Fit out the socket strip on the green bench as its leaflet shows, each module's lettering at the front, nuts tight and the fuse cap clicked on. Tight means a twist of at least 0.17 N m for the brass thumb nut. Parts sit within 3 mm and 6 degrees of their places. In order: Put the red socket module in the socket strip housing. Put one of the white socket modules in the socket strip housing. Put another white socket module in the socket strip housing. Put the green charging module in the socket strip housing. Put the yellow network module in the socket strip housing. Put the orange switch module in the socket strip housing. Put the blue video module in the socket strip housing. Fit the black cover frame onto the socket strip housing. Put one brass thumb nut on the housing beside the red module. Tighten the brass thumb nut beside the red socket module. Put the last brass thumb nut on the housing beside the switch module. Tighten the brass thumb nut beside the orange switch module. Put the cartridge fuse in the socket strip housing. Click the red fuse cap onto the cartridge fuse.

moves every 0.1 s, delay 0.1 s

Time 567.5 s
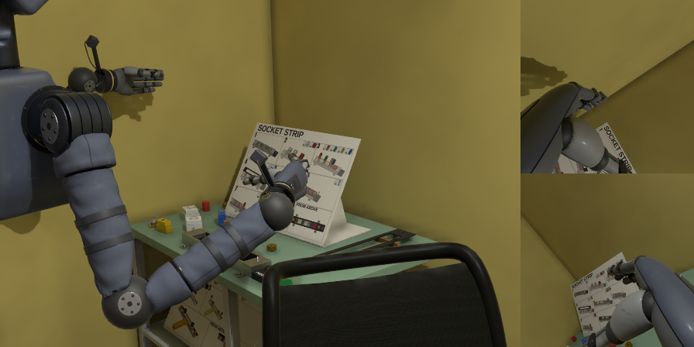C514 R502595622456509589585472545096t515488623i521606624m504606625r487607622l472604602e436632540 L429552735599506515516492402096t515512623i521394624m504394625r487393622l472396602e348619693

hold
Rm500498500
Ri498500500m500481499r500489501l500498501
Ri496500500m500456485r500458494l502476507
Ri495500500m502446462r502437467l506446496
Rm502460457r503451448l507440468
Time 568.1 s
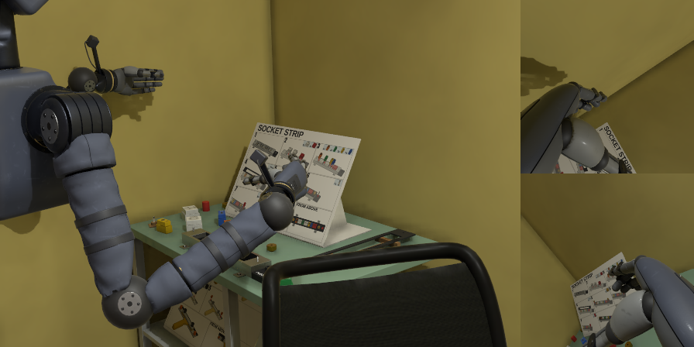C514 R502595622456509589585472545085t515488623i518605624m504571616r487575620l473588608e436632540 L429552735599506515516492402096t515512623i521394624m504394625r487393622l472396602e348619693

Ri498500500m502484470l505463455
Rl501490466
Rm500499494l500500486
Rt500501500i500499500m500500496r500501495l500501494
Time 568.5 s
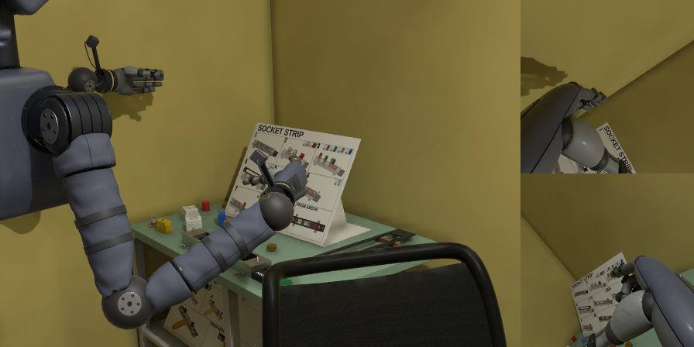C514 R502595622456509589585472545072t515488623i515605624m506544578r490540571l479538564e436632540 L429552735599506515516492402096t515512623i521394624m504394625r487393622l472396602e348619693

R500503504499499500500t500509501i500491501m500500497
R499507511497499500500t500514501i500488501r500500497
R498512520494498499500t500515501i500485501
R498518528491497498500t500513500i500488500
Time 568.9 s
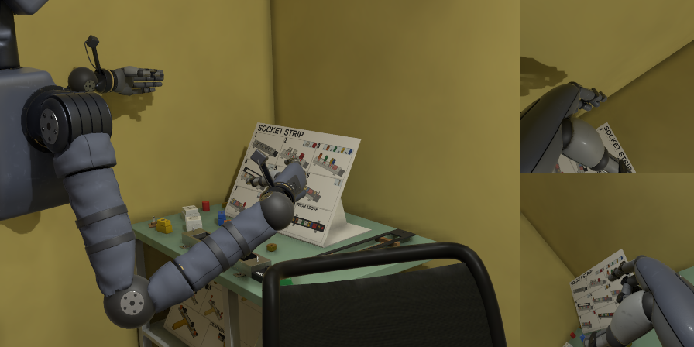C514 R501597625454512588584473547055t515499624i515594625m506544575r490540566l479539560e437632541 L429552735599506515516492402096t515512623i521394624m504394625r487393622l472396602e348619693

R498522535489495498500t500506500i500493500m500500499r500500499l500500499
R498525539488494498500t500516499i500484499m500500497r500500497l500501498
R498526541487494497500t500506500i500494500m500500499r500500499l501500500
R498527541486494496500t500499500i500503500m500500501r500500501
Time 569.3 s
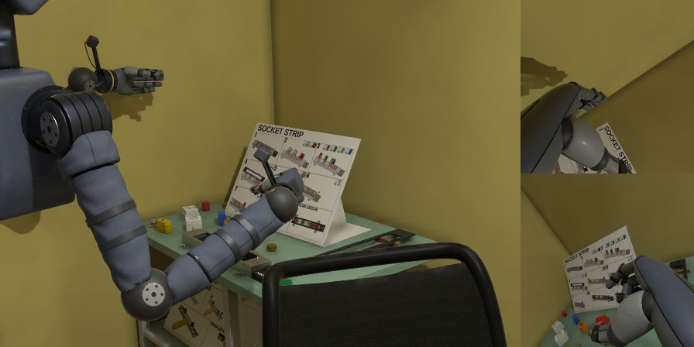C514 R500608641448528581579479558032t515514624i515578625m506544573r490540564l478539558e444630544 L429552735599506516516492402096t515512623i521394624m504394625r487393622l472396602e348619693

R497527541486494495500l500500501
R497527541486493494500
R497527541486493494500
R497527541486493494500
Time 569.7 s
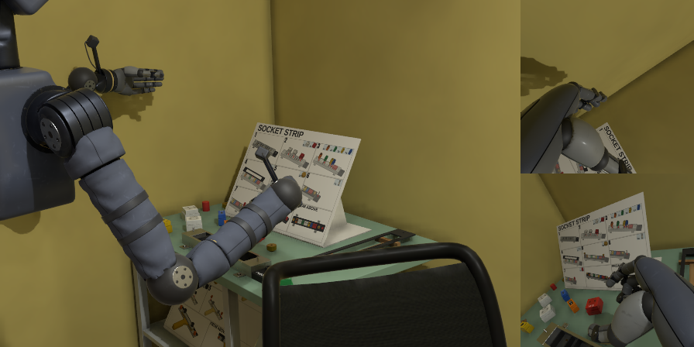C514 R498621659443548567570486570039t515510624i515584625m506544574r490540566l479539560e454627554 L429552735599506516516492402096t515512623i521394624m504394625r487393622l472396602e348619693

R497528542486492493500
R497527542487492492500
R496526542488493492500
R496526542489493493500
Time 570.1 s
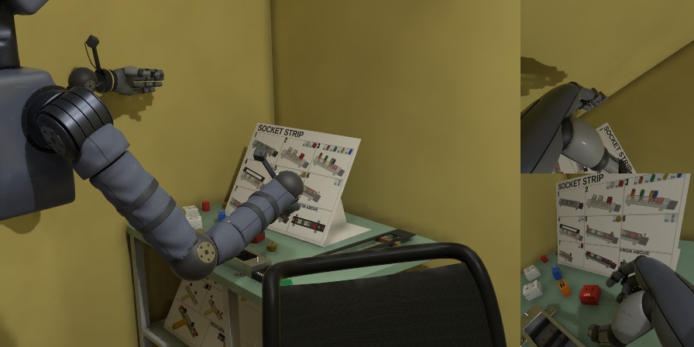C514 R496634677442566548560494580039t515510624i515584625m506544574r490540566l478539560e463623569 L429552735599506516516492402096t515512623i521394624m504394625r487393622l472396602e348619693

R496524540491494493500
R496521537493495494500
R497517533495496496500
R498512527497498497500
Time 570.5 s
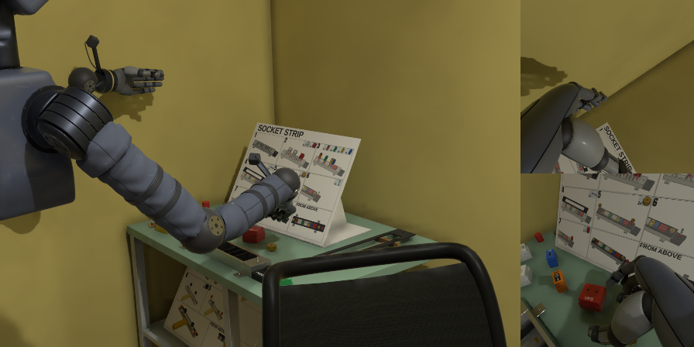C514 R494645693444576534551499586039t515510624i515584625m506544574r490540566l478539560e466616587 L429552735599506516516492402096t515512623i521394624m504394625r487393622l472396602e348619693

R498509520
R498506515
R499503509
hold
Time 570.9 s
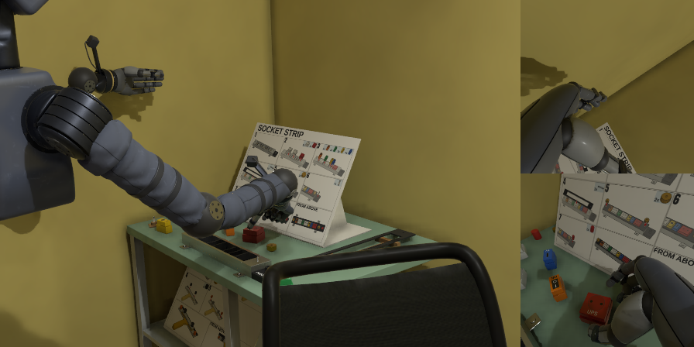C514 R493649702445577532550500586039t515510624i515584625m506544574r490540566l478539560e465611598 L429552735599506515516492402096t515512623i521394624m504394625r487393622l472396602e348619693

hold
hold
R500500500t500502500i500499500
R499504502499500500500t500506500i500495500
R497508504
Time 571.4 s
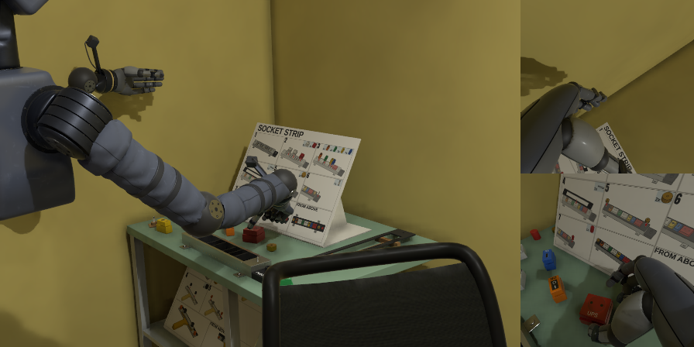C514 R493649702446578532551500586038t515511624i515584625m506544574r490540566l478539560e465611598 L429552735599506515516492402096t515512623i521394624m504394625r487393622l472396602e348619693

R495511505t500504500i500495500
R494512504t500503500i500495500
R496510503t500503500i500495500
R497506502t500503500i500495500
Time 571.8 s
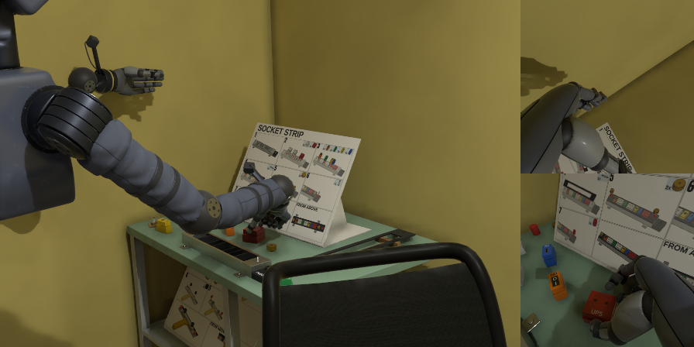C514 R491654704446578531550501586029t515516624i515577625m506544574r490540566l478539560e463610601 L429552735599506515516492402096t515512623i521394624m504394625r487393622l472396602e348619693

Rt500504500i500496500
R499501500t500504500i500496500
Rt500504500i500496500
Rt500504500i500496500
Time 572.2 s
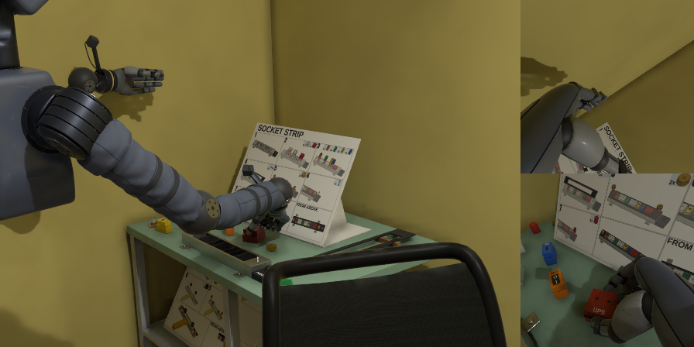C514 R490655704446578531550501586022t515521624i516572625m506544574r490540566l478539560e463611601 L429552735599506515516492402096t515512623i521394624m504394625r487393622l472396602e348619693

Rt500502500i500498500
Rt501510498i501491498m500500498r500500498l501500498
R500499499t501517496i502483496m500500497r500500497
R500492499t501519495i502481495m500500497r500500497l501500497
R500484497500501500500t501520495i502480494m500500497r500500497
R499479488500503500500m500500497r500500497l500500498
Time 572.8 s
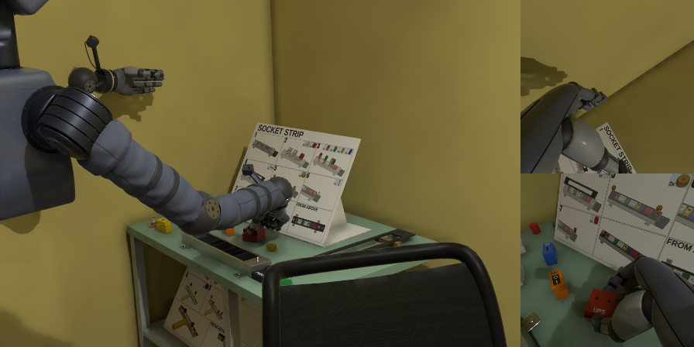C514 R490654704446578531551501586019t515523624i516570625m506544571r490540563l479539557e463611601 L429552735599506515516492402096t515512623i521394624m504394625r487393622l472396602e348619693

R497477476500505500500m500500497r500500497l500500498
R495478465500508500500t502520495m500500497r500500497l500500498e501520456
R494482458501510500500
R493487454501510501500m500500497r500501497l500501498
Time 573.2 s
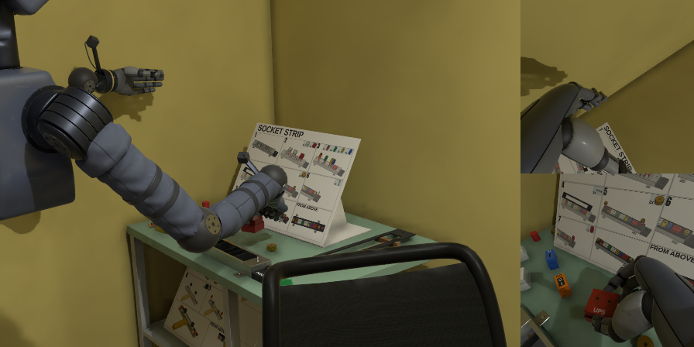C514 R489644695449578536558500582019t515523624i515570625m506544568r491540560l479539555e464617587 L429552735599506515516492402096t515512623i521394624m504394625r487393622l472396602e348619693

R494490453500511501500
R494493453500511501500m500500497l500501498
R494496454500510500500m500501498r499501499
R494499457500510500500
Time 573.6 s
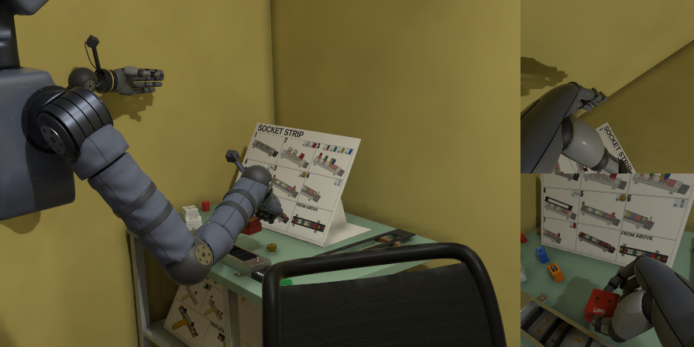C514 R487639675456578545571500571019t515523624i515570625m506544564r491541557l479540552e460625565 L429552735599506515516492402096t515512623i521394624m504394625r487393622l472396602e348619693

R495502462500509501500
R496505469500507501500r500502499l500501499
R497508477500505500500
R499510487500503500500
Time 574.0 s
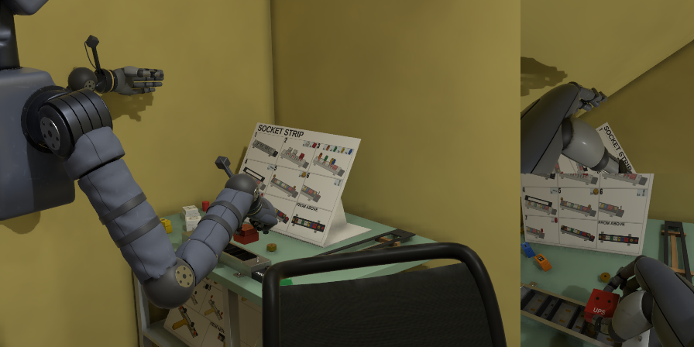C514 R486640658462578551580500560020t515523624i515570625m506545563r490542556l478541551e452628549 L429552735599506515516492402096t515512623i521394624m504394625r487393622l472396602e348619693

R500510494
R500507498
hold
hold
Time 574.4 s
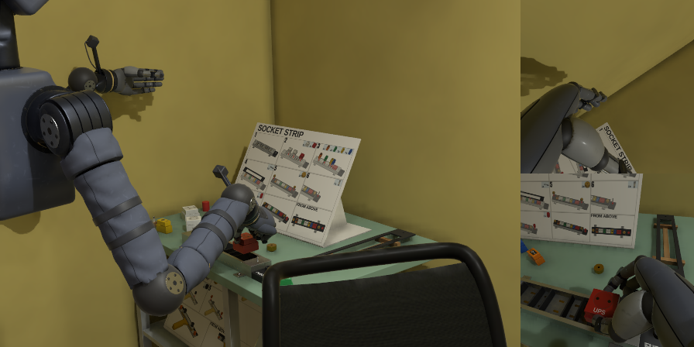C514 R486643654464578552581499558020t515523624i515570625m506545563r490543556l478542551e449629545 L429552735599506515516492402096t515512623i521394624m504394625r487393622l472396602e348619693

hold
R500501502494500502500
R501503504490500504500
R502505505490500503500
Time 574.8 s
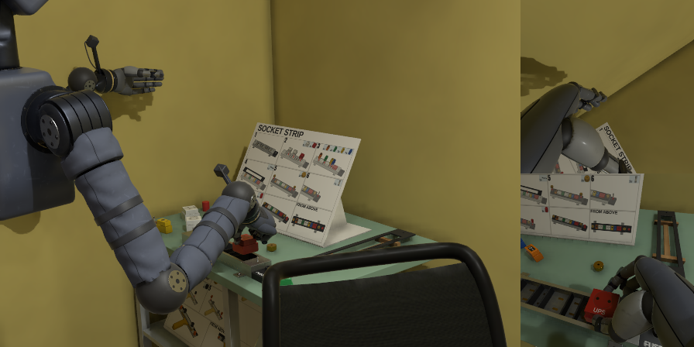C514 R486644654462580547581504558020t515523624i515570625m506545563r490543556l478542551e451628546 L429552735599506515516492402096t515512623i521394624m504394625r487393622l472396602e348619693

R501506504491500502500
R500505502495500502500
R500505500
R500504501501500499500
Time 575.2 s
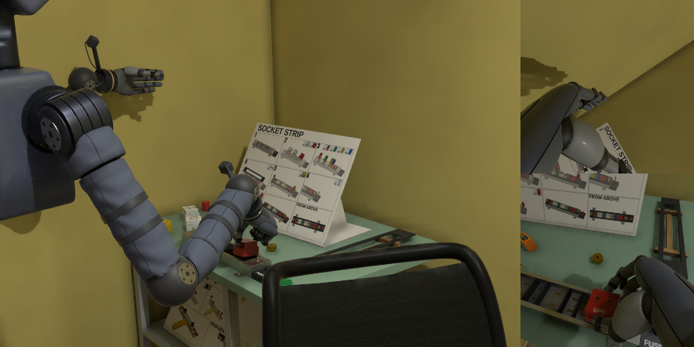C514 R486647656459583539581513557020t515523624i515570625m506545563r490543556l478542551e454627552 L429552735599506515516492402096t515512623i521394624m504394625r487393622l472396602e348619693

R500502502503500498500
R499503499508500498500
R499505496511500497500
R500507495510500497500
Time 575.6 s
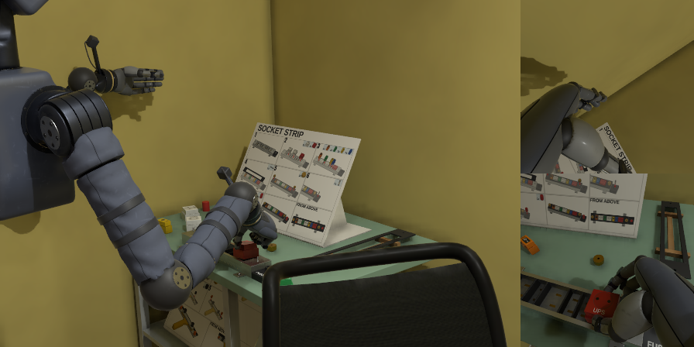C514 R486648655461580545581506558020t515523624i515570625m506545563r490543556l478542551e452628550 L429552735599506515516492402096t515512623i521394624m504394625r487393622l472396602e348619693

R500507496506500498500
R500508498503500499500
R500507499
R499505499
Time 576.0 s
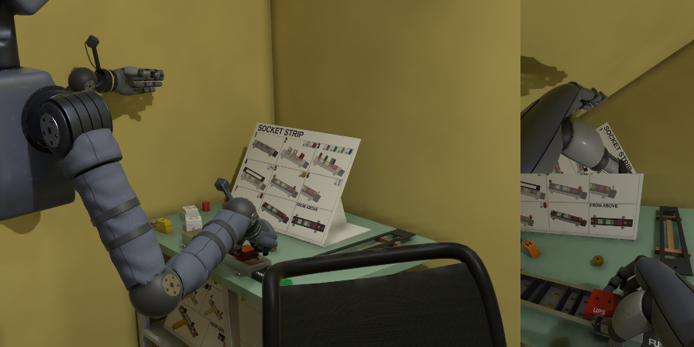C514 R486651654463577552581500558020t515523624i515570625m506545563r490543556l478542551e448629545 L429552735599506515516492402096t515512623i521394624m504394625r487393622l472396602e348619693

R499504500
R500503500
hold
hold
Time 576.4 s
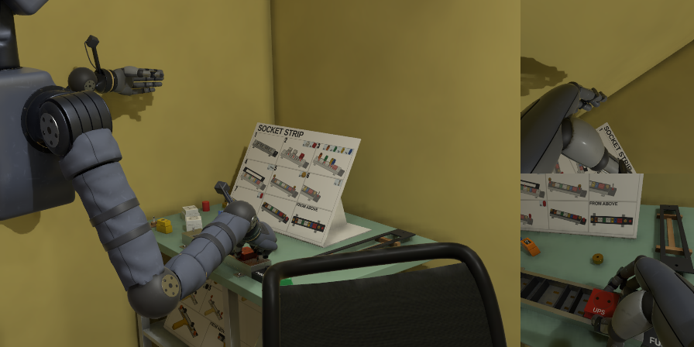C514 R486653654463577552581500558020t516523624i515570625m506545563r490543556l478542551e447629544 L429552735599506515516492402096t515512623i521394624m504394625r487393622l472396602e348619693

Rt500515497i502486497 L501506495500501502500
R500500500t500505499i501495499 L503513488500502503500
R499499500t500499500i500501500 L505521481500503505500
R499497500t500498500i500502500 L506527476500505507500
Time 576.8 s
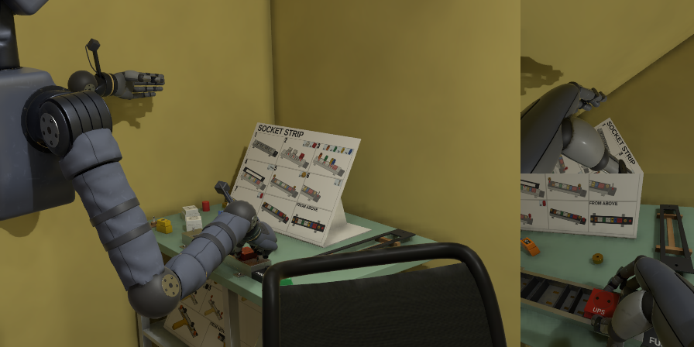C514 R486653654463577552581500558021t516522624i515571625m506545563r490543556l478542551e447629544 L430556732599509513514493401096t515512623i521394624m504394625r487393622l472396602e347620691

R500492500t500497500i500503500 L506532471500505508500
R500484500t500496500i500503500 L507534468501506508500e485511486
R500475501503497502500t500493500i500506500m500499505r500498504l500498504 L508535468501506509500e484509487
R499470502505493504500i500506500m500498507r500499504l500499503 L508536469501506509500e487509485
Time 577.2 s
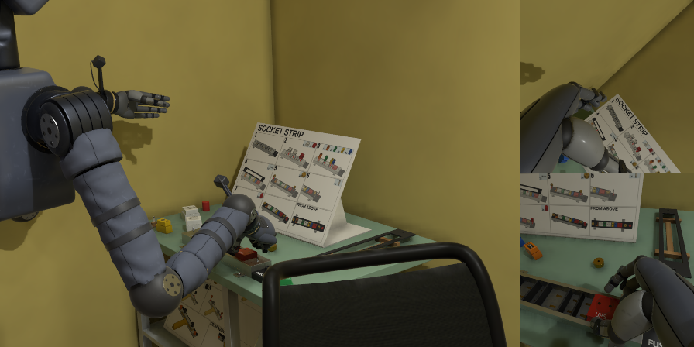C514 R485648654462577552581500559027t515518624i515575625m506545563r490543556l478542551e448629544 L434571718598521505507494400096t515512623i521394624m504394625r487393622l472396602e342625685

R499473504506491505500m500498507r500498507l501498506 L508536468501506509500e488509484
R498480504506491506500m500500506l501500503 L508536467501506509500e489508485
R498484503505493504500r500500503l500500503 L508536468501506509500e491507485
R499487501503496502500m500501503r500500502l500500502 L508536468501506509500e492507485
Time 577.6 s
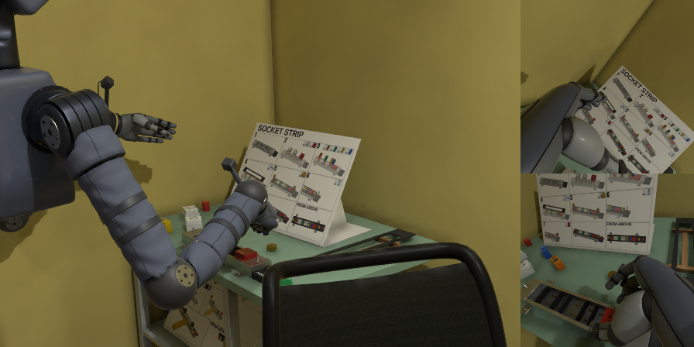C514 R484637656450569553573500569033t515513624i515580625m506543572r490540563l479540557e455626545 L437588704594534498499496400096t515512623i521394624m504394625r487393622l472396602e337629678

R500493500502498502500r500500502 L508536468501506509500e493506485
R500498500 L508536468502506509500e494506485
R500500500500500500500r500500501l501500501 L508536467502506509500e495505485
L508536467502505509500e497505485
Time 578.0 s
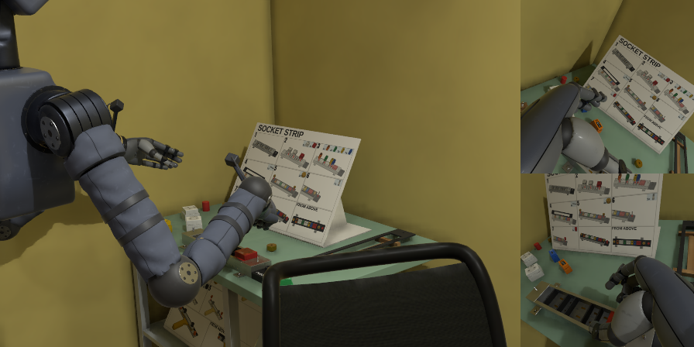C514 R484634656447567553571500571034t515513624i515580625m506544574r490541565l478539559e457625545 L441605689588547490491497400096t515512623i521394624m504394625r487393622l472396602e334633671

L508536468502505509500e498504486
L509535468502506508500e499504486
L508533470503505508500e500504487
L507530473503504507500
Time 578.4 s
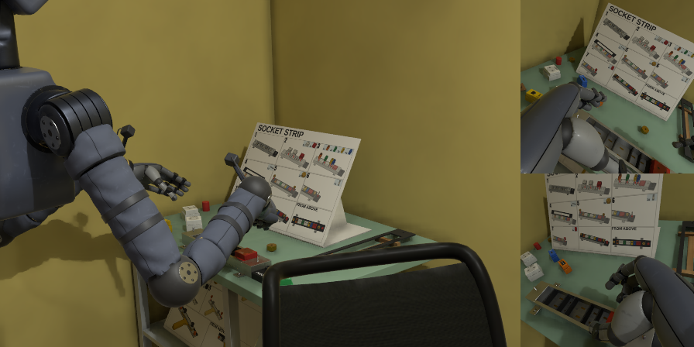C514 R484634656448567553571500570034t515513624i515580625m506544574r490541566l479540559e457625545 L445621675580558485483499402096t515512623i521394624m504394625r487393622l472396602e333634664

L506525478502504506500
L504521482501504505500
L503515486501503504500
L502510490
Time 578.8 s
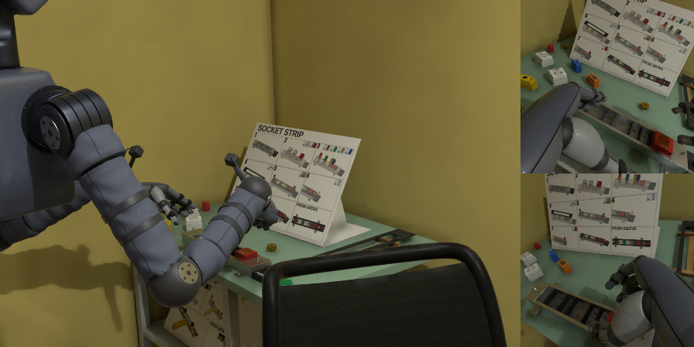C514 R484634656448567553571500570034t515513624i515580625m506544574r490541566l479540559e457625545 L447632666573566483477500403096t515512623i521394624m504394625r487393622l472396602e334636659

L501505495
L500501499500500501500
hold
hold
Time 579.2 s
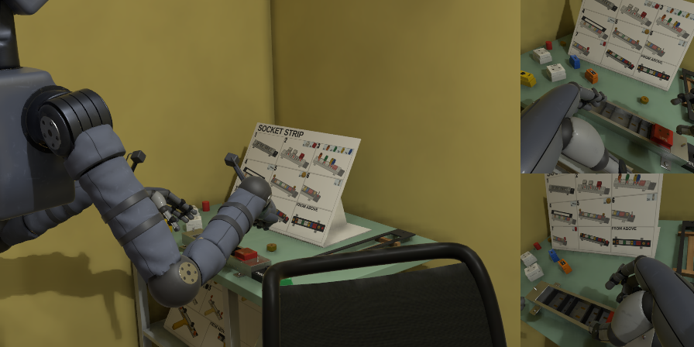C514 R484634656448567553571500570034t515513624i515580625m506544574r490541566l479540559e457625545 L448634664572567483477500403096t515512623i521394624m504394625r487393622l472396602e334636657

hold
R500496500e500496501 L500496500e500495503
R500489500e500489501 L500489500e500488503
R500481500e500482500 L500482500e500482501
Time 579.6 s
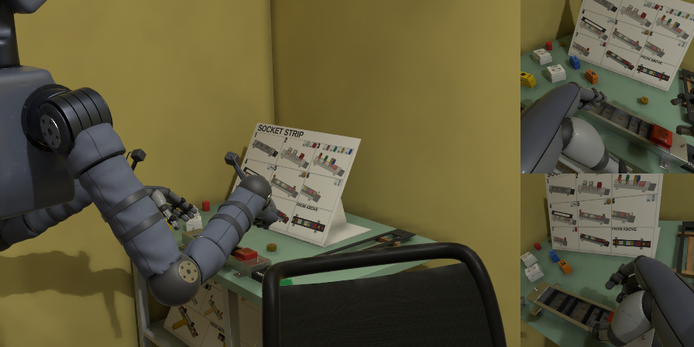C514 R484633656448567553571500570034t515513624i515580625m506544574r490541566l479540559e457624545 L448632664572567483477500403096t515512623i521394624m504394625r487393622l472396602e334635658

R499476500e501479500 L500477500e501479500
R500474500e502478501 L500474500e502479500
R500476500e501479501 L500475500e501479500
R500478500e501479500 L500477500e500479500
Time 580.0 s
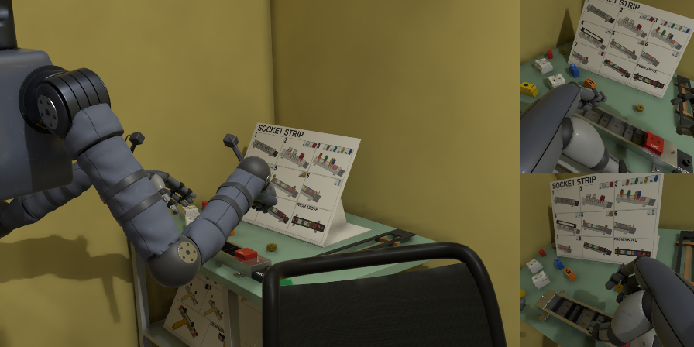C514 R484622656448567553571500570034t515513624i515580625m506544574r490541566l479540559e457615545 L448622664572567483477500403096t515512623i521394624m504394625r487393622l472396602e335627658

R500480500e500479500 L500480500e499479500
R500479500e500479500 L500480500e499479500
R500479500e500479500 L499480500e499479500
R500480500e500480500 L500480500e499480500
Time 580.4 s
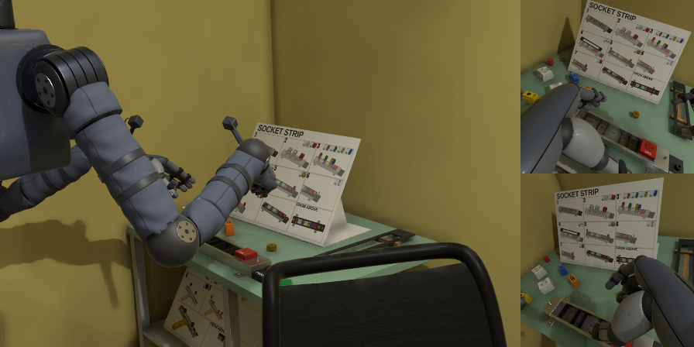C514 R484612656448567553571500570034t515513624i515580625m506544574r490541566l479540559e457606545 L448612664572567483477500403096t515512623i521394624m504394625r487393622l472396602e335617658

R500484500e499481500 L500484500e498480500
R500491500e498486500 L500490500e496484500
hold
hold
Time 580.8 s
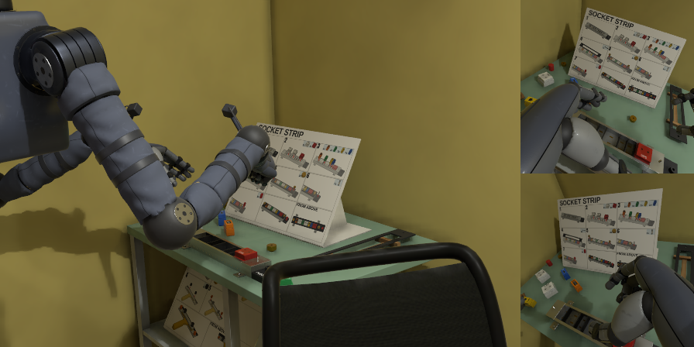C514 R484607656448567553571500570034t515513624i515580625m506544574r490541566l479540559e457598545 L448606664572567483477500403096t515512623i521394624m504394625r487393622l472396602e335609658

hold
hold
hold
B500500497
B500500486
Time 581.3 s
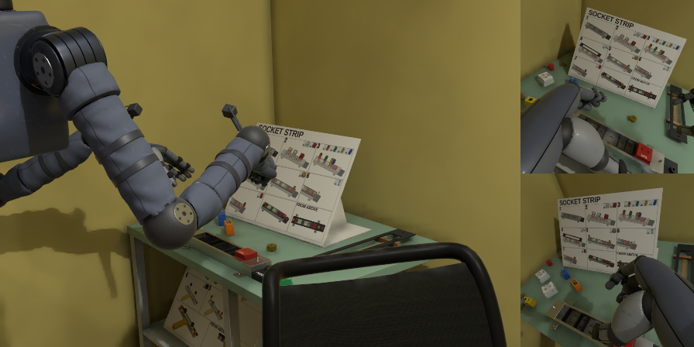C514 R484607656448567553571500570034t515513624i515580625m506544574r490541566l479540559e456598545 L448607664572567483477500403096t515512623i521394624m504394625r487393622l472396602e334609658

B500500469
L501500498 B500500454
R501499497 B500500442
B500500435
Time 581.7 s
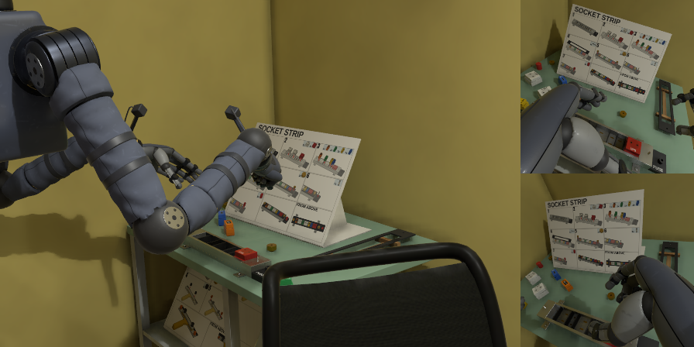C514 R489607646452567557577500564034t515513624i515580625m506544574r490541566l479540559e452598537 L454606657570567477469500405096t515512623i521394624m504394625r487393622l472396602e340609660

L500500499500501500500 B500500433
B500500436
B500500443
B500500453
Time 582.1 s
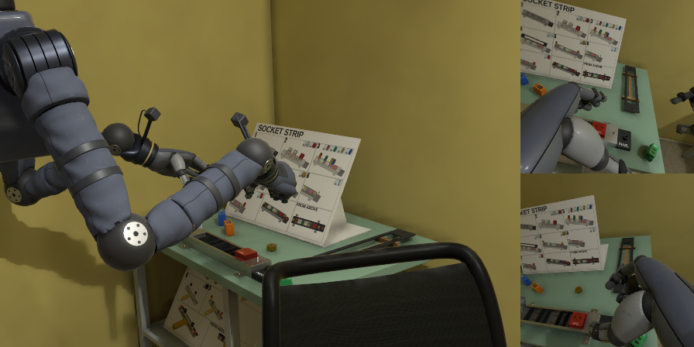C514 R498607619465567565588500548034t515513624i515580625m506544574r490541566l479540559e440598520 L466607636564567463450500414096t515512623i521394624m504394625r487393622l472396602e355609664

L500499501 B500500468
R500500501 B500500484
R500500502 L499500502 B505500490
R499500503 L499500502500499500500 B515500480
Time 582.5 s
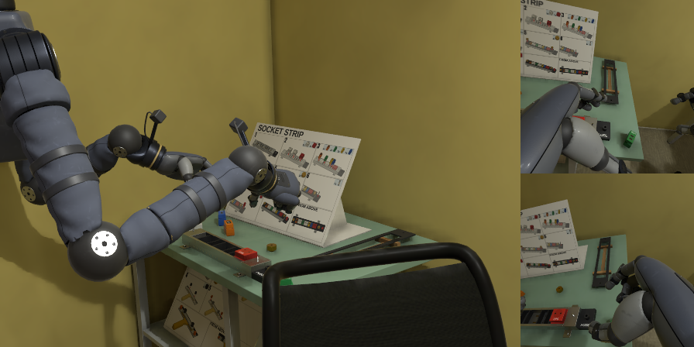C514 R500607604472567569592500538034t515513624i515580625m506544574r490541566l479540559e432598513 L470606625560567456441500419096t515512623i521394624m504394625r487393622l472396602e363609664

R501501501 B527499462
B537498447
L505502498 B542498441
R503501498 L503501498500501500500 B542498442
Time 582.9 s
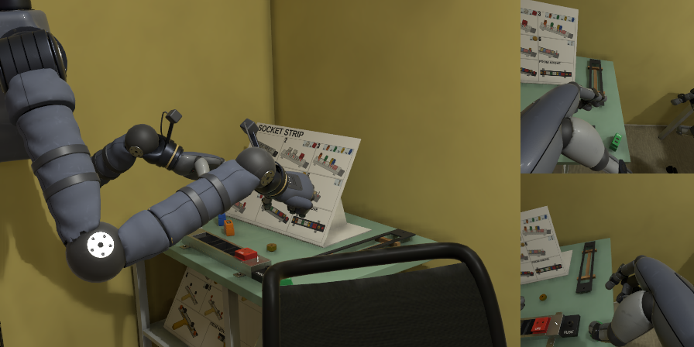C514 R511606594479567571596500528034t515513624i515580625m506544574r490541566l479540559e434598509 L483606618555567450433500426096t515512623i521394624m504394625r487393622l472396602e381609667

B537498448
B528499460
R497498501 B516500479
B505500496
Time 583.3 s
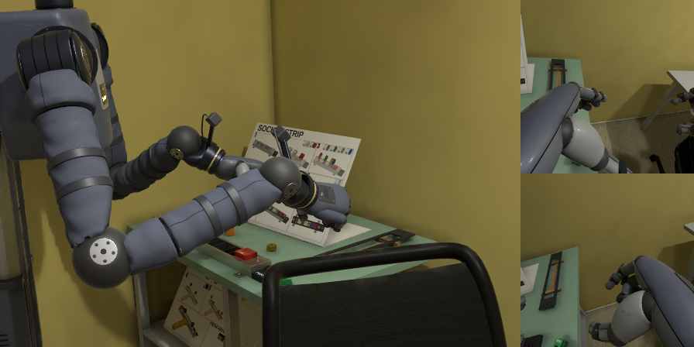C514 R526607575490567574599500513034t515513624i515580625m506544574r490541566l479540559e436598504 L502607603546567442422500438096t515512623i521394624m504394625r487393622l472396602e408609669

R497498502 L497499502 B500500507
B499500514
L500499501500499500500 B499500521
R502501501 L501500501 B500500527
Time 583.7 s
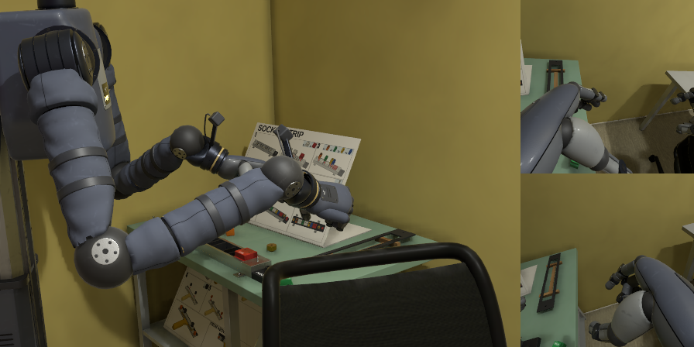C514 R527606577490567574599500513034t515513624i515580625m506544574r490541566l479540559e438598505 L502606605547567442422500437096t515512623i521394624m504394625r487393622l472396602e409609669

R501501501 B500500534
L500500501 B500500540
B500500546
R499499501 B500500551
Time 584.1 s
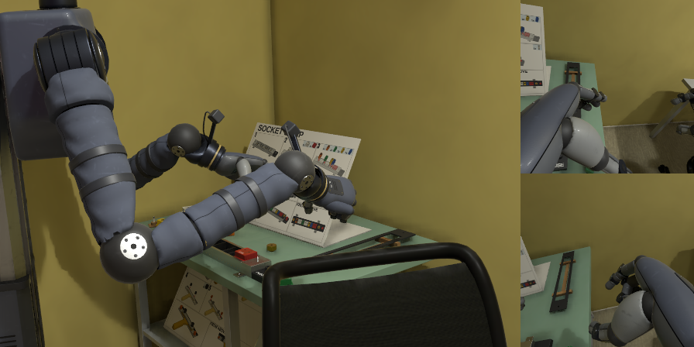C514 R528607591483567572597500523034t515513624i515580625m506544574r490541566l479540559e447598510 L501607616553567448430500429096t515512623i521394624m504394625r487393622l472396602e401609670

R500500501 B500500557
B500500562
B500500566
L499500501 B500500570
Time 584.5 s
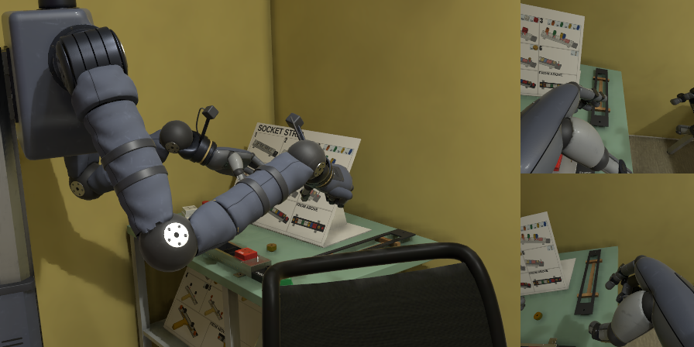C514 R527607615470567568592500540034t515513624i515580625m506544574r490541566l479540559e461598522 L496606635561567458443500418096t515512623i521394624m504394625r487393622l472396602e388609671

B500500573
B500500576
R500500501 B500500579
B500500581
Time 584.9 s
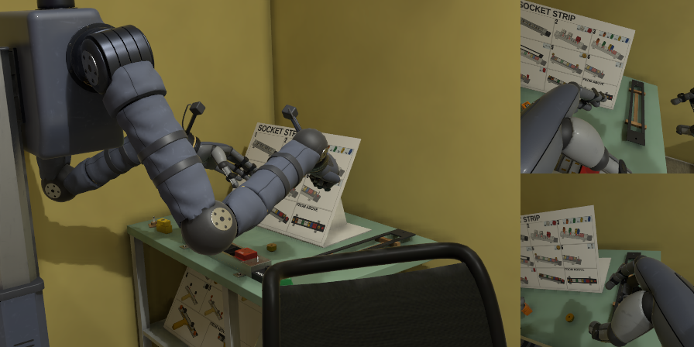C514 R519607645456567560581500559034t515513624i515580625m506544574r490541566l479540559e476598539 L485606658569567472463500407096t515512623i521394624m504394625r487393622l472396602e372609669

B500500582
B500500583
R499499500500499500500 B500500583
B500500582
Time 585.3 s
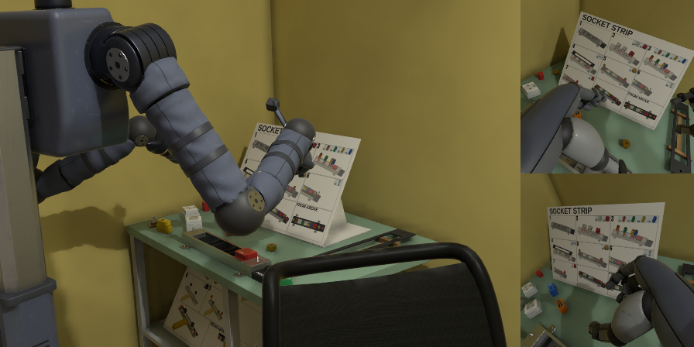C514 R503607676442567547563500578034t515513624i515580625m506544574r490541566l479540559e488598563 L466607680574567491487500401096t515512623i521394624m504394625r487393622l472396602e354609662

B500500581
R500500499 B500500580
B500500578
B500500575
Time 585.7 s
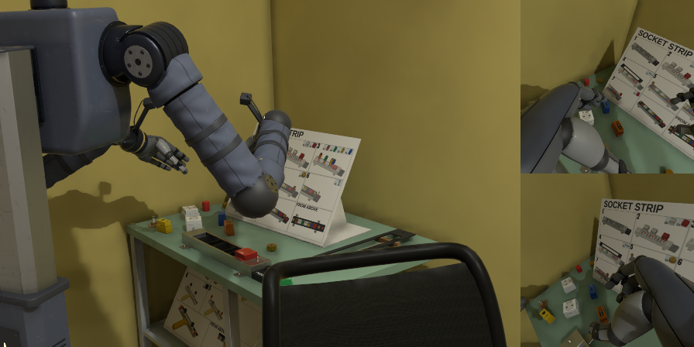C514 R480607702432567530541500591034t515513624i515580625m506544574r490541566l479540559e493598588 L443607696574567509512500401096t515512623i521394624m504394625r487393622l472396602e339609651

B500500571
B500500568
B500500563
B500500558
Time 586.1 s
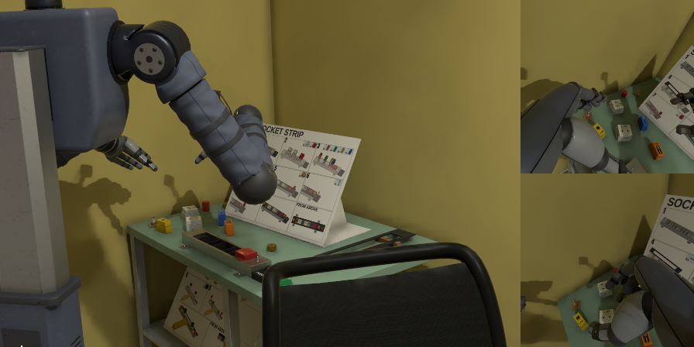C514 R454607719427567514520500598034t515513624i515580625m506544574r490541566l479540559e493598611 L420607705570567525534500406096t515512623i521394624m504394625r487393622l472396602e328609638

R501500500 B500500553
B500500548
R501500500500501500500 L501500500 B500500542
B500500536
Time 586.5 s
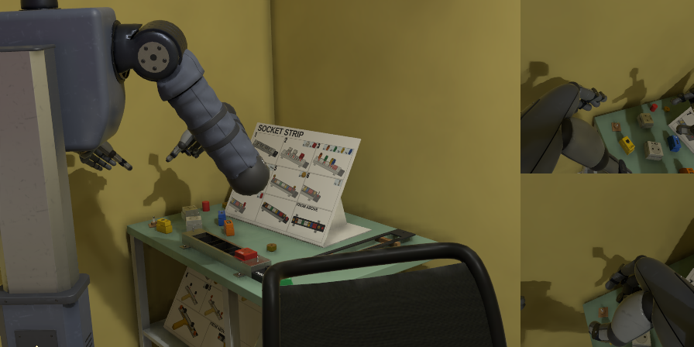C514 R433607728426567502503500600034t515513624i515580625m506544574r490541566l479540559e489598628 L401606708564567537549500413096t515512623i521394624m504394625r487393622l472396602e322609627

R500499499 B500500529
B500500522
R501500499 B500500516
L501500500 B500500509
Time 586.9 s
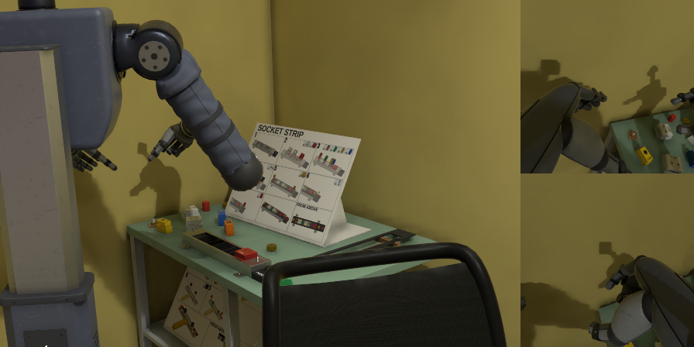C514 R421607731426567496494500600034t515513624i515580625m506544574r490541566l479540559e486598637 L391607709561567543557500418096t515512623i521394624m504394625r487393622l472396602e320609620

R501500500
hold
hold
hold
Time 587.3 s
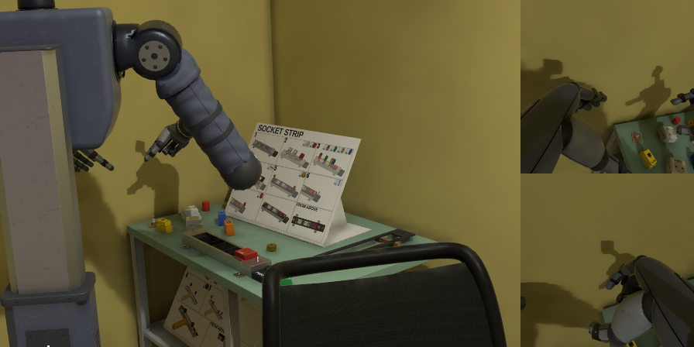C514 R419607731426567494493500600034t515513624i515580625m506544574r490541566l479540559e485598638 L389607709560567544559500419096t515512623i521394624m504394625r487393622l472396602e320609619

hold
R501502502500496497500t500496500i500504500
R503505504501492494500
R505508507501488491500
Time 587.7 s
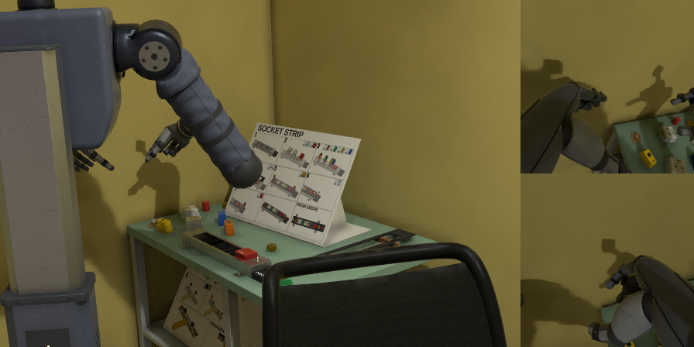C514 R419607732428569492489500599037t515511624i515582625m506544574r490541566l479540559e486597639 L389607709560567544559500419096t515512623i521394624m504394625r487393622l472396602e320609619

R505511508502485488500
R505512509504482486500i500501500
R506513509505480485500
R506513508506480485500
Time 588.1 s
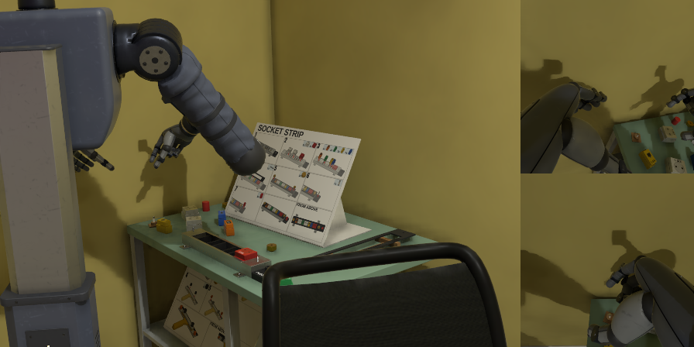C514 R422613735446582480465500594040t515509624i515584625m506544574r490541566l479540559e488592649 L390607709560567544559500419096t515512623i521394624m504394625r487393622l472396602e320609619

R506513508507480485500
R506513507508479486500
R505512507510479487500
R505512506511480488500
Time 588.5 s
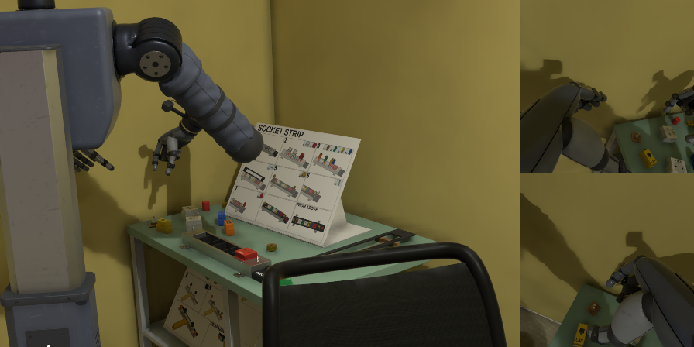C514 R426619739472593477437500578040t515509624i515584625m506544574r490541566l479540559e487587659 L390607709560567544559500419096t515512623i521394624m504394625r487393622l472396602e320609619

R505513506511480488500
R505513505512480489500
R506513505513480490500
R507513505514480492500
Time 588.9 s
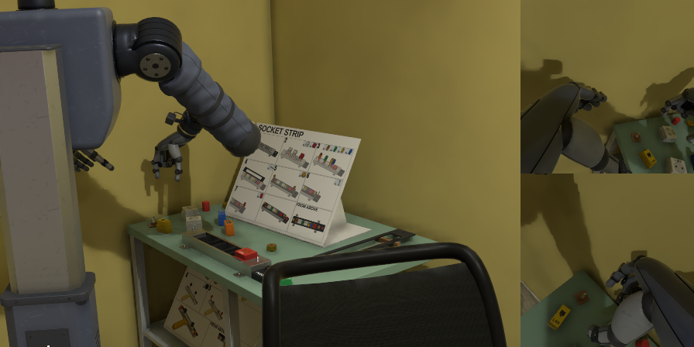C514 R429626742494599490416500555040t515509624i515584625m506544574r490541566l479540559e485584664 L389607709560567543559500419096t515512623i521394624m504394625r487393622l472396602e320609619

R507513505515480493500
R507514504515480494500
R507515504515479495500
R508515505516479496500
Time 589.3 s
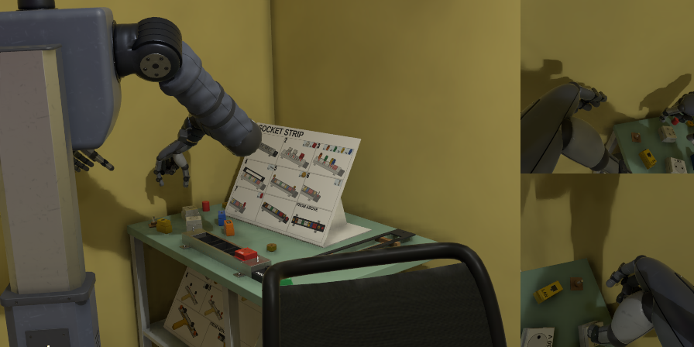C514 R432632745503599513403500526040t515509624i515584625m506544574r490541566l479540559e486584664 L390607709560567543559500419096t515512623i521394624m504394625r487393622l472396602e320609619

R508515505516480497500
R509515505516480499500
R510516506516480500500
R510516506516481501500
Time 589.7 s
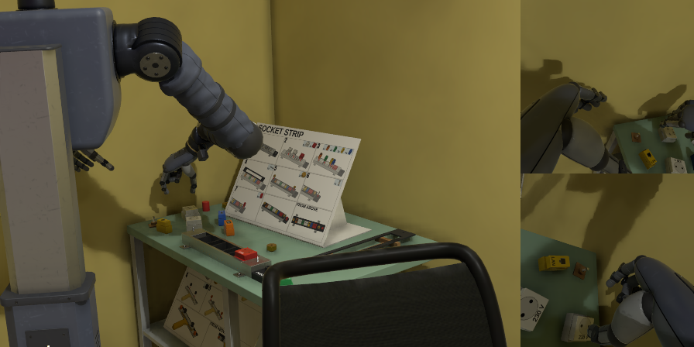C514 R436638748498593537400500495040t515509624i515584625m506544574r490541566l479540559e487585662 L389607709560567543559500419096t515512623i521394624m504394625r487393622l472396602e320609619

R510515507514482502500
R510515507511485502500
R511514508509489502500
R509512508506493501500
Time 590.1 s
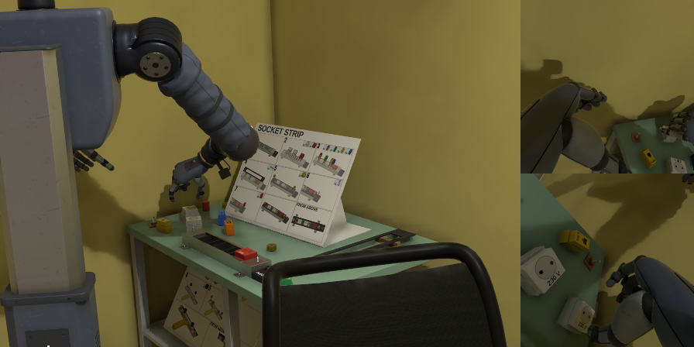C514 R440645752484584552404500471040t515509624i515584625m506544574r490541566l479540559e484586662 L390607709560567543559500419096t515512623i521394624m504394625r487393622l472396602e320609619

R507509506
R503505503501499500500
hold
hold
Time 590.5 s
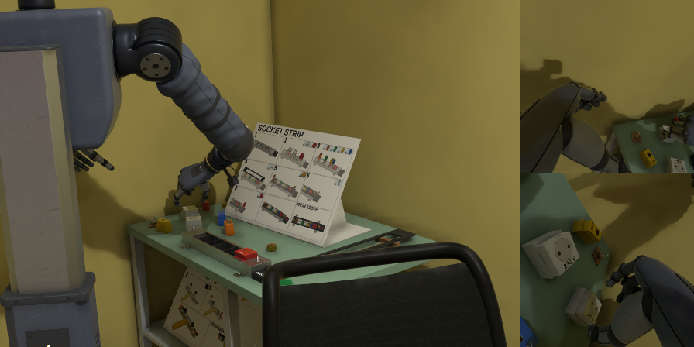C514 R442648754480582554406500466040t515509624i515584625m506544574r490541566l479540559e481586665 L389607709560567543559500419096t515512623i521394624m504394625r487393622l472396602e320609619

R500504504t500504500i500495500
R499510507499500499500t500505500
R498512508i500495500
R498512506t500504500i500495500
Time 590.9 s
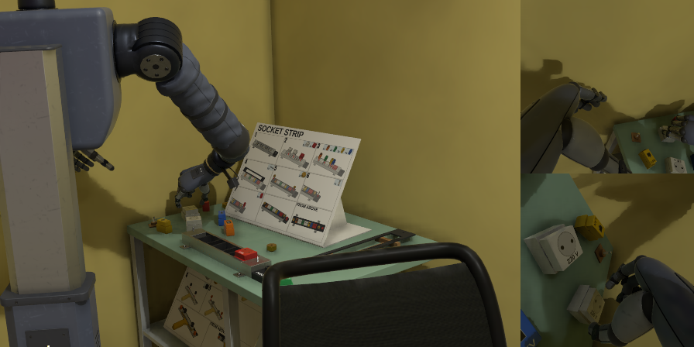C514 R442651756481582554406500466034t515513624i515580625m506544574r490541566l479540559e478586667 L390607709560567544559500419096t515512623i521394624m504394625r487393622l472396602e320609619

R498509504i500495500
R499506503t500504500i500495500
Rt500504500i500495500
Rt500504500i500496500
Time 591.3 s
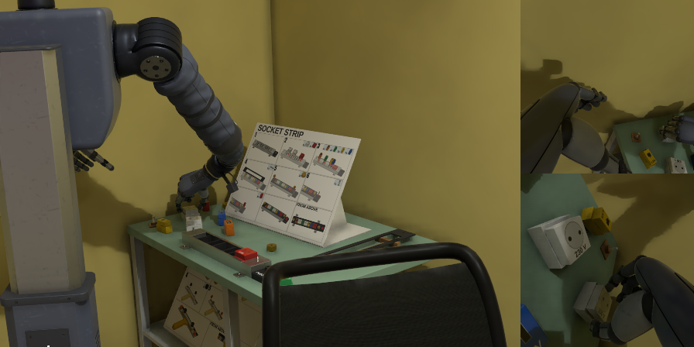C514 R441655758481582554406500466027t515517624i515574625m506544574r490541566l479540559e474585671 L390607709560567543559500419096t515512623i521394624m504394625r487393622l472396602e320609619

Rt500504500i500496500
Rt500504500i500496500
Rt500504500i500496500
Rt500504499i500496499
R500499500t500511497i501489497m500500497r500500498l500500498
R501492498500502500500t501519496i502482495r500500497
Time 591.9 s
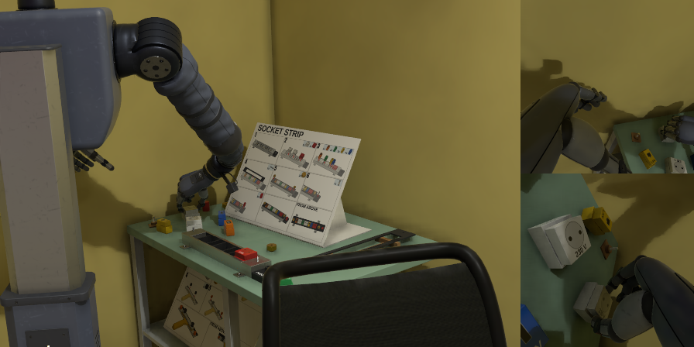C514 R441655758481582554406500466021t515521624i515570625m506544574r490541566l479540559e474585671 L390607709560567543559500419096t515512623i521394624m504394625r487393622l472396602e320609619

R502484495500505500500t501519496i502481495m500500497l500500497
R503482488500511500500t502520496i503481495m500500497r500500497
R504484481500518500500m500500497r500500497l501501498
R505487476500523500500t501520495m500500497r500500497l501501498
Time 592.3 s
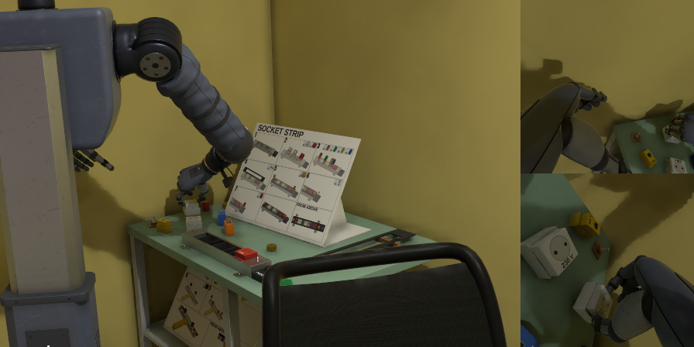C514 R443649755489583555402501479020t515522624i515569625m506544570r490540562l479540556e481587664 L389607709560567543559500419096t515512623i521394624m504394625r487393622l472396602e320609619

R505489474501525500500i502480494m500500497r500500497l500501498
R505490474501525501500
R504492475500525501500m500500497r500501497l500500498
R504494475500525501500
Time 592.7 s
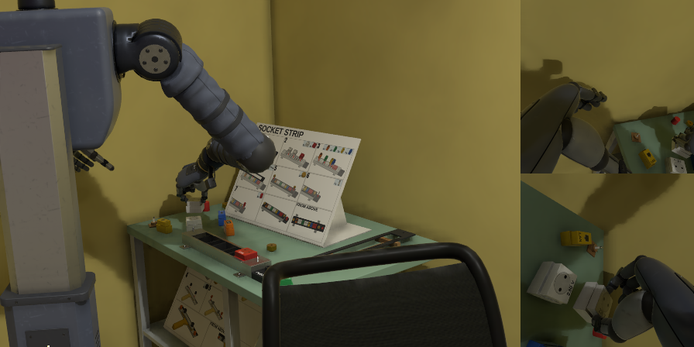C514 R447644743510582556401501516019t515522624i515569625m506544566r490541559l479541553e493590645 L390607709560567543558500419096t515512623i521394624m504394625r487393622l472396602e320609619

R504494475501526501500m500500497l500501498
R505495475501526500500
R506496476500526500500m500501498r499501499
R507497476499526500500e457526464
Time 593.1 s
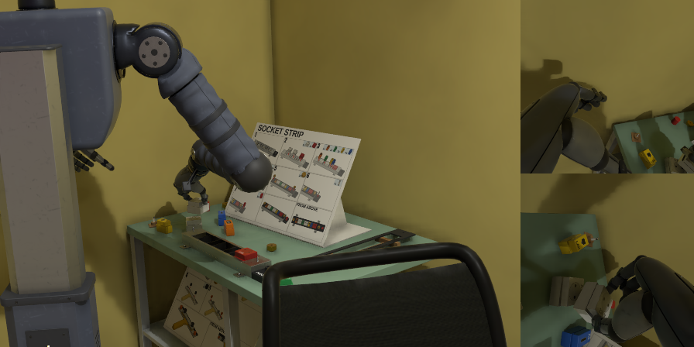C514 R450641732529582549415499552019t515522624i515569625m506544563r490541557l478542551e491596628 L390607709560567543559500419096t515512623i521394624m504394625r487393622l472396602e320609619

R507497476499527499500e451524466
R507498476500527499500e449519470
R507498476500526499500e450514474
R507499475499526499500e461508480
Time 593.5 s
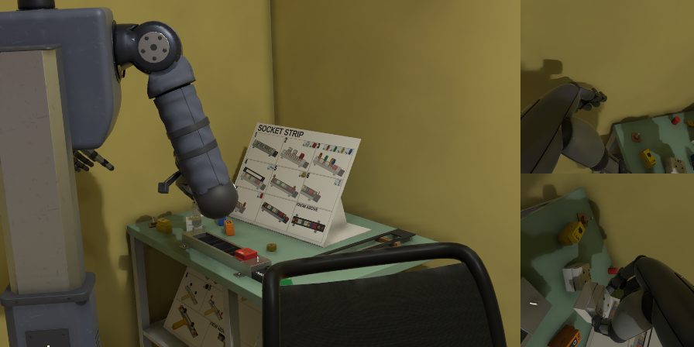C514 R454640721546582534442499581020t515522624i515569625m506545562r490542556l478542551e472606612 L389607709560567543559500419096t515512623i521394624m504394625r487393622l472396602e320609619

R507500475499527499500e474504486
R507500476499527499500e482502491
R506499477499526500500e487502495
R506500477499526500500e491501498
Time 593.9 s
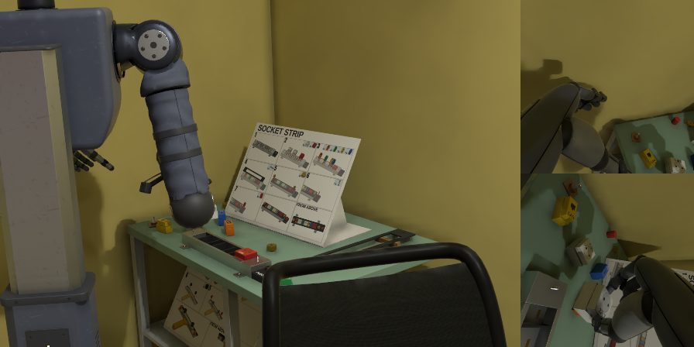C514 R458639710556582513478499598020t515522624i515569625m506545562r490542556l478542551e460608604 L390607709560567543559500419096t515512623i521394624m504394625r487393622l472396602e320609619

R506500476499526500500e494501501
R507500476499526500500e498501504
R508501477499526500500e501501507
R508502477499526500500e502501509
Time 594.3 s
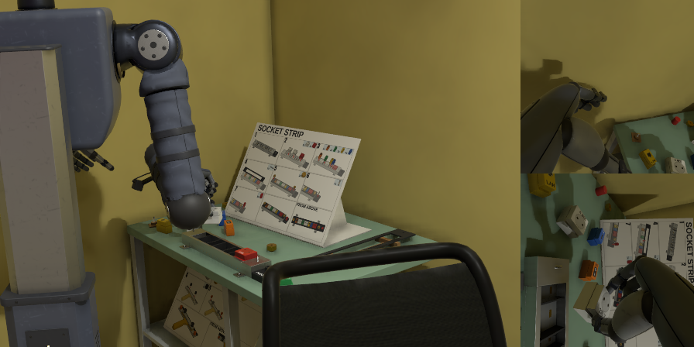C514 R462638698556582491517499598020t515522624i515569625m506545562r490542556l478542551e458608604 L389607709560567543559500419096t515512623i521394624m504394625r487393622l472396602e320609619

R508502476498526500500e504501510
R508502476498526500500e501501509
R508503477499526500500e491502506
R507504479498524500500
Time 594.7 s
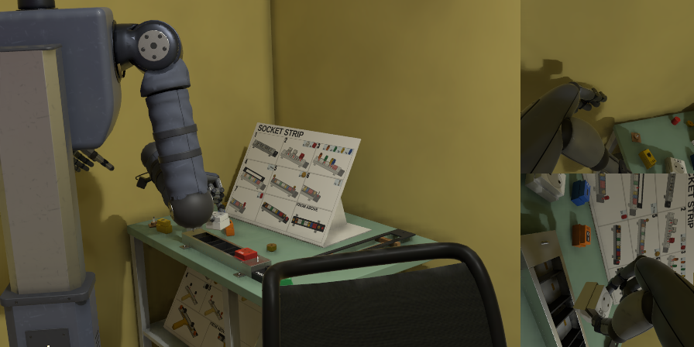C514 R466639687548582470554499584020t515522624i515569625m506545562r490542556l478542551e459608606 L390607709560567543559500419096t515512623i521394624m504394625r487393622l472396602e320609619

R507504480498521500500
R506505483499518500500
R504506487499514500500
R503508491499509500500
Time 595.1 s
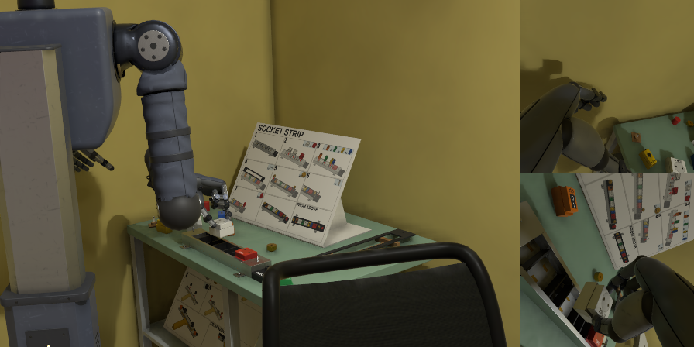C514 R469641678537582456577500564020t515522624i515569625m506545562r490542556l478542551e453609606 L389607709560567543559500419096t515512623i521394624m504394625r487393622l472396602e320609619

R502508495500505500500
R501505497500503500500
R500502499
hold
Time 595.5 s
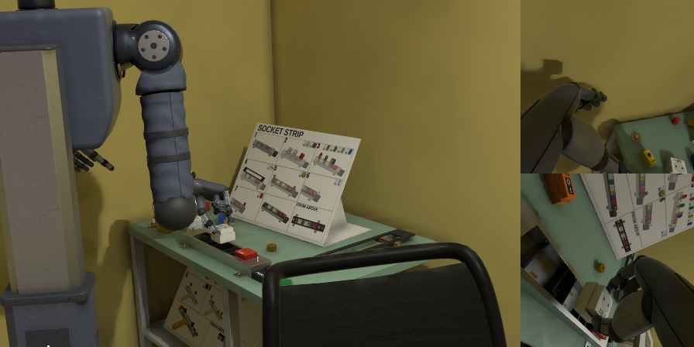C514 R470643676533582453582500558020t515522624i515569625m506545562r490542556l478542551e451609606 L389607709560567543559500419096t515512623i521394624m504394625r487393622l472396602e320609619

hold
hold
R501500501500500506500
R503502502501500512500
R504504501502500513500
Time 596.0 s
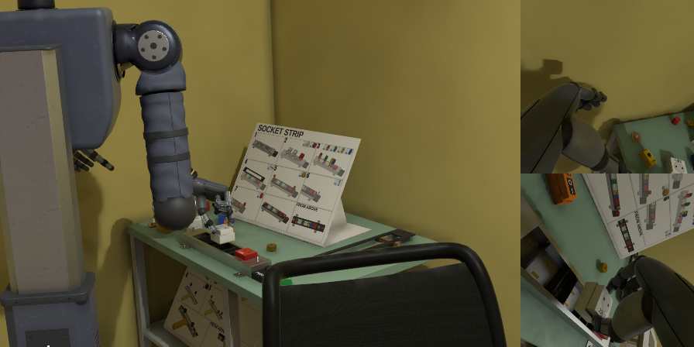C514 R470644677528584453581505558020t515522624i515569625m506545562r490542556l478542551e451609606 L389607709560567543559500419096t515512623i521394624m504394625r487393622l472396602e320609619

R504506499501500510500
R502506499
R501505500501500501500
R501503500501500499500
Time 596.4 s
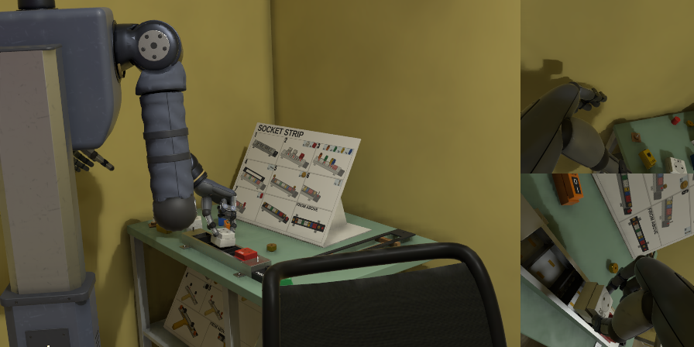C514 R471646677518587454580514558020t515522624i515569625m506545562r490542556l478542551e451609605 L390607709560567543559500419096t515512623i521394624m504394625r487393622l472396602e320609619

R502502500500500497500
R499503500499500492500
R496505500498500488500
R495506501499500490500
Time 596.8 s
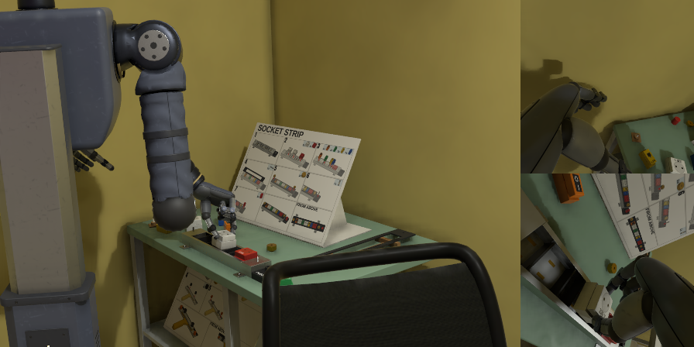C514 R471648676525585454581508558020t515522624i515569625m506545562r490542556l478542551e451609605 L390607709560567544559500419096t515512623i521394624m504394625r487393622l472396602e320609619

R496507501500500494500
R498508501
R499507500
R499506500
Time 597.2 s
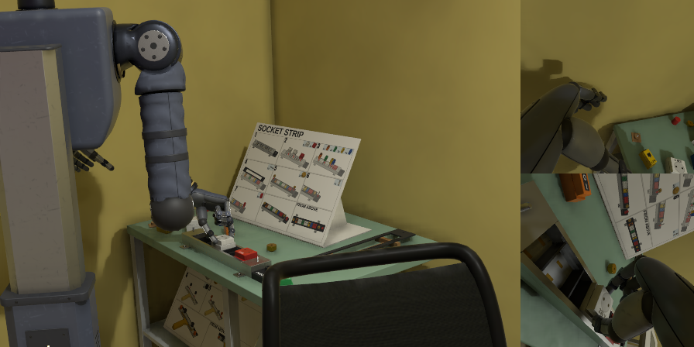C514 R470651677532583454581501558020t515522624i515569625m506545562r490542556l478542551e449609606 L389607709560567543559500419096t515512623i521394624m504394625r487393622l472396602e320609619

R499505500
hold
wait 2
Rt501510498i502490498
R499499501t499500500i500499500
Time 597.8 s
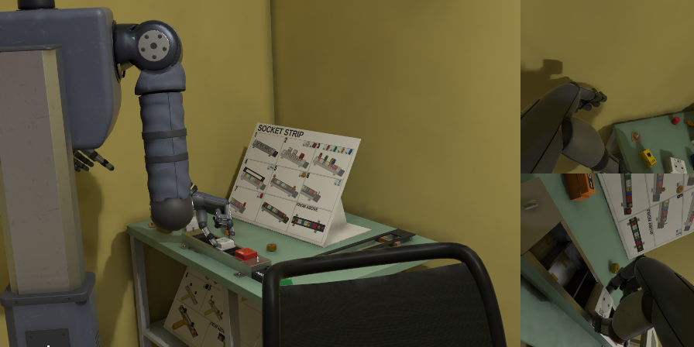C514 R470653677532583454582501558020t515522624i514569625m506545562r490542556l478542551e449609605 L390607709560567543559500419096t515512623i521394624m504394625r487393622l472396602e320609619

R499498501t500499500i500501500
R499496501t500497500i500502500
R499491501501500500500t500497500i500503500e504500501
R499486503503501502500t500493500i500508500m500499503r500499502l500499501
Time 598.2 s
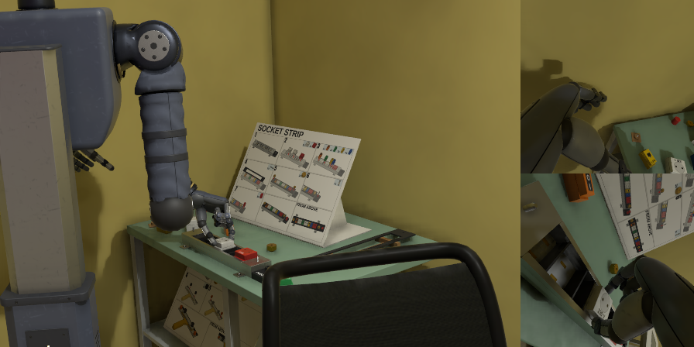C514 R469651677531583454581501558024t514519624i514572625m506545562r490542556l478542551e449609606 L389607709560567543559500419096t515512623i521394624m504394625r487393622l472396602e320609619

R498484510509504506500t500488500i500514500m500498507r501497503l500500503
R495484516515507509500t501490500m500499509r500499506l500499504
R492487520519508510500r500500504
R491491522521509511500i501502500m500501505r500499503l501498504e496500501
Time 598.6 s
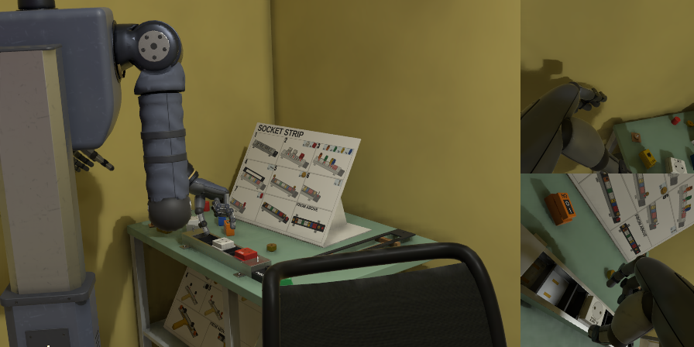C514 R467645683519592467585501552041t515508624i514585625m506543570r490540561l478541555e448610606 L390607709560567543559500419096t515512623i521394624m504394625r487393622l472396602e320609619

R491494523522509511500r500500502e509500500
R491496524523509510500m500500502r500500502l501499503e516499498
R491498523523509509500r500500502e517498496
R490499523523508508500r500500502e517498495
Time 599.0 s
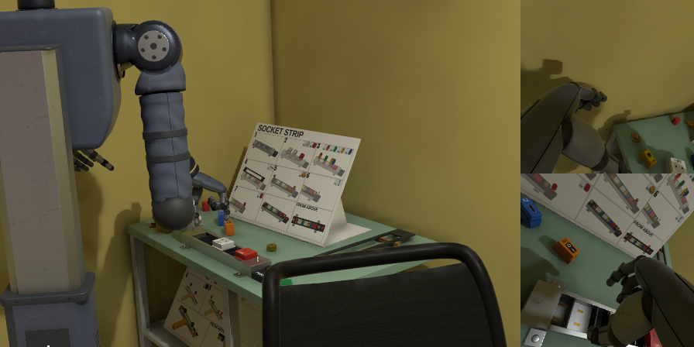C514 R462643694500600498592500540043t515507624i515586625m506544574r490540564l479539558e450610606 L390606709560567543559500419096t515512623i521394624m504394625r487393622l472396602e320609619

R489500524524508508500l500500501e517498496
R489501525524509507500r500501501e516498498
R488503526524509506500e515498501
R487505527524509506500e513499505
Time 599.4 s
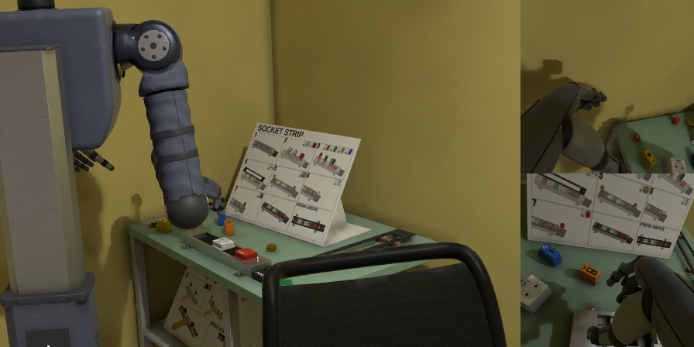C514 R456643707491594534596500528043t515507624i515586625m506544574r490540566l479539560e457609605 L389607709560567543559500419096t515512623i521394624m504394625r487393622l472396602e320609619

R487506527523508505500e511500510
R488507527521507503500e508500515
R488508526517506503500e505500519
R490509523512504502500e502501521
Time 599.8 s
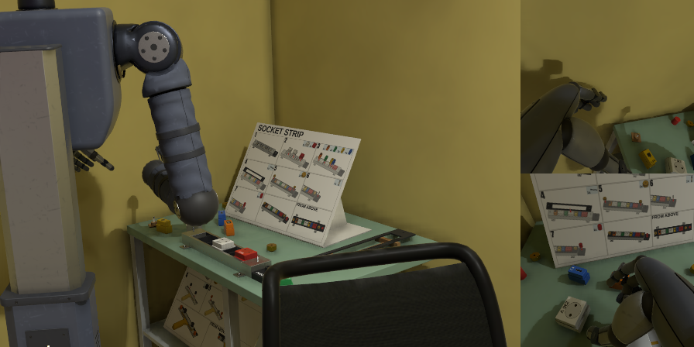C514 R450645720490577563599499516043t515507624i515586625m506544574r490540566l479539560e462609610 L390606709560567544559500419096t515512623i521394624m504394625r487393622l472396602e320609619

R492508517506502501500e499502517
R495506511
R497503506501500500500
hold
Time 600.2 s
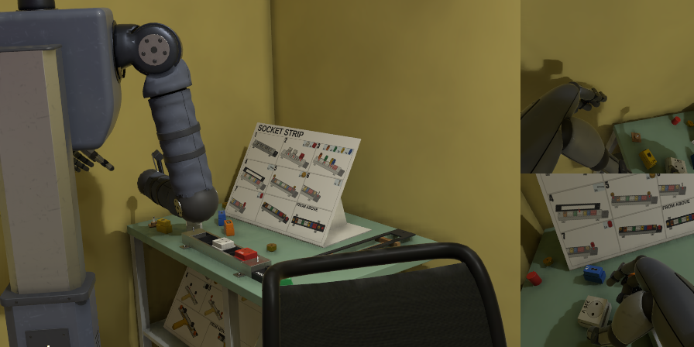C514 R447648727491571570599500513043t515507624i515586625m506544574r490540566l479539560e461609618 L389607709560567543559500419096t515512623i521394624m504394625r487393622l472396602e320609619

hold
hold
R501505504t500504500i500496500
R500511508500501501500i500495500e502499511
R499513509t500504500i500495500e503499513
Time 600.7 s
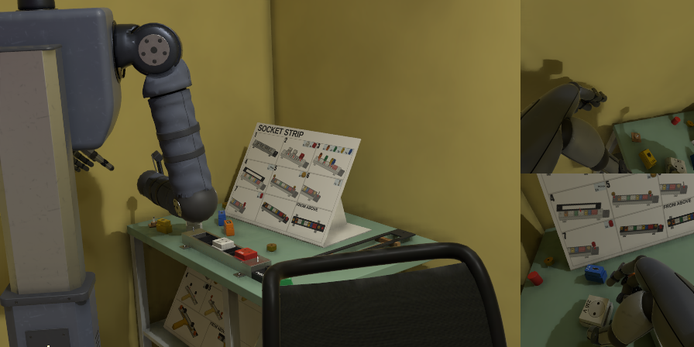C514 R447649728491571570599499513042t515508624i515585625m506544574r490540566l479539560e461609619 L390607709560567544559500419096t515512623i521394624m504394625r487393622l472396602e320609619

R500512508t500504500i500495500e504498512
R500509506t500504500i500495500e503499509
R500506504i500495500
Rt500504500i500495500
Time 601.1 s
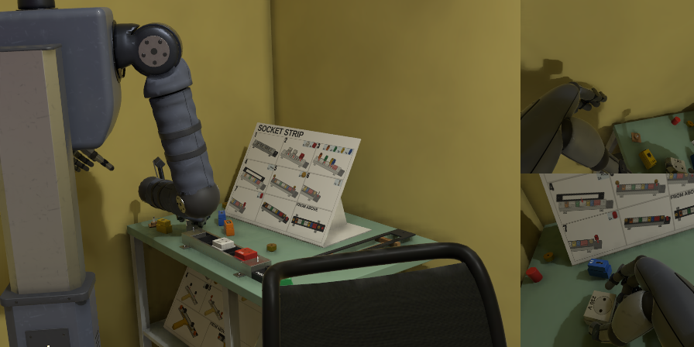C514 R447654731491571570599500512033t515513624i515579625m506544574r490540566l479539560e462609624 L390607709560567543559500419096t515512623i521394624m504394625r487393622l472396602e320609619

Rt500504500i500495500
Rt500504500i500495500
Rt500504500i500495500
Rt500503500i500497500
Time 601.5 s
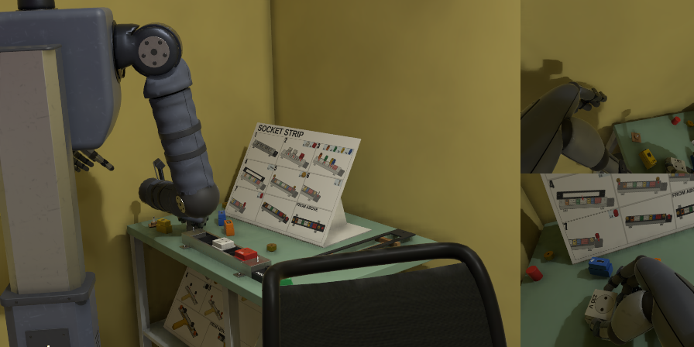C514 R447655732491571570599500512026t515517625i515572626m506543574r490540566l479539560e461609624 L389607709560567543559500419096t515512623i521394624m504394625r487393622l472396602e320609619

Rt501510499i501490498m500500498r500500498l500500498
R500499500t501518496i502483495m500500497r500500497
R500492499500498500500t501520496i502481495m500500497r500500497l501500497
R501484497500496500500t501522495i502480494m500500497r500500497
R504481493500489500500m500500497r500500497l501501497
R507481489500482500500m500500497r500500497
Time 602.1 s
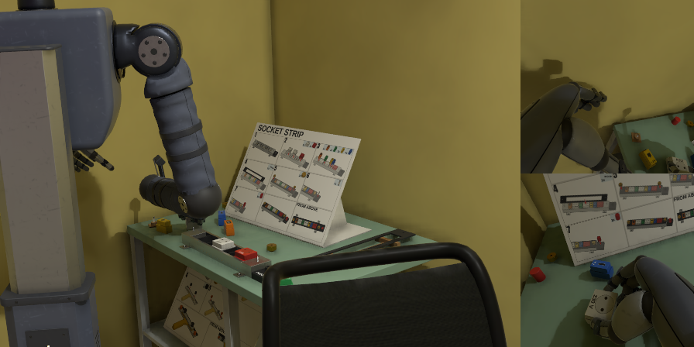C514 R447652731489571570599500515024t515519624i515571625m506544570r490540562l479539557e463608623 L389607709560567543559500419096t515512623i521394624m504394625r487393622l472396602e320609619

R508484485500478500500i503480495m500500497r500500497l500500498e551481480
R508487483500475500500m500500497r500501497l500500498e556474483
R507490483500474500500e556469486
R507492484500474500500m500500497r500501498l500501498e553465491
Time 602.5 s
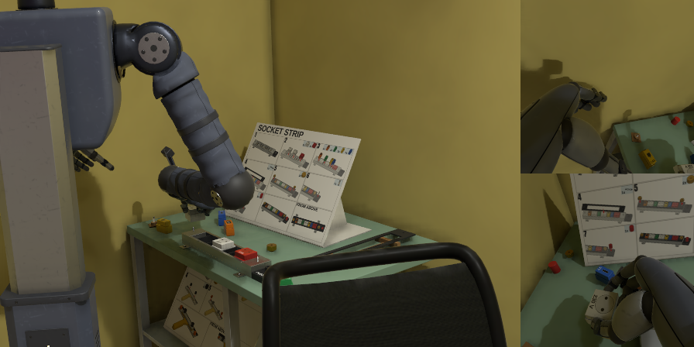C514 R449644725468571562589500546023t515519624i515571625m507544566r490541559l479540554e484601615 L390606709560567543559500419096t515512623i521394624m504394625r487393622l472396602e320609619

R507494484500474500500e550460496
R507494484500474501500
R507495485500474501500m500501499r499501499l500501499
R507496485500474500500
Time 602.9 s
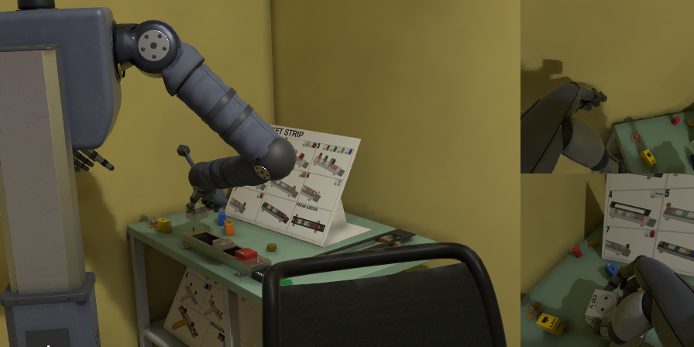C514 R451641717446571545564500577023t515519624i515571625m507544564r491541557l479541552e506584614 L390606709560567543559500419096t515512623i521394624m504394625r487393622l472396602e320609619

R507497485500474500500
R507497485500474500500
R506497486500474500500
R506497486500474500500
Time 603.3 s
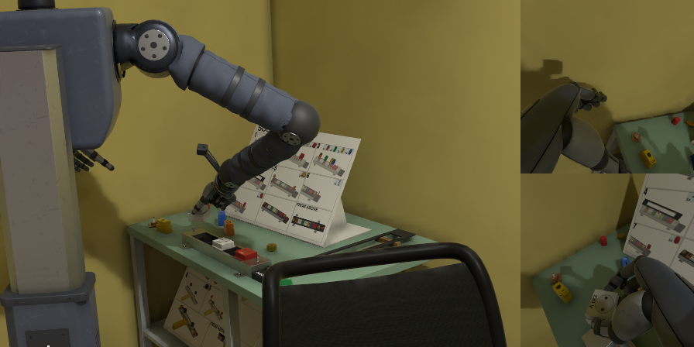C514 R454640709433571521529500596024t515519624i515571625m507545563r490542556l478542551e518567619 L390607709560567543559500419096t515512623i521394624m504394625r487393622l472396602e320609619

R506498486500474500500
R506499486500474500500e505484519
R506500486500475500500
R505501484499475500500
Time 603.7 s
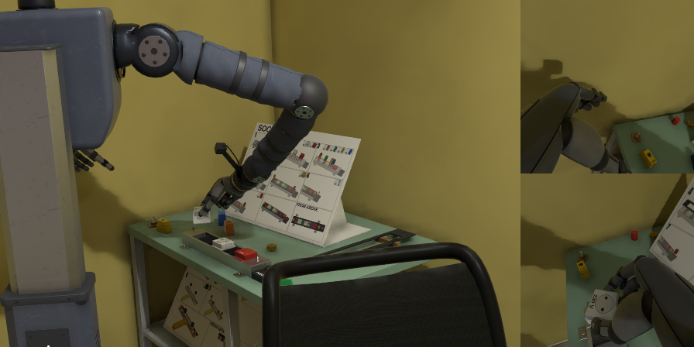C514 R456639702430571493490499600024t515519624i515571625m507545563r490542556l478542551e523556628 L390607709560567544559500419096t515512623i521394624m504394625r487393622l472396602e320609619

R504502486499476500500
R504503488500478500500
R502504490500482500500
R501506492500486500500
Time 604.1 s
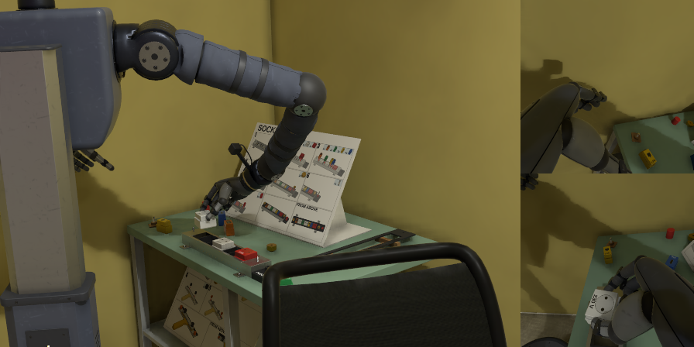C514 R459640695437571469456500590024t515519624i515571625m507545563r490542556l478542551e522556633 L390607709560567543559500419096t515512623i521394624m504394625r487393622l472396602e320609619

R501508494500491500500
R500508496500495501500
R500505499500497500500
R500502500
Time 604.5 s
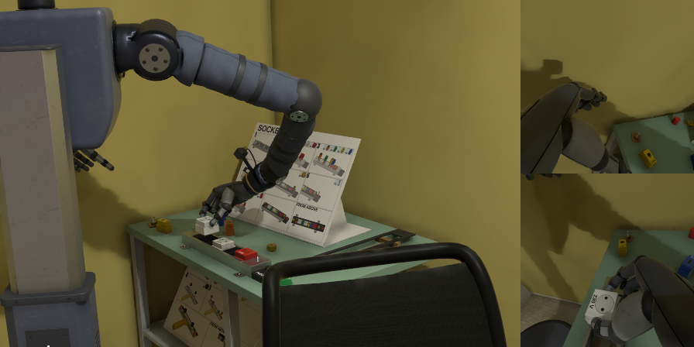C514 R460643692442571460442500582024t515519624i515571625m507545563r490542556l478542551e520560635 L390607709560567543559500419096t515512623i521394624m504394625r487393622l472396602e320609619

R499500500500500500500
hold
hold
hold
R499501502498501495500
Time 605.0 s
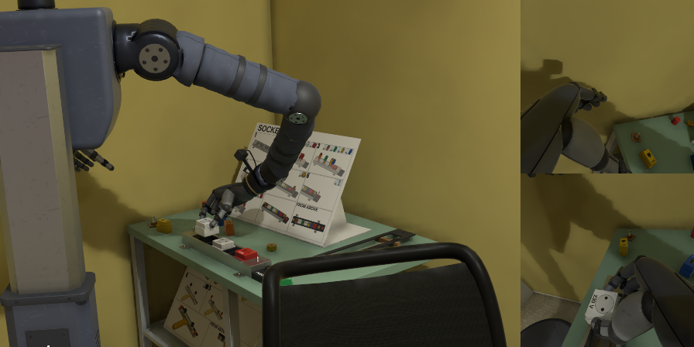C514 R460644692443571459442500581024t515519624i515571625m507545563r490542556l478542551e519560635 L390607709560567543559500419096t515512623i521394624m504394625r487393622l472396602e320609619

R498502502497502489500
R497503501498501488500
R497504501499500491500
R498505501499500495500
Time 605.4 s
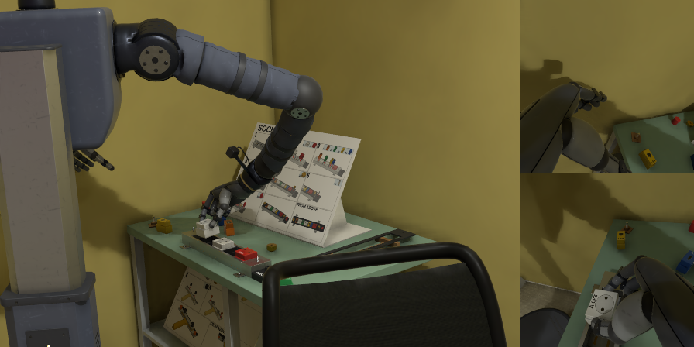C514 R459645692451576458443509582024t515519624i515571625m507545563r490542556l478542551e520557637 L390607709560567543559500419096t515512623i521394624m504394625r487393622l472396602e320609619

R499505500
R499504500500500501500
R498502500501500504500
R501504500501500508500
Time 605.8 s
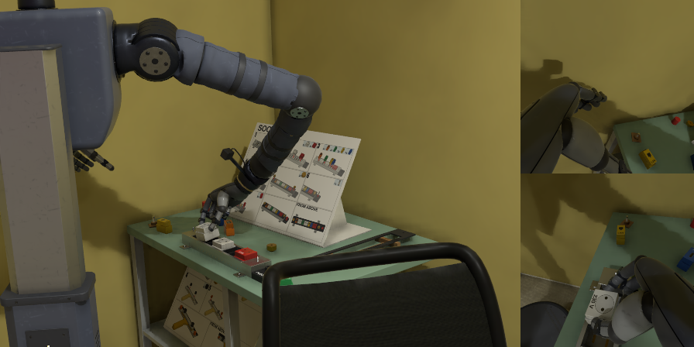C514 R459647692454578457444512582024t515519624i515571625m507545563r490542556l478542551e520558638 L390607709560567543559500419096t515512623i521394624m504394625r487393622l472396602e320609619

R504506500501500511500
R504507499502501510500
R502508499501501507500
R501508500 L499500500
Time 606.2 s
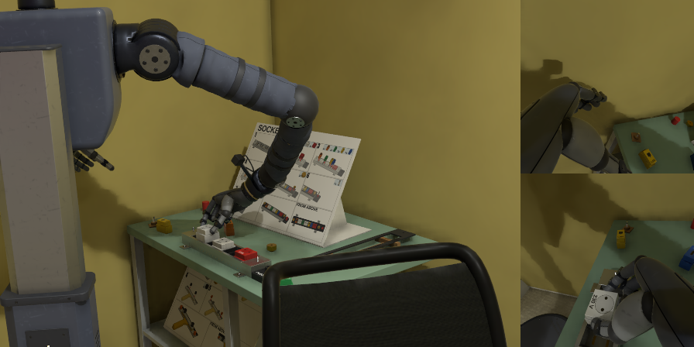C514 R460649692444572459443503582024t515519624i515571625m507545563r490542556l478542551e518564637 L390607709560567543559500419096t515512623i521394624m504394625r487393622l472396602e320609619

R500507500
R501506500 L500500500
R501505500
hold
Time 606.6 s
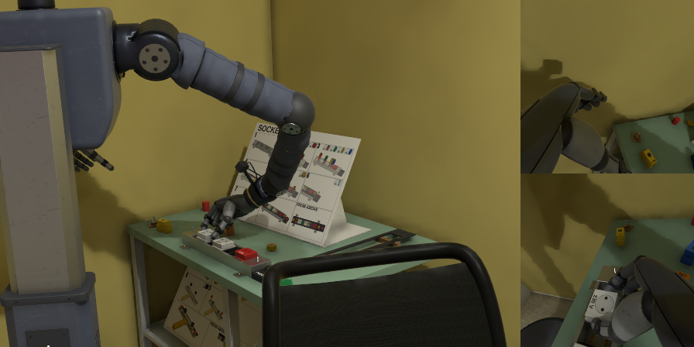C514 R460652692442570459443501582024t515519624i515571625m507545563r490542556l478542551e516567637 L389607709560567543559500419096t515512623i521394624m504394625r487393622l472396602e320609619

hold
hold
R500499500t501511498i501489498
Rt500499500i500499500
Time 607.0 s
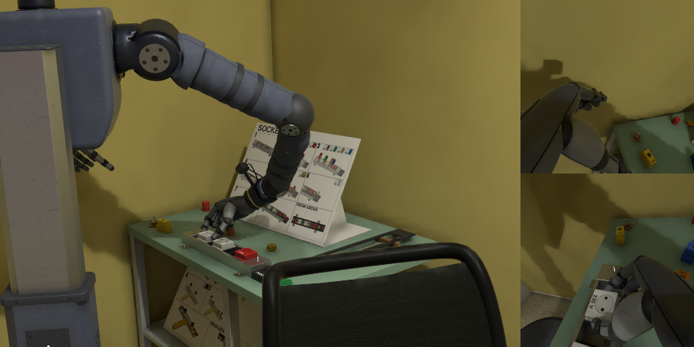C514 R460653692442570459443501582024t515519624i515571625m507545563r490542556l478542551e516567637 L390607709560567543559500419096t515512623i521394624m504394625r487393622l472396602e320609619

R500498500t500498500i500501500
R499496500t500498500i500503500
R497491498500499500500t500497500i500504500
R495486494t500493500i500509500m500499503r500499502l500499501
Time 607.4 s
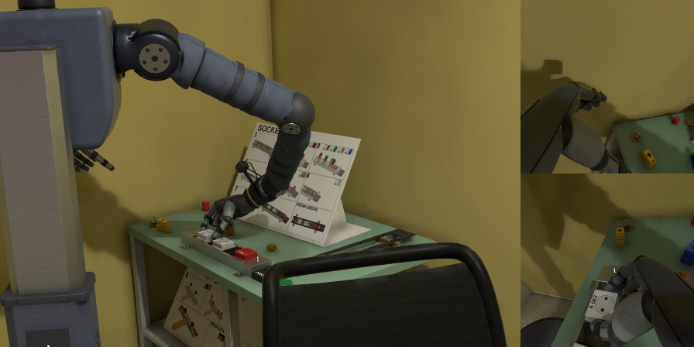C514 R460651692442570459443501582028t514516624i515574626m507545563r490542556l478542551e516567637 L390607709560567543559500419096t515512623i521394624m504394625r487393622l472396602e320609619

R491479486501496500500i500510500m500500506r500497503l500499503
R487474476501492500500i500507500m500500506r500499506l500499503
R490475464501487499500m500500506r500500504l501499506
R495479456501483499500m500499505r500500503
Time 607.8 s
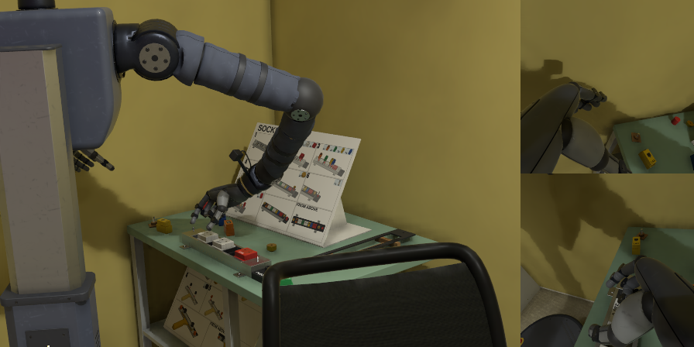C514 R456642684446571455436501577039t514510624i515584626m507544569r490540561l478540554e520559634 L390607709560567543559500419096t515512623i521394624m504394625r487393622l472396602e320609619

R502485453501479499500t501500500r500500502l501499504
R508490452501477499500m500500502r500500502
R515495452502476499500r500500502
R521499454502476499500r500500502l500500501
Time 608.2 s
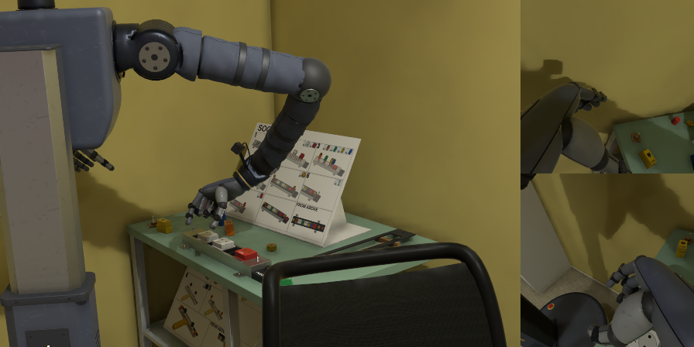C514 R459636662465573442415501553039t515509624i515584626m507543573r490540564l479539559e525548631 L390607709560567543559500419096t515512623i521394624m504394625r487393622l472396602e320609619

R525502456502477500500r500500502
R529505458501478500500
R532507461501479499500
R535509464502480499500
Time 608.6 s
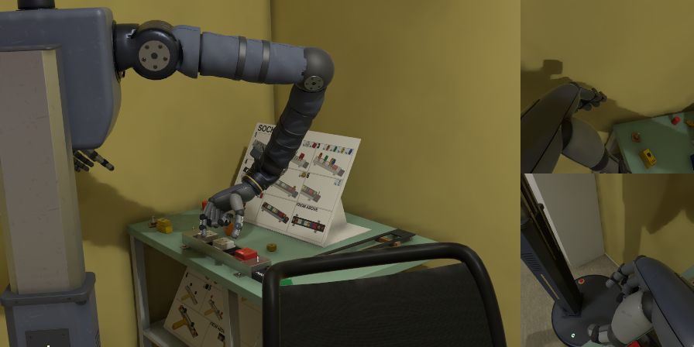C514 R472637643486576436402500521039t515510624i515584626m507544574r490540566l479539560e526542629 L390607709560567543559500419096t515512623i521394624m504394625r487393622l472396602e320609619

R538510467502482500500
R540511471501485500500
R538513474500488500500
R535513478501491500500
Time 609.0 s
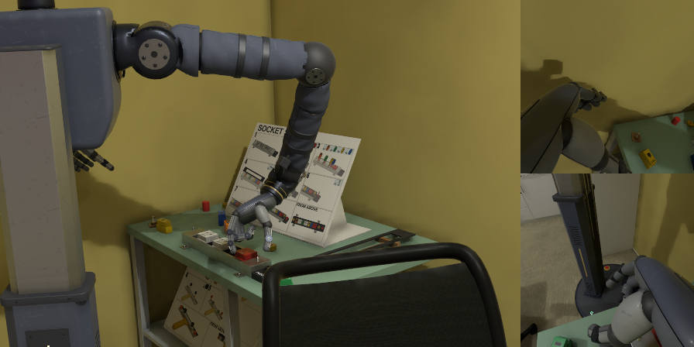C514 R490642630502577437400500496039t515510624i515584626m507544574r490540566l479539560e527540627 L390607709560567543559500419096t515512623i521394624m504394625r487393622l472396602e320609619

R529512482501495500500
R523510485500497500500
R516507487
R510505491
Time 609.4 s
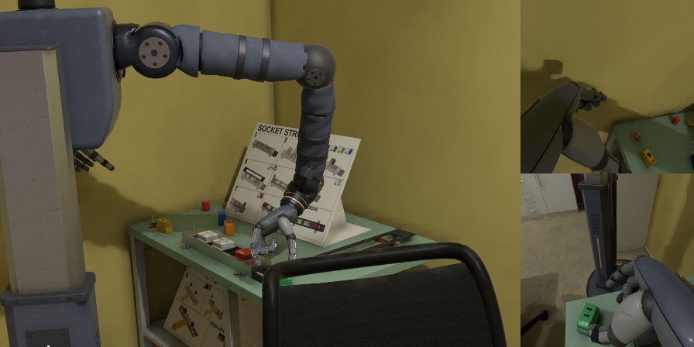C514 R503647622507578438401499488039t515510624i515584626m507544574r490540566l479539560e527541627 L390607709560567543559500419096t515512623i521394624m504394625r487393622l472396602e320609619

R505503495
hold
hold
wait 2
R500505498500500499500t500504500i500497500
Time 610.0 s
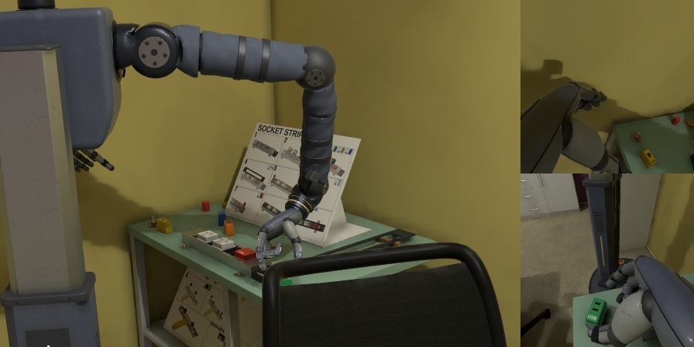C514 R505648620507578438401499488039t515510624i515584626m507544574r490540566l479539560e527541626 L390607709560567543559500419096t515512623i521394624m504394625r487393622l472396602e320609619

R500511495500501499500t500505500i500496500
R500513493i500496500
R500513493t500504500i500495500
R501510495t500503500i500495500
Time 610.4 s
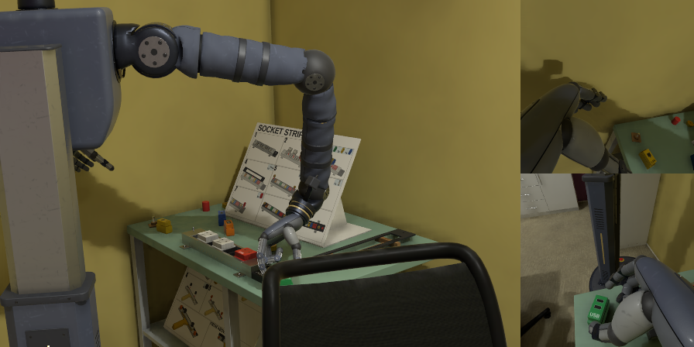C514 R505652619507578437401500489033t515514624i515580626m507544574r490540566l479539560e526544626 L390607709560567543559500419096t515512623i521394624m504394625r487393622l472396602e320609619

R500506496t500503500i500495500
Rt500504500i500494500
Rt500504500i500494500
Rt500504500i500494500
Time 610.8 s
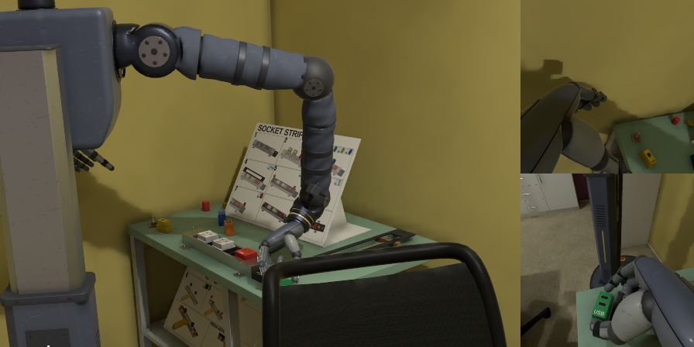C514 R505655617507578437401500489026t515517624i515574626m507544574r490540566l479539560e526547626 L390607709560567543559500419096t515512623i521394624m504394625r487393622l472396602e320609619

R500500500t500504500i500494500
Rt500501500i500497499
Rt500508499i501491498m500500499r500500499l500500499
R500499501t501516496i502484495m500500497r500500497l501500497
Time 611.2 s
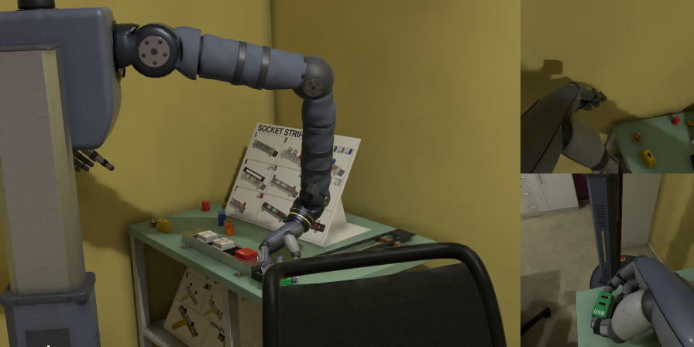C514 R505655617507578437401500489022t515520625i515570626m507544574r490540566l479539560e526547626 L390607709560567543559500419096t515512623i521394624m504394625r487393622l472396602e320609619

R499491502500502500500t501521495i503480494
R498483505500506500500m500500497r500500497l501501497
R495481511500513500500t501521495i503480494m500500497r500500497l501500497
R492483517500520500500t502521495m500500497l500500498
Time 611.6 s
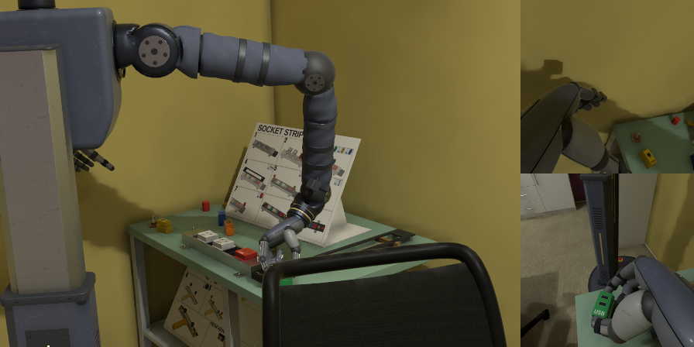C514 R505651618505578437400500493020t515521624i515568625m507544571r490540563l479539557e526543626 L390607709560567543559500419096t515512623i521394624m504394625r487393622l472396602e320609619

R490486521500524500500m500500497r500500497l500500498
R489489523500526500500
R489491523500527500500m500500497r500501497l500501498
R489492523500527500500
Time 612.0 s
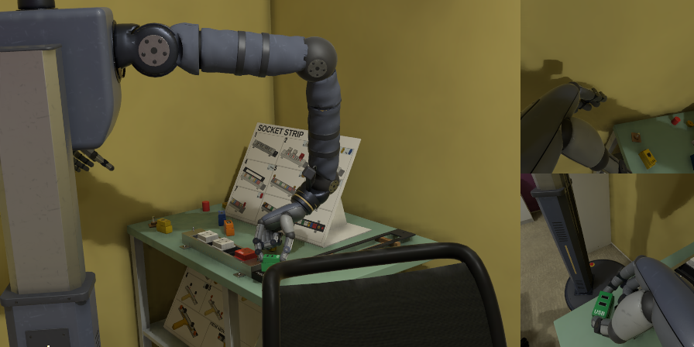C514 R499645627483578439404501527020t515521624i515568625m507544567r490540559l479540554e527536626 L390607709560567543559500419096t515512623i521394624m504394625r487393622l472396602e320609619

R488494522500527500500m500500497l500501498
R488495522501528500500
R488495522501528500500m500501498r500501499
R489496522500527500500
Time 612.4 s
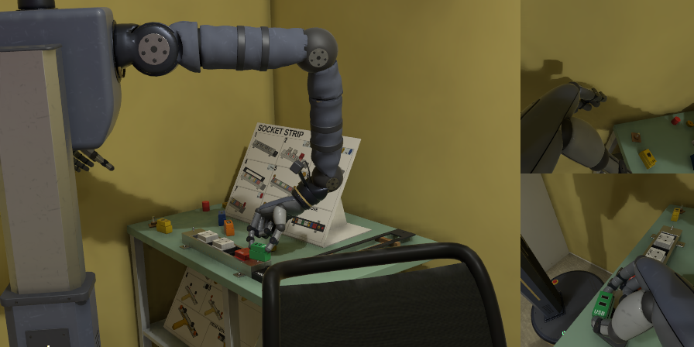C514 R493642637460578452423501564020t515521624i515568625m507544564r490541557l478541552e528532626 L390607709560567543559500419096t515512623i521394624m504394625r487393622l472396602e320609619

R488496522500527500500
R487496521501527500500r499501499l500501499
R488497521501527500500
R487498521500527500500
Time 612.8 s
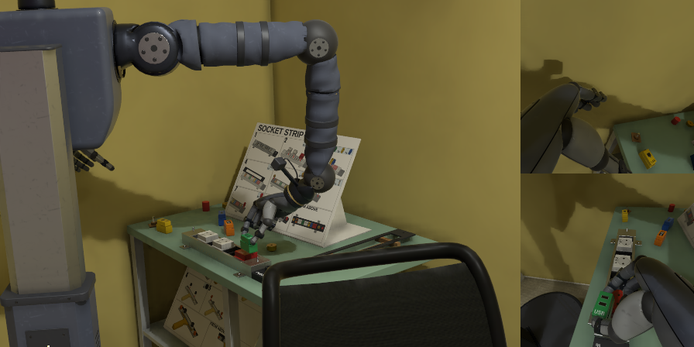C514 R487640648444578472456501590021t515521624i515568625m507545562r490542556l478541551e528528626 L390607709560567543559500419096t515512623i521394624m504394625r487393622l472396602e320609619

R486498522500528500500
R487497522501528500500
R487498522501527500500
R486499522500527500500
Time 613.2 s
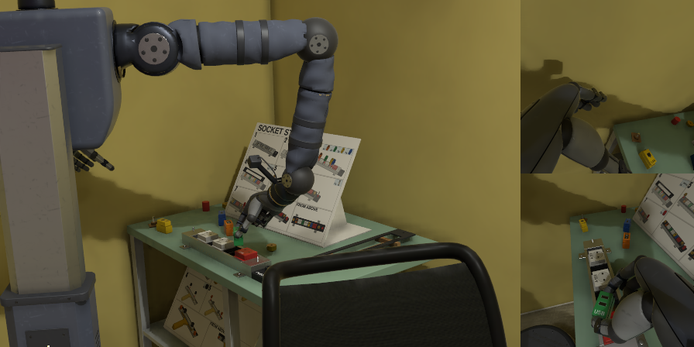C514 R481639658437578497496500600021t515521624i515568625m507545562r490542556l478542551e528527625 L390607709560567543559500419096t515512623i521394624m504394625r487393622l472396602e320609619

R486500521500528500500
R486500522501528500500
R486500522500528500500
R486501522500527500500
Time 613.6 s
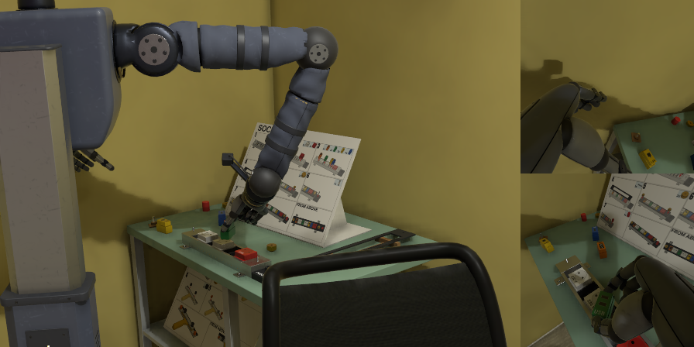C514 R474639669441578523537500593021t515521624i515568625m507545562r490542556l478542551e528533625 L390607709560567543559500419096t515512623i521394624m504394625r487393622l472396602e320609619

R486503520500526500500
R487504519500524499500
R489504516500520499500
R491506512499516500500
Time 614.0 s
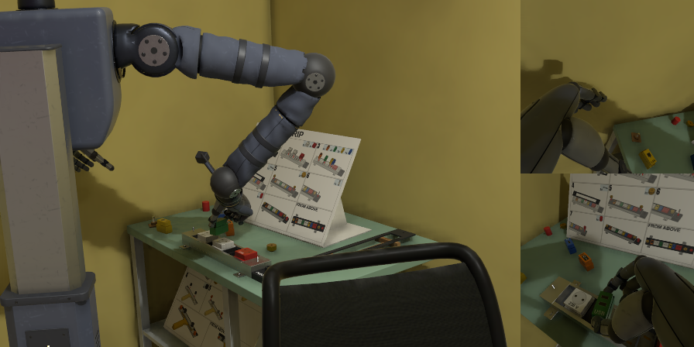C514 R468640678455578544570500572021t515521624i515568625m507545562r490542556l478542551e526547625 L390607709560567543559500419096t515512623i521394624m504394625r487393622l472396602e320609619

R494508509500511500500
R497509505500506500500
R498505502
hold
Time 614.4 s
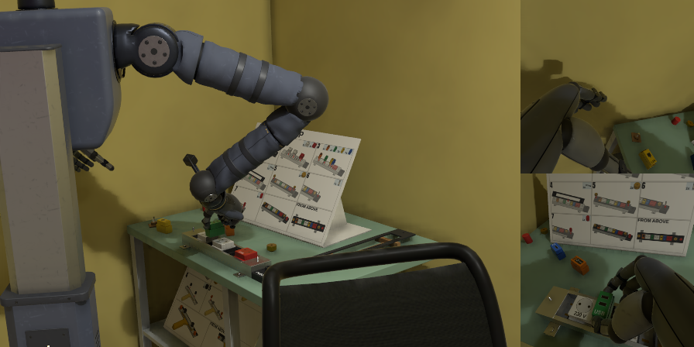C514 R466643682463578551581501558021t515521624i515568625m507545562r490542556l478542551e522558625 L390607709560567543559500419096t515512623i521394624m504394625r487393622l472396602e320609619

R500500500
hold
R500500501499500500500
R501501504491500499500
R500502507483500499500
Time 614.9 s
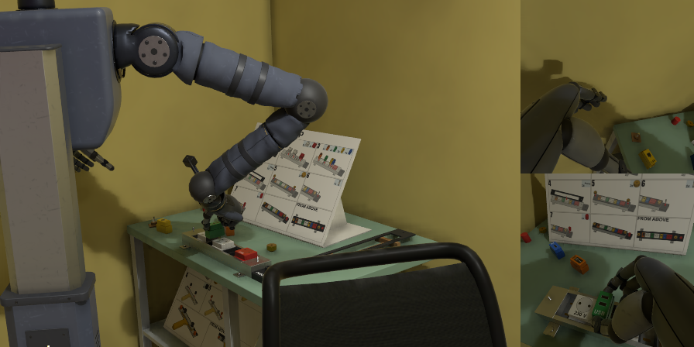C514 R466644683463578550581501558021t515521624i515568625m507545562r490542556l478542551e522558625 L390607709560567543559500419096t515512623i521394624m504394625r487393622l472396602e320609619

R497503506485500499500e500501498
R499503503491499499500e498508484
hold
hold
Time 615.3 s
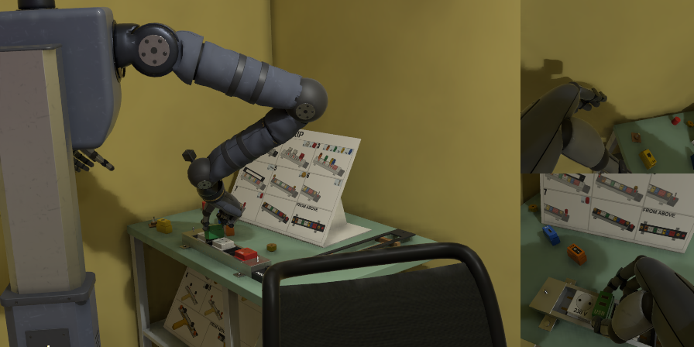C514 R465645685465587533581511557021t515521624i515568625m507545562r490542556l478542551e522559624 L389607709560567543559500419096t515512623i521394624m504394625r487393622l472396602e320609619

hold
hold
hold
hold
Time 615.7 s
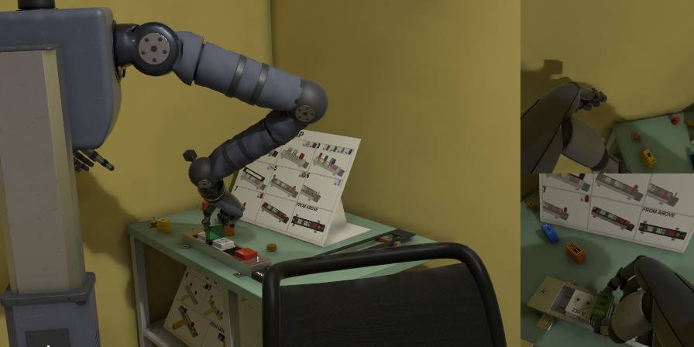C514 R465645684465588533581511557021t515521624i515568625m507545562r490542556l478542551e522559623 L390607709560567543559500419096t515512623i521394624m504394625r487393622l472396602e320609619

R500501497506501501500
R501501495512501502500
R503500493517501508500
R505500493519501515500
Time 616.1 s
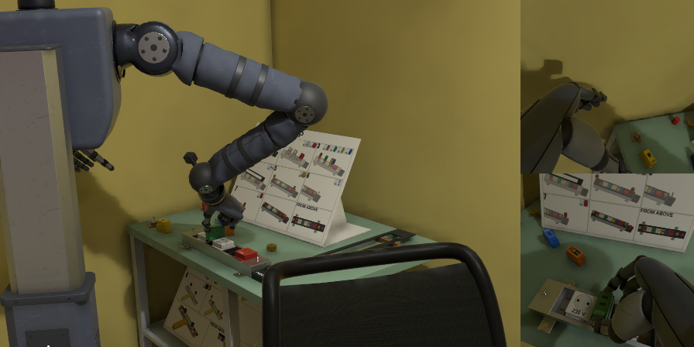C514 R466645684464584541581507558021t515521624i515568625m507545562r490542556l478542551e522560621 L390607709560567543559500419096t515512623i521394624m504394625r487393622l472396602e320609619

R505504494515500516500
R504507496509500513500
R502507498504500508500
R501505500
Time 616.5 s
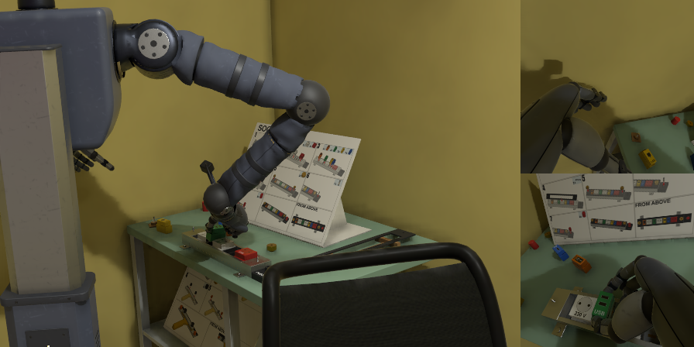C514 R467646682448564557580512559021t515521624i515568625m507545562r490542556l478542551e522558617 L390607709560567543559500419096t515512623i521394624m504394625r487393622l472396602e320609619

R501503500499500498500
R501501500497500495500
R498501502494501489500
R495502503492501484500
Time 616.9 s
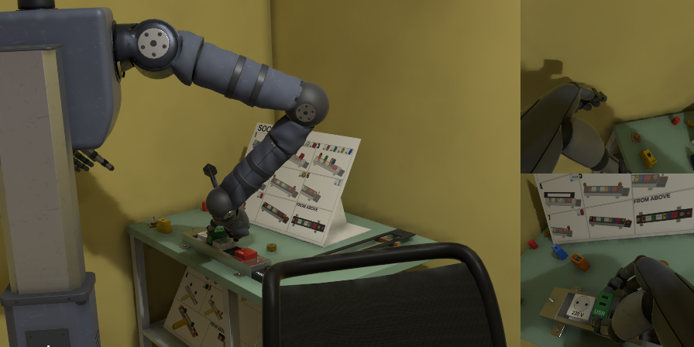C514 R468648682449565556580512559021t515521624i515568625m507545562r490542556l478542551e522559617 L390607709560567543559500419096t515512623i521394624m504394625r487393622l472396602e320609619

R494504503493500486500
R495506502496500492500
R497507501498500496500
R498507500
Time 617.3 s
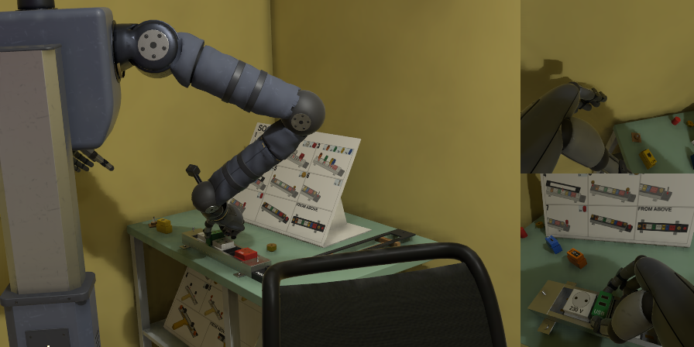C514 R466650683463578550582502558021t516521624i515568625m507545562r490542556l478542551e520564618 L389607709560567543559500419096t515512623i521394624m504394625r487393622l472396602e320609619

R499506500
R500504500
R500502500
hold
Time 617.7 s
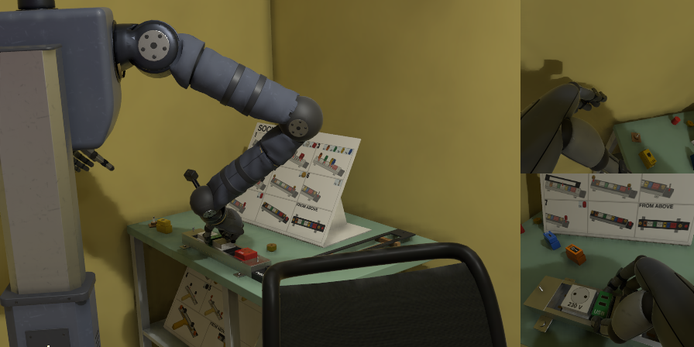C514 R466653683464579550582501558021t515521624i515568625m507545562r490542556l478542551e518567617 L390607709560567543559500419096t515512623i521394624m504394625r487393622l472396602e320609619

hold
Rt501511498i501490498
R500500499t500501500i500500501
R500499499t500499500i500502500
R500498500t500497500i500502500
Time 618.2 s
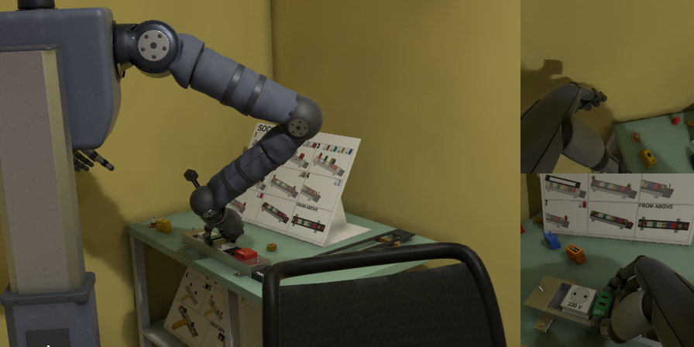C514 R466652683464579550582501558022t515520624i515570626m507545562r490542556l478542551e518567617 L390607709560567543559500419096t515512623i521394624m504394625r487393622l472396602e320609619

R500491500t500496500i500503499
R498484499t500492500i500509500m500499503r500499502l500499501
R493483499500499496500t500491500i500513500m500499507r501497503l501497503
R487487501501496493500t500494500i500510500m500499508r500499506l500499504
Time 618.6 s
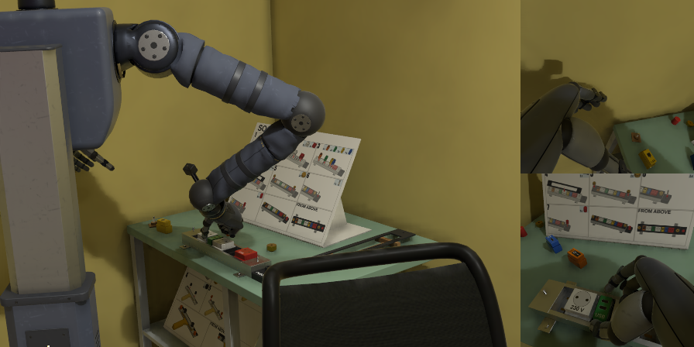C514 R465648682464579550581500558032t515514624i515577625m507544564r490541557l478541551e520564618 L390607709560567543559500419096t515512623i521394624m504394625r487393622l472396602e320609619

R481496509502486495500m500500506r500500504l501499503
R479502517502477497500m499500505r500500503l501499505
R479500521503474500500r500500502
R479496522503473502500m500500502r500500502l500500504
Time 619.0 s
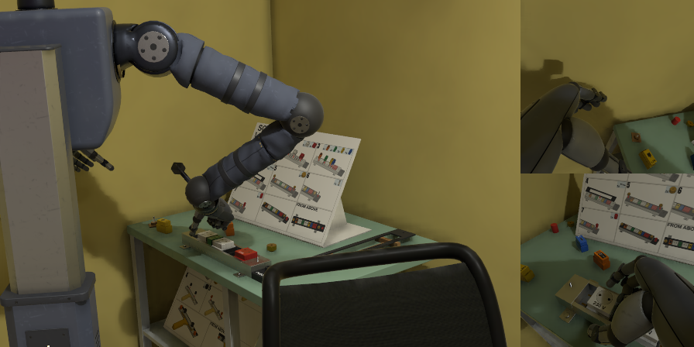C514 R456646687458580543565493576039t515509624i515584625m506543573r490540562l479539557e519565619 L389607709560567544559500419096t515512623i521394624m504394625r487393622l472396602e320609619

R479493522503473504500r500500502l500500502
R479491523503473505500r500500502
R479490523502473505500r500500502
R480489523501473505500
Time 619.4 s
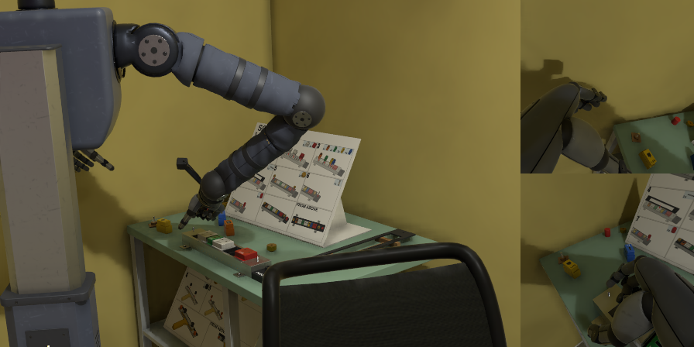C514 R446643696439575525530492595040t515509624i515584625m506543574r490540565l479539560e521562625 L390607709560567544559500419096t515512623i521394624m504394625r487393622l472396602e320609619

R481489524500473505500
R482489525499473504500
R483490525499473503500
R484491524499473502500
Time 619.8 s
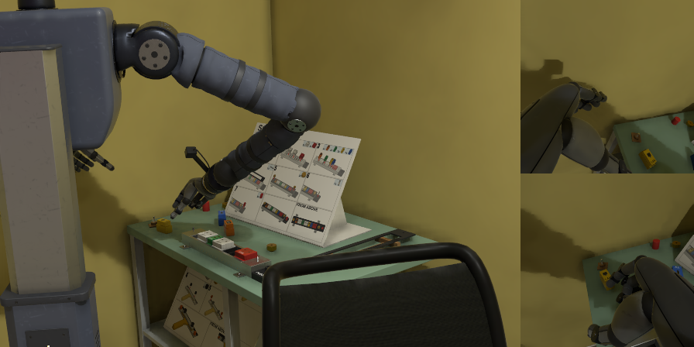C514 R437638705430571498490493599040t515509624i515584625m506543574r490540566l479539560e519564630 L390607709560567544559500419096t515512623i521394624m504394625r487393622l472396602e320609619

R486493524499473500500
R489496525499473498500e479515541
R493501525500474495500
R496505526502475492500
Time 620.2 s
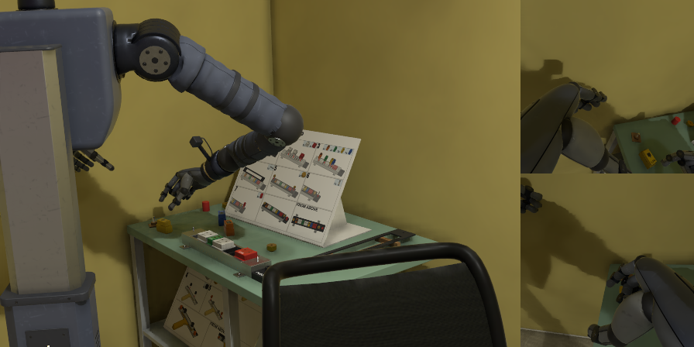C514 R431636715438572469450494587040t515509624i515584625m506543574r490540566l479539560e510574642 L390607709560567544559500419096t515512623i521394624m504394625r487393622l472396602e320609619

R500512527504480489500
R501519528505487488500
R497521526504494491500
R492518523503499495500
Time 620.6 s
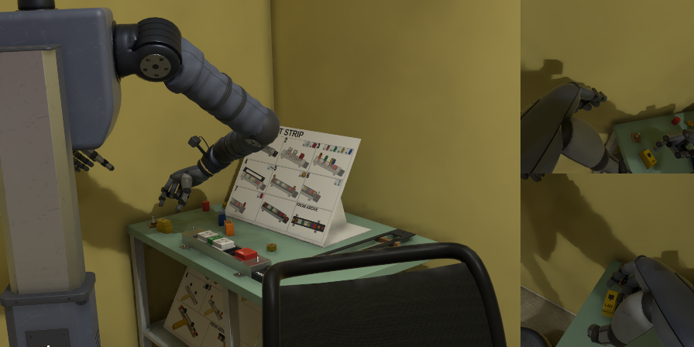C514 R431643727459582460429499571040t515509624i515584625m506543574r490540566l479539560e497577660 L390607709560567544559500419096t515512623i521394624m504394625r487393622l472396602e320609619

R491513518
R492508513
R496504506
R499501502500500499500
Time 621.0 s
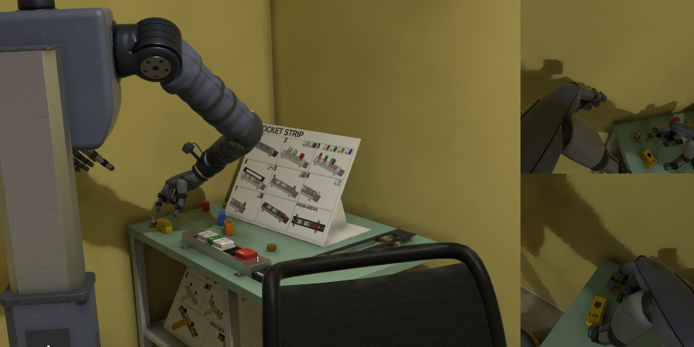C514 R427648734461583461429500570040t515509624i515584625m506543574r490540566l479539560e487580667 L389607709560567543559500419096t515512623i521394624m504394625r487393622l472396602e320609619

hold
hold
R498504498501501500500t500504500i500496500
R497509497i500495500
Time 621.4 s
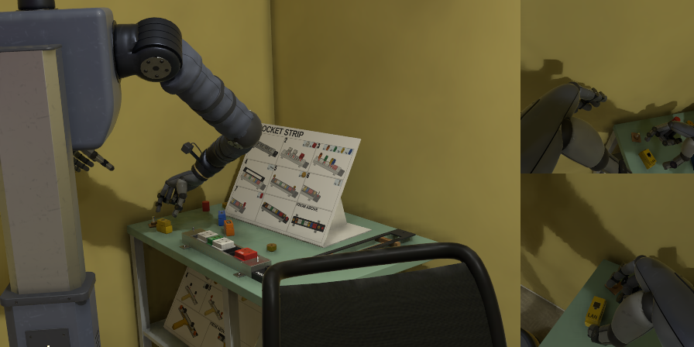C514 R427649734461584461429500571039t515509624i515584625m506543574r490540566l479539560e486580668 L390607709560567543559500419096t515512623i521394624m504394625r487393622l472396602e320609619

R496511496t500504500i500495500
R496512496t500504500i500495500
R496510497i500495500
R497506498t500504500i500495500
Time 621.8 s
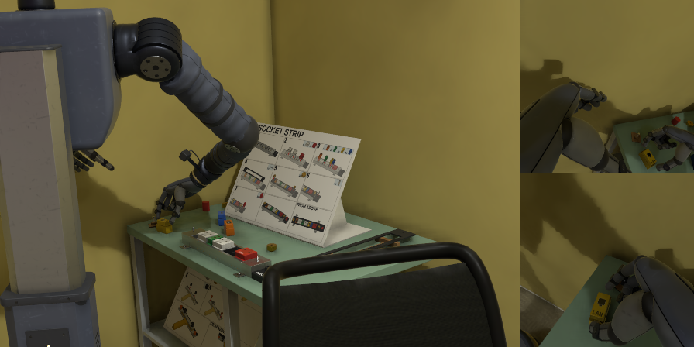C514 R426654732461584462429500571031t515515624i515577625m506543574r490540566l479539560e485582667 L390607709560567543559500419096t515512623i521394624m504394625r487393622l472396602e320609619

R499503499t500504500i500495500
Rt500504500i500495500
Rt500504500i500495500
Rt500504500i500495500
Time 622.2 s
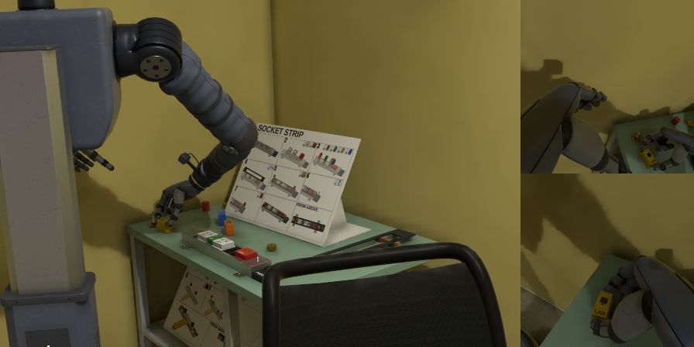C514 R425655732461584462430500571023t515519624i515571625m506543574r490540566l479539560e484583666 L390607709560567543559500419096t515512623i521394624m504394625r487393622l472396602e320609619

Rt500501500i500499500
Rt500508498i501492498m500500499r500500499l500500499
R500498500t501515497i502485496m500500497r500500497l501500497
R502491498500501500500t502520495i503480494
R504484495500503500500m500500497r500500497l501501497e520490491
R512480485500511499500t502520495i503480494m500500497r500500497l501500497
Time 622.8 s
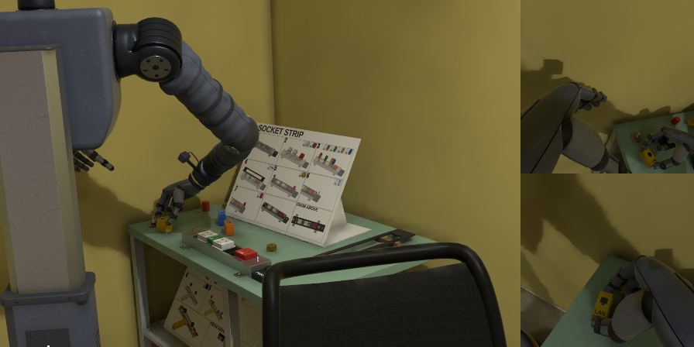C514 R425653732461584462430500571020t515521624i515569625m507544571r490540563l479539557e485582666 L389607709560567543559500419096t515512623i521394624m504394625r487393622l472396602e320609619

R520479475500519500500i502480494m500500497l500500498
R525483466500523500500m500500497r500500497l500500498
R526486464500525500500
R521490469500522501500m500500497r500501497l500501498
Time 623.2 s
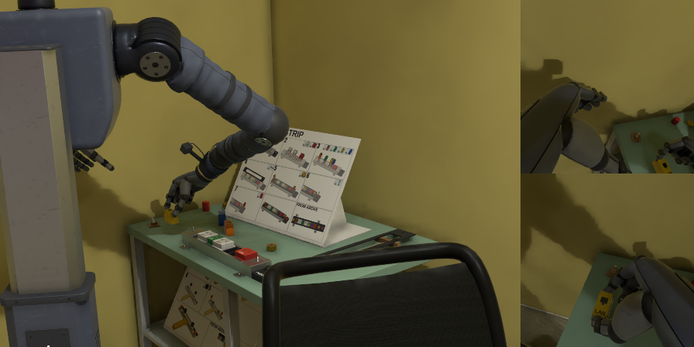C514 R433645722454585473450500587020t515521624i515569625m507544568r490540560l479539554e505574652 L390607709560567543558500419096t515512623i521394624m504394625r487393622l472396602e320609619

R515494475500517501500
R513496478500515501500t501520495m500500497l500501498e516484476
R514496478499515501500e511494468
R515496477499516501500m500501498r500501499l500501499
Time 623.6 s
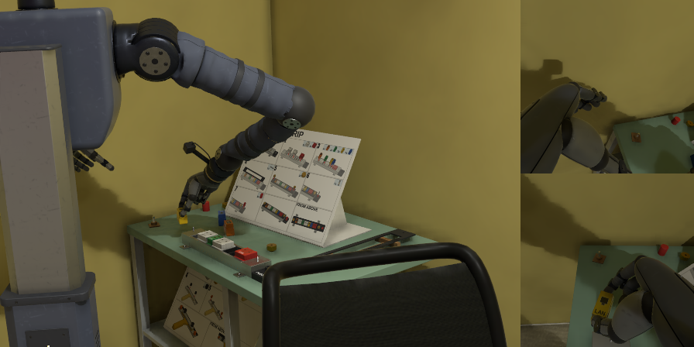C514 R442642711448584488477499597020t515521624i515569625m507544565r490541557l479540552e517564639 L389607709560567543559500419096t515512623i521394624m504394625r487393622l472396602e320609619

R515497477500516500500
R515498478500516500500
R516498477500517500500m500501500r499501499
R517498476500518500500
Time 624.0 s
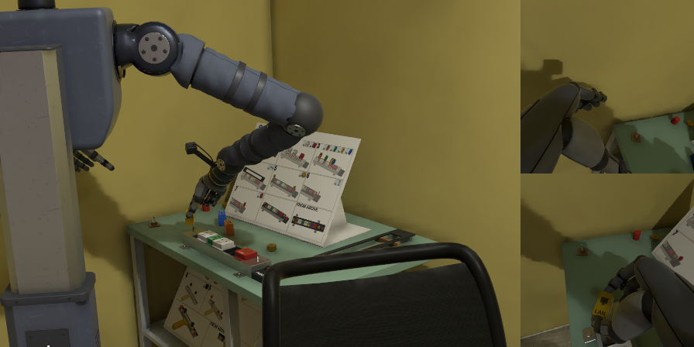C514 R449640702446584501501500600020t515522624i515569625m507545563r490542556l478541551e519566620 L390607709560567543558500419096t515512623i521394624m504394625r487393622l472396602e320609619

R518499474499519500500
R521500468499523500500e471514434
R525500464500526500500e457514426
R526501462500527500500e446513427
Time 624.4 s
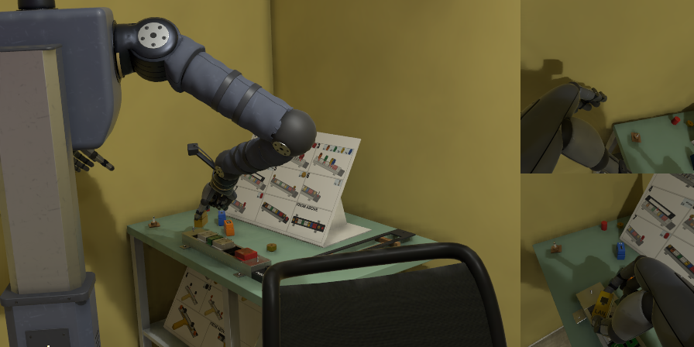C514 R457639691448584517530500595021t515522624i515569625m507545563r490542556l478541551e512571594 L390607709560567543558500419096t515512623i521394624m504394625r487393622l472396602e320609619

R524502463499527500500
R522503466499525499500
R520505470500522500500
R516508474500519500500
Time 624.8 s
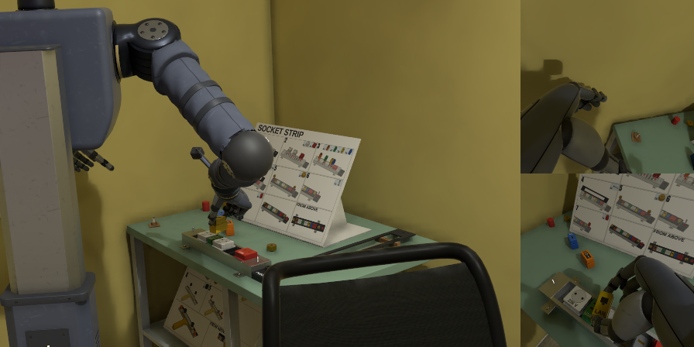C514 R470638676459584535565500576021t515522624i515569625m507545563r490542556l478541551e488575565 L390607709560567543559500419096t515512623i521394624m504394625r487393622l472396602e320609619

R512509480500515500500e463502483
R507510488500509500500
R503510494499504500500
R501506498499502500500
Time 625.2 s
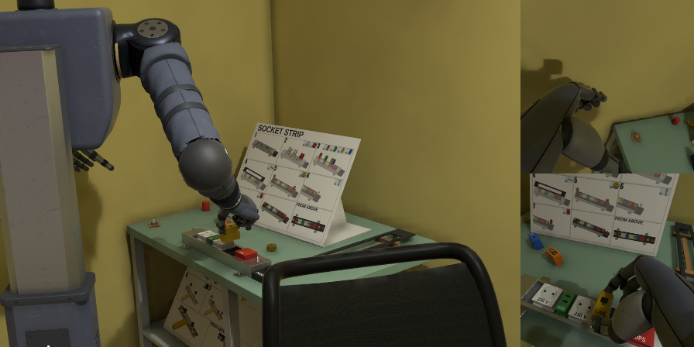C514 R476642668468584544580500560021t515522624i515569625m507545563r490542556l478541551e472575556 L389607709560567544559500419096t515512623i521394624m504394625r487393622l472396602e320609619

hold
hold
hold
hold
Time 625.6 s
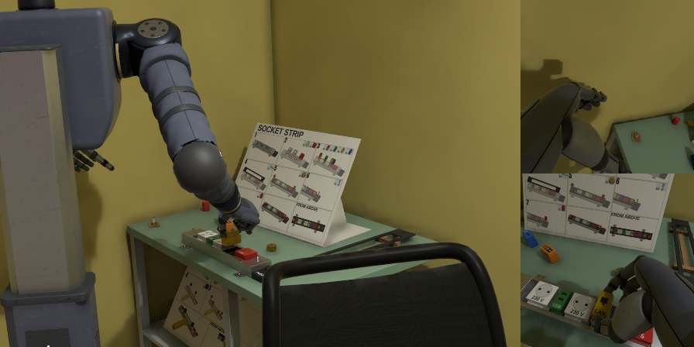C514 R477643667469584544581500558021t515522624i515569625m507545563r490542556l478541551e470576556 L390607709560567543559500419096t515512623i521394624m504394625r487393622l472396602e320609619

hold
R499500501
hold
hold
R500501504493500499500
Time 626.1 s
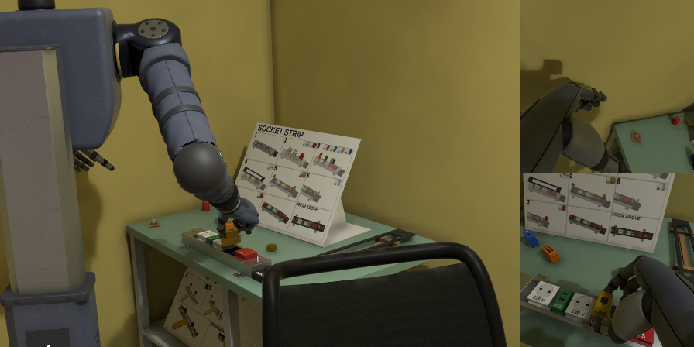C514 R476643667469584544581500558021t515522624i515569625m507545563r490542556l478541551e470576556 L390607709560567543559500419096t515512623i521394624m504394625r487393622l472396602e320609619

R500502508485500498500
R500504508483500499500
R500507506486500500500t500520495r500501500
R500506503492500499500
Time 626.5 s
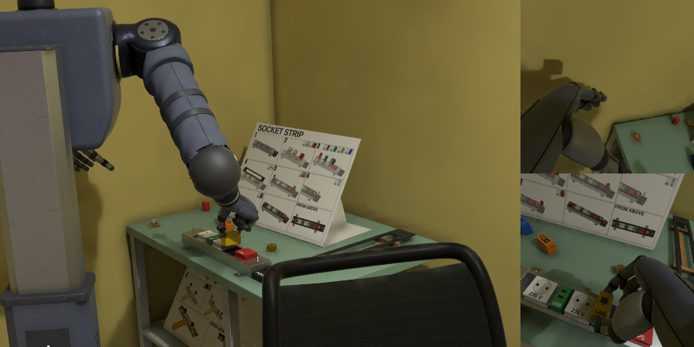C514 R476645669470591529581508558021t515522624i515569625m507545563r490542556l478541551e478580563 L390607709560567544559500419096t515512623i521394624m504394625r487393622l472396602e320609619

R499505500
R500503500502500500500
R501502501506500501500
R502503497512500501500
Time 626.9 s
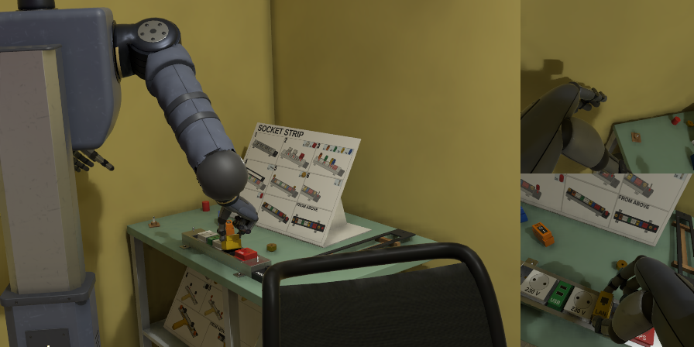C514 R476647670471593524581511557020t514522624i515569625m507545563r490543556l478541551e479582566 L389607709560567543559500419096t515512623i521394624m504394625r487393622l472396602e320609619

R502505493517500501500
R501507492515500500500
R500508494510500500500
R500508497
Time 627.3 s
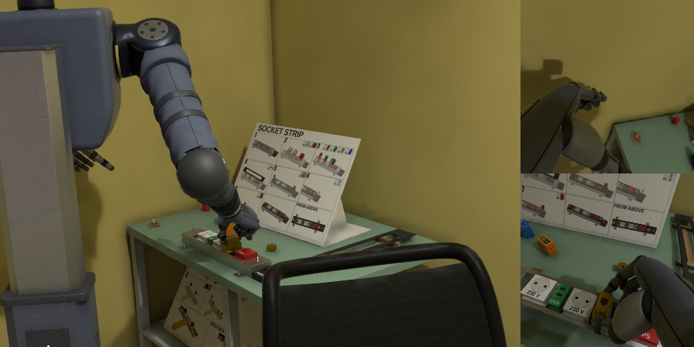C514 R476649668469586541581501558021t514521624i515568625m507545563r490543556l478541551e470580559 L389607709560567544559500419096t515512623i521394624m504394625r487393622l472396602e320609619

R500508499
R500506499
R500504499
hold
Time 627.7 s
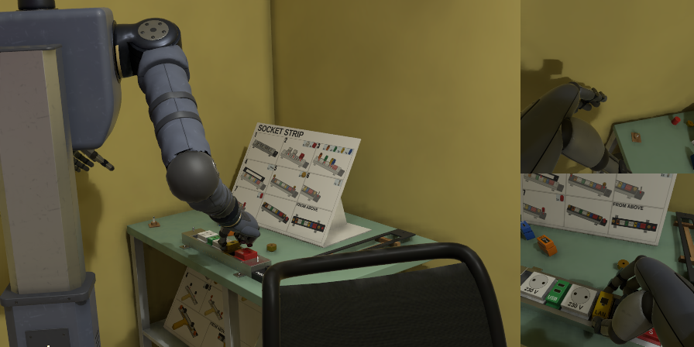C514 R476652668469584545581499558021t514521624i515568625m507545563r490543556l478541551e466581558 L390607709560567543559500419096t515512623i521394624m504394625r487393622l472396602e320609619

R499501500
hold
hold
Rt501516497i503486496
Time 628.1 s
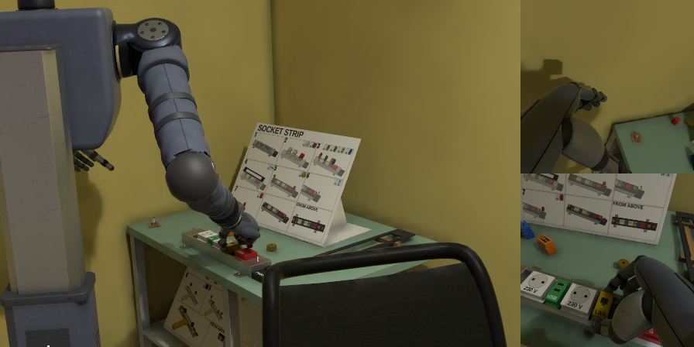C514 R476652668469584545581499558021t515521624i515568625m507545563r490543556l478541551e466581558 L390607709560567543559500419096t515512623i521394624m504394625r487393622l472396602e320609619

R500500500t500505499i501495499
R500499500t500499500i500501500
R500497500t499498500i499502500
R500491502500499499500t500497500i500503500
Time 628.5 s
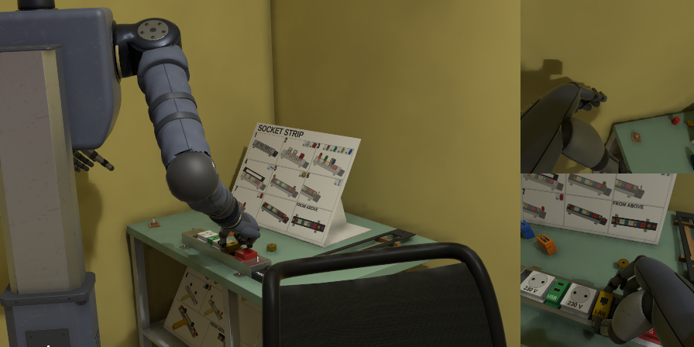C514 R476652668469584544581499558023t515520624i515569625m507545563r490543556l478541551e466581558 L390607709560567543559500419096t515512623i521394624m504394625r487393622l472396602e320609619

R499485505498496498500t500496500i500503500e520493501
R499484513494490496500t500489500i500513500m500499505r500498503l500500503e541492511
R498485521491485493500t500492500m500498507r500497504l500499503e555494524
R498488527489482490500m500498507r500498506l501498506e560496536
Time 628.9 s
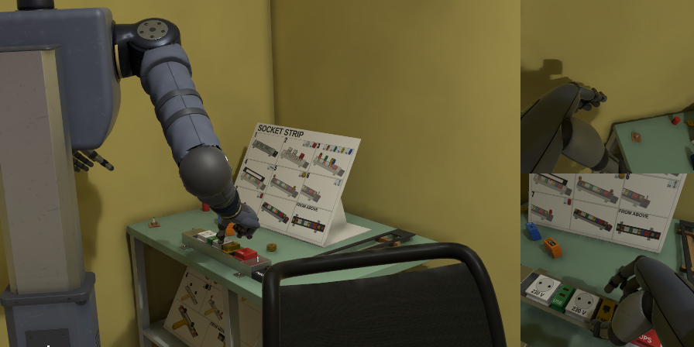C514 R476647670469587539577499564031t514514624i515576625m507545564r490542557l478541552e475579560 L389606709560567544559500419096t515512623i521394624m504394625r487393622l472396602e320609619

R496491529489480489500m500500506e559496545
R495494530490480488500t501500500l500500503e552497551
R495496529490480486500m500500503r500500502l500500502e542498553
R495497529491479485500r500500502e533498553
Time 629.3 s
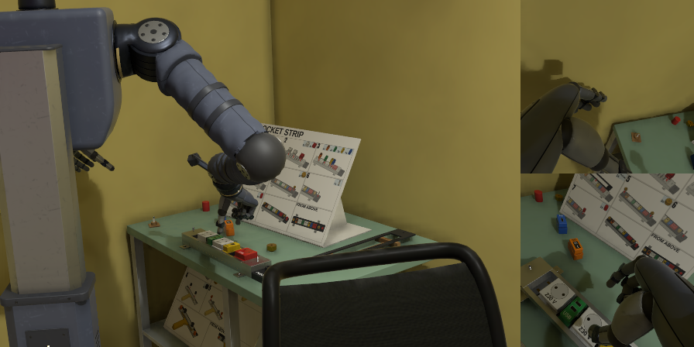C514 R474643682477596517555499584040t515509624i515584625m507544573r490540563l478539557e499577580 L390607709560567543559500419096t515512623i521394624m504394625r487393622l472396602e320609619

R495498529493479486500r500500502e526497552
R495499530494480485500r500500502l501500501
R495500530495480484500
R494501531497479484500
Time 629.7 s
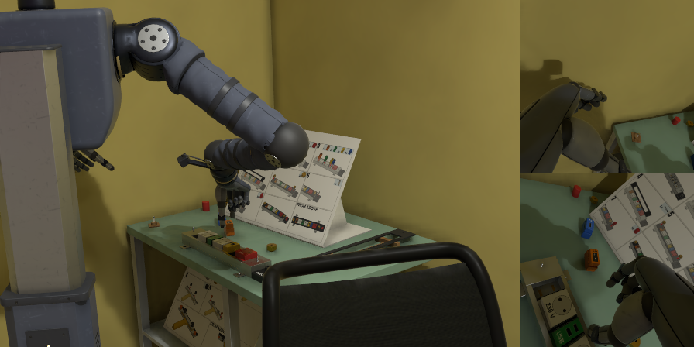C514 R473643694498600501526499597039t515509624i515584625m507543574r490540565l478539559e510577603 L390607709560567544559500419096t515512623i521394624m504394625r487393622l472396602e320609619

R494502531498479485500
R494504530499481486500
R494505529501483487500
R495507527501487490500
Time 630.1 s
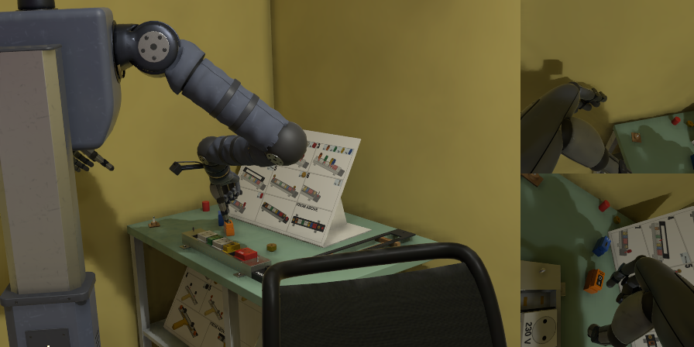C514 R471644708522598501495500600039t515509624i515584625m507543574r490540566l479539560e509580619 L390607709560567544559500419096t515512623i521394624m504394625r487393622l472396602e320609619

R496508525501490492500
R497507519501494496500
R498506513501498499500
R499503506
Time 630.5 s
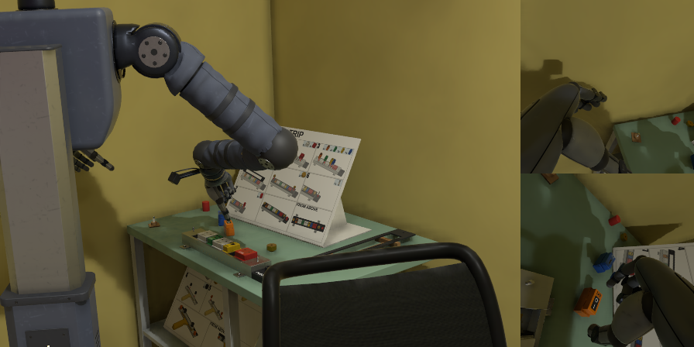C514 R469647719533594507479501598039t515509624i515584625m507543574r490540566l479539560e505584628 L390607709560567543559500419096t515512623i521394624m504394625r487393622l472396602e320609619

hold
R500500500
hold
R500501500t500504500i501495500
R502505500t500505500
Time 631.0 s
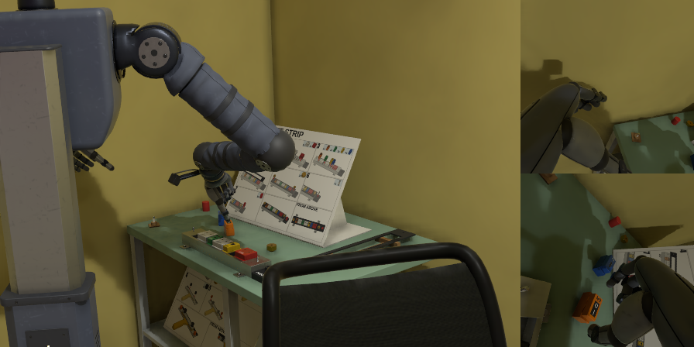C514 R469648720533594507479500598039t515509624i515584625m507543574r490540566l479539560e504585629 L390607709560567543559500419096t515512623i521394624m504394625r487393622l472396602e320609619

R504510501500500499500i500495500
R504512501t500504500i500495500
R503512501t500504500i500495500
R502509500t500504500i500495500
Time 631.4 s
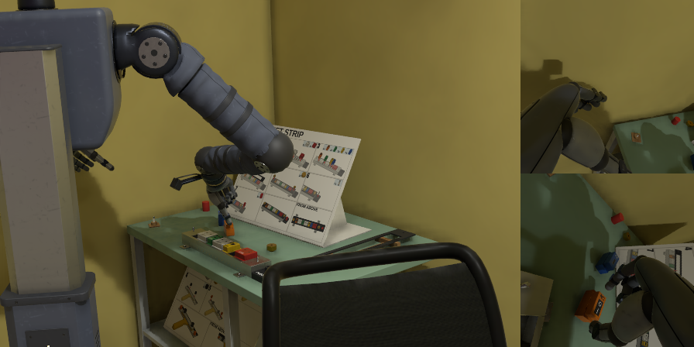C514 R470652721534594507479500598031t515514624i515578625m507543574r490540566l479539560e503586629 L390607709560567543559500419096t515512623i521394624m504394625r487393622l472396602e320609619

R501506500t500504500i500496500
R501503500t500504500i500496500
Rt500504500i500496500
Rt500504500i500496500
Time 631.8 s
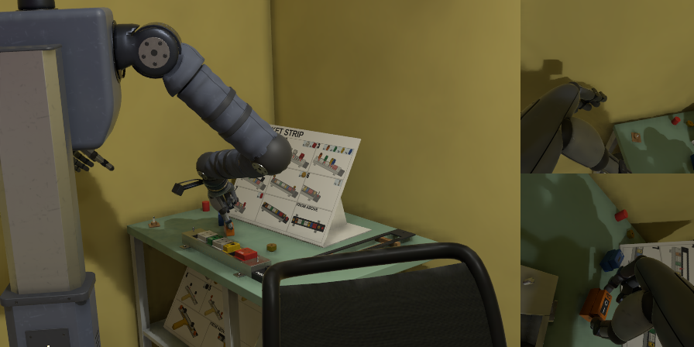C514 R471655721534594507479500598023t515519624i515572625m507543574r490540566l479539560e502587629 L390607709560567543559500419096t515512623i521394624m504394625r487393622l472396602e320609619

Rt500502500i500498500
Rt500509498i501490498m500500498r500500498l500500498
Rt501517496i502483495m500500497r500500497
R500499500t501519495i502481494m500500497r500500497l501500497
R499491499500498500500t501520495i502480494m500500497r500500497
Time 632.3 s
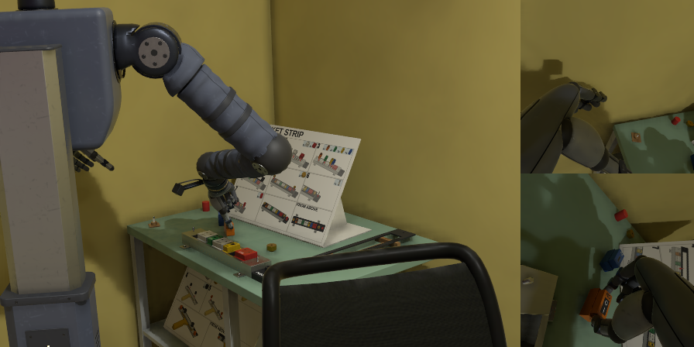C514 R471655721534594507479500598020t515522624i515570625m507543572r490540564l479539558e502587629 L390607709560567543559500419096t515512623i521394624m504394625r487393622l472396602e320609619

R498482498500495500500i503481495m500500497r500500497l501500498
R496479494500488500500m500500497r500500497l500500498
R494480491500481500500m500500497r500500497l500500498
R493484489500476501500
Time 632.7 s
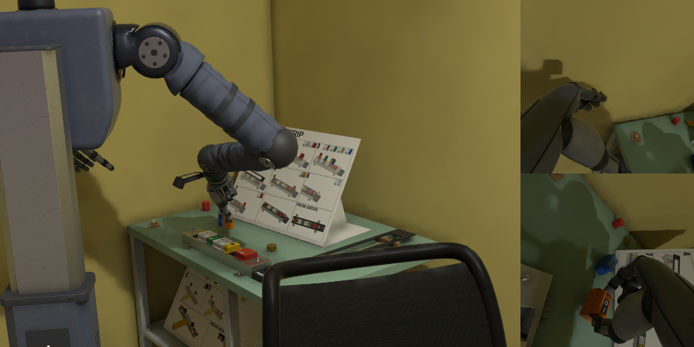C514 R470648720533594511469500595019t515522624i515569625m507543568r490540561l479539555e507582628 L390607709560567543559500419096t515512623i521394624m504394625r487393622l472396602e320609619

R492487489500474501500m500500497r500501497l500501498
R492490489500473500500
R492492489500473500500
R492494488500473501500m500501498r500501499l500501498
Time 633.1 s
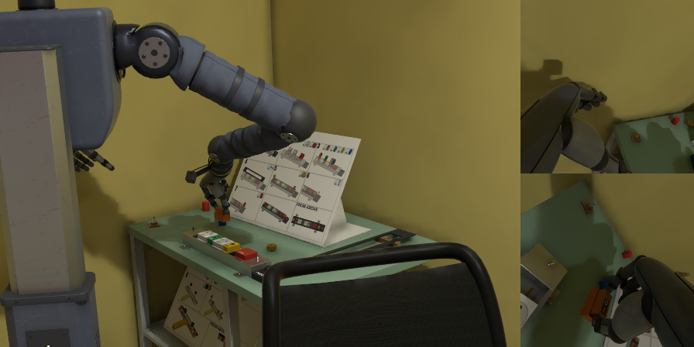C514 R467643715527594522436500577019t515522624i515569625m507543565r490541558l479540553e517568629 L390607709560567544559500419096t515512623i521394624m504394625r487393622l472396602e320609619

R492495488499473501500
R494495490499475501500
R495496492500478501500t502520495m500501499r499501499e506474515
R495497492500480500500
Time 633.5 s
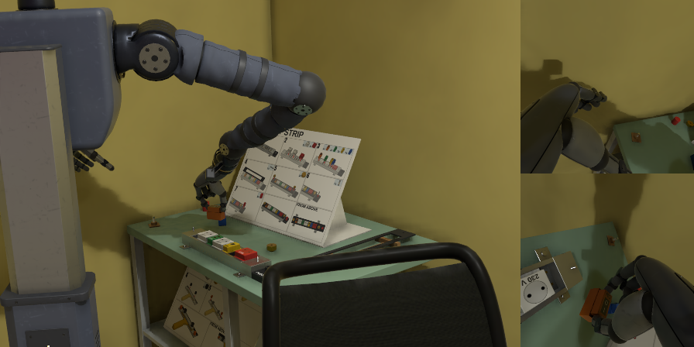C514 R463640710516594530411500545020t515522624i515569625m507544563r490542557l478541551e522554635 L390607709560567544559500419096t515512623i521394624m504394625r487393622l472396602e320609619

R495498492500480500500
R494498491500479500500
R493498491500477500500
R492498490499474501500
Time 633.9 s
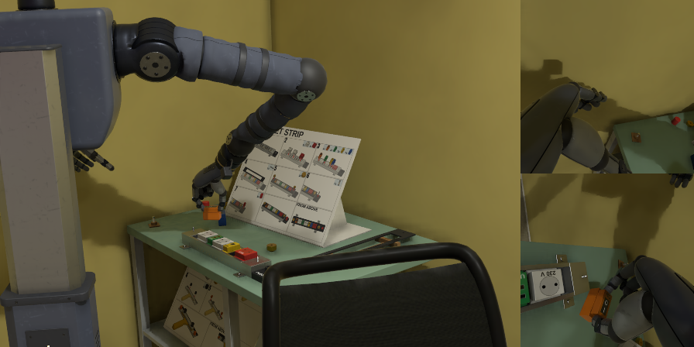C514 R461639707506594534401500516020t515522624i515569625m507545562r490542556l478541551e523549638 L390607709560567543559500419096t515512623i521394624m504394625r487393622l472396602e320609619

R492499489499473501500
R492500490500473501500
R493501491500474500500
R493502492500476500500
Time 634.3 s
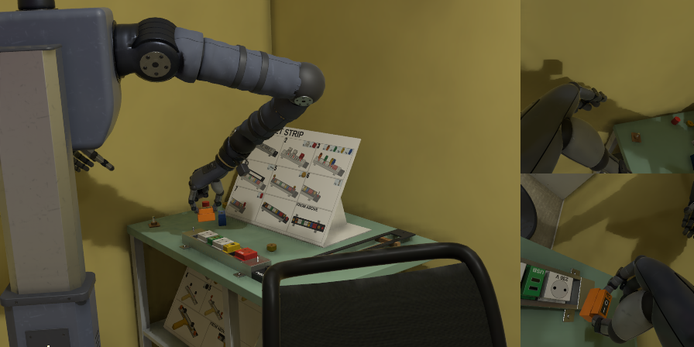C514 R457639702491594533403499476020t515522624i515569625m507545562r490542556l478541551e522552640 L390607709560567543559500419096t515512623i521394624m504394625r487393622l472396602e320609619

R494504493500480500500
R496506494500484500500
R497508496500489500500
R498510497500493499500
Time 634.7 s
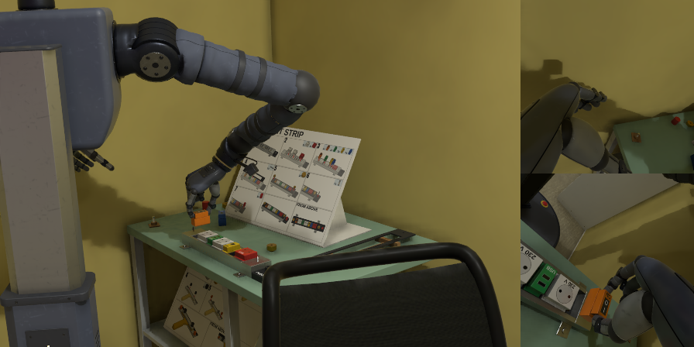C514 R454640698481594529415499447020t515522624i515569625m507545562r490542556l478541551e519556643 L390607709560567543559500419096t515512623i521394624m504394625r487393622l472396602e320609619

R499507498
hold
hold
R498501502497501494500
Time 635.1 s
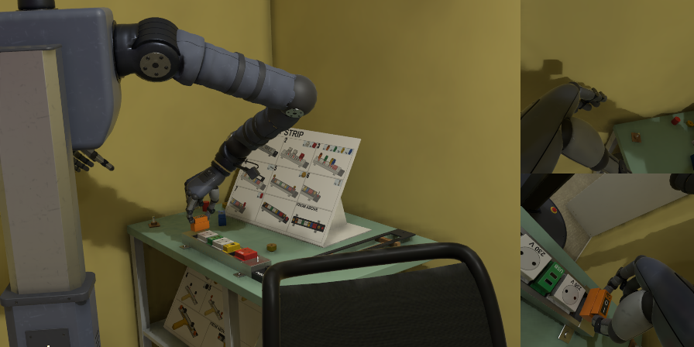C514 R454643698480594528419500442020t515522624i515569625m507545562r490542556l478541551e518558644 L390607709560567543559500419096t515512623i521394624m504394625r487393622l472396602e320609619

R496503503495502488500
R494504504494502486500e492502518
R495506503495501488500
R497506502497500493500
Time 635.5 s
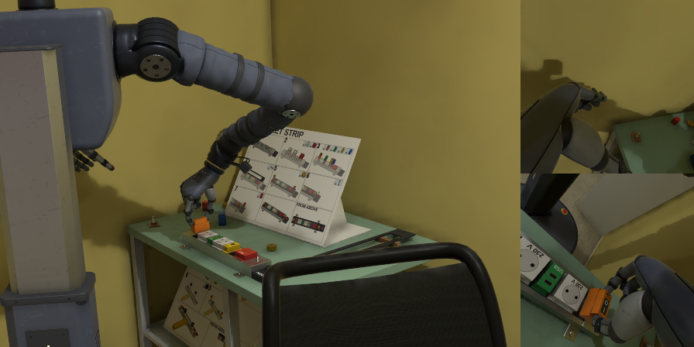C514 R453645698494597522418508443020t515522624i515569625m507545562r490542556l478541551e515559649 L390607709560567544559500419096t515512623i521394624m504394625r487393622l472396602e320609619

R499505500
R500503500501500501500t503520495r500501500
R499502499503500505500
R502503498505500511500
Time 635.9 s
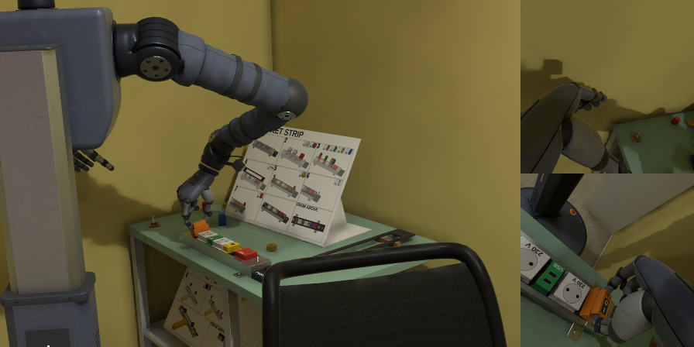C514 R452647699500598521419512443020t515522624i515569625m507545562r490542556l478541551e513561652 L390607709560567543559500419096t515512623i521394624m504394625r487393622l472396602e320609619

R506505496507500516500
R506507496507500514500
R505508497505500509500
R502507499 L499500500
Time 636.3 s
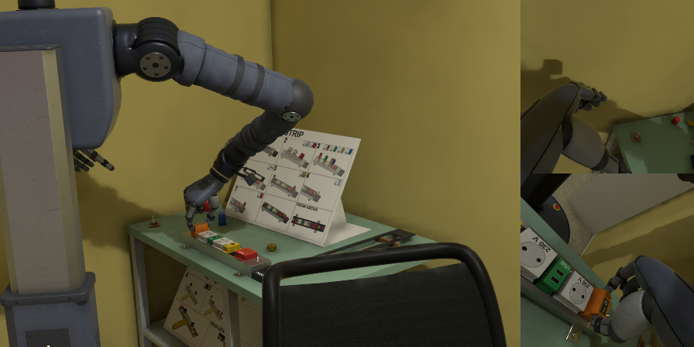C514 R454649698481594529417501444020t516522624i516569625m507545562r490543556l478541551e516561645 L390607709560567543559500419096t515512623i521394624m504394625r487393622l472396602e320609619

R501506500
R501506500
R501505499
hold
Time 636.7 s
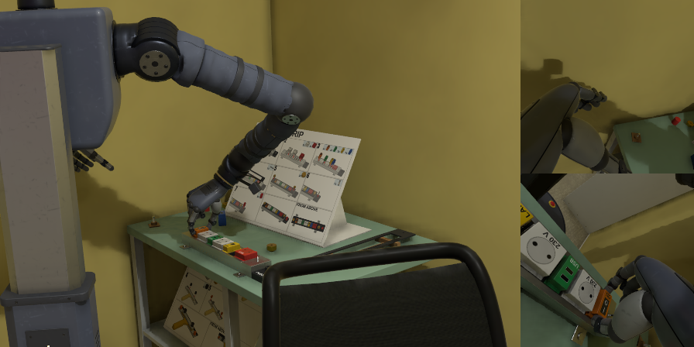C514 R454652698478593530418499443020t516522624i516569625m507545562r490543556l478541551e516562644 L389607709560567543559500419096t515512623i521394624m504394625r487393622l472396602e320609619

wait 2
R500500500t503515497i502485496
R500499500t501505499i501495499
R500498500t500499500i500501500
R500497500t500498500i500502500
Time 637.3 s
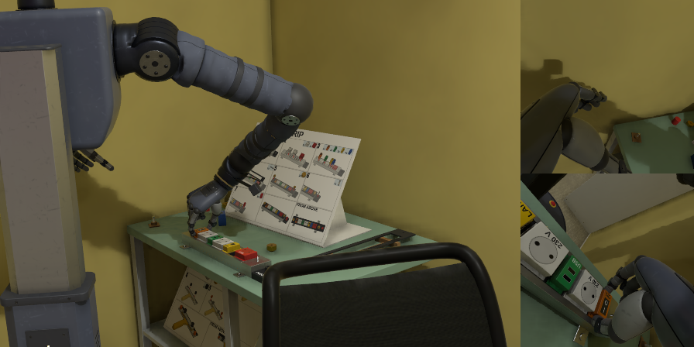C514 R454652698478593530418499443021t515521624i516570625m507545562r490543556l478541551e516563644 L389607709560567543559500419096t515512623i521394624m504394625r487393622l472396602e320609619

R500491502499503500500t500497500i500503500
R501486504499506499500t500496500i500504500
R502485508497512498500t500489500i500512500m500499505r500498503l500500503
R502487511495519498500t500491500m500498507r500497504l500499503
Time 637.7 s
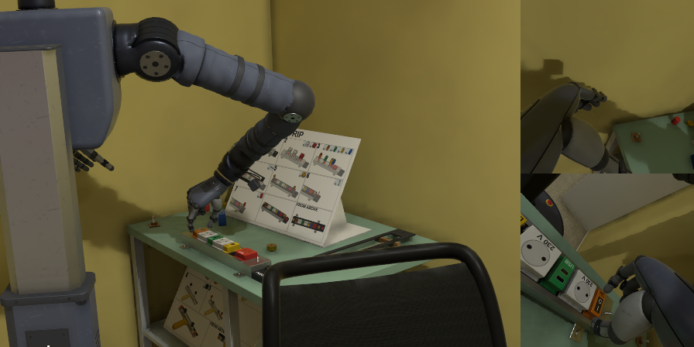C514 R455649699480593530415499447026t515518624i516573625m507545562r490543556l478541551e517560644 L389607709560567543559500419096t515512623i521394624m504394625r487393622l472396602e320609619

R502490515494523498500m499499508r500500505l501498506
R502492517493525498500i499502500m499500506r500500503l500499503
R503494517493526499500m500500504r500500502l500500503e502493504
R504496517493526500500m500500503r500500502l500500502
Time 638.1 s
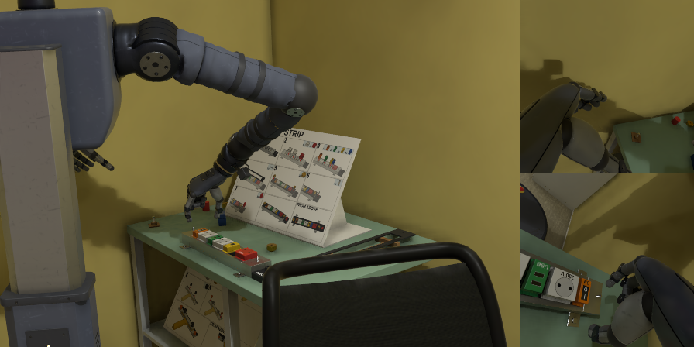C514 R456644705493596526402499478039t515509624i515584625m506543571r490541561l478540556e518558644 L389607709560567543559500419096t515512623i521394624m504394625r487393622l472396602e320609619

R505497517493526500500r500500502
R505497517493525500500r500500502l501500502
R504498517493525501500r500500502
R504499517493526502500l501500501
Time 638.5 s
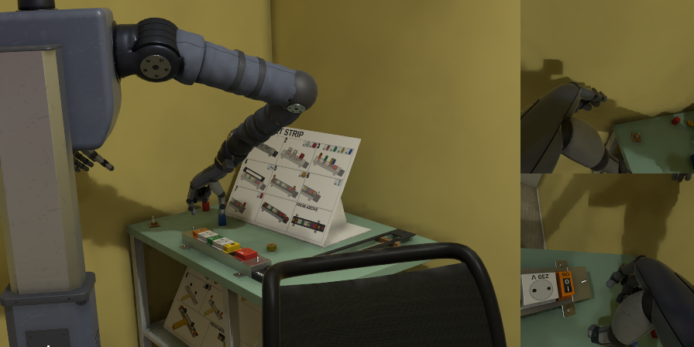C514 R458643712502599516402499517040t515509624i515584625m506543574r490541564l478540558e518556646 L389607709560567543559500419096t515512623i521394624m504394625r487393622l472396602e320609619

R505499518494526503500r500499501
R506499519494526504500r500499501
R506500518494526504500
R505500518495526504500
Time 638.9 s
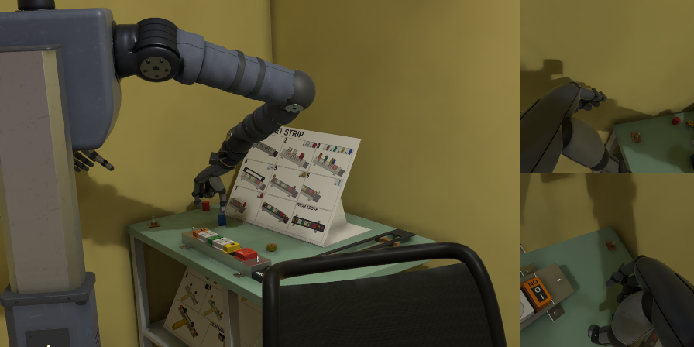C514 R460643720502600504416499554040t515509624i515584625m506543574r490540566l479540559e517556648 L389607709560567543559500419096t515512623i521394624m504394625r487393622l472396602e320609619

R506501519495526505500e497500507
R507502519495526506500
R507502520496526506500
R507503520497526506500
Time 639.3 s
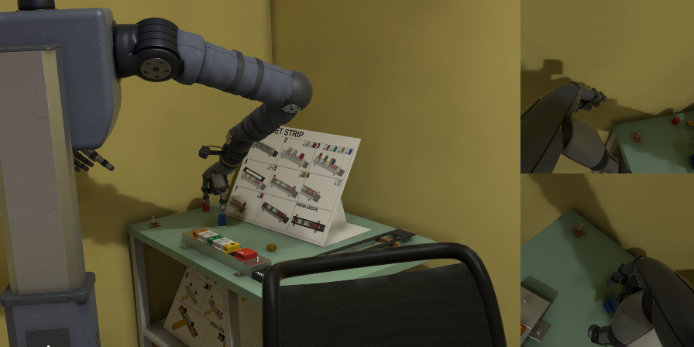C514 R462643728495600496444500583040t515509624i515584625m506543574r490540566l479540559e516557651 L389607709560567544559500419096t515512623i521394624m504394625r487393622l472396602e320609619

R507503519498524506500
R507504519499522506500
R507506519499519505500
R506507518499515504500
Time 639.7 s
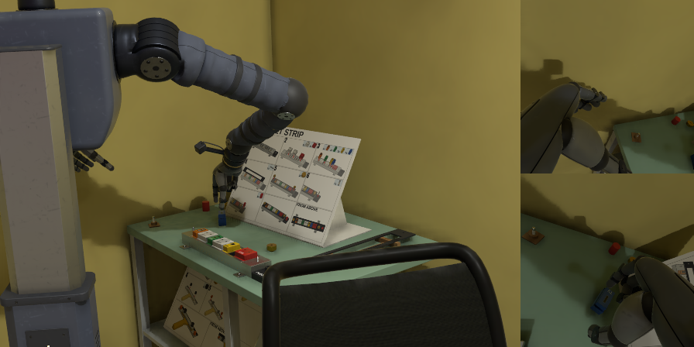C514 R465645737484599496477500597040t515509624i515584625m506543574r490540566l479540559e513561652 L389607709560567543559500419096t515512623i521394624m504394625r487393622l472396602e320609619

R505507516500509502500
R504507512500504501500
hold
R500501501
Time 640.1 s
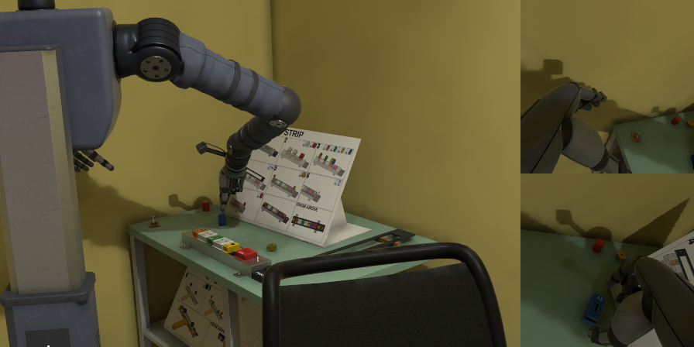C514 R467648744479598498492500600040t515509624i515584625m506543574r490540566l479540559e509566655 L389607709560567543559500419096t515512623i521394624m504394625r487393622l472396602e320609619

R500500500
hold
Rt500505500i500496500
R499505501501500500500i500495500
R499510501t500505500i500495500
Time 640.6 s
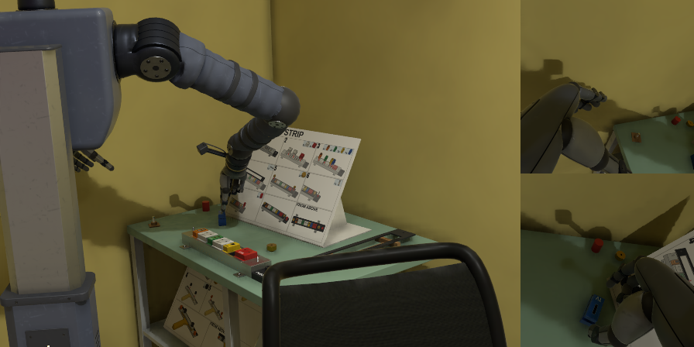C514 R467648744479598498492500600038t515510624i515583626m506543574r490540566l479540559e509566655 L389607709560567543559500419096t515512623i521394624m504394625r487393622l472396602e320609619

R498512500t500504500i500495500
R499512500t500504500i500495500
R499510499t500504500i500494500
R499506500t500504500i500494500
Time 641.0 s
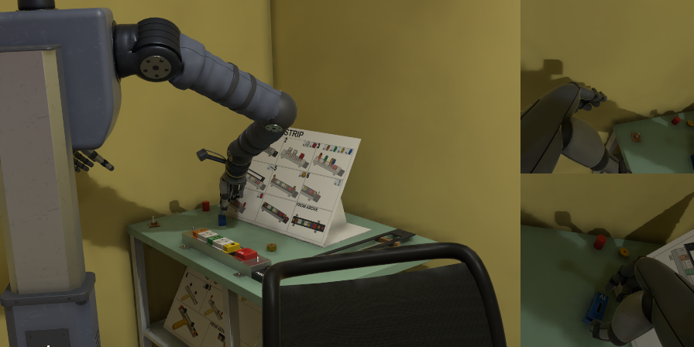C514 R466653745479598499492500600029t515516624i515576626m506543574r490540566l479540559e507569656 L389607709560567543559500419096t515512623i521394624m504394625r487393622l472396602e320609619

R499503500t500504500i500494500
Rt500504500i500494500
Rt500504500i500494500
Ri500494499
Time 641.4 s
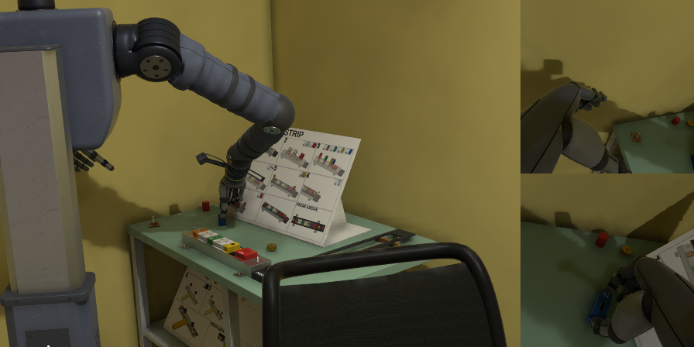C514 R466655745479598499492499600022t515520624i515570626m506543574r490540566l479540559e506570656 L389607709560567543559500419096t515512623i521394624m504394625r487393622l472396602e320609619

Rt501511498i502488497m500500497r500500498l500500498
Rt502519496i503481494r500500497
R500498500t502520495i503481494m500500497r500500497l501500497
R500491498500498500500t502522495i503480494m500500497r500500497
R501483495500495500500m500500497r500500497l501500498
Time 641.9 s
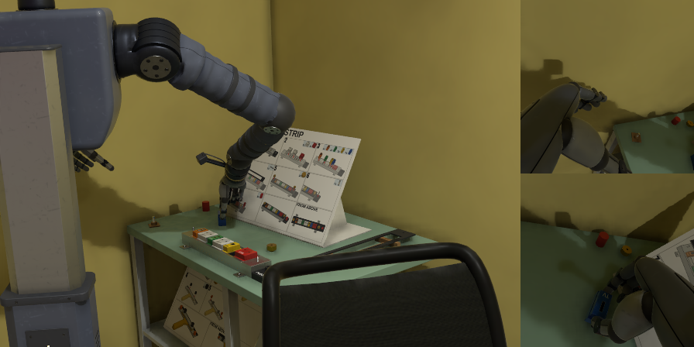C514 R466655745479598499492500600020t515520624i515568625m506543571r490540563l479540557e506569656 L389607709560567543559500419096t515512623i521394624m504394625r487393622l472396602e320609619

R502480485500489500500i502480494m500500497r500500497l500500498
R503481475500482500500m500500497r500500497l500500498
R504484469500477500500
R504487466500474500500m500500497r500501497l500501498
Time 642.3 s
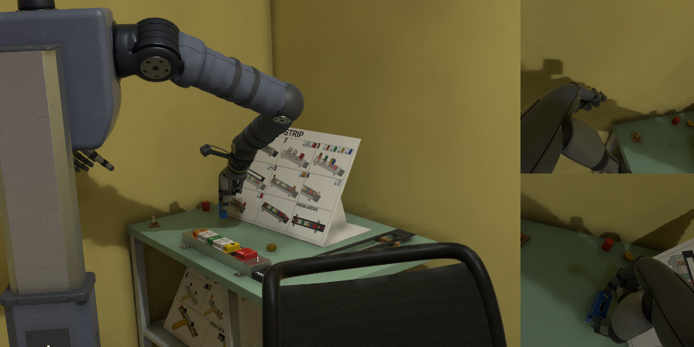C514 R467647738480598495476500597020t515521624i515568625m506544567r490540560l479540554e512562653 L389607709560567543559500419096t515512623i521394624m504394625r487393622l472396602e320609619

R504491465499473500500
R503492465499473500500
R503493465500473501500m500501498r500501499l500501498
R503494465500473501500
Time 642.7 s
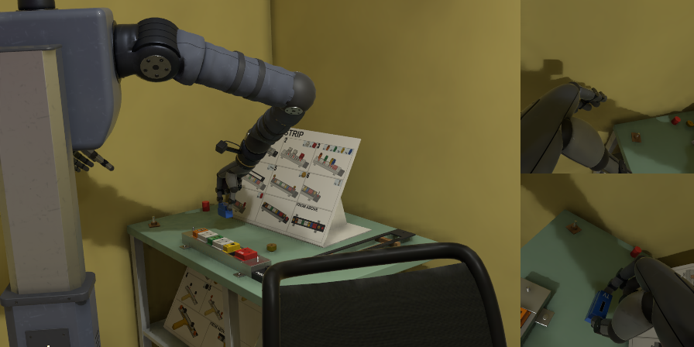C514 R470642723484598488440500580020t515521624i515568625m506544564r490541557l478541552e518557646 L389607709560567543559500419096t515512623i521394624m504394625r487393622l472396602e320609619

R504495464499473501500
R504496464499473500500t501522495m500501500r499502499
R504497465500474500500e504491495
R503497465499474500500
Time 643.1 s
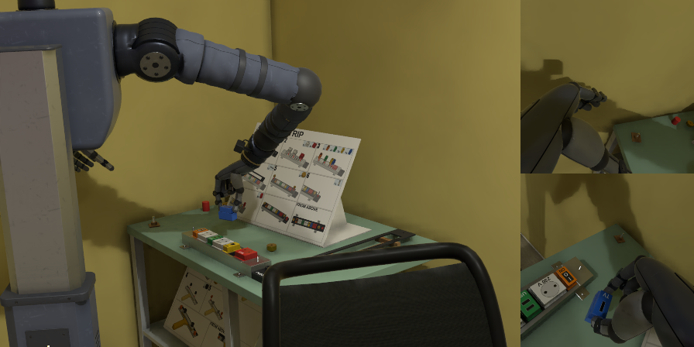C514 R472640707490598483413500550021t515521624i515568625m506545563r490542556l478542551e520554641 L389607709560567543559500419096t515512623i521394624m504394625r487393622l472396602e320609619

R503497464499473500500
R503498464499473500500
R504499465499474500500
R504500464499474500500
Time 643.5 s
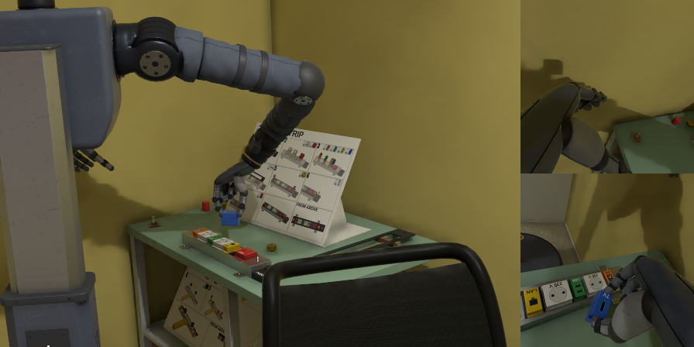C514 R474639691498598480401500512021t515521624i515568625m506545563r490543556l478542551e522550639 L389607709560567543559500419096t515512623i521394624m504394625r487393622l472396602e320609619

R504500464499474500500
R504500465500474500500
R503502467500476500500
R503503470499478500500
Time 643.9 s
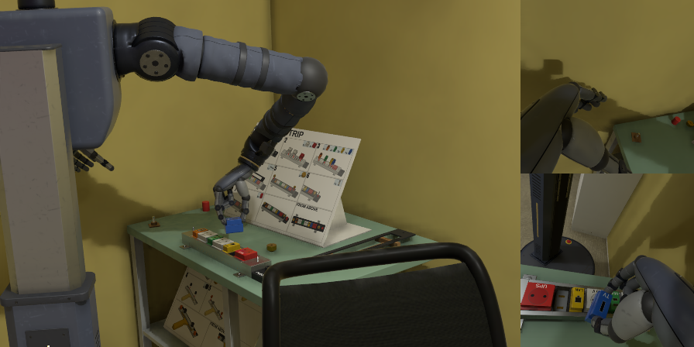C514 R477639676506598481404500472021t515521624i515568625m506545563r490543556l478542551e523548637 L389607709560567543559500419096t515512623i521394624m504394625r487393622l472396602e320609619

R502504475499482500500
R502506480499486500500
R501508487500490500500
R500509493500494500500
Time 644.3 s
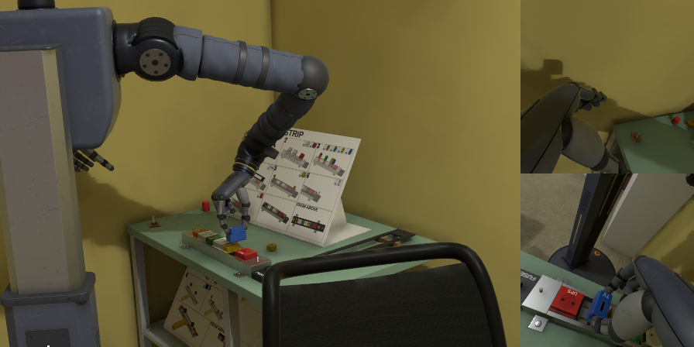C514 R479641664511598483416500446021t515521624i515568625m506545563r490543556l478542551e524547636 L389607709560567543559500419096t515512623i521394624m504394625r487393622l472396602e320609619

R500506497
hold
hold
hold
R500501497509500500500
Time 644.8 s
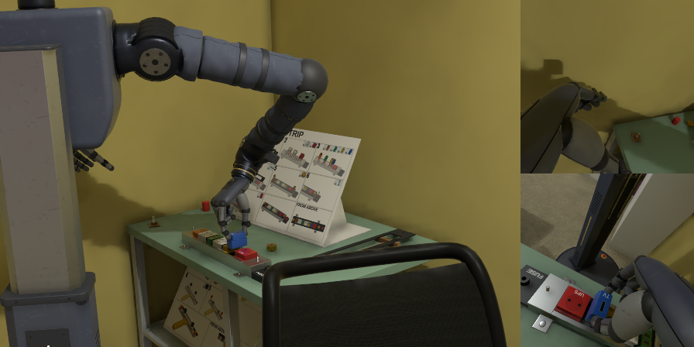C514 R479643662512598483419500442021t515521624i515568625m506545563r490543556l478542551e523549636 L389607709560567543559500419096t515512623i521394624m504394625r487393622l472396602e320609619

R501503494518501500500
R501505492518501500500
R500506493514500501500
R500506497508500501500
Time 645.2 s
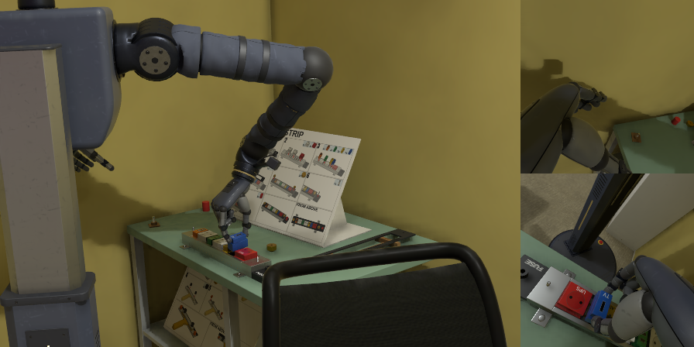C514 R479645661511599503418511443021t515521624i515568625m506545563r490543556l478542551e526541631 L389607709560567543559500419096t515512623i521394624m504394625r487393622l472396602e320609619

R500505500
R500503499498500500500
R499502499495500500500
R499503503488500499500
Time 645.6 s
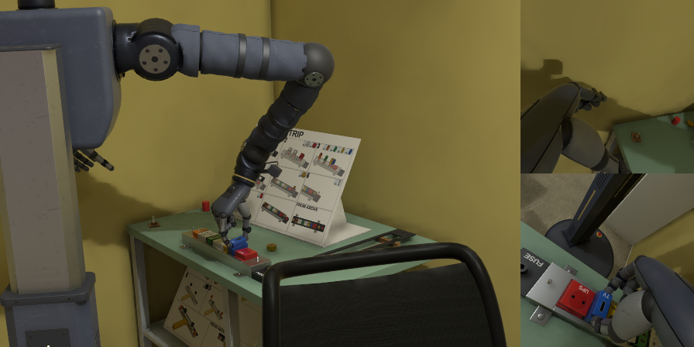C514 R479647660510599508418513444021t515521624i515568625m506545563r490543556l478542551e526540630 L389607709560567543559500419096t515512623i521394624m504394625r487393622l472396602e320609619

R499505507482500499500
R499506508485500499500
R499507506490500499500
R500507502
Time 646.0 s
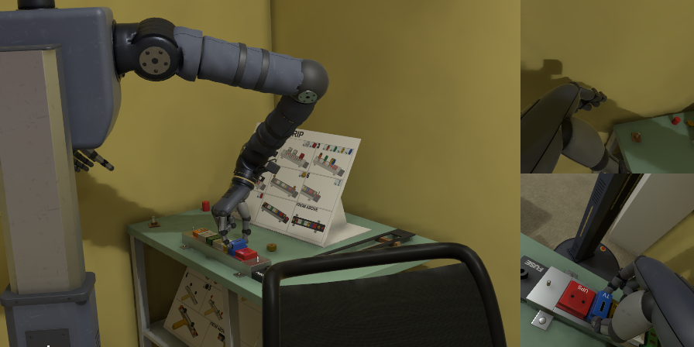C514 R479649662512599489418503442021t515521624i515568625m506545563r490543556l478542551e523550635 L389607709560567543559500419096t515512623i521394624m504394625r487393622l472396602e320609619

R500507500e498504506
R500506500 L500499499
R500504501
R500502500
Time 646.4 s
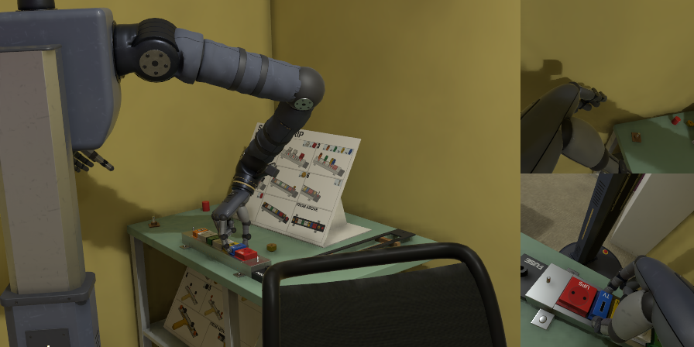C514 R479652663513598485418502442021t515521624i515568625m506545563r490543556l478542551e522554638 L389607709560567544559500419096t515512623i521394624m504394625r487393622l472396602e320609619

hold
hold
hold
Rt501516496i503485496
R500499500t500505499i501495499
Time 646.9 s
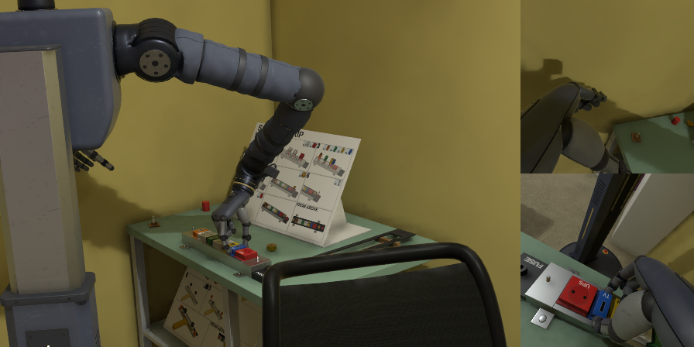C514 R479652663513598485418501442021t515521624i515568625m506545563r490543556l478542551e521554638 L389607709560567543559500419096t515512623i521394624m504394625r487393622l472396602e320609619

Rt500499500i500501500
R500497499t500498500i499502500
R498491498t500497500i500503500
R495485496t500496500i500504500
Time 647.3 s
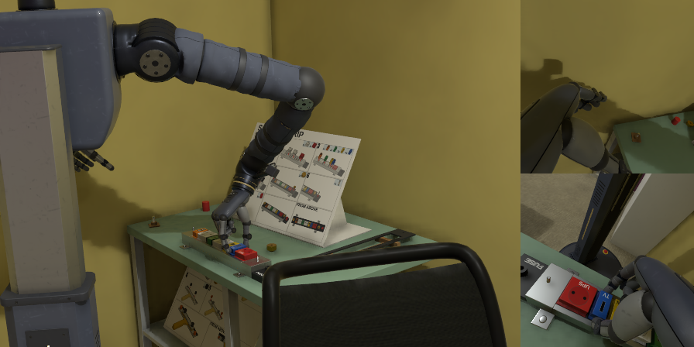C514 R479651662513598485418502442024t514519624i514571626m506545563r490543556l478542551e522553638 L390607709560567543559500419096t515512623i521394624m504394625r487393622l472396602e320609619

R488476492499503500500t500492500i500510500m500499505r500498504l500499504
R480469489498507499500t500495500i500508500m500498507r500499504l500499503
R472466491496512498500t501498500m500498508r500498507l501498505
R465466496494516498500t501501500m500500506l500500503
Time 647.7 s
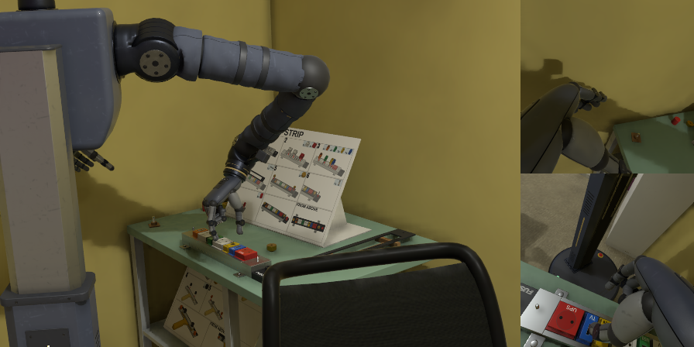C514 R472640658513597482414502448035t514512624i515580626m506544569r490542559l478540554e524547635 L390607709560567543559500419096t515512623i521394624m504394625r487393622l472396602e320609619

R462467502493520498500r500500503l500500503
R461470508492522498500m500500502r500500502
R462473514492524499500r500500502l501500502
R463475519491525499500m500500501
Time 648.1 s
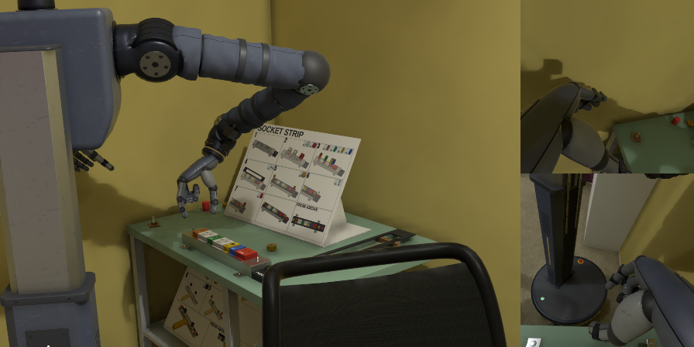C514 R455626659509594468403501477034t515513624i515580626m506543574r490541564l478540557e525545635 L389607709560567543559500419096t515512623i521394624m504394625r487393622l472396602e320609619

R466477522491525500500r500500501
R468479525492525501500r500500501l500499501
R470480527492525502500
R471480529492524503500
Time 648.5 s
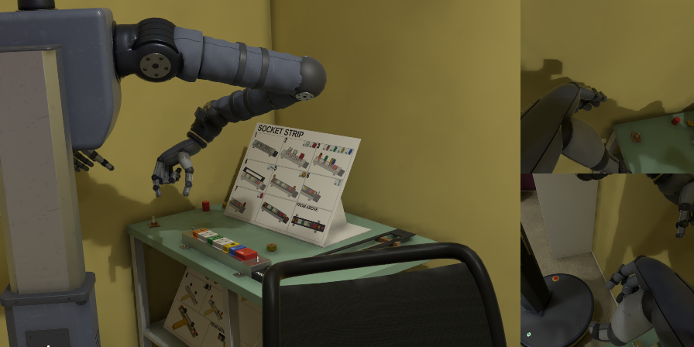C514 R440615669494589455401501515034t515513624i515580626m506544574r490540566l478539559e523548639 L389607709560567543559500419096t515512623i521394624m504394625r487393622l472396602e320609619

R473481531492524503500
R474482533492525504500
R476482535493525505500e495504511
R477481536493525505500e495502512
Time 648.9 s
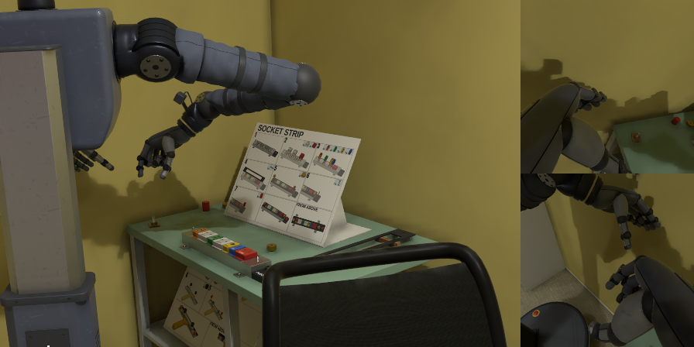C514 R426607682472582451413500550034t515513624i515580626m506544574r490540566l478539559e520552644 L389607709560567543559500419096t515512623i521394624m504394625r487393622l472396602e320609619

R477480537494525506500
R479481537495524506500
R480481534495523506500
R481481531496521506500
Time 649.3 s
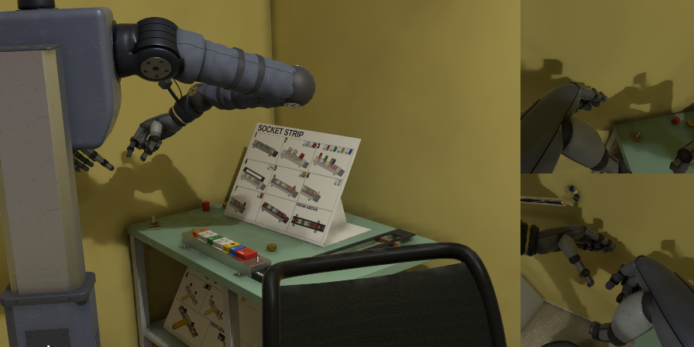C514 R415598699448574458437500578034t515513624i515580626m506544574r490540566l478539559e517554649 L389607709560567543559500419096t515512623i521394624m504394625r487393622l472396602e320609619

R483484525498518506500
R486486518498515505500
R489488511499511503500
R491491507499508502500
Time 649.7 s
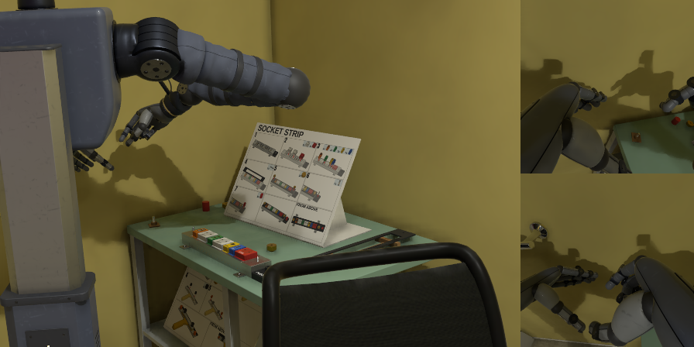C514 R407590709433568470459500591034t515513624i515580626m506544574r490540566l478539559e515555654 L389607709560567543559500419096t515512623i521394624m504394625r487393622l472396602e320609619

R495496504
R498499501500501501500
R500500500
hold
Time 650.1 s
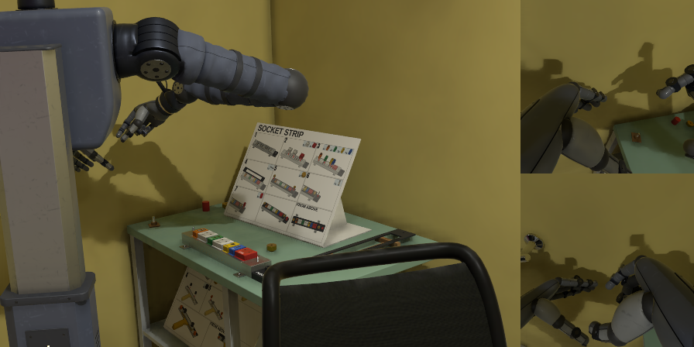C514 R405589711431567473463500593034t515513624i515580626m506544574r490540566l478539559e514556655 L389607709560567543559500419096t515512623i521394624m504394625r487393622l472396602e320609619

hold
hold
hold
R500501499
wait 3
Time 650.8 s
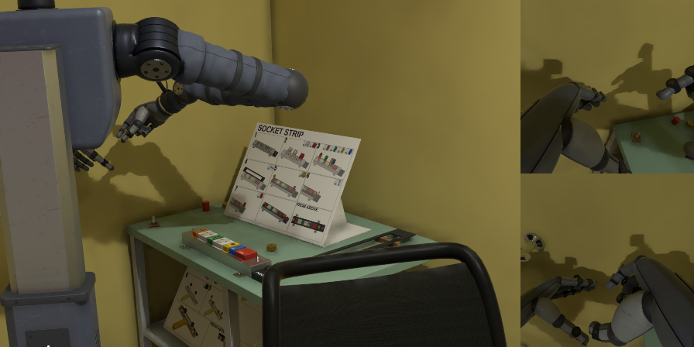C514 R405589710431567473463500593034t515513624i515580626m506544574r490540566l478539559e514556655 L389607709560567543559500419096t515512623i521394624m504394625r487393622l472396602e320609619

B496500501
B485500503
B470500505
B457500505
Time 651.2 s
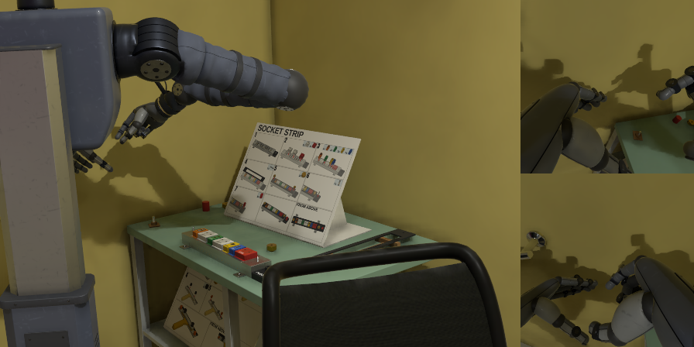C514 R405590708431567472463501593034t515513624i515580626m506544574r490540566l478539559e514556653 L389607706560567543559500419096t515512623i521394624m504394625r487393622l472396602e320609616

B449500506
B447500508
B451500508
B461500506
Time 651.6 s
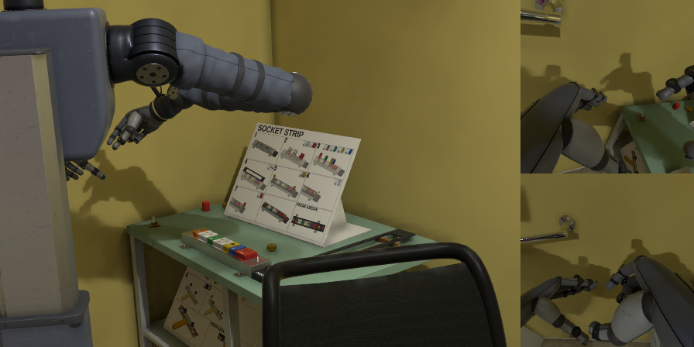C514 R405588683431567471461500592034t515513624i515580626m506544574r490540566l478539559e514556634 L389606682559567545561500421096t515512623i521394624m504394625r487393622l472396602e321609594

B475500504
hold
B499500496
B501500488
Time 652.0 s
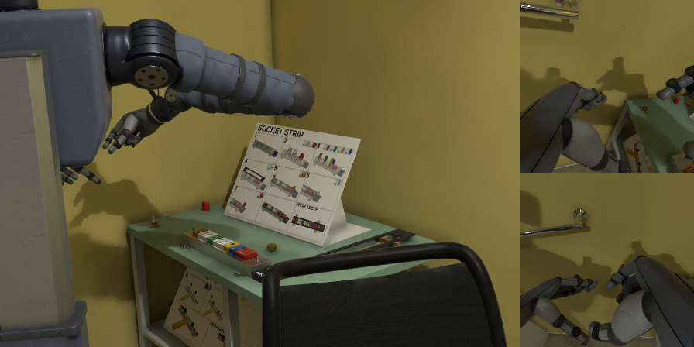C514 R404588675432567471460499592034t515513624i515580626m506544574r490540566l478539559e515556624 L389606673558567546562500421096t515512623i521394624m504394625r487393622l472396602e322609581

B500500478
B500500470
R502498496 L502499497 B500500463
B500500456
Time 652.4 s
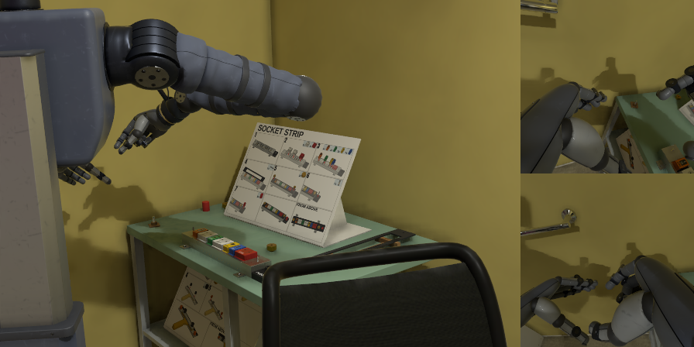C514 R413589674430567475467500594034t515513624i515580626m506544574r490540566l478539559e518556617 L397606674562567541556500417096t515512623i521394624m504394625r487393622l472396602e323609585

B500500449
L500500501 B500500443
B500500438
B500500432
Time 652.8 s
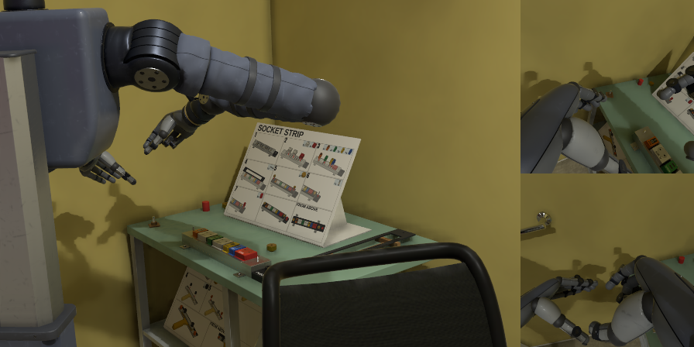C514 R431589670427567487482500598034t515513624i515580626m506544574r490540566l478539559e526556597 L415607672567567531541500409096t515512623i521394624m504394625r487393622l472396602e328609596

R501500499 B500500428
B500500425
L500500500 B500500422
B500500420
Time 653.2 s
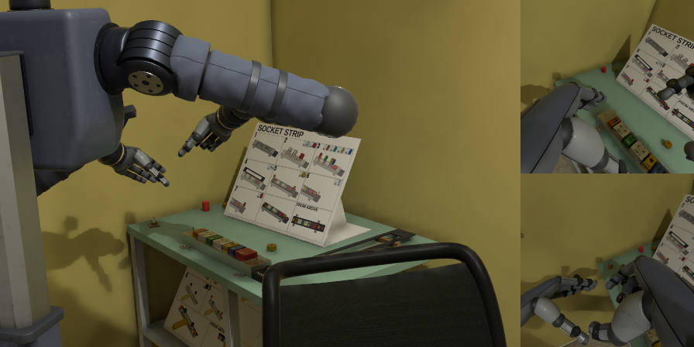C514 R455589659426567504505500600034t515513624i515580626m506544574r490540566l478539559e530556567 L440607664573567515520500402096t515512623i521394624m504394625r487393622l472396602e337609609

B500500419
L500500499 B500500419
B500500419
B500500420
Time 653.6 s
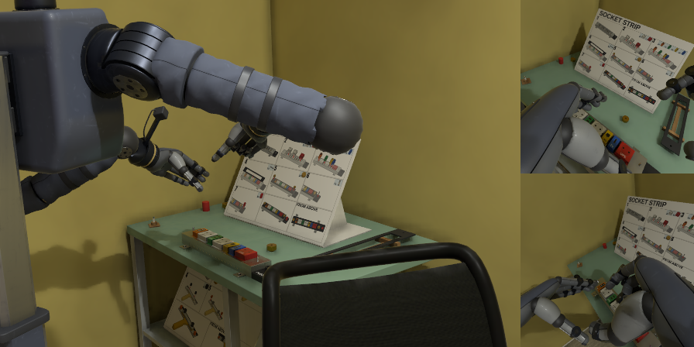C514 R477589640429567522530500596034t515513624i515580626m506544574r490540566l478539559e528556533 L464607649574567496495500400096t515512623i521394624m504394625r487393622l472396602e351609622

B500500423
B500500427
B500500431
B500500435
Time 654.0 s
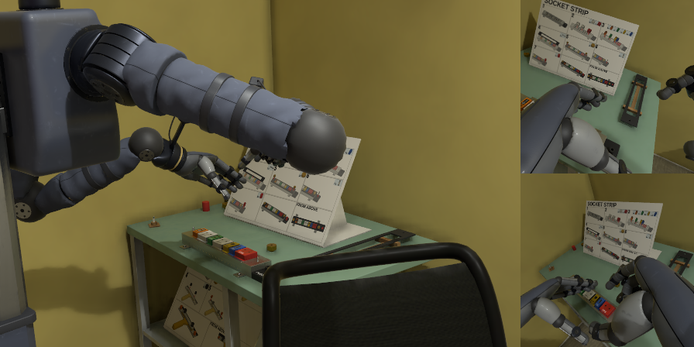C514 R493589619436567538551500586034t515513624i515580626m506544574r490540566l478539559e517556503 L482607631571567479472500404096t515512623i521394624m504394625r487393622l472396602e367609630

B500500441
B500500447
B500500454
B500500461
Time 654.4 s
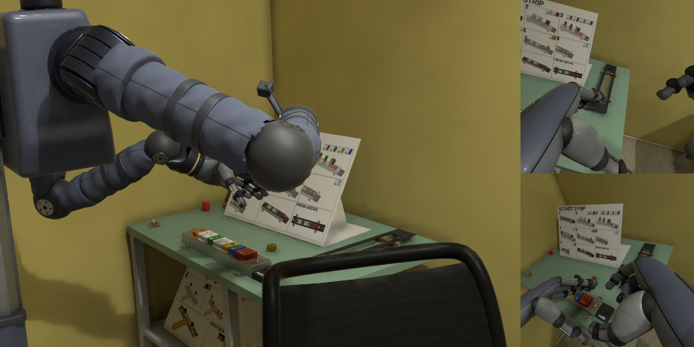C514 R502589601444567549565500576034t515513624i515580626m506544574r490540566l478539559e504556481 L493607614566567467455500410096t515512623i521394624m504394625r487393622l472396602e380609634

R499500501 B500500469
L499500501 B500500476
B500500484
R500500502 L500500502 B500500492
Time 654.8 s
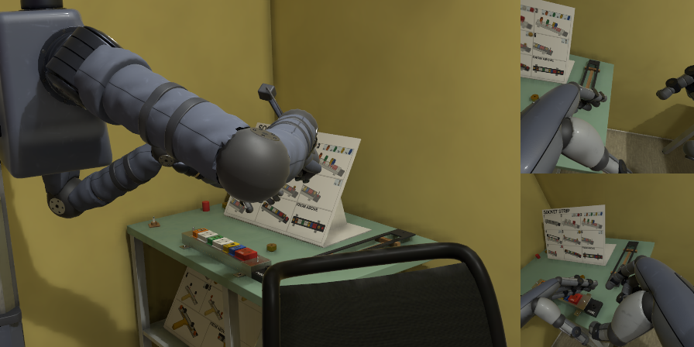C514 R505589591448567554572500569034t515513624i515580626m506544574r490540566l478539559e495556470 L497607605563567461448500415096t515512623i521394624m504394625r487393622l472396602e387609635

B502500492
B507500479
R501500499 L501500500 B512500462
B517499448
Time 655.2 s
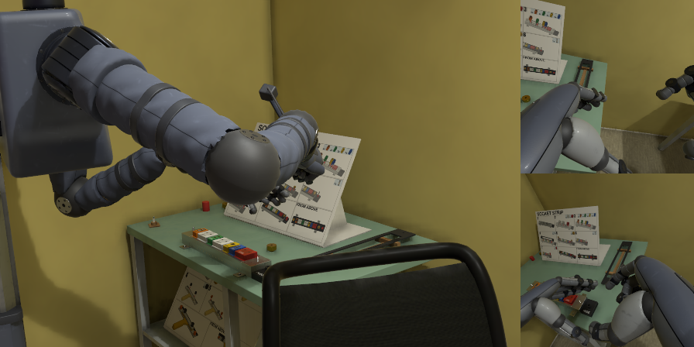C514 R507589587451567556575500566034t515513624i515580626m506544574r490540566l478539559e493556467 L501606601561567458443500418096t515512623i521394624m504394625r487393622l472396602e391609636

L502500498 B519499441
R501500498 L501500498 B518499443
B516499452
B511500465
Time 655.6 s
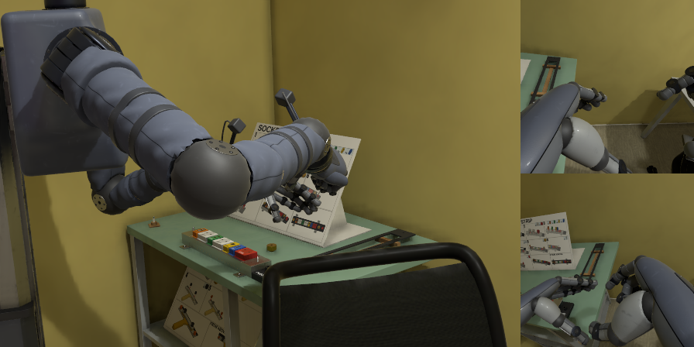C514 R518589569461567564586500552034t515513624i515580626m506544574r490540566l478539559e482556454 L514607584553567448430500429096t515512623i521394624m504394625r487393622l472396602e411609638

R498499502 B505500483
R498500503 L498499502
hold
hold
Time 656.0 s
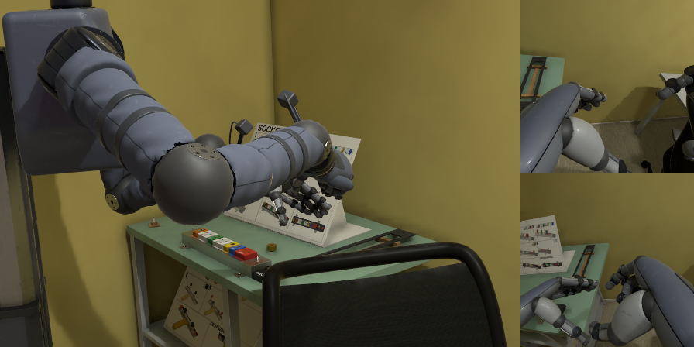C514 R520589564464567566588500548034t515513624i515580626m506544574r490540566l478539559e478556450 L517606580550567446427500432096t515512623i521394624m504394625r487393622l472396602e419609638

hold
R501500499
hold
hold
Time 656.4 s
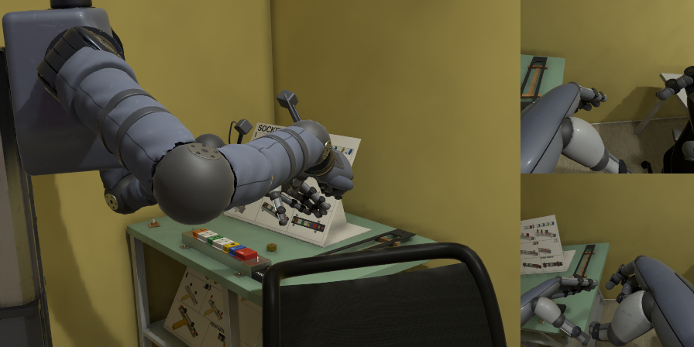C514 R520589564464567566588500548034t515513624i515580626m506544574r490540566l478539559e478556450 L517607580550567446427500432096t515512623i521394624m504394625r487393622l472396602e419609638

hold
hold
L500503500
R500499500e501504499 L500506500e500506500
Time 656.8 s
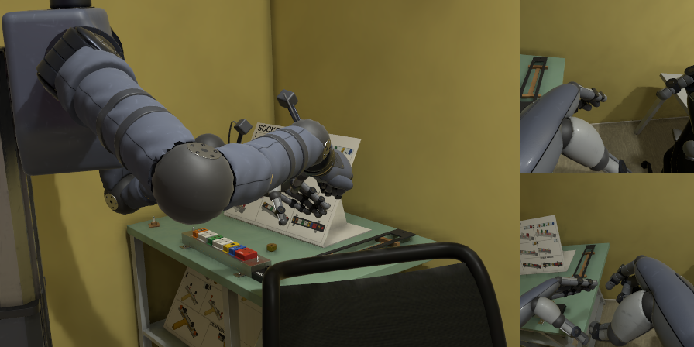C514 R520589564464567565588500548034t515513624i515580626m506544574r490540566l478539559e478556450 L517607580551567446427500432096t515512623i521394624m504394625r487393622l472396602e419609638

Re501507499 L500510500e501512500
Re502509499 L500512500e501514500
Re502510499 L500514500e500515500
Re502512499 L500517500e500518500
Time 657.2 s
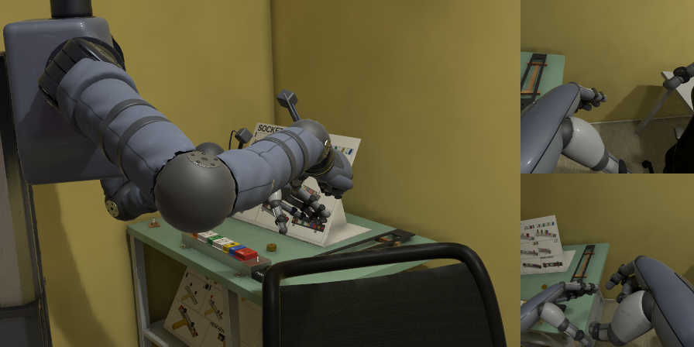C514 R520589564464567565588500548034t515513624i515580626m506544574r490540566l478539559e479558450 L517612580551567446427500432096t515512623i521394624m504394625r487393622l472396602e419613638

Re502513499 L500519500e500520500
Re503513499 L500519500e500520500
Re503513500 L500519500e500520500
Re503514500 L500519500e500520500
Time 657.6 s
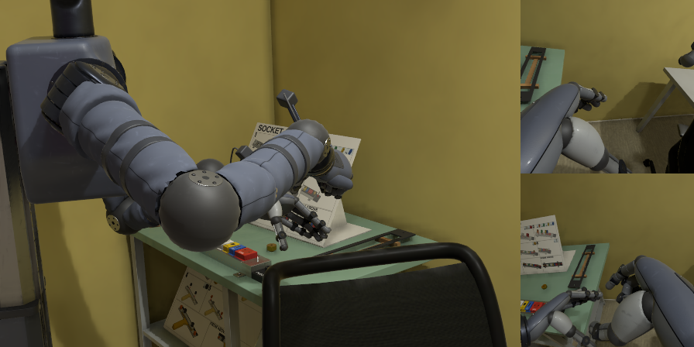C514 R520589564464567565588500548034t515513624i515580626m506544574r490540566l478539559e480564449 L517620580551567446427500432096t515512623i521394624m504394625r487393622l472396602e419621638

Re503513500 L500518500e500519500
Re503512500 L500516500e500517500
R500500500e502510500 L500514500e500515500
Re502508500 L500512500e500512500
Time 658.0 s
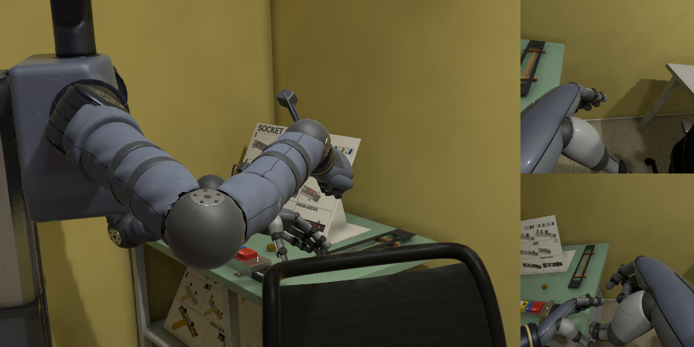C514 R520589564465567565588500548034t515513624i515580626m506544574r490540566l478539559e481570449 L517628580551567446427500432096t515512623i521394624m504394625r487393622l472396602e419629638

Re501506500 L500509500e500509500
R500501500 L500505500e500505500
hold
hold
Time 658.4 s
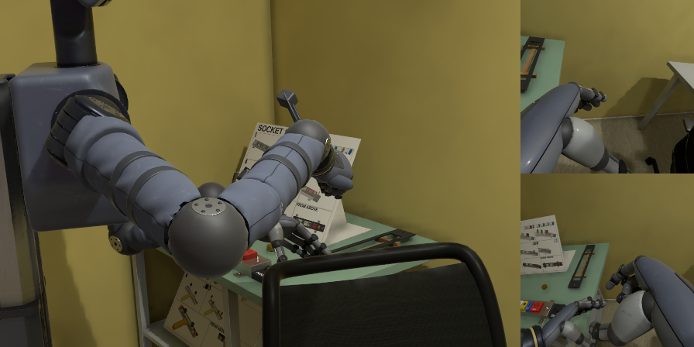C514 R520589564464567565588500548034t515513624i515580626m506544574r490540566l478539559e482572449 L517631580551567446427500432096t515512623i521394624m504394625r487393622l472396602e419634638

hold
Lm500503500
Li498500500m500520498r500513502l500503502
Li496500500m500547483r501546492l502524507
Li495500500m502555459r502560468l506556494
Lm503537455r502548450l507560465
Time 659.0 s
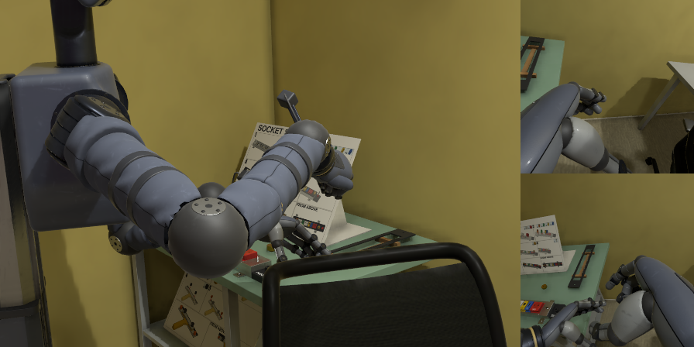C514 R520589564464567565588500548034t515513624i515580626m506544574r490540566l478539559e482572449 L517631580551567446427500432090t515512623i519394624m504419621r488414623l472404606e419634638

Li498500500m502514469r502519457l504536454
Lr501503477l501507468
Lr500500492l500499487
Lt500499500i500502500m500500499r500500497l501499495
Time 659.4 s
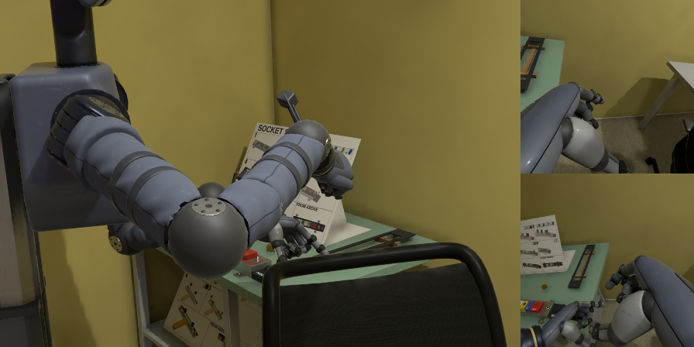C514 R520589564464567565588500548034t515513624i515580626m506544574r490540566l478539559e482572449 L517631580551567446427500432071t515512623i515395624m506457576r490460569l478462565e419634638

L502501506501497501500t500495501i500504501e504499505
L505503514501493501500t500494501i500505501e509497510
L510505523502489502500e509498506
L514507532503484504500e511499501
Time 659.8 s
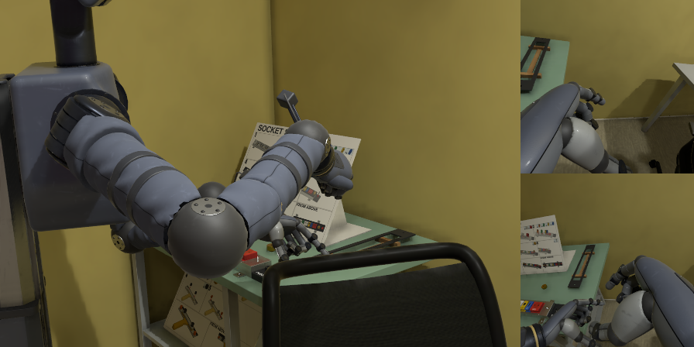C514 R520589564464567566588500548034t515513624i515580626m506544574r490540566l478539559e482572449 L518632583553568449430500428065t515508624i515399625m506457575r490460566l479461560e421633640

L517507538503480505500e518497503
L519508542504477505500e522495502
L521508543504475506500e527493502
L521508543503475507500e527494496
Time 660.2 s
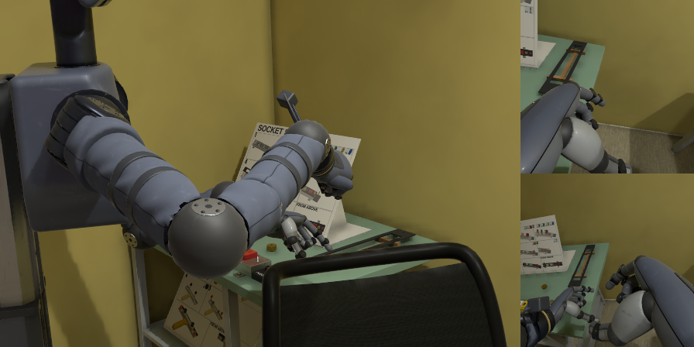C514 R520589564464567565588500548034t515513624i515580626m506544574r490540566l478539559e482573449 L525635600560574469454500411062t515506624i515400625m506457575r490460566l479461560e428632642

R500500500 L520507543502475507500e524496489
L519507541502474507500e524495485
L520507541501474507500e527492485
L521508541500475507500e529490487
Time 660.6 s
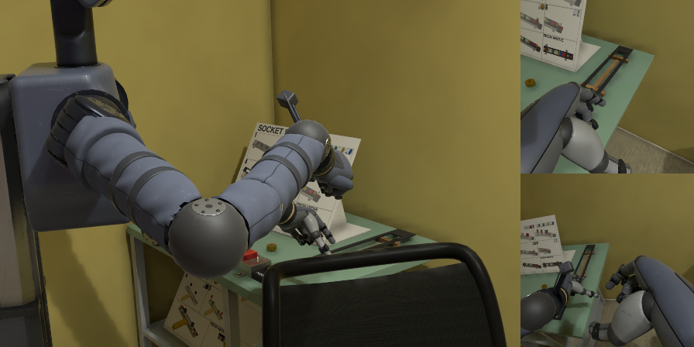C514 R520589564464567565588500548034t515513624i515580626m506544574r490540566l478539559e482573449 L533639621559581495491500400062t515506624i515400625m506457575r490460566l479461560e439629638

L521508542500475507500e531487489
L521508544499475507500e534483491
L522508545498476506500e535480495
L522509545498478506500
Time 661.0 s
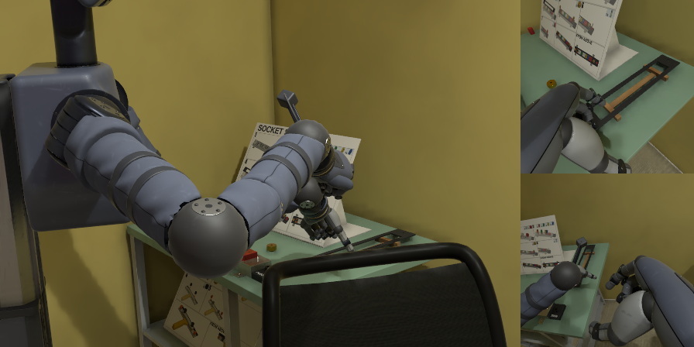C514 R520589564464567565588500548034t515513624i515580626m506544574r490540566l478539559e482572449 L542643641548586515530500405062t515506624i515400625m506457575r490460566l479461560e453623634

L521509543498482505500
L519509539498486503500
L515509534499490502500
L512508529500495501500
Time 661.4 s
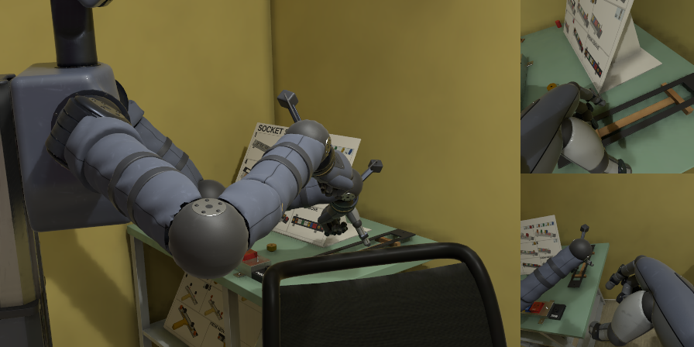C514 R520589564464567565588500548034t515513624i515580626m506544574r490540566l478539559e482573449 L550647660536590524556499417062t515506624i515400625m506457575r490460566l479461560e468612634

L509506522500498500500
L506504515
L503502508
L501501503
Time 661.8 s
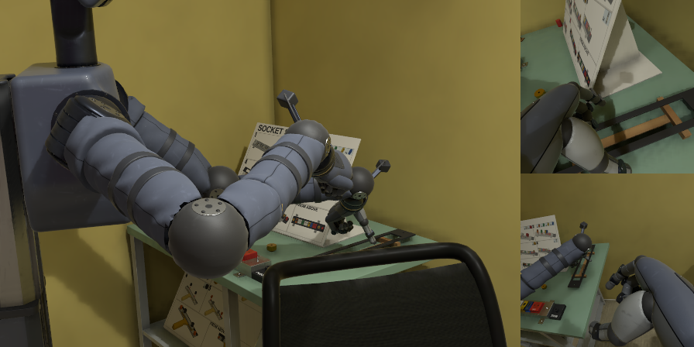C514 R520589564464567565588500548034t515513624i515580626m506544574r490540566l478539559e482573449 L554650670534591525560500420062t515506624i515400625m506457575r490460566l479461560e473606636

hold
hold
L503506502t500497500i500503500
L505513504t500494500i500506500
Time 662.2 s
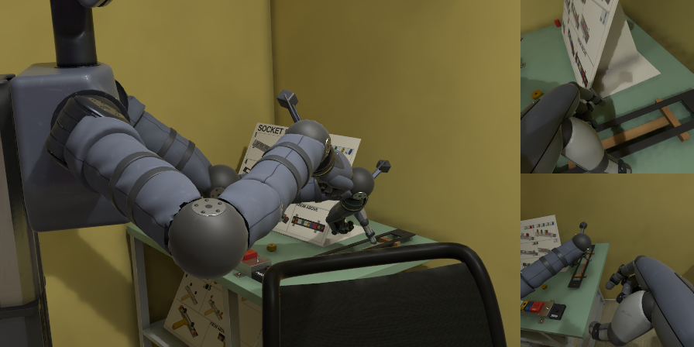C514 R520589564464567565588500548034t515513624i515580626m506544574r490540566l478539559e482573449 L555651671534591525560500420062t515506624i515401625m506457575r490460566l479461560e473606637

L505515504t500494500i500506500
L504515503t500494500i500506500
L503511502t500494500i500506500
L502507501t500494500i500506500
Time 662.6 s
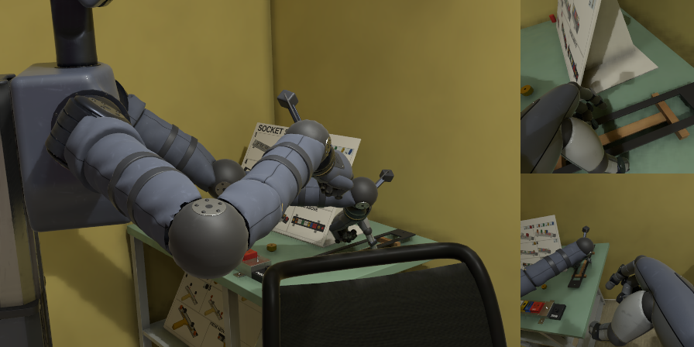C514 R520589564464567565588500548034t515513624i515580626m506544574r490540566l478539559e482573449 L557657673534591525560500420050t515498624i516409625m506457575r490460566l479461560e476603636

L501503501t500494500i500506500
L500501500t500495500i500506500
Lt500495500i500506500
Lt500495500i500505500
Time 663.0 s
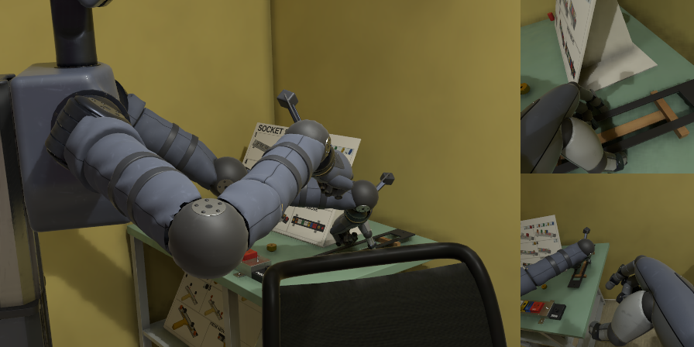C514 R520589564464567565588500548034t515513624i515580626m506544574r490540566l478539559e482573449 L557658673534591525560500420040t515491624i516417625m506457575r490460566l479461560e477601635

L500500500t500497500i500503500m500500499l500500499
Lt500493500i500507500m500500497r500500497l500500498
Ll501500497
Lt500492500i500508500m500500497r500500497
L500499500m500500497r500500497l501500497
L500491500m500500497r500500497
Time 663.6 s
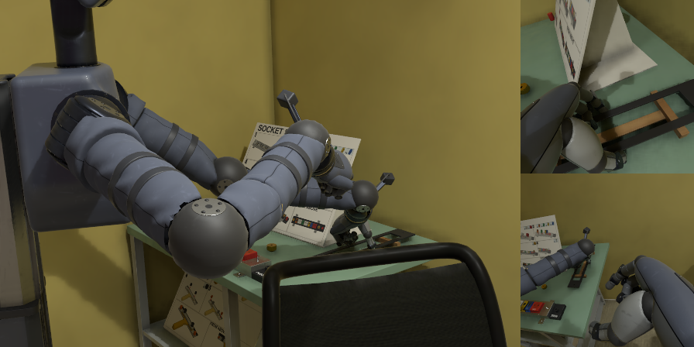C514 R520589564464567565588500548034t515513624i515580626m506544574r490540566l478539559e482573449 L557658673534591525560500420038t515490624i515418625m506456571r490460563l479461557e477601635

L499481500m500500497r500500497l500500498
L495470501501502500500m500500497r500500497l500500498
L490463502501505500500
L481464503500509500500m500500497r500499498l500499498e474522521
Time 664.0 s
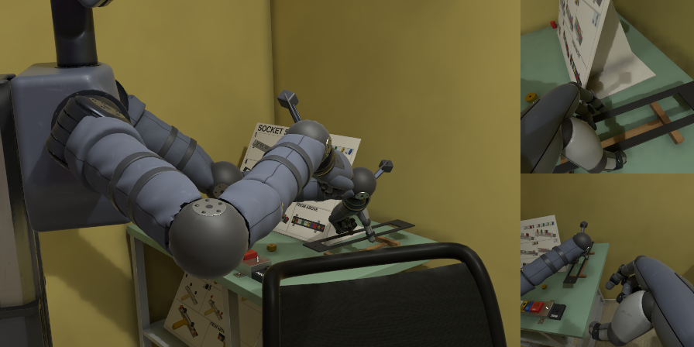C514 R520589564464567566588500548034t515513624i515580626m506544574r490540566l478539559e482573449 L556648673535590525558500418038t515491624i515418625m506456567r490460559l479461554e475604637

L474468503500513500500
L467473504500517500500
L460477505500521501500m500499499r500498499l500499499
L455482505500524501500
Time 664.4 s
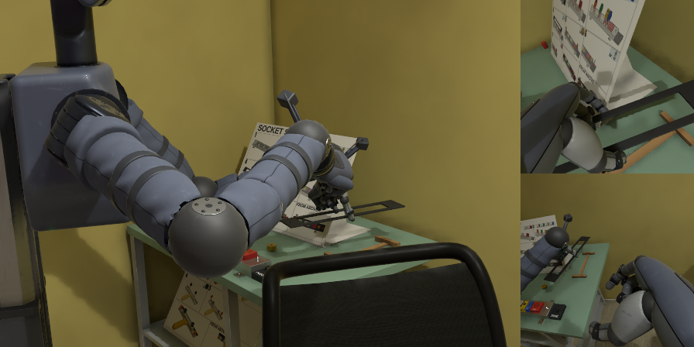C514 R520589564464567566588500548034t515513624i515580626m506544574r490540566l478539559e481572449 L544635674539590516538500408038t515491624i515418625m506456565r490459558l479460553e460615647

L452487505500525500500e442516537
L450491506500526500500e437510538
L450494506500526500500e433503536
L450497505500526500500e429495534
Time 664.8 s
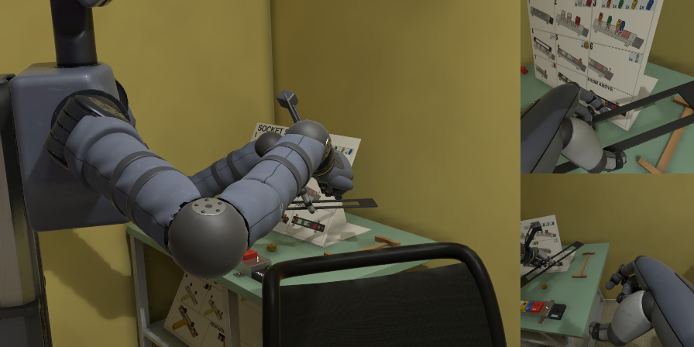C514 R520589564464567565588500548034t515513624i515580626m506544574r490540566l478539559e482573449 L522630675542591500501500400039t515491624i515418625m506455564r490458557l478459552e435622661

L450501505500526500500e425487533
L451504505500526500500e422477530
L452506504500526500500e421469522
L452509503500526500500e423472505
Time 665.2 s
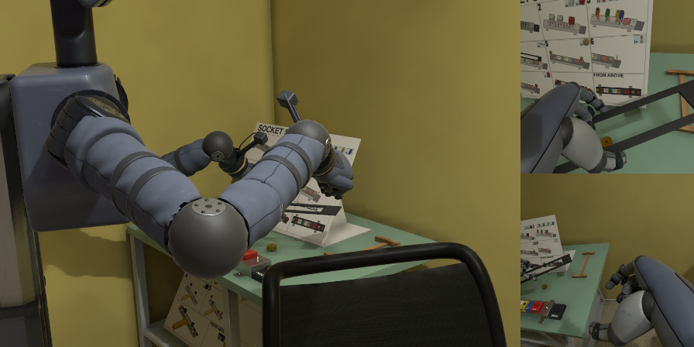C514 R520589564464567566588500548034t515513624i515580626m506544574r490540566l478539559e482573449 L500631675539591484462500408039t515491624i515418625m506455564r490458557l478459552e401617675

L452513504500526500500e426469496
L454516504500524500500e435461497
L459518504500521500500
L467521504500517500500
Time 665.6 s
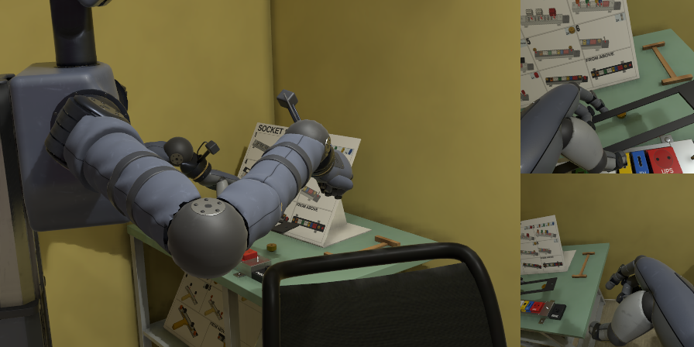C514 R520589564464567566588500548034t515513624i515580626m506544574r490540566l478539559e482572449 L479637676530591471430500429039t515491624i515418625m506455564r490458557l478459552e369602675

L478523503500512500500
L487522501500508500500
L493517500
L497511500
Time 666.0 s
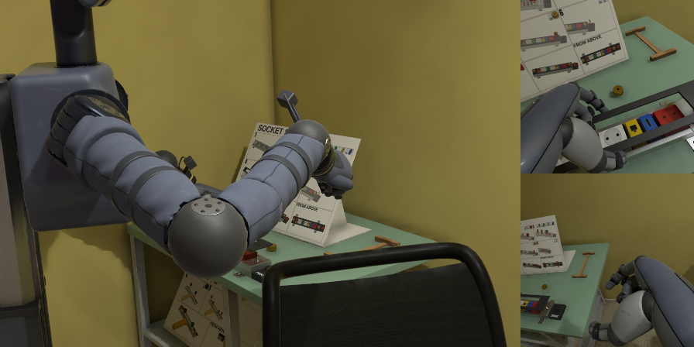C514 R520589564464567565588500548034t515513624i515580626m506544574r490540566l478539559e482573449 L470646676525591466419501442039t515491624i515418625m506455564r490458557l478459552e359590675

L499505500
hold
hold
hold
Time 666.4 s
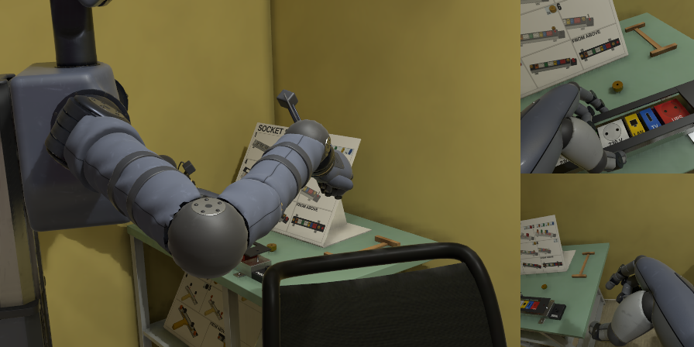C514 R520589564464567565588500548034t515513624i515580626m506544574r490540566l478539559e482573449 L470648676525591466419501442039t515491624i515418625m506455564r490458557l478459552e358591674

L501501501498501501500
L501502502497501502500
L501504501
L500505500
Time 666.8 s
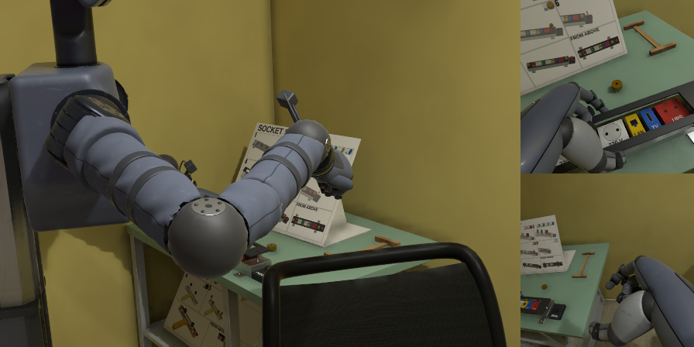C514 R520589564464567565588500548034t515513624i515580626m506544574r490540566l478539559e482573449 L470649677523590463418498442039t515491624i515418625m506455564r490458557l478459552e360589677

L500505500
L499505500
L500505500
hold
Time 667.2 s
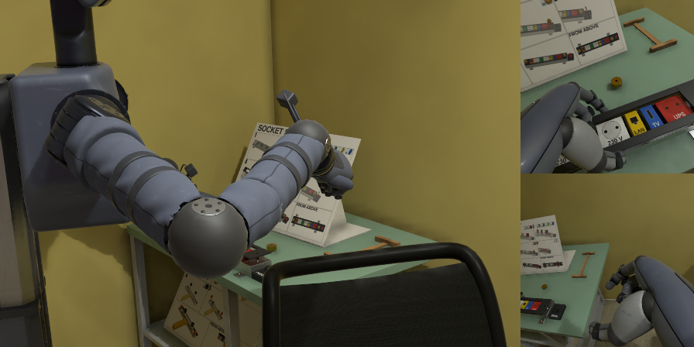C514 R520589564464567565588500548034t515513624i515580626m506544574r490540566l478539559e482573449 L470651676523590463418498442039t515491624i515418625m506455564r490458557l478459552e360590676

L501502500
L501501500
L501501501
L500501502
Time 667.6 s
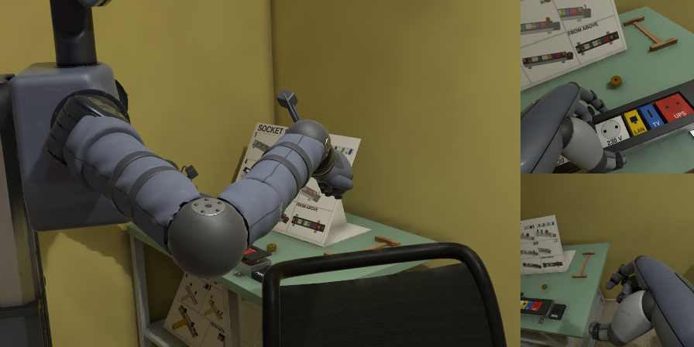C514 R520589564464567565588500548034t515513624i515580626m506544574r490540566l478539559e482572449 L470652676523590463418498442039t515491624i515419625m506455564r490458557l478459552e361591676

L498501501
L497500499t500490499i500506499r499500500
L499500497
L501501498
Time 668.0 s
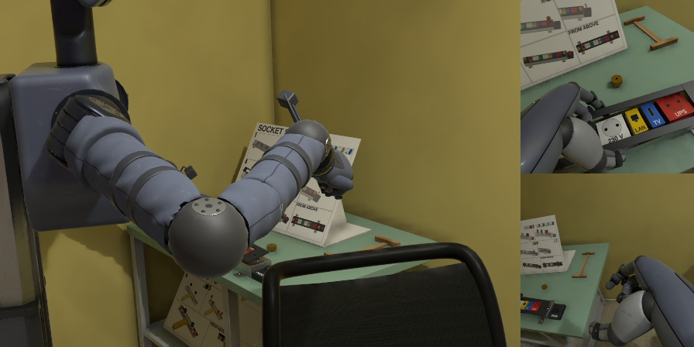C514 R520589564464567565588500548034t515513624i515580626m506544574r490540566l478539559e482573449 L470652677523590464418498442034t515488624i515422625m506455564r490458557l478459552e360591676

L502501500t501493500i501506500
L501502502
L501503501
L500504500t500491499
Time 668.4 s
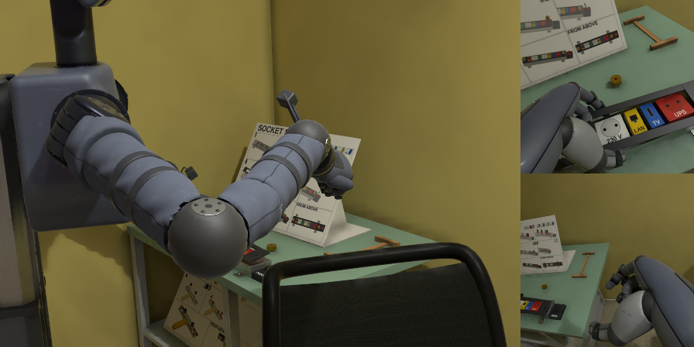C514 R520589564464567566588500548034t515513624i515580626m506544574r490540566l478539559e482572449 L470653676523590464418498442034t515488625i515423625m506455564r490458557l478459552e360591676

L500504500
L499504500499500500500
L500500500500500500500
hold
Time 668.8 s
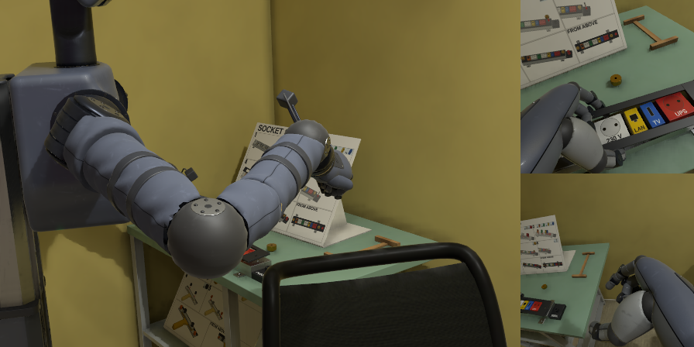C514 R520589564464567566588500548034t515513624i515580626m506544574r490540566l478539559e482572449 L470653676524590463418498442033t515487624i515422625m506455564r490458557l478459552e361591676

L500500500
hold
hold
hold
L500500500499500500500t500495500i500504500
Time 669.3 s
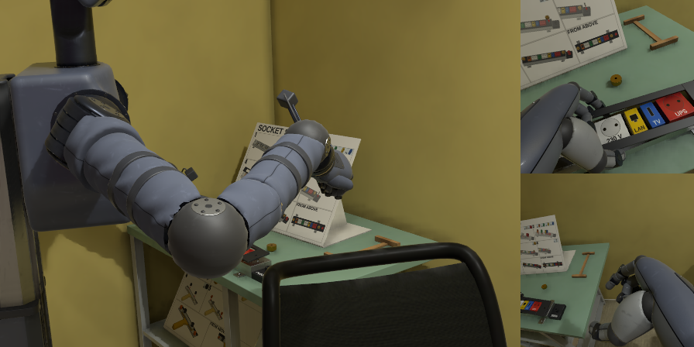C514 R520589564464567565588500548034t515513624i515580626m506544574r490540566l478539559e482573449 L470653677523590464418498442033t515487624i515422625m506455564r490458557l478459552e360592676

Lt500499500i500501500
L500499500t500501500i500499500
Lt500502500i500498500
Lt500503500i500497500
Lt500505500i500494500m500500501r500500501l500500501
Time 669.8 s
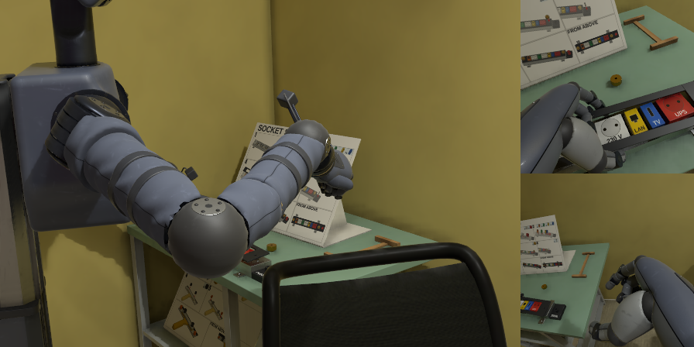C514 R520589564464567565588500548034t515513624i515580626m506544574r490540566l478539559e482573449 L470653677523590463418497442036t515489624i515420625m506455564r490458557l478459552e360591676

L500499500t500510500i500488500m500501505r500501504l500501504
Lm500500506l500501503
L500499500t501504500m500500506
L500498500m500500505r500500502l501501503
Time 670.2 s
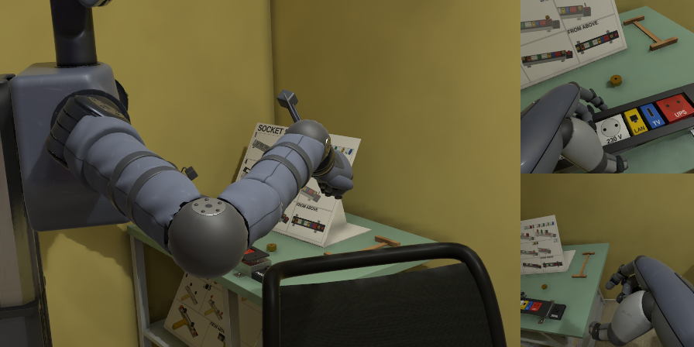C514 R520589564464567565588500548034t515513624i515580626m506544574r490540566l478539559e482572449 L470653677523590463418497442050t514498624i515409625m506456568r490459560l478460555e360591676

L500498500
L500498500m500500502r500500502l501501503
Lm500500501r500500502
Lr500500502l500500502
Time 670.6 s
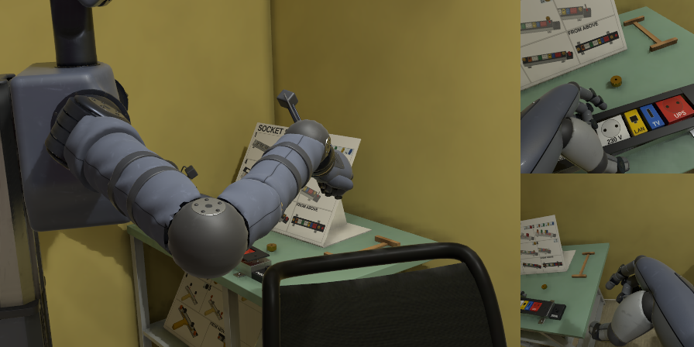C514 R520589564464567565588500548034t515513624i515580626m506544574r490540566l478539559e482573449 L470652676523590463418497442052t515499624i515408625m506456573r490459563l479461558e360591676

Lr500500502
hold
Lt500495500i500505500r500501501
L500499500501501500500t500494500
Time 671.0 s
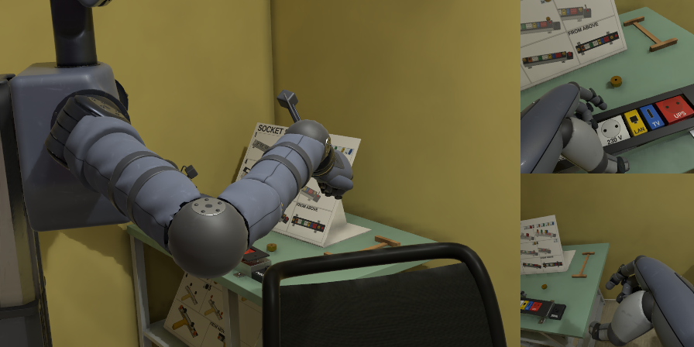C514 R520589564464567565588500548034t515513624i515580626m506544574r490540566l478539559e482573449 L470652677523590463418497442052t515499624i515408625m506456574r490459565l478461560e360591676

L501498499502503500500i500505500
L501498499502504499500t500495500i500505500
L501498499501503499500t500495500i500505500
Li500505500
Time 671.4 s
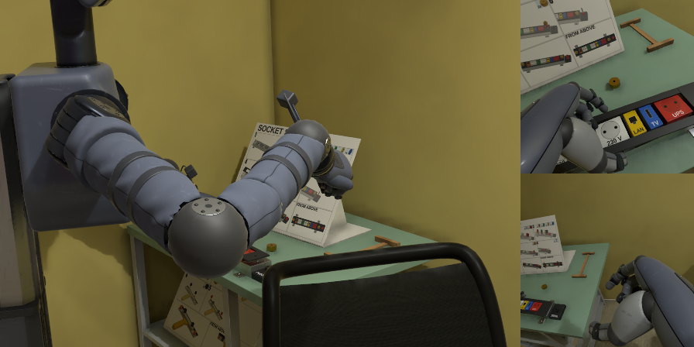C514 R520589564464567565588500548034t515513624i515580626m506544574r490540566l478539559e482573449 L471651676523591464416499445042t515492624i515414625m506456574r490460566l478461560e361589678

Lt499500500i500501500
Lt500496500i500505500m500500499r500500499l501500499
Lt500493500i500507500m500500497r500500497l501500497
hold
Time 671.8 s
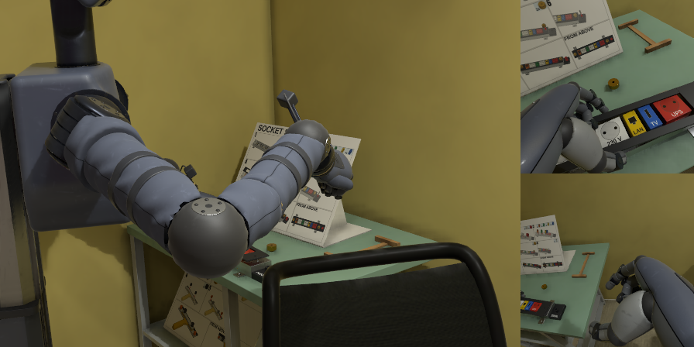C514 R520589564464567565588500548034t515513624i515580626m506544574r490540566l478539559e482573449 L471651676522591464416500446040t515491624i515416625m506456574r490460566l478461560e361589678

Lt501492500i501507500m500500497r500500497l501500497
Lm500500497r500500497l501500497
Lm500500497
Lm500500497r500500497l500499498
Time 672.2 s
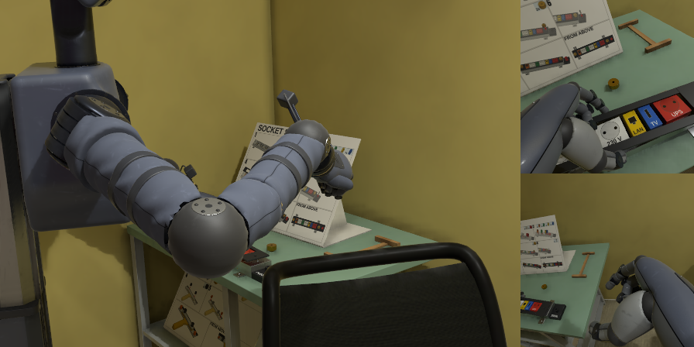C514 R520589564464567565588500548034t515513624i515580626m506544574r490540566l478539559e482573449 L471651676522591464416500446038t515490625i515417626m506456569r490460561l479461555e361589678

L500499500
L500498500m500500497r500499498l500499499
L499498500500499500500
L499499500501498500500m500499498r500499499l500499499
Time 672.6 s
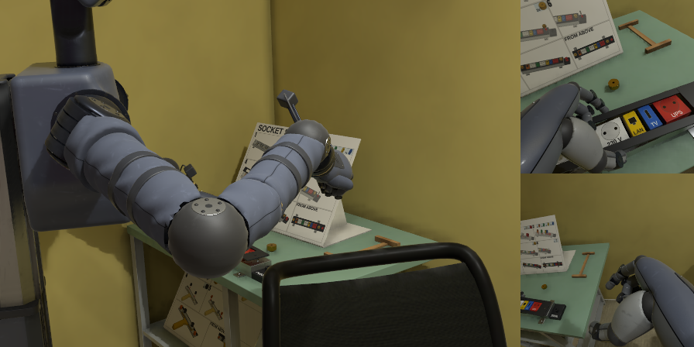C514 R520589564464567565588500548034t515513624i515580626m506544574r490540566l478539559e482573449 L471650676523591464416500446038t515490625i515417626m506456566r490460559l479460553e361589678

L499500500501497499500
L499500500500497499500
L499499500500498500500r500499499
L500499500
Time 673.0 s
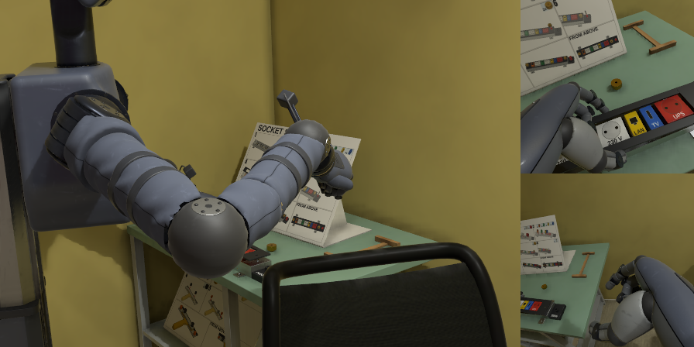C514 R520589564464567565588500548034t515513624i515580626m506544574r490540566l478539559e482573449 L470650676525591466418501443039t515490625i515417626m506455564r490459558l478459553e359591675

hold
hold
L499500500500499500500
L499501500
L499501500499499500500
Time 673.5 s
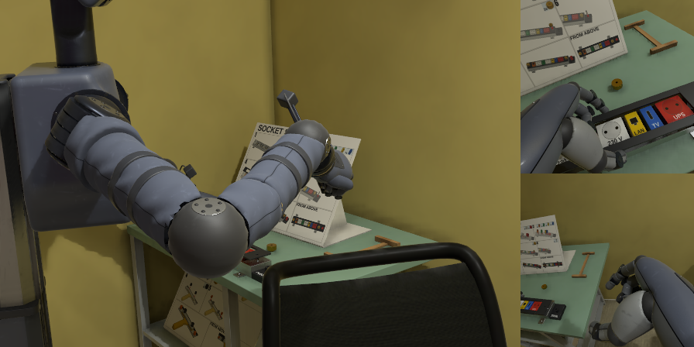C514 R520589564464567565588500548034t515513624i515580626m506544574r490540566l478539559e482573449 L470650676525591466419500442039t515490625i515417626m506455564r490458557l478459553e359592674

L499501500499499500500
hold
hold
hold
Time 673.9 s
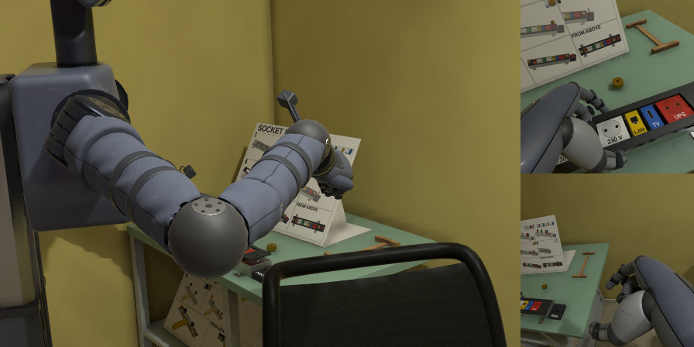C514 R520589564464567565588500548034t515513624i515580626m506544574r490540566l478539559e482573449 L470651676525590465419500441039t515490625i515417626m506455564r490458557l478459553e359592674

hold
L499501500500499500500
hold
L500501500
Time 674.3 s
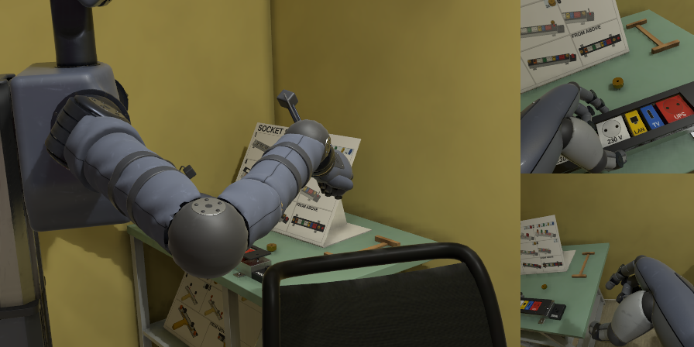C514 R520589564464567565588500548034t515513624i515580626m506544574r490540566l478539559e482573449 L470651676526590466420500440039t515490625i515417626m506455564r490458557l478459553e359593673

L500502500
L500502500
L500502500
L500503500
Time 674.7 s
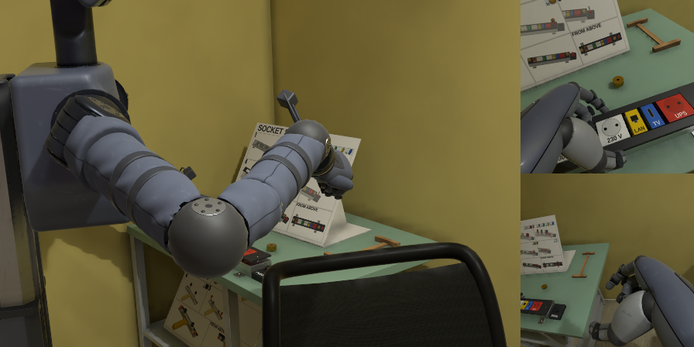C514 R520589564464567565588500548034t515513624i515580626m506544574r490540566l478539559e482573449 L470652676526590466420500440039t515490625i515417626m506455564r490458557l478459553e359593673

L500504500
L500503500
L500503500t502492500i500508500
L500503500
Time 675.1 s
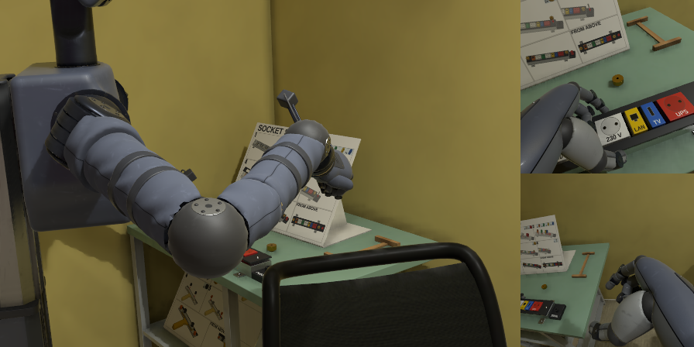C514 R520589564464567565588500548034t515513624i515580626m506544574r490540566l478539559e482573449 L470653676526590466420500440039t515490625i515417626m506455564r490458557l478459553e359594673

hold
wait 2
Lt500496500i500504500
L500499500t499500500i501500500
L500498500t500501500i500498500
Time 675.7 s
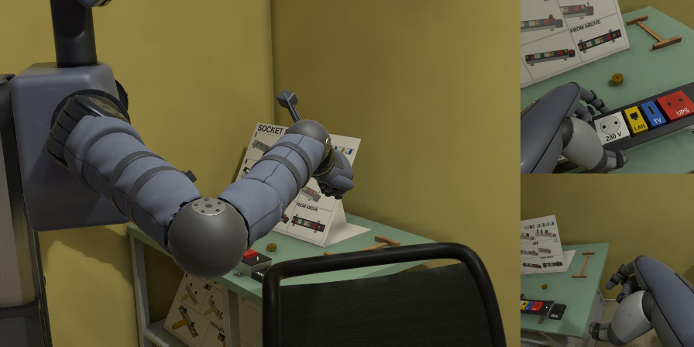C514 R520589564464567565588500548034t515513624i515580626m506544574r490540566l478539559e482573449 L470654676526590466420500440039t516490625i515417626m506455564r490458557l478459553e359594672

L500497500t500503500i500497500
L500493500t501504500i500496500
L502487501499498499500t500505500i500495500m500501502r500500502l500500502
L509483504497493497500m500501505r500502503l500500503
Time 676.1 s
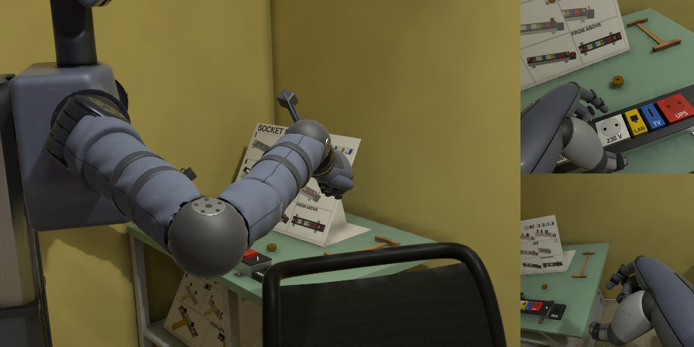C514 R520589564464567565588500548034t515513624i515580626m506544574r490540566l478539559e482573449 L470652677526590466420500440045t516494625i515413626m506455564r490458558l478459553e359594673

L517482507494488495500m500500506r500501506l500500503
L525488509492484493500m500500506
L529495511492482491500m500500505r500500504l500500502
L529502511493482491500
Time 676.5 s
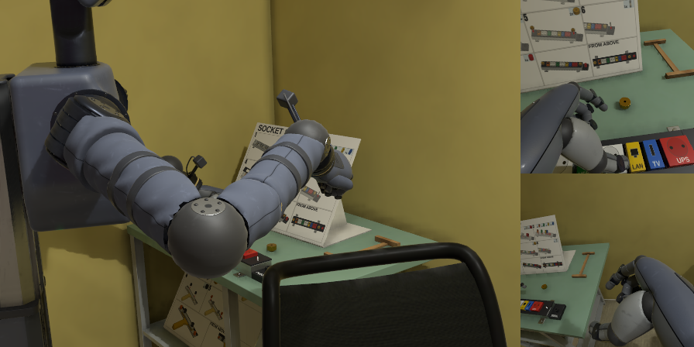C514 R520589564464567565588500548034t515513624i515580626m506544574r490540566l478539559e482572449 L479645680541584464434500425049t515497625i515410626m506456572r490459563l478459556e362601668

L527507510494484492500r500500502
L524510508496487494500l501502503
L520511506497491495500
L514510505l500501501
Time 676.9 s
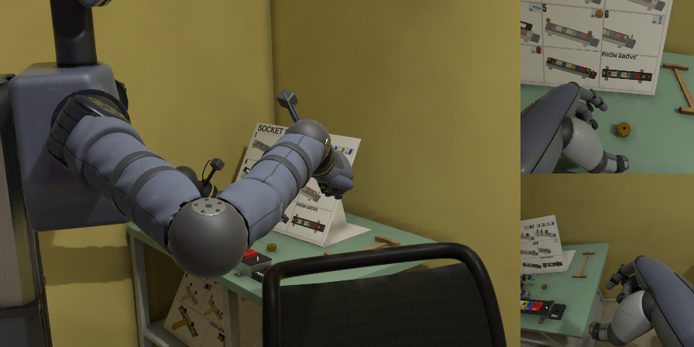C514 R520589564464567565588500548034t515513624i515580626m506544574r490540566l478539559e482572449 L491648685558576469452500412049t515497625i515410626m506456574r490460566l479460559e373618657

L509508503500498499500
L504504502
Ll501500500
hold
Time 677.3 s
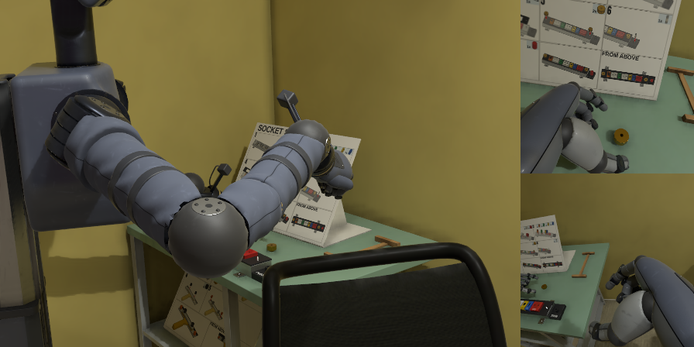C514 R520589564464567565588500548034t515513624i515580626m506544574r490540566l478539559e482572449 L495651686560574470454500411049t515497625i515410626m506456574r490460566l478461559e378621654

hold
L504508498t500497500i500503500
L509515496e509505498
L510518495t500497500
L509516495t500497500i500503500
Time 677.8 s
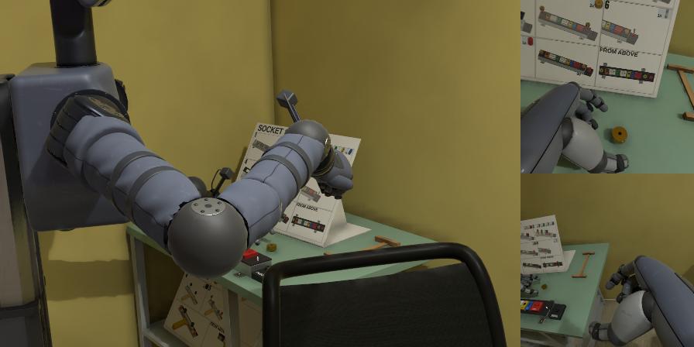C514 R520589564464567565588500548034t515513624i515580626m506544574r490540566l478539559e482573449 L497654685560574470454500411045t516495625i515412626m506456574r490460566l479461559e379623654

L507512496t500497500
L505508497t500497500i500503500
L502504499500500501500t500497500i500503500
Lt500497500i500503500
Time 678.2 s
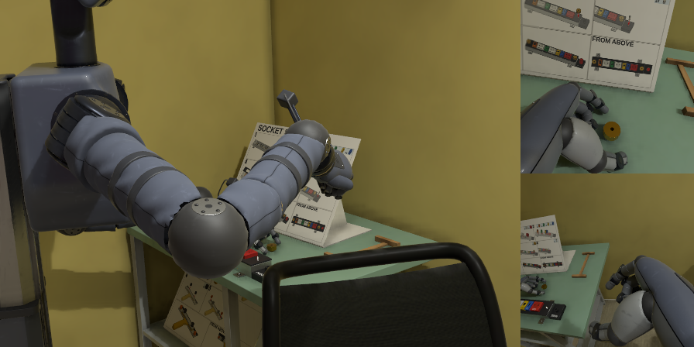C514 R520589564464567565588500548034t515513624i515580626m506544574r490540566l478539559e482573449 L500660684560574470454501411041t516492625i515415626m506456574r490460566l479461559e383625652

Lt499497500i500504500
Lt499497500i499504500
Lt499497500i499504500
Lt500497500i500505500
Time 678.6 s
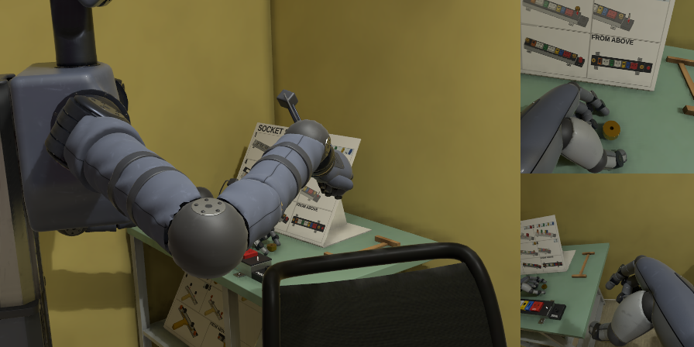C514 R520589564464567565588500548034t515513624i515580626m506544574r490540566l478539559e482573449 L500660683559575470454500411036t516489625i515420626m506456574r490460566l479461559e383625652

Lt500497500i500506500
Lt500496500i500506500
Lt499496500i500507500
Lt499495500i500507500
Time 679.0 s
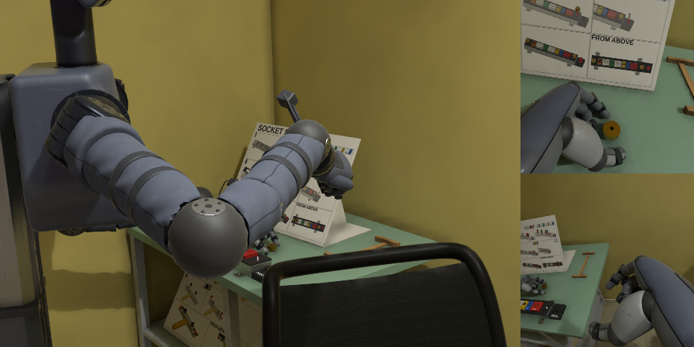C514 R520589564464567565588500548034t515513624i515580626m506544574r490540566l478539559e482573449 L500660684559575470454500411029t516485625i515426626m506456574r490460566l479461559e383625652

Lt499495500i500508500
Lt499495499i500508499
Lt499495499i500508499
Lt499495500i500507500
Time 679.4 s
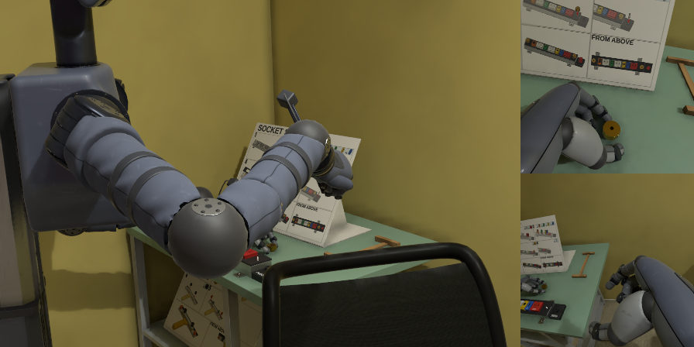C514 R520589564464567565588500548034t515513624i515580626m506544574r490540566l478539559e482573449 L500660683559575470454500411020t516480625i515435626m506456574r490460566l479461559e383625652

hold
Lt500496500i501506500
L500500500t500498499i501503499
L500493499t500493498i501507497m500500499r500500499
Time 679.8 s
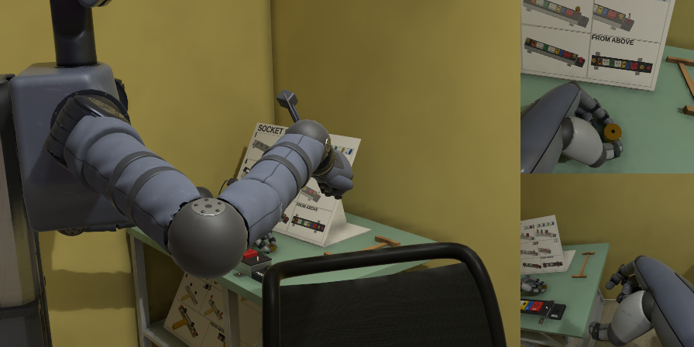C514 R520589564464567565588500548034t515513624i515580626m506544574r490540566l478539559e482573449 L500660684559575470454500411013t516477625i516441626m506456574r490460566l479461559e383625652

L499485497t500489498i501510496m500500497r500500497l500500497
L497477490500502499500t500493499i501506498
L495474481500504499500m500500497r500500497
L493476470500505500500m500500497r500500497l500500498
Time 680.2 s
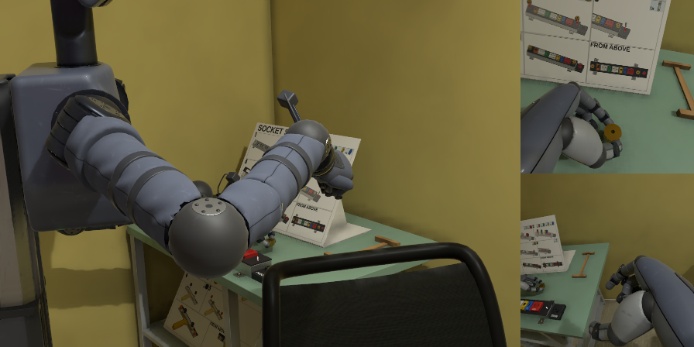C514 R520589564464567565588500548034t515513624i515580626m506544574r490540566l478539559e482573449 L499654681559574469453500412012t515476624i516442625m506456571r490460563l479461557e382624652

L491480461500506500500t501493499m500500497l500499498
L489485457499507500500t501491498i501508498m500500497r500500497l500499498
L489490457499508500500t501490498i501509497m500500497r500500497l500499498
L490494460500507500500t501489498i501510497m500500497l500499498e487496491
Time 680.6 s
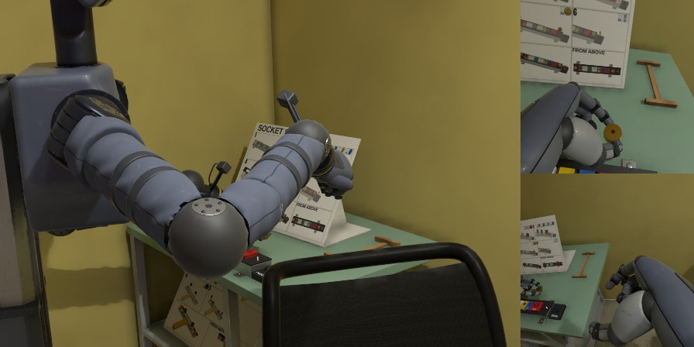C514 R520589564464567565588500548034t515513624i515580626m506544574r490540566l478539559e482573449 L496645665556574464446500416012t515476624i516442625m507456568r490460560l479460554e376624648

L491499465500506500500t501488497i502512496m500500497r500499498l500499498e489497490
L493504472499505500500t501492499i501508498m500500497l500499498
L495507478499504500500t501494499i501506498m500500499r499499499l500500499
L496509487500503500500m500500501r499499500l500500501
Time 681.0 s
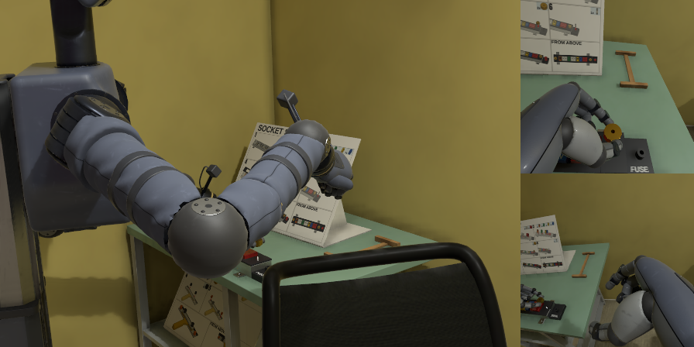C514 R520589564464567565588500548034t515513624i515580626m506544574r490540566l478539559e482573449 L492644649553574459439500421012t515475624i516442626m507456564r491459557l478459552e372623642

L498510495
Lr500499501
L500502500
hold
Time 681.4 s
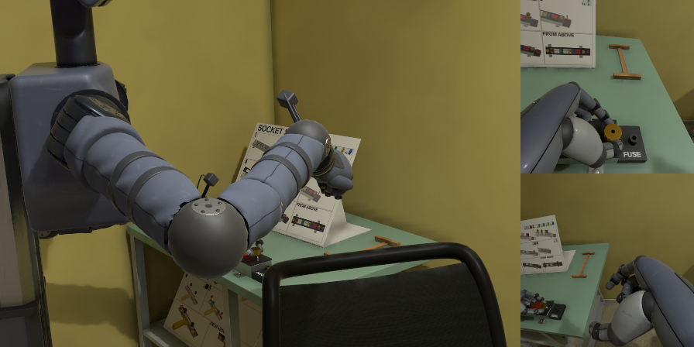C514 R520589564464567565588500548034t515513624i515580626m506544574r490540566l478539559e482573449 L491648646552574458436500423012t516476625i516442626m507456565r490458558l478458553e370622640

hold
L501500501500500501500
L502500502500500502500
L503501503500500502500
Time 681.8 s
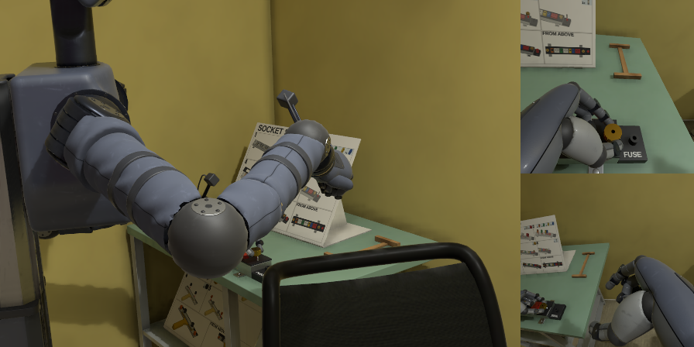C514 R520589564464567565588500548034t515513624i515580626m506544574r490540566l478539559e482573449 L491648646551575457436499423012t516476625i516442626m507456565r490458558l478458553e371622640

L503501502501500502500
hold
hold
hold
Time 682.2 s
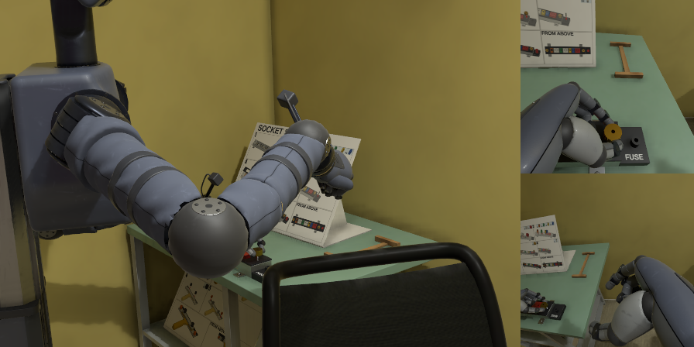C514 R520589564464567565588500548034t515513624i515580626m506544574r490540566l478539559e482572449 L492648647549576458436499423012t516476625i516442626m507456565r490458558l478458553e373623641

L500501501
L500502501499500500500
L500502501
L500502500
L500502500
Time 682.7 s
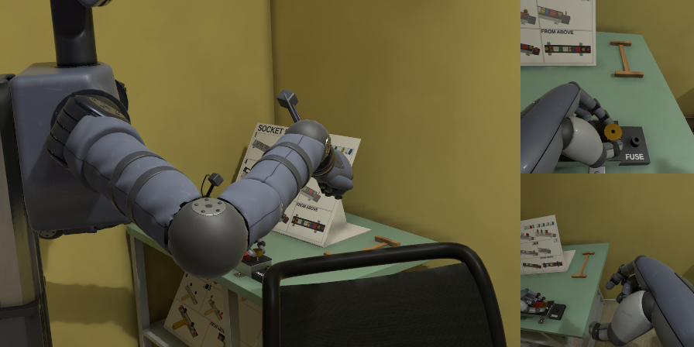C514 R520589564464567565588500548034t515513624i515580626m506544574r490540566l478539559e482572449 L492649647549576457436498423012t516476625i516442626m507456565r490458558l478458553e373623642

L500503500
L500503500
L500503500500502500500
L501502500500511500500
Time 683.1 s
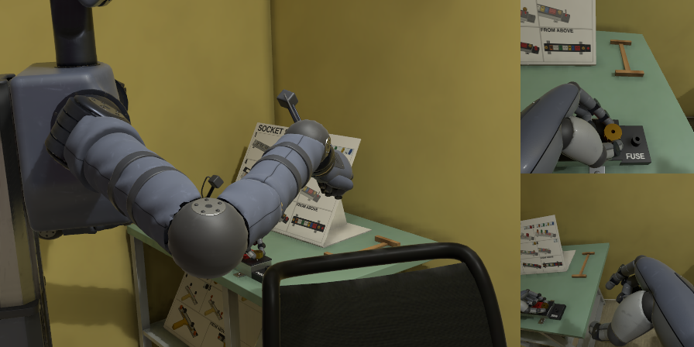C514 R520589564464567565588500548034t515513624i515580626m506544574r490540566l478539559e482573449 L492650647549576457436498423012t516476625i516442626m507456565r490458558l478458553e373623641

L503501501500521500500
L504500501500526500500
L504500500500527500500m500500501l501501500
L504500499500526500500t500493498
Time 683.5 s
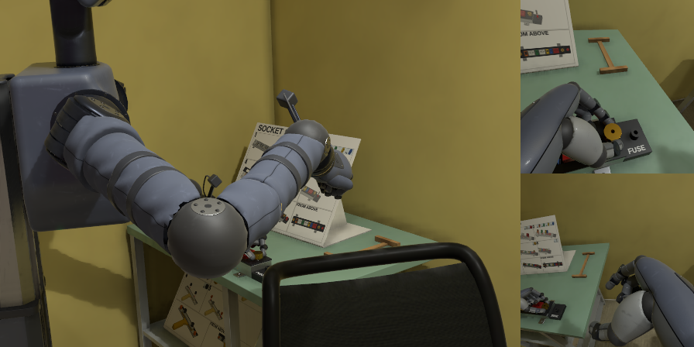C514 R520589565464567565588500548034t515513624i515580626m506544574r490540566l478539559e482572449 L493651647536576446418498443012t516476624i516442625m507456565r490458558l478459553e375614664

L504499499500524500500t499491498i501507498
L502499501500514500500t499493499i501506499m500500499r500500499l500500499
L501499502499504500500i501505499
Lt500491498i501506498
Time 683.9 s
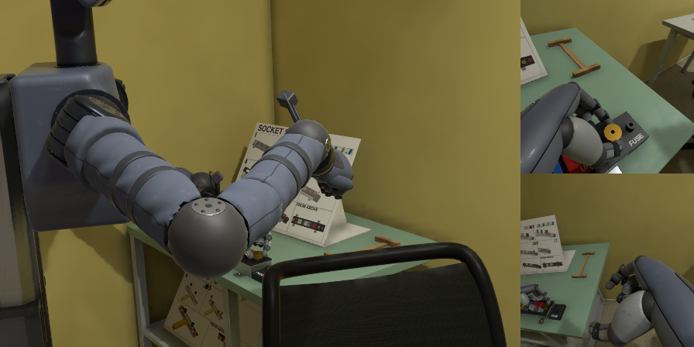C514 R520589564464567565588500548034t515513624i515580626m506544574r490540566l478539559e481572449 L493651646517577438404498472012t516476624i516442625m507456566r490458558l479459553e386597688

L500500500t500489498i501507498
L500500500500500500500t500492498i501506498m500500499
Lt500498500i500502500m500500499
Lt500501500i500499500m500500501
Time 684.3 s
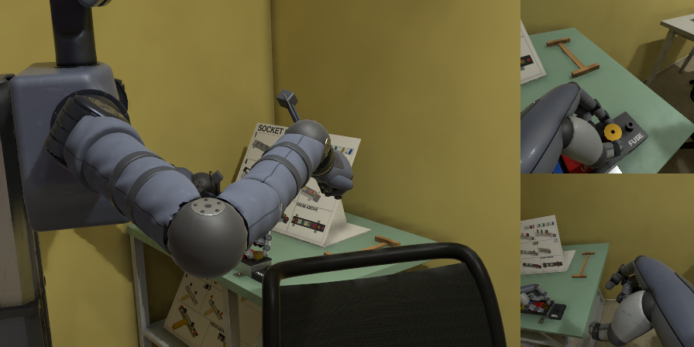C514 R520589564464567565588500548034t515513624i515580626m506544574r490540566l478539559e482572449 L493651646517576437404498472012t516476625i516442626m507456565r490458557l478459552e386597689

Lt500503500i500498500m500500501
Lt500503500i500497500
Lt500504500i500496500
Lt499509500i499484500m500501503r500501504l501502502
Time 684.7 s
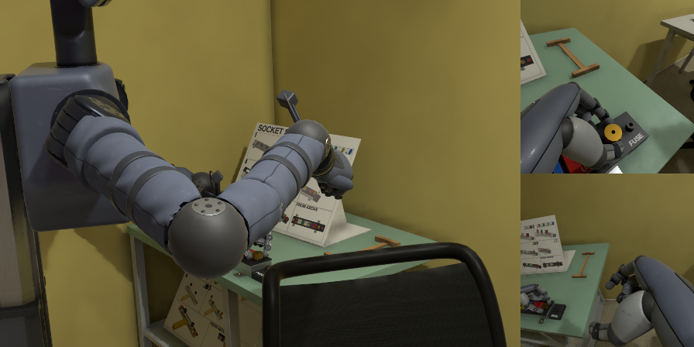C514 R520589564464567565588500548034t515513624i515580626m506544574r490540566l478539559e482573449 L493651647517576437404498472017t516479625i516440626m507455565r490458557l478459552e386596689

Lt499505500m500502504l501501505
Lt499500500m500500503l500501505
Lt500496500m499500506r500500502
L500499500501500500500t500497500r500500502l500500502
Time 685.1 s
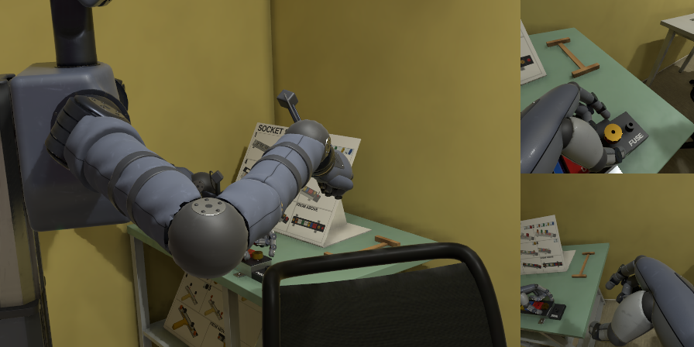C514 R520589564464567565588500548034t515513624i515580626m506544574r490540566l478539559e482573449 L493651646517576437404498472028t515484625i515425626m507457569r490459562l479461557e386596689

L500499498506500502500r500500502
L499498497512500503500i500501500r500500502l501500502
L500497497515500503500r500500502
L500498497515501503500
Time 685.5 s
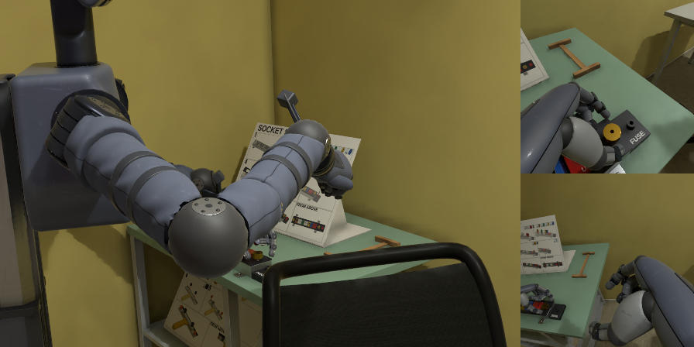C514 R520589564464567565588500548034t515513624i515580626m506544574r490540566l478539559e482573449 L493651646514584447404498472026t516482625i515424626m506457574r490459564l479461559e386599687

L500498497515501504500r500501501
L500498497515500504500r500501501
L500498497515500503500
L499498497515500503500
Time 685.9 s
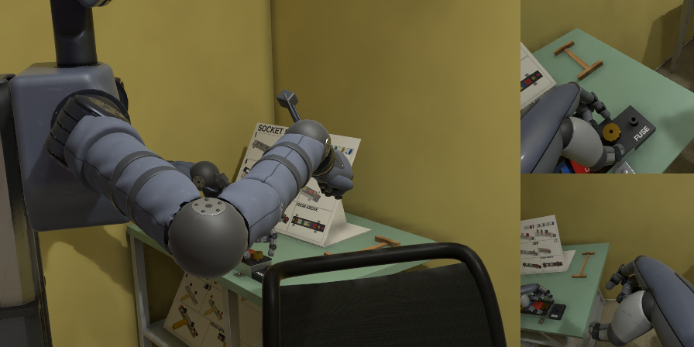C514 R520589564464567565588500548034t515513624i515580626m506544574r490540566l478539559e482573449 L493650646508594468404499472026t516482625i515425626m506457574r490460566l479461559e389605684

L499498497515500504500
L500498496514500504500
L500499497514500503500
L499499497514500503500
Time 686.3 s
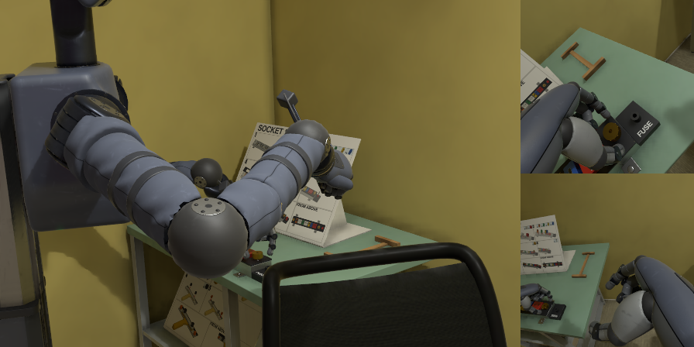C514 R520589564464567565588500548034t515513624i515580626m506544574r490540566l478539559e482572449 L493649645503599489404500472026t516482625i515425626m506457574r490460566l479461559e395610681

L494501497509500502500
L490503495
L488503490
L489502485
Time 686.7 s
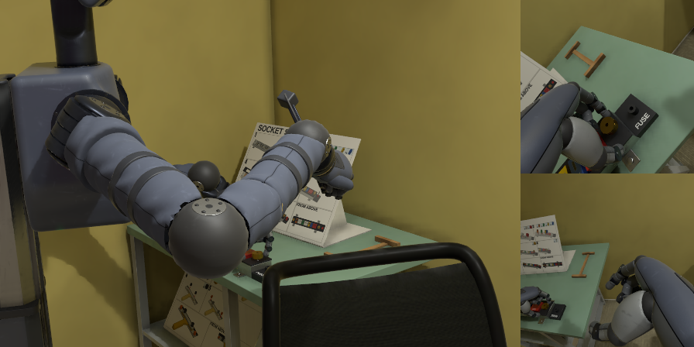C514 R520589564464567565588500548034t515513624i515580626m506544574r490540566l478539559e482572449 L490650644500600500404500472026t516482625i515424626m506457574r490460566l479461559e397613678

L487502486i500503499m500500501
L484501492
L483501502i500508499
L486501512i500508499e487483514
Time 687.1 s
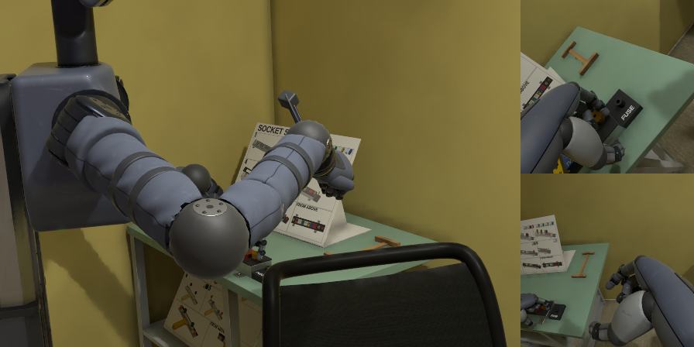C514 R520589564464567566588500548034t515513624i515580626m506544574r490540566l478539559e482573449 L484650639501600499404500472028t516482625i515422625m506457574r490460566l479461559e393614676

L493501519
L502501520
L511501515i498496501
L516501508500500501500i498493501
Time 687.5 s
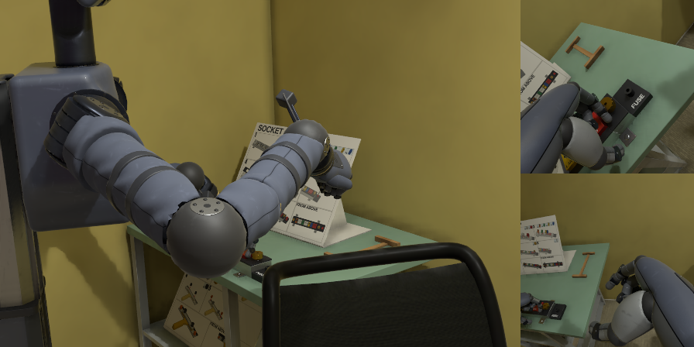C514 R520589564465567565588500548034t515513624i515580626m506544574r490540566l478539559e481572449 L482650645501600500404500472021t515482625i516434624m506457574r490460566l479461559e389607681

L517501498i498488502
L516501489i498484502
L511501480i498481503
R503501496 L505500473i499480502
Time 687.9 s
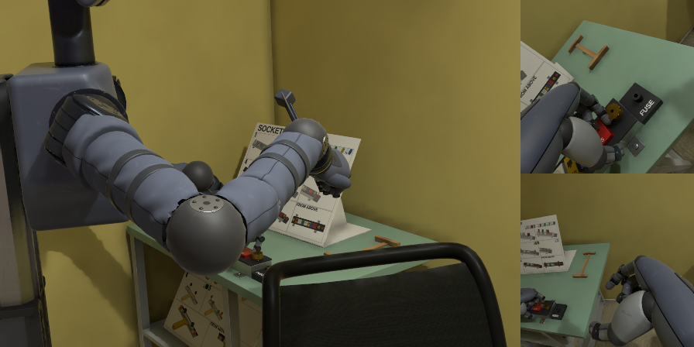C514 R519589566464567565588500548034t515513624i515580626m506544574r490540566l478539559e482572450 L486651647500600501405500470023t516482625i514430625m506457574r490460566l479461559e394610681

L495500476
L486499490i502503500
R497499503 L483500505i501507500
L486500514i501508500
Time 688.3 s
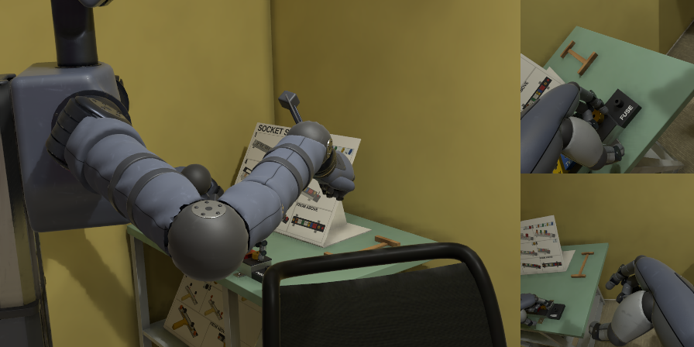C514 R520589563465566566588500548034t515513624i515580626m506544574r490540566l478539559e481572449 L484650639500600500404500472030t515482625i515416626m506457574r490460566l479461559e394613677

L494501519i499510499
R501500501 L502502523i496510499
L510502519i496499500
L515502511i497493501
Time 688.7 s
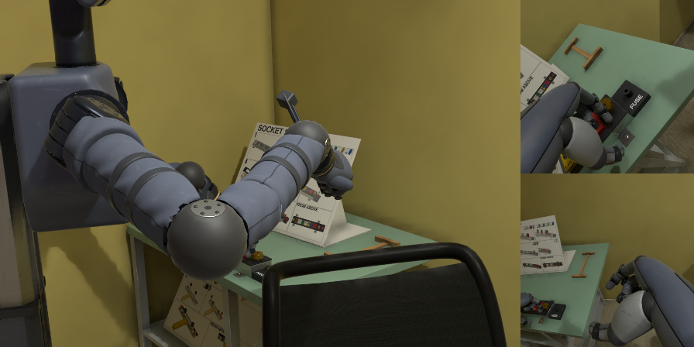C514 R520589564465567566588500548034t515513624i515580626m506544574r490540566l478539559e482573449 L482650645500600500404500473021t515482625i517434624m506457574r490460566l479461559e389607682

R502501500 L518502499i497489501
R502501498 L517501488i498486502
L509500479i498486501
L501500475i500494500
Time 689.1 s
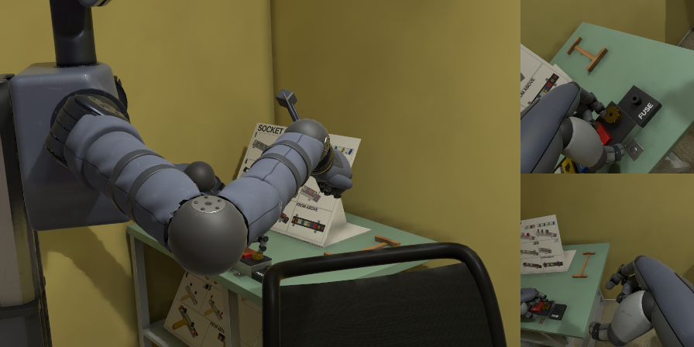C514 R520589565464567565588500548034t515513624i515580626m506544574r490540566l478539559e482573450 L488651645500600500404500471028t515482625i513421626m506457575r490460566l479461559e394610680

L492500483i501502500
L485500494i501505500
L484500505i501506500
L487500513i500507500e487483513
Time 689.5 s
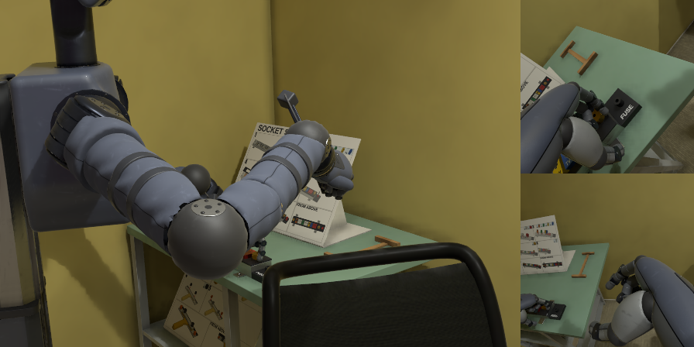C514 R520589564465567566588500548034t515513624i515580626m506544574r490540566l478539559e481572449 L484651639500600499404500473029t515482625i515418626m506457575r490460566l479461559e394613677

L494501519i499508499e492482515
R500500502 L501501523i497505499
L509501518i497497500
L516502510i497493501
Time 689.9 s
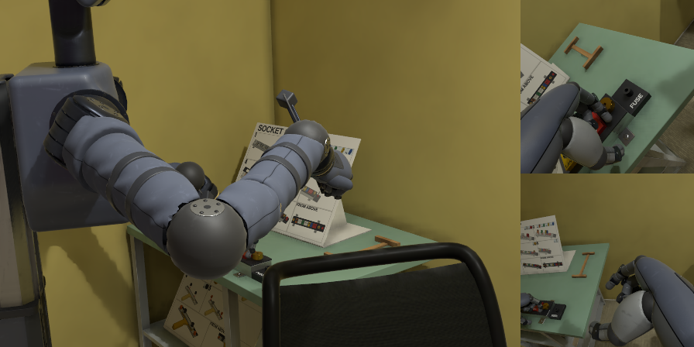C514 R520589564465567566588500548034t515513624i515580626m506544574r490540566l478539559e481572449 L482650645500600500404500473022t515482625i516433624m506457574r490460566l479461559e390607682

L519501498i498491501
R501501498 L516501487i498489502
L508500480i499490501
R500500497 L500500478
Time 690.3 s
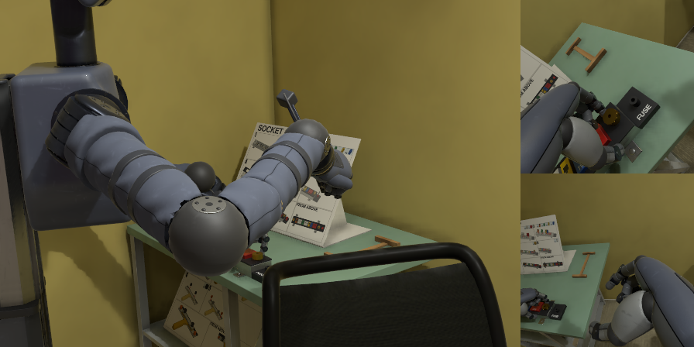C514 R520589565464567565588500548034t515513624i515580626m506544574r490540566l478539559e482573450 L488651645500600500404500472028t515482625i513420626m506457574r490460566l479461559e395610681

L491499484i501503500
L484500494i502506500
L484501505i501507500
L487500512i500509499
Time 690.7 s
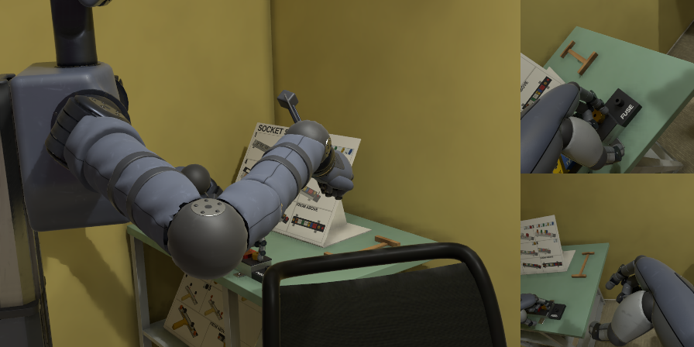C514 R520589564464567566588500548034t515513624i515580626m506544574r490540566l478539559e481572449 L484651639500600499404500473030t515482625i516418626m506457574r490460566l479461559e394613678

R500500501 L494501518i499509499
R500500502 L502501522
L510501517i498498500
L516501509i497494501
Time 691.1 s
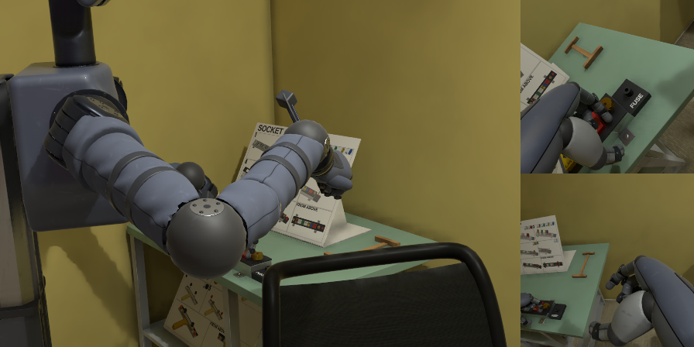C514 R520589564465567566588500548034t515513624i515580626m506544574r490540566l478539559e481572449 L482651645500600500404500473022t515482625i517433624m506457574r490460566l479461559e390607682

L518501498i497490501
L517501490i498486502
R502500498 L513500488i498483502
L509500487i498482502
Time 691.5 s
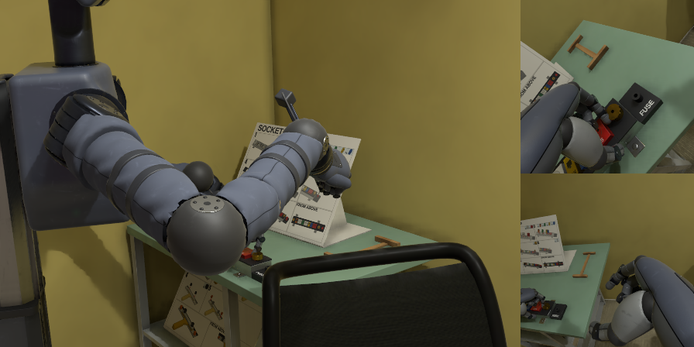C514 R519589566464567565588500548034t515513624i515580626m506544574r490540566l478539559e482573450 L487651647500600501404500471024t515482625i514429625m506457574r490460566l479461559e394610681

R502501495 L505500491i500494500
L501499497i501500500
R498499503 L498500501500499500500i501506500
L499500497500493500500i501507500
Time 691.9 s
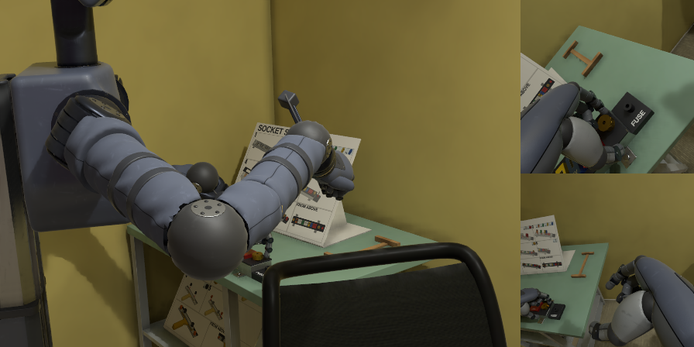C514 R520589564465567566588500548034t515513624i515580626m506544574r490540566l478539559e481572449 L489651643500600500404500472029t515482625i514418626m506457574r490460566l479461559e397612679

L500500490500486500500
L499499485500483500500i501506500e508522475
L497499485500483500500i501507500
L494500489500484500500i501509499
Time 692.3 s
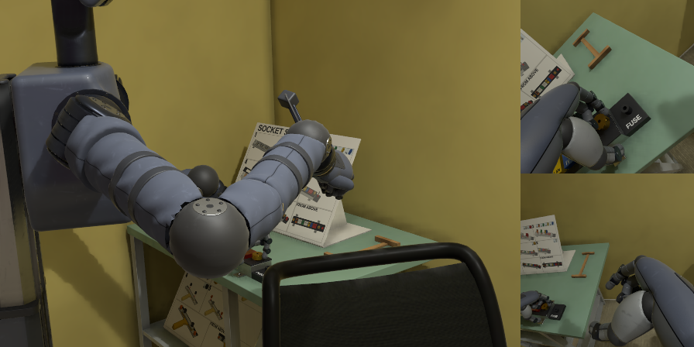C514 R520589564464567565588500548034t515513624i515580626m506544574r490540566l478539559e482573449 L489651639500600500412500453029t515482625i515420626m506457574r490460566l479461559e399619672

L492499494500483500500i501509499
L487497497500483500500
L484495499501483501500
L487496510500485501500i499499500
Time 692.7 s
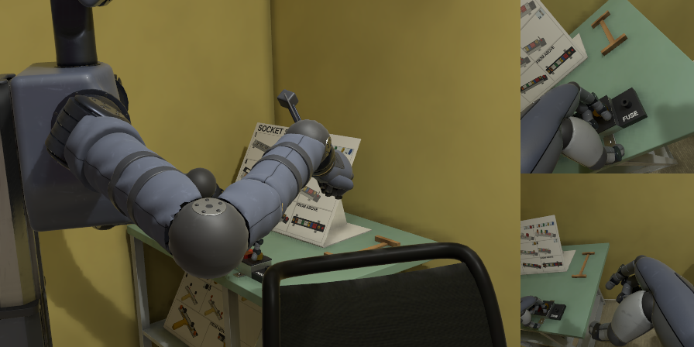C514 R520589564464567565588500548034t515513624i515580626m506544574r490540566l478539559e482573449 L484650637500600499426500432024t515482625i516429625m506457574r490460566l479461559e400625661

L495498521500489500500i499497500
L509502521i499496501
L520506512500498500500i499497500
L520505500
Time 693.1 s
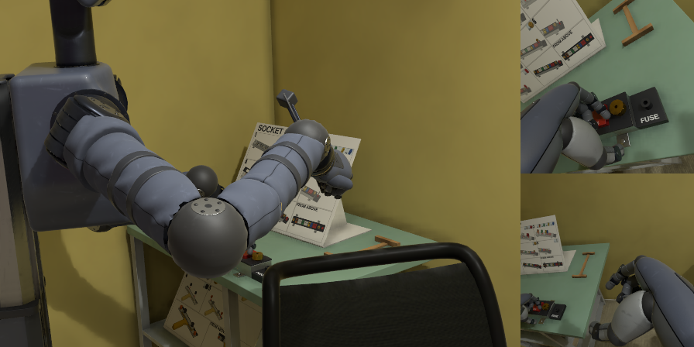C514 R520589565464567565588500548034t515513624i515580626m506544574r490540566l478539559e482573449 L485650644500600500436500423026t515482625i515425626m506457574r490460566l479461559e399626659

L514502491e516504495
L509500488
L506499487500501500500i501504500
L502500487i502506500
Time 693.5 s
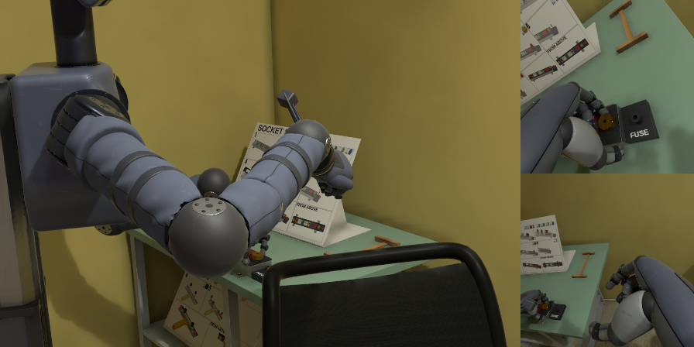C514 R520589565464567565588500548034t515513624i515580626m506544574r490540566l478539559e482573449 L491651641500600500437500422028t515482625i514420625m506457574r490460566l479461559e405628657

L499500487i502508500
L496499488i501509500
L495497491i501509500
L504494499i500502500
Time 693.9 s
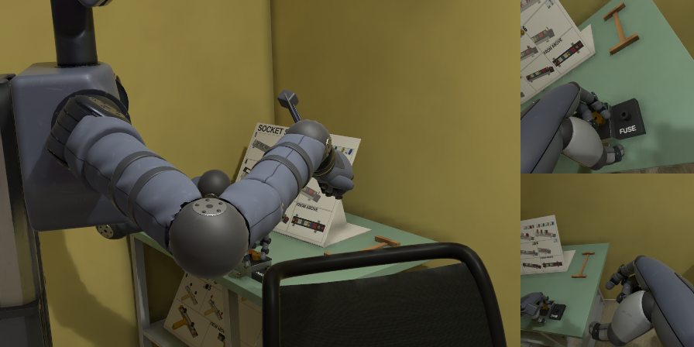C514 R520589564464567566588500548034t515513624i515580626m506544574r490540566l478539559e482573449 L490650636500600500436500423025t515482625i516427626m506457574r490460566l479461559e408629654

L513492507i499498500
L509491520i499497500
L499491529
L496494520
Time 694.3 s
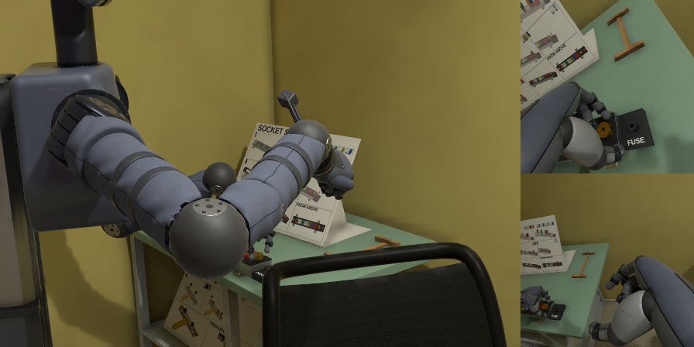C514 R520589564464567566588500548034t515513624i515580626m506544574r490540566l478539559e482573449 L493647642500600500436500423025t515482625i515426626m506457574r490460566l479461559e410629656

Li500499500
hold
hold
L500500500
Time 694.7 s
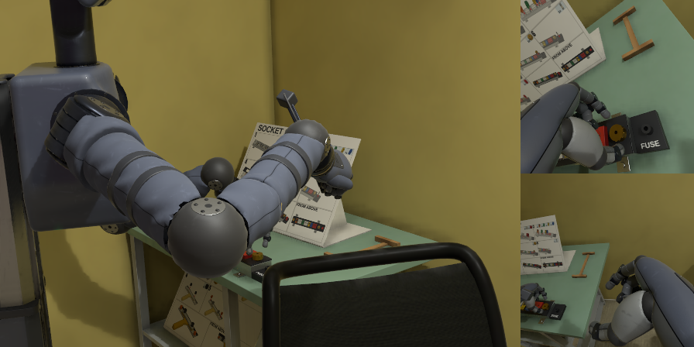C514 R520589564464567565588500548034t515513624i515580626m506544574r490540566l478539559e482573449 L492646645500600500436500423026t515482625i515425626m506457574r490460566l479461559e408627659

hold
L499500501
L499500501
hold
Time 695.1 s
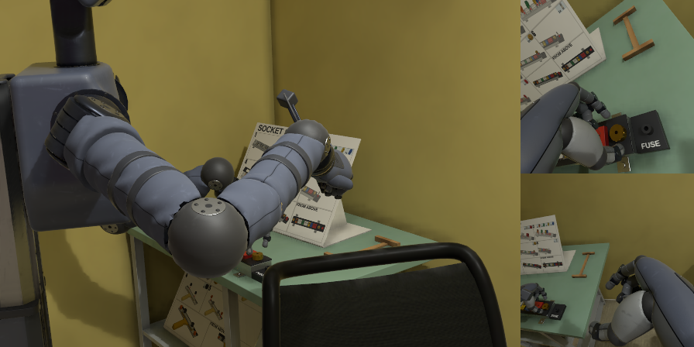C514 R520589565464567565588500548034t515513624i515580626m506544574r490540566l478539559e482573449 L492646645500600500436500423026t515482625i515425626m506457574r490460566l479461559e408627659

hold
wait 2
Lt499503500i500495501m500500504
Lt499512501i502486501m499495522
Lt500522500i505478500m499472543
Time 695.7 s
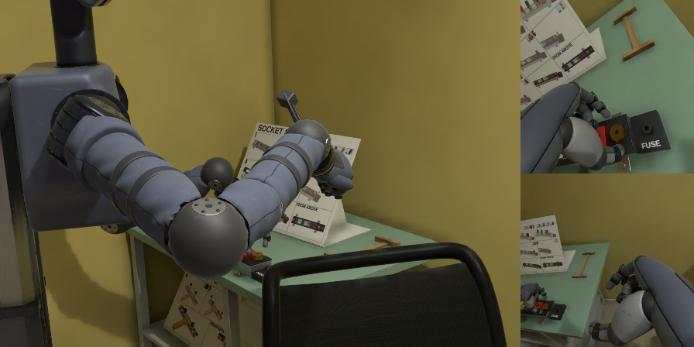C514 R520589564464567565588500548034t515513624i515580626m506544574r490540566l478539559e482573449 L492646645500600500436500423029t515483625i515421626m506457578r490460566l479461559e408627659

Lt501523499i504478498m500448543
Lt500519497i505485498m501449525
Li504492498m501466507
Lm501483500
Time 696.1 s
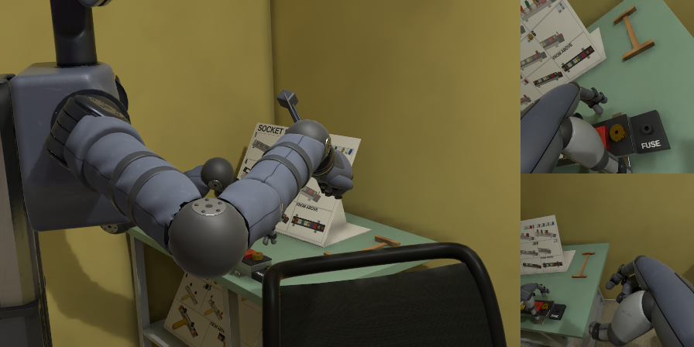C514 R520589564464567565588500548034t515513624i515580626m506544574r490540566l478539559e482573449 L492646645500600500436500423094t515510624i522396625m506405626r490460566l479461559e408627659

hold
hold
hold
Lt500490502i500509501m500505500
hold
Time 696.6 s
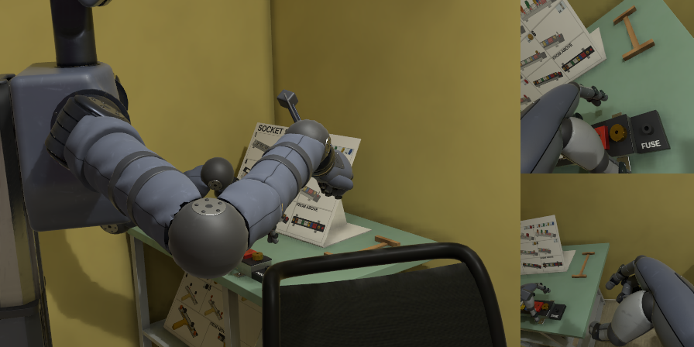C514 R520589564464567565588500548034t515513624i515580626m506544574r490540566l478539559e482573449 L492646645500600500436500423096t515512623i523395624m506394625r490460566l479461559e408627659

L500501500t500491501i500507501m500505500
Lt500495500i500506500m500505500
Lt500496500m500505500
Lt500496500i500505500m500505500
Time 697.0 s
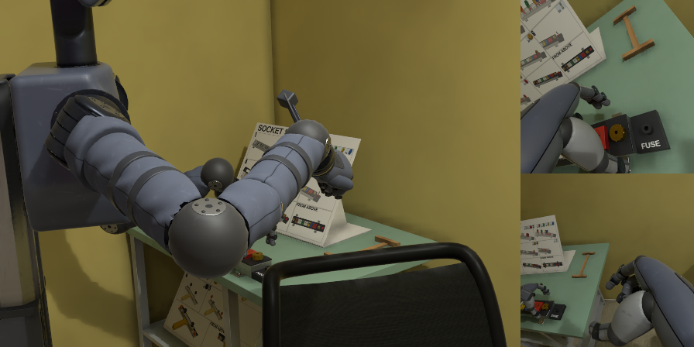C514 R520589564464567565588500548034t515513624i515580626m506544574r490540566l478539559e482573449 L492646645500600500436500423082t515501624i523406625m506401625r490460566l479461559e408627659

Lt500495500i500505500m500505500
Lt500496500i500505500m500505500
Lt500496500i500505500m500505500
Lt500496500i500505500m500505500
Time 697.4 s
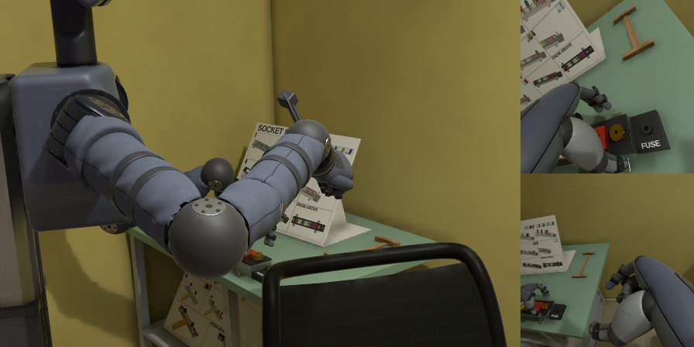C514 R520589564464567565588500548034t515513624i515580626m506544574r490540566l478539559e482573449 L492646645500600500436500423071t515496625i523413625m506408625r490460566l479461559e408627659

Lt500496500i500505500m500505500
Lt500496500i501505500m500505500
Lt500496500i501505500m500505500
Lt500496500i500505500m500505500
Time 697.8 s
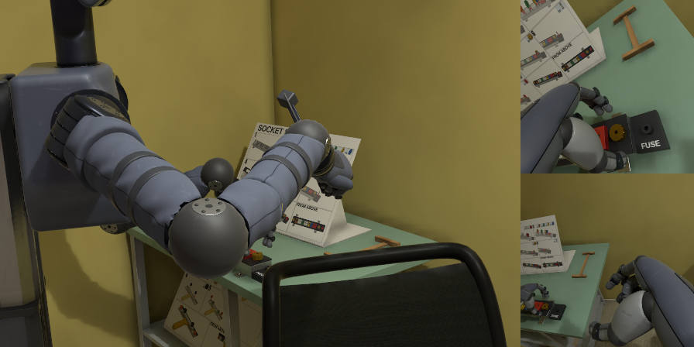C514 R520589564464567565588500548034t515513624i515580626m506544574r490540566l478539559e482573449 L492646645500600500436500423060t515491625i524419625m506414625r490460566l479461559e408627659

Lt500496500i500505500m500505500
Lt500496500i500505500m500505500
Lt500496500i500505500m500505500
Lt500496500i500505500m500505500
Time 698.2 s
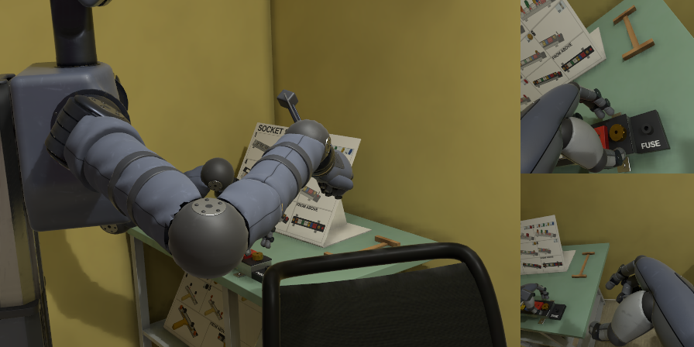C514 R520589564464567565588500548034t515513624i515580626m506544574r490540566l478539559e482573449 L492646645500600500436500423048t515486624i524425625m506420625r490460566l479461559e408627659

Lt500496500i500505500m500505500
Lt500496500i500505500m500505500
Lt500496500i500505500m500505500
Lt500495500i500505500m500505500
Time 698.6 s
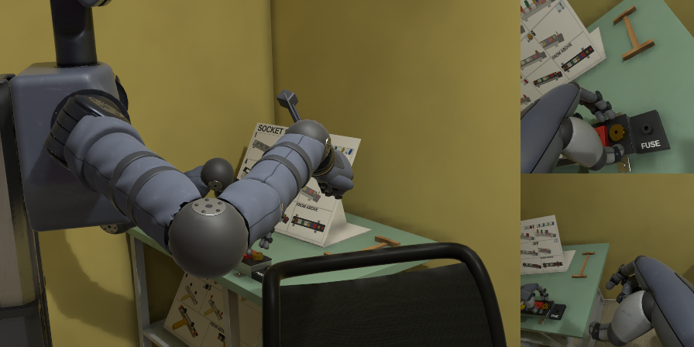C514 R520589564464567565588500548034t515513624i515580626m506544574r490540566l478539559e482573449 L492646645500600500436500423037t515481625i524432625m506427625r490460566l479461559e408627659

Lt500495500i500505500m500505500
Lt500495500i500505500m500505500
Lt500495500i500505500m500505500
Lt500495500i500505500m500505500
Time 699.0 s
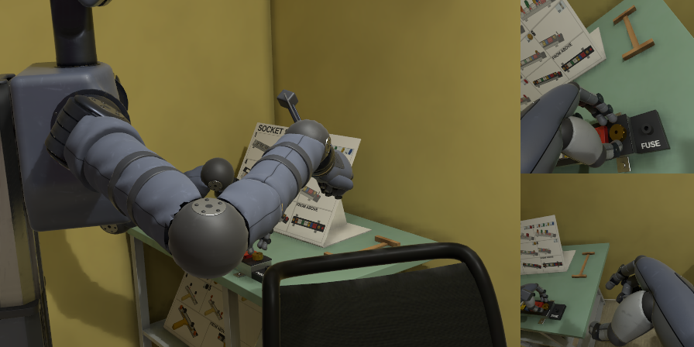C514 R520589564464567565588500548034t515513624i515580626m506544574r490540566l478539559e482573449 L492646645500600500436500423025t515476625i524438625m506433625r490460566l479461559e408627659

Lt500495500i500505500m500505500
Lt500495500i500505500m500505500
Lt500495500i500506500m500505500
Lt500495500i500506500m500505500
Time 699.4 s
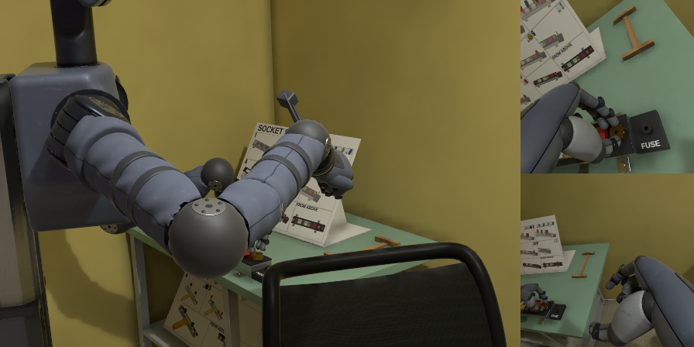C514 R520589564464567565588500548034t515513624i515580626m506544574r490540566l478539559e482573449 L492646645500600500436500423013t515469625i524444626m506439625r490460566l479461559e408627659

Lt500494500m500505500
Lt500494500m500505500
Lt500494500m500505500
Lt500494500m500505500
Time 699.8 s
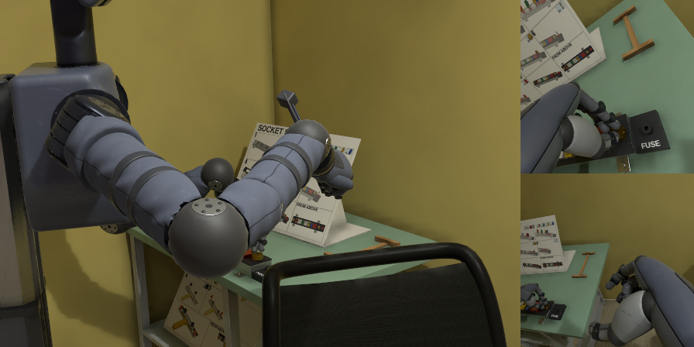C514 R520589564464567565588500548034t515513624i515580626m506544574r490540566l478539559e482573449 L492646645500600500436500423000t515463625i524449626m506446626r490460566l479461559e408627659

Lt500497499i499501499m500501499
Lt501489496i498505498m500505497r500500499l500500499
L499501500t502480491i497510496m499509495r500500497l500500497
Lt502482492l501500497
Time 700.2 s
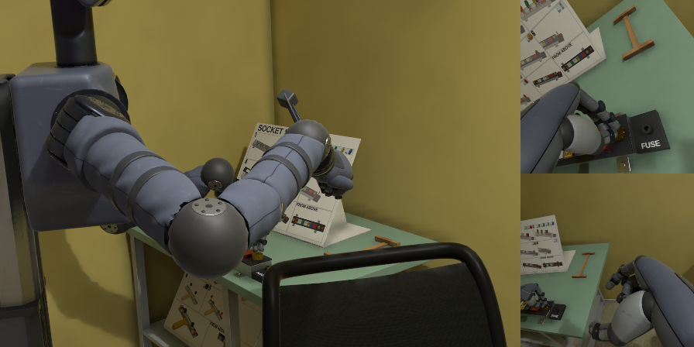C514 R520589564464567565588500548034t515513624i515580626m506544574r490540566l478539559e482573449 L492646645500600500436500423000t515458624i523450625m506449624r490460565l479461559e408627659

L500501500t501492497i499505498m500503499r500500497
L500502500t501499500i500502499m501500500r500500497l501499498
Lt500499499i500501499m501500500r500500497l500500498
L500501500t500498499r500499498l500500498
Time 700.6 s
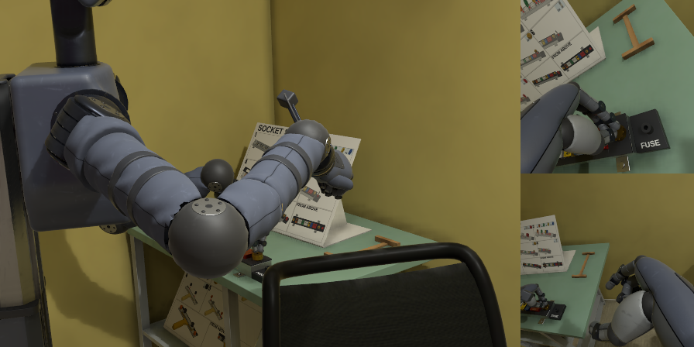C514 R520589564464567565588500548034t515513624i515580626m506544574r490540566l478539559e482573449 L492647645500600500436500423000t515458624i524450625m506450625r490460561l479460555e407627659

L500501500l500499499
L500501500l500499500
L500501500
L500501500
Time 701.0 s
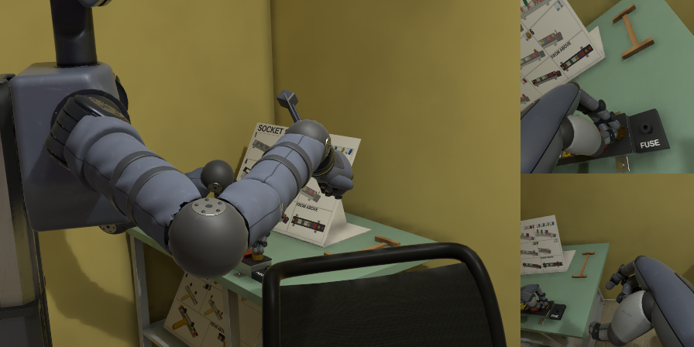C514 R520589564464567565588500548034t515513624i515580626m506544574r490540566l478539559e482573449 L492647645500600500436500423000t515458624i524450625m506450625r490459560l479460554e407627659

L500501500i499502500
L500502500
hold
Lt501495499i499502499r500500501
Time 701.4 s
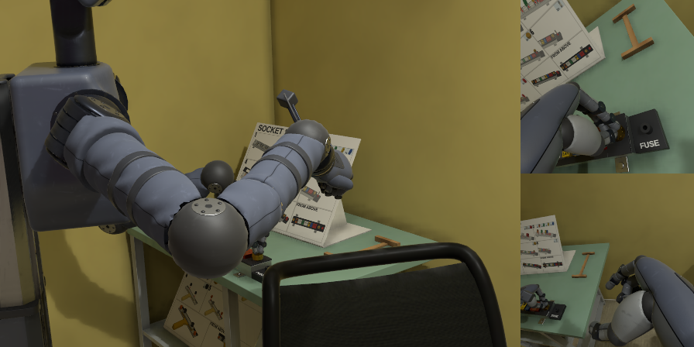C514 R520589564464567566588500548034t515513624i515580626m506544574r490540566l478539559e482573449 L492647645500600500436500423000t515459624i523450625m506450625r490459560l479460554e407627659

L500503500t502484495i498507497m499506497
L499504500t503474488i497512494m499511493r499499499l500500499
Lt504472486i496514494m499512493r499499498l500499498
L500505500i496513494r500499497
Lt504477488i495511495l500499498
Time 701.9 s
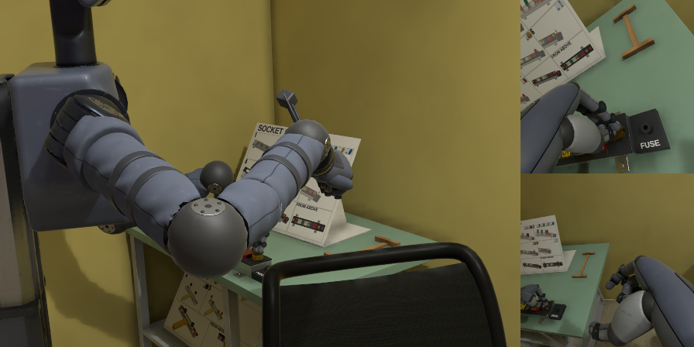C514 R520589564464567565588500548034t515513624i515580626m506544574r490540566l478539559e482573449 L492647646501600500436500423000t515454623i525452624m505451624r490458559l478459554e407627659

L500505498t503480489i495508495r500499498
Li495508496l500500499
L499506498r500499498l500500499
L499507499e499499503
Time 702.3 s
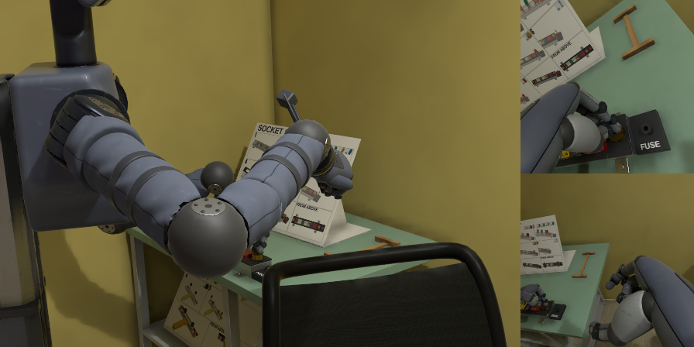C514 R520589564464567565588500548034t515513624i515580626m506544574r490540566l478539559e482573449 L492648646501600500436501423000t515450621i525454623m504453623r490457557l478458552e407627659

Lt503482490
L499508499t501490495i498504498m501505498r499499498l500499498
L499509499t500498498i499500500m501501500
L499510499t499506501i501496502m501497502
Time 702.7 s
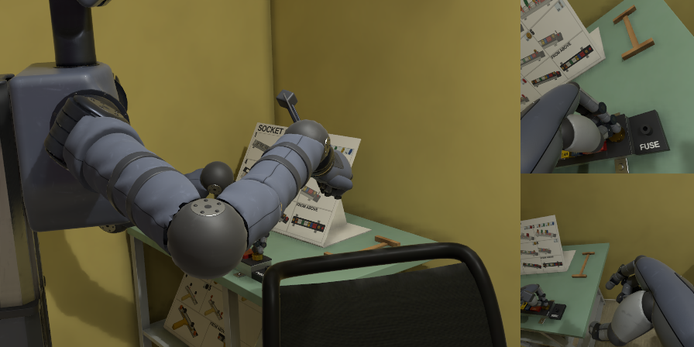C514 R520589564464567566588500548034t515513624i515580626m506544574r490540566l478539559e482573449 L492648646501600500436501423000t515450621i524455624m505453623r490457555l478458550e407627660

Lt498505501m500497502r500501502l501501502
L498511499500501502500t498504501r500501504l501502503
L499511500500503502500i502495502m499497502r500501504l501502504
L499511500500508502500t497504500m499496502r500501503l501501503
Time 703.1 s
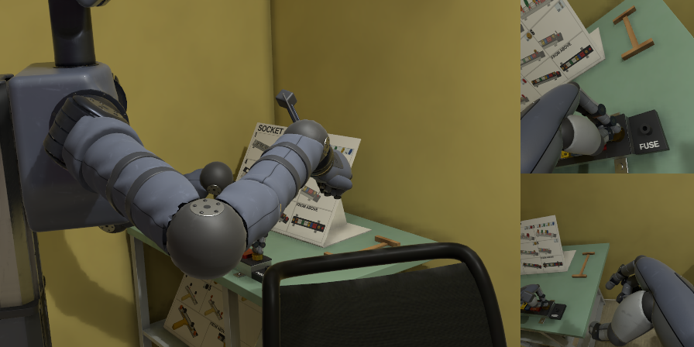C514 R520589564465567566588500548034t515513624i515580626m506544574r490540566l478539559e482573449 L492648645502600500436501423000t515453621i524455624m505452624r490457556l478459551e407627660

L499511500500515502500i503494502r500501502
L499511499500521502500t497505500
L499511499499524502500i504494502r500500501l500500501
L499511499499525502500t496505500i504493502r500500501
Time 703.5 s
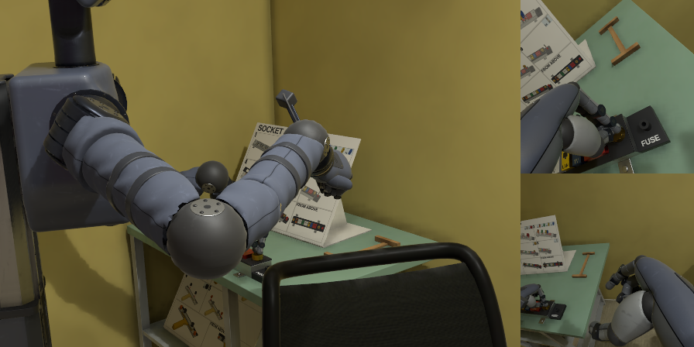C514 R520589564465567566588500548034t515513624i515580626m506544574r490540566l478539559e482573449 L492648646502600501422502438000t514454620i524455624m504453624r490458560l479460554e403623666

L499511499500525502500m499495503
L498510499500524502500m499494503l501500500
L498510499500524502500i505491503e495474527
L498510499500524502500t496504501
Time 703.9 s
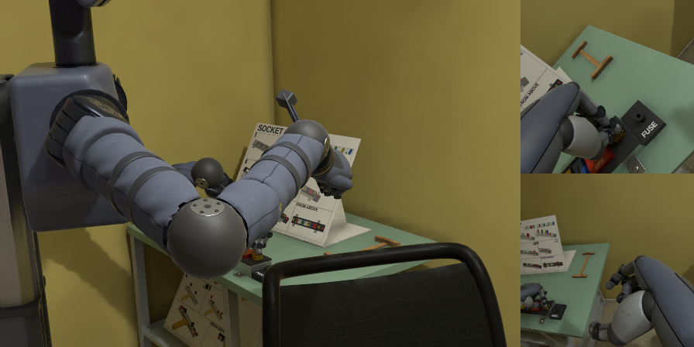C514 R520589564464567566588500548034t515513624i515580626m506544574r490540566l478539559e482573449 L493648646501600500404501471000t514455619i524456623m504453623r490458560l478460555e399614678

L498510499500524502500m499493504
L498510499500521501500
L498510500500512501500
Lm499493504
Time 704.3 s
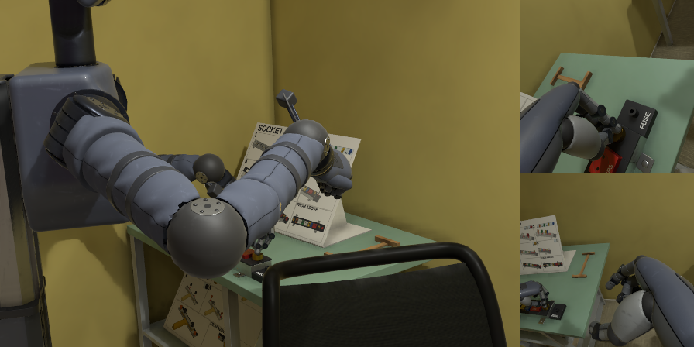C514 R520589564465567566588500548034t515513624i515580626m506544574r490540566l478539559e482573449 L493648645501600500400501505000t514455619i524456624m504453624r490458560l479460555e399602689

L498510500500501502500
Lm498493504
hold
L498509500t496505501i505491503m498492504
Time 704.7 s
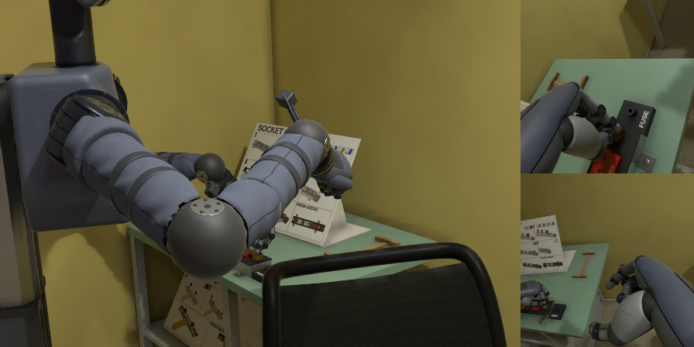C514 R520589564465567566588500548034t515513624i515580626m506544574r490540566l478539559e482573449 L493648645501600500400501509000t514455619i524456624m503453624r490458560l479460555e399601690

L498507500t496512502i506485504m499486505r500501502l500500502
L498504499t496521502i506477505m498477506r500502503
L499502499t496525502i505471505m498475505r500502504
L501501500500496501500t500515501i503474502m499480503l500500502
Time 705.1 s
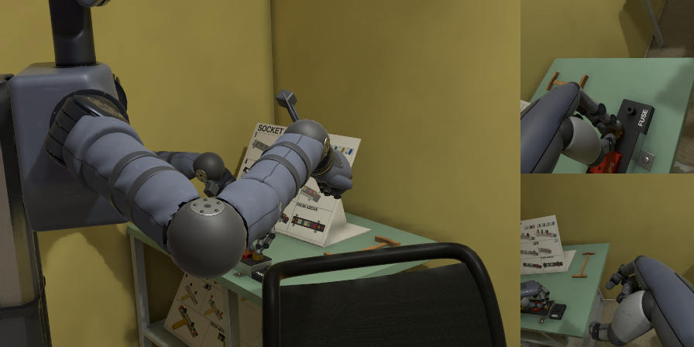C514 R520589564465567565588500548034t515513624i515580626m506544574r490540566l478539559e482573449 L492647645500600500400500509010t510470621i527445627m503444625r490460563l478460556e399600690

L502500500500484500500t502506501i499488499m501481501r500500502
L500499500500473500500t503501501i499494499m501494499
L499498500500469500500t502499501i498498499m502500499r500499501l500500501
L499499500500468500500t502499501i498501499
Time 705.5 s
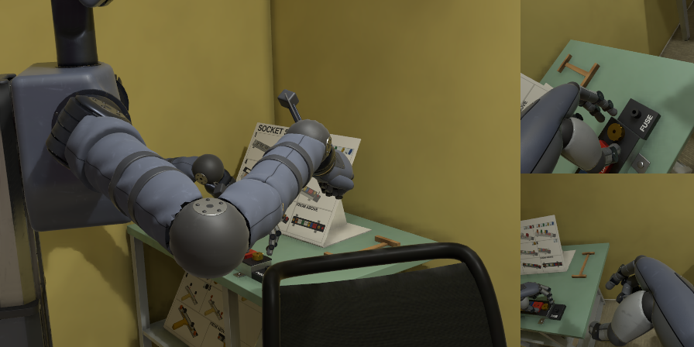C514 R520589565464567565588500548034t515513624i515580626m506544574r490540566l478539559e482573449 L492647645500600499402500481040t512480623i528426628m503425627r490460565l478460558e399608684

L500500500500468500500m502503499
L501500500501468500500t502499501i499502499l501501501
L501501500501468500500i499501499e518524466
L500501500501472500500
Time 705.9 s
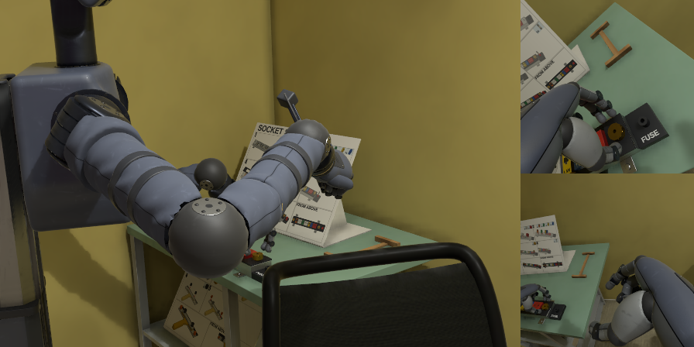C514 R520589565464567565588500548034t515513624i515580626m506544574r490540566l478539559e482573449 L492647645501600499422500437036t514479624i525428626m505428626r490460566l479460559e403621669

L499502500501484501500
L500503500t500499500i499500500m501501500
L500502501500500500500t501499500m501501499
hold
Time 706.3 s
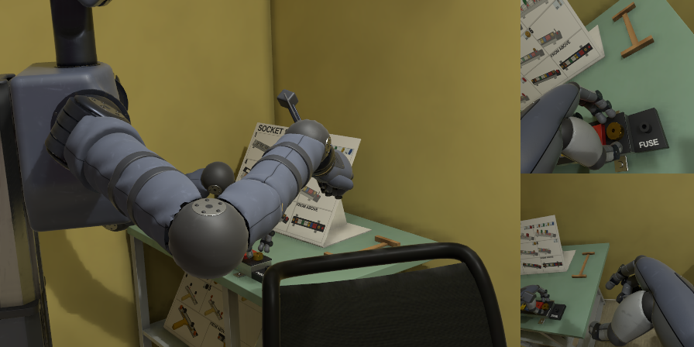C514 R520589564464567565588500548034t515513624i515580626m506544574r490540566l478539559e482573449 L492648645500600500437500423034t514478624i524429626m506428626r490460566l479461559e408626661

hold
hold
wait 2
L501500499
hold
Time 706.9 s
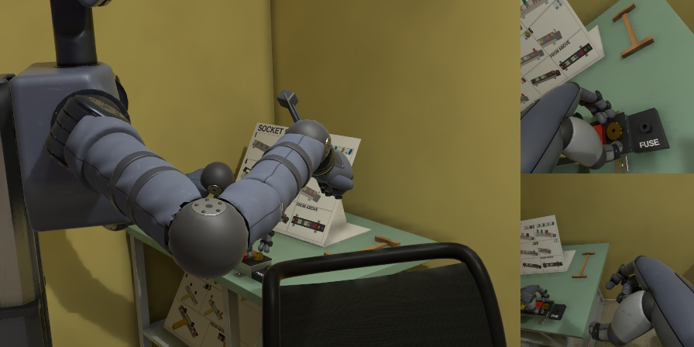C514 R520589564464567565588500548034t515513624i515580626m506544574r490540566l478539559e482573449 L492648645500600500436500423034t515478624i524429626m506429625r490460566l479461559e407626661

hold
L500502500i500504499m500501500
L500504500t500496500i500507499m500504500
L500505500
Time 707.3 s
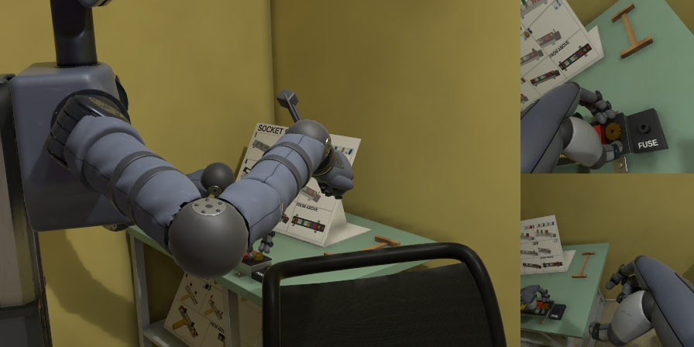C514 R520589564464567565588500548034t515513624i515580626m506544574r490540566l478539559e482573449 L492649645500600500436500423032t515477624i524431625m506430625r490460566l479461559e408626661

L500504500t500496500i500504500m500504500
L499503500t500497500i500504500m500504500
Lt500497500m500504500
L500501500t500497500i500504500m500504500
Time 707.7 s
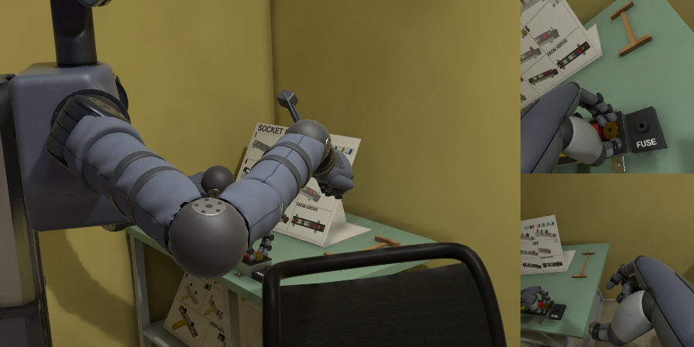C514 R520589564464567565588500548034t515513624i515580626m506544574r490540566l478539559e482573449 L492650645500600500436500423021t515473624i524437625m506435625r490460566l479461559e407626661

Lt500496500i500499500m500504500
L500500500t500496499i499501499m500501499
Lt501485496i498507498m500506497r500500498l500500498
L500500500500503500500t502480493i498510497m500509496r500500497
L500500500500507500500r500500497l501500497
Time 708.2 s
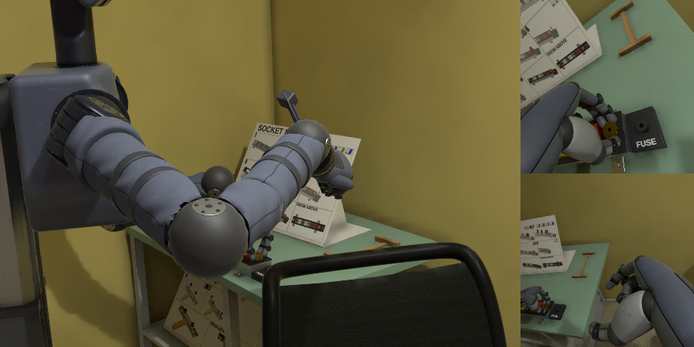C514 R520589564464567565588500548034t515513624i515580626m506544574r490540566l478539559e482573449 L492650645500600500436500423017t515470624i523439625m506437625r490460565l479461558e407626661

L500500501500513500500t502480493i499510497m499510496r500500497
L500500500500520500500r500500497l501499498
L500500500500524500500t501478493i498511497m499511496r500500497l500500498
L500499500499524500500t501476491i498512496m500512495r500500497l500500498
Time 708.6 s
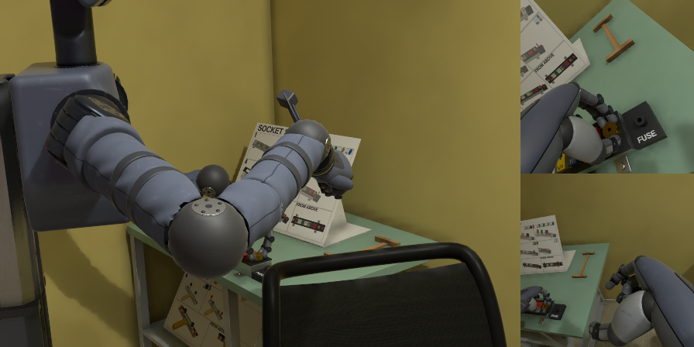C514 R520589564464567566588500548034t515513624i515580626m506544574r490540566l478539559e482573449 L492651645500600500419500441016t516469624i524439625m506438625r490460561l479460555e404623667

L500499500499524500500t501474490i498513495l500500498e492476530
L500500500500524499500t501473489i498514495m500513494r500499497l500499498
L500500500500524499500i498513495l500499498
L501499500500524500500
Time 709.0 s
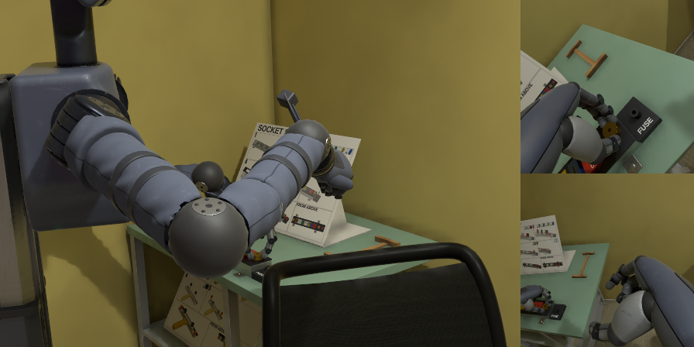C514 R520589565464567565588500548034t515513624i515580626m506544574r490540566l478539559e482573449 L492651645500600500403500474015t516469624i524440625m507438625r490459558l479460553e399613679

L501499500500524500500r500499499l500499499
L501499500499522500500
L501499500499513500500
Lr499499499
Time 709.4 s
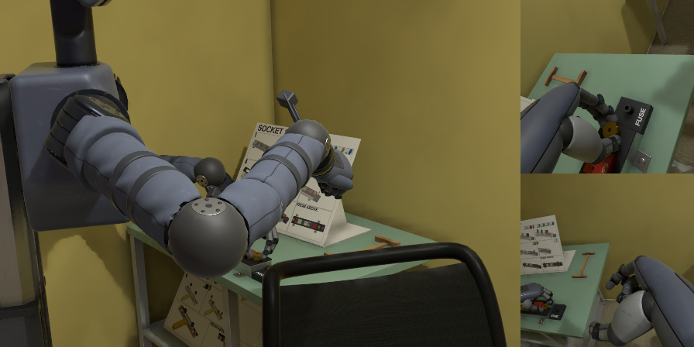C514 R520589565464567565588500548034t515513624i515580626m506544574r490540566l478539559e482573449 L492651645499600500400499507015t516469624i524440625m507438625r490458557l478459551e399602689

hold
hold
L501499500500510500500
L501499500500519500500
L501500500500521499500
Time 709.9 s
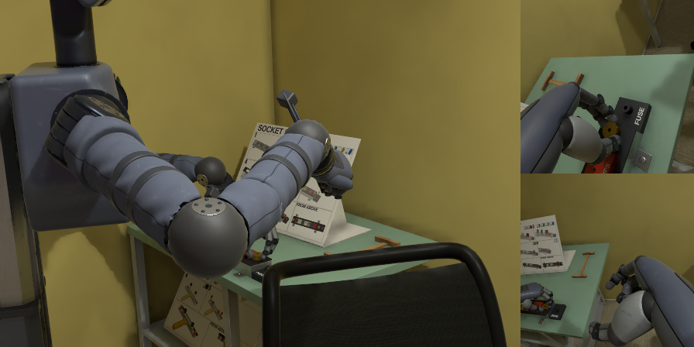C514 R520589565464567565588500548034t515513624i515580626m506544574r490540566l478539559e482573449 L492650645499600500401499515015t516469624i524440625m507438625r490458556l478458551e400599691

L501499499500520499500
L501499500500512500500
hold
L501499499500501500500
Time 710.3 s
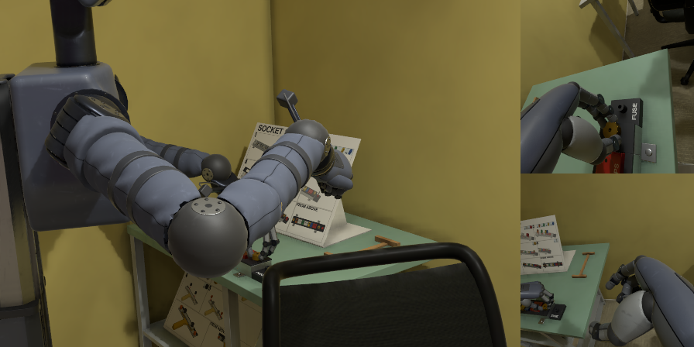C514 R520589565464567565588500548034t515513624i515580626m506544574r490540566l478539559e482573449 L492651645500600500408500540015t517470624i524440625m507439625r490458556l478458551e403591696

hold
Lt499472489m499511495r500499499
L501499499500502500500
L501499499500509500500
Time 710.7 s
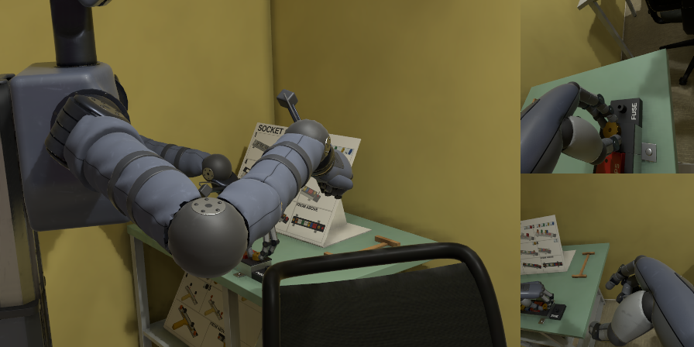C514 R520589565464567565588500548034t515513624i515580626m506544574r490540566l478539559e482573449 L492651645500600500409500540015t517470624i524440625m507439625r490458556l478458551e403591696

L501499499499517500500
L501499499499521500500
L501499499500521500500
L501499499500513499500t498472488
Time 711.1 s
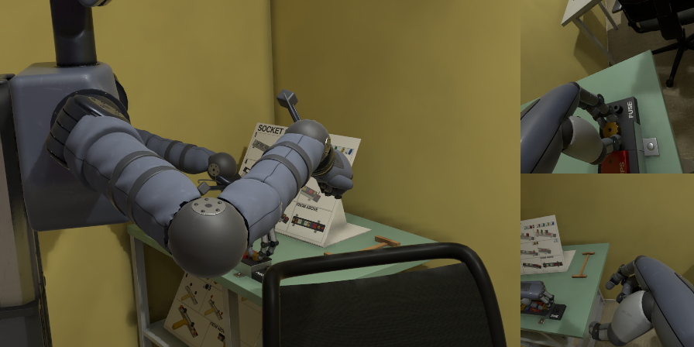C514 R520589565464567565588500548034t515513624i515580626m506544574r490540566l478539559e482573449 L492651645499600500419500559015t517470624i524440625m506439624r490457556l478458551e406588698

hold
L501499499500501500500
Lt496472489
hold
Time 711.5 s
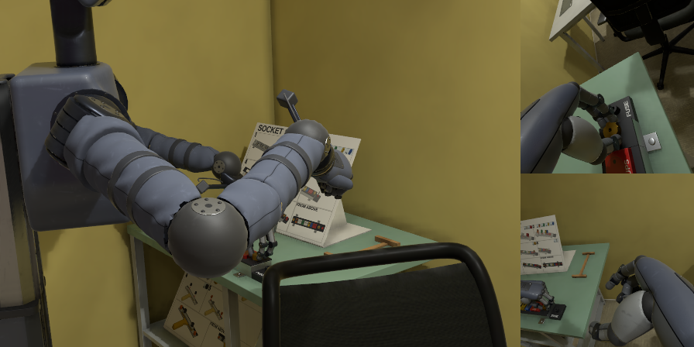C514 R520589565464567565588500548034t515513624i515580626m506544574r490540566l478539559e482573449 L492651645500600500426500568015t518470624i524440625m506439624r490457556l478458551e407587699

L501499499500502500500
L500499499500510500500
L500499499500518500500
L501500499500521500500
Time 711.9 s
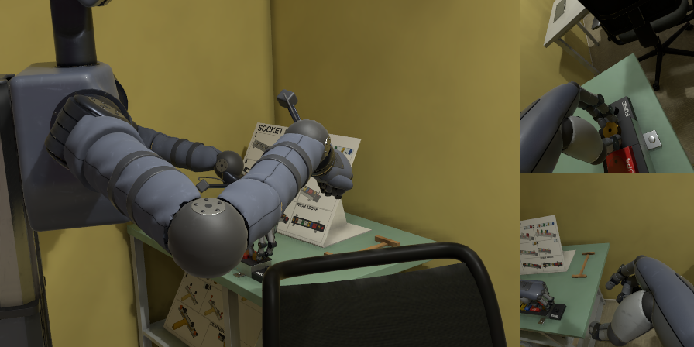C514 R520589565464567565588500548034t515513624i515580626m506544574r490540566l478539559e482573449 L492651645500600500433500575015t518470624i524440625m506439624r490457556l478458551e408587699

L501499499500521500500t495472489i498512496
L500499499500513500500
L501499499499505500500
hold
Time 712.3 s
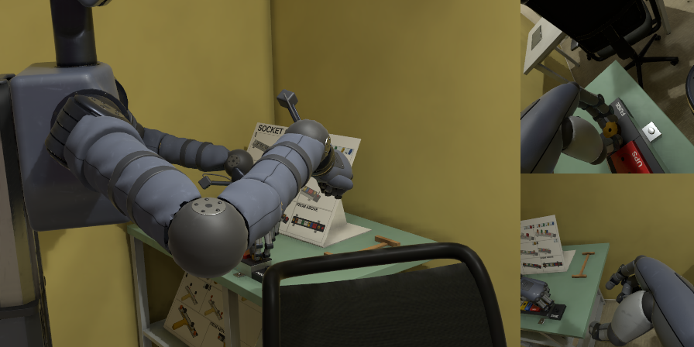C514 R520589565464567565588500548034t515513624i515580626m506544574r490540566l478539559e482573449 L492651645500600500452500588015t518469624i525440625m506440624r490457556l478458551e412589698

Lt493472488
L501499498500502500500
L501500498501509500500
L500500499500518500500
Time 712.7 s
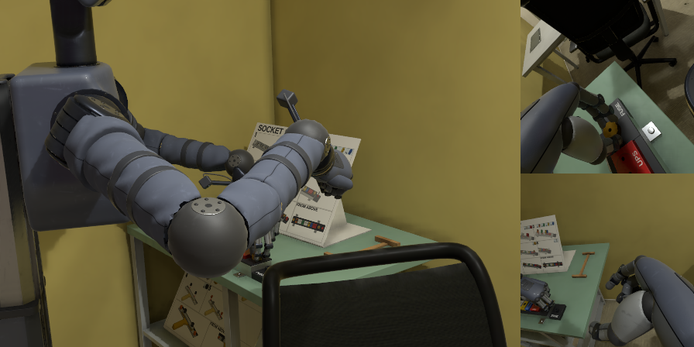C514 R520589565464567565588500548034t515513624i515580626m506544574r490540566l478539559e482573449 L492651645500600500455500589015t518469624i525440625m506440624r490457556l478458551e412589698

L500499499500522500500
L501499498500521500500
L501500498500513500500
L501499498500505500500t491473488m500509496
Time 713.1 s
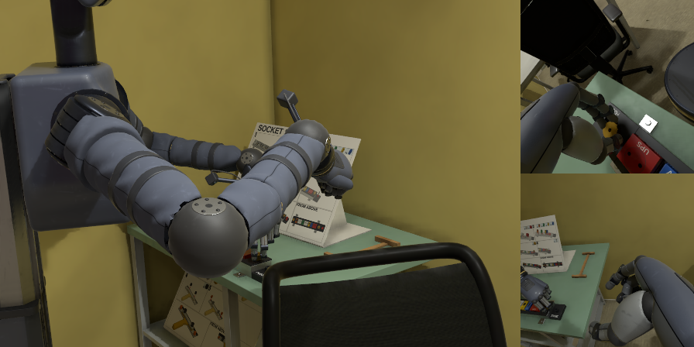C514 R520589565464567565588500548034t515513624i515580626m506544574r490540566l478539559e482573449 L492651645500600500481500598015t519469624i525440625m506440624r490457556l478458551e417592696

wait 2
Lt495486496i498506498m500505498
Lt501500500i500499500m500501500
L501498498t500502500i500498500m500499500
L501498499t499502500i500497500m500497500
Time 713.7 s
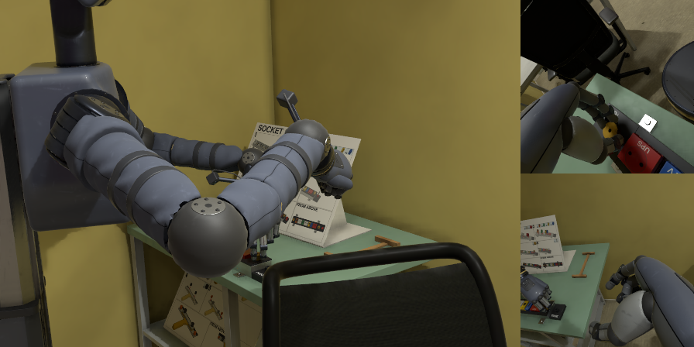C514 R520589565464567565588500548034t515513624i515580626m506544574r490540566l478539559e482573449 L492650645500600500483500599017t521471624i525439625m506439625r490457556l478458551e418592696

Lt498502500i500496500m500495500
L500498500t497505499i500492500m500493500r500501502l500501502
Lt495504499i499494500r500503503l500501504
L500498500500497500500t496503500i499496500m501496500r500502506l500501503
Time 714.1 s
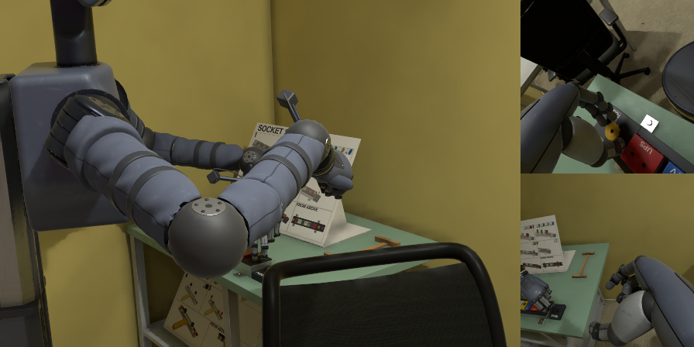C514 R520589564464567565588500548034t515513624i515580626m506544574r490540566l478539559e482573449 L492649645500600500484500599028t519476624i525433625m506433625r490458557l478459552e419592696

L500498500500482500500t498500500r500501504l501502503
L500499501500466501500t499499501l501502503
L499500501500460501500r500500502l501501503
L499500500500459500500r500500502
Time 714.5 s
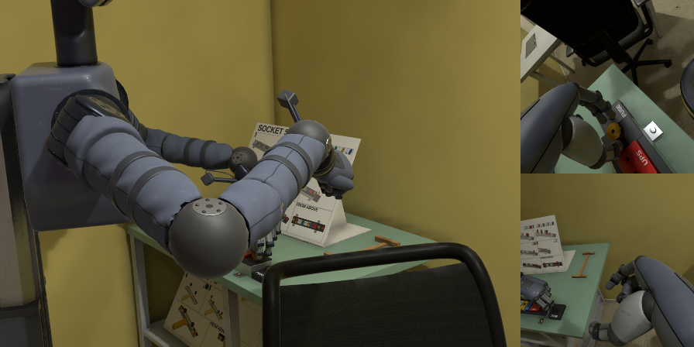C514 R520589564464567565588500548034t515513624i515580626m506544574r490540566l478539559e482573449 L492649645499600500451499587031t515477624i524430625m507430625r490460562l478461557e413589698

L499500499500459499500r500500502l501500502e476505497
L500500499500458499500r500500502e473527485
L500500500500457500500r500500502l500500501
L500500501501457500500r500500502e483541471
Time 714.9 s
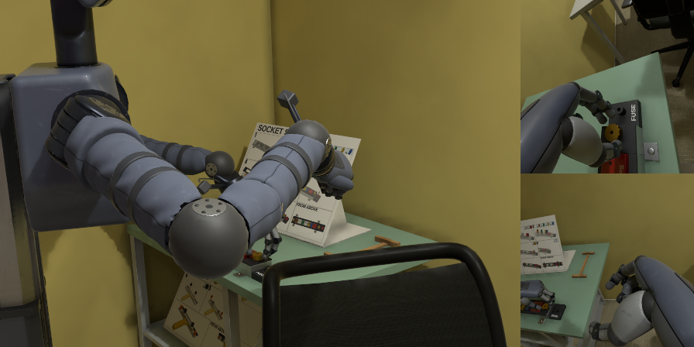C514 R520589564464567565588500548034t515513624i515580626m506544574r490540566l478539559e482573449 L492649645500600499409500541031t515476625i524430625m507430625r490460565l479461559e403592696

L500500501501457500500
L500501501501457500500
L500501501501457501500
L499501500500457501500
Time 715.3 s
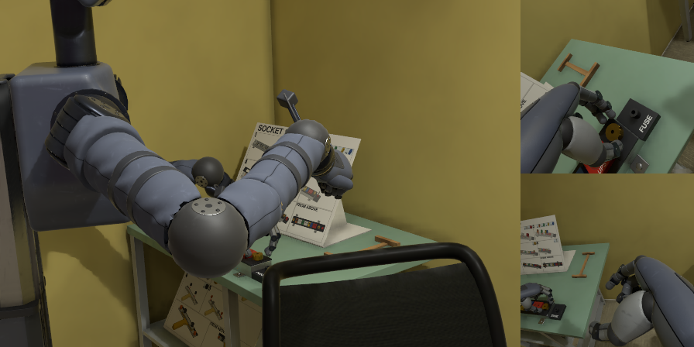C514 R520589565464567565588500548034t515513624i515580626m506544574r490540566l478539559e482573449 L493649645501600499403501477031t515476625i524430625m507430625r490460566l479461559e398610681

L499501499500457501500
L499500499501459501500
L499500499501473501500
hold
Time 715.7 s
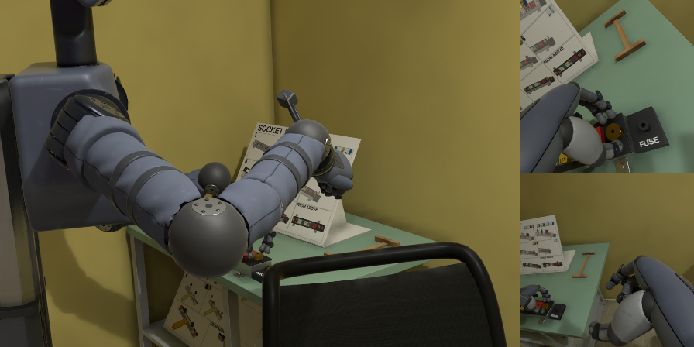C514 R520589564464567565588500548034t515513624i515580626m506544574r490540566l478539559e482573449 L492649645501600499433500425031t515476625i524430625m507430625r490460566l479461559e404626660

hold
L500501500500500501500
Lt500495500i500503500m500502501
L500501499t500494500i500505500m500504501
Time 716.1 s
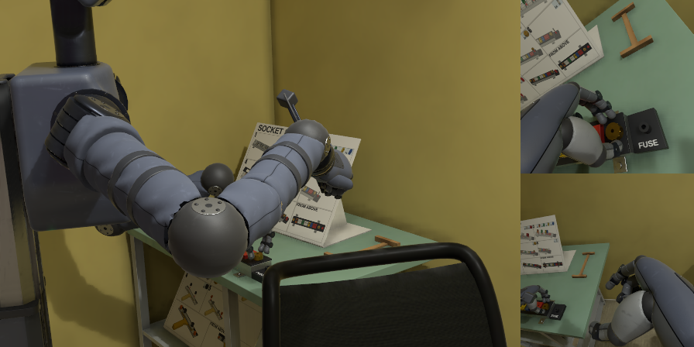C514 R520589565464567565588500548034t515513624i515580626m506544574r490540566l478539559e482573449 L492649645500600499436500423031t515476625i524430625m507430625r490460566l479461559e406628657

L500502500t500494500m500505500
L500503500t500495500i500505500m500506500
Lt500500499i500505500m500506500
R500500500 L500502501t500500499i500505500m500505500
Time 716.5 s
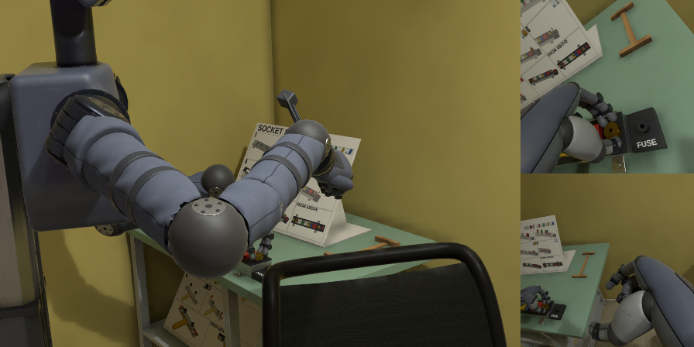C514 R520589564464567566588500548034t515513624i515580626m506544574r490540566l478539559e482573449 L492650645500600499436500423020t515471625i524437625m507436626r490460566l479461559e406628657

L500503500t500494499i499502500m500502499
Lt501481495i498505498m499506497r500500498l500499499
Lt503471490i498510496m499510495r500500497l501500497
Lt504468487i498514494m499513493r500500497l501499497
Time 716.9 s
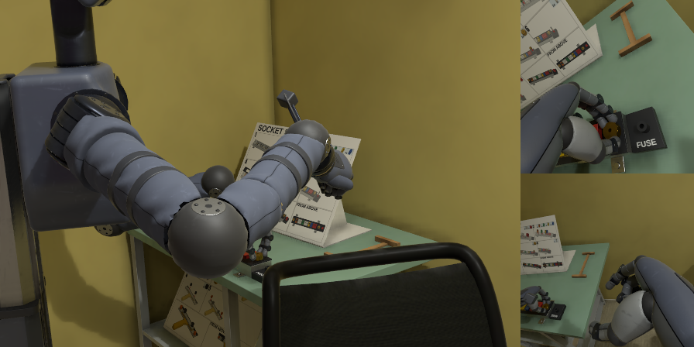C514 R520589564464567566588500548034t515513624i515580626m506544574r490540566l478539559e482572449 L492650645500600499436500423017t515470624i524438626m506438625r490460565l478461559e406628657

Lt504470488m500514494r500500497
L500500501500502500500r500500497l501499498
L500500501500506500500r500500497l500500498
L501500500500511500500i497513495r500500497l500500498e495493516
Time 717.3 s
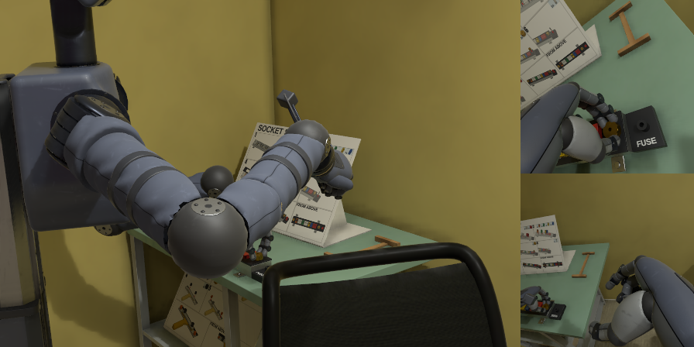C514 R520589564464567565588500548034t515513624i515580626m506544574r490540566l478539559e481572449 L492650645500600500434500425015t515469624i525439625m507438625r490460561l479460555e405628657

L501500500500515500500
L501500500500518500500r500499497l500499498
L501500499500518500500
L502500499499512499500t498470488i497514495m499512494l500499498
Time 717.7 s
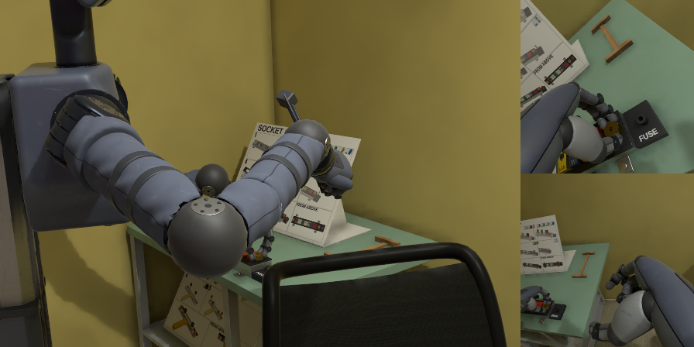C514 R520589565464567565588500548034t515513624i515580626m506544574r490540566l478539559e482573449 L492650646499600500419500442015t520469624i524438625m506440625r490459558l478460553e402624665

hold
Lt495471488r500499499l500499499
L502500499500500500500
hold
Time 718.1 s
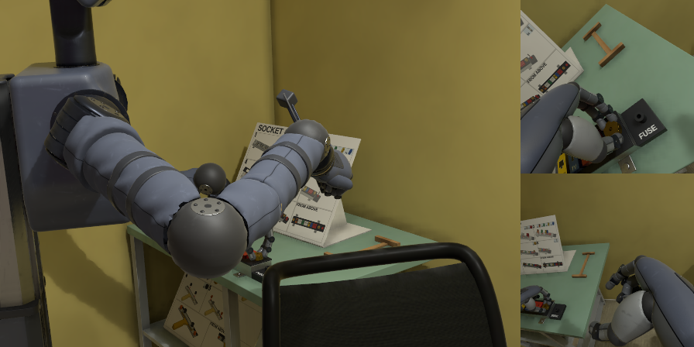C514 R520589564464567565588500548034t515513624i515580626m506544574r490540566l478539559e482573449 L492650645500600500415500447014t520468624i524438625m505440625r490458557l478458551e400621668

Lt495471488r499499499
L501500499500501499500
L502500499500509499500
L502500499500517500500t494471488r500499500
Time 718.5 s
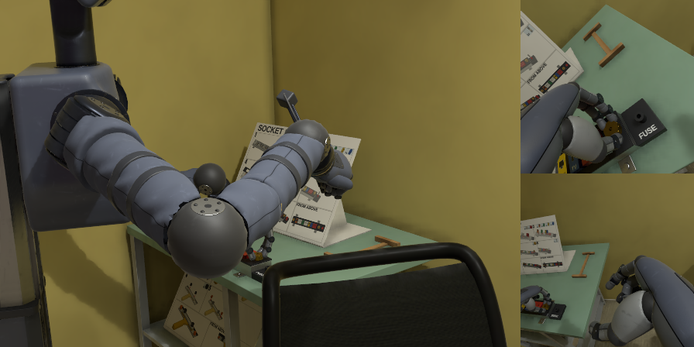C514 R520589564464567565588500548034t515513624i515580626m506544574r490540566l478539559e482573449 L492650645500600500414500449014t519468624i524438625m505440625r490458556l478458551e400621668

L502500499499521500500
L502500499499521500500t491472488i498515495
L502500498500514499500
L502500498500506499500
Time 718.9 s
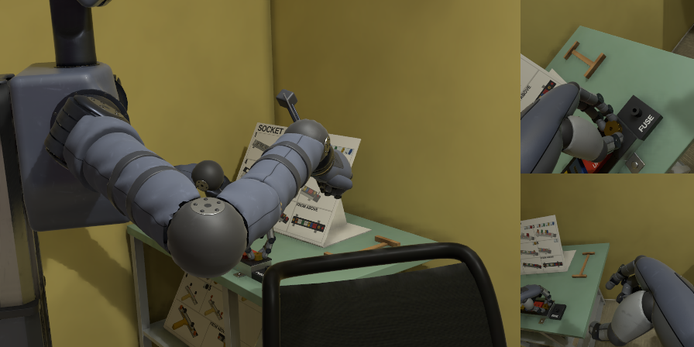C514 R520589565464567565588500548034t515513624i515580626m506544574r490540566l478539559e482573449 L492650646499600500403499475013t521468624i524438625m504441624r490457556l478458551e398614677

Lt489471487m501509495
hold
L502499498499502500500t488472487
L502500498499510500500
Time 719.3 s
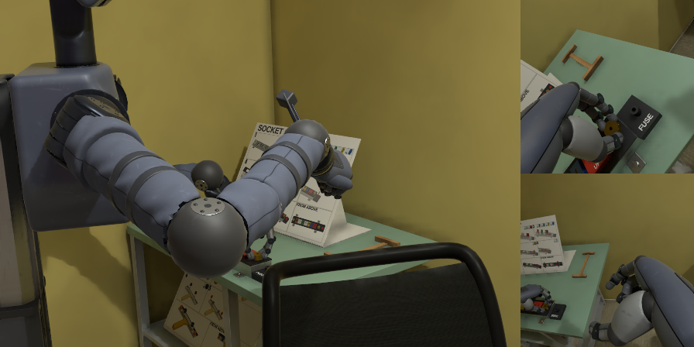C514 R520589565464567565588500548034t515513624i515580626m506544574r490540566l478539559e482573449 L492650646500600500403500477013t521468624i525438625m504441624r490457556l478458551e398613678

L502500498500518499500t486472487m502510495
L502499498500522499500
L502499497499522500500
L502499497499515500500
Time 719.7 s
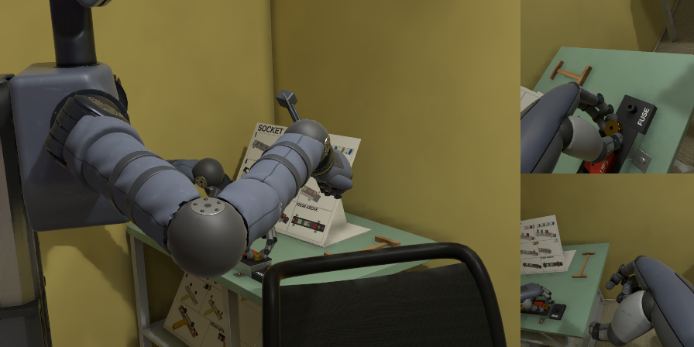C514 R520589565464567565588500548034t515513624i515580626m506544574r490540566l478539559e482573449 L492651646500600501400500502014t520469624i525438625m505441624r490457556l478458551e397607685

Lm501509496
Lt496472489i496517494m500509496
Lt515485495m499510495
Lt513491497
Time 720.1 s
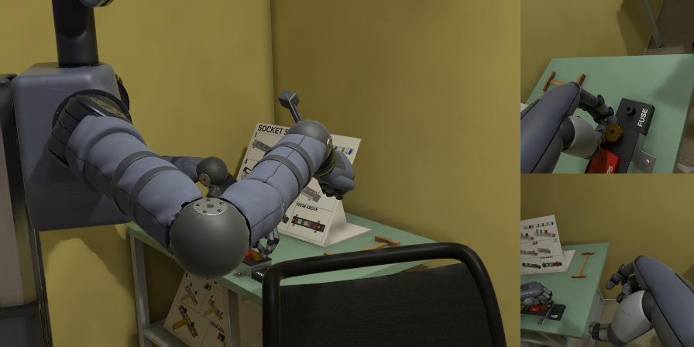C514 R521589564464567565588500548034t515513624i515580626m506544574r490540566l478539559e481573449 L494650646500600500401500511000t503447616i523443624m507444624r490457556l478458551e399603688

L496498499t511498500i499507497m499507496r500501501l501501501
L496495499t508511505i500499500m499500499r500500504l501502505
L496492499t507522508i500494501m500494501r500502505l500501505
L496490498t507523508i500493501m500494501r500502508l500502506
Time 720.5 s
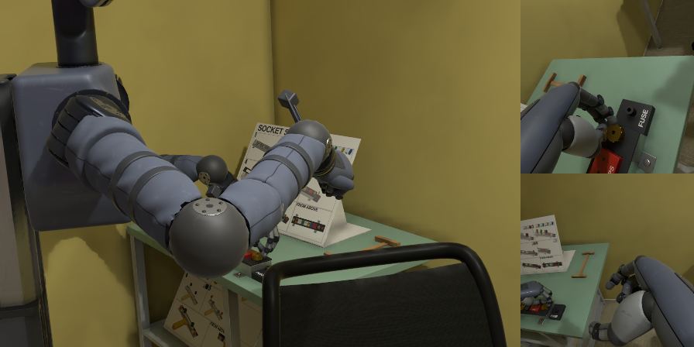C514 R520589565464567565588500548034t515513624i515580626m506544574r490540566l478539559e481573449 L493649646500600500401500511000t507450617i523441625m507441625r490458559l479460554e399602688

L498491499t505517505m500495501
L501493500t503507501r500501503l501501503
L501496500t502502500r500500502
Lt501500500r500500501
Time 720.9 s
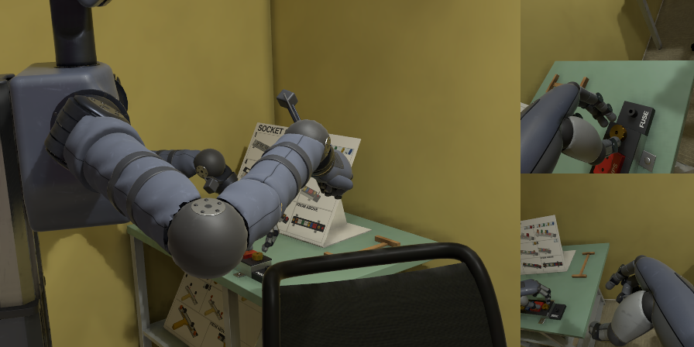C514 R520589564464567565588500548034t515513624i515580626m506544574r490540566l478539559e482573449 L492645645500600500401500511021t514471624i523435626m506436626r490460565l479461559e399601689

L500499500i500501500
hold
hold
Lt500503501i500495501m500503498
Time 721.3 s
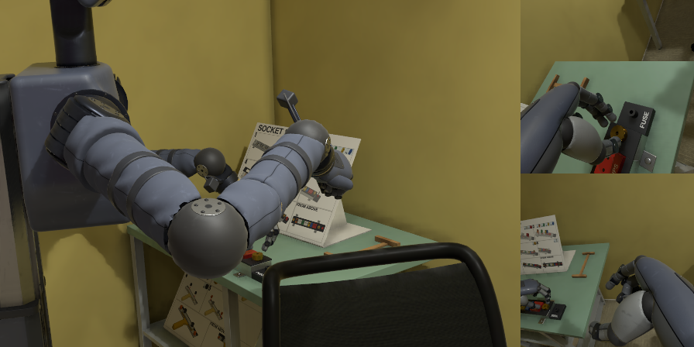C514 R520589564464567565588500548034t515513624i515580626m506544574r490540566l478539559e482573449 L492645645500600500401500511020t515471624i523436626m506436626r490460566l479461560e399601690

Lt499515502i498482502m499514487
Lt500528501i498468501m499519470
Lt500533499i495468498m499516459
Lt501526497i495478496m501507468
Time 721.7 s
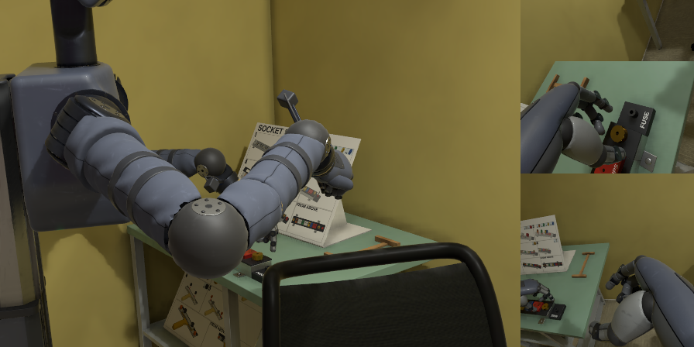C514 R520589564464567565588500548034t515513624i515580626m506544574r490540566l478539559e482573449 L492645645500600500401500511045t515492626i522410628m505454602r490460566l479461560e399601690

Li494490497
Lt500506498m501501494
Lm500499496
hold
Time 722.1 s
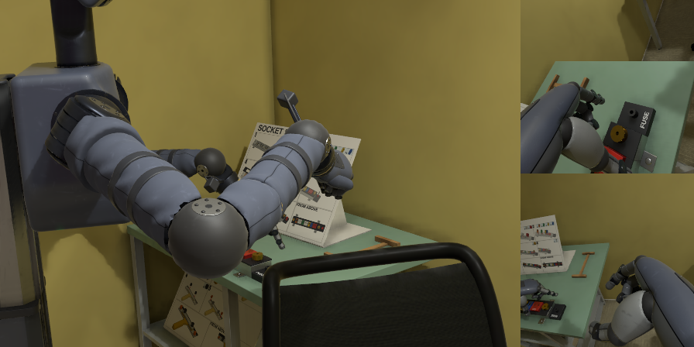C514 R520589564464567565588500548034t515513624i515580626m506544574r490540566l478539559e482573449 L492645645500600500401500511070t515511623i515396624m506458577r490460566l479461560e399601690

Lm500499498
hold
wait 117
L503492502499499500500t500487502i500507501
L507484507499496499500t500483502i500512501
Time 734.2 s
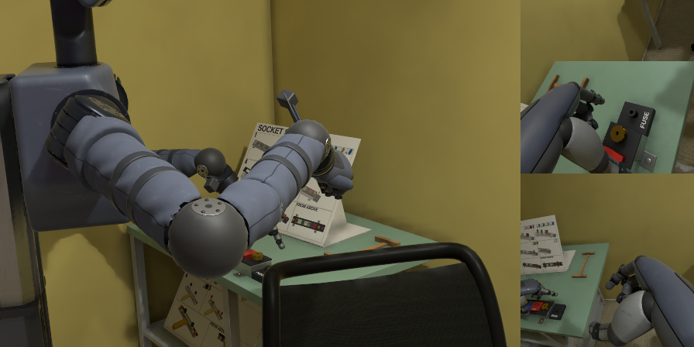C514 R520589564464567565588500548034t515513624i515580626m506544574r490540566l478539559e482573449 L492645645500600500401500511070t515512623i515397624m506456574r490460566l479461560e399601690

L514485519497490497500t500485501i500511500
L519490532495483496500t500489500i500506499
L519496543494478496500t500489499i500508499
L516500549494476496500t500494500i500511500e492499499
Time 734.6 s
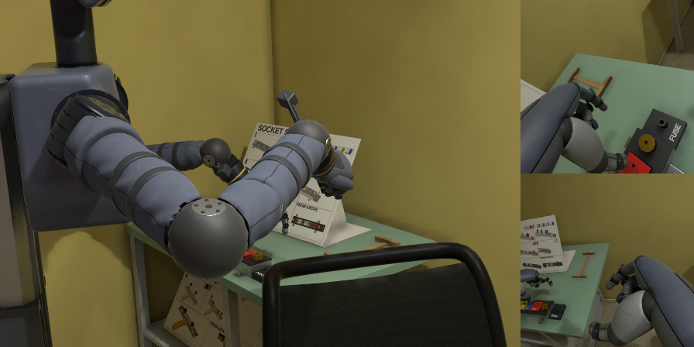C514 R520589564464567566588500548034t515513624i515580626m506544574r490540566l478539559e482573449 L499639656505600495400505491044t515493625i515410626m506456574r490460566l479461560e400600691

L510502553495475496500t500495500i500511500
L506503554496474495500t500496500i500505500
L500504553496474495500t500497500i500502500
L493504552497474495500t500501500i500502500
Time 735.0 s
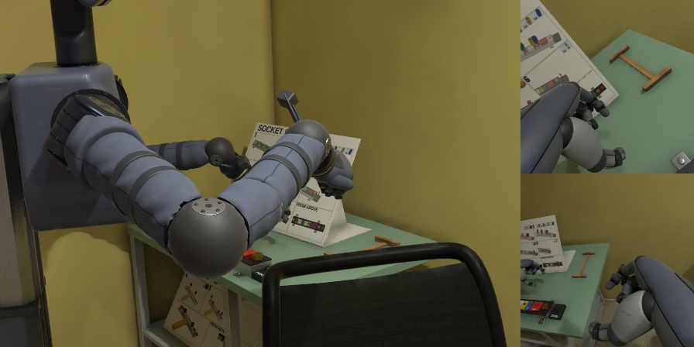C514 R520589564464567565588500548034t515513624i515580626m506544574r490540566l478539559e481572449 L503640679515598490412509454031t515485624i515422625m506456574r490460566l479461560e395600689

L485504550497474495500t500497500i500506500m500500499r500500499l500500499
L477504548497475496500t500499500i500501500m499500500r501500500l500499500
L468503543497477496500i500498500m500500501r500500501
L462502538498478496500m500500501r500500501l500500501
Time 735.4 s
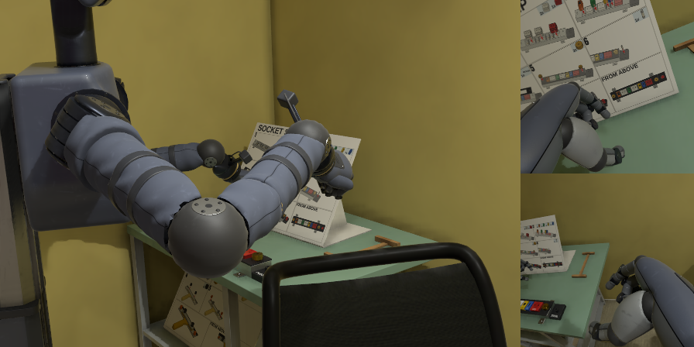C514 R520589564464567565588500548034t515513624i515580626m506544574r490540566l478539559e481572449 L495641701526596492436511424028t515484624i515425625m506456574r491460566l479461559e387604683

L459501534498480497500
L457501533497481498500e473501483
L457501534497482499500
L459500535498483499500
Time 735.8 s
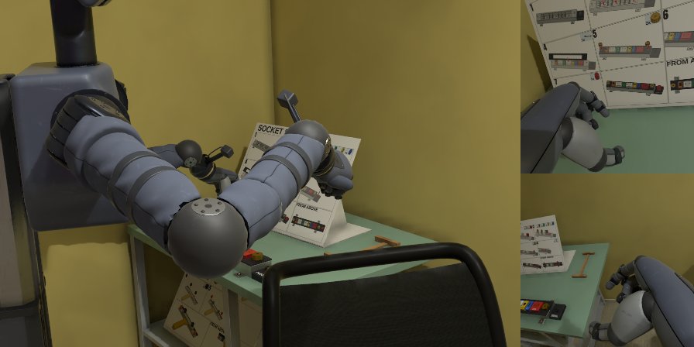C514 R520589564464567566588500548034t515513624i515580626m506544574r490540566l478539559e481573449 L477642716532595497463509408030t515484624i515422625m506456575r490460567l478461560e375606675

L464500539498482499500
L470500543498482499500e498501497
L479501547498483499500e507500505
L486501550499483499500e516501511
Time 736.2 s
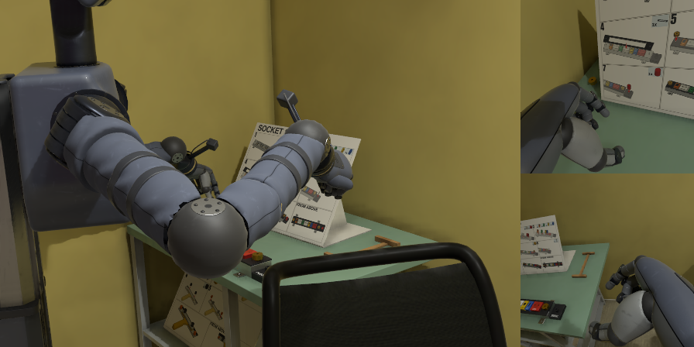C514 R520589564464567566588500548034t515513624i515580626m506544574r490540566l478539559e482573449 L461642734534594502489506401030t515484624i515422625m506456575r490460567l478461560e370607670

L493501552499483500500e524501517
L499502552499484500500e530498521
L504502552499485500500e535495524
L508503552499486501500e539492525
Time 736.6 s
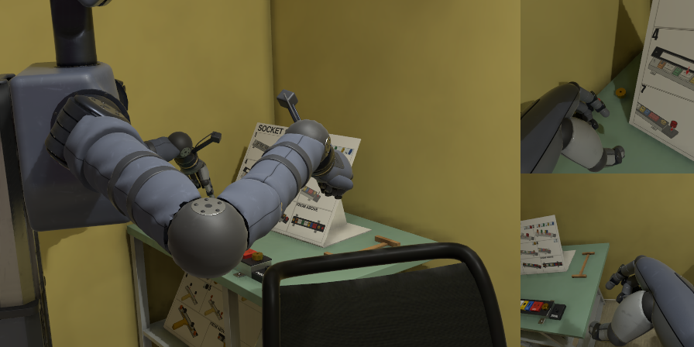C514 R520589564465567565588500548034t515513624i515580626m506544574r490540566l478539559e482572449 L458643757534594508514504401030t515484624i515422625m506456575r490460567l478461560e379606677

L512504549499488501500e542489525
L515505543498491501500
L515508534498495502500
L514510524499497502500
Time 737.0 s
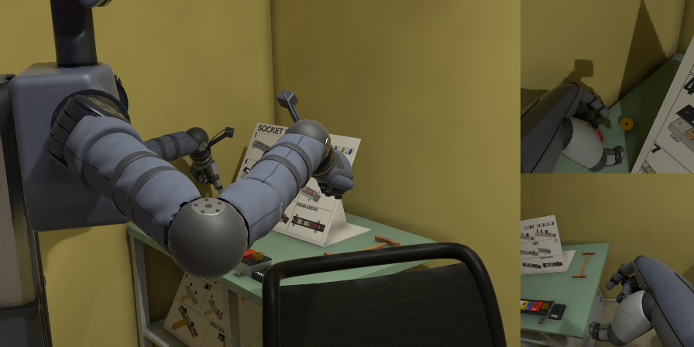C514 R520589564465567565588500548034t515513624i515580626m506544574r490540566l478539559e482573449 L463645778531594510530500404030t515484624i515422625m506456575r490460567l478461560e397602689

L510512513500499501500
L506511505
L502507501
hold
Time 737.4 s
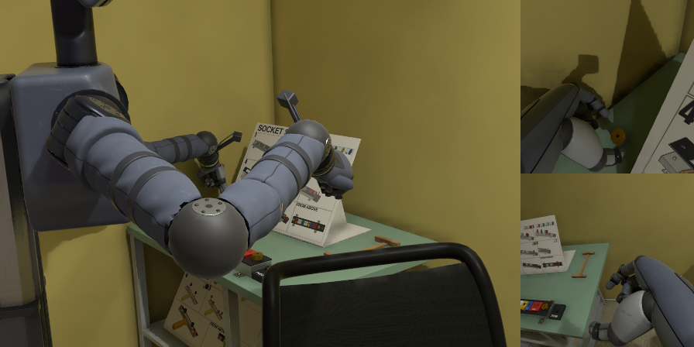C514 R520589564464567565588500548034t515513624i515580626m506544574r490540566l478539559e482573449 L466650783530595509531500405030t515484624i515422625m506456575r490460567l478461560e408600692

hold
L500500500500500501500
hold
hold
L501507500t500495500i500504500
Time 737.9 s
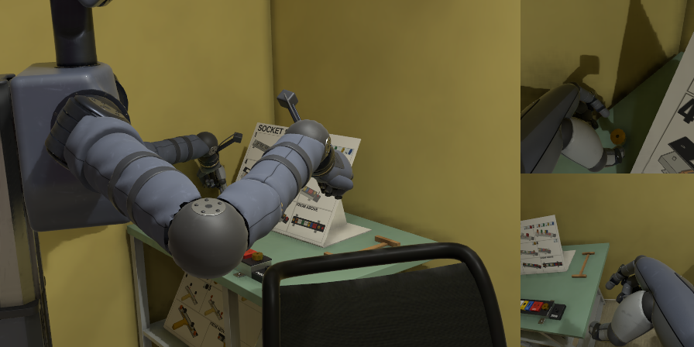C514 R520589564464567565588500548034t515513624i515580626m506544574r490540566l478539559e482573449 L466650783529595510531500405030t515484624i515422625m506456575r490460567l478461560e408600692

L502514500i500505500
L502517500t500495500i500505500
L501517500t500496500i500505500
L500513500t500496500i500505500
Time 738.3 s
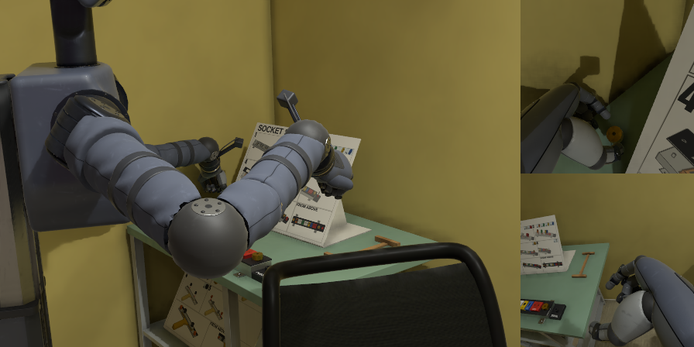C514 R520589564464567565588500548034t515513624i515580626m506544574r490540566l478539559e482573449 L466655783529595509531500405023t515480624i515426625m506457575r490460567l478461560e411601691

L499508500t500496500i500505500
Lt500496500i500505500
Lt500495500i500505500
L500500500t500495500i500505500
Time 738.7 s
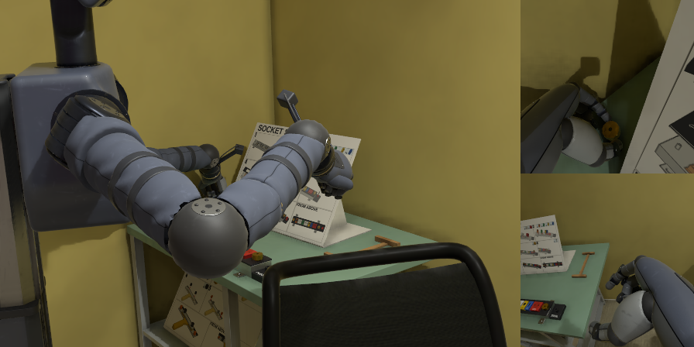C514 R520589564464567565588500548034t515513624i515580626m506544574r490540566l478539559e482573449 L466659783529595510531500405016t515475625i516432626m506457575r490460567l478461560e412602690

Lt500495500i500506500
Lt499500500i500506500
Lt500496499i500505499m500500499r500500499l501500499
L500499500500501499500t500490497i501509497m500500497r500500497l501500497
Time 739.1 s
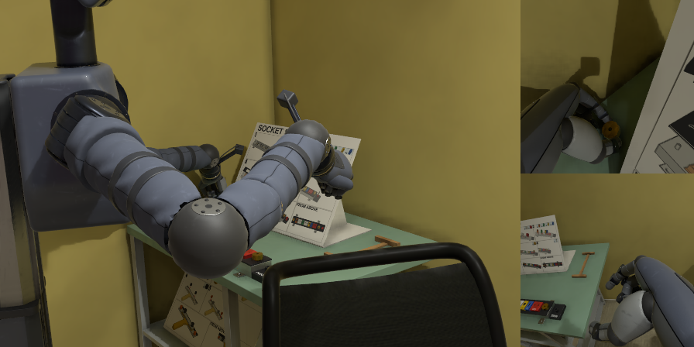C514 R520589564464567565588500548034t515513624i515580626m506544574r490540566l478539559e482573449 L466659783529595510531500405010t515472625i515436626m506457575r490460567l478461560e412602690

L500492498t501485495i502512495
L499484495500501500500t501486496m500500497r500500497l501500497
L495479485500504500500t501485496i502514496m500500497r500500497l501500497
L492478473500508500500m500500497r500500497
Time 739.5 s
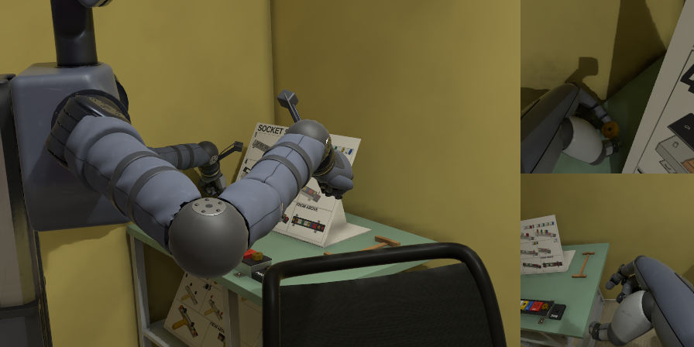C514 R520589565464567565588500548034t515513624i515580626m506544574r490540566l478539559e482573449 L466656782530595509530500405009t515471624i515438625m506456572r490460563l479461557e409602690

L489480462500511500500t501486497m500500497r500500497l500500498
L487484456500513500500m500500497r500500497l500500498
L487488453499513500500e454501484
L487491452499513500500t501486496m500500497r500499498l500499498e458500482
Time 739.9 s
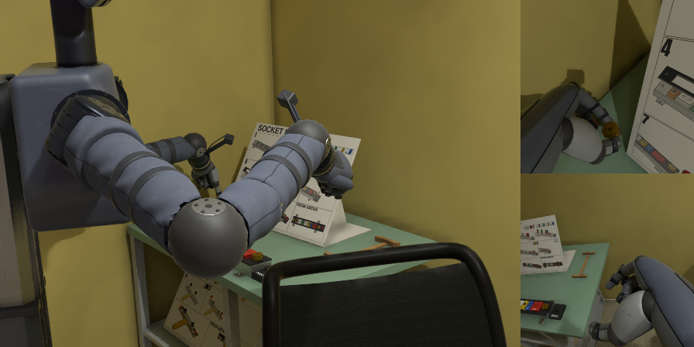C514 R520589564464567565588500548034t515513624i515580626m506544574r490540566l478539559e482573449 L462648767531595506515501401009t515471625i515438626m506456568r491460560l479461554e390603685

L487493452499514500500e461501480
L487494452499514500500m500500497r499499498e463500478
L487495452499514500500e465498477
L486496452500514500500m500499498r499499499l500499499e466496477
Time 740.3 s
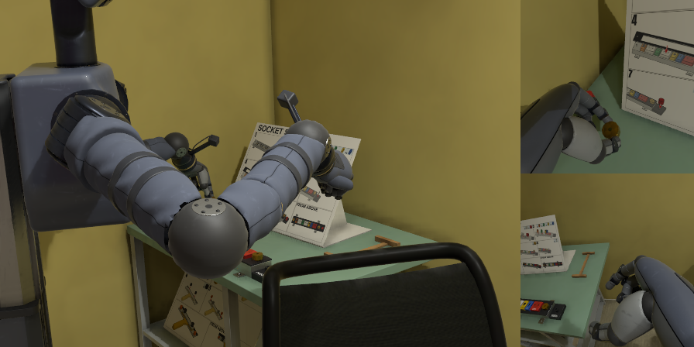C514 R520589564464567565588500548034t515513624i515580626m506544574r490540566l478539559e482573449 L457644745531595499495500400009t515470625i515438626m506456565r490459558l479460552e373604676

L486498451500514500500
L487499452499514500500
L489501456499513500500r500498499l500499500
L490503461499512499500
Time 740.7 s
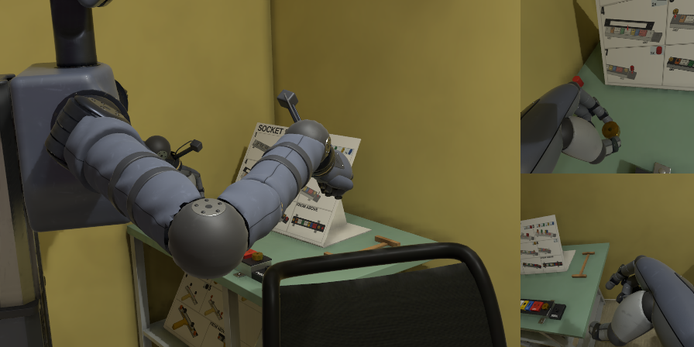C514 R520589564464567565588500548034t515513624i515580626m506544574r490540566l478539559e482573449 L452643724530595493474500403009t515470625i515438626m506455563r490459557l478459551e359602665

L491505467499510499500
L493506475499507500500e488498483
L496509484499505500500e496505485
L498510492500503500500e500508488
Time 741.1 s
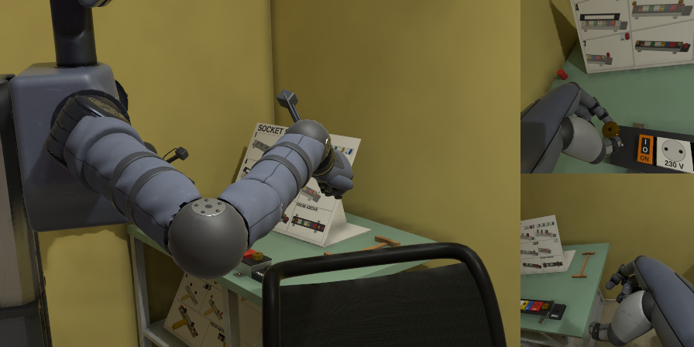C514 R520589564464567565588500548034t515513624i515580626m506544574r490540566l478539559e482573449 L448645709529595488461500408009t515470625i515438626m506455563r490457556l478458551e352600656

L500506497e501506494
L500502499
hold
hold
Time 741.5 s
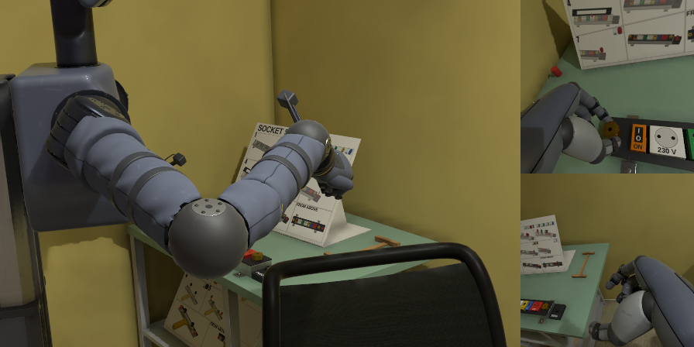C514 R520589564464567565588500548034t515513624i515580626m506544574r490540566l478539559e482573449 L448647706529595487458500409009t515470625i515438626m506455563r490457556l478458551e352602653

L500501501499500501500
L500502501
L501503501499500501500
L500504500
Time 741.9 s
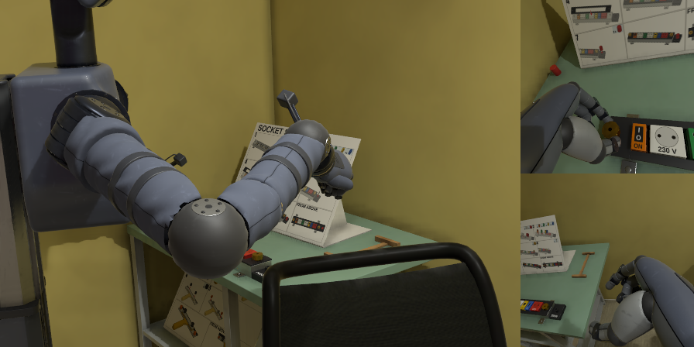C514 R520589564464567565588500548034t515513624i515580626m506544574r490540566l478539559e482573449 L448648706528595486458499409009t515470625i515438626m506455563r490457556l478458551e352602654

L500504500
L500504500
L500504500
L500503500500502500500
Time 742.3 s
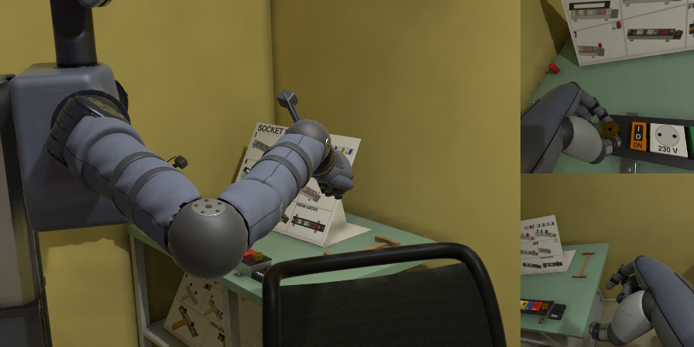C514 R520589564464567565588500548034t515513624i515580626m506544574r490540566l478539559e482573449 L448650707527595486458498409009t515470625i515438626m506455563r490457556l478458551e353603654

L500501500500511500500e496489509
L500500501500520500500e496484515
L500500501500525500500e499486516
L500500501500526500500e503491515
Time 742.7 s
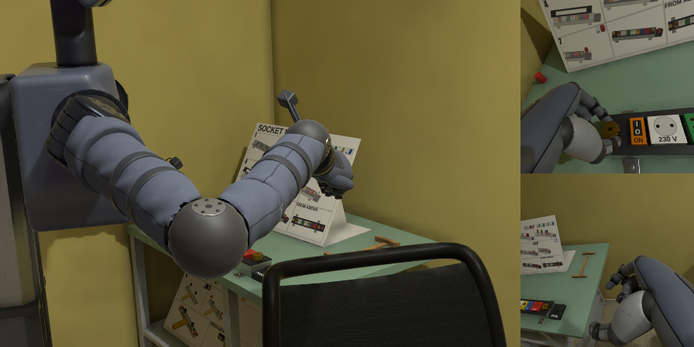C514 R520589564464567566588500548034t515513624i515580626m506544574r490540566l478539559e482573449 L448650707524595480440498420009t516470625i515437626m506455563r490457556l478458551e352599657

L501500501500526500500e507498513
L501500501500524500500e510504510
L500499501500515500500
L500499500500506500500
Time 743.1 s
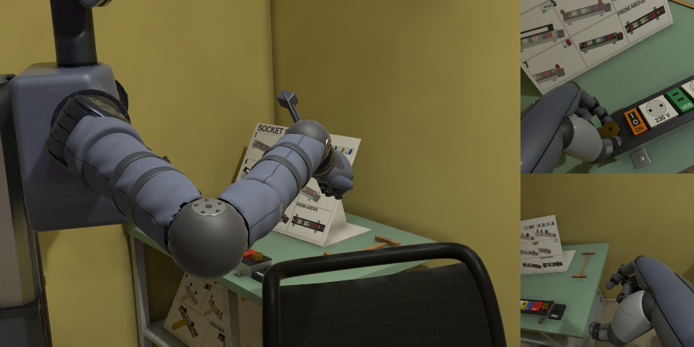C514 R520589564464567566588500548034t515513624i515580626m506544574r490540566l478539559e482573449 L448650707515595473416498446009t516470625i515438626m506455563r490457556l478458551e354598663

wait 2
Lt500490497i502511497
Lt500497499i501504499
L499500500t500501500i500499500
Lt500502500i499498500
Lt500503500i499497500
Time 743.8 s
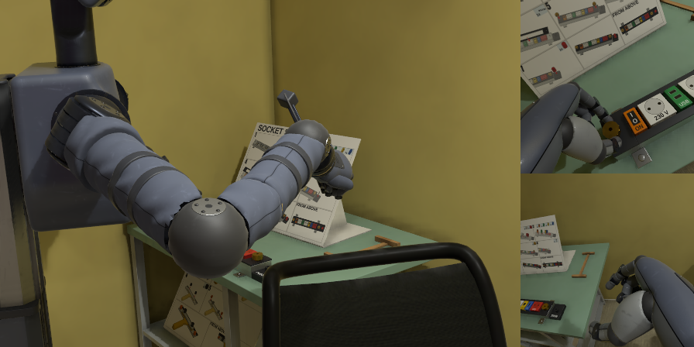C514 R520589564464567565588500548034t515513624i515580626m506544574r490540566l478539559e482573449 L448650707514595473414498449011t516472625i515436626m506455563r490457556l478458551e355598664

Lt500504500i500496500
Lt500510500i500489499m500502503r500502504l501502503
Lt499508500m500501503r500501503l500501503
Lt499505500i500494500m500501509r500502506l500502505
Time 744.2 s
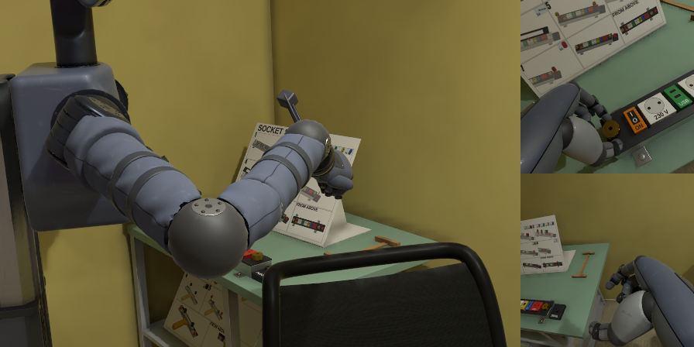C514 R520589564464567565588500548034t515513624i515580626m506544574r490540566l478539559e482573449 L448650707514595473414498449019t516477625i515430626m506456564r490458557l478459552e355598664

Li500499500m500501507r500500504l500501503
Lm500500506r500500504
L501499499505500502500m500499503r500500502l501500502
L501498498510500505500r500500502
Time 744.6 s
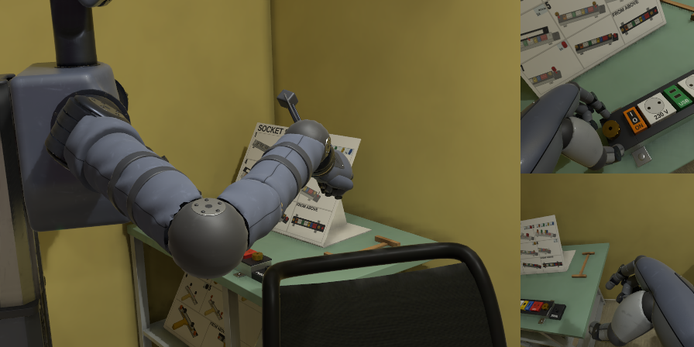C514 R520589564464567565588500548034t515513624i515580626m506544574r490540566l478539559e482573449 L448650707514595473414498449026t515482625i515425625m506457572r490459563l478460556e355597664

L501498497512500506500m500500501r500500502
L501498497512500506500l500500502
L501498498512500506500r500501501
L501498498511500506500r500501501
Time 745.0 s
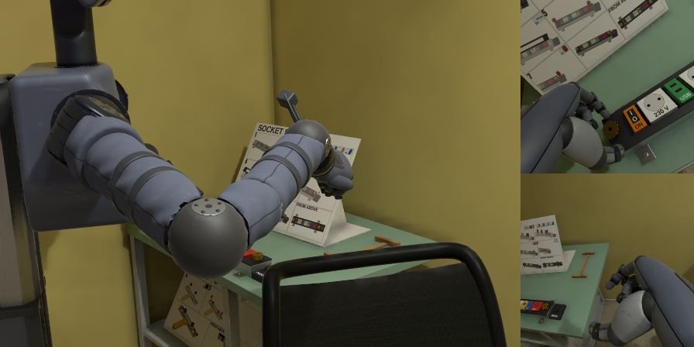C514 R520589564464567565588500548034t515513624i515580626m506544574r490540566l478539559e482573449 L448650706506599489414499448026t515482625i515425625m506457574r490459565l479461558e354597663

L497500496507500504500
L492503493
L491503487
L493502483
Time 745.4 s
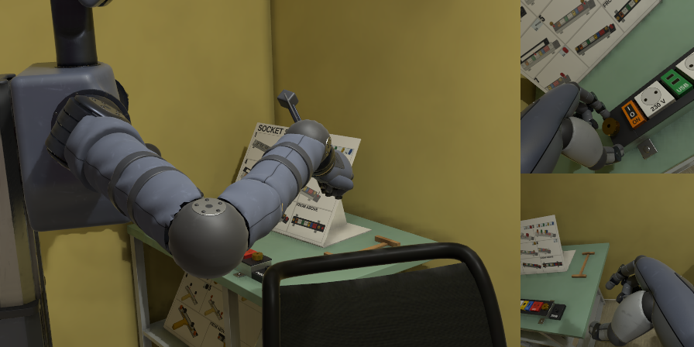C514 R520589564464567565588500548034t515513624i515580626m506544574r490540566l478539559e482573449 L447650705500600500414500448026t515482625i515425625m506457574r490460566l478461560e353598660

L490502484e493507479
L486501489i501507500e494510474
L483501498i501510500e496508477
L482501508i500511499e498506484
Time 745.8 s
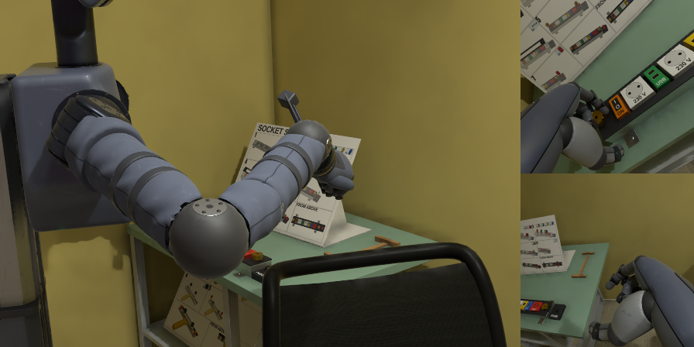C514 R520589564464567565588500548034t515513624i515580626m506544574r490540566l478539559e481573449 L444650699500600500414500449030t515482625i516418626m506457574r490460566l478461560e350601652

L487501517i499509499e500503496
L496501520i498502499
L507501517i498498500
L513501510i498495501
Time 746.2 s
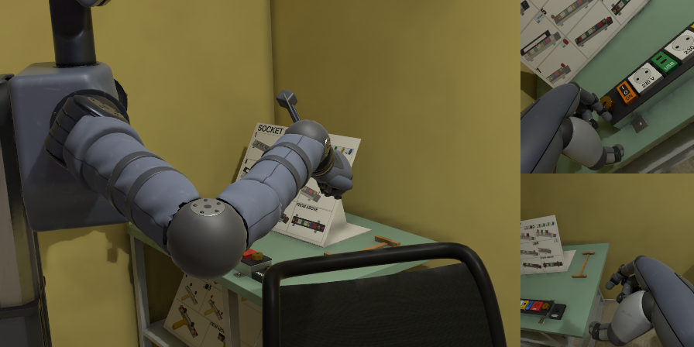C514 R520589564464567566588500548034t515513624i515580626m506544574r490540566l478539559e482573449 L438650703500600500414500449023t515482625i516432625m506457574r490460566l478461560e350602649

L516500500i499494501
L516500492i499493501
L513500484i500493501
L508499478i501498500
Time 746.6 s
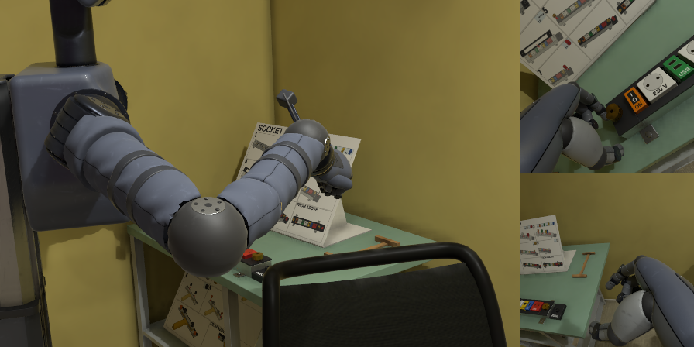C514 R520589565464567565588500548034t515513624i515580626m506544574r490540566l478539559e482572449 L443651706499600500415500447026t515482625i514425625m506457574r490460566l478461560e354604653

L496499480
L486500487i502507499
L482500498i501510499
L482501508i500510499
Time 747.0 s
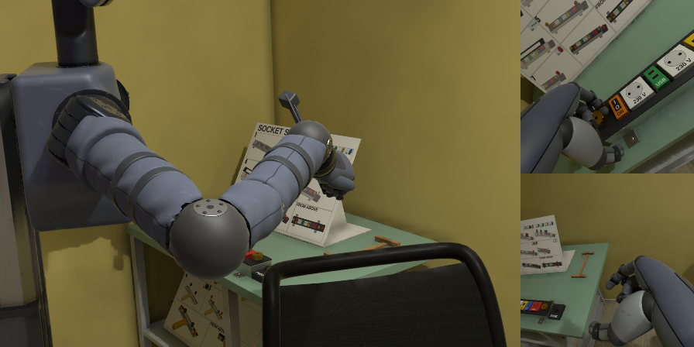C514 R521589564464567566588500548034t515513624i515580626m506544574r490540566l478539559e481572449 L444650699500600500414500449030t515482625i515418626m506457574r490460566l478461560e352605649

R499500502 L487501517i499509499
L494501521
L505501517i498498501
R501500501 L514501510i498495501
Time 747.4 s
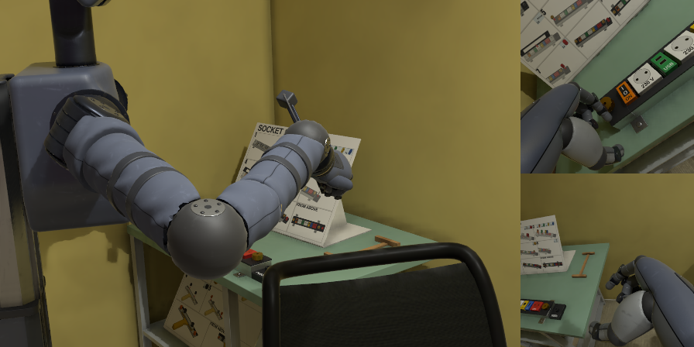C514 R520589564465567566588500548034t515513624i515580626m506544574r490540566l478539559e482573449 L438650703500600500414500449023t515482625i516432624m506457574r490460566l478461560e350601649

R501500499 L517500500i498493501
L516500492i499491501
L512500484i500491501
L508500478
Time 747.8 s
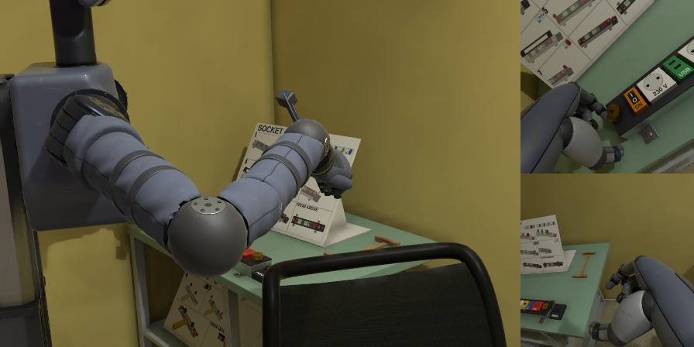C514 R520589565464567565588500548034t515513624i515580626m506544574r490540566l478539559e482572449 L443651706500600500415500447026t515482625i514425625m506457574r490460566l478461560e354604653

L497500481500501500500i502504500
L486500488i502507500
L482500499i501508500
L482501508i500510500
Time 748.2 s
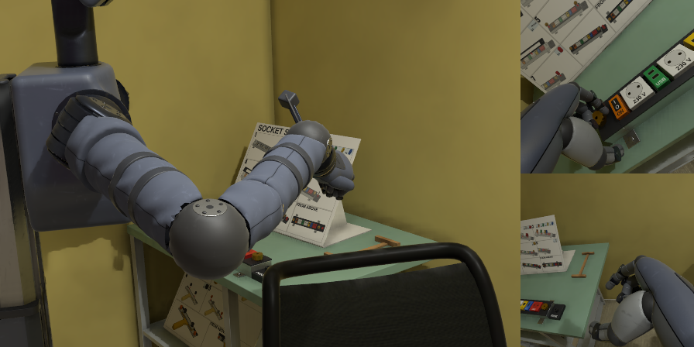C514 R520589564464567566588500548034t515513624i515580626m506544574r490540566l478539559e481572449 L444650699500600500414500449030t515482625i516417626m506457574r490460566l478461560e352604649

L486501516i499509499
R499500502 L492501522i496508499
L503502519
L512502512i497495500
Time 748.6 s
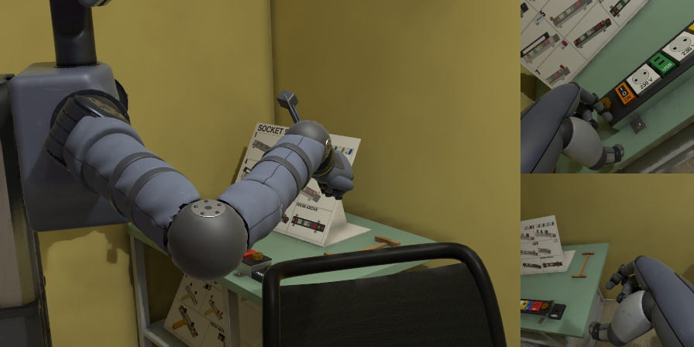C514 R520589564465567566588500548034t515513624i515580626m506544574r490540566l478539559e481572449 L438650703500600500414500449023t515482625i517432625m506457574r490460566l478461560e350601650

L517501501i498494500
L517499491i498492500
R501500498 L512499484i499493501
L506499478
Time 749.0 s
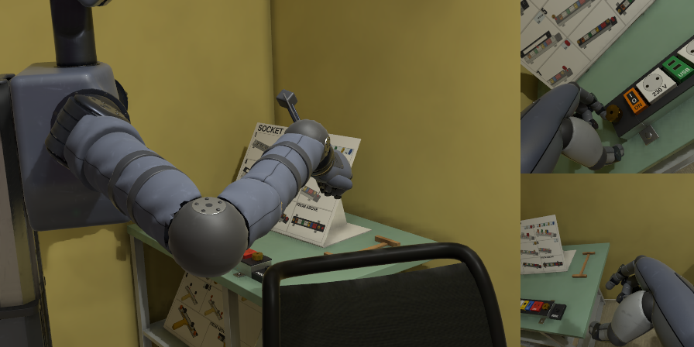C514 R520589565464567565588500548034t515513624i515580626m506544574r490540566l478539559e482573450 L443651706500600500415500448027t515482625i513424625m506457574r490460566l478461560e354603654

L495500482i501505500
L486500488i502508500
L482500498i502510499
L481501508i501512499
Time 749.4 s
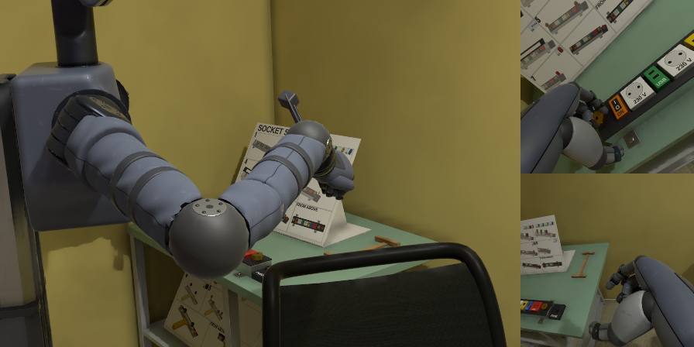C514 R520589564464567566588500548034t515513624i515580626m506544574r490540566l478539559e481573449 L444650699500600500414500449030t515482625i515416626m506457574r490460566l478461560e352604649

L486501516i499511499
R499499503 L492501522i498506499
L503502518i498499500
R501500501 L513501511i498496500
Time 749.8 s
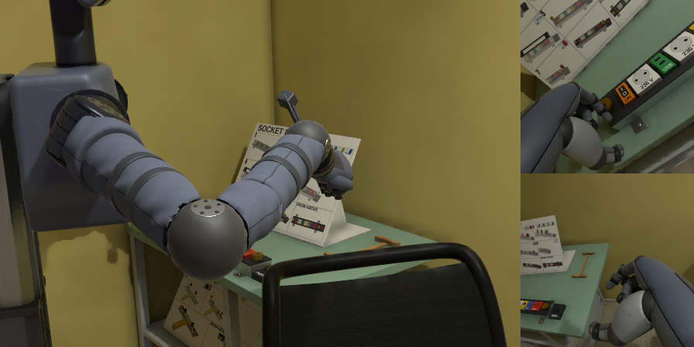C514 R520589564465567566588500548034t515513624i515580626m506544574r490540566l478539559e482573449 L438650703500600500414500449023t515482625i516432624m506457574r490460566l478461560e350600650

L517500500i498493501
L516500493i499491502
L512500491i499491502
R501501498 L508500492i501496500
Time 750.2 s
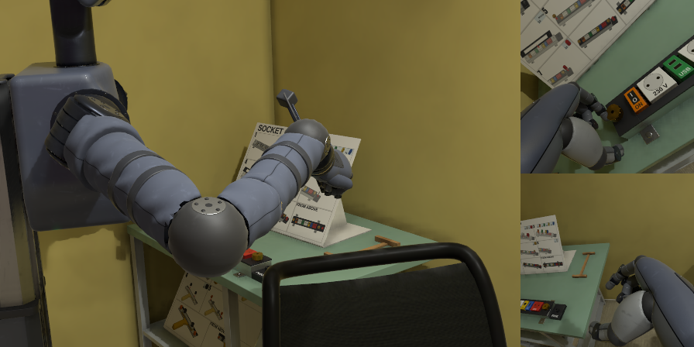C514 R520589565464567565588500548034t515513624i515580626m506544574r490540566l478539559e482572450 L443651706500600501415500448025t515482625i514426625m506457574r490460566l478461560e353603654

hold
Li502502500
R499499501 L498500499i501503500
Li501504500
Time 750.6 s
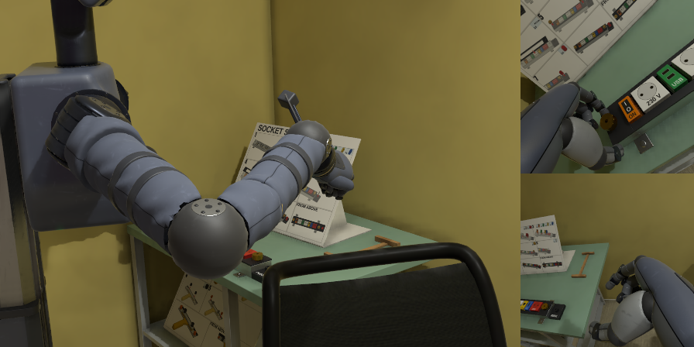C514 R520589564464567566588500548034t515513624i515580626m506544574r490540566l478539559e481572449 L446651704500600500414500448028t515482625i515421626m506457574r490460566l478461560e354604654

R500500501 L500500497500496500500
L502500490500489500500i500506500
L503500486500485500500i500506499
L501499486500483500500i500508499
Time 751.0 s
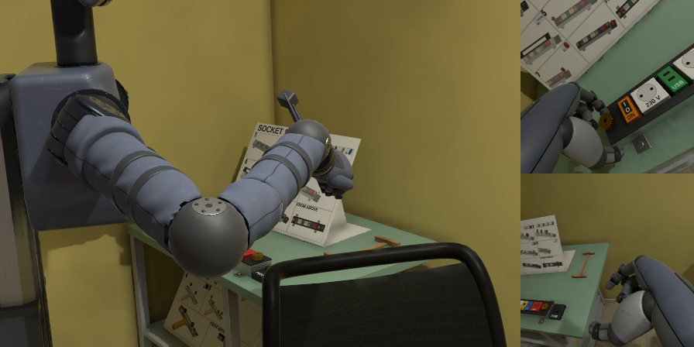C514 R520589565464567565588500548034t515513624i515580626m506544574r490540566l478539559e482573449 L446651703500600500418500442029t515482625i515420626m506457574r490460566l478461560e355607651

L499499487500483500500i501509499
L498498489500483500500i500510499
L504496495500482501500i500509499
L515492504500482501500
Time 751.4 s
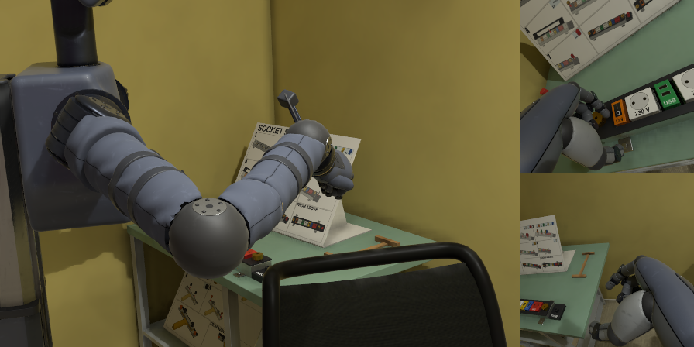C514 R520589564464567565588500548034t515513624i515580626m506544574r490540566l478539559e482573449 L447650697500600500436500423026t515482625i516426625m506457574r490460566l478461560e360615641

L515490515500485500500i500498501
L501490527500487500500i500495501
L492493525500491500500
L494496512500496500500
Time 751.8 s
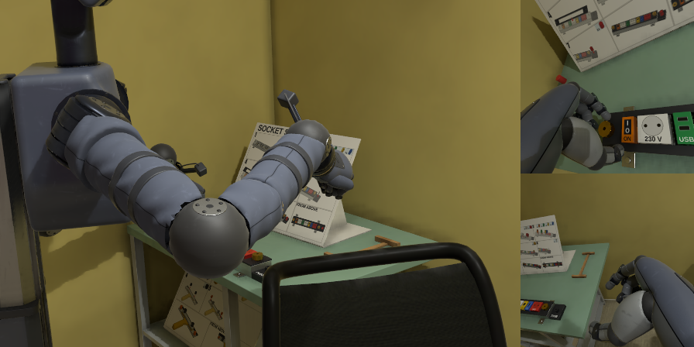C514 R520589565464567565588500548034t515513624i515580626m506544574r490540566l478539559e482573449 L450647704500600500456500410025t515482625i515427625m506457574r490460566l478461560e371622644

hold
hold
hold
hold
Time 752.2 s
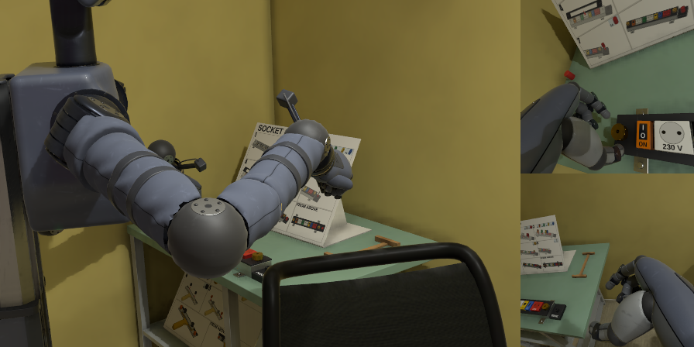C514 R520589564464567565588500548034t515513624i515580626m506544574r490540566l478539559e482573449 L448646707500600500459500409026t515482625i515425626m506457574r490460566l478461560e372622645

hold
Lt500503501i500495501m500500505
Lt500512501i502485501m499499520
Lt500522500i504479500m498478541
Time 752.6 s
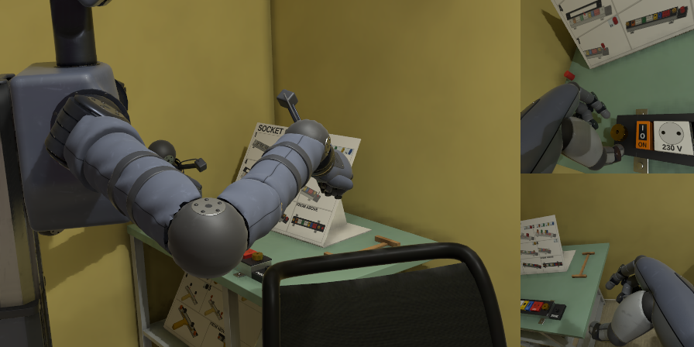C514 R520589564464567565588500548034t515513624i515580626m506544574r490540566l478539559e482573449 L448646707500600500459500409027t515483625i515424626m506457575r490460566l478461560e372622645

Lt500525498i506477498m500445544
L500500500t500518497i506485498m501447527
Li504492498m502461507
Li502497499m501483500
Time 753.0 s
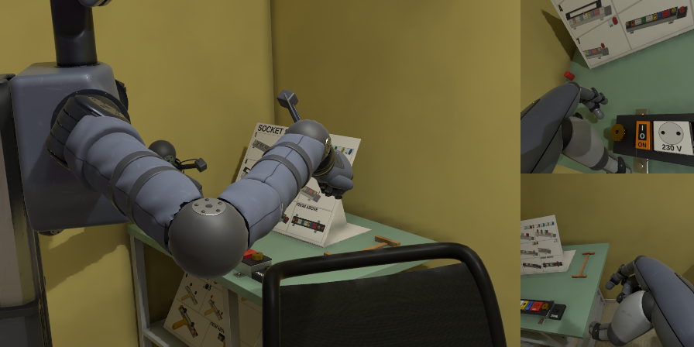C514 R520589564464567565588500548034t515513624i515580626m506544574r490540566l478539559e482573449 L448646706500600500459500409090t515509624i521397625m505411626r490460566l478461560e372622645

hold
hold
hold
L500501500500498500500t500490501i500509501m500505499
L501502500500496500500
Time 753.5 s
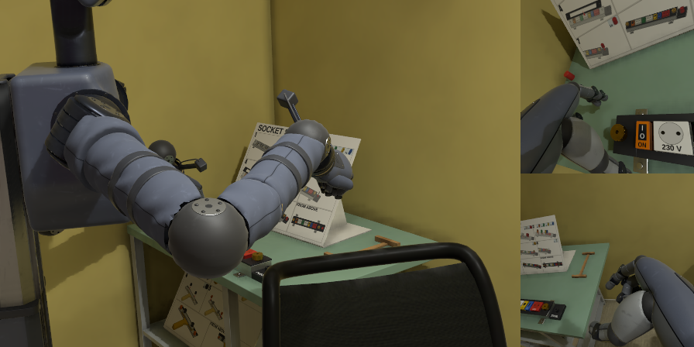C514 R520589564464567565588500548034t515513624i515580626m506544574r490540566l478539559e482573449 L448646706500600500459500409096t515512623i523394624m506394626r490460566l478461560e372622645

L501502499500495500500t500492501i500507501m500504500
L500502500500495500500t500493500i500506500m500506500
L500501500500495500500t500494500m500506500
L500501500500495500500t500494500i500505500m500505500
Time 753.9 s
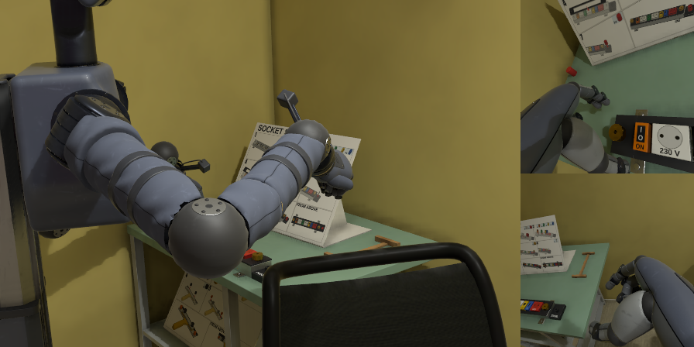C514 R520589564464567565588500548034t515513624i515580626m506544574r490540566l478539559e482573449 L449646706500600500465500406083t515501624i523405625m506400625r490460566l478461560e374624644

L500501500500496500500t500494500i500505500m500506500
L499501500500495500500t500494500i500505500m500505500
L500501500500495500500t500495500i500505500m500505500
L500501500500495500500t500495500i500505500m500505500
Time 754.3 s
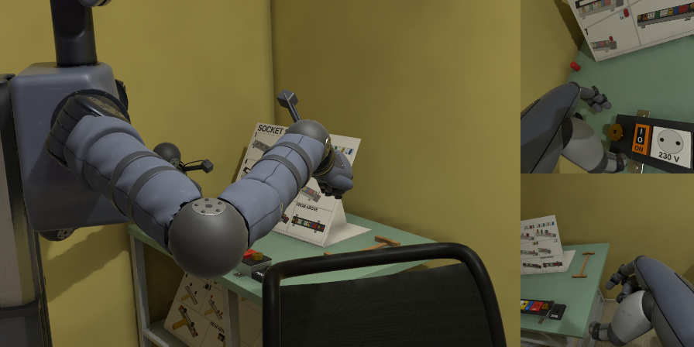C514 R520589564464567565588500548034t515513624i515580626m506544574r490540566l478539559e482573449 L448647706500600500473500404068t515493624i523412625m506408625r490460566l478461560e376625642

L500501500500495500500t500495500i500505500m500505500
L500501500500496501500t500496500i500505500m500505500
L500501500500496500500t500496500i500505500m500505500
L500501500500495500500t500497500i500505500m500505500e503502500
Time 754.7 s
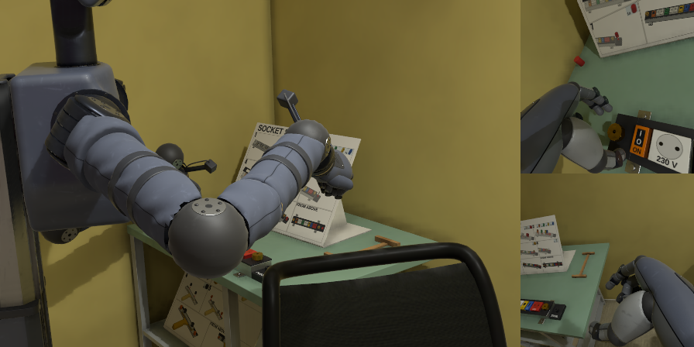C514 R520589564464567565588500548034t515513624i515580626m506544574r490540566l478539559e482573449 L449647706500600500480500402056t515487624i523418625m506414625r490460566l478461560e379626642

L500502500500495500500t500497500i501505500m500505500
L500501500500495500500t500497500i501505500m500505500
Lt500497500i500505500m500505500
L499501500t500496500i500505500m500505500
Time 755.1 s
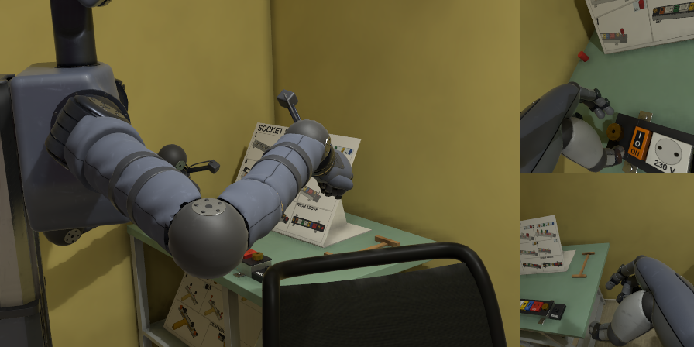C514 R520589564464567565588500548034t515513624i515580626m506544574r490540566l478539559e482573449 L449648706500600500487500401046t515483624i524424625m506420625r490460566l478461560e381627641

Li500505500m500505500
L500502500t500496500i500505500m500505500
Lt500496500i500505500m500505500
L500501500t500496500i500505500m500505500
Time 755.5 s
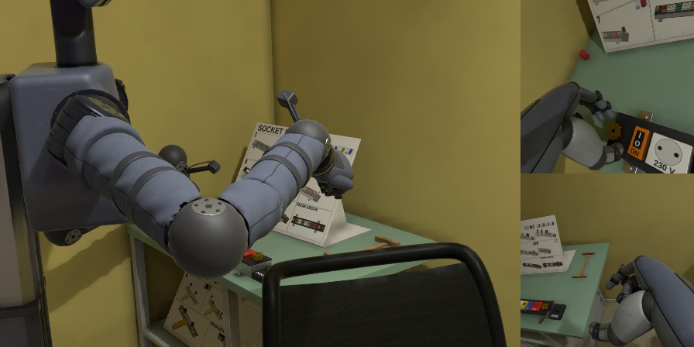C514 R520589564464567565588500548034t515513624i515580626m506544574r490540566l478539559e482573449 L448648706500600500488500401035t515479624i524431625m506427625r490460566l478461560e381627641

Lt500496500i500505500m500505500
L500501500t500496500i500505500m500505500
L500501500t500496500i500505500m500505500
L500502500t500496500i500505500m500505500
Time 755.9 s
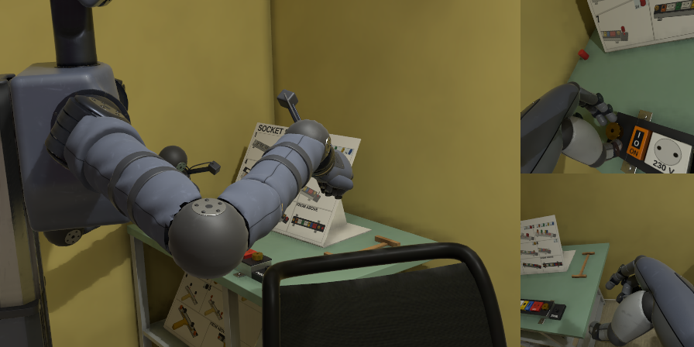C514 R520589564464567565588500548034t515513624i515580626m506544574r490540566l478539559e482573449 L449649706500600500488500401024t515474624i524437625m506433625r490460566l478461560e381627641

L500502500t500496500i499500500m500505500
L500502500t500501500m500505500
L500502500t500499500i500502499m501500500
L500503500t501488497i499509498m500504498r500500499l501500499
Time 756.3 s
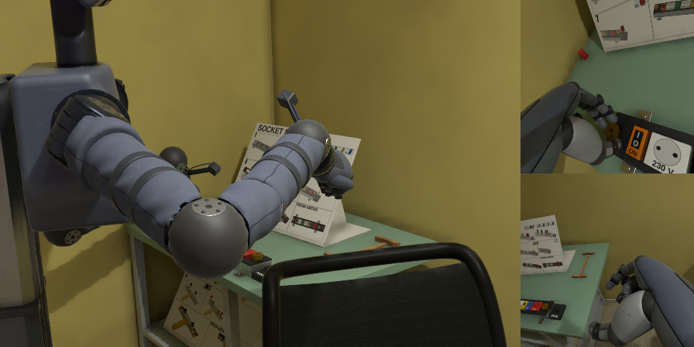C514 R520589564464567566588500548034t515513624i515580626m506544574r490540566l478539559e482573449 L449649706500600500488500401020t515473625i523438626m506438626r490460566l478461560e381627640

Lt502476493i498514496m499509496r500500497l501500497
L500502499t503469488i497516494m499513494
L500502500500503500500r500500497l500500497
L499502500500507500500i497517493m500513494r500500497
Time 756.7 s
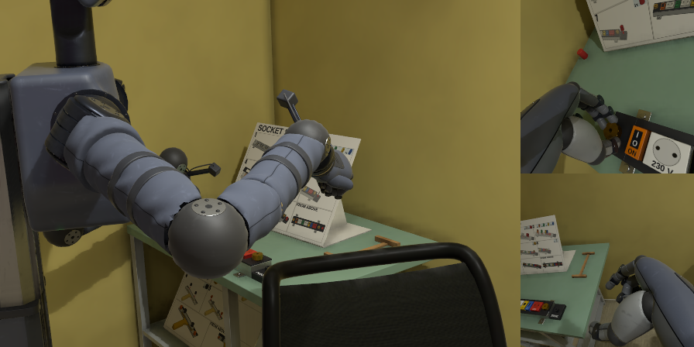C514 R520589564464567566588500548034t515513624i515580626m506544574r490540566l478539559e482573449 L449650706500600500488500401016t514471624i524440626m506440625r490460564l479460557e381628640

L500501500500515500500r500500497l501500498
L500501500499522501500r500500497l501499498
L500501500499526500500
L500501500500527500500t505471488r500499497l500500498
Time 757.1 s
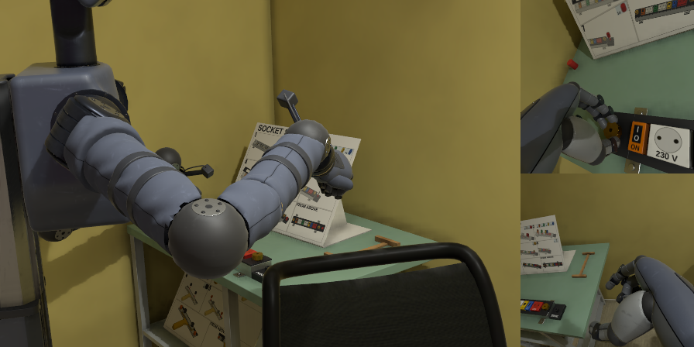C514 R520589564464567566588500548034t515513624i515580626m506544574r490540566l478539559e482573449 L449650706500600500467500406015t514470624i524440626m507440625r490460560l479460554e374624643

L500501500500527500500
L500501500500527500500l500500498e475473521
L500501499500527500500
L500501499500527500500r499499499l500499499
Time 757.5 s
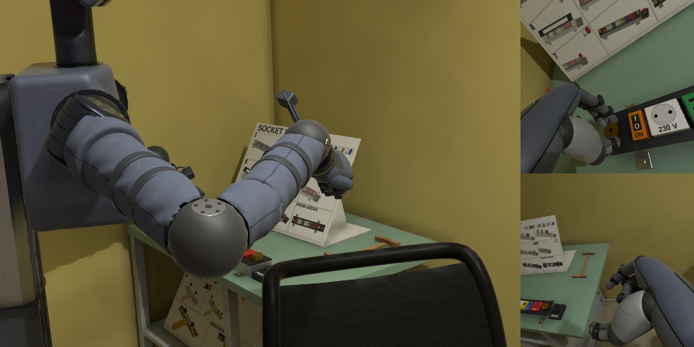C514 R520589564464567566588500548034t515513624i515580626m506544574r490540566l478539559e482573449 L449650706500600500432500427015t515470624i524440626m507440625r490459558l479460552e363614650

L500501499499526500500
L500501499499526500500
L500501499500526500500r500498499l500499499
L500501499500525499500
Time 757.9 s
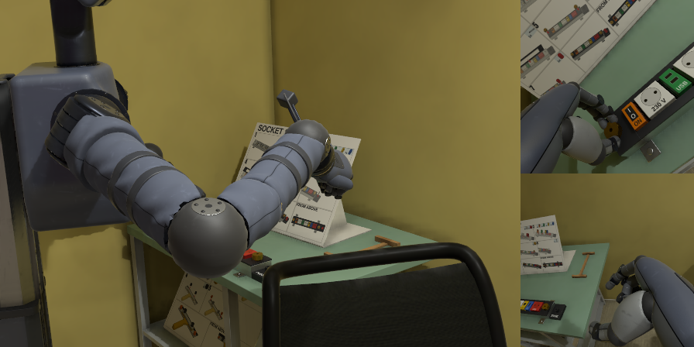C514 R520589565464567565588500548034t515513624i515580626m506544574r490540566l478539559e482573449 L449650706499600500409499459015t515470624i524440626m507440625r490459557l478459551e356601661

L500501499500516499500
hold
hold
hold
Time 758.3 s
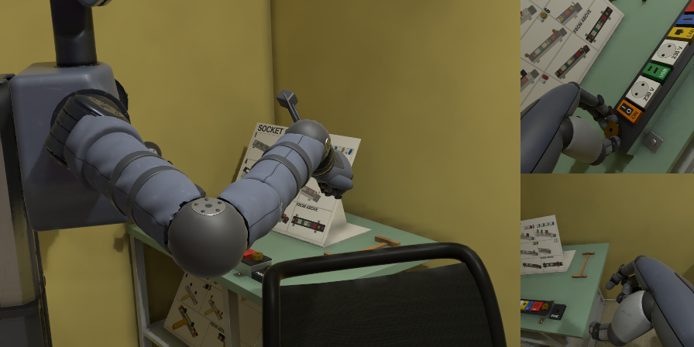C514 R520589565464567565588500548034t515513624i515580626m506544574r490540566l478539559e482573449 L449650706501600500402501482015t515470624i524440626m507440625r490457556l478458550e355595666

L500501499500509501500e506507501
L500501499500518501500e509506505
L500501499499521501500
L500501499500520500500
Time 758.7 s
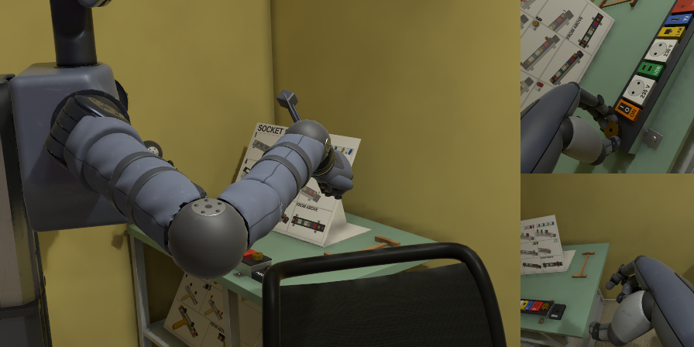C514 R520589564464567565588500548034t515513624i515580626m506544574r490540566l478539559e482573449 L449650706500600500400500496015t515470624i524440626m507440625r490457556l478458550e357597667

L500501499500513500500
hold
hold
L500501499500509500500
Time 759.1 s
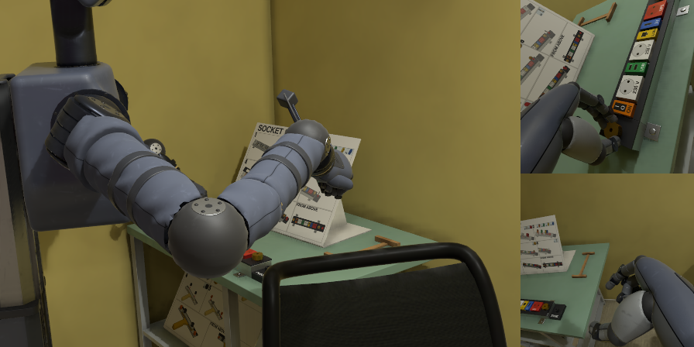C514 R520589565464567565588500548034t515513624i515580626m506544574r490540566l478539559e482573449 L449650706500600500401500515015t515470624i524440626m507440625r490457556l478458550e359595671

L500501499500518500500
L500501499500521501500
L500501499500520501500
L500501499500512500500
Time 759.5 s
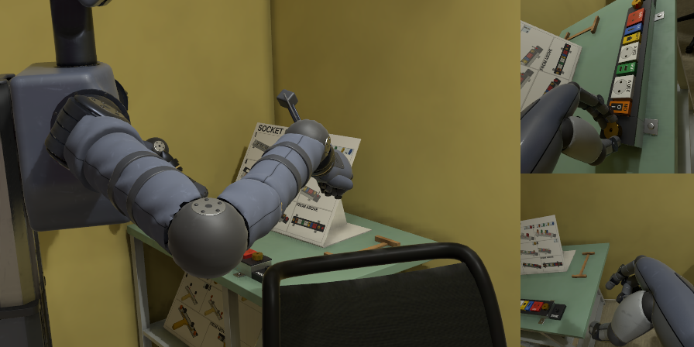C514 R520589565464567565588500548034t515513624i515580626m506544574r490540566l478539559e482573449 L449650706500600500407500536015t515470624i524440626m507440625r490457556l478458550e362594676

L499501499500504500500
hold
hold
L500500499t502484496i499509498m499506498
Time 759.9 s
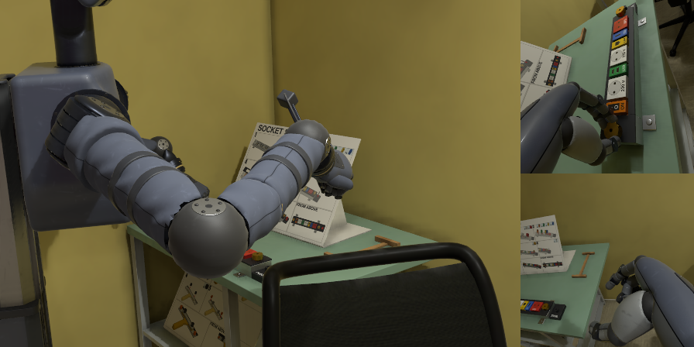C514 R520589565464567565588500548034t515513624i515580626m506544574r490540566l478539559e482573449 L449650706500600500411500547016t515471624i524440626m507440625r490457556l478458550e364593678

Lt500499500i500500501m500500501
Lt500501500i500499500m500498500
L499500500t500502499i499497499m501497499
L499499500t500503499i500496499m500496499
L500498500t500506500i500491500m500493500r500501502l500501501
L500498500t500503501i500493500m500493501r500500504l501502505
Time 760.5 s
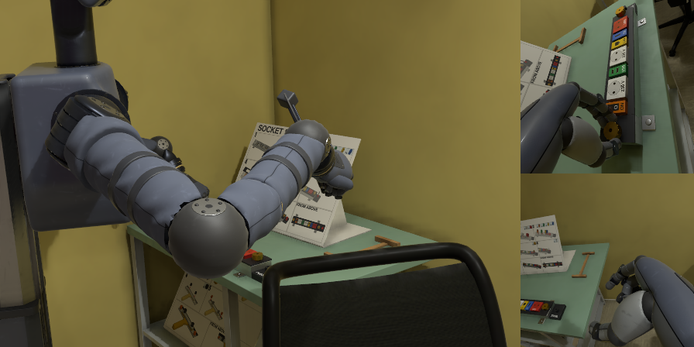C514 R520589564464567565588500548034t515513624i515580626m506544574r490540566l478539559e482573449 L449650706500600500411500546022t515474624i524436626m507437624r490457556l478458550e364593678

L500498500500497500500i500496500r500501505l500501504
L500498500500482500500t500499500m500498500r500501503l501502504
L500499500500466500500r500503504l501501504
L500499500500459500500l501501504
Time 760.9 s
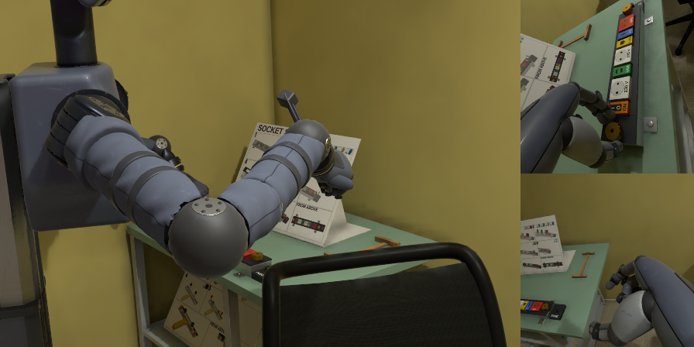C514 R520589565464567565588500548034t515513624i515580626m506544574r490540566l478539559e482573449 L449649706500600500407500535032t515477625i524430626m507430625r490458561l478460555e362593675

L500499500500458500500r500501503
L500500500500458500500r500500502e492520470
L500500500500457500500l500500501
L500500500500457500500r500500501
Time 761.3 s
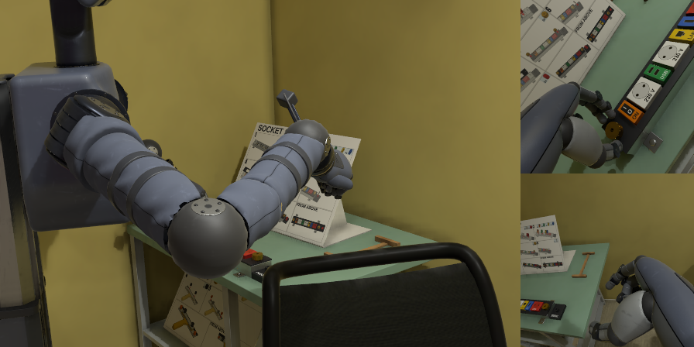C514 R520589564464567565588500548034t515513624i515580626m506544574r490540566l478539559e482573449 L449649706500600500404499473032t515477624i524430626m507430625r490460565l479461559e356599663

L500500500500458500500
L500500500500458500500
L501500500500460501500
L501500499500475501500
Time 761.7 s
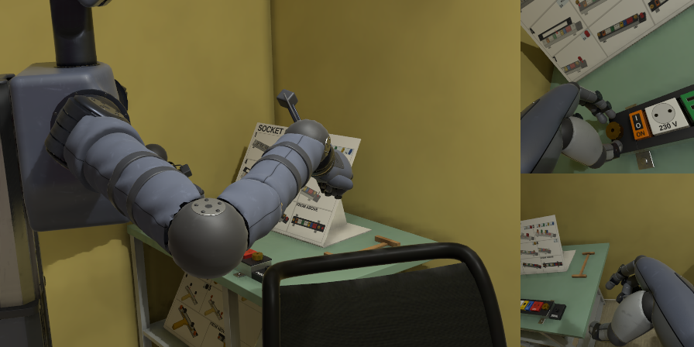C514 R520589564464567565588500548034t515513624i515580626m506544574r490540566l478539559e482573449 L448649706501600499440500420032t515477624i524430626m507430625r490460565l479461560e364615649

L500500499500491501500
L499501500
hold
hold
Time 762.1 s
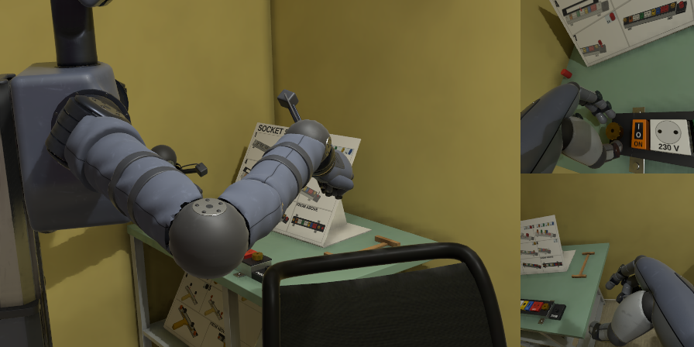C514 R520589564464567565588500548034t515513624i515580626m506544574r490540566l478539559e482573449 L449649706500600500460500409032t515477624i524430626m507430625r490460565l479461560e370621645

hold
L501501500t500495500i500506500m499504500
L500502500
L500503500i500506500m500504500
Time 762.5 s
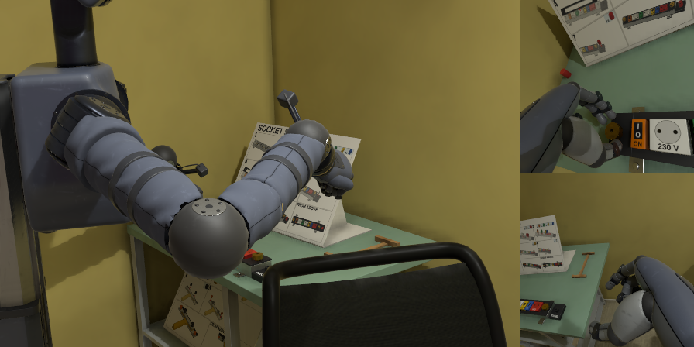C514 R520589564464567565588500548034t515513624i515580626m506544574r490540566l478539559e482573449 L449649706500600500459500409027t515474624i524433626m506432625r490460565l479461560e370621646

L500503500t500496500i500506500m500504500
L500502500t500501500i500506500m500504500
L500502500m500504500
Li499501499m500504500
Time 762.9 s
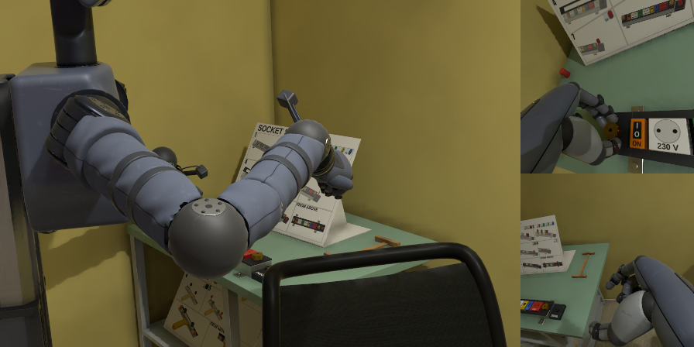C514 R520589564464567565588500548034t515513624i515580626m506544574r490540566l478539559e482573449 L449650706500600500459500409020t515473625i524439626m506437625r490460565l479461560e370621645

Lm500504500
Lt501494499i499506498m500502499
L499500500500501500500t502482495i498512497m500506497r500499498l500499498
L499500500500503500500t503473491i497516495m499511495r500500497l501500497
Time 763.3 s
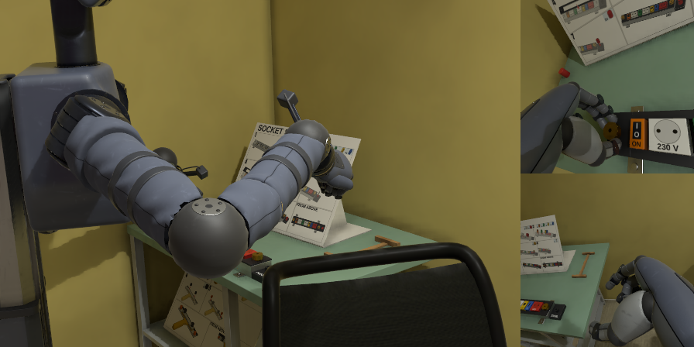C514 R520589565464567565588500548034t515513624i515580626m506544574r490540566l478539559e482573449 L449650706500600500459500409018t515473624i524439626m506439625r490460565l479461560e370621645

L500500499500506500500t503471489i497517494m499513494r500500497l501500497
L500500500500511500500t502479493i498514495m500509496r500500497l501499497
L500500500500516500500t502481494m500508496r500500497l501500497
L500500500500518500500r500500497l500500498
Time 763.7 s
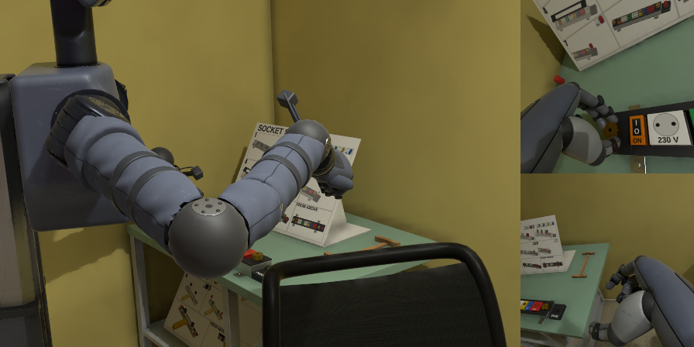C514 R520589564464567565588500548034t515513624i515580626m506544574r490540566l478539559e482573449 L449650706500600500447500415016t515471624i524440626m506440625r490460561l479460556e367619647

L500499500500517500500t502479493r500499497l500500498
L500499500500510500500t503476492i497515494m500509496r500499497l500500498
Lt502478492m500508496l500499498
Lt502480494i497513495m500507497r500499498
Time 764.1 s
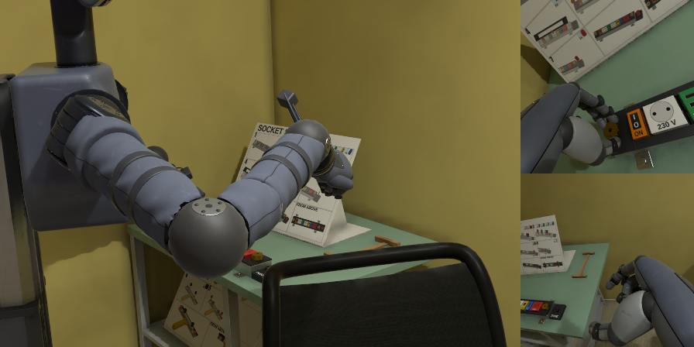C514 R520589565464567565588500548034t515513624i515580626m506544574r490540566l478539559e482573449 L449650706500600500432499427016t515471624i524440626m506440624r490459558l479460553e362613651

Ll500499499
L500500499500502500500r499499499l500499499
L499500499500510500500
L499500500500518500500
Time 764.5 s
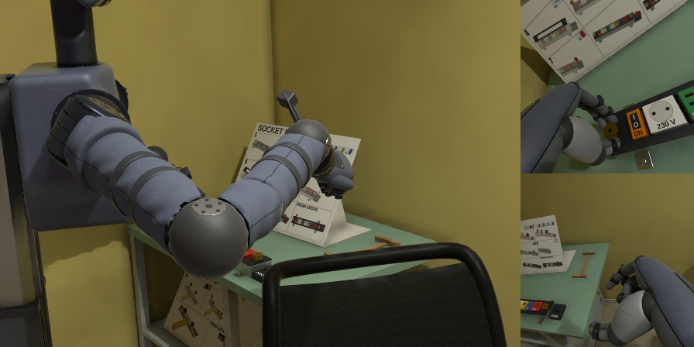C514 R520589565464567565588500548034t515513624i515580626m506544574r490540566l478539559e482573449 L449650706500600500430500429016t514471624i524440626m506440625r490458556l478459551e362612651

L500500500500521500500t503477492i498515494m499509496r500499500
L500499500500520500500t503475491i497517494m499510496
L500499500500512500500t503476492i497516494m499509496
Lt503479493i497514495m500507497
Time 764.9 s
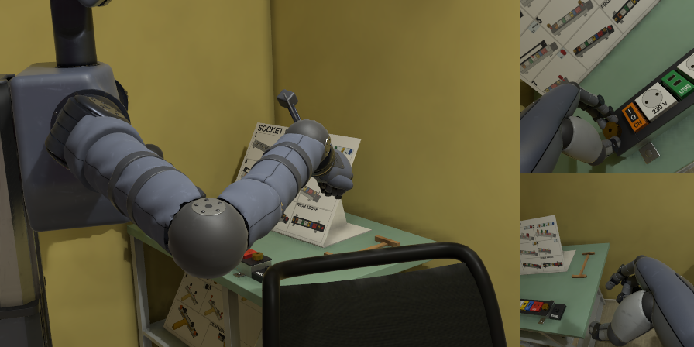C514 R520589565464567565588500548034t515513624i515580626m506544574r490540566l478539559e482573449 L449650706500600500412499452016t515471624i524440626m506440625r490458556l478459551e357604659

Lt503480493m500506497r500499499
hold
L500500500500502500500
L500500499500509500500
L500499499500517500500
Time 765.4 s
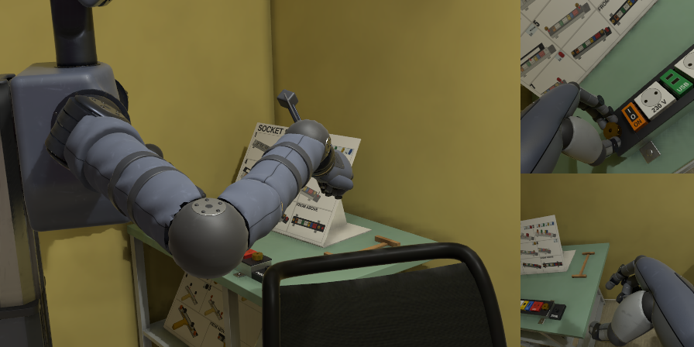C514 R520589564464567565588500548034t515513624i515580626m506544574r490540566l478539559e482573449 L449651706500600500411500454016t515471624i524440626m506440624r490457556l478459551e356602660

L500500500500521500500
L500500500500520500500e502490513
L500499500500512500500
hold
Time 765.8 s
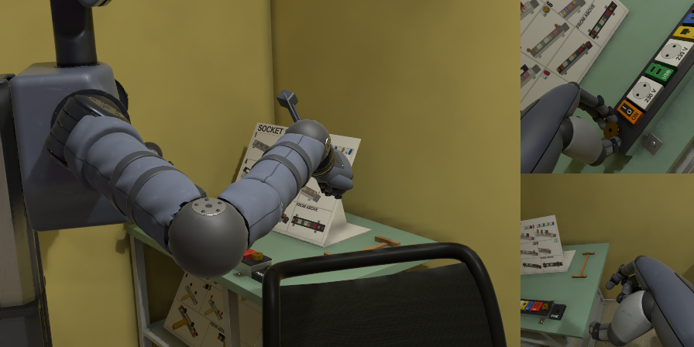C514 R520589565464567565588500548034t515513624i515580626m506544574r490540566l478539559e482573449 L449651706500600500402500480016t515471624i524440626m506440624r490457556l478459551e355596666

L499499500500501500500
Lt501480494m500505498
hold
hold
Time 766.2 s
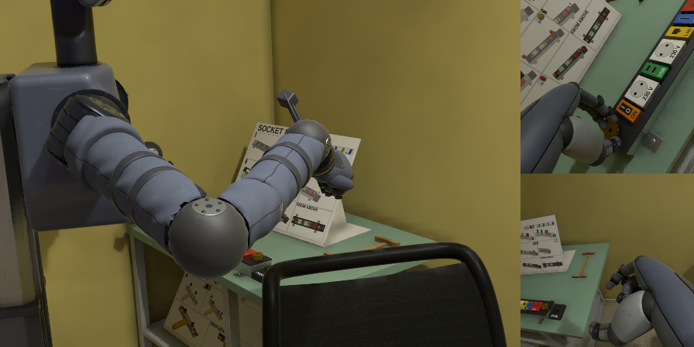C514 R520589565464567565588500548034t515513624i515580626m506544574r490540566l478539559e482573449 L449650706500600500401500484016t515471624i524440626m506440624r490457556l478459551e356596667

hold
L500500500500509500500
L500500500500518500500
L500500500500521500500
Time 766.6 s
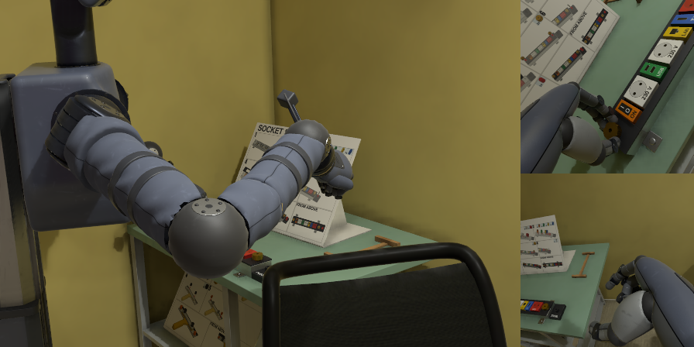C514 R520589564464567565588500548034t515513624i515580626m506544574r490540566l478539559e482573449 L449650706500600500401500490016t514471624i524440626m506440625r490457556l478459551e356595668

L500499500500520500500
L500499500500513500500t502477492i497516494m500507497
Lt503475491i497518493m500509496
Lt503472489i497519492m500510496
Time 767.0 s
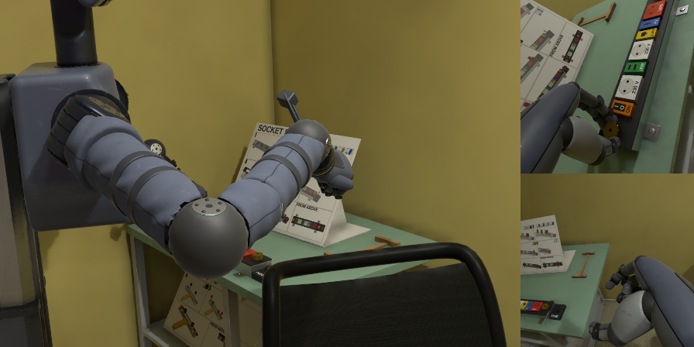C514 R520589565464567565588500548034t515513624i515580626m506544574r490540566l478539559e482573449 L449651706500600500401500517016t514471624i524440626m506440625r490457556l478459551e358592673

Lt502479493i497515494m500506497l500499500
L500499500500501500500t502481494m500505498
L500500500500509500500t503481494
L500500500500517500500
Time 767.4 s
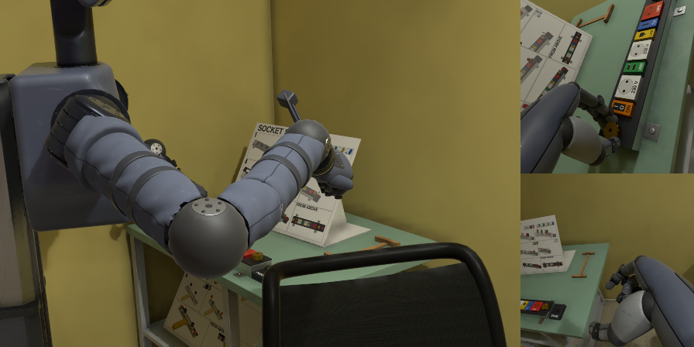C514 R520589565464567565588500548034t515513624i515580626m506544574r490540566l478539559e482573449 L449650706500600500402500518016t514471624i524440626m507440625r490457555l478458551e359592673

L499500500500521500500t503479493m499506497
L500500500500520500500t502480494m499506498
L500499500500512501500t502479493i498516494
L500499500500504501500
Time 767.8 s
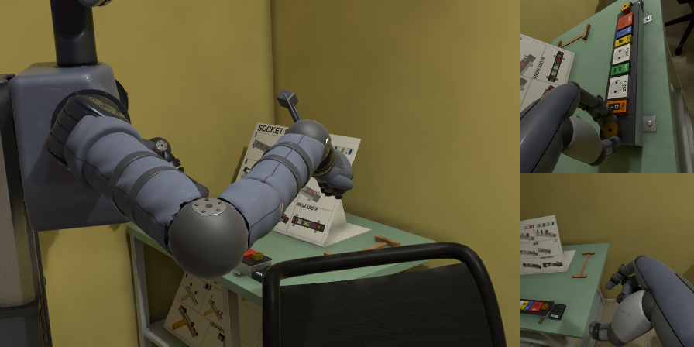C514 R520589565464567565588500548034t515513624i515580626m506544574r490540566l478539559e482573449 L449651706500600500411500545016t515471624i523440626m506440625r490457555l478458551e363591678

L500500500500501500500t503476492i497517493m500507497
Lt502481494i497515494m500505498
hold
Lt502485496i498512496m500504498
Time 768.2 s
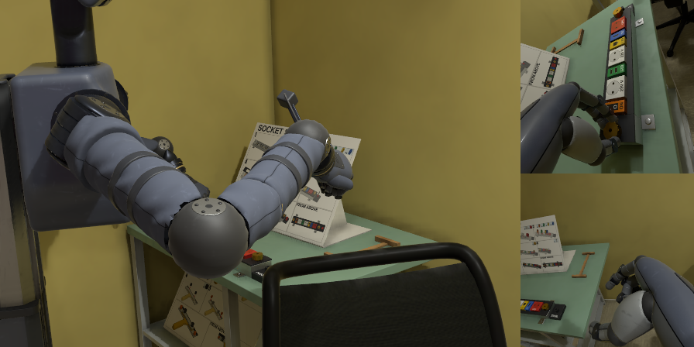C514 R520589564464567565588500548034t515513624i515580626m506544574r490540566l478539559e482573449 L449650706500600500412500548016t514471624i524440626m506440625r490457555l478458551e364591679

L500499500t501495499i499504499m500501500
L499498500t500501500i499499500m500499500
Lt500502500i499498500m500498500
Lt500503500i499497500m500497500
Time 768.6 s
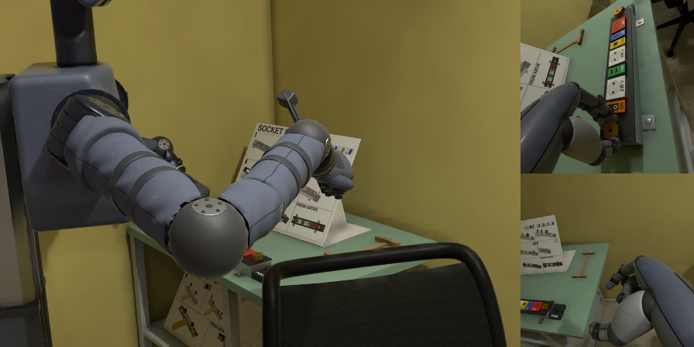C514 R520589564464567565588500548034t515513624i515580626m506544574r490540566l478539559e482573449 L449650706500600500412500548018t515472624i525439626m506439626r490457555l478458551e364591679

L500498500t500504500i500496500m500496500
Li500492499m500494500r500502504l501502503
L500498500t500501500i500495499l501503504
L500497500t501499500r500502507l500501503
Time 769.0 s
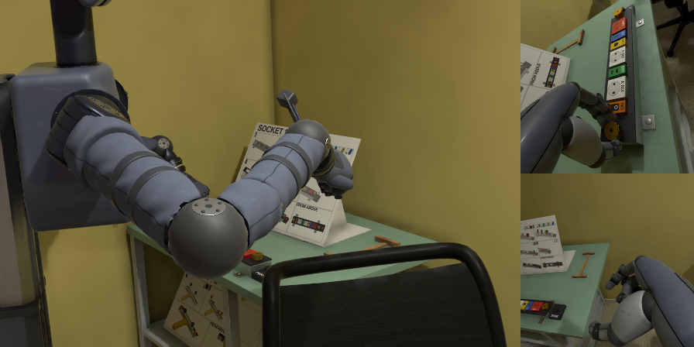C514 R520589564464567565588500548034t515513624i515580626m506544574r490540566l478539559e482573449 L449650706500600500412500548027t514476624i524434626m506434625r490457556l478458552e364590679

L500494500r500500504l500501502
L500492500r500500502l500500502
L500492499r500500502
L500493499l501500502
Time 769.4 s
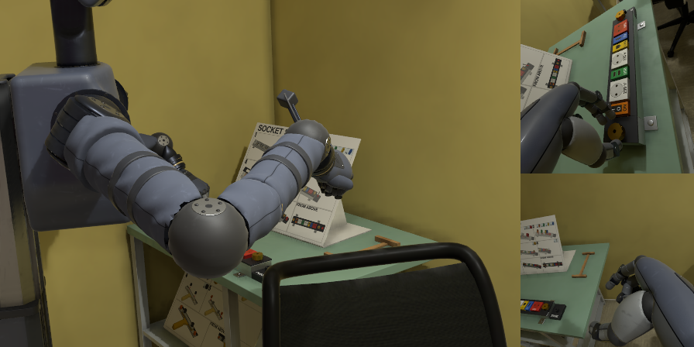C514 R520589564464567565588500548034t515513624i515580626m506544574r490540566l478539559e482573449 L449647706500600500412500548029t515475624i524431625m506431625r490459562l478460555e363590680

L500496500r500500502
Lr500500502l500500502
Ll500500502
Lr500501501
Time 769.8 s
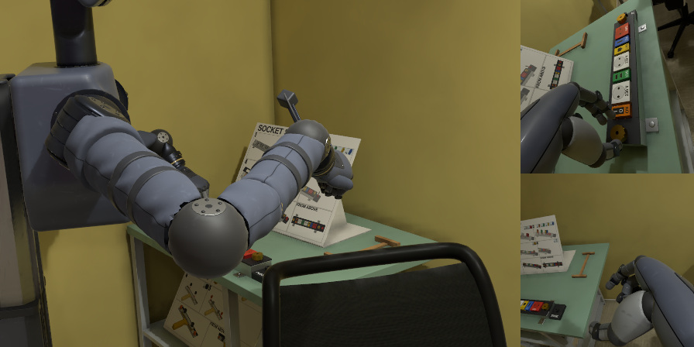C514 R520589564464567565588500548034t515513624i515580626m506544574r490540566l478539559e482573449 L449645706500600500412500548029t515475624i524431625m506431625r490459565l478461558e363589680

hold
Lt500504501i500495502m500503498
Lt499515502i497483503m499516486
Lt500527501i495475501m499525467
Lt500530498i492472497m500518462
Lt500522497i494481496m501507467
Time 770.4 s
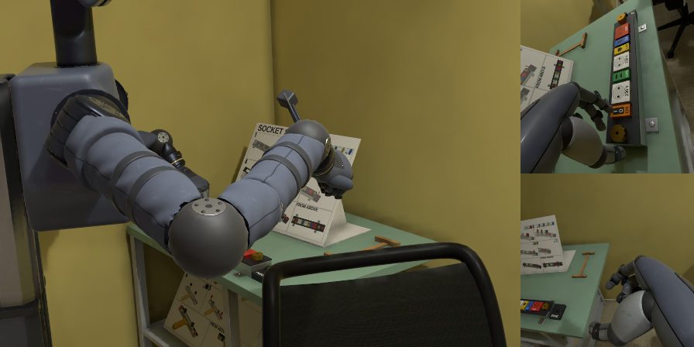C514 R520589564464567565588500548034t515513624i515580626m506544574r490540566l478539559e482573449 L449646706500600500412500548044t515490627i521414628m505449608r490460566l479461559e363589680

Lt500511497m501502484
Li499497499m501501494
Lm500500497
hold
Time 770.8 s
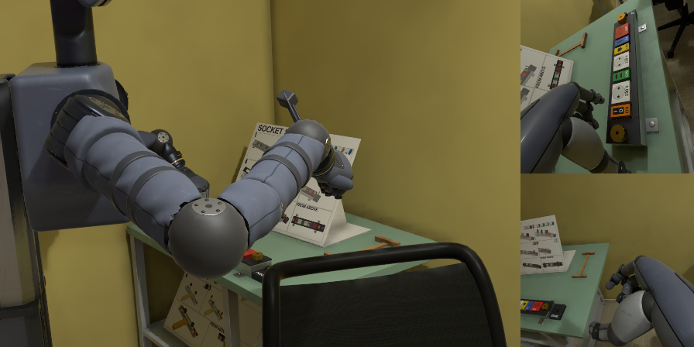C514 R520589564464567565588500548034t515513624i515580626m506544574r490540566l478539559e482573449 L449646706500600500412500548071t515512623i515395624m506457576r490460566l479461559e363589680

hold
Lt500488502i499506502
Lt500483502i499511502
L500499500t500485501i500512501
Lt500490500i500511500
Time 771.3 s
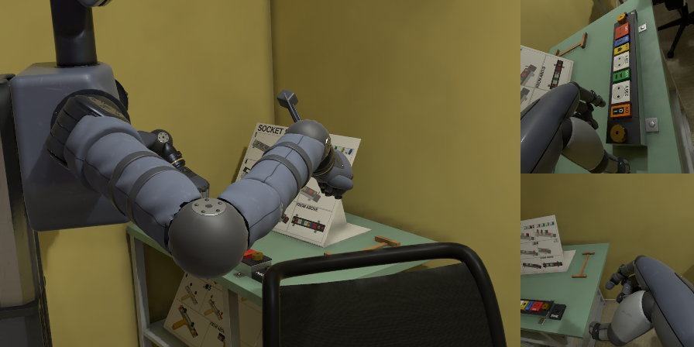C514 R520589564464567565588500548034t515513624i515580626m506544574r490540566l478539559e482573449 L449645706500600500412500548054t515499625i515404626m506457575r490460566l479461559e363589680

Lt500490499i500509499
Lt500487500i500510500
Lt500495500i500511500
Lt500497500i500505500
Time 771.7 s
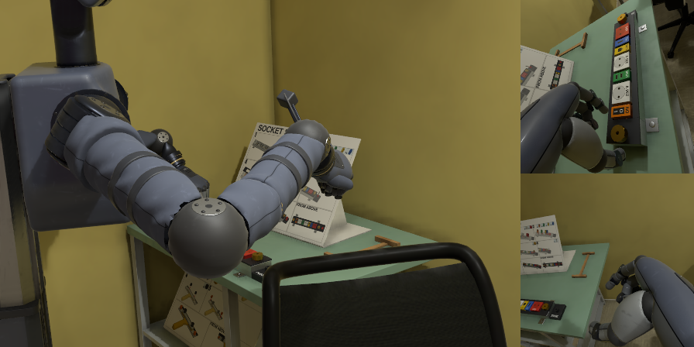C514 R520589564464567565588500548034t515513624i515580626m506544574r490540566l478539559e482573449 L449645706500600500412500548033t515485624i515417625m506457575r490460566l479461559e363589680

Lt500498500i500505500
Li500504500
Lt500501500i500501500
Lt501493499i501508499m500500498r500500499
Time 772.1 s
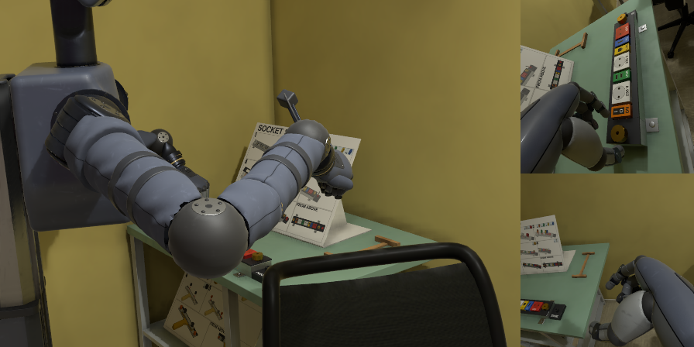C514 R520589564464567565588500548034t515513624i515580626m506544574r490540566l478539559e482573449 L449645706500600500412500548028t515483625i515424626m506457575r490460566l479461559e363589680

L500501500500493500500t500499500i500503500m500500499r499500500
L500504500500476500500t501493499i501508499m500500499r500500499l500500499e488515479
L499505500500463500500t500502500i500497500m500500501r500500501l500500501e484524467
L499502500500458500500e485520467
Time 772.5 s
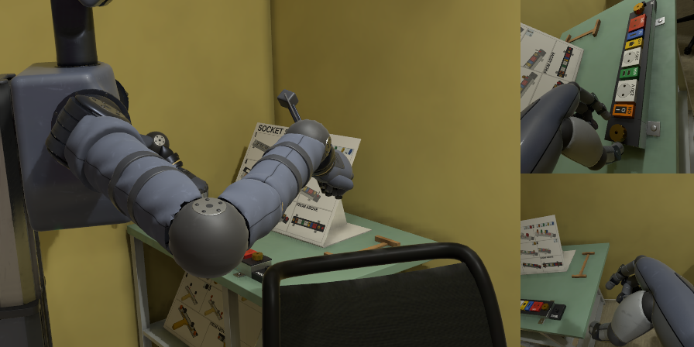C514 R520589565464567565588500548034t515513624i515580626m506544574r490540566l478539559e482573449 L449647706499600500403500526021t516479624i516430625m506457573r490460565l478461559e361592676

L500500500500457500500
L500500500500457500500i499499500
L500500500500457500500e504531467
L500500500501457500500
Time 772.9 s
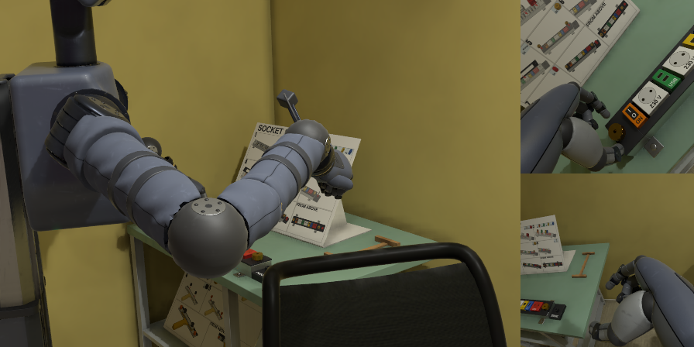C514 R520589564464567565588500548034t515513624i515580626m506544574r490540566l478539559e482572449 L449647706500600499408499462026t515482624i515425625m506457574r490460566l478461560e356600662

L500500500501457500500e520534473
L500500500500457500500
R500500500 L500502500500463501500
L501507500500480501500
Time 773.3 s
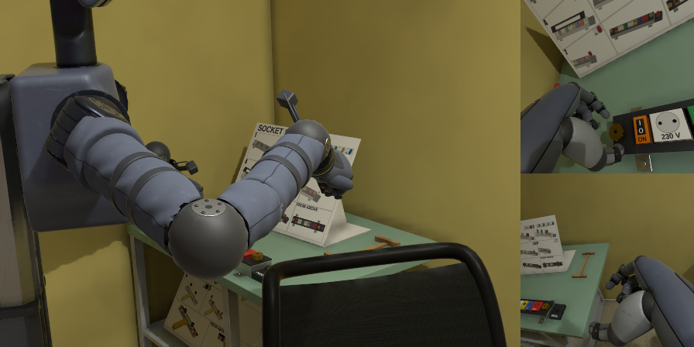C514 R520589564464567565588500548034t515513624i515580626m506544574r490540566l478539559e482573449 L449647706501600500450500414026t515482624i515425625m506457574r490460566l478461560e365616649

L499511498
L496509494
L496505489
L500502486
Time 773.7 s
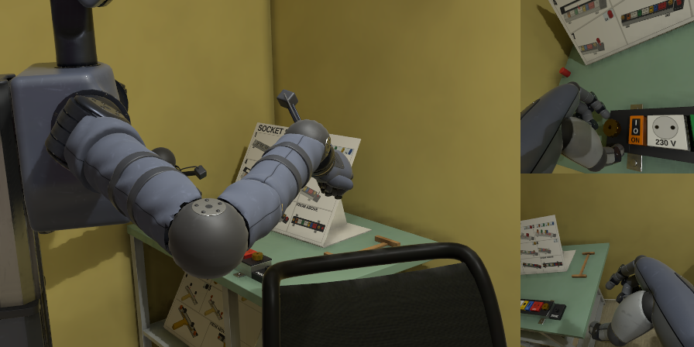C514 R520589565464567565588500548034t515513624i515580626m506544574r490540566l478539559e482573449 L448650705500600500459500409026t515482624i515425625m506457574r490460566l478461560e369621644

L504500486e499500496
L504500486
L500500488i501506500
L495500489i501508500
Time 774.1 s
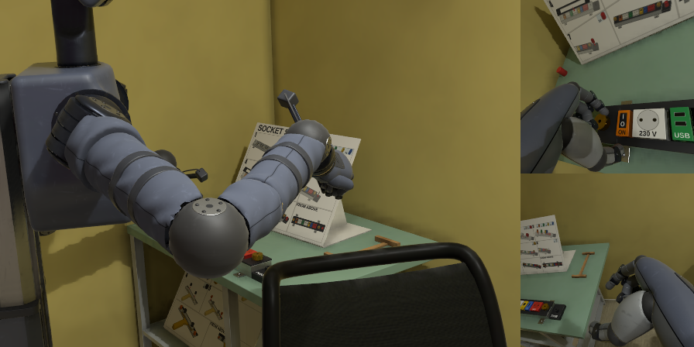C514 R520589565464567565588500548034t515513624i515580626m506544574r490540566l478539559e482573449 L449650699500600500459500409029t515482624i514419625m506457574r490460566l478461560e368621642

L489500491i501509500
L481497491i500510499
L476495497i499510499
L475497514i498508499
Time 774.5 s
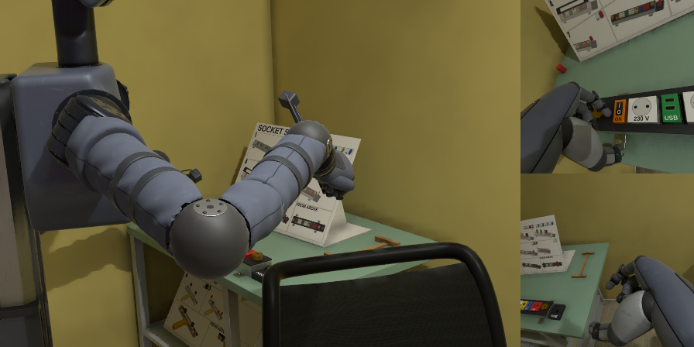C514 R521589564464567566588500548034t515513624i515580626m506544574r490540566l478539559e481573449 L445649695500600500458500409026t515482624i517426625m506457574r490460566l478461560e365619637

L488500523i499499500
L507504522i499496500
L519505514i499496500
L519503502
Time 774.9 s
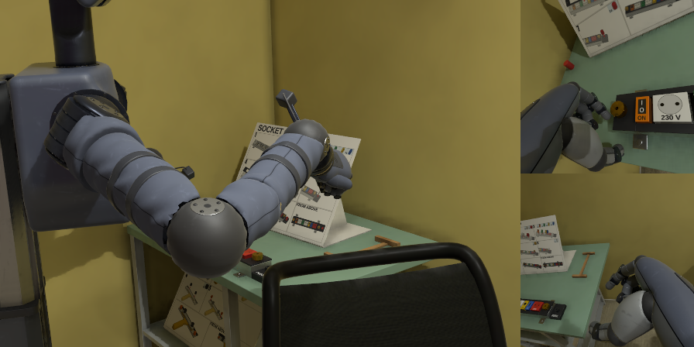C514 R520589565464567565588500548034t515513624i515580626m506544574r490540566l478539559e482573449 L442650703500600500459500409025t515482624i515427625m506457574r490460566l478461560e363617640

L513501493i500499500
L510500490
L509500489
L506500488i501507500
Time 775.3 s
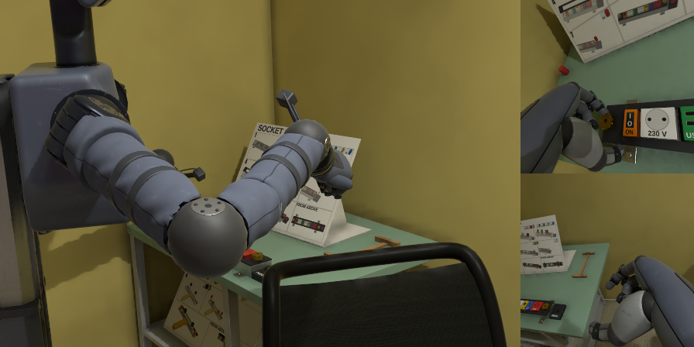C514 R520589565464567565588500548034t515513624i515580626m506544574r490540566l478539559e482573449 L448650702500600500459500409029t515482624i514419625m506457574r490460566l478461560e368620643

L501500487
L494500489i501508500
L488499491i501508499e487494493
L481496491
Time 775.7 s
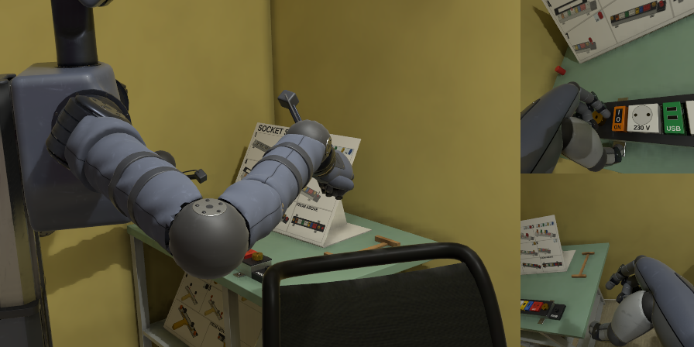C514 R520589564464567566588500548034t515513624i515580626m506544574r490540566l478539559e482573449 L449650697500600500459500409026t515482624i516425626m506457574r490460566l478461560e368621640

L477495498i499503499
L480496513i499499500
L489500523i499497500
L507504522i499496500
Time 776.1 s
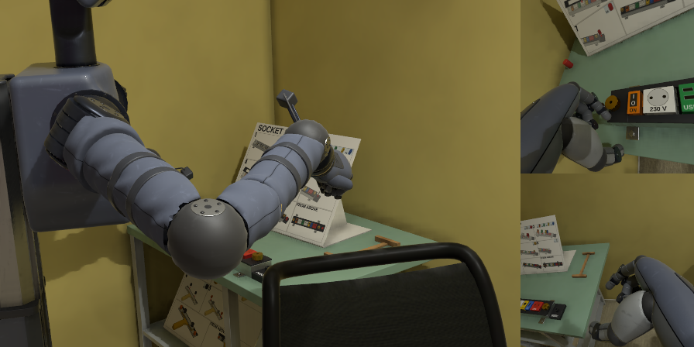C514 R520589564464567566588500548034t515513624i515580626m506544574r490540566l478539559e482573449 L440649699500600500459500409025t515482624i516428625m506457574r490460566l478461560e361617637

L518505513
L518503502
L514501494
L510500490i501501501
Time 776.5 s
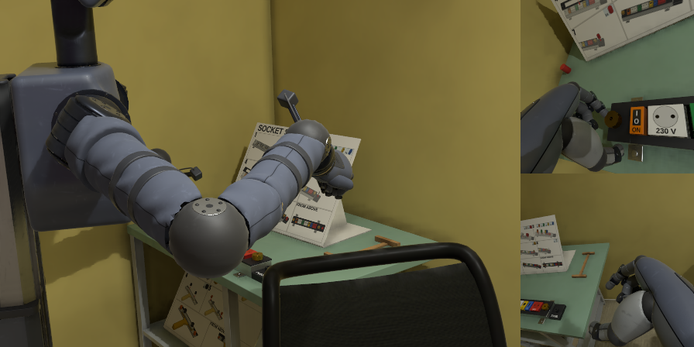C514 R520589565464567565588500548034t515513624i515580626m506544574r490540566l478539559e482573449 L446650704500600500459500409027t515482624i514423625m506457574r490460566l478461560e366619643

L508500489i501504500
L505500488i501507500
L501500488i501509500
L495500489i501509500
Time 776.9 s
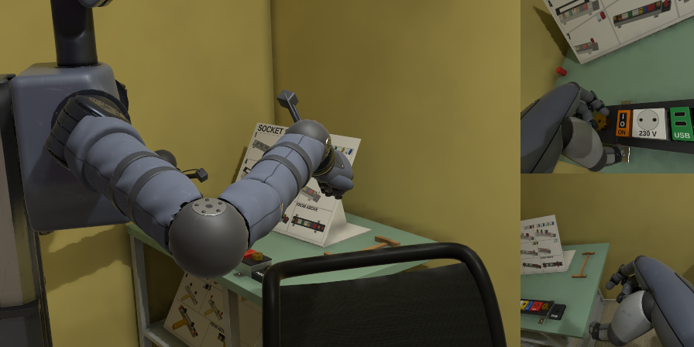C514 R520589565464567565588500548034t515513624i515580626m506544574r490540566l478539559e482573449 L450650699500600500459500409028t515482624i515421626m506457574r490460566l478461560e368621642

L488499490
L481496491i500505499e482490489
L477495498i499503499
L480496513i499499500
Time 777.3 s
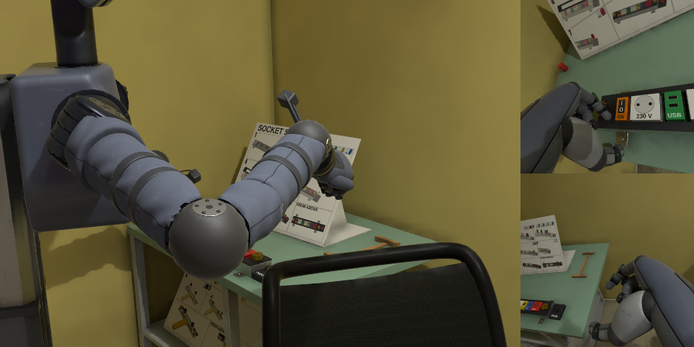C514 R520589564464567566588500548034t515513624i515580626m506544574r490540566l478539559e482573449 L444649695500600500459500409024t515482624i516429625m506457574r490460566l478461560e364619638

L489500523i499496500
L507504521
L519505513
L518503502
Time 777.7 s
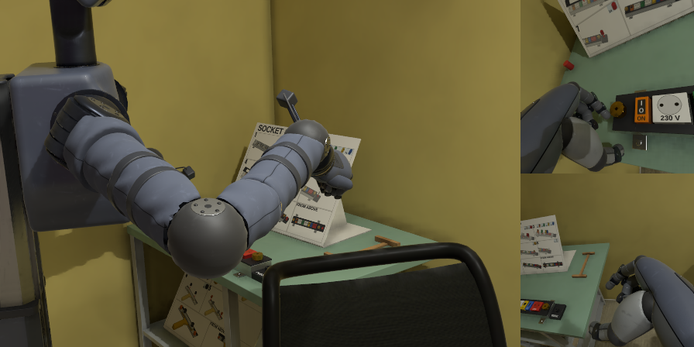C514 R520589565464567565588500548034t515513624i515580626m506544574r490540566l478539559e482573449 L443650703500600500459500409026t515482624i515426625m506457574r490460566l478461560e362616641

L513501494
L510500490
L509499488i501504500
L505500487i501506500
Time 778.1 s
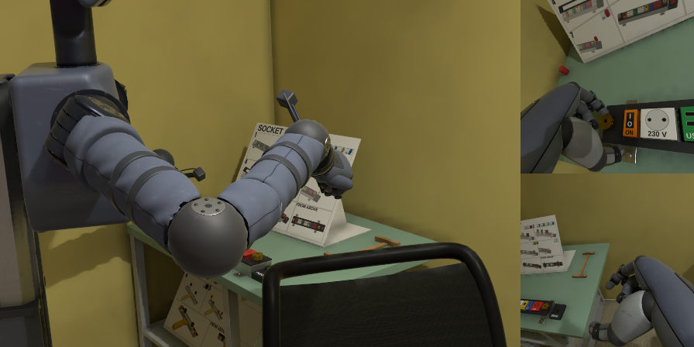C514 R520589565464567565588500548034t515513624i515580626m506544574r490540566l478539559e482573449 L448650702500600500459500409029t515482624i514420625m506457574r490460566l478461560e367619644

L501500487i501508500
L498499488i501509500
L499497493i501508499
L507493503i500504499e506501511
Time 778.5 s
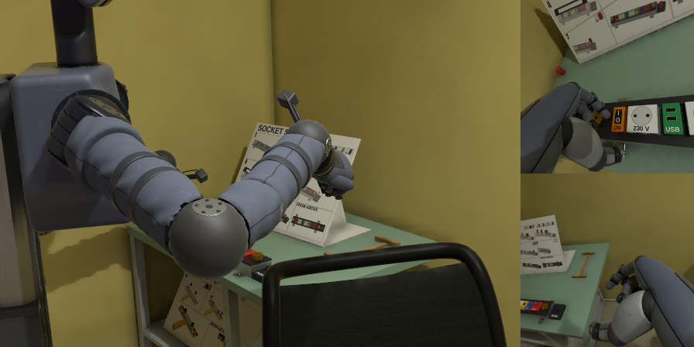C514 R520589564464567566588500548034t515513624i515580626m506544574r490540566l478539559e482573449 L449650697500600500459500409026t515482624i516426626m506457574r490460566l478461560e368620641

L510491514i499499500
L499491525i499497500
L490492526
L492495514i500498500
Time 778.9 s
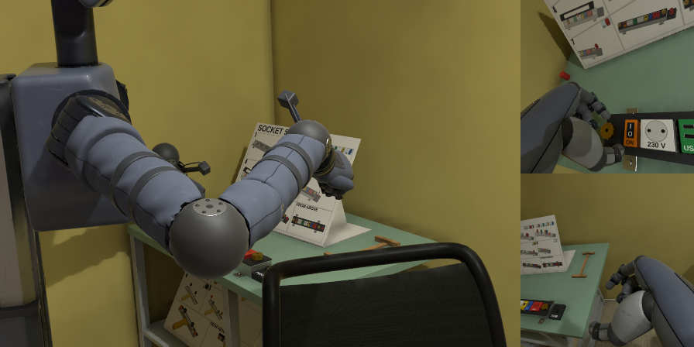C514 R520589565464567565588500548034t515513624i515580626m506544574r490540566l478539559e482573449 L450646705500600500459500409025t515482624i515426625m506457574r490460566l478461560e370620647

hold
hold
hold
hold
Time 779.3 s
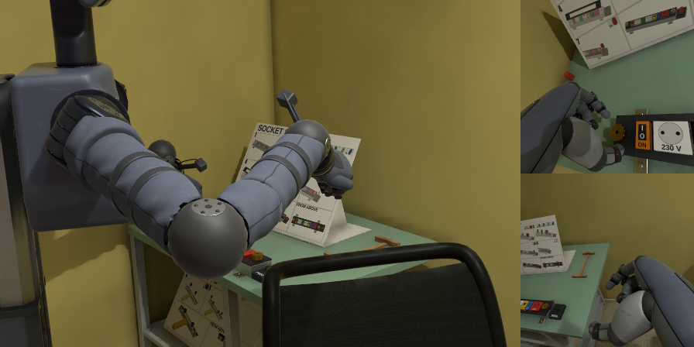C514 R520589564464567566588500548034t515513624i515580626m506544574r490540566l478539559e482573449 L449646706500600500459500409026t515482624i515425625m506457574r490460566l478461560e369619649

hold
Lt500502501i500497501m500500503
Lt500510502i501487502m499500515
Lt500520501i504479501m499483538
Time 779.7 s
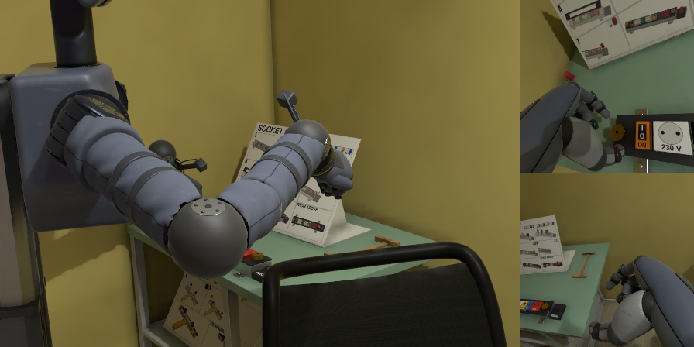C514 R520589564464567565588500548034t515513624i515580626m506544574r490540566l478539559e482573449 L449646706500600500459500409029t515484625i515423626m506457576r490460566l478461560e369619649

Lt500523499i505479499m499451546
Lt500520497i505484497m501440532
Li505490498
Lm501480500
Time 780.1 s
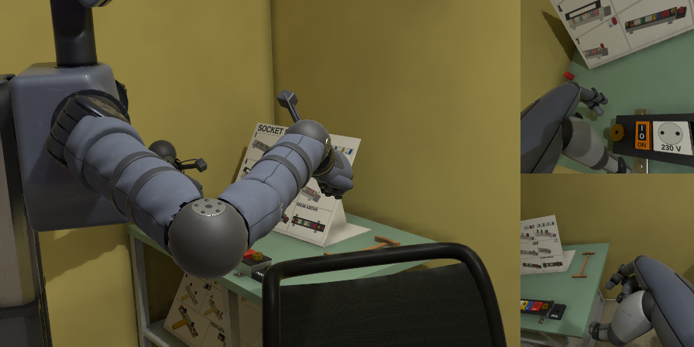C514 R520589564464567565588500548034t515513624i515580626m506544574r490540566l478539559e482573449 L449646706500600500459500409093t515509624i521397625m505405626r490460566l478461560e369619649

hold
Lt500498500i500505501m500501499
L500501500500498500500t500496501i500508501m500504499
L500502500500496500500t500492501i500508501m500505500
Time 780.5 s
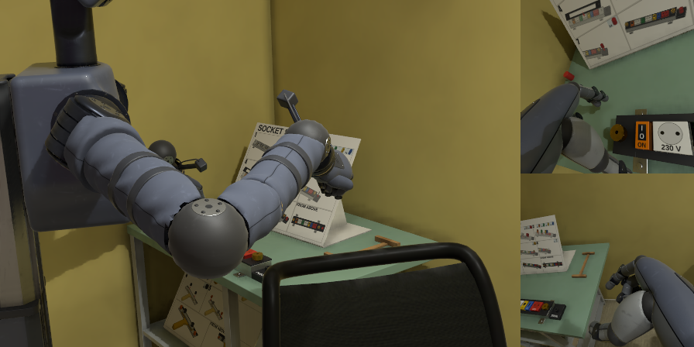C514 R520589564464567565588500548034t515513624i515580626m506544574r490540566l478539559e482573449 L449646706500600500459500409096t515511623i524398625m506396625r490460566l478461560e369619649

L500502500500495500500t500492501i500506500m500506500
L500501500500495500500t500493500i500505500m500506500
L500501500500496500500t500495500i500505500m500505500
L500501500500496500500t500495500i500505500m500506500
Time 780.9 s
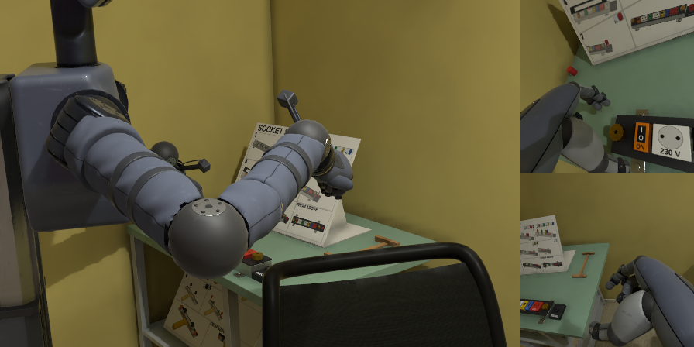C514 R520589564464567565588500548034t515513624i515580626m506544574r490540566l478539559e482573449 L449646706500600500466500406081t515501624i523406625m506403625r490460566l478461560e371620648

L500501500500495500500t500494500i500505500m500505500
L500501500500495500500t500494500i500505500m500505500
L500501500500495500500t500495500i500505500m500505500
L500501500500495500500t500495500i500505500m500505500
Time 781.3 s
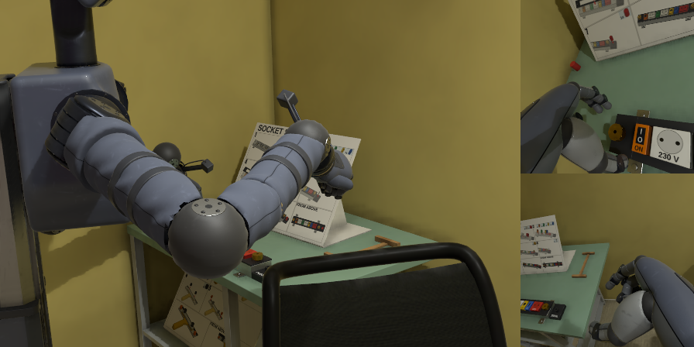C514 R520589564464567565588500548034t515513624i515580626m506544574r490540566l478539559e482573449 L449647706500600500473500404068t515495624i523413625m506410625r490460566l478461560e373622647

L500501500500495500500t500495500i500505500m501505500
L500501500500495500500t500495500i500505500m501505500
L500501500500495500500t500495500i500505500m500505500
L500501500500495500500t500496500i500505500m500505500
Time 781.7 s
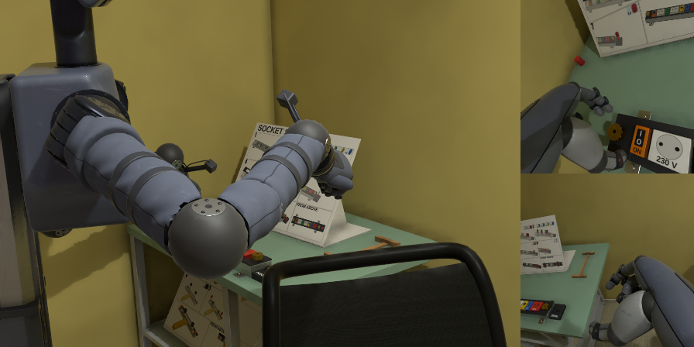C514 R520589564464567565588500548034t515513624i515580626m506544574r490540566l478539559e482573449 L449647706500600500480500402056t515489624i523419625m507416625r490460566l478461560e375624646

L500501500500496501500t500496500i500505500m500505500
L500501500500496501500t500496500i500505500m500505500
L500501500500497500500t500496500i500505500m500505500
L499502500t500496500i500505500m500505500
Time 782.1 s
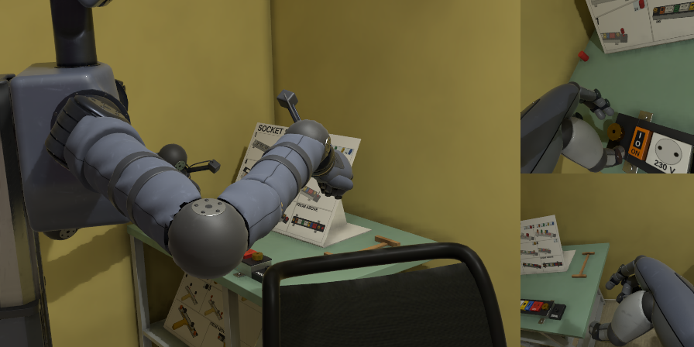C514 R520589564464567565588500548034t515513624i515580626m506544574r490540566l478539559e482573449 L449648706500600500487500401045t515484624i523426625m506422625r490460566l478461560e378625645

Lt500496500i500505500m500505500
L500501500t500496500i500505500m500505500
L500501500t500496500i500505500m500505500
L500501500t500496500i500505500m500505500
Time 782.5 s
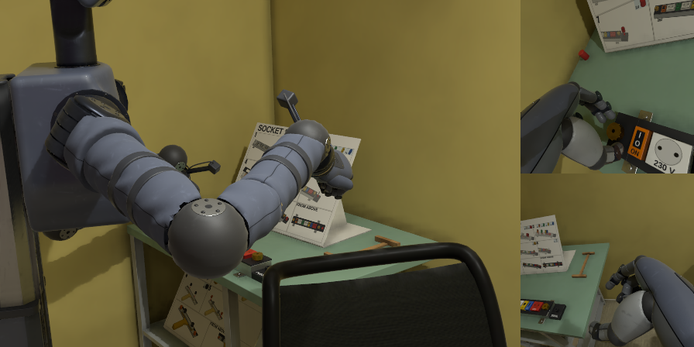C514 R520589564464567565588500548034t515513624i515580626m506544574r490540566l478539559e482573449 L449648706500600500487500401034t515479624i523432625m506429625r490460566l478461560e378625645

L500501500t500496500i500505500m500505500
L500501500t500496500i500505500m500505500
L500501500t500496500i500505500m500505500
L500502500t500496500i500505500m500505500
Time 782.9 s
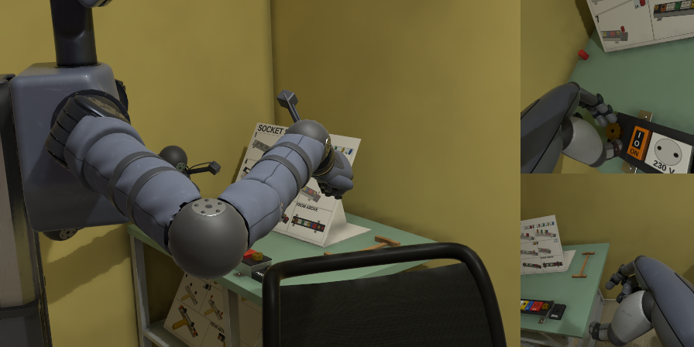C514 R520589564464567565588500548034t515513624i515580626m506544574r490540566l478539559e482573449 L449649707500600500487500401023t515474624i523438626m506435625r490460566l478461560e378625644

Lt500495500i500501500m500505500
L500502499t499500500i500500499m500505500
L500503499t500492498i499506498m500503498r500500499l501500499
Lt501481494i498512496m499508496r500500497l501500497
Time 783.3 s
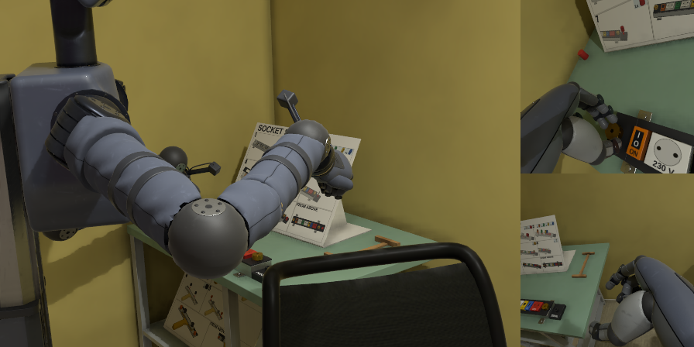C514 R520589564464567565588500548034t515513624i515580626m506544574r490540566l478539559e482573449 L449649707500600500487500401019t515473625i524439625m506439626r490460566l478461560e378625644

L499503500t503471489i497517494m499513493
L499503500t503471489r500500497l500500497
L499503500500502500500r500500497
L499503500500505500500r500500497l501500498
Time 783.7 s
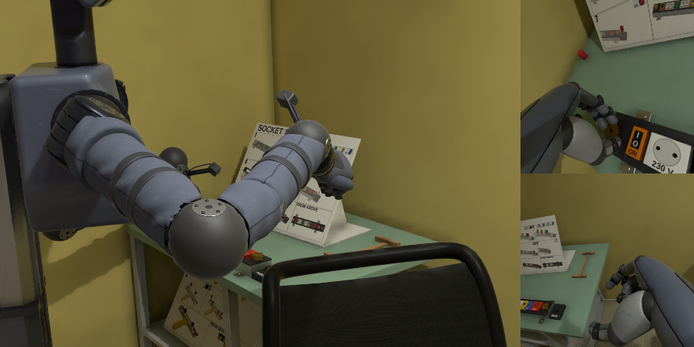C514 R520589564464567566588500548034t515513624i515580626m506544574r490540566l478539559e482573449 L449650707500600500487500401015t516471624i523441625m506440624r490460563l479460556e378625644

L499503500499513500500t502472489r500500497l501499498e484489506
L500503500499521500500r500500497l500499498
L500503500500526500500
L500502500500527500500t500472489r500499498l500500498
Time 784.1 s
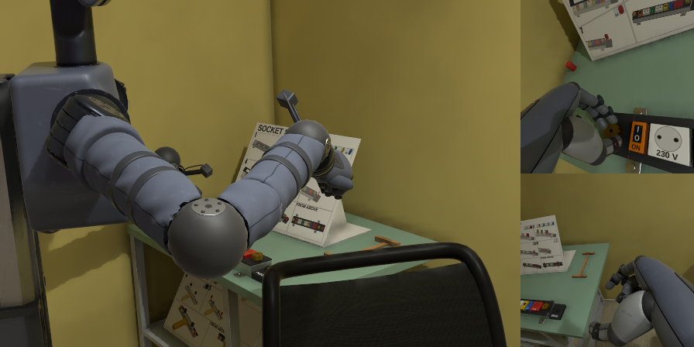C514 R520589564464567566588500548034t515513624i515580626m506544574r490540566l478539559e482572449 L449650706500600500464500407015t517470624i523440625m506440624r490460559l479460554e371621646

L500502500500527500500
L500503500500527500500
L500502499500527500500t497472489i498517494m500511495r500499499l500499499
L500502499500527500500
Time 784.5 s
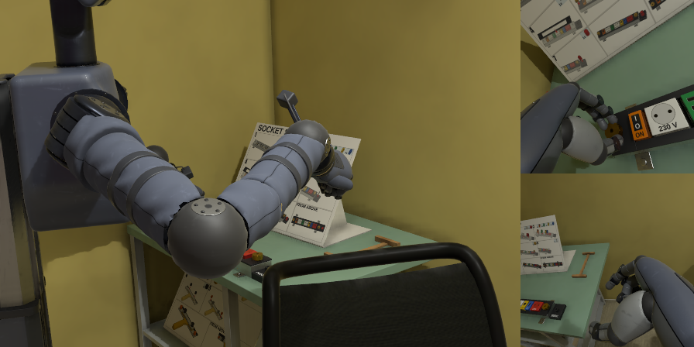C514 R520589564464567566588500548034t515513624i515580626m506544574r490540566l478539559e482573449 L449650707500600500430500428015t520470624i523440626m506441624r490459558l479460552e361611653

L500502499499528500500
L500502499499528500500t495472489r499499499l500499499e491473523
L501502498500527500500e498484516
L501502497500526500500i495519492m500508496r500499499e502491512
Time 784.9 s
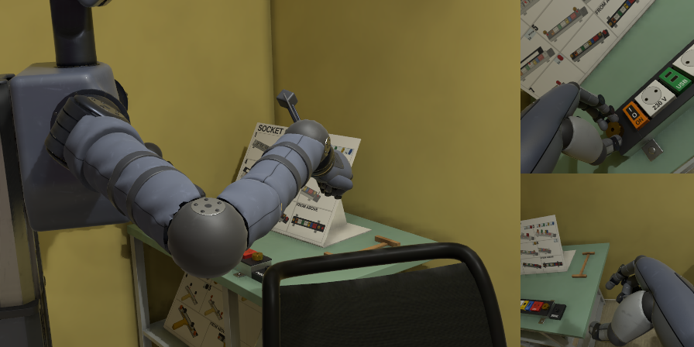C514 R520589565464567565588500548034t515513624i515580626m506544574r490540566l478539559e482573449 L448650707500600500408500462014t518470624i526439626m506442624r490458557l478458551e355598663

L501501497499519500500
Le502499503
hold
L501501497500501500500t495473489m500506498r499499500
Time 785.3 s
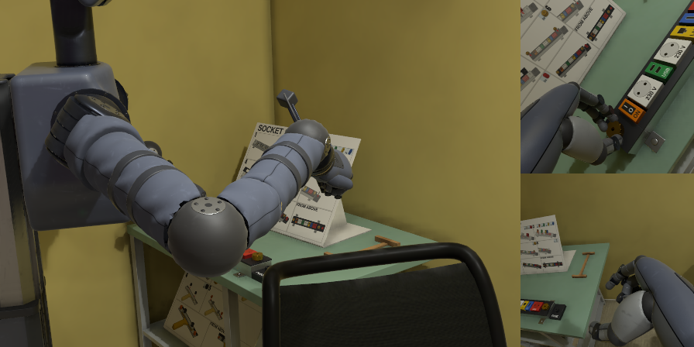C514 R520589565464567565588500548034t515513624i515580626m506544574r490540566l478539559e482572449 L449650707500600500402500481014t519470624i525438626m506443623r490458556l478458551e355596666

hold
L501501497499502500500
L501501497499509500500
L501502497500517501500t494472489
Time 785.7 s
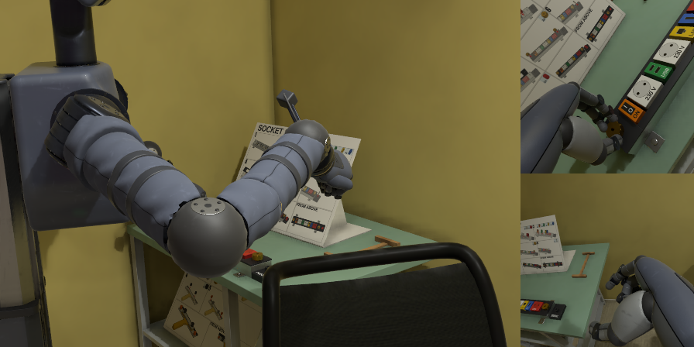C514 R520589564464567565588500548034t515513624i515580626m506544574r490540566l478539559e481572449 L449650707500600500401500483014t519470624i524439626m505444623r490457556l478458551e356596666

L501502497500521501500
L500501496499522500500
L500501497499516500500t492472489i496520492m501504498
hold
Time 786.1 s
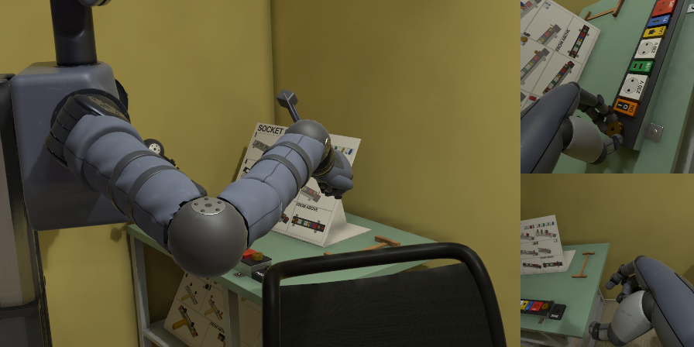C514 R520589565464567565588500548034t515513624i515580626m506544574r490540566l478539559e481572449 L449650707500600501401500512013t520470624i524438626m505444623r489457556l478458551e357592672

L500501496t490473489i497521492
hold
L500501496499502501500
L500501496499507501500
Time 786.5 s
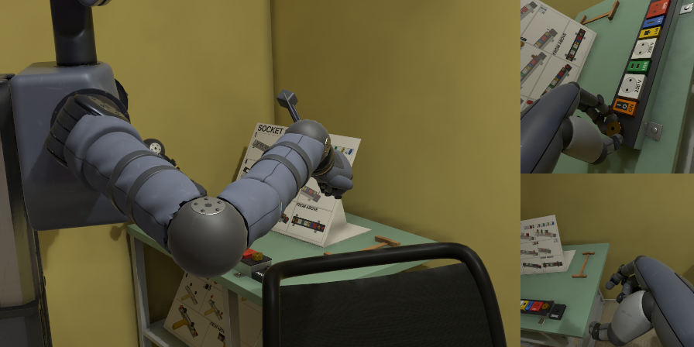C514 R520589565464567565588500548034t515513624i515580626m506544574r490540566l478539559e481572449 L449650707500600501401500514013t520470624i524438626m505444623r489457556l478458551e358592673

L500501495499512500500t489473489m501504499
L500501495499515500500
L500501495499516501500
L500501495499511501500t488473488
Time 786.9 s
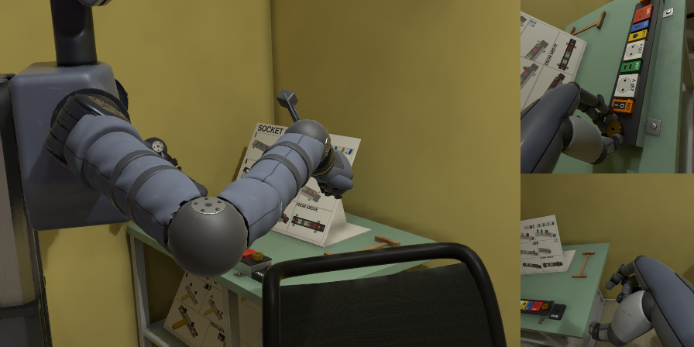C514 R520589565464567565588500548034t515513624i515580626m506544574r490540566l478539559e482572449 L449650707501600501404500529013t520470624i525438626m505445623r489457556l478458551e360592675

Lt492472488i495523491m501504499
L497501495t513480493i496520493m500508496
Lt513489497m499511494
L494501500t510492498m499511494
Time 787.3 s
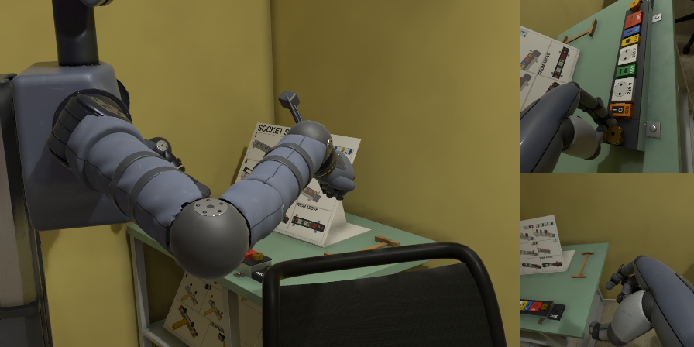C514 R521589564464567566588500548034t515513624i515580626m506544574r490540566l478539559e481572449 L450650706501600500407500536000t505449616i522445625m507445624r489457556l478458551e362591677

R498499501 L494499500t509497500i499511496m499508496r500501501l501501501
L494496499500501501500t506509504i500501498m500500498r501502503l501502505
L494493499t503519507i500493500m500494500r501503506
L495490499t503522507i500492499m500493500r500502507l501502506
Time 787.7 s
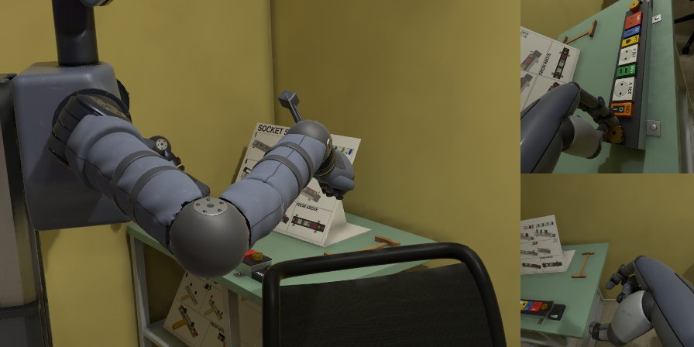C514 R521589565464567565588500548034t515513624i515580626m506544574r490540566l478539559e481572449 L450649706500600500407500536000t508451618i524442625m506442625r490459558l479460554e361591677

L499490500t506516505i500493500l500501504
L501493500i500497500r500499503l500501503e501503499
L501496500t504502501r500500502e501505498
R500500499 L501498500
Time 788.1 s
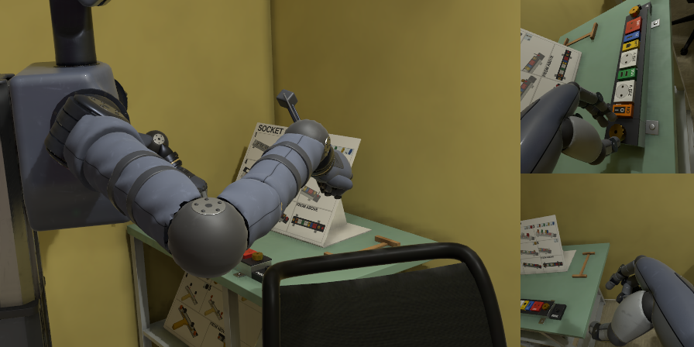C514 R520589565464567565588500548034t515513624i515580626m506544574r490540566l478539559e482572450 L448645706500600500407500536021t514471624i524435625m506436625r490460565l479461559e360591677

L501499499r500500501
hold
L499500500
Lt500503500i500496501m500502499
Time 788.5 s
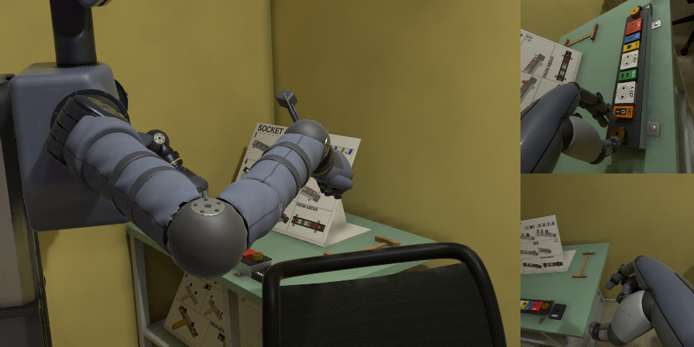C514 R520589564464567565588500548034t515513624i515580626m506544574r490540566l478539559e481572449 L449645706500600500407500536020t515471625i524435625m506436625r490460566l479461559e361591676

Lt500514502i498484503m499513489
R500500500 L500500500t500528502i498470502m499521471
Lt500534499i495467498m500516462
Lt501527496i495477495m501506465
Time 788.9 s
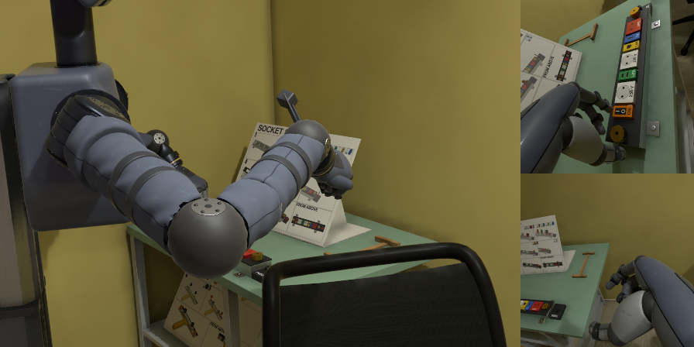C514 R520589564464567565588500548034t515513624i515580626m506544574r490540566l478539559e481573449 L449645706500600500407500536044t515492627i522411628m505454603r490460566l479461559e361591676

Li494489496
Lt500506498m500500491
hold
Lm500500498
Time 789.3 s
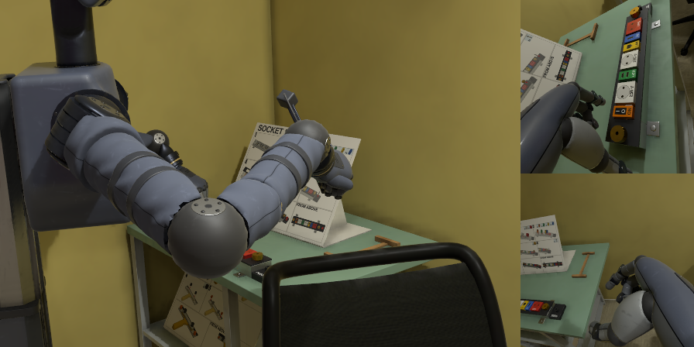C514 R520589564464567565588500548034t515513624i515580626m506544574r490540566l478539559e481573449 L449645706500600500407500536069t515512623i516398625m506456576r490460566l479461559e361591676

hold
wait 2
L499495502499496500500t500487501i500507500
L497490504498492501500t500483501i500511500
R500500500 L495491506496486501500t500485501i500511500e497509491
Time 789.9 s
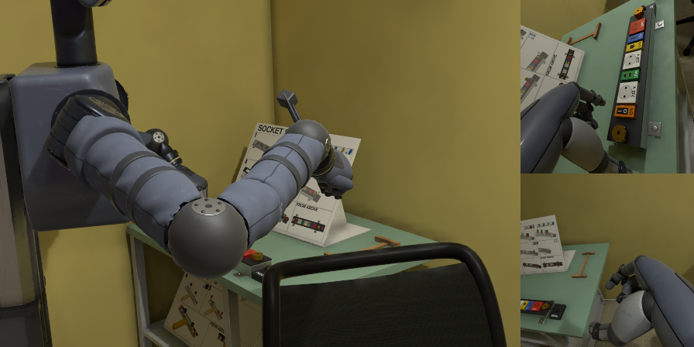C514 R520589564464567565588500548034t515513624i515580626m506544574r490540566l478539559e481573449 L448644706500600499405500532060t515504624i515403626m506456574r490460566l479461559e360591676

L493494509495481501500t500486500i500511500e497515486
L491496512494477501500t500486500i500513500e495510486
L490498513493475501500t500488500i500512500
L490499513493474500500t500490500i500512500
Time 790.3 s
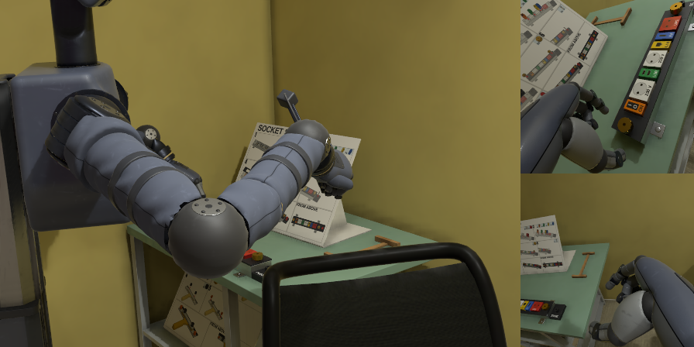C514 R520589564464567565588500548034t515513624i515580626m506544574r490540566l478539559e482573449 L445641710500600490400500502033t515486624i515419625m506456574r490460566l479461559e359595671

L489500513493474499500t500491500i500511500
L489500512494475499500t500499500i500503500
L489500512494475498500t501490498i501512497m500500498r500500498l500499499
L489501513494474497500t500497500i500502500m500500501r499500500l500500501
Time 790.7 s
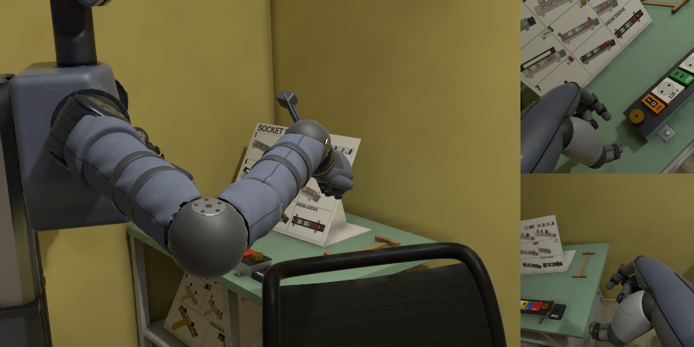C514 R520589564464567565588500548034t515513624i515580626m506544574r490540566l478539559e482573449 L440641716507598481407500463020t515478624i516429625m506456574r490460566l479461559e356597665

L489501513494474497500t500492498i500509498m500500499r500500499l500500499
L489501512494474496500t499502501i499497501m500500501r500500501l500500501
L489502512495474495500t500496499i500504499m500500499r501500500l501500500
L488502512496475495500t500503501i500496501m500500501r500500501
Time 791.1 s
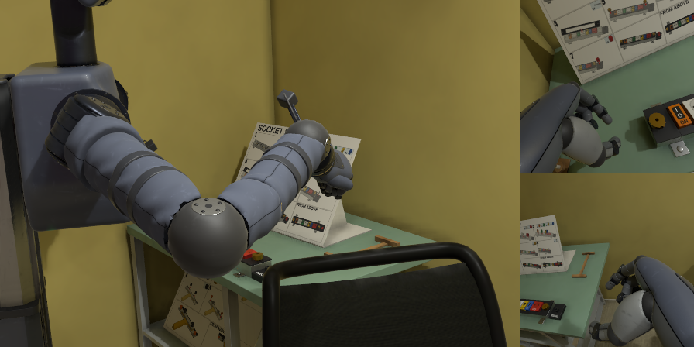C514 R520589564464567565588500548034t515513624i515580626m506544574r490540566l478539559e482573449 L436641721522595478429500430012t515473624i515435625m506456574r490460565l478461559e354601658

L488502512496475495500i500497501
L488503512496474494500
L488503512497474494500
L488503511498474494500
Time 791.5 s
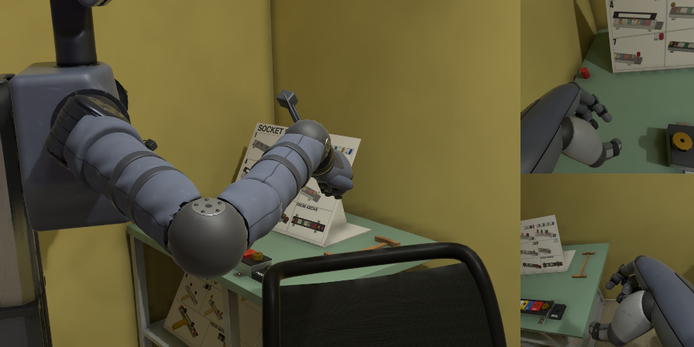C514 R520589564464567565588500548034t515513624i515580626m506544574r490540566l478539559e482573449 L431642727538591484462500408015t515474624i516432625m506456574r490460566l479461559e355607649

L488503511499474494500
L487504512499474493500e510516481
L487504512500475493500
L488505512501475493500
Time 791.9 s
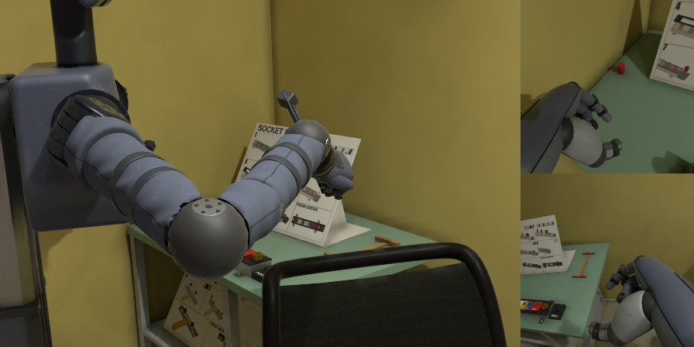C514 R520589564464567565588500548034t515513624i515580626m506544574r490540566l478539559e482573449 L425644732551586500501500400015t515474624i516432626m506456574r490460566l479461559e359615640

L488505513501474494500
L488506513501476494500
L488507513502478495500
L487508513502481496500
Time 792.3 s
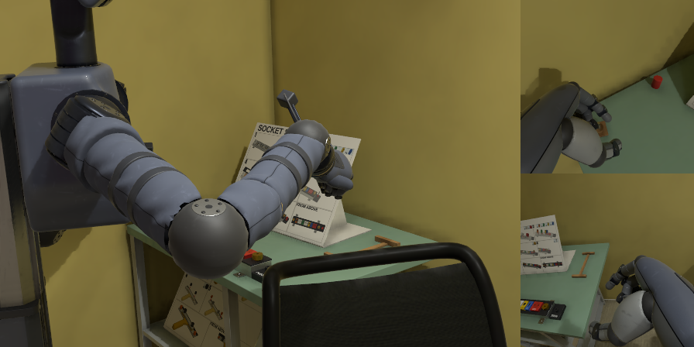C514 R520589564464567565588500548034t515513624i515580626m506544574r490540566l478539559e482573449 L420646739555581522537500407015t515474624i516432626m506456574r490460566l479461559e372625632

L489508513502485497500
L490507512501491498500
L492507509
L495504505500499500500
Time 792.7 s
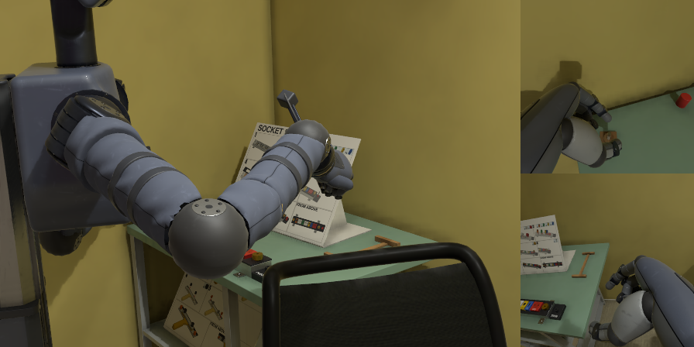C514 R520589564464567565588500548034t515513624i515580626m506544574r490540566l478539559e482573449 L415649744553578534554500416015t515474624i516432626m506456574r490460566l479461559e382629630

hold
hold
hold
L502505501t500495500i500505500
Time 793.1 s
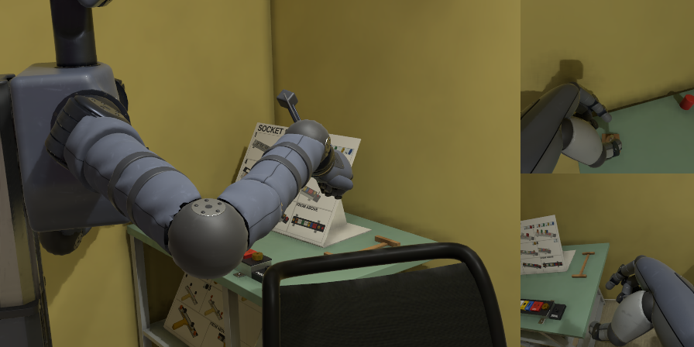C514 R520589564464567565588500548034t515513624i515580626m506544574r490540566l478539559e482573449 L414649745553578534554500416015t515474624i516432626m506456574r490460566l479461559e382629631

L503510501
L502513500i500505500
L501512500501500500500t500496500i500506500
L500509500i500506500
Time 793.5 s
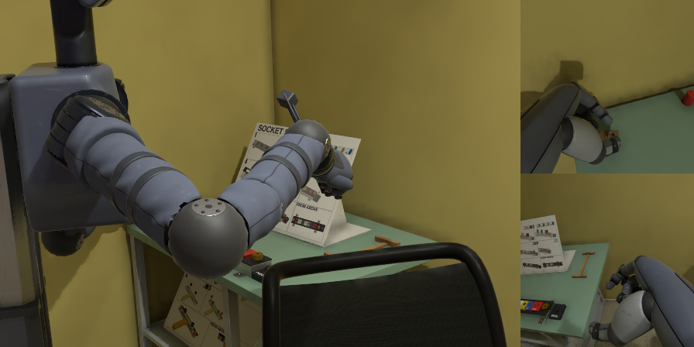C514 R520589564464567565588500548034t515513624i515580626m506544574r490540566l478539559e482573449 L415654745553578534554500416008t515470624i516437626m506456574r490460566l479461559e383630631

L500506500t500497500i501506500
Lt500496500i501506500
Li501506500
Lt499496500i500506499
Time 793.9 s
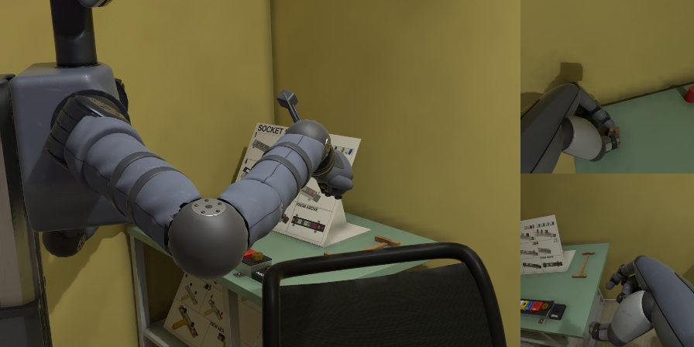C514 R520589564464567565588500548034t515513624i515580626m506544574r490540566l478539559e482573449 L415656745553577535554501416000t515465624i516444626m506456574r490460566l479461559e384630630

Lt500496500i500503499
L500500500t500496499i500505498
Lt501492497i502509497m500500497r500500498l500500498
L500499500t501489496i502513495r500500497
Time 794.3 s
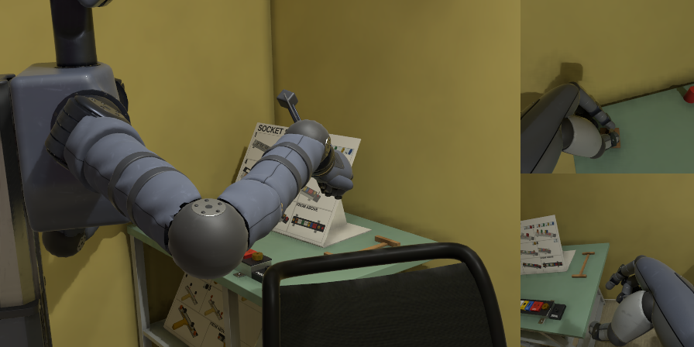C514 R520589564464567565588500548034t515513624i515580626m506544574r490540566l478539559e482573449 L415656745553577535554501416000t515464625i516447626m506456574r490460566l479461559e384630630

L500491500m500500497r500500497l501500497
L500481499m500500497r500500497
L502471497500502500500t501493498i501508498m500500497r500500497l501500497e489495506
L506464492500505500500t501495499i501505499m500500497r500500497
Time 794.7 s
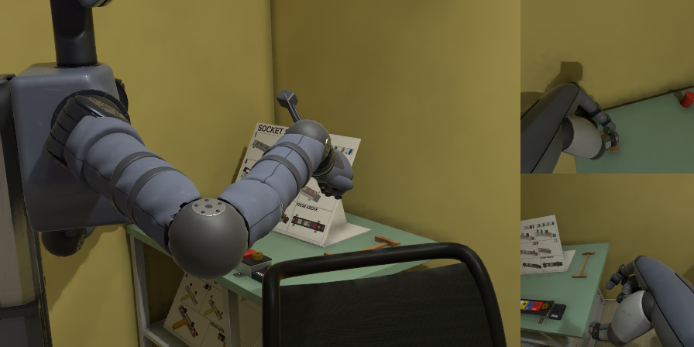C514 R520589564464567565588500548034t515513624i515580626m506544574r490540566l478539559e482573449 L415650745553577535554501416000t515463624i517448625m506456570r490460562l480461556e383630630

L512462483499509500500m500500497r500499498l500499498
L519464475499514500500t501494498i501507497
L524472468500518500500t501492497i501508497m500499498r499499499
L526479464500521500500t501491497m500499498r499499498l500499499
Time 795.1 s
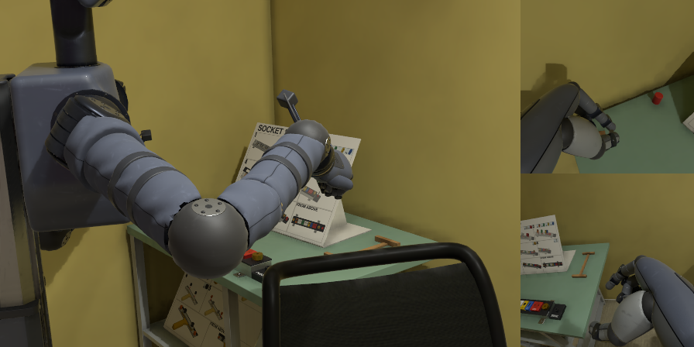C514 R520589564464567565588500548034t515513624i515580626m506544574r490540566l478539559e482573449 L422634736558578525540501408000t515464624i517448626m506456566r490459560l479460554e375627632

L528485462500522500500t501490497i501509497m500499498l500499498
L529488462500523499500t501489496i502511496m500500498r500499498
L530492461499523499500i502512496m500500498r500499498l500499498
L530494460499523500500e482487502
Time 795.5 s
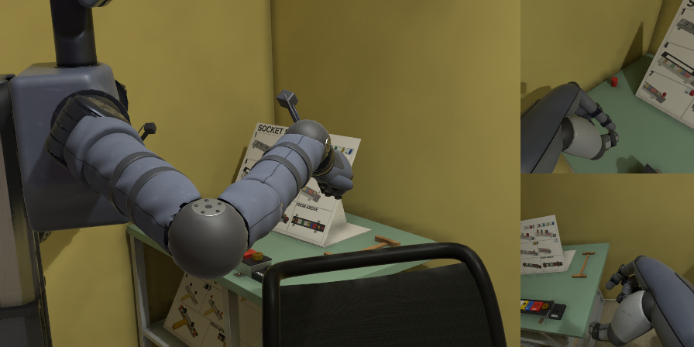C514 R520589564464567565588500548034t515513624i515580626m506544574r490540566l478539559e482573449 L435628719563578505508501400000t515463624i517448626m506455564r490459557l479459552e366622629

L531496460500523500500t502490497r500499499e485488504
L531498460500523499500
L531500460499523499500
L531501461499523500500e491490517
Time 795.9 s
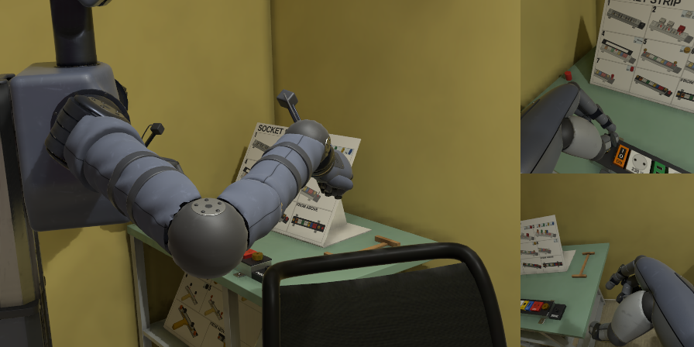C514 R520589564464567565588500548034t515513624i515580626m506544574r490540566l478539559e482573449 L449627701561578484473500404000t515464624i517450625m506455563r490458556l478458551e360617630

L531502461500523500500e493490522
L532504460500523500500t502487496i501509497
L532505460499523500500
L532505460500522499500e508497529
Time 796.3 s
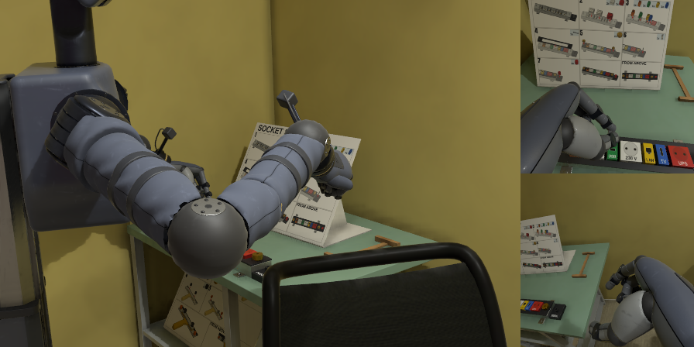C514 R520589564464567565588500548034t515513624i515580626m506544574r490540566l478539559e482573449 L463628682551578464442500419000t515464624i517450625m506455563r490458556l478458551e358614638

L532507460500522499500e511498531
L532508460499522500500
L532509461499522500500
L532511461500522500500
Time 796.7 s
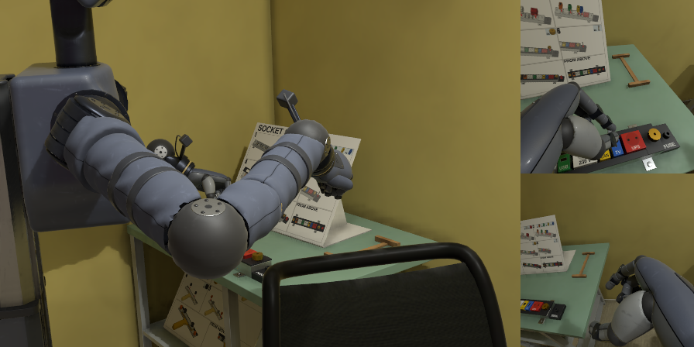C514 R520589564464567565588500548034t515513624i515580626m506544574r490540566l478539559e482573449 L477631664536578448418500443000t515464624i517449625m506455563r490458556l478458551e364614651

L532514461500522500500
L531515461500521500500
L528517465500519499500t503488496
L525518470500516499500e535510507
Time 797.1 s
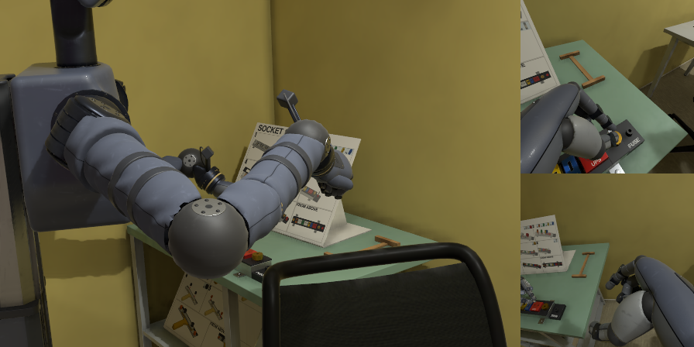C514 R520589564465567565588500548034t515513624i515580626m506544574r490540566l478539559e482573449 L490637647517578439404499472000t514463624i517449625m506455563r490458556l478458551e378617663

L519519477500512500500e529509501
L514519483500509500500
L508517491500505499500
L503514497
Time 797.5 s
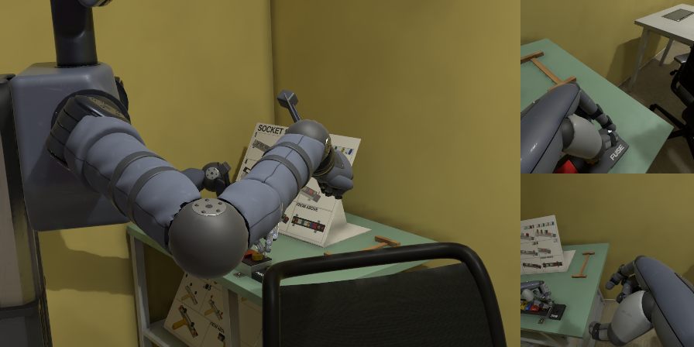C514 R520589564464567565588500548034t515513624i515580626m506544574r490540566l478539559e482573449 L498646638506578437401500490000t515464624i517449625m506455563r490458556l478458551e391621666

L500508500500500500500t503490497i501507498
L500502500t503493498i501503499
Lt502494498m500500502r500500501l500501501
Lt502495499r500500502l500501502
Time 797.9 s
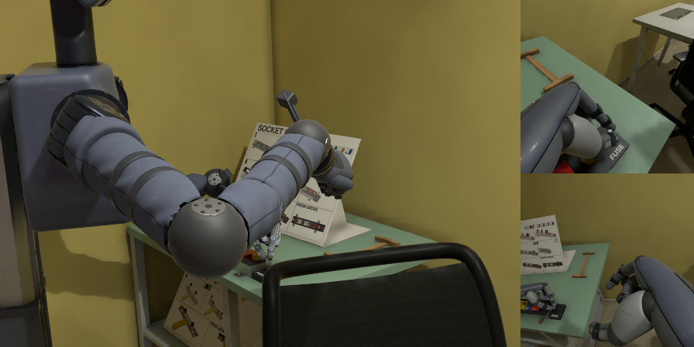C514 R520589564464567565588500548034t515513624i515580626m506544574r490540566l478539559e482573449 L498648637506578437400500490000t516463624i517448626m506455563r490458556l478458551e392622665

Lm500501503
L500500500499500500500r500500502l501500502
L501501499
L502501499498500500500t499496499i501506498
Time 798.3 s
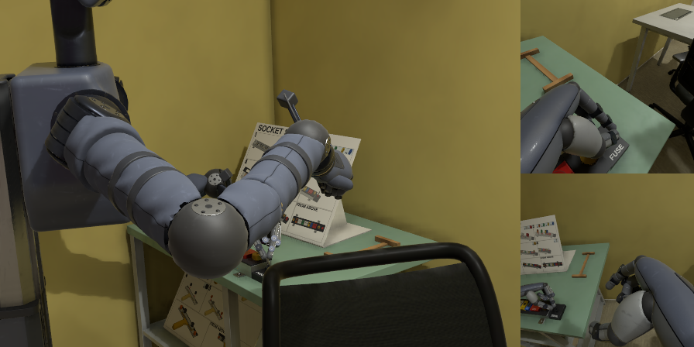C514 R520589564464567565588500548034t515513624i515580626m506544574r490540566l478539559e482573449 L498648637506577437400500490000t517461624i517449625m506456566r490458559l478459553e392622665

L501501499498500499500t499495498i501507497m500500499r500500499l500500499
Lt499494498i501508497m500499498r500500498
L500500500499500500500t500492498i501509497l500500498
Lt500491497i501510496m500499498r500499498l500499499
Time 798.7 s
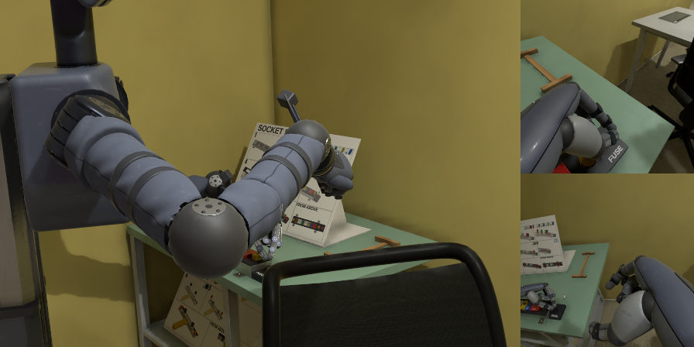C514 R520589564464567565588500548034t515513624i515580626m506544574r490540566l478539559e482573449 L499649637507576435400500490000t516461624i517451625m506456565r490458558l478459553e392622664

Lt500494498i501507497m500499498r499499498l500499498
Lt500498499i501503499m500500499r499500500l501500500
Li501502499m500501502r500501502l501501502
Lm500501504r500501503
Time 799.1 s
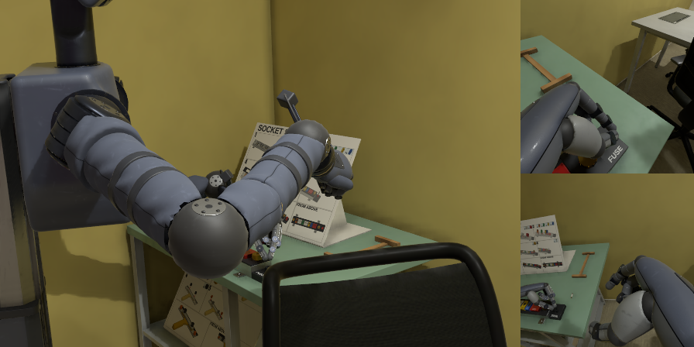C514 R520589564464567565588500548034t515513624i515580626m506544574r490540566l478539559e482573449 L499649637506575435400500490000t515462624i517450625m506455563r490457557l478458551e392622664

Li500503499l500501502
Lm500500502r500500502
Lm500500501l500500501
hold
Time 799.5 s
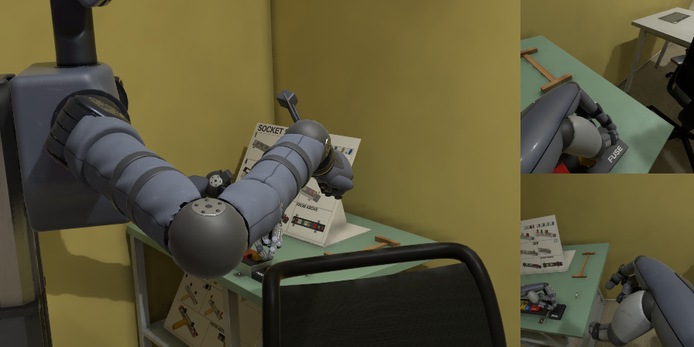C514 R520589564464567565588500548034t515513624i515580626m506544574r490540566l478539559e482573449 L499649637506575435400500490000t515462624i517450625m506456567r490458560l478460554e392622664

Lm500500501
Lr500501500
hold
hold
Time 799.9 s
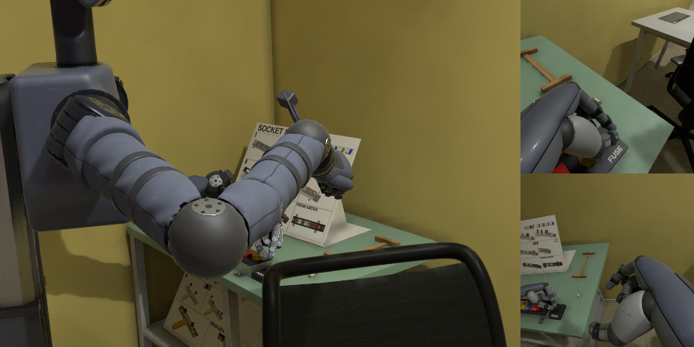C514 R520589564464567565588500548034t515513624i515580626m506544574r490540566l478539559e482573449 L499649637506575435400500490000t515462624i517450625m506456568r490459560l478459554e392622664

hold
Li500501500
Lt499507502i499489503m500501501
Lt499524504i498469504m500501503r500500502l501501501
Lt500537502i499458501m500500505l500500502
Lt501538498i500462497m500500505r500499503l500500503
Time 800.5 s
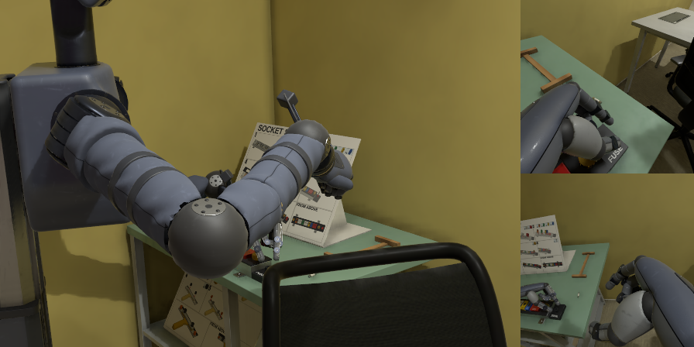C514 R520589564464567565588500548034t515513624i515580626m506544574r490540566l478539559e482573449 L499649637506575435400500490019t514477627i515429629m506457570r490459561l479460555e392622664

Lt501527496i500477496m500500502r500500503l500500503
Lt500516496i500486496m500500501
Lm500500501
Lr500501501l500500501
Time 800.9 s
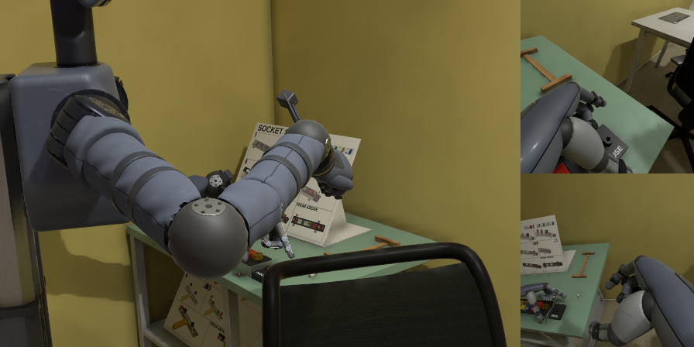C514 R520589564464567565588500548034t515513624i515580626m506544574r490540566l478539559e482573449 L499649637506575435400500490067t515510623i516400626m506457574r490459565l478460558e392622664

Lt500501500
Lr500501501l501501501
L500498500t500485502i500507500r500500501
L502496500501501500500t500483500i500511500
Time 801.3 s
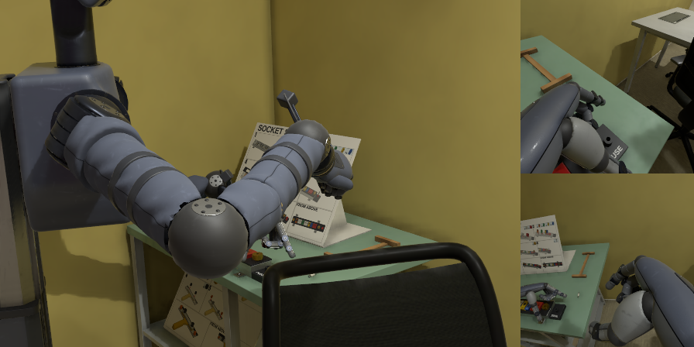C514 R520589564464567565588500548034t515513624i515580626m506544574r490540566l478539559e482573449 L499649637506575435400500490069t515512623i515399625m506457574r490460566l479461559e392622664

L504494500501503500500i500511499
L506494500500505500500t500492493i500511489
L508494500501507500500t500489486i500512482
L510494501501509500500t501490485i501510485
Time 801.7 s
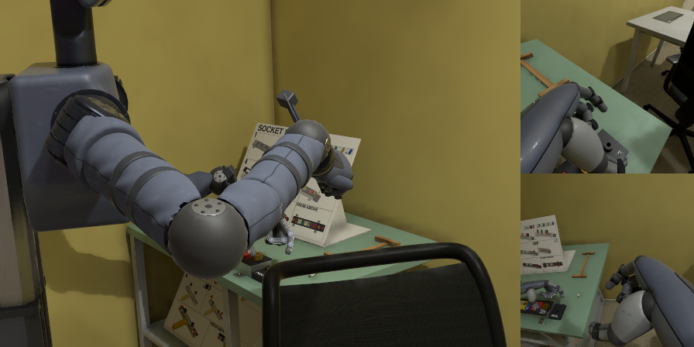C514 R520589564464567565588500548034t515513624i515580626m506544574r490540566l478539559e482573449 L501646637503576435400500496041t515493620i516417619m506457574r490460566l479461560e395621666

L511495500501510500500t501489489i501509493
L512496500501511500500t501489495i501510499
L513498500501512500500t501490498i502512500
L515499500502513500500t501491500i501505500
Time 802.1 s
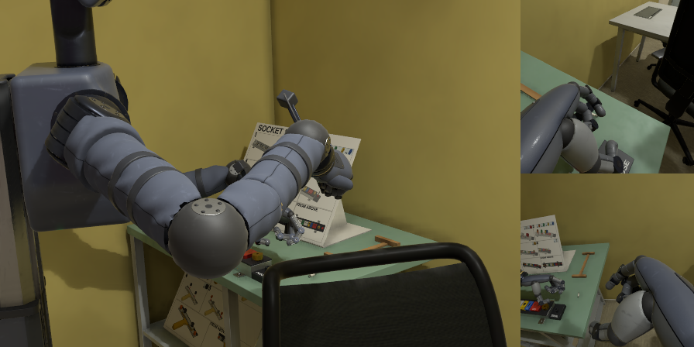C514 R520589564464567565588500548034t515513624i515580626m506544574r490540566l478539559e482573449 L505644637492577437401500512020t517478607i517430608m506457574r490460566l479461560e405620671

L516499499502514499500t501494500i501505500
L516500499502514499500t500496500i500503500
L515501499501513499500t499504499i500502499
L514501500501512499500t500502499i501505498m500500498r500500498l500500499
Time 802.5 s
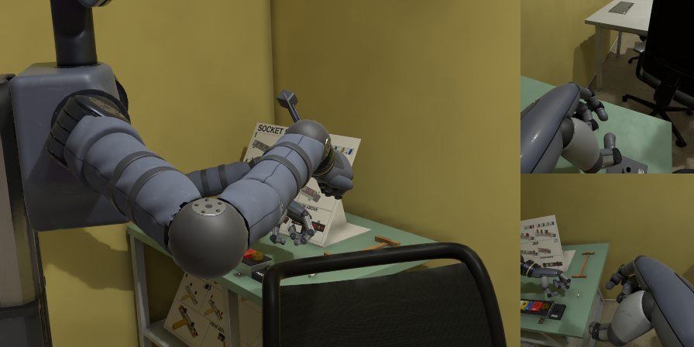C514 R520589564464567565588500548034t515513624i515580626m506544574r490540566l478539559e482573449 L512644637480579442406500533009t517470607i518436608m506457574r490460566l479461560e419618673

L514503500502512499500t500498500i500501500m500499500r499500500l500499500
L514505499502513499500m500500501r500500501l500500501
L514507499501513499500t500500501m500500501r500500501l500500501
L514508499501512499500t500499499i500502499m500500499r500500499l500500499
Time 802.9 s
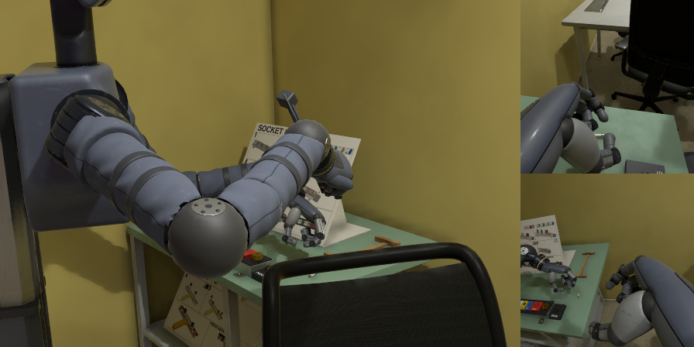C514 R520589564465567565588500548034t515513624i515580626m506544574r490540566l478539559e482573449 L518646638470580449414500551008t517470606i518438608m506456574r490460566l479461560e432616672

L513509499502511499500t500499500i499500500m500500499r500500499l500500499
L511510499502510499500i500499500m500500501
L509511499501509499500m500500501r500500501l500500501
L508512499501508500500
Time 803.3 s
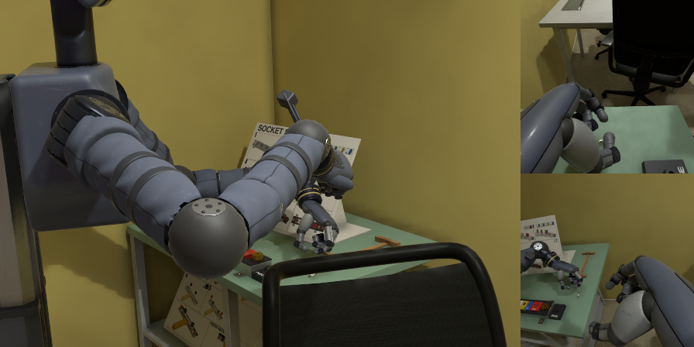C514 R520589564464567565588500548034t515513624i515580626m506544574r490540566l478539559e482573449 L523651638463582456424500565007t517469606i518438608m506456574r490460565l478461559e444613669

L507514500501506500500
L504515500500504499500
L502512500
hold
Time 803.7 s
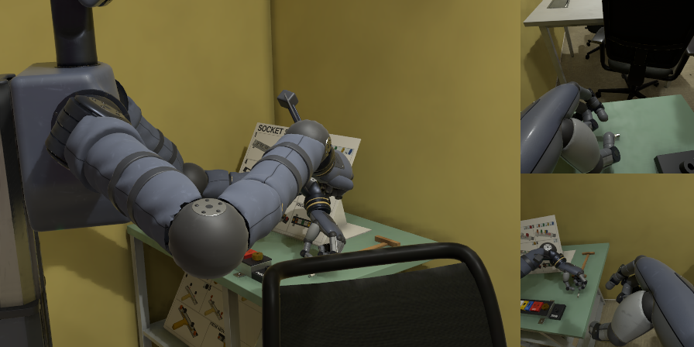C514 R520589564464567565588500548034t515513624i515580626m506544574r490540566l478539559e482573449 L525657638459582459429500571007t517469607i518437608m506456574r490460566l478461560e452611666

L500501500501500500500
hold
hold
L499505501
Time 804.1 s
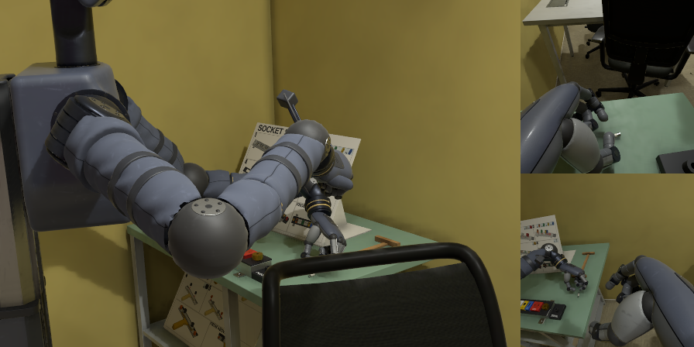C514 R520589564464567565588500548034t515513624i515580626m506544574r490540566l478539559e482573449 L525658638459582460429500571007t517469607i518437608m506456574r490460566l478461560e452611665

L498511502
L498512501
L499511501
L500509500
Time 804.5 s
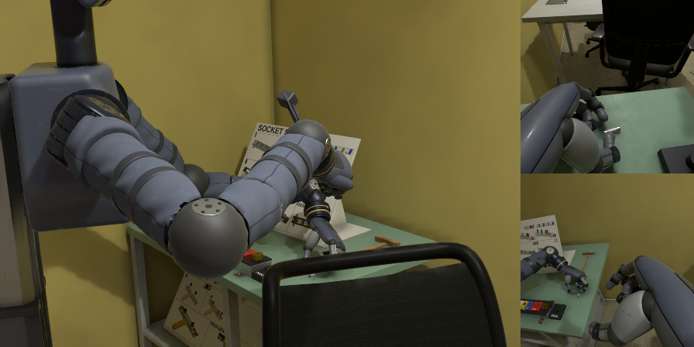C514 R520589564464567565588500548034t515513624i515580626m506544574r490540566l478539559e482573449 L525662638459582460429500571007t517469607i518437608m506456574r490460566l478461560e453611665

L500506500
L500503500
Ll501500500
hold
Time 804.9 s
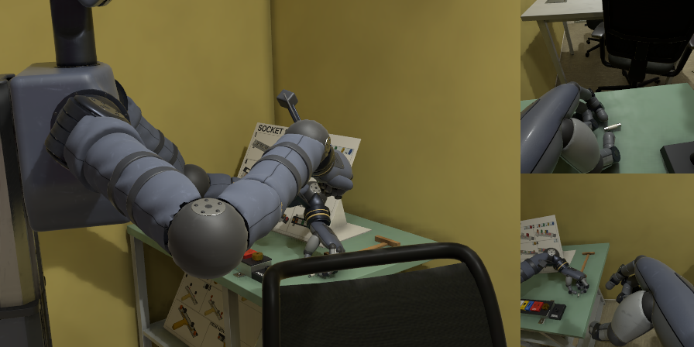C514 R520589564464567566588500548034t515513624i515580626m506544574r490540566l478539559e482573449 L525664638460582460429500571007t517469607i518437608m506456574r490460566l478461560e453611664

hold
Ll500501499
hold
hold
Lr500500499
hold
L499502500
Lr500499500l500499501
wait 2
Lt500495500i500505500
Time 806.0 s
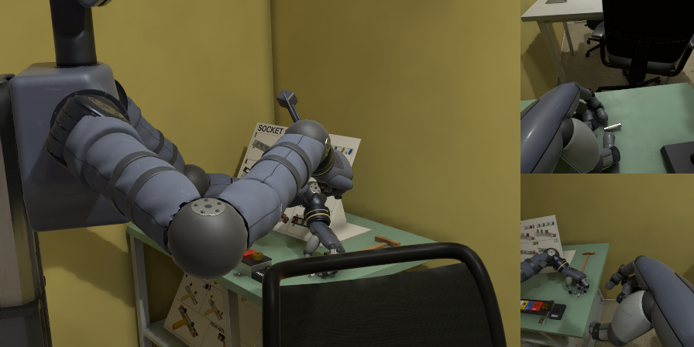C514 R520589564464567565588500548034t515513624i515580626m506544574r490540566l478539559e482573449 L525664638460583460429500571007t517469607i518437608m506456574r490459566l479461560e453612664

hold
Li500505500
Li500505500
L500501500t500499500i500505500
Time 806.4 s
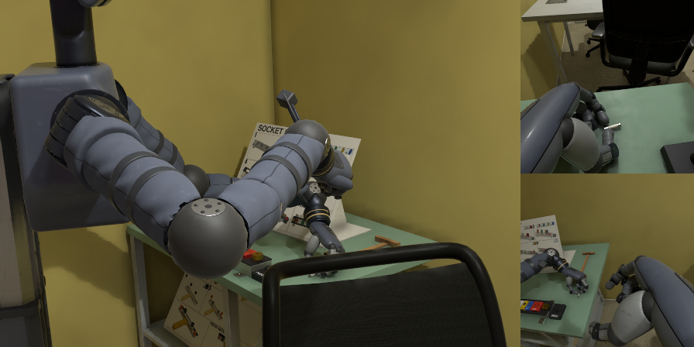C514 R520589564464567565588500548034t515513624i515580626m506544574r490540566l478539559e482573449 L525664638460583460429500571000t517464607i518442608m506456574r490459566l479461560e453612664

Lt500499500i500505500
Lt500497500i500504500r500501500
hold
Lt500500499i500502499
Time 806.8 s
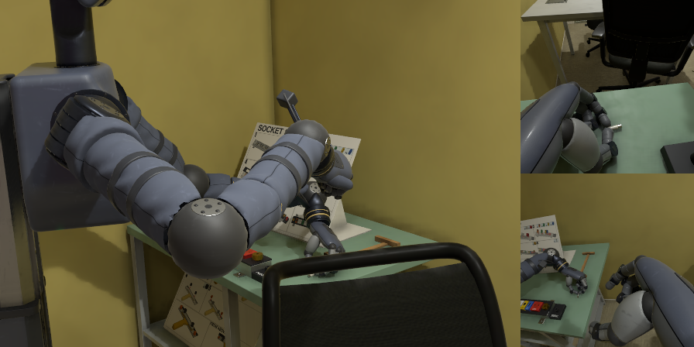C514 R520589564464567565588500548034t515513624i515580626m506544574r490540566l478539559e482573449 L525664638460582460429500571000t517463607i519447609m506457574r490460566l479461560e453612664

Lt501498498i501504497m500500498r500500498l500500498
L499502499m500500497r500500497
Lt501496498i501505497m500500497r500500497l501500497
Lt500496498m500500497r500500497
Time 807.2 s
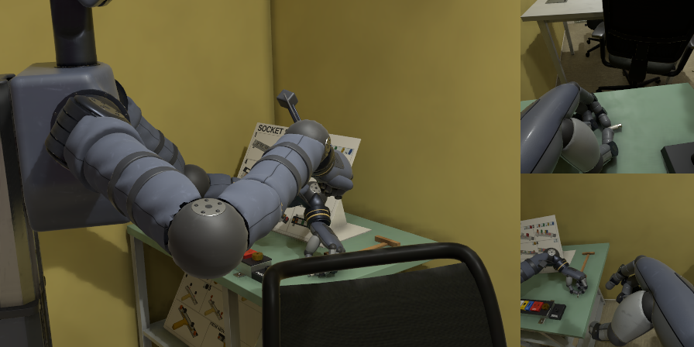C514 R520589564464567565588500548034t515513624i515580626m506544574r490540566l478539559e482573449 L525664638460582460429500571000t518463606i519447608m506456572r490460564l479461558e453612664

Lm500500497r500500497l501499498
Lm500500497r500500497l500500498
L499499501
L499496501m500500497r500499497l500500498
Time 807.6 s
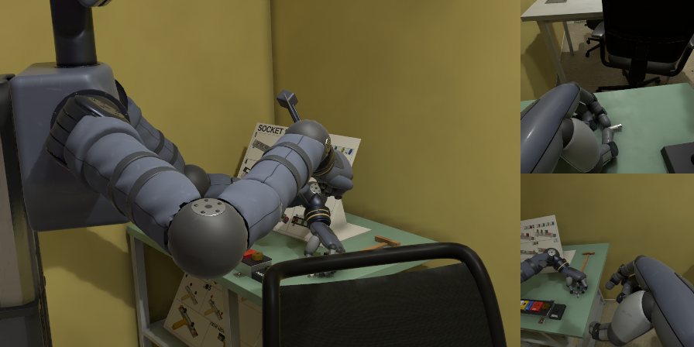C514 R520589564464567566588500548034t515513624i515580626m506544574r490540566l478539559e482573449 L525664638460582460429500571000t517464606i519447608m507456568r490460561l479460555e453612664

L499493500i501504498m500500497r500499498l500499498
L500491500t500497499i500503499r500499499
L500491500m500500501r500499500
L500491500r500499501l500500501
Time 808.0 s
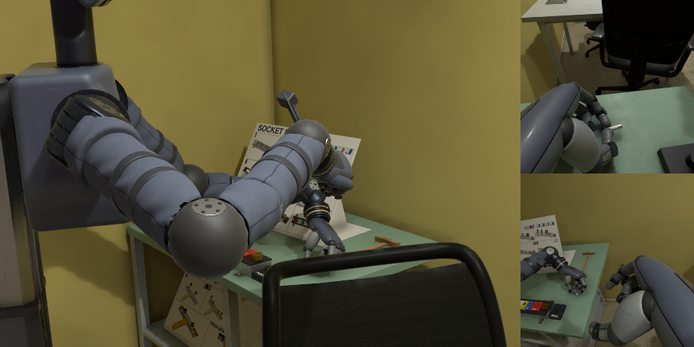C514 R520589564464567565588500548034t515513624i515580626m506544574r490540566l478539559e482573449 L524661638459582460429500571000t517464607i519447609m507456565r490459559l479459553e452612665

L500493500i501503498
hold
hold
hold
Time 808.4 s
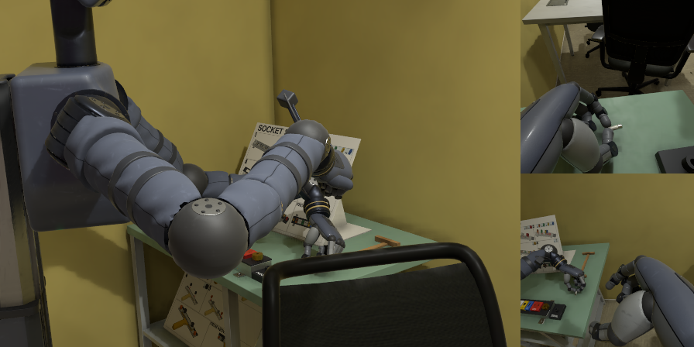C514 R520589564464567565588500548034t515513624i515580626m506544574r490540566l478539559e482573449 L524659638460582460429500571000t517463607i519447609m507456567r490458560l478459554e452611665

L500496500503499497500
L499492499506498492500
L496487499510496488500
L493484499514494485500
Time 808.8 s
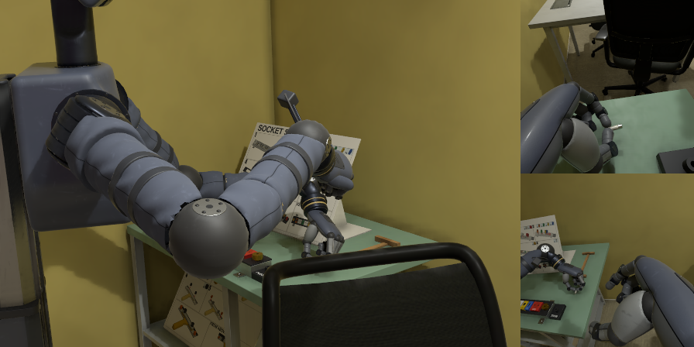C514 R520589564464567565588500548034t515513624i515580626m506544574r490540566l478539559e482573449 L525657638467588465428500569000t517463607i519447609m507456567r490458560l478459554e448613667

L490484498517494483500
L487486497518494482500
L483488497518494482500
L480490497519493482500
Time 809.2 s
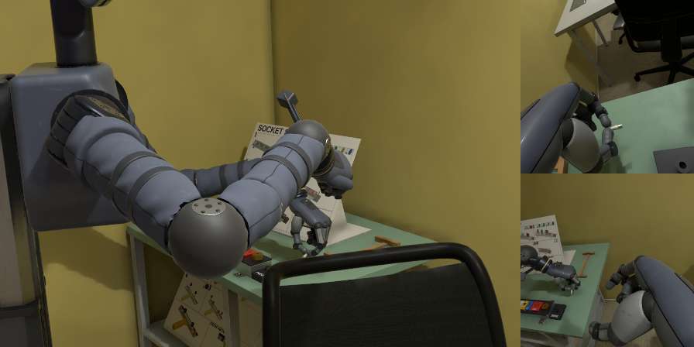C514 R520589564464567565588500548034t515513624i515580626m506544574r490540566l478539559e482573449 L521651638493599489422502562000t517463607i519447609m507456567r490458560l478459554e432615674

L478492497520493483500i500504497
L476495496520493484500t501497498
L475498496520493484500t501496498m500500499r500500499l501500499
L475500497521493484500i501505497e462514482
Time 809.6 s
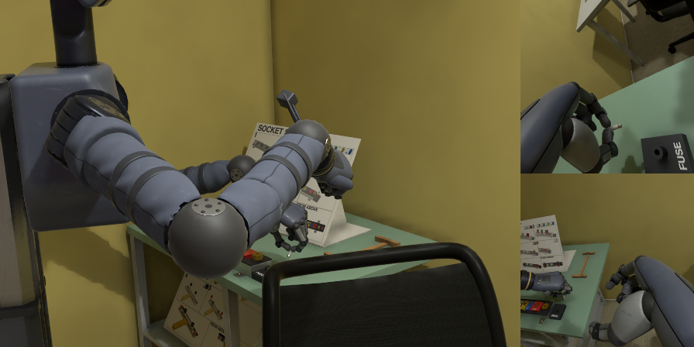C514 R520589564464567565588500548034t515513624i515580626m506544574r490540566l478539559e482573449 L512648638518596520416505554000t517464607i519447608m507456567r490458560l478459554e415617676

L477503497522493485500m500499498r500499498
L479505498522492486500l500499499
L482506498522492487500
L486507498521493488500
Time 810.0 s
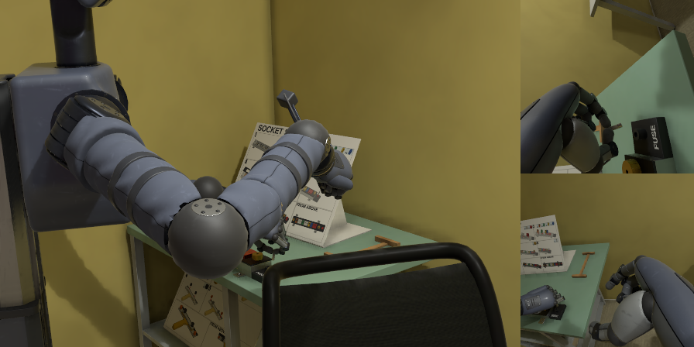C514 R520589564464567565588500548034t515513624i515580626m506544574r490540566l478539559e482573449 L502648637533579552411507546000t518464607i519448608m507455565r490458558l479459553e399623665

L491507499518494490500
L495506499514495492500
L497505499511496495500i501504498
L499503499508497496500t500498499i501503498m500500501r500500501l500501501
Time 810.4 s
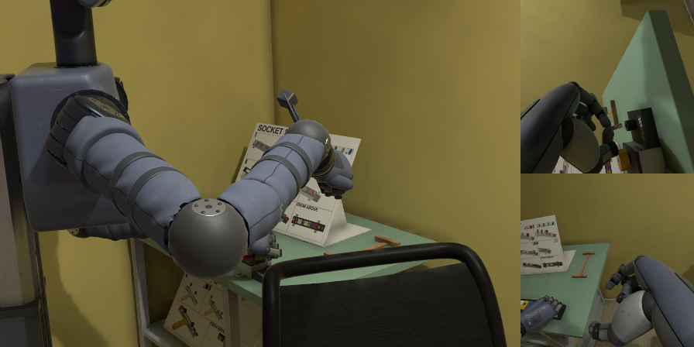C514 R520589564464567565588500548034t515513624i515580626m506544574r490540566l478539559e482573449 L499650637537559572409509540000t518464607i519448608m507455565r490458558l479458552e390627653

L500502500504499498500m500501502
L500501500t500497499r500501502l500501502
Lm500500502
hold
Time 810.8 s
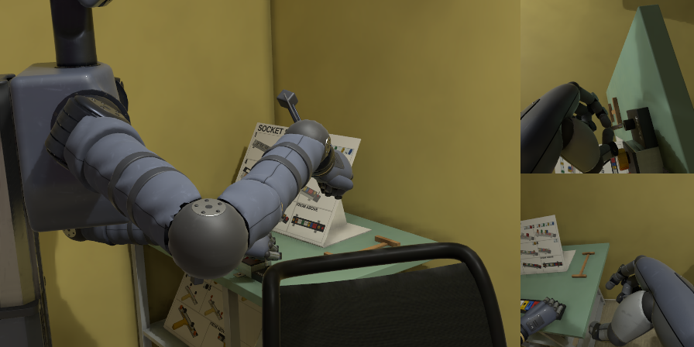C514 R520589564464567565588500548034t515513624i515580626m506544574r490540566l478539559e482573449 L499650637537554575408509539000t518464607i519448608m507456567r490458559l478460554e389628650

L500500500501500500500
L501500500504500500500
L501501501508500500500
L502501501509500500500
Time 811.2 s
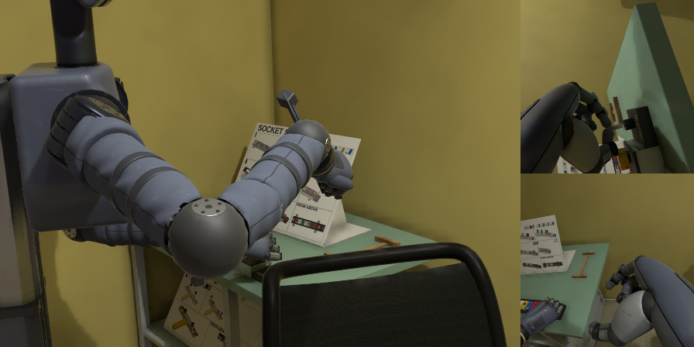C514 R520589564464567565588500548034t515513624i515580626m506544574r490540566l478539559e482573449 L499650637537551578408507539000t518464607i519447608m507456568r490459560l478460554e389628649

L502502500508500500500
L501501500505500499500
hold
hold
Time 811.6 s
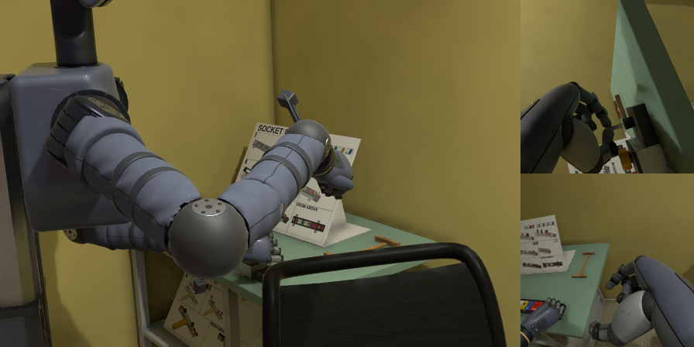C514 R520589564464567565588500548034t515513624i515580626m506544574r490540566l478539559e482573449 L500650638537543582408504540000t518464607i519447608m507456568r490459560l478460555e390629648

L500501500
L500502500
L500502500
L500502500
hold
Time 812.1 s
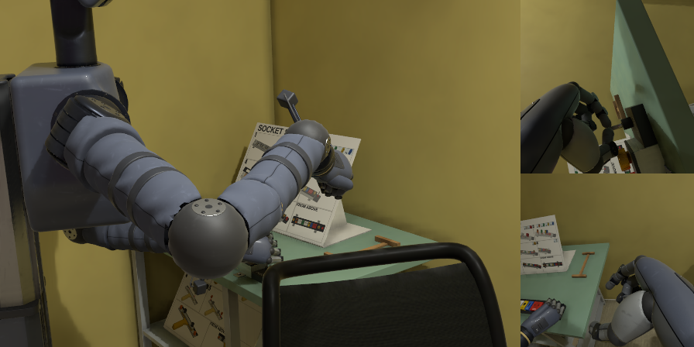C514 R520589564464567565588500548034t515513624i515580626m506544574r490540566l478539559e482573449 L500651638537543582408504540000t518464607i519447608m507456568r490459560l478460555e390629648

L500501500
L500501500
L500501500
L500501500
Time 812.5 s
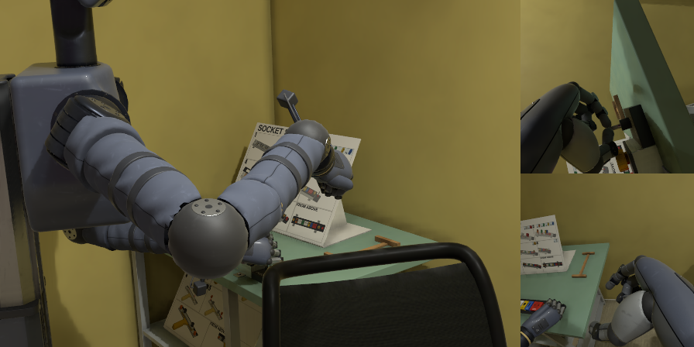C514 R520589564464567565588500548034t515513624i515580626m506544574r490540566l478539559e482573449 L500652638538543582408504540000t518464607i519447608m507456568r490459560l478460555e390629648

hold
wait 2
L500501500
L499503500
L499504500
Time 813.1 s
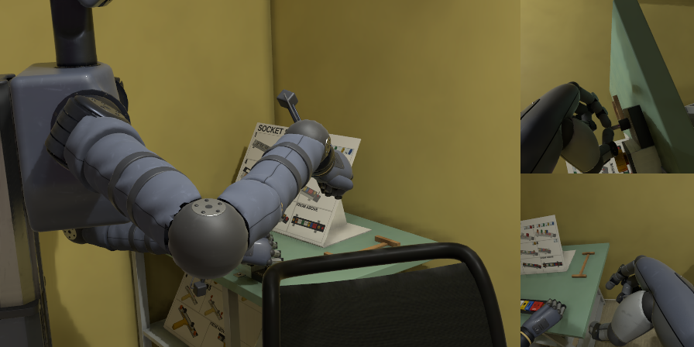C514 R520589564464567565588500548034t515513624i515580626m506544574r490540566l478539559e482573449 L500652638538543582408504540000t518464607i519447608m507456568r490459560l478460555e390629648

L500504500
L500503500
L500502500
hold
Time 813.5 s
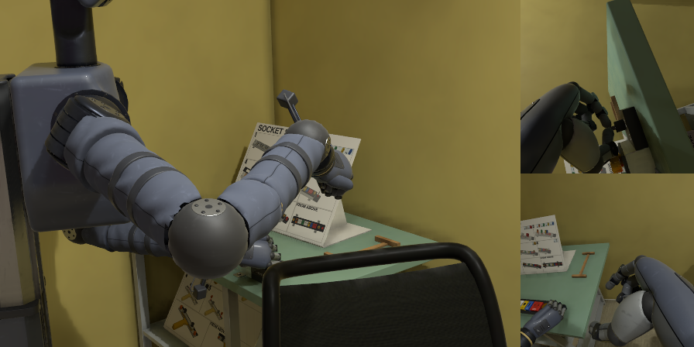C514 R520589564464567565588500548034t515513624i515580626m506544574r490540566l478539559e482573449 L500654638538543582408504540000t518464607i519447608m507456568r490459560l478460555e390629647

hold
hold
Lt500499499i500501499
L500499500t499500500i500501500
Lt500502500i500498500
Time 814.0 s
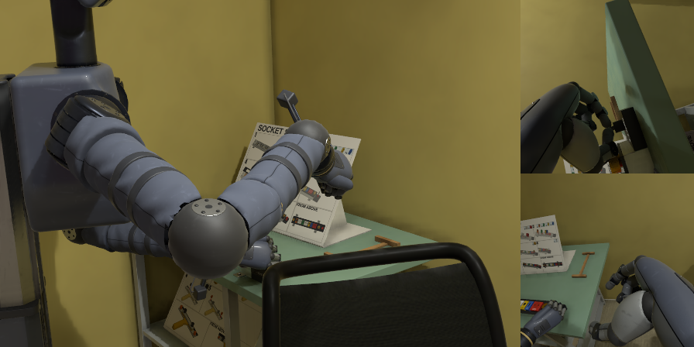C514 R520589564464567565588500548034t515513624i515580626m506544574r490540566l478539559e482573449 L500654638538543582408504540000t518464607i519447608m507456568r490459560l478460555e390629647

L500498500t500503500i500497500
L500496500499500501500t501505500i500495500
L500493500498500502500t500505500i499491500m500501503r500500502l500500502
L500489501495499502500t500502500m500501505r500500503l501501503
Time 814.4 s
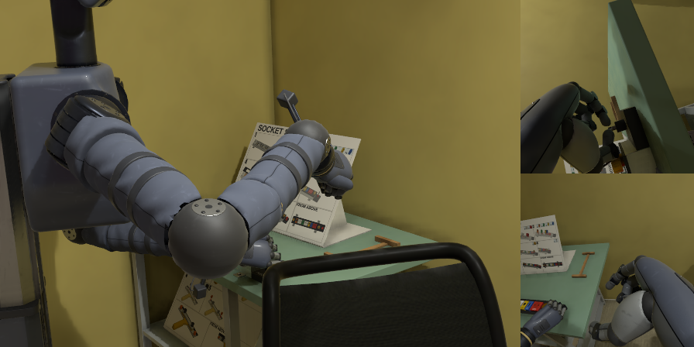C514 R520589564464567565588500548034t515513624i515580626m506544574r490540566l478539559e482573449 L499653638537544582408503540002t518467606i519444608m507456568r490459560l478460555e390629647

L501484502493496503500r499500503l501501504
L500481505490492505500m500500503
L499479508488490506500r500500502
L496481514487488506500l500500501
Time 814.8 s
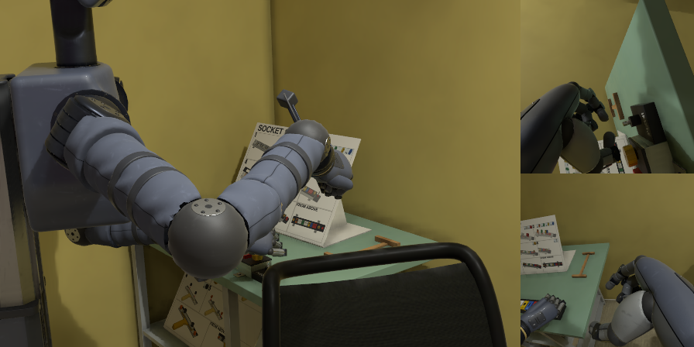C514 R520589564464567565588500548034t515513624i515580626m506544574r490540566l478539559e482573449 L499647639530554579406503534007t518469606i518437608m507457573r490459563l479461558e392630646

L494484520486486505500r500500502
L493489519488488504500i499501499r500501501
L494494514492491503500r500501501
L497497507496495502500
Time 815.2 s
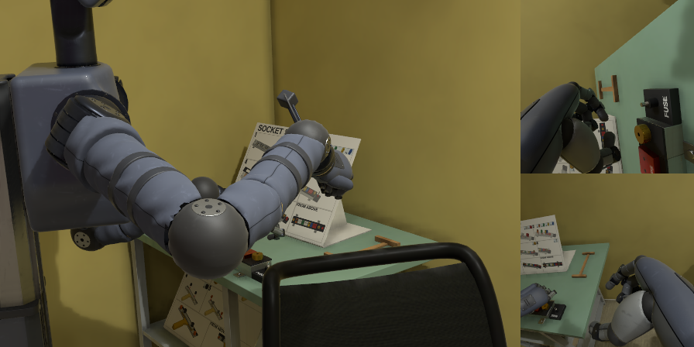C514 R520589564464567565588500548034t515513624i515580626m506544574r490540566l478539559e482573449 L496641645512571570401501516007t518469606i518437608m507457574r490459565l479461559e396632642

Lm499500501
hold
L500500501
L500500501i500500501
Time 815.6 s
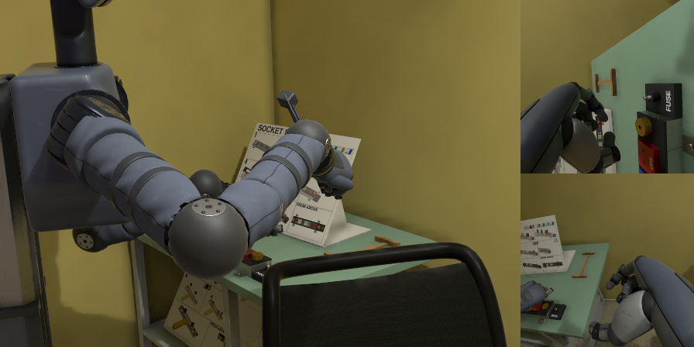C514 R520589564464567565588500548034t515513624i515580626m506544574r490540566l478539559e482573449 L495640647508573568401500511007t518469606i518438608m506457574r490460566l479461559e397632642

Lt500503504i499496506
Lt500513513i497483515
Lt501530518i496467516
Lt500534512i498465507
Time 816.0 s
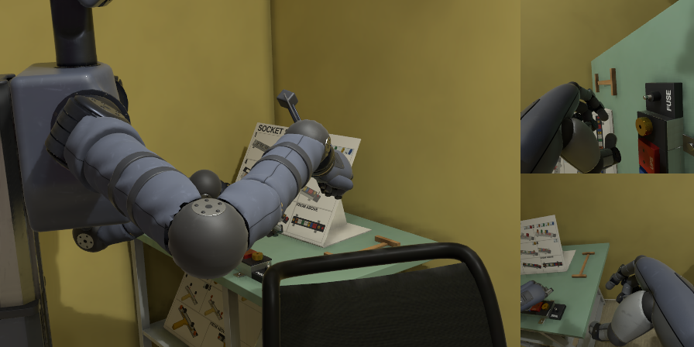C514 R520589564464567565588500548034t515513624i515580626m506544574r490540566l478539559e482573449 L495640647508573568401500511015t518473612i516431616m506457574r490460566l479461559e397632642

Lt498525504i501478500
Lt497514498i501490498
Lt498507498
hold
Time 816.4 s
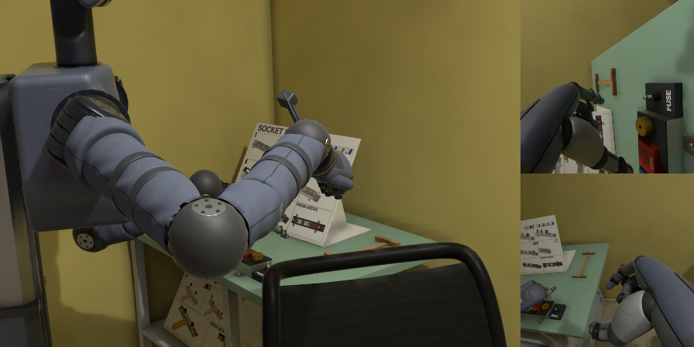C514 R520589564464567565588500548034t515513624i515580626m506544574r490540566l478539559e482573449 L495640647508573568401500511067t516508624i515395624m506457574r490460566l479461559e397632642

L500500501500499500500t499493501i500504502
L498501509500498500500t499483501i500512502e498498506
L495501518499496500500t500485501i500511501e494496511
L492501530499494500500t500489500i500513500
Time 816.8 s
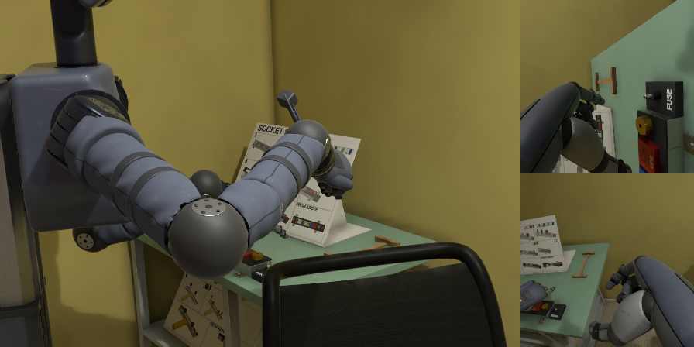C514 R520589564464567566588500548034t515513624i515580626m506544574r490540566l478539559e482573449 L495640649507573568400500510059t515503624i515400625m506457574r490460566l479461559e397632643

L490502539499492500500t500487500i500511500
L488503545499490500500t500493500i500512500
L487502548499490500500t500494500i500511500
L487502549499490500500t500497500i500505500
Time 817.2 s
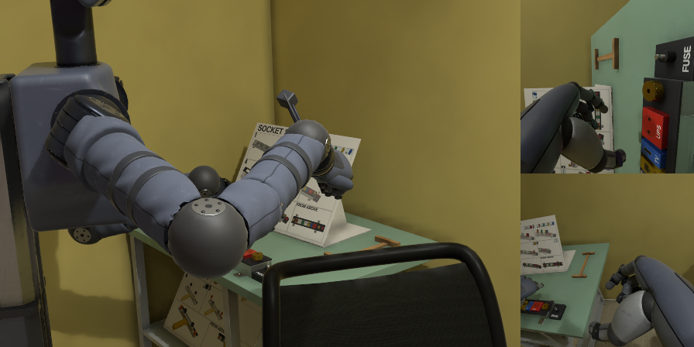C514 R520589564464567566588500548034t515513624i515580626m506544574r490540566l478539559e482573449 L490641665498575567400500498036t515487625i515416625m506457574r490460566l479461559e392629649

L487502550498489499500i500503500
L486501550498489499500t500498500i500502500
L486501550499490500500i500505500m500500499
L487501550499490500500t500499500i500501500m501500500
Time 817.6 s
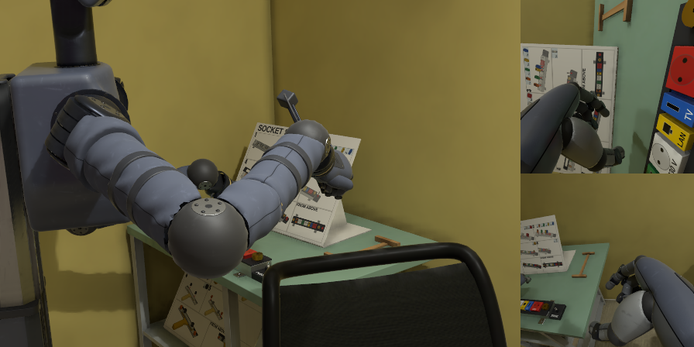C514 R520589564464567566588500548034t515513624i515580626m506544574r490540566l478539559e482573449 L483642687489577563402500482030t515484625i515422625m506457574r490460566l479461559e388625655

L487501550499489500500
L487501550499489500500
L487501549499490499500e500493514
L487501550499490499500e501492515
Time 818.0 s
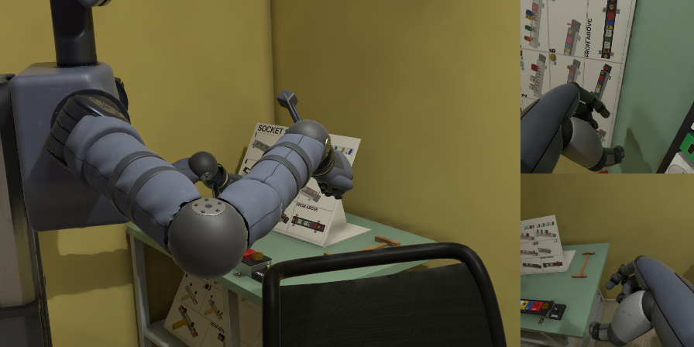C514 R520589564464567566588500548034t515513624i515580626m506544574r490540566l478539559e482573449 L476643709479578559406500466029t515484625i515424625m507457574r490460566l479461559e387622660

L486501550499489500500
L487501550499489499500
L487501550499490499500
L486501550500490499500
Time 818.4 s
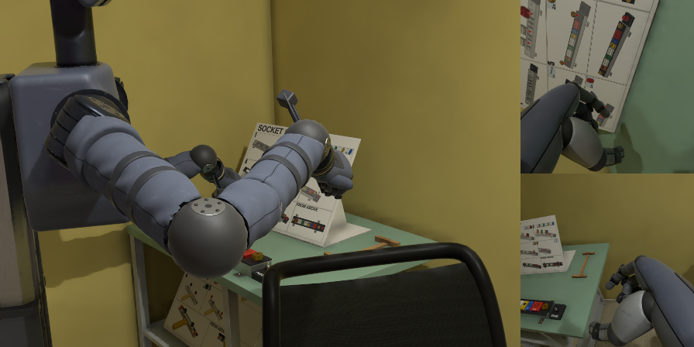C514 R520589564464567565588500548034t515513624i515580626m506544574r490540566l478539559e482573449 L469644731470579553413500451029t515484625i515423625m507457574r490460566l479461559e389619667

L487501550500490499500
L487502549499489499500
L487502549499489499500
L488503546500491499500
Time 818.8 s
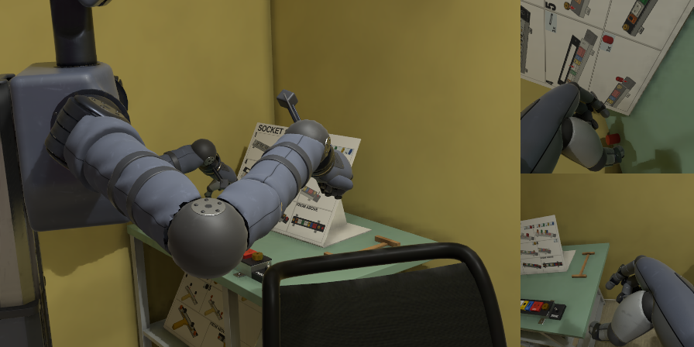C514 R520589564464567566588500548034t515513624i515580626m506544574r490540566l478539559e482573449 L462645753463581546422500438029t515484625i515423625m507457574r490460566l479461559e394616673

L489504541500492499500
L490505534500493499500
L493506527500495500500
L496507517500497500500
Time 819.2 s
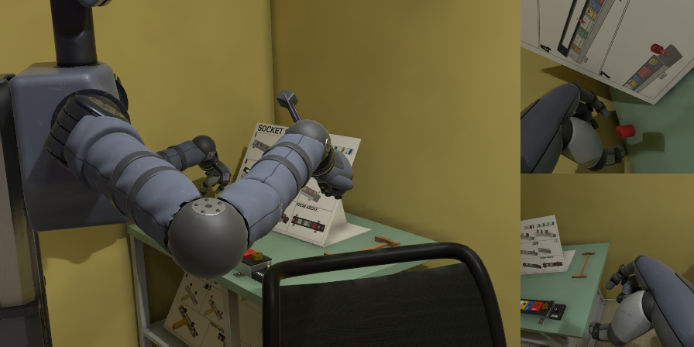C514 R520589564464567565588500548034t515513624i515580626m506544574r490540566l478539559e482573449 L456646771459582540431500428029t515484625i515423625m507457574r490460566l479461559e401612680

L498507509500498500500
L499506503
hold
hold
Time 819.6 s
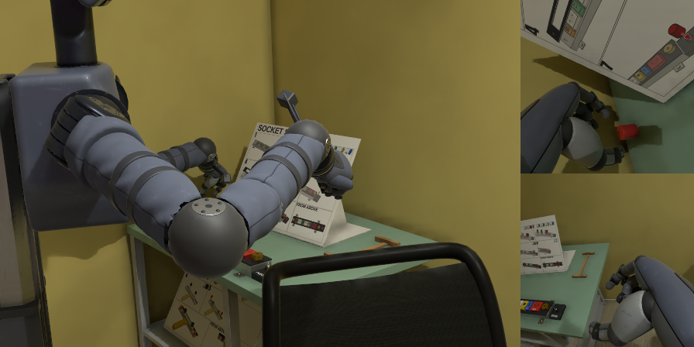C514 R520589564464567565588500548034t515513624i515580626m506544574r490540566l478539559e482573449 L455649776457582538433500425029t515484625i515423625m507457574r490460566l479461559e404611682

hold
L498506502501500500500t500495500i500505500
L496512504
L495514505t500495500i500505500
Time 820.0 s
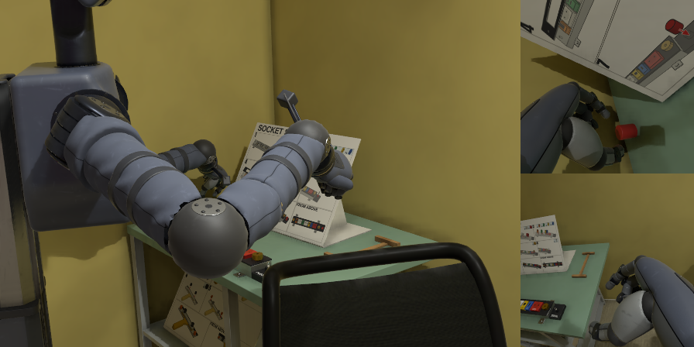C514 R520589564464567565588500548034t515513624i515580626m506544574r490540566l478539559e482573449 L454651777457582539433500425025t515481625i515426625m507457574r490460566l479461559e404611682

L495513505t500495500i500505500
L496511503t500496500i500505500
L497507502t500495500i500505500
L498503501t500495500i500505500
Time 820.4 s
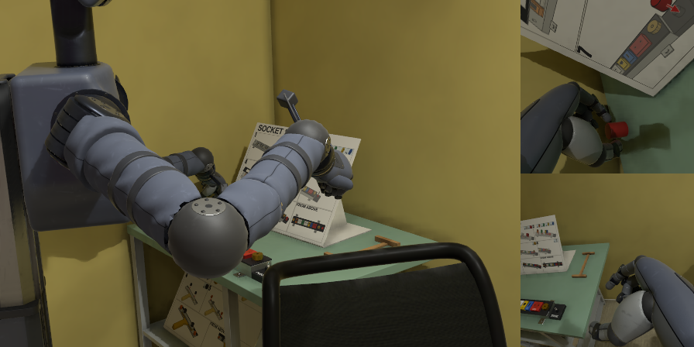C514 R520589565464567565588500548034t515513624i515580626m506544574r490540566l478539559e482573449 L452657778457582539433500426016t515476625i515432625m507457574r490460566l479461559e405611681

Lt500495500i500505500
Lt500495500i500505500
Lt500495500i501506500
Lt500496499i500504499
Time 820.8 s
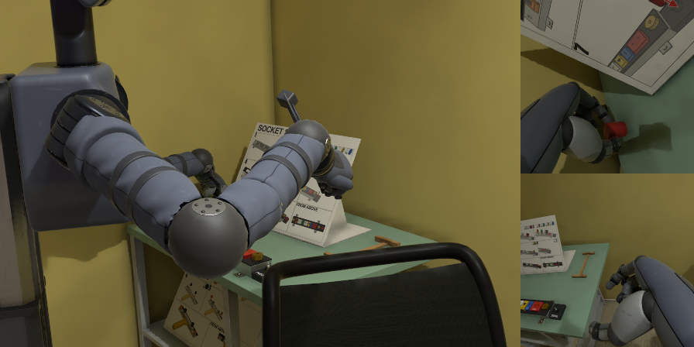C514 R520589564464567565588500548034t515513624i515580626m506544574r490540566l478539559e482573449 L452657778457582539433500426010t515471625i515436626m507457574r490460566l479461559e405611681

Lt501492497i502509497m500500498r500500498l500500498
L500499500t501487495i502513495m500500497r500500497l501500497
L501492497500501500500m500500497r500500497
L503484491500502500500t501486496m500500497r500500497l501499497
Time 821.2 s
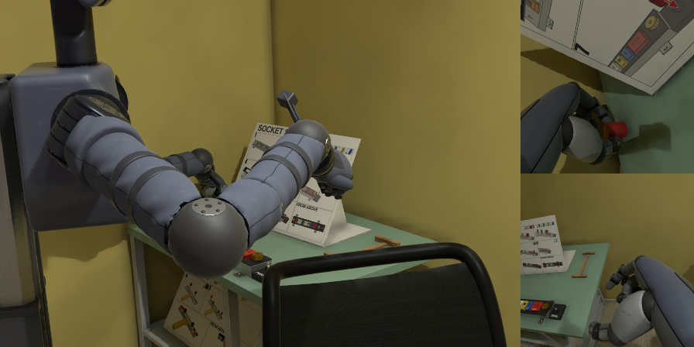C514 R520589564464567565588500548034t515513624i515580626m506544574r490540566l478539559e482573449 L452657778457582539433500426008t515470624i516438625m507457572r490460563l479461557e404611681

L506481478500503500500m500500497r500500497
L509482464500505500500i502512496m500500497r500500497l500500498
L512485455500506500500m500500497r500500497l500500498
L514489450499507500500e482509485
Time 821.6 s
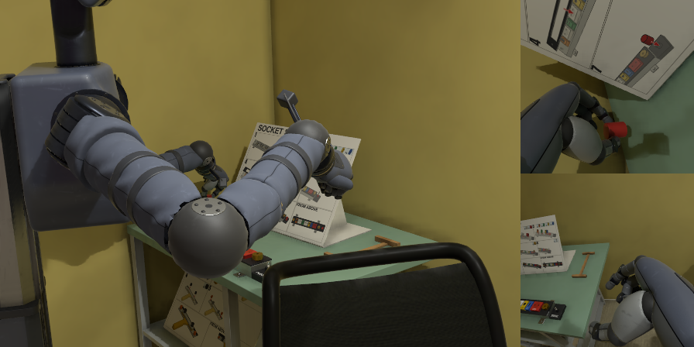C514 R520589564464567565588500548034t515513624i515580626m506544574r490540566l478539559e482573449 L456649767460582542428501430008t515470624i515438625m507456569r490460560l479460554e399613678

L515492448499508500500m500500497r500499498l500499498
L515493448500508500500
L515494448500507500500m500500497r500499498l500499498
L515495447499507500500
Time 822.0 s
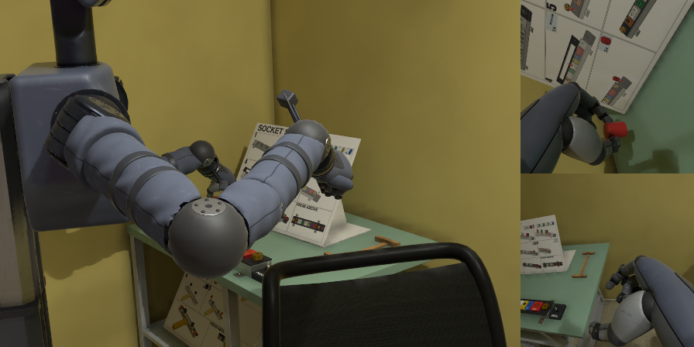C514 R520589564464567565588500548034t515513624i515580626m506544574r490540566l478539559e482573449 L463645744466582547421501439008t515470624i515438625m507456565r490459558l478459552e392618671

L515496447499508501500
L515497447499508501500m499499499r499498499l500499500
L515497447499507500500
L515497447499507500500
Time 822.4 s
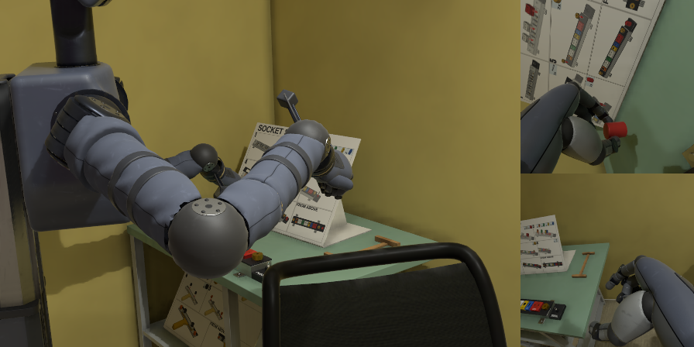C514 R520589564464567565588500548034t515513624i515580626m506544574r490540566l478539559e482573449 L470643721471582550414501449008t515470624i515438625m506456563r490458556l478458551e390622664

L515497448500508500500
L515497448500508500500e504507489
L515498448499508500500e507507489
L515498448499508500500e510508486
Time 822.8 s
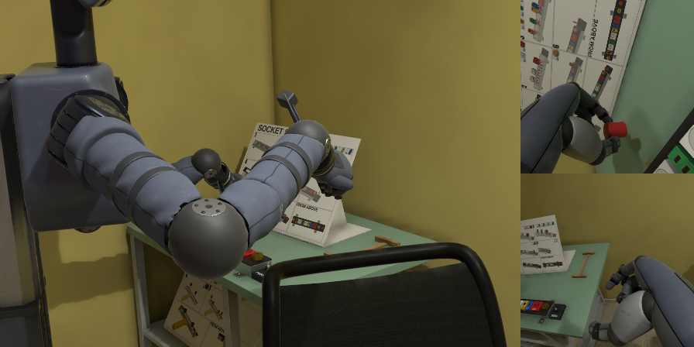C514 R520589564464567565588500548034t515513624i515580626m506544574r490540566l478539559e482573449 L478641698477582553409501460008t515470624i515438625m506455563r490457556l478458551e391625657

L515499448500507500500e512509484
L515499448500507500500
L515500448499508501500t503486496
L515500448499508501500
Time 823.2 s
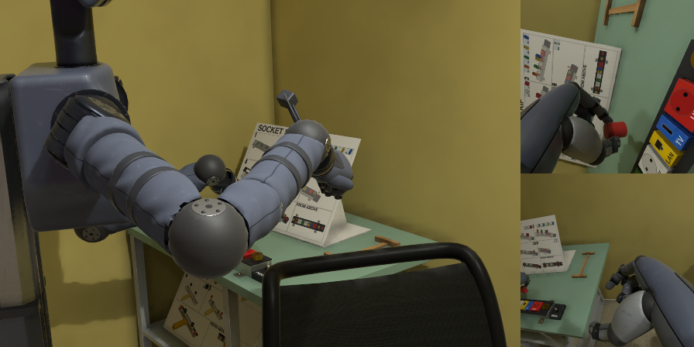C514 R520589564464567565588500548034t515513624i515580626m506544574r490540566l478539559e482573449 L486641675484582555404501470008t515470624i515438625m506455563r490457556l478458551e396629650

L515501448500508500500
L515502448500508500500
L513503451499507500500
L512503456499506500500e516503490
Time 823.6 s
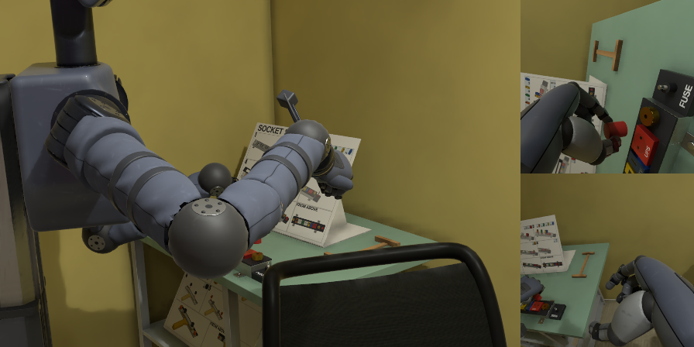C514 R520589564464567565588500548034t515513624i515580626m506544574r490540566l478539559e482573449 L493641652490582557402500482008t516470624i515438625m506455563r490457556l478458551e403633641

L511504463499506500500e516500502
L509506472500505500500t501486496e512500500
L505508482500503500500e506501499
L502509489e502500503
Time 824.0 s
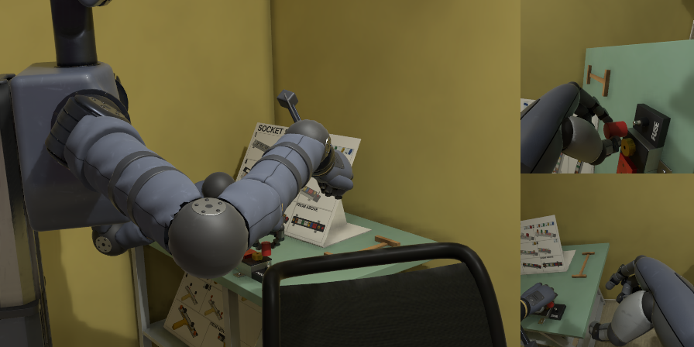C514 R520589565464567565588500548034t515513624i515580626m506544574r490540566l478539559e482573449 L498644637494582557401500490008t516470624i515438625m506455563r490457556l478458551e409634639

L501506496e501499504
L500502499
hold
hold
L500500501501500500500
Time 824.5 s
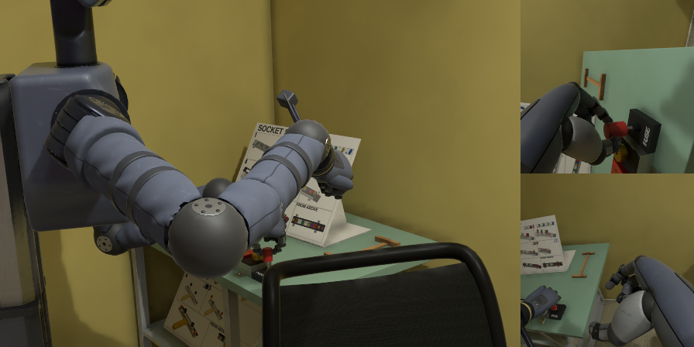C514 R520589564464567565588500548034t515513624i515580626m506544574r490540566l478539559e482573449 L498646636495582557400500490008t516470624i515438625m506455563r490457556l478458551e410634639

L500501501502500500500
L502503501503501504500
L504506501503501510500
L506508500501500513500
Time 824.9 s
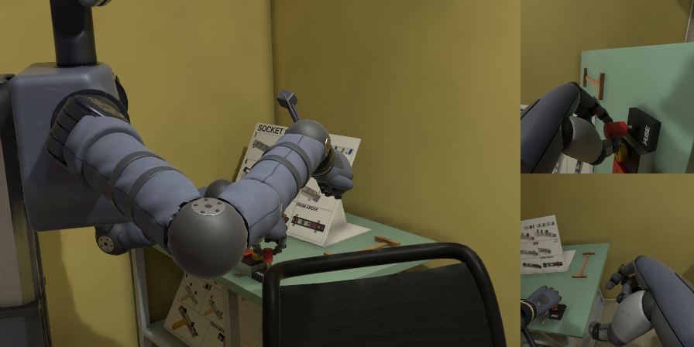C514 R520589564464567565588500548034t515513624i515580626m506544574r490540566l478539559e482573449 L499646636491580560400496491008t516470624i515438625m506455563r490457556l478458551e411634639

L506508500499500513500
L503506500499500508500
L500504501
L497502500t500487496
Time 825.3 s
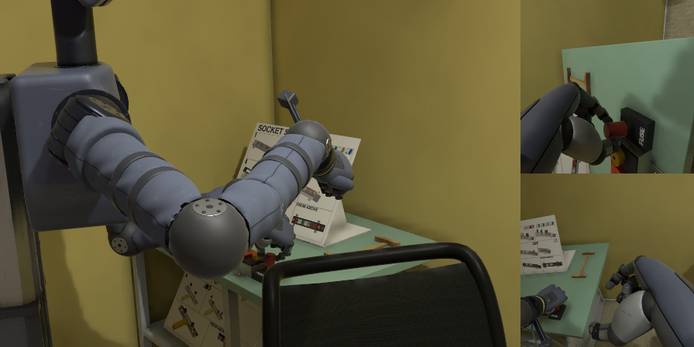C514 R520589564464567565588500548034t515513624i515580626m506544574r490540566l478539559e482573449 L500650636479578560402481491008t516470624i515438625m506455563r490457556l478458551e419634637

L496501500500500499500
L495500500501500493500
L495500500501500487500
L495501500501500486500
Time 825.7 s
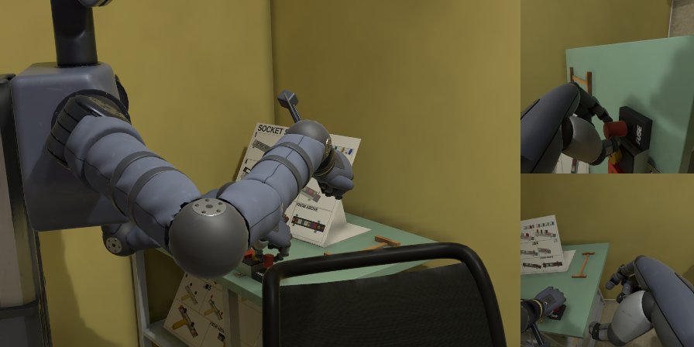C514 R520589564464567566588500548034t515513624i515580626m506544574r490540566l478539559e482573449 L499650636485578560401488491008t515470624i515438625m506455563r490457556l478458551e416634638

L497502500501500489500
L499502500500500494500
L500501500500500498500
hold
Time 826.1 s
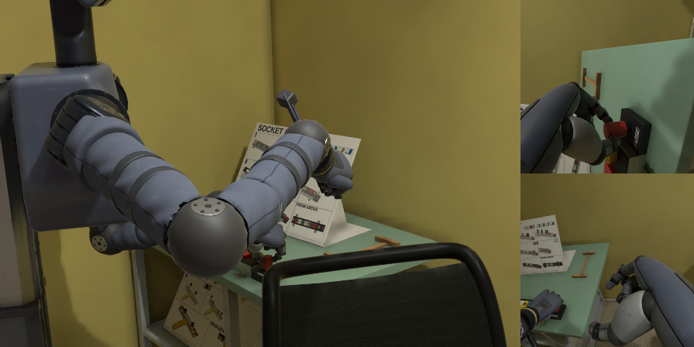C514 R520589564464567565588500548034t515513624i515580626m506544574r490540566l478539559e482573449 L498651636496579561400502491008t515470624i515438625m506455563r490457556l478458551e408633640

hold
L500502500t502485496i503516495
L500505500t503479494i504522492
L500506500t503478493
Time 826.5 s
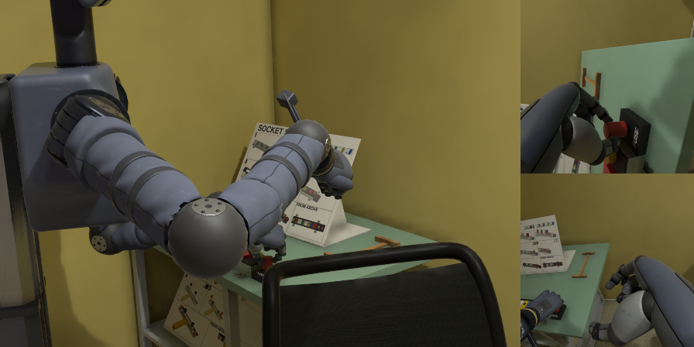C514 R520589564464567565588500548034t515513624i515580626m506544574r490540566l478539559e482573449 L498651636496579561400502491008t515470624i516438625m506455563r490457556l478458551e407633640

L500506500i503522491
L500505501
L499505500
L499507500
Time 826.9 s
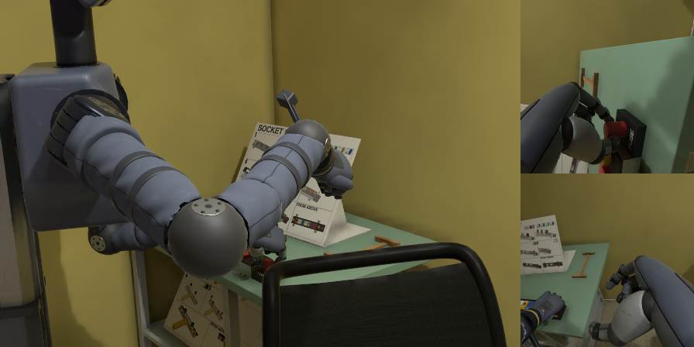C514 R520589564464567566588500548034t515513624i515580626m506544574r490540566l478539559e482573449 L499653636496579561400502491007t514469624i518438625m506455563r490457556l478458551e407633640

L499507501
L499506501t506478492
hold
L499501501
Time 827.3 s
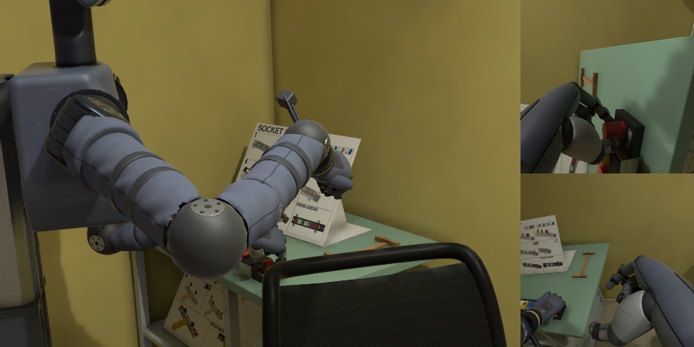C514 R520589564464567566588500548034t515513624i515580626m506544574r490540566l478539559e482573449 L499654636497579561400503491007t513469624i518438625m506455563r490457556l478458551e406633640

L499497501
L500497501
L500498500
hold
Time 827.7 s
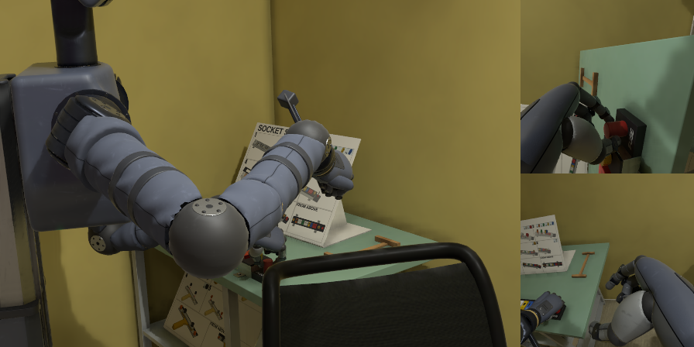C514 R520589565464567565588500548034t515513624i515580626m506544574r490540566l478539559e482573449 L499653636496579561400502491008t516469624i518438625m506455563r490457556l478458551e407633640

Lt505478492
Lt504483495i501518494
Lt501494499i500506499
L500500499t499501500i500499500
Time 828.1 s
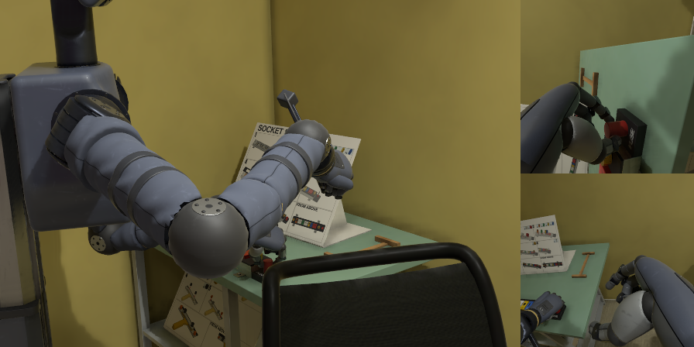C514 R520589564464567565588500548034t515513624i515580626m506544574r490540566l478539559e482573449 L499653636496579561400502491008t516470624i518438626m506455563r490457556l478458551e407633640

Lt499502500i500498500
L500498500t500503499i500497499
L500490501499500500500t500503500i500496500
L501482501497500500500t500508500i499491500m500501505r500502504l501502503
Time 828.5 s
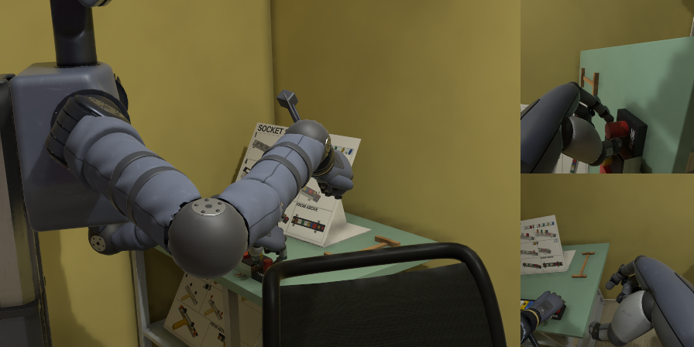C514 R520589564464567565588500548034t515513624i515580626m506544574r490540566l478539559e482573449 L499652636496579561400502491013t515473624i518435625m506455563r490457556l478458551e407633640

L506479502490499499500i498492500m500502507r500501504l500501503e511500502
L511479504483499499500i498495500m500501507r500502507l500501504
L515482507477499499500i498498500m500500506l500501502
L515488507475498499500r500501505l500500502
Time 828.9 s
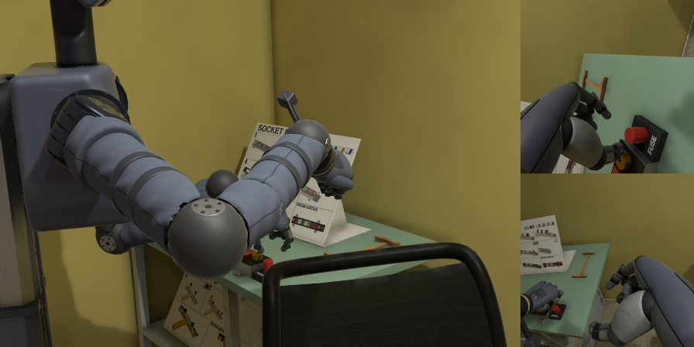C514 R520589564464567566588500548034t515513624i515580626m506544574r490540566l478539559e482573449 L502643637497589545401502490023t515480624i516427626m506457570r490459562l478459555e411633640

L515491507474498498500r500500502l501502503e512497511
L516493507474498497500m500500501r500500502e510496517
L516493508474498497500l501501503
L515494508474499497500
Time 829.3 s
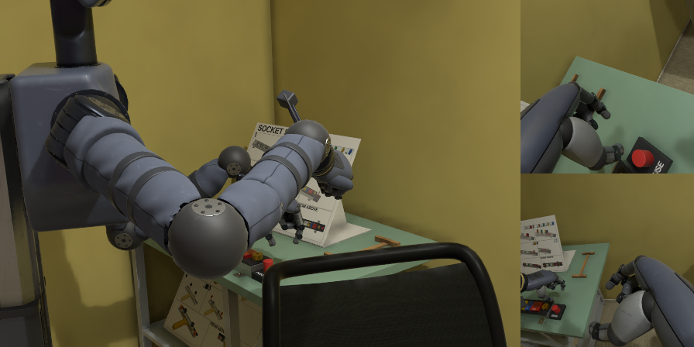C514 R520589564464567566588500548034t515513624i515580626m506544574r490540566l478539559e482573449 L509640639500600507401501486024t515480624i515426626m506457573r490460566l479461558e417633644

L515495507475499497500
L515496506475498497500
L515496506474498497500e506497507
L515495507474498497500e505496511
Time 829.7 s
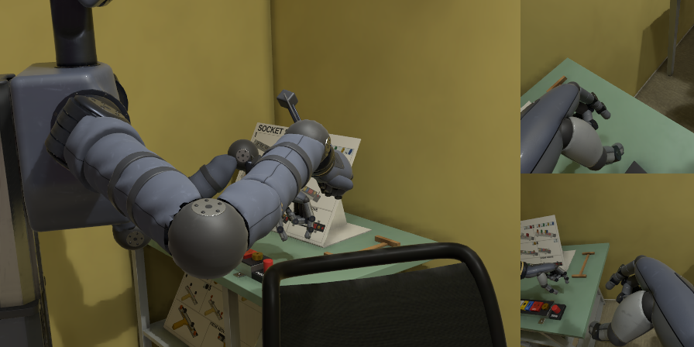C514 R520589564464567566588500548034t515513624i515580626m506544574r490540566l478539559e482573449 L516638640506595468401501484024t515480624i515426626m506457574r490460566l479461560e420632644

L514495508476498497500
L513495506479498497500
L511495503482499497500
L509496502486499497500e503499503
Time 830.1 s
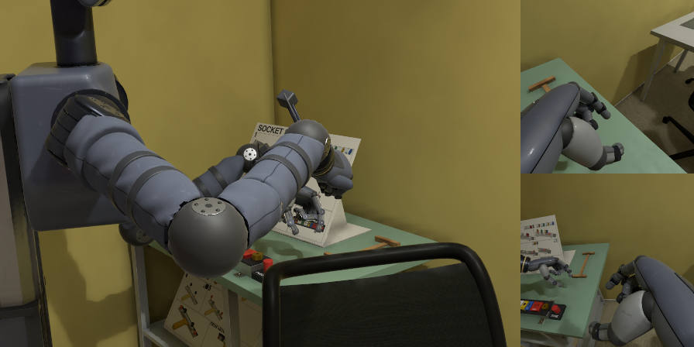C514 R520589565464567565588500548034t515513624i515580626m506544574r490540566l478539559e482573449 L522635642511578438402499481024t515480624i515426626m506457574r490460566l479461560e424631646

L506497503490499498500e500498508
L504497503492499499500e499498507
Le499499504
hold
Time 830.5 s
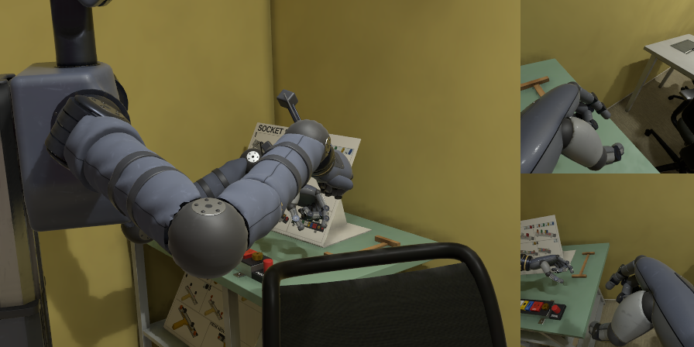C514 R520589565464567565588500548034t515513624i515580626m506544574r490540566l478539559e482573449 L525633643514567427402500480024t515480624i515426626m506457574r490460566l479461560e425630648

hold
hold
hold
hold
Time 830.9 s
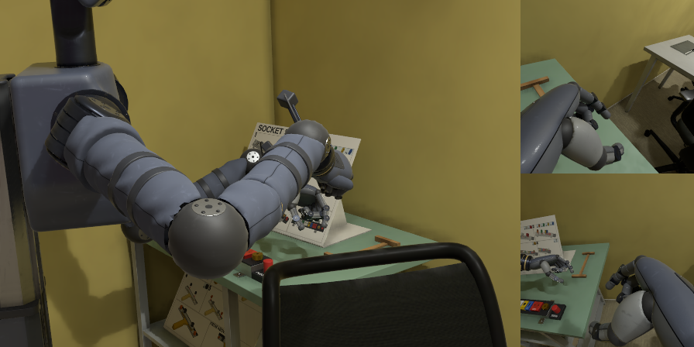C514 R520589564464567565588500548034t515513624i515580626m506544574r490540566l478539559e482573449 L525633643514567427402500480024t515480624i515426626m506457574r490460566l479461560e424630648

hold
hold
hold
hold
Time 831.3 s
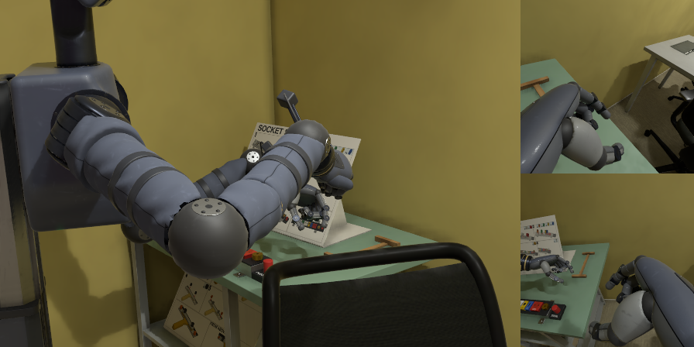C514 R520589564464567565588500548034t515513624i515580626m506544574r490540566l478539559e482573449 L525633643514567427402500480024t515480624i515426626m506457574r490460566l479461560e424630648

hold
hold
hold
hold
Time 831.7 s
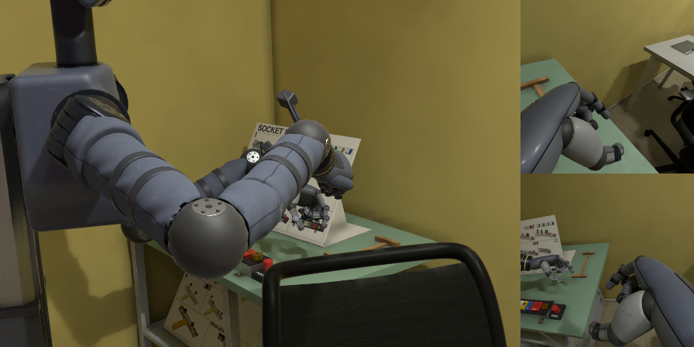C514 R520589564464567565588500548034t515513624i515580626m506544574r490540566l478539559e482573449 L525633643514567427402500480024t515480624i515426626m506457574r490460566l479461560e424630648

done
